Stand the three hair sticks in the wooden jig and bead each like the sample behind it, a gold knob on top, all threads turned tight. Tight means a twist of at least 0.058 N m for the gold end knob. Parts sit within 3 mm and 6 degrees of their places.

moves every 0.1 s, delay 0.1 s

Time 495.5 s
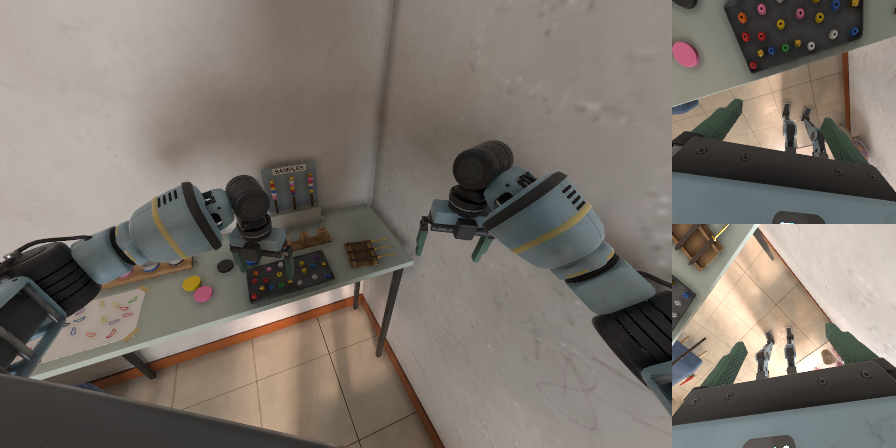C539 R564602350500600501599500484110e602577289 L460622353501600501599500484110e398574307

hold
B502502503
B506506511
B511512521
B516519532
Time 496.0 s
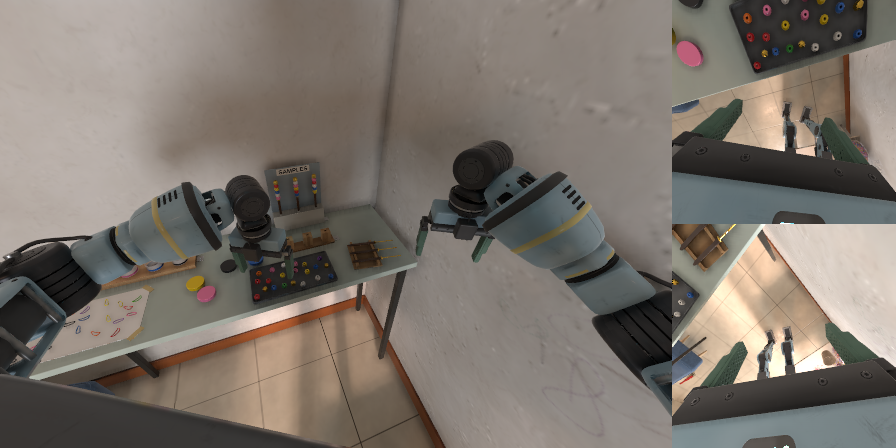C539 R564602350500600501599501484110e602577288 L460621354500600501599500484110e398574308

B520525541
B524529548
B527532554
B529535559
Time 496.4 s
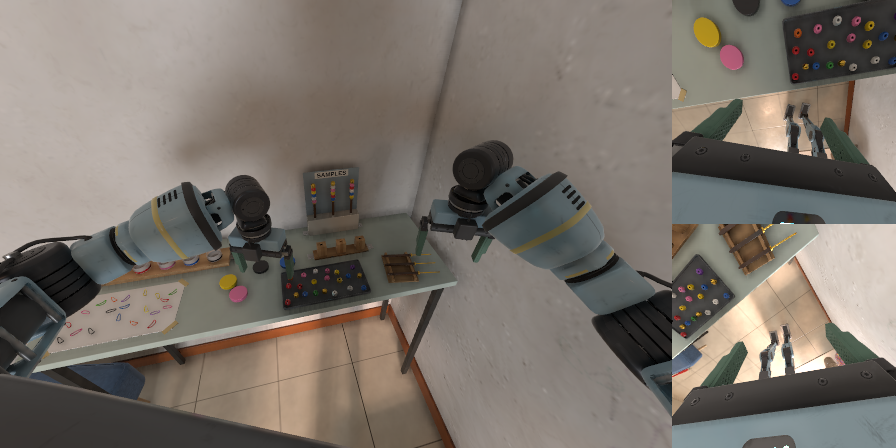C539 R564602350500600501599500484110e604577286 L460621353501600501599500484110e400574307

B530537561
B530537561
B529536560
B527534556
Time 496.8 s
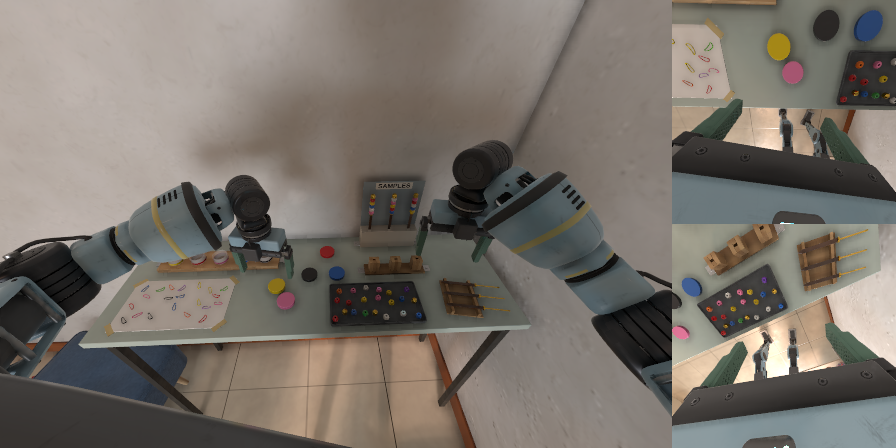C539 R564602350500600500599500484110e605577285 L460622353501600501599499484110e401574307

B525530550
B521525543
B517520534
B512514525
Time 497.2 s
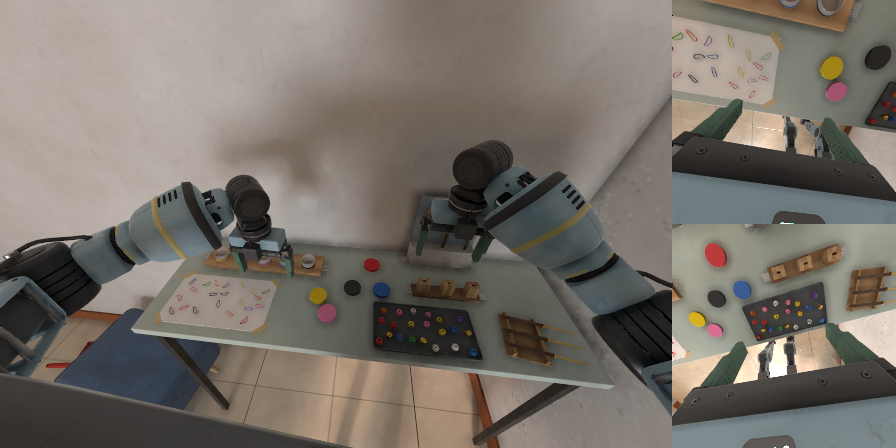C539 R564602350500600500599500484110e604577286 L460622353501600500599499484110e400574307

B507508514
hold
hold
R511504496499505501460e510499495 B500500500
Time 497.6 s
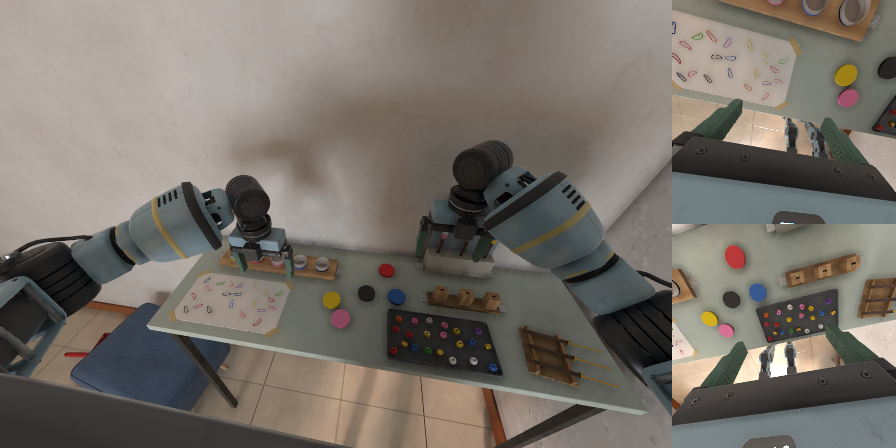C539 R564602350500600500599500484110e602577289 L460622353501600500599499484110e398574307

R521509495498512503460e520497489
R532514493497518505460e531495482
R541516490497522506460e537491476
R546518488496525506460e538490473
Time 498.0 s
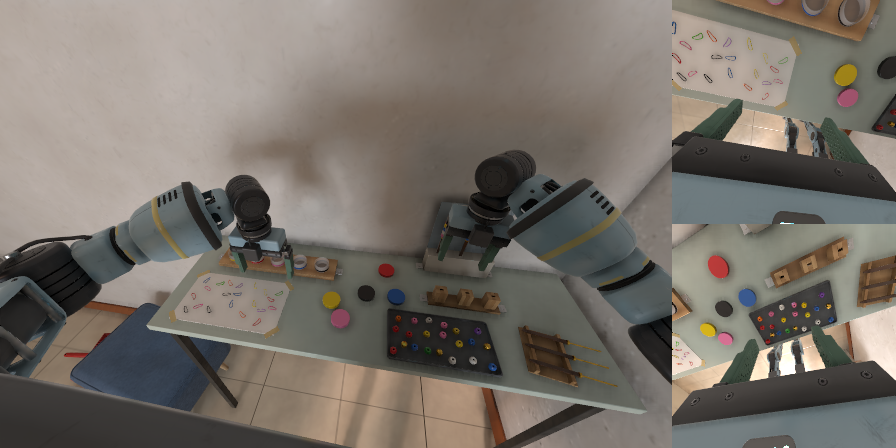C539 R574607347495600498593504464068e610575285 L460622353501600500599499484110e398574307

R546518488496526507468e532496473
R545520489496526507500e525505473
R545518490496525507500e520507474
R546518490496525506500e518505475
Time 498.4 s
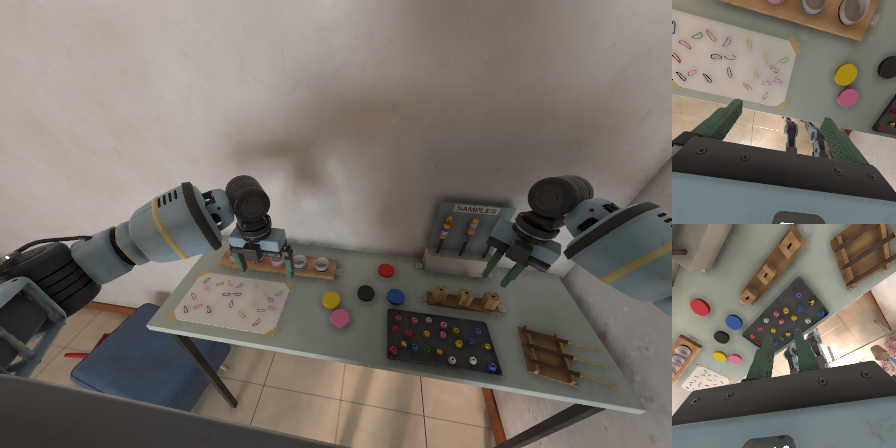C539 R594615343483598496572510431029e623574273 L460622353501600501599499484110e398574307

R546519489496526506500
R545519490496526506500
R546518490496526507500
R546519490496525507500
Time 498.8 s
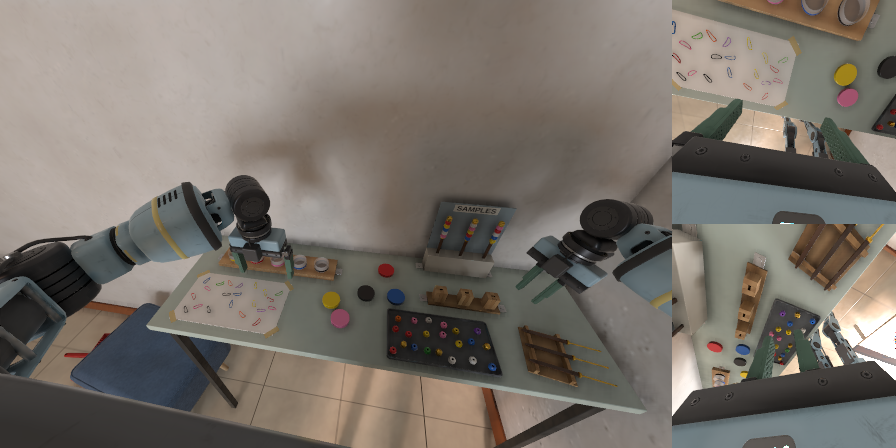C539 R614623338472596499539510409029e630576263 L460621353501600501599499484110e398574307

R546519490496525506500
R545518491496525506500
R544519491496525506500
R534527494496527506500
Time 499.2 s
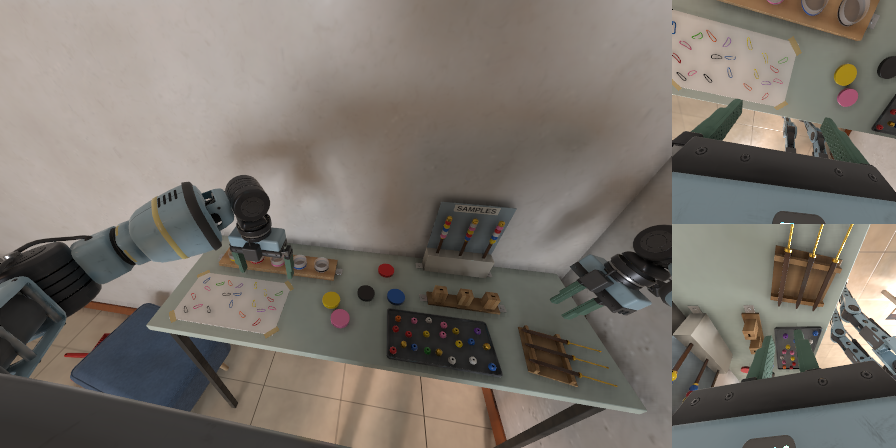C539 R634631334463593506501507400029e633578257 L460621353501600501599499484110e398574307

R522536497496526506500
R509534499497518504500
R502526499498509502500
R499514500
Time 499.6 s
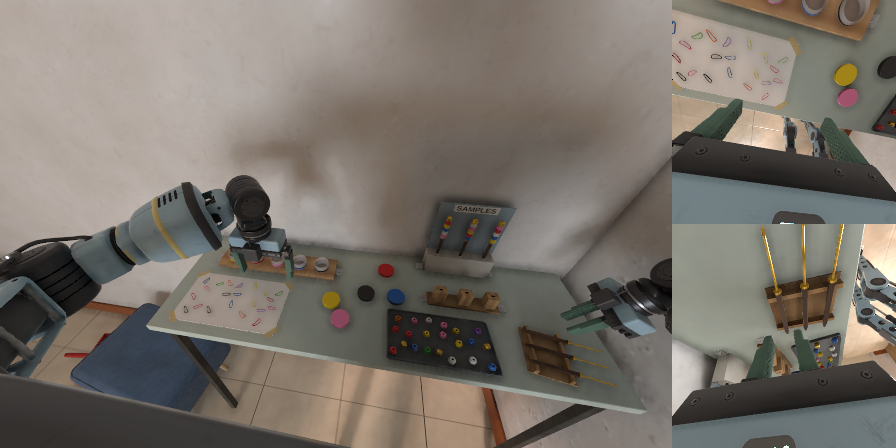C539 R642644333458590513470500405029e632582257 L460622353501600501599500484110e397574307

hold
hold
hold
hold
R499510500500500500494
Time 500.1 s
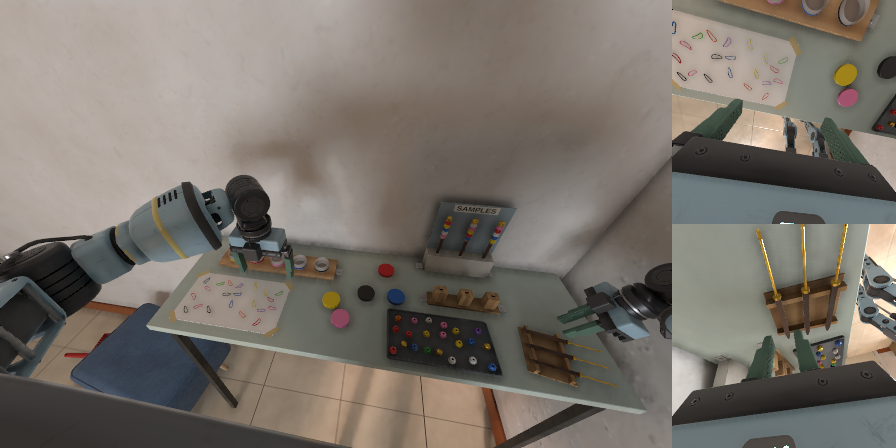C539 R642646333458590514469500405029e631583258 L460621353501600501599500484110e398574307

R498521500
R496525500
R497522501501501500500
R496519501
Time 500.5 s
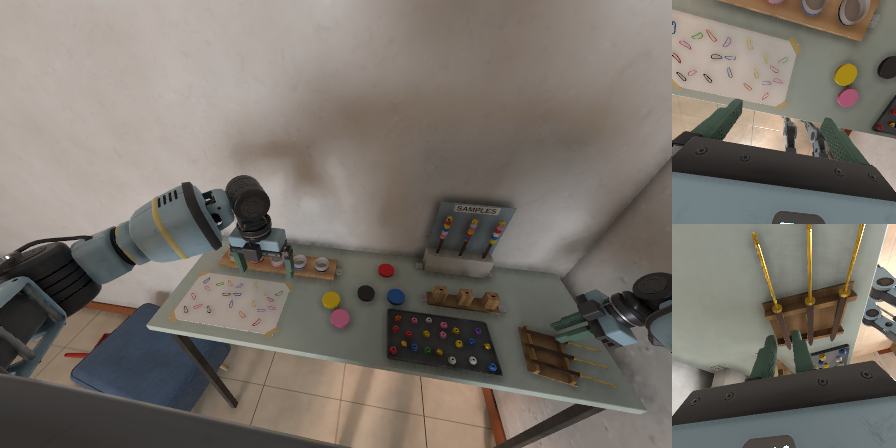C539 R641655333458590514468500405023e628586260 L460622353501600500599500484110e398574307

R497515501
R498508501
hold
hold
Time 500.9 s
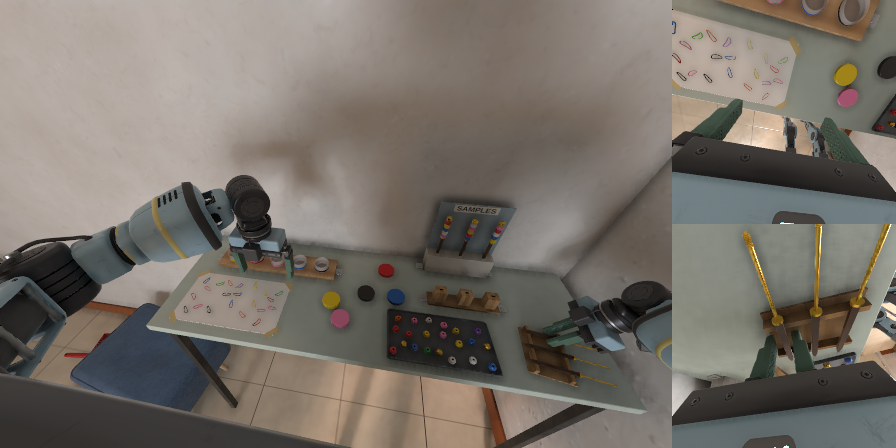C539 R641660333458590515468500405023e625588262 L460621353501600501599499484110e398574307

R500500500500500500478
hold
hold
hold
hold
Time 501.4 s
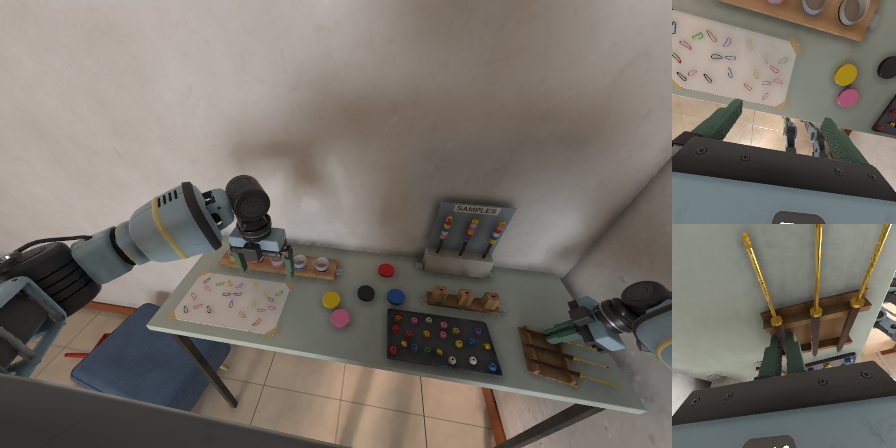C539 R641660333458590515468500405008e625588262 L460622353501600501599500484110e398574307

hold
R500489500501498497500
R499479501503495494500
R494476503506491490500
R486479505508488487500
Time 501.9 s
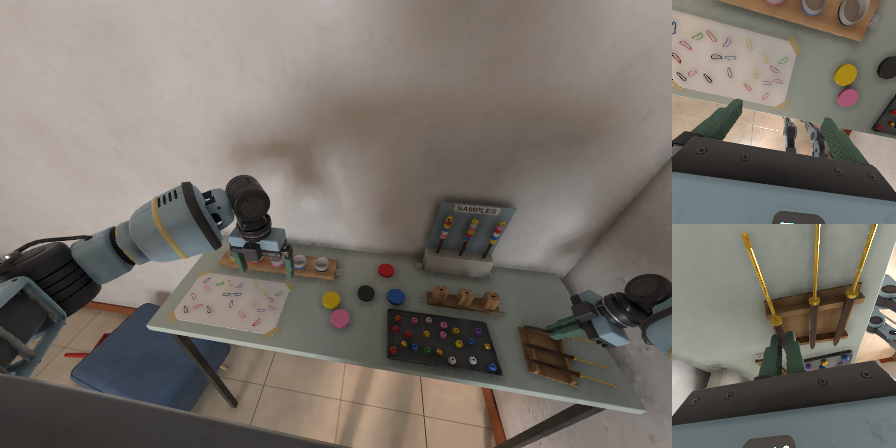C539 R640654334464592516473505404008e629587258 L460621353501600501599499484110e398574307

R479482508510485484500
R472486510511483482500
R468489512512481480500
R467489513513481479500e504496494
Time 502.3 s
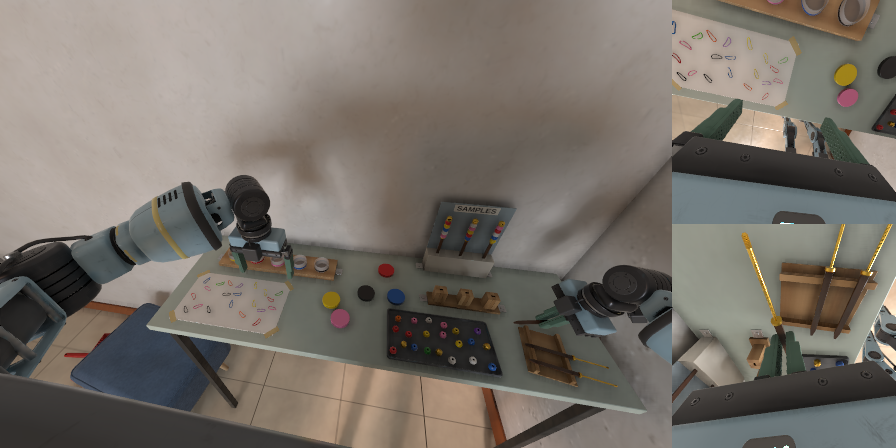C539 R632648337481596522495522402008e634585249 L460622353501600501599499484110e398574307

R466489514513481479500e502497498
R466488514513481480500
R465489514513481480500
R466487514513481479500
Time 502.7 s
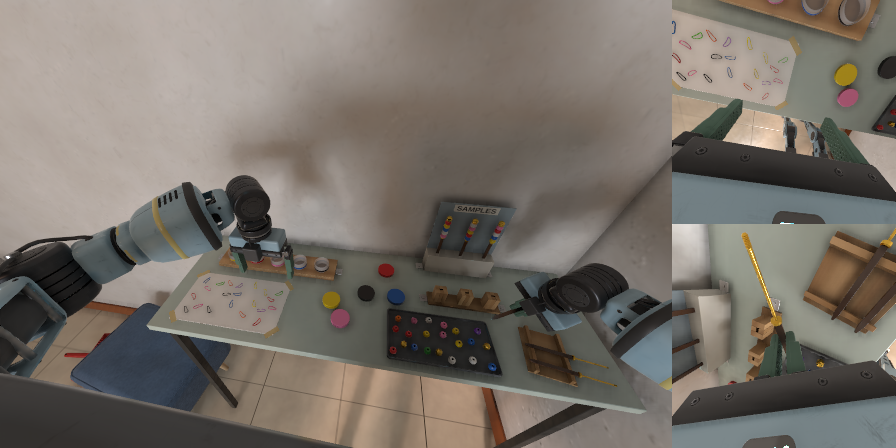C539 R617643343502592538532535412008e635585247 L460622353501600500599499484110e398574307

R466487514512481479500
R465487515513481479500
R465487515513481479500
R465487514513481479500
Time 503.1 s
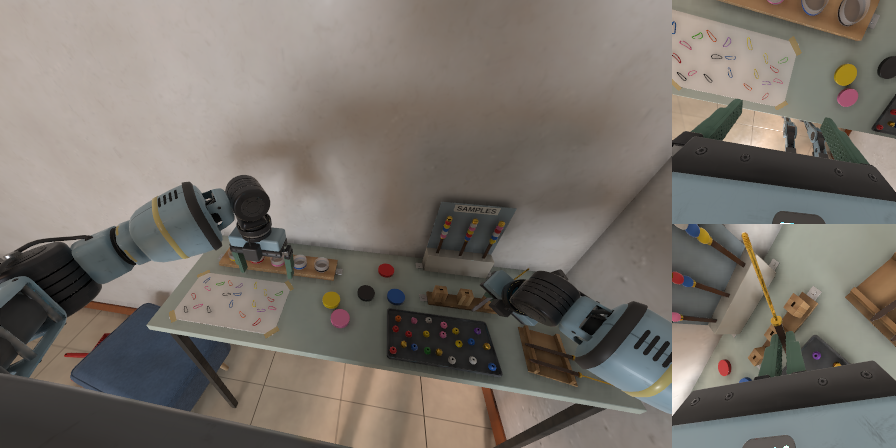C539 R600637349517578560569534436008e632588251 L460622353501600501599500484110e398574307

R464486514513481479500e489507513
R462486513513481479500e489506514
R466488515513482479500
R474493520512483480500
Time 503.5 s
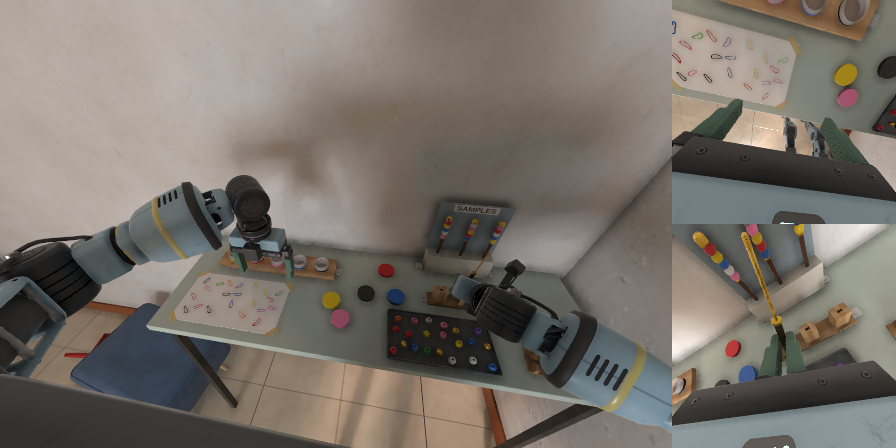C539 R584631355519558579592517465008e627592256 L460622353501600501599500484110e398574307

R485499522510485484500
R495505520506490490500
R502507514503496496500
R502504507
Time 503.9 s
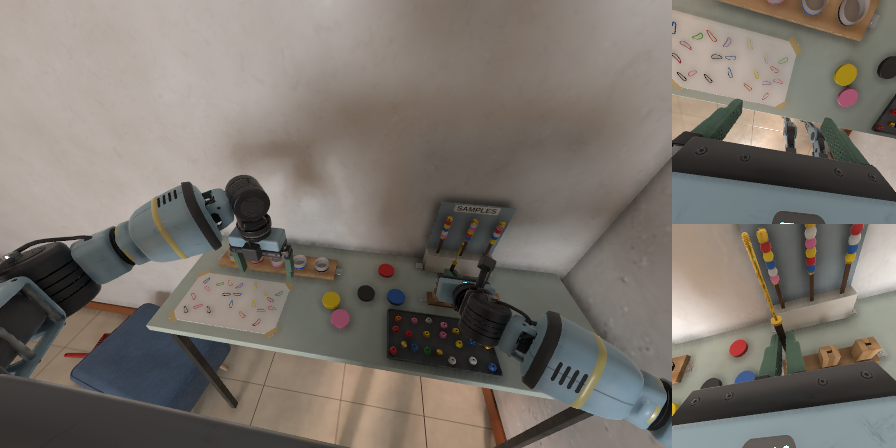C539 R578631364515545588599500483008e623594260 L460621353501600501599500484110e398574307

R501501502500500500500
hold
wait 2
R500502500
R500504500500500499500
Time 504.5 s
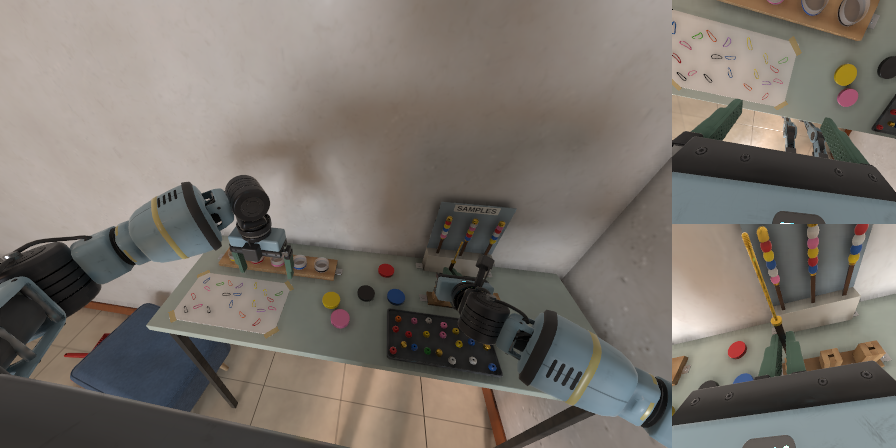C539 R579632365514544589599500484008e622594260 L460621353501600501599500484110e398574307

R501505500
R501506500500499500500
R500506500
R500506500
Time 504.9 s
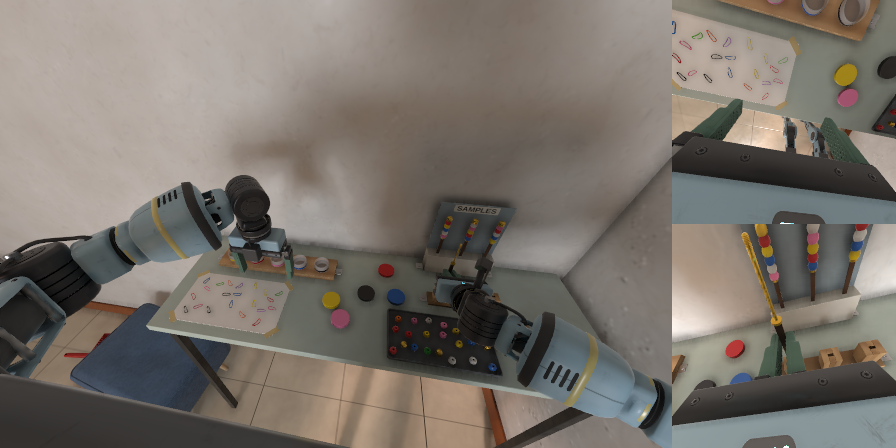C539 R579634365514544589599499484008e622595260 L460621353501600501599499484110e398574307

R500505500
R501505500
R500505500
R500504500
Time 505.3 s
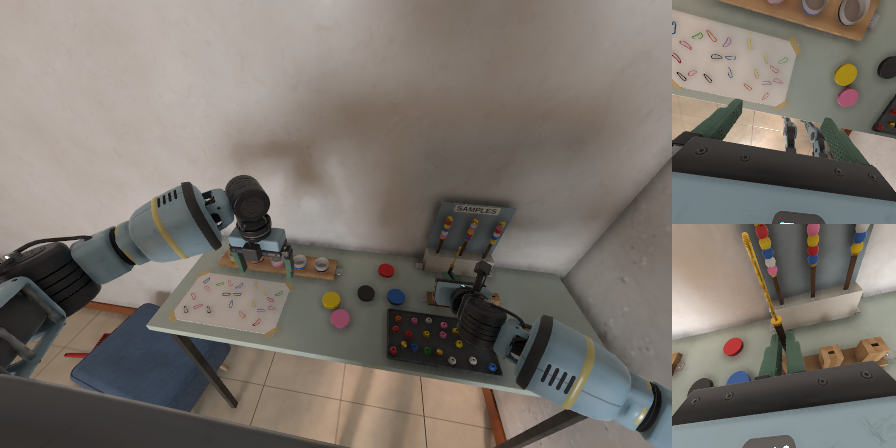C539 R579636365514544589599499485008e621596259 L460621353501600501599499484110e398574307

hold
R500500500
hold
hold
R500506500e499499502
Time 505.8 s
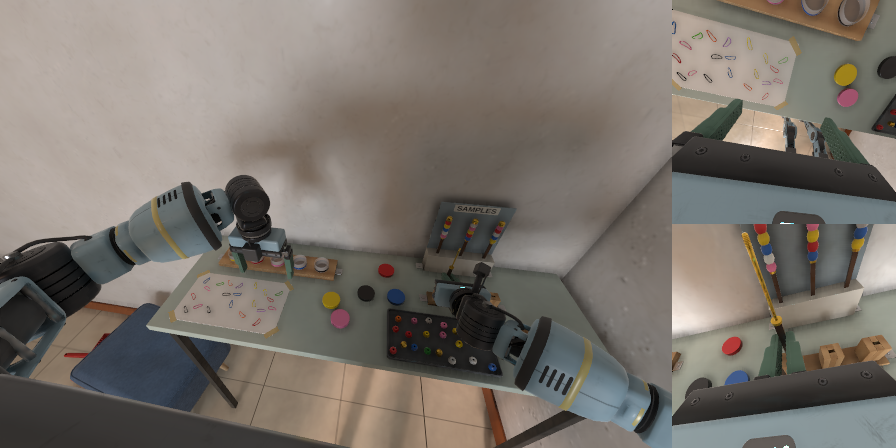C539 R579637365514544589599499485008e621597259 L460621353501600501599500484110e398574307

R500513500
R500517500
R500518500
R500515500
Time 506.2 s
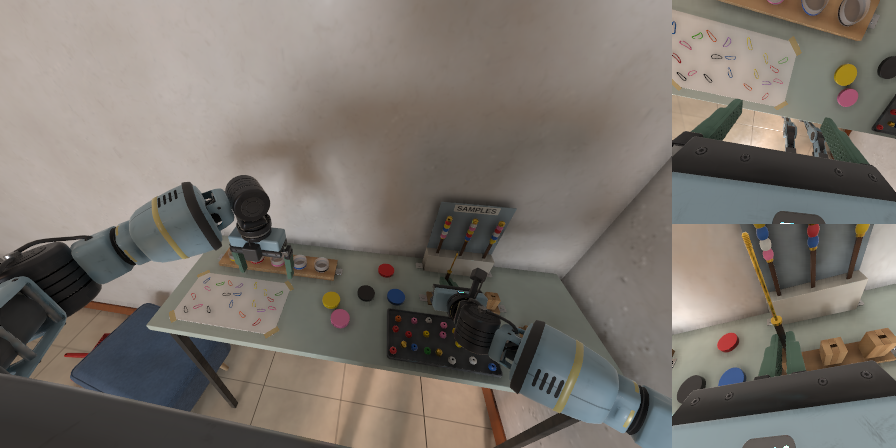C539 R579643365514544589599499485008e620598260 L460622353501600501599500484110e398574307

R500511500
R500507499
hold
hold
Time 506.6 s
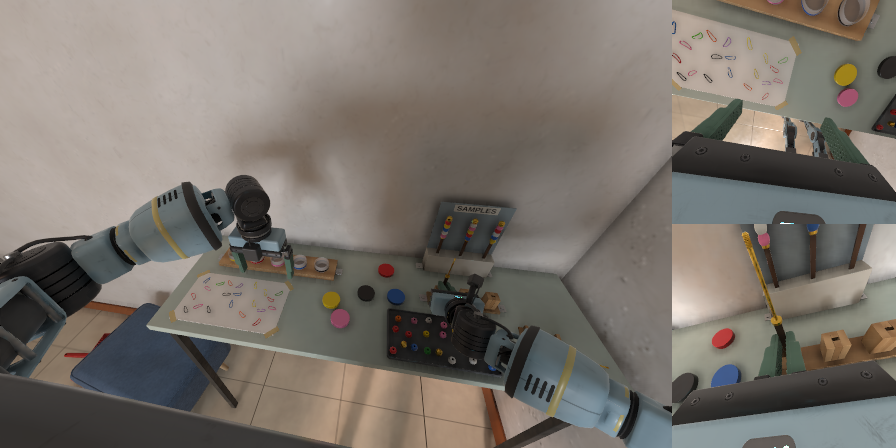C539 R579647365514544589599500485008e618600259 L460621353501600501599499484110e398574307

R500502500499500500520
hold
hold
R500499500
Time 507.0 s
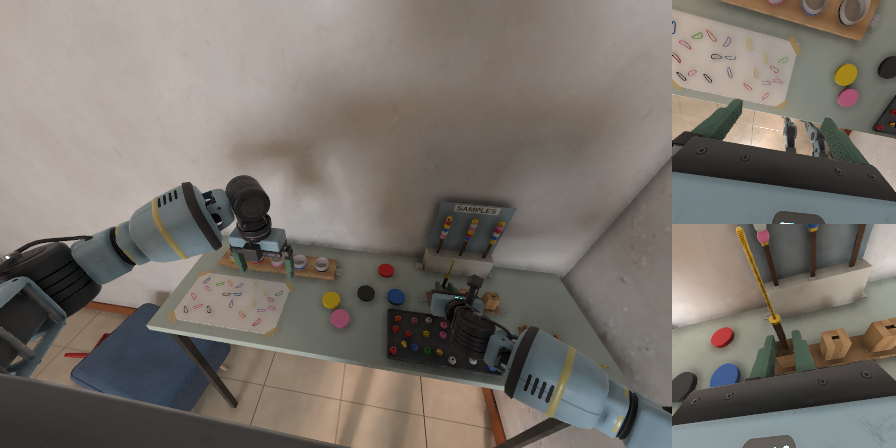C539 R579647365514544589599499485028e618601259 L460622353501600500599500484110e398574307

hold
hold
hold
hold
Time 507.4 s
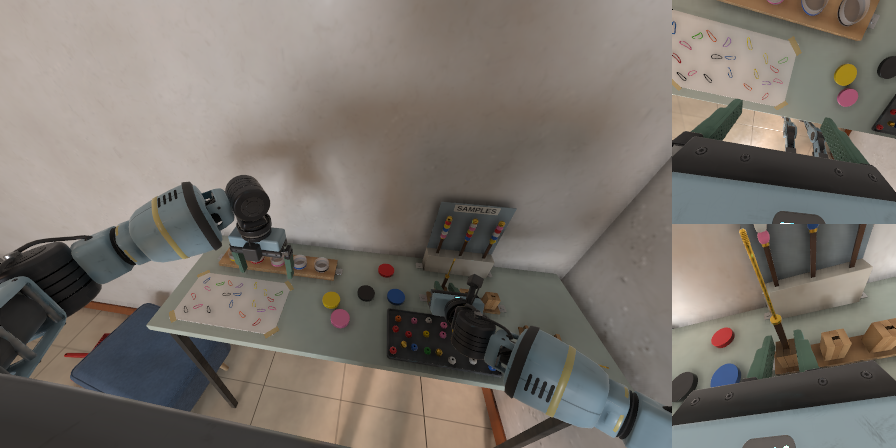C539 R579647365514544589599499485028e618600259 L460621353501600501599499484110e398574307

hold
hold
hold
R499495490499501501500
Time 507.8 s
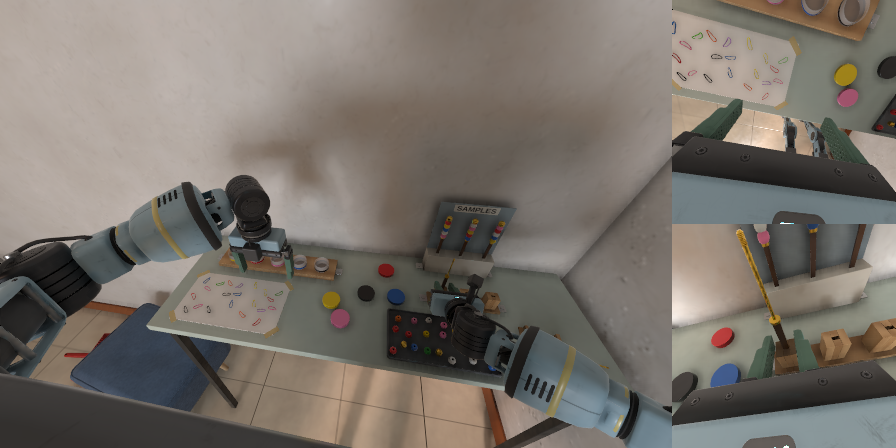C539 R579647365514544589599499485028e618600259 L460621353501600501599500484110e398574307

R499491479497504504500
R509490473494510511500e516492487
R522492472490515517500e519487486
R532496475488518519500e520485485
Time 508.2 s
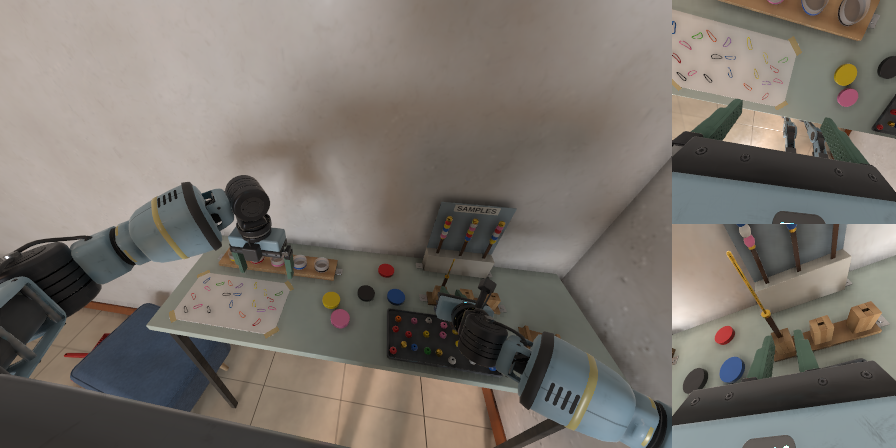C539 R582644356517552584596509474028e622599255 L460622353501600500599499484110e398574307

R537499478487519521500e519484486
R538502480487519521500e518483486
R537500481487519521500
R537499481487519521500
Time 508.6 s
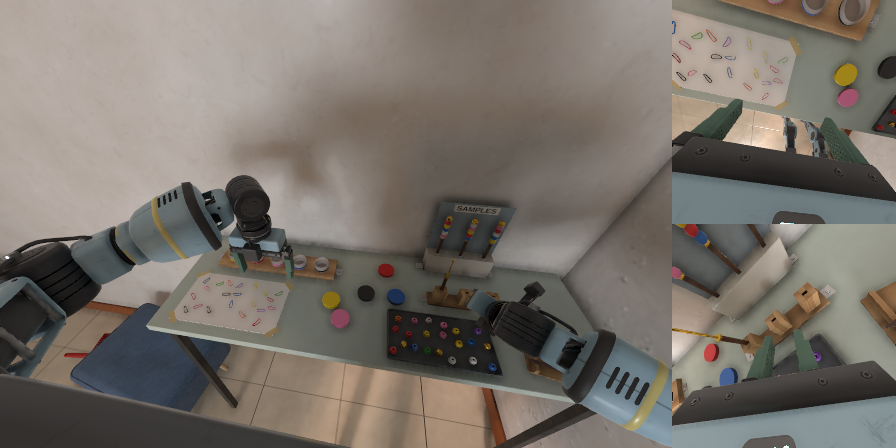C539 R597643346519572567579529446028e630592249 L460621353501600501599499484110e398574307

R537500480487519521500
R535500481487519521500
R535499481487519521500
R534499481487519521500
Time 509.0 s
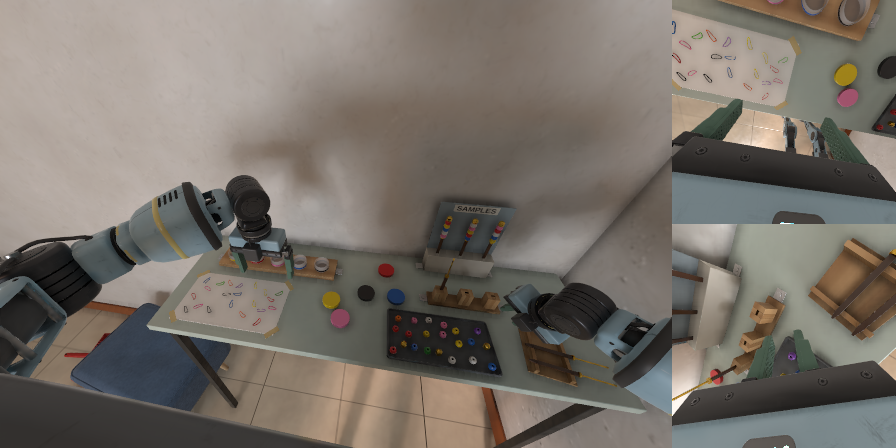C539 R613643338510588547549537421028e637584243 L460622353501600501599499484110e398574307

R534498481487519521500
R533498481487519521500
R534498481487519521500
R532498482487519521500
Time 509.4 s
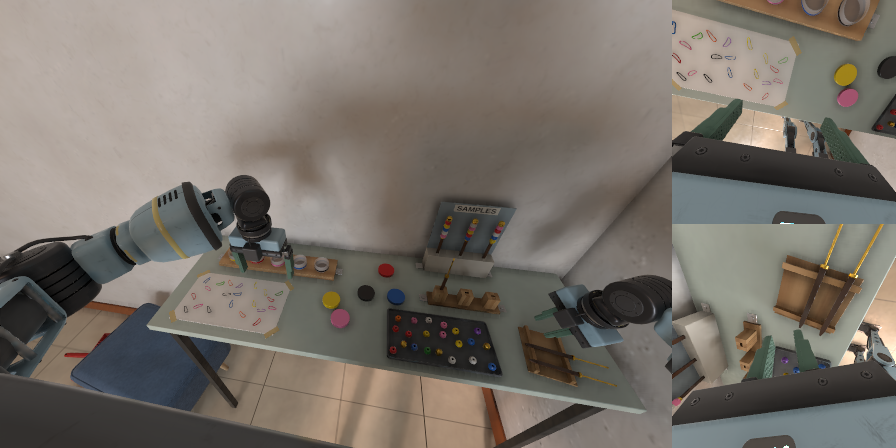C539 R628642330491595529512530405028e640579239 L460622353501600501599499484110e398574307

R529499483487519521500e501496504
R518505489487519521500e497502512
R507512495488517520500
R500518498491512514500
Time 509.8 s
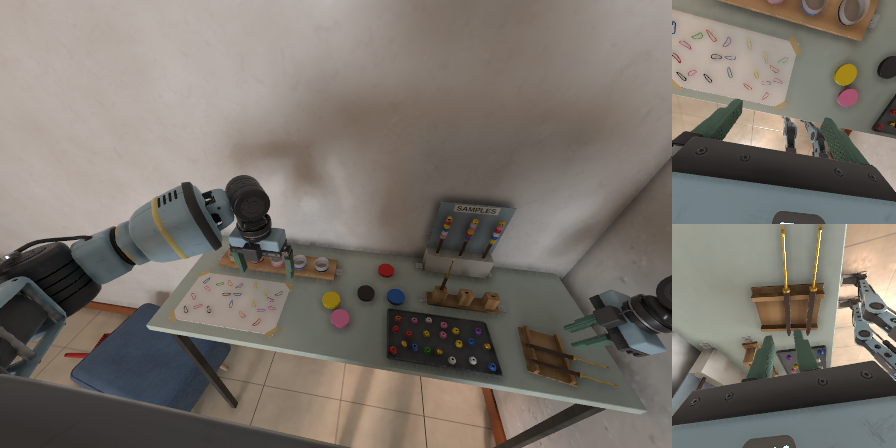C539 R638643324467593516478509403028e640578240 L460621353501600501599500484110e398574307

R499518499495507507500
R499513498
R499505499
hold
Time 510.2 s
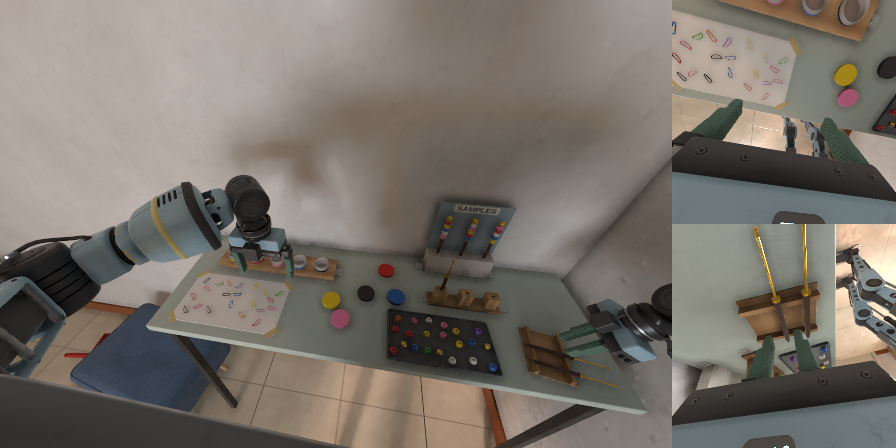C539 R638649323459590513469500405028e637582245 L460621353501600501599500484110e397574307

R500500500500500500500
hold
hold
hold
R500508500500501500494
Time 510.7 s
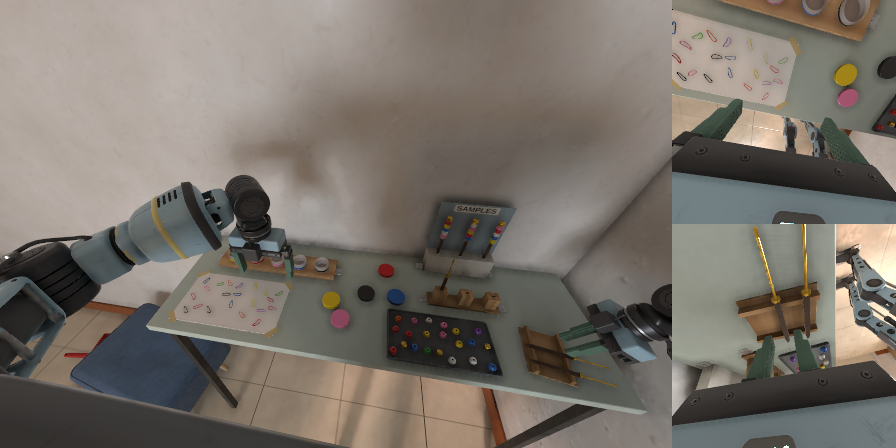C539 R638649323459590513469500405028e637582244 L460621353501600501599500484110e397574307

R500517500
R499520500
R498518501
R498515501
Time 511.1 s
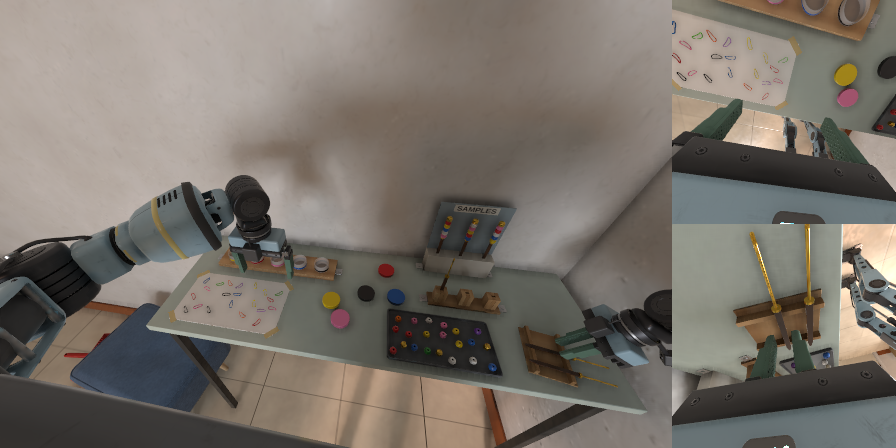C539 R638655323459590514468500405022e636585246 L460621353501600500599500484110e398574307

R497513501
R498507500
R499503500
hold
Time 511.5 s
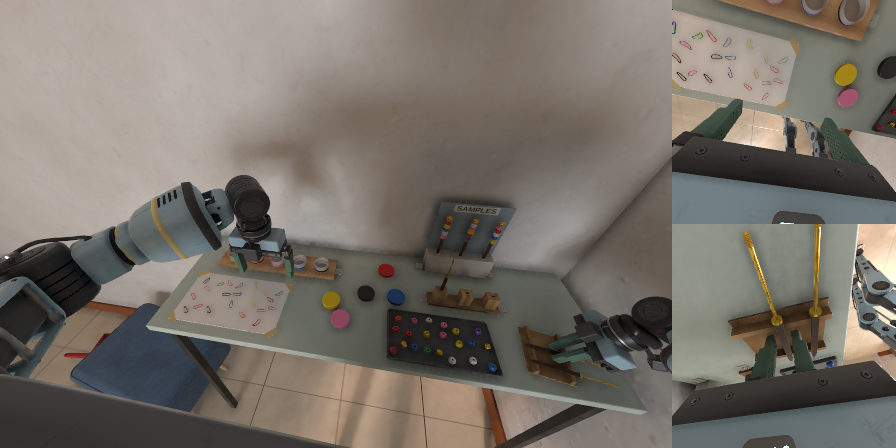C539 R637660324459590514468500405022e634587247 L460621353501600501599500484110e398574307

R500500500500501500478
hold
hold
hold
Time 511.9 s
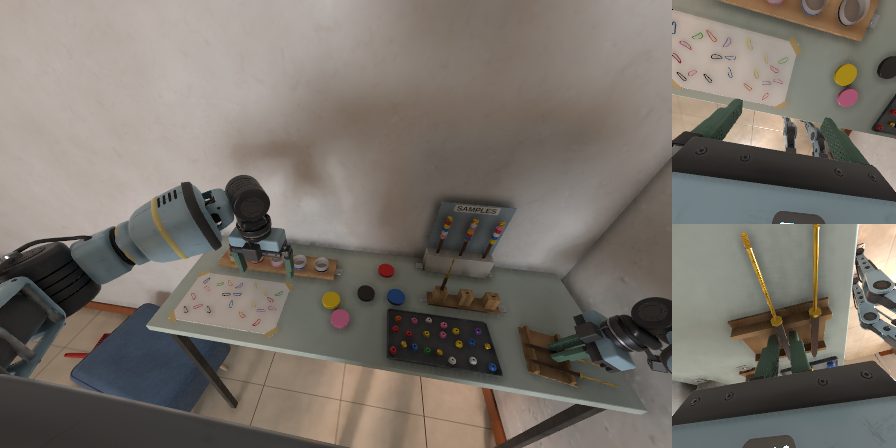C539 R637660324459590514467500406009e634587247 L460621353501600501599499484110e398574307

hold
hold
R500489501502497498500
R500478502504494494500
R495473505507489488500
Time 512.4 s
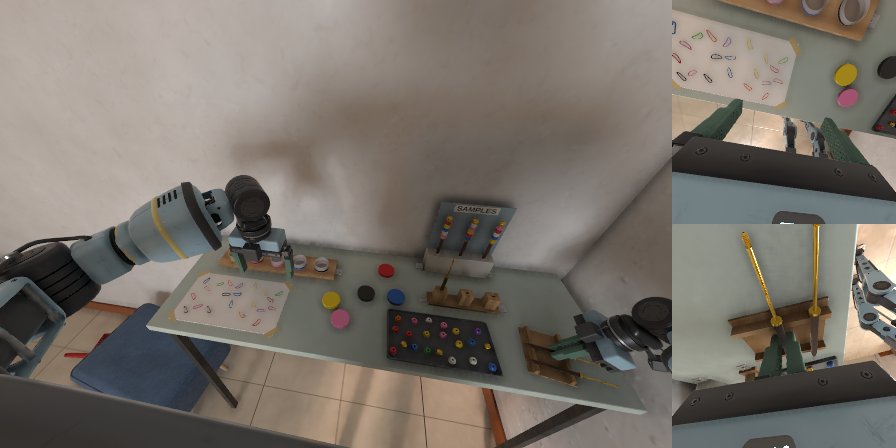C539 R637658324460590514469501405008e634587246 L460621353501600500599500484110e397574307

R488476510510484483500
R482482514512482480500
R480487516513481479500
R479490517513481480500
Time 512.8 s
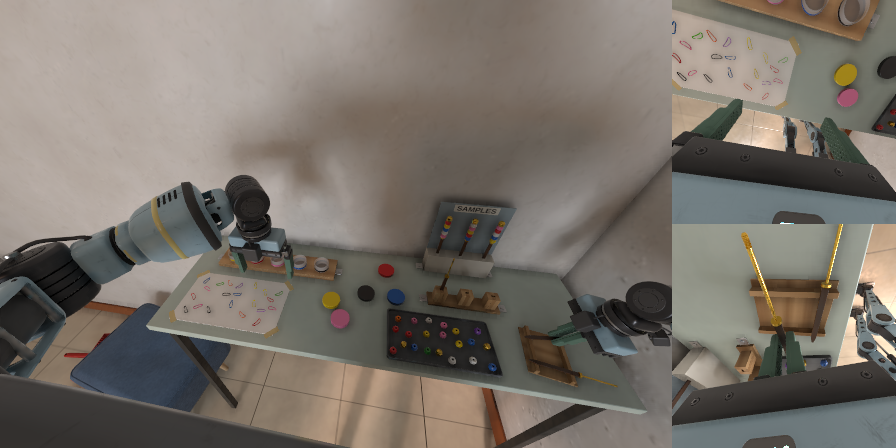C539 R633648328479595521492520402008e639581241 L460621353501600501599500484110e398574307

R479490518513481480500
R478490518514481479500
R478489517513482479500
R478489517513482479500e497502506
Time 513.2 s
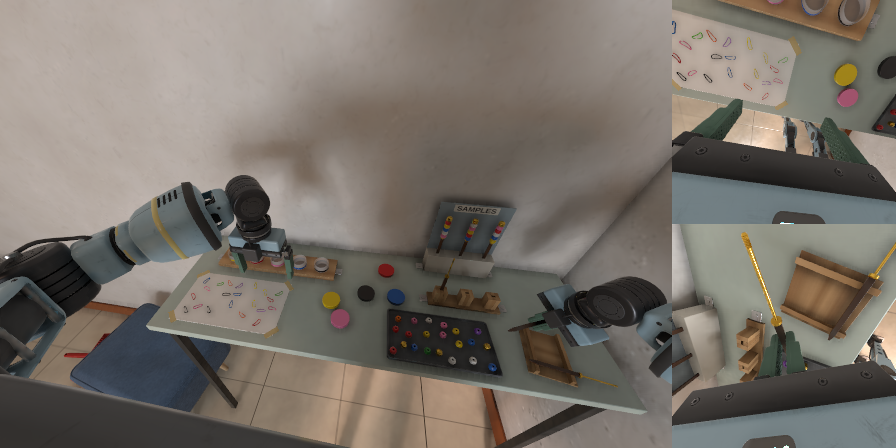C539 R623644335500593537529535411008e639581240 L460621353501600500599500484110e398574307

R478489519513481479500
R477489518513481479500
R477488517513481479500
R477487518513481479500
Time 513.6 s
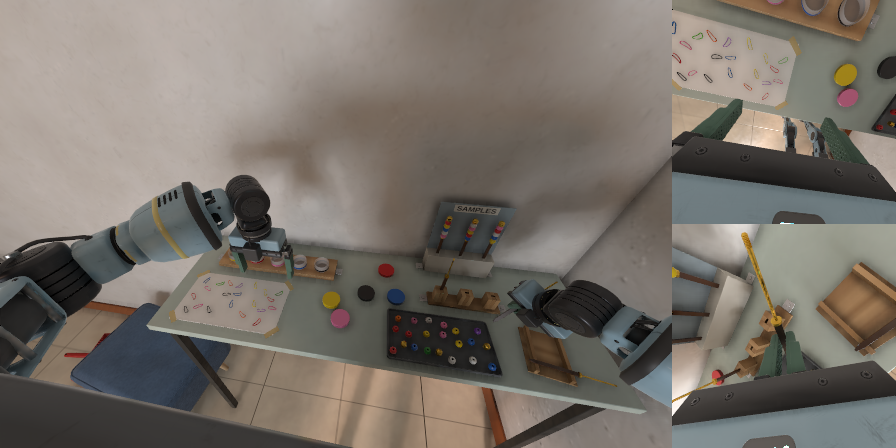C539 R613639343515581556563536431008e637583243 L460622353501600501599500484110e398574307

R476488518513481479500
R474488518513481479500
R476488518513482479500
R480491520513482480500
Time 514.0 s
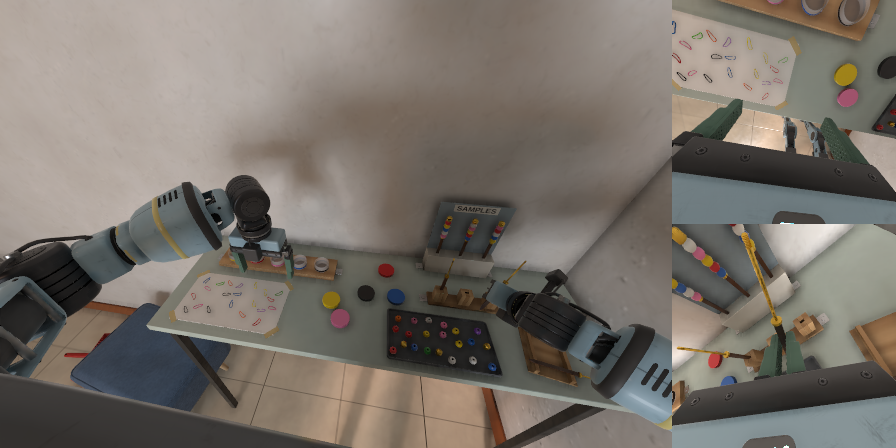C539 R602634350519563576589522459008e634587246 L460622353501600501599500484110e398574307

R486497523512483481500e493506509
R494503522508489487500
R501507518504495494500
R502505511
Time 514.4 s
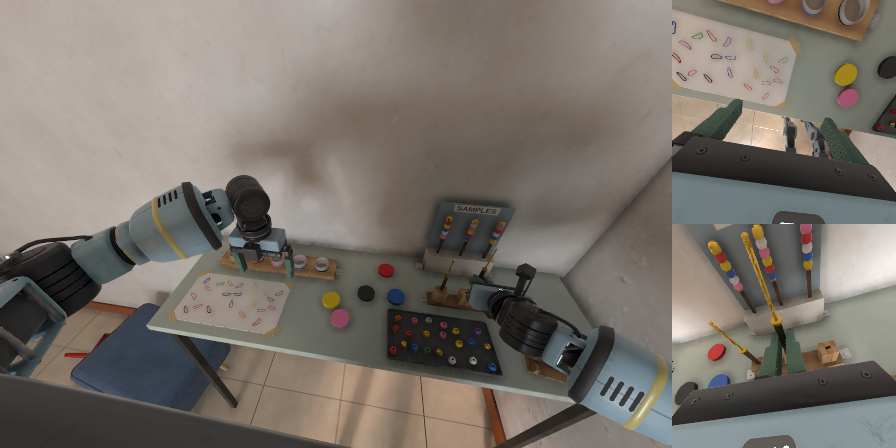C539 R596632360515544588599501483008e631590250 L460622353501600501599500484110e398574307

hold
R500500500500500500500
hold
hold
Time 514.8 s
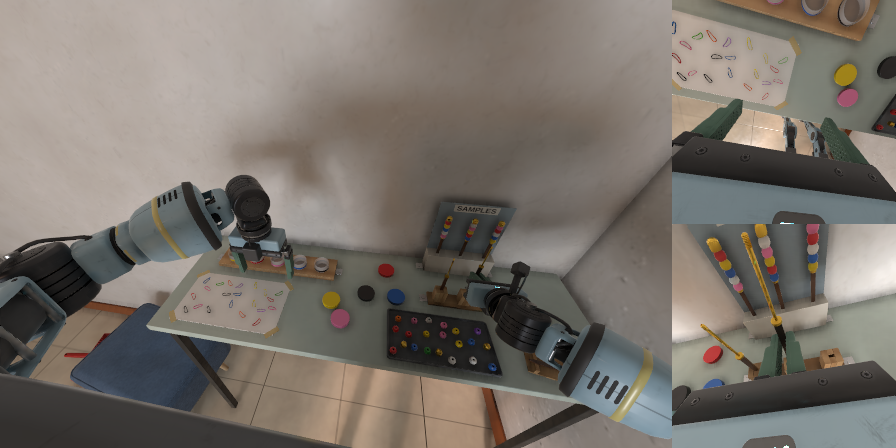C539 R597633362514543589599500484008e630591251 L460621353501600501599500484110e398574307

hold
R500501500
R500503500500500499500
R500505500
R500506499
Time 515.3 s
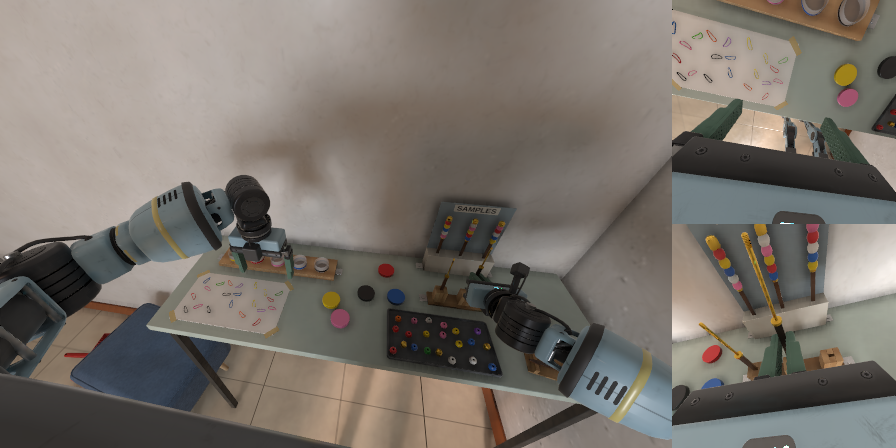C539 R597634362514543589599500484008e629592251 L460621353501600501599500484110e398574307

R500506499
R500506500
hold
R500501500
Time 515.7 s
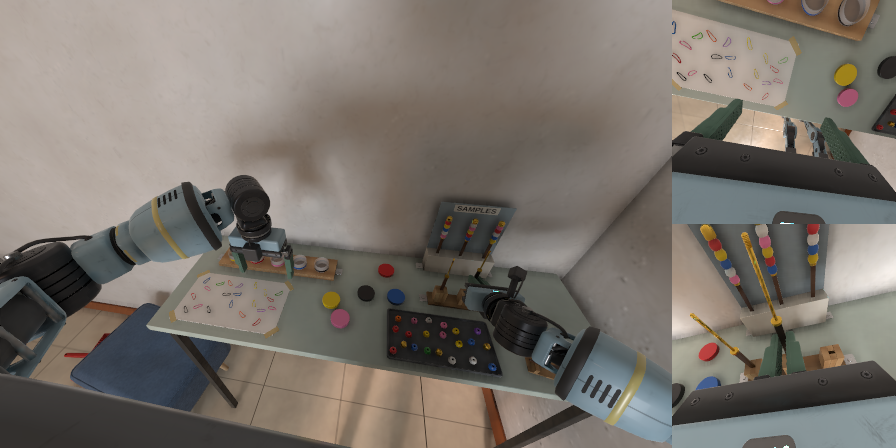C539 R597637362514543589599499484008e629593251 L460621353501600501599500484110e398574307

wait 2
R500501500
R500507500
R500513500
R500517500
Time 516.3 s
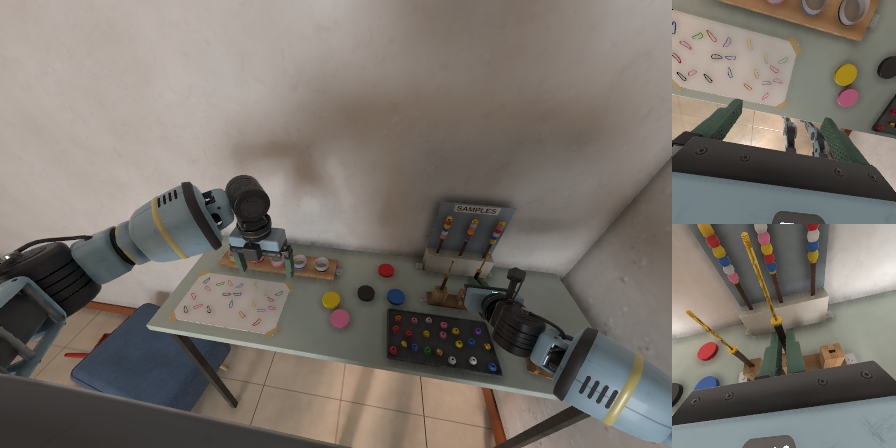C539 R597638362514543589599499484008e628594251 L460621353501600501599500484110e398574307

R500518500
R500515500
R500511500
R500506499
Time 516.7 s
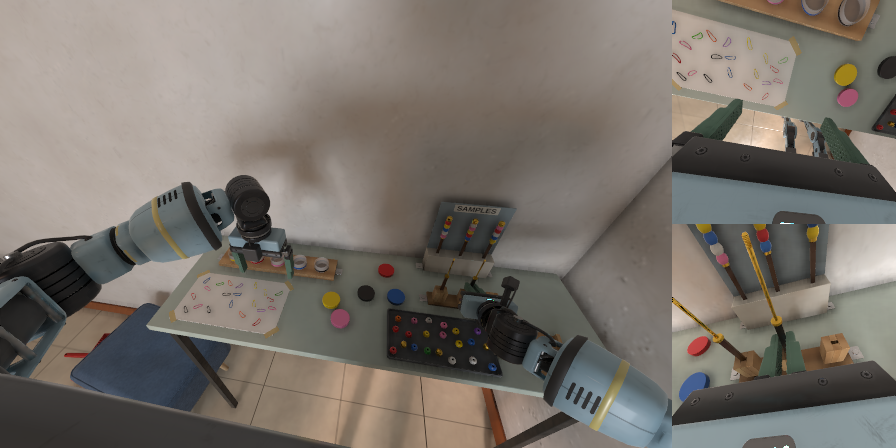C539 R597645362514543589599499484008e626597251 L460622353501600501599500484110e398574307

hold
hold
hold
R500502500499500500520
hold
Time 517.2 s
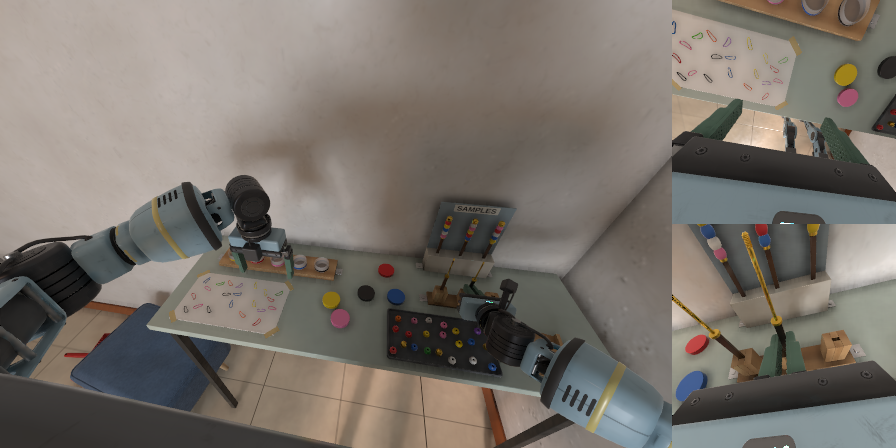C539 R597647362514542589599499485008e625598250 L460622353501600501599499484110e398574307

hold
hold
hold
hold
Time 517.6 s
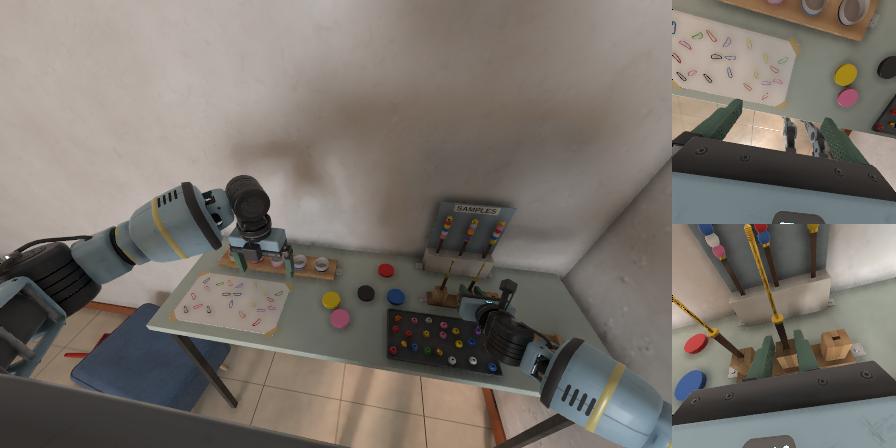C539 R597647362514543589599499485028e625598250 L460621353501600501599499484110e398574307

hold
R499495490499502502500e507494496
R499491479497505505500e512490491
R506490471493510510500
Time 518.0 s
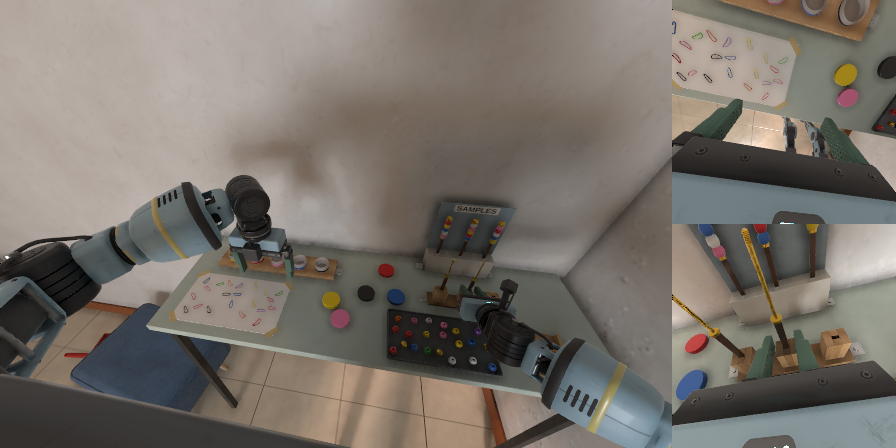C539 R596646360515544589599500483028e626597250 L460622353501600500599500484110e398574307

R515492468490514516500
R521497471488517520500
R525500475487519521500
R526500477487519521500
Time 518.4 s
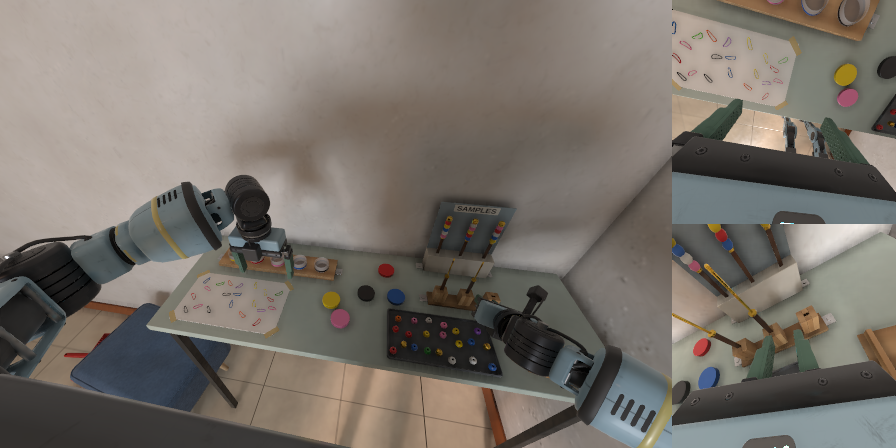C539 R602643348520559578592517464028e633591244 L460621353501600501599499484110e398574307

R525500477487519521500
R525500477487519521500
R524500477487519521500
R524499477487519521500e511479490
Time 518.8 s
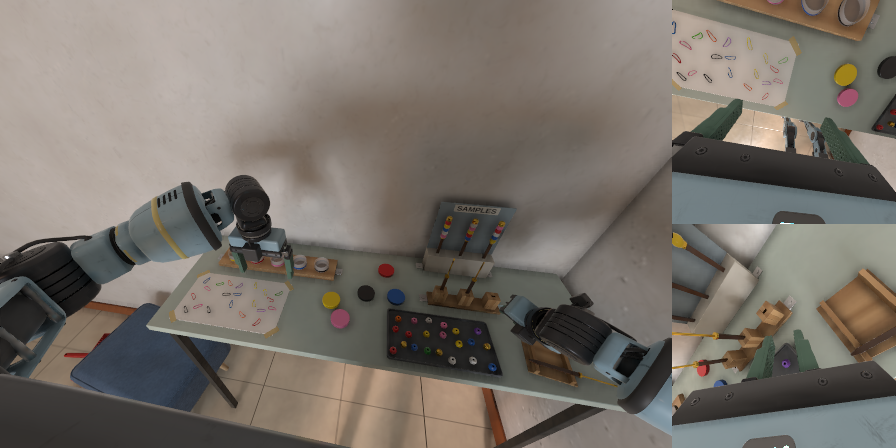C539 R613643338518578559569534435028e638584239 L460621353501600501599499484110e398574307

R523499477487519521500
R522498477487519522500
R522499477487518522500
R522498477487518521500
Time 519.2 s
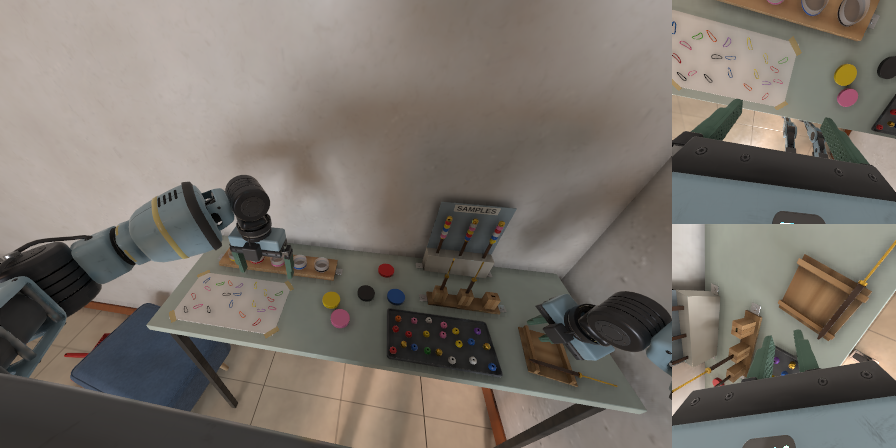C539 R623642328504592539535536413028e642576234 L460622353501600501599499484110e398574307

R521498477487519521500
R520498478487519521500
R518499480487519521500
R511505486487518521500
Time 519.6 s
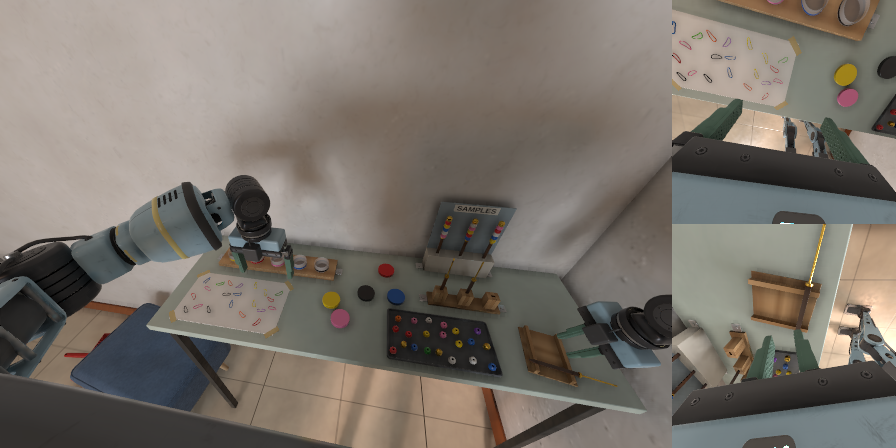C539 R632641318483596523499523403028e644572230 L460622353501600501599499484110e398574307

R503513493488517520500
R499518497491512515500
R498519498495507508500
R498512499
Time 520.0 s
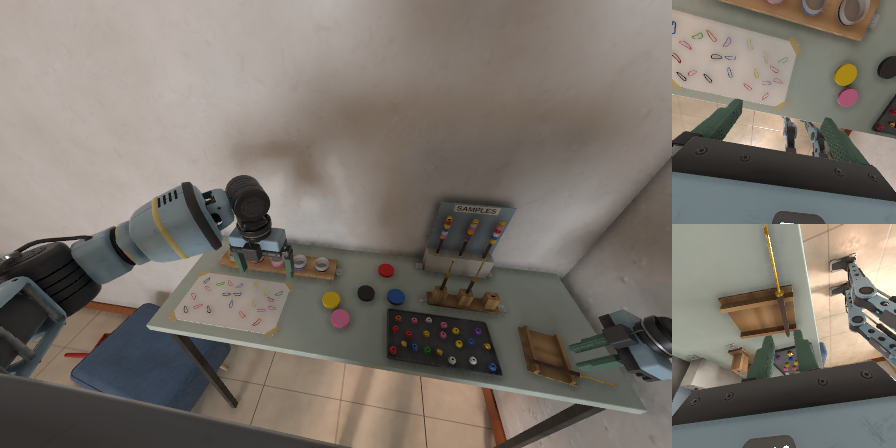C539 R635646314460591514471502404028e642576233 L460622353501600501599500484110e398574307

hold
R500500500500500500500
hold
hold
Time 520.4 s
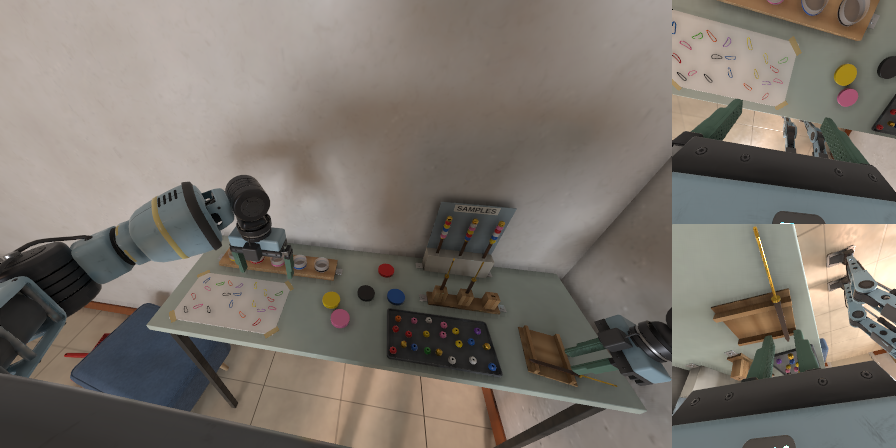C539 R635649314458590514469500405028e642578234 L460621353501600501599499484110e398574307

R500508500500500500494
R500516500500501500500
R500519500
R499517501500501500500
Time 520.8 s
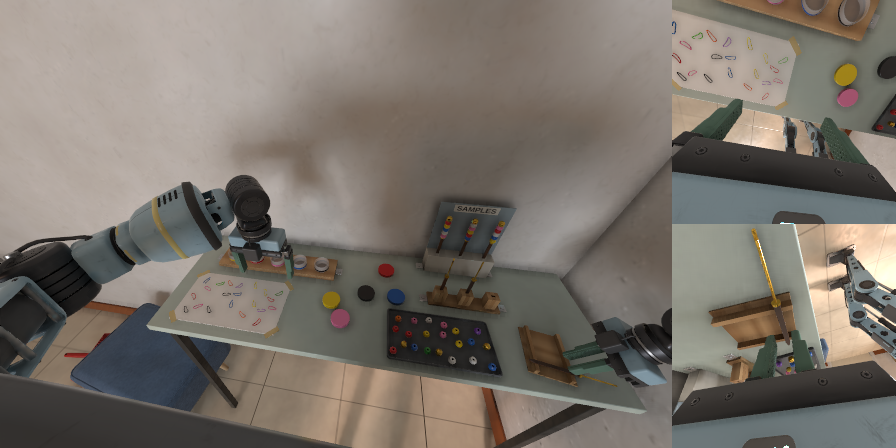C539 R635652314458590514468500405022e641580235 L460622353501600501599500484110e398574307

R497515501
R497512501
hold
R499502500
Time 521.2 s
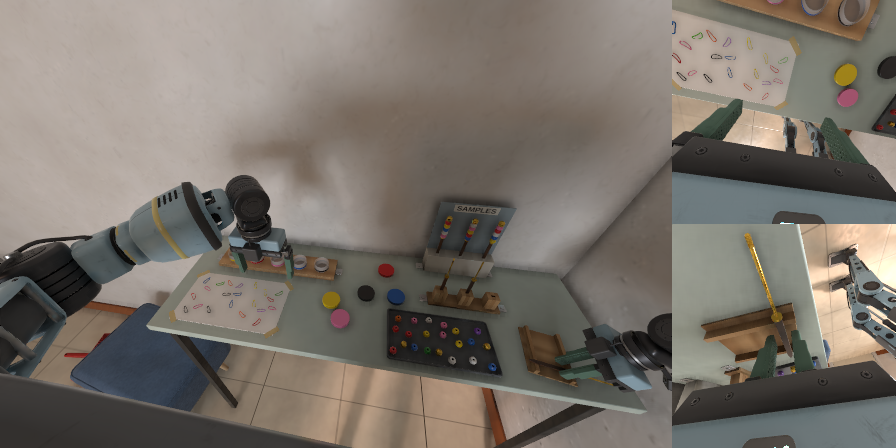C539 R634659314458590514468500405022e639583237 L460622353501600501599500484110e398574307

hold
R500500500500500500478
hold
hold
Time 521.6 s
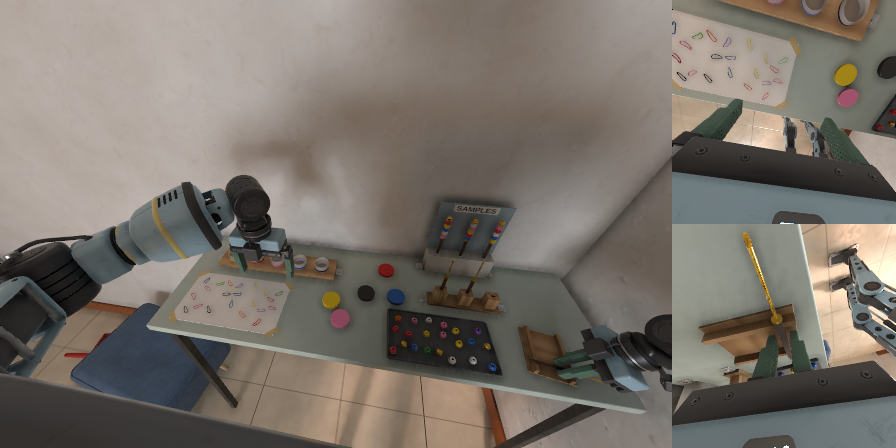C539 R634659314458590514468500405011e639583237 L460621353501600501599500484110e398574307

R500500500
hold
hold
R501489500502498497500
R501478501504494494500
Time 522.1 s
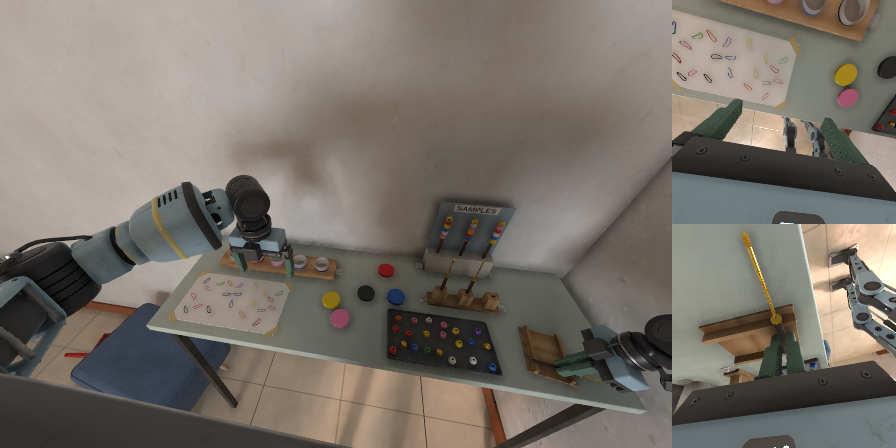C539 R634659314459590514468500405008e639583237 L460622353501600501599500484110e398574307

R498474507507489488500
R494477513510484483500
R492482517512482480500
R491488520513481479500
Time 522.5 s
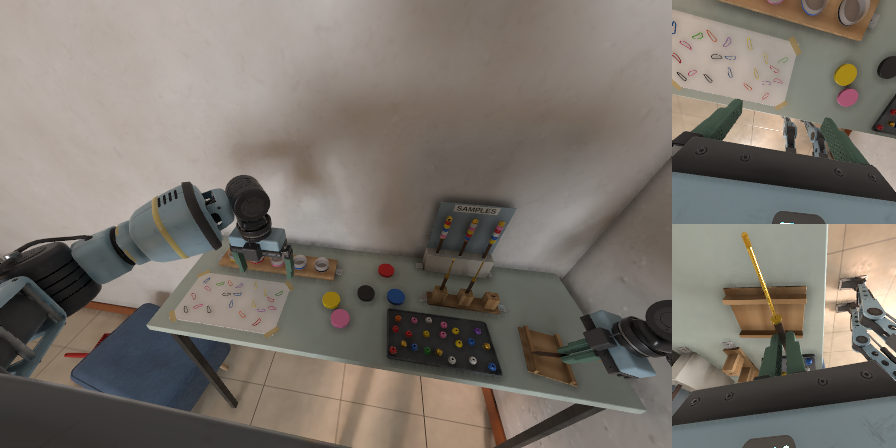C539 R633648318475595520488517402008e642577233 L460621353501600501599500484110e398574307

R490491521513481479500
R490490521513481479500
R490490521513482479500
R489491521513482479500e499500505
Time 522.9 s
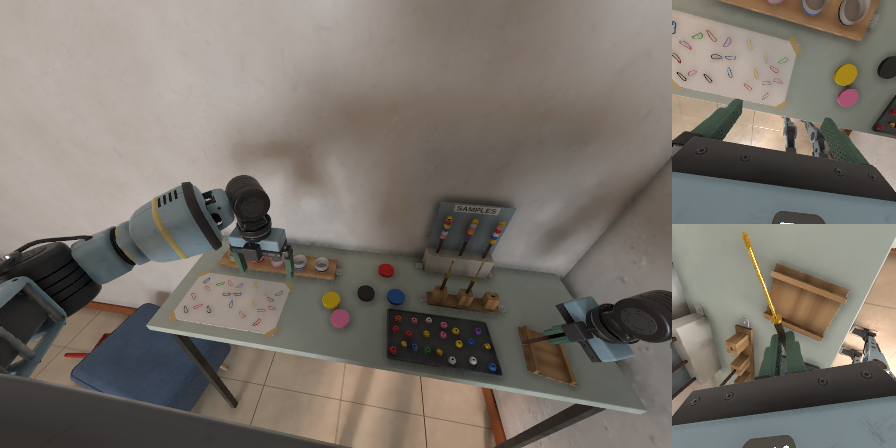C539 R628644327498594534524534409008e642576234 L460622353501600501599500484110e398574307

R489490521513481479500
R489488521513481479500
R488489521512481479500
R488489522513481478500
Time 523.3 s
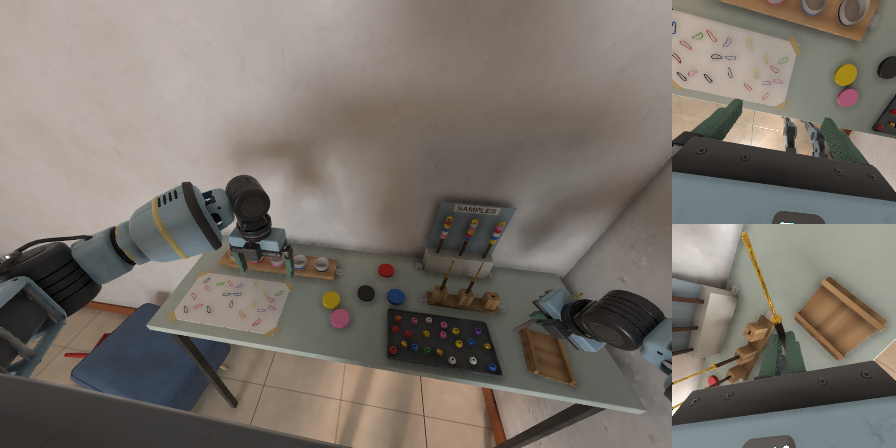C539 R623639336514583553559536428008e642577236 L460622353501600501599500484110e398574307

R488488521513482479500
R487488521513481479500
R486488521513481479500
R487489521513482479500
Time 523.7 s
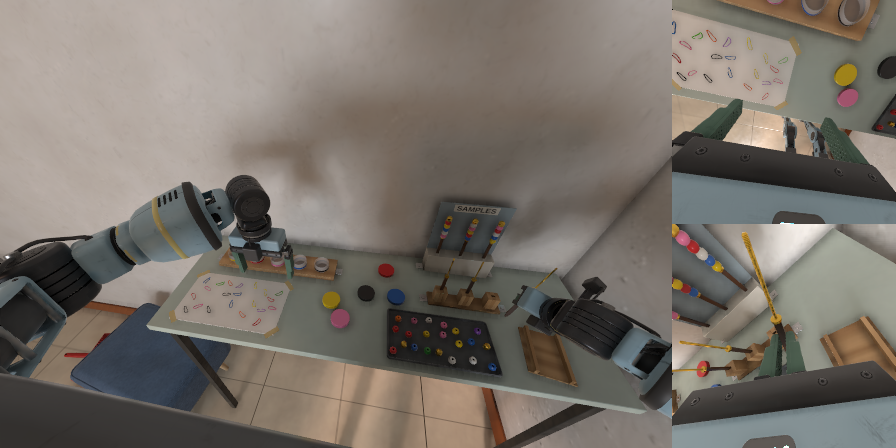C539 R617634345520565573586524455008e640581238 L460622353501600501599500484110e398574307

R489492524512482480500
R492497525511483481500
R497504523508489487500
R502508518504494493500
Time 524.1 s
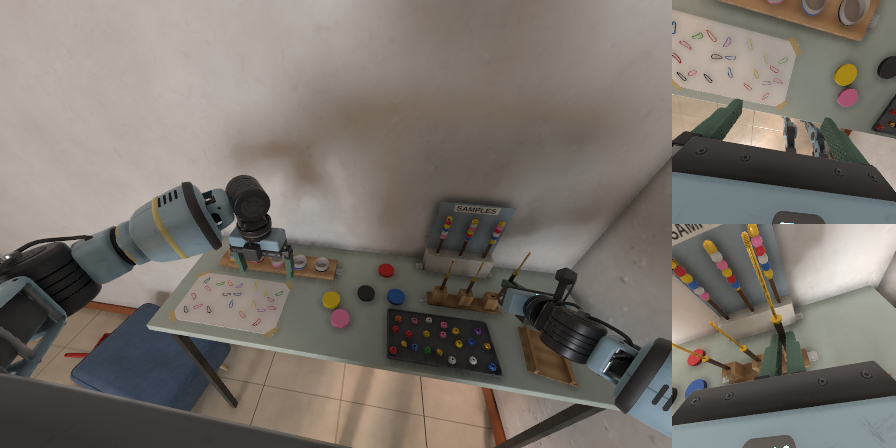C539 R613632356516546587598502481008e637585241 L460622353501600501599500484110e398574307

R503505511
hold
R500500500
hold
hold
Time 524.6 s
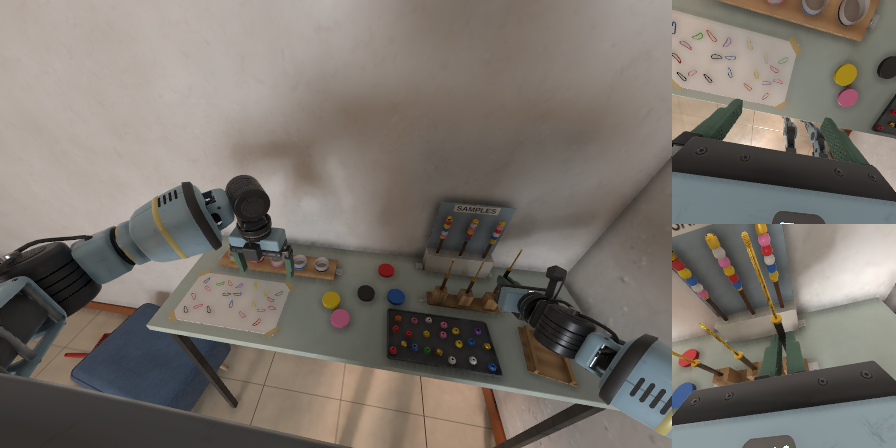C539 R614634360515544589599499484008e635588243 L460621353501600501599500484110e398574307

hold
R500501500
R500503499
R500505499e500500501
R500506500e499501501
R500506501501500500500e499502501
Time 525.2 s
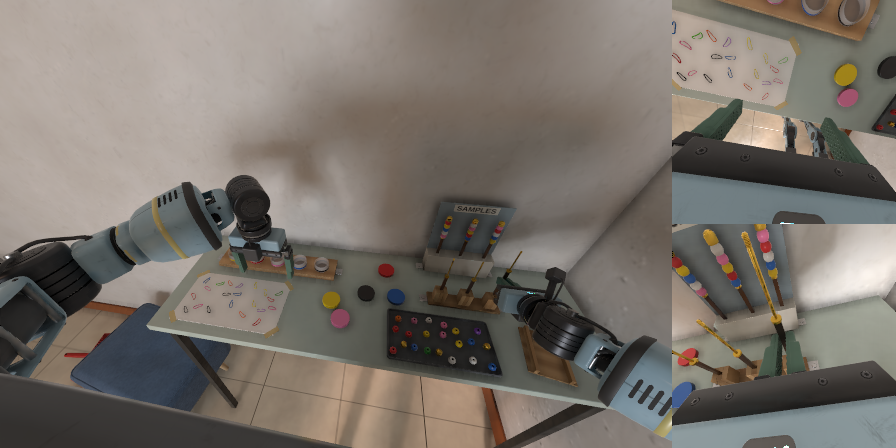C539 R614635359515544589599499484008e635588243 L460622353501600501599499484110e398574307

R500506500e498503500
R500500500
hold
hold
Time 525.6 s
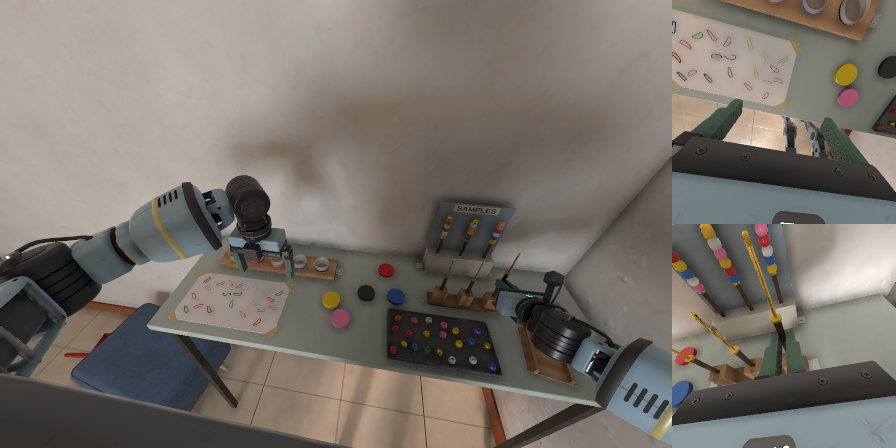C539 R614636359515543589599499484008e635589243 L460622353501600501599500484110e398574307

R500500500
hold
hold
hold
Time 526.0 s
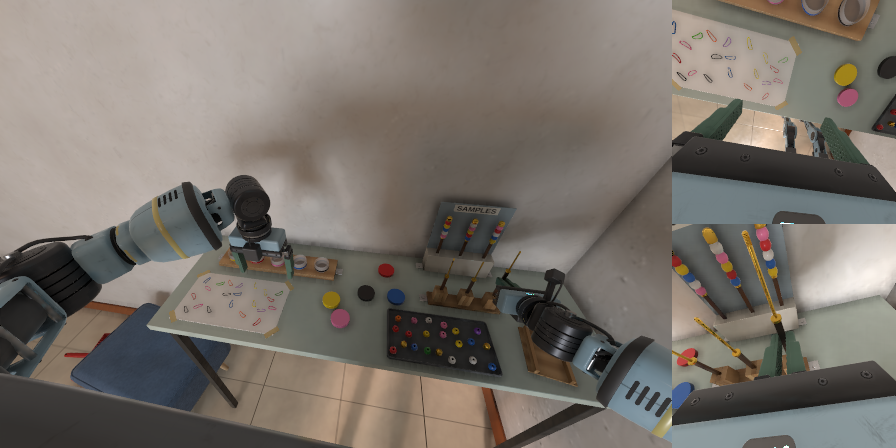C539 R614636360515543589599499484008e635588243 L460622353501600501599500484110e398574307

hold
R500501499499500500500
R500504499
R500505500
L500500500
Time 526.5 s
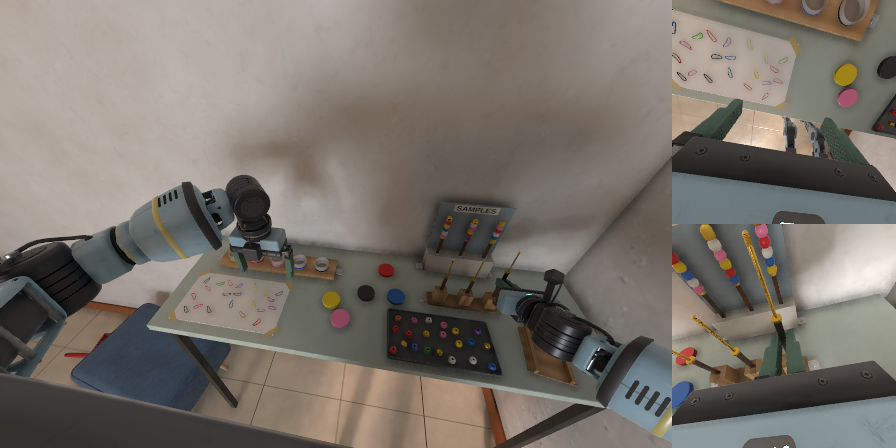C539 R614637359515544589599499484008e635588244 L460622353501600501599499484110e398574307

hold
hold
R500507500
R500514500
R499518500
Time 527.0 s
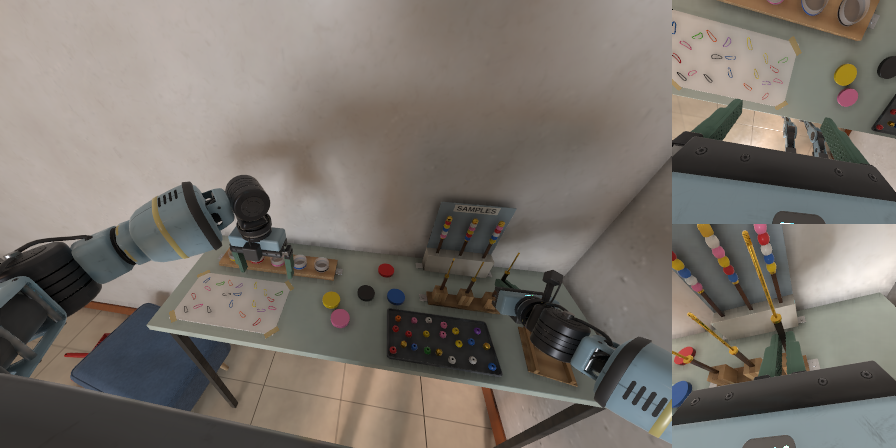C539 R614638360515544589599499484008e634589244 L460621354501600501599499484110e398574307

R500517500
R500517499
R500513500
hold
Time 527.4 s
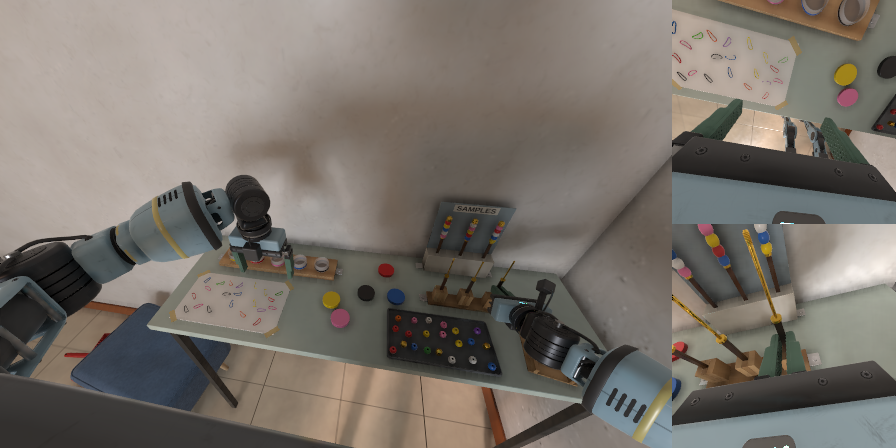C539 R614645359515544589599499484008e631594244 L460621354501600501599499484110e398574307

R500501500
hold
hold
R500501501500500500520
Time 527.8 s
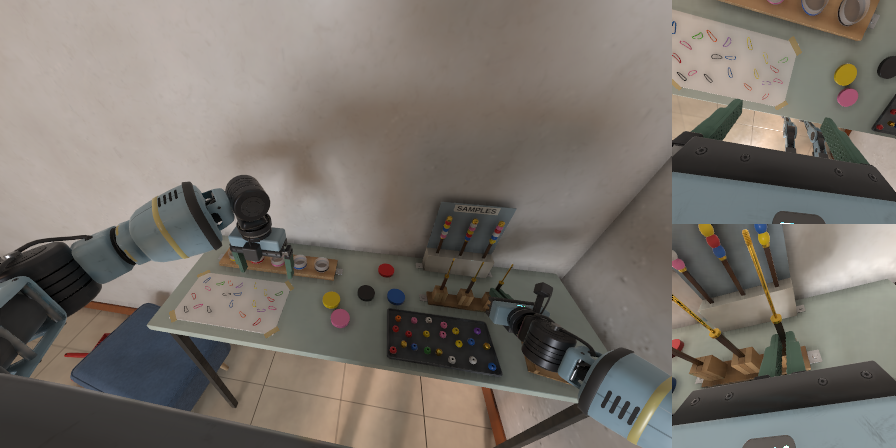C539 R614647359515544589599499484008e631595244 L460621354501600501599499484110e398574307

hold
hold
hold
hold
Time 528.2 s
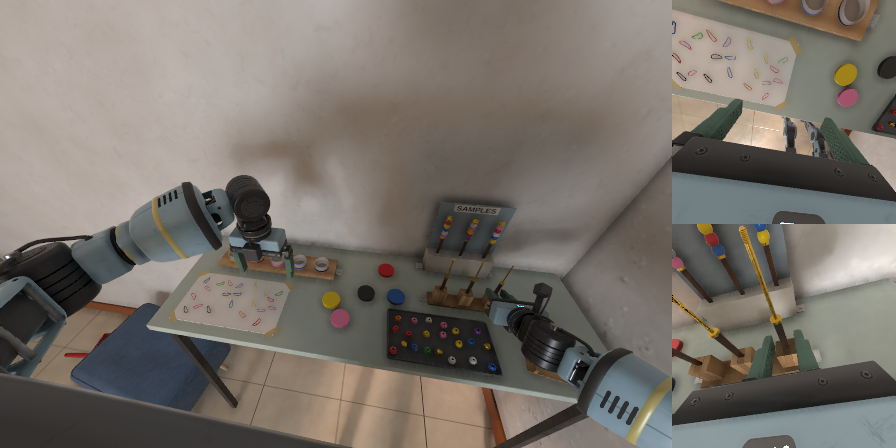C539 R614647359515544589599499484028e631595244 L460622353501600501599500484110e398574307

hold
R499495490497500501500
R496491480494500501497
R489492477490500502500
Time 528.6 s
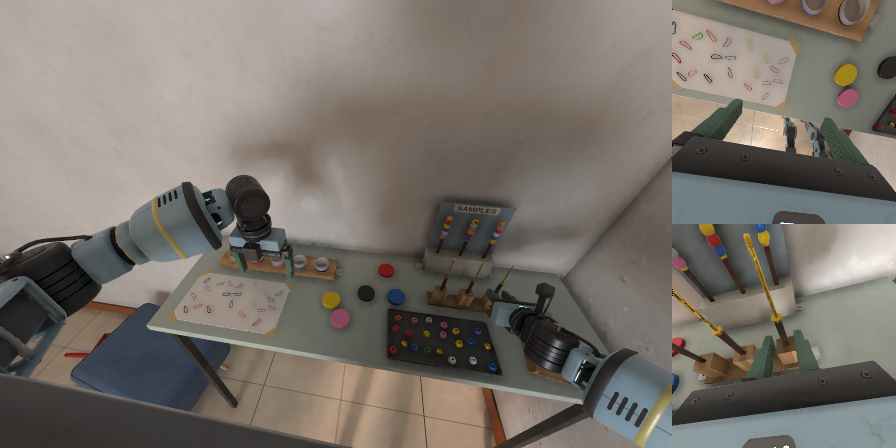C539 R613645357515546587599499484028e632593243 L460622353501600501599499484110e398574307

R481496477486500503500
R475500483483500503500
R471504489482499502500
R470505492482499503500e495494523
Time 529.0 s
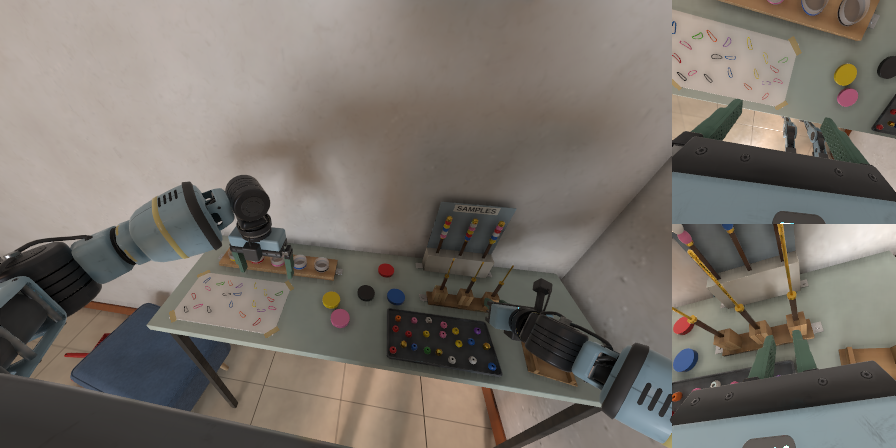C539 R605644348513564576599500484025e636587243 L460621354501600501599500484110e398574307

R471505493483500503500
R471504492483500503500
R470504492483500503500
R471504492483500503500
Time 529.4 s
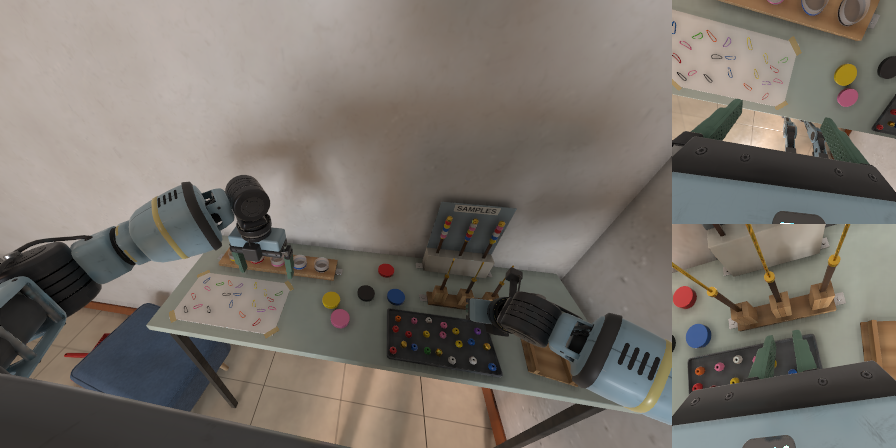C539 R592646344509582557599500485025e633585252 L460621353501600501599500484110e398574307

R471505491482500503500
R471504491482500503500
R471503491483500503500
R471502491483500502500
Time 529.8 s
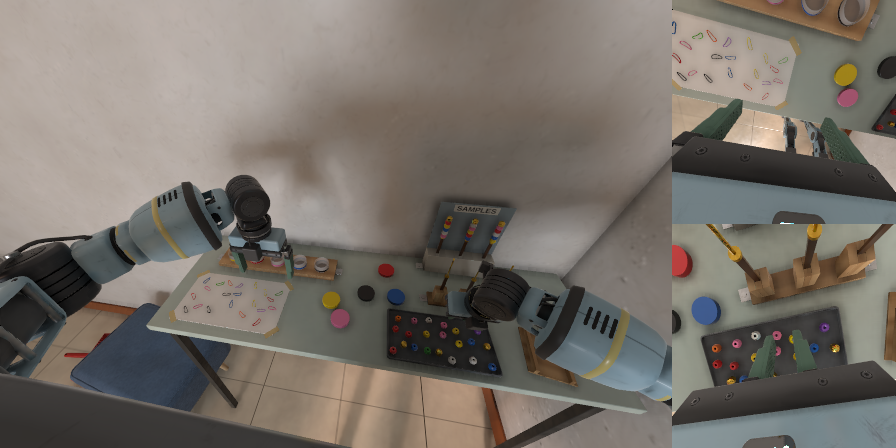C539 R579648341505594533599500485025e626587262 L460621353501600501599500484110e398574307

R471503492483500502500e479500525
R471504492483500503500
R473506492484500503500
R481511494489500502500
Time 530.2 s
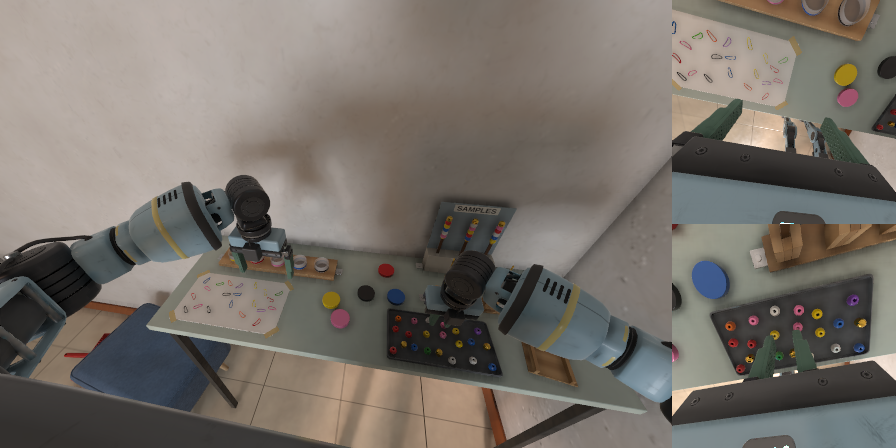C539 R566650337501600508599500485025e617587273 L460621353501600501599500484110e398574307

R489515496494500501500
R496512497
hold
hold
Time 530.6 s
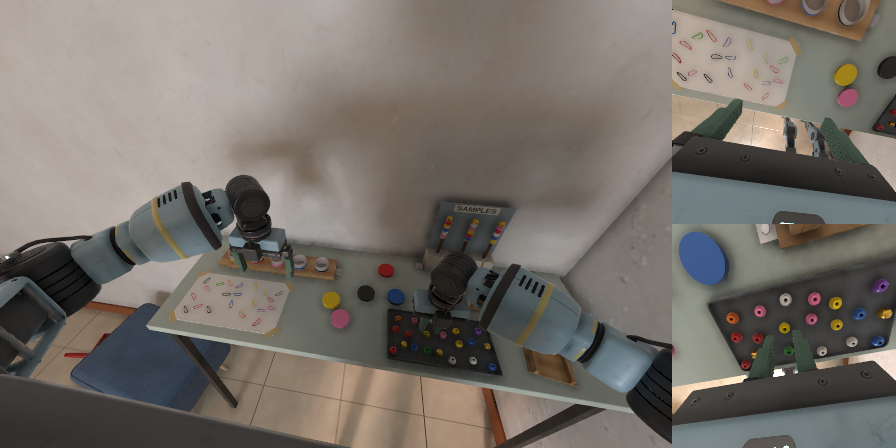C539 R562654335500600500599500485025e611590276 L460621353501600501599500484110e398574307

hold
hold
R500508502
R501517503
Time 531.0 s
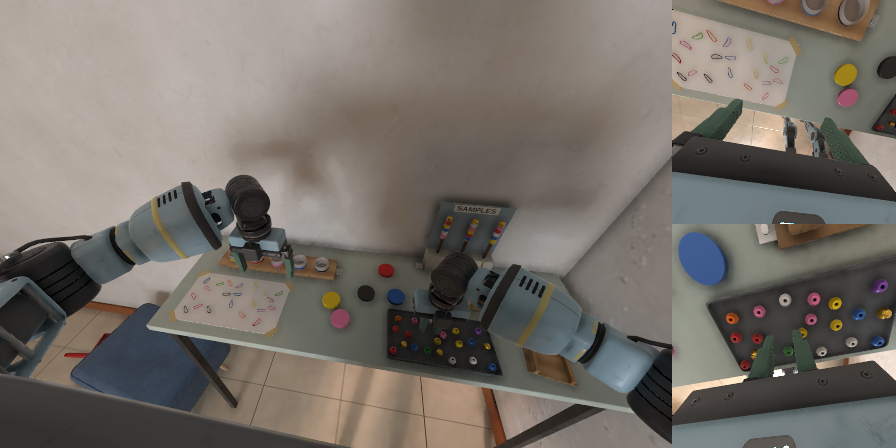C539 R562655335500600500599500485025e611590276 L460621353501600501599499484110e398574307

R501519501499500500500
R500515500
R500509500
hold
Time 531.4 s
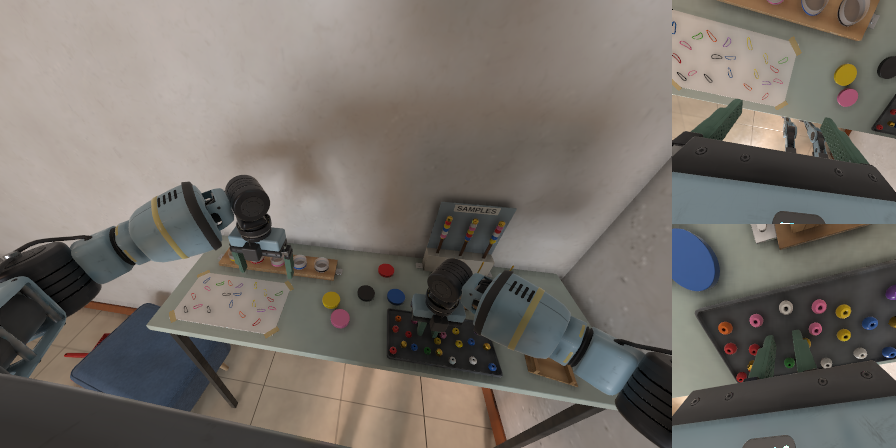C539 R563661336500600500599500485025e608592276 L460621353501600501599500484110e398574307

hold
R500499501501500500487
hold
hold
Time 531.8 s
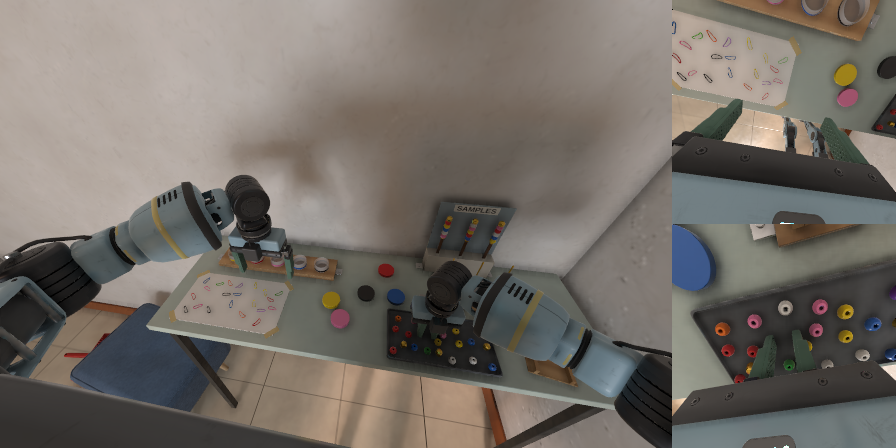C539 R563662336500600500599500485017e608593276 L460621353501600501599500484110e398574307

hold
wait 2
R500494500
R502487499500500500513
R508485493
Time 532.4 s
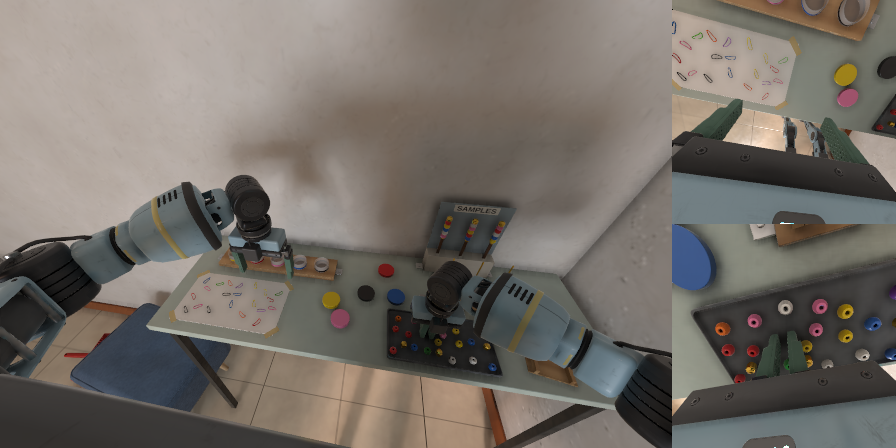C539 R563662336500600500599500485012e608593276 L460621353501600501599500484110e398574307

R514487487
R514491487
R511495490
R505498495
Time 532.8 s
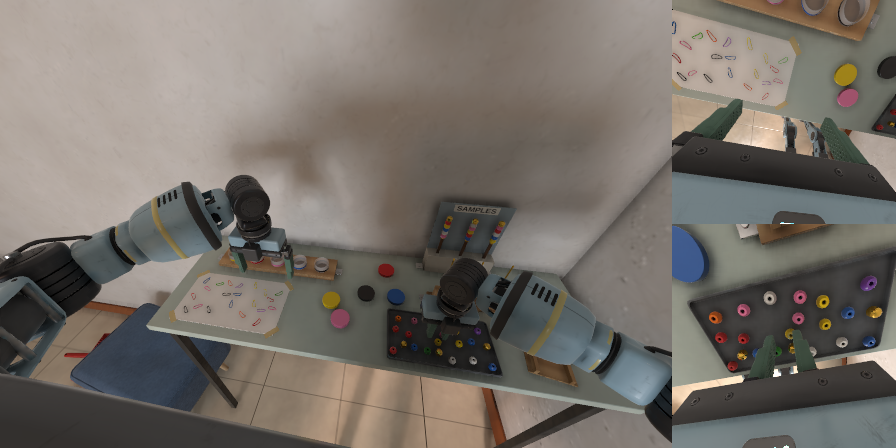C539 R567656332500600500599500485025e615590272 L460621353501600501599499484110e397574307

hold
hold
hold
hold
R500508500
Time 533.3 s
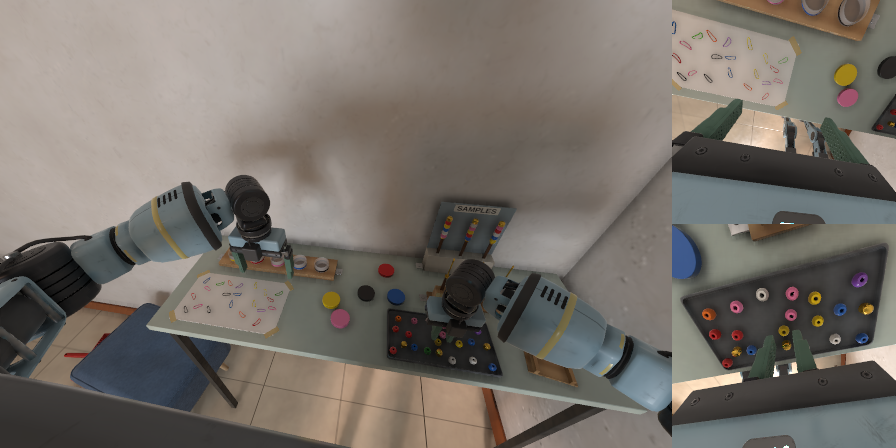C539 R569655331500600500599500485025e616590271 L460621353501600501599499484110e398574307

R499515500e496503501
R499517500e496503501
R500513501
R501509499
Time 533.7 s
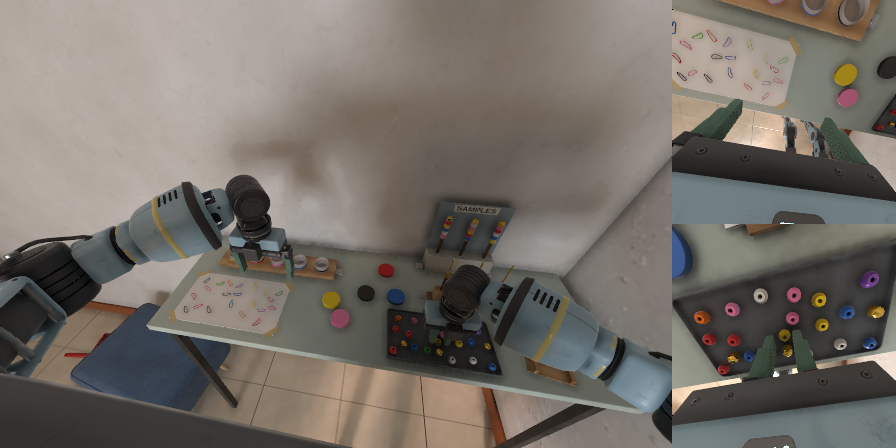C539 R568660331500600500599500485025e615591272 L460621354501600501599500484110e398574307

R500503500
hold
R500500500500500500487
hold
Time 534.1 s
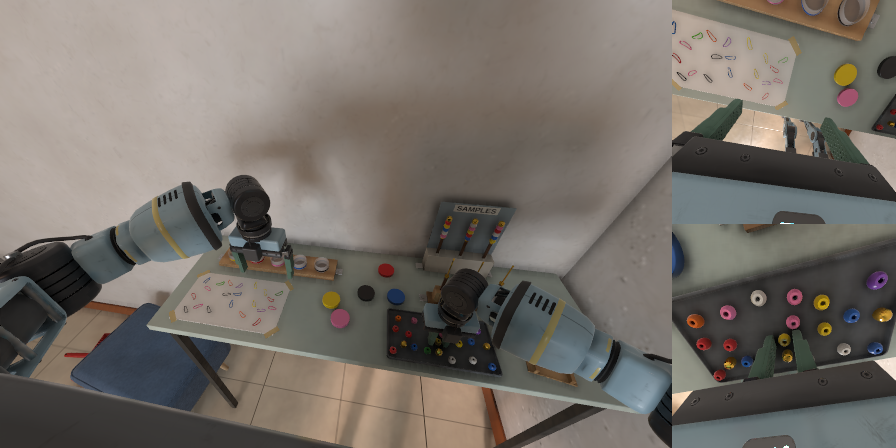C539 R568663331500600500599500485025e614592271 L460622353501600501599500484110e398574307

hold
hold
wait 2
R501488501
R504476502
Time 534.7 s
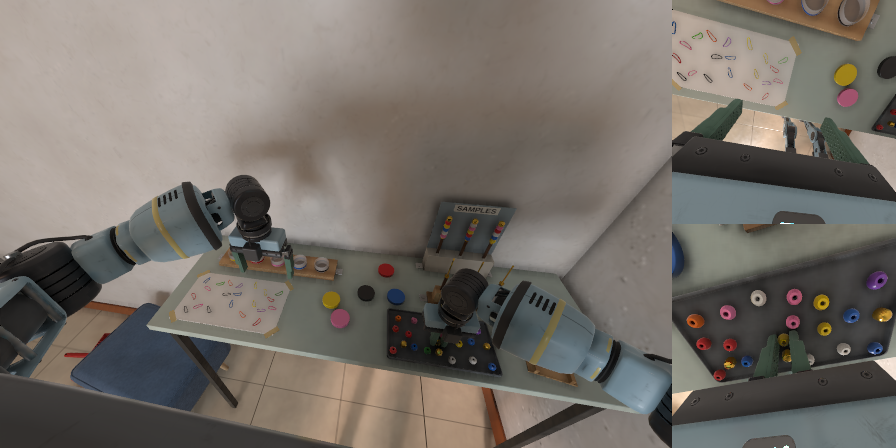C539 R569662331500600500599500485016e615592271 L460622353501600501599499484110e398574307

R515467507
R527464512
R534462516
R535463516
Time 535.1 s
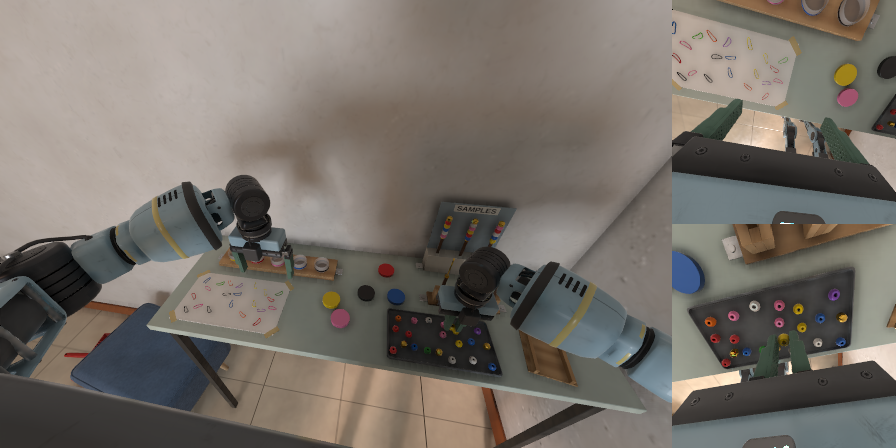C539 R577647335500600500599500485016e619586271 L460621354501600501599499484110e398574307

R536463516
R535462516
R535463516
R535462517
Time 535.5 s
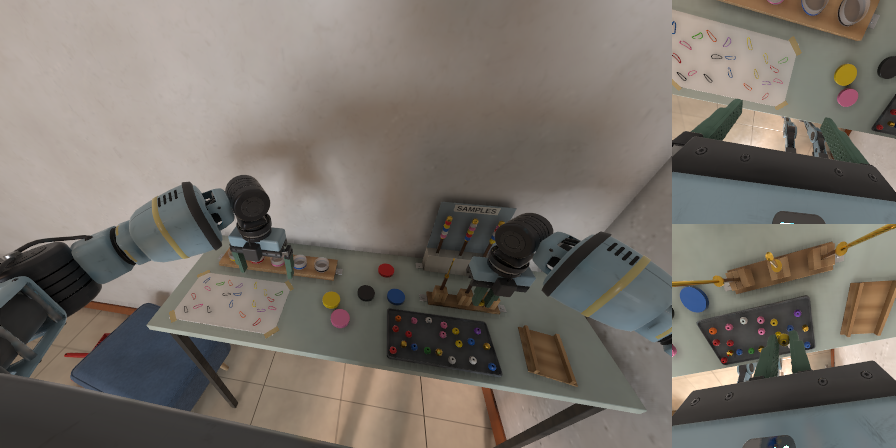C539 R592631342500600500599500485016e624578271 L460622353501600501599499484110e398574307

R535463516e503477506
R535463517e501476508
R532466521
R528472525
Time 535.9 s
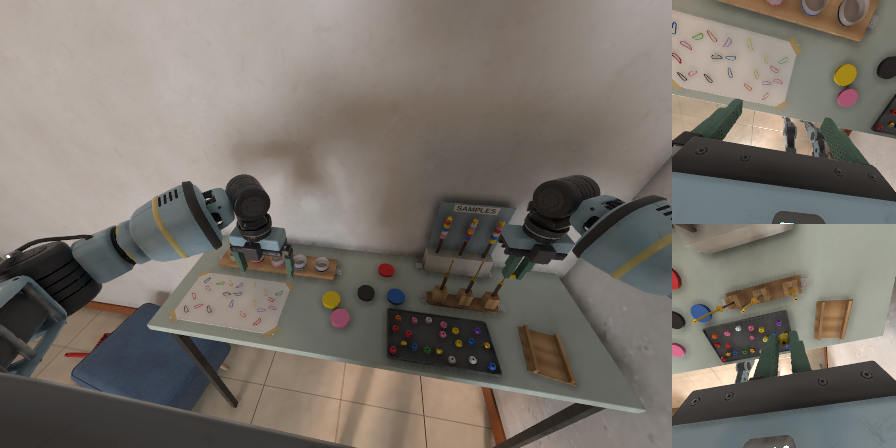C539 R607615349499600500599501485016e625568274 L460622354501600501599500484110e398574307

R517488523
R508503519500500499500
R503507511
hold
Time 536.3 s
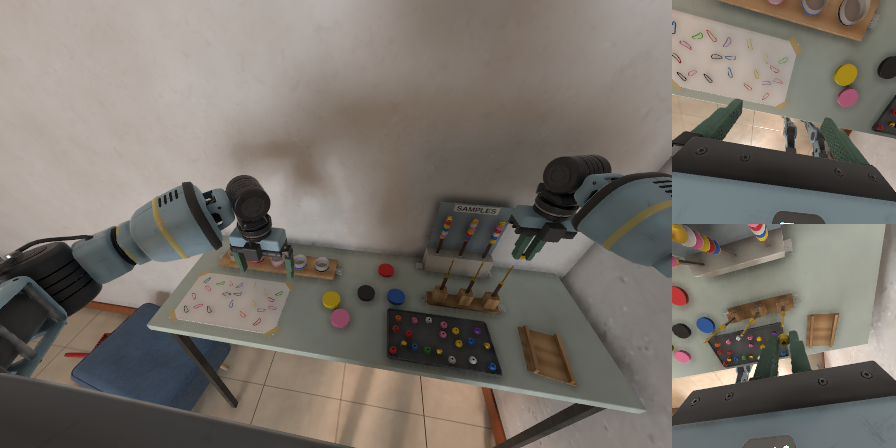C539 R614611358500600499599500485016e619563281 L460622354501600500599500484110e398574307

hold
hold
hold
hold
hold
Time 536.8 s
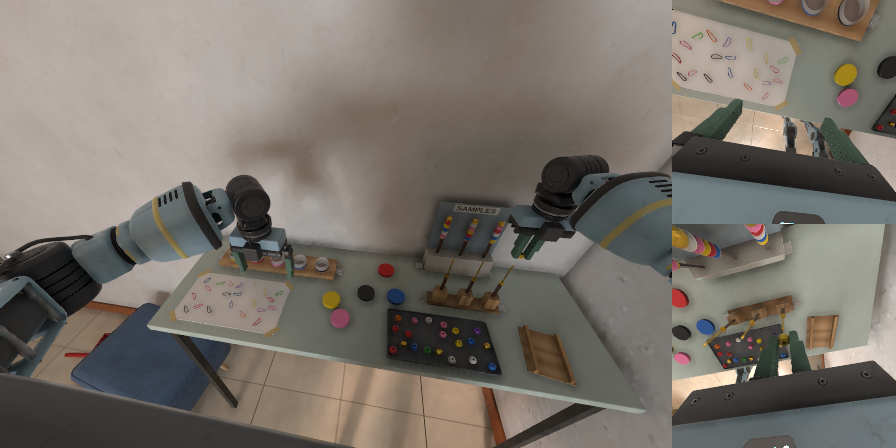C539 R614611358500600500599500485016e618563282 L460622354501600501599499484110e398574307

hold
R499503500
R499505500
R499506500
R500505500
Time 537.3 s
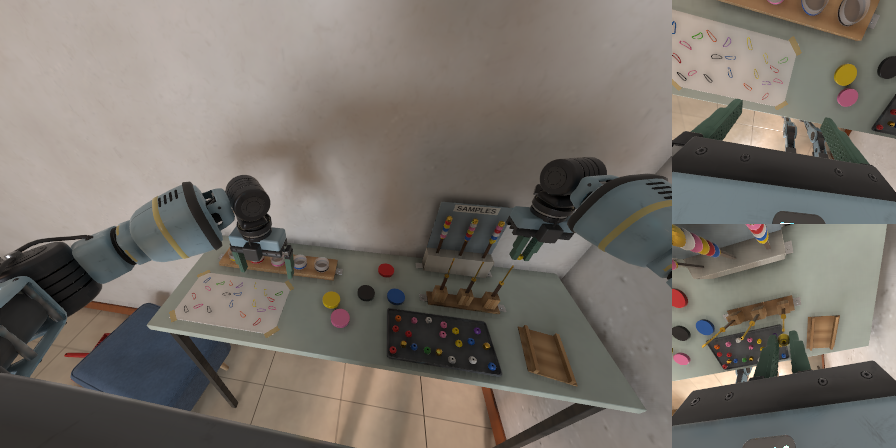C539 R614612358500600500599500485016e618564282 L460622354501600501599500484110e398574307

R500505500
R500505500
R499506500
R499506500
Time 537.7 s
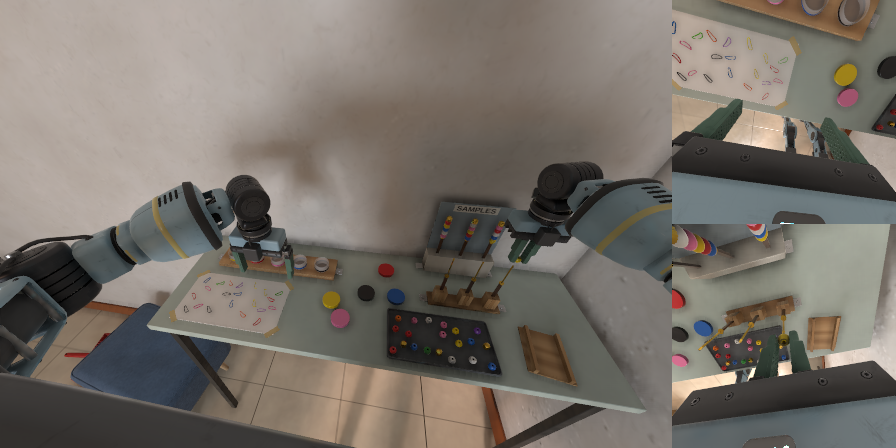C539 R614615358500600500599500485016e618565282 L460622354501600501599500484110e398574307

R500505500
R500505500
R500505500
R500505500
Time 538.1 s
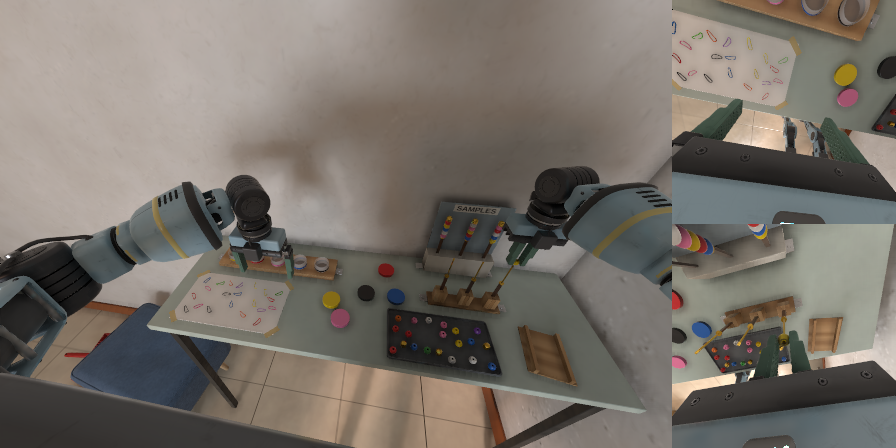C539 R613617358500600500599500485016e618566282 L460622354501600501599500484110e398574307

R500505500
R500506500
R500506500
R500505500
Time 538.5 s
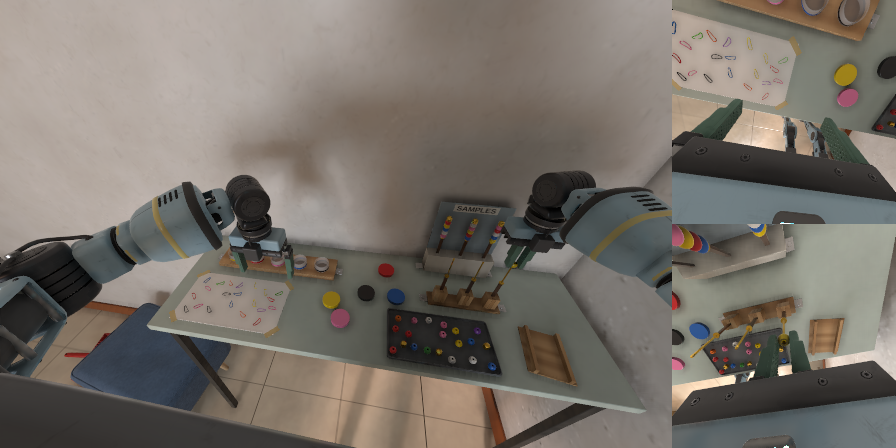C539 R613619358500600500599500485016e618567282 L460622354501600501599500484110e398574307

hold
hold
hold
R500511500
R500523500
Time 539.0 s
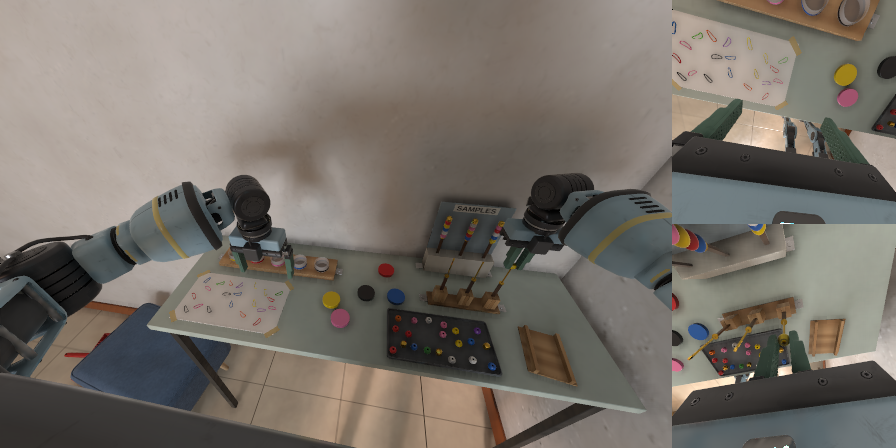C539 R613620358500600500599500485016e617568282 L460622354501600501599500484110e398574307

R499531500
R500531500
R500524500500500500500
R500515500
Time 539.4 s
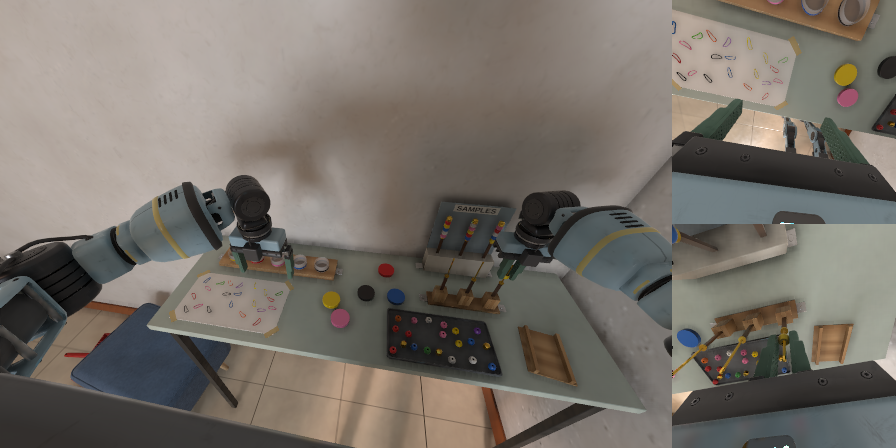C539 R613632358500600500599500485016e615573282 L460622354501600501599500484110e398574307

R500508500
hold
R500503499
hold
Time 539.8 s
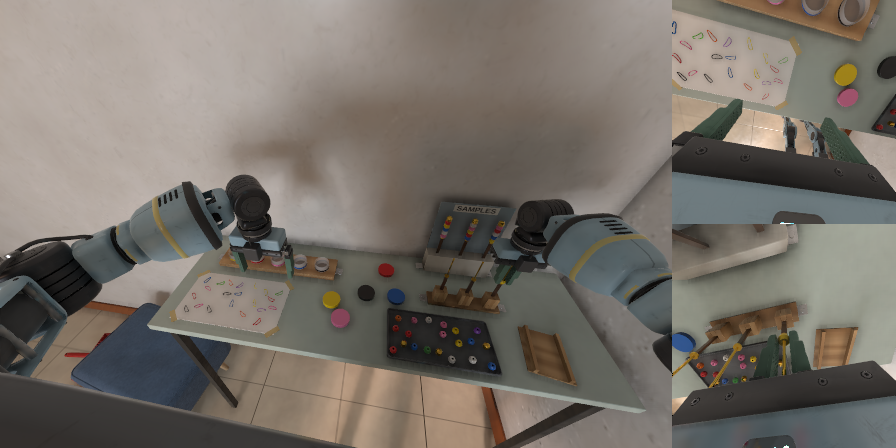C539 R613635359500600500599500484016e614574282 L460622354501600501599499484110e398574307

hold
R500500500 L500496501
hold
L501498501501500500500
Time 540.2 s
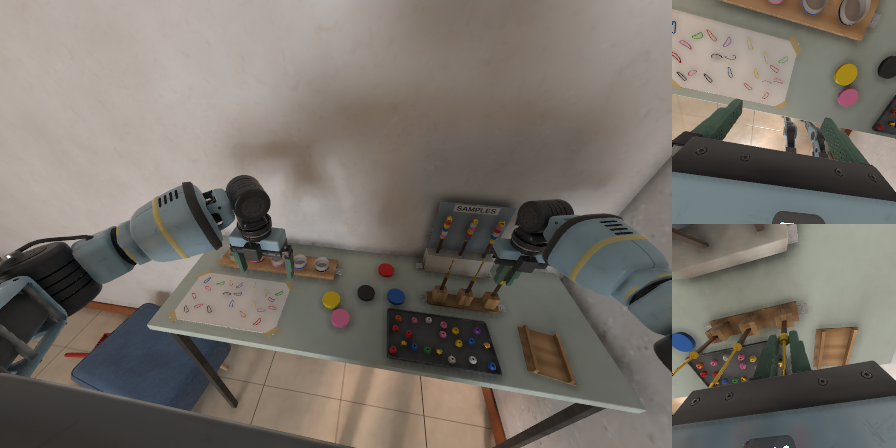C539 R613635359500600500599500485016e614574282 L460621354501600500599500484110e398574307

hold
R500500500500500500510
R500500500500500500509
hold
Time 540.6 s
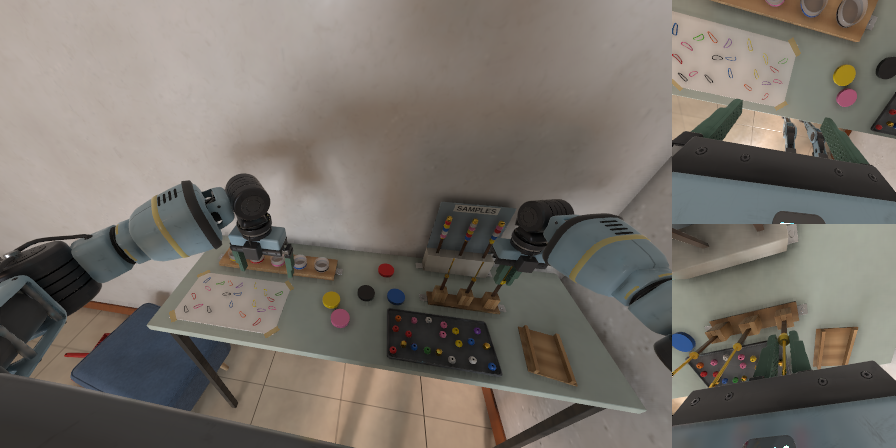C539 R613635359500600500599500485023e614574282 L460621354501600501599500484110e398574307

hold
hold
hold
hold
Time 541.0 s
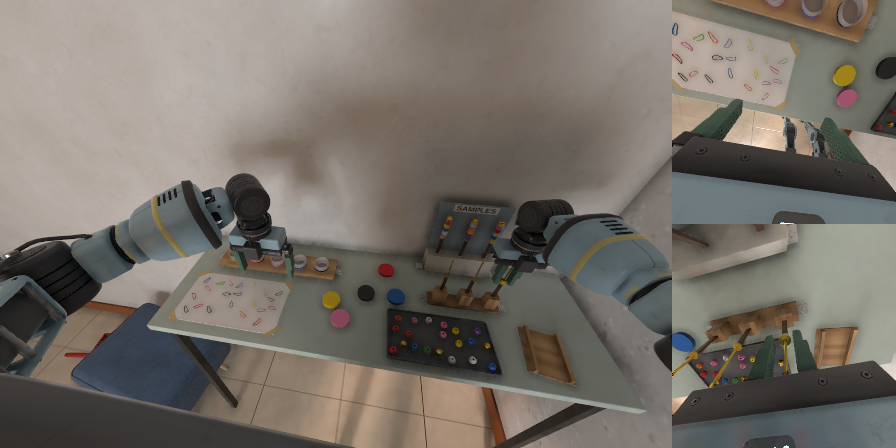C539 R613635359500600500599500485025e614574282 L460621354501600501599500484110e398574307

hold
R498499489500502500500
R495501476500505500500
R488507465501509500500 L500500499
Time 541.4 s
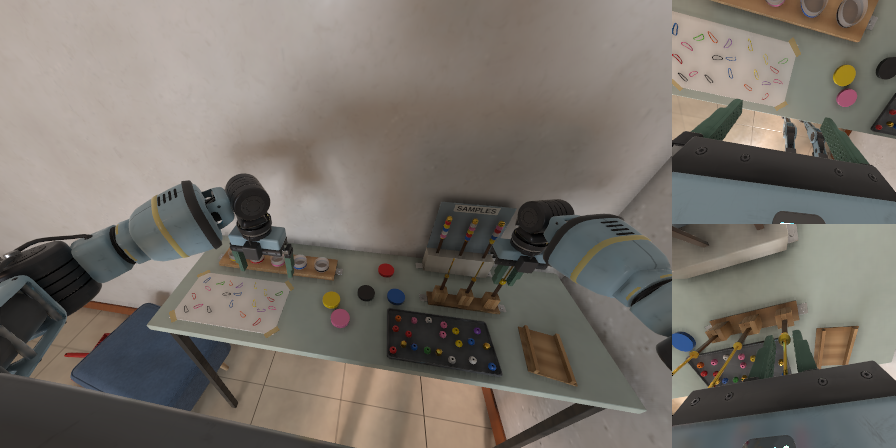C539 R613635357500600500599500483025e616575280 L460621354501600501599500484110e398574307

R478513460501512500500
R470520463500516500500
R465524471499518500500
R463527475499518501500
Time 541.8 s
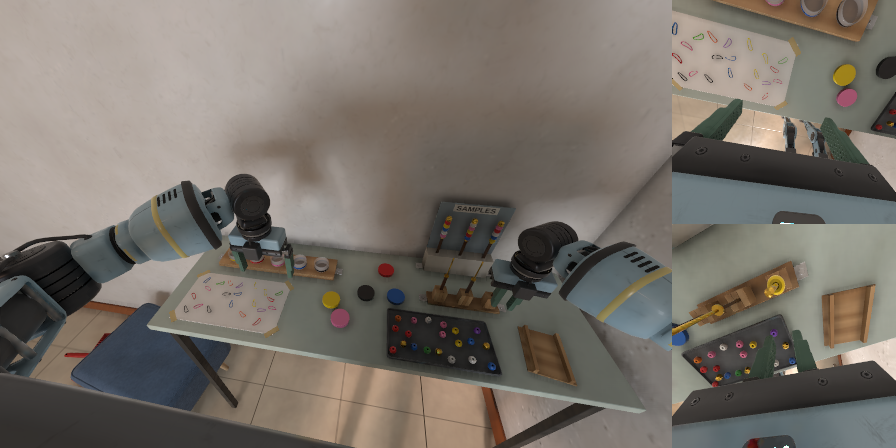C539 R604640342501600501594500466025e626580268 L460621354501600501599500484110e397574307

R467527477500516501500e498514491
R478526484500511500500
R489522492500506500500
R495515497
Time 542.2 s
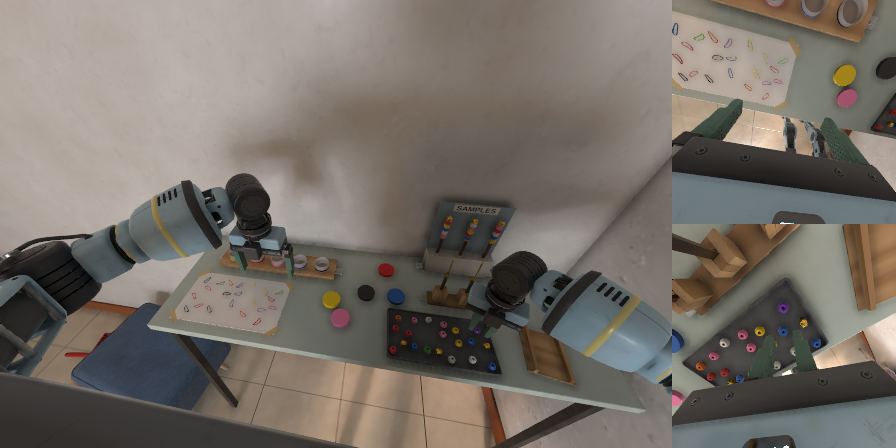C539 R591652333500600500584500446025e625587264 L460621354501600501599500484110e398574308

R499505500
hold
hold
hold
hold
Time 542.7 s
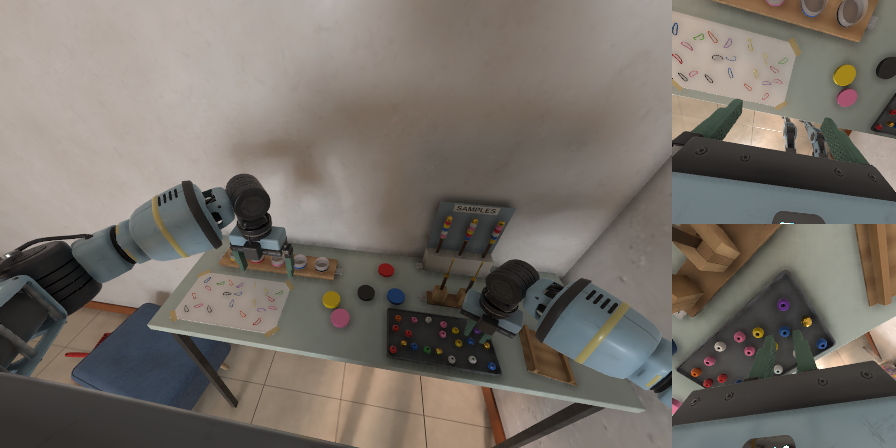C539 R590656332500600500583500444025e624589264 L460621354501600501599500484110e398574307

hold
R500502499
hold
R500502500
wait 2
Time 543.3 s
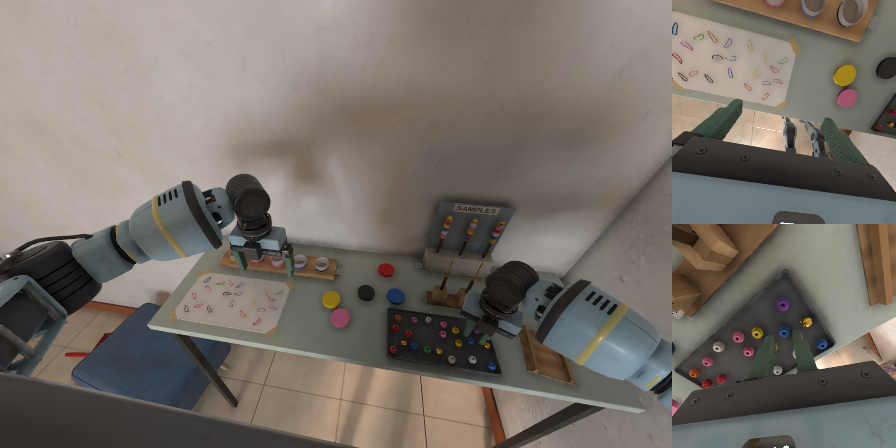C539 R590656332500600500583500444025e624589264 L460621354501600501599500484110e398574307

hold
R500506500
R500513500
R500516499
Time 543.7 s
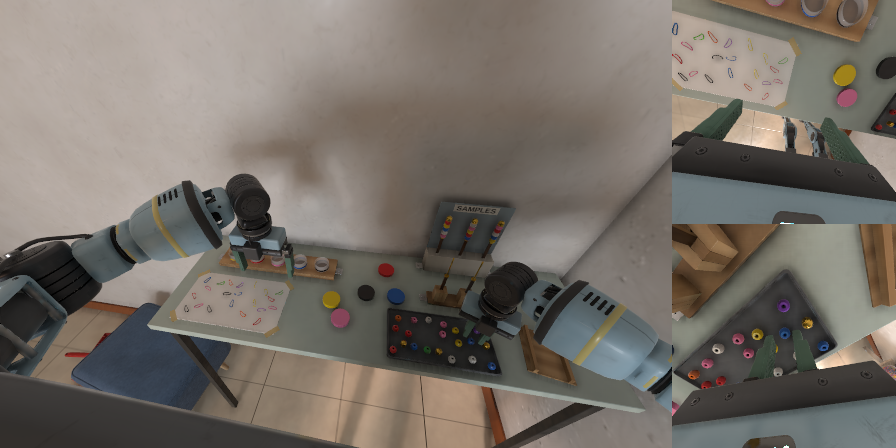C539 R590658332500600500583500444025e624589264 L460621354501600501599500484110e398574307

R500513500
R501508500
hold
hold
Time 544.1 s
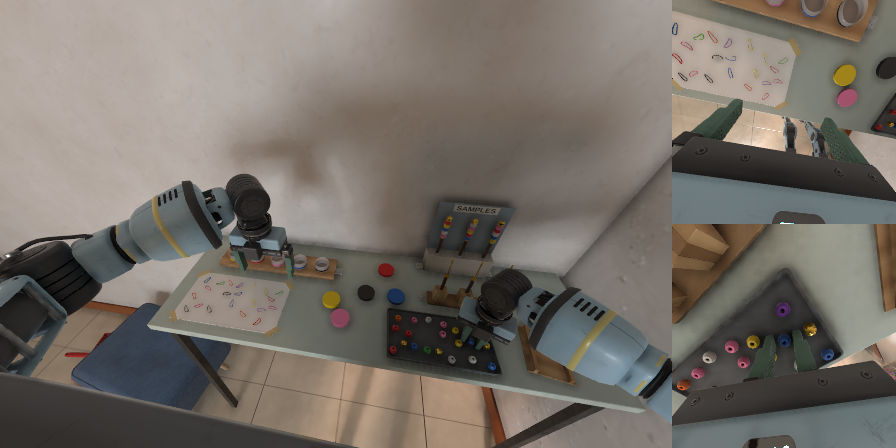C539 R590663332500600500583500444025e622591264 L460621354501600501599500484110e398574307

R500500500500500500487
hold
hold
hold
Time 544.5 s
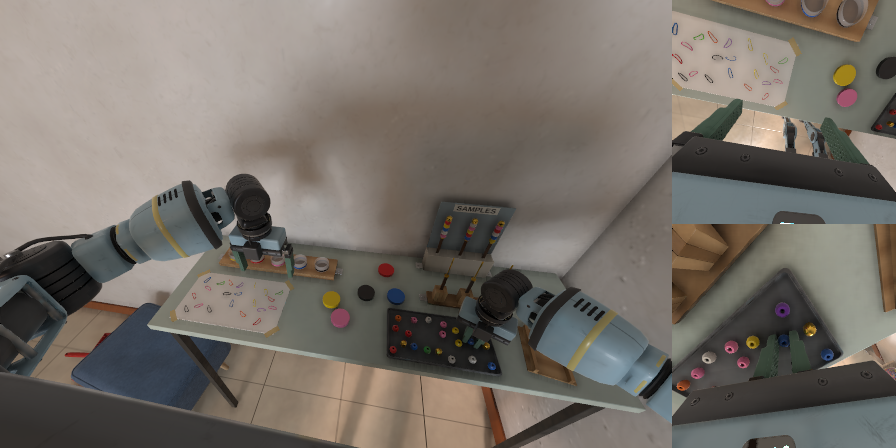C539 R590663332500600500583500444017e622592263 L460621354501600501599500484110e398574307

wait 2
R500488501500499500500
R502476502500498500500
R509465508500494500500
R517460514500490500500
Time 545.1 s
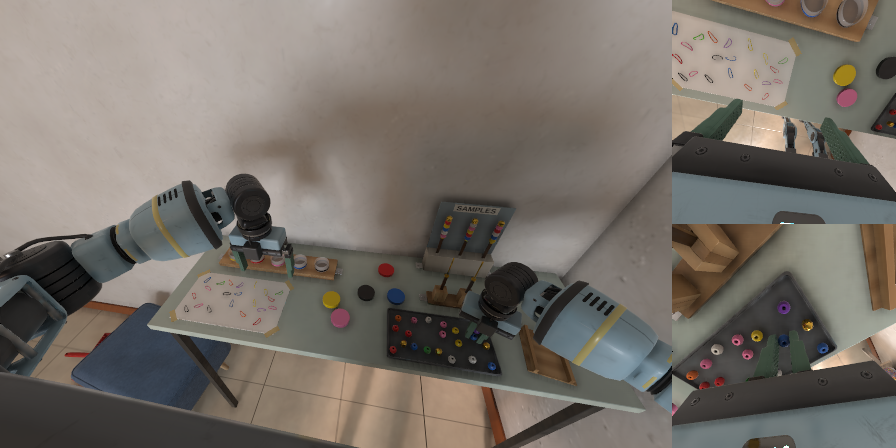C539 R591656332500600500585500447016e623590264 L460621354501600501599500484110e398574307

R520456519500489500500
R522456520499489500500
R522456520499488500500e503476513
R522456519500488500500e502475513
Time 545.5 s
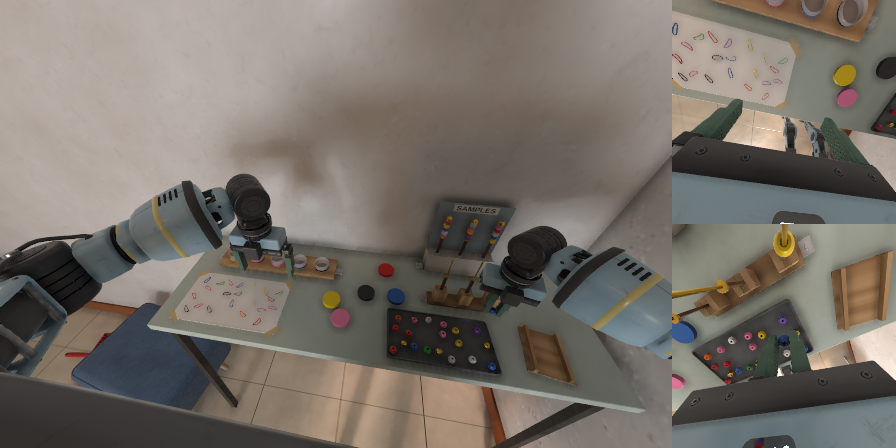C539 R600637340500600500592500462016e626581267 L460621354501600501599500484110e398574307

R522457519500489500500
R521455521500489500500
R519462523500490500500
R516469527500491499500
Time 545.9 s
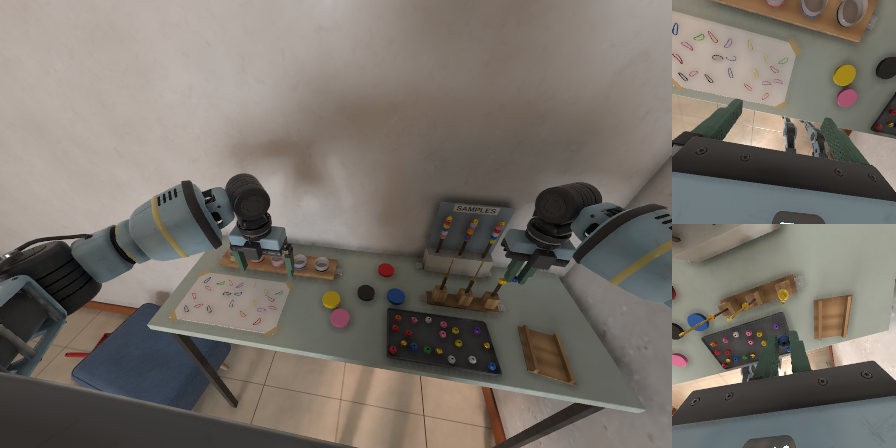C539 R609618349499600500598501478016e625571273 L460621354501600501599500484110e398574307

R512485525500495499500
R506501520
R503507510
R501503504
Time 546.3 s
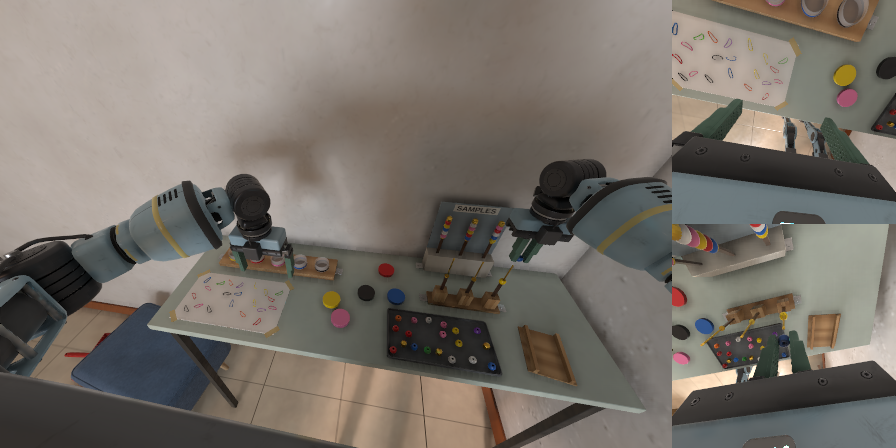C539 R613613358500600499599500484016e618565281 L460621354501600501599500484110e398574307

hold
hold
hold
hold
hold
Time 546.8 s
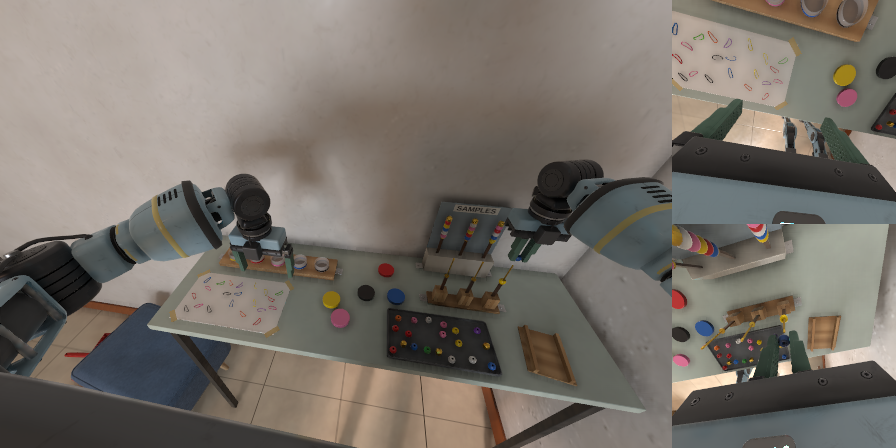C539 R613613359500600500599500484016e618565282 L460621354501600501599500484110e398574307

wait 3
R500508500
R500514499
R500515499
R500510500
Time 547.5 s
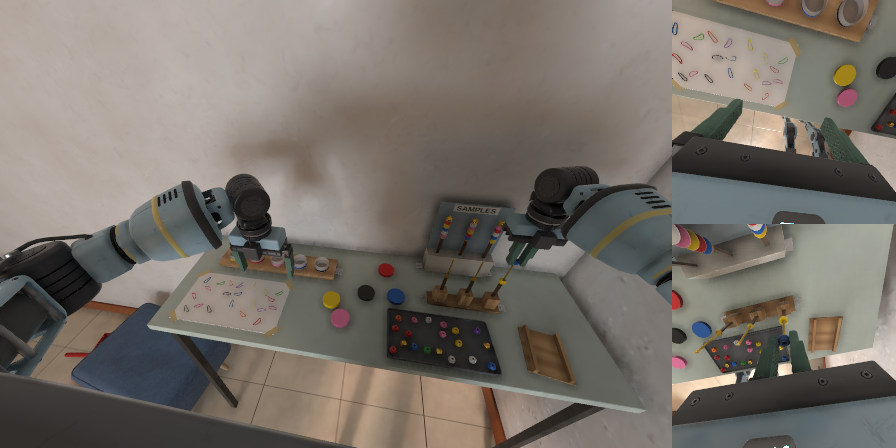C539 R613617358500600500599500484016e617567282 L460621354501600501599500484110e398574307

R500511500
R500514500
R500522500
R500528501
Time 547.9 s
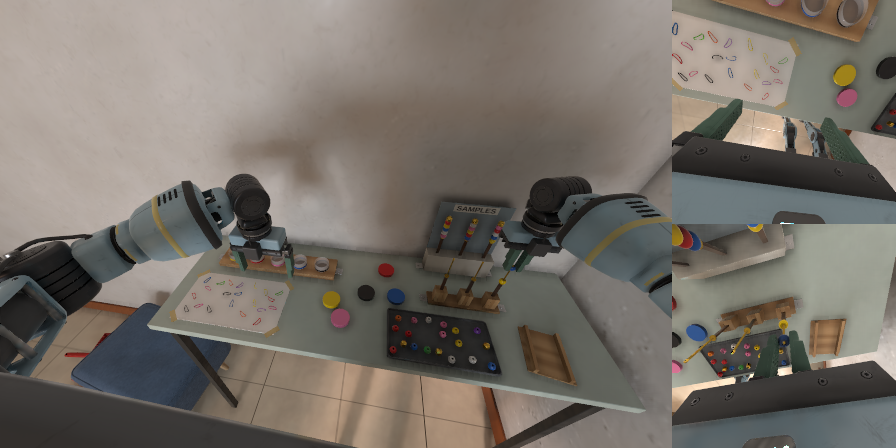C539 R613623358500600500599500484016e617569282 L460621354501600501599500484110e398574307

R500526500
R499517500
R500508500
R500503500
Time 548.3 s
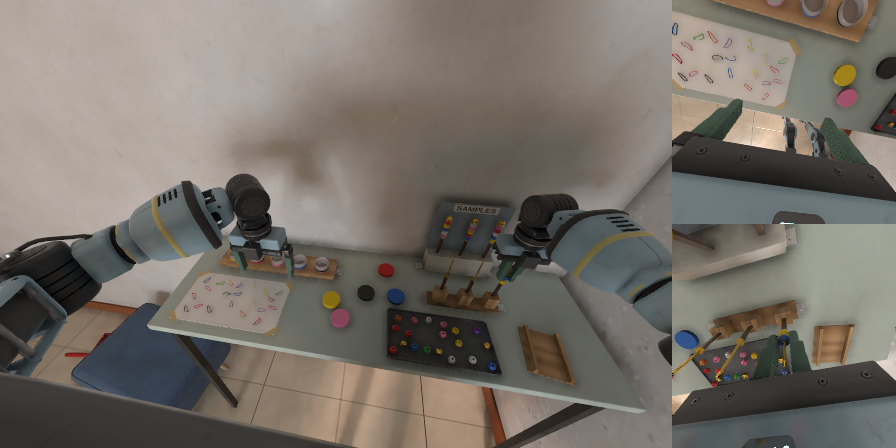C539 R613632359500600500599500484016e615574282 L460621354501600501599500484110e398574307

hold
hold
R500501500500500500510
R500501500500500500509
R500500500
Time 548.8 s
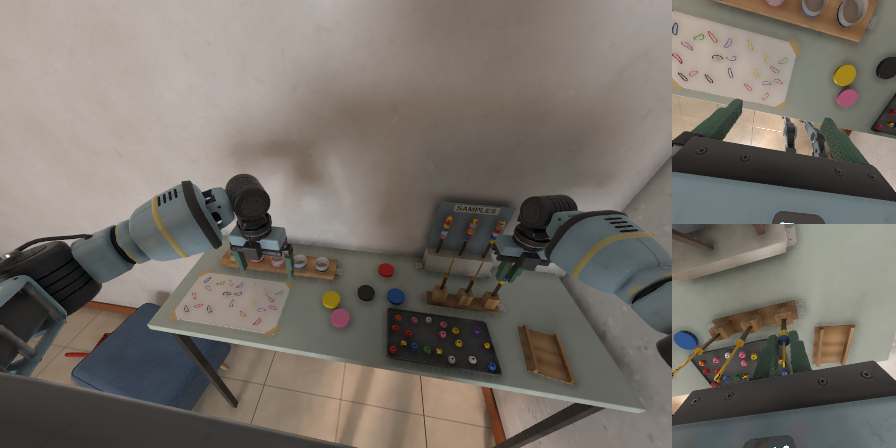C539 R613633359500600500599500484023e615574282 L460621354501600501599500484110e398574307

hold
hold
hold
R499500489e512500490
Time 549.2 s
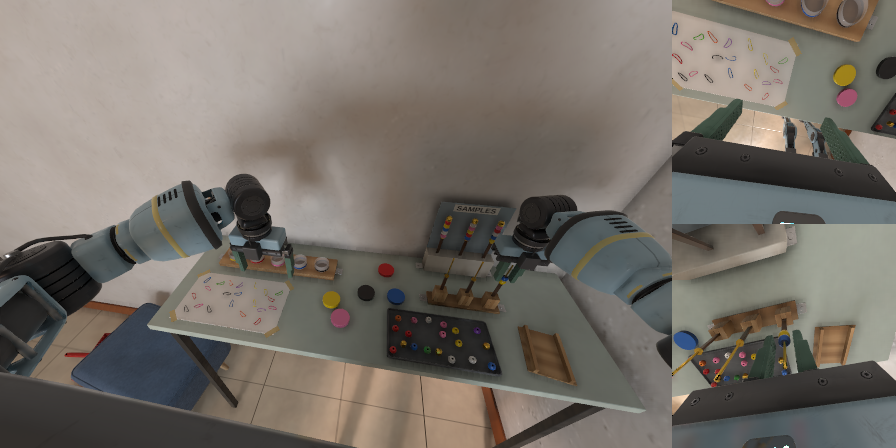C539 R613633359500600500599500484025e615574282 L460621354501600501599500484110e398574307

R495501478e522503479
R487508467e525508472
R477515463
R472518462
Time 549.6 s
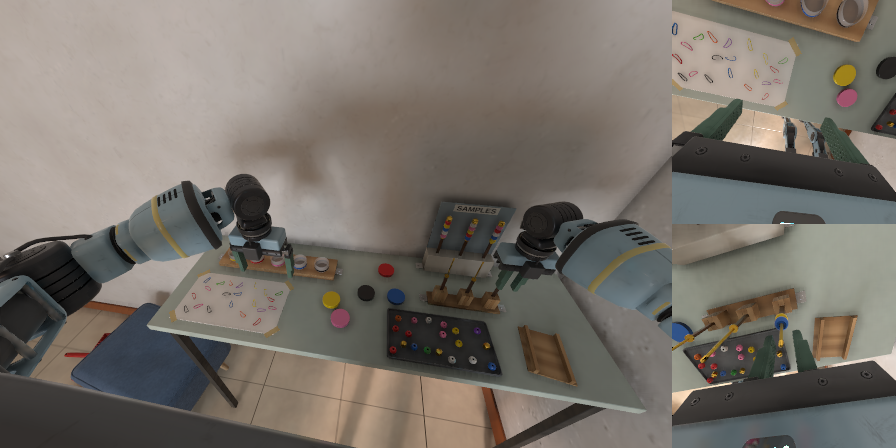C539 R610634350501600500599499484025e622576274 L460621354501600501599500484110e398574307

R470520463
R469522463500499501500
R469522464
R471522465
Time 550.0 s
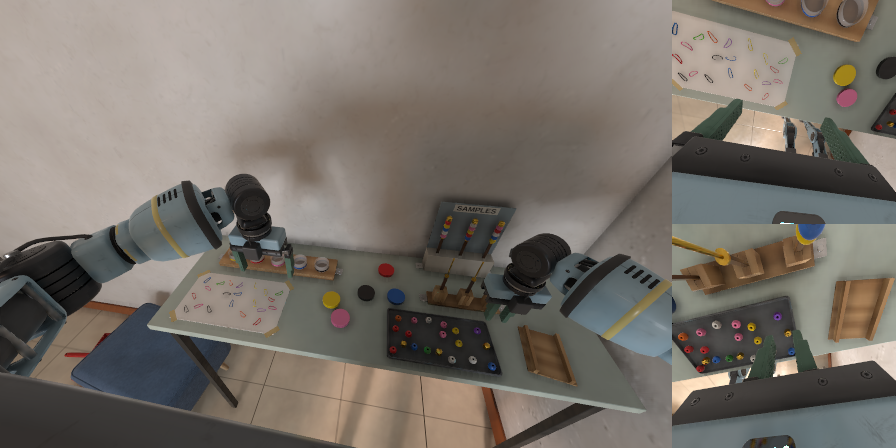C539 R598643334500600500599500485025e628581263 L460621354501600501599500484110e398574307

R474522468
R482522478
R491521490e498506498
R497513497
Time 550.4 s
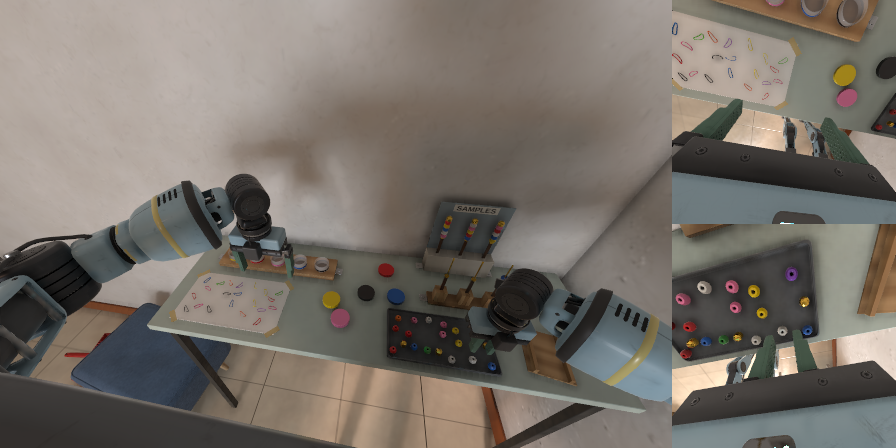C539 R587652321500600500599500485025e629587257 L460621354501600501599500484110e398574307

hold
hold
hold
hold
hold
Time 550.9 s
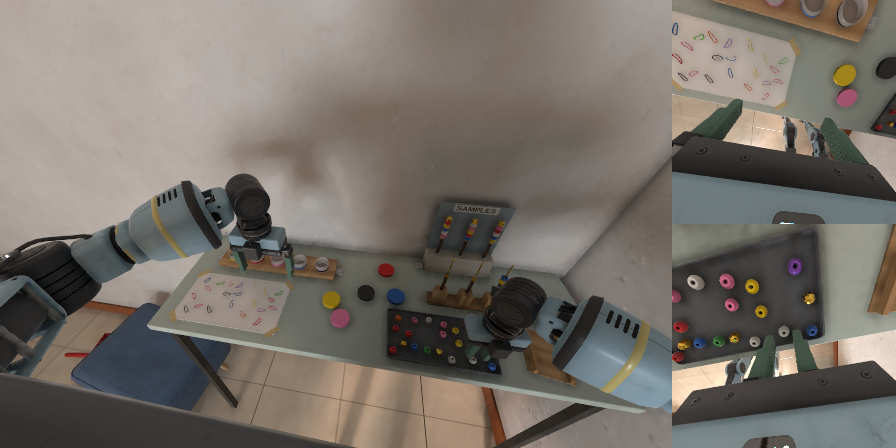C539 R587656320500600500599500485025e629587257 L460621354501600501599500484110e398574307

hold
R500499500
hold
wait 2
R500507500
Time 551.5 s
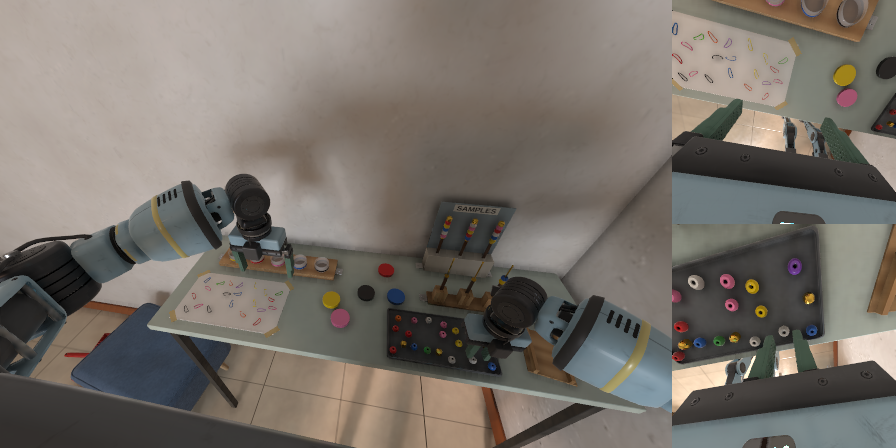C539 R587655320500600500599500485025e629587257 L460621354501600501599500484110e398574307

R500514499
R499517499
R500514500
R500508500
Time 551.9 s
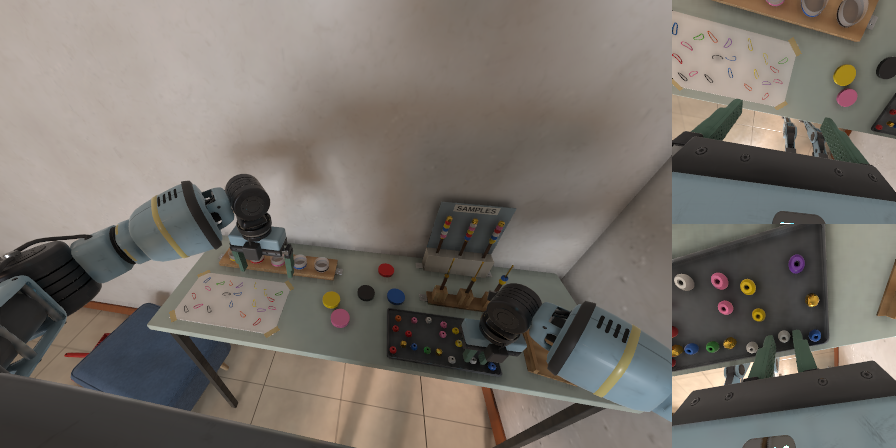C539 R586661320500600500599500485025e628589257 L460621354501600501599500484110e398574307

hold
hold
R500500500500500500487
hold
hold
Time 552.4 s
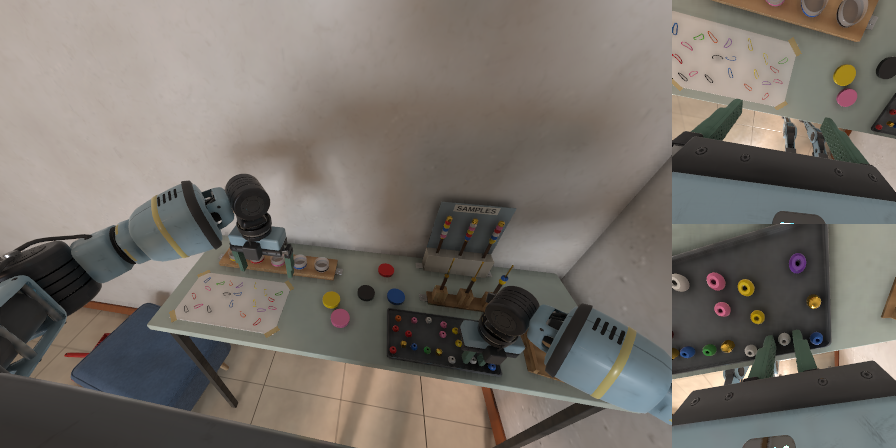C539 R586662320500600500599500485022e627590257 L460621354501600501599500484110e398574307

hold
hold
hold
R501490500
R502479502
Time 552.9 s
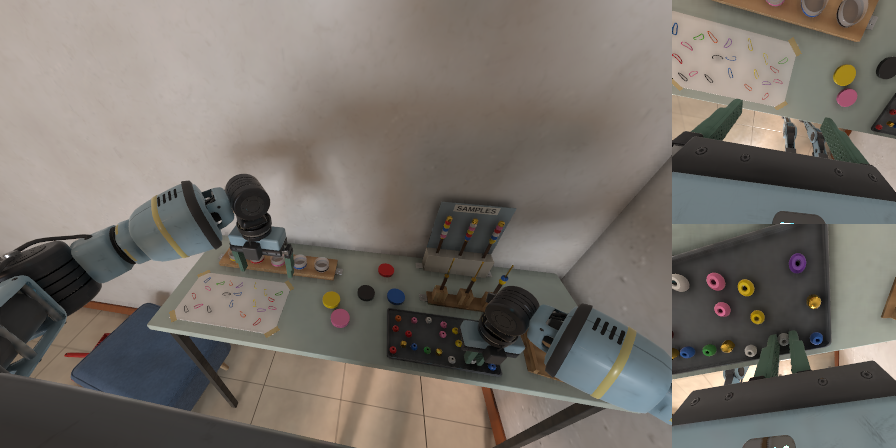C539 R586662320500600500599500485016e627590257 L460621354501600501599500484110e398574307

R509469510
R516464519
R520463524
R521463526
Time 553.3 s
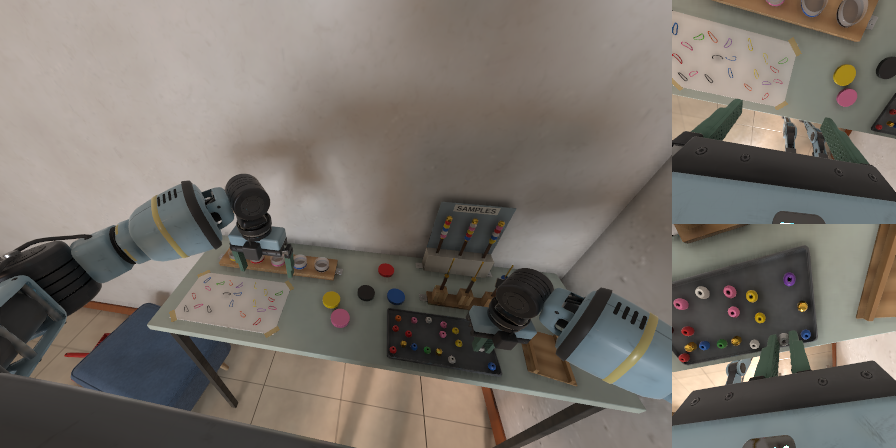C539 R590650324500600500599500485016e630585259 L460621354501600501599500484110e398574307

R521463526
R521463526
R521464525
R522463526e496480517
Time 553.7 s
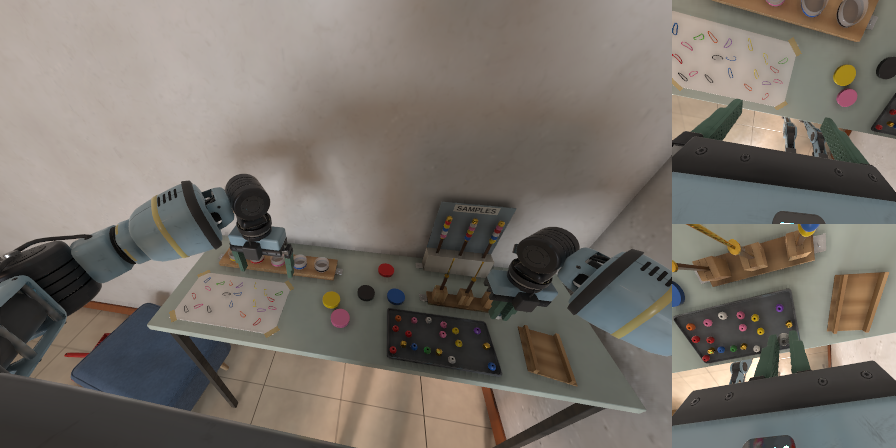C539 R599634335500600500599500485016e629578264 L460621354501600501599500484110e398574307

R522463526
R521464526
R519468529
R515475531
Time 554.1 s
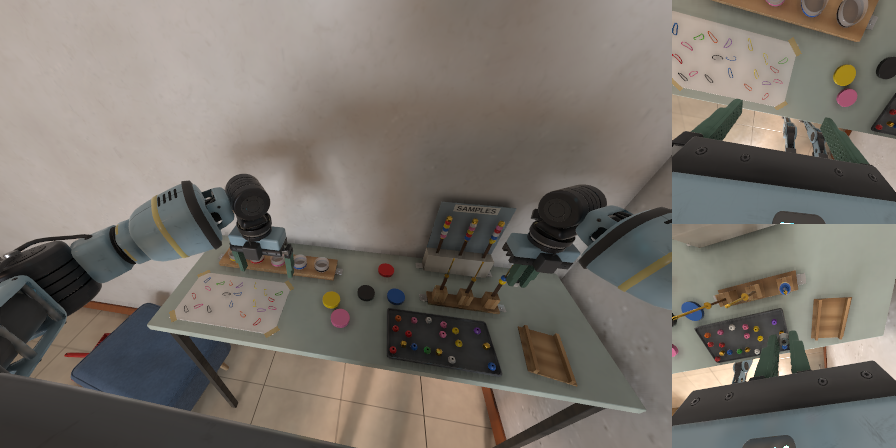C539 R609618346499600500599501485016e627570272 L460621354501600501599500484110e398574307

R510491527500500499500
R506504519
R503507509
hold
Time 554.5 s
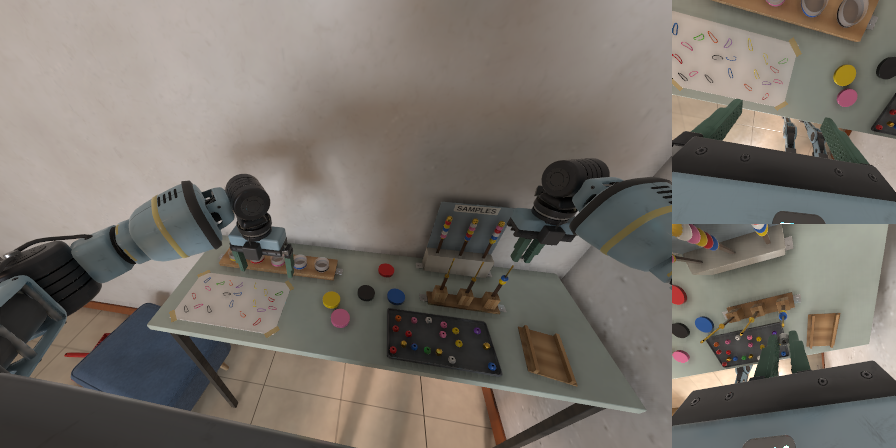C539 R613612357500600500599500485016e619565281 L460621354501600501599500484110e398574307

R500500500
hold
hold
hold
hold
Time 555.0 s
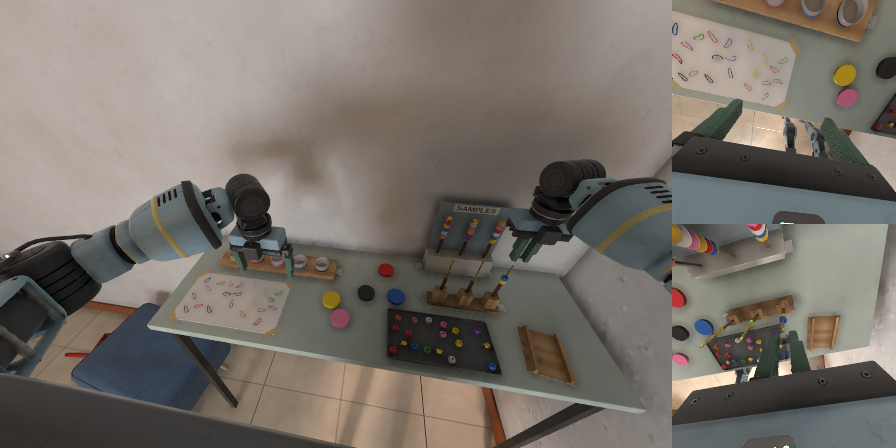C539 R614613358500600500599500485016e618565282 L460621354501600501599500484110e398574307

R500501500
R500501501
hold
hold
hold
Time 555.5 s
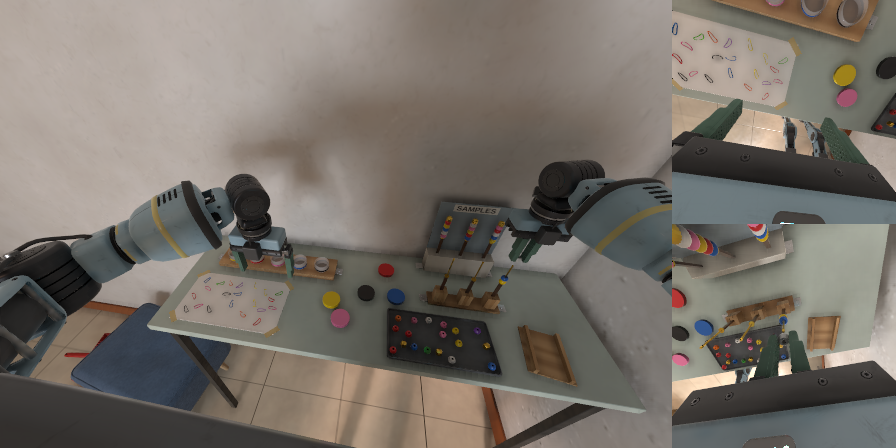C539 R614613358500600500599500485016e618566282 L460621354501600501599500484110e398574307

R500507500
R500513501
R499513501
R500509501
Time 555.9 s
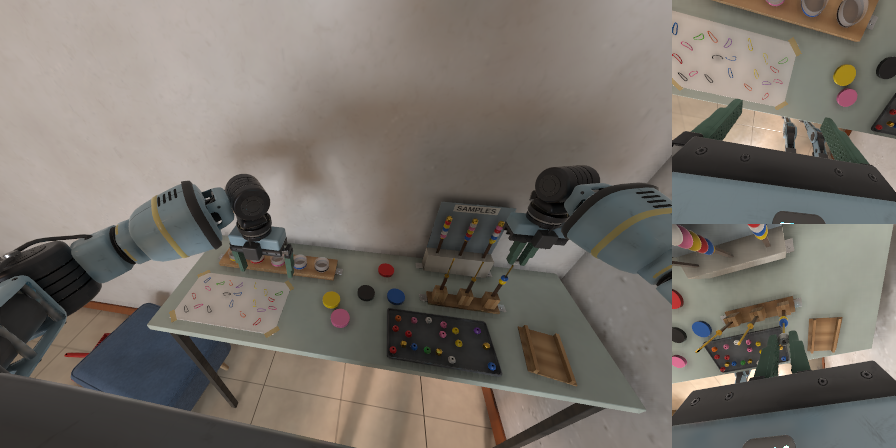C539 R613617359500600500599500485016e617567282 L460621354501600501599500484110e398574307

R500509500
R500511499
R500517499
R500522500
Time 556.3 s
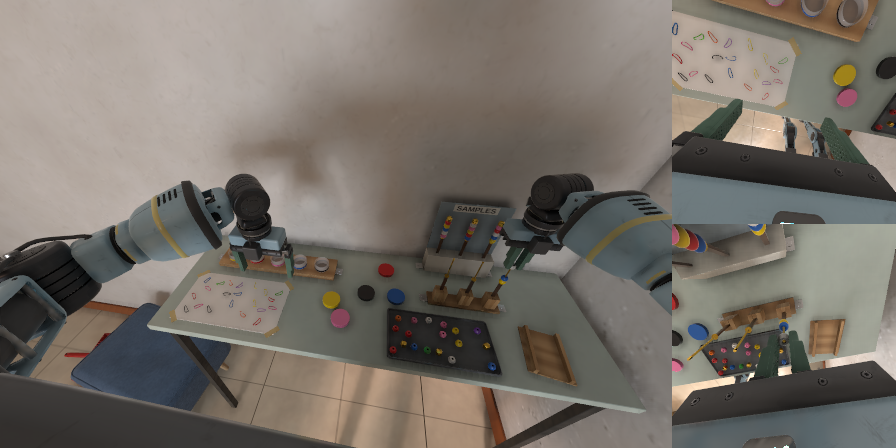C539 R613621359500600500599500485016e617569282 L460621354501600501599500484110e398574307

R500520500
R500515500
R500508500
hold
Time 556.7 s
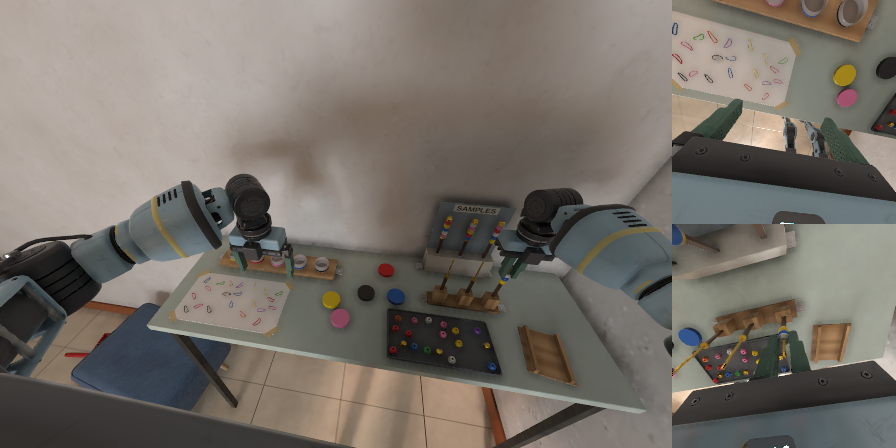C539 R613629359500600500599500485016e616572282 L460621354501600501599500484110e398574307

R500502500
hold
R500500500 L500497501
hold
hold
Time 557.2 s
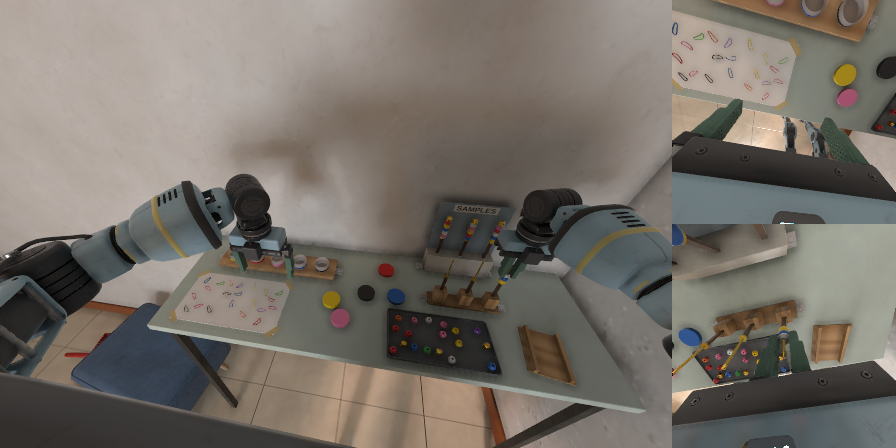C539 R613629359500600500599500485016e616572282 L460621354501600501599500484110e398574307

hold
R500501500500500500510
hold
hold
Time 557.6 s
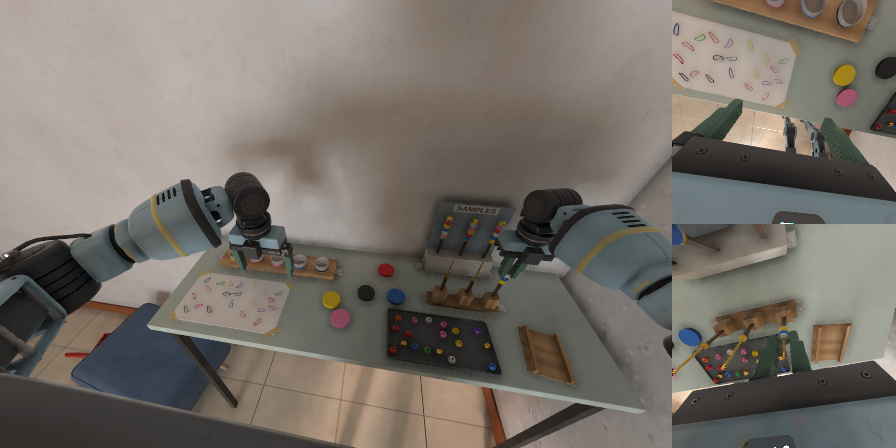C539 R613629359500600500599500485024e616572282 L460620354501600501599500484110e398574307

hold
hold
hold
hold
R500499500
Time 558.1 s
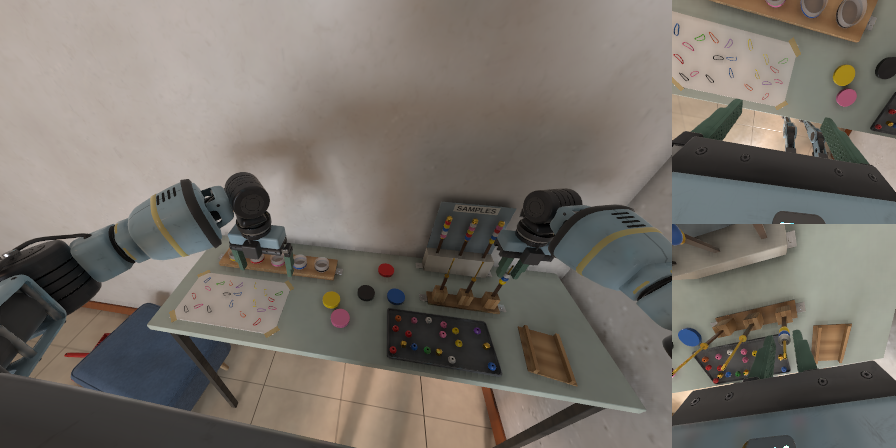C539 R613629359500600500599500485026e616573282 L460620354501600501599500484110e398574307

R500496500
R501494500
R501495500
hold
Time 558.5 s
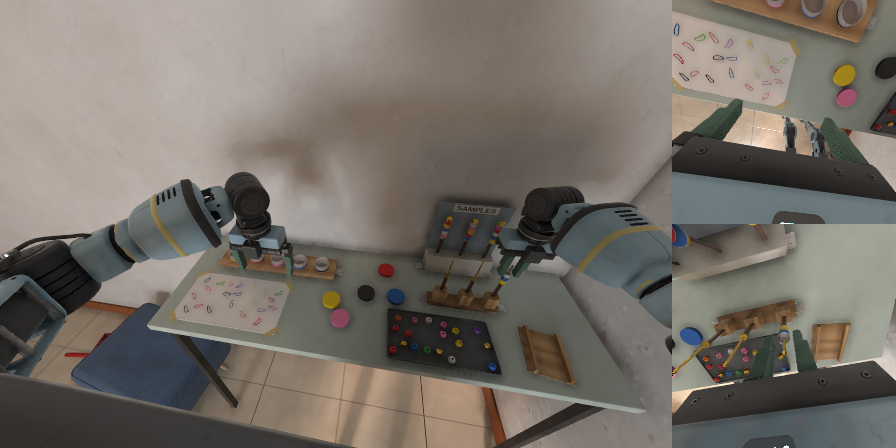C539 R614627359500600500599500485026e616572282 L460620354501600501599500484110e398574307

hold
R499501499
R497503490500501500500
R493506479
R480510476500502500500
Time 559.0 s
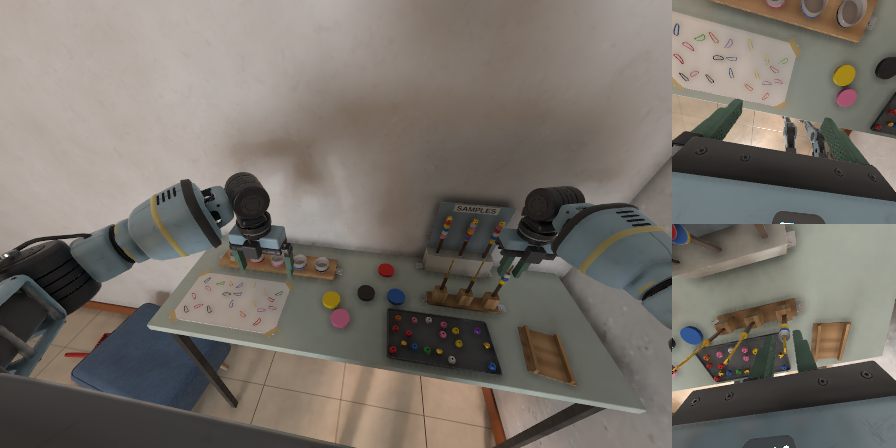C539 R613627357500600500599500484026e617573280 L460620354501600501599500484110e398574307

R465513480500503500500
R455516485500504500500 L500500500
R452517488500504501500
R452518489499503501500
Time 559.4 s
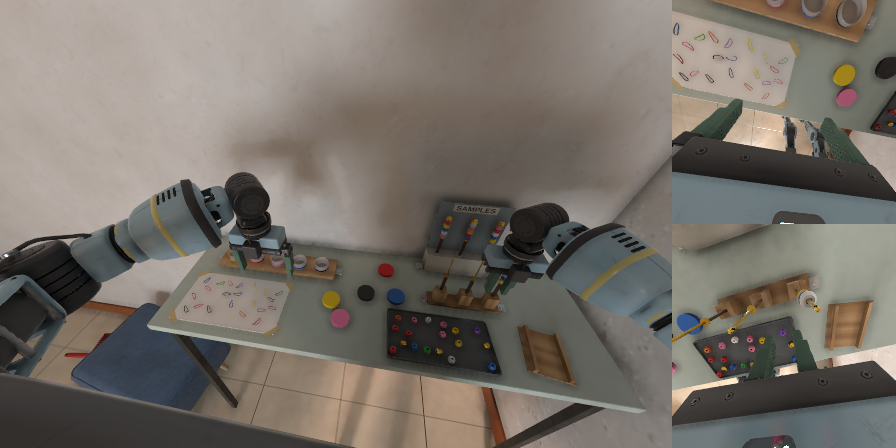C539 R600633348501600500598499480026e621578274 L460620354501600501599500484110e398574307

R454518488499503500500e488512505
R452518488500504500500e487512505
R453517489500504500500
R452517488500504500500
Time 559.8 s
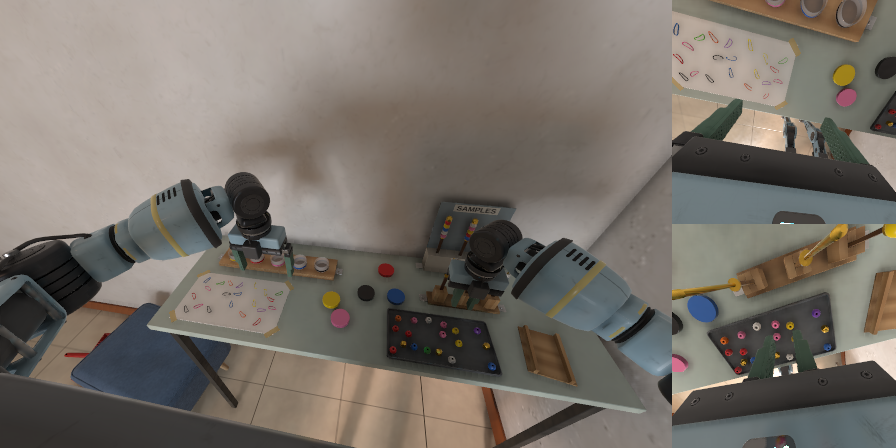C539 R582640344500600500597500476026e616584276 L460620354501600501599500484110e398574307

R453518488500504500500
R454519489500503501500
R458519490500503501500
R471520493
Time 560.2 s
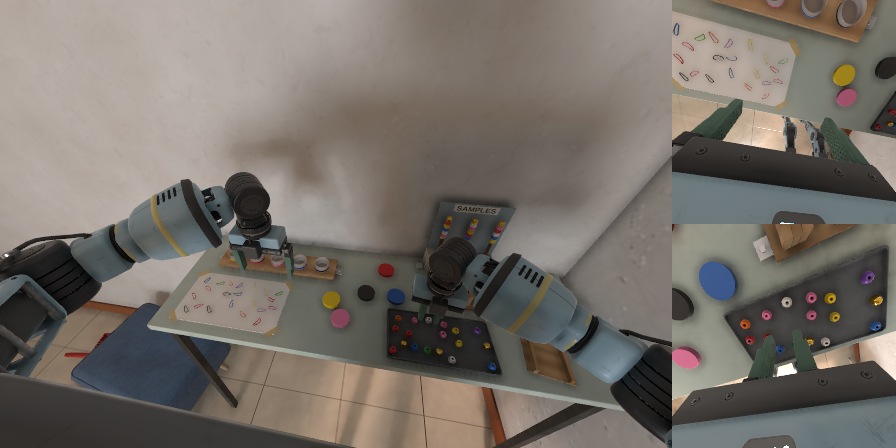C539 R559649338500600500595500470026e607592278 L460620354501600501599500484110e398574307

R486520496500501500500
R496513499
hold
R500500500
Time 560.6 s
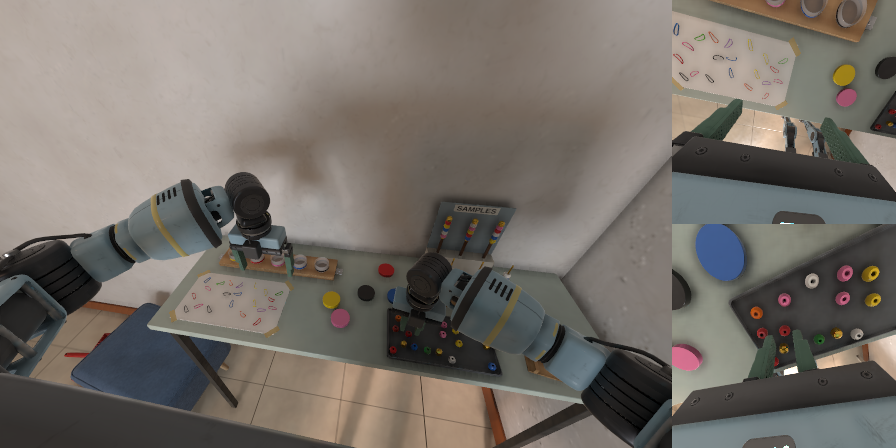C539 R550657336500600500595500467026e601596279 L460620354501600501599500484110e398574307

hold
hold
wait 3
R500502500
hold
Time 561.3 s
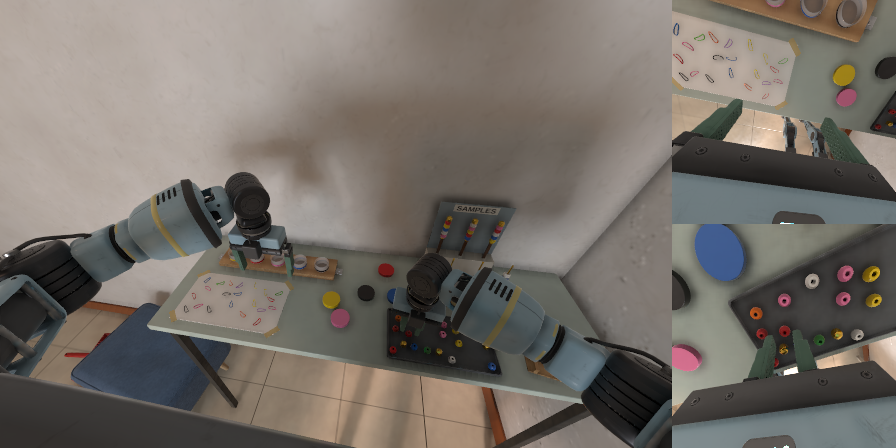C539 R550657336500600500595500468026e601596279 L460620354501600501599500484110e398574307

hold
R500500500
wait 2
R501506500
R501511500
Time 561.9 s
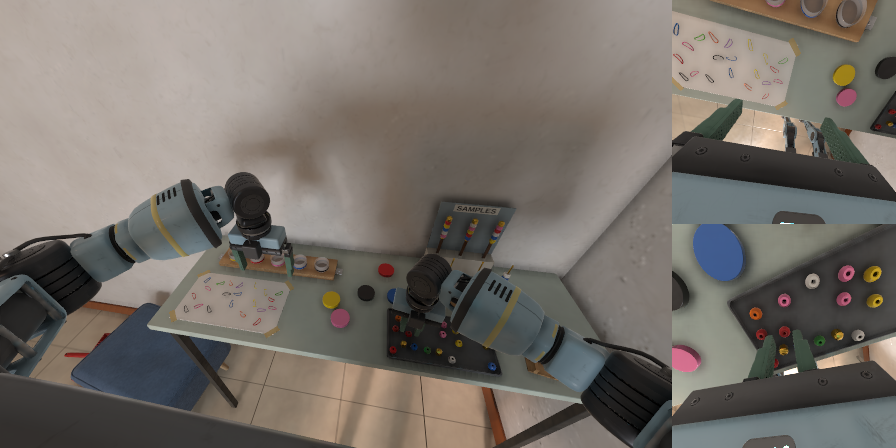C539 R550657336500600500595500468026e601596278 L460620354501600501599500484110e398574307

R501514500
R500512500e498501500
R500507500
hold
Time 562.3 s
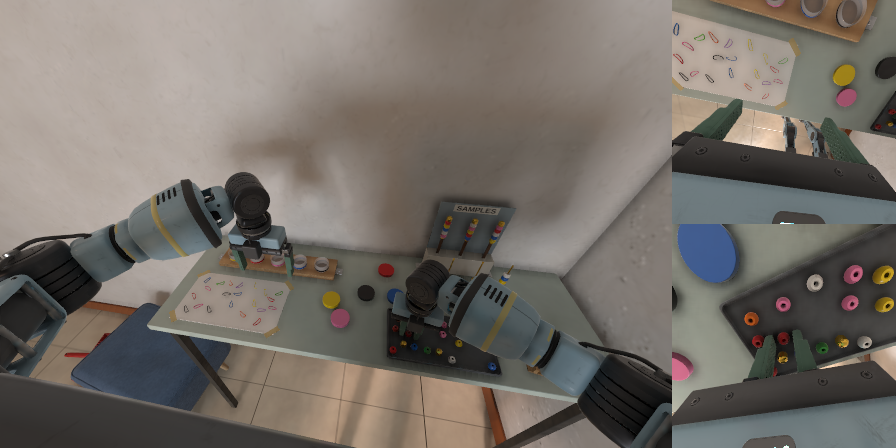C539 R551662336500600500595500468026e600598278 L460620354501600501599500484110e398574307

hold
R500500499500500500487
hold
R500500500
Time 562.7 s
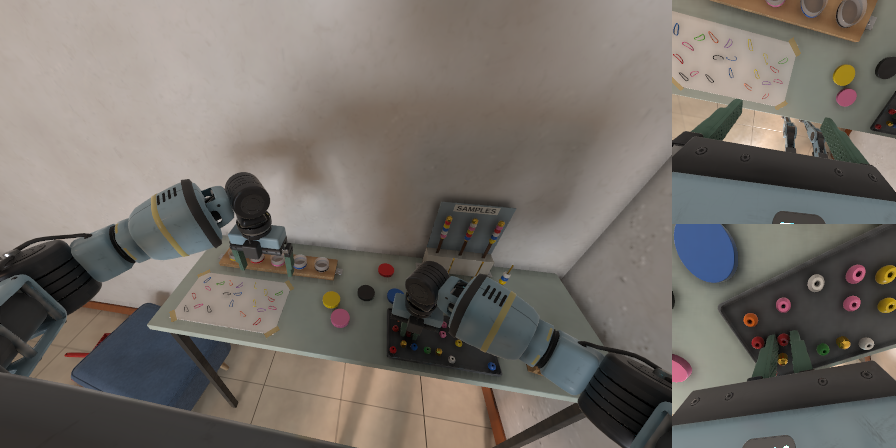C539 R551663336500600500595500468017e600598278 L460620354501600501599500484110e398574307

hold
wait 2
R501489500
R504477501500499500500
R518471505500498500500
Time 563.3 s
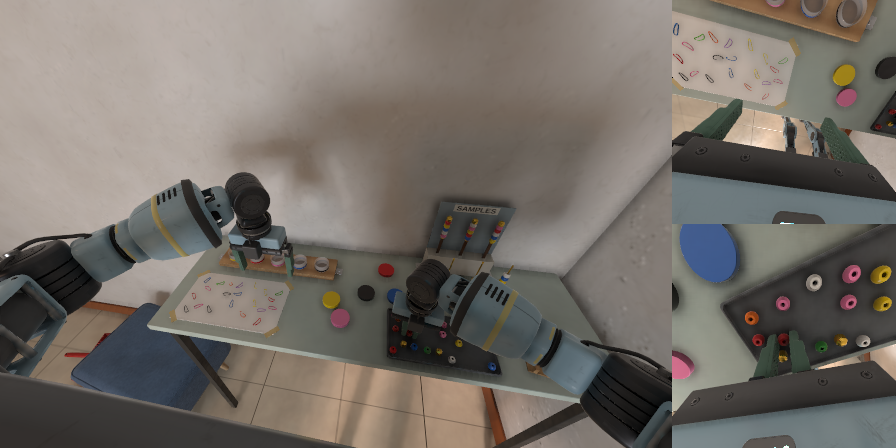C539 R551659336500600500595500468016e601597278 L460620354501600501599500484110e398574307

R532469508500497500500
R540468510500497500500
R543469511500497500500
R541470510500497500500
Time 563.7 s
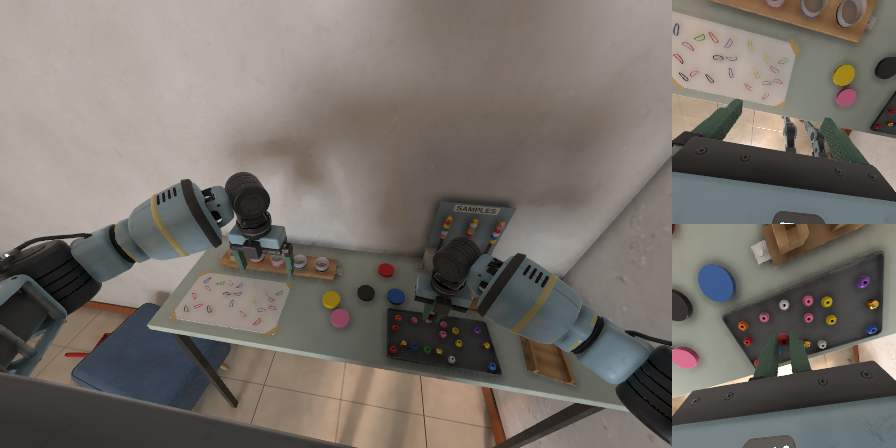C539 R565646340500600500596500472016e609590277 L460620354501600501599500484110e398574307

R542469510500496499500
R542470510500496499500e517478498
R542470511499497500500e516477498
R542469511500497500500
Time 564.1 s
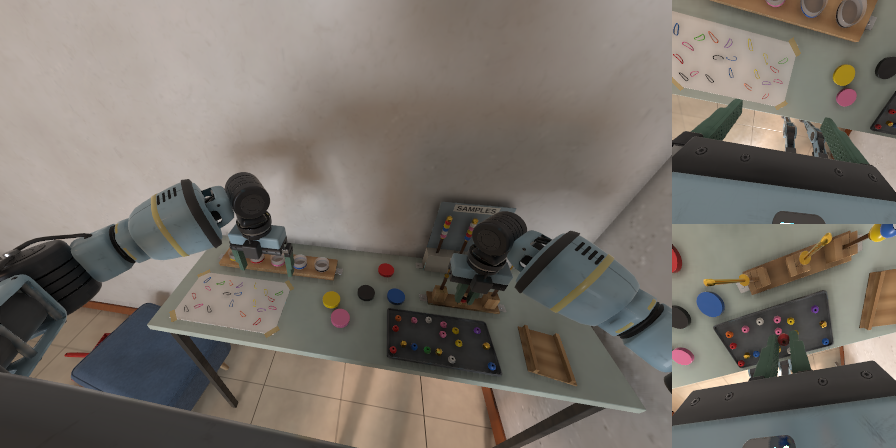C539 R583633344500600500597500477016e617582276 L460620354501600501599500484110e398574307

R542470510500497500500
R542470510500497500500
R540470511500497500500
R537472516500497499500
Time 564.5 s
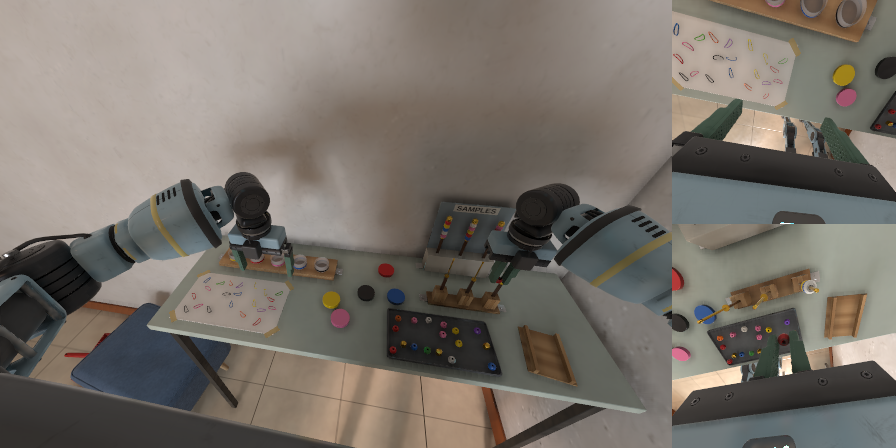C539 R601619348500600500598500482016e623573275 L460620354501600501599500484110e398574307

R532477520500497499500
R520490521
R509503519
R502507511
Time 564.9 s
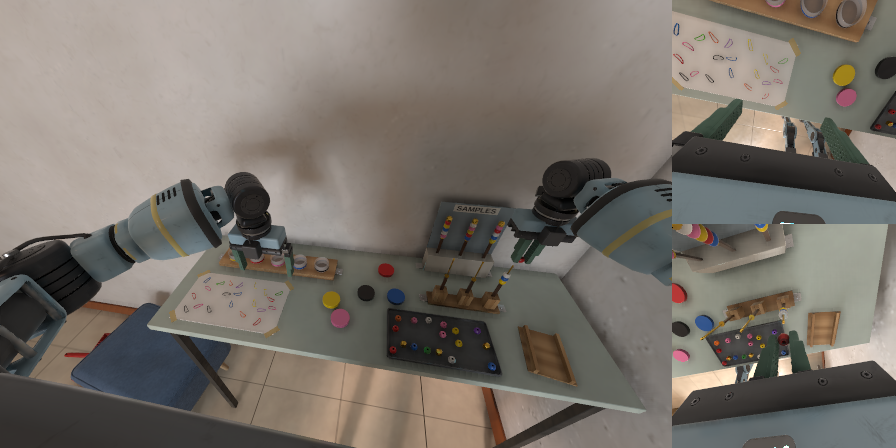C539 R613612356500600500599500485016e620566280 L460620354501600501599500484110e398574307

hold
R500500500
hold
hold
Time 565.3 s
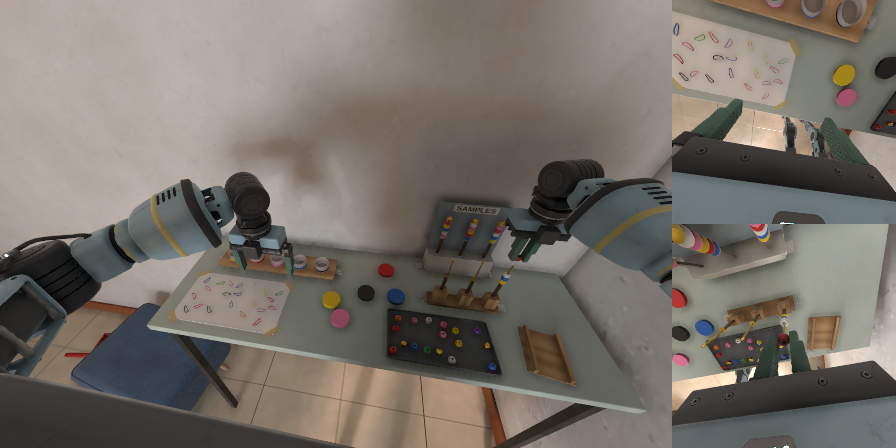C539 R613613358500600500599500485016e618566282 L460620354501600501599500484110e398574307

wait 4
R500501501
hold
hold
hold
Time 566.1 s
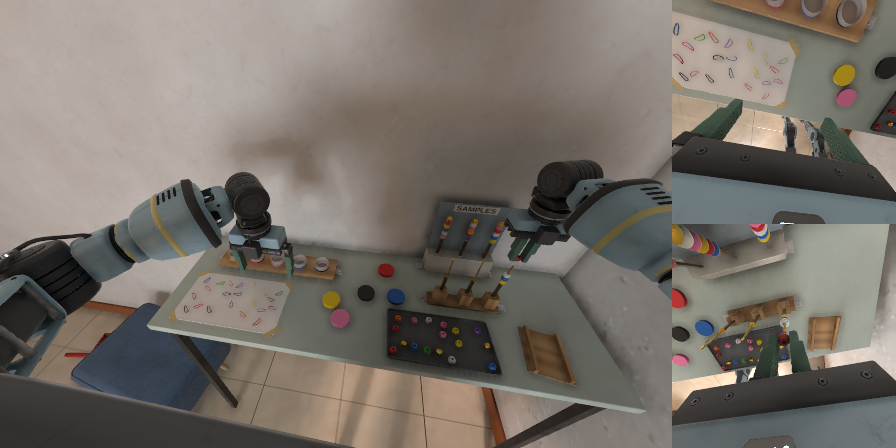C539 R613613359500600500599500485016e617566282 L460620354501600501599500484110e398574307

R501506500
R501512500
R501513499
R500509499
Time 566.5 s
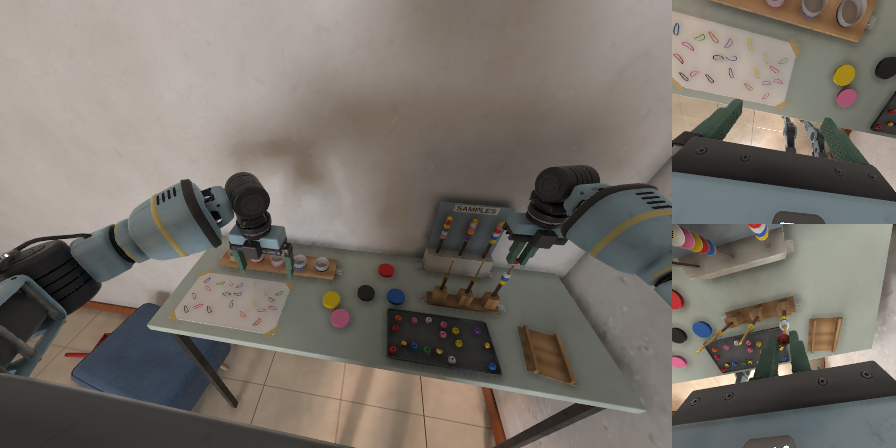C539 R613617359500600500599500485016e617568282 L460620354501600501599500484110e398574307

R500508500
R500508500
R500512500
R500516500
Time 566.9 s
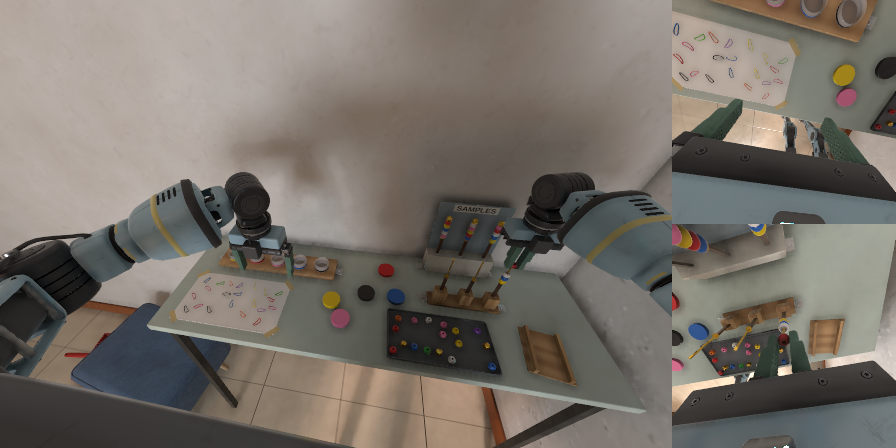C539 R613620358500600500599500485016e617569282 L460620354501600501599500484110e398574307

R500516500
R500511500
R499505500
R499502500
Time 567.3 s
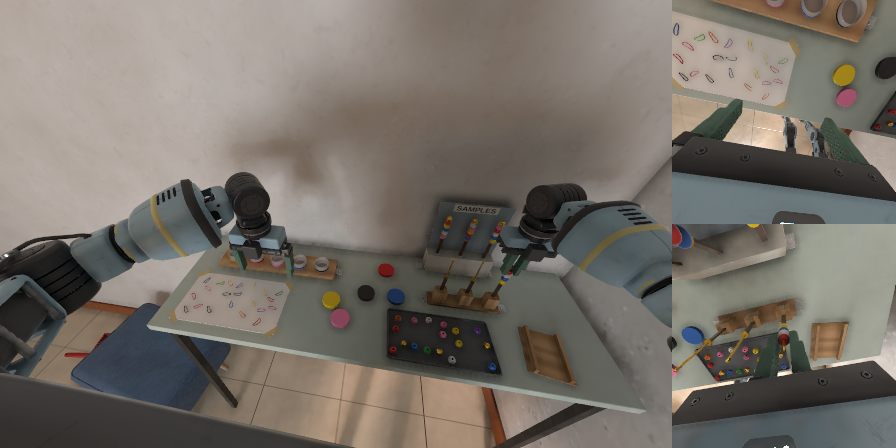C539 R613626358500600500599500485016e616572281 L460620354501600501599500484110e398574307

hold
hold
R500501500500500500510
R500501500500500500509
hold
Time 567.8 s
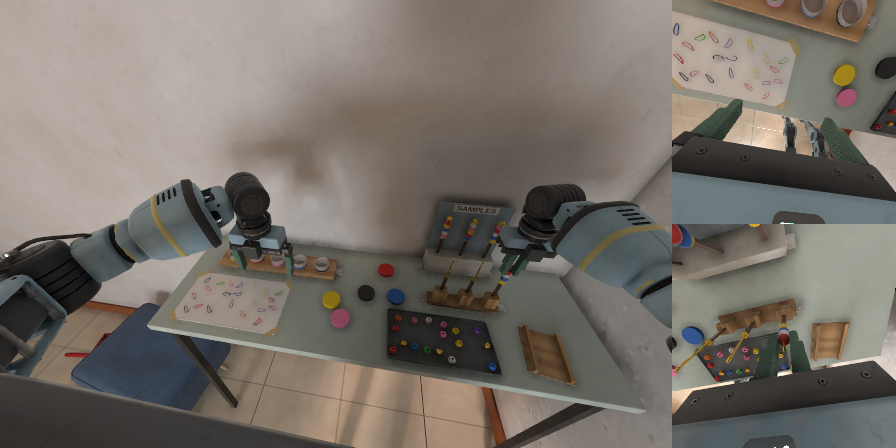C539 R613626359500600500599500485016e616572281 L460620354501600501599500484110e398574307

hold
hold
hold
hold
R498500489
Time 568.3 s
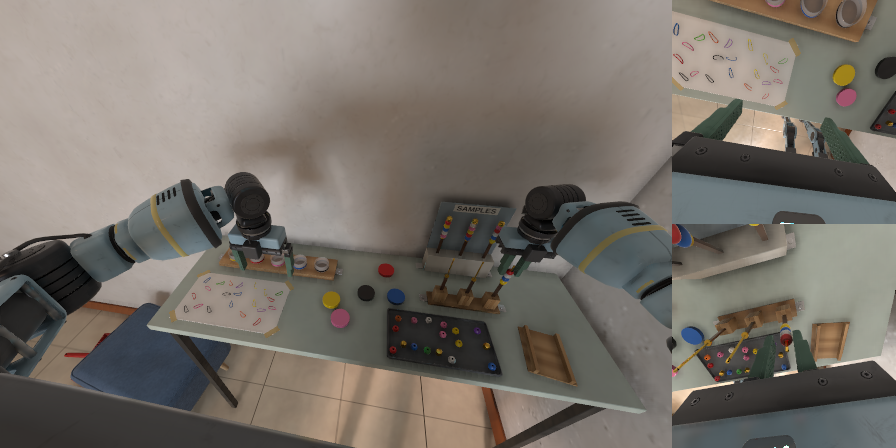C539 R613626358500600500599500485025e616572281 L460620354501600501599500484110e398574307

R493502477e519504480
R480511473e517509479
R466520476e508514485
R458528479499500501500
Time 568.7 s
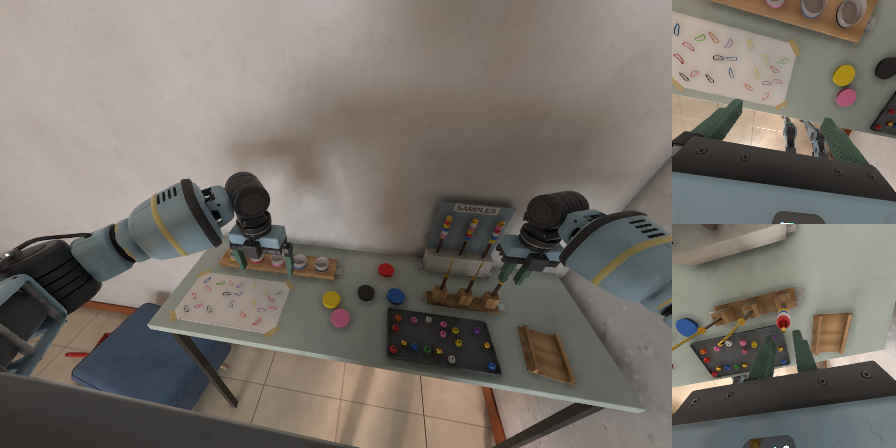C539 R609628352501600501599499485025e622574275 L460620354501600502599500484110e398574308

R456526483
R456527483
R456527483
R456528483
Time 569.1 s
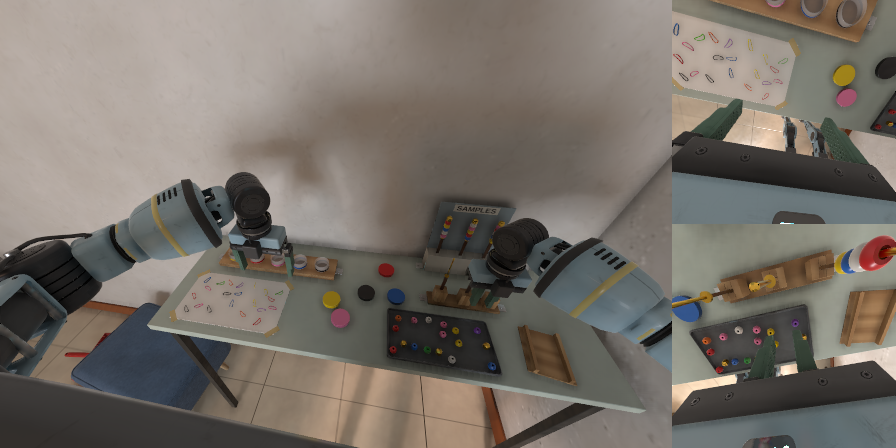C539 R591640343500600500599500485025e621582272 L460620354501600501599500484110e398574307

R460528484
R473527489
R486523495
R496514498
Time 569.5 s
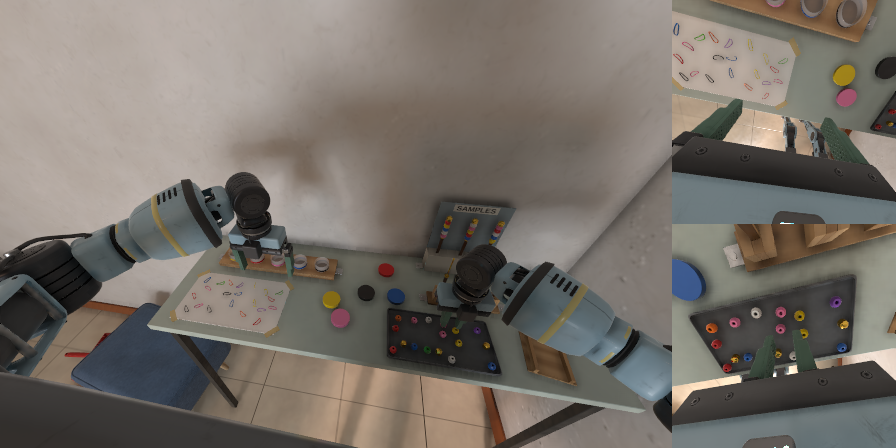C539 R574652336500600500599500485025e616590272 L460620354501600501599500484110e398574308

hold
hold
hold
hold
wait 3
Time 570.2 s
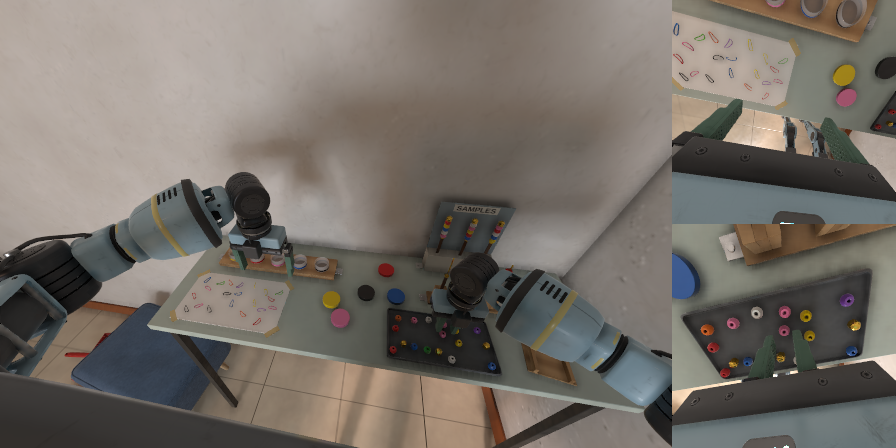C539 R573656336500600500599500485025e614592272 L460620354501600501599500484110e398574308

hold
R501507500
R501514500
R500517499e498503500
R499514500
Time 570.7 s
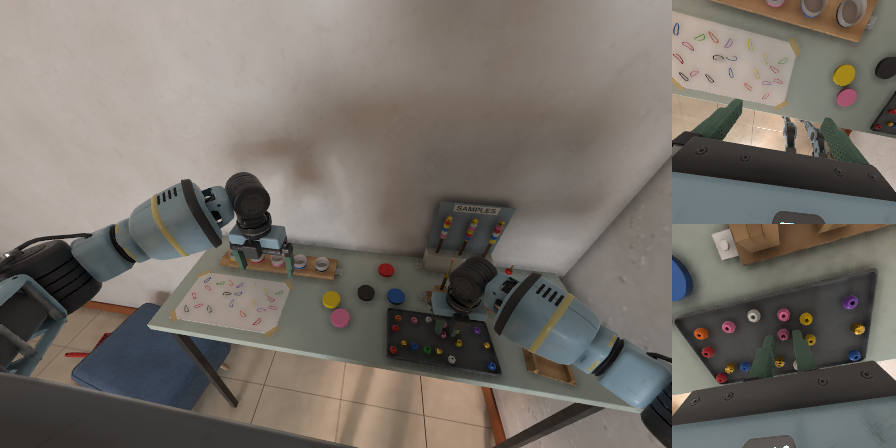C539 R574660336500600500599500485025e614593271 L460620354501600501599500484110e398574308

R500508500
R500503500
hold
R500500500500500500487
R500500500
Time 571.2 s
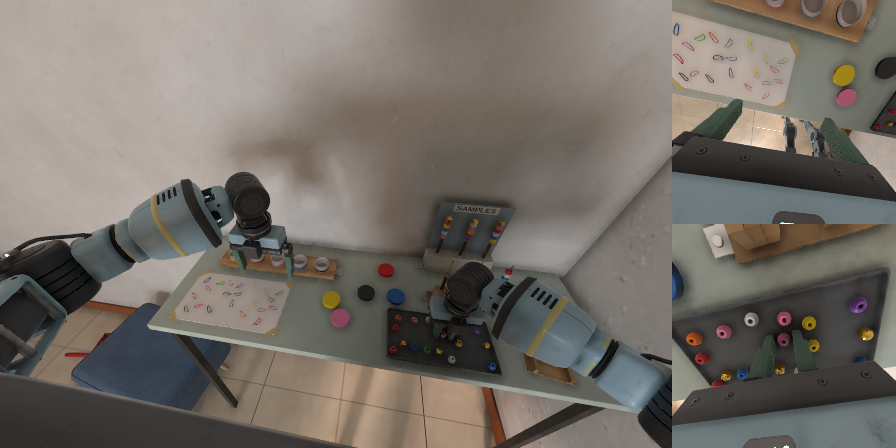C539 R574663336500600500599500485025e613594271 L460620354501600501599500484110e398574307

hold
hold
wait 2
R501489500
R503478501
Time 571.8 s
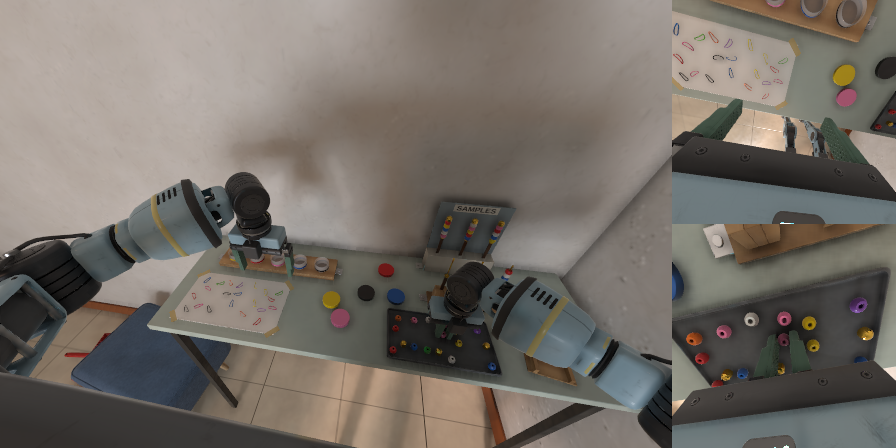C539 R574663336500600500599500485017e613594271 L460620354501600501599500484110e398574307

R513469506
R523465509
R530463511
R532463513
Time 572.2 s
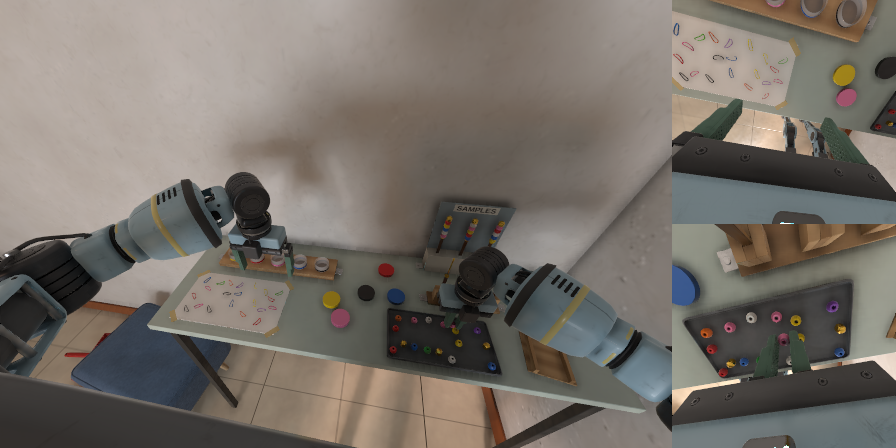C539 R579650338500600500599500485017e617589272 L460620354501600501599500484110e398574307

R532463513
R531463513
R532463513
R532464512
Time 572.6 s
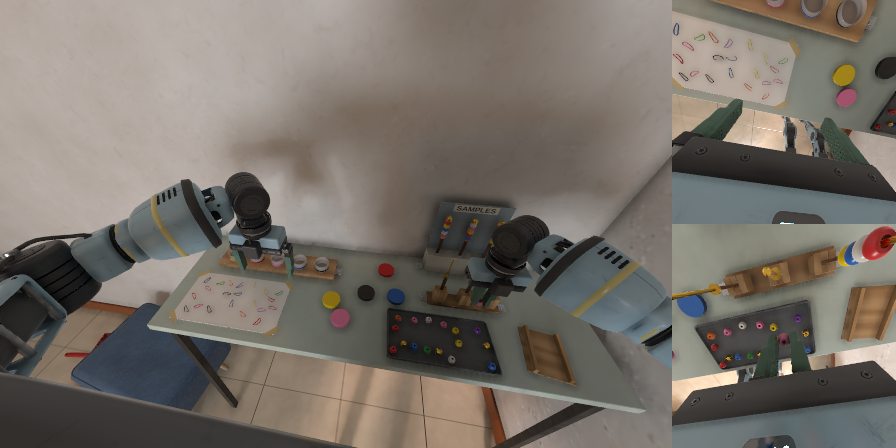C539 R593634343500600500599500485017e622580272 L460620354501600501599500484110e398574307

R532462513
R531464513e503477507
R528468518
R524474523
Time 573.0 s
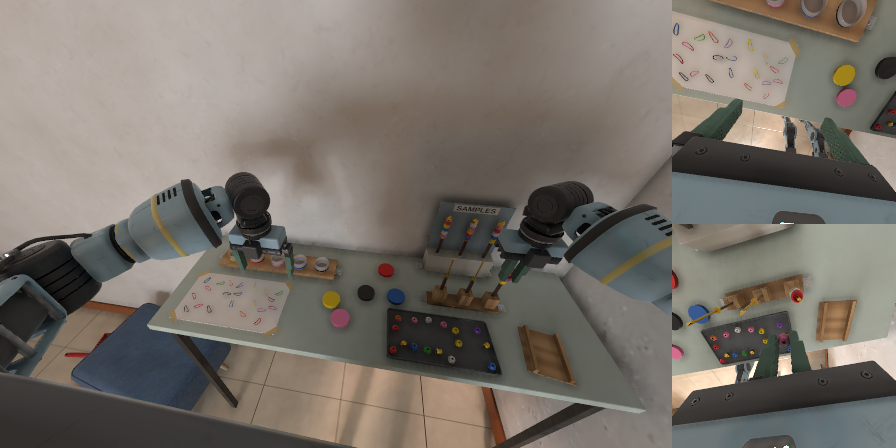C539 R606618349499600500599501485017e624571274 L460620354501600501599500484110e398574307

R514490522
R507503518500500499500
R502506510
R500502503
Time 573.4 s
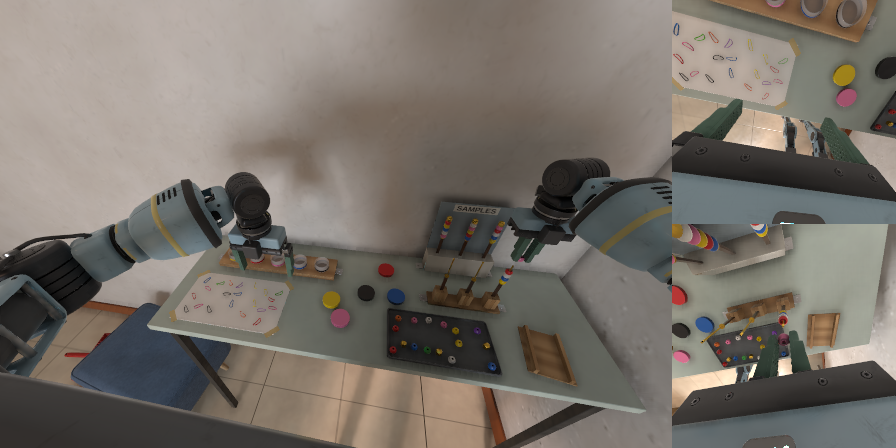C539 R614612358500600500599500485017e618566281 L460620354501600501599500484110e398574307

hold
hold
hold
hold
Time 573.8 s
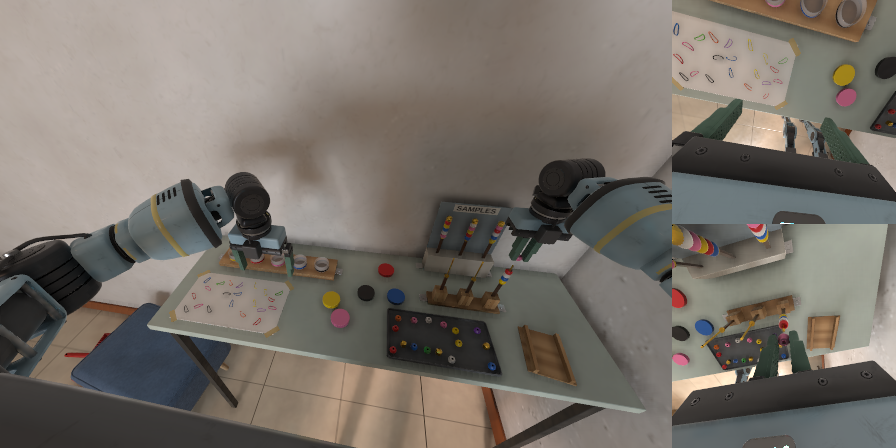C539 R613613358500600500599500485017e617566282 L460620354501600501599500484110e398574307

hold
hold
R500501501
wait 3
R500506499
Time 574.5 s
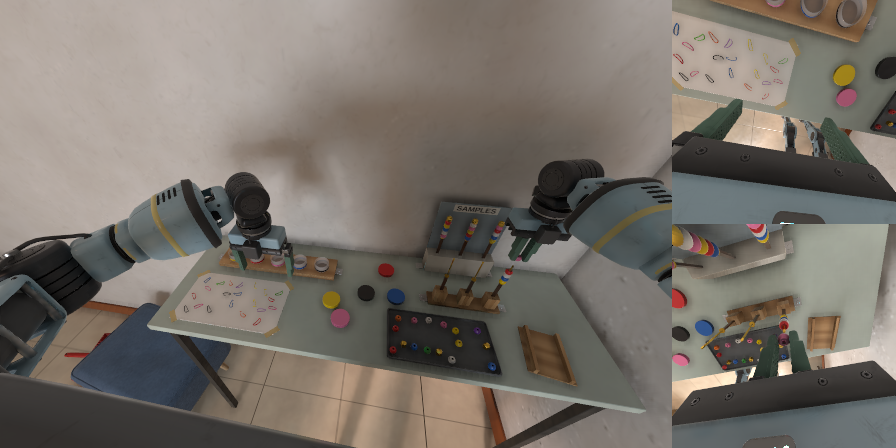C539 R613613359500600500599500485017e617566282 L460620354501600501599500484110e398574307

R500513499
R500514499
R500510500
R500508500
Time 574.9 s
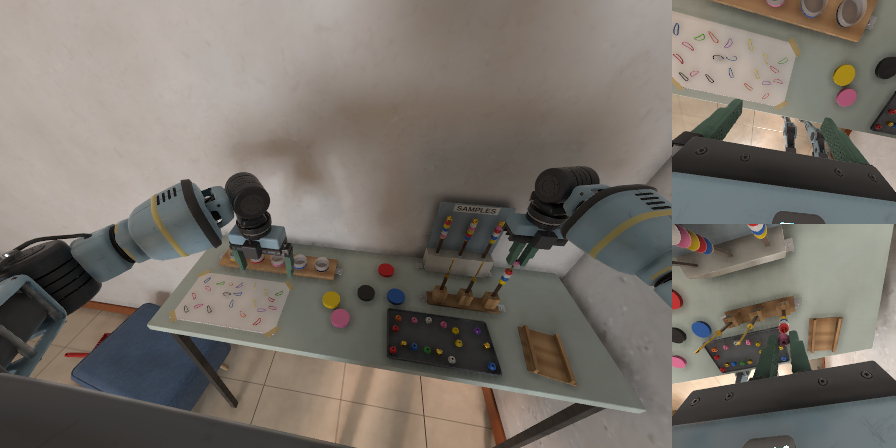C539 R613617358500600500599500485017e617568282 L460620354501600501599500484110e398574307

R500509500
R500510500
R500510500
R499507500
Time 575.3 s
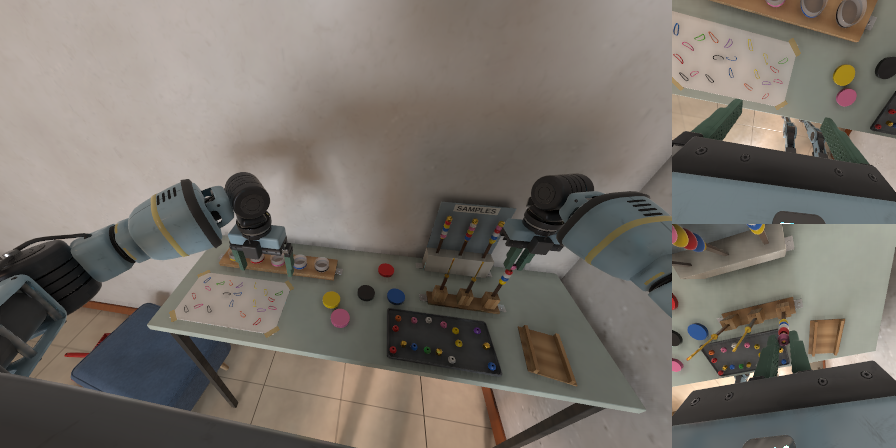C539 R614621358500600500599500485017e617570282 L460620354501600501599500484110e398574307

hold
hold
R500500500
R500500500500500500510
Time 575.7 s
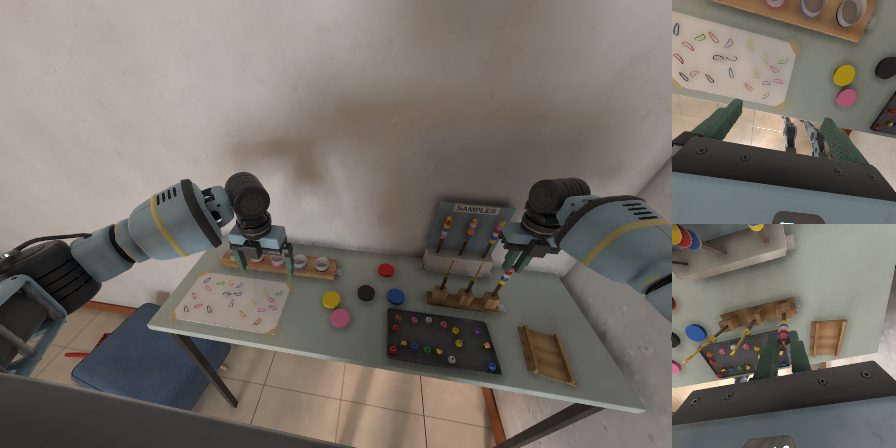C539 R613623358500600500599500485017e616570282 L460620354501600501599500484110e398574307

R500500500500500500509
hold
hold
hold
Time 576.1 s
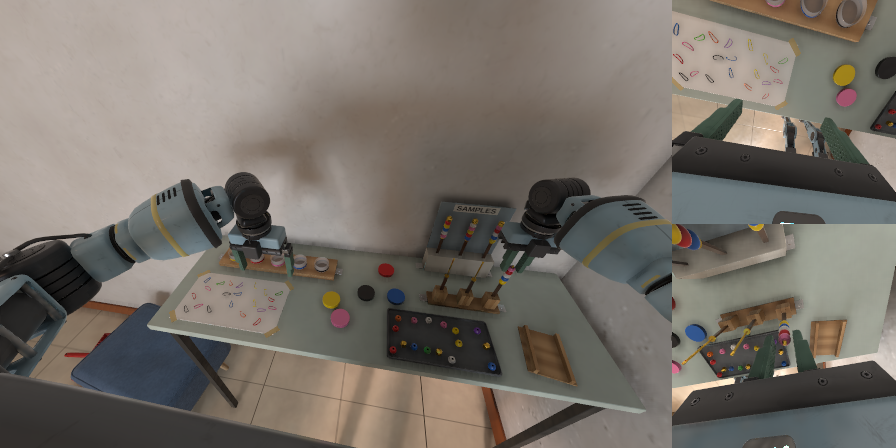C539 R613623358500600500599500485026e616570282 L460620354501600501599500484110e398574307

hold
R499500491
R497502480500500500497
R493511472
R488521469e519512474
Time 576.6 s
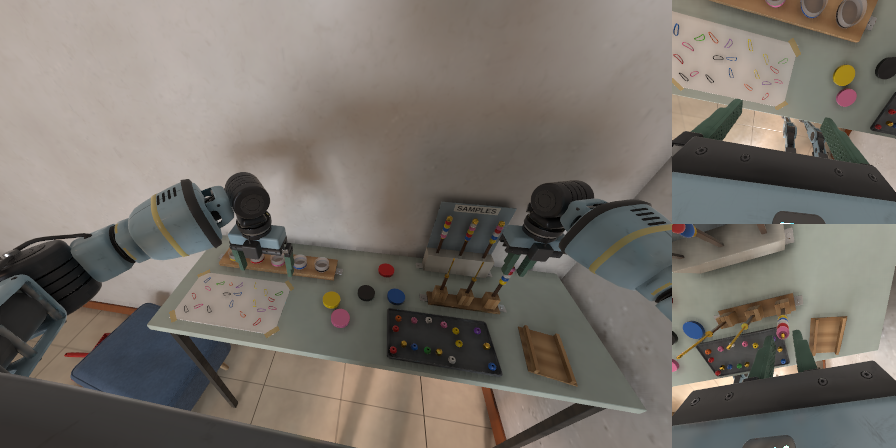C539 R613623354500600500599500485022e620572278 L460620354501600501599500484110e398574307

R485530469
R483533472500500501500
R482535472
R484534473
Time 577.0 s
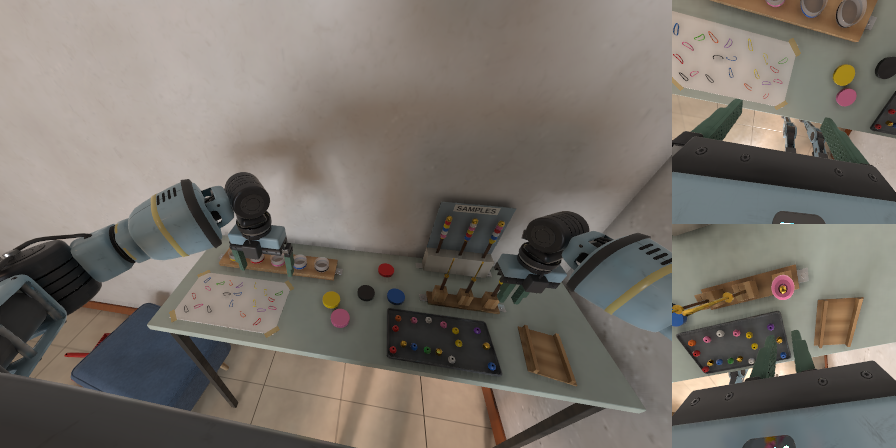C539 R606635341500600500599500485023e627578267 L460620354501600501599500484110e398574307

R485534474
R486533477
R491529485
R496522493
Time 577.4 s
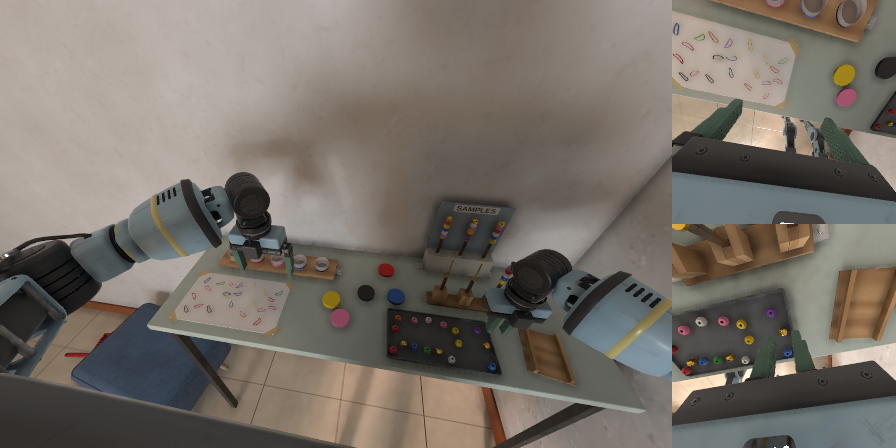C539 R600650330500600500599500485023e629585260 L460620354501600501599500484110e398574307

R499512498
hold
hold
hold
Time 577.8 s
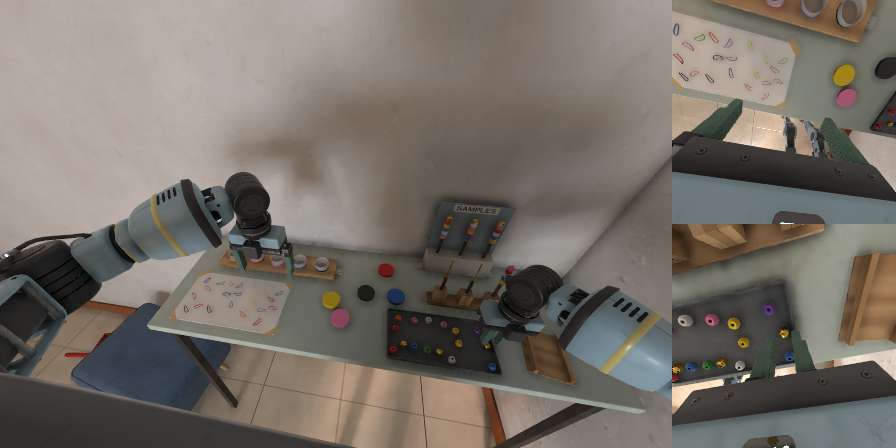C539 R599656328500600500599500485023e628587259 L460620354501600501599500484110e398574307

hold
hold
hold
R500499500
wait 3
R500506499
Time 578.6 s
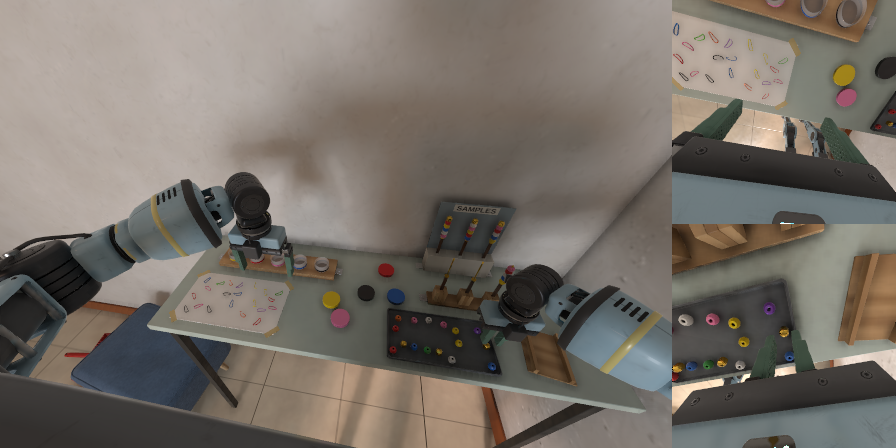C539 R599655328500600500599500485023e628587259 L460620354501600501599500484110e398574307

R500512498
R499514499
R499511500
R500507500
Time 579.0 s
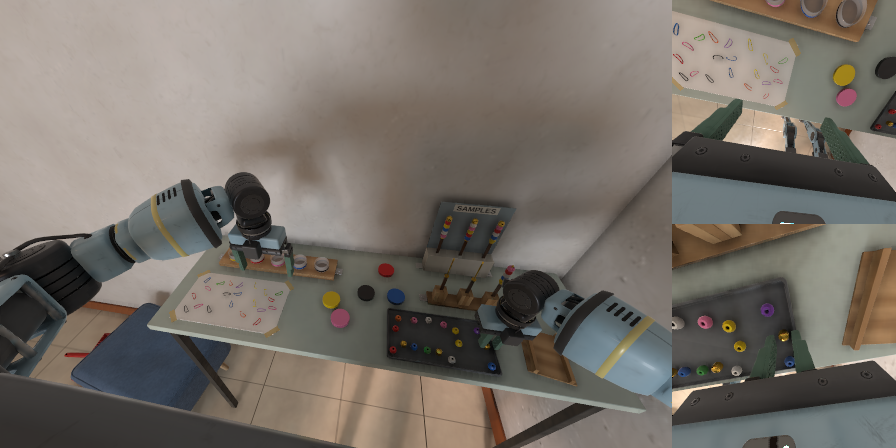C539 R599660328500600500599500485023e627589258 L460620354501600501599500484110e398574307

hold
hold
R499500500500500500487
hold
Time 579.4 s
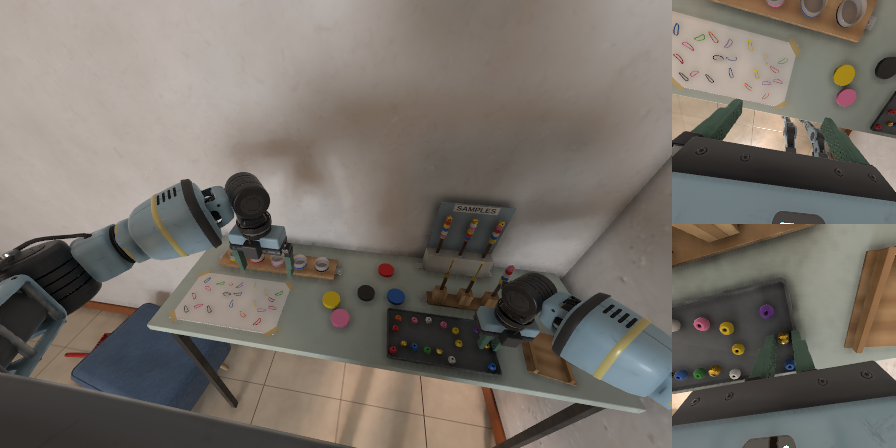C539 R599661328500600500599500485021e627590258 L460620354501600501599500484110e398574307

R500500500
hold
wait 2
R500489500e504492501
R501477502
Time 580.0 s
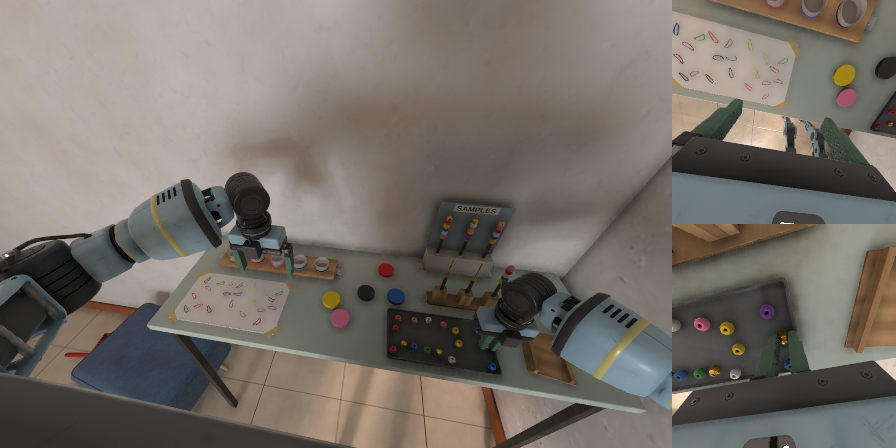C539 R599661328500600500599500485014e627590258 L460620354501600501599500484110e398574307

R506465510
R510460517
R513455522
R513455523
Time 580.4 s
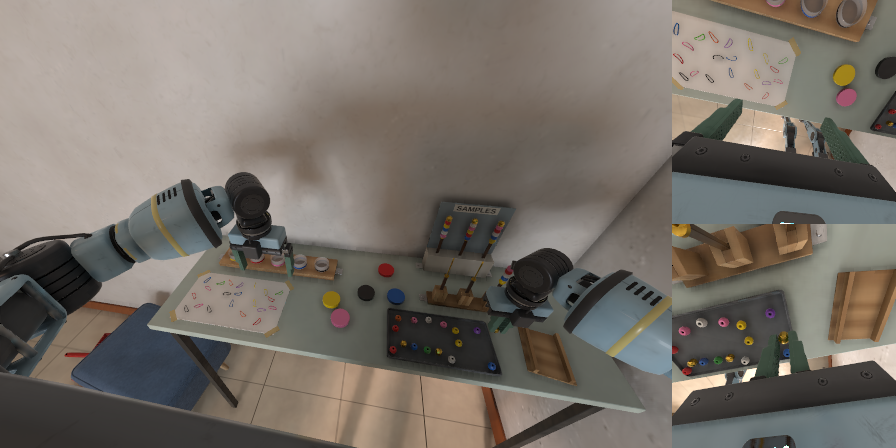C539 R602645333500600500599500485014e629584261 L460620354501600501599500484110e398574308

R514455523
R513456523
R513457523
R514456524
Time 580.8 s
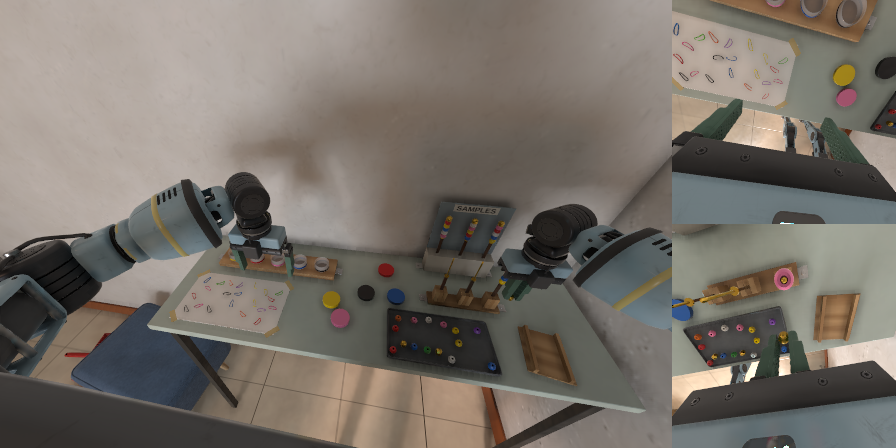C539 R607626343500600500599500485014e627576268 L460620354501600501599500484110e398574308

R513461527
R511468529
R507486525
R505502519
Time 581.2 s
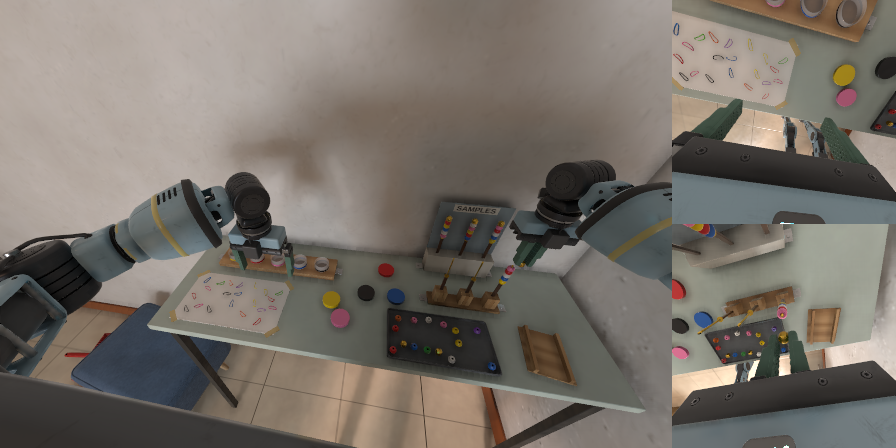C539 R613610355499600500599501485014e622568278 L460620354500600501599500484110e398574308

R503507510
R501502504
hold
hold
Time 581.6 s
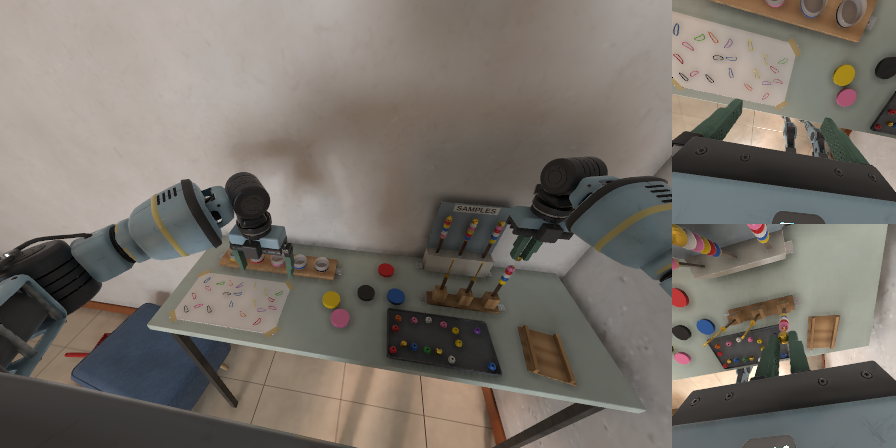C539 R613612359500600500599500485014e617566282 L460620354501600501599500484110e398574307

hold
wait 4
R500501501
hold
hold
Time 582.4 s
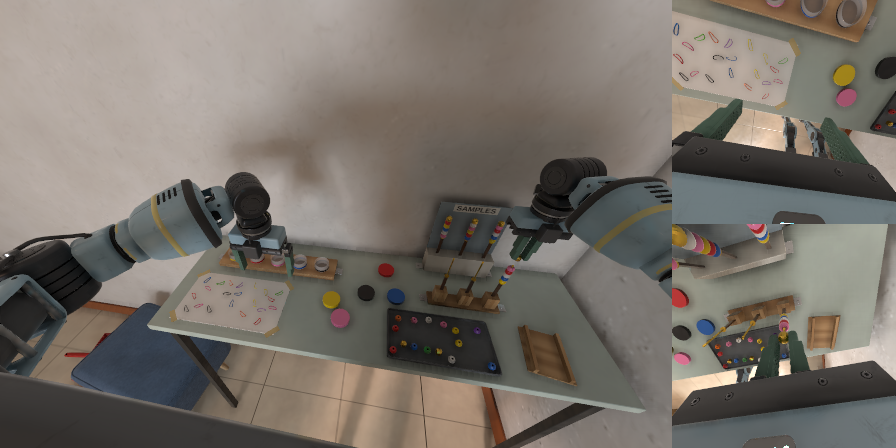C539 R613612359500600500599500485014e617566282 L460620354501600501599500484110e398574308

hold
R500506499
R501512499
R501510499
hold
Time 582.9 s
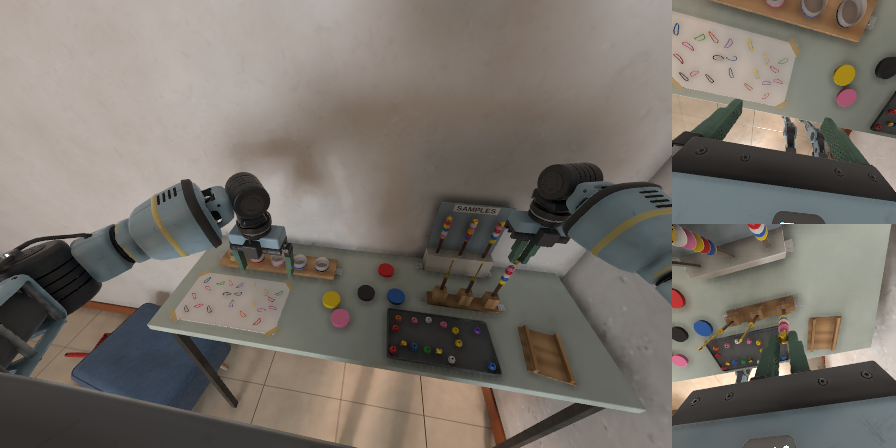C539 R614615358500600500599500485014e617568282 L460620354501600501599500484110e398574307

hold
R500501500
R500503500
R500505500
R500505500e501498500
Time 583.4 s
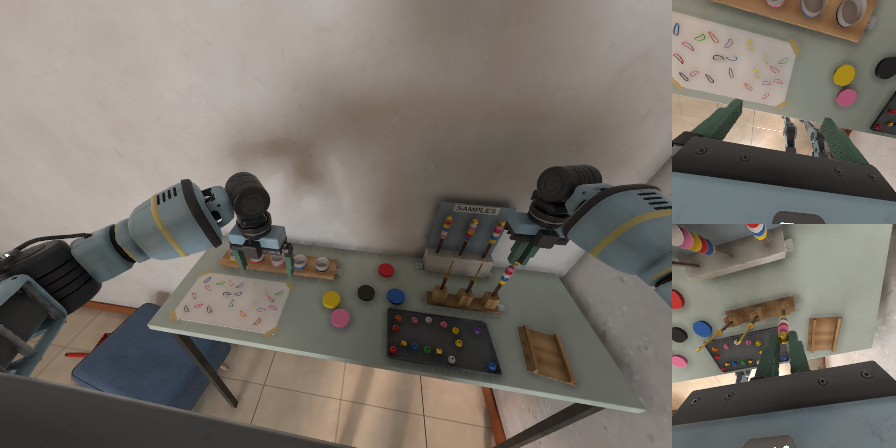C539 R614616358500600500599500485014e617568282 L460620354501600501599500484110e398574308

R500504500
R500504500
R500505500
R500500500
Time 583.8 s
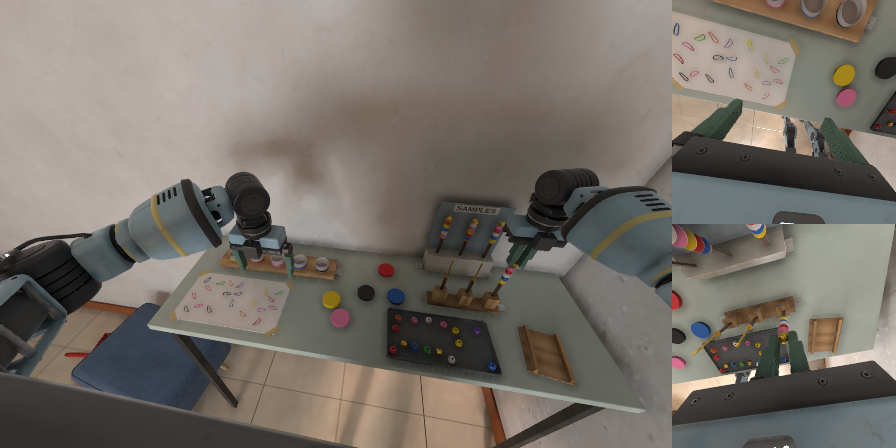C539 R614618358500600500599500485014e617568282 L460620354501600501599500484110e398574308

R500498500
hold
R500498500
hold
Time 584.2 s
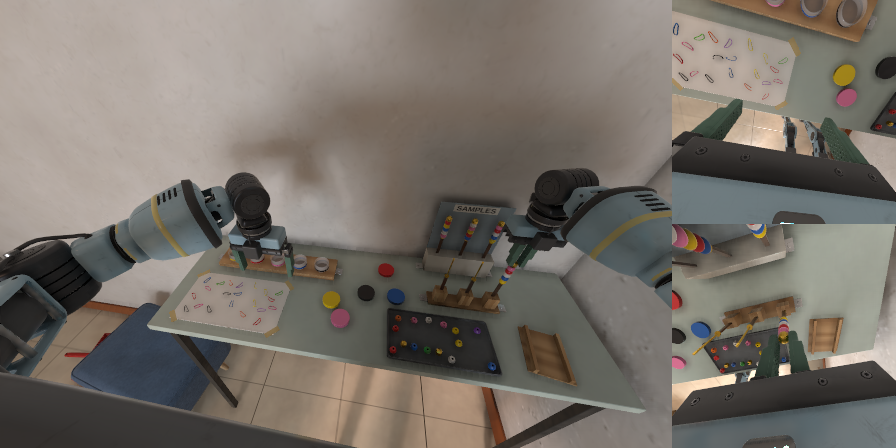C539 R614617358500600500599500485014e617568282 L460620354501600501599500484110e398574307

hold
hold
R500493500
R500487500
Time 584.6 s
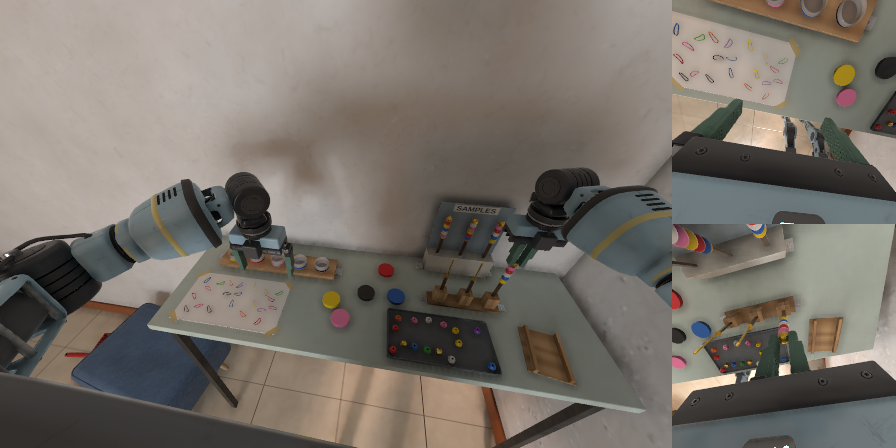C539 R614617358500600500599500485014e617568282 L460620354501600501599500484110e398574307

R500486500
R500489500
R500493501
hold
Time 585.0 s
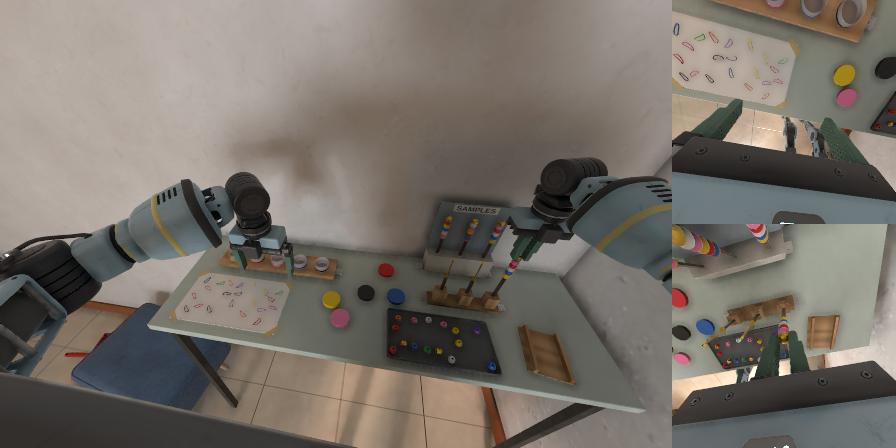C539 R614612358500600500599500485014e618566282 L460620354501600501599500484110e398574308

hold
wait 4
R500501500
hold
hold
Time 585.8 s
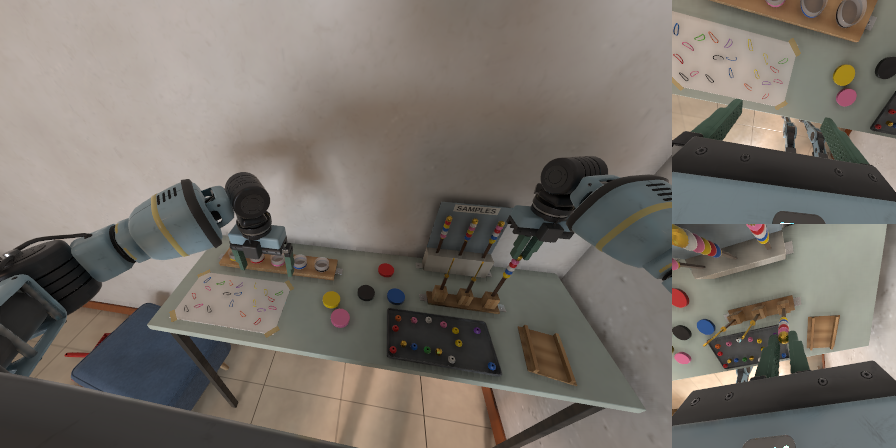C539 R614612359500600500599500485014e618565282 L460620354501600501599500484110e398574307

hold
R500501500
R500504499
R500506499
R500505500
R500504500
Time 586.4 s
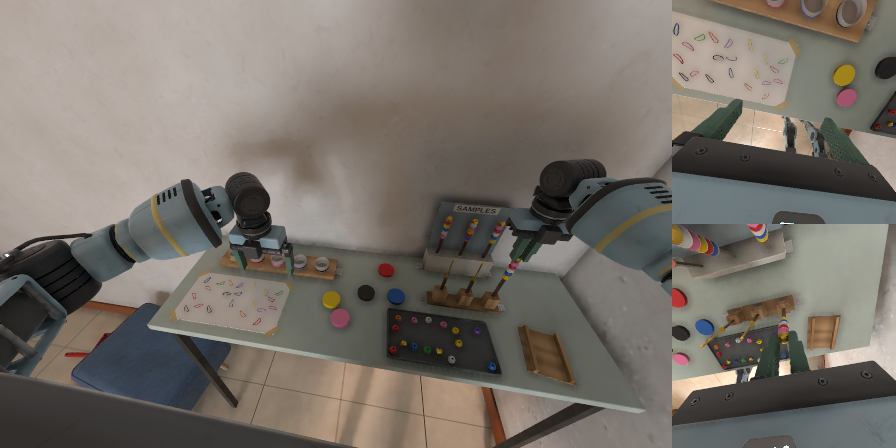C539 R614613358500600500599500485014e618566282 L460620354501600501599500484110e398574307

R499505500
R500506500
R500505500
R500505500
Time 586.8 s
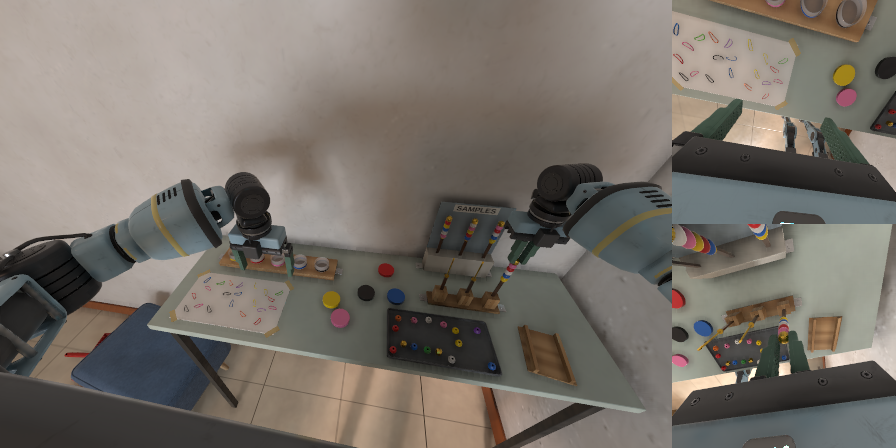C539 R613615358500600500599500485014e618567282 L460620354501600501599500484110e398574308

R500505500
R500505500
R500505500
R500504500
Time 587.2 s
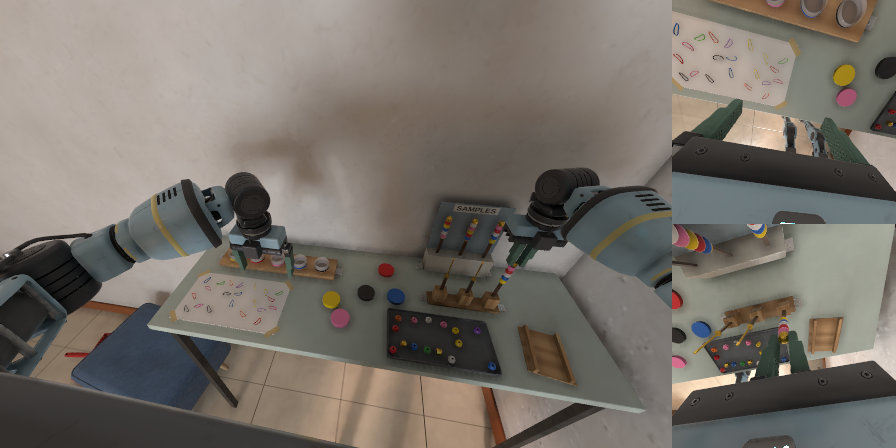C539 R613617358500600500599500485014e617568282 L460620354501600501599500484110e398574307

R500500500
R500498500
hold
hold
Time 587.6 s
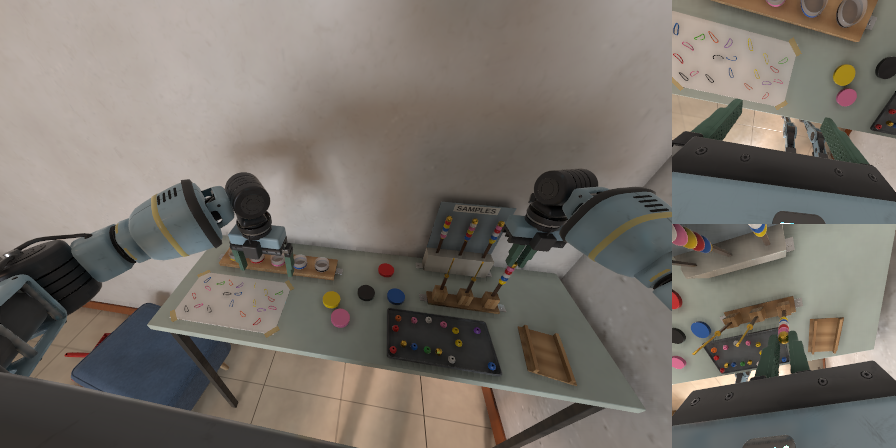C539 R613618358500600500599500485014e617568282 L460620354501600501599500484110e398574307

hold
hold
R501498500500522500490
R501498500500545499500
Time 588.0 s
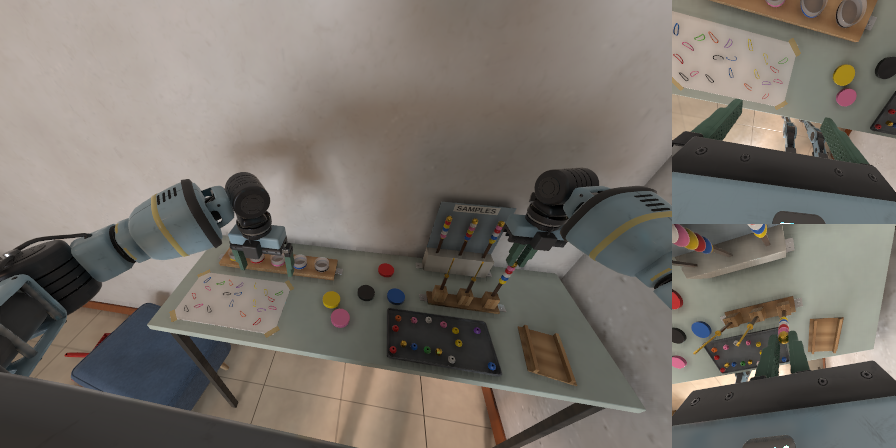C539 R613617358500600500598500481014e617568282 L460620354501600501599500484110e398574308

R500499500500553499500
R499500500500554499500
R500500500500554500500e499502500
R500500500500551500500
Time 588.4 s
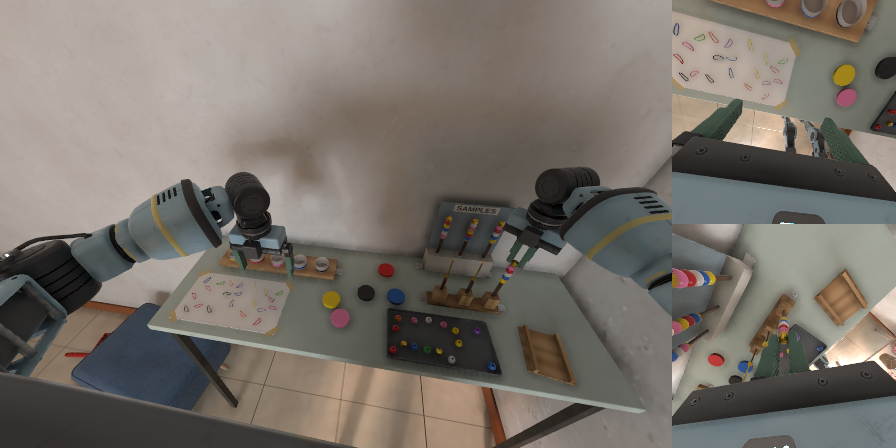C539 R613617358500600500555500417014e617570282 L460620354501600501599500484110e398574307

R500500500500539500500
R500500500499525499500
R500500500499519499500
R500500499500518500500
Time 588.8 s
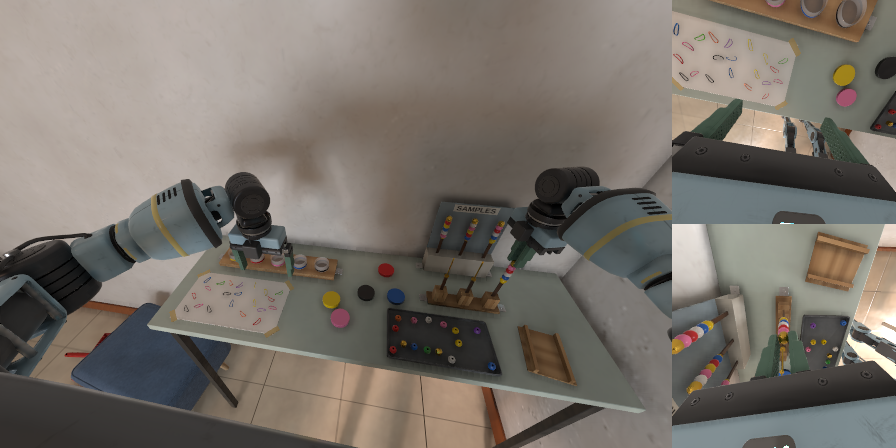C539 R613617359500600500507500400014e616571282 L460620354501600501599500484110e398574308

R500500499500518500500
R500500499500520500500
R500500500500532500500
R500500500499546500500e498501501
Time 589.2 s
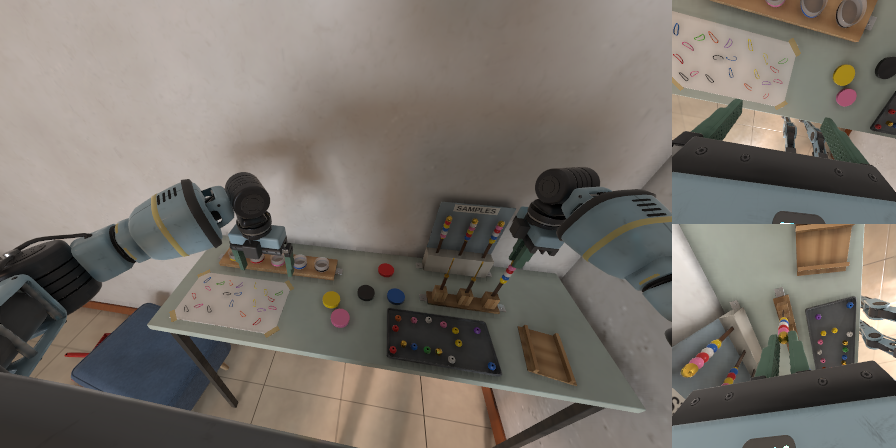C539 R614617358500600501475501403014e616572282 L460620354501600501599500484110e398574307

R500501500499552500500
R500501500500550499500
R500501499500532499500
hold
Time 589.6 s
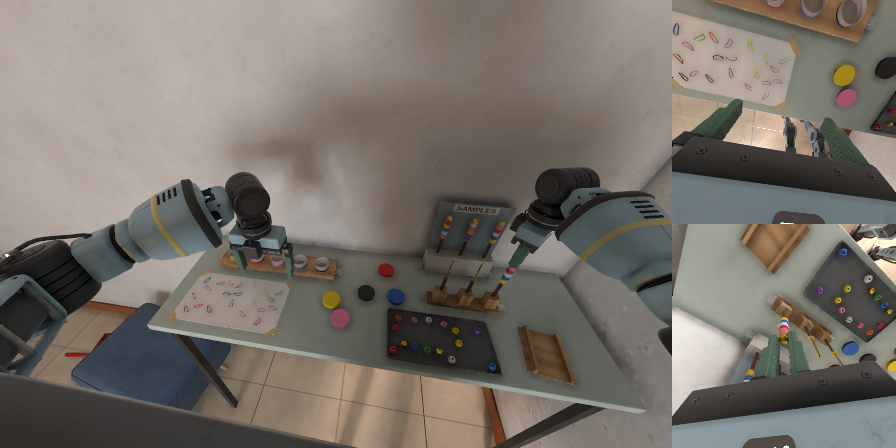C539 R614617358500600500418500443014e615573282 L460620354501600501599500484110e398574307

hold
R500500500500500500500
hold
R500500500500496500510
R500500500500477500509
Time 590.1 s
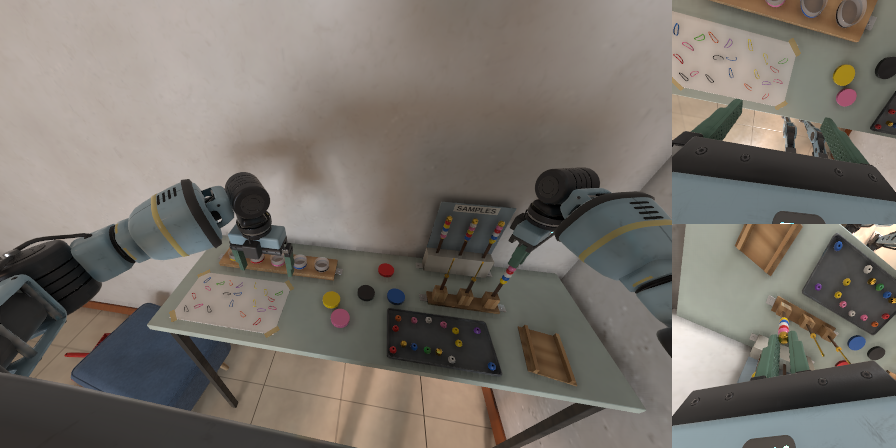C539 R614617358500600500416500446014e615574282 L460620354501600501599500484110e398574307

R500500500500457501500
R500500501500446501500
R500500501500445500500e504493500
R500500500500445500500
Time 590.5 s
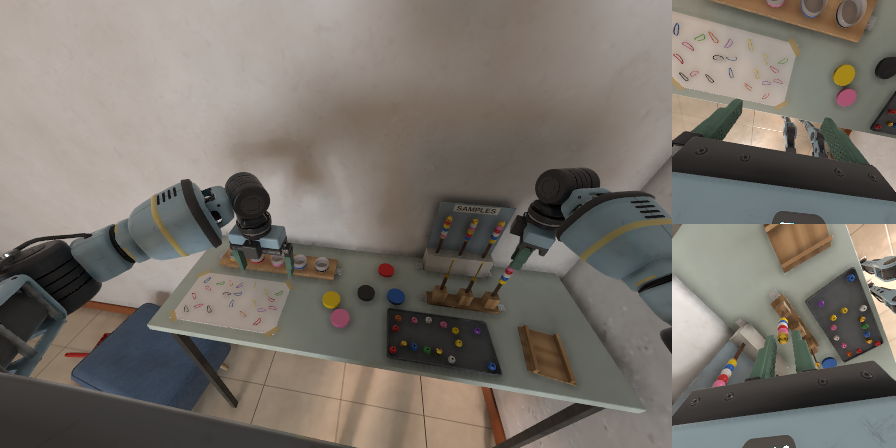C539 R614617358500600500456500410023e615573282 L460620354501600501599500484110e398574307

R500500499500444501500
R500500500500445501500
R500501500500444500500
R500502500500445500500
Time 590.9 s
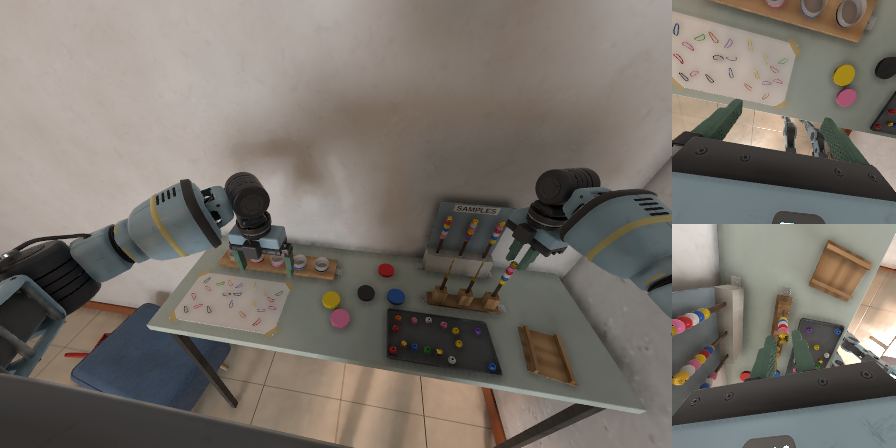C539 R613617358500600500536500407023e616571281 L460620354501600501599500484110e398574307

R500501500500445501500e501494500
R500501500500445501500
R500501500500445500500
R500503500500444500500
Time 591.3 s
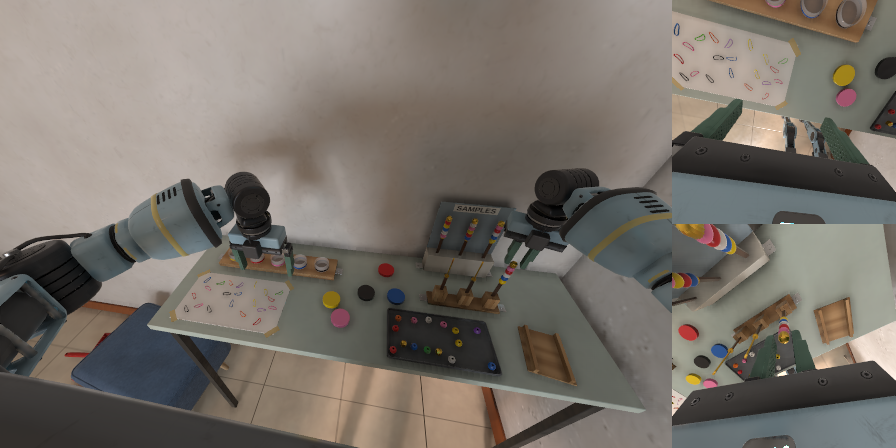C539 R614618359500600501593501463023e617569282 L460620354501600501599500484110e398574308

R500500501500445500500
R501500500500444500500
R500500500500445500500e502494500
R500500500500445501500
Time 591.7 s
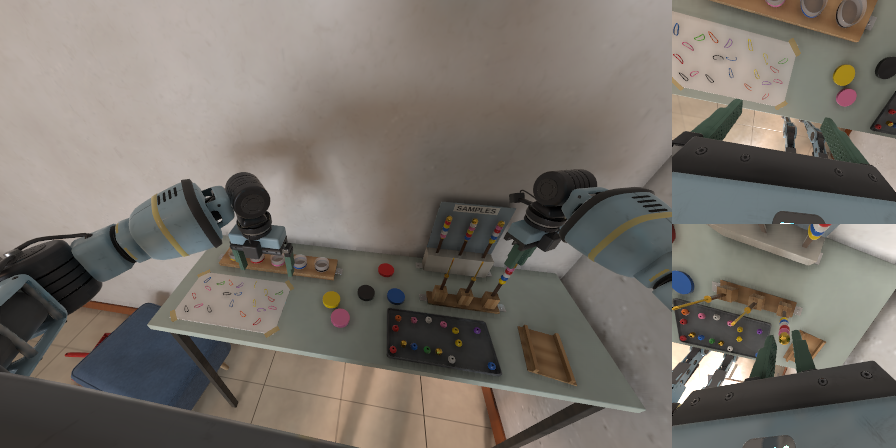C539 R614618359500600500590500544023e617568282 L460620354501600501599500484110e398574308

R500500500500445501500
R500501500500445500500
R500500500500445500500
R500499500500445500500
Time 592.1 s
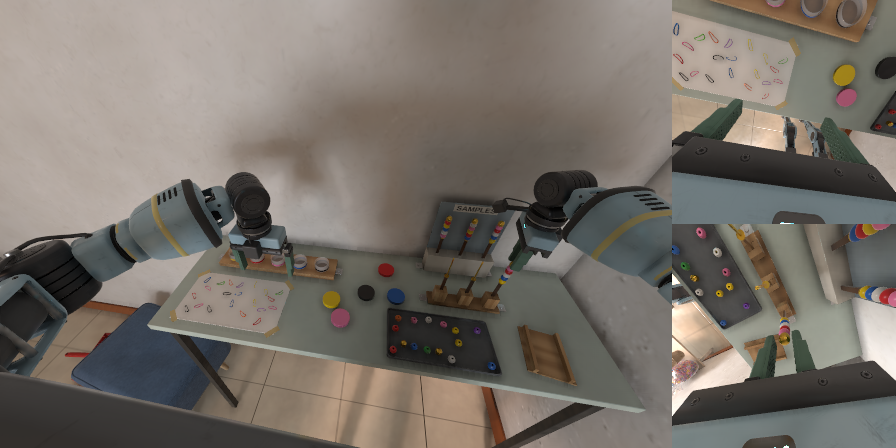C539 R614619359500600500528500596023e618567282 L460620354501600501599500484110e398574308

R500500500500444500500e502495500
R500500500500444500500
R500500500500452500477
R500500500500491500500
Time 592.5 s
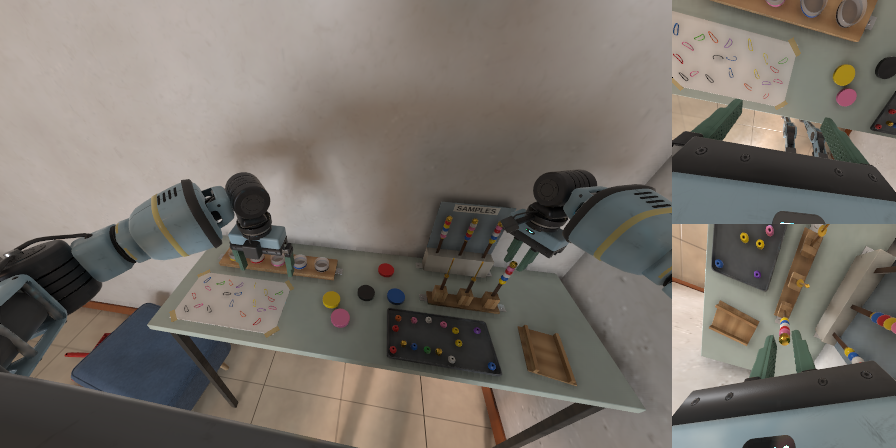C539 R614618358500600500448500585023e618565282 L460620354501600501599500484110e398574308

R500500500500533500500
R500500500500552500500
R500500500500556500500e500501500
R500500500500556500500
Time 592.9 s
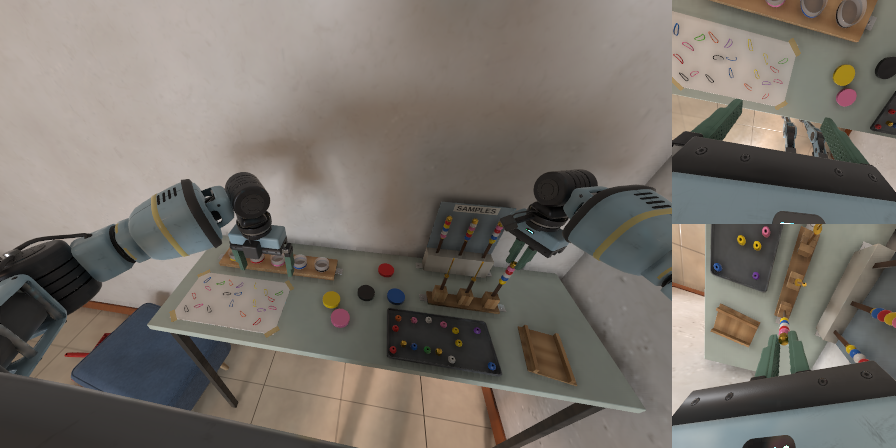C539 R614618358500600500471500596014e618566282 L460620354501600501599500484110e398574307

R500500500500556500500
R500500500500556499500
R500500500500556499500
R500500500500556500500e499501500
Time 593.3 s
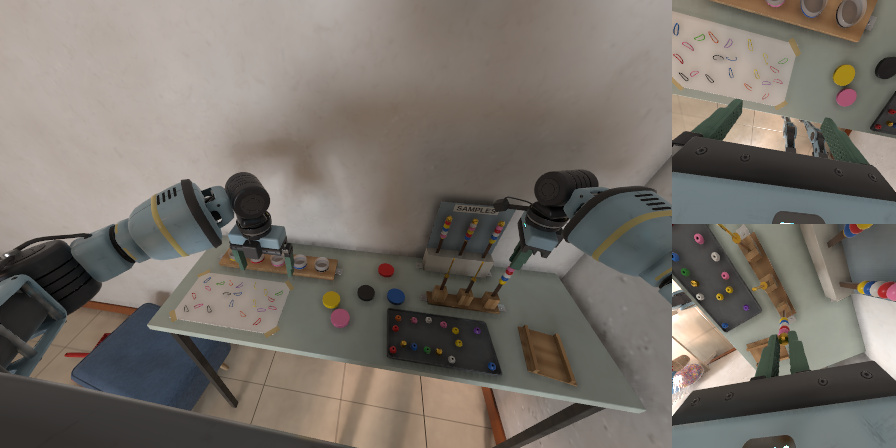C539 R614618358500600500552500586014e618567281 L460620354501600501599500484110e398574307

R500500500500556500500
R500500500500557499500
R500501499500556499500
R500501499500556500500
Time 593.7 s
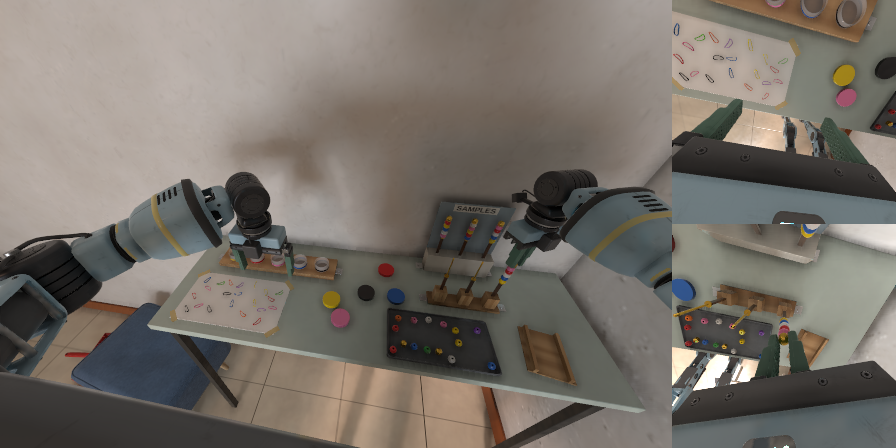C539 R613618359500600500598500518014e617568282 L460620354501600501599500484110e398574308

R501501500500556500500e500501500
R500500500500556499500
R500500500500556499500
R500500500500556500500
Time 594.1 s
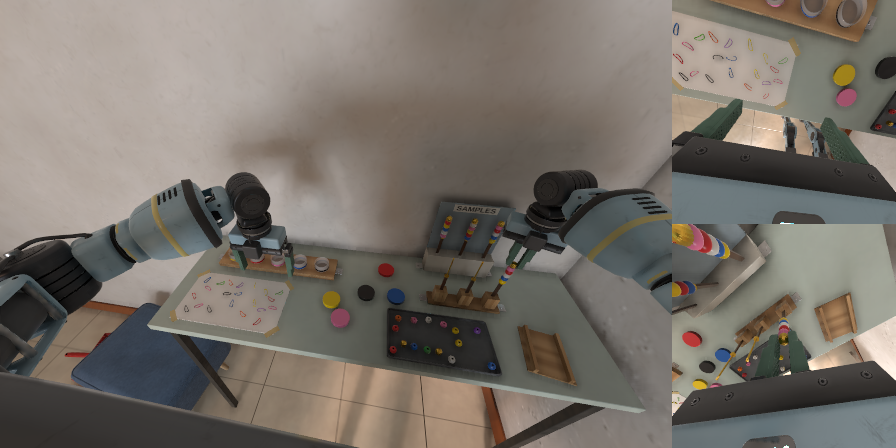C539 R614618358500600500579500439014e617569282 L460620354501600501599500484110e398574308

R500500500500556500500
R500500500500556500500
R500501500499555500500e498502501
R500501499499556499500
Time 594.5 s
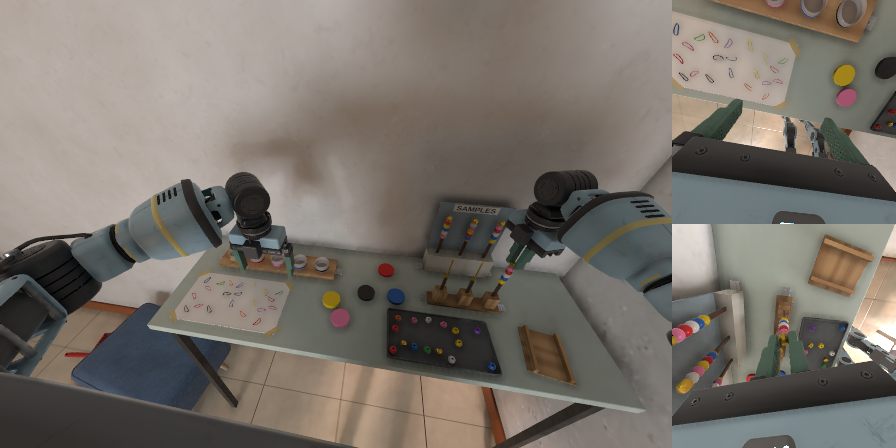C539 R613618359500600501508501400014e616572282 L460620354501600501599500484110e398574307

R500500499500556499500
R500500500500556500500
R500500500500551500500
R500500500500533500500
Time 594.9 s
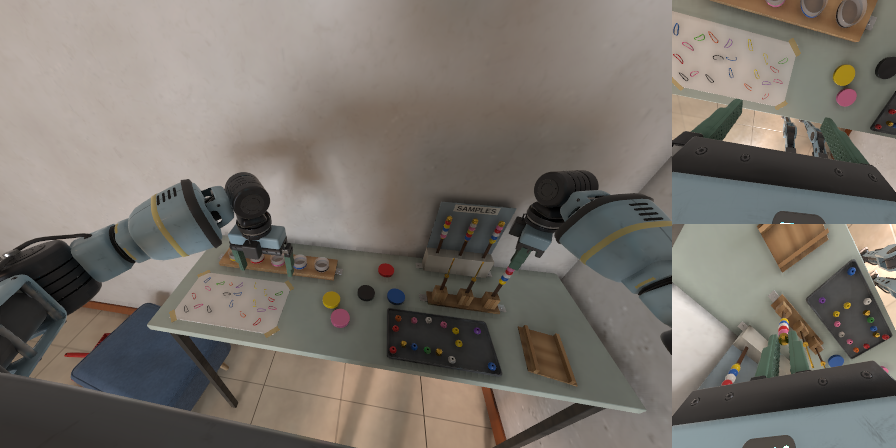C539 R614618358500600501431500427014e615574282 L460620354501600501599500484110e398574307

R500500500500512500500
hold
hold
R499500500500477500510e502494500
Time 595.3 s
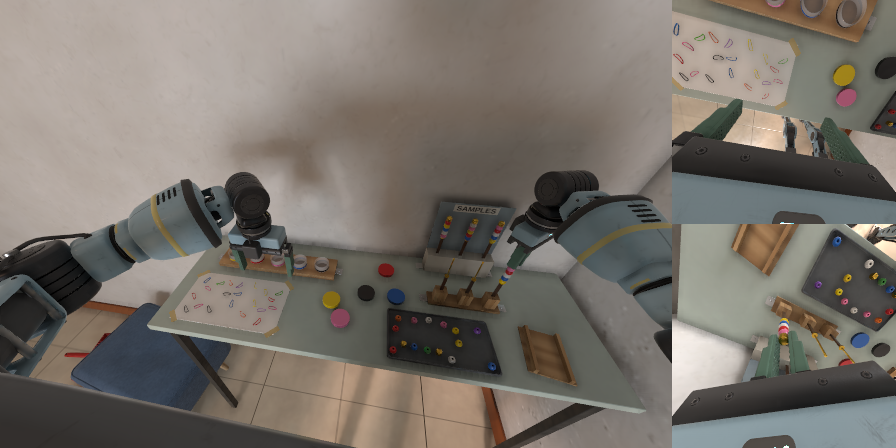C539 R614618358500600500413500450014e614575282 L460620354501600501599500484110e398574307

R499500500500454500509
R501500500500444500500
R501502499499445500500
R500500500500445501500
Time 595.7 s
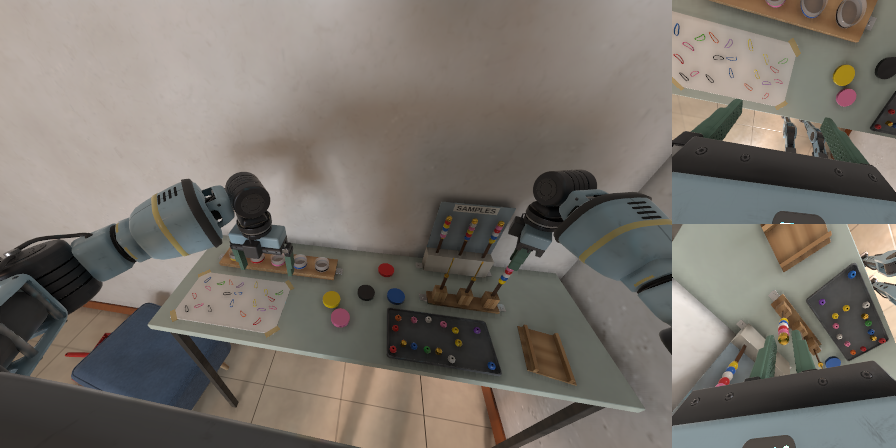C539 R614619359500600500452500412023e615573282 L460620354501600501599500484110e398574308

R500499500500445501500
R500499500500444500500e504493500
R500500500500444500500
R500500500500444501500
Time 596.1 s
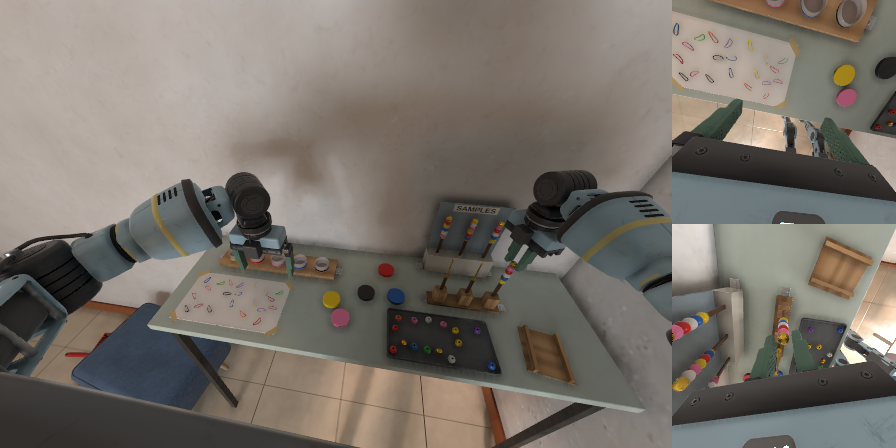C539 R614618359500600500532500405023e616571282 L460620354501600501599500484110e398574308

R500500500500444501500
R500500500500444500500
R500500500500444500500
R500500500500445500500
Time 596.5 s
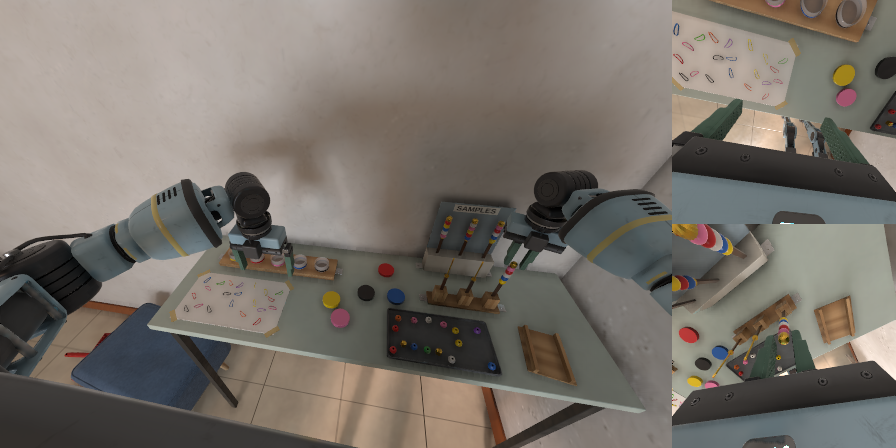C539 R614618358500600500592500461023e617570281 L460620354501600501599500484110e398574308

R500500500500444500500e502493500
R500500500500444500500
R501499500500444501500
R500501500499444501500
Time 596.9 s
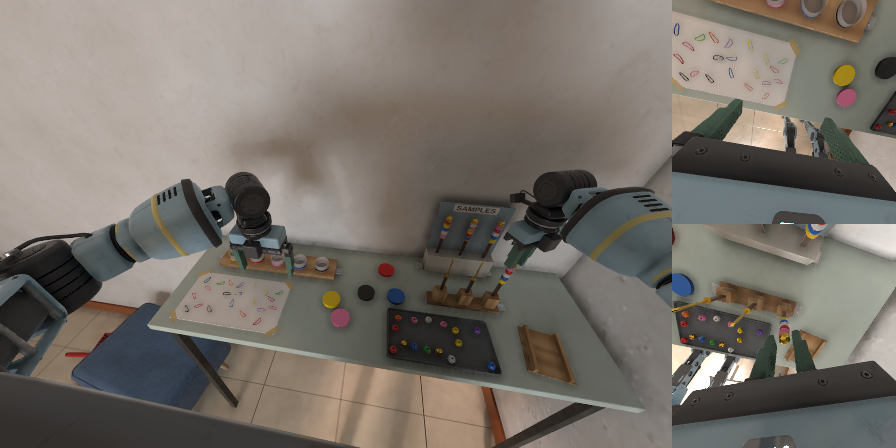C539 R614618359500600501591499542023e618567282 L460620354501600501599500484110e398574308

R500500501500445500500
R499500500500445500500
R500500500500444500500
R500500500500444500500e502495500
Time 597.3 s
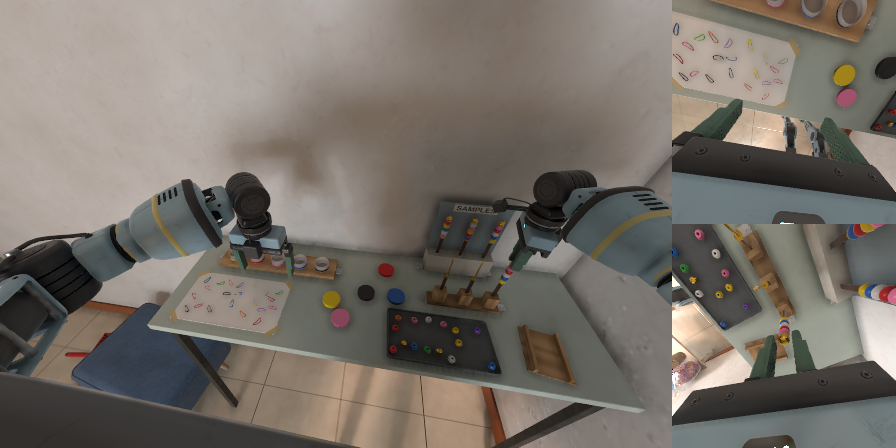C539 R614619359500600500530500595023e618567282 L460620354501600501599500484110e398574308

R500500500500444501500
R500500500500444501500
R500500500500451500477
R500500500500491500500
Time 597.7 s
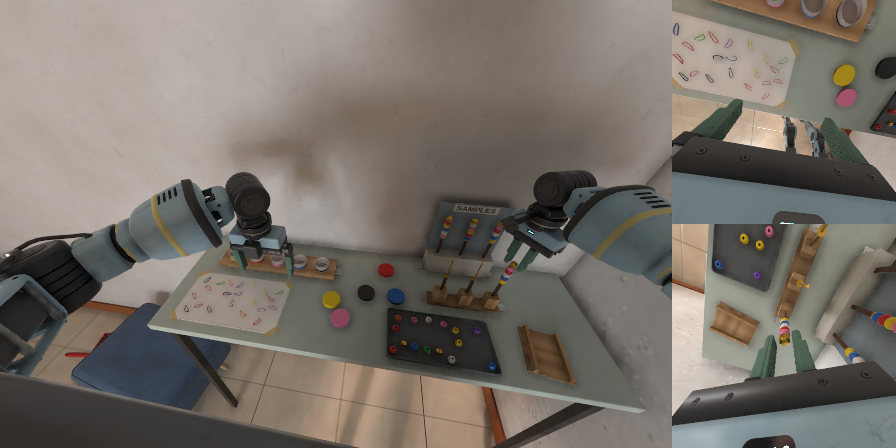C539 R614619359500600500449500586023e618565282 L460620354501600501599500484110e398574308

R500500500500533500500
R500500500500552500500e501500500
R500500500500555499500
R500500500500556499500
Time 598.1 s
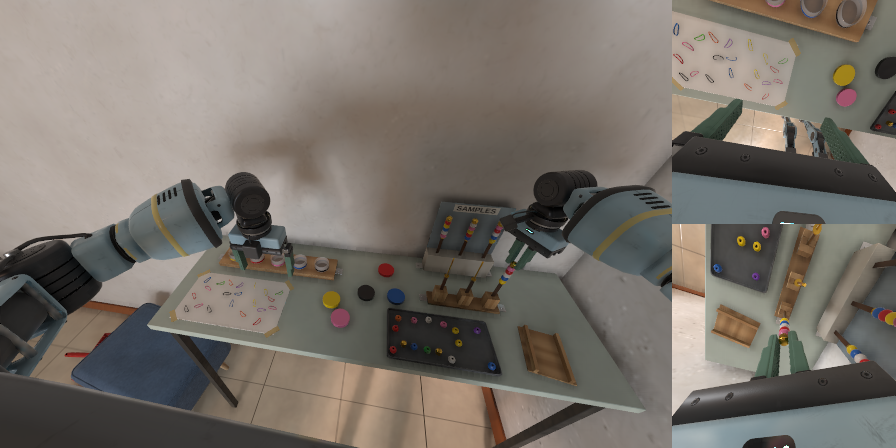C539 R613619358500600500472500596014e618565282 L460620354501600501599500484110e398574307

R500500500500556500500
R500500500500556500500
R500500500500556499500
R500500500500557499500e499500500
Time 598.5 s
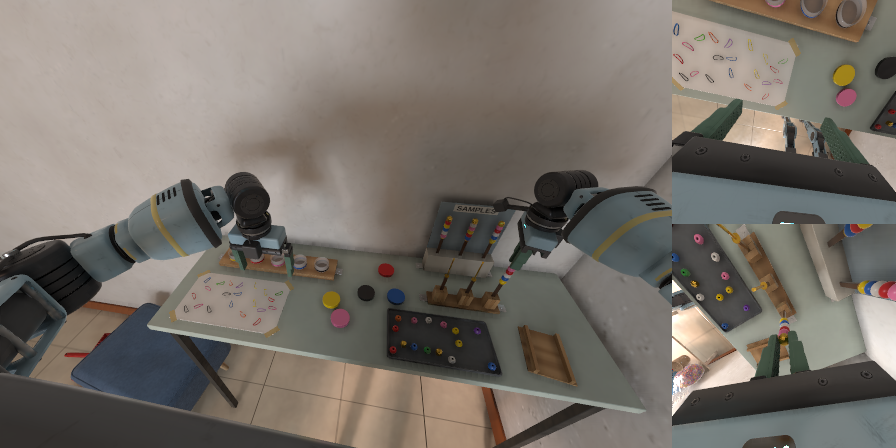C539 R614618358500600500552500585014e618567281 L460620354501600501599500484110e398574307

R500500500500556499500
R501500500500556500500
R500501499500556500500
R500501499500555499500
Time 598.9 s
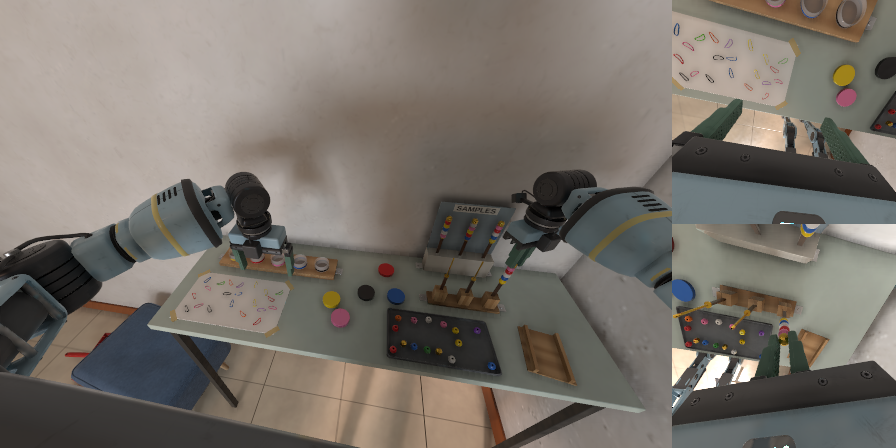C539 R614618359500600500598500517014e617568282 L460620354501600501599500484110e398574308

R500500500500555499500
R500500500500556500500e499501501
R500500500500556500500
R501500500500556499500
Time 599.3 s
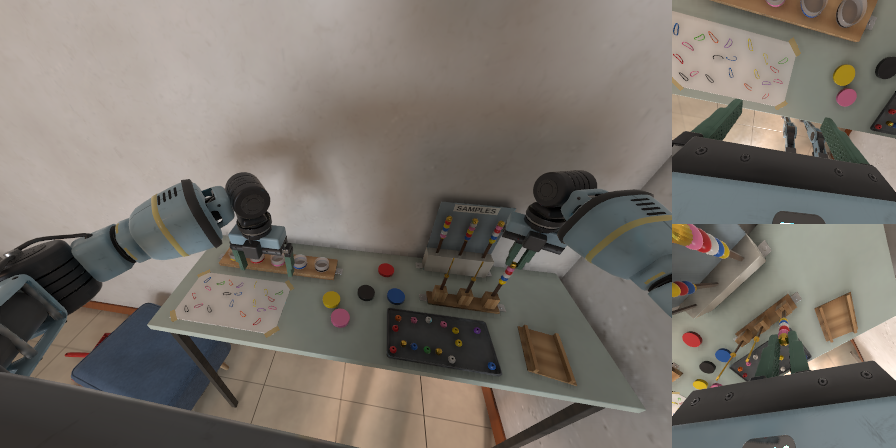C539 R613619359500600500579500439014e617570282 L460620354501600501599500484110e398574308

R500500500499556499500
R500500500499555500500
R500500500500555500500e500503500
R500500499500556499500
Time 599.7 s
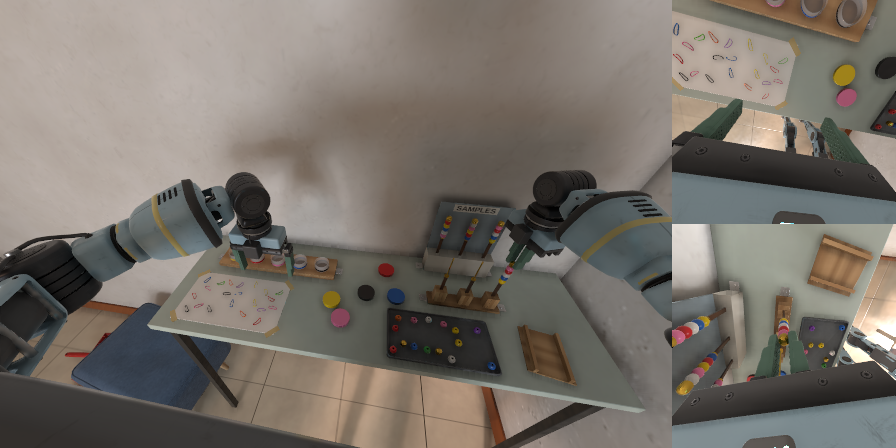C539 R614619359500600500507500400014e615572282 L460620354501600501599500484110e398574308

R500500499500556499500
R500500500500556500500
R500500500500552500500
R500500500500533500500
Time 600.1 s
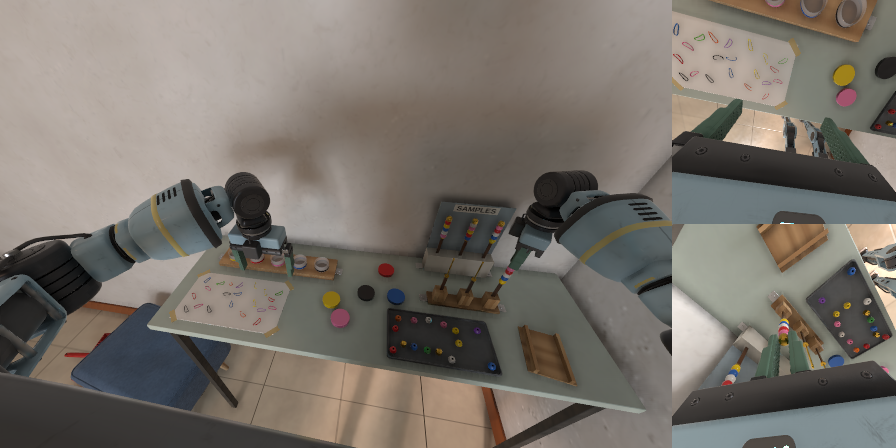C539 R614618358500600500431500428014e615574282 L460620354501600501599500484110e398574307

R499500500500512500500e501498500
hold
R500500500
R500500500500496500510
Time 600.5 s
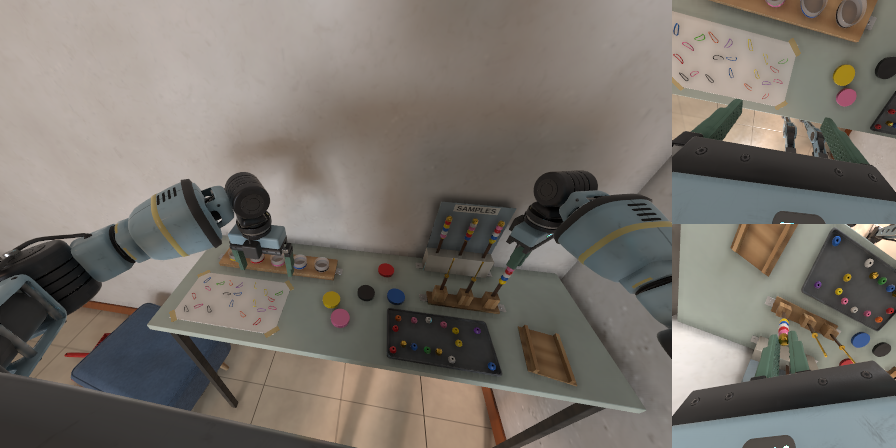C539 R613619358500600500413500451014e615574282 L460620354501600501599500484110e398574307

R500500500500477500500
R500500500500456500500
R500500500500446500500
R500500500500444501500
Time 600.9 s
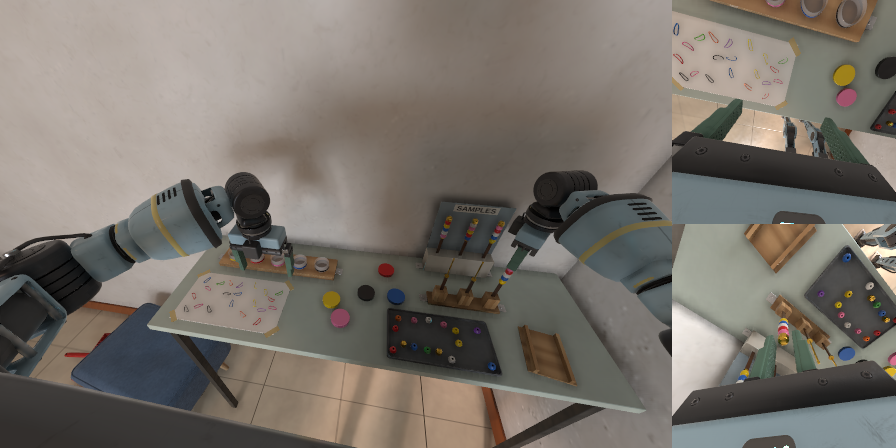C539 R613619358500600500434500425024e615573282 L460620354501600501599500484110e398574307

R500500500500444501500
R501500500500448500500e503493500
R500500500500467500500
hold
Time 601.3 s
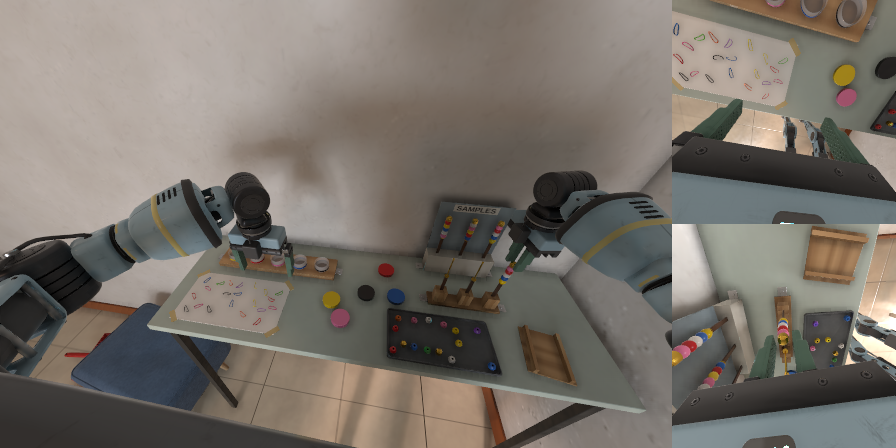C539 R613619358500600500510500400024e616571282 L460620354501600501599500484110e398574307

R500501500500498500500
R500500500
hold
R500500500500501500476
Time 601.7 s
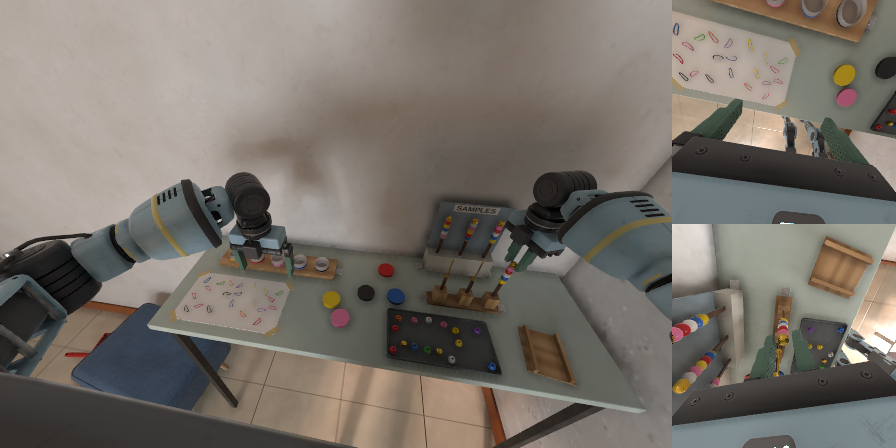C539 R614619358500600500520500402024e616571282 L460620354501600501599500484110e398574307

hold
hold
hold
R500500500500501500500
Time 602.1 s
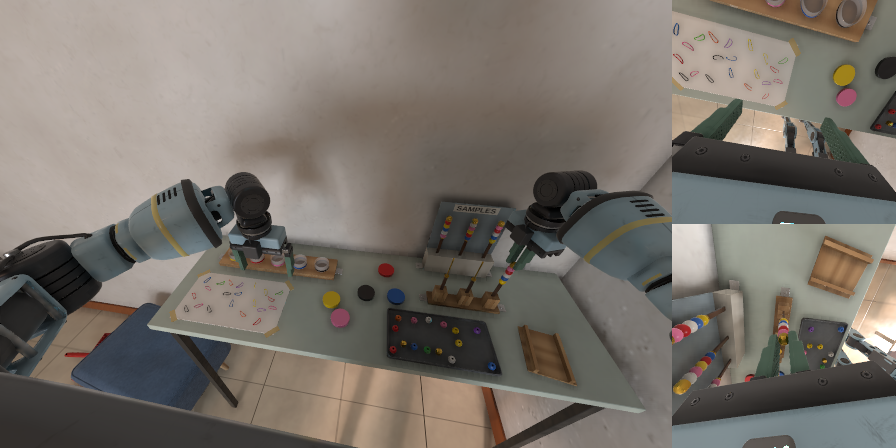C539 R614619358500600500520500402014e616571282 L460620354501600501599500484110e398574308

R500500500500509500500
R500500500500517500500
R500500500500521500500
R500500500500521500500
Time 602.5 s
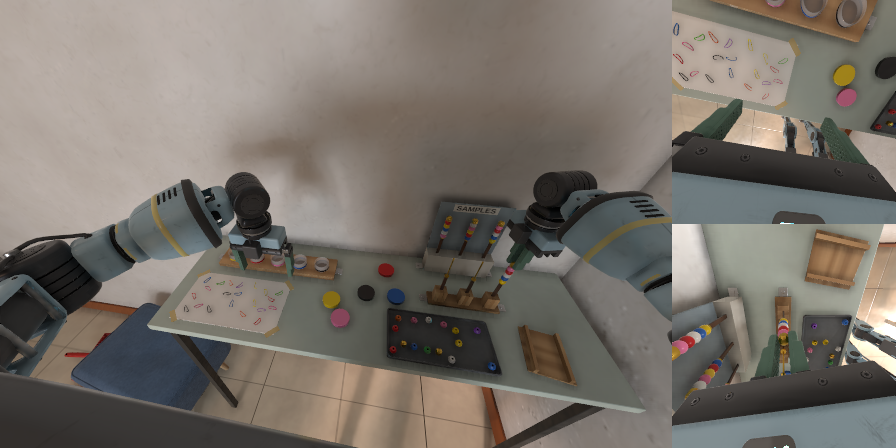C539 R614619358500600500503500400014e616571282 L460620354501600501599500484110e398574307

R500500500500521500500
R500500500500521500500
R500500500500522500500
R500500500500522500500
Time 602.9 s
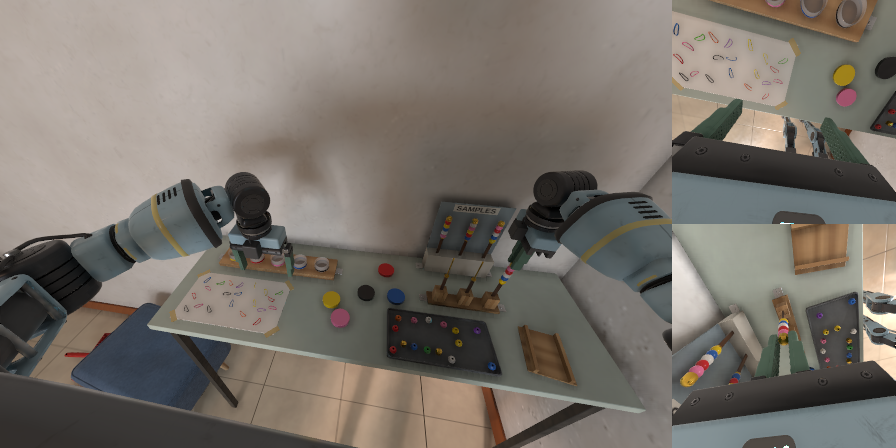C539 R614619358500600500471500404014e615572282 L460620354501600501599500484110e398574308

R500500500500521499500
R500500500500521499500
R500500500500521500500e501499500
R500500500500521500500
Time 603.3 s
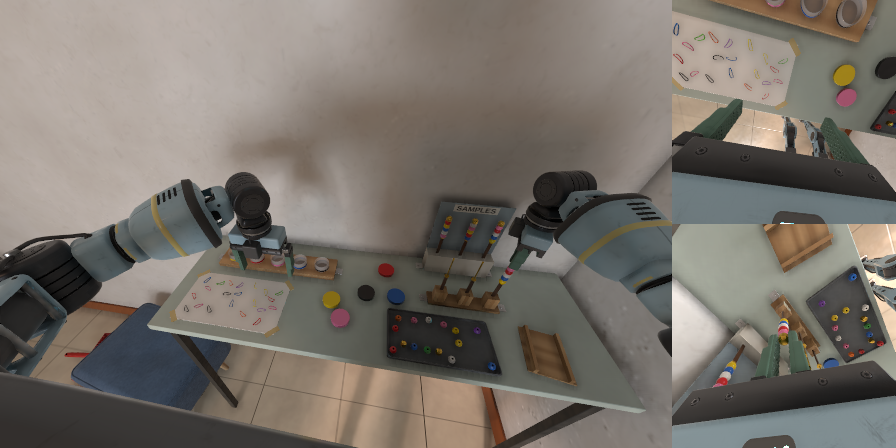C539 R614619358500600500442500419014e615573282 L460620354501600501599500484110e398574307

R500500500500521500500
R500500500500522500500
R500500500500521500500
R500500500500519499500
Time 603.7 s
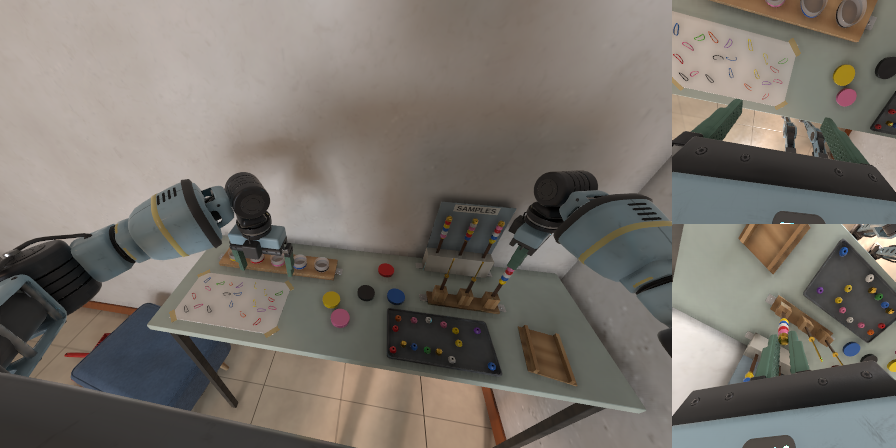C539 R614619358499600500419500442014e615574282 L460620354501600501599500484110e398574307

R500500500500512499500
hold
R500500500500501500500
hold
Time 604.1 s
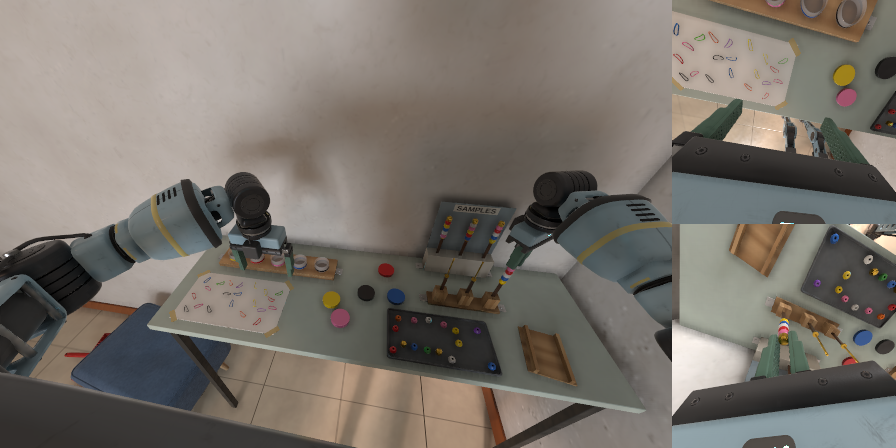C539 R614619358500600500411500454014e614574282 L460620354501600501599500484110e398574307

hold
R500500500500476500510
R500500500500453500509
R500499500500445500500
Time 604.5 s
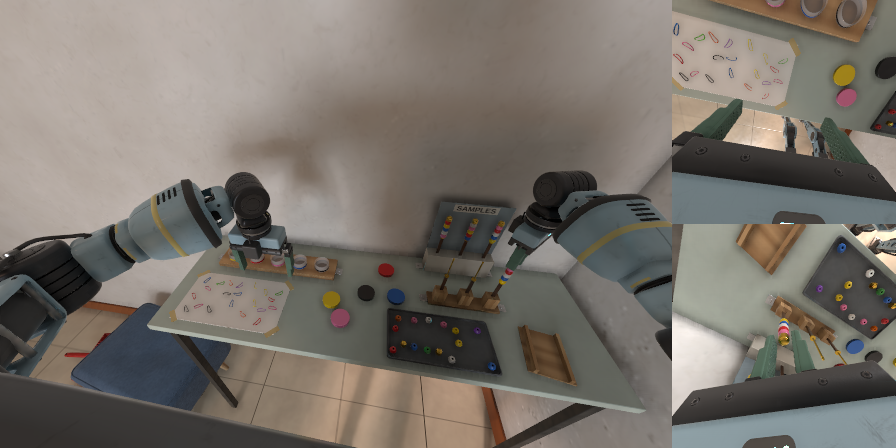C539 R614619358500600500424500435024e614574282 L460620354501600501599500484110e398574307

R500500500500444501500e504493499
R500500500500444501500
R501499500500444500500
R500500500500444500500
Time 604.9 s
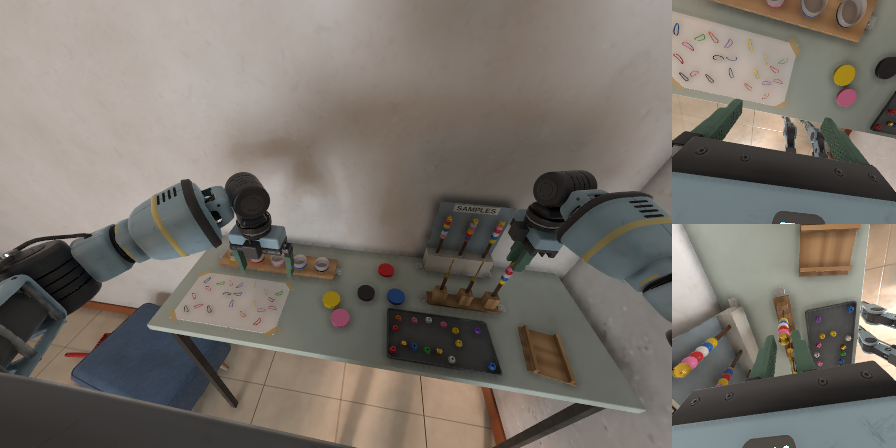C539 R613619358500600500497500400023e616572282 L460620354501600501599500484110e398574307

R500500500500444501500
R500500500500444501500
R500500500500444500500e503493500
R500500500500444500500
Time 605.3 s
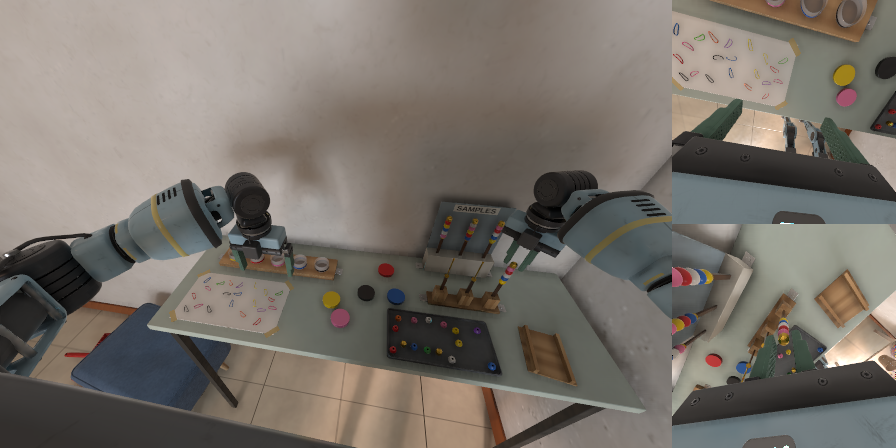C539 R614619358500600500573500431023e617571282 L460620354501600501599500484110e398574307

R500500500500444501500
R500500500500444501500
R501500500500445500500
R500500500500444500500
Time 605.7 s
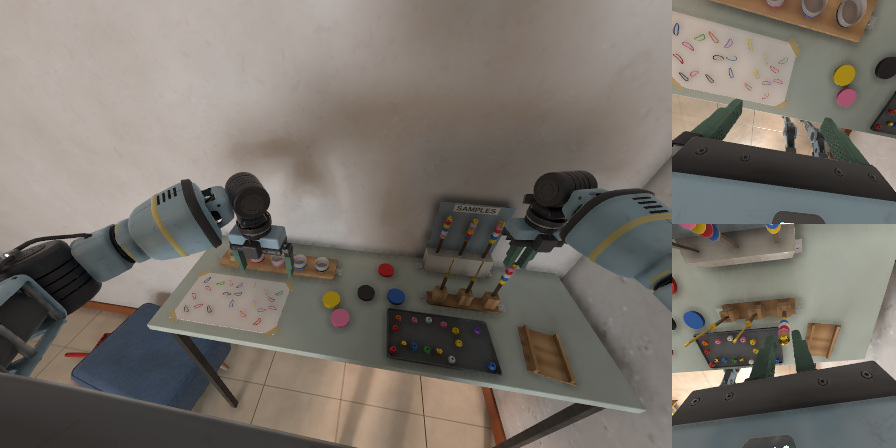C539 R613619358500600500600500508023e617569281 L460620354501600501599500484110e398574307

R500500500500444500500
R500500500500445500500e502494500
R500500500500444500500
R500499500500444500500
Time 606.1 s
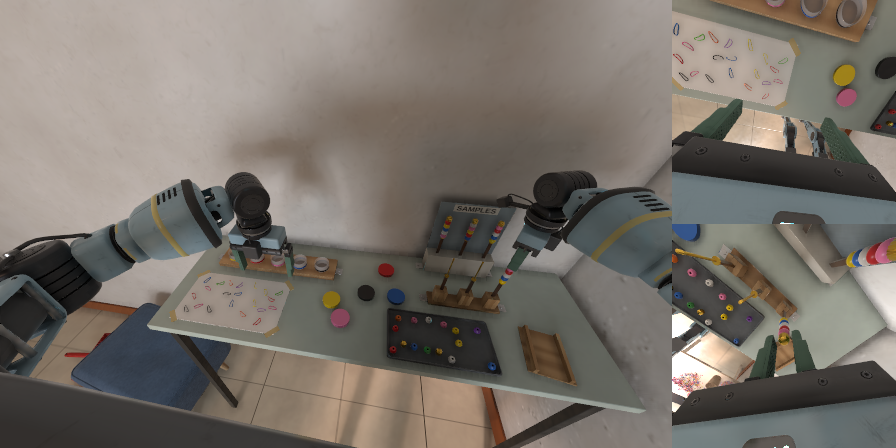C539 R614619358500600500561500579023e618567281 L460620354501600501599500484110e398574307

R500500500499445500500
R500500500500445501500
R499500500500444501500
R500500500500444500500
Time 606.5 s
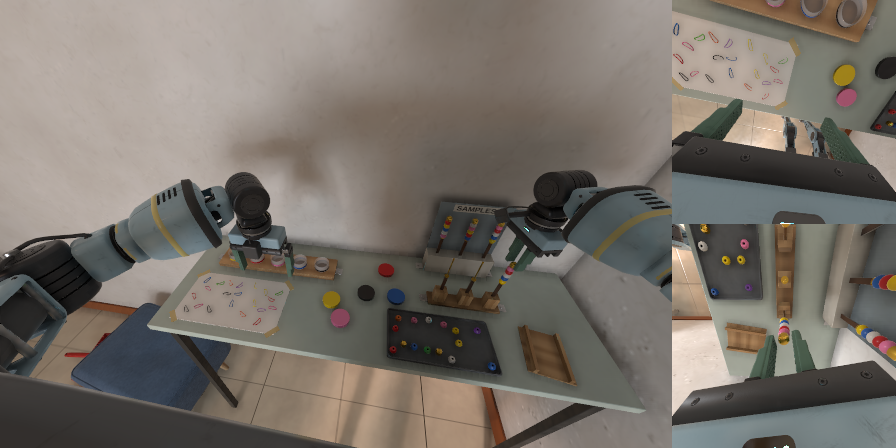C539 R614619358500600500482500598023e618566282 L460620354501600501599500484110e398574307

R500500500500451500477e501495500
R500500500500490500500
R500500500500532500500
R500501500500552500500
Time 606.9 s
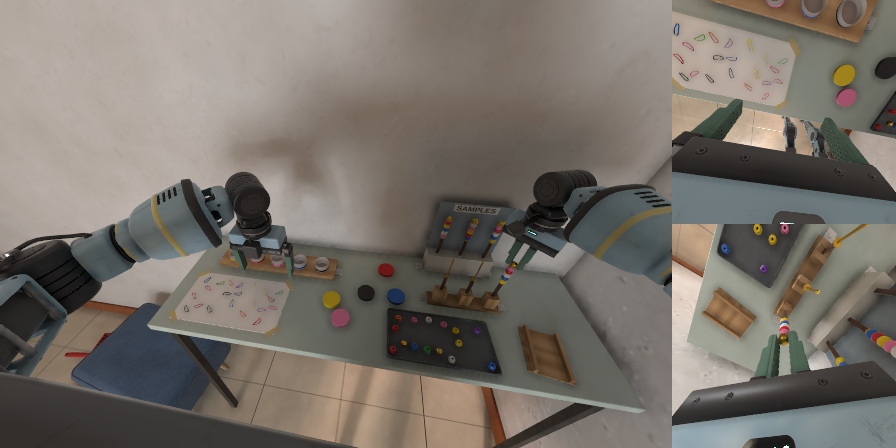C539 R614618359500600500447500585014e618565282 L460620354501600501599500484110e398574308

R500500500500555500500
R500500500500555499500e500501500
R500500500500555499500
R500500500500556500500
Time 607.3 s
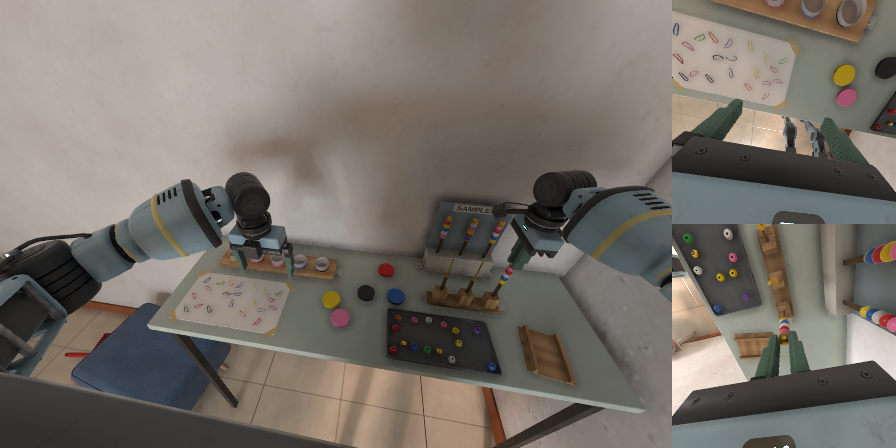C539 R613619358500600500526500597014e618566281 L460620354501600501599500484110e398574307

R500500500500556500500
R500500500500555499500
R500500500500556499500e499501500
R500500500500556500500
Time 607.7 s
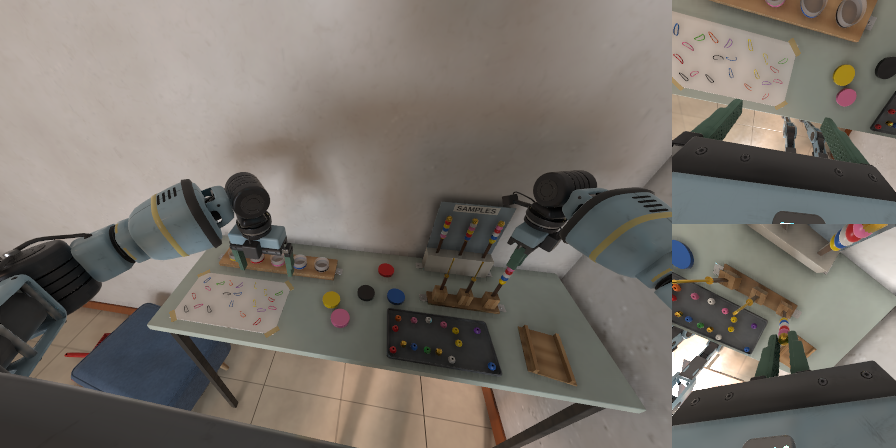C539 R613619358500600500589500546014e618568282 L460620354501600501599500484110e398574307

R501500500500555500500
R500500499500555499500
R500500499500556499500
R500500500500556500500e499501500
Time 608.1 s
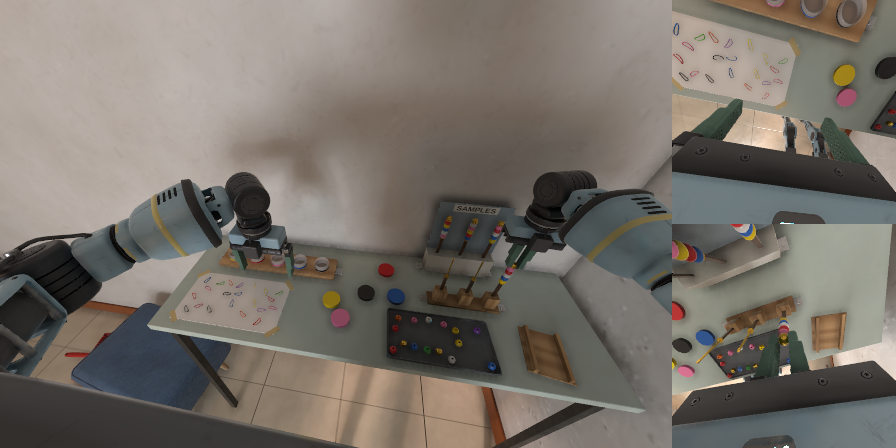C539 R613619358500600500594500465014e617569282 L460620354501600501599500484110e398574307

R500500500500555500500
R501500500500555499500
R500501500499556499500
R500501500499555500500
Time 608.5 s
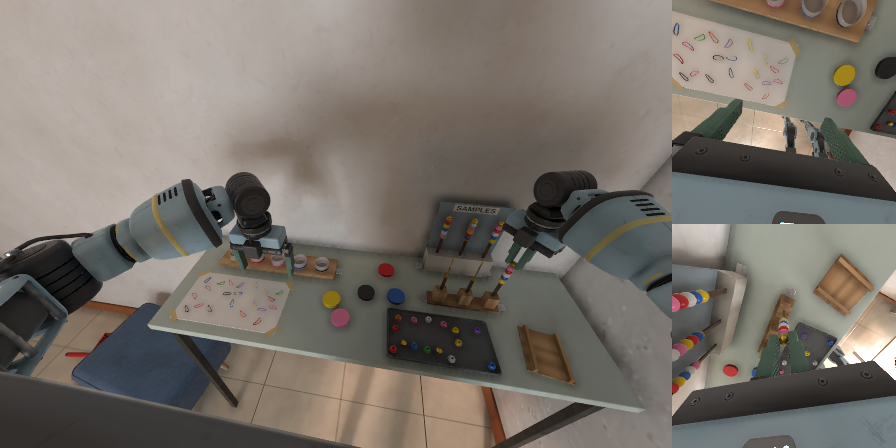C539 R614619359500600501537501407014e616571282 L460620354501600501599500484110e398574308

R500501500500555500500e500503500
R500500499500555499500
R500500499500556499500
R500500500500555500500
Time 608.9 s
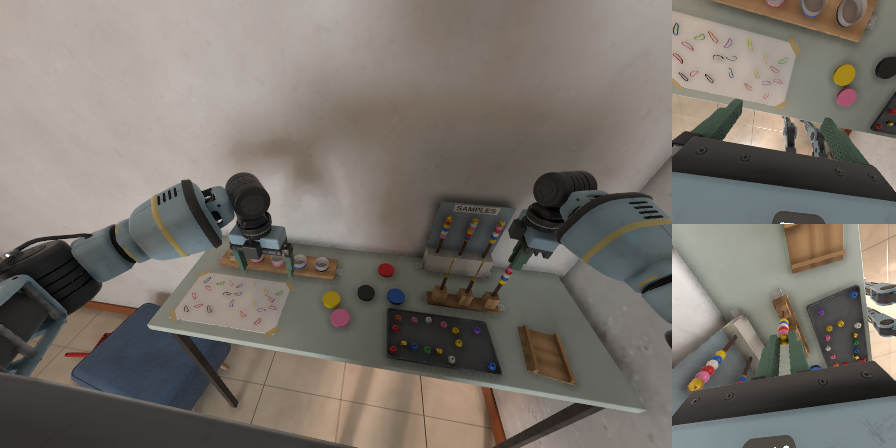C539 R614619358500600501457501410014e616572282 L460620354501600501599500484110e398574307

R500500500500551500500
R500500500499532500500
hold
R500500500500502500500
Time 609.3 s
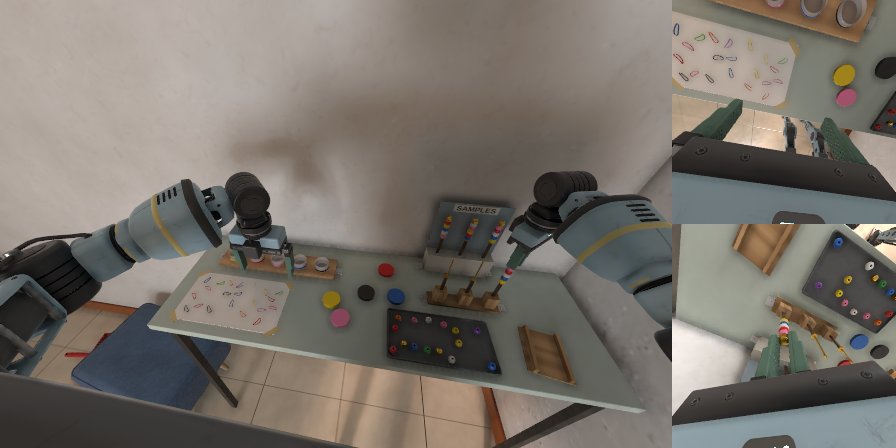C539 R614619359500600500413500450014e614574282 L460620354501600501599500484110e398574308

hold
hold
R500500500500477500510e503495499
R500500500500453500509
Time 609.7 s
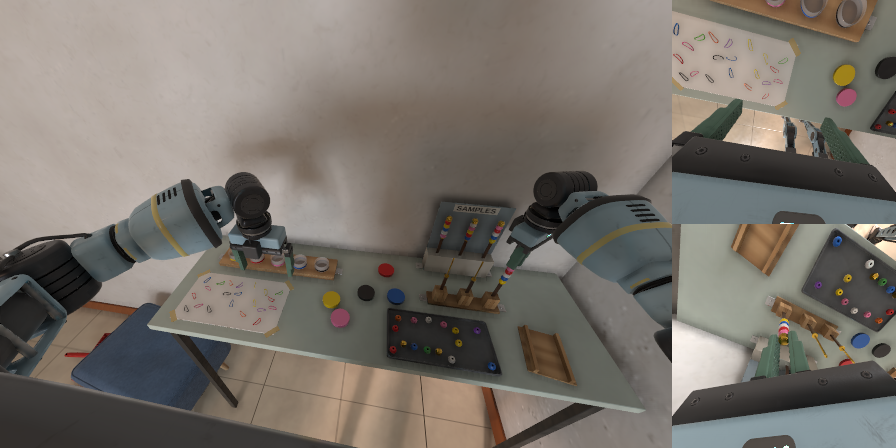C539 R614619359500600500415500447014e614574282 L460620354501600501599500484110e398574308

R500500500500445501500
R500500500500445501500
R500500500500444500500
R500499500500444500500
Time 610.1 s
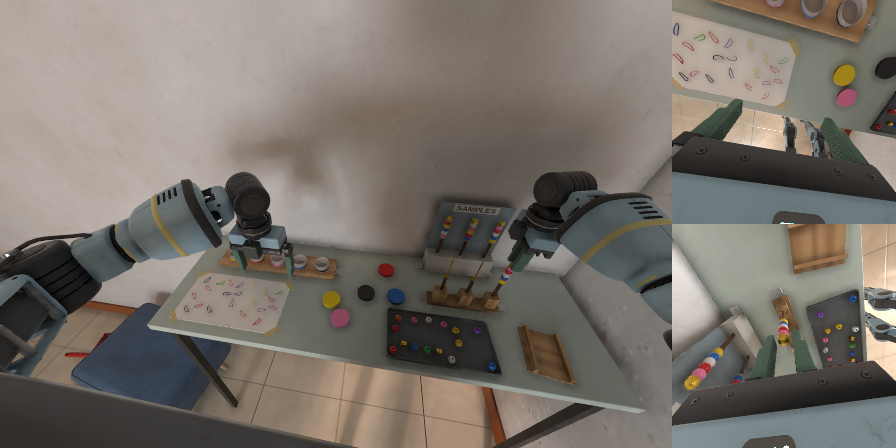C539 R614619358500600500481500402023e616572282 L460620354501600501599500484110e398574307

R500500500500444500500e503493500
R500500500500444501500
R500500500500445501500
R500500500500444500500
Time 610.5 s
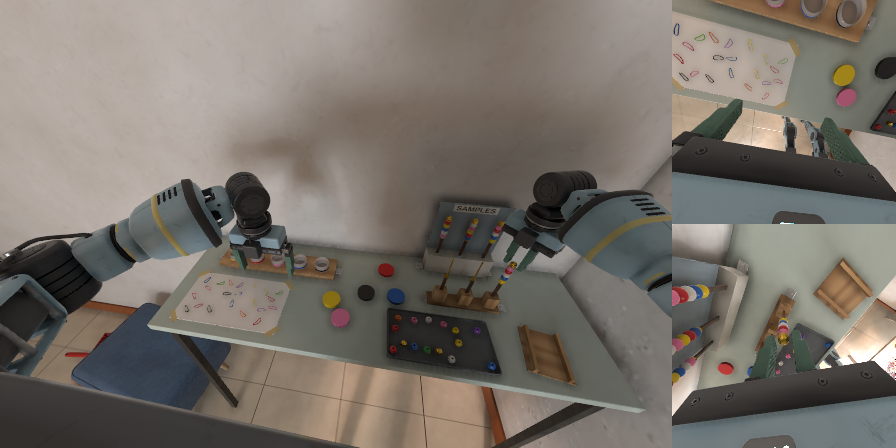C539 R614619359500600500560500420023e617570282 L460620354501600501599500484110e398574308

R500500500500444500500
R500500500500445500500
R500500500500444500500
R500500500500444501500e502493501
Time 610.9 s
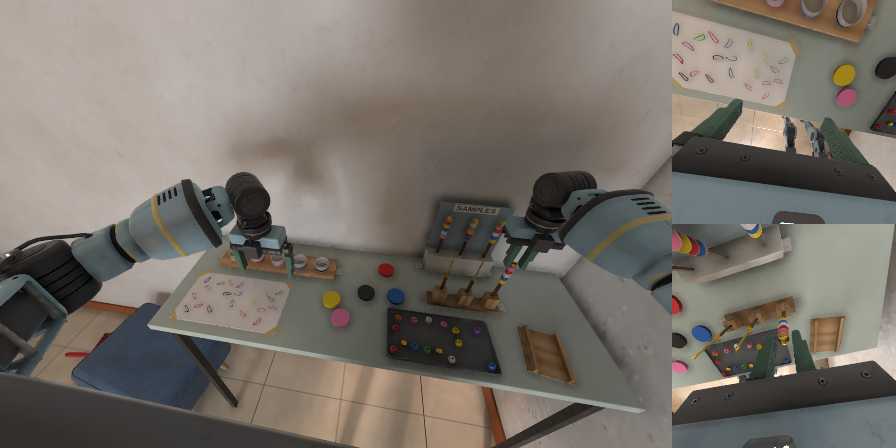C539 R614619359500600501600500491023e617569282 L460620354501600501599500484110e398574308

R500500500499444501500
R500499500500445500500
R499500500500444500500
R500500500500444500500
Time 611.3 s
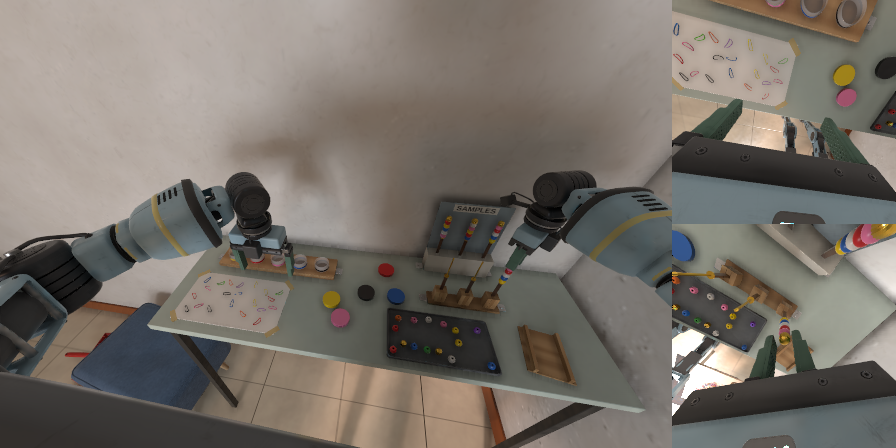C539 R613619359500600500580500560023e618567282 L460620354501600501599500484110e398574308

R500500500500444500500
R500500500500444501500
R500500500500444501500e502495500
R500500500500444500500
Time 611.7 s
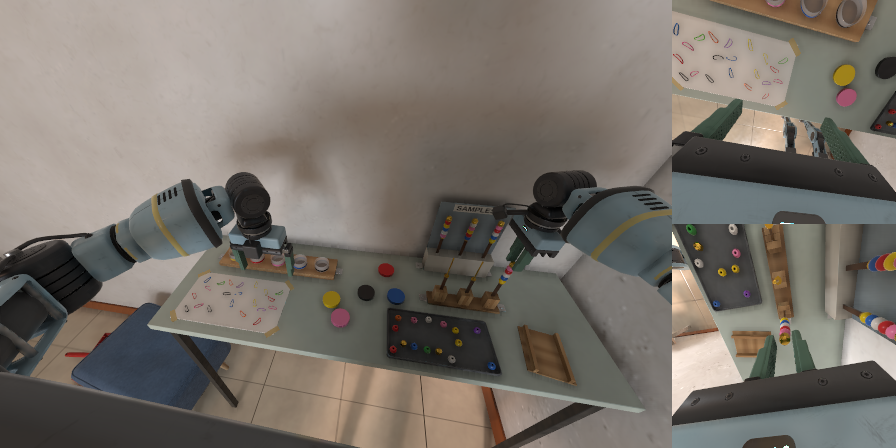C539 R614619359500600500499500600023e618566282 L460620354501600501599500484110e398574308

R500500500500443500500
R500500500500451500477
R500500500500490500500
R500500500500532500500
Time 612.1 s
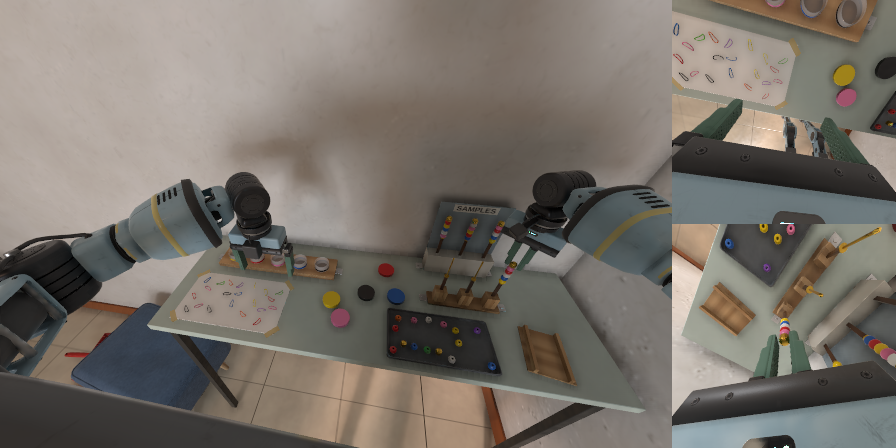C539 R614619358500600500433500575015e618565282 L460620354501600501599500484110e398574308

R500500500500553500500e500500500
R500500500500556500500
R500500500500556499500
R500500500500556499500
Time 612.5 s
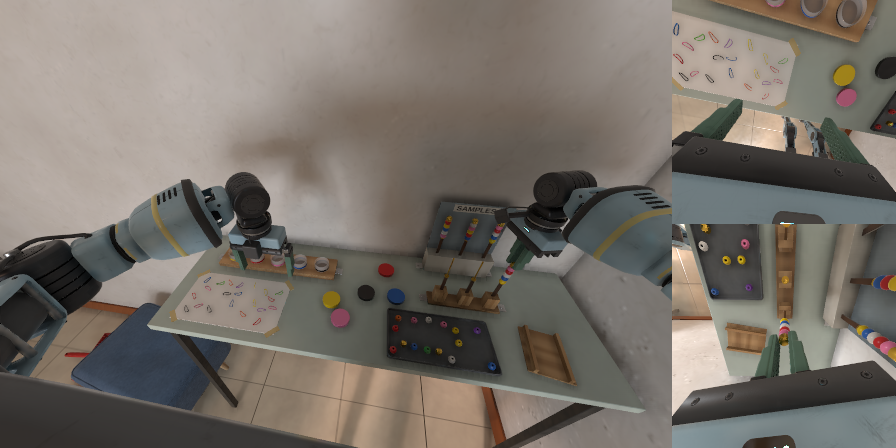C539 R614619358500600500503500600014e618565282 L460620354501600501599500484110e398574308

R500500500500556499500
R500500500500556500500
R500500500500555500500e500501500
R500500500500555499500
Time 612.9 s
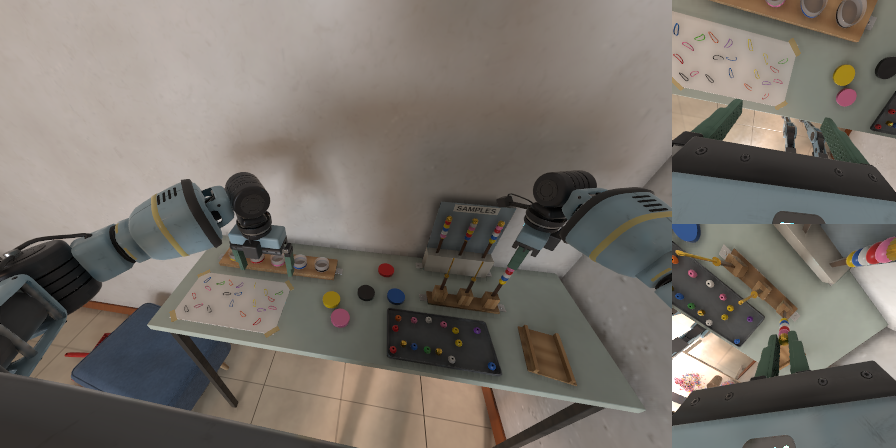C539 R613619359500600500576500565014e618568282 L460620354501600501599500484110e398574308

R500500500500556499500
R500500500500556500500
R501500499500557500500
R501500499500557499500e500501500
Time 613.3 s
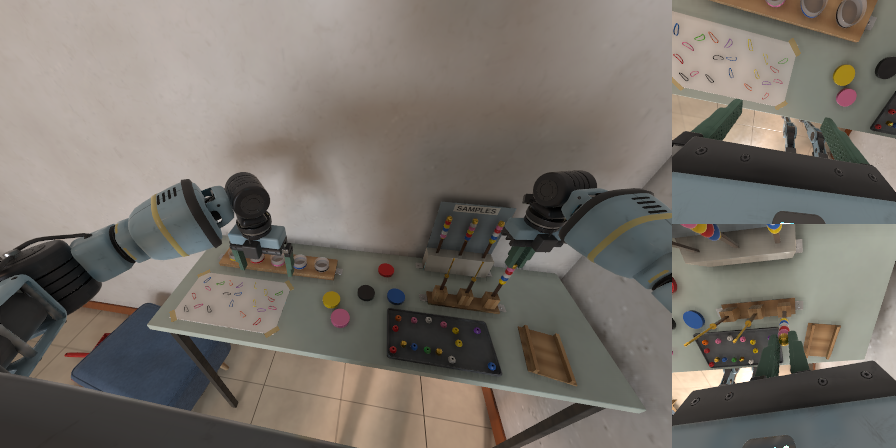C539 R613619358499600500599501487014e617569282 L460620354501600501599500484110e398574307

R500500500500556499500
R500500500500555499500
R500501500500555500500
R500501500500556500500
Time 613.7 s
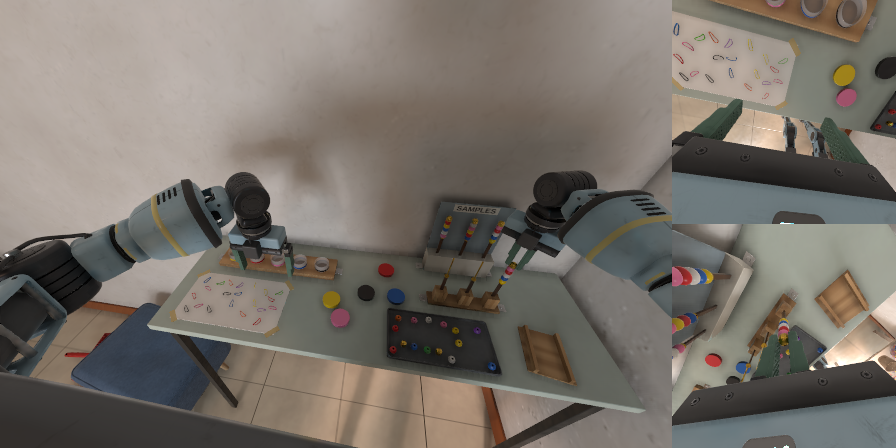C539 R614619358500600500557500418014e617570282 L460620354501600501599500484110e398574307

R500501500499556499500e498502501
R500500500499556499500
R500500500500556500500
R500500499500556500500
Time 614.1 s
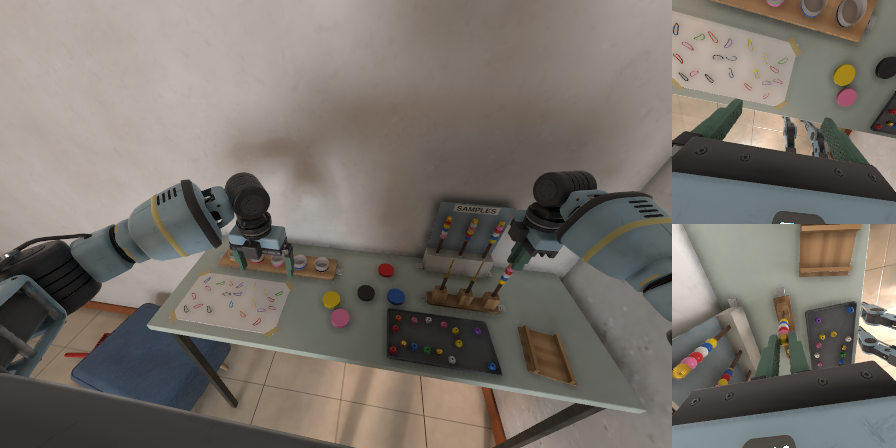C539 R614619358500600500476500403014e616571282 L460620354501600501599500484110e398574307

R500500499500555499500
R500500500500552499500e498502500
R500500500500533500500
R500500500
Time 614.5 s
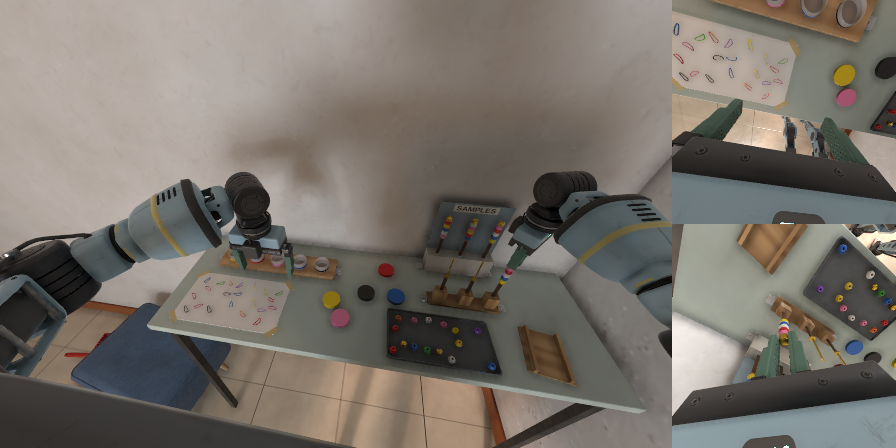C539 R614619358500600500415500447014e615574282 L460620354501600501599500484110e398574307

hold
hold
R500500500500477500510
R500500500500454500509
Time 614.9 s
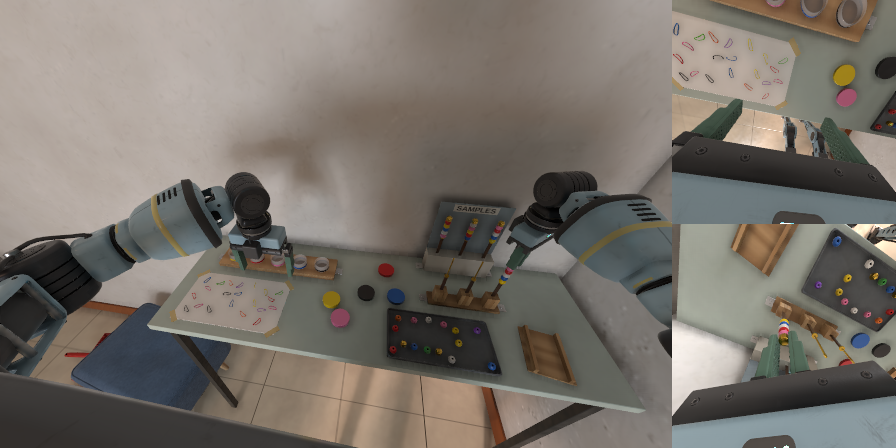C539 R614619358500600500415500447014e615574282 L460620354501600501599500484110e398574308

R500500500500446500500
R500500500500446501500
R500500500500445501500
R501499500500446500500e503493500
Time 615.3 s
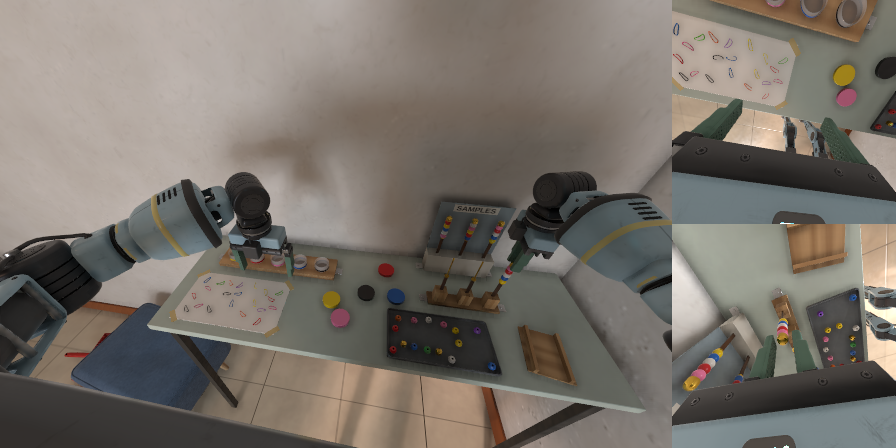C539 R613619358500600500480500402024e616573282 L460620354501600501599500484110e398574308

R500500500500446500500
R500500500500445501500
R500500500500445501500
R500499500500445500500
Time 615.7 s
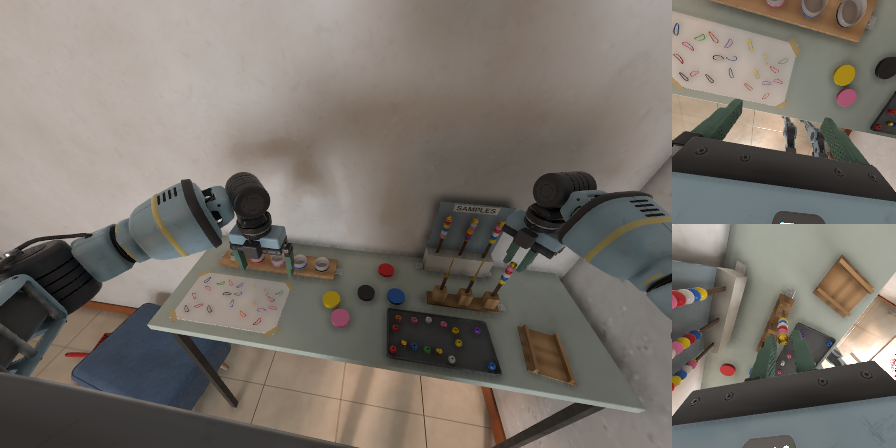C539 R614619358500600500558500418023e616571282 L460620354501600501599500484110e398574308

R500500500500445500500e502494500
R500500500500445500500
R500500500500445500500
R500500500500445500500
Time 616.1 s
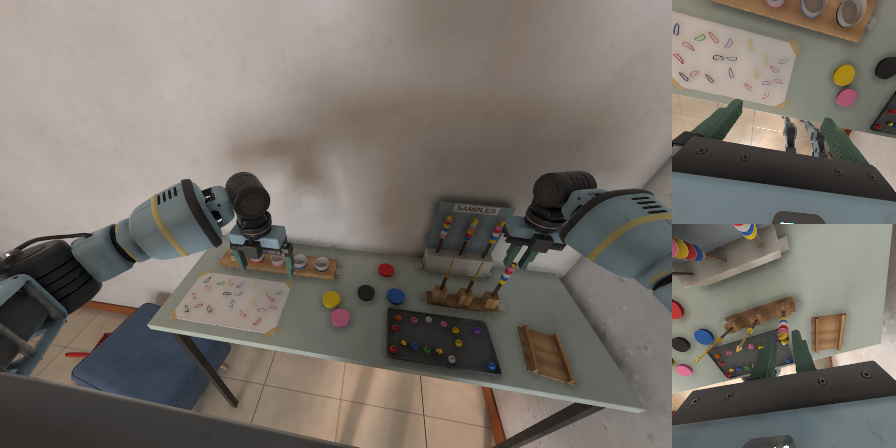C539 R614619359500600500599500487023e617569282 L460620354501600501599500484110e398574308

R500500500500445501500
R500500500499445501500
R500500500500445500500e501494501
R500500500500453500477
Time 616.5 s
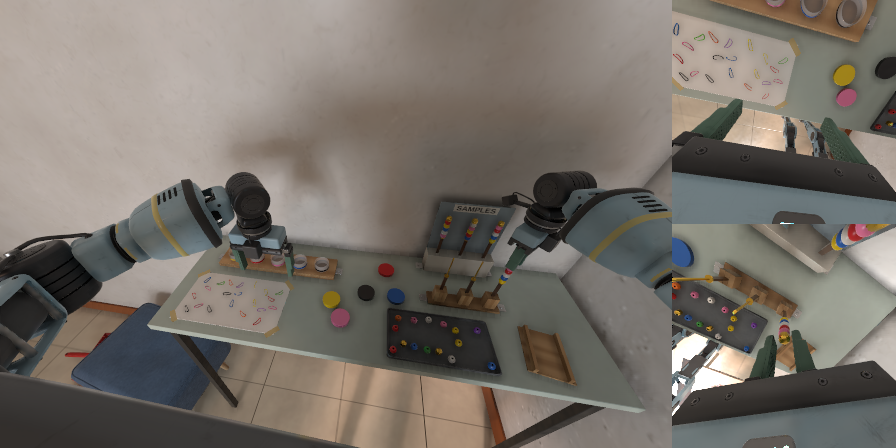C539 R613619359500600500577500564023e617568282 L460620354501600501599500484110e398574308

R500500500500491500500
R500501500500532500500
R500501500500552500500
R500501500500556499500
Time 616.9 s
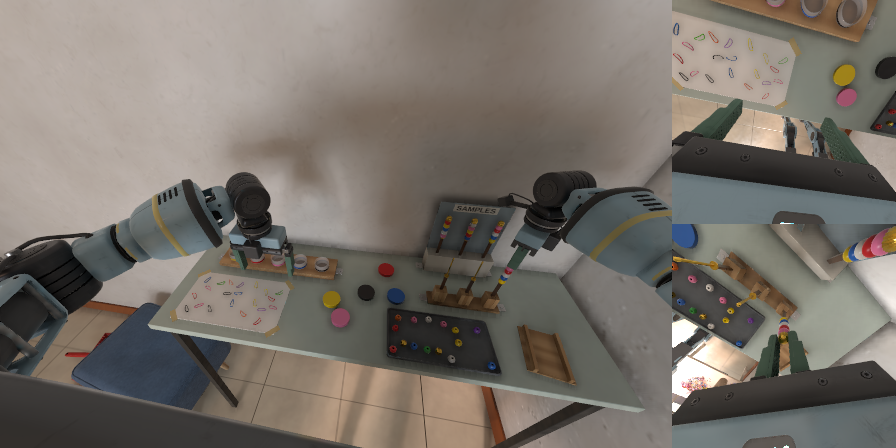C539 R614619359500600500580500561014e618567282 L460620354501600501599500484110e398574308

R500501500500557499500e500502500
R500501500500554500500
R501501500500540500500
R500501500500526500500
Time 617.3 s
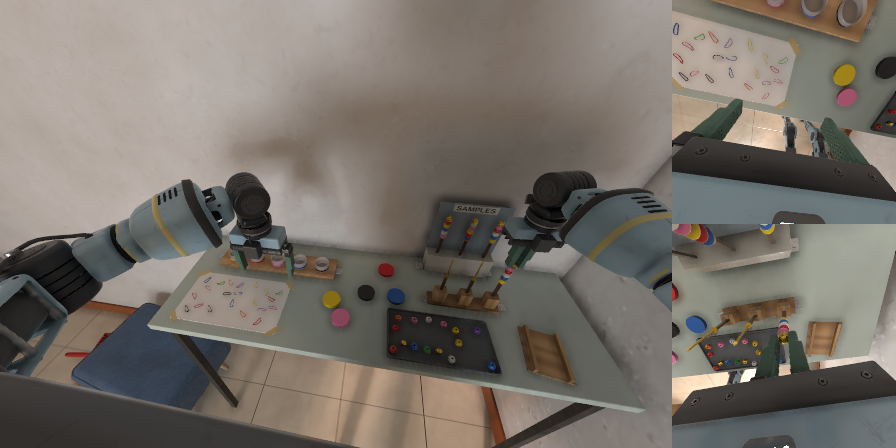C539 R614619359500600500599500485014e617568282 L460620354501600501599500484110e398574308

R500501500500520500500
R500501500500518499500
R500501500500518499500
R500501500500517500500
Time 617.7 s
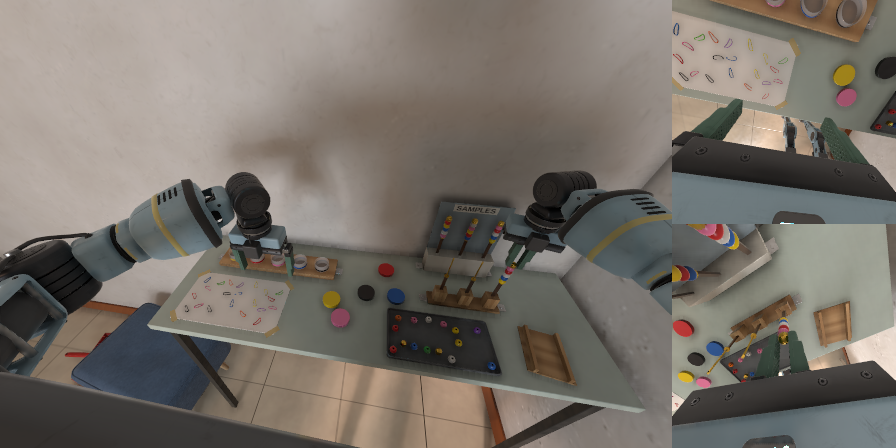C539 R613619359500600500590500456014e617569282 L460620354501600501599500484110e398574308

R501501500500511500500
hold
hold
R500501500500509500500
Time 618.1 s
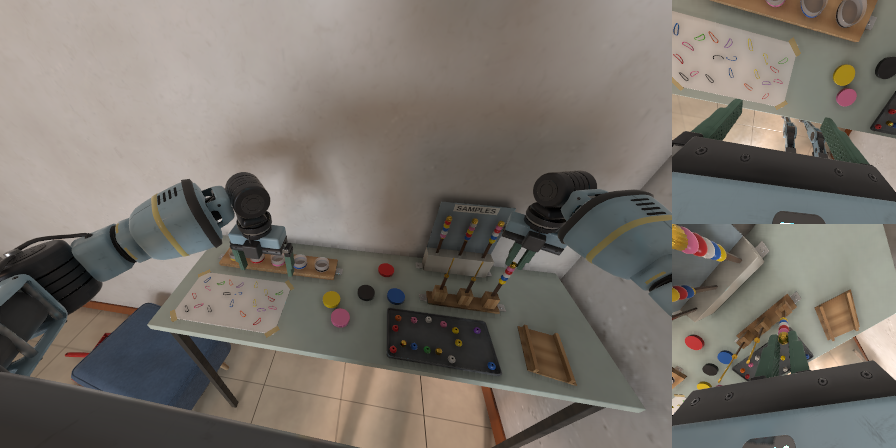C539 R614619359500600501583500444014e617570282 L460620354501600501599500484110e398574308

R500501500500519500500
R500501500500522500500
R500501500500523500500e500499501
R500501500499523500500
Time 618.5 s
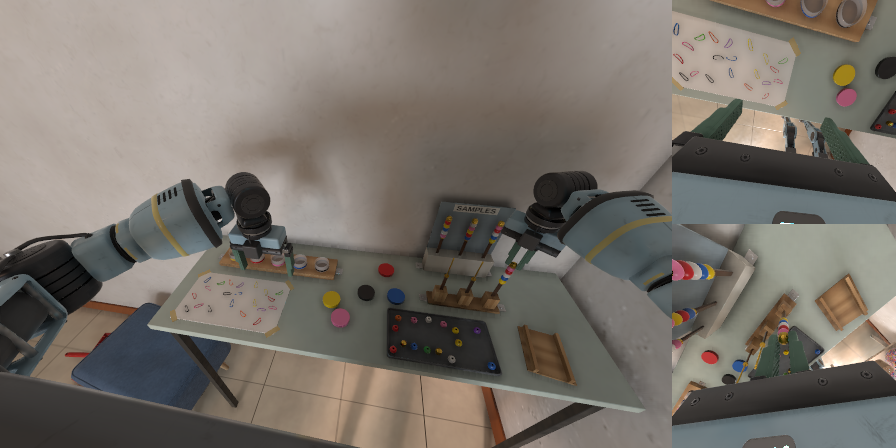C539 R614619359500600501566501425014e617570282 L460620354501600501599500484110e398574308

R500501500500523500500
R500501500500523500500
R500501500500522500500
R500501500500516500500
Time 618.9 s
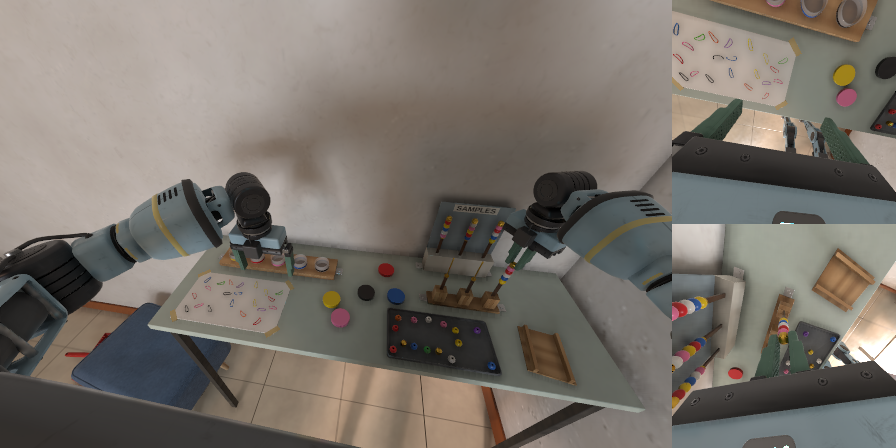C539 R614619359500600500536501407014e616571282 L460620354501600501599500484110e398574308

R500501500500510499500
R500500500500508499500
R499500500500508500500
R500500500500508500500
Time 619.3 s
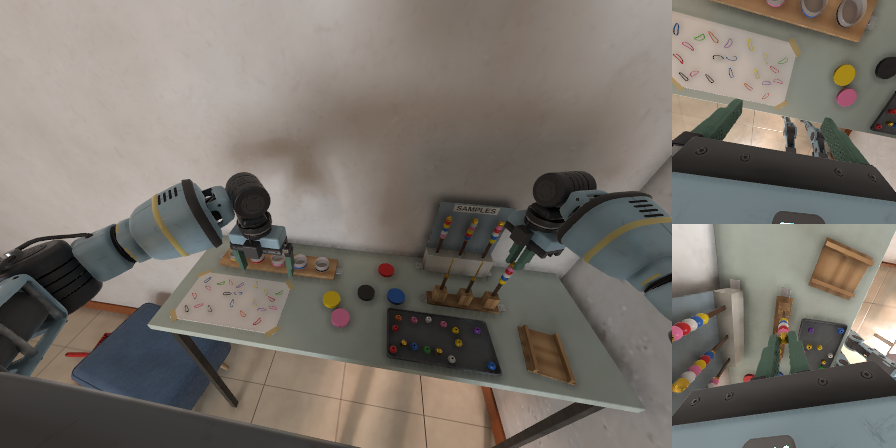C539 R614619359500600501520500402014e616571282 L460620354501600501599500484110e398574308

R500500500500507500500
R500501500500507500500
R500501500500508500500
R500501500499508500500
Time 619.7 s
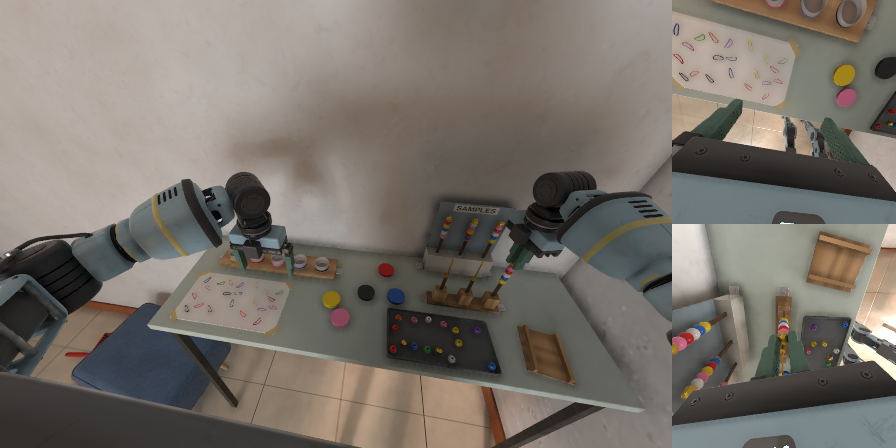C539 R614619359500600501509501400014e616572282 L460620354501600501599500484110e398574308

R500500500499508500500
R500500500500508500500
R500500499500507500500
R500500499500507500500
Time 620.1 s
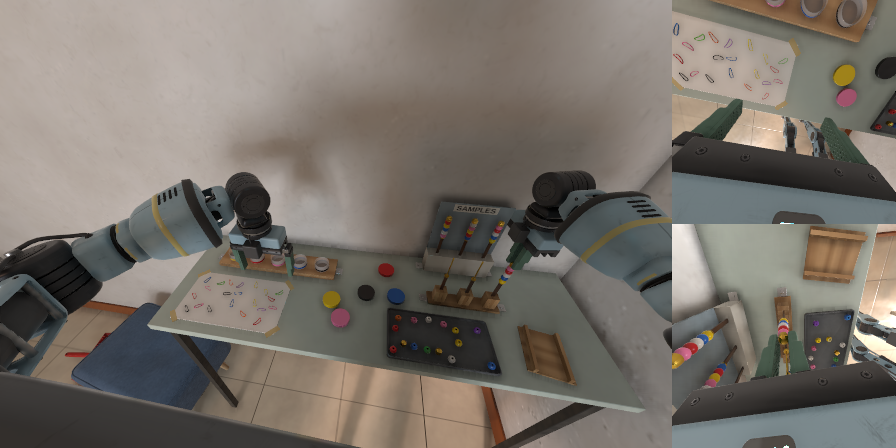C539 R614619359500600500497500400014e615572282 L460620354501600501599500484110e398574308

R500500500500508500500
R500500500500508500500
R500500500500508500500e502498500
R500500499500508500500
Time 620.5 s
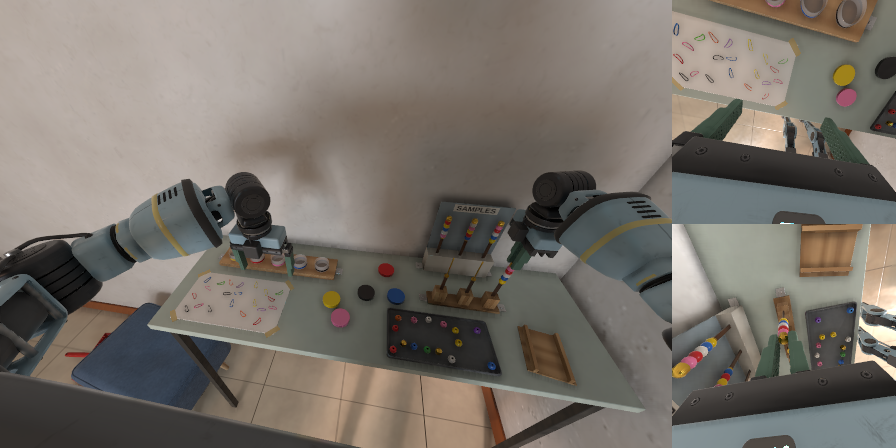C539 R614619359500600500486500401014e615572282 L460620354501600501599500484110e398574308

R500500499500508500500
R500500500500497500500
hold
hold
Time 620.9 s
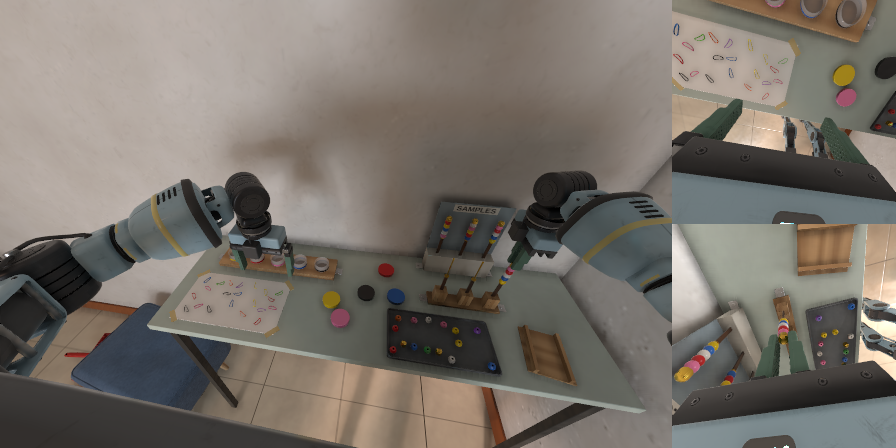C539 R614619358500600500484500401014e616572282 L460620354501600501599500484110e398574307

hold
hold
R500495501501504500500
R500494501501508500500
R500496500501510500500
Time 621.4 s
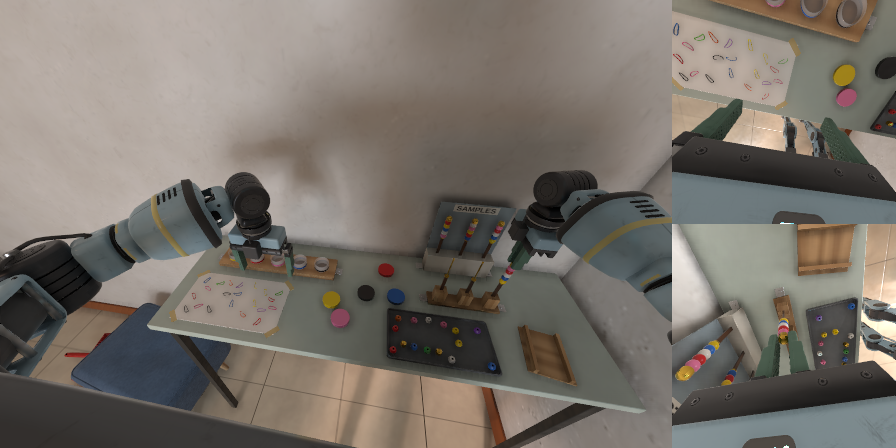C539 R613618358500600501480501402014e616572281 L460620354501600501599500484110e398574307

R500498500500509500500
R500498500500506500500
hold
hold
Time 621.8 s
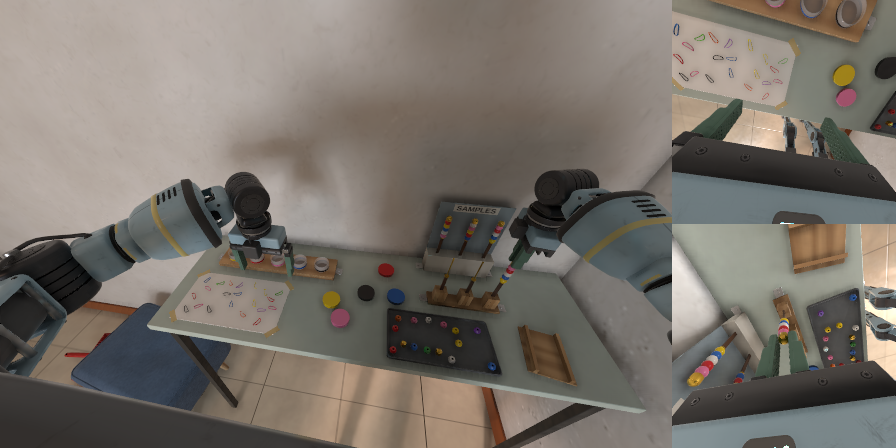C539 R614618359500600501470501405014e616572281 L460620354501600501599500484110e398574307

R500499500500486500500
R499499500500475500500
R499499500500481500500
hold
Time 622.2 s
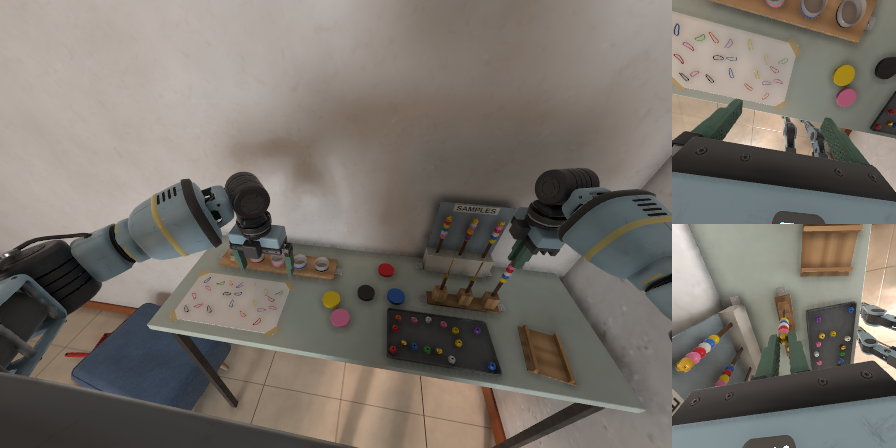C539 R613617359500600501492501400014e616571282 L460620354501600501599500484110e398574308

hold
hold
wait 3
R500501500
hold
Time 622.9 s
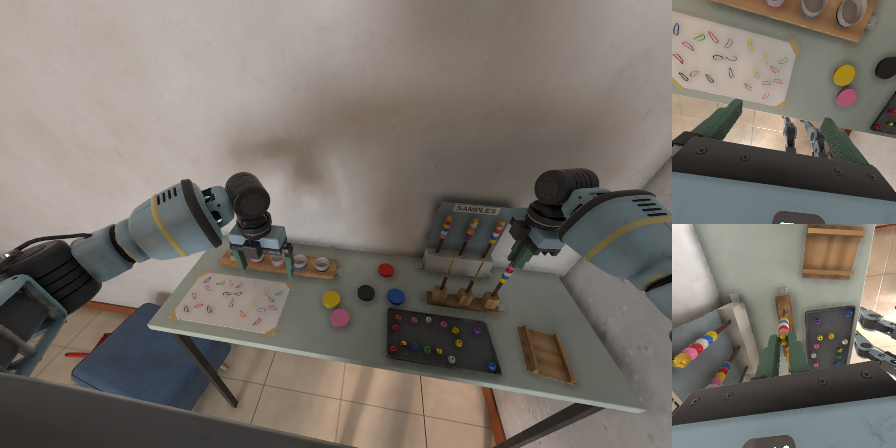C539 R613617359500600501494501400014e616571282 L460620354501600501599500484110e398574307

hold
hold
R500500500500500500511
hold
hold
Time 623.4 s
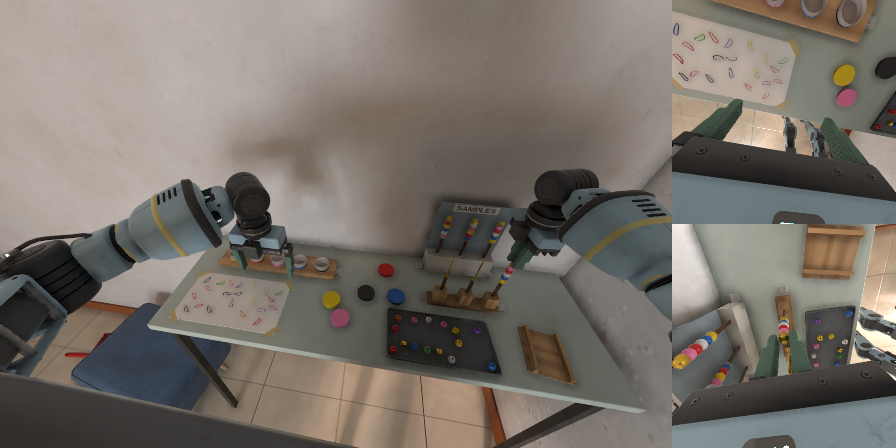C539 R613618359500600501494501400023e616571282 L460620354501600501599500484110e398574308

hold
hold
hold
R500500500500496500500
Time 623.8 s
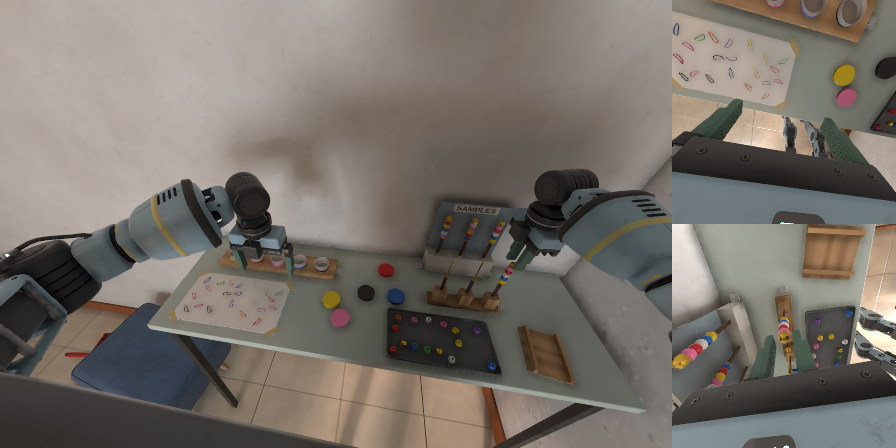C539 R613618359500600501494501400025e616571282 L460620354501600501599500484110e398574308

R500500500500477500500
R500499500500457500500
R500499500500448500500
R500500500500447500500
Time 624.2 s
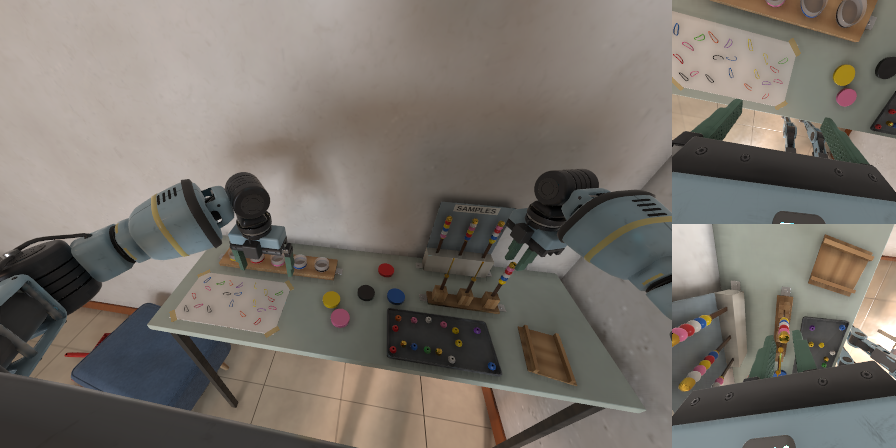C539 R613618359500600501527501404025e616571282 L460620354501600501599500484110e398574307

R500500500500446500500e503493500
R500500500500450500500
R501500500500468499500
R500500500500489500500
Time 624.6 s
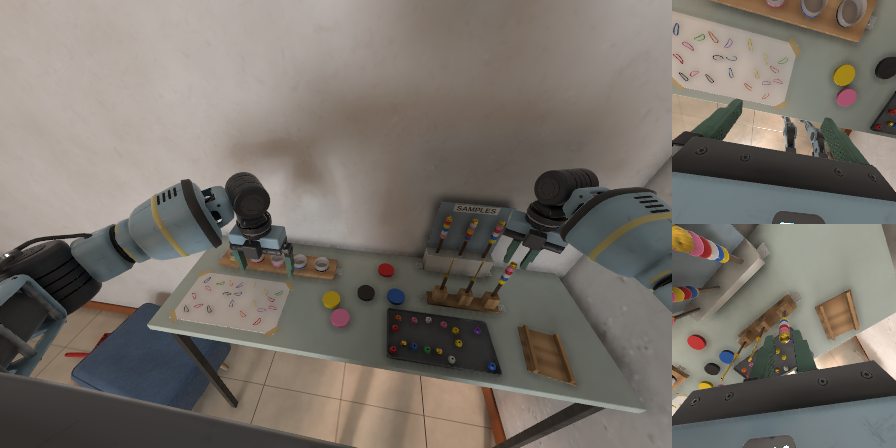C539 R613618359500600501587501451025e617569281 L460620354501600501599500484110e398574307

hold
hold
R500488500500498500500
R498478499500495500500
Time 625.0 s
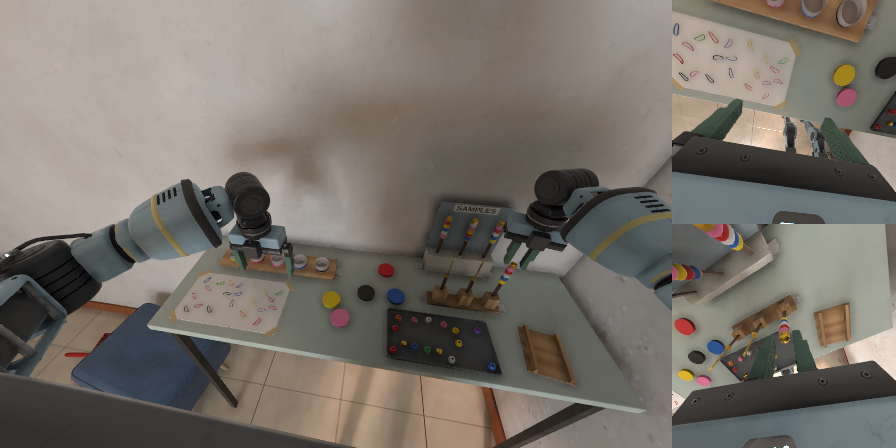C539 R613618359500600501592501460025e617569281 L460620354501600501599500484110e398574307

R486485492500490500500
R472502485500485500500
R464516481499482500500
R461524480499481500500
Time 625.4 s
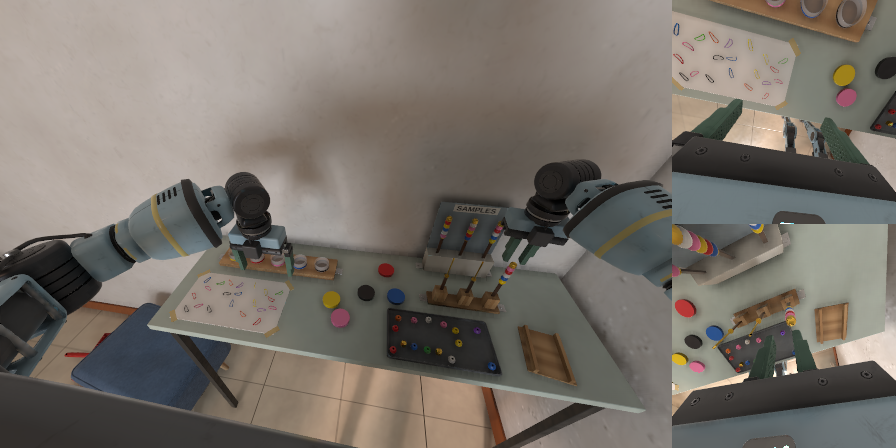C539 R607613355500600501597500474025e620568280 L460620354501600501599500484110e398574308

R460528480500481500500
R460528479500482500500e500514493
R460528479499482500500
R460527480499481501500
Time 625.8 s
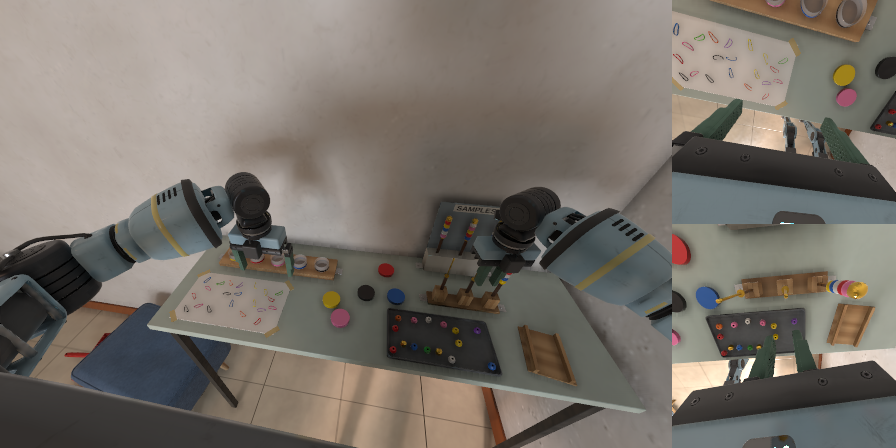C539 R590624347501600501600499502025e621576276 L460620354501600501599500484110e398574308

R460529480500481501500
R461527480500482500500
R461527479500482500500
R460528479500481501500
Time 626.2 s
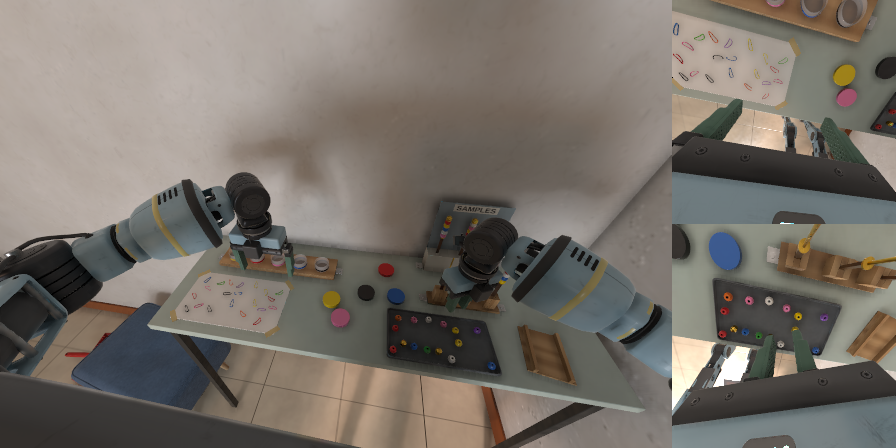C539 R573636338501600500595499530025e618582275 L460620354501600501599500484110e398574308

R460529480499481501500
R463529482499483500500
R475527488500488500500
R487524493500494500500
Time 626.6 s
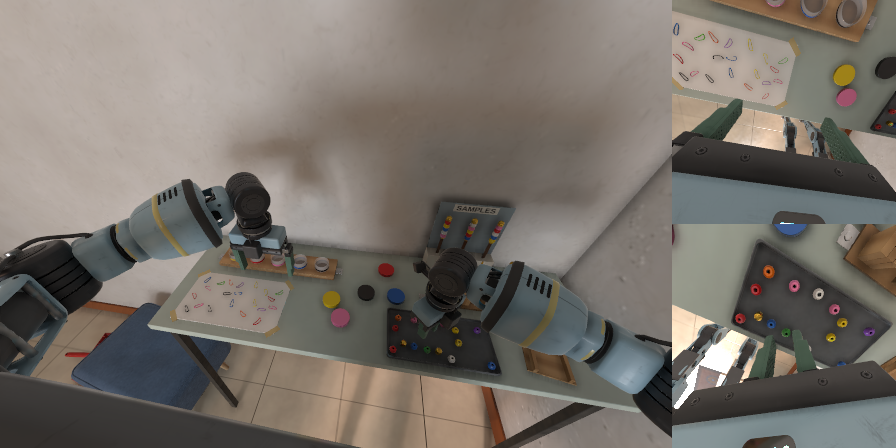C539 R556649329500600500584500555025e611590276 L460620354501600501599500484110e398574308

R496514497
R500505499
hold
hold
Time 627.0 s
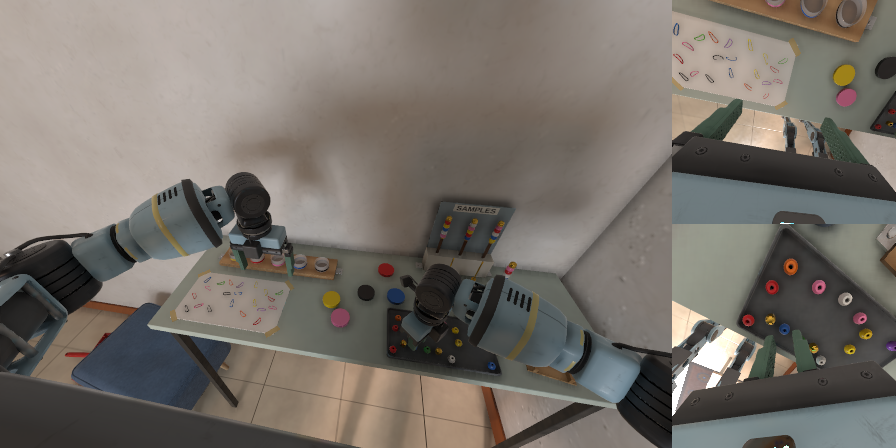C539 R553656327500600500581500559025e609593276 L460620354501600501599500484110e398574308

R500500500
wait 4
R500499500
hold
R500499500
hold
hold
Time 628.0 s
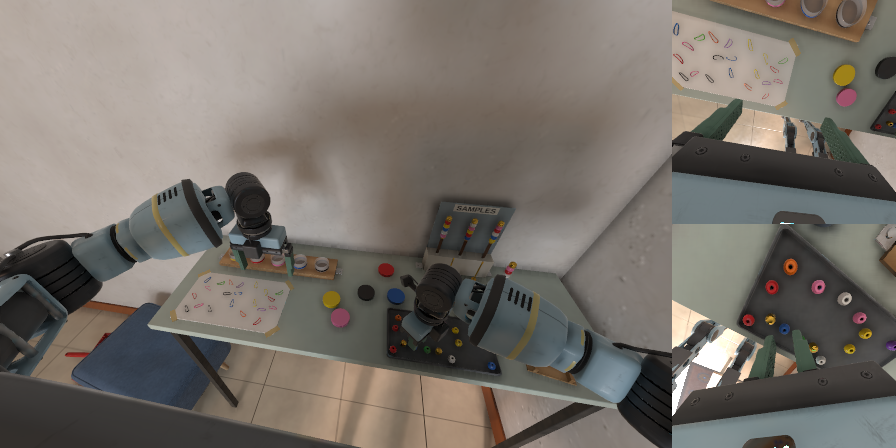C539 R553655327500600500581500559025e609593276 L460620354501600501599500484110e398574308

R500508501e500500501
R500515501
R500517501500499500500
R500514501
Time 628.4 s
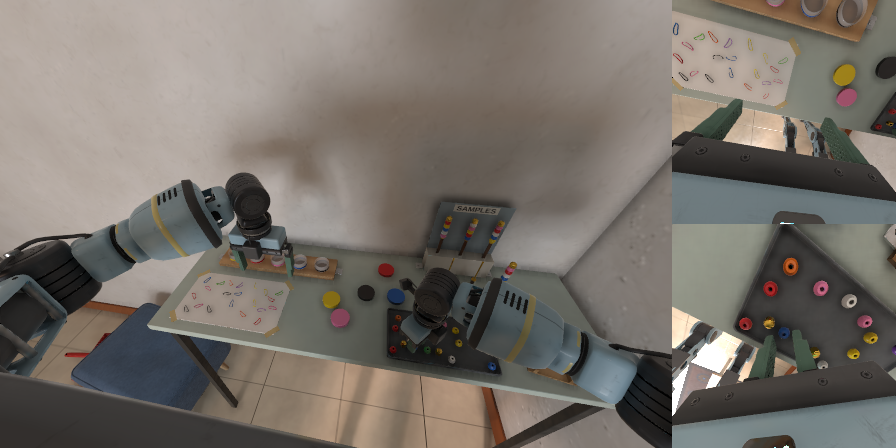C539 R553659327500600499581500559025e608593276 L460620354501600501599500484110e398574307

R500509500
hold
hold
R499500500500500500487
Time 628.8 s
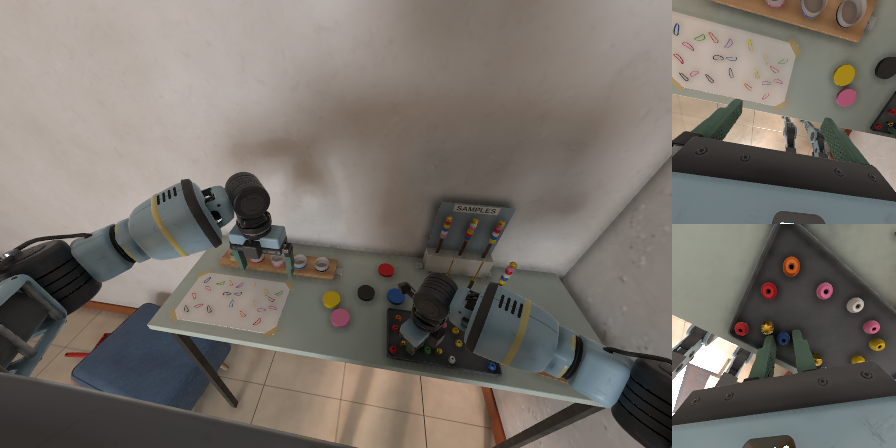C539 R553662328500600500580500560025e607595276 L460620354501600501599500484110e398574308

hold
hold
hold
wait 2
R501489500500502500500
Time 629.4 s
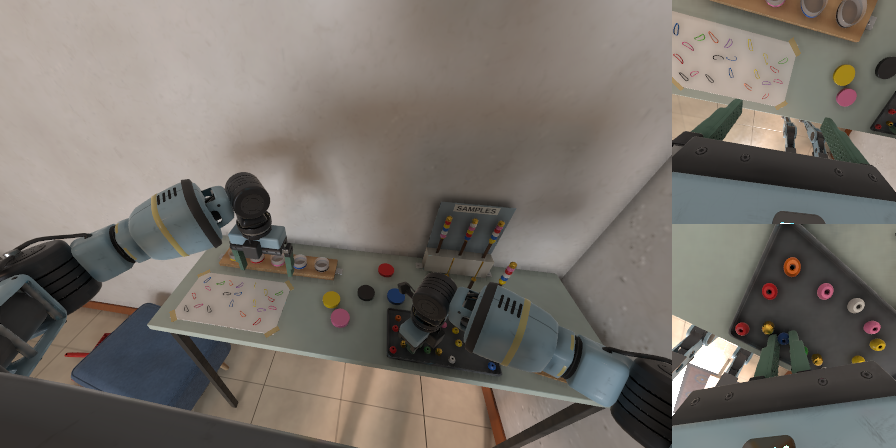C539 R553662328500600500580500560016e607595276 L460620354501600501599500484110e398574307

R504476502500505500500
R516468509500510500500
R527466516500514500500
R532464520500516500500
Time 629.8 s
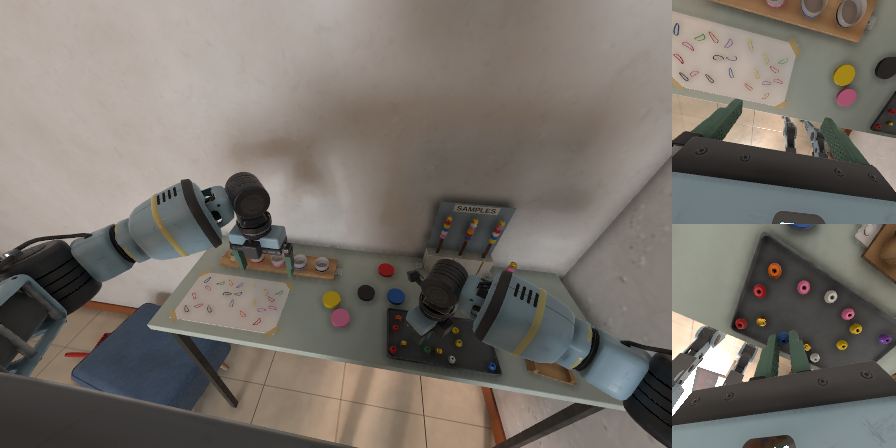C539 R557652330500600500586500551016e610592276 L460620354501600501599500484110e398574308

R534463521500518500500
R534464521500518500500
R534465521500517500500e510479503
R534464522500517500500
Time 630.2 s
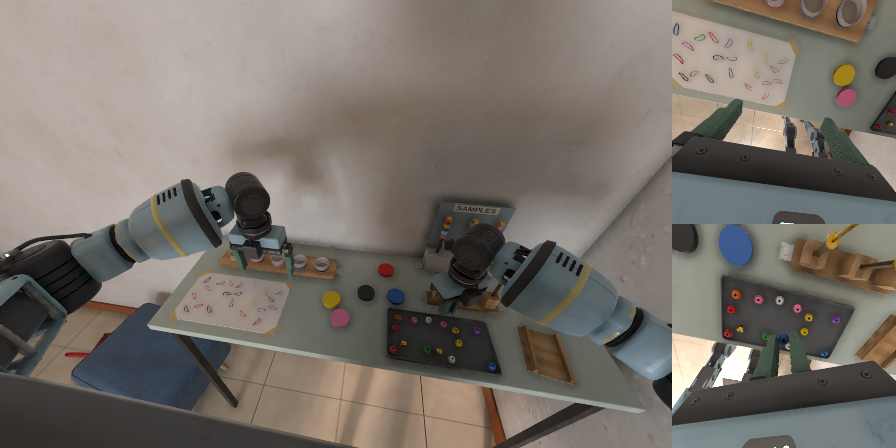C539 R572636339500600500596500526016e616584276 L460620354501600501599500484110e398574308

R534464521500517500500
R534465521500517499500
R534465522500517499500
R531467525500516500500
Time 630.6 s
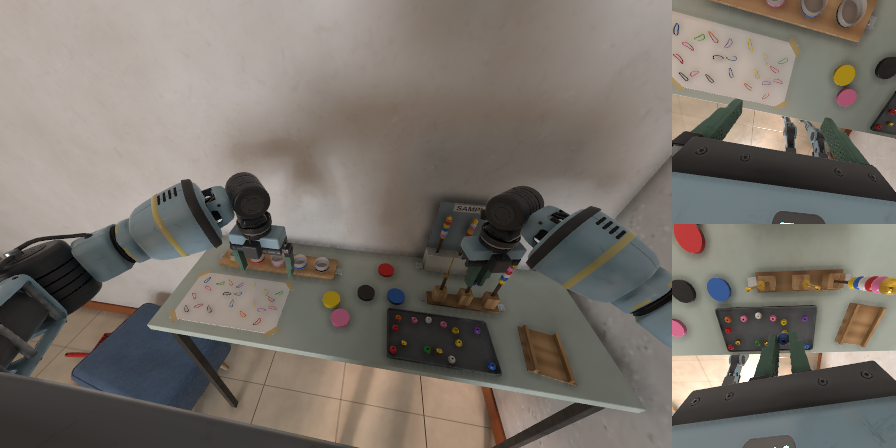C539 R587620348500600500600500501016e618575278 L460620354501600501599500484110e398574308

R526473527500513500500
R517488526500508499500
R507503520
R502507511
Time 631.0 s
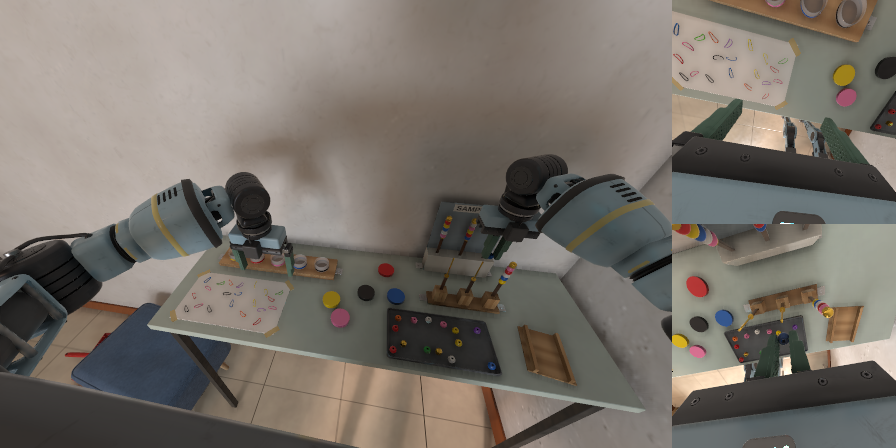C539 R596612359499600500599500484016e614568284 L460620354501600501599500484110e398574308

hold
hold
hold
hold
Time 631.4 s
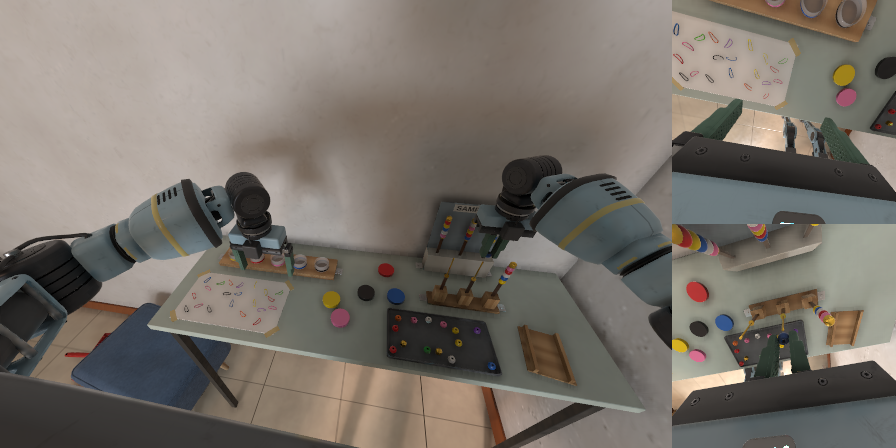C539 R596613361500600500599500485016e612568286 L460620354501600501599500484110e398574308

hold
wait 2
R500501502
hold
R500501501
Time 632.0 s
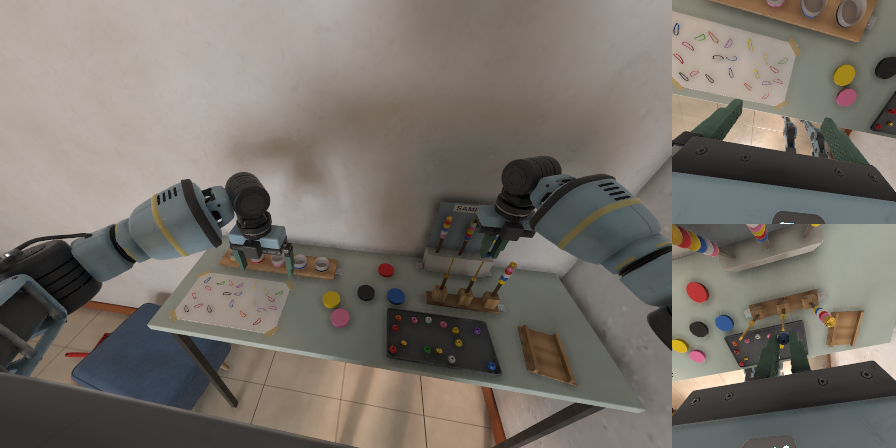C539 R596613362500600500599500485016e611568286 L460620354501600501599500484110e398574308

hold
hold
R500507500
R499513500
R499514500
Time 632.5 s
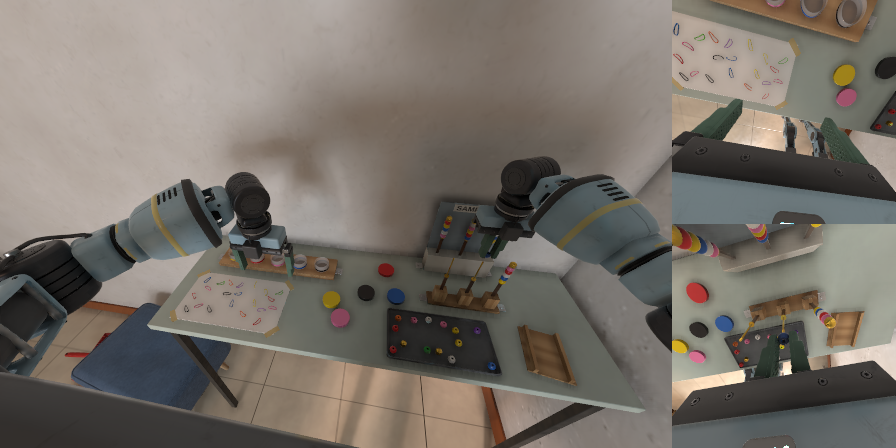C539 R596614362500600500599500485016e611568287 L460620354501600501599500484110e398574308

R499510500
R500509500
R500510500
R500517500
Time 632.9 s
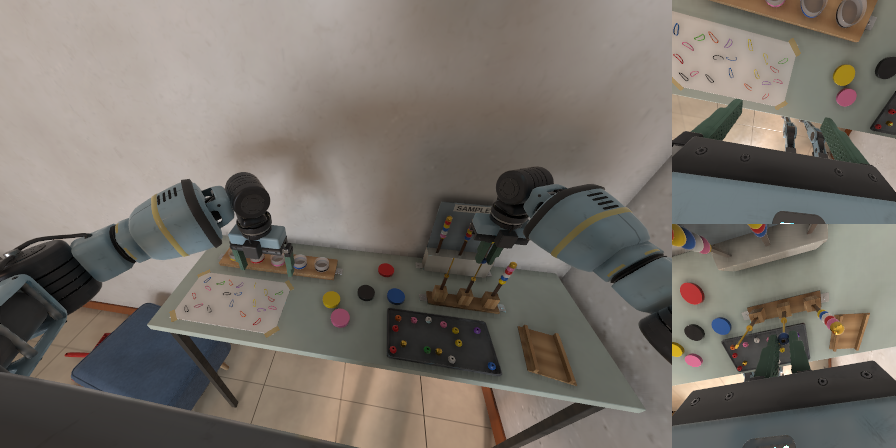C539 R596619362500600500599500485016e610571286 L460620354501600501599500484110e398574308

R499525500
R500530500
R500528501e497508499
R500521500e497505499
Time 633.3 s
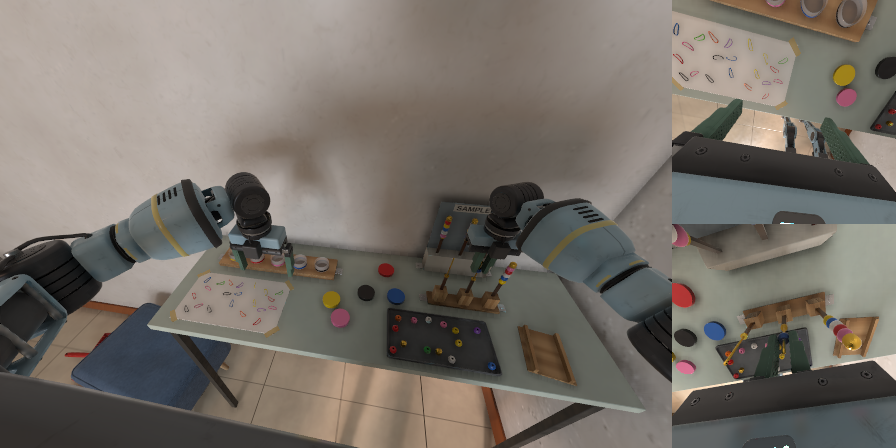C539 R596629362500600500599500485016e609575286 L460620354501600501599500484110e398574308

R500513500
R500506500
hold
hold
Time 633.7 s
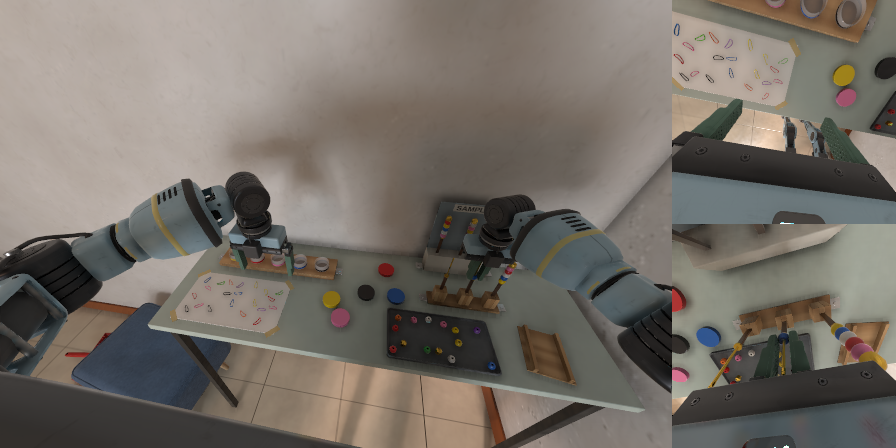C539 R596635362500600500599500485016e608577286 L460620354501600501599500484110e398574308

hold
R500500500500500500500 L501493501501500500500
hold
hold
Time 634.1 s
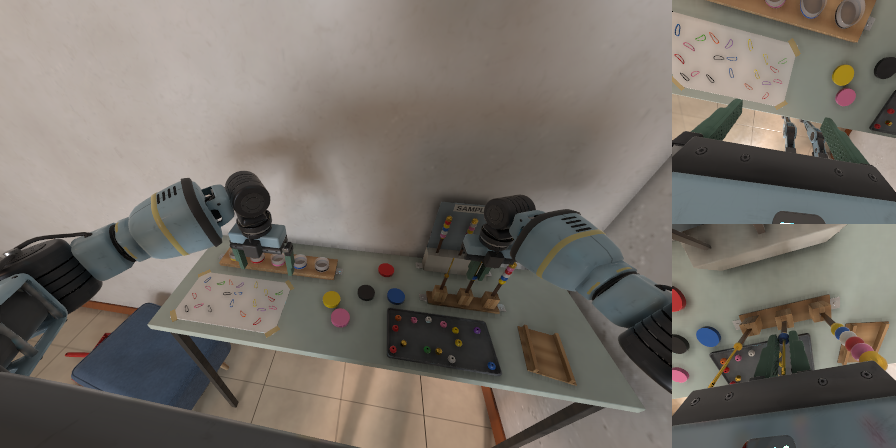C539 R596635362500600501599500485016e608577286 L461619354501600502599500484110e398573308

hold
R500500500500500500510
hold
hold
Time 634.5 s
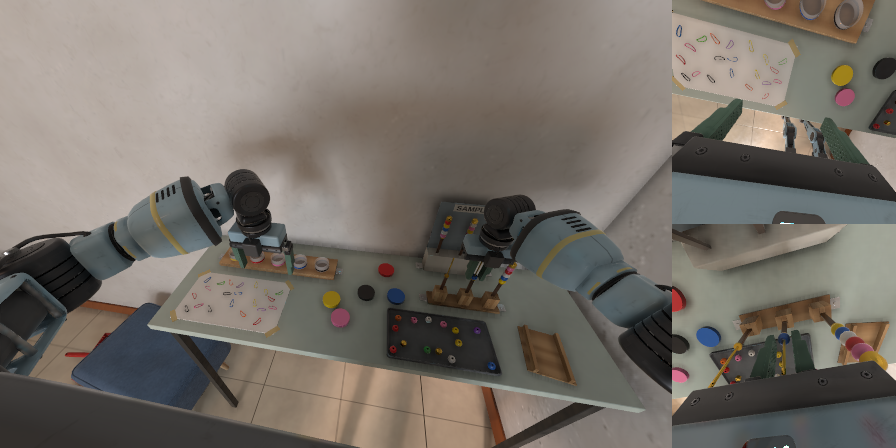C539 R596635362500600501599500485026e608577286 L461619354501600502599500484110e398573308

hold
hold
hold
hold
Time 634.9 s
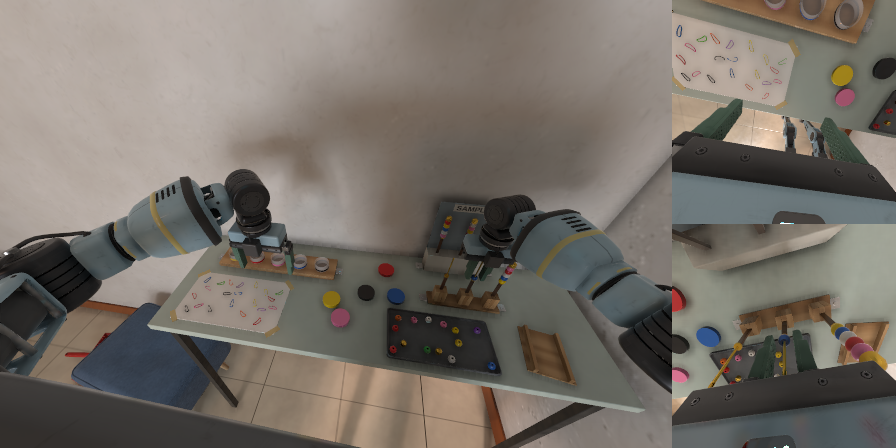C539 R596635362500600501599500485026e608577286 L461619354501600502599500484110e398573308

hold
R500497501
R500492501
R500490501
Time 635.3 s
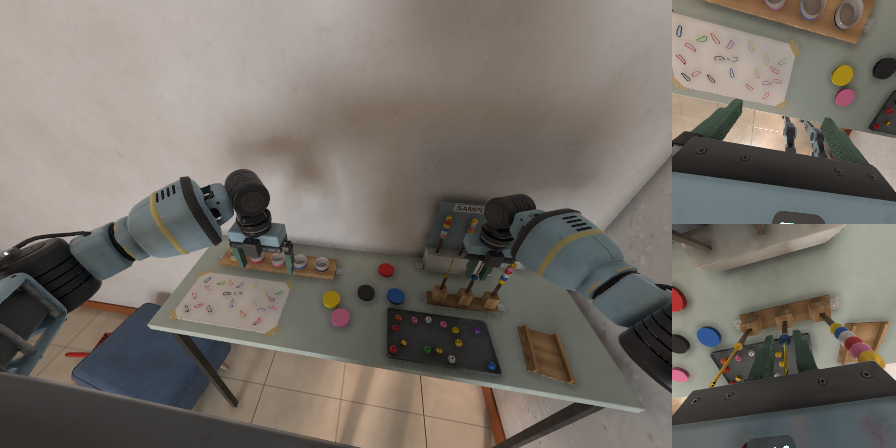C539 R596634362500600501599500485026e608576286 L461619354501600502599500484110e398573308

R501494500
hold
R500499500
hold
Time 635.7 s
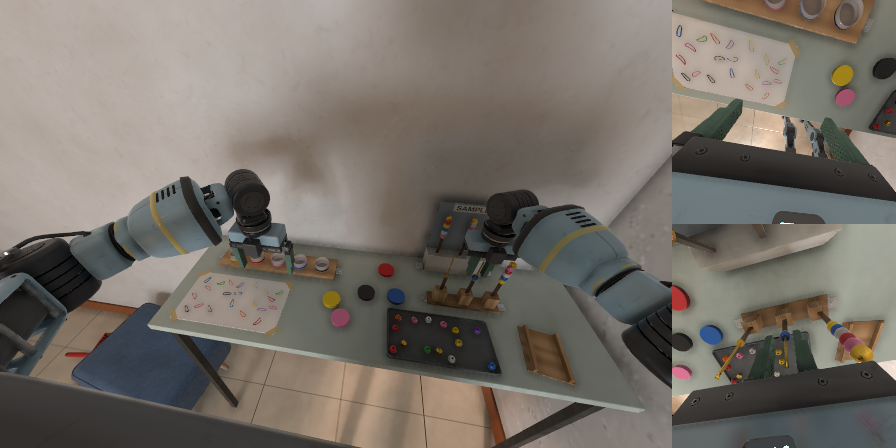C539 R596632362500600500599500485026e608575286 L461619354501600502599500484110e398573308

hold
R497504489
R492509477
R479513472 L500500500
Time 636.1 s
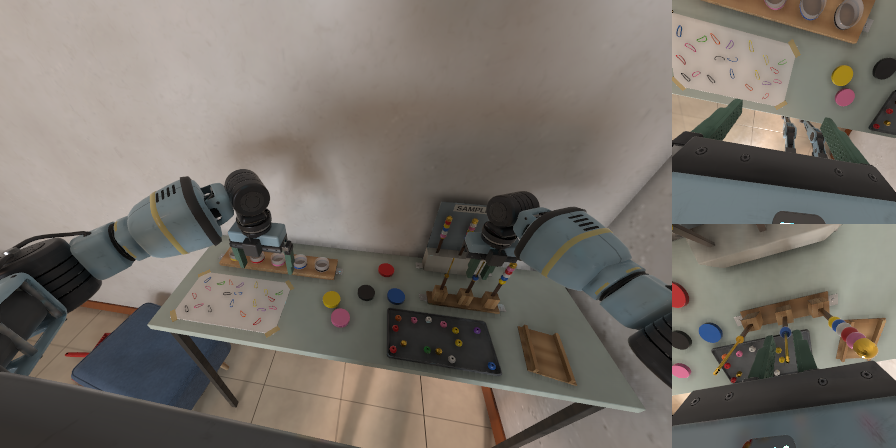C539 R595633359500600501599500485026e610576285 L461619354501600502599500484110e398573308

R464514476
R453516480
R451516482
R451517482e488513502
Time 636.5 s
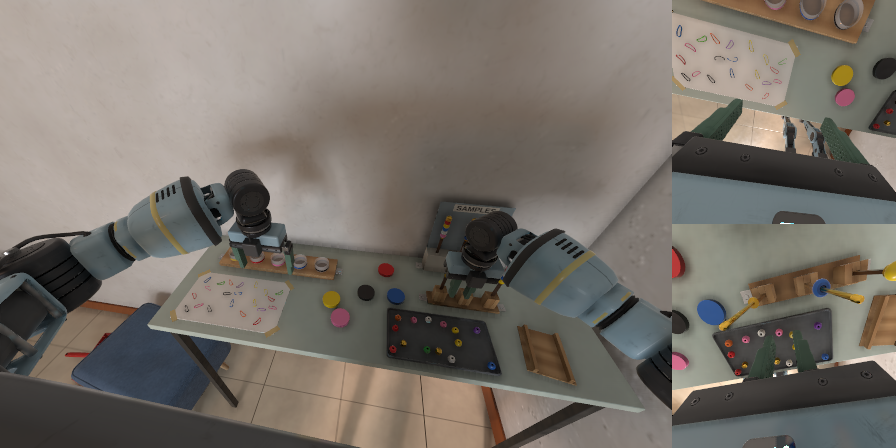C539 R579639349500600501599500485026e613583279 L460619354501600502599500484110e398573308

R452517482500500501500e486512503
R452516483
R452517484
R453519485
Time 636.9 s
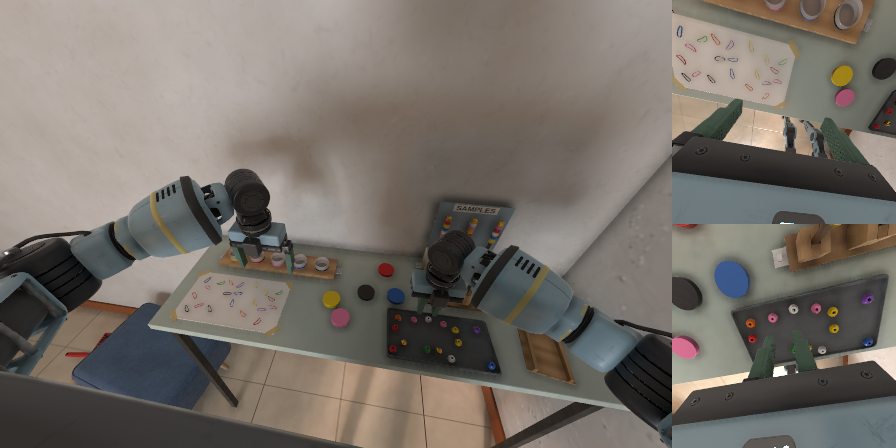C539 R558647342500600501599500485026e607589281 L460619355501600502599500484110e398573308

R457519488
R471520497
R488519506
R498512506
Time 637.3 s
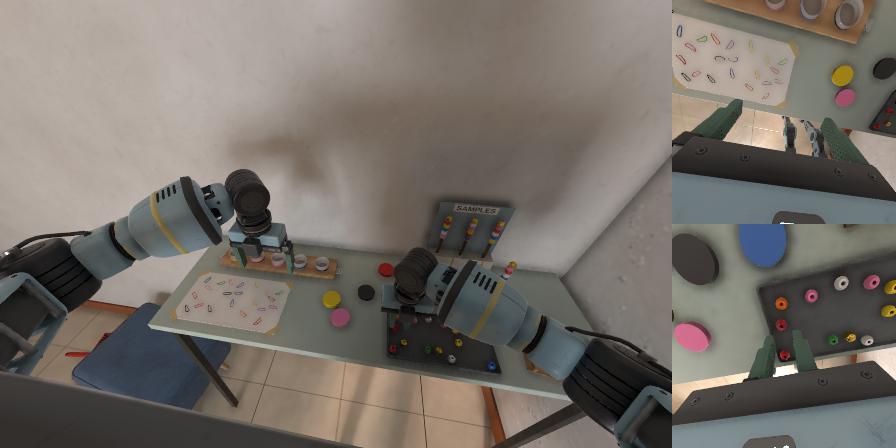C539 R543656339500600500599500485026e597595282 L461619355501600502599500484110e398573308

R500504503
hold
hold
hold
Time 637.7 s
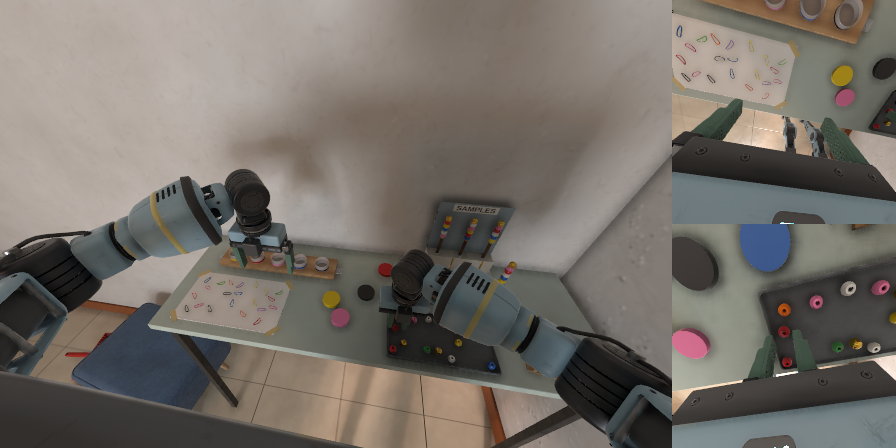C539 R543658340500600501599500485026e594596283 L461619355501600502599500484110e398573308

hold
hold
R500502499
R500504499
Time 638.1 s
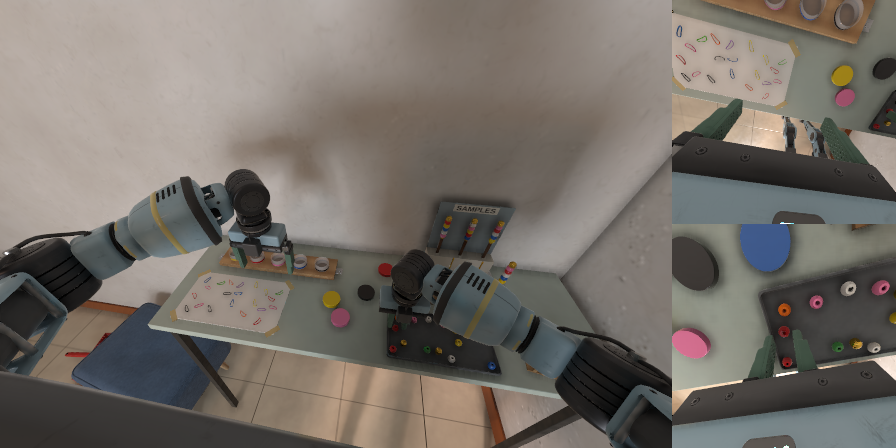C539 R543658340500600501599500485026e594596283 L461619355501600502599500484110e398573308

R500505498
R500503499
hold
hold
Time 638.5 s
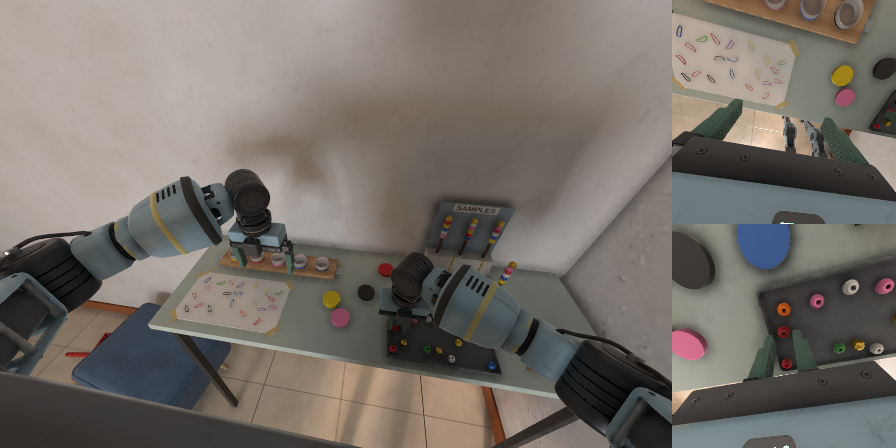C539 R543659339500600501599500485026e594597282 L461619355501600502599500484110e398573308

R500503501499500500500
R500506503
R500508502
R500507500
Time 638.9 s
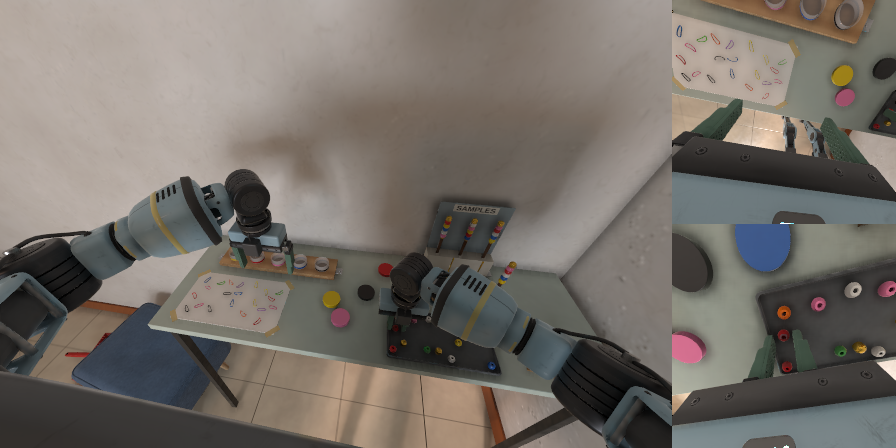C539 R543661340500600500599500485026e593597283 L460619355501600502599500484110e398573308

R500504500
hold
hold
R500501500500500500487
hold
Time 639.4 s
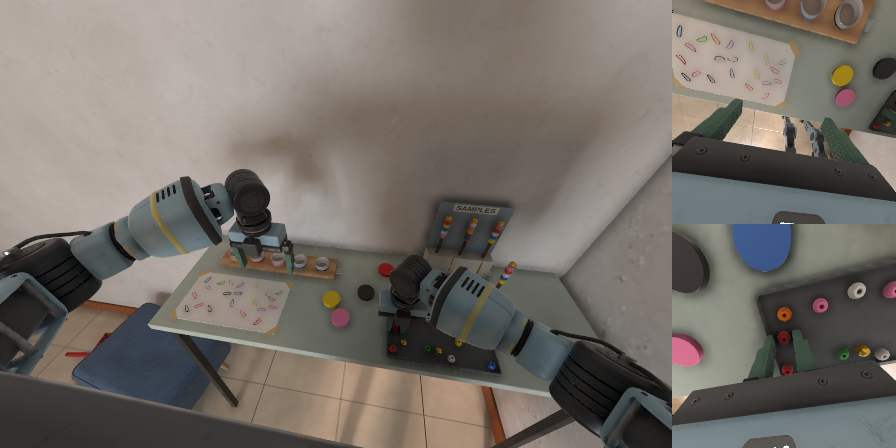C539 R543662340500600500599500485025e593597283 L461619355501600502599500484110e398573308

hold
hold
hold
hold
R502488501
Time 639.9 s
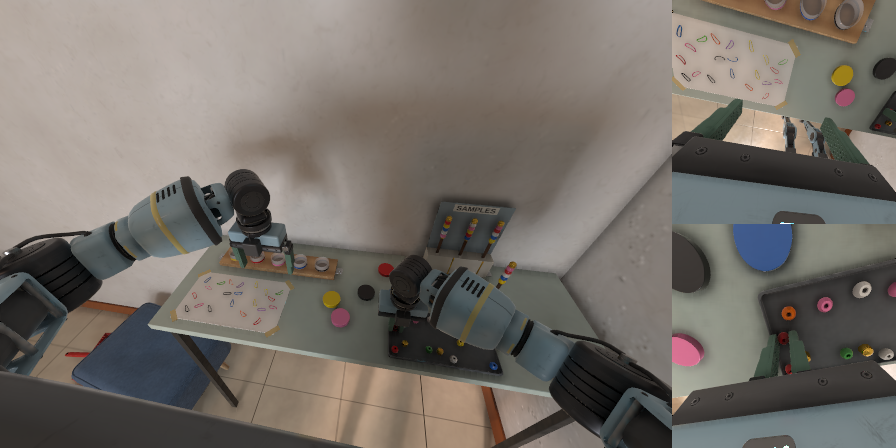C539 R543662340499600500599500485016e593597282 L461619355501600502599500484110e398573308

R506476502
R519466506e518483504
R532466508e524480502
R539464511
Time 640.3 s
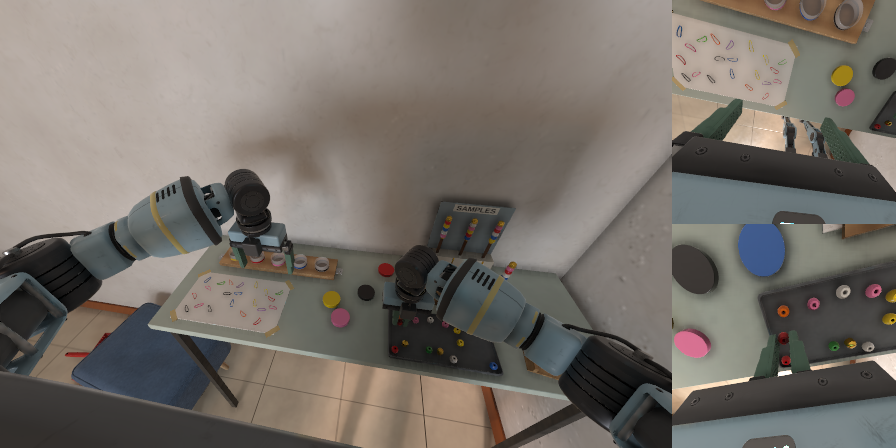C539 R547653341500600500599500485016e597594283 L461619355501600502599500484110e398573308

R540464512
R541464512
R541465512
R541465512
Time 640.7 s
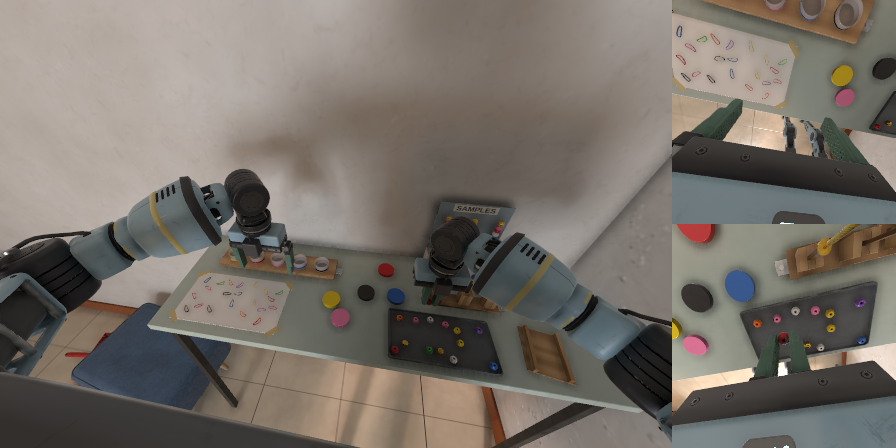C539 R564637346499600500599501485016e607585282 L460618354501600502599500484110e398573308

R541464512
R541464512
R540466512500500499500
R537468516
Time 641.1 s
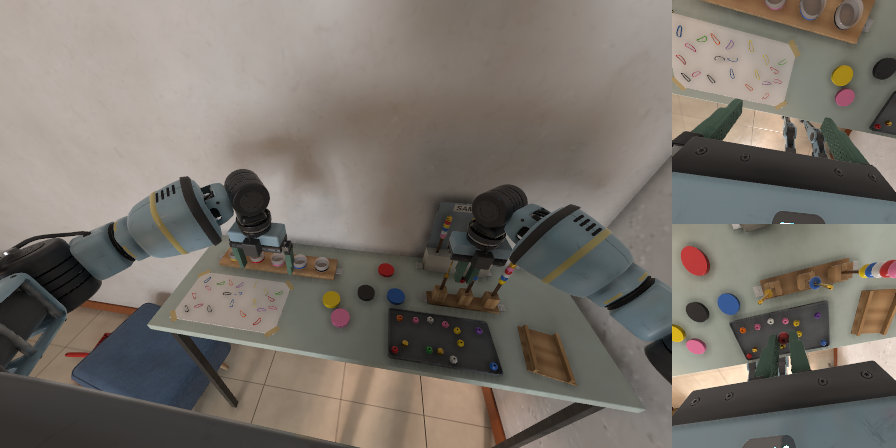C539 R582621351499600500599501485016e614576282 L460619354501600502599500484110e398573308

R534471521
R521487521
R509503519
R502507512
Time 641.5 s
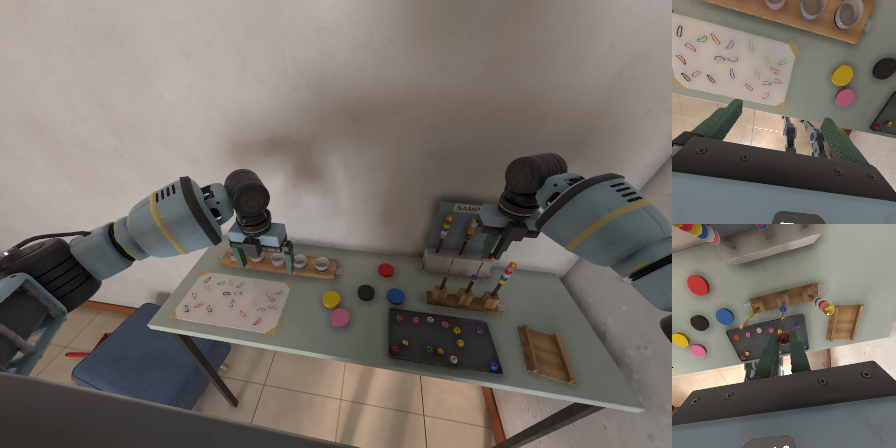C539 R595610358500600500599500485016e613568285 L460619354501600502599500484110e398573308

hold
R500500500
hold
hold
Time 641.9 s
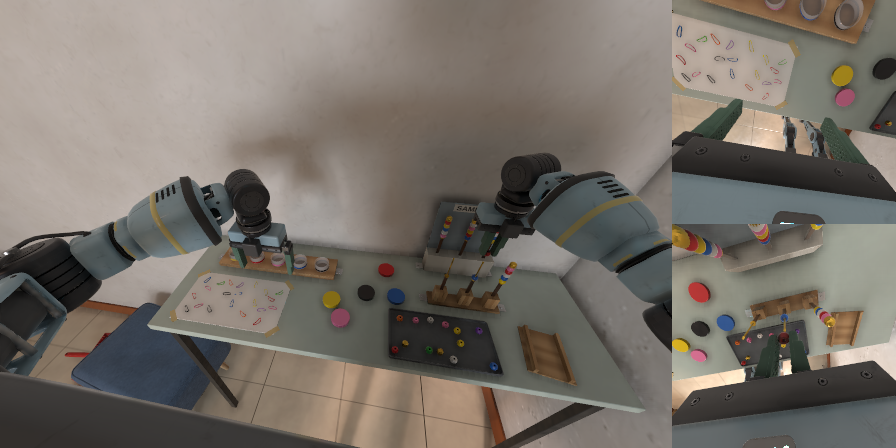C539 R596612362500600500599500485016e611568287 L461618354501600502599500484110e398573308

hold
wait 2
R500501501
R500501502
hold
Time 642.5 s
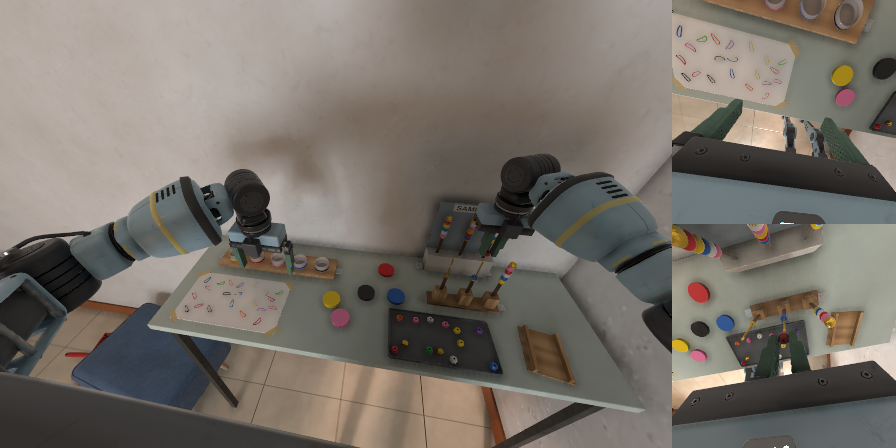C539 R596612362500600500599500485016e610568287 L460619354501600502599500484110e398573308

R499500501
hold
hold
R500507498
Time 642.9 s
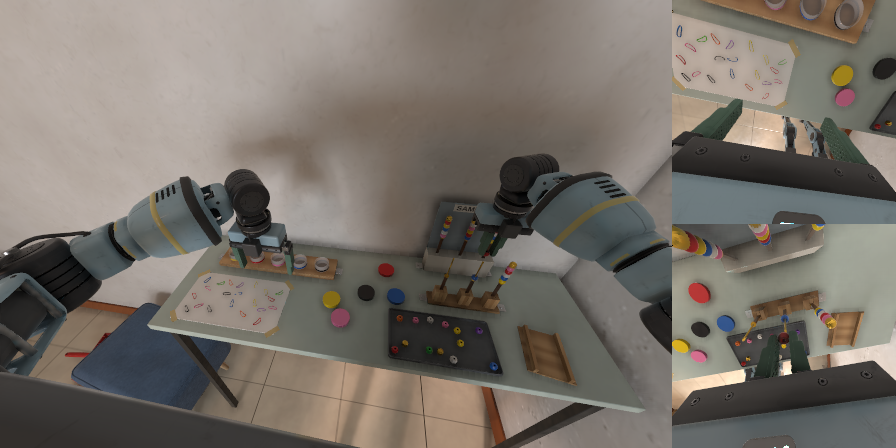C539 R596612362500600500599500485016e610568288 L460619354501600502599500484110e398573308

R500513496
R501514497e503503497
R501511499
R500510500
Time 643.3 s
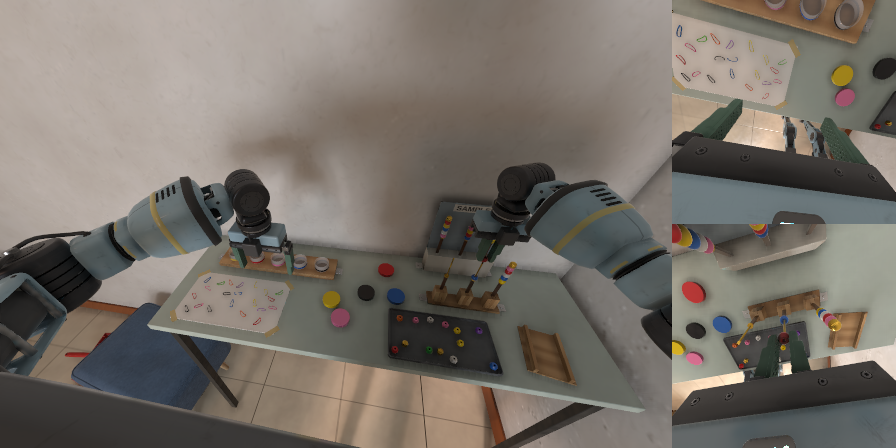C539 R596617362500600500599500485016e611569287 L460619355501600502599500484110e398573308

R500514499
R500521500
R500528500
R500526499
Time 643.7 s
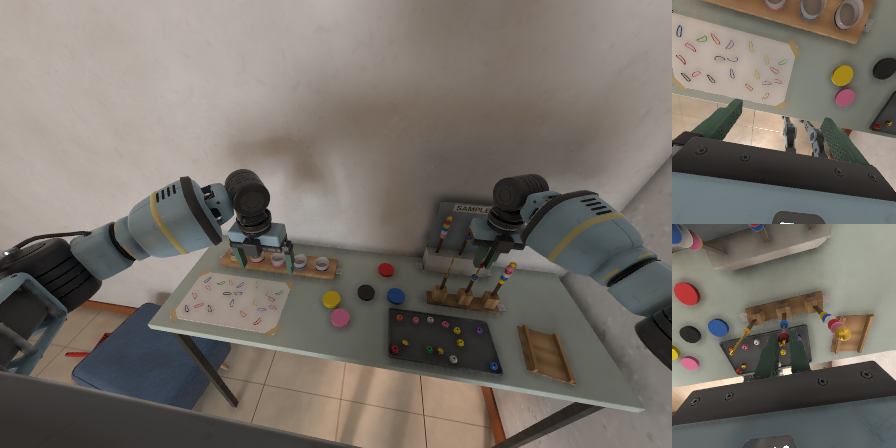C539 R596625362500600500599500485016e610572286 L461619355501600502599500484110e398573308

R500518500
R499509501
hold
hold
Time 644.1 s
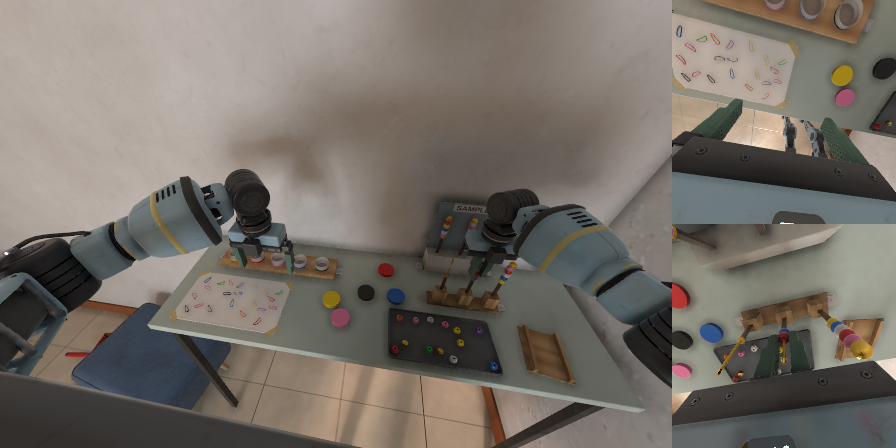C539 R596632362500600500599500485016e609575286 L461619355501600502599500484110e398573308

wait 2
R501500499
hold
R500500499
hold
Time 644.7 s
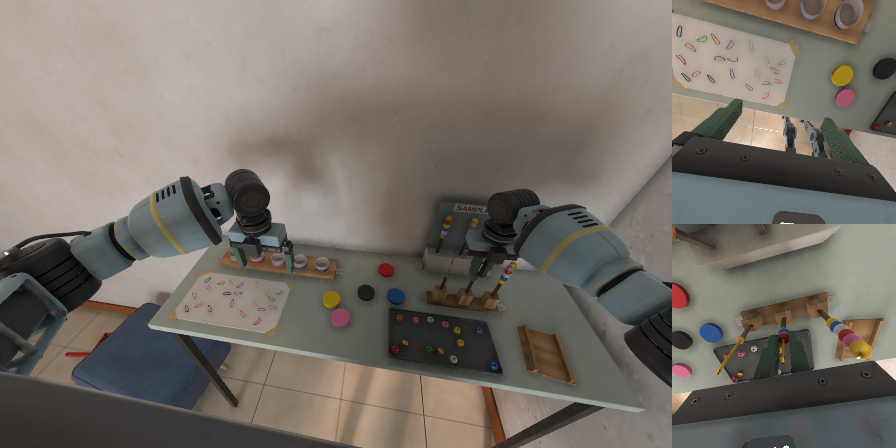C539 R596631362500600500599500485016e609575286 L460619355501600502599500484110e398573308

hold
R500500500500500500510
hold
hold
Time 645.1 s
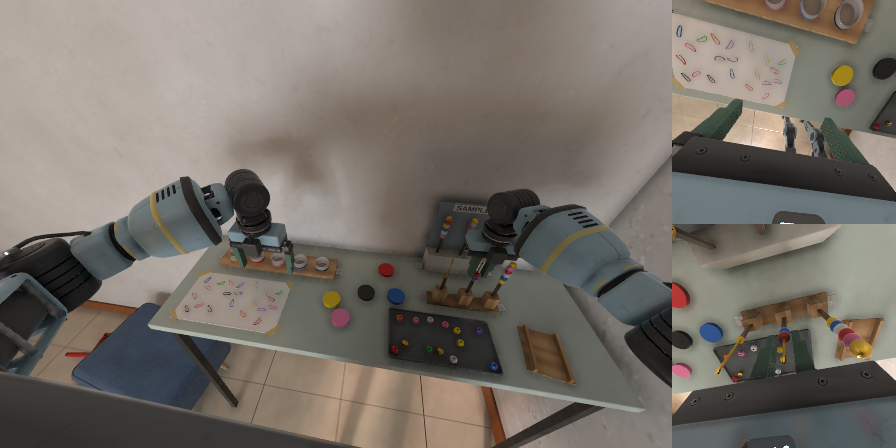C539 R596631361500600500599500485026e609575286 L460619355501600502599500484110e398573308

hold
hold
hold
hold
R498500489
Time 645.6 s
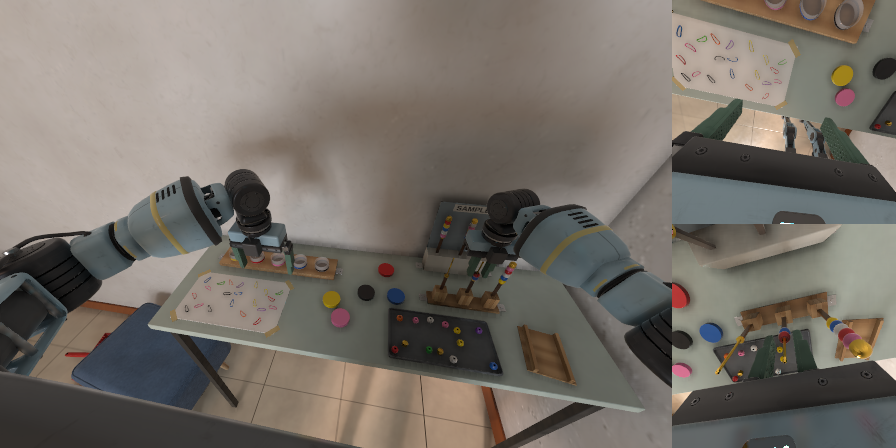C539 R596631361500600500599500485026e609575286 L460619355501600502599500484110e398573308

R495502477
R490512467
R485521462
R481528461
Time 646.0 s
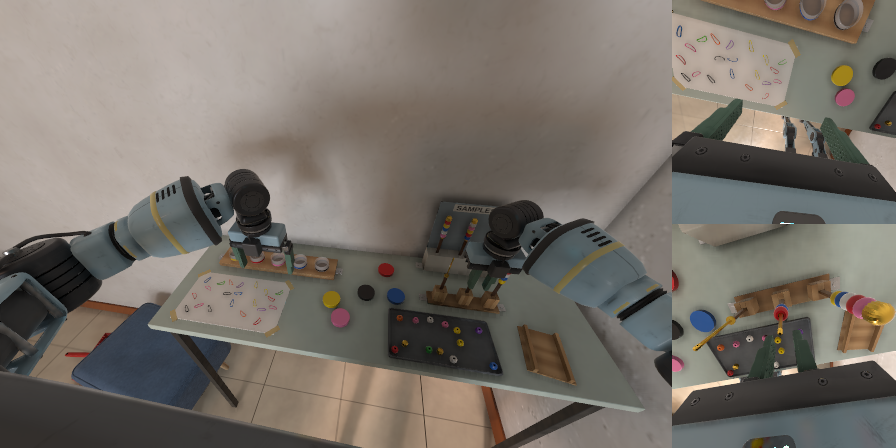C539 R593635351500600500599500485026e615579279 L460619355501600502599500484110e398573308

R480529463e513515478
R480531464e510514480
R482531467e506514482
R488529478
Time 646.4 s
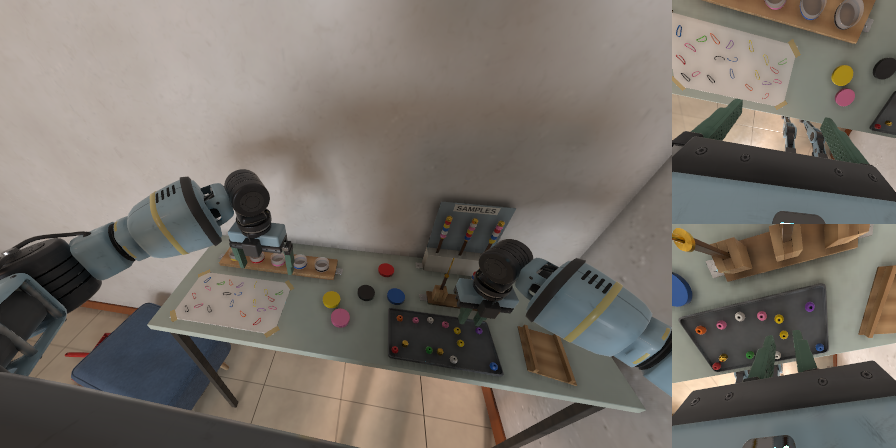C539 R584648334500600500599500485026e622586269 L460619354501600502599500484110e398573308

R495523490
R498514497
hold
hold
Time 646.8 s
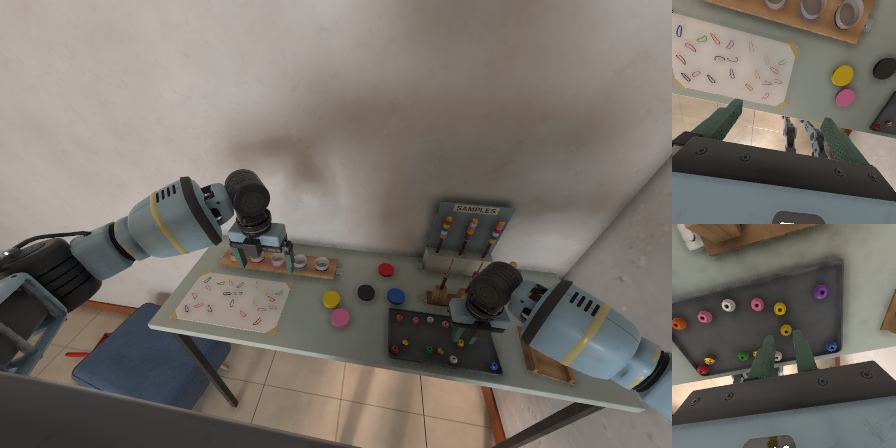C539 R582656330500600500599500485026e621591265 L460619355501600502599500484110e398573308

hold
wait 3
R499499500
hold
R500499500
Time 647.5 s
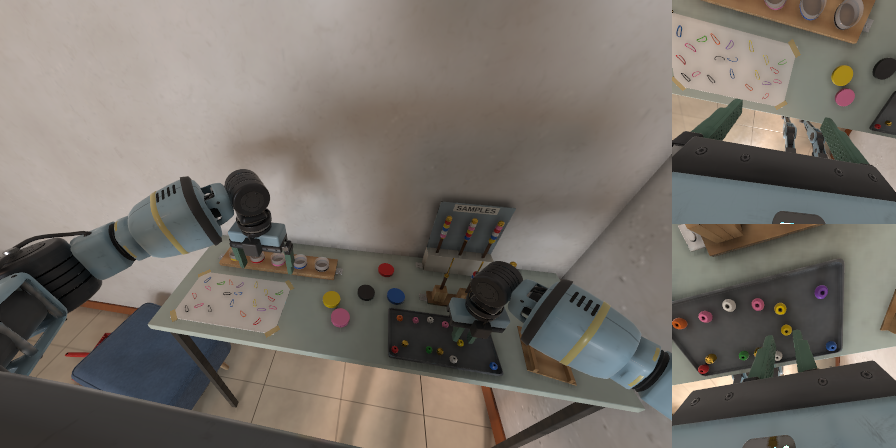C539 R582656330500600500599500485026e621591265 L460619355501600502599500484110e398573308

hold
hold
R502507500
R504514500500501501500
R503517499
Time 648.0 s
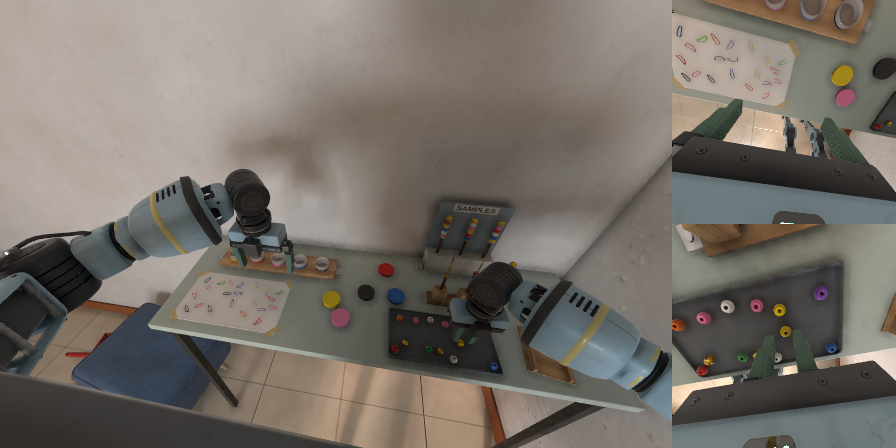C539 R583658330500600500599500485026e621591265 L461619355501600502599500484110e398573308

R501514500
R500509500
R500503500
hold
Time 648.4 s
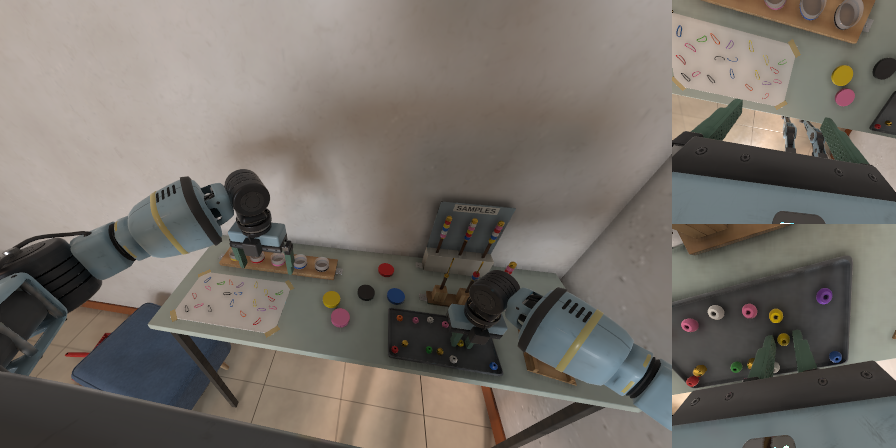C539 R583663330499600500599501484026e620593265 L461619355501600502599500484110e398573308

R500500500500500500487
hold
hold
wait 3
R500489500
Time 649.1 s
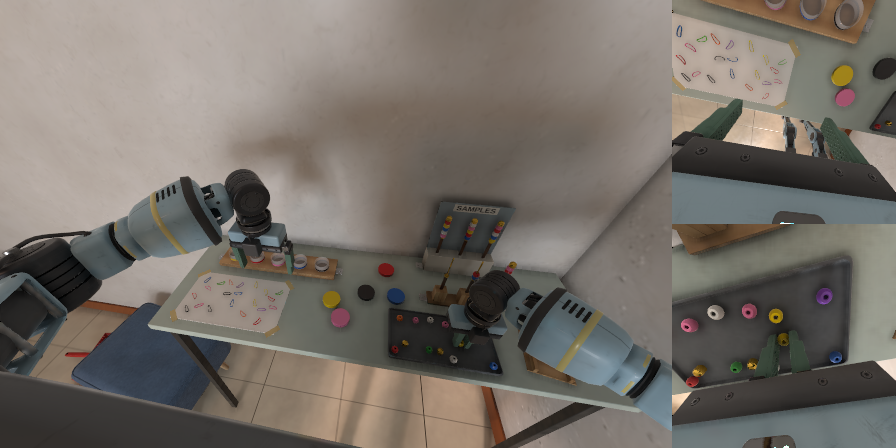C539 R583663330499600500599501484016e620593265 L460619355501600502599500484110e398573308

R501476502
R506465510
R509459518
R511456523
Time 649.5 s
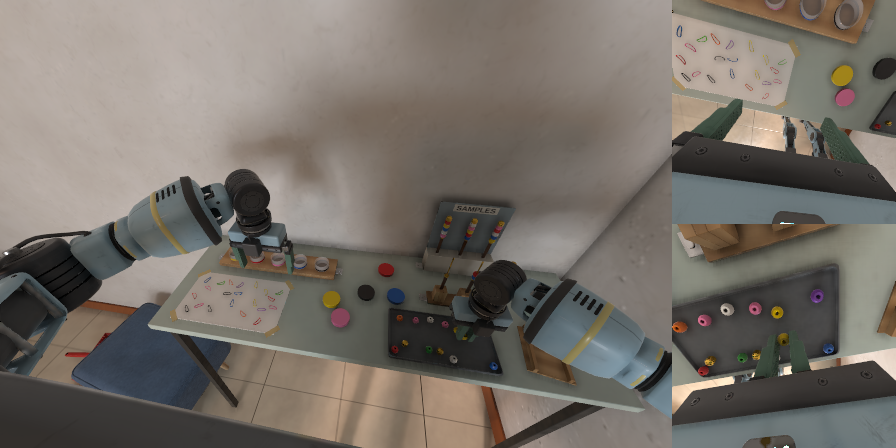C539 R584654332499600500599501484016e622590266 L461619355501600502599500484110e398573308

R511456524500499499500
R512455524
R512455524e497476518
R512455524e495475518
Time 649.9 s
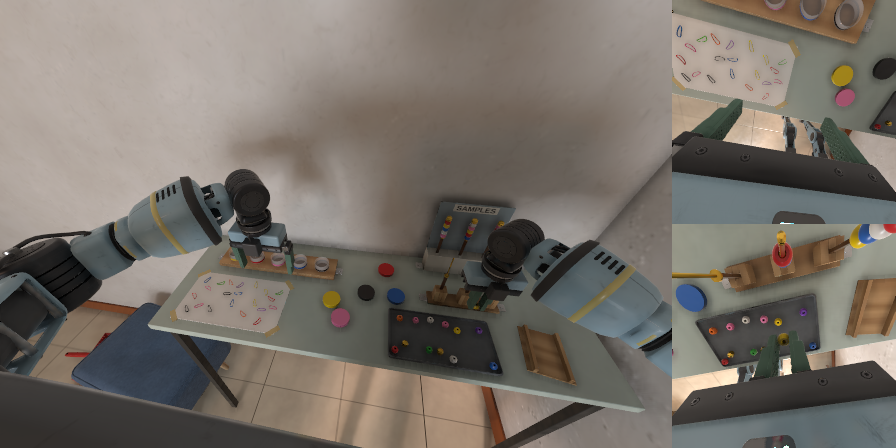C539 R589634342500600500599500485016e621582272 L460619355501600502599500484110e398573308

R511457524e492477518
R511460528e487477521
R509470530
R507486527
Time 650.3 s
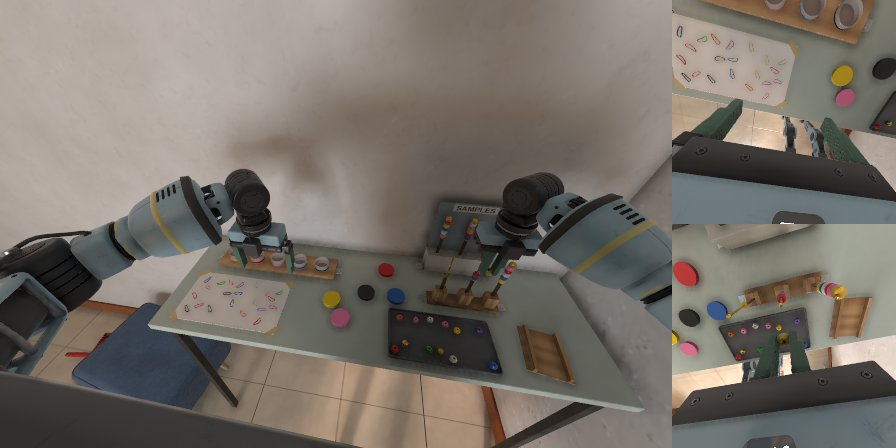C539 R593617351500600500599500485016e618571281 L461619355501600502599500484110e398573308

R505502519
R503506510
hold
R500500500
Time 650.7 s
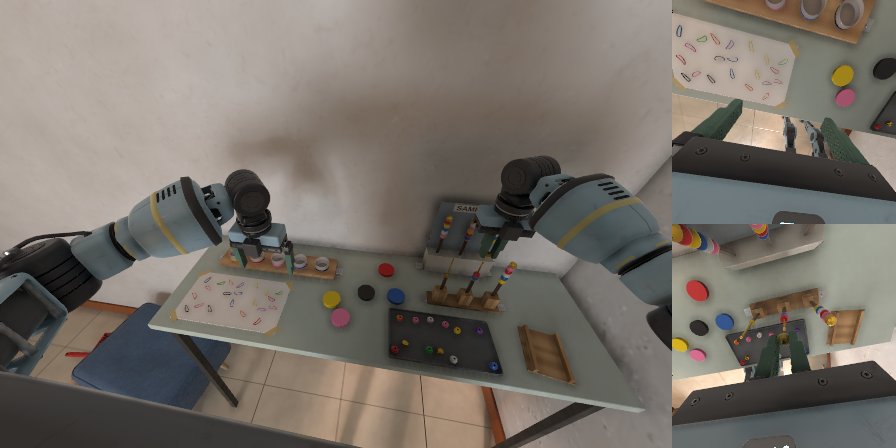C539 R596613361500600500599500485016e611568287 L461619355500600502599500484110e398573308

hold
hold
hold
hold
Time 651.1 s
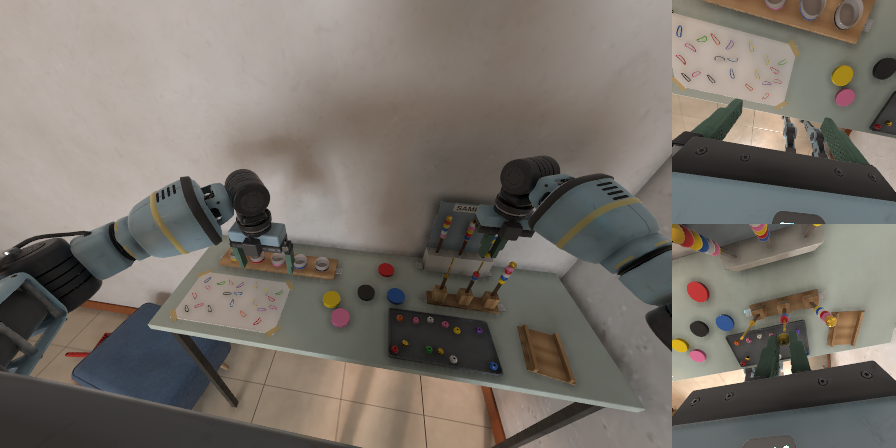C539 R596613362500600500599500485016e611568287 L461619355501600502599500484110e398573308

hold
R500501501
R500501502
R500501501
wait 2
R501506499
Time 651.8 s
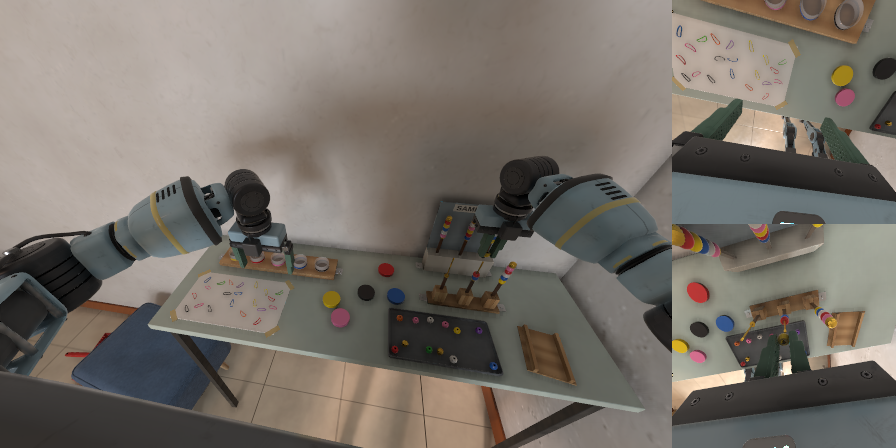C539 R596613362500600500599500485016e611568287 L461619355501600502599500484110e398573308

R501513499
R501513499
R500510500
R500508500
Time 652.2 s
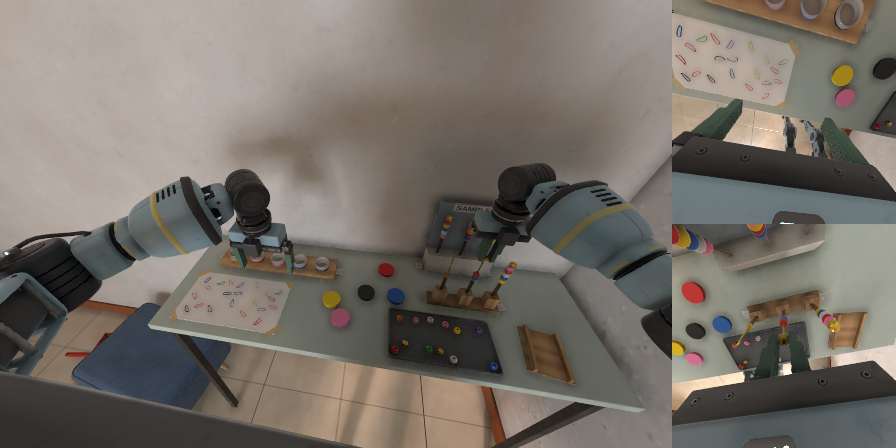C539 R596617362500600500599500485016e611570286 L460619355501600502599500484110e398573308

R500510500
R500516500
R499523500
R500521500
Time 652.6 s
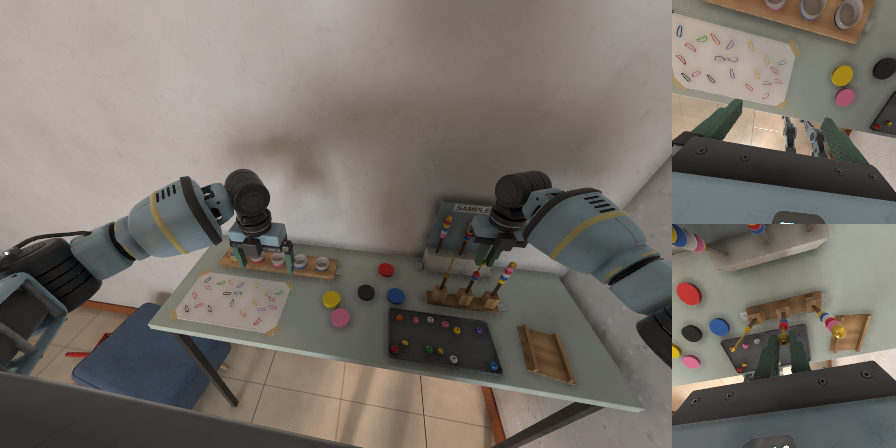C539 R596622362500600500599500485016e610572286 L461619355501600502599500484110e398573308

R500514500
R500507500
R499503500
hold
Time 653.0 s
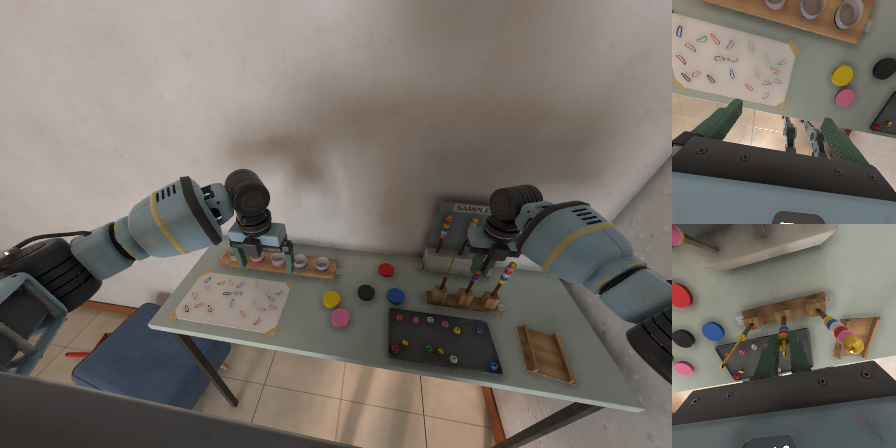C539 R596629362500600500599500485016e609575286 L461619355501600502599500484110e398573308

R500500500
R500500500500500500510
hold
hold
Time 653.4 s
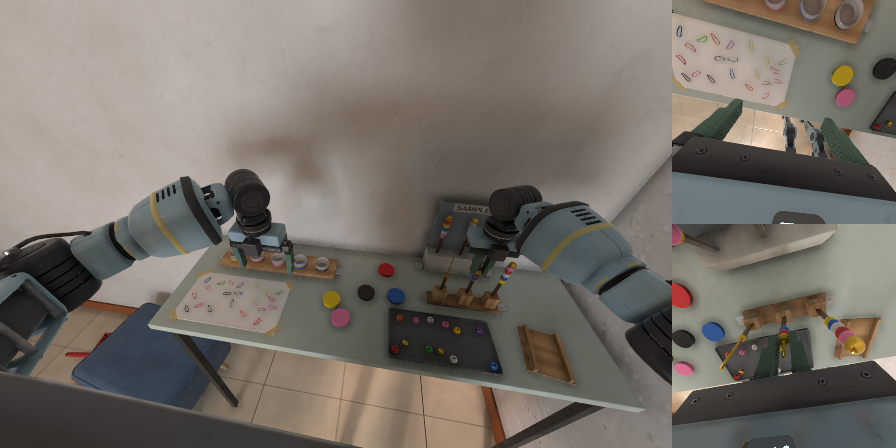C539 R596629362500600500599500485022e609575286 L461619355501600502599500484110e398573308

hold
hold
hold
hold
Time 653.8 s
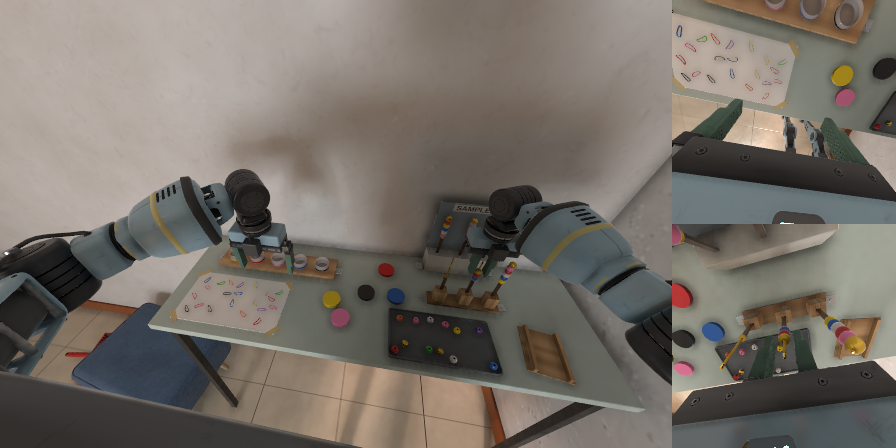C539 R596629362500600500599500485026e609575286 L461619355501600502599500484110e398573308

R499500490
R494501480
R481509477e513509486
R468518481e503512492
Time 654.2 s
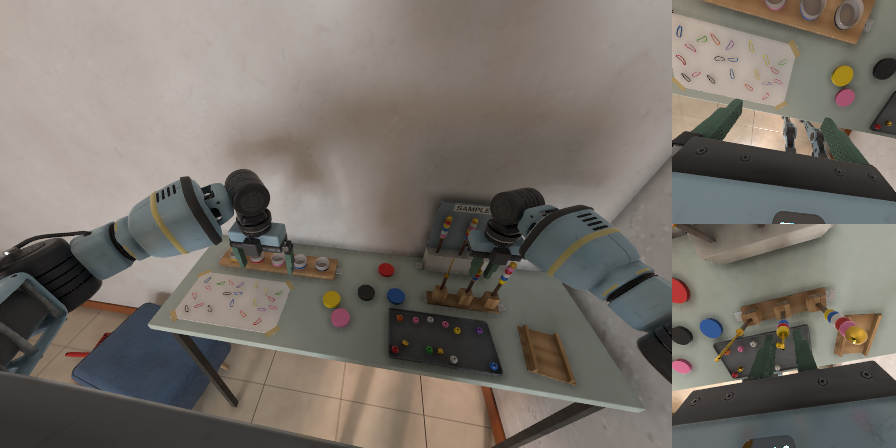C539 R595629358500600500599500485026e613576282 L461619355501600502599500484110e398573308

R459524486
R456525490
R457524491
R457525490
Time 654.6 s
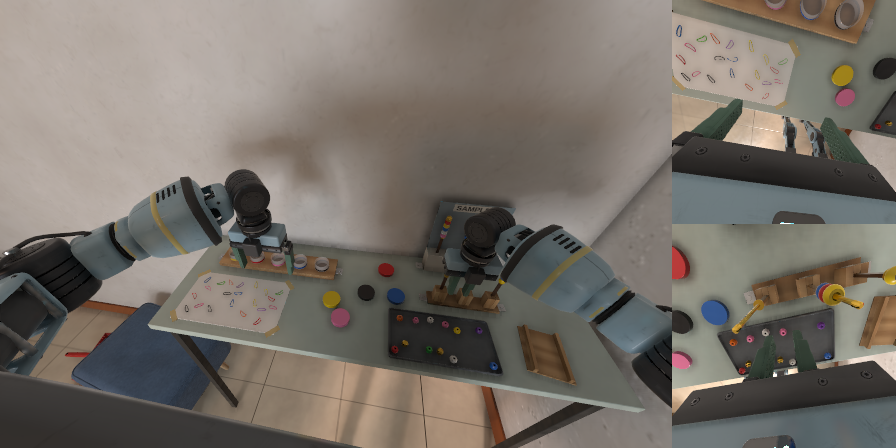C539 R579639351500600500599500485026e611583281 L461619355501600502599500484110e398573308

R458526490
R461526492
R475525494
R489521497
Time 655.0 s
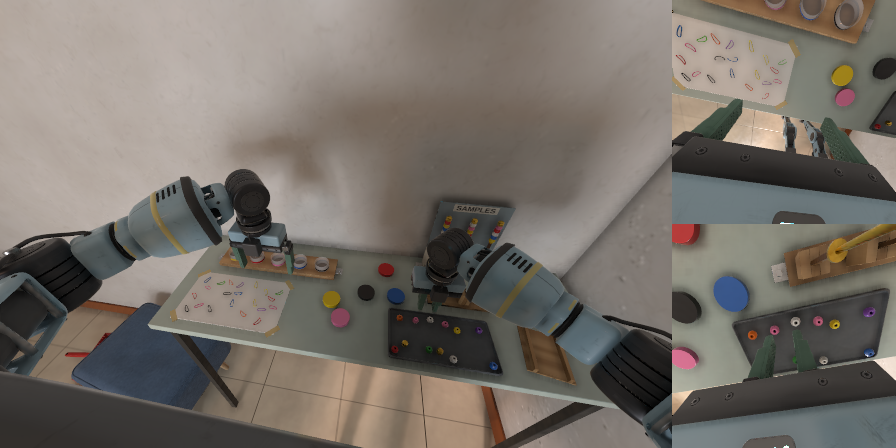C539 R563648347500600500599500485026e602590283 L460619355501600502599500484110e398573308

R497512499
R500504500
hold
hold
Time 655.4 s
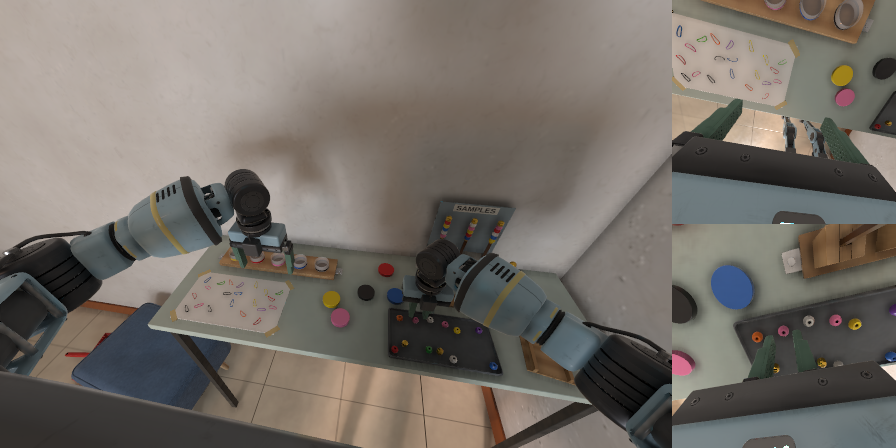C539 R558656346500600500599500485026e600593282 L461619355501600502599500484110e398573308

hold
hold
hold
R500499499
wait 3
R500507500
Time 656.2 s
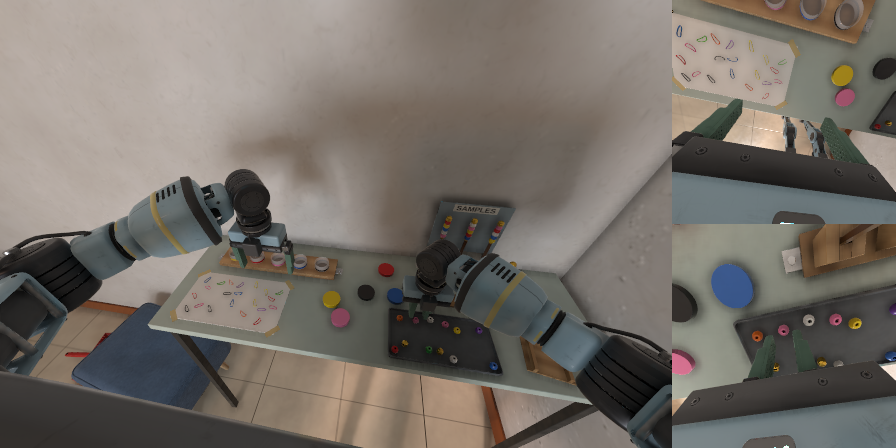C539 R558656346500600500599500485026e600593282 L461619355501600502599500484110e398573308

R500514499e498502500
R499517499
R500514500
R499509500
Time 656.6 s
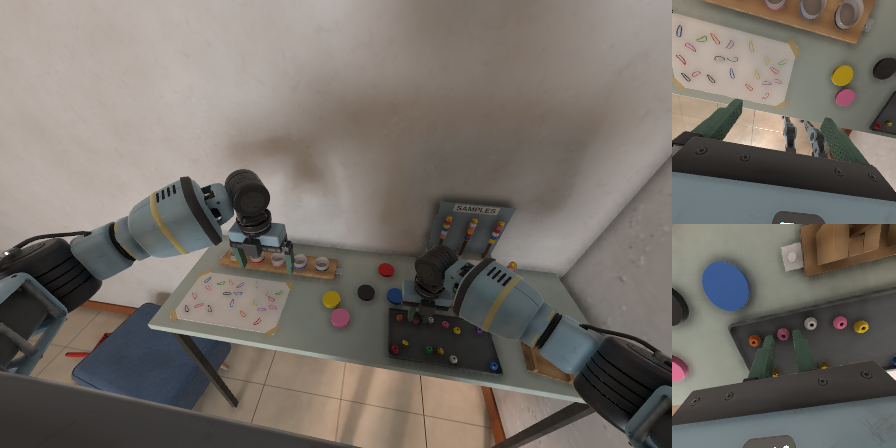C539 R558660346500600500599500485026e599594282 L460619355501600502599500484110e398573308

hold
hold
R501500500500501500487
hold
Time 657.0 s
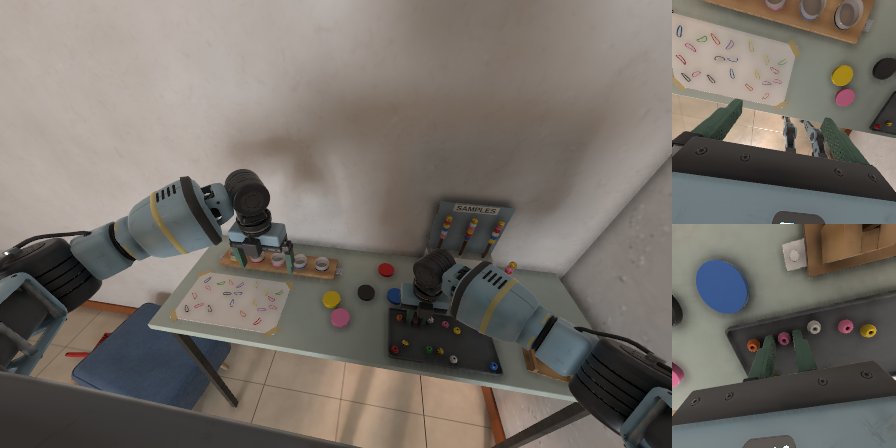C539 R558663346500600500599500485026e598595282 L461619355501600502599500484110e398573308

hold
hold
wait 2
R501487500
R504474501
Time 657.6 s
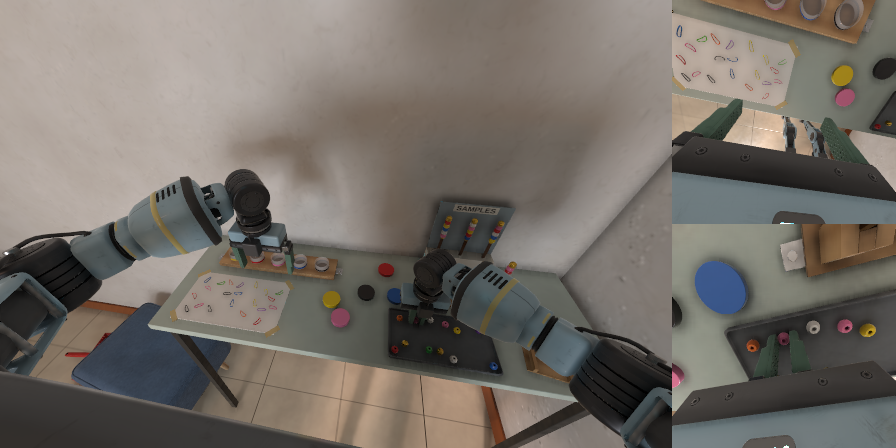C539 R558663346500600500599500484017e598595282 L460619355501600502599500484110e398573308

R516464504
R528460506
R534457508
R535458508
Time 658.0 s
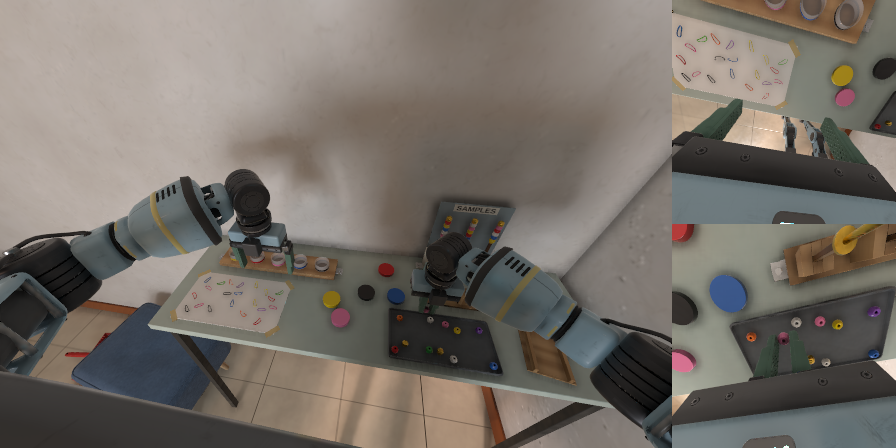C539 R565648347500600500599500484017e605589282 L461619355501600502599500484110e398573308

R535459508500499500500
R535458509e518475500
R535458508e515474500
R535458509
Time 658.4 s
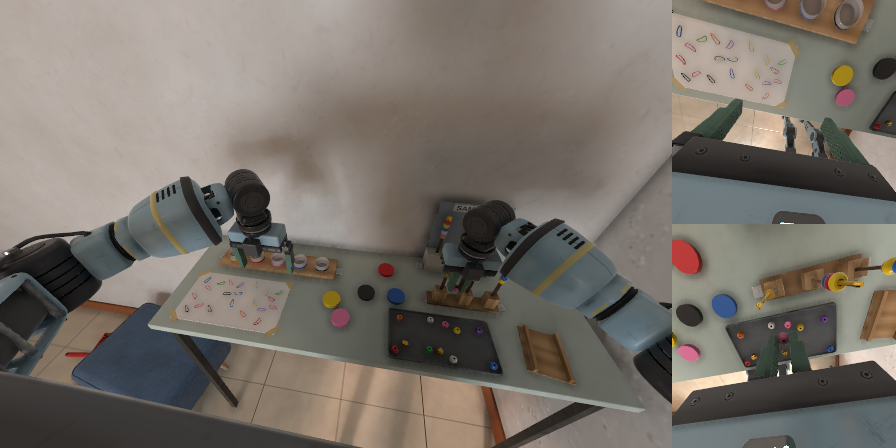C539 R580630351500600501599500485017e613579281 L461619355501600502599500484110e398573308

R533459513
R529468517
R519484520
R509500519
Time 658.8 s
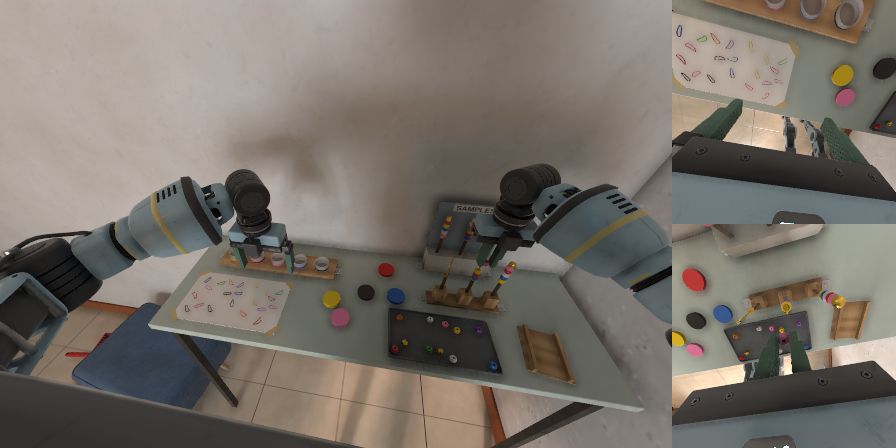C539 R594613356499600500599501485017e615570283 L460619355500600502599500484110e398573308

R502506512
R501503505
hold
hold
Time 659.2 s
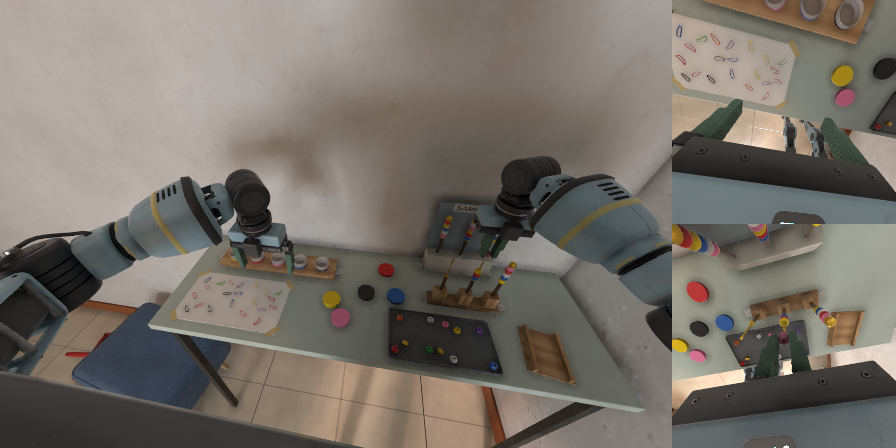C539 R596613362500600500599500485017e611568287 L461619355501600502599500484110e398573308

hold
hold
R500506499
R500512498
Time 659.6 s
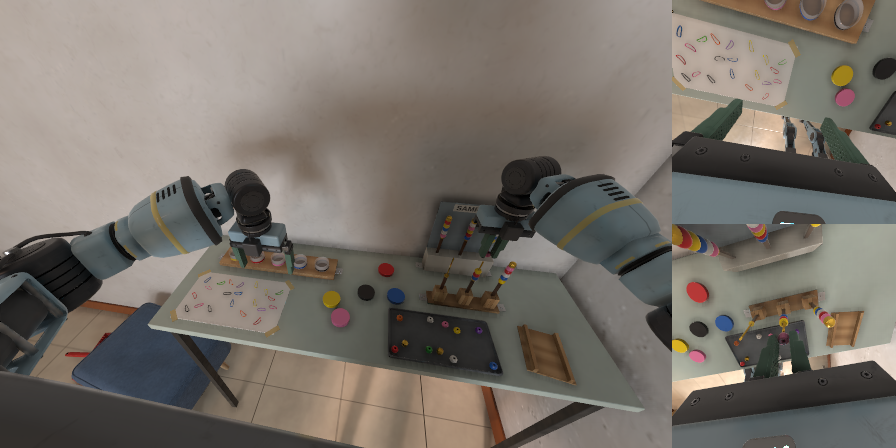C539 R596613362500600500599500485017e611568287 L461619355501600502599500484110e398573308

R500513499
R500509500
R500507500
R500508500
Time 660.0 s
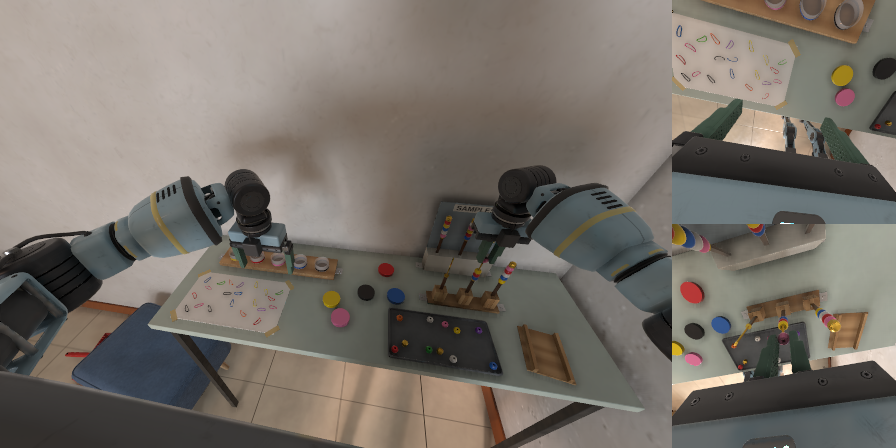C539 R596618361500600500599500485017e611570286 L461619355501600502599500484110e398573308

R500512500
R500516500
R500515500
R500511500
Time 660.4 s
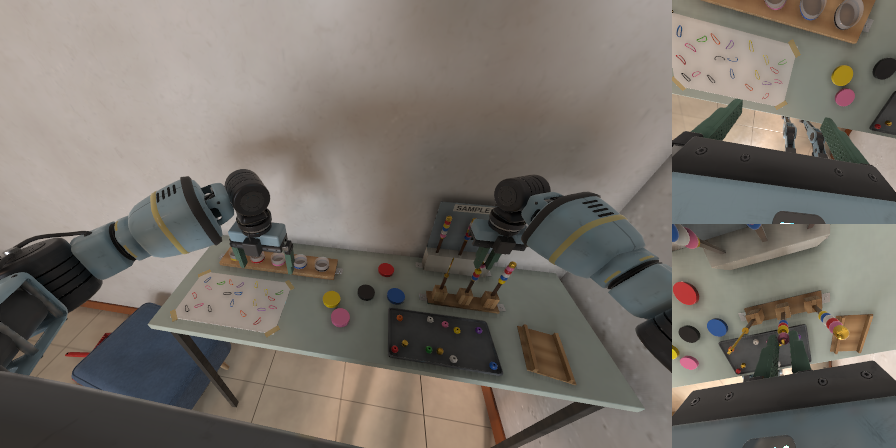C539 R597623361500600500599500485017e611572286 L461619355501600502599500484110e398573308

R500506500
hold
hold
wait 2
R499501501
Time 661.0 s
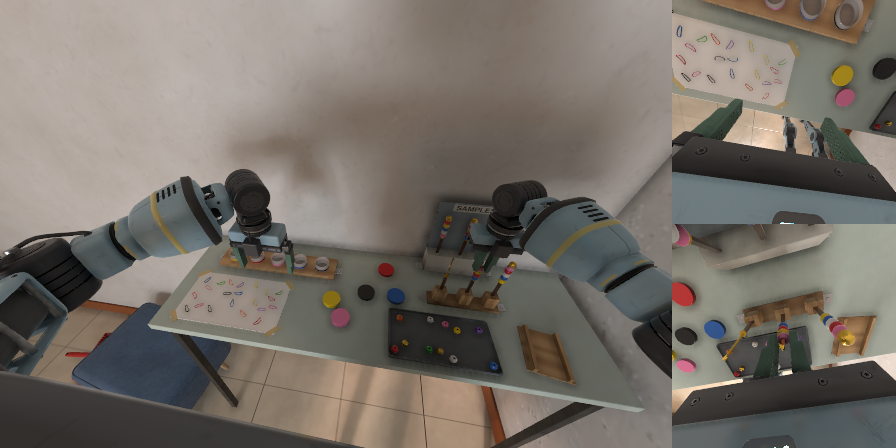C539 R597626361500600500599500485017e610574285 L461619355501600502599500484110e398573308

hold
hold
hold
R500501500500500500510
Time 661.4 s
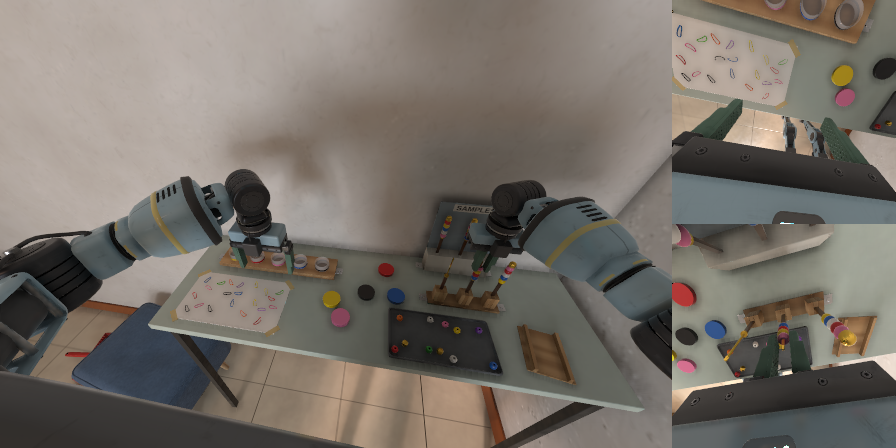C539 R596626362500600500599500485017e610574286 L461619355501600502599500484110e398573308

R500501500500500500509 L500500500
hold
hold
hold
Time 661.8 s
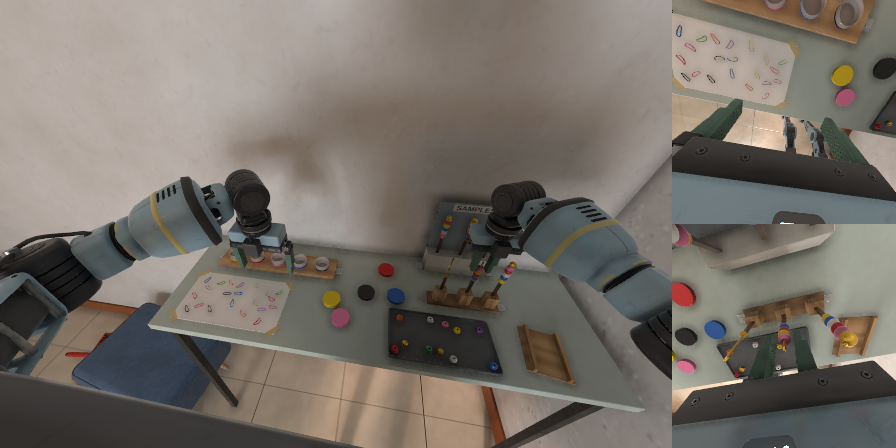C539 R596627362500600500599500485026e610574286 L461619355501600502599500484110e398573308

hold
R498500488
R493503477
R481515476e513512485
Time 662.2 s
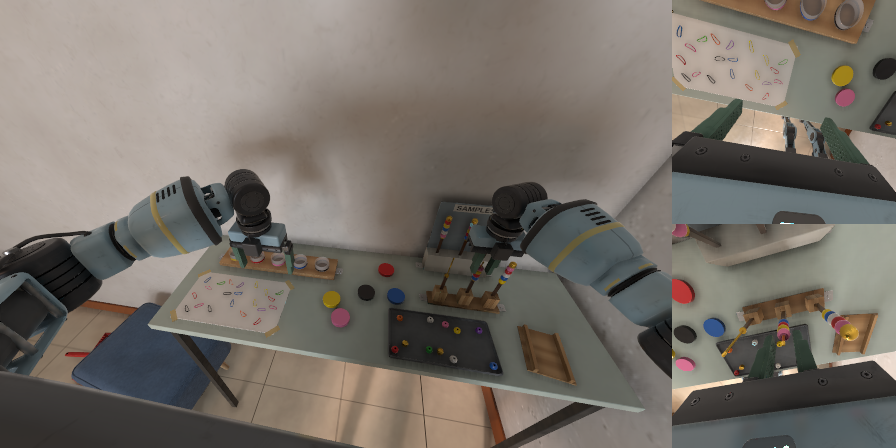C539 R596627358500600500599500485026e612575284 L461619355501600502599500484110e398573308

R468527481e501515492
R461534485e492519497
R458536488e487521500
R459536489
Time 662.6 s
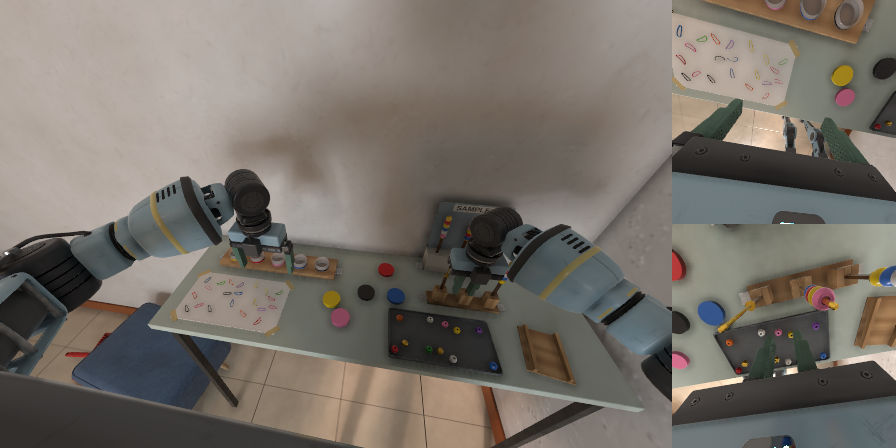C539 R582638350500600500599500485026e614581280 L460619355501600502599500484110e398573308

R463536489
R475531493500500501500
R487527496
R497515498
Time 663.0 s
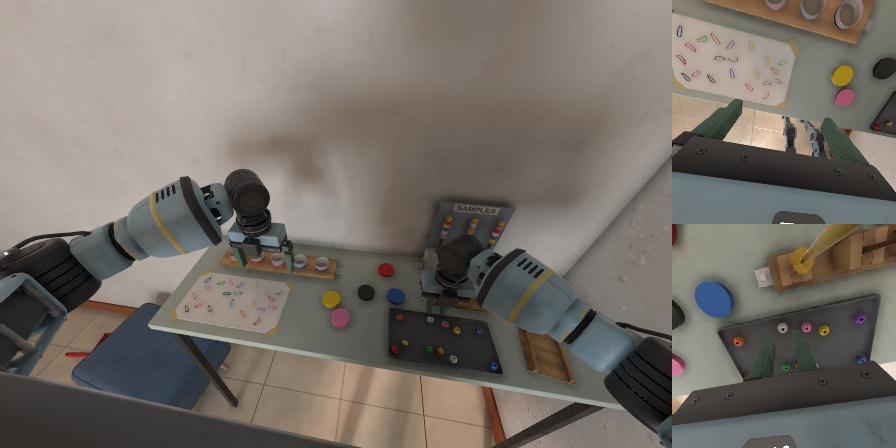C539 R569653347500600500599500485026e607590280 L461619355501600502599500484110e398573308

R499505499500500500500
hold
hold
hold
hold
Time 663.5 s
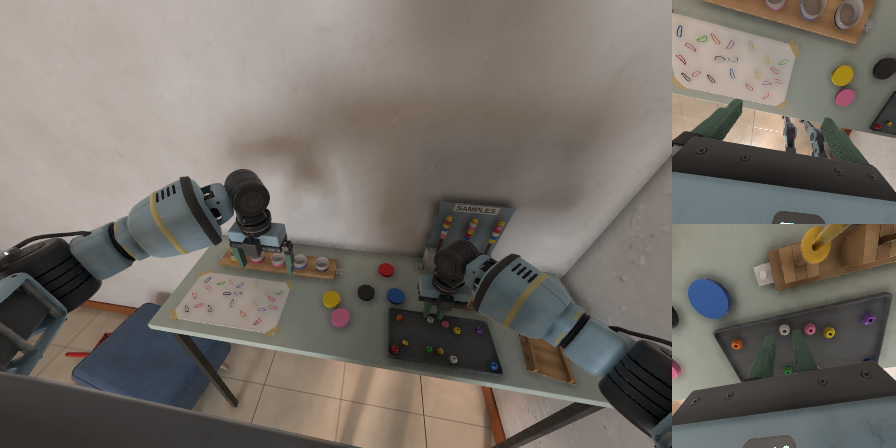C539 R568655346500600500599500485026e605591280 L460619355501600502599500484110e398573308

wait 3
R501507500
R501514500
R500517499
R500515500
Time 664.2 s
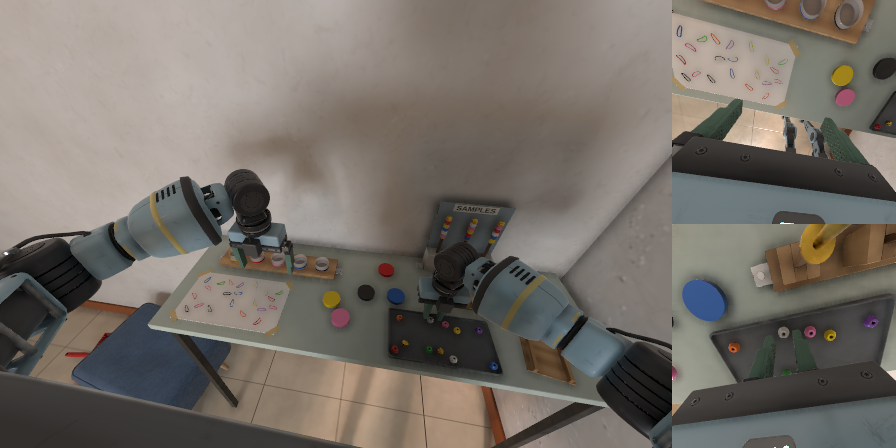C539 R568658346500600500599500485026e605592279 L460619355501600502599500484110e398573308

R500509500
hold
R500500500
R500500500500500500487
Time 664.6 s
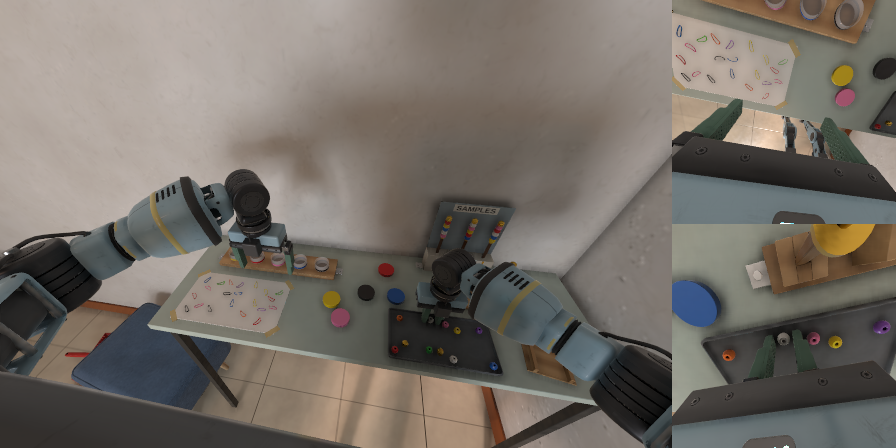C539 R568662346500600500599500485026e603594279 L460619355501600502599500484110e398573308

hold
hold
hold
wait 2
R500489500
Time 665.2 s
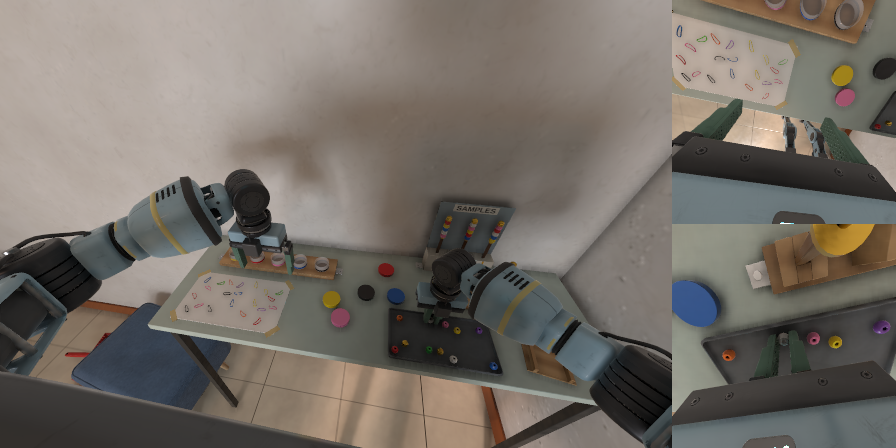C539 R568662346500600500599500485016e603594279 L460619355501600502599500484110e398573308

R503477501
R512465504
R520459505e517479502
R525456507
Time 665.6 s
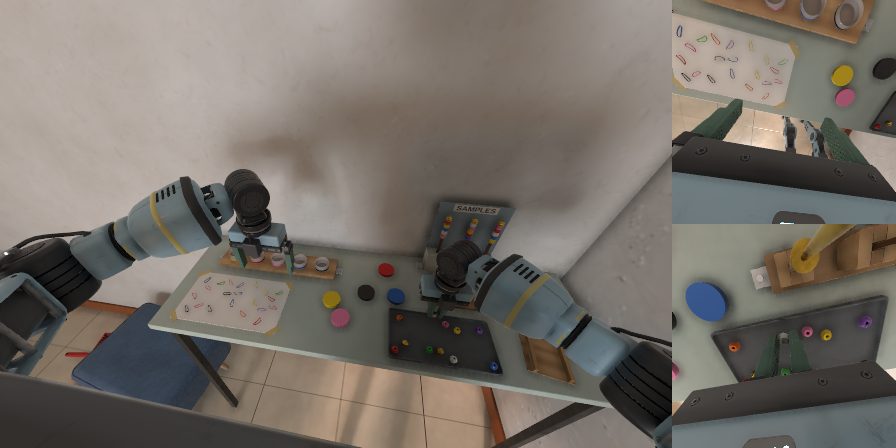C539 R570653347500600500599500485016e607591279 L460619355501600502599500484110e398573308

R527456507
R527457508
R526457508
R527456508
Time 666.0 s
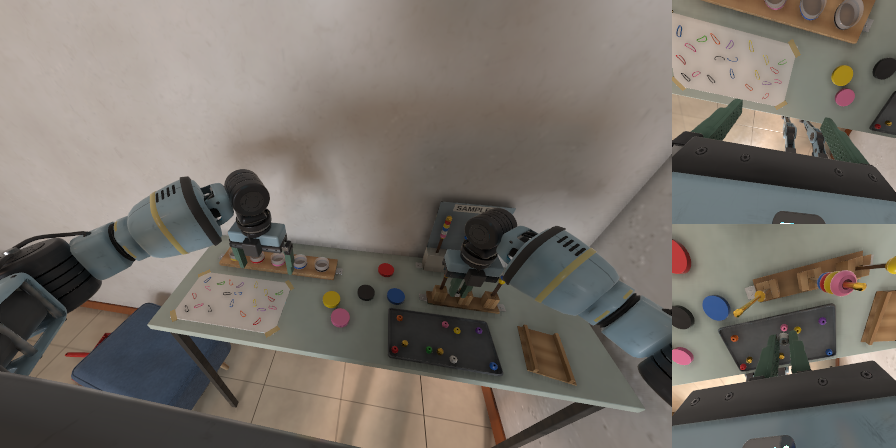C539 R581634350499600500599501485016e613581280 L460619354501600502599500484110e398573308

R527456508
R524460513
R521467519
R513485520500500499500
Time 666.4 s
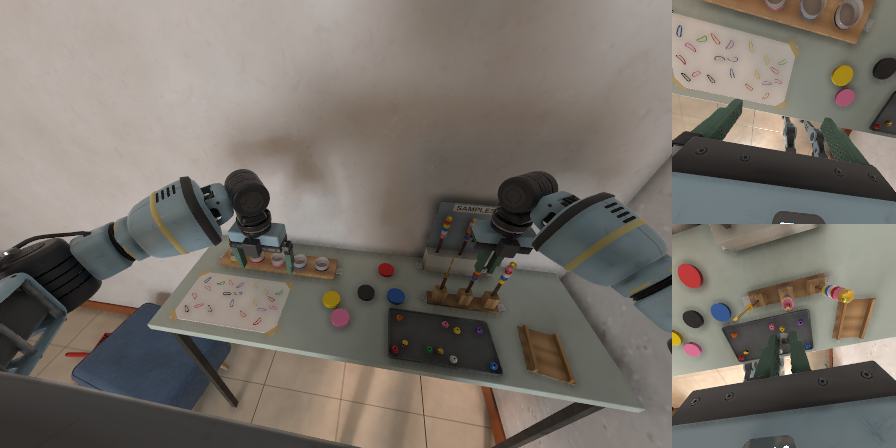C539 R593615354499600500599501485016e616572282 L460619355501600502599500484110e398573308

R507502518
R502507511
hold
hold
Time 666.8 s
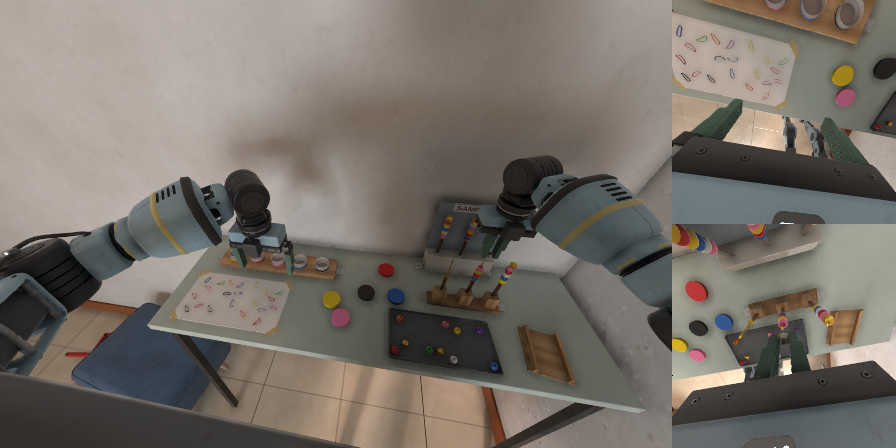C539 R597613361500600500599500485016e611568286 L460619354501600502599500484110e398573308

hold
hold
hold
R500507500
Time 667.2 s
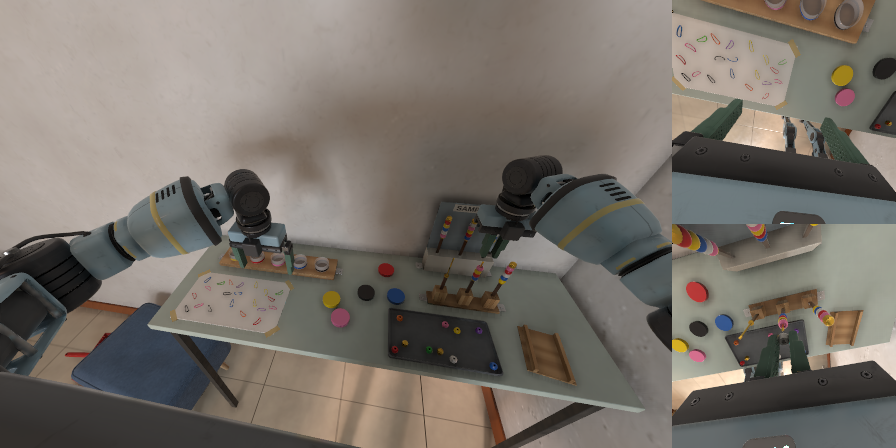C539 R597613361500600500599500485016e611568286 L460619354501600502599500484110e398573308

R499513500
R499513500
R500510500
R500508500
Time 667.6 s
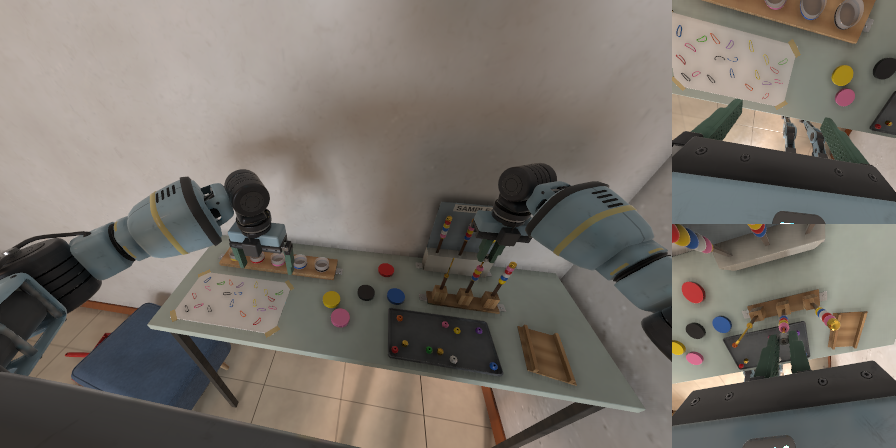C539 R596617361500600500599500485016e611570286 L460619354501600502599500484110e398573308

R500509500
R500510500e500501499
R500511499
R500506500
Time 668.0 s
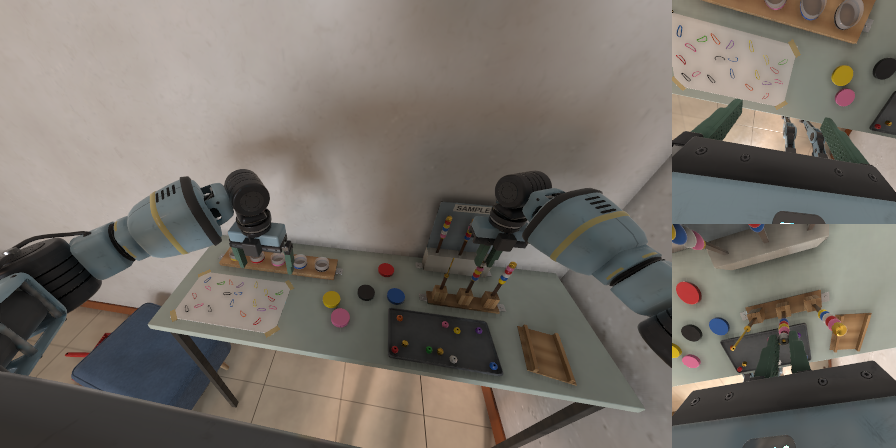C539 R596621361500600500599500485016e611571286 L460619355501600502599500484110e398573308

R500503500
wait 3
R500500500
R500500501
R500501501
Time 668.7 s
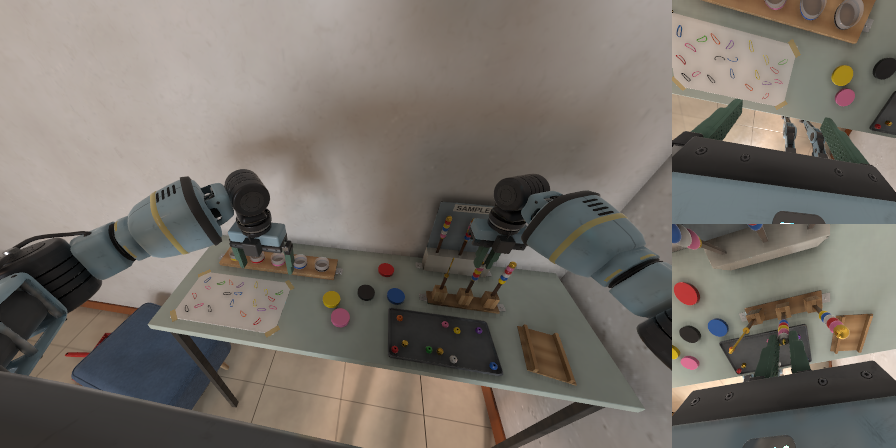C539 R596623361500600500599500485016e611572286 L460619355501600502599500484110e398573308

hold
hold
R500500500500500500510
hold
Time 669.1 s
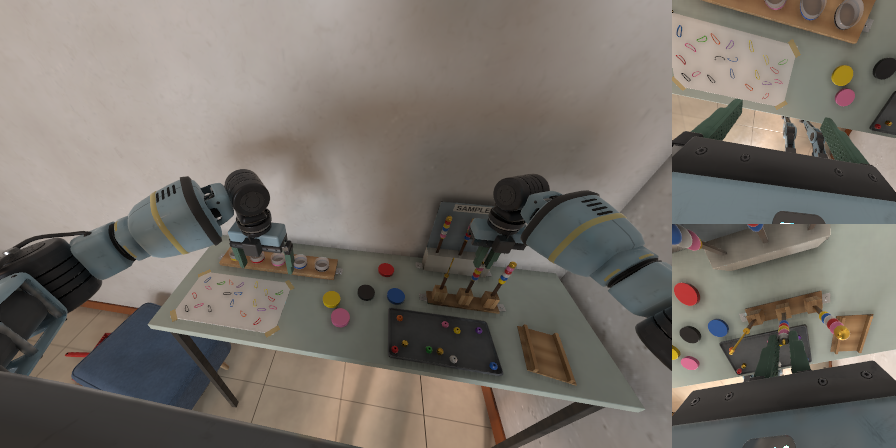C539 R596623362500600500599500485016e610572286 L460619355501600502599500484110e398573308

hold
hold
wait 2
R497500488
R493502476500501500497
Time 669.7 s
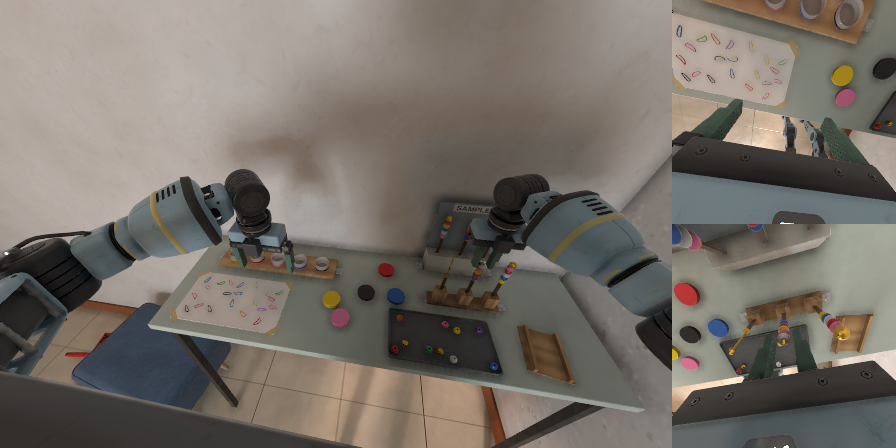C539 R596623361500600500599500485026e610572286 L460619355501600502599500484110e398573308

R481510472500503500500
R466518473499504501500
R458524475499504501500
R456525477500504500500
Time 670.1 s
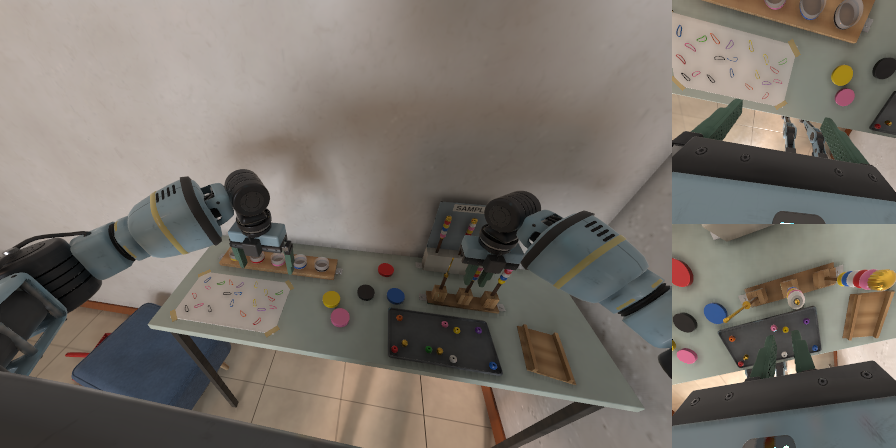C539 R585628349500600500598500480023e616578280 L460619355501600502599500484110e398573308

R456525478500504500500e493517498
R457525478500504500500e490516499
R457525477499504500500e487518499
R456524478500504501500
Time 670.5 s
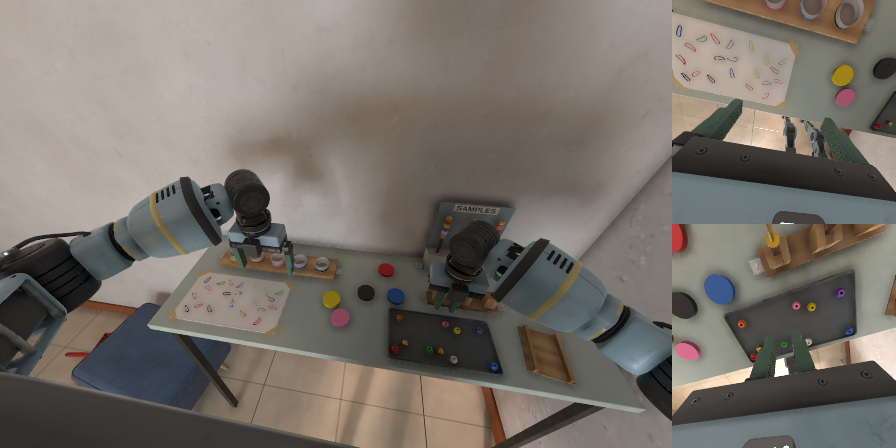C539 R567639339501600500597499474023e613586278 L460619354501600502599500484110e398573308

R457526478500504501500
R460526480500504500500
R473525486500503500500
R486524493
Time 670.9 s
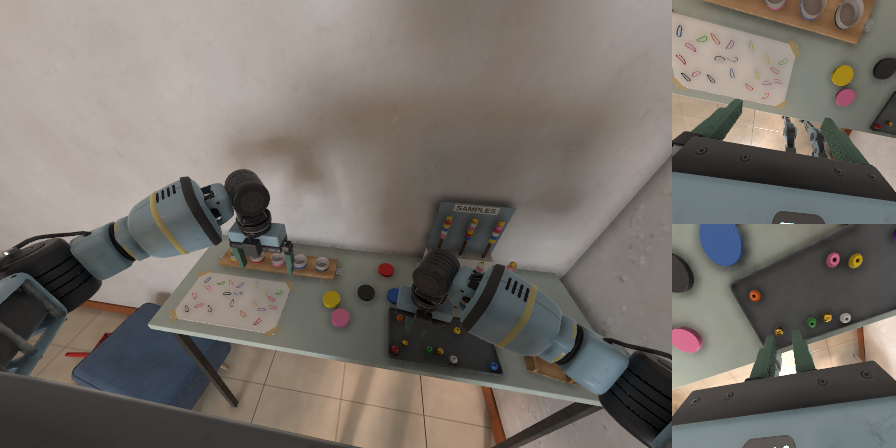C539 R549650331500600500595500469023e605594277 L460619355501600502599500484110e398573308

R496514498
R499504499
hold
hold
hold
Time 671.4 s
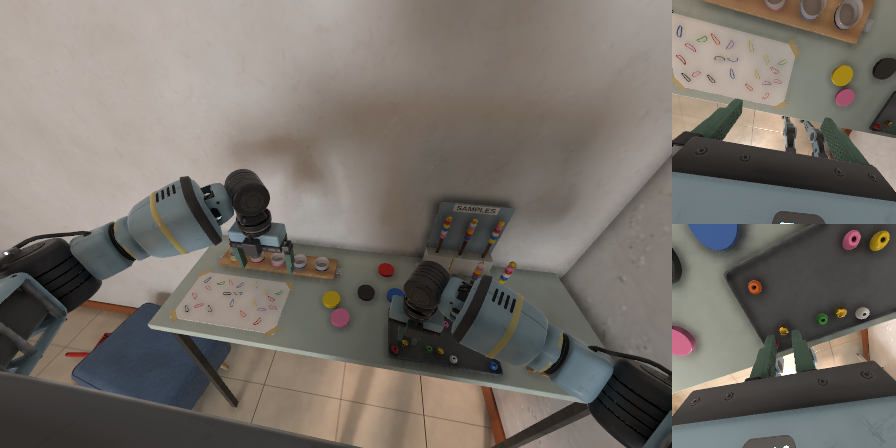C539 R547656329500600500595500468023e603598277 L460619355501600502599500484110e398573308

hold
hold
R500499499
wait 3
R500508501
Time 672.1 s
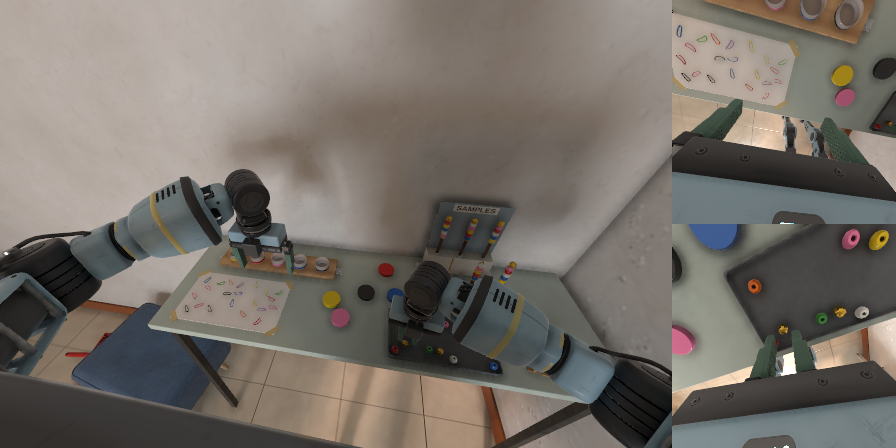C539 R547655329500600500595500468023e603598276 L460619355501600502599500484110e398573308

R500515501
R500518500
R500515500
R500509499
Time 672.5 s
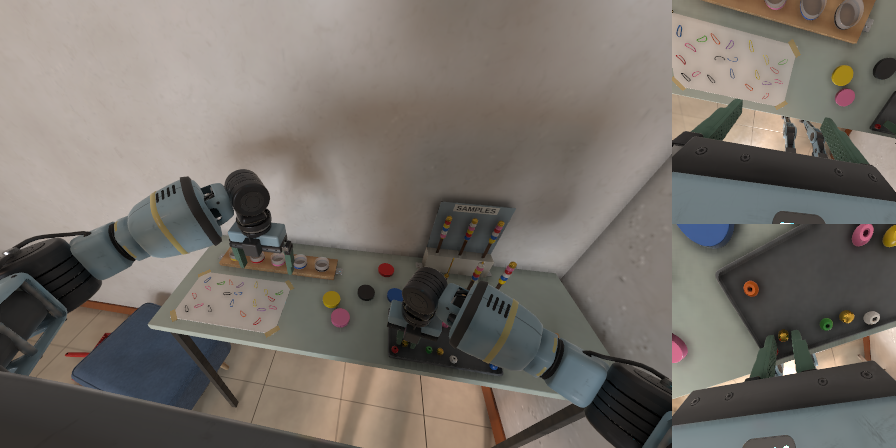C539 R547661329500600500595500468023e602599276 L460619355501600502599500484110e398573308

R500503500
hold
R500500500500500500487
hold
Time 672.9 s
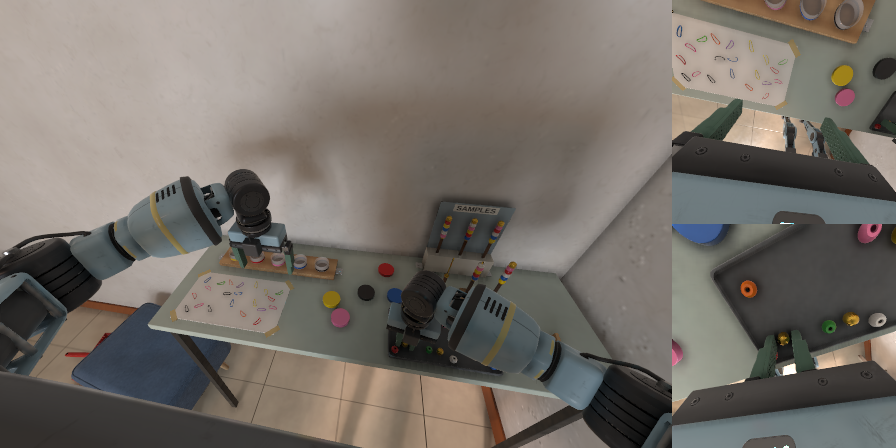C539 R547663329500600500595500468023e601600275 L460619355501600502599500484110e398573308

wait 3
R500500500500500500495
hold
hold
R501488501
R505475503e508488505
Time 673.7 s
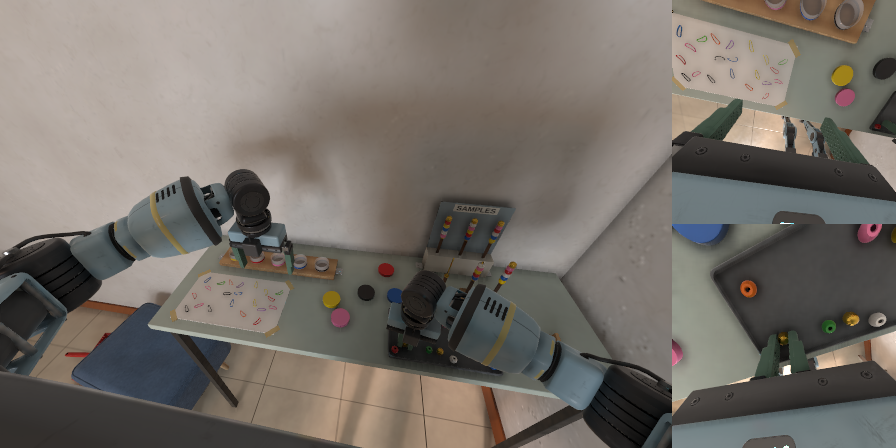C539 R547662329500600500595500468014e601600275 L460619355501600502599500484110e398573308

R517467509500498500500
R530465515500496500500
R537464519500496500500
R538465519499497500500
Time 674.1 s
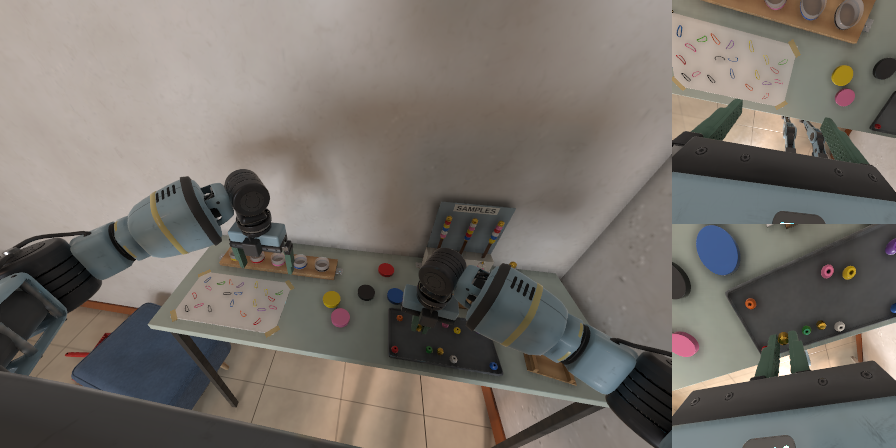C539 R556648334500600500596500472014e607594277 L460619355501600502599500484110e398573308

R538464520499496500500
R538464520500496499500
R538465519500496499500
R538465519500496500500
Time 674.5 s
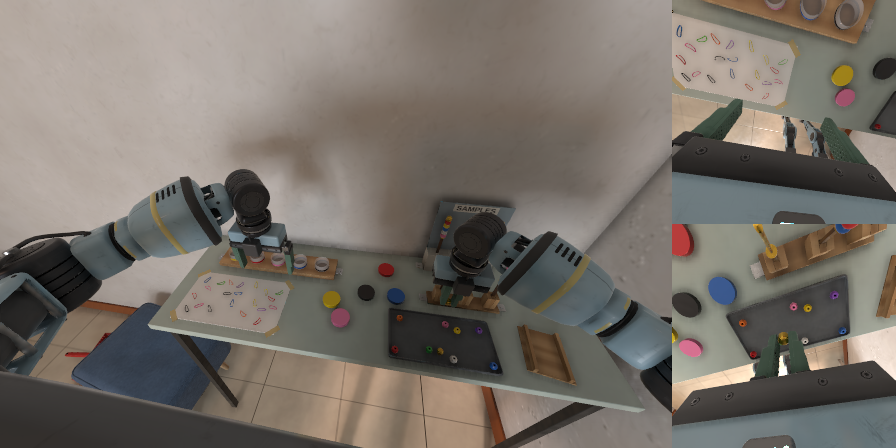C539 R573632342500600500597500477014e614584278 L460619355501600502599500484110e398573308

R539465519500497500500
R537465520500497500500
R535467523500497499500
R531472526500497499500
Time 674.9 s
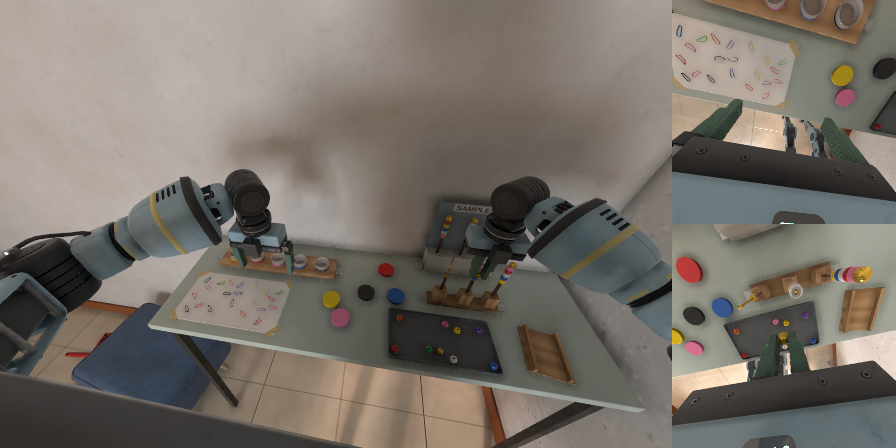C539 R589617351500600500598500482014e617575280 L460619355501600502599500484110e398573308

R520487525
R508502521
R502507513
hold
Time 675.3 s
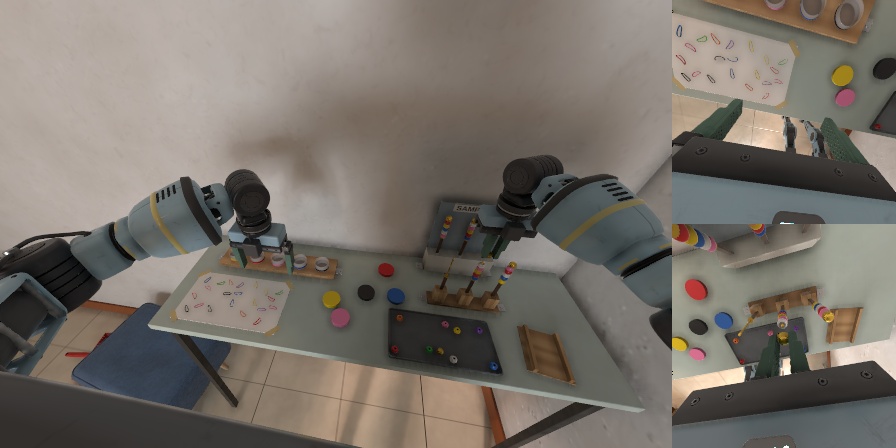C539 R596612360500600499599500484014e612568286 L460619355500600502599500484110e398573308

hold
hold
hold
hold
R500504500
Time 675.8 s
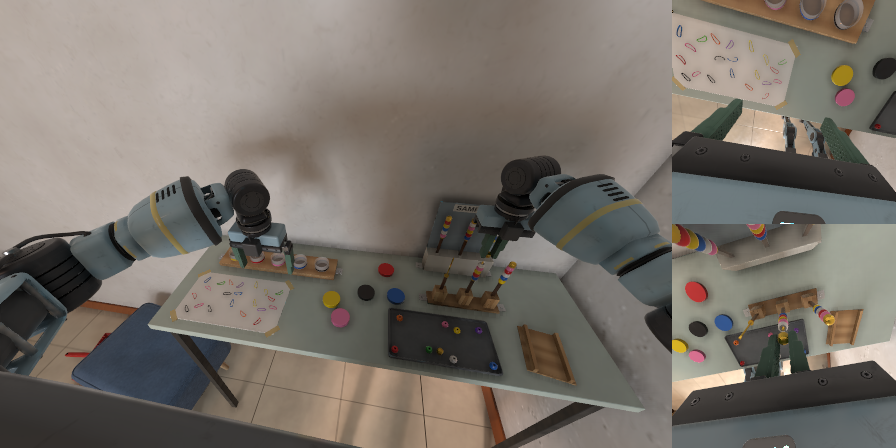C539 R596613361500600500599499484014e611568287 L460619355501600502599500484110e398573308

R500507500
R500509500
R500508500e502500498
R500505499
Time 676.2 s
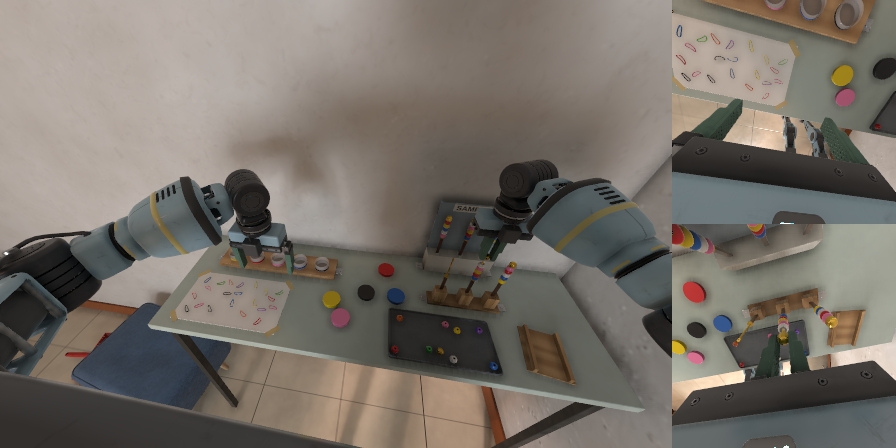C539 R596616361500600500599500484014e611569286 L460619355501600502599500484110e398573308

hold
R500500500
hold
hold
R500502500
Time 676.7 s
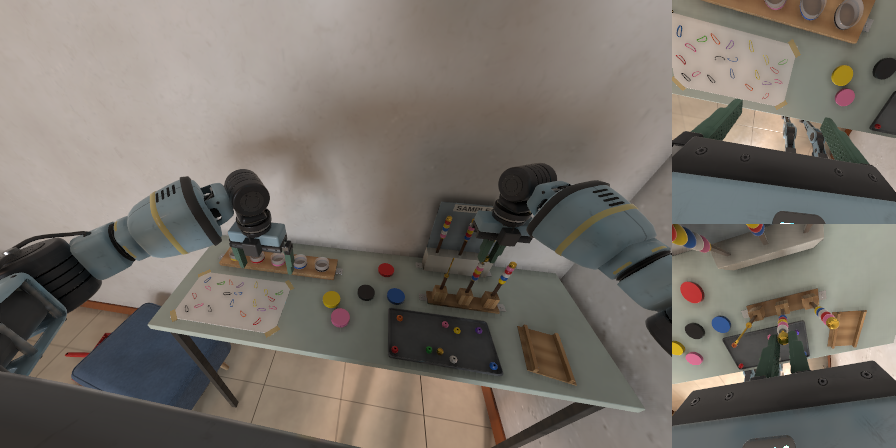C539 R596617361500600500599500484014e612569286 L460619355501600502599500484110e398573308

R500504500
R500506500
R500505500
R500505500
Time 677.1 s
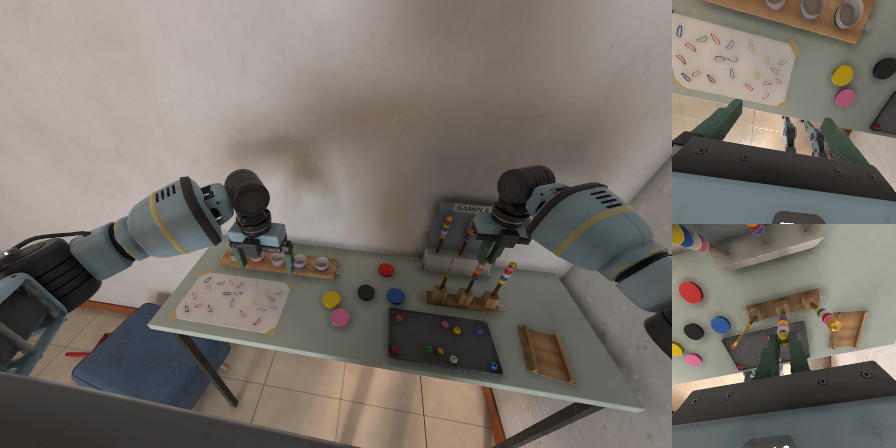C539 R596618361500600500599500484014e611570286 L460619355501600502599500484110e398573308

R500504500
R500499500
R500496500
hold
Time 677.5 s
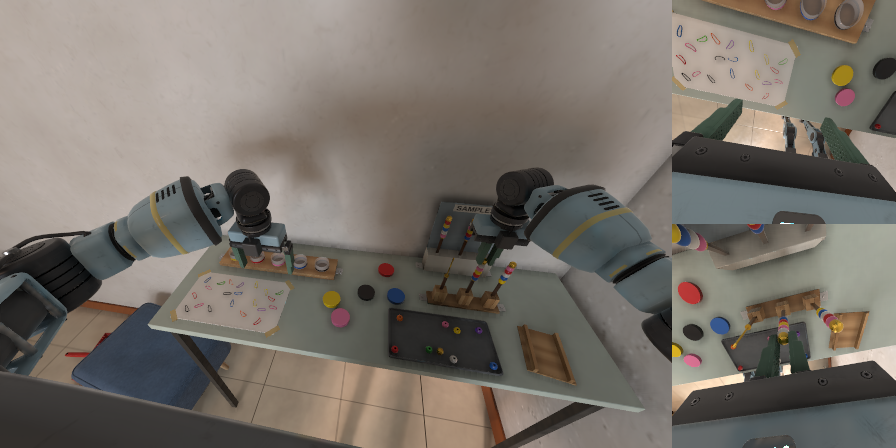C539 R596619361500600500599499484014e611570286 L460619355501600502599500484110e398573308

hold
hold
hold
R500492500
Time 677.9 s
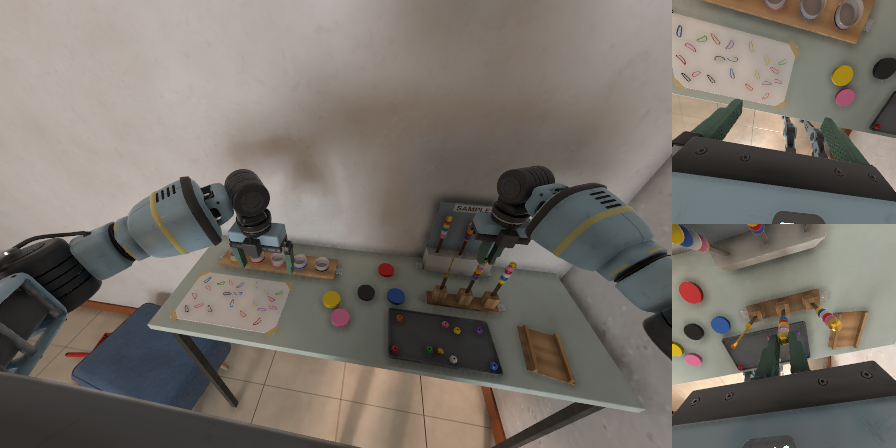C539 R596618361500600500599500484014e611570286 L460619355501600502599500484110e398573308

R501487499
R501486499
R500490499
R500494500
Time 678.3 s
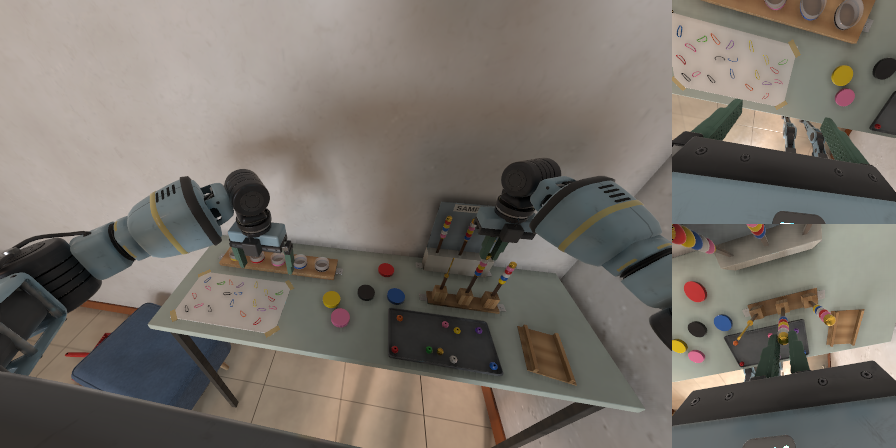C539 R596613361500600500599500484014e612568286 L460619355501600502599500484110e398573308

hold
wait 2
R500499500
hold
hold
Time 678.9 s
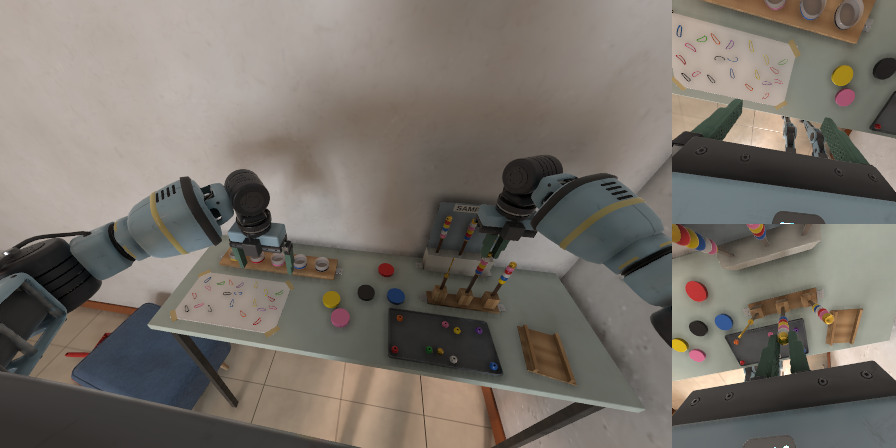C539 R596612361500600500599500484014e612567286 L460619354501600502599500484110e398573308

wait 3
R500501501
R500502502
hold
hold
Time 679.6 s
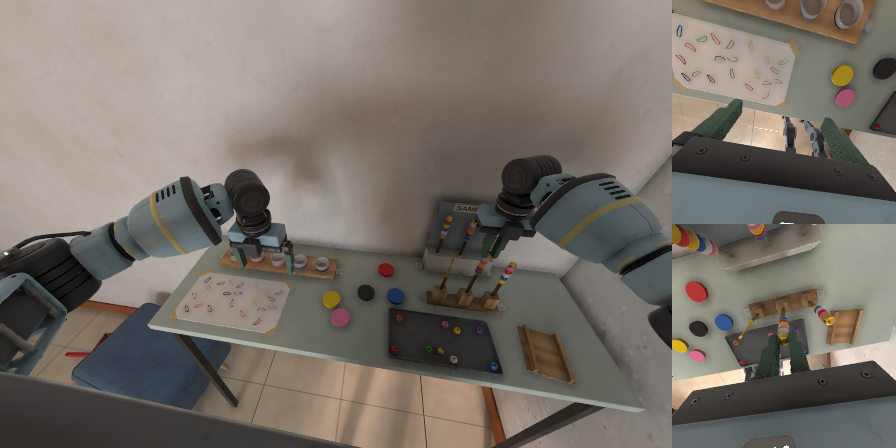C539 R596613361500600499599500484014e611567287 L460619355501600502599500484110e398573308

hold
R500507500
R500514500
R500515499
R500512499
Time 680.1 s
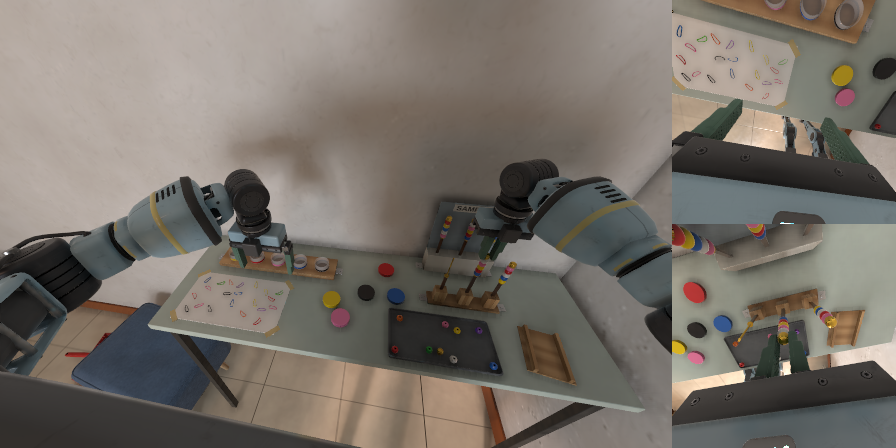C539 R596616361500600500599499484014e611569286 L460619355501600502599500484110e398573308

hold
R500502500
hold
hold
R500500500500520500490
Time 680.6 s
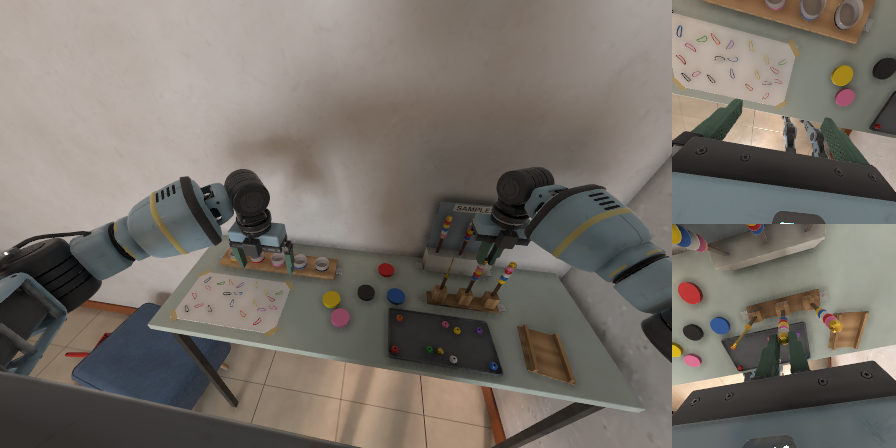C539 R596619361500600500599500484014e611570286 L460619355501600502599500484110e398573308

R500500500500542500500
R500500500500550499500
R500501500500550499500e499502500
R500501500500550499500
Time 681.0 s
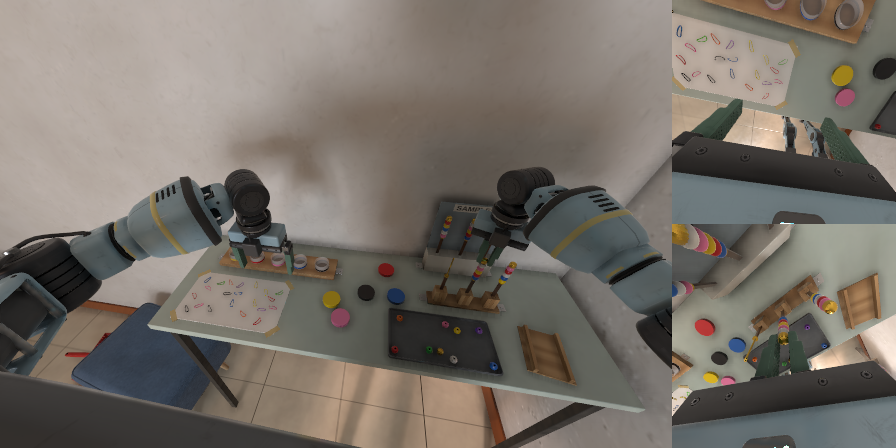C539 R596619361500600500579500439014e610572286 L460619355501600502599500484110e398573308

R501500500500550499500
R500500499500550499500
R500500499500548499500
R500500500500536499500
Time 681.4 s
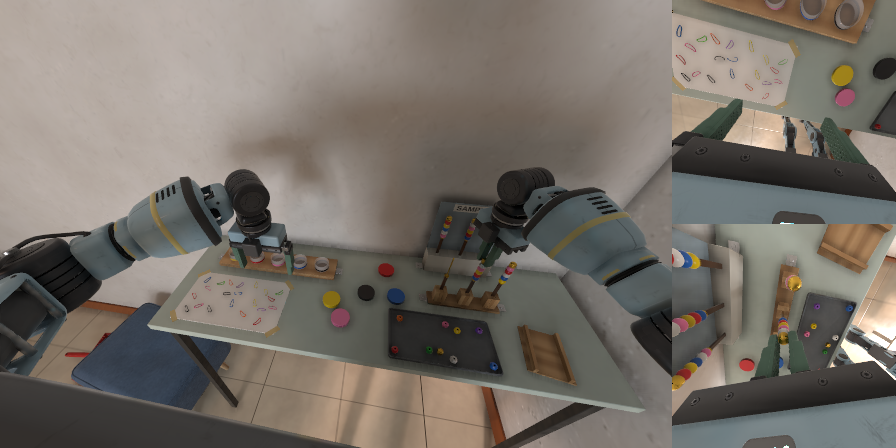C539 R596619361500600500516500401014e610574286 L460619354501600502599500484110e398573308

R500500500500524500500
R500500500500518500500
R500500500500517500500e501499500
R500500500500517500500
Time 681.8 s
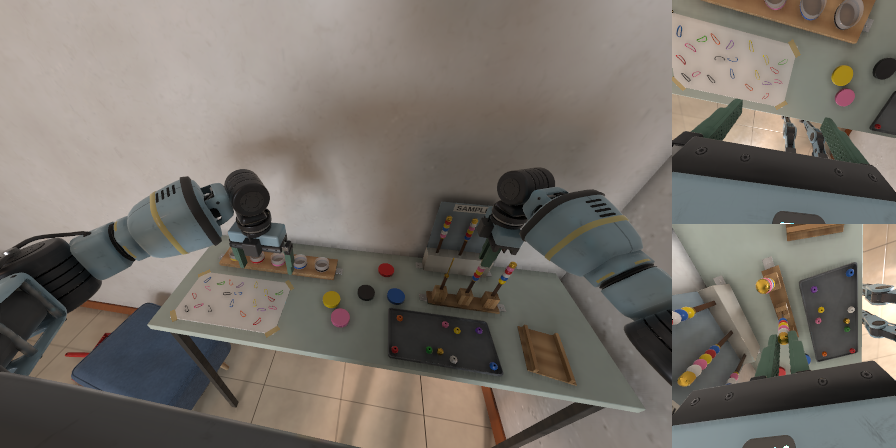C539 R596619361500600500477500403014e609575286 L460619354501600502599500484110e398573308

R500500500500519499500
R500500500500530499500
R500501500500539499500
R500501500500528500500
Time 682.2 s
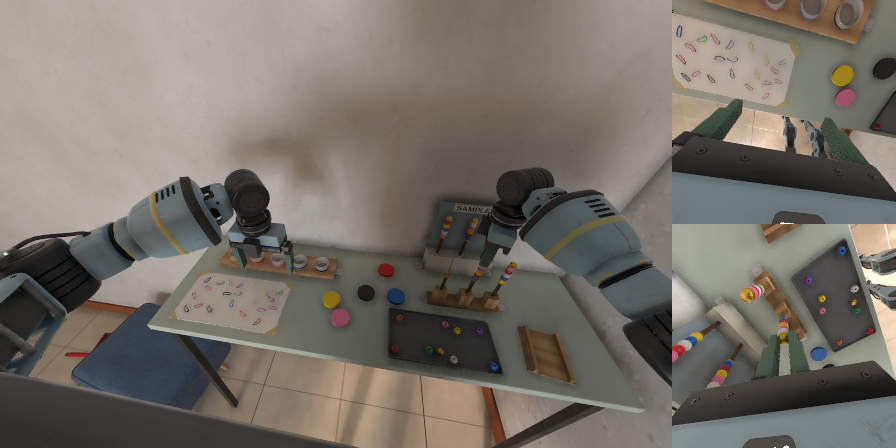C539 R596619361500600500443500417014e608576286 L460619354501600502599500484110e398573308

R500500499500510500500
R500500499500502500500
hold
R500500500
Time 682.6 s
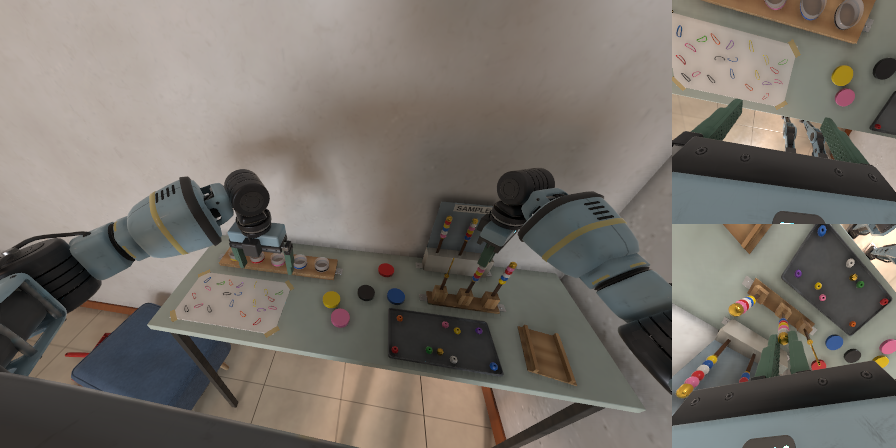C539 R596619361500600500424500435014e608577286 L460619354501600502599500484110e398573308

R500500500500496500510
R500500500500477500509
R500500500500456500500e504493500
R500500500500447501500
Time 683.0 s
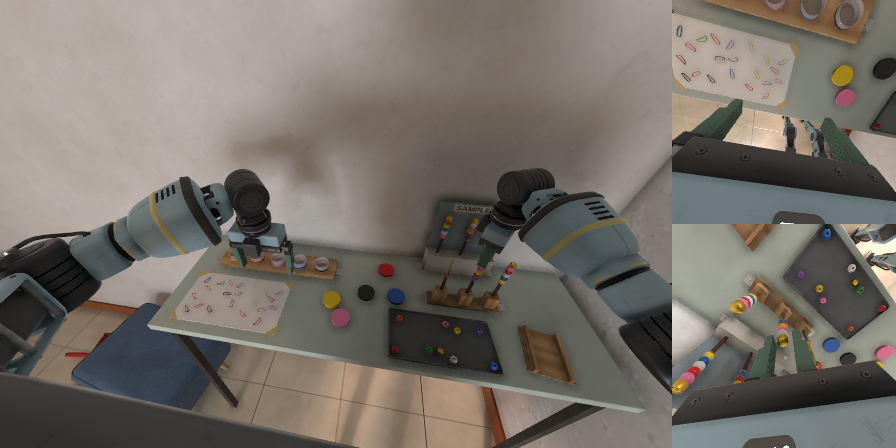C539 R596619361500600500435500424024e608577286 L460619354501600502599500484110e398573308

R500499500500445501500
R501501500500445500500
R500500501500444500500
R500500501499445501500
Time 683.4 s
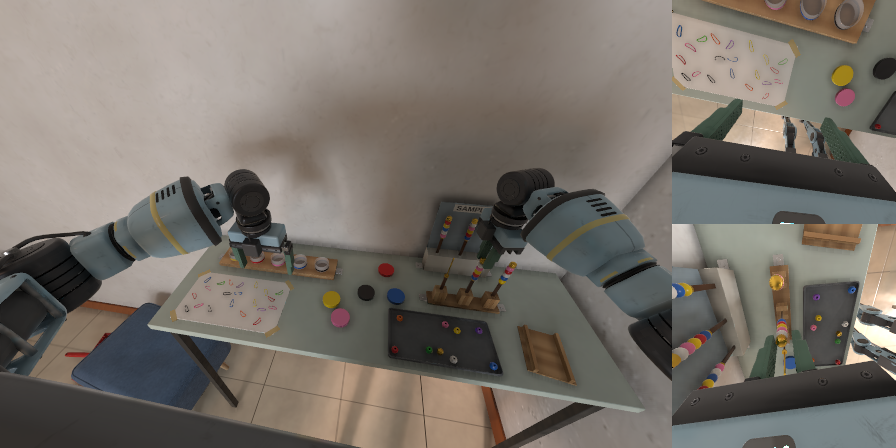C539 R596619361500600500510500401023e610574286 L460619354501600502599500484110e398573308

R500500501499445501500e502492501
R500500500500445501500
R500499500500445501500
R500500500500444501500
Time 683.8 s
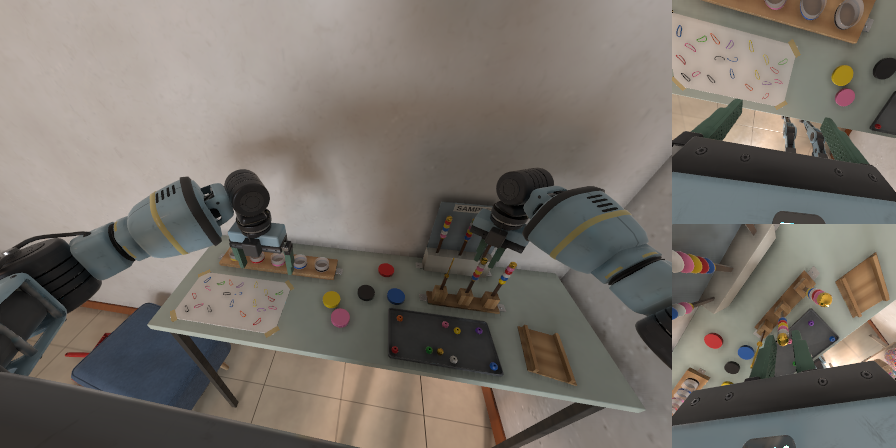C539 R596619361500600500580500440023e611571286 L460619354501600502599500484110e398573308

R500500500500445500500
R500500500500445500500
R500500500500445501500e502493500
R501500500500444501500
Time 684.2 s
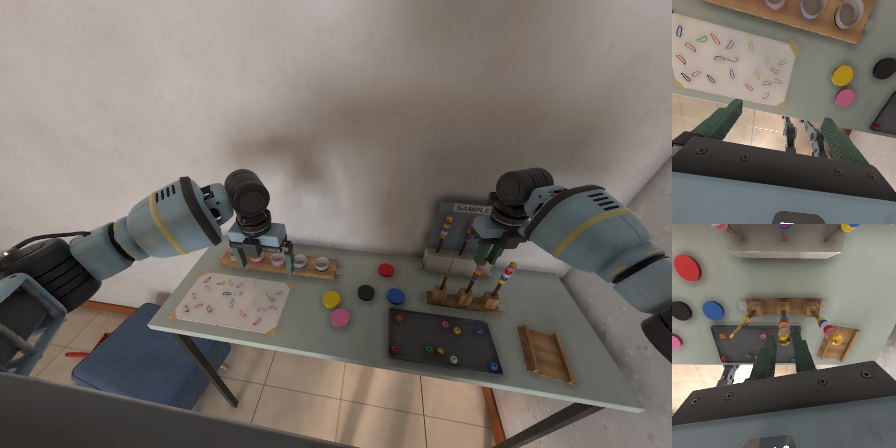C539 R596619361500600500598500518023e611570286 L460619354501600502599500484110e398573308

R501499500500444500500
R499501500499445500500
R499500500500445501500
R500500500500445501500
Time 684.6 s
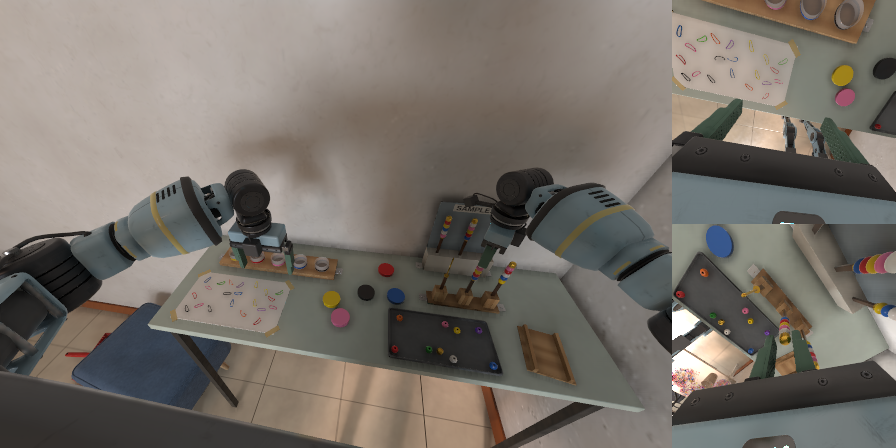C539 R596619361500600500553500585023e611568286 L460619355500600502599500484110e398573308

R501500500500445500500e502494500
R500500500500444500500
R500499500500444501500
R500500500500444501500
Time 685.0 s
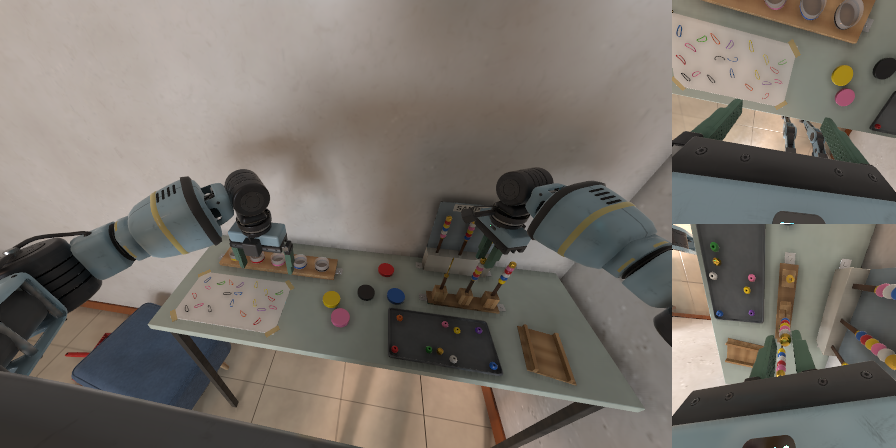C539 R596619361501600500473500596023e612566286 L460619355501600502599500484110e398573308

R500500500500453500477
R500500500500491500500
R500500500500532500500e500499501
R500500500500552500500
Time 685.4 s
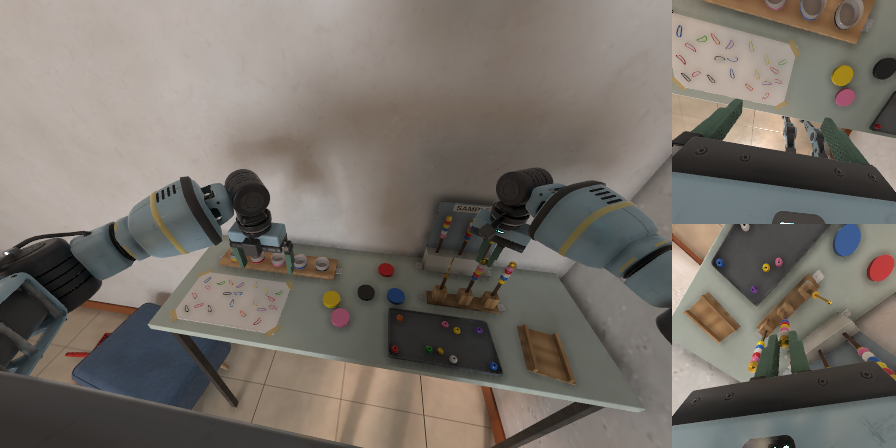C539 R596619361500600500427500568014e612566286 L460619355501600502599500484110e398573308

R500500500500556499500
R500500500500556499500
R500500500500556499500
R500500500500556499500
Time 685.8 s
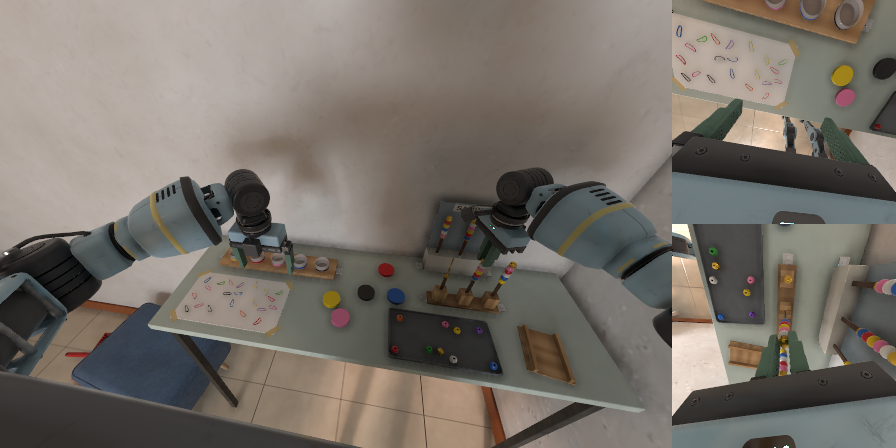C539 R596619361500600500498500600014e612567286 L460619355501600502599500484110e398573308

R500500500500556499500e500501500
R500500500500556499500
R500500500500556499500
R500500500500556499500
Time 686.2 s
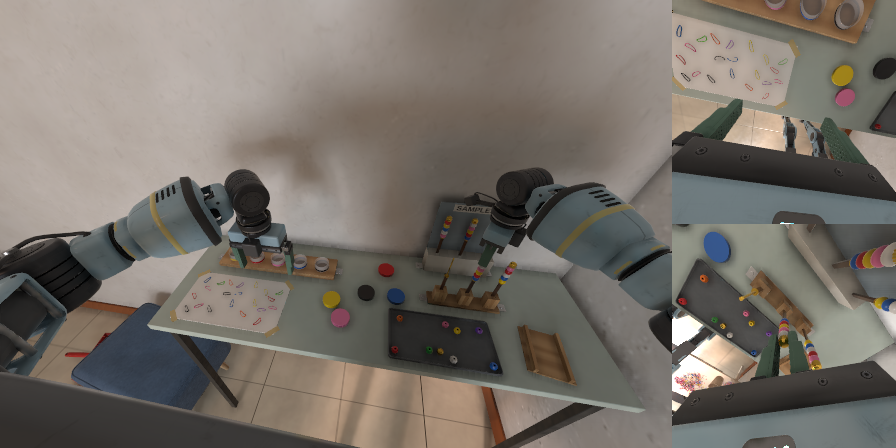C539 R596619361500600500573500568014e612568286 L460619354501600502599500484110e398573308

R500500500501557499500
R500500500501556499500e500502499
R501500500500556499500
R501500500500556500500
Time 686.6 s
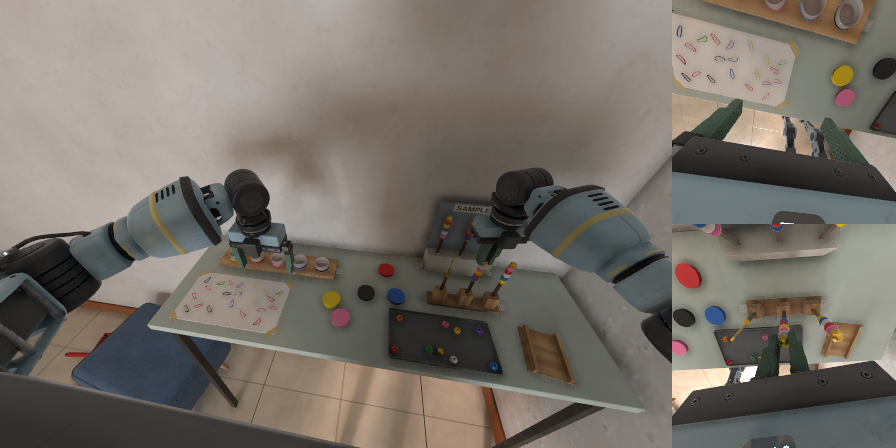C539 R596619361500600500600500491014e611570286 L460619354501600502599500484110e398573308

R500501499500556499500
R500500499500555499500
R500500500500555499500
R500500500500556499500e498502500
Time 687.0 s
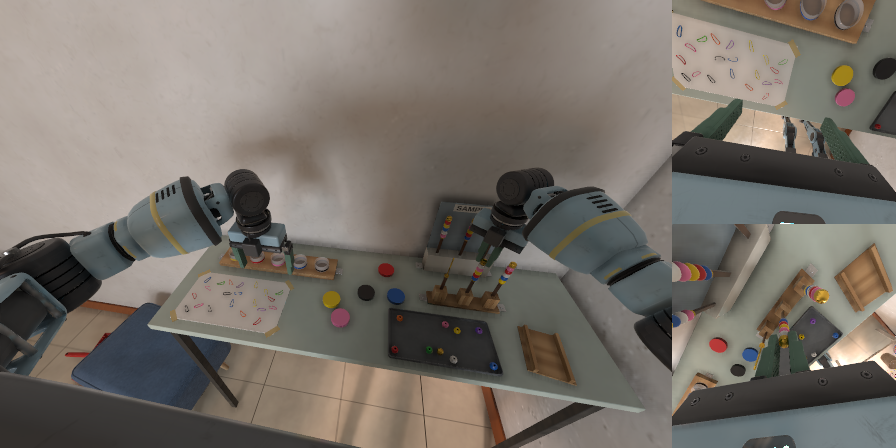C539 R596619361500600500568500426014e610573286 L460619354501600502599500484110e398573308

R500501500500556499500
R500500500500556499500
R500500499500556500500
R500500500500555499500
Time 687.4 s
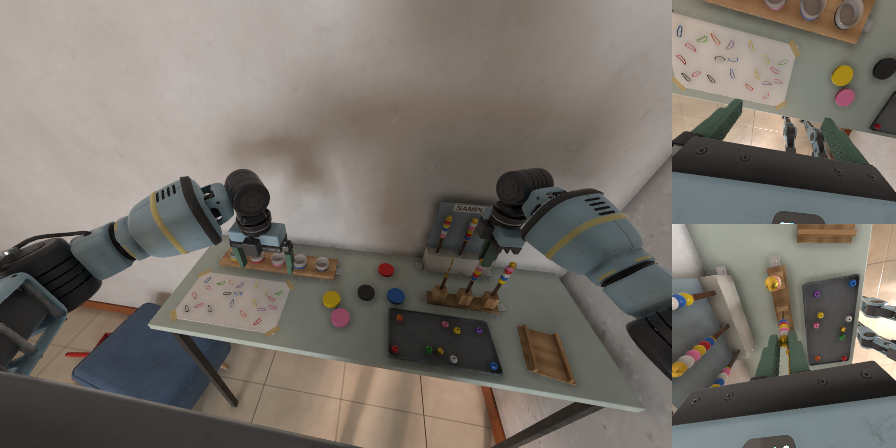C539 R596619362500600500491500400014e609574286 L460619355501600502599500484110e398573308

R500500500500552499500e498503501
R500500500500533499500
hold
R500500500
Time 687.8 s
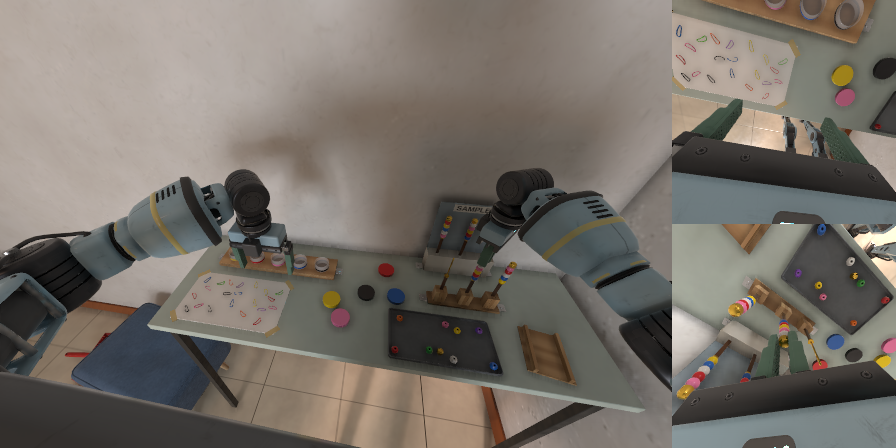C539 R596619361500600500422500437014e608576286 L460619354501600502599500484110e398573308

R500500500500500500500
R500500500500496500510
R500500500500477500500
R500500500500456501500
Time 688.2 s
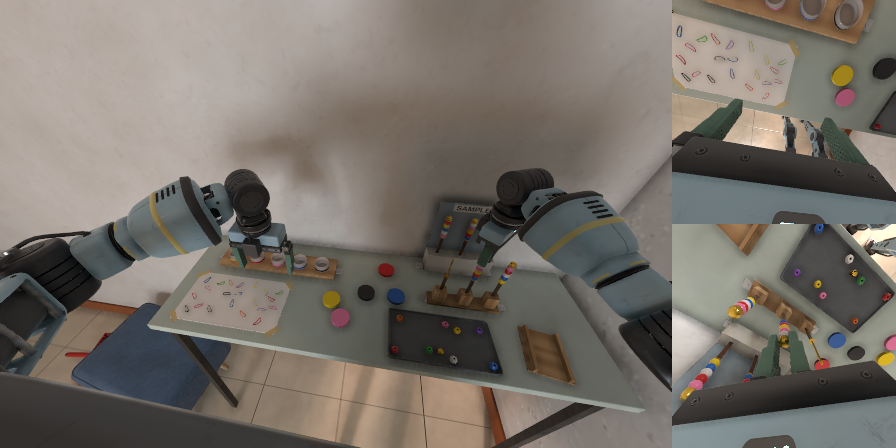C539 R596619361500600500422500437022e608576286 L460619354501600502599500484110e398573308

R500500500500446501500
R500500500500444501500
R500500500500445500500
R500500500500445500500e504492500
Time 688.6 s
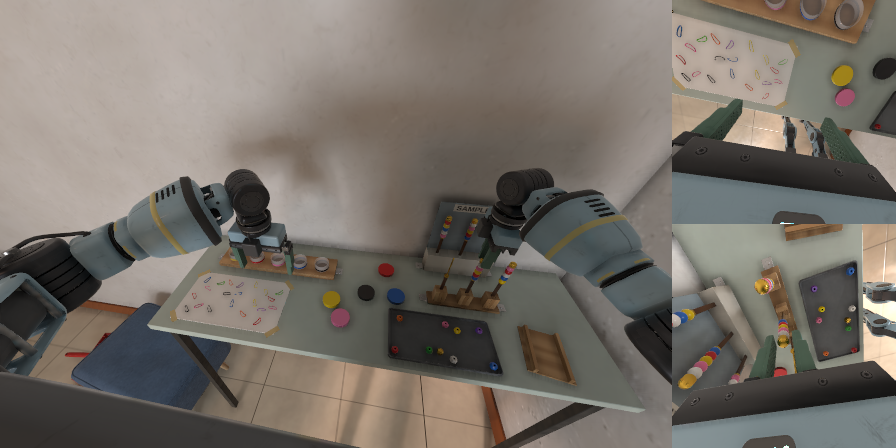C539 R596619361500600500485500401024e609575286 L460619354501600502599500484110e398573308

R500500500500444501500
R500499500500444501500
R500501500499444501500
R500500500500444500500
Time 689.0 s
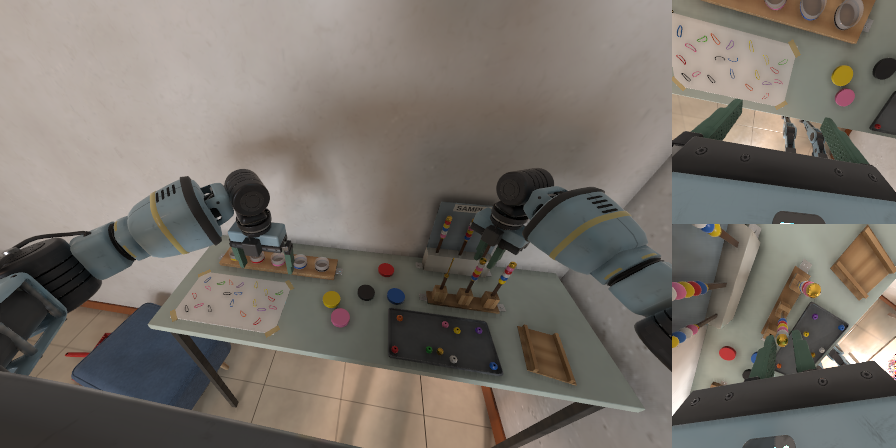C539 R596619361500600500563500423024e610572286 L460619355501600502599500484110e398573308

R500500500500444500500
R500500500500444501500
R500500500499444501500e502492501
R500500500499444500500
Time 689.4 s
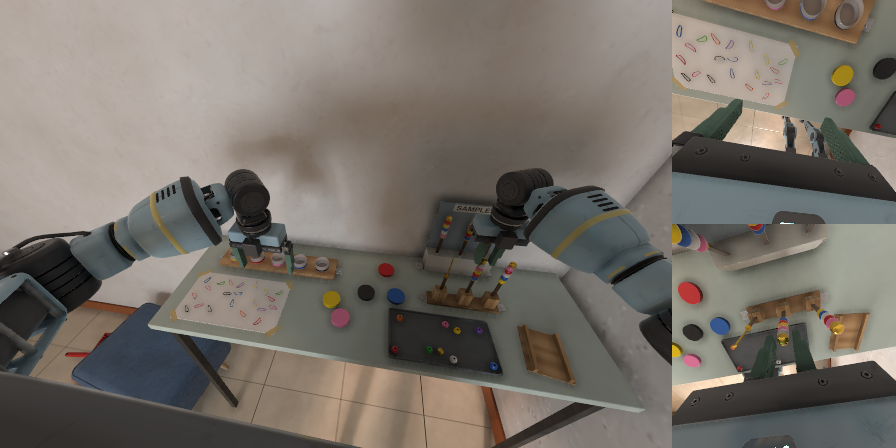C539 R596619361500600500600500495024e611571286 L460619355501600502599500484110e398573308

R501499500500444500500
R500500500500444501500
R500500500500445501500
R500500500500445501500
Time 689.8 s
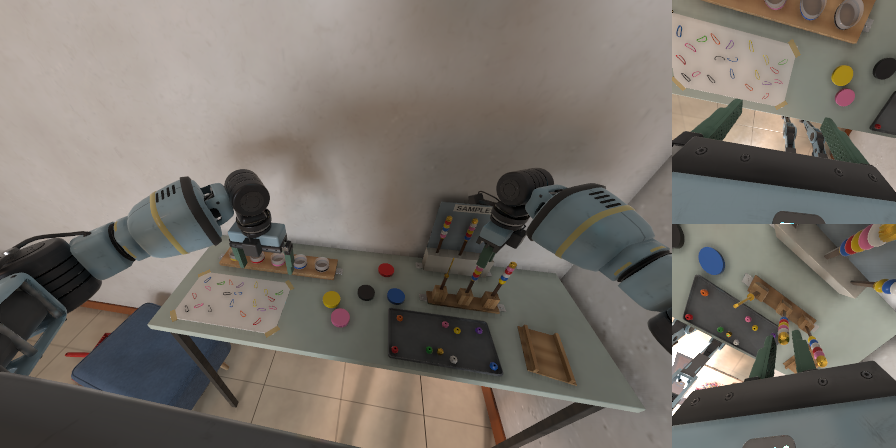C539 R596619361500600500570500571024e612568286 L460619354501600502599500484110e398573308

R500500500500444500500
R500500500500444500500e501494501
R500500500500444501500
R500499500500444501500
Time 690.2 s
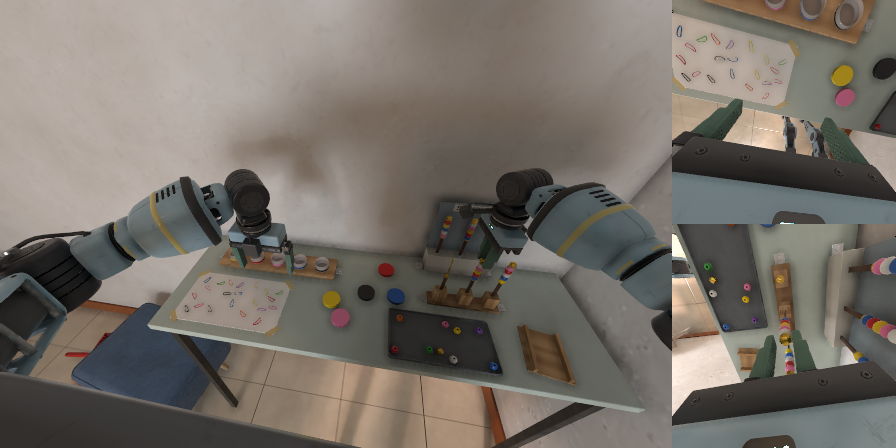C539 R596620361500600500495500600024e612567286 L460619355501600502599500484110e398573308

R500500500500444500500
R500500501500451500476
R500500500500490500500
R500500500500532500500e500499500
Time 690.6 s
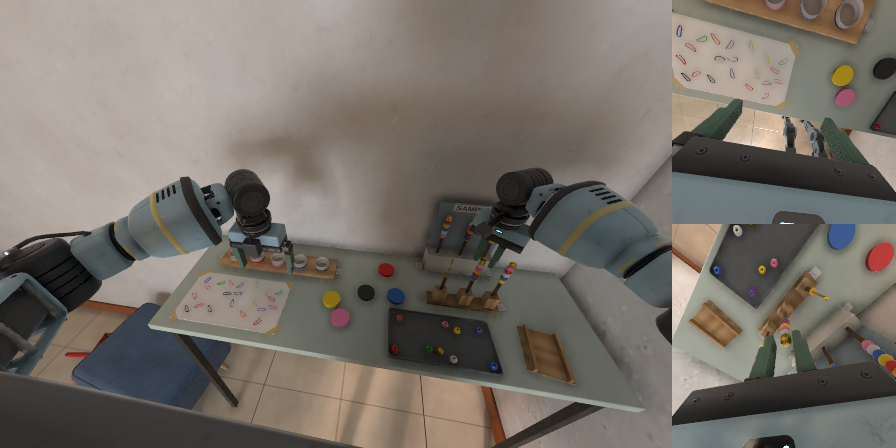C539 R596619361500600500425500566020e612566286 L460619355501600502599500484110e398573308

R500500500500552500500
R500500500500556499500
R500500500500556499500
R500500500500556499500
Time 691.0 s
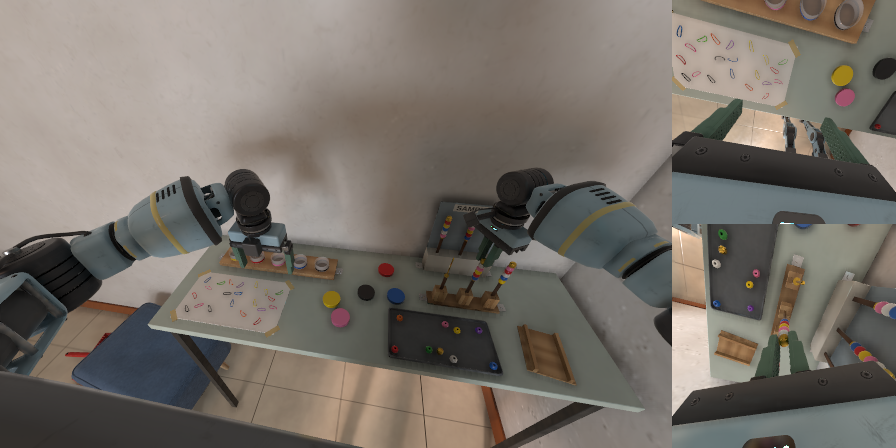C539 R596619362500600500478500598014e612567286 L460619355501600502599500484110e398573308

R500500499500556500500e500502500
R500500499500556499500
R500500500500555499500
R499500500500555500500
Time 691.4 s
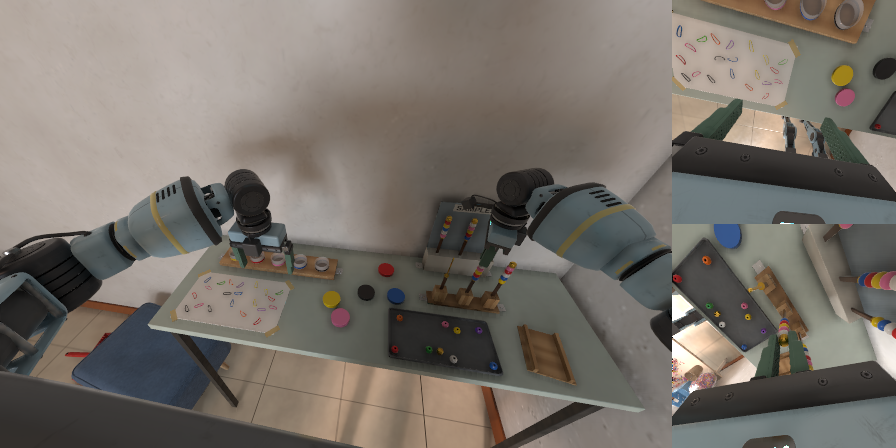C539 R597619361500600500558500581014e612568286 L460619355501600502599500484110e398573308

R500500500500556500500e500502500
R500500500500556499500
R500500500500556499500
R500500500500556499500
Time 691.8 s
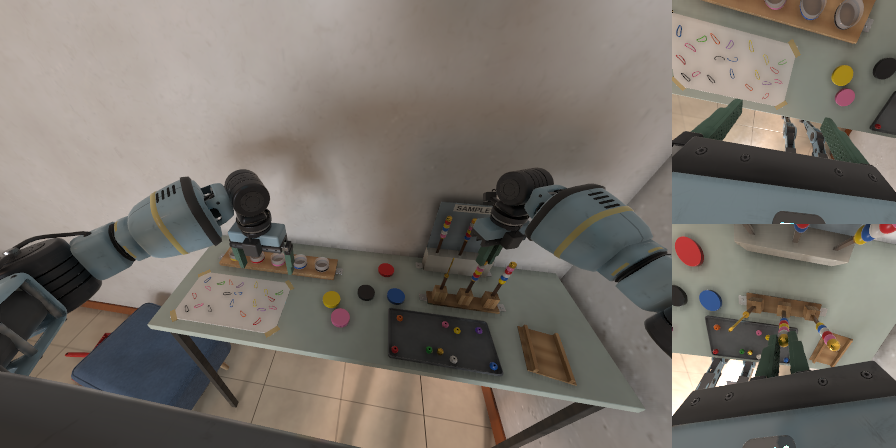C539 R596619361500600500599500511014e611569286 L460619354501600502599500484110e398573308

R501500500500556499500
R501500500500556499500e499503499
R500501500501555499500
R500501500500555499500
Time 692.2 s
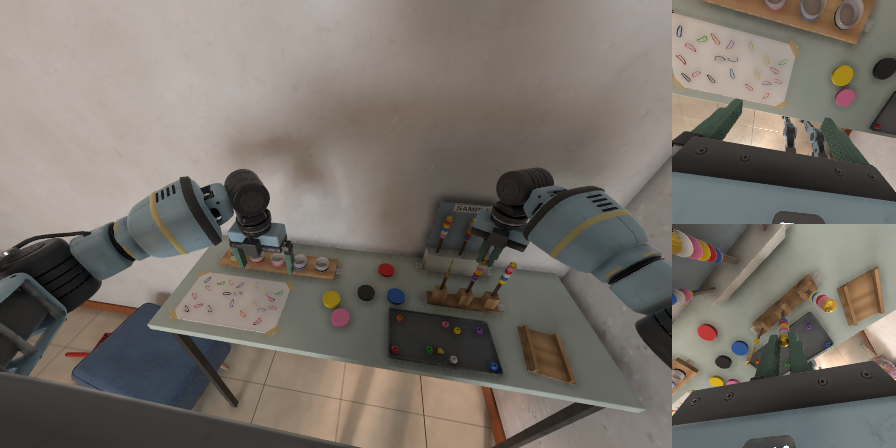C539 R596619361500600499575500434014e610571286 L460619354501600502599500484110e398573308

R500500499500556499500
R500500499500556499500e498504500
R500500500500556499500
R500500500500556499500
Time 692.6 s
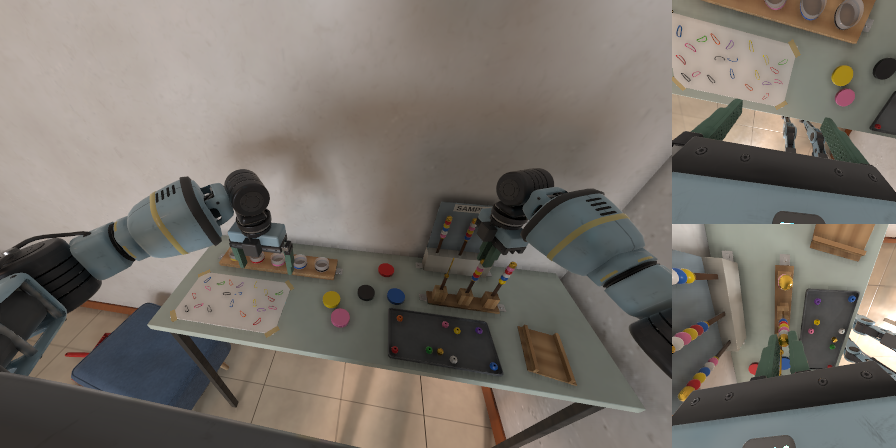C539 R596619361500600500501500400014e609574286 L460619354501600502599500484110e398573308

R500500500500556499500
R500500500500552500500e498504500
R500500500500533500500
hold
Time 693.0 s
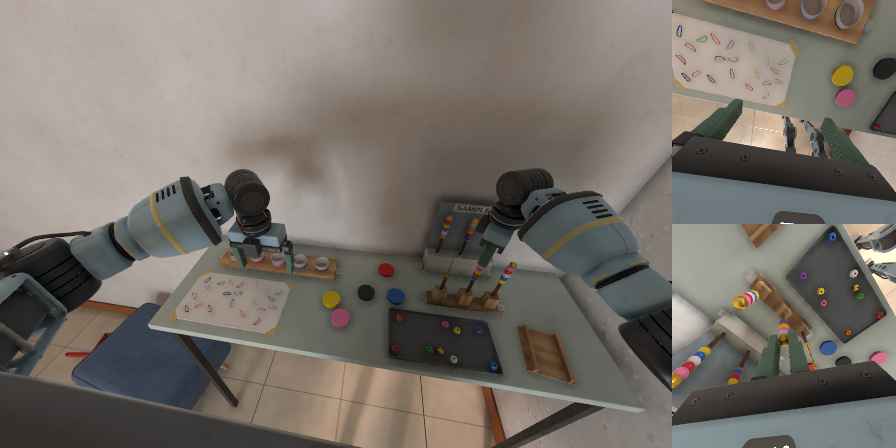C539 R596619361500600500434500425014e608576286 L460619355501600502599500484110e398573308

R500500500500502500500
hold
hold
R500500500500476500510
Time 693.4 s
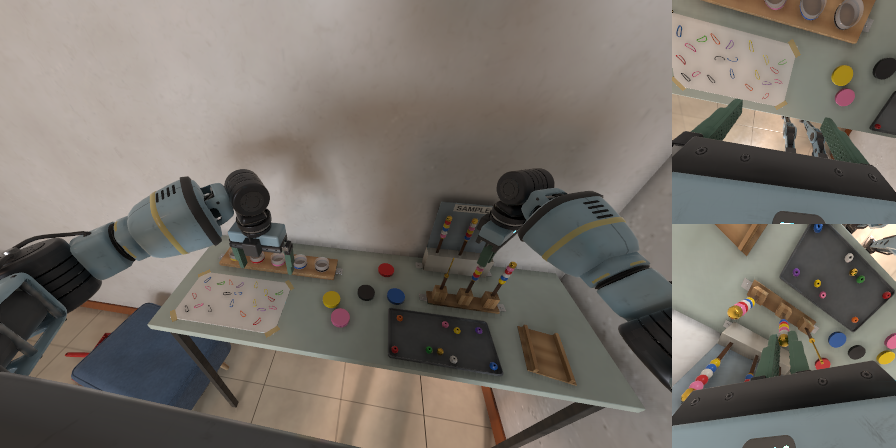C539 R596619361500600500421500439014e608576286 L460619354501600502599500484110e398573308

R500500500500453500500
R500500500500445500500
R500500500500445501500
R500500500500444501500e505492500
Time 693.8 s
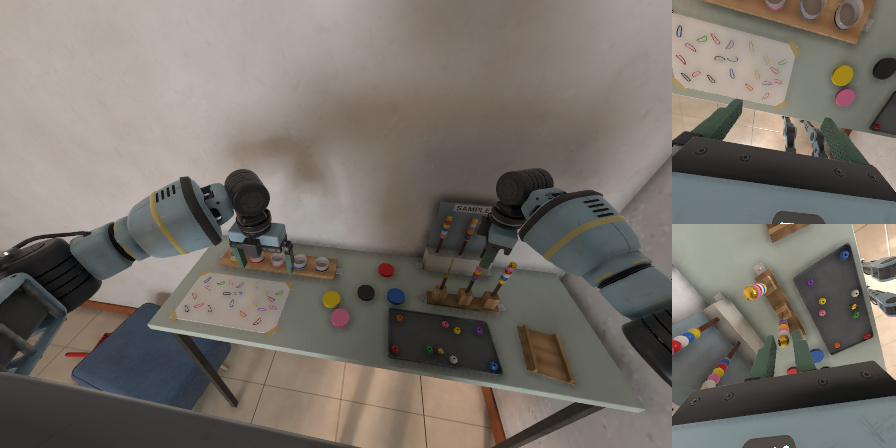C539 R596619361500600500464500407024e608575286 L460619354501600502599500484110e398573308

R500500500500443501500
R500500500500444500500
R500500499499445500500
R500500500499444501500
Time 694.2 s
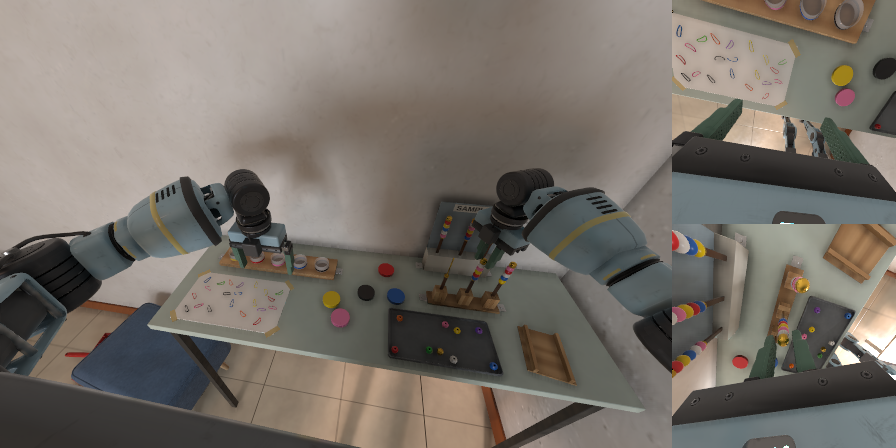C539 R596620361500600500546500411024e610572286 L460619354501600502599500484110e398573308

R500500500500444501500
R500500500500444501500e503493500
R500499500500445501500
R501500500500444500500
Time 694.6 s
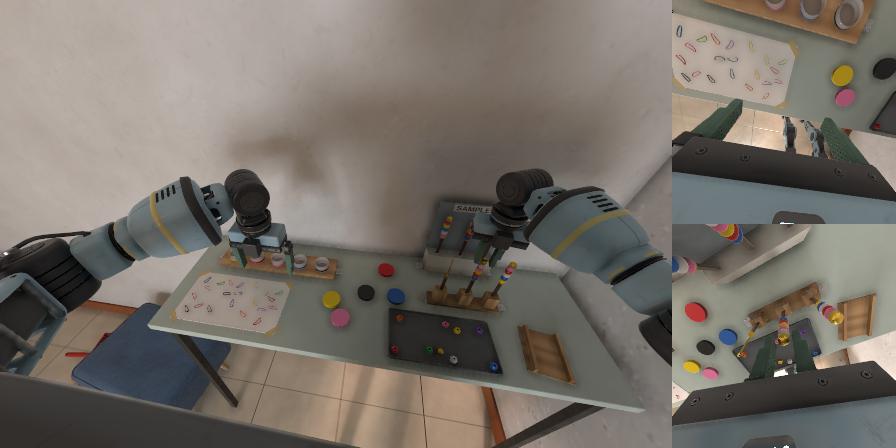C539 R596620361500600500597500474024e611570286 L460619354501600502599500484110e398573308

R500501500500444500500
R500500500500444501500
R500499500499444501500
R500500500499444500500
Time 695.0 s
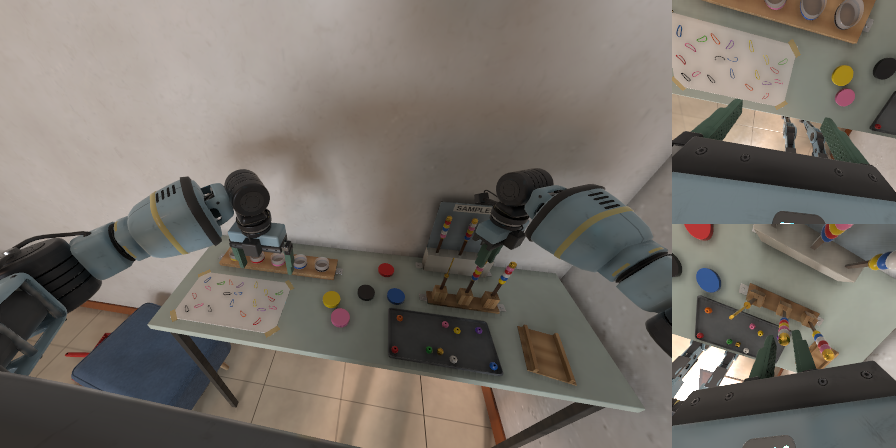C539 R596620361500600500584500554024e612569286 L460619355501600502599500484110e398573308

R499500500500444500500e502494500
R500500500500444501500
R500499500500444501500
R500501500500444501500
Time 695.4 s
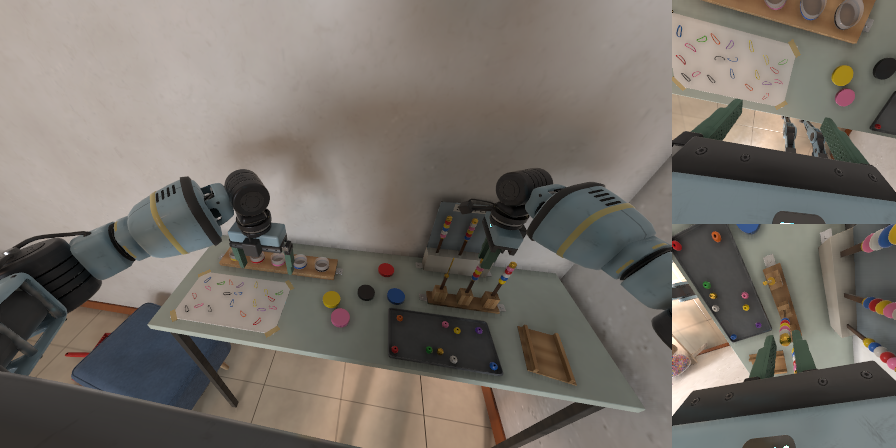C539 R596619361500600500516500599024e612567286 L460619355501600502599500484110e398573308

R500500500500444501500
R500500500500444500500
R500500500500452500476e501494500
R500500500500491500500
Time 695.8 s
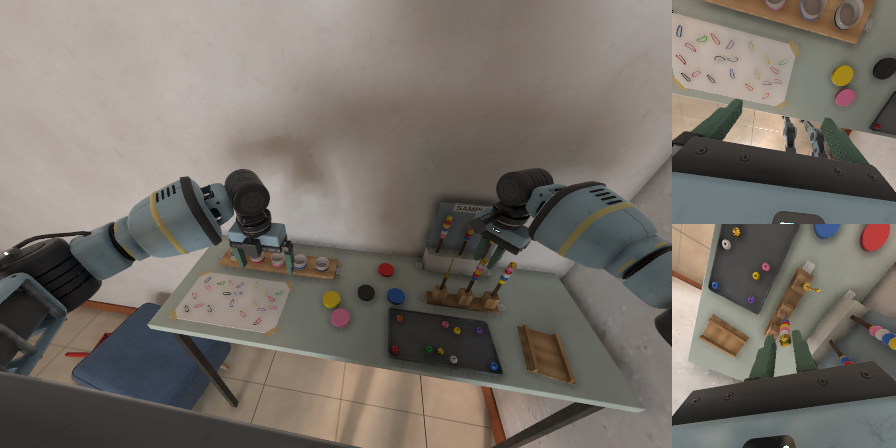C539 R596620361500600500437500577024e612566286 L460619355501600502599500484110e398573308

R501499501500532500500
R500501500500552500500
R500501500500556499500
R500501500500555499500
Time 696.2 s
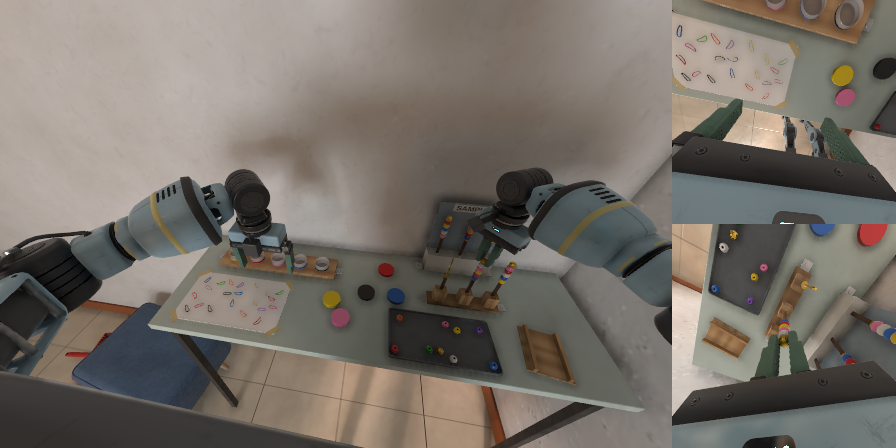C539 R596620362500600500459500591014e612566286 L460619355501600502599500484110e398573308

R500501499500556499500e500502500
R500501499500556499500
R500500500500556499500
R500500500500555500500
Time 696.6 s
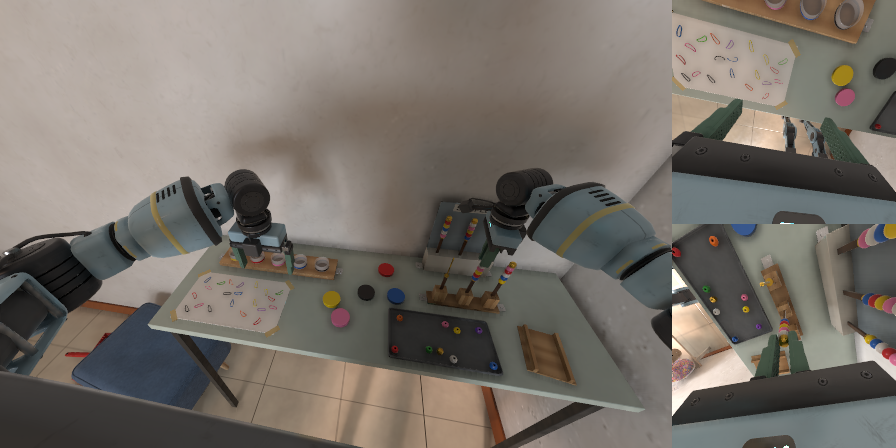C539 R596620361500600500540500592014e612568286 L461619355501600502599500484110e398573308

R500500500500556500500
R500501500500556499500e500502500
R500501500500556499500
R500500500500556499500
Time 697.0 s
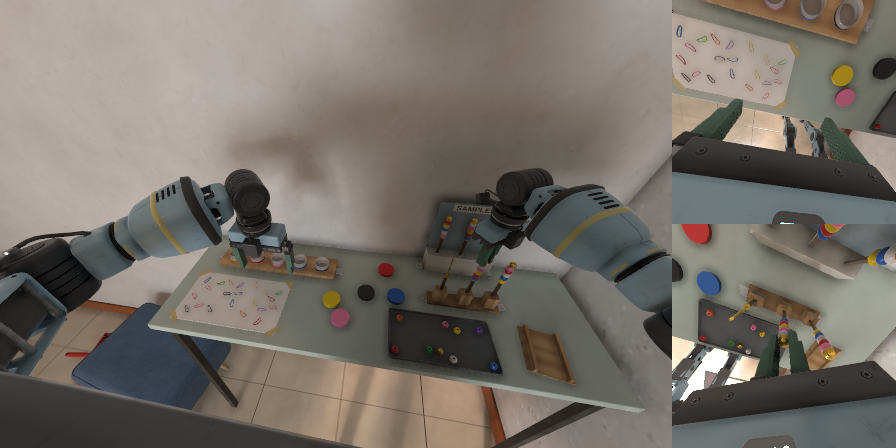C539 R596619361500600500595500532014e611569286 L460619354501600502599500484110e398573308

R500500500500556500500
R501500500501557499500
R501500500500556499500e499502499
R500500500500556499500
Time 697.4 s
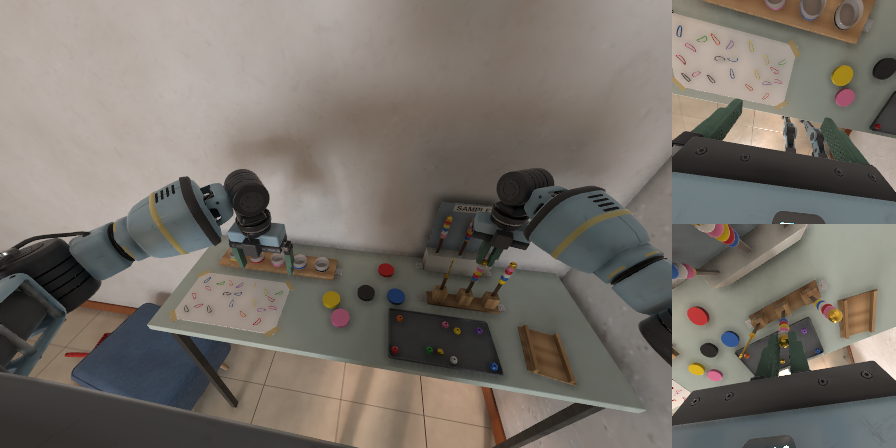C539 R596619361500600500592500460014e611571286 L460618354501600502599500484110e398573308

R500500500500556499500
R500501500500555499500
R500501500500556499500
R500501499500556499500e498504499
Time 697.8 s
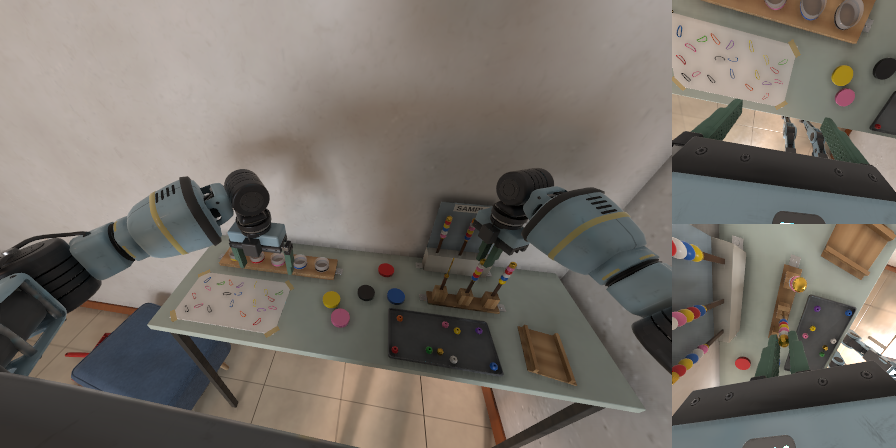C539 R596619361500600500522500403014e610573286 L460619354501600502599500484110e398573308

R500501499500556499500
R500500500500556499500
R500501500500552500500
R500500500500532500500
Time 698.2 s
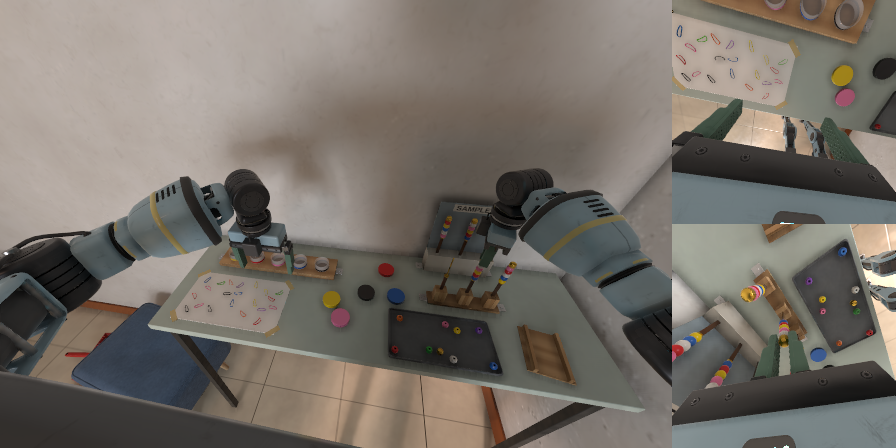C539 R596620361500600500442500419014e608575286 L460619355501600502599500484110e398573308

R500500500500512500500
hold
hold
R500500500500476500510e504495500
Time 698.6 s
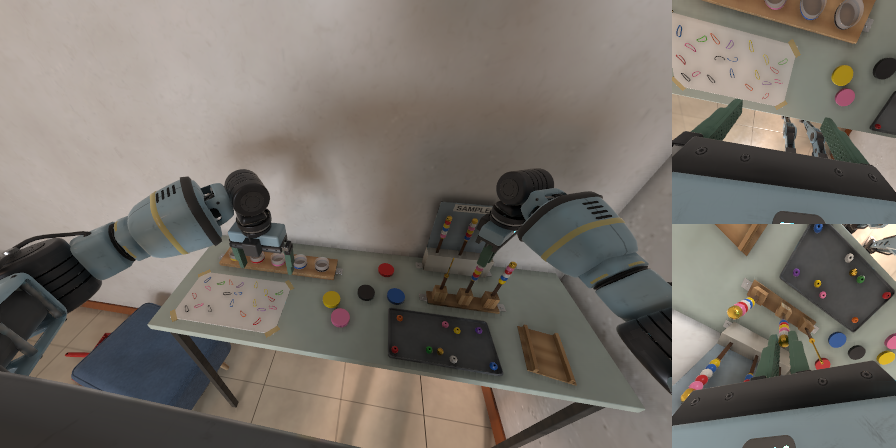C539 R596620361500600500421500439014e607577286 L460619354501600502599500484110e398573308

R500500500500453500509
R500500500500445500500
R500500500500445501500
R500500500500444501500
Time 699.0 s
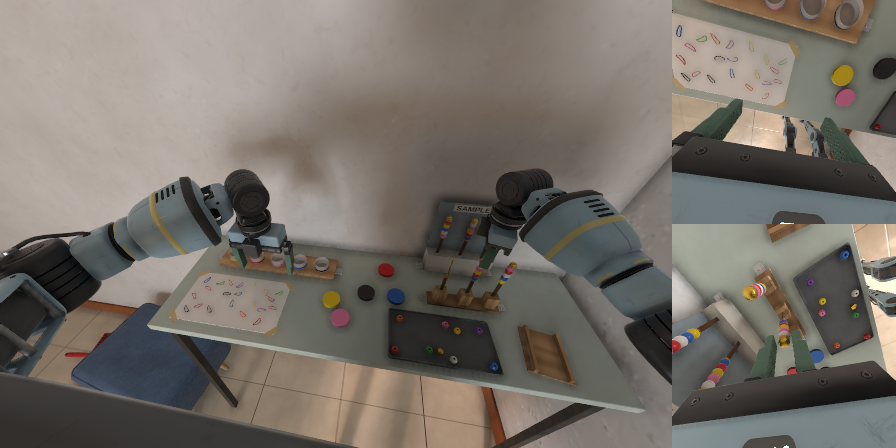C539 R596620361501600500464500407023e609575286 L460619354501600502599500484110e398573308

R501500500500445501500
R500500500500445501500e503492500
R500500500500444500500
R500500500500444500500
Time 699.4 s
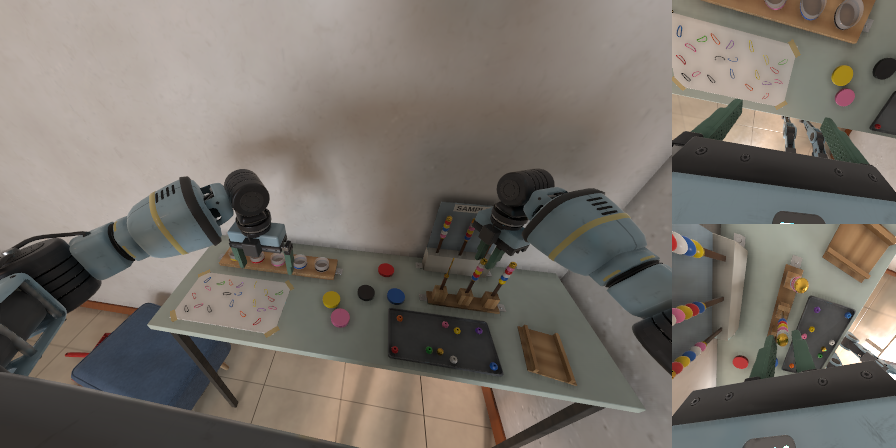C539 R596620361500600500545500411023e610573286 L460619354501600502599500484110e398573308

R500501500499445501500
R500500500499444501500
R500500500500444500500
R500500500500445500500e503494500
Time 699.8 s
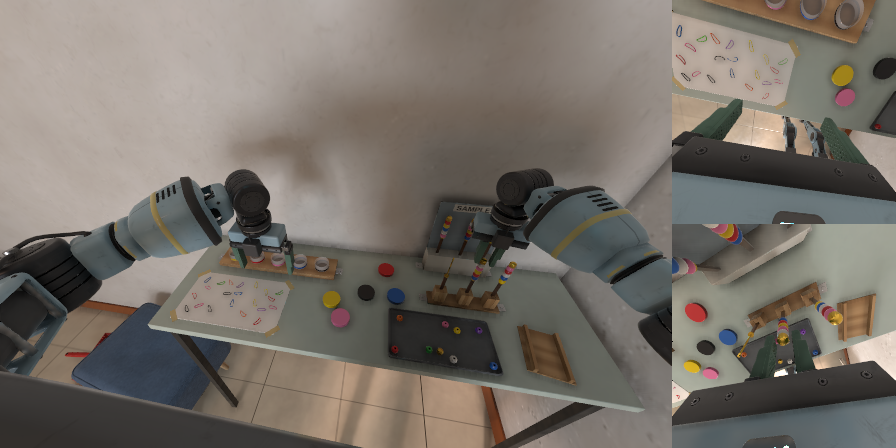C539 R596620361500600500597500475023e611571286 L460619355501600502599500484110e398573308

R500499500500445501500
R500499500500444501500
R500500500500444500500
R500500500500445500500
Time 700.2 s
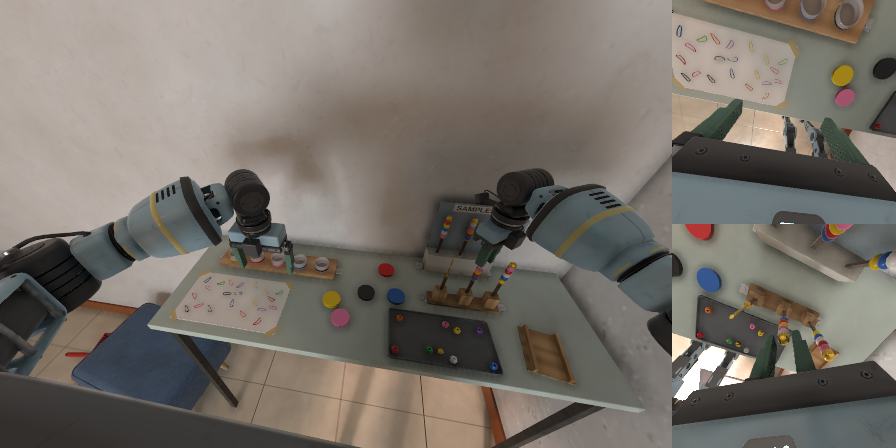C539 R596620361500600500584500555023e612569286 L460619354501600502599500484110e398573308

R500500500499445501500
R500500500499444501500e501494501
R500500500500444500500
R500500500500445500500
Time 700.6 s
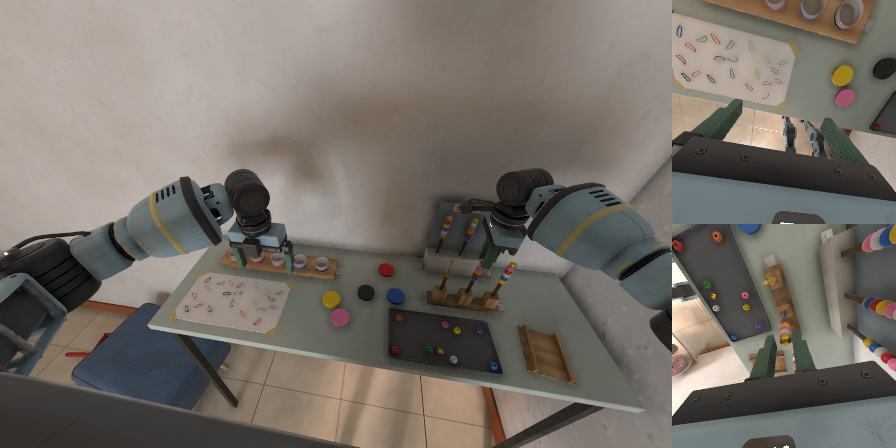C539 R596620361500600499515501599023e612567286 L460619354501600502599500484110e398573308

R500500500500444501500
R500500500500444501500
R500500500500452501477
R500500500500490500500e500496500
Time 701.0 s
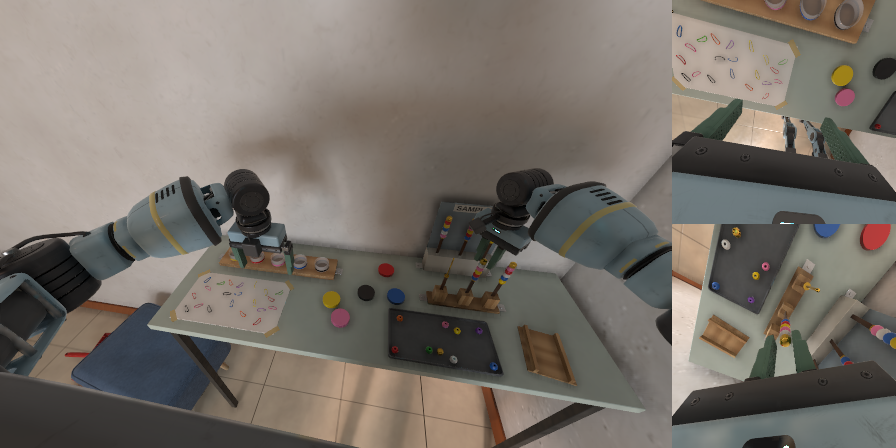C539 R596620361500600500437500578023e613566286 L460618354501600502599500484110e398573308

R500500500500533499500
R500500500500552499500
R500501500500555500500
R500501500500556499500
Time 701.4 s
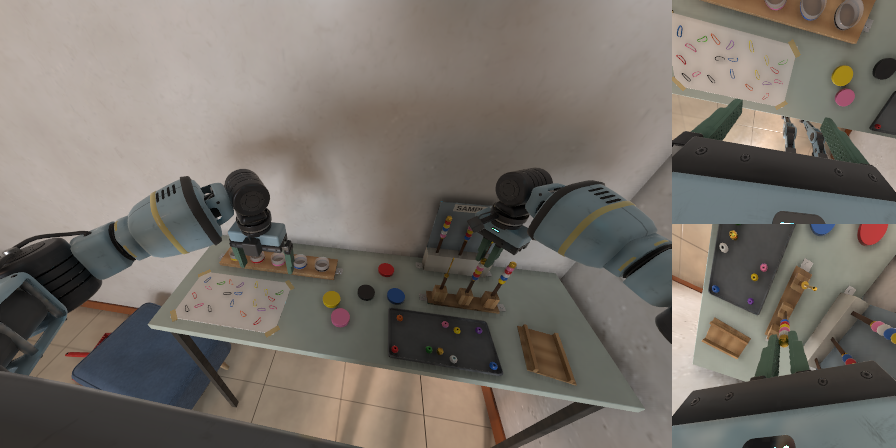C539 R596620361500600500459500591014e612566286 L460619355501600502599500484110e398573308

R500501500500556499500e500502500
R500501500500556499500
R501500500500556499500
R500500500500556499500
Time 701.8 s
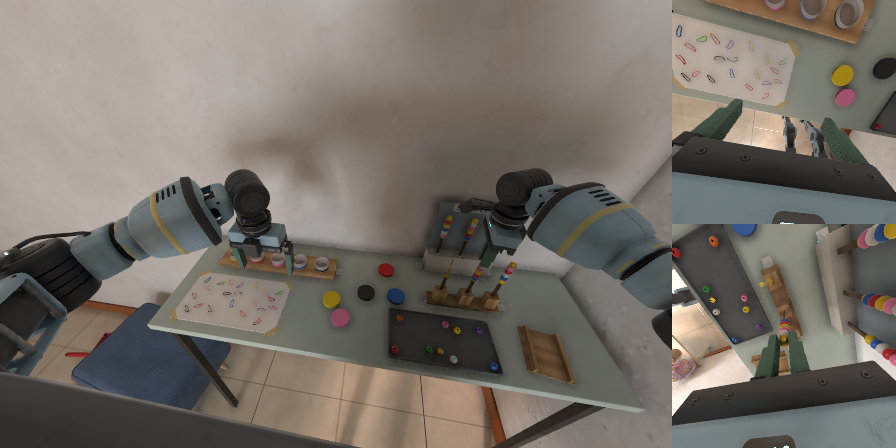C539 R596620361500600500530500595014e612567286 L460619354501600502599500484110e398573308

R500500500500556500500
R500500500500556500500e500502499
R500500500500556499500
R500500500500556499500
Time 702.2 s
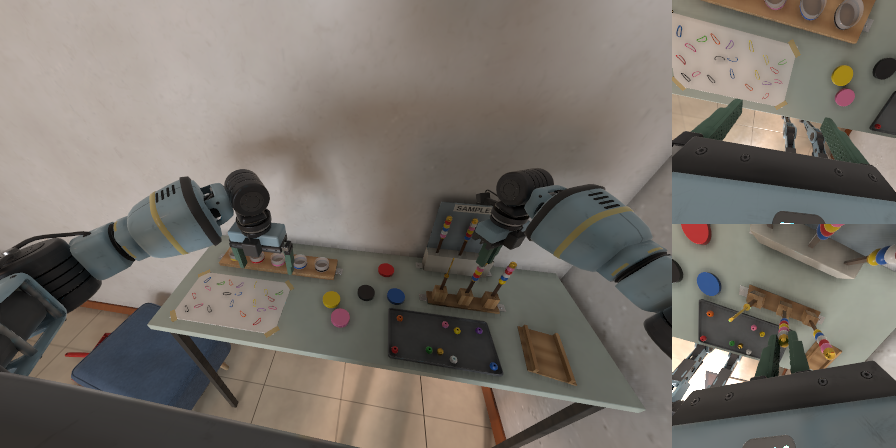C539 R596620361500600500595500532014e611569286 L460619354501600502599500484110e398573308

R500500500500556499500
R500500500500556499500
R500500499500556499500e499502499
R500500499500556499500
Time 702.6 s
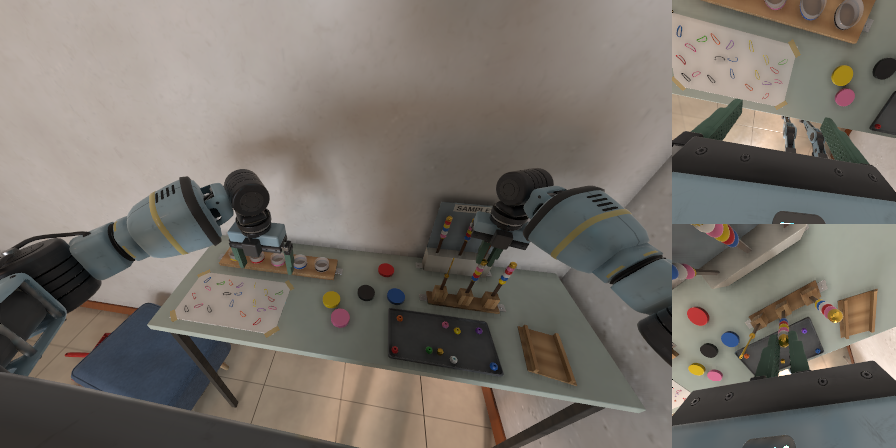C539 R596620361500600500587500451014e610571286 L460619354501600502599500484110e398573308

R501500500500556499500
R500501500500556499500
R500501500500556499500
R500501499500555499500e499504500
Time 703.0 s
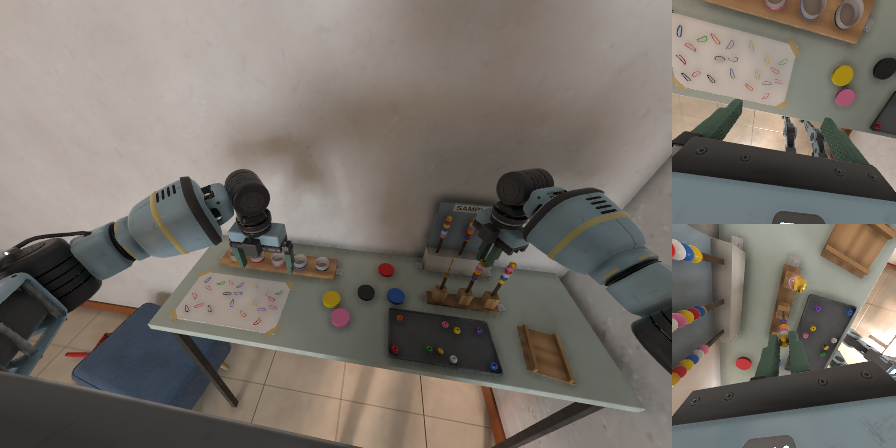C539 R596620362500600500521500402014e610573286 L460619355501600502599500484110e398573308

R500500500500556499500
R501500500500556499500
R500500500500553500500
R500500500500533500500
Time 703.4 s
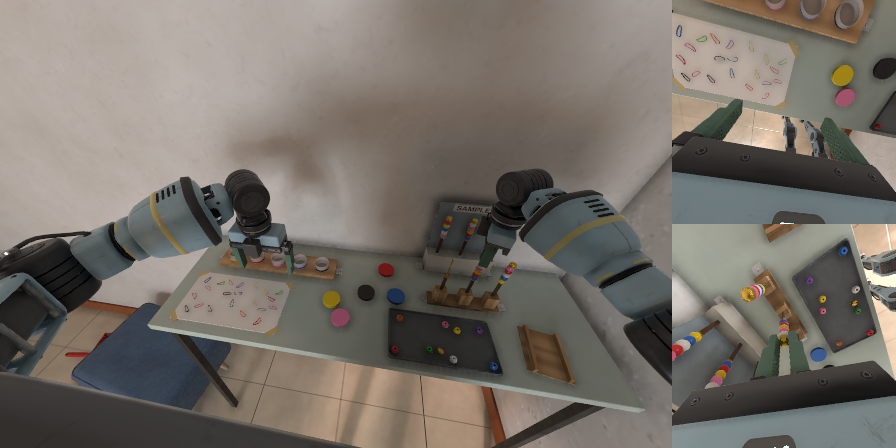C539 R596620361500600500442500418014e608575286 L460619354501600502599500484110e398573308

R500500500500511499500
hold
R500500500500500500500
R500500500500496500510
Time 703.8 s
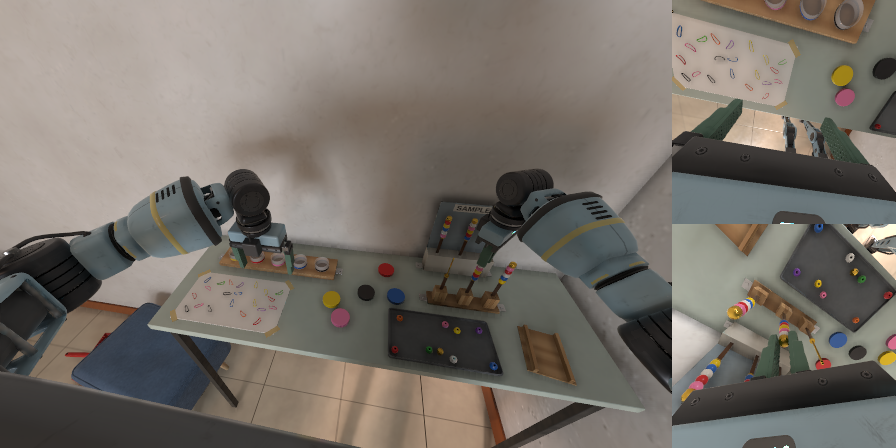C539 R596620361501600500421500439014e608577286 L460619355501600502599500484110e398573308

R500500500500478500509
R500500500500459501500e504493500
R500500500500450501500
R500500500500448500500
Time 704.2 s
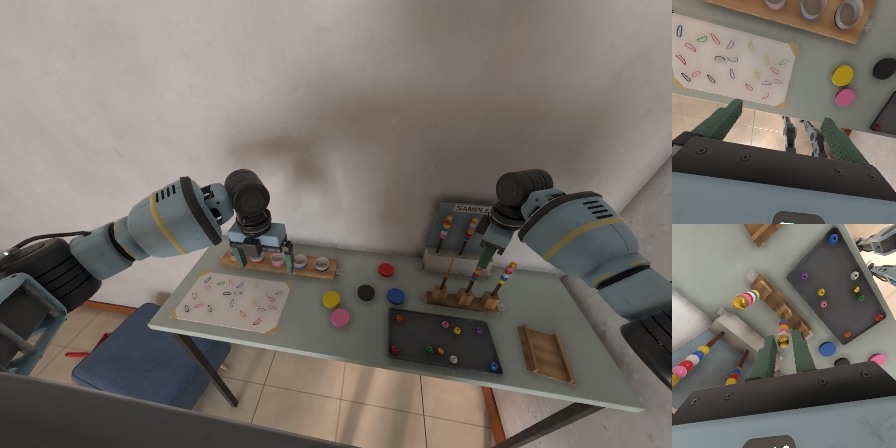C539 R596620361500600500444500417023e608575286 L460619355501600502599500484110e398573308

R500501500499448500500
R500500500500448501500
R500499500500447501500
R500500500500447501500e504493500
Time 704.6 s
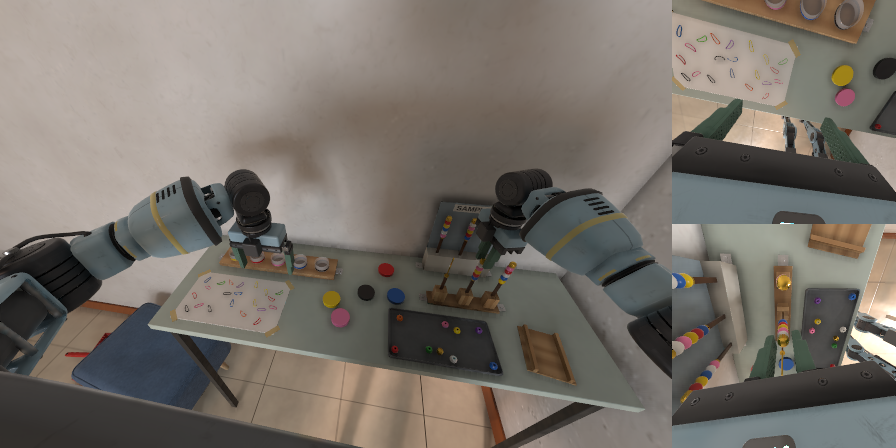C539 R596620361500600500518500402023e610573286 L460619355501600502599500484110e398573308

R500500500500448500500
R500500500500448500500
R500499500499448501500
R501500500499447501500
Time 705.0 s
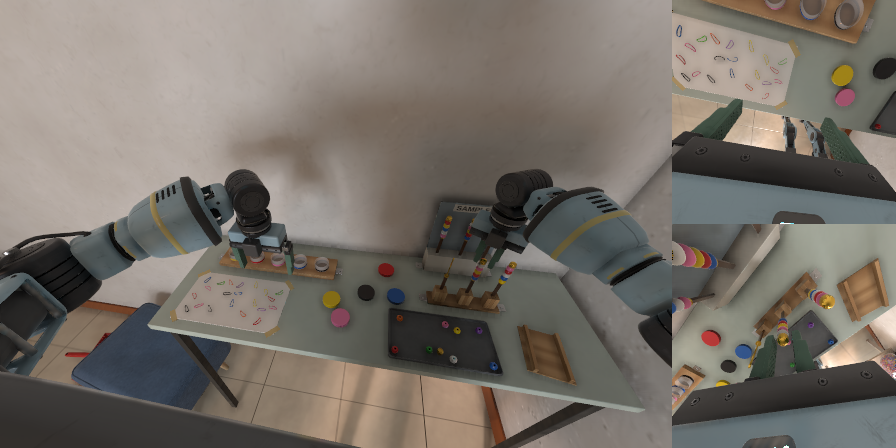C539 R596620361500600500582500443023e611571286 L460619354501600502599500484110e398573308

R500501500500448500500
R500500500500448500500e503494500
R500500500500448501500
R500500500500448501500
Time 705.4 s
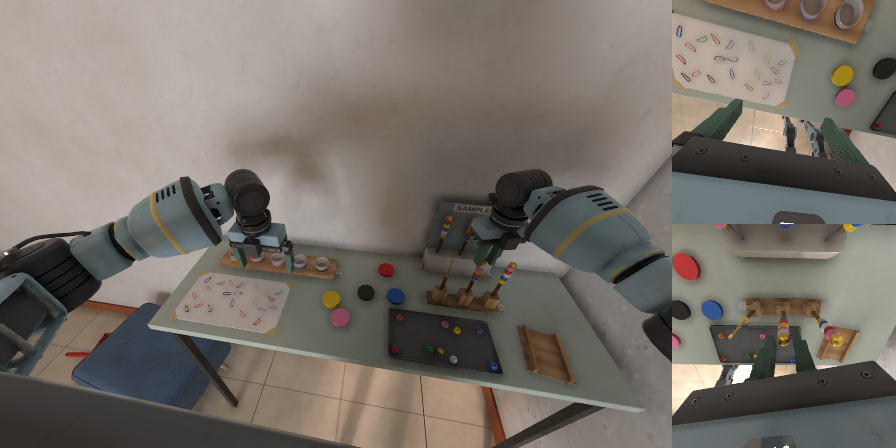C539 R596620361500600500598500518023e611569286 L460619354501600502599500484110e398573308

R500500500500448500500
R500499500500448500500
R500500500500448501500
R500500500500447501500
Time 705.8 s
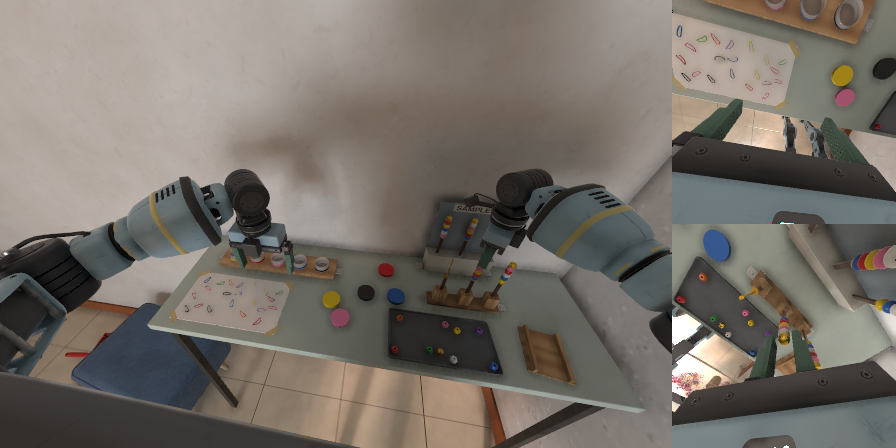C539 R596620361500600500557500582023e612568286 L460619354501600502599500484110e398573308

R500500500500448500500e500493501
R500500500500448500500
R500500500500448500500
R500501500499448500500
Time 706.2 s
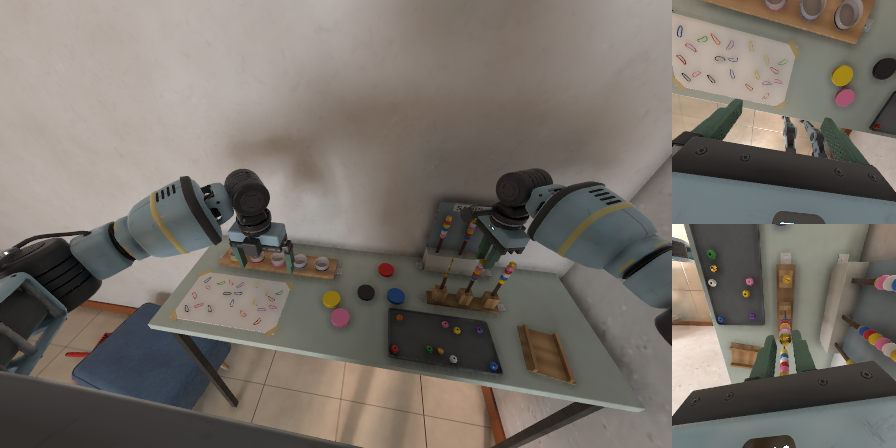C539 R596620362500600500482500598023e612566286 L460618355501600502599500484110e398573308

R500500500499447501500
R500499500500455501477
R500500500500491500500
R500500500500530500500e501499500
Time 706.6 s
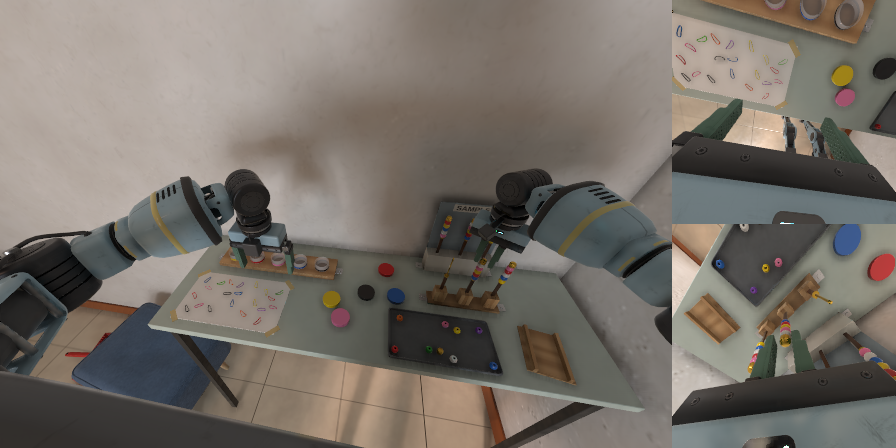C539 R596620361500600500420500560015e612566286 L460619355501600502599500484110e398573308

R500500500500548499500
R500500500500551499500
R500500500501551499500
R500500500500551499500
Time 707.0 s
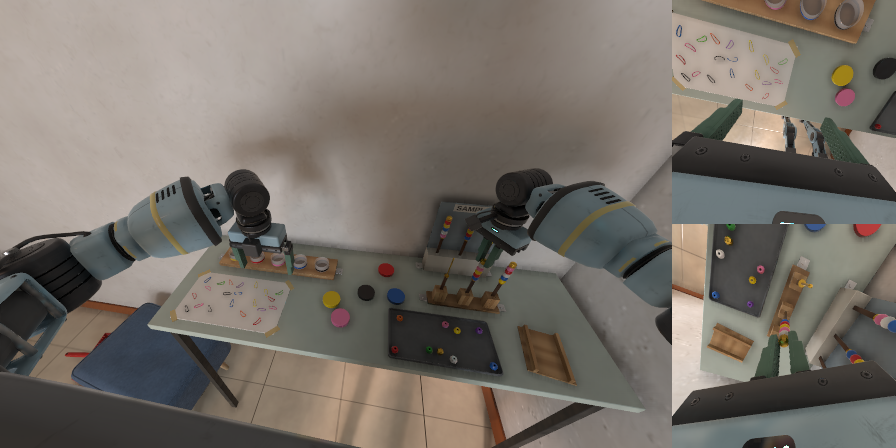C539 R596620361500600500466500594014e612566286 L460619354501600502599500484110e398573308

R500500500500551499500
R500500500500551500500e500501500
R500500500500551500500
R500500500500551499500
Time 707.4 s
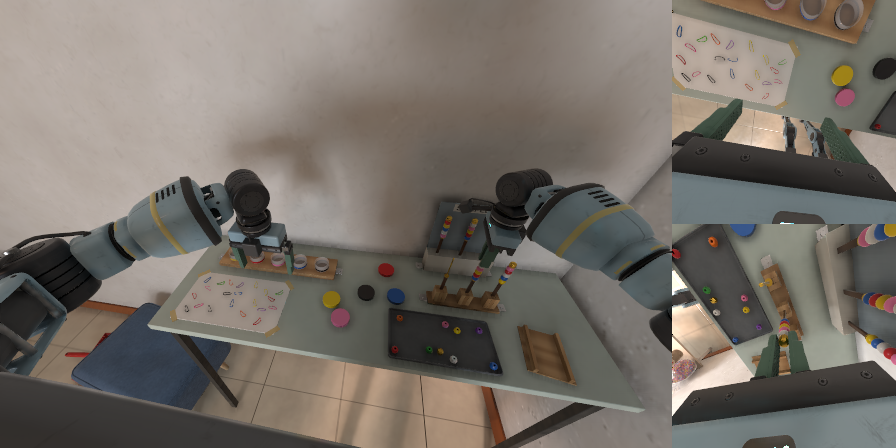C539 R596620361500600500540500592014e612568286 L460619354501600502599500484110e398573308

R500500500500552499500
R500500500500552499500
R500500500500551499500e500501499
R500500500500551499500
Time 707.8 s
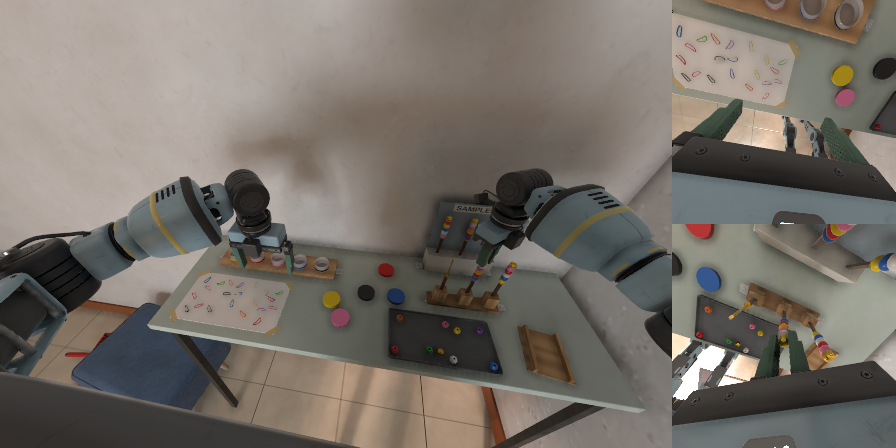C539 R596620361500600500593500538014e611569286 L460619354501600502599500484110e398573308

R501500499500551499500
R500500499500548499500
R500500500500530500500
R500500500500511500500
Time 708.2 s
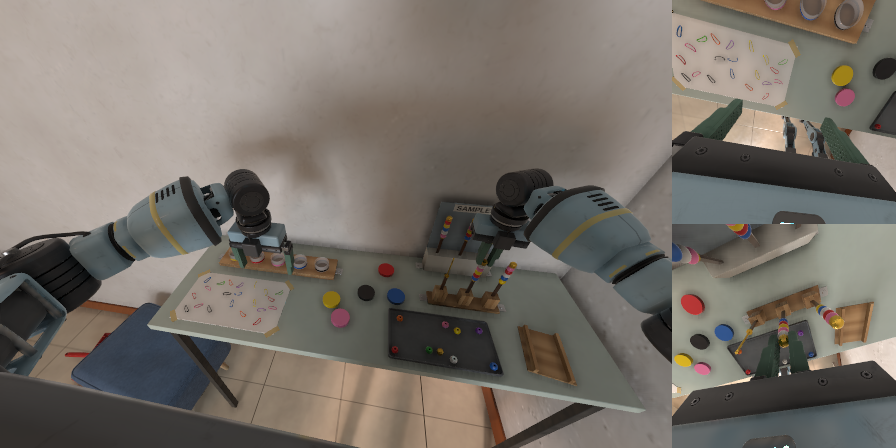C539 R596620361500600500594500465014e611571286 L460619354501600502599500484110e398573308

hold
hold
R500500500500510500500
R500500500500519499500
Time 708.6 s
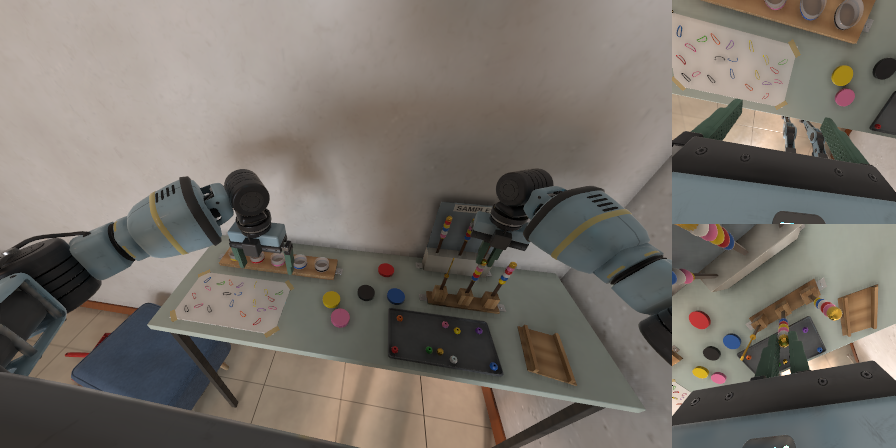C539 R596620361500600500590500456014e611571286 L460619354501600502599500484110e398573308

R500500500500522499500
R500500500500522500500
R500500499500523500500e500499499
R500500499500523499500
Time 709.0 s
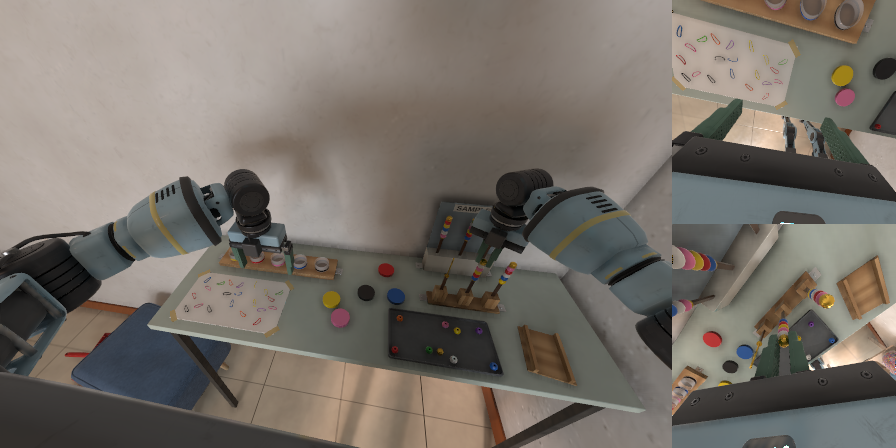C539 R596620361500600500572500431014e610572286 L460619354501600502599500484110e398573308

R500500500500522499500
R500500500500522500500
R500500500500523500500
R500500499500523500500
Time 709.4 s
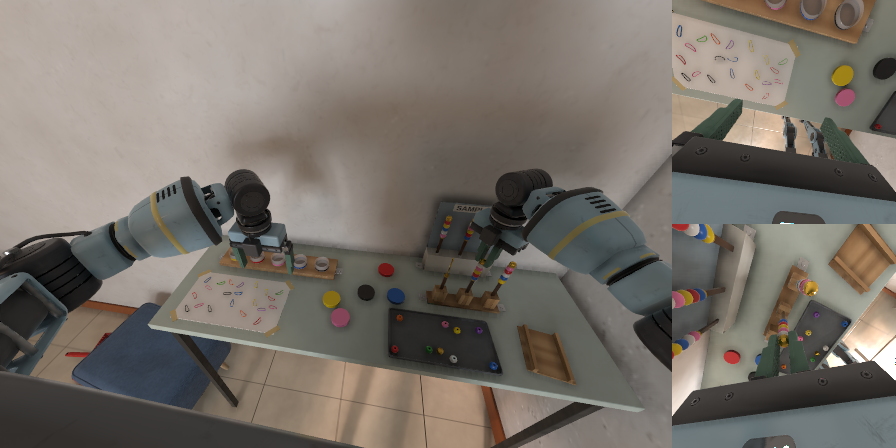C539 R596620362500600500545500411014e610572286 L460619355501600502599500484110e398573308

R500500499500522500500
R500500499500522500500
R500500500499523499500
R500500500499522499500
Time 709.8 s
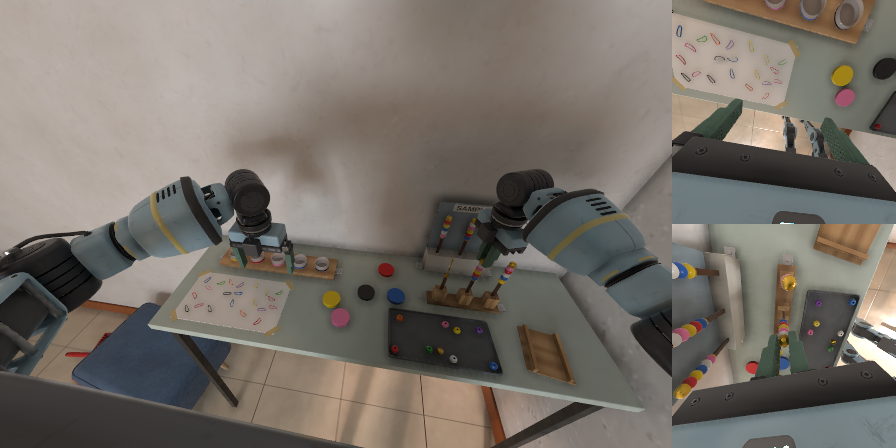C539 R596620362500600501512501401014e610574286 L460619355501600502599500484110e398573308

R500500499500516500500
R500500499500510500500e503499499
R500500499500508500500
R500500500500500500500
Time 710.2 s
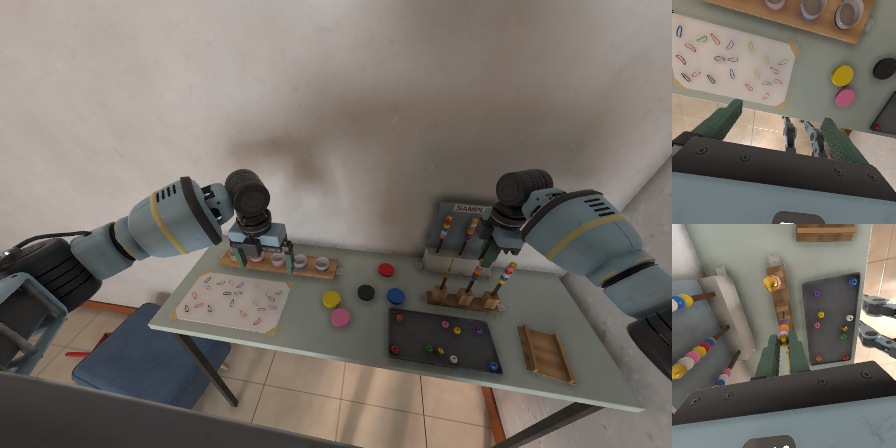C539 R596620361500600500488500401014e609574286 L460619355501600502599500484110e398573308

hold
hold
hold
hold
R500493500501505500500
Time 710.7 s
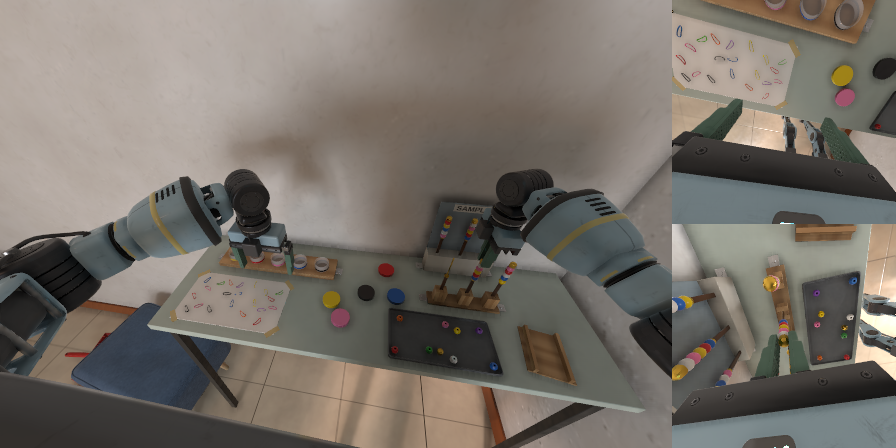C539 R596620361500600500488500401014e610574286 L460619354501600502599500484110e398573308

R500492500501509500500
R500492501501507500500
hold
R499495500
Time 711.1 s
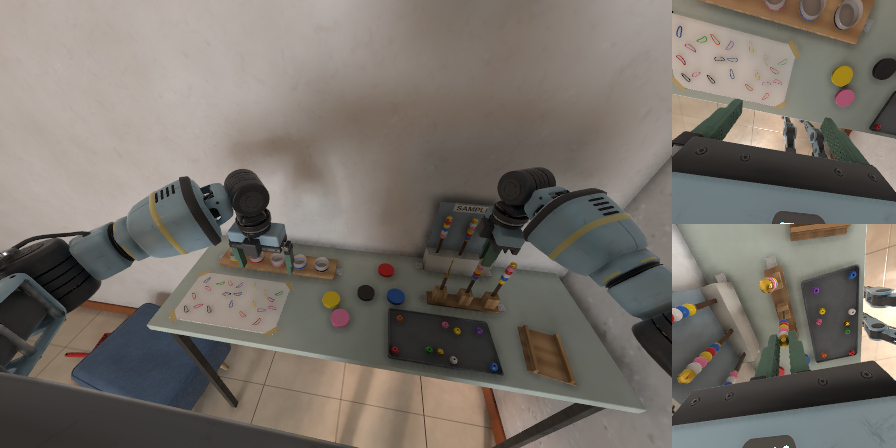C539 R596619361500600501479501402014e610574285 L460618354501600502599500484110e397573307

hold
hold
hold
R500498499500487500500
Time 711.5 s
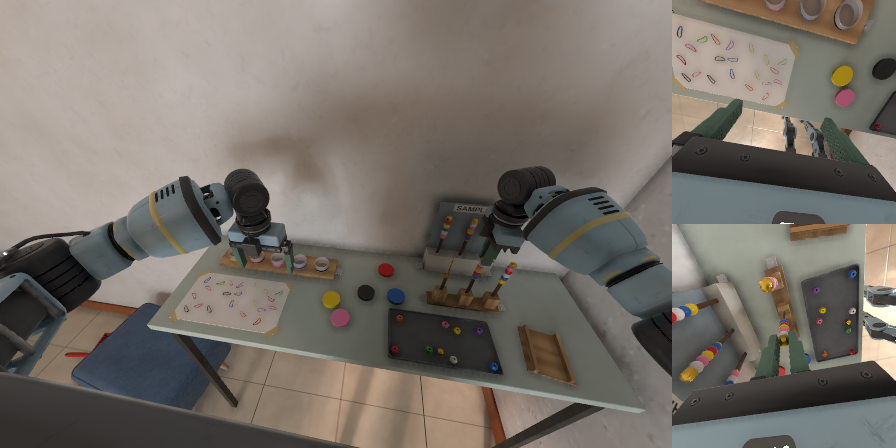C539 R596618361500600501479501402014e610573285 L460618354501600502599500484110e398573308

R500499499500475500500
R500500499500481500500
R500502500
hold
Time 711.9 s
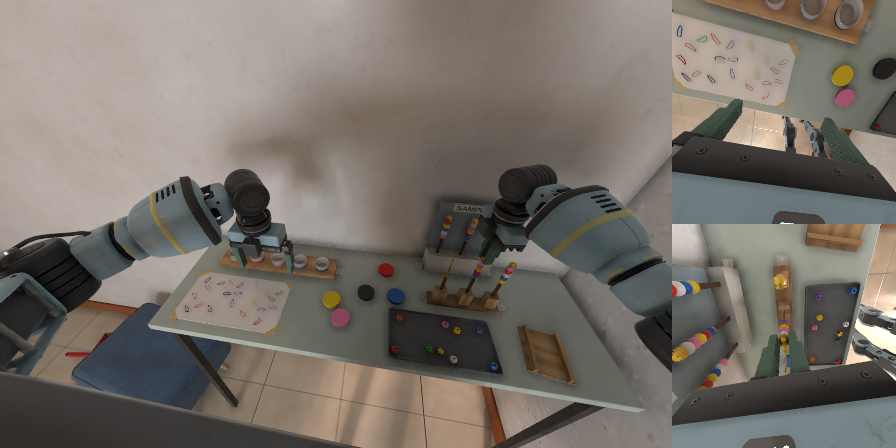C539 R596617362500600502503502400014e610573286 L460619355501600502599500484110e398573308

hold
R500500499500500500511
hold
R500500500
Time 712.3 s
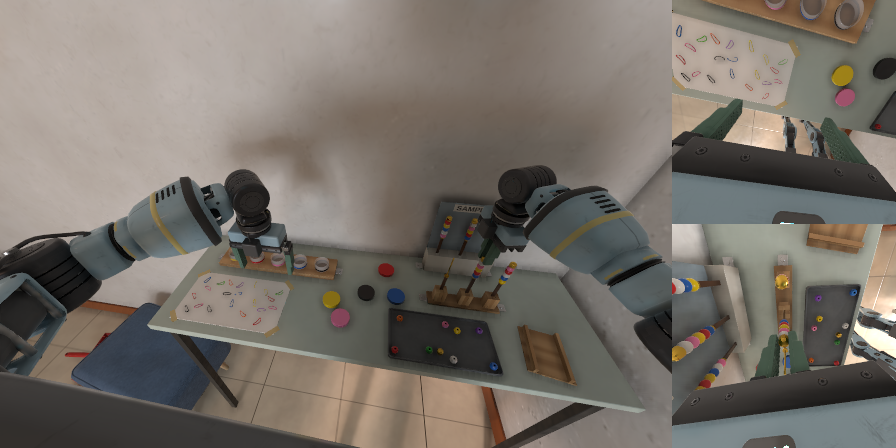C539 R596618361500600502504501400018e610573286 L460619354501600502599500484110e398573308

hold
hold
hold
R500500500500481500500
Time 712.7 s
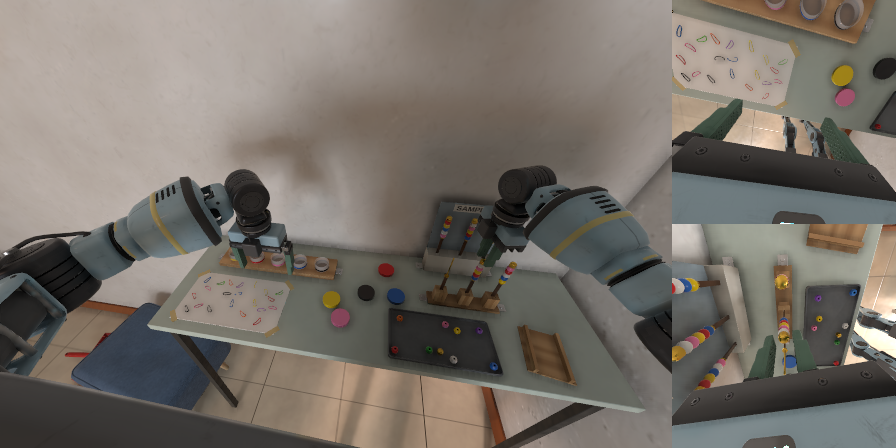C539 R596618361500600501504501400025e610573286 L460619354501600502599500484110e398573308

R500500500500462500500
R500500500500455499500
R500499500500458499500
R500499500500473500500
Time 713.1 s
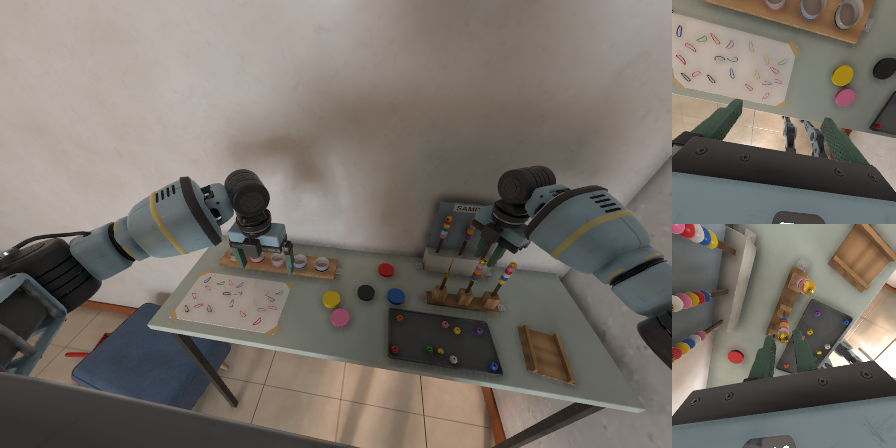C539 R596618361501600502553501415025e611572286 L460619354501600502599500484110e398573308

hold
R501500500500499500500
hold
R500498500500500500500
R499489498500497500500
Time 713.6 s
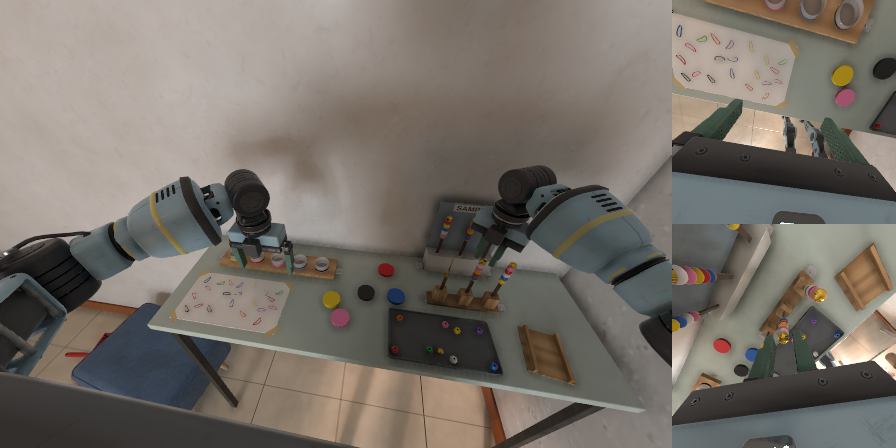C539 R596618361500600502566501425025e611572286 L460619354501600502599500484110e398573308

R499481493500493500500
R496488480499489500500e516497487
R491503468499485500500
R489517473499483500500
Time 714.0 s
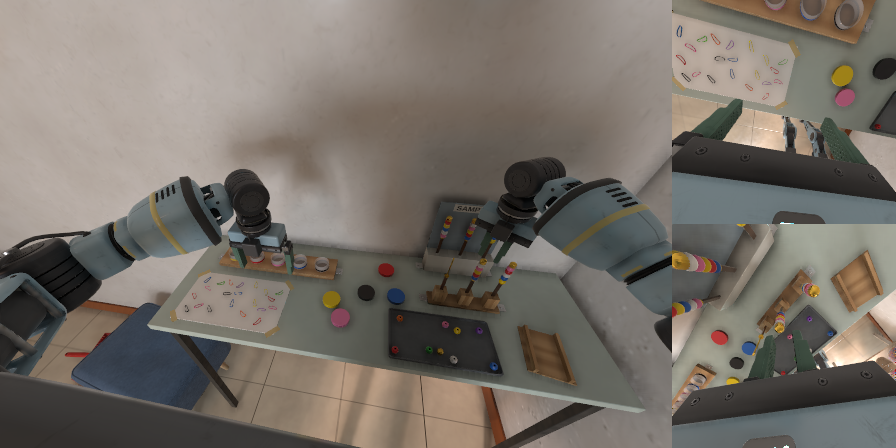C539 R596613358500600502573501431025e615570283 L460619355501600502599500484110e398573308

R488524485499482500500
R487527492499481500500
R487527494500481501500
R487527493500482501500
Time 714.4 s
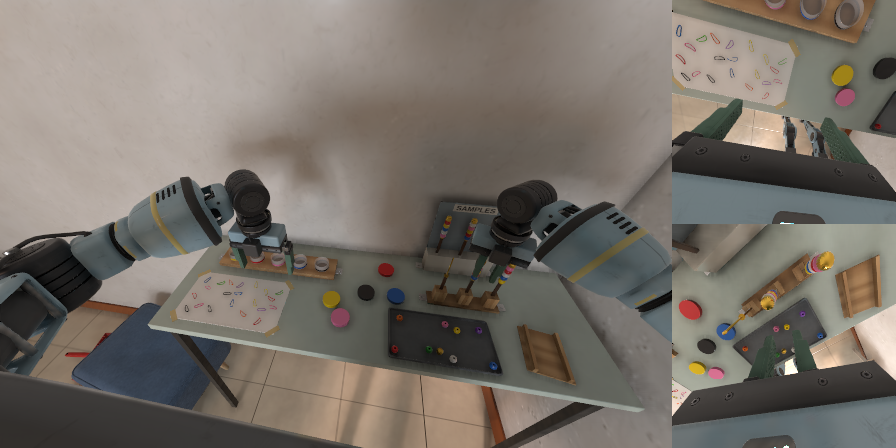C539 R591622350501600501588500453025e618575278 L460619355501600502599500484110e398573308

R488528493500482500500
R488527494500482500500
R487527494500482500500
R487527494499482500500
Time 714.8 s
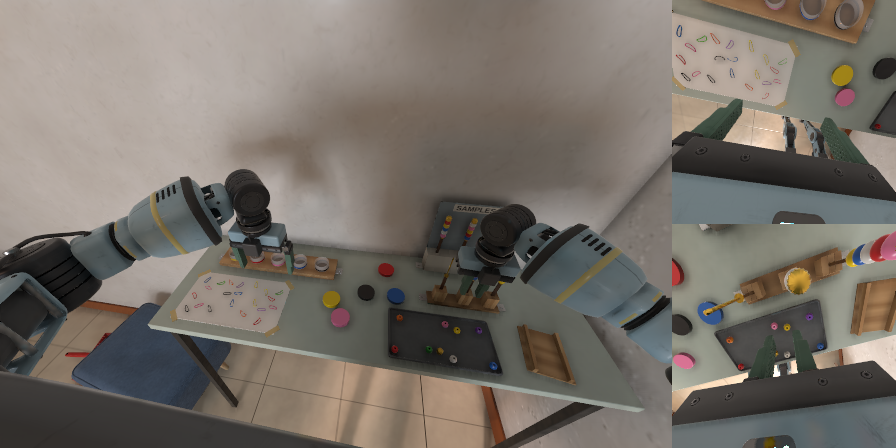C539 R585634347500600501598500479025e617581277 L460619355501600502599500484110e398573308

R488527494500482500500
R489528493500482500500
R489529494500483500500e495508500
R491528496500488500500
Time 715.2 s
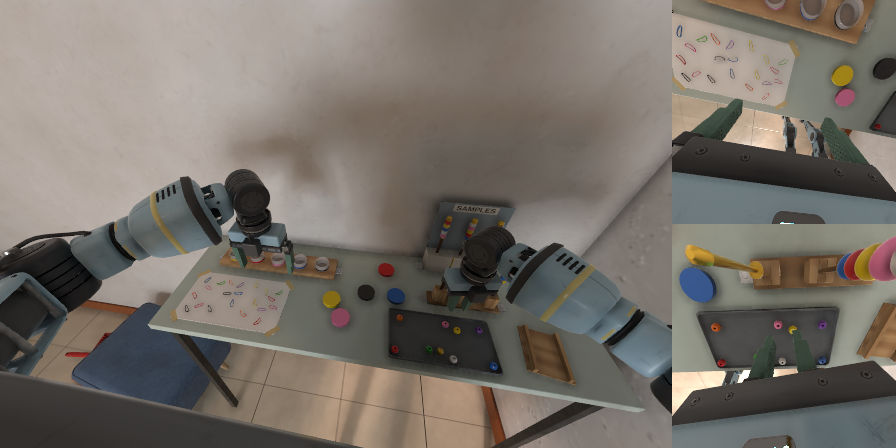C539 R580646344500600500600500507025e615586276 L460619355501600502599500484110e398573308

R495524498500493500500
R498515499
hold
hold
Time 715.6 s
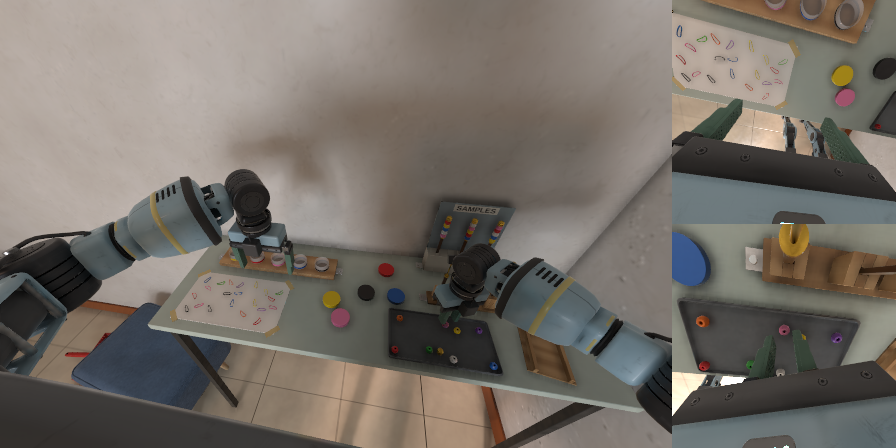C539 R577656343501600500598499520025e613589276 L460619355501600502599500484110e398573308

hold
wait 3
R500500499
R500500498
hold
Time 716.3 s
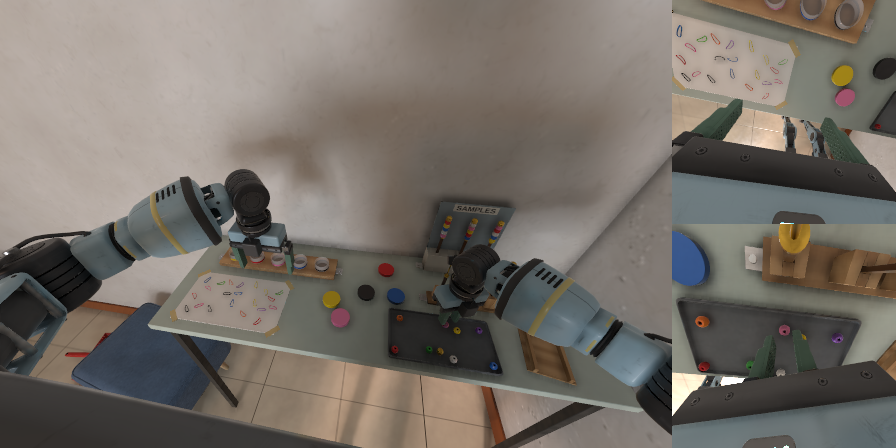C539 R577656343501600500598499519025e613589276 L460619355501600502599500484110e398573308

hold
hold
R501507501500500501500
R501514501
R500516500
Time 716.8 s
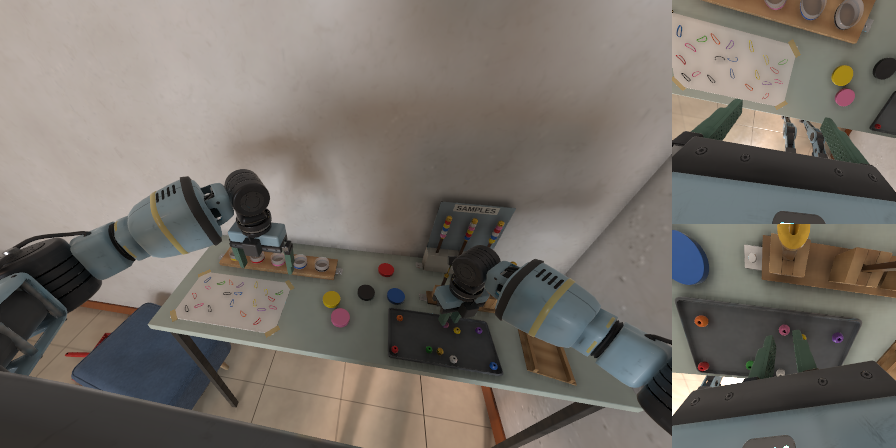C539 R578657343500600500598500519025e613589275 L460619355501600502599500484110e398573308

R500514500
hold
R500503499
R500500500
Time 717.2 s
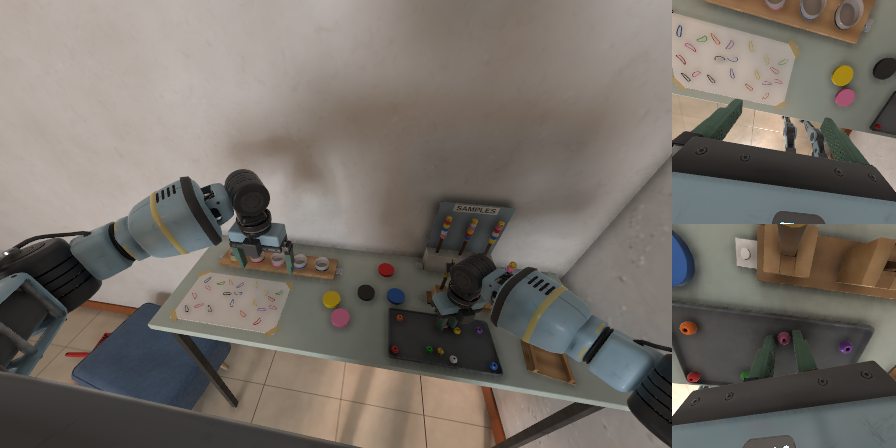C539 R578663342500600500598500519025e611591275 L460619355501600502599500484110e398573308

R500500500500500500487
hold
hold
hold
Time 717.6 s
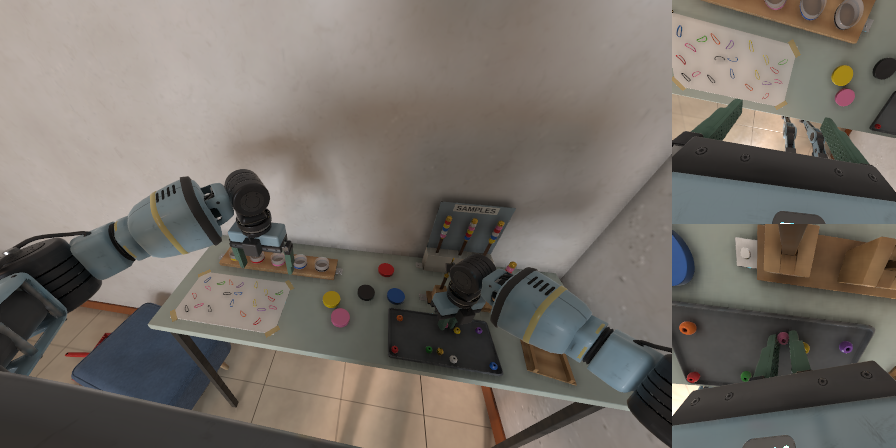C539 R577663342500600500598500519016e611592275 L460619355501600502599500484110e398573308

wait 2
R501490500500501500500
R501479501500502500500
R500467506500505500500
R500460510499507500500
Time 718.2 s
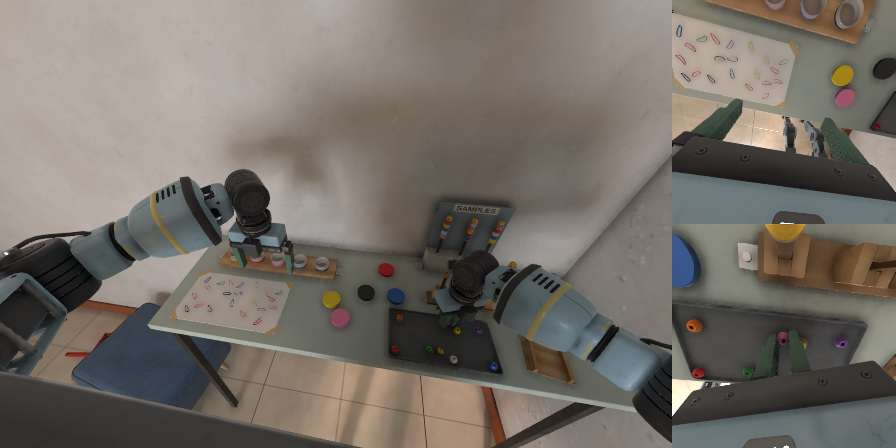C539 R578658343500600501598500518016e613590275 L460619355501600502599500484110e398573308

R500454514499509500500
R500454514500509500500e499479513
R500455515500509500500e499478513
R501454515500510500500
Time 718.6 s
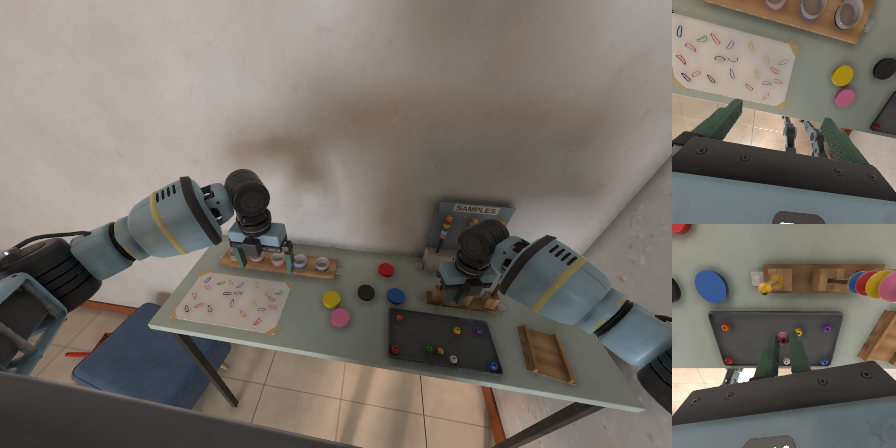C539 R578639348500600500600500506016e613583279 L460619355501600502599500484110e398573308

R501455515499510499500
R501454516500509499500
R501460520500508500500
R502470524500507500500
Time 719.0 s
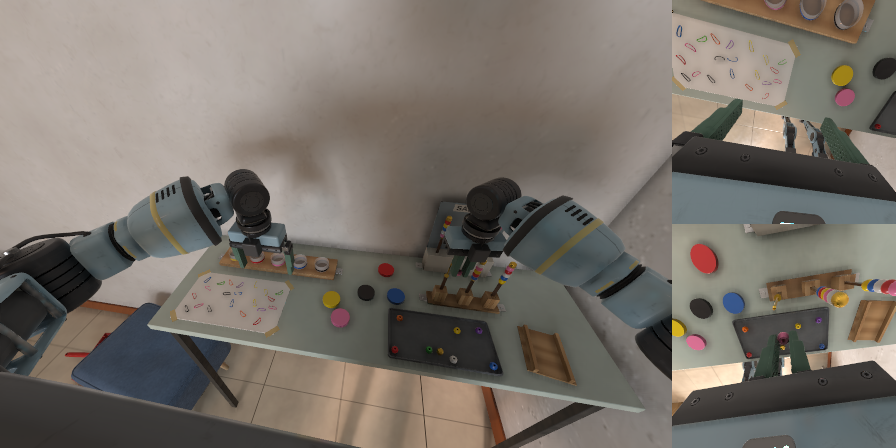C539 R578619354500600500600500491016e610573285 L460619354501600502599500484110e398573308

R502488523
R503503517
R503506509
hold
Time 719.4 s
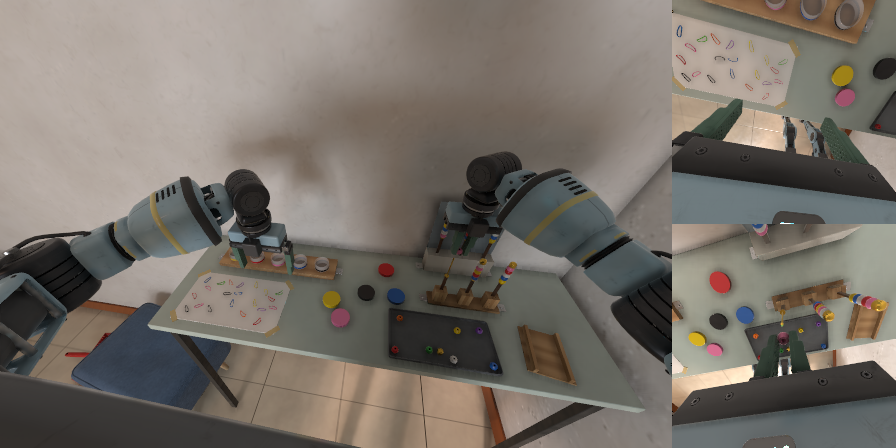C539 R579613363500600499599500485016e604568291 L460619354501600502599500484110e398573308

hold
R499501500
hold
hold
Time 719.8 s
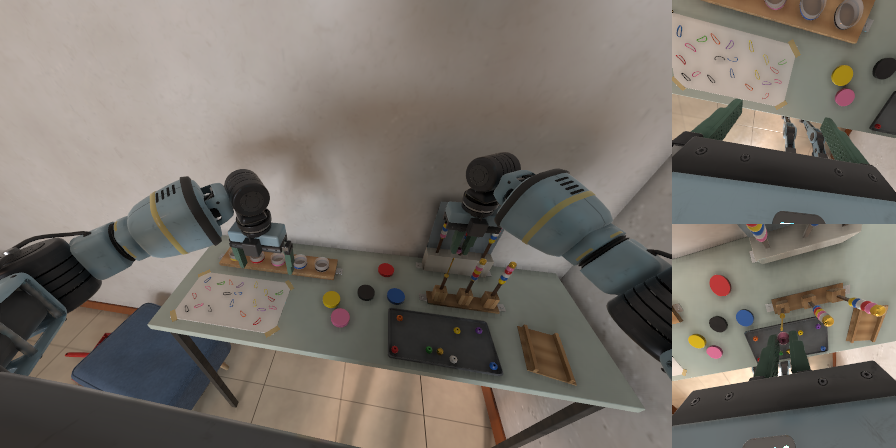C539 R579613364500600500599500485016e603568292 L460619355501600502599500484110e398573308

hold
hold
R500502500
R499505500
R498506500
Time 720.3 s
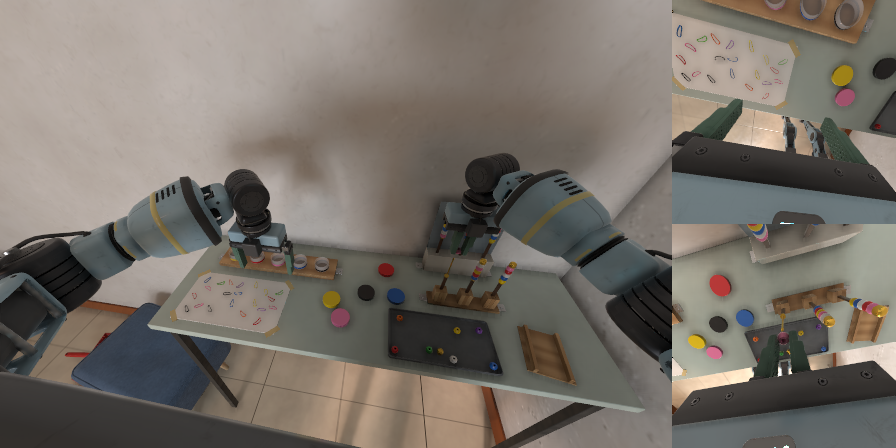C539 R579613364500600500599500485016e603568292 L460619355501600502599500484110e398573308

R499505500
R499505500
R499505499
R499505499
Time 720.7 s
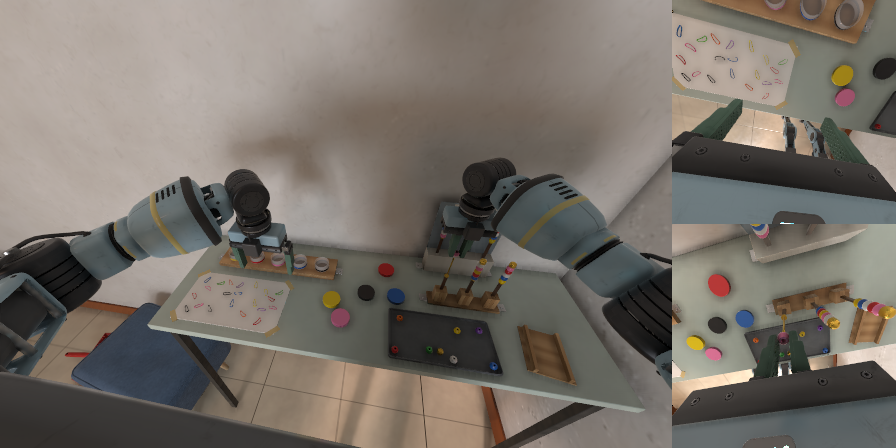C539 R578616364500600500599500485016e602569292 L460619354501600502599500484110e398573308

R500505500
R500505500
R500505500
R500505500
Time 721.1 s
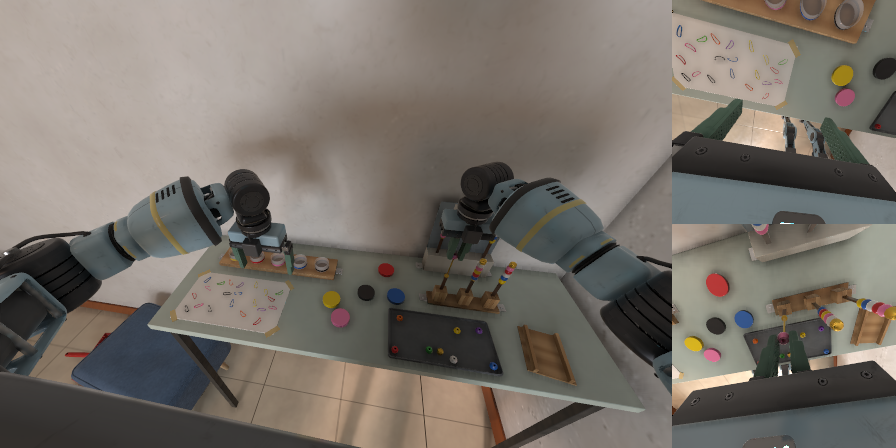C539 R578618364500600500599500485016e602570291 L460619354501600502599500484110e398573308

R500505500
R500503500
hold
hold
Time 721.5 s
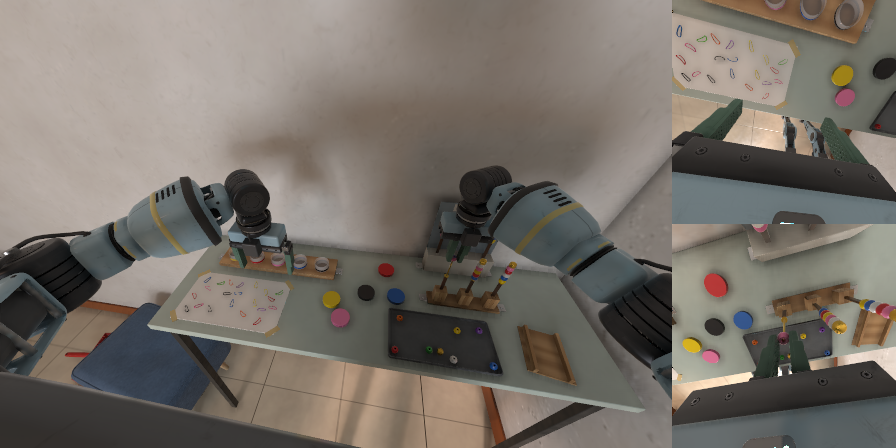C539 R578620364500600500599500485016e602571291 L460619354501600502599500484110e398573308

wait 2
R500510500
R500521500
R500530500
R500530500e496509498
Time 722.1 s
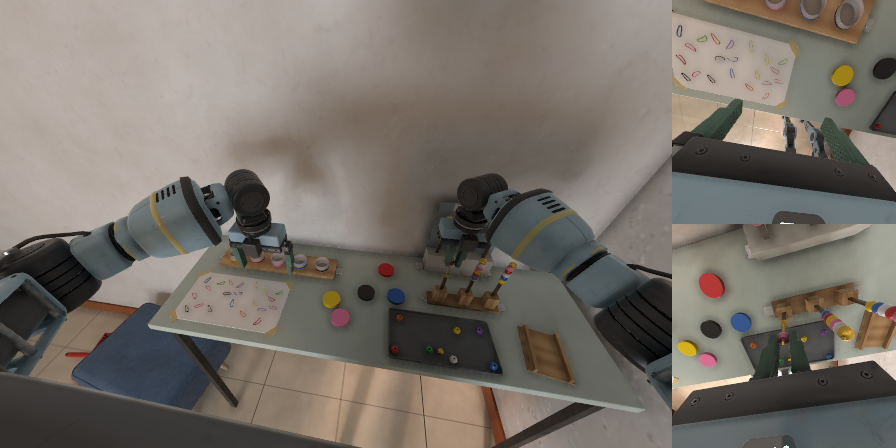C539 R578626364500600500599500485016e601573291 L460619354501600502599500484110e398573308

R500524500
R500516500
R500510500
hold
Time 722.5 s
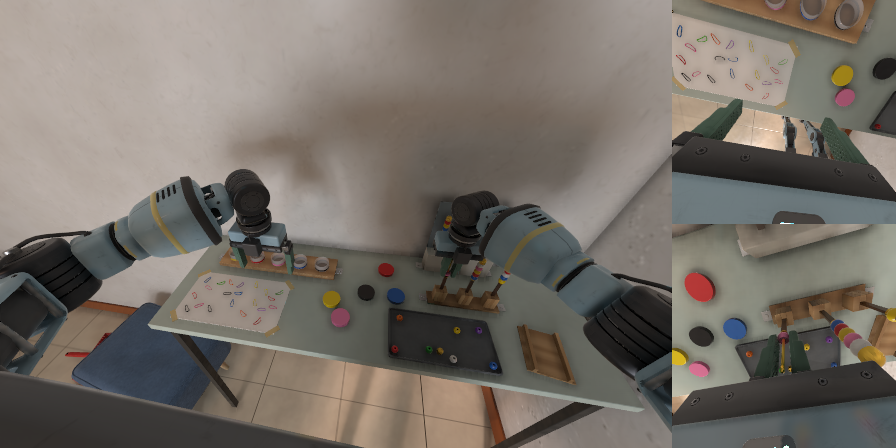C539 R578635364500600500599500485016e600577291 L460619355501600502599500484110e398573308

hold
hold
R500501499
R500503499
R500504500
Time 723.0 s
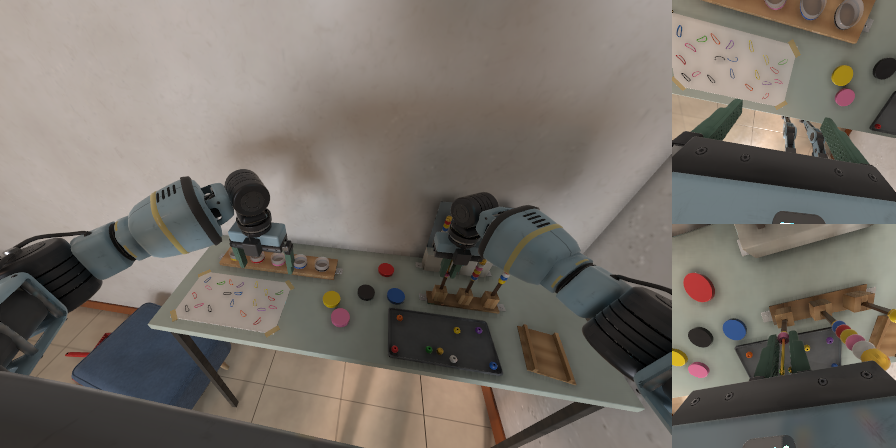C539 R578636364500600500599500485016e600577290 L460619355501600502599500484110e398573308

R500497500
R500495500
hold
hold
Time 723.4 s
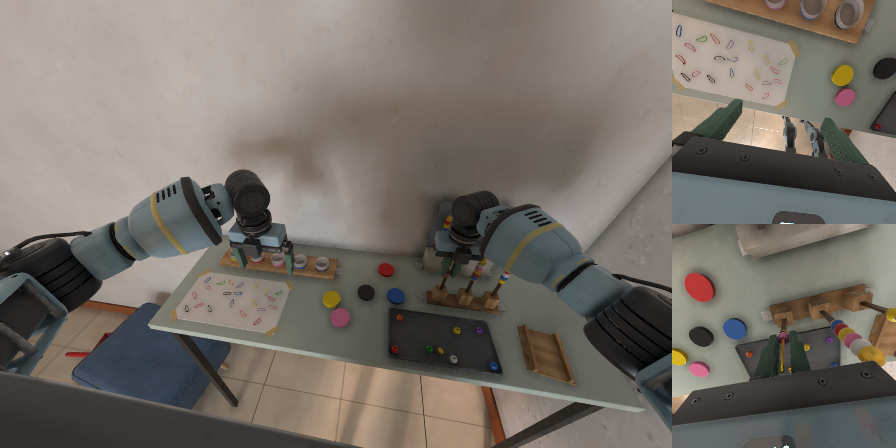C539 R578635364500600500599500485016e600577290 L461619355501600502599500484110e398573308

hold
hold
R500496500500500500510
hold
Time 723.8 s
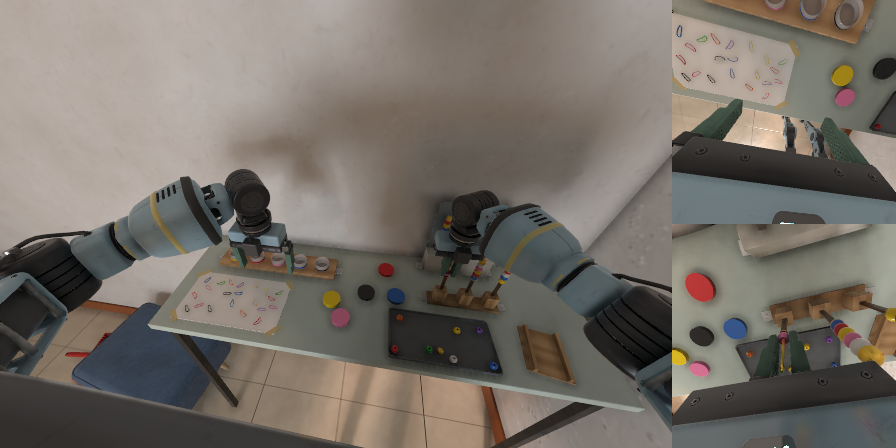C539 R578634364500600500599500485016e600577290 L460619355501600502599500484110e398573308

hold
R500500500
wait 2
R498500490
R496501477
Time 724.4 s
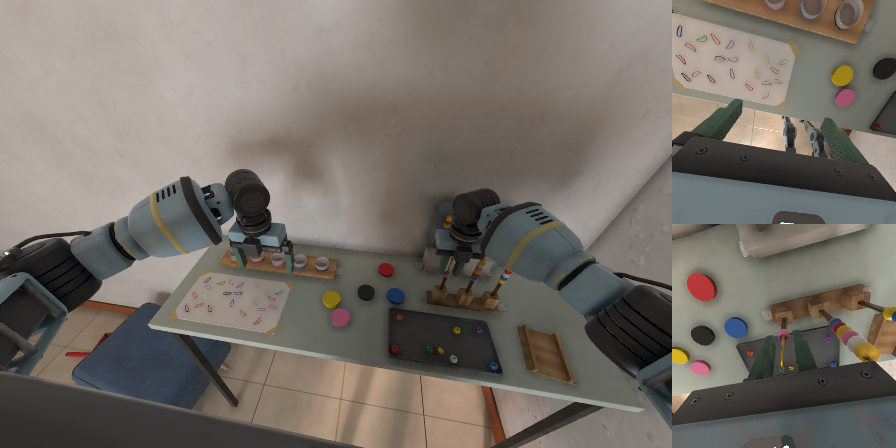C539 R578633364500600500599500485026e600576291 L460619355501600502599500484110e398573308

R497507464500499500500
R497513456500498500500
R496517453500497500500
R496518453500497501500e526512470
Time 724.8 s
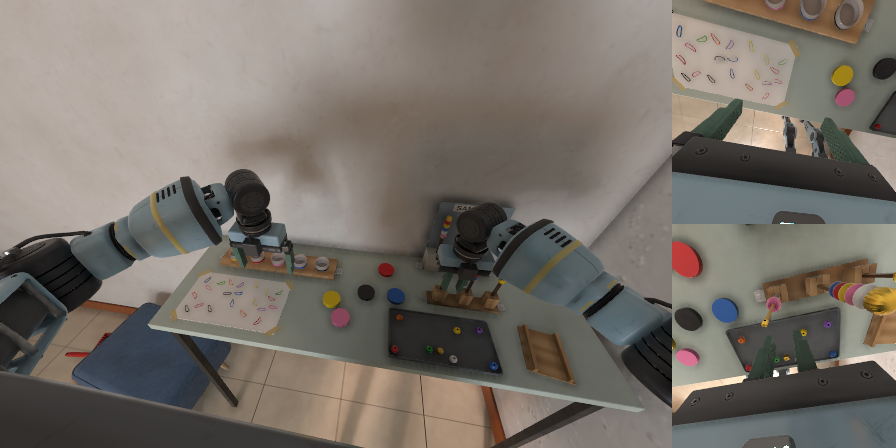C539 R577636350500600500599500486026e611582281 L460619355501600502599500484110e398573308

R496519452500497501500e524509470
R496520452499497500500
R496521454499498500500
R497522460500498500500
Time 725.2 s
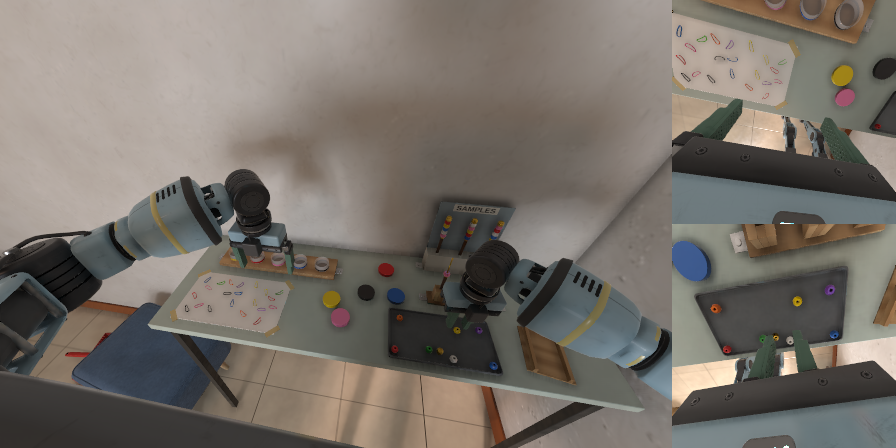C539 R575644330500600501600500491026e622587268 L460619355501600502599500484110e398573308

R499522478
R500520498499499501500
R500513504
R500504502500500500500
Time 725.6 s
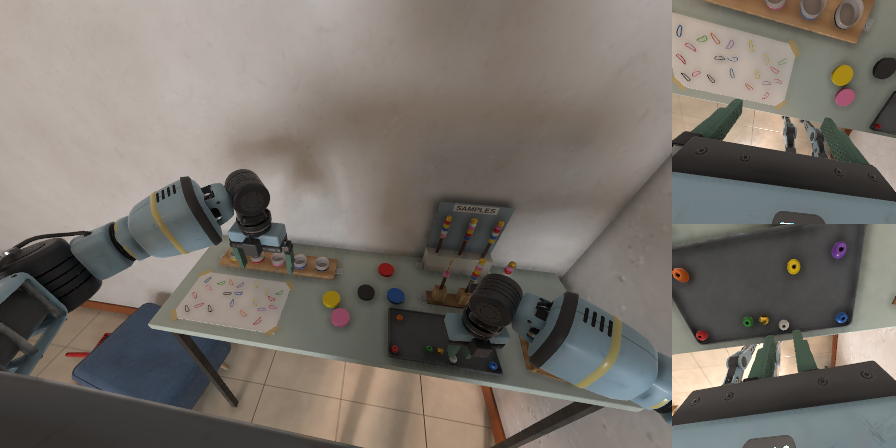C539 R575654320500600500600500493026e624591262 L460619355501600502599500484110e398573308

hold
R501500500
hold
hold
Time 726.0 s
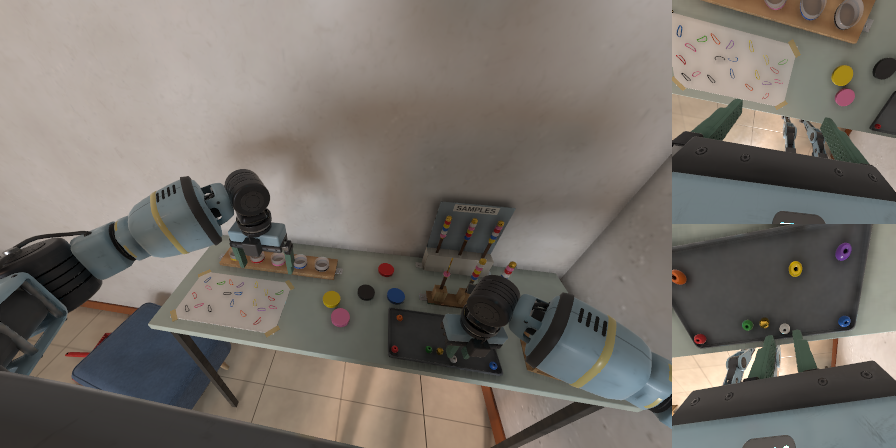C539 R575655320500600500600500493026e624591262 L460619355501600502599500484110e398573308

hold
R500504500500503500497
R501508500500505500500
R501511500500505500500
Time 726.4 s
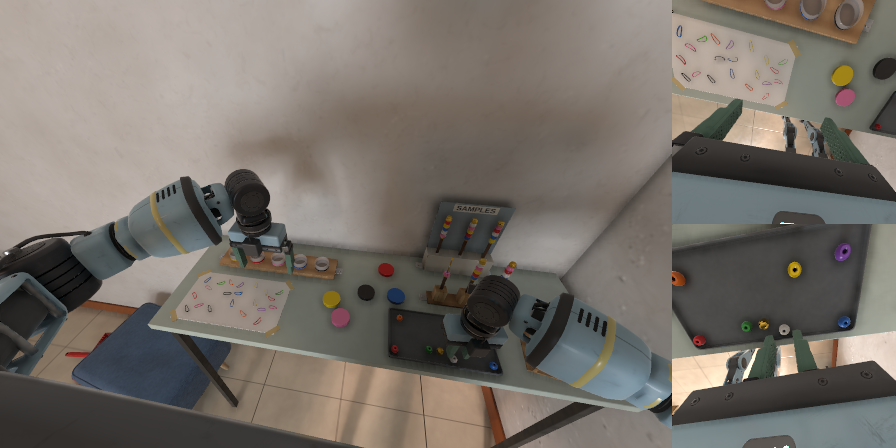C539 R575655320500600500600500491025e624591262 L460619355501600502599500484110e398573308

R500513500500505500500
R500514500
R500512500
R500507500
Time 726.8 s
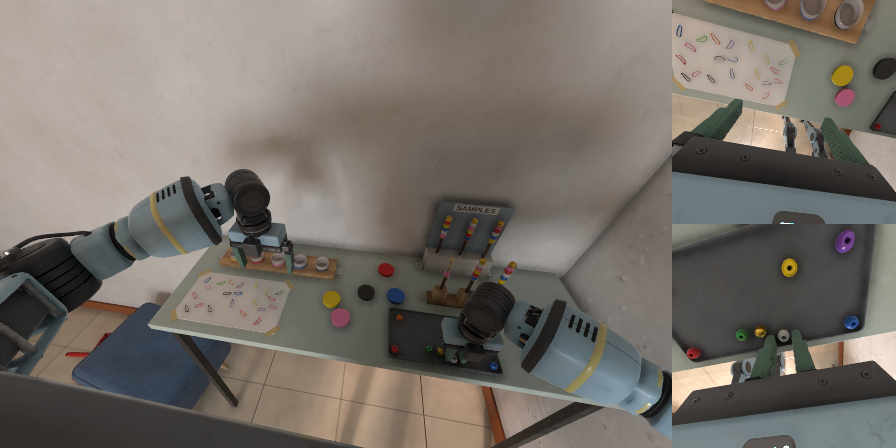C539 R575661320500600500599500485023e622594261 L460619355501600502599500484110e398573308

hold
hold
R500500500500500500490
hold
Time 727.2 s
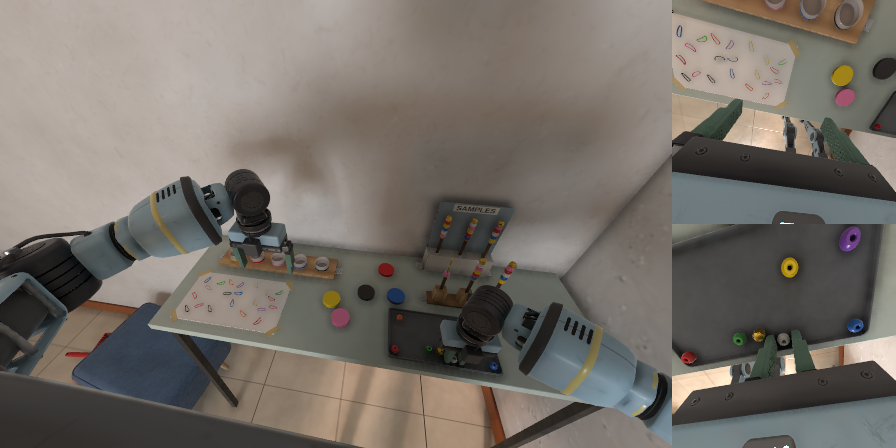C539 R575663320500600500599500485023e622594261 L460619355501600502599500484110e398573308

hold
hold
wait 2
R500490500
R500478503
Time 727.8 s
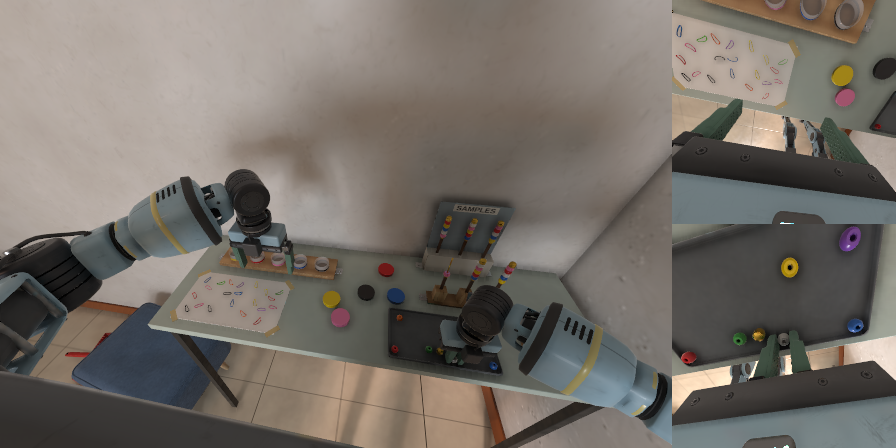C539 R575662320500600500599500485016e622594261 L460619355501600502599500484110e398573308

R501468513
R502464522e498484518
R502462529e495482522
R502462531
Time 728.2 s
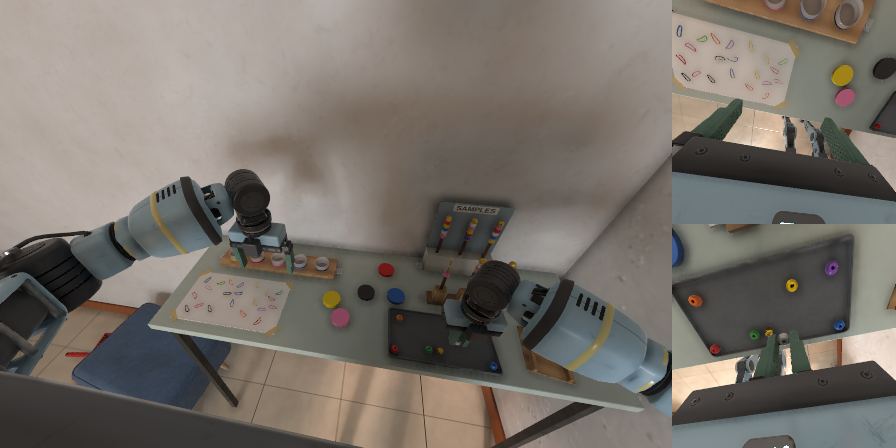C539 R576648327500600500599500485016e623589265 L460619355501600502599500484110e398573308

R501462532
R502462531
R502462531
R502462531
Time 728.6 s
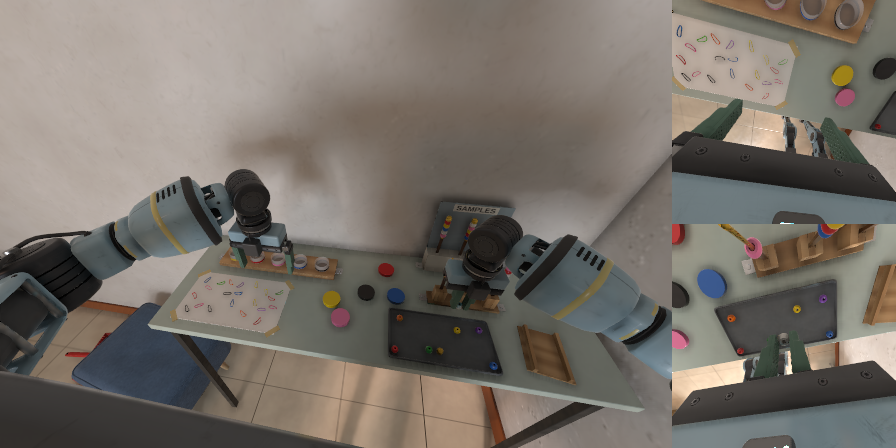C539 R576631340500600500599500485016e619582275 L460619355500600502599500484110e398573308

R502462532
R502463532
R502467534
R503474534
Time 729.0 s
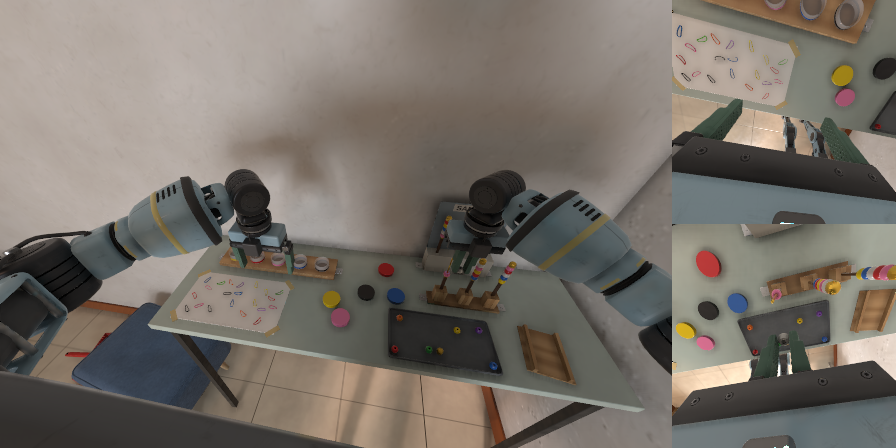C539 R577615354500600500599500485016e611574285 L460619355500600502599500484110e398573308

R503490528
R503504519
R502507509
R501502503
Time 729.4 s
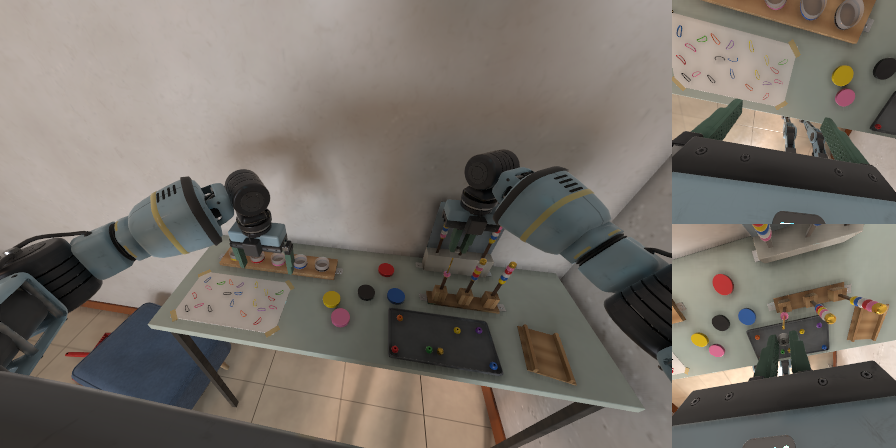C539 R578612365500600500599500485016e602568292 L460619355500600502599500484110e398573308

hold
hold
hold
R500508499
R499514498
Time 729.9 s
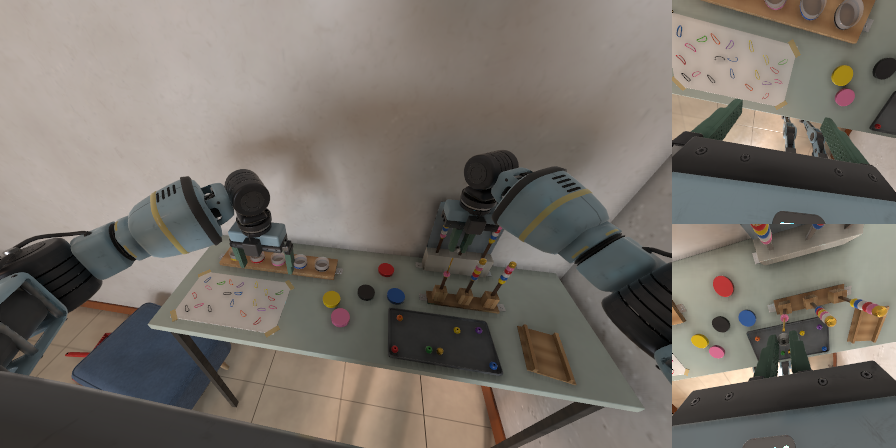C539 R578612365500600500599500485016e602568292 L461619355501600502599500484110e398573308

R499514498
R500510500
R500511500
R500514500
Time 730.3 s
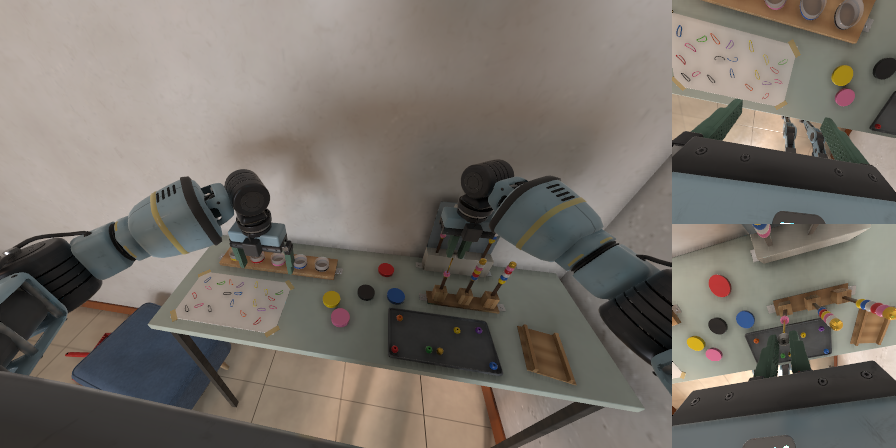C539 R578617365500600500599500485016e602570292 L460619355501600502599500484110e398573308

R500521500e498505499
R500528499
R500526499
R500519500
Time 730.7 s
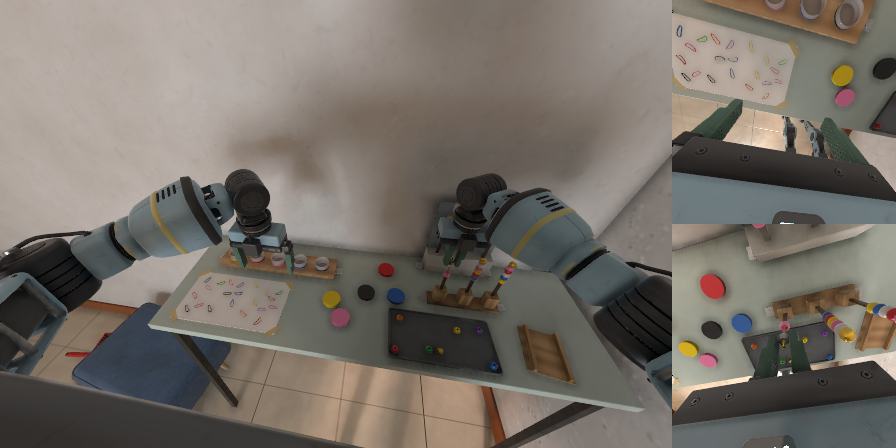C539 R578626365500600500599500485016e601573291 L460619355501600502599500484110e398573308

R500509501500500500500
hold
hold
hold
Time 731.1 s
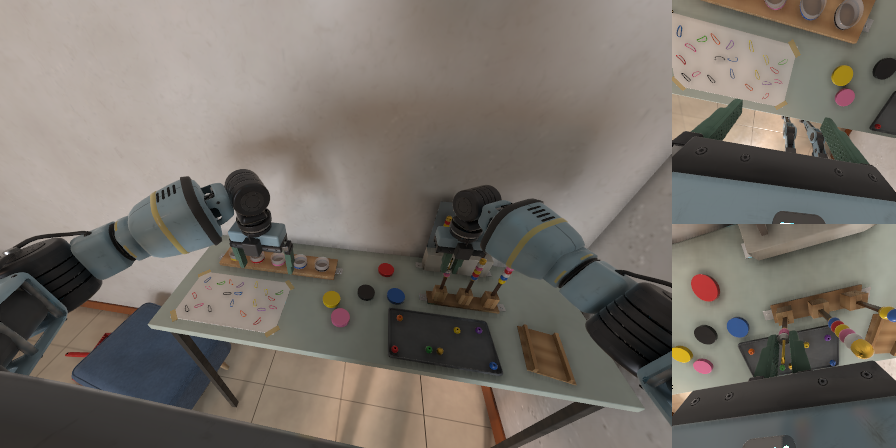C539 R578631365500600500599500485016e600576291 L460619355501600502599500484110e398573308

R500500500500500500510
R500500500500500500509
hold
hold
hold
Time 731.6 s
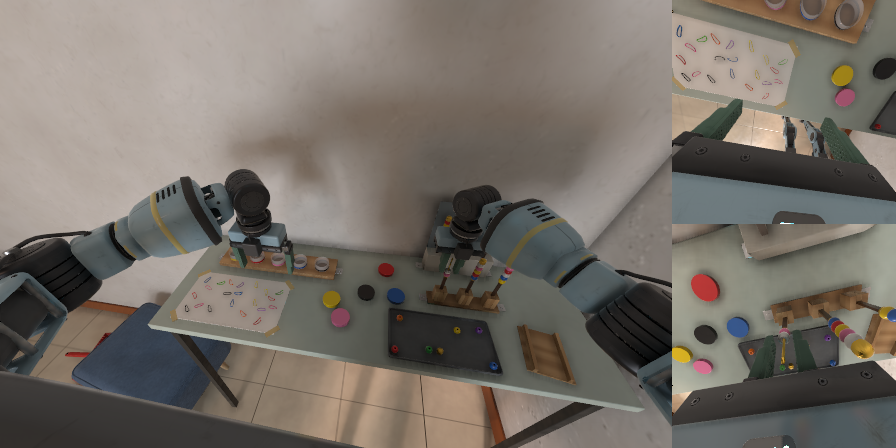C539 R578631365500600500599500485025e600576291 L460619355501600502599500484110e398573308

hold
R498500487
R498501474
R507508463
R516516456
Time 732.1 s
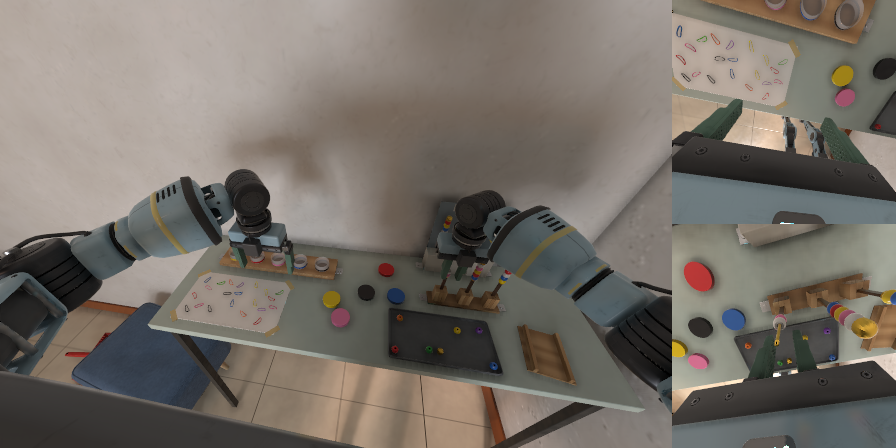C539 R578632357500600500599500485025e605578287 L461619355501600502599500484110e398573308

R522521452
R523522453e536508460
R523522454e533504460
R523522454
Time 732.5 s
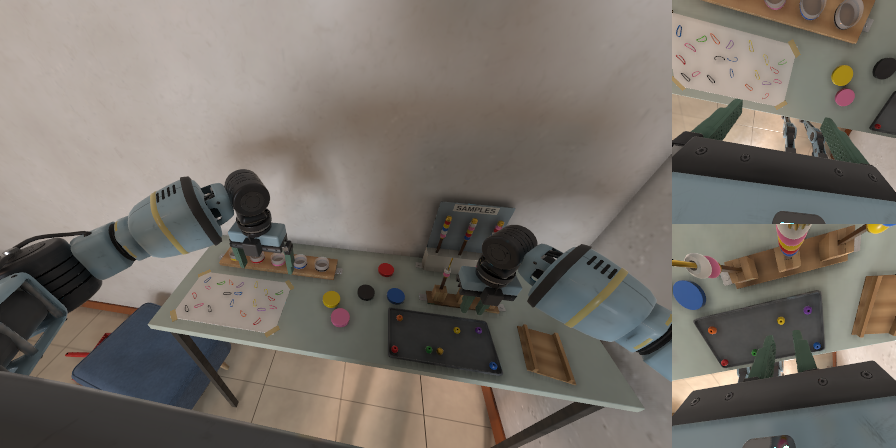C539 R587641337500600501599500485025e621583271 L460619355501600502599500484110e398573308

R523523454
R522523458
R515523471
R507522485
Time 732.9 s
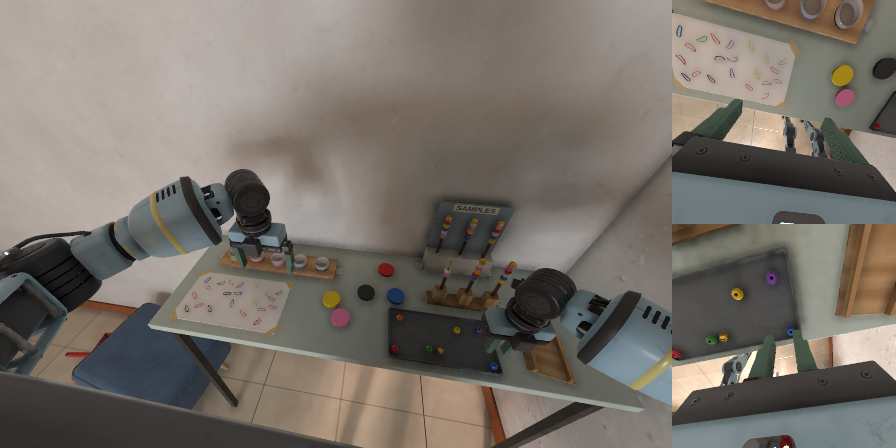C539 R597651319500600500599500485025e633584254 L460619355501600502599500484110e398573308

R502514495
hold
hold
R500500500
hold
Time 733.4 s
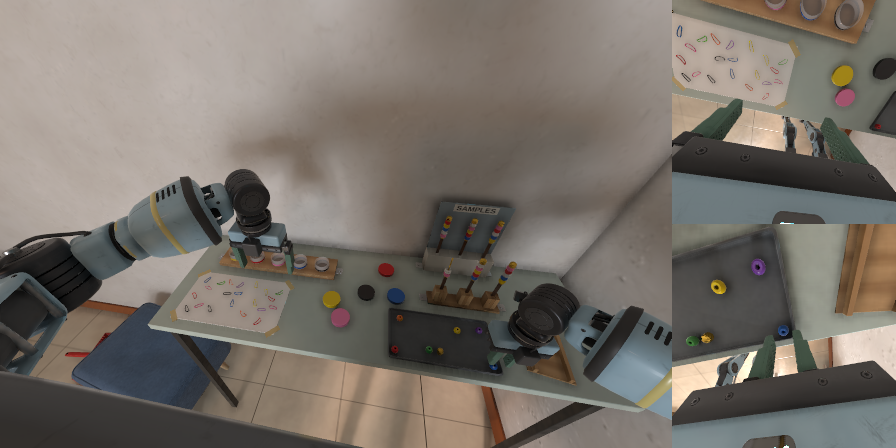C539 R598656316500600500599500485025e634585250 L460619355501600502599500484110e398573308

hold
R499507501
R499513500
R499515499
R500512500
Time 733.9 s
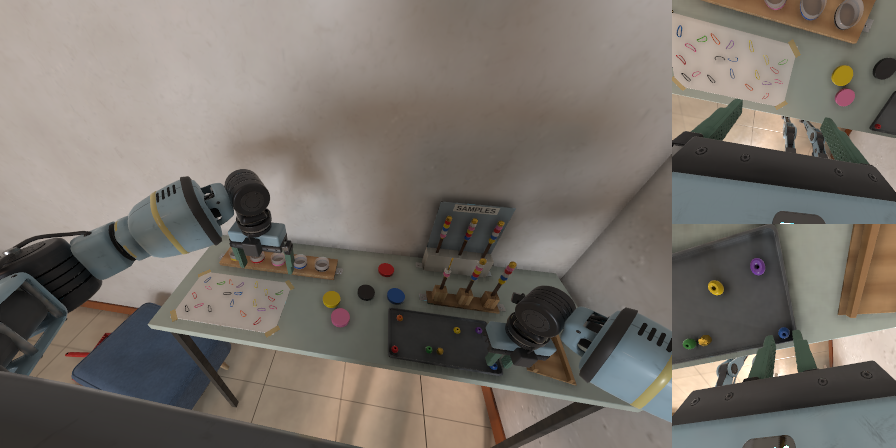C539 R598659316500600500599500485025e633586251 L460619355501600502599500484110e398573308

R500508500
R500503500
hold
R500500500500500501487
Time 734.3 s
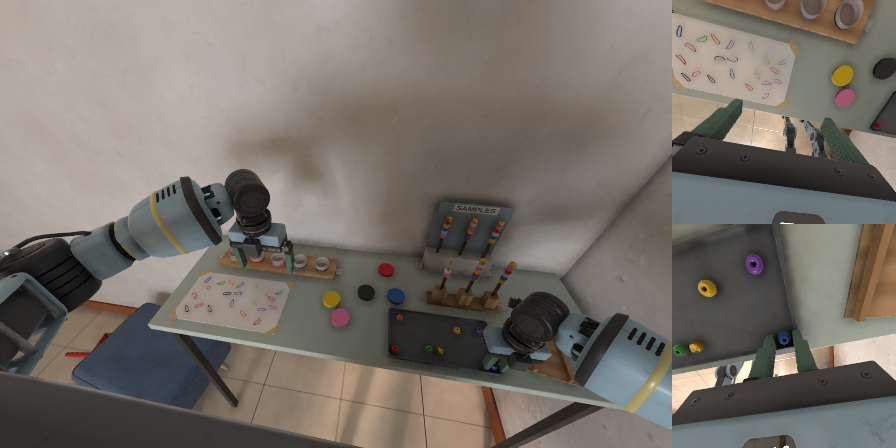C539 R598662316500600500599500485025e632588251 L460619355501600502599500484110e398573308

hold
hold
hold
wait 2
R500488501
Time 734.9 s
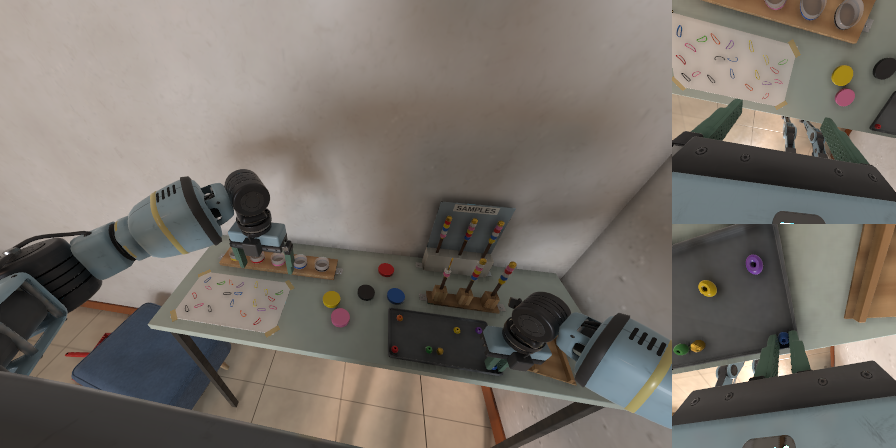C539 R598662316499600500599501485016e632588250 L460619355501600502599500484110e398573308

R499476504
R494468514
R487465525
R484462532499500499500e488491532
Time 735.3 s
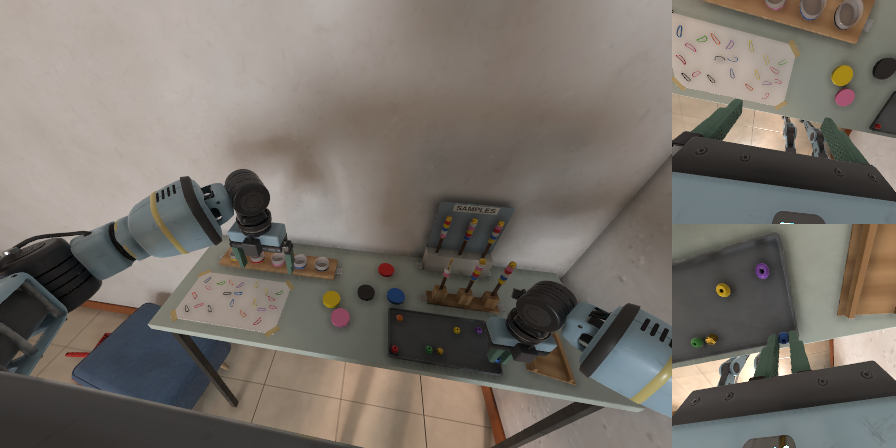C539 R597653319499600500599501485016e633585252 L460619355501600502599500484110e398573308

R483462534e485489534
R483463534
R483463534
R484464533
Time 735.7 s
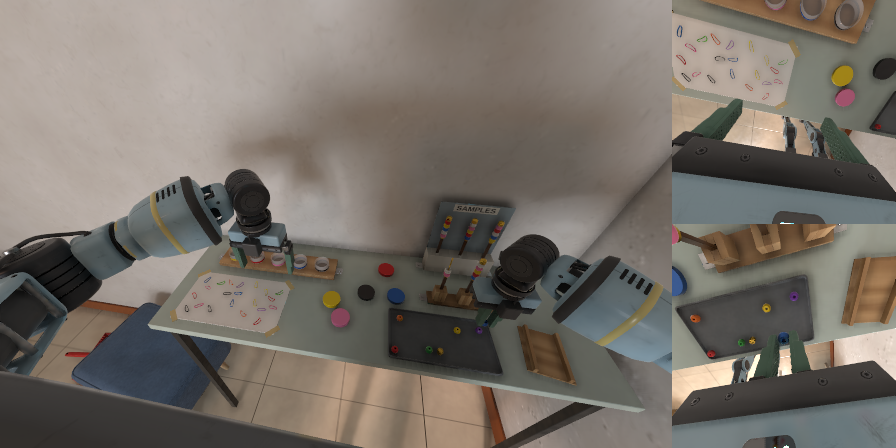C539 R590639331500600499599500485016e626581266 L460619355501600502599500484110e398573308

R484463533
R484463533
R484464534
R486468536
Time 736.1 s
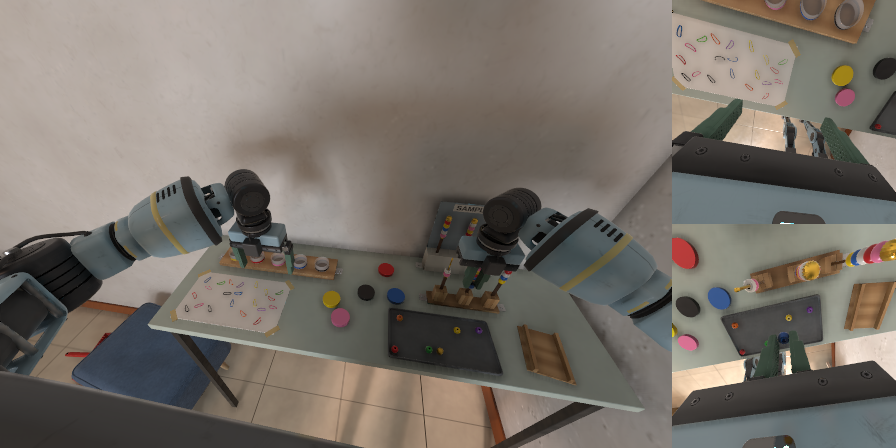C539 R582621348500600499599500485016e617575280 L460619355500600502599500484110e398573308

R489474536
R495489530
R501503521
R503506510
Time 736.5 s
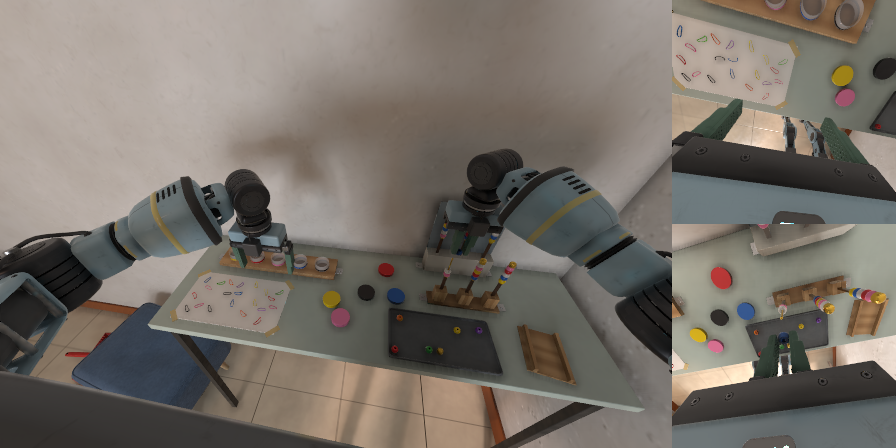C539 R578610362500600499599500485016e604568291 L461619355501600502599500484110e398573308

R502502503
hold
hold
hold
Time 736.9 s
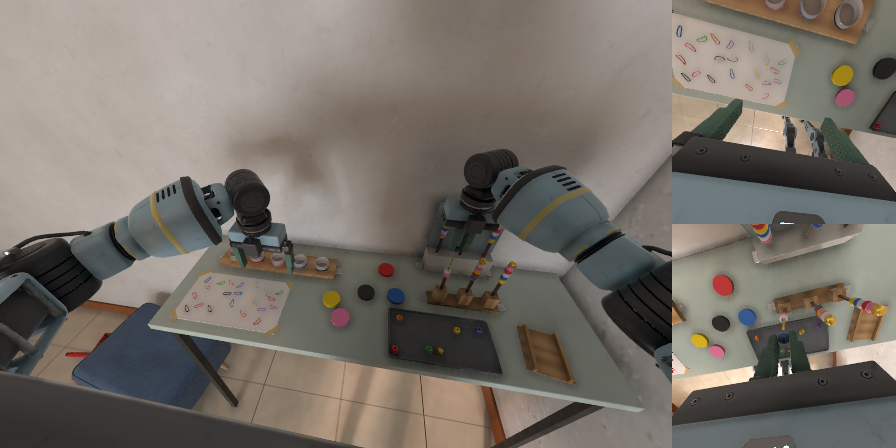C539 R578612365500600500599500485016e602567293 L460619355501600502599500484110e398573308

R499508499
R499514498
R499513498
R500509499
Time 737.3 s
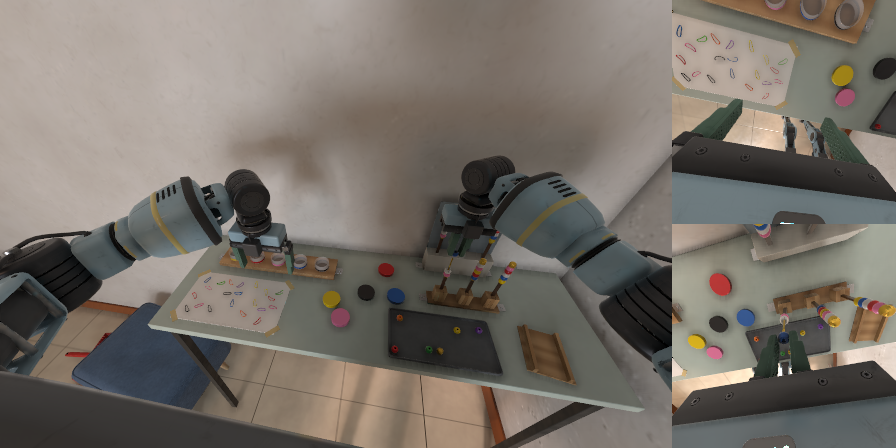C539 R578615364500600499599500485016e602569292 L460619355501600502599500484110e398573308

R500509500
R501511500
R500516500
R500522500e499506498
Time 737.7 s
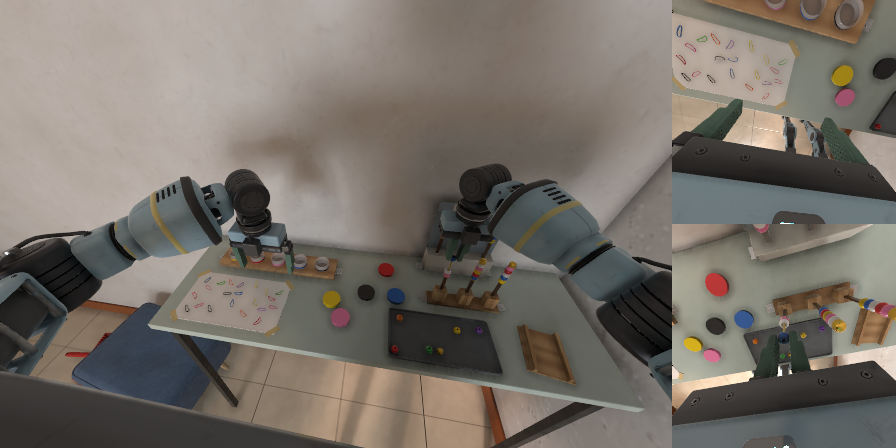C539 R578620364500600499599500485016e602571292 L460619355501600502599500484110e398573308

R500521500
R500515500
R500508500
hold
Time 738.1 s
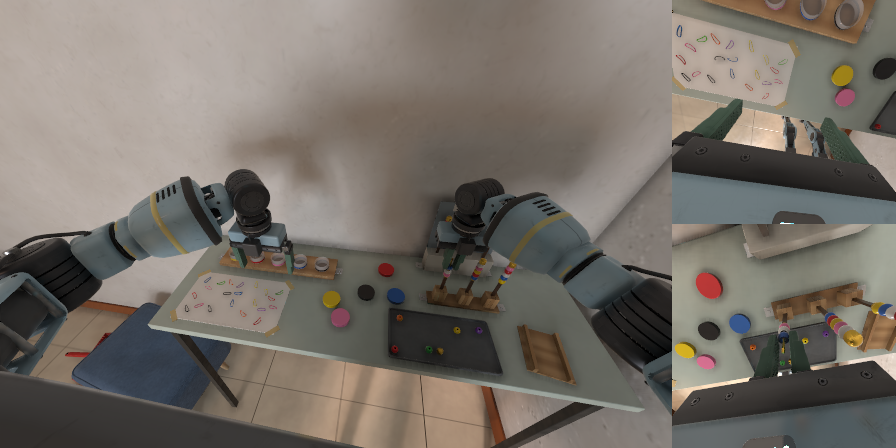C539 R578628364500600499599500485016e601574291 L460619355501600502599500484110e398573308

hold
R499500500500500500510
hold
R500500500
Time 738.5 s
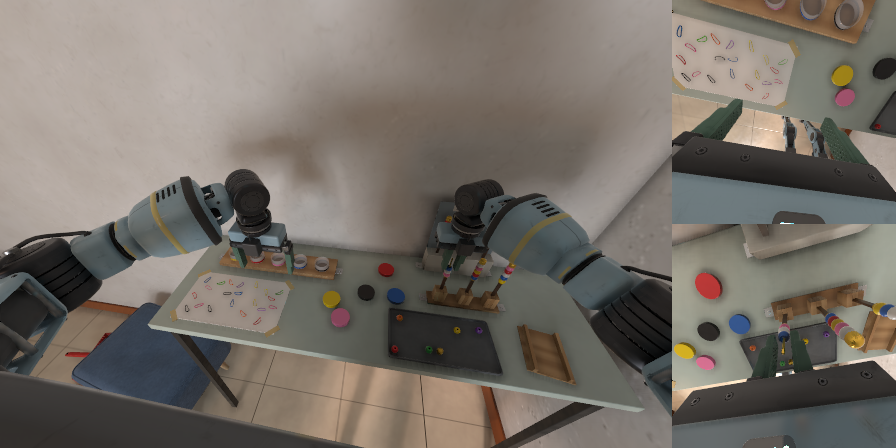C539 R578628364500600499599500485026e601574291 L460619355501600502599500484110e398573308

hold
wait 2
R498500490
R498502479
R502513471
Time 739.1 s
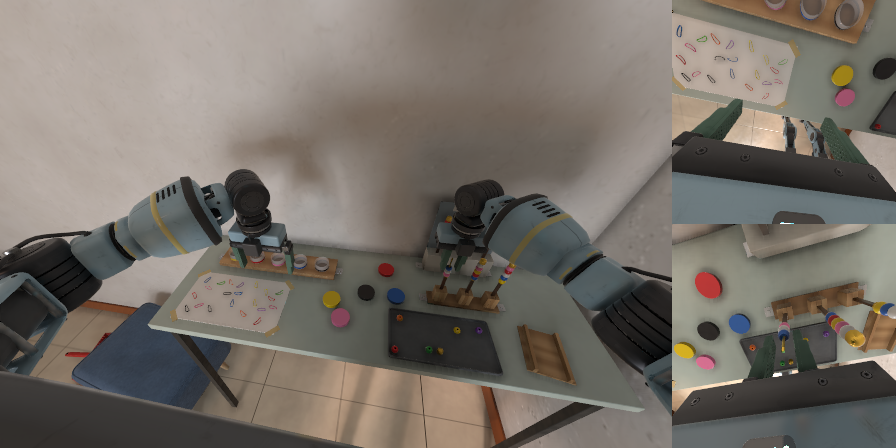C539 R578628363500600500599500485026e602575290 L461619355501600502599500484110e398573308

R506525468
R509534467500500500500
R511536470
R511537472
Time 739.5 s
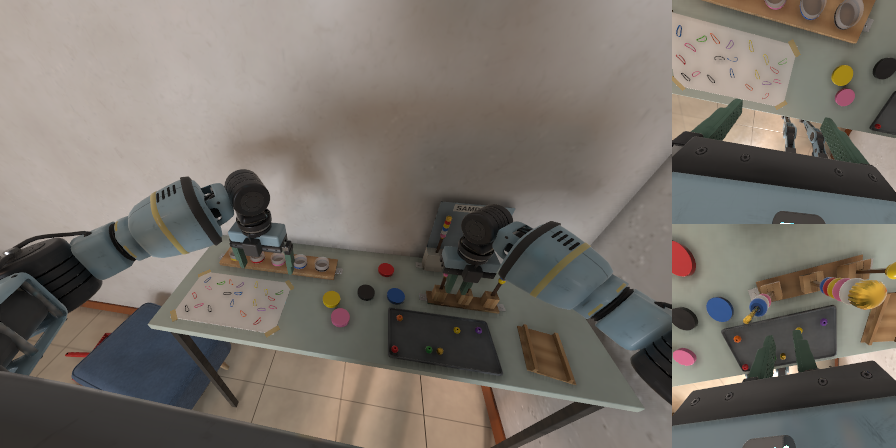C539 R580637349500600500599500485026e613582280 L460619355501600502599500484110e398573308

R510537474
R507531483e508509486
R503522493
R501512498
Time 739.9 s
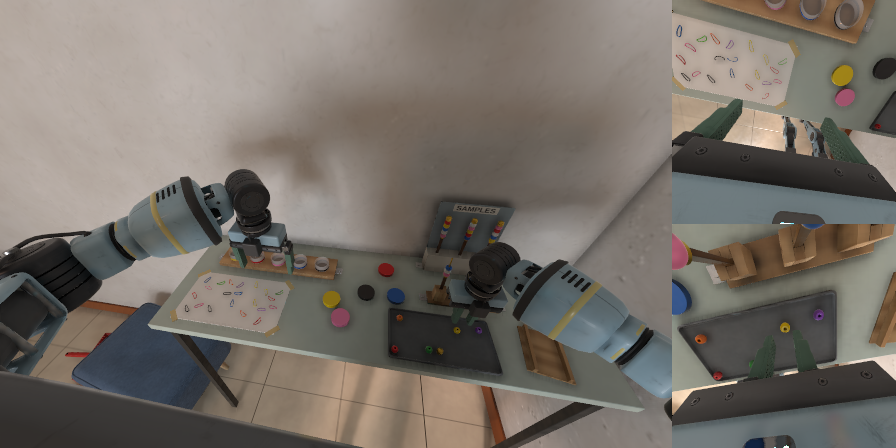C539 R584653339500600500599500485026e618588271 L460619355501600502599500484110e398573308

hold
hold
hold
hold
R499508501
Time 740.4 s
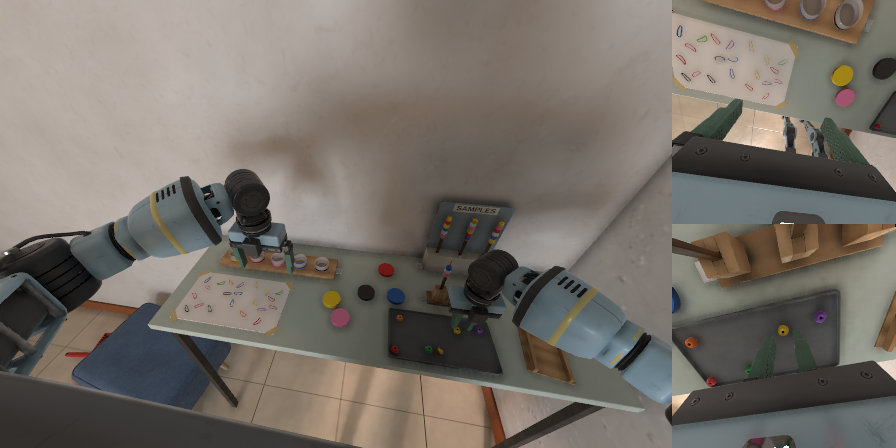C539 R584656339500600500599500485026e618589271 L460619355501600502599500484110e398573308

R499515501
R500517500
R500514500501500500500
R500509500
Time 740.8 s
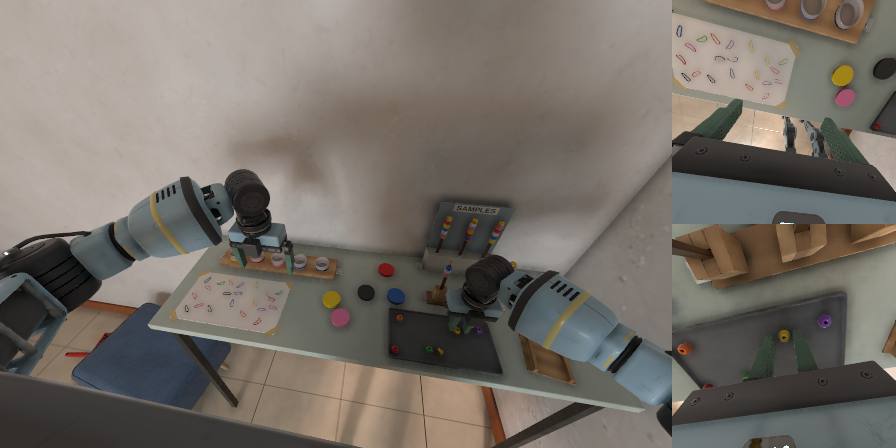C539 R584661339500600500599500485026e616591271 L460619355501600502599500484110e398573308

R500503500
hold
R500500500500500500486
R500500500
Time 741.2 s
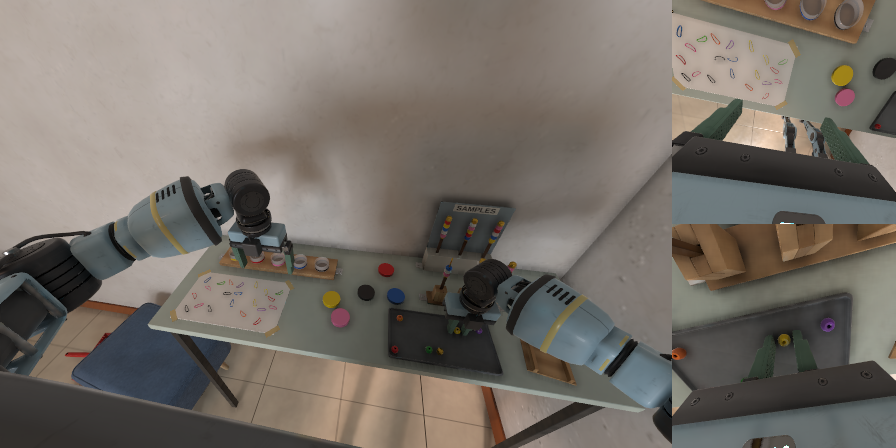C539 R584663339500600501599500485026e616592270 L460619355501600502599500484110e398573308

hold
hold
hold
hold
R500490500
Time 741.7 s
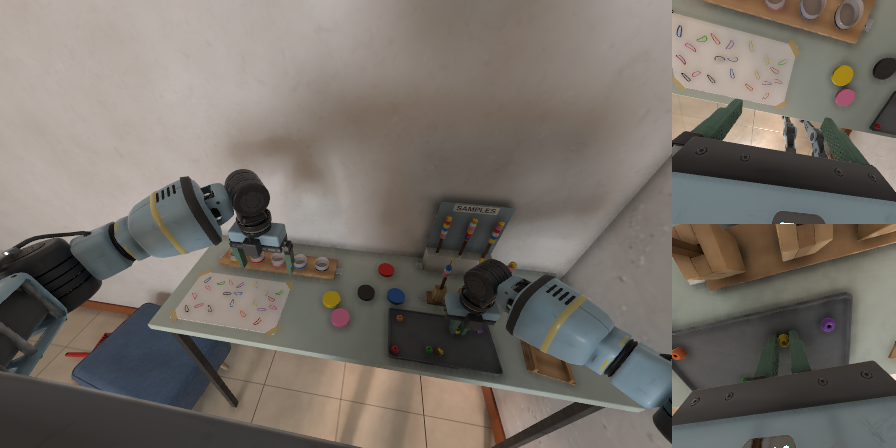C539 R584663339500600501599500485016e616592270 L460619355501600502599500484110e398573308

R500478502
R498465508
R495458513
R493454517
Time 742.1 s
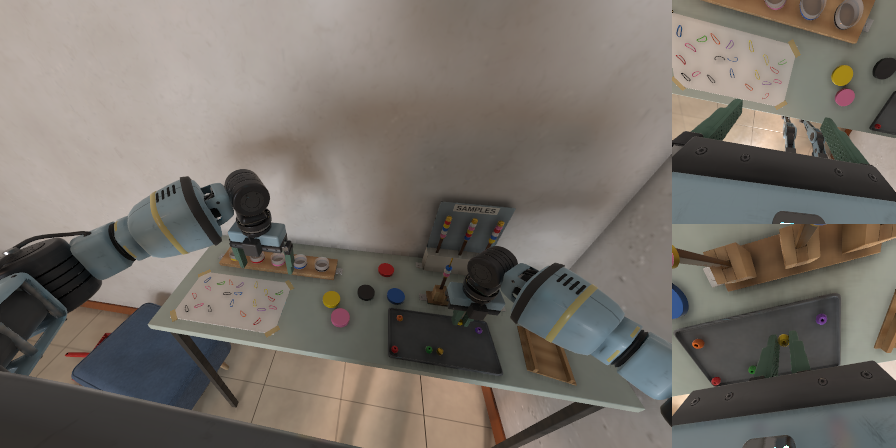C539 R583652341500600501599500485016e617589272 L460619355501600502599500484110e398573308

R493454518e494479518
R493454519e493478519
R493453519e491478519
R493455518e489479519
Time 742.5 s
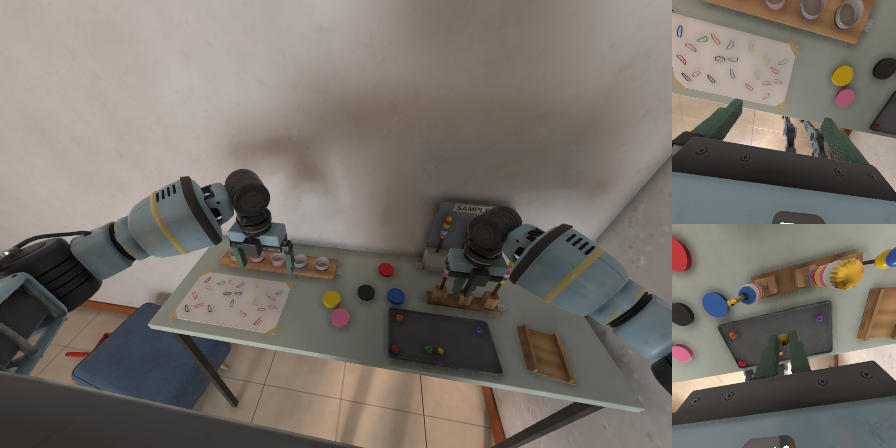C539 R580631349500600501599500485016e615580279 L460619355501600502599500484110e398573308

R494455519e487477519
R494460523
R496467527
R500486524
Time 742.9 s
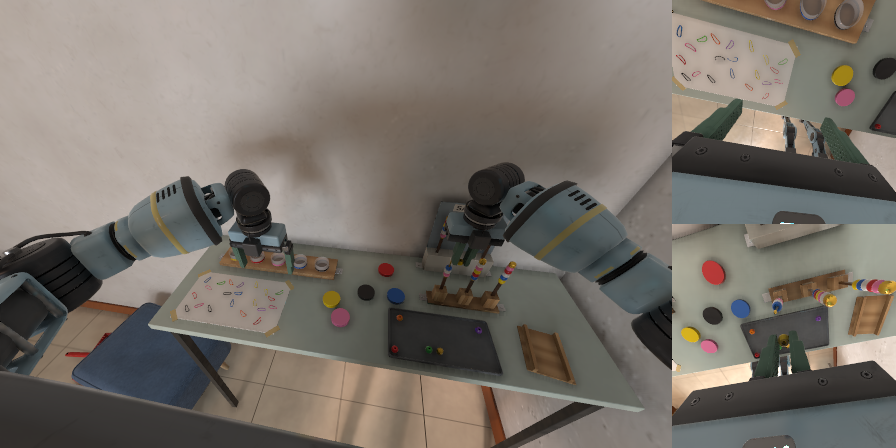C539 R578613358500600500599500485016e609571287 L460619355500600502599500484110e398573308

R502502518
R502507510
R502502504500500500500
R501500500
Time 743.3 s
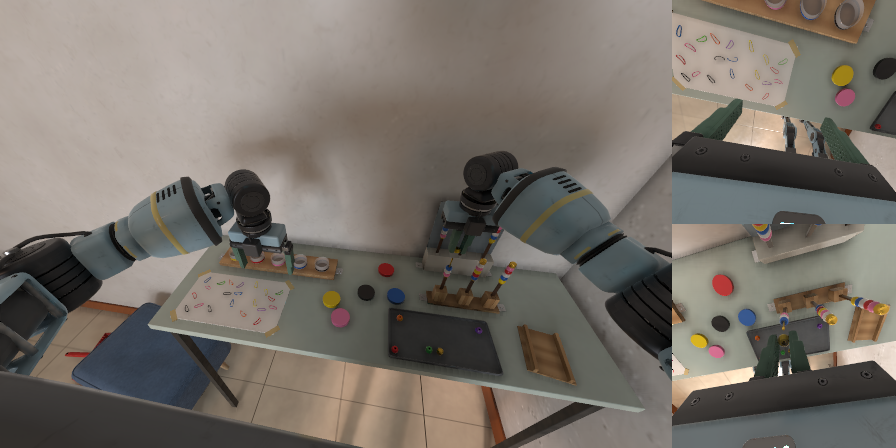C539 R578612365500600500599500485016e603567292 L460619355501600502599500484110e398573308

hold
hold
hold
R499507500
R499513500
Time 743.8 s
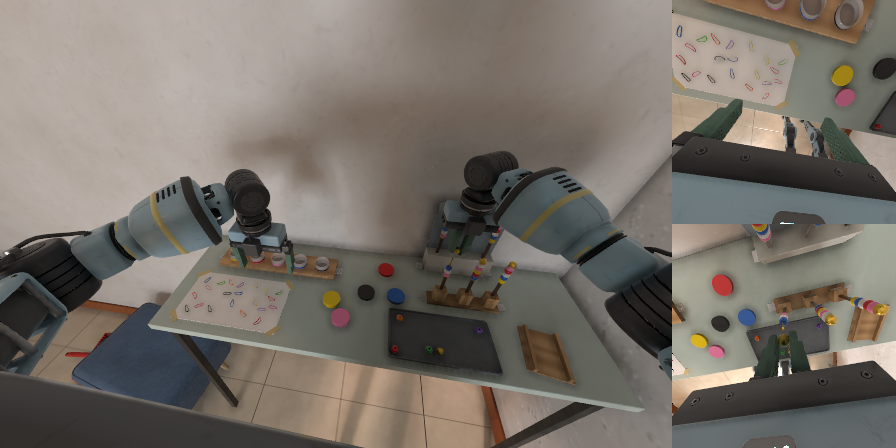C539 R578612365500600500599500485016e602567292 L460619355501600502599500484110e398573308

R499513499
R500508500
R500507500
R500508500
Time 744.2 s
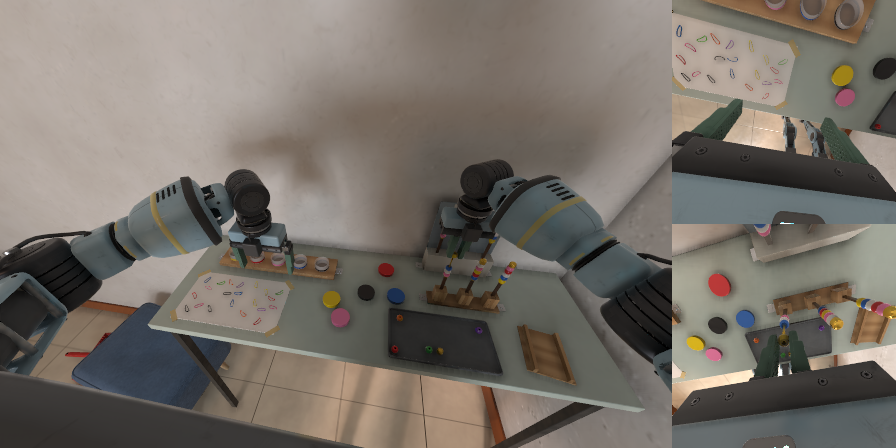C539 R578617364500600500599500485016e602570292 L460619355501600502599500484110e398573308

R500512500
R500515500
R500515500
R500512500
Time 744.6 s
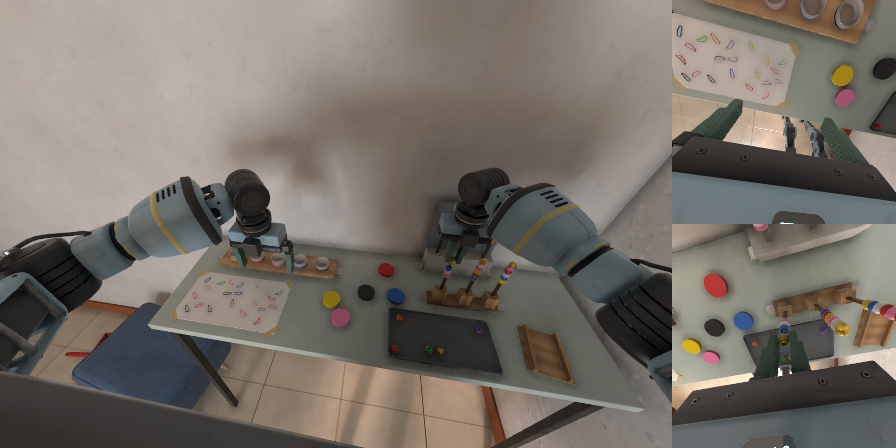C539 R578622364500600500599500485016e601572291 L460619355501600502599500484110e398573308

R500507499
hold
hold
R500500500500500500510
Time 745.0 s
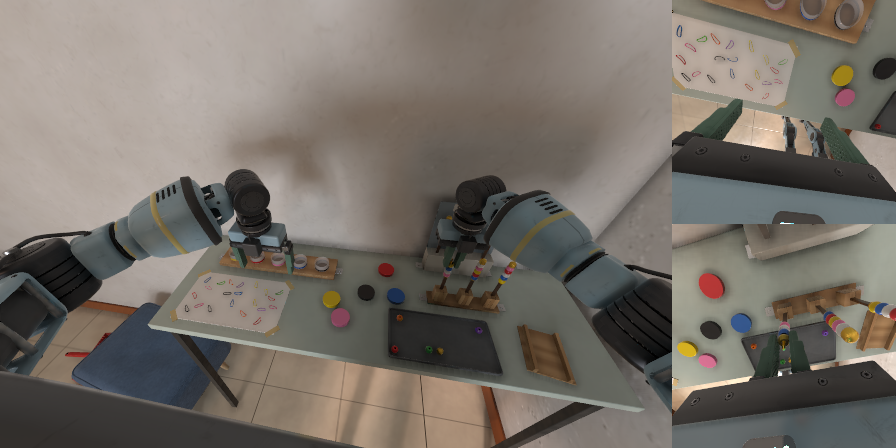C539 R578625364500600500599500485016e601574291 L460619355501600502599500484110e398573308

hold
hold
hold
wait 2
R498500490
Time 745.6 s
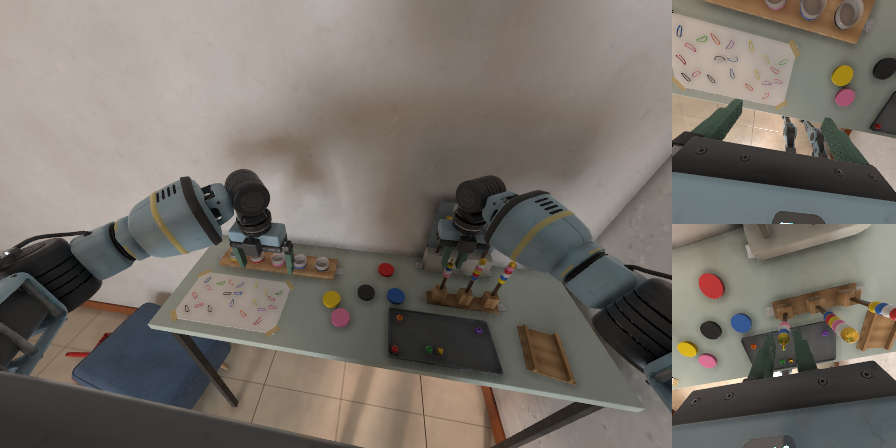C539 R578625364500600500599500485026e601574291 L460619355501600502599500484110e398573308

R494501479
R485508471e518511485
R475516468e512514486
R468521468
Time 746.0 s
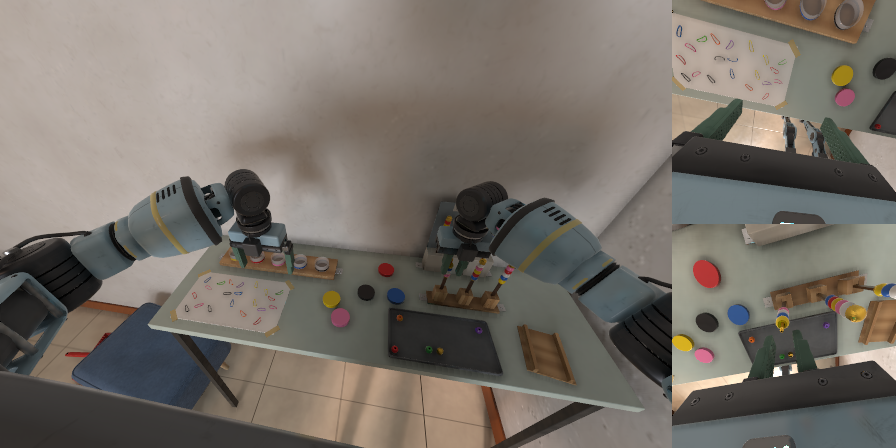C539 R575627357500600500599500485026e607577287 L460619355501600502599500484110e398573308

R466523471
R466523472
R466524471
R465524471
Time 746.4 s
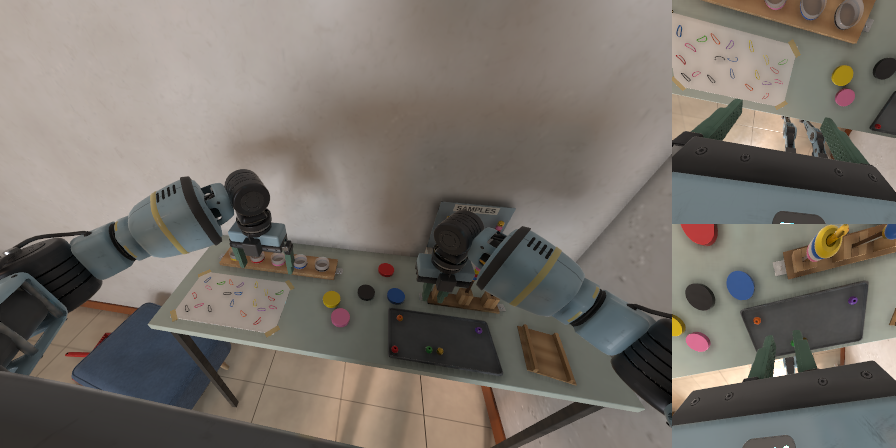C539 R561637343500600500599500485026e607585283 L460619355501600502599500484110e398573308

R465524472
R466524473
R470525474
R480524483e492512496
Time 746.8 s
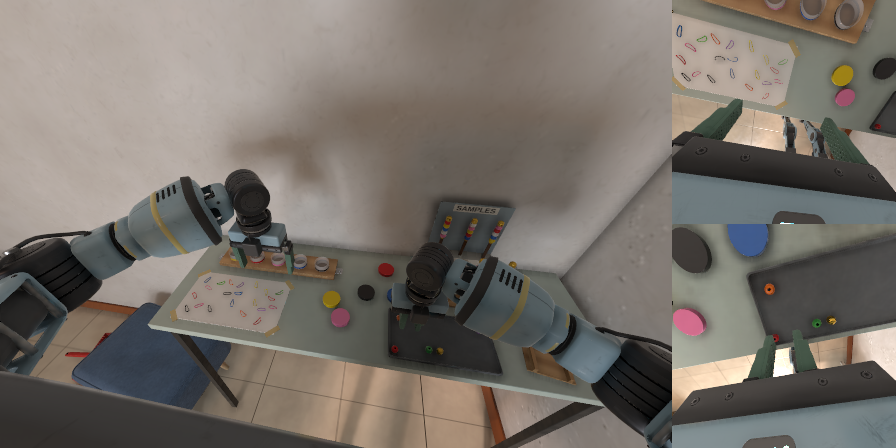C539 R546647331500600500599500485026e603593280 L460619355501600502599500484110e398573308

R490521492e495507497
R497512498
hold
hold
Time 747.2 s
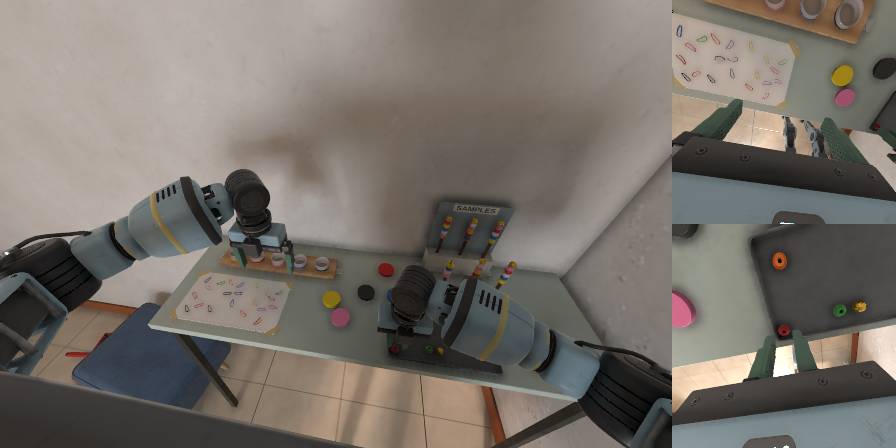C539 R540656326500600500599500485026e600597279 L460619355501600502599500484110e398573308

hold
hold
R500507500
R500514500
R500515499
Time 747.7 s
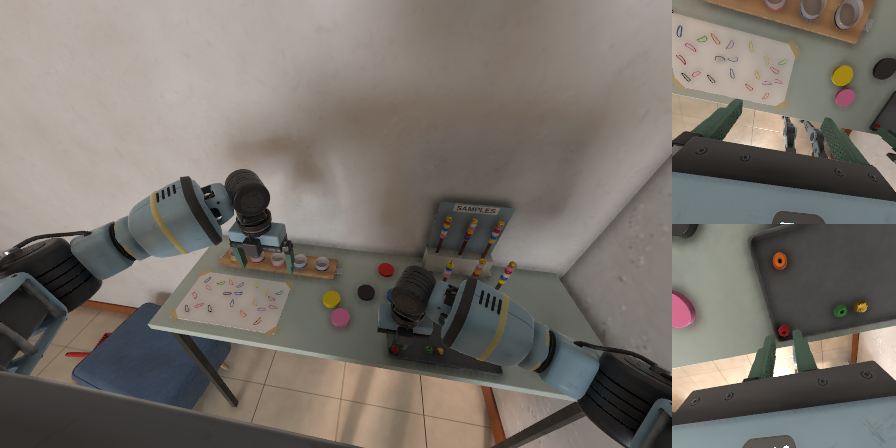C539 R540657326500600500599500485026e600597279 L460619355501600502599500484110e398573308

R500513500501500500500
hold
R500502500
R500500500
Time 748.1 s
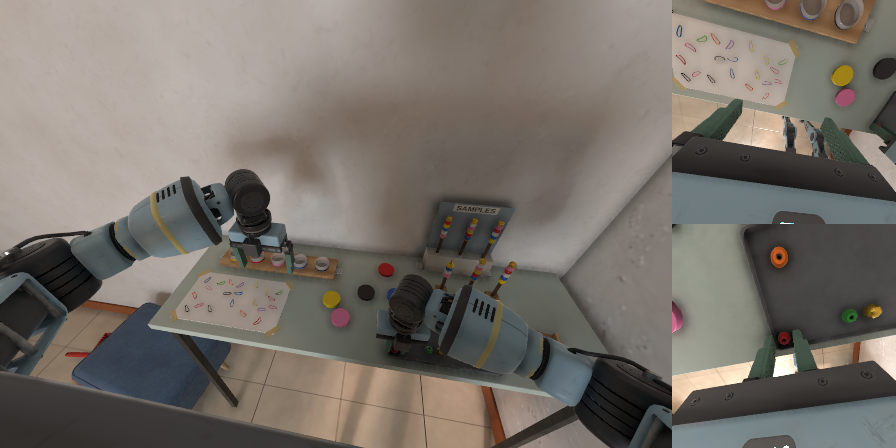C539 R540662326500600500599500485026e599599278 L460619355501600502599500484110e398573308

R500500500500500500487
hold
hold
R500500500
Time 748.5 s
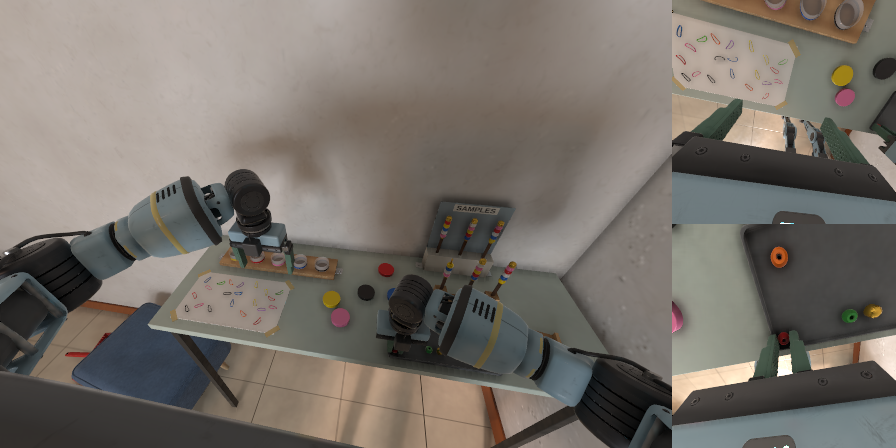C539 R540662326500600500599500485016e599599278 L460619355501600502599500484110e398573308

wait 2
R501489501
R504476503
R513468511
R523465518
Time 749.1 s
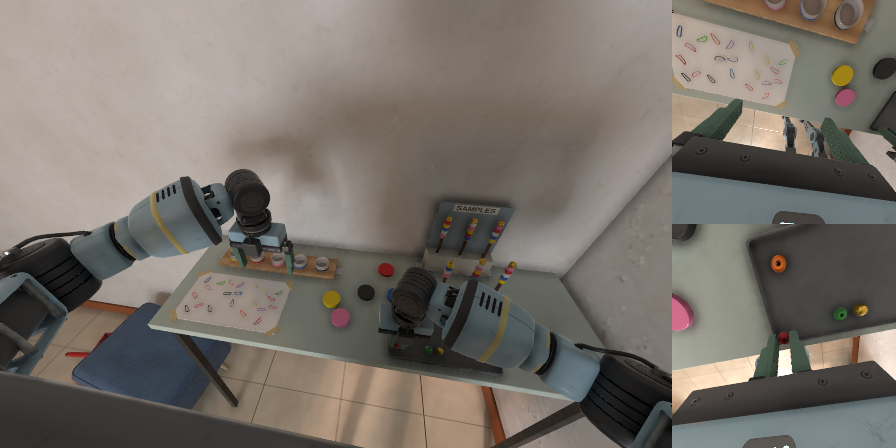C539 R541655327500600501599500485016e600598278 L461619355501600502599500484110e398573308

R528463524
R530463525
R530464524e511475508
R529464524
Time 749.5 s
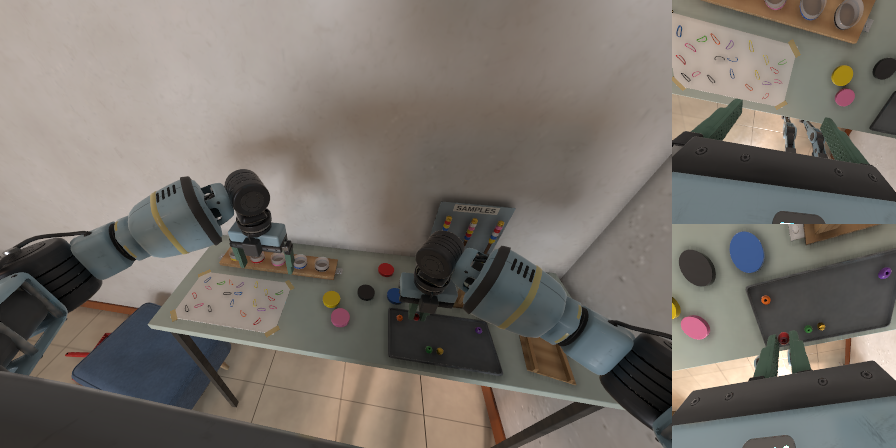C539 R553639337500600500599500485016e606589281 L460619355501600502599500484110e398573308

R530463525
R530463525
R530463525
R529464525
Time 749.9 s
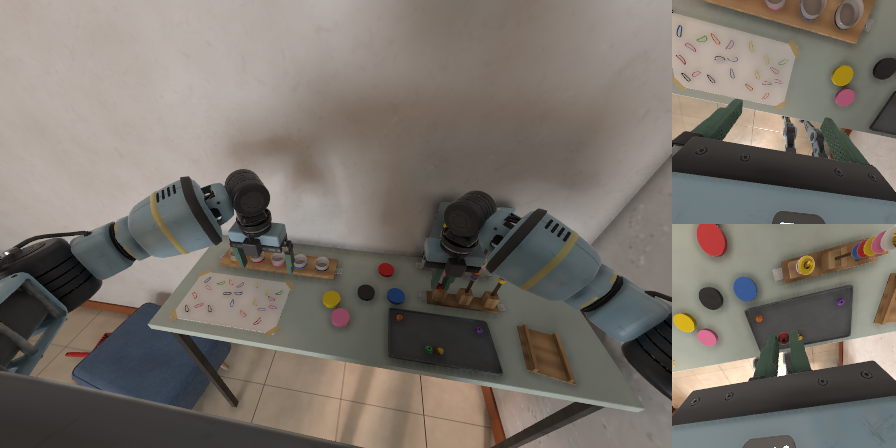C539 R566623348500600501599500485016e609579284 L460619355501600502599500484110e398573308

R526467528
R523473531
R515488527
R507503520500500499500
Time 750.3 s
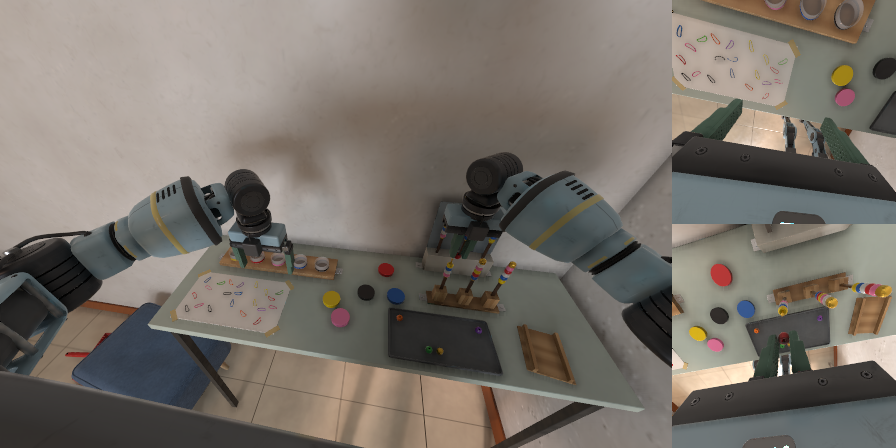C539 R577610360499600500599501485016e607569289 L460619355501600502599500484110e398573308

R502507511
R501502504
hold
hold
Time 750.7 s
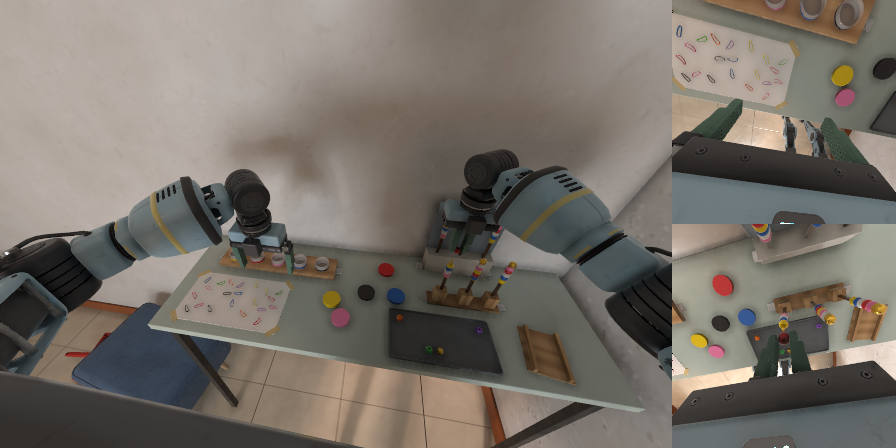C539 R578611364500600500599500485016e602567292 L461619355501600502599500484110e398573308

hold
hold
hold
R498507499
R497513497
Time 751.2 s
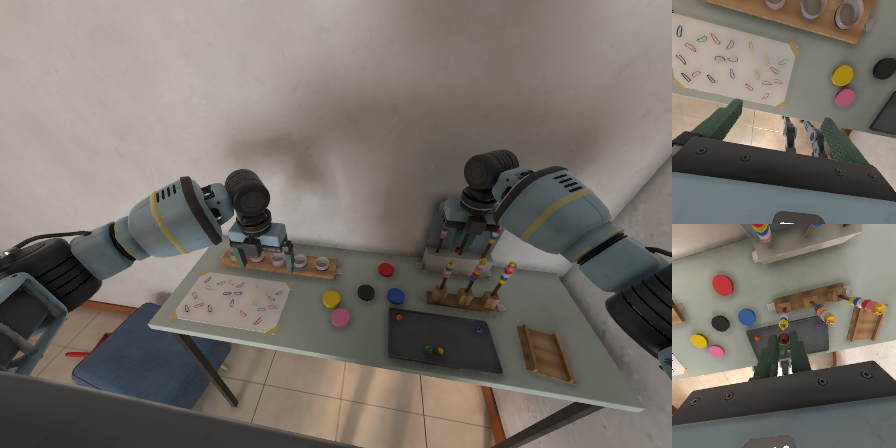C539 R578612364500600500599500485016e603567292 L460619355501600502599500484110e398573308

R498514498
R500510500
R500509500
R500509500
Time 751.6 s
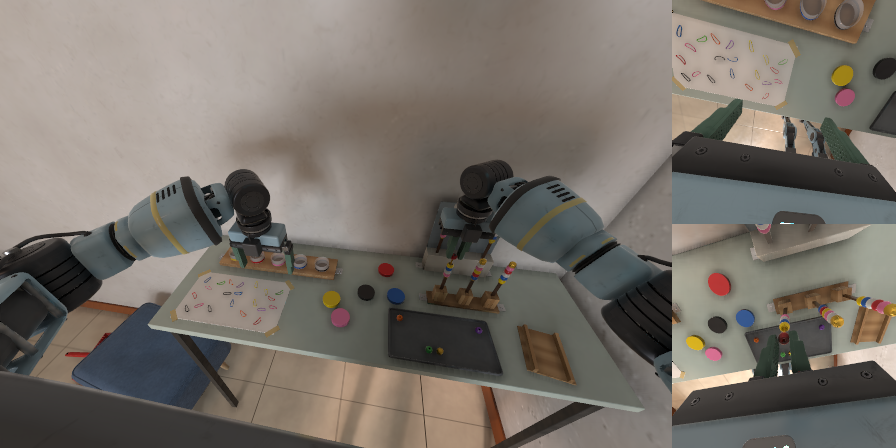C539 R577617364500600500599500485016e602570291 L460619355501600502599500484110e398573308

R500510500
R500510500
R500506500
R500502500
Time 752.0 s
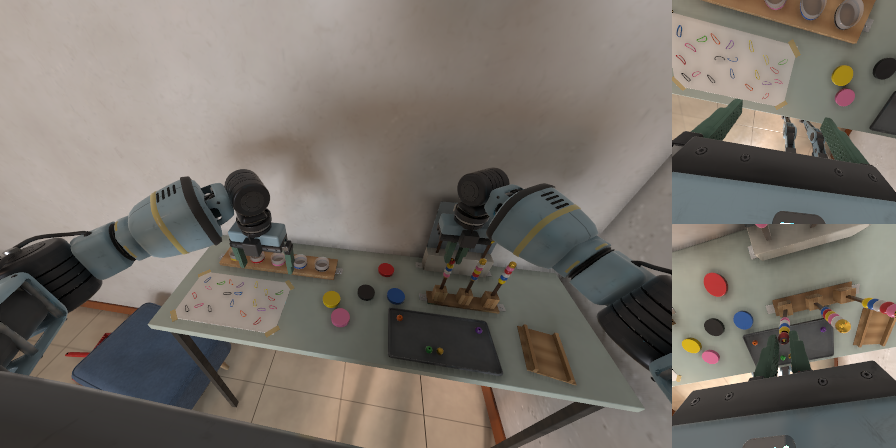C539 R577621364500600500599500485016e602572291 L460619355501600502599500484110e398573308

hold
hold
R500500500500500501510
R500500500500500501509
hold
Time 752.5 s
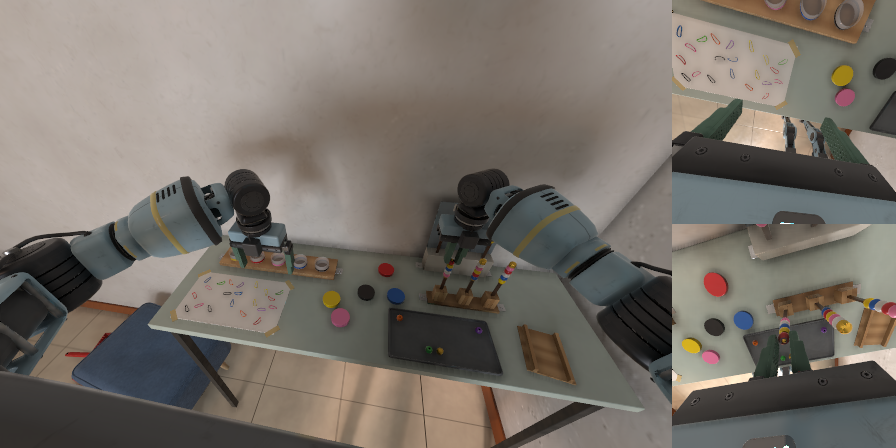C539 R577621364500600500599500485023e602572291 L460619355501600502599500484110e398573308

hold
hold
hold
hold
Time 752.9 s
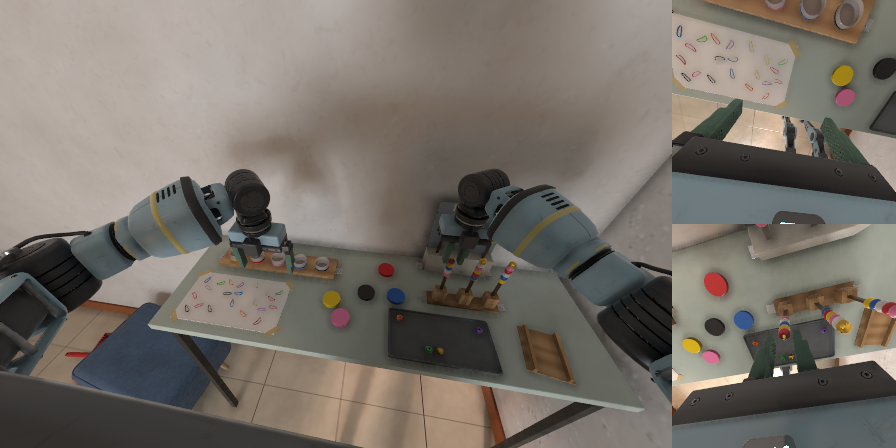C539 R577621364499600500599501485025e602572291 L460619355501600502599500484110e398573308

R498500489500503500500e510501494
R496502477500506499497
R495509471500511500500
R494516471499515500500
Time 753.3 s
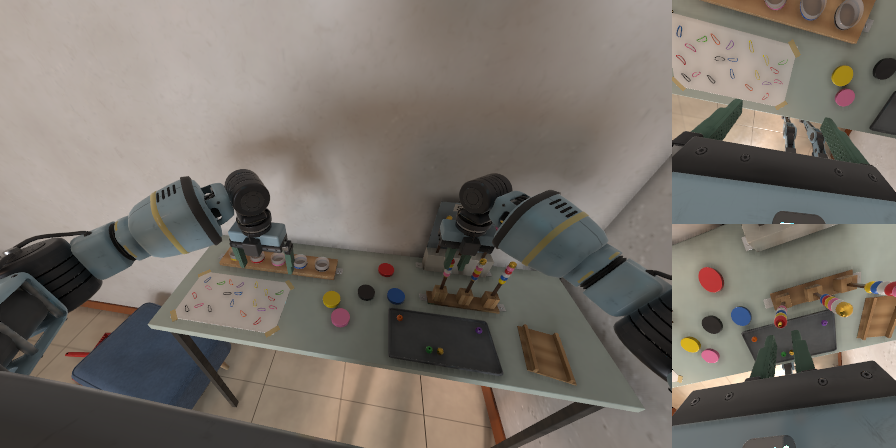C539 R576622357500600501598500478022e606574288 L460619355501600502599500484110e398573308

R494520474499517500500
R493521476500518500500
R493522476500518500500
R494522476500518500500
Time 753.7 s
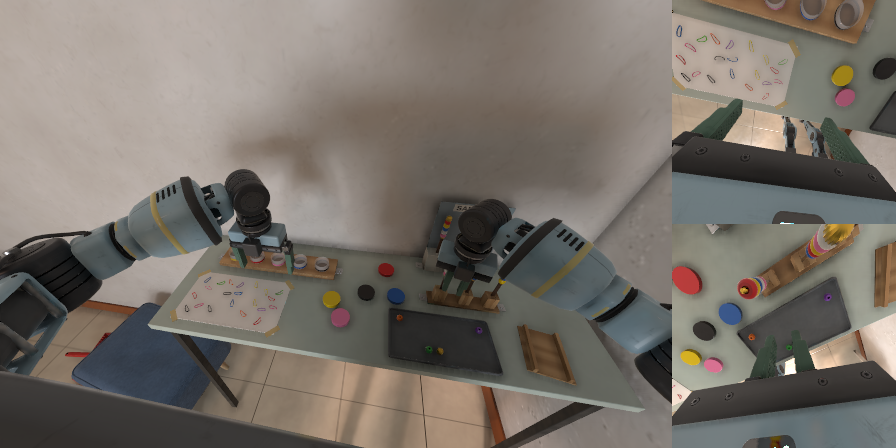C539 R574631346500600500589500454022e612581281 L460619355501600502599500484110e398573308

R494522476500518500500
R494522477500517500500e507512485
R494521477500517501500
R494522476499518500500
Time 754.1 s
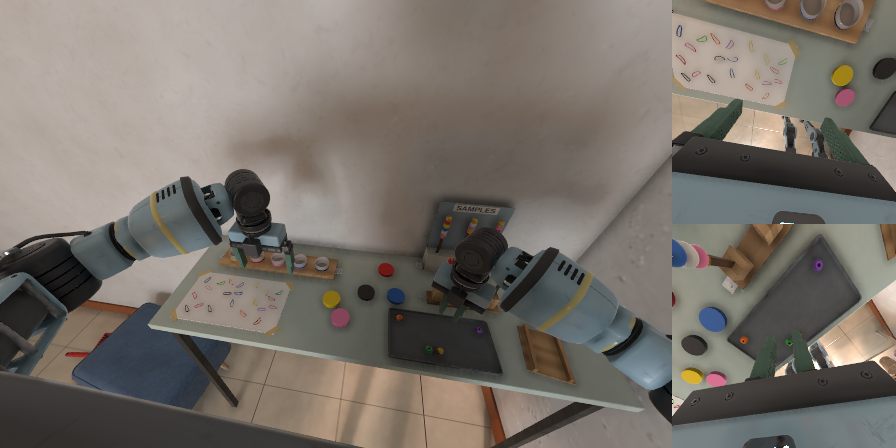C539 R571641336500600500574500432022e615588274 L460619355501600502599500484110e398573308

R494524476499518500500
R494525478500516500500
R496524484500511500500
R498522491500506500500
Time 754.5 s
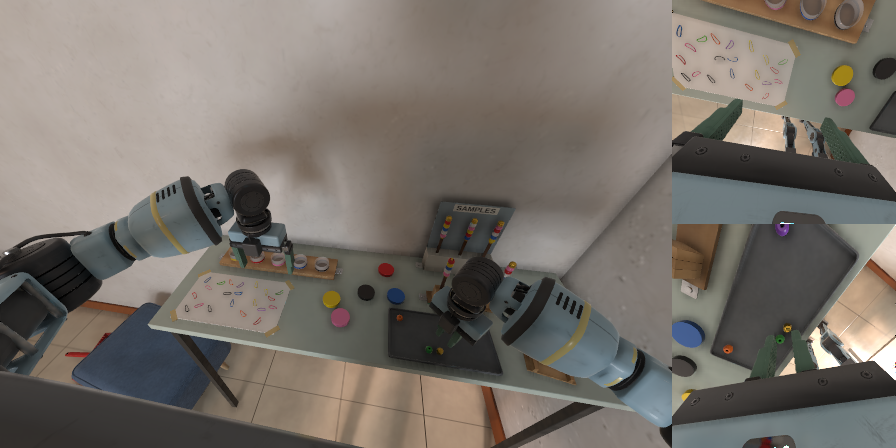C539 R569651326500600500555500416022e617594267 L460619355501600502599500484110e398573308

R499514497
hold
R500500500500500500500
R500500500
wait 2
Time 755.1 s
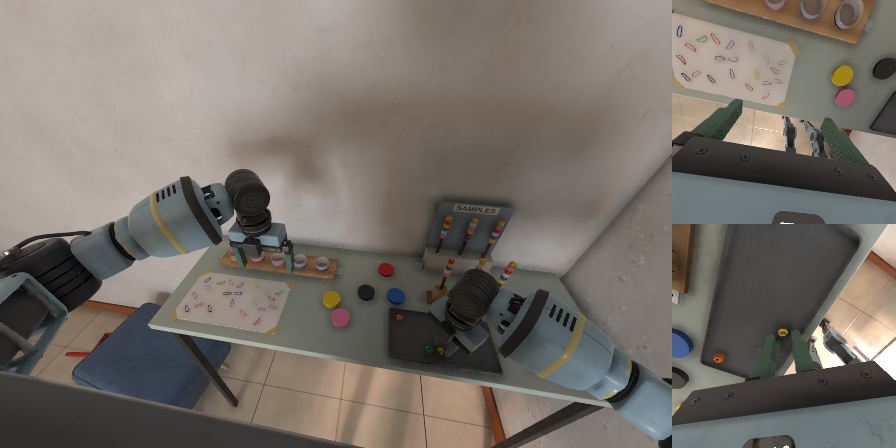C539 R568656325500600500551500414022e616597265 L460619355501600502599500484110e398573308

R499507501500500500497
R499514501
R500516500
R500514501
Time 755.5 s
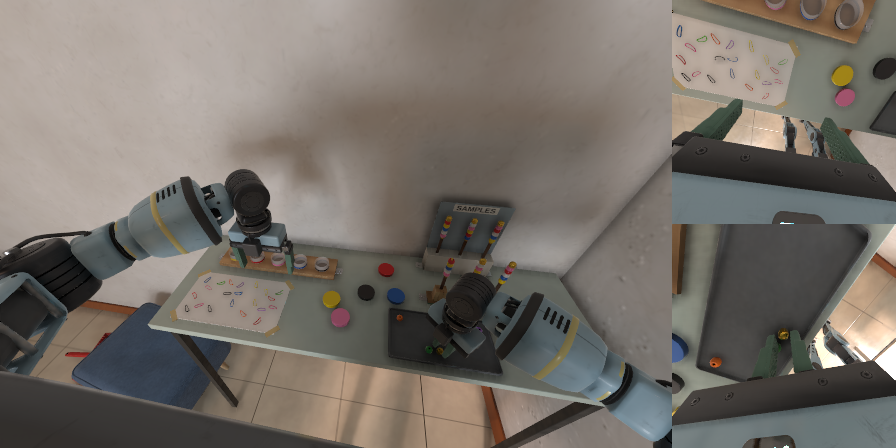C539 R568660325500600500552499414019e616598265 L460619355501600502599500484110e398573308

R500508500
R500503500
hold
R500500500500500500490
hold
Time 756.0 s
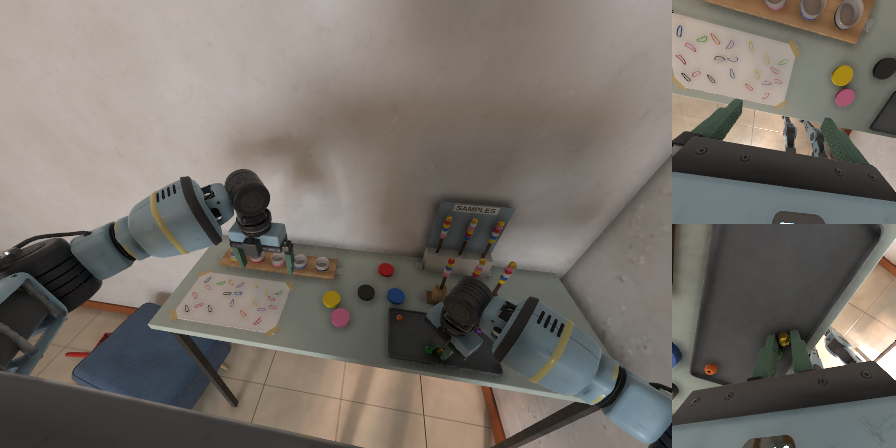C539 R568663325500600500551500414019e614600265 L460619355501600502599500484110e398573308

hold
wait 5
R500500499
hold
hold
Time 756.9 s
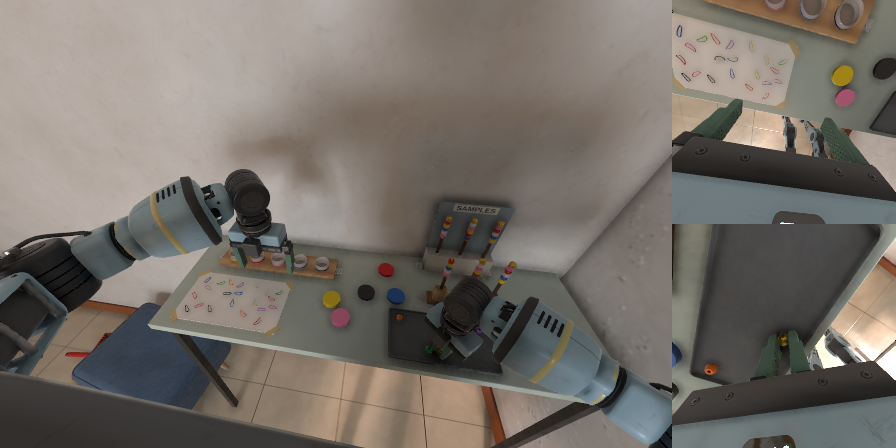C539 R568663325500600500552500414015e615600265 L460619355501600502599500484110e398573308

hold
R500488501500497500500
R501475504500494500500
R504466513500489500500e506482512
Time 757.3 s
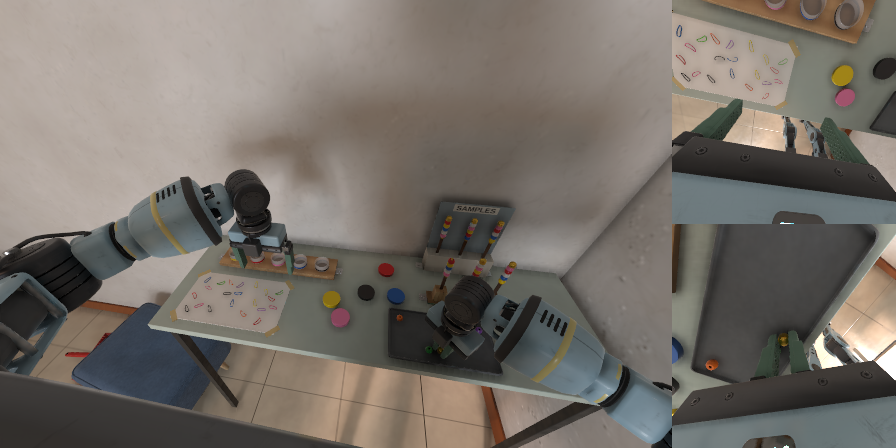C539 R568659325500600500554500416015e615599265 L460619355501600502599500484110e398573308

R506465520500484501500
R507464525500481501500
R507465525500481500500
R507466525500482500500
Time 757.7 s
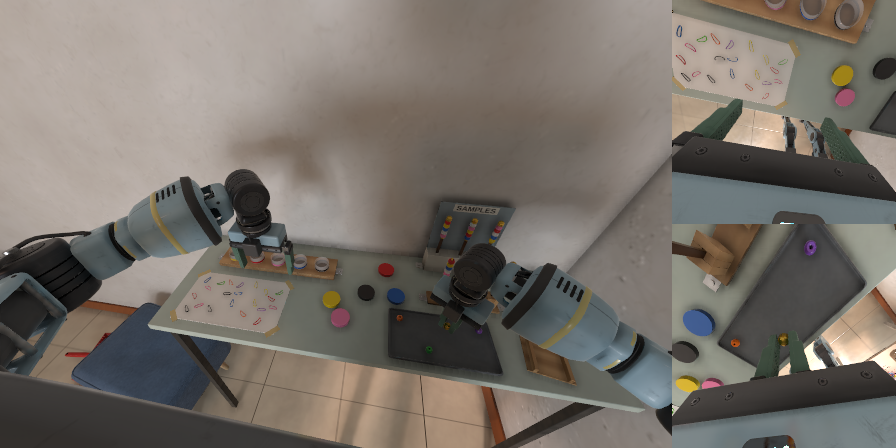C539 R571644334499600500573501431015e617591271 L460619355501600502599500484110e398573308

R507466525500482500500
R507465525500481500500
R507465526500481500500
R507465526500481499500
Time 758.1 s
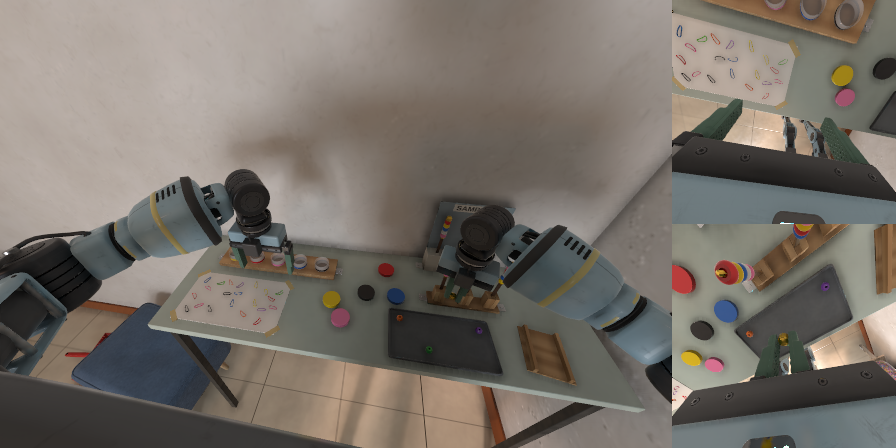C539 R574629345499600500589501454015e614582278 L460619355501600502599500484110e398573308

R507466526500482500500
R507467529500483500500
R507471532501485500500
R505487528501491500500
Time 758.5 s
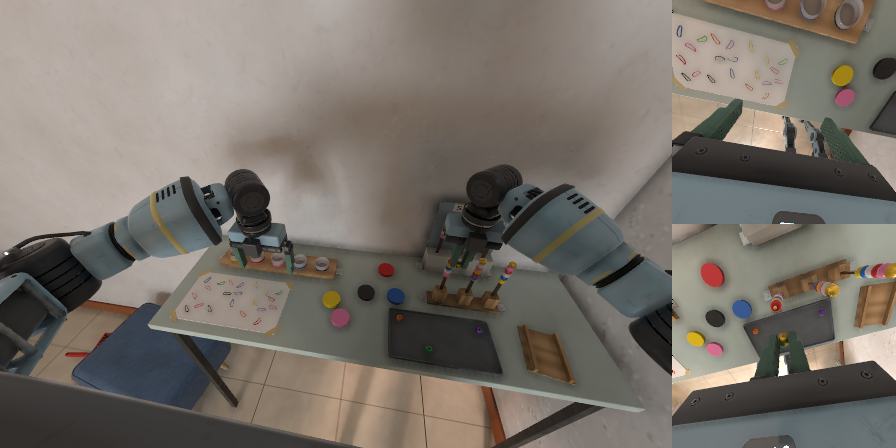C539 R576614357499600500598501479015e609572287 L460619355500600502599500484110e398573308

R504502522
R503507512500499499500
hold
hold
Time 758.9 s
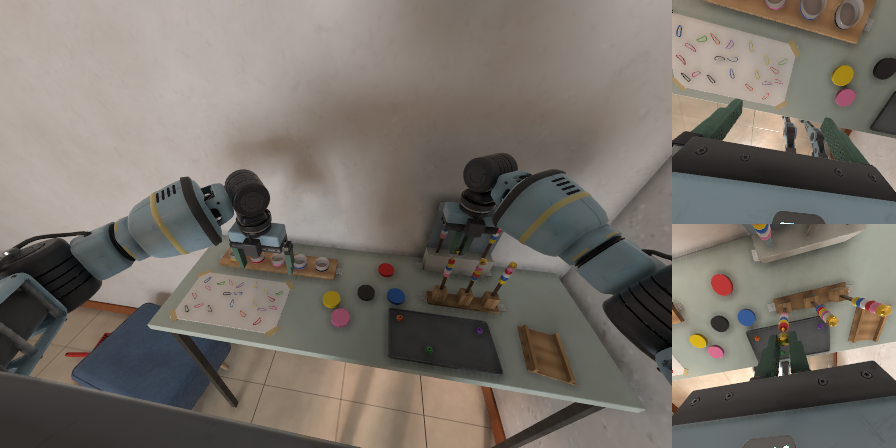C539 R578613364500600500599500485015e602568292 L460619354501600502599500484110e398573308

hold
hold
hold
R500507500
R500513500
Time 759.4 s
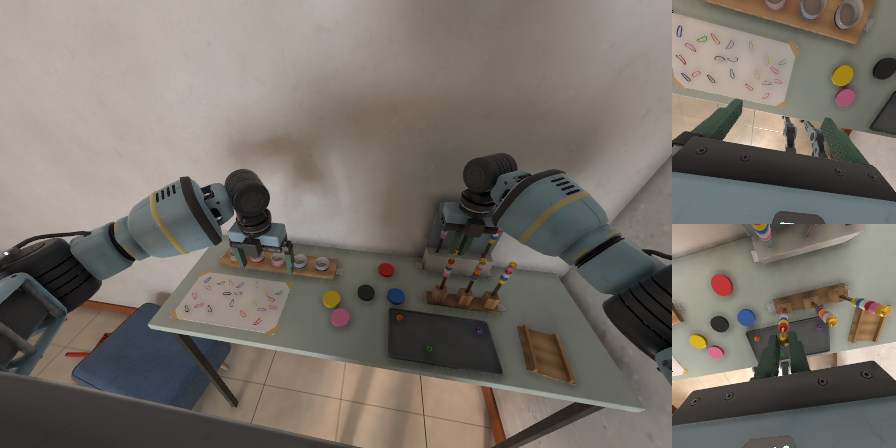C539 R578613364500600500599500485015e602568292 L460619355501600502599500484110e398573308

R499511500
hold
R500500500
hold
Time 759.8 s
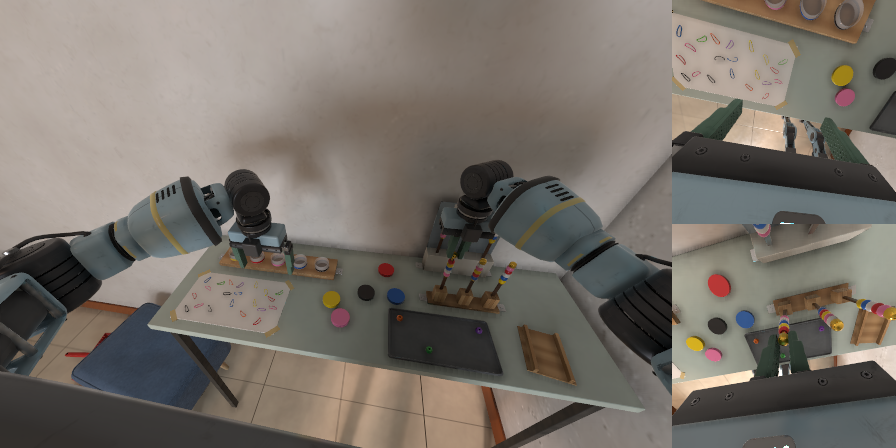C539 R578617365500600500599500485015e602570292 L460619355501600502599500484110e398573308

hold
R500502500
R500505500
R500506500
R500505500
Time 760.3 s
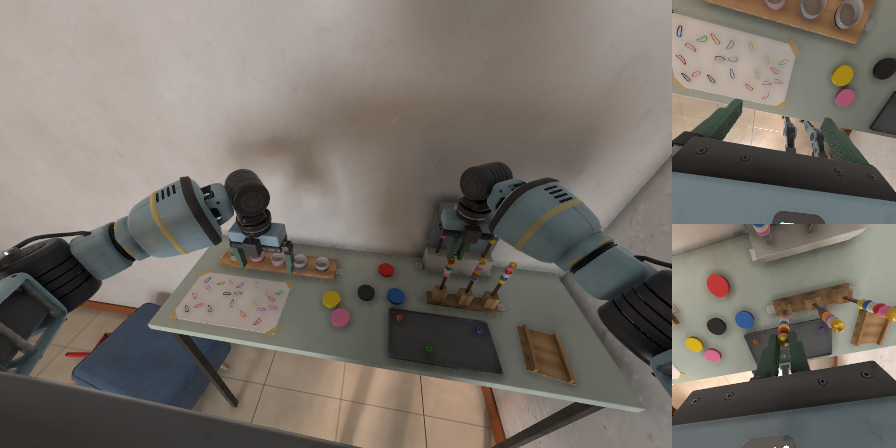C539 R578618364500600500599500485015e602570292 L460619355501600502599500484110e398573308

R500504500e501498499
R500504500
R500497500
R500496500
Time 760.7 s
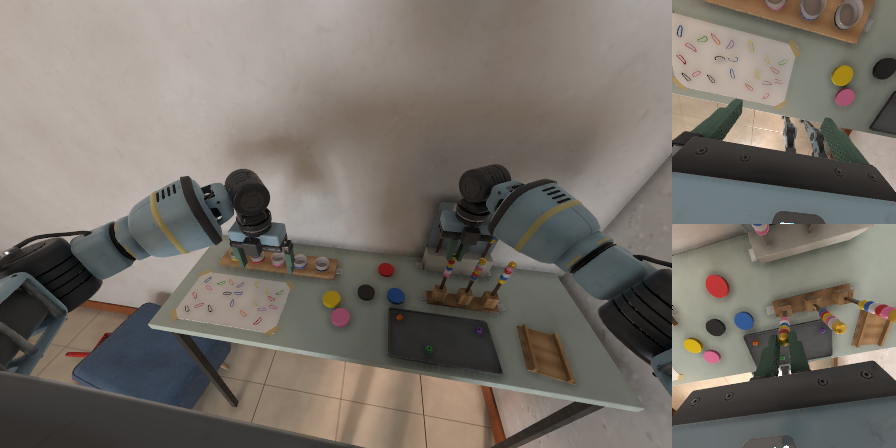C539 R578619365500600500599500485015e602570292 L460619355501600502599500484110e398573308

hold
hold
hold
hold
R500496500500520500500
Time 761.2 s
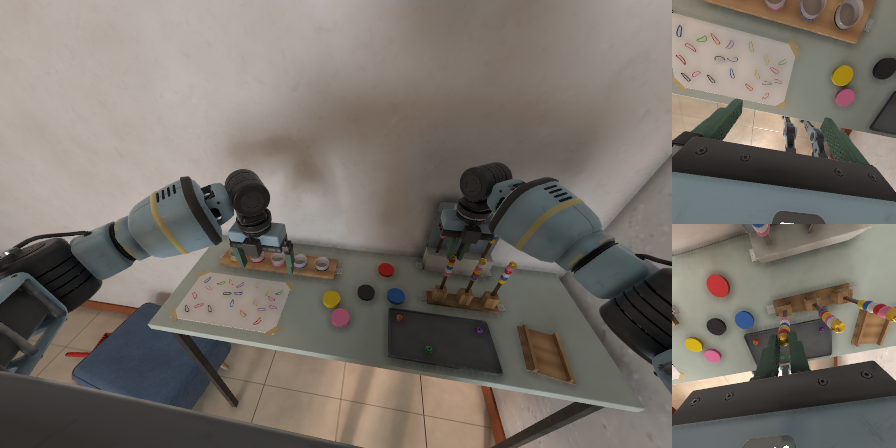C539 R578618365500600500599500485015e602570292 L460619355501600502599500484110e398573308

R500496499500540500500
R499499499500547500500
R500501500499547500500
R500501500499548500500
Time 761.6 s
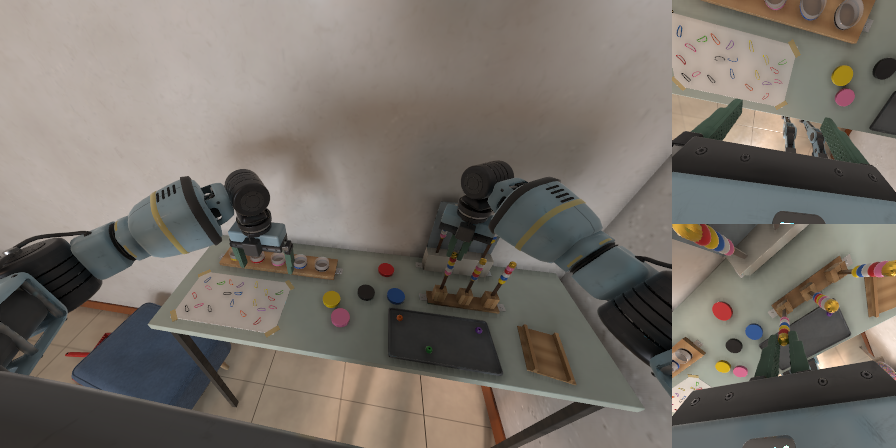C539 R578617365500600500581500442015e602571292 L460619355501600502599500484110e398573308

R500501500500548499500
R499501500500547499500
R500500500500545499500
R500500500500535500500
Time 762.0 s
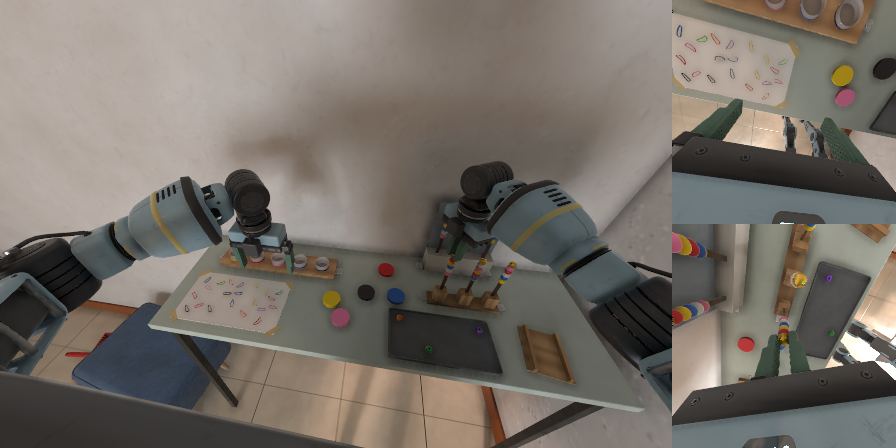C539 R578618365499600500523500403015e600574292 L460619355501600502599500484110e398573308

R500500500499523500500
R500500500499517500500
R500500499500516500500
R500500499500516500500
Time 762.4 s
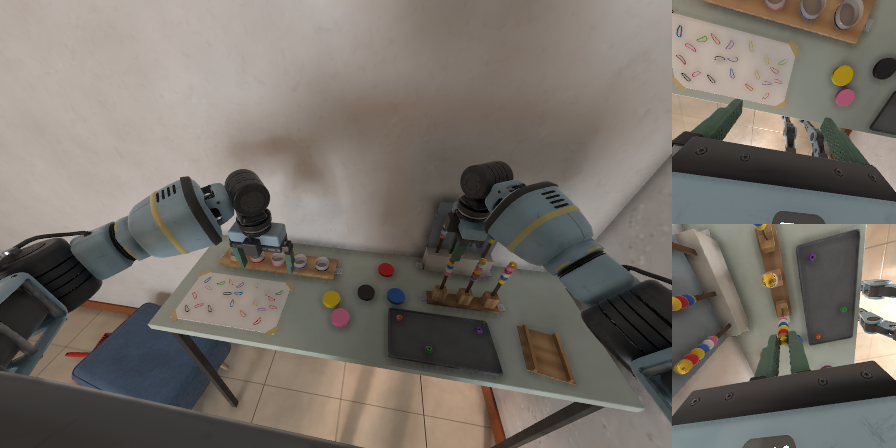C539 R578618365499600500482500402015e599575292 L460619355501600502599500484110e398573308

R500500500499518500500
R500500500499529499500e499500501
R499500500500537499500
R500500500500526500500
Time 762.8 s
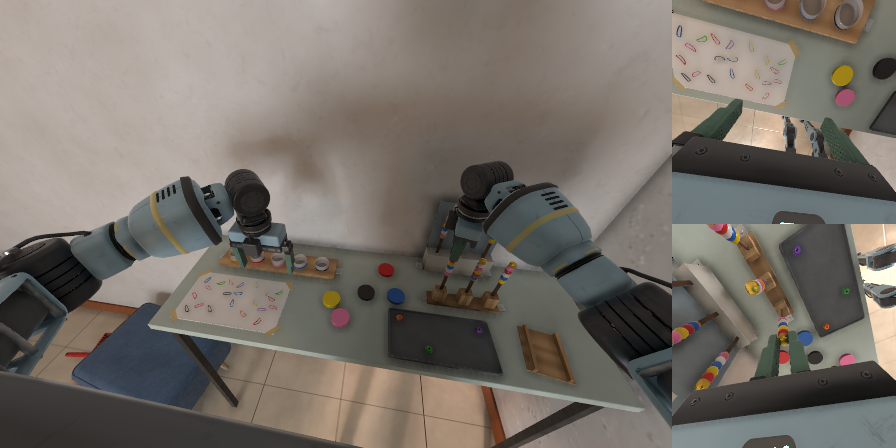C539 R578618365500600500452499413015e598576292 L460619355501600502599500484110e398573308

hold
hold
hold
R500500499500501500500
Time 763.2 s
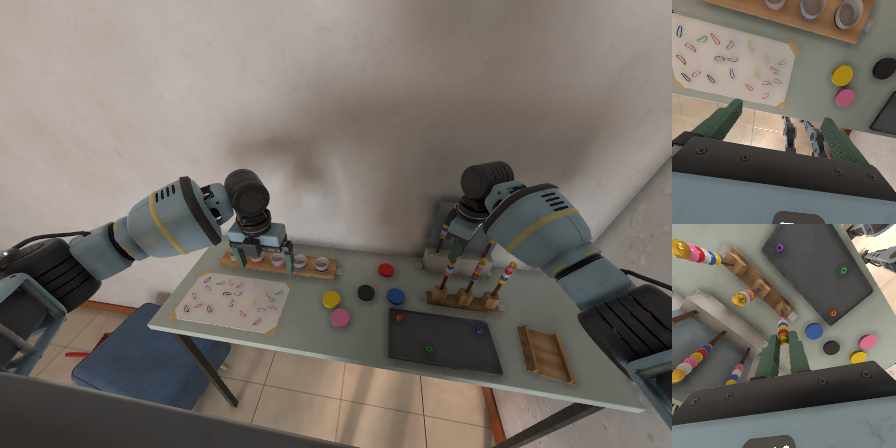C539 R578617364500600500433500426015e598577291 L460618354501600502599500484110e398573308

hold
R500500500500488500510
R500500500500465500509
R500500500500450501500
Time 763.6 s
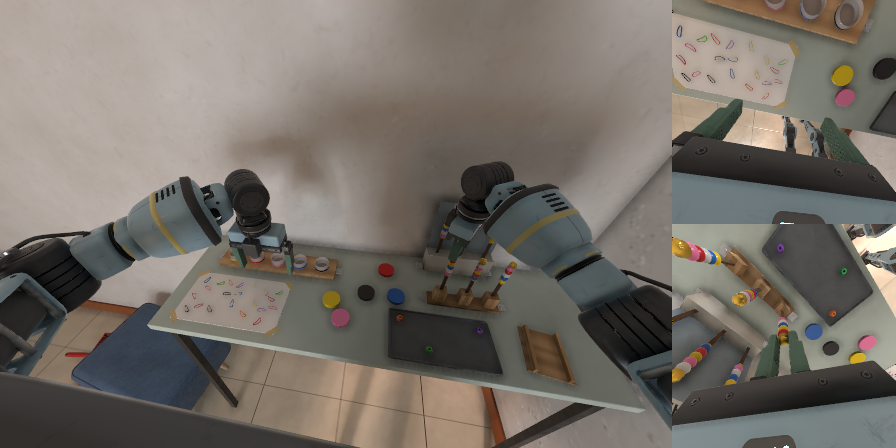C539 R578618364500600500438500422020e598577291 L460619354501600502599500484110e398573308

R500500500500445501500
R500500500500445500500
R500500500500445500500e503491501
R500500500500445501500
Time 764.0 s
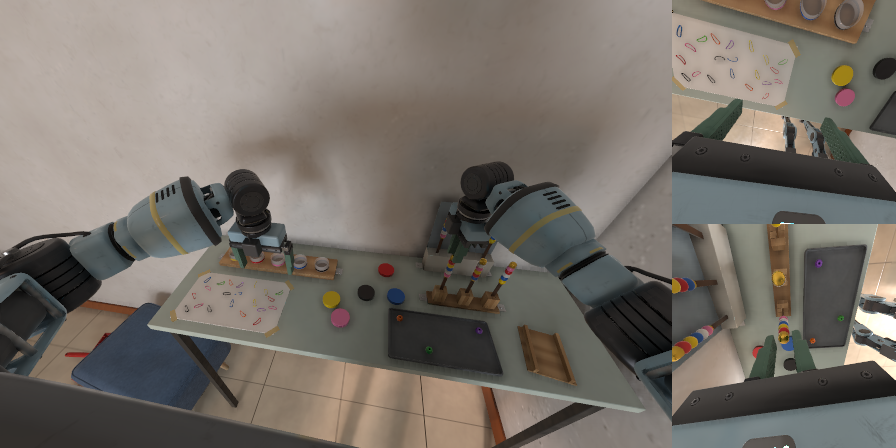C539 R578618364500600500511500401024e600575291 L460619354501600502599500484110e398573308

R500500500500445501500
R500501500500445501500
R500500501500445501500
R500500500500445500500
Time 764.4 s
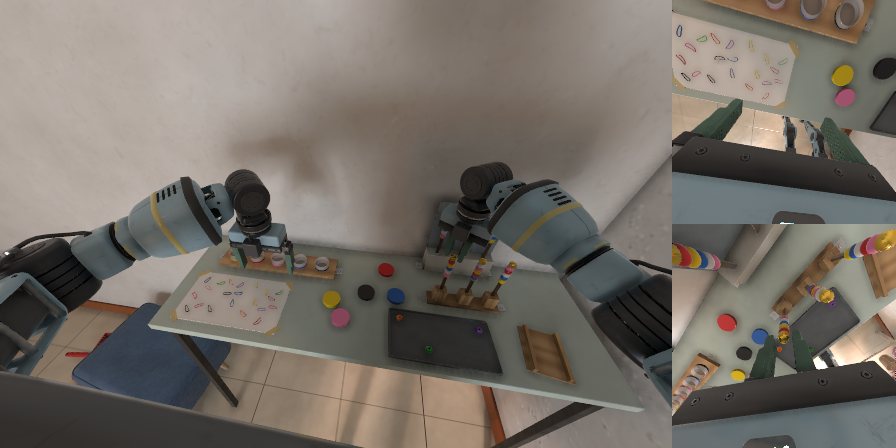C539 R578618365499600500580500440024e601572292 L460619355500600502599500484110e398573308

R499500500500445500500e503493501
R500500500500444501500
R500500500500445501500
R500500500500445501500
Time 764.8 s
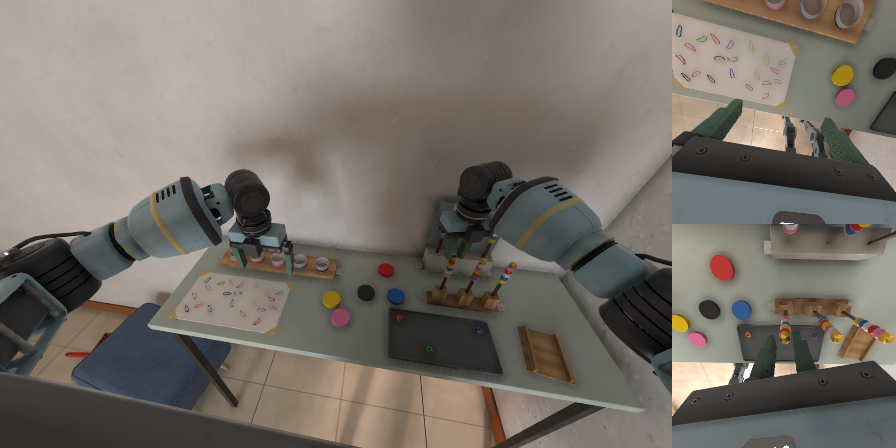C539 R578618364499600500598501519024e602570292 L460619354501600502599500484110e398573308

R500499500500445500500
R500500500501445500500
R500500500501445501500e503494500
R500500500500445501500
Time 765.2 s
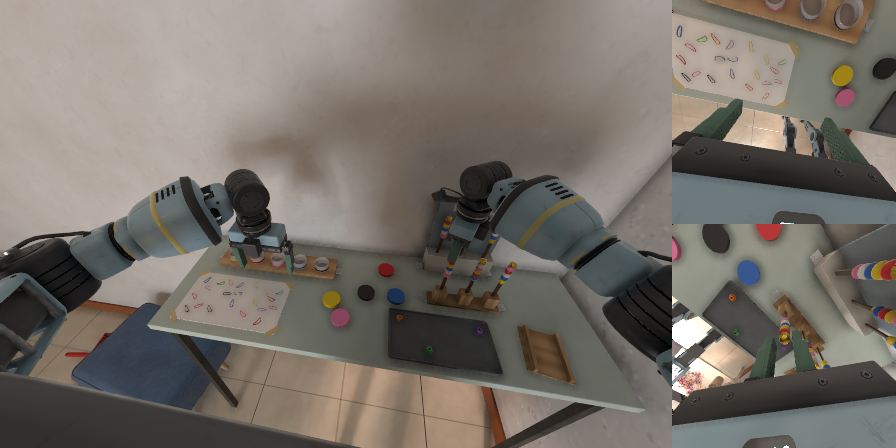C539 R578618364500600500552500585024e602568292 L460619354501600502599500484110e398573308

R500499500500445501500
R500501500500444500500
R500500500500445500500
R500500500500445501500
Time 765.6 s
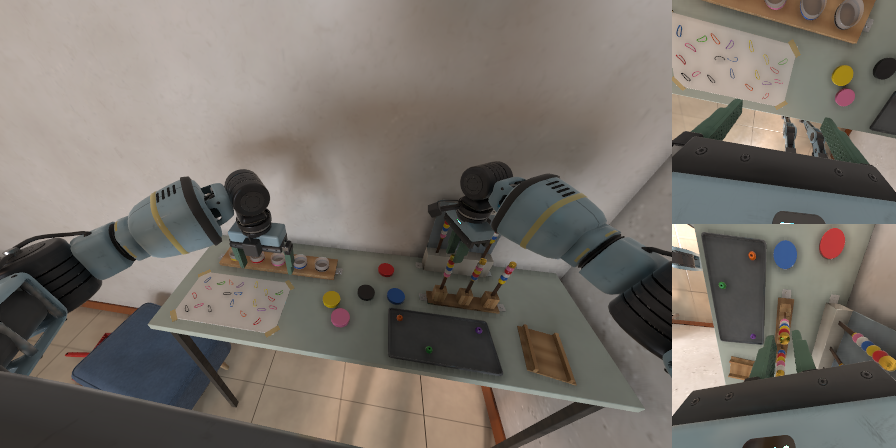C539 R578618365500600500473500596024e603567292 L460619355501600502599500484110e398573308

R500500500500445501500e502494500
R500500500500470500477
R500499500500513500500
R500500500500545500500
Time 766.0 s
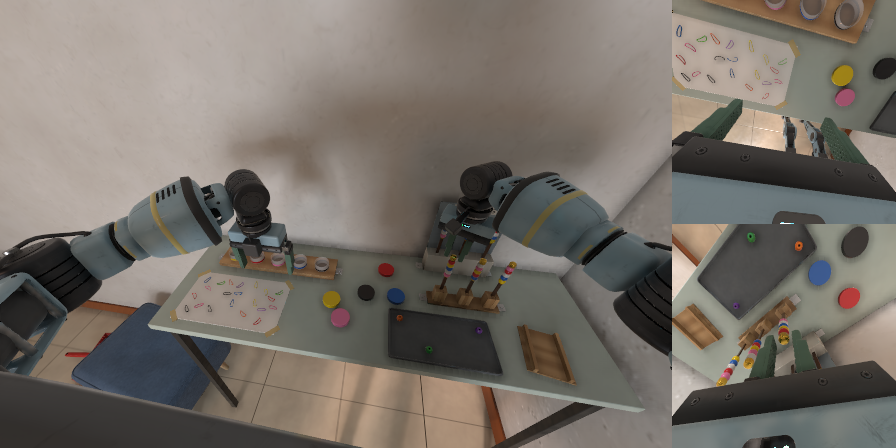C539 R578618365500600499418500557023e603565292 L460619355501600502599500484110e398573308

R500501500500555499500
R500501500500556499500
R500501499500557499500
R500500499499556500500e499501500
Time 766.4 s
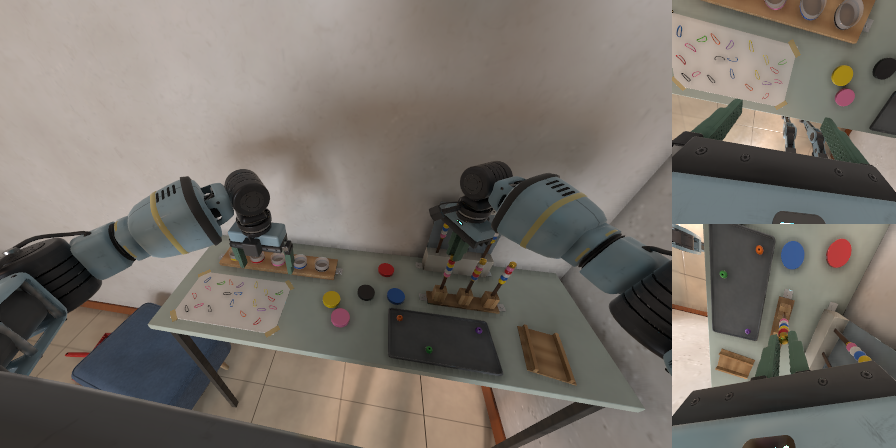C539 R578618365500600500478500598014e603567292 L460619355501600502599500484110e398573308

R500500500499555500500
R500500500499555499500
R499500499499556499500
R500500499500556500500
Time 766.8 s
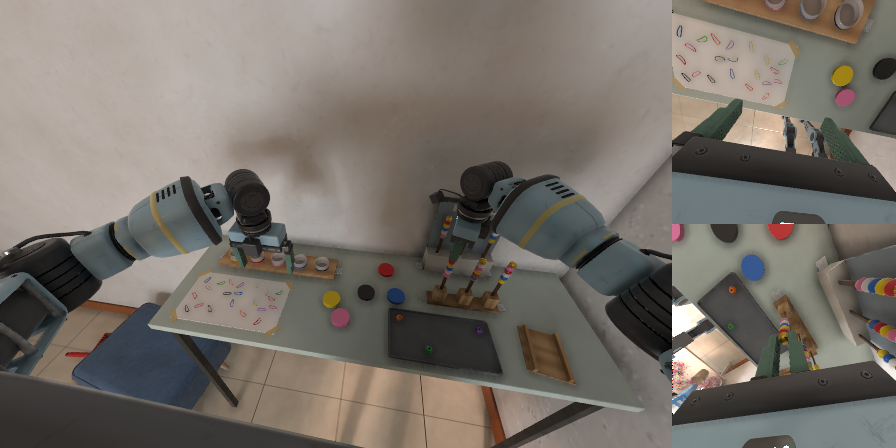C539 R578618365500600500557500582014e602568292 L460619355501600502599500484110e398573308

R500500500500557500500e500503500
R500500500499556500500
R500500500499556500500
R500500500500556500500
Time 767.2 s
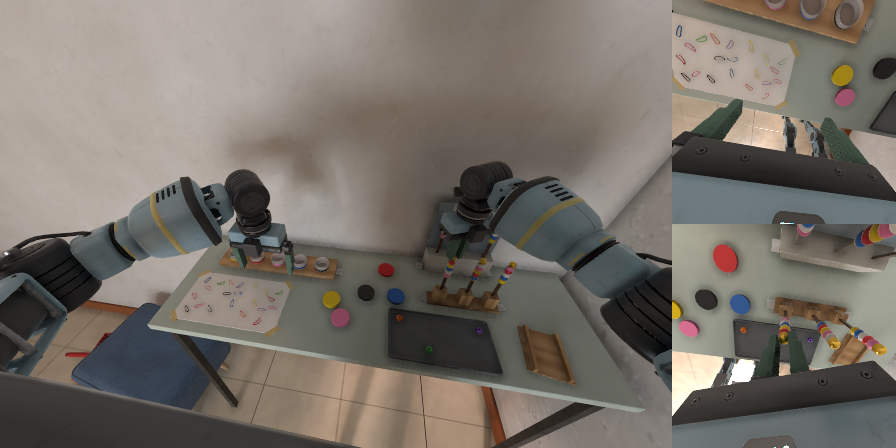C539 R578618364500600500599500512014e602570292 L460619354501600502599500484110e398573308

R500500500500556499500
R499500500500556499500e498503500
R500500500500557499500
R500500500500556499500
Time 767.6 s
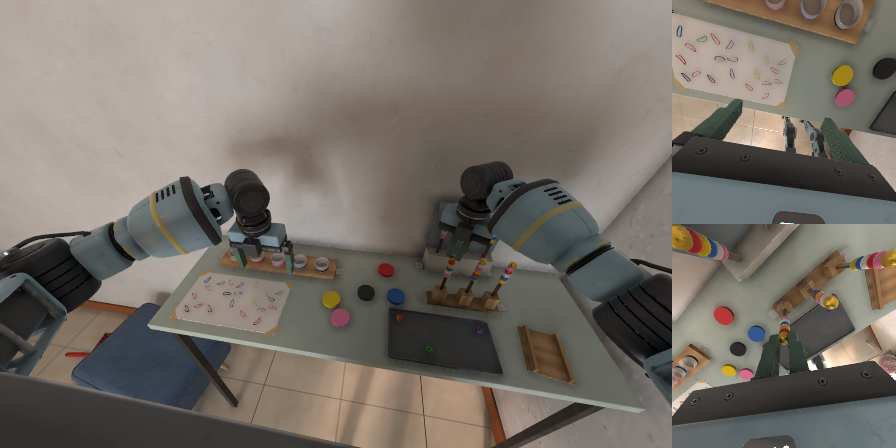C539 R578618364500600500575500434014e601572292 L460619354501600502599500484110e398573308

R500501499500555500500
R500501499499555500500
R500501499499556499500e496503501
R500500500499557499500
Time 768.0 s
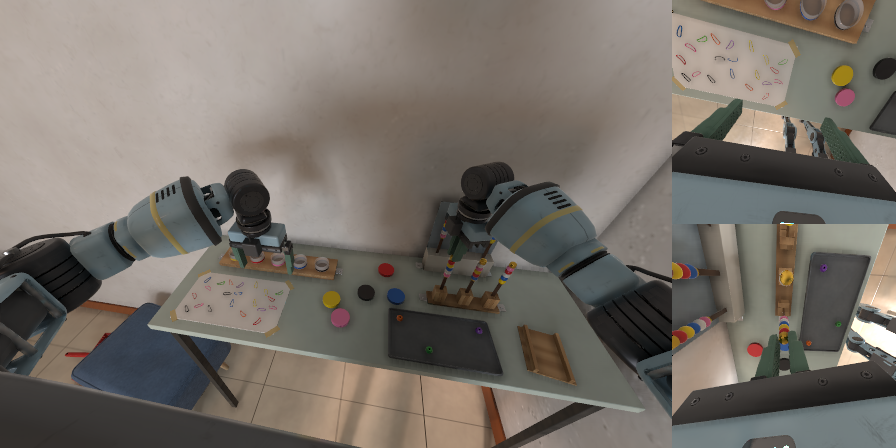C539 R578618364499600500502500400014e600575291 L460619355501600502599500484110e398573308

R500500500500556499500
R500500500500544500500
R499500500500521500500
R499500500499505500500
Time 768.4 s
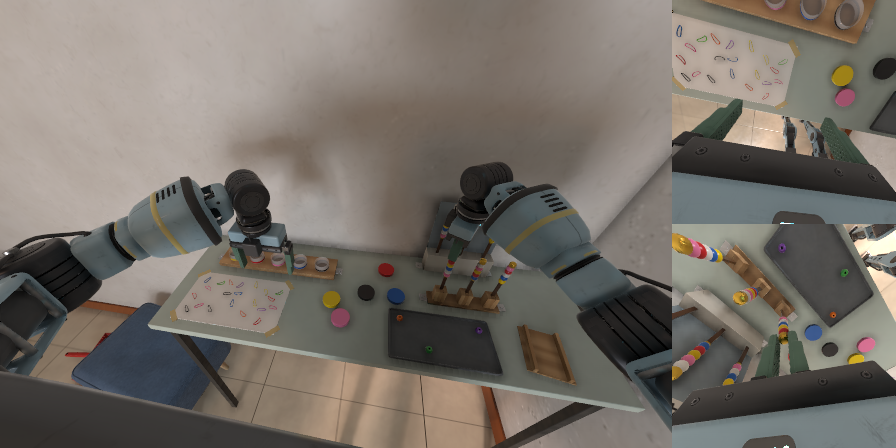C539 R578618365500600500431500427014e598577291 L460619355501600502599500484110e398573308

hold
hold
R500500499500477501510
R500500499500454501500e506493500
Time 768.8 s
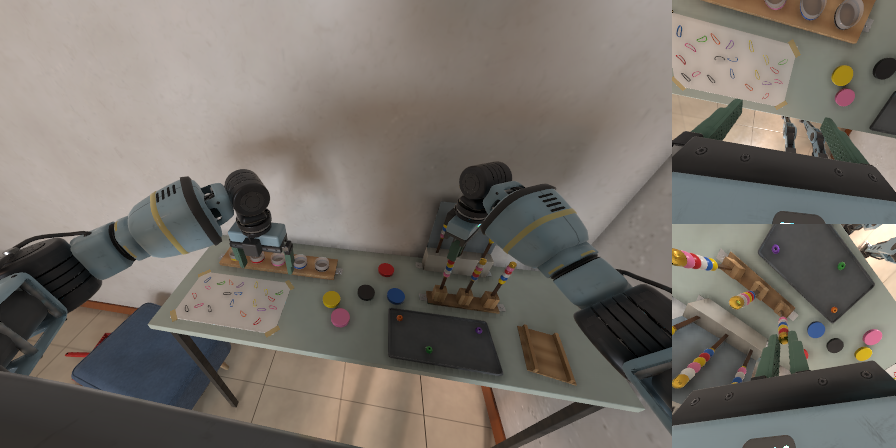C539 R578618365500600500428500430014e597577292 L460619355501600502599500484110e398573308

R501500500500445501500
R500500501500444501500
R500500500500444501500
R500500500500444501500
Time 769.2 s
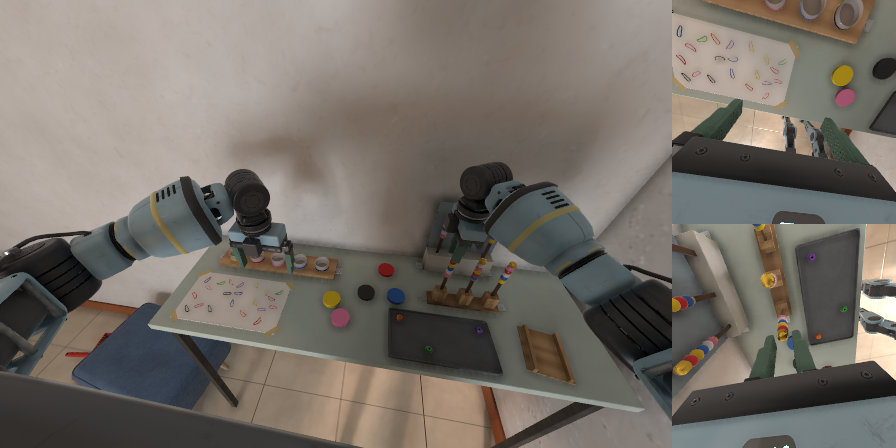C539 R578618365500600500495500400024e599574292 L460619355501600502599500484110e398573308

R500500500500444501500
R500500500500444501500e504493500
R500500500500444501500
R500500500500444500500
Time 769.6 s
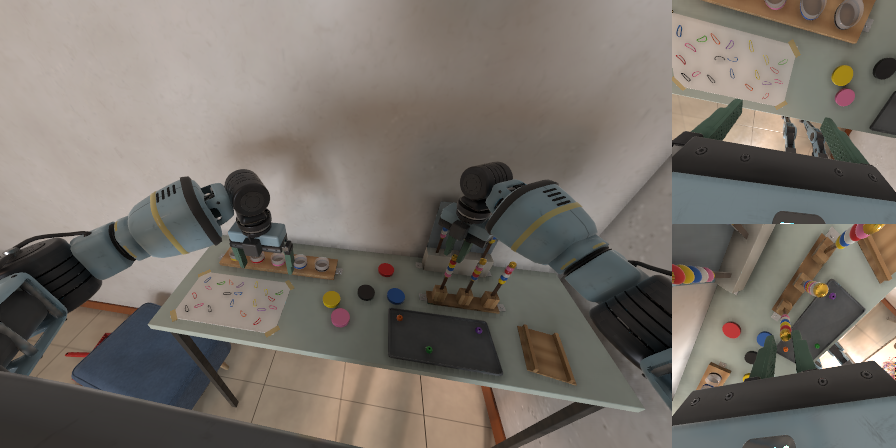C539 R578618365499600500571500430024e601572292 L460619355501600502599500484110e398573308

R500500500500444500500
R500499500500445501500
R500500500500445501500e504493500
R500501500501444501500
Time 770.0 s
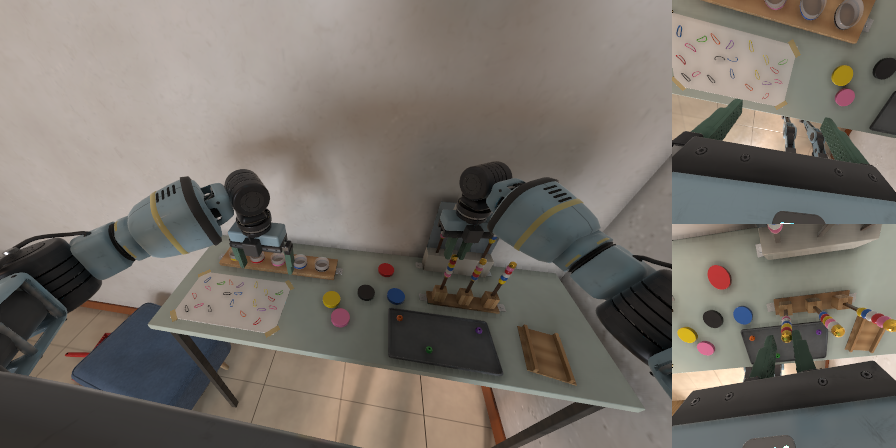C539 R578618364500600499600500506024e601570292 L460619355501600502599500484110e398573308

R500500500500444501500
R500499500500444501500
R500500500500444500500
R500501500500444500500
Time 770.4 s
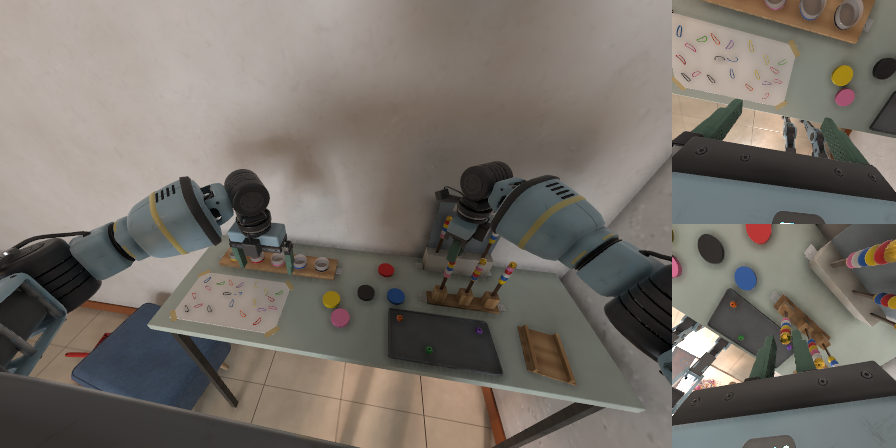C539 R578618364499600499563501578024e602568292 L460618354501600502599500484110e398573308

R500500500500444501500
R500500500500444501500e502494500
R500499500501444501500
R500499500501443501500
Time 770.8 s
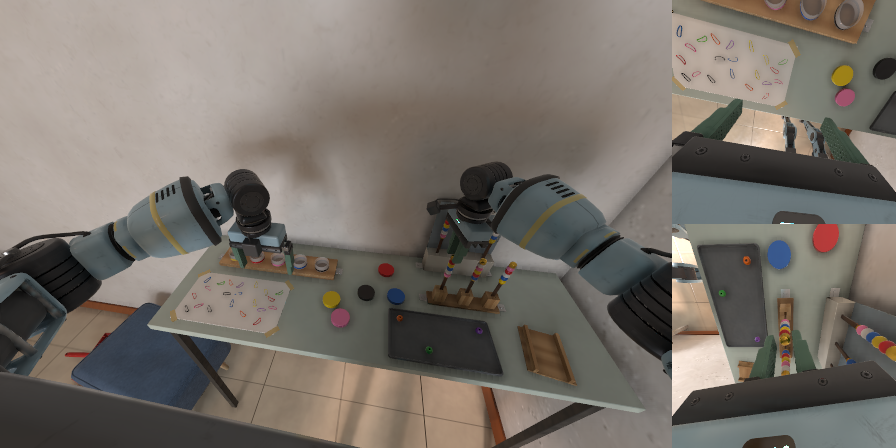C539 R578618364500600499484501599024e603567292 L460619354501600502599500484110e398573308

R500501500500444500500
R500501500500452500477
R500500500500491500500
R501499500500532500500e500499500
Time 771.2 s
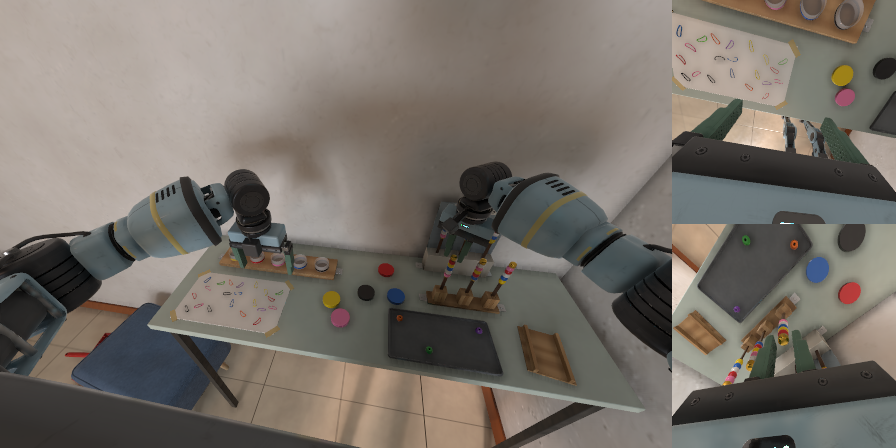C539 R578618364500600500418500558020e603565292 L460619354501600502599500484110e398573308

R500500500500552500500
R500500500500556499500
R500501500499556499500
R500501500499556500500
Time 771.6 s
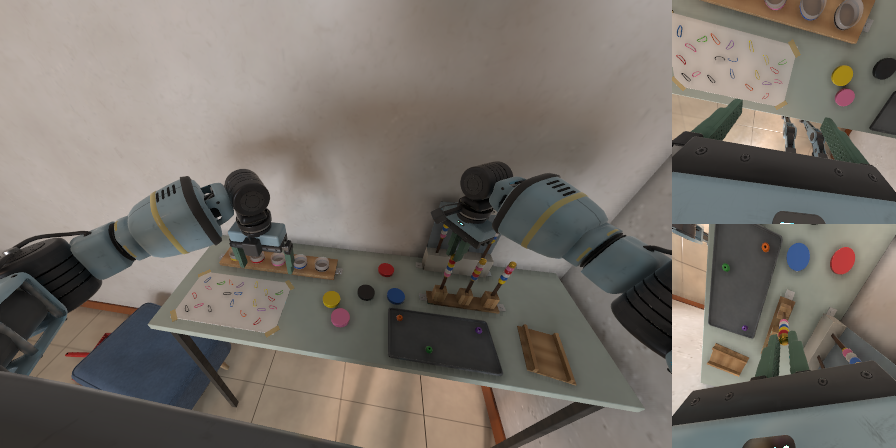C539 R578618365500600500468500595014e603566292 L460619355501600502599500484110e398573308

R500500500500556500500e500501500
R500500499500554499500
R500500499499541499500
R499500499499526500500
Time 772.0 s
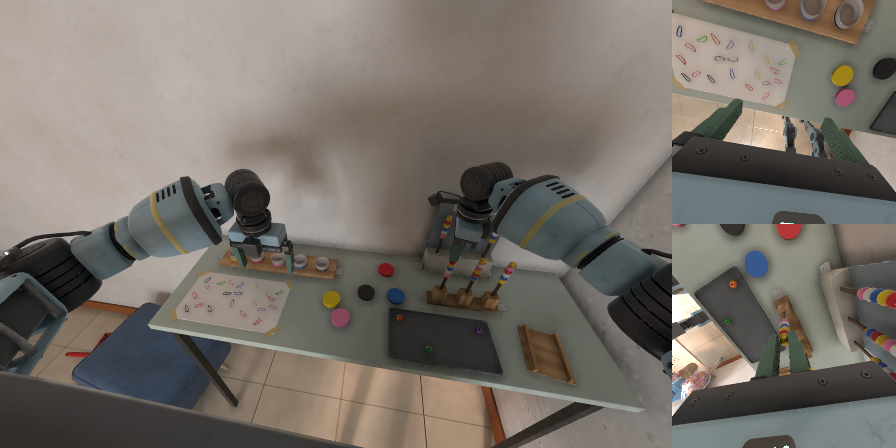C539 R578618365500600500548500588014e603568292 L460619355501600502599500484110e398573308

R499500500500520500500
R500500500500519500500
R500500500500518500500
R500500500500520500500
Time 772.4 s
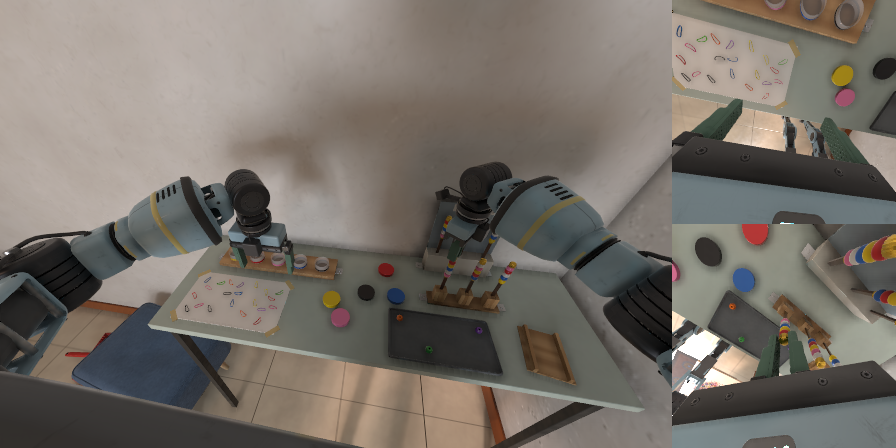C539 R578618365500600500575500566014e602569292 L460619355501600502599500484110e398573308

R500500500499534500500
R500500500499548500500e499502500
R500500499500554500500
R500500499500555500500
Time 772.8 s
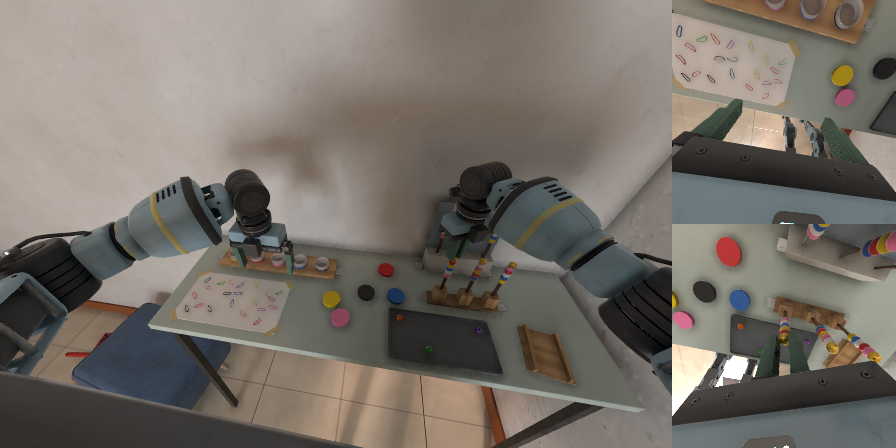C539 R578618365500600500598500521014e602570292 L461619355501600502599500484110e398573308

R500500500500555500500
R500500500500556499500e497503500
R500500500499556499500
R500500500499556500500
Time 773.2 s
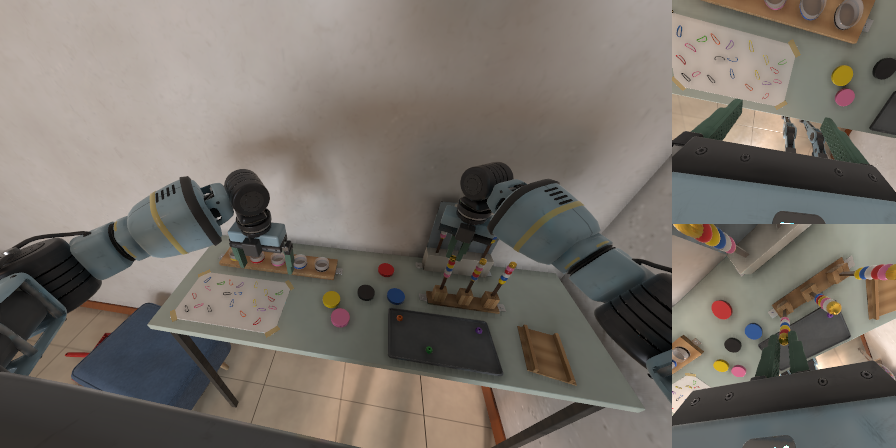C539 R578618365500600500582500442014e601572291 L460619355501600502599500484110e398573308

R499500500500557500500
R500500500500556499500e499504500
R500500499499556499500
R500500499499556499500
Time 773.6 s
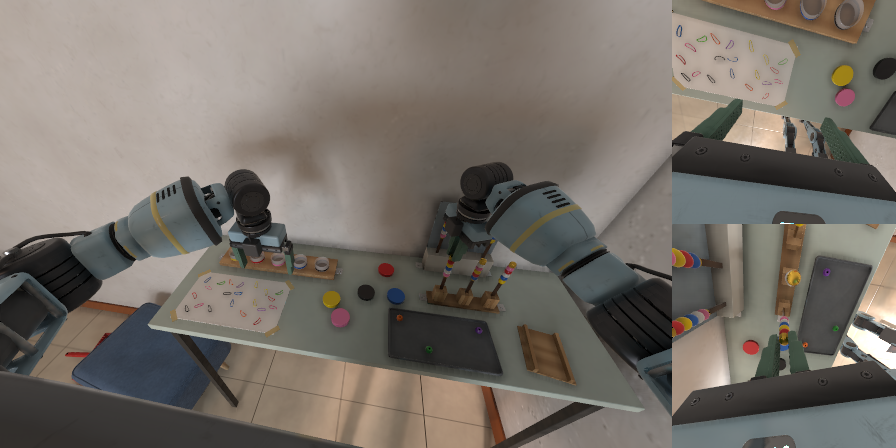C539 R578618365499600500511500401014e600574291 L460619355501600502599500484110e398573308

R499500500500556499500
R499500500500551500500
R500500500499533500500
R500500500499512500500
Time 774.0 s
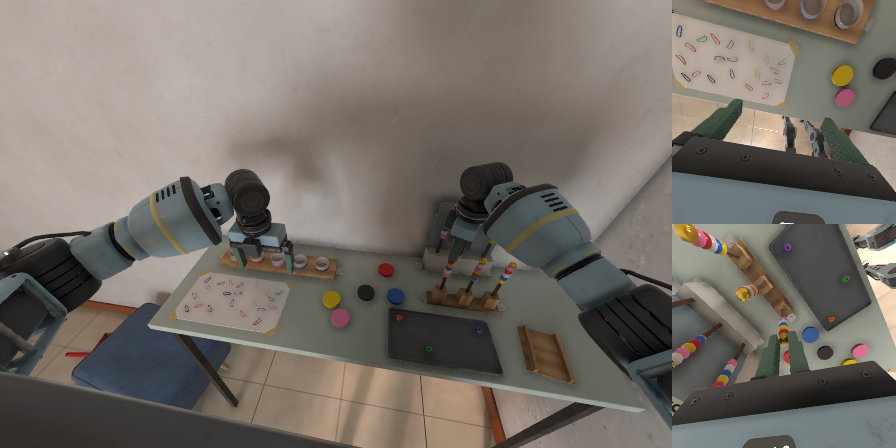C539 R578618365500600500436500423014e598577291 L460619355501600502599500484110e398573308

R500500500500502500500
hold
hold
hold
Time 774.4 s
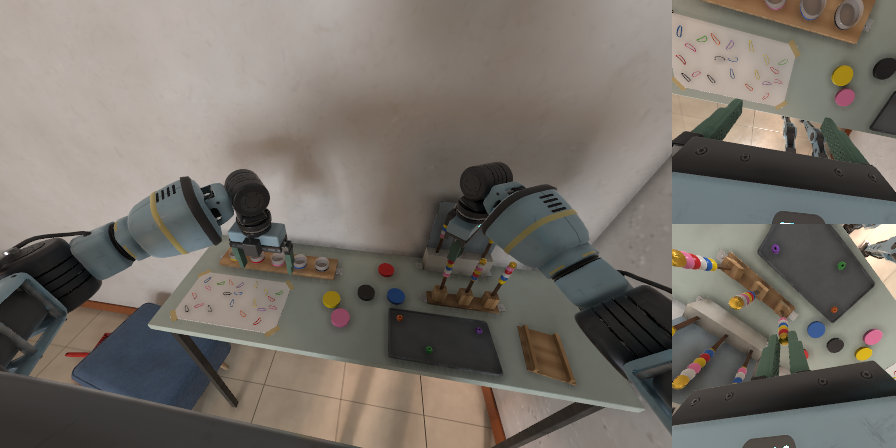C539 R578618365500600500428500431014e598577291 L460619355501600502599500484110e398573308

hold
R500500501
R500501502
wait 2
R500500500500477500510e504495500
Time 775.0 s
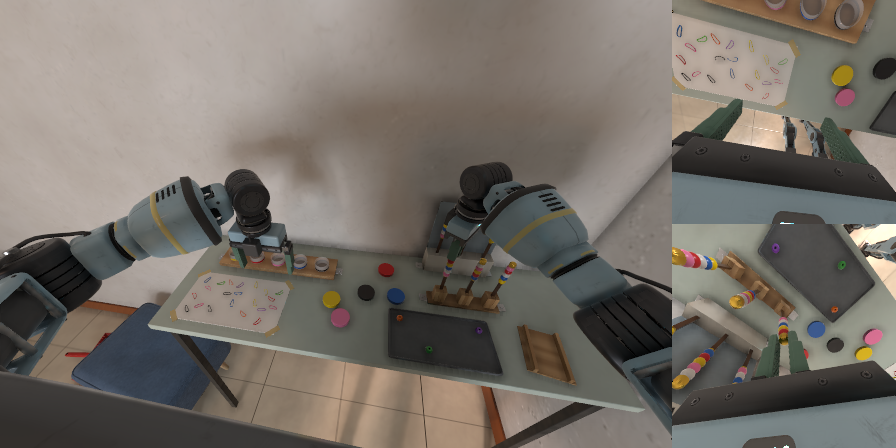C539 R578618365500600500428499431014e597577292 L460619355501600502599500484110e398573308

R500500500500453501500
R500500500500445501500
R500500500500444501500
R500500500501444501500
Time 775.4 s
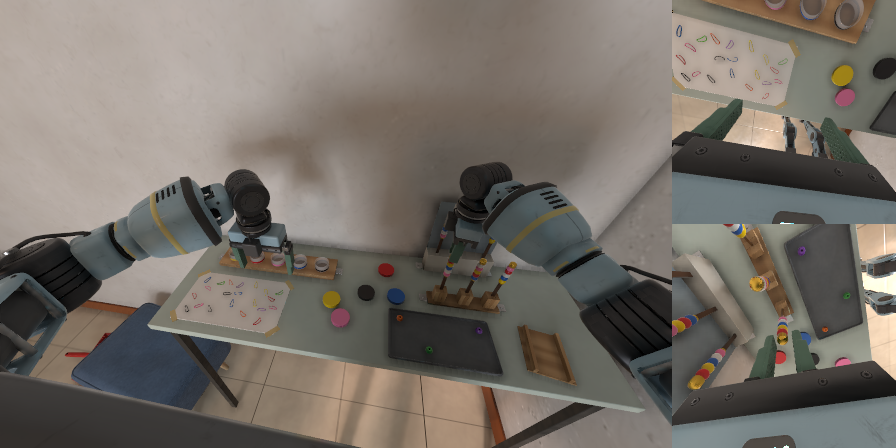C539 R578618365500600499474499403024e599575292 L460619354501600502599500484110e398573308

R500500500501444501500e505493500
R500500500500444500500
R501500500500445500500
R500501500500444501500
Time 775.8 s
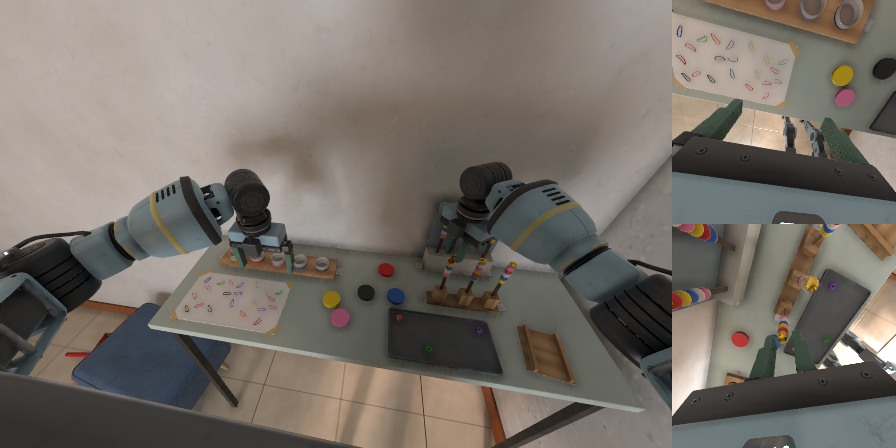C539 R578618365500600500555500416024e600572292 L460619355501600502599500484110e398573308

R500500500500444501500
R500499500500444501500
R500500500500444500500e503493501
R500500500500445500500
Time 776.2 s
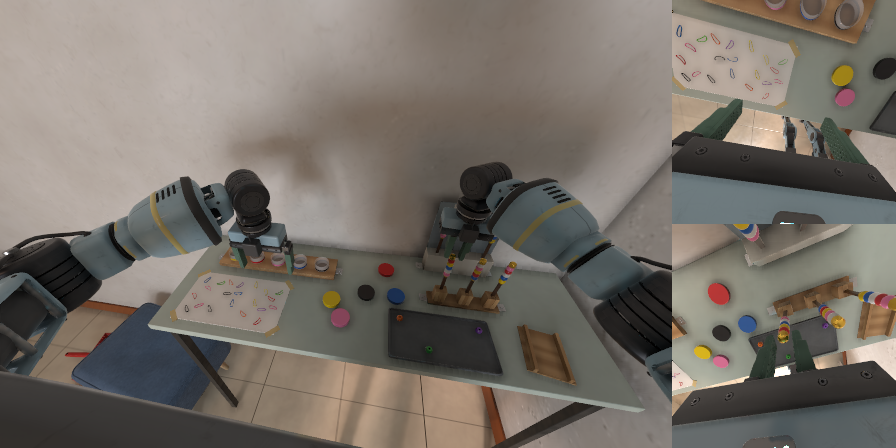C539 R578618365499600500599501485024e601571292 L460619355501600502599500484110e398573308

R500500500500444501500
R500499501500444501500
R500500500500445501500
R500501500500444501500
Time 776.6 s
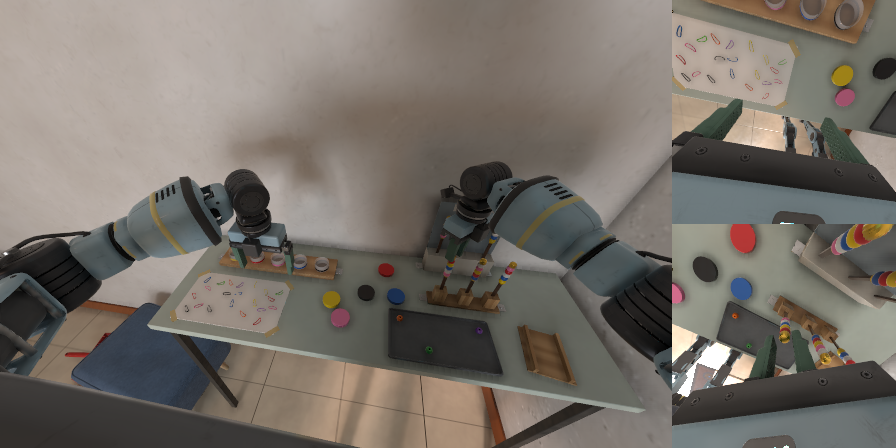C539 R578618365500600500578501563024e602568292 L460619354501600502599500484110e398573308

R500500500501444501500e503494500
R500500500501444500500
R500500500500445500500
R500500500500444501500
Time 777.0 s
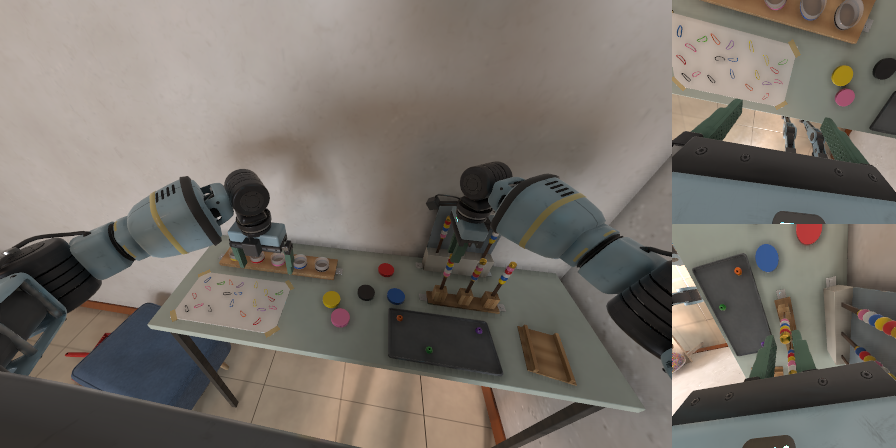C539 R578618365500600500505500600024e603566292 L460618355501600502599500484110e398573308

R500499500500444501500
R500500500500444500500
R500501500500452500477
R500500500500491500500e502497500
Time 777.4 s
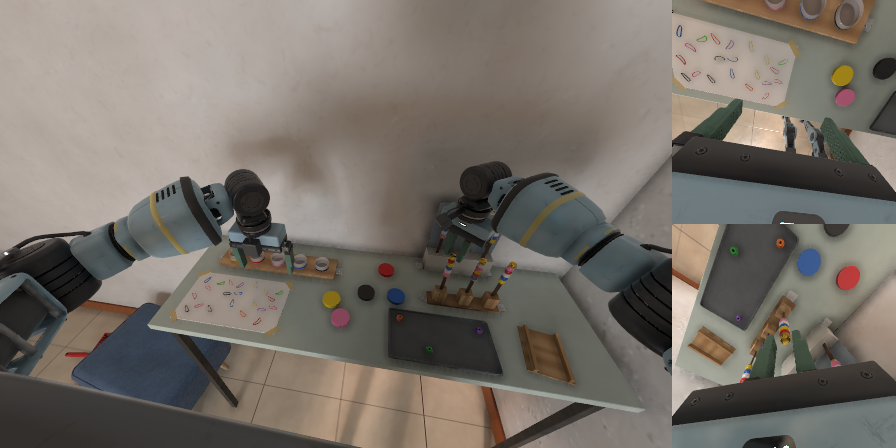C539 R578618365500600499429500571024e602566292 L460619355501600502599500484110e398573308

R500500500500533500500
R500500500500552500500
R500500500500555499500
R500500500500556499500
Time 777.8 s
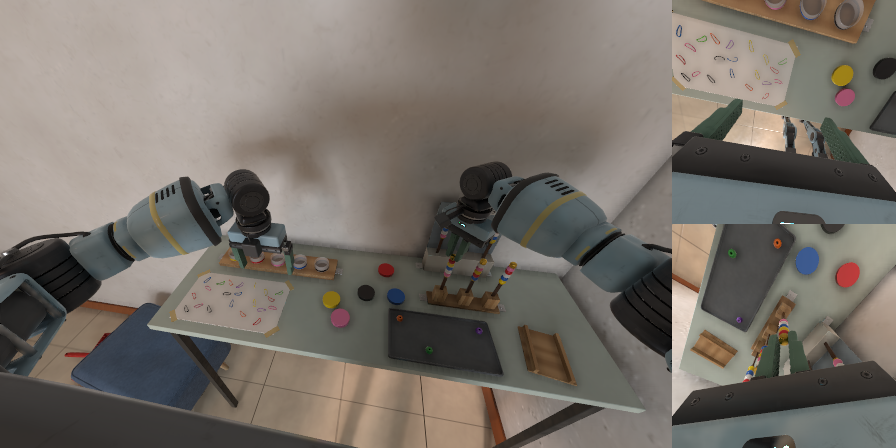C539 R578618365499600500449500586014e603566292 L460619354501600502599500484110e398573308

R500500500500556500500e499501499
R500500500500556500500
R500500500499557499500
R500501499499556499500
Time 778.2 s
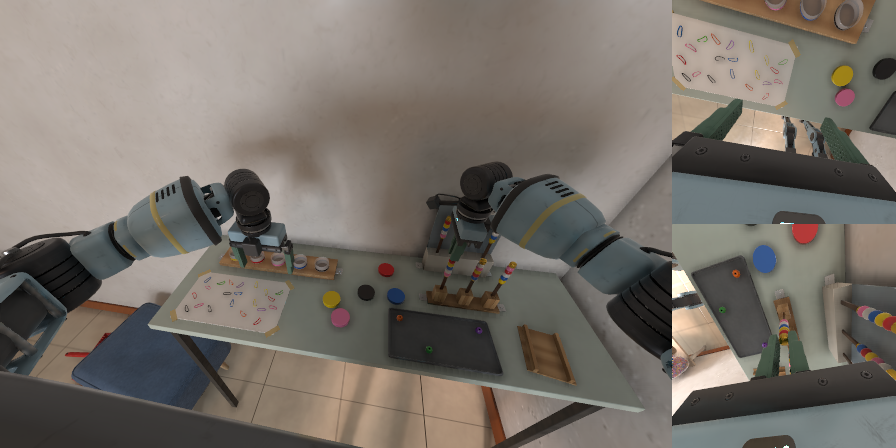C539 R578618365499600501530500595014e603567292 L460618355501600502599500484110e398573308

R500500499499556500500
R500500499500555500500e500502500
R500500500500556500500
R500500500500556500500
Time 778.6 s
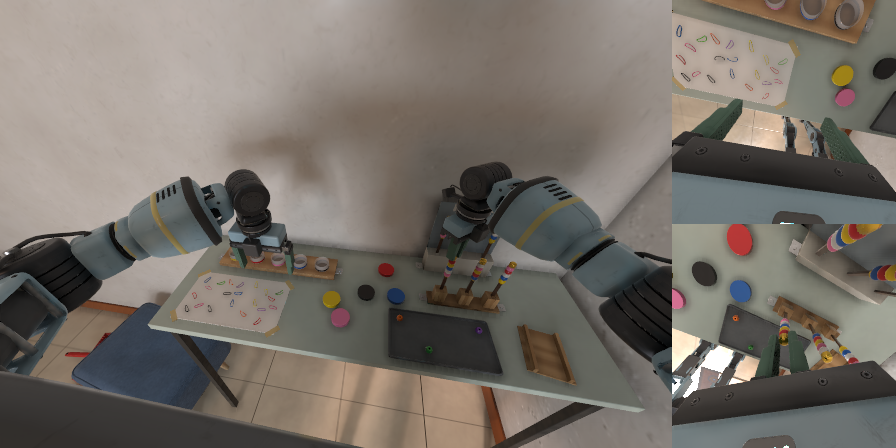C539 R578618365500600500591500541014e602569292 L460619355501600502599500484110e398573308

R499500500499556500500
R499500500499556500500
R499500500500556500500e499503500
R500500500500556499500
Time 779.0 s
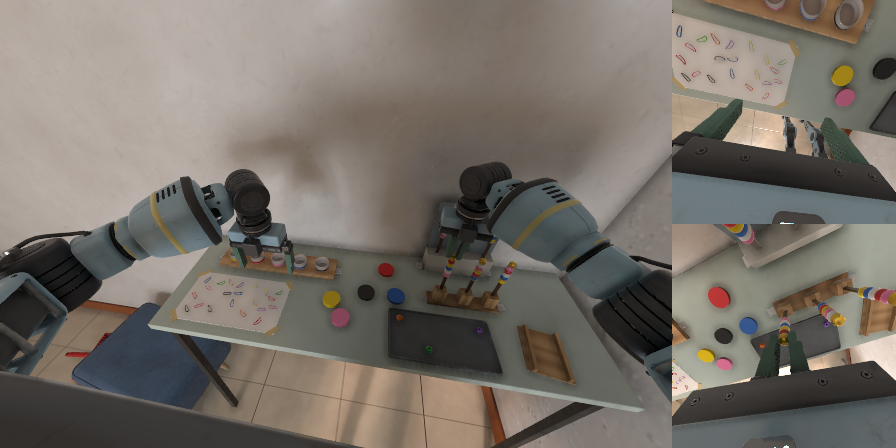C539 R578618365499600500591500460014e600571292 L460619355501600502599500484110e398573308

R500500500500556499500
R500500500500555500500
R500500500500556500500
R500500500499556499500e498503500
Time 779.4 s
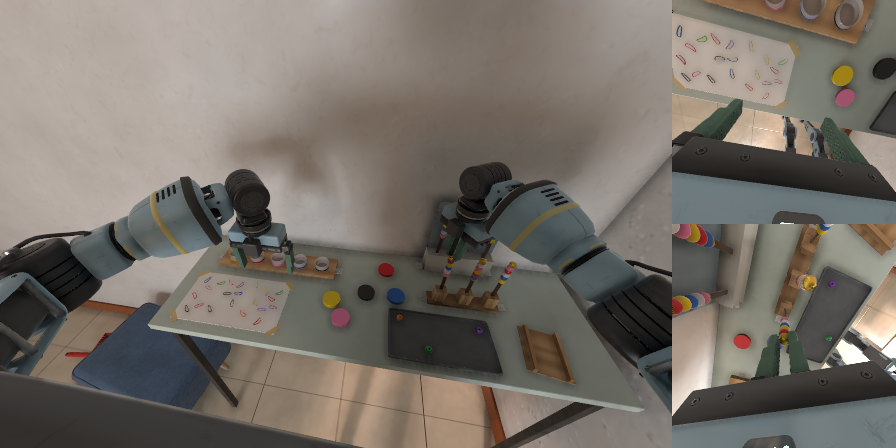C539 R578618365499600500532500405014e600573292 L460619355501600502599500484110e398573308

R500500499499556499500
R500500499499556499500
R499500500500553500500
R499500500500533500500
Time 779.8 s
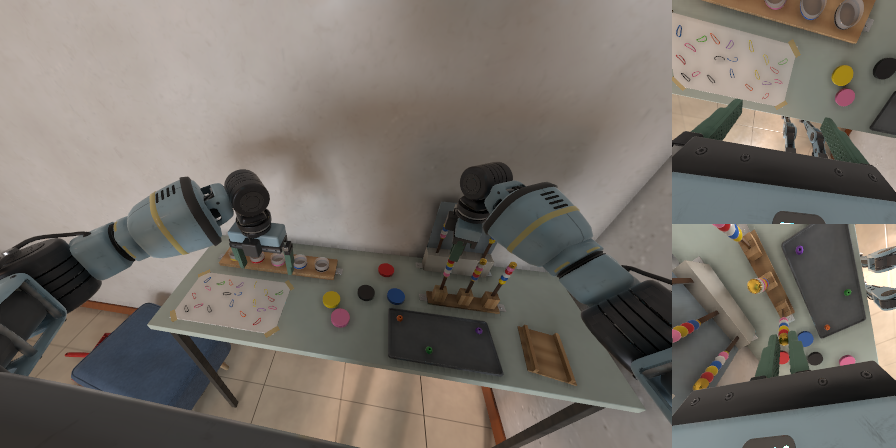C539 R578618365500600500451500413014e598575292 L460619354501600502599500484110e398573308

hold
hold
hold
R500500500500477500510
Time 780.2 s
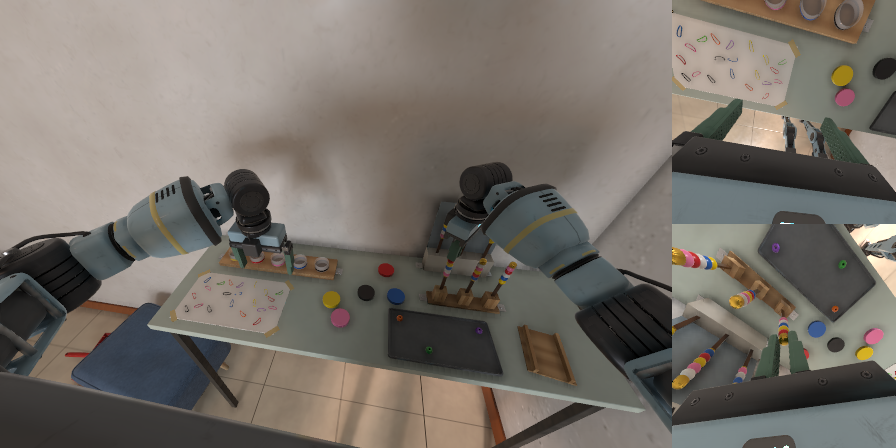C539 R578618365500600500428500431014e598577292 L460619354501600502599500484110e398573308

R500500500500454501500e504492500
R500500500500445501500
R501500500500444501500
R500501500500444501500
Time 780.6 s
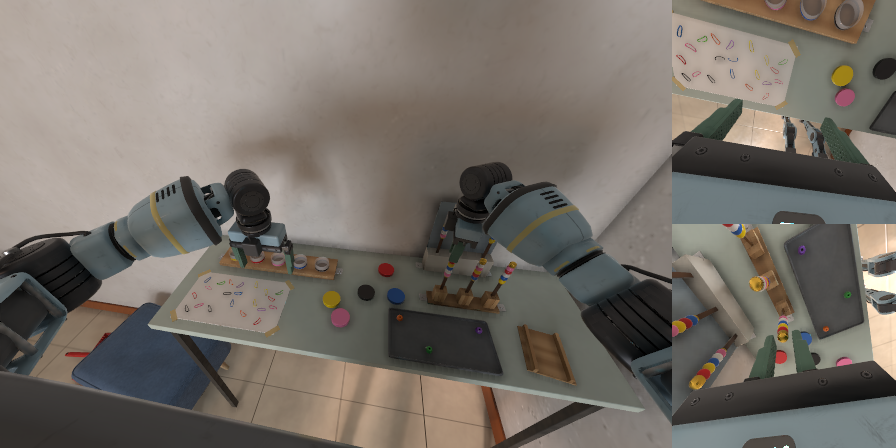C539 R578618365500600500474500403024e599574292 L460618355501600502599500484110e398573308

R500500500500445500500
R500499500500444500500
R500500500500444501500e504492501
R500500500500445501500
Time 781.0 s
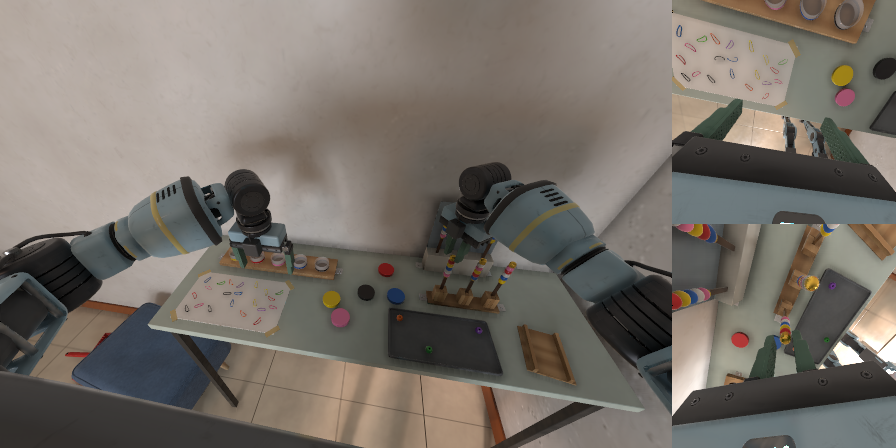C539 R578618365500600500555500416024e600573292 L460619355501600502599500484110e398573308

R501500500500445500500
R500499500500444501500
R500500500500444501500
R500501500500444501500
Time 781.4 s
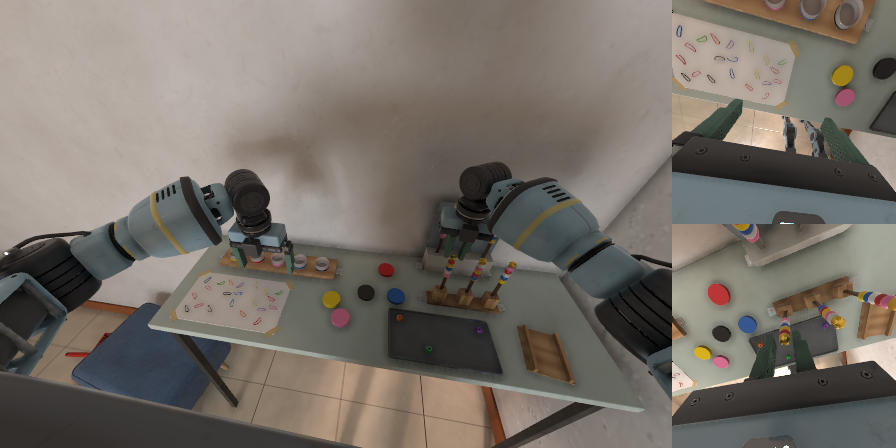C539 R578618365499600500599500484024e601570292 L460619355501600502599500484110e398573308

R500500500500444501500
R500500500500445500500e503493500
R500500500501444500500
R500499500500444501500
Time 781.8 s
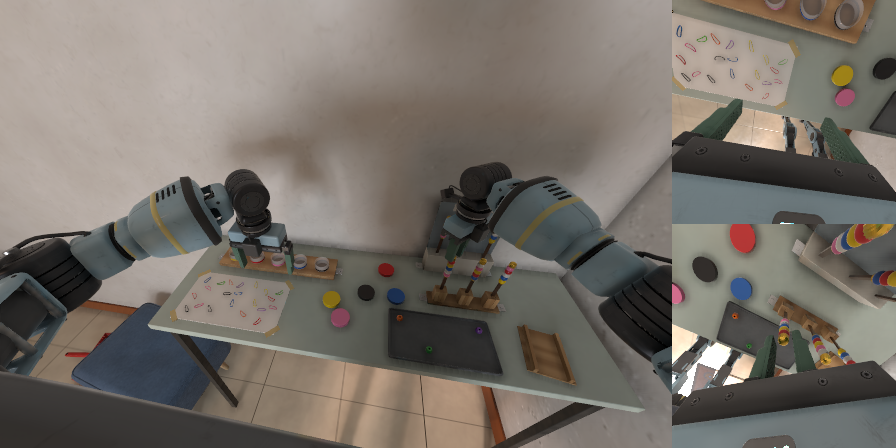C539 R578618365500600499578501563024e602568292 L460619355501600502599500484110e398573308

R500500500500444501500
R500500500500444501500
R500500500500444500500
R500500500501444500500e502494500
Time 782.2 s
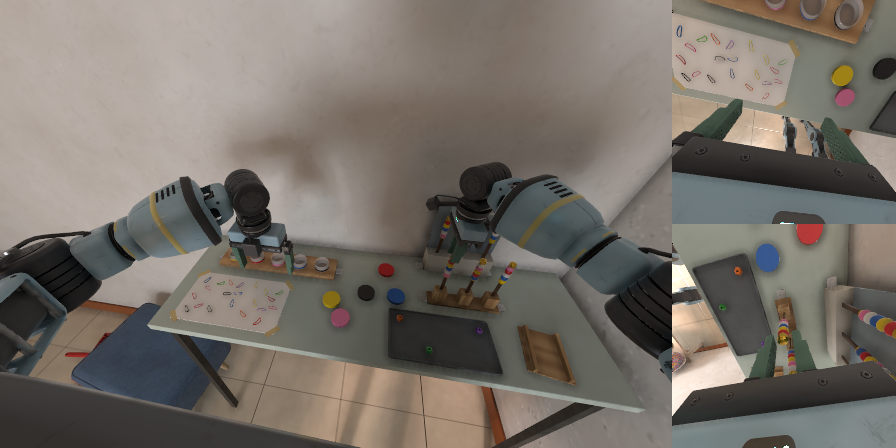C539 R578618365499600499505501600024e602567292 L460619354501600502599500484110e398573308

R500500500501444501500
R501499500500444501500
R500501500500452501476
R499500500500491500500
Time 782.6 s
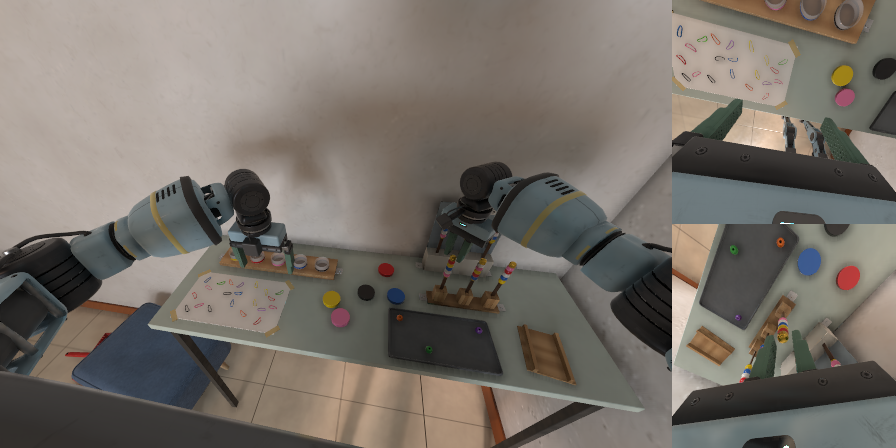C539 R578618365500600500429500570024e603565292 L460619355501600502599500484110e398573308

R500500500500532499500
R499500500500552499500e499501500
R500500500500556500500
R500500500500556500500
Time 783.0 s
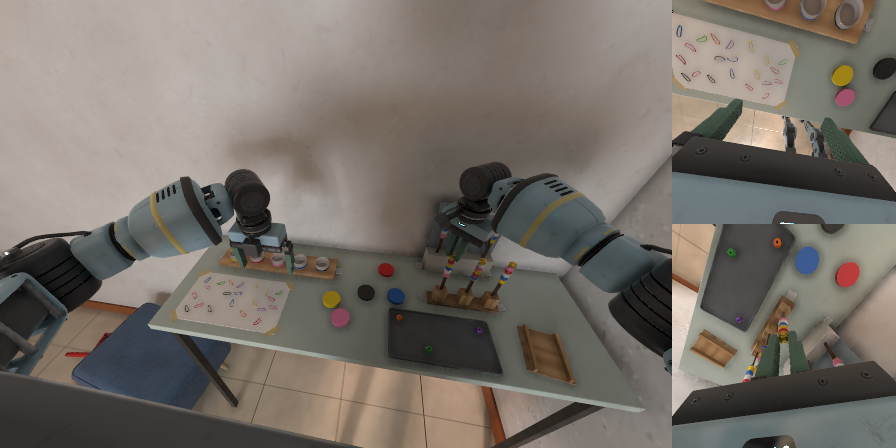C539 R578618365500600500449500586014e603566292 L460619355501600502599500484110e398573308

R500500500499556499500
R499500499499556499500
R500500500499556500500e500501500
R500500500500555500500
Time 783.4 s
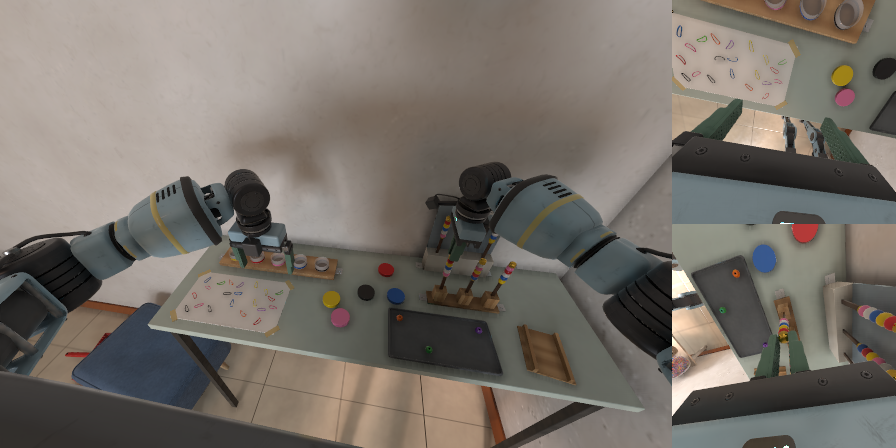C539 R578618365500600500531500595014e602568292 L460619355501600502599500484110e398573308

R500500500500553499500
R500500499499541500500
R500500499499526500500
R500500500500520500500
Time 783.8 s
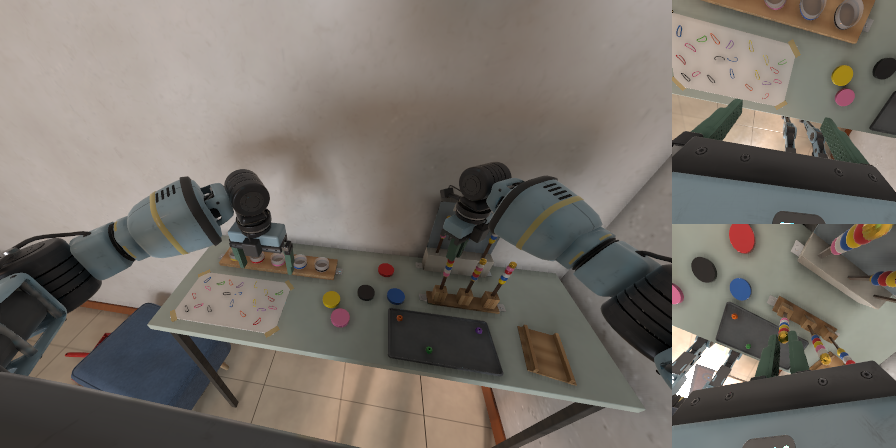C539 R578618365500600500587500550014e602569292 L460619354501600502599500484110e398573308

R499500500500518500500
R500500500500518500500
R500500500500521500500
R500500500500534500500e499500500
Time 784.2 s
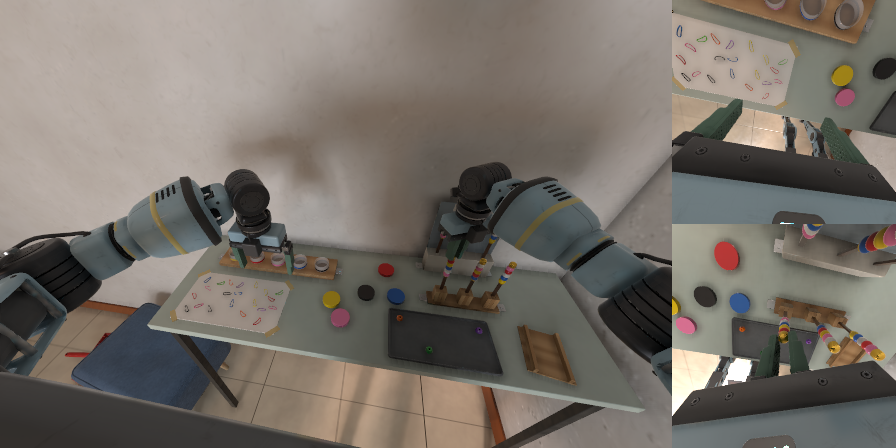C539 R578618365500600500597500523014e601570292 L460619354501600502599500484110e398573308

R499500500500548500500
R500500500500554500500
R500501500500556500500
R500501500500556500500
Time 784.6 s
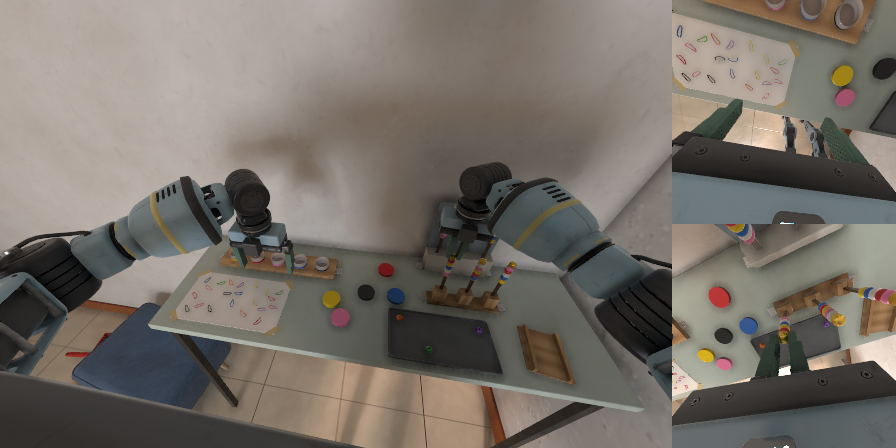C539 R578618365500600500592500460014e601571292 L460619355501600502599500484110e398573308

R500500500499555499500e498503501
R500500500499556499500
R500500500500556499500
R500500500500555499500
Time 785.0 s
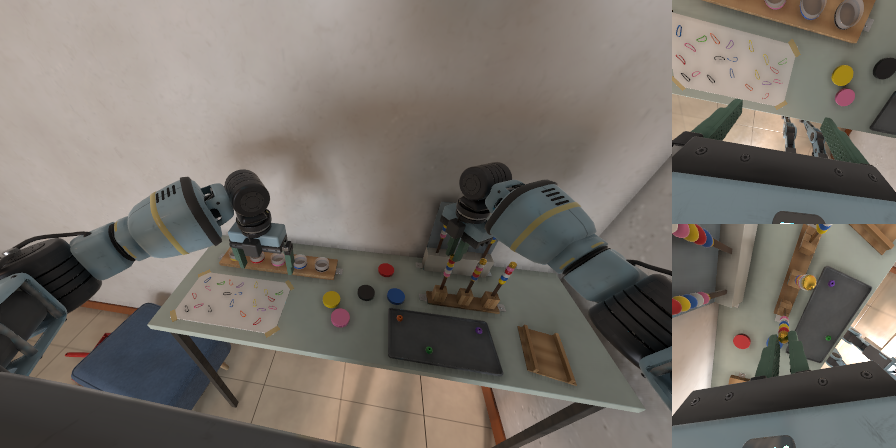C539 R578618365500600500532500405014e600573292 L460619354501600502599500484110e398573308

R500500500499556500500e497503500
R500500500499556500500
R500500500500552499500
R500500499500533499500
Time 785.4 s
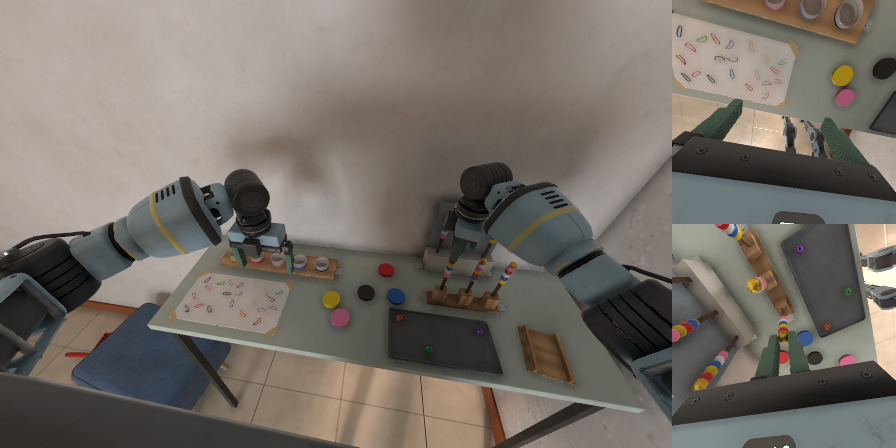C539 R578618365499600500451499413014e599575292 L460619354501600502599500484110e398573308

hold
R500500500
hold
R499500500500496500510
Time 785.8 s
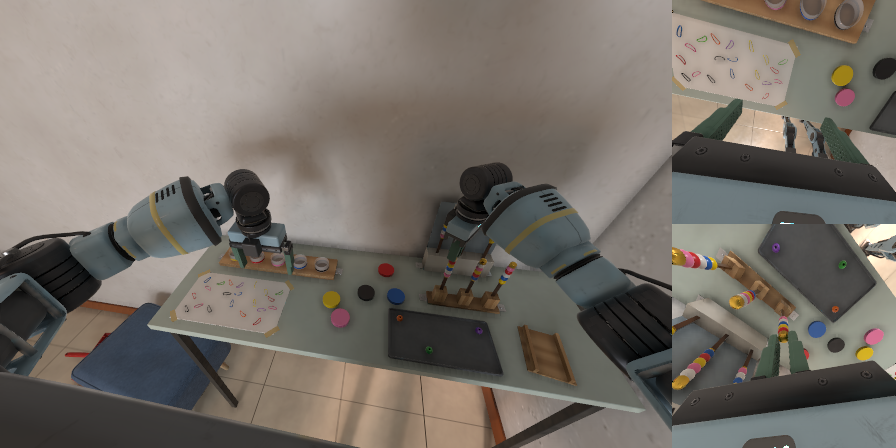C539 R578618365500600500428500431014e598576291 L460619354501600502599500484110e398573308

R500500500500478501500
R500500500500458501500
R500500500500448501500
R500500500500447500500e504491501
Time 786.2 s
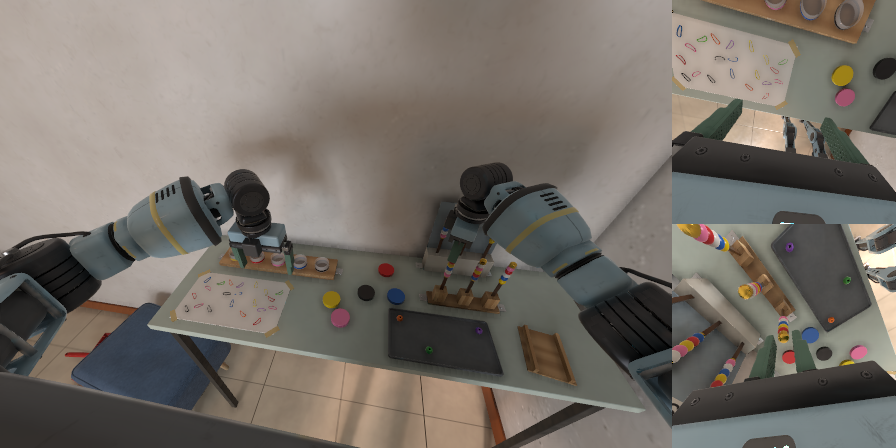C539 R578618365499600500454500411024e598576291 L460619354501600502599500484110e398573308

R500500500500447500500
R500500500500447501500
R500501500500446501500
R501499500500446501500
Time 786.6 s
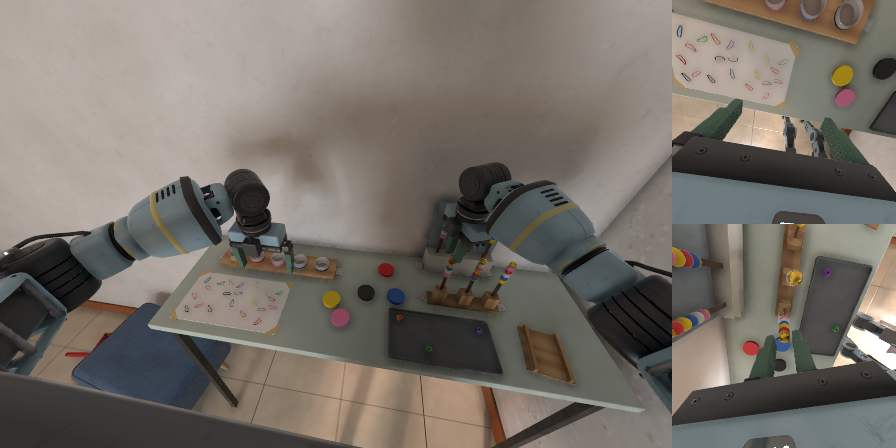C539 R578619365500600500531500405024e600573292 L460619355501600502599500484110e398573308

R501499500500447500500
R500500500500446500500
R499500500500446501500e503493500
R500500500500447501500
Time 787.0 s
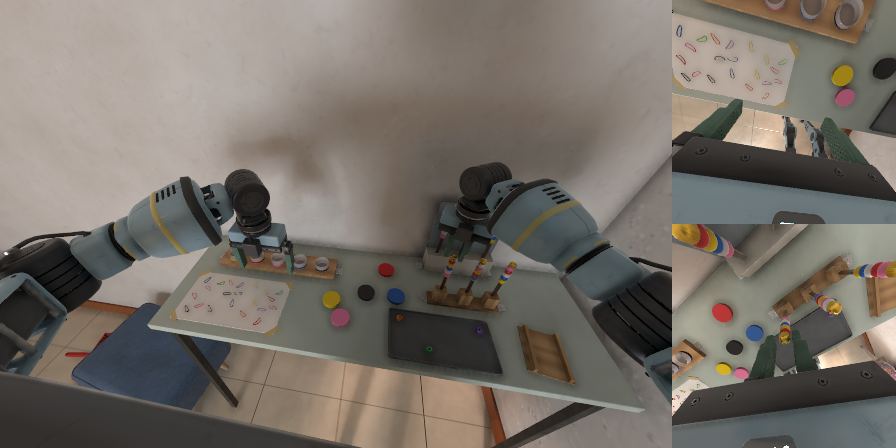C539 R578618365500600500590500457024e601571292 L460619355501600502599500484110e398573308

R500500500500447501500
R500501500500447501500
R500500500500446500500
R500499500500446500500
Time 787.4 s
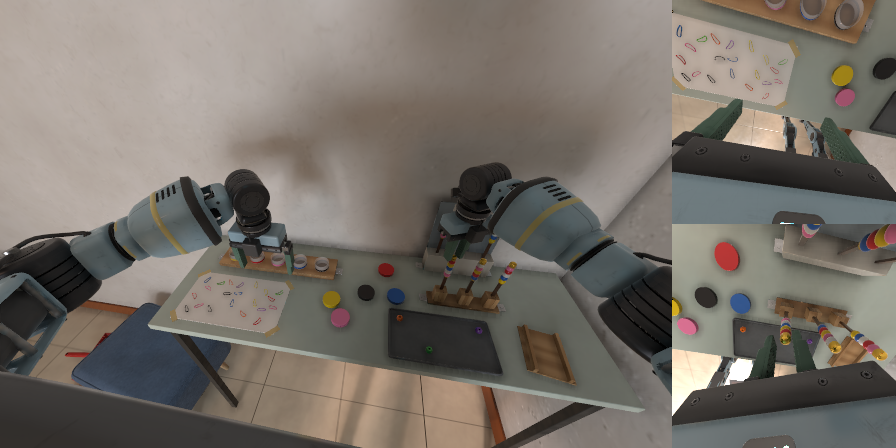C539 R578619365499600500594501535024e601569292 L460619355501600502599500484110e398573308

R500500500500447501500e503494500
R500500500500447501500
R501500500500446501500
R500499501501446501500
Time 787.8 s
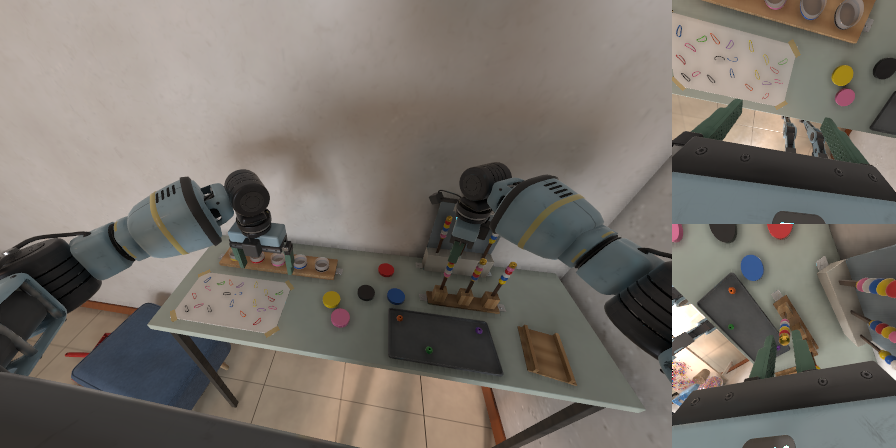C539 R578619365500600499540501592024e602567292 L460619354501600502599500484110e398573308

R500500500501446501500
R500501500500447500500
R500500500500447500500e500494500
R499500500500446501500
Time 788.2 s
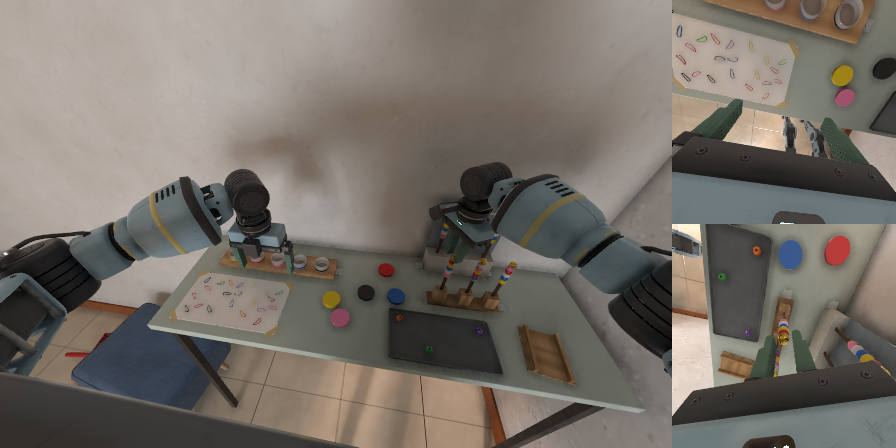C539 R578618365500600500462500592024e602566292 L460619354501600502599500484110e398573308

R500500500500446501500
R500501500500453501477
R500500500501491500500
R500499500500531499500
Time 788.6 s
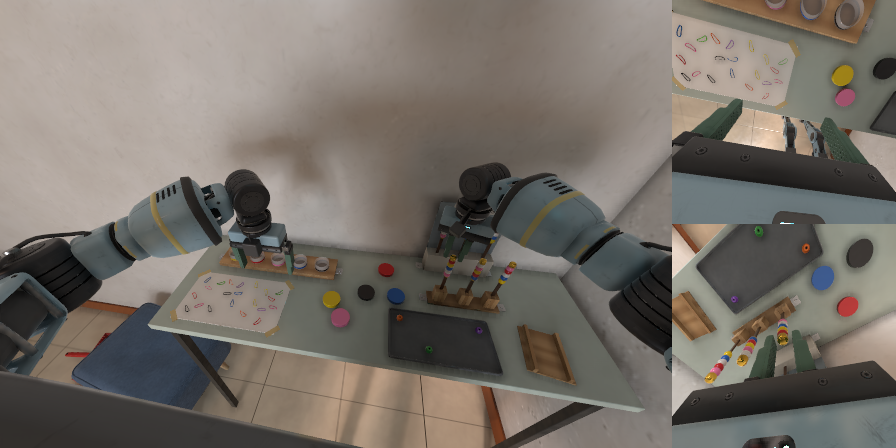C539 R578619365499600499408500540024e602565293 L460619355500600502599500484110e398573308

R500500500500550499500e500500500
R500500500500553499500
R500500500500553500500
R499500500500553500500
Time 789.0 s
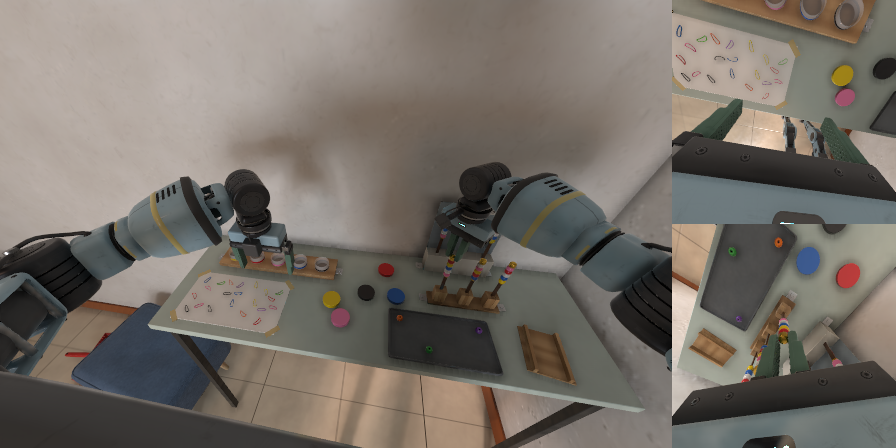C539 R578618365500600500447500585014e603565292 L460619355501600502599500484110e398573308

R500500500500553500500
R500500500500553499500
R500500500499553499500e499501500
R499500500499553500500
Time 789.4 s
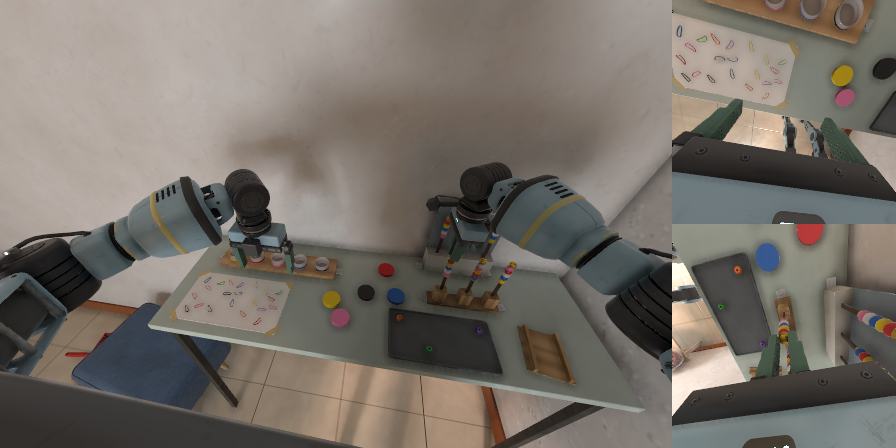C539 R578618365500600500524500597014e602568292 L460619355501600502599500484110e398573308

R500500500500554500500
R500501499500553500500
R500501499499553500500e498502500
R499501500499553500500
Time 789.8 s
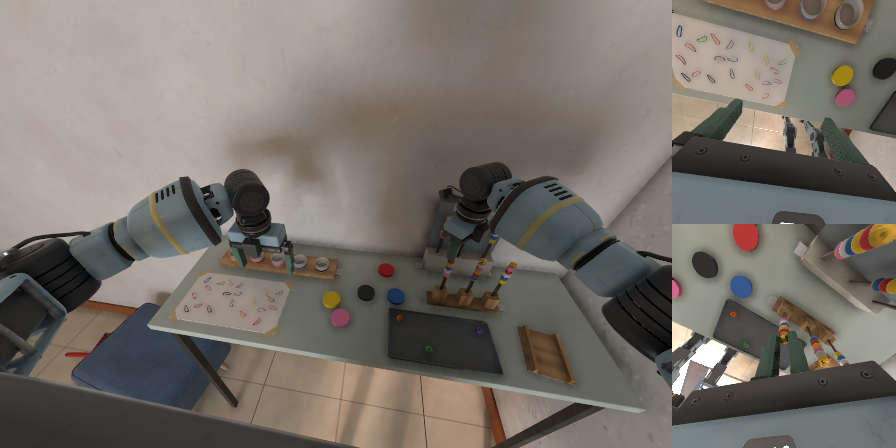C539 R578618365500600500586500551014e602569292 L460619354501600502599500484110e398573308

R499500500500553500500
R500500500500550500500
R500500500500531500500
R500500500500511500500
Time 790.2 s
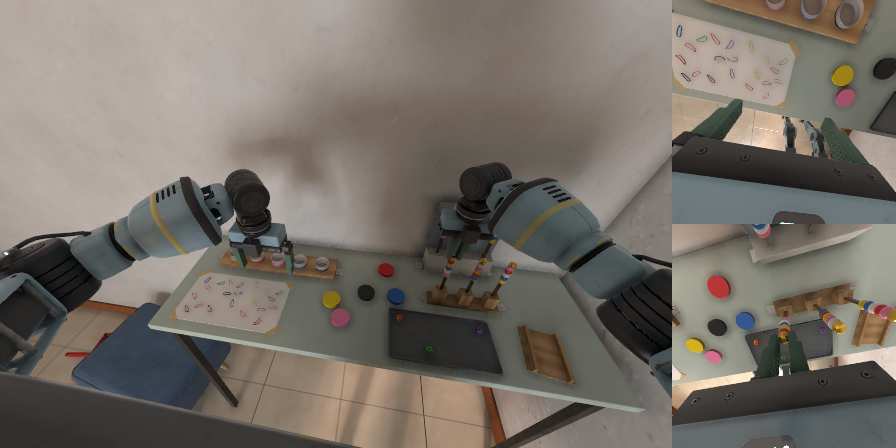C539 R578618365500600500597500476014e601570292 L460619355501600502599500484110e398573308

hold
hold
R500500500500510500500
R500500500500519500500
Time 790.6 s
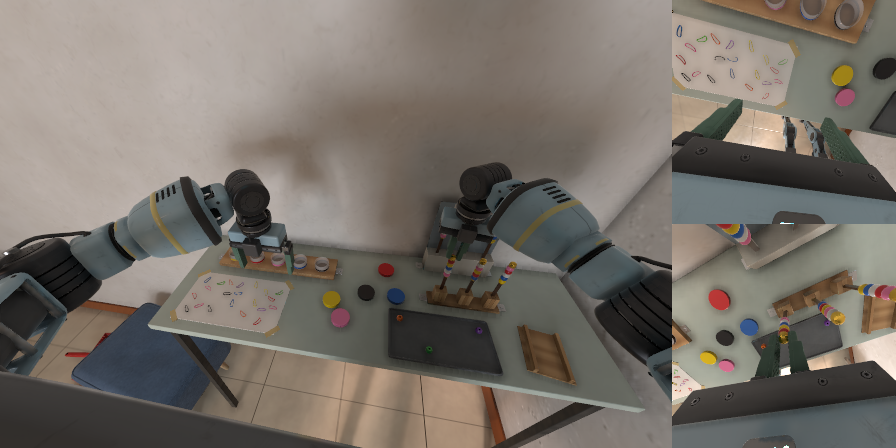C539 R578618365500600500594500467014e601571292 L460619355501600502599500484110e398573308

R499500500500522500500
R500500500500522500500e499499501
R500500500500523500500
R500500500500523500500
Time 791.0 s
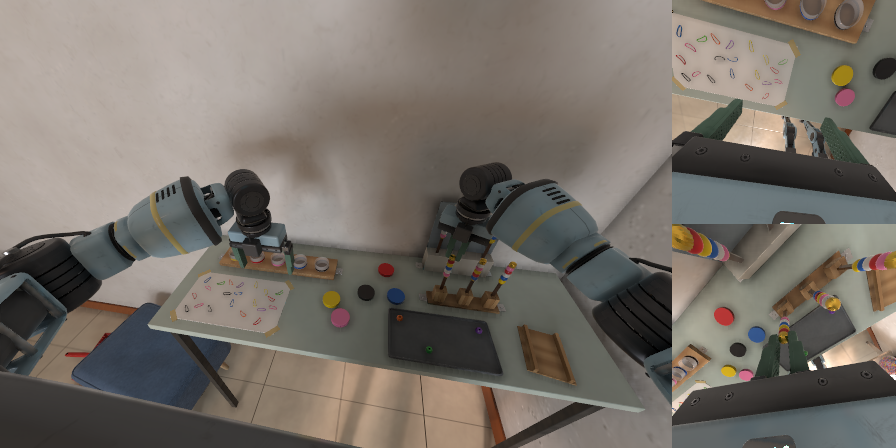C539 R578618365500600500580500440014e601571292 L460619355501600502599500484110e398573308

R500500500499523500500
R500500500499522500500
R500500500500523499500
R500500500500523499500
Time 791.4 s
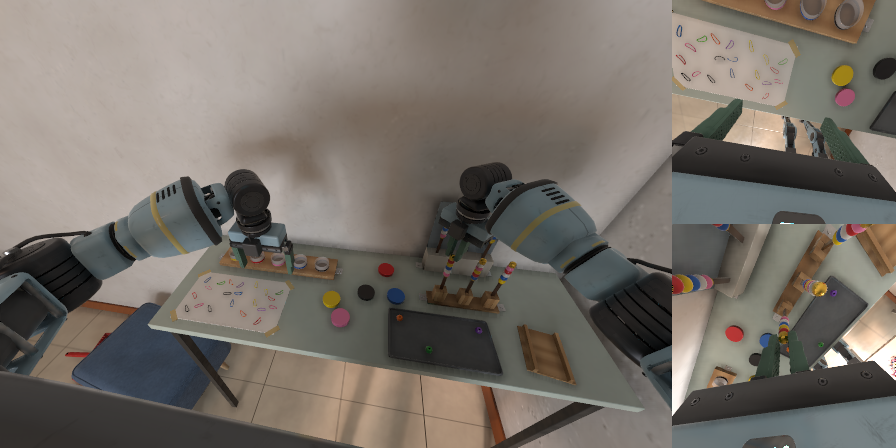C539 R578619365499600499555500416014e600572292 L460619355501600502599500484110e398573308

R500500500500522500500
R500500500500521500500
R500501500500516500500
R500501500500511500500
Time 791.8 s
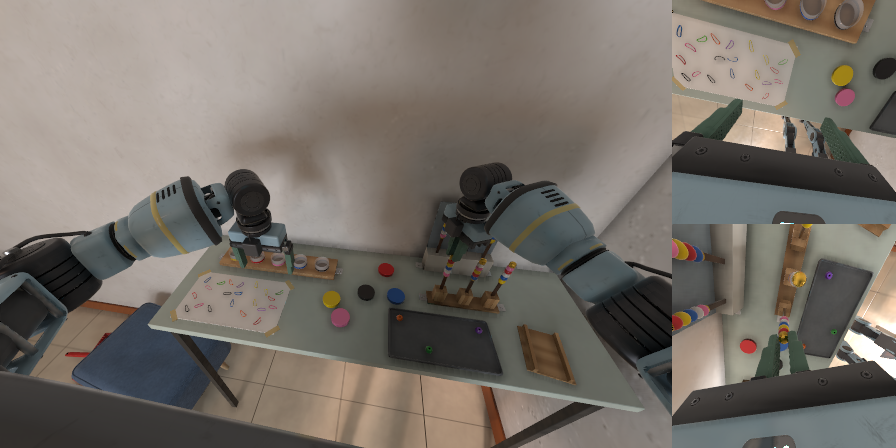C539 R578619365499600500524500403014e600574292 L460619355501600502599500484110e398573308

R500500500500508500500e501498501
R500500500499508500500
R501500501499508500500
R500500501500508500500
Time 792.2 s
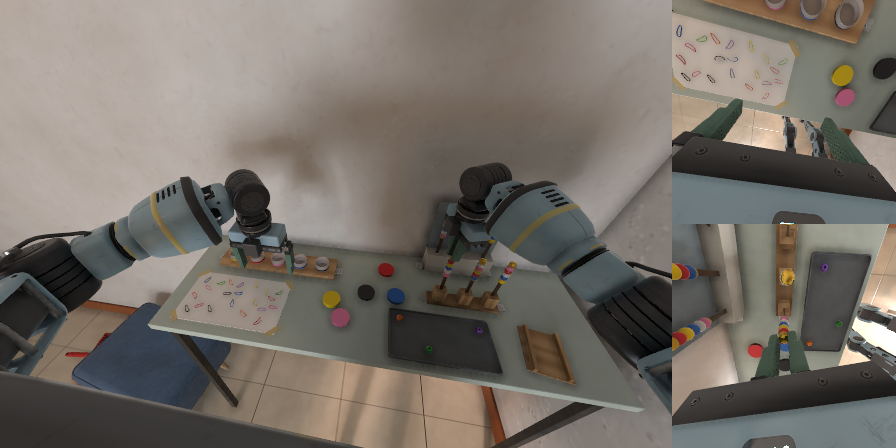C539 R578619365499600500511500401014e600573292 L460619355501600502599500484110e398573308

R500500500500498500500
R500500500500494500500
R500500500
hold
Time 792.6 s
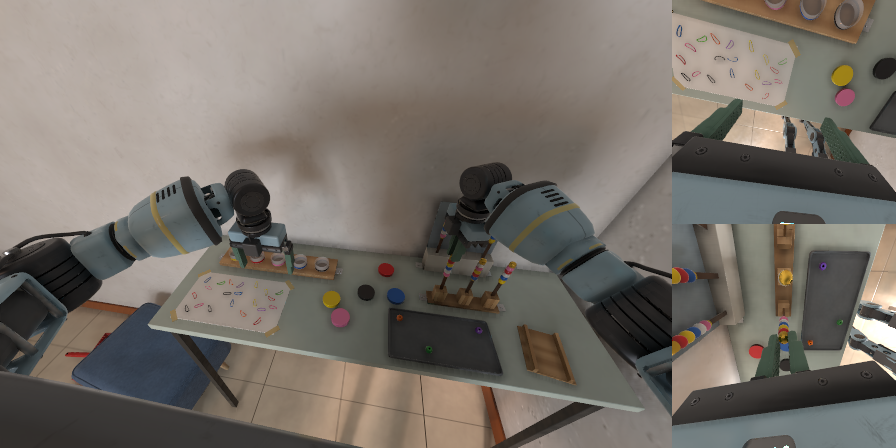C539 R578619365499600500509500400014e599573292 L460619355501600502599500484110e398573308

hold
R500498500501504500500
R500496501501508500500
R500496501501509500500
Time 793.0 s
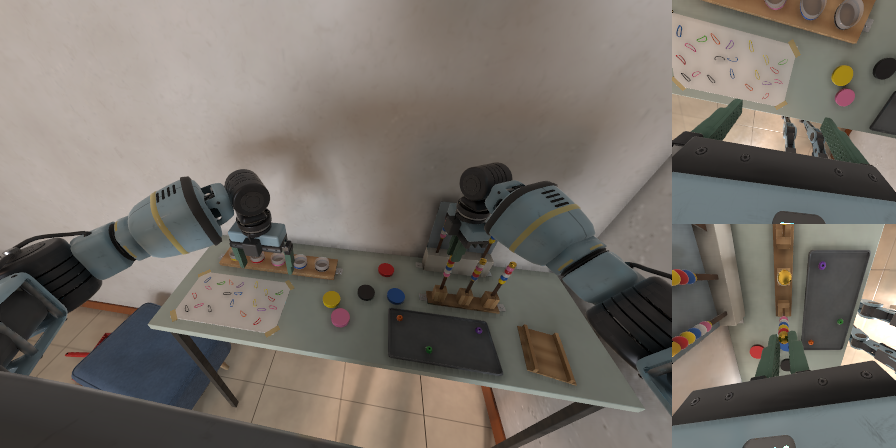C539 R578618365499600500505500400014e600574292 L460619355501600502599500484110e398573308

R500496501501508500500
R500496501501505500500
hold
hold
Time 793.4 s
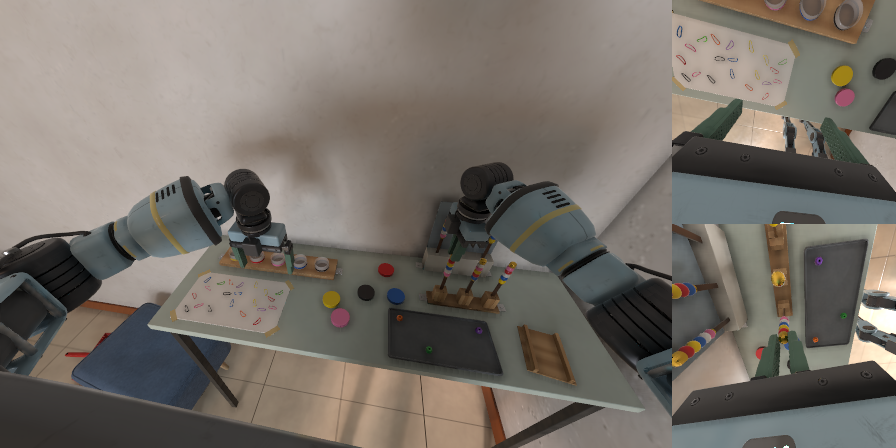C539 R578618365499600501496501400014e600574291 L460618355501600502599500484110e398573308

R499497500500506500500
R499497500500511500500
R499497500500509500500
hold
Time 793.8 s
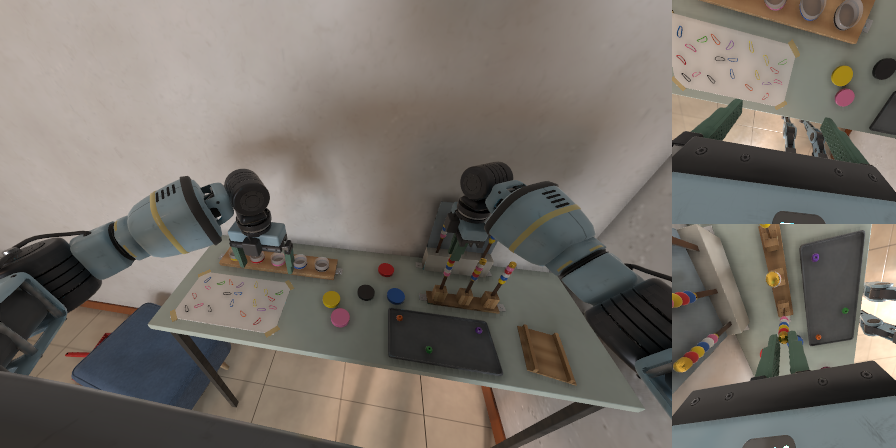C539 R578618365499600501486500401014e599574291 L460619355501600502599500484110e398573308

hold
R500498500500493500500
R500498500500486500500
R500499500500483500500
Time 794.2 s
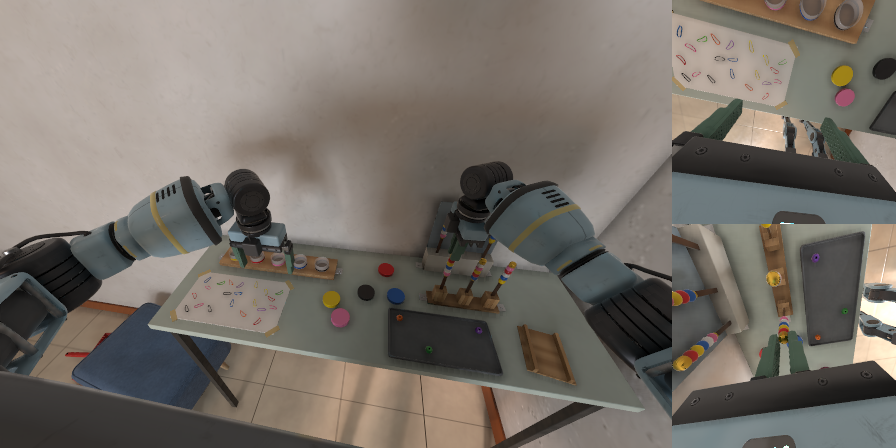C539 R578618365499600500492500400014e599574292 L460619355501600502599500484110e398573308

R500501500500485500500
R500502500500490500500
hold
hold
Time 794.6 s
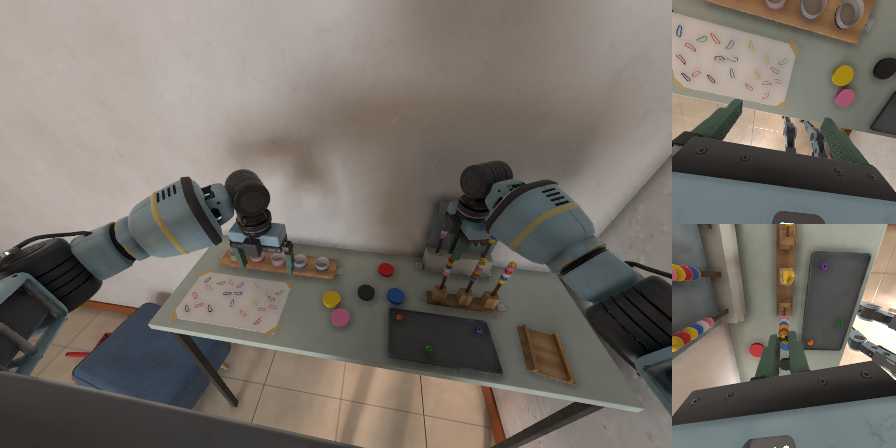C539 R578618365499600500510500401014e599573292 L460619355501600502599500484110e398573308

hold
R500500499501500500512
hold
R500500500
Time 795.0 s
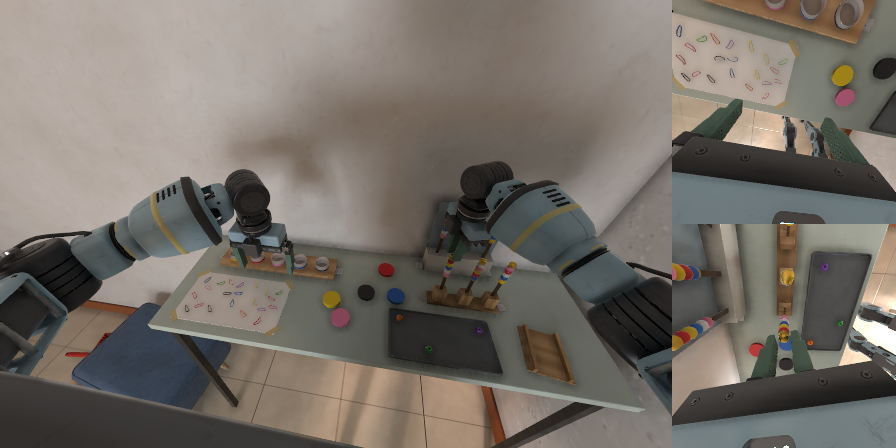C539 R578618365499600501511501401026e600574292 L461619355501600502599500484110e398573308

L500500500
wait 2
R500503500500500500494
R500507500500500500486
hold
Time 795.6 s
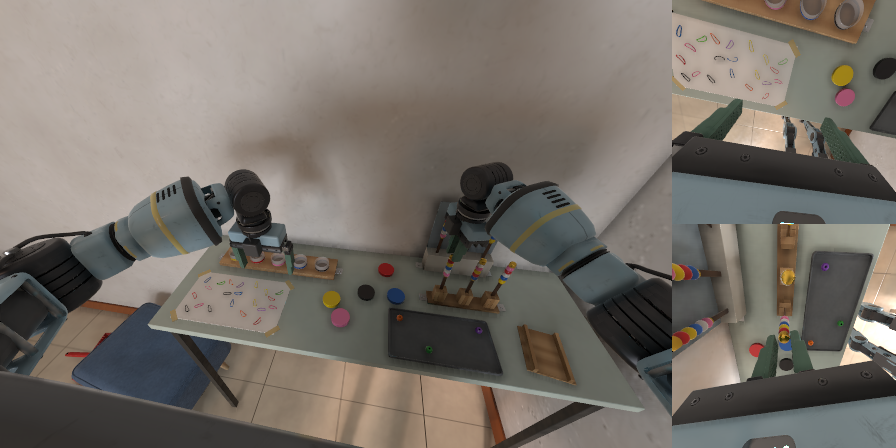C539 R578619365499600501511501401015e600574292 L461619355501600502599500484110e398573308

hold
R502504500
R503504500
R503504499
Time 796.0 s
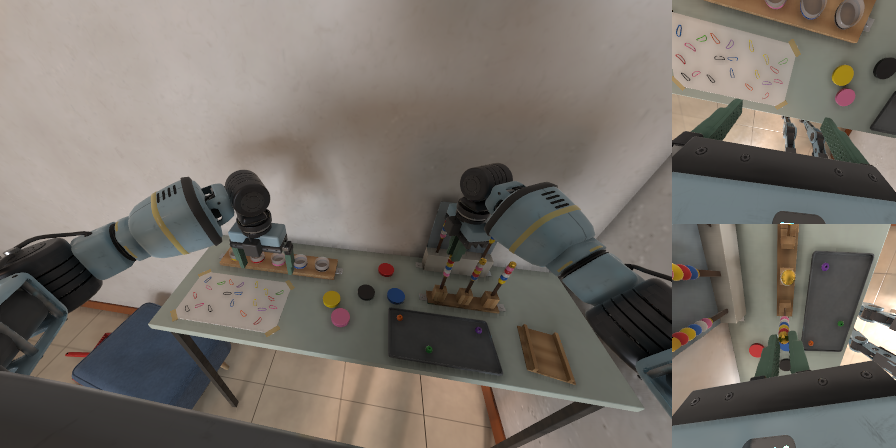C539 R578619366499600501511501401014e600574292 L461619355501600502599500484110e398573308

R503504499
hold
hold
hold
R500500501 L500492502501500500500
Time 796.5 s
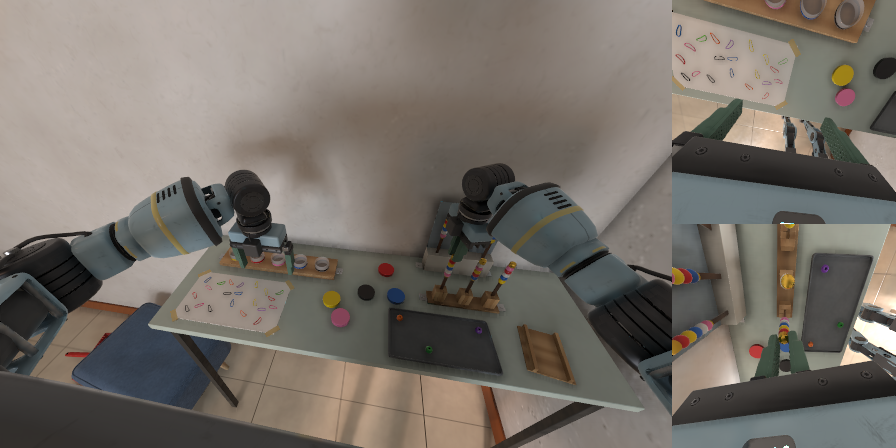C539 R579619365499600501511501401014e600574291 L461619355501600502599500484110e398573308

hold
hold
L500500499
R500501499500500500511
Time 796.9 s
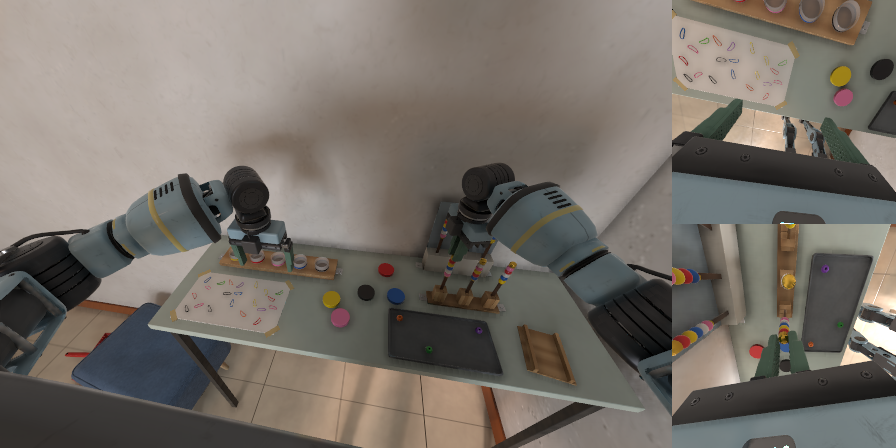C539 R579619365499600501511501401014e600574291 L460617355501600503599500484110e398572308

L500500500
hold
hold
R500492500500497500500
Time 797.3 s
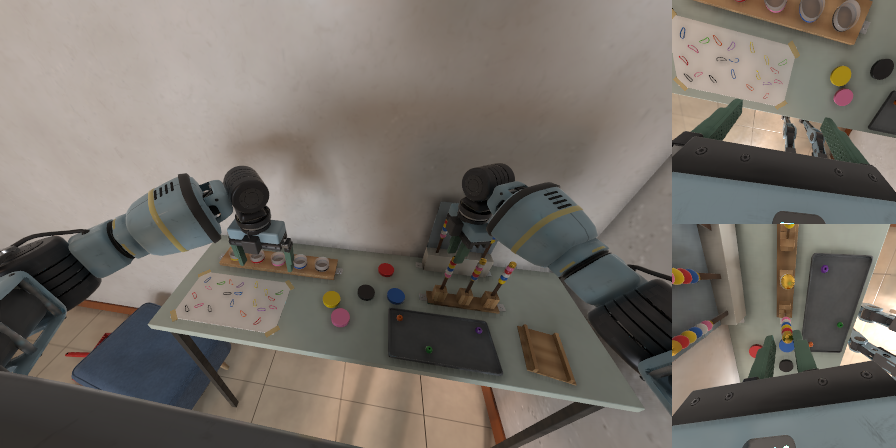C539 R579619365499600501511501401025e600574291 L461617355501600503599500484110e398572308

R501488499500494500500
R500483495500490500500
R498480488500487500500
R496479478500485500500
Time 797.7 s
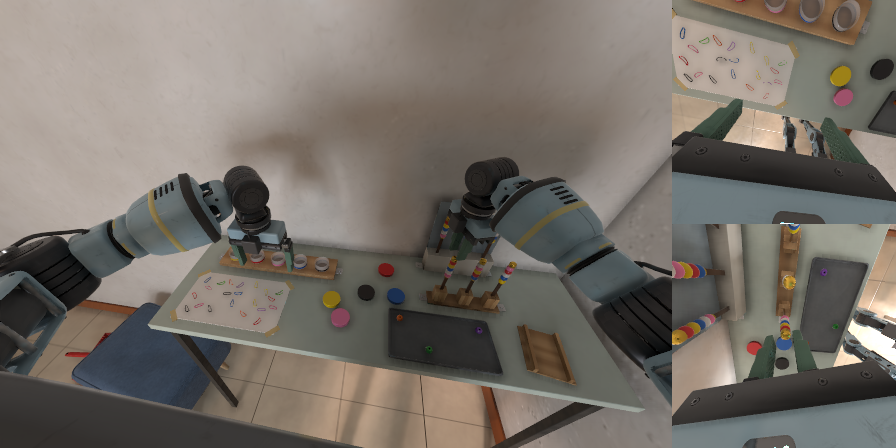C539 R579614364499600501519501402025e602573291 L461617355501600503599500484110e398572308

R495485468500485500500e526498485
R495489464500486500500e530493482
R495490464499486500500e528487483
R496493472499489500500e521486487
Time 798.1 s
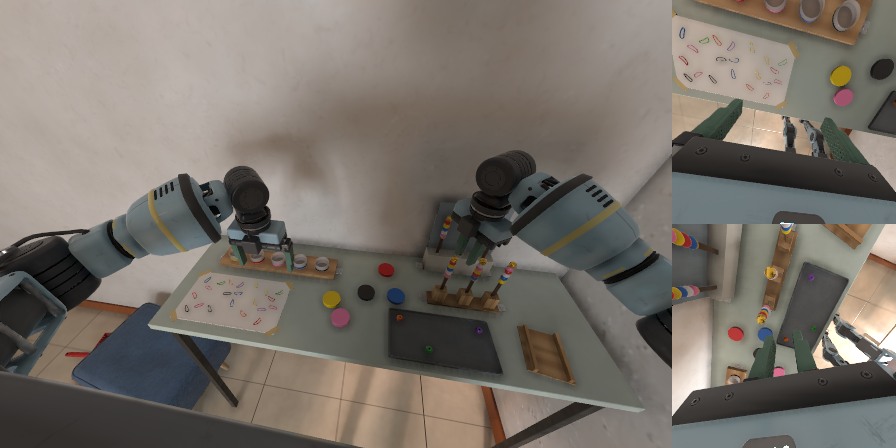C539 R577607352500600502541502409025e612571285 L461617355501600503599500484110e398572308

R497496481499493500500e514488491
R498498491499496500500e507493496
R499499497
hold
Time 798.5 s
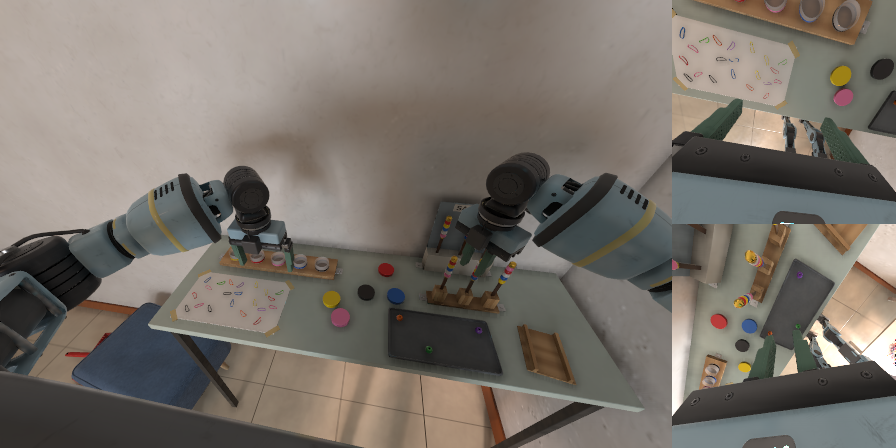C539 R576605343500600501551501414025e619566281 L461617355501600503599500484110e398572308

hold
hold
hold
hold
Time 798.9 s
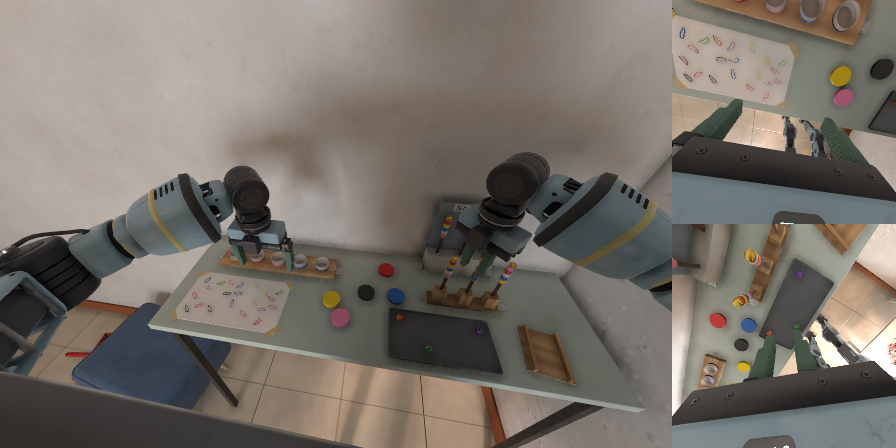C539 R576604343500600500552500414025e619566281 L461617355501600503599500484110e398572308

hold
hold
hold
hold
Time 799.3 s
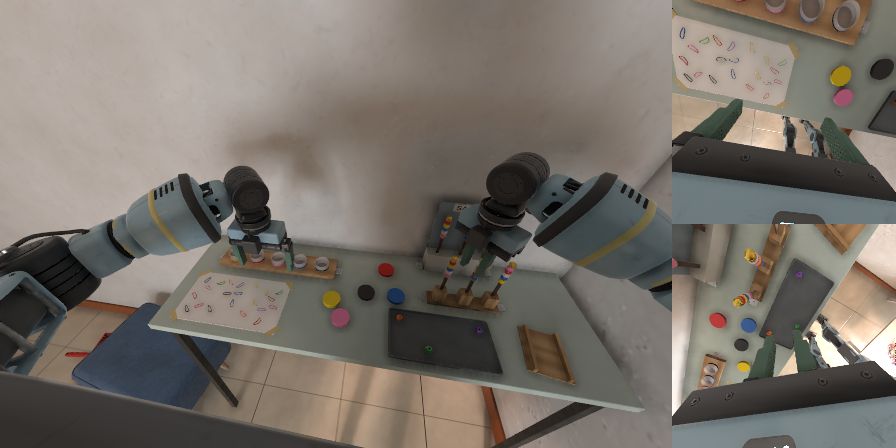C539 R576604343500600500552500414025e619566281 L461617355501600503599500484110e398572308

done
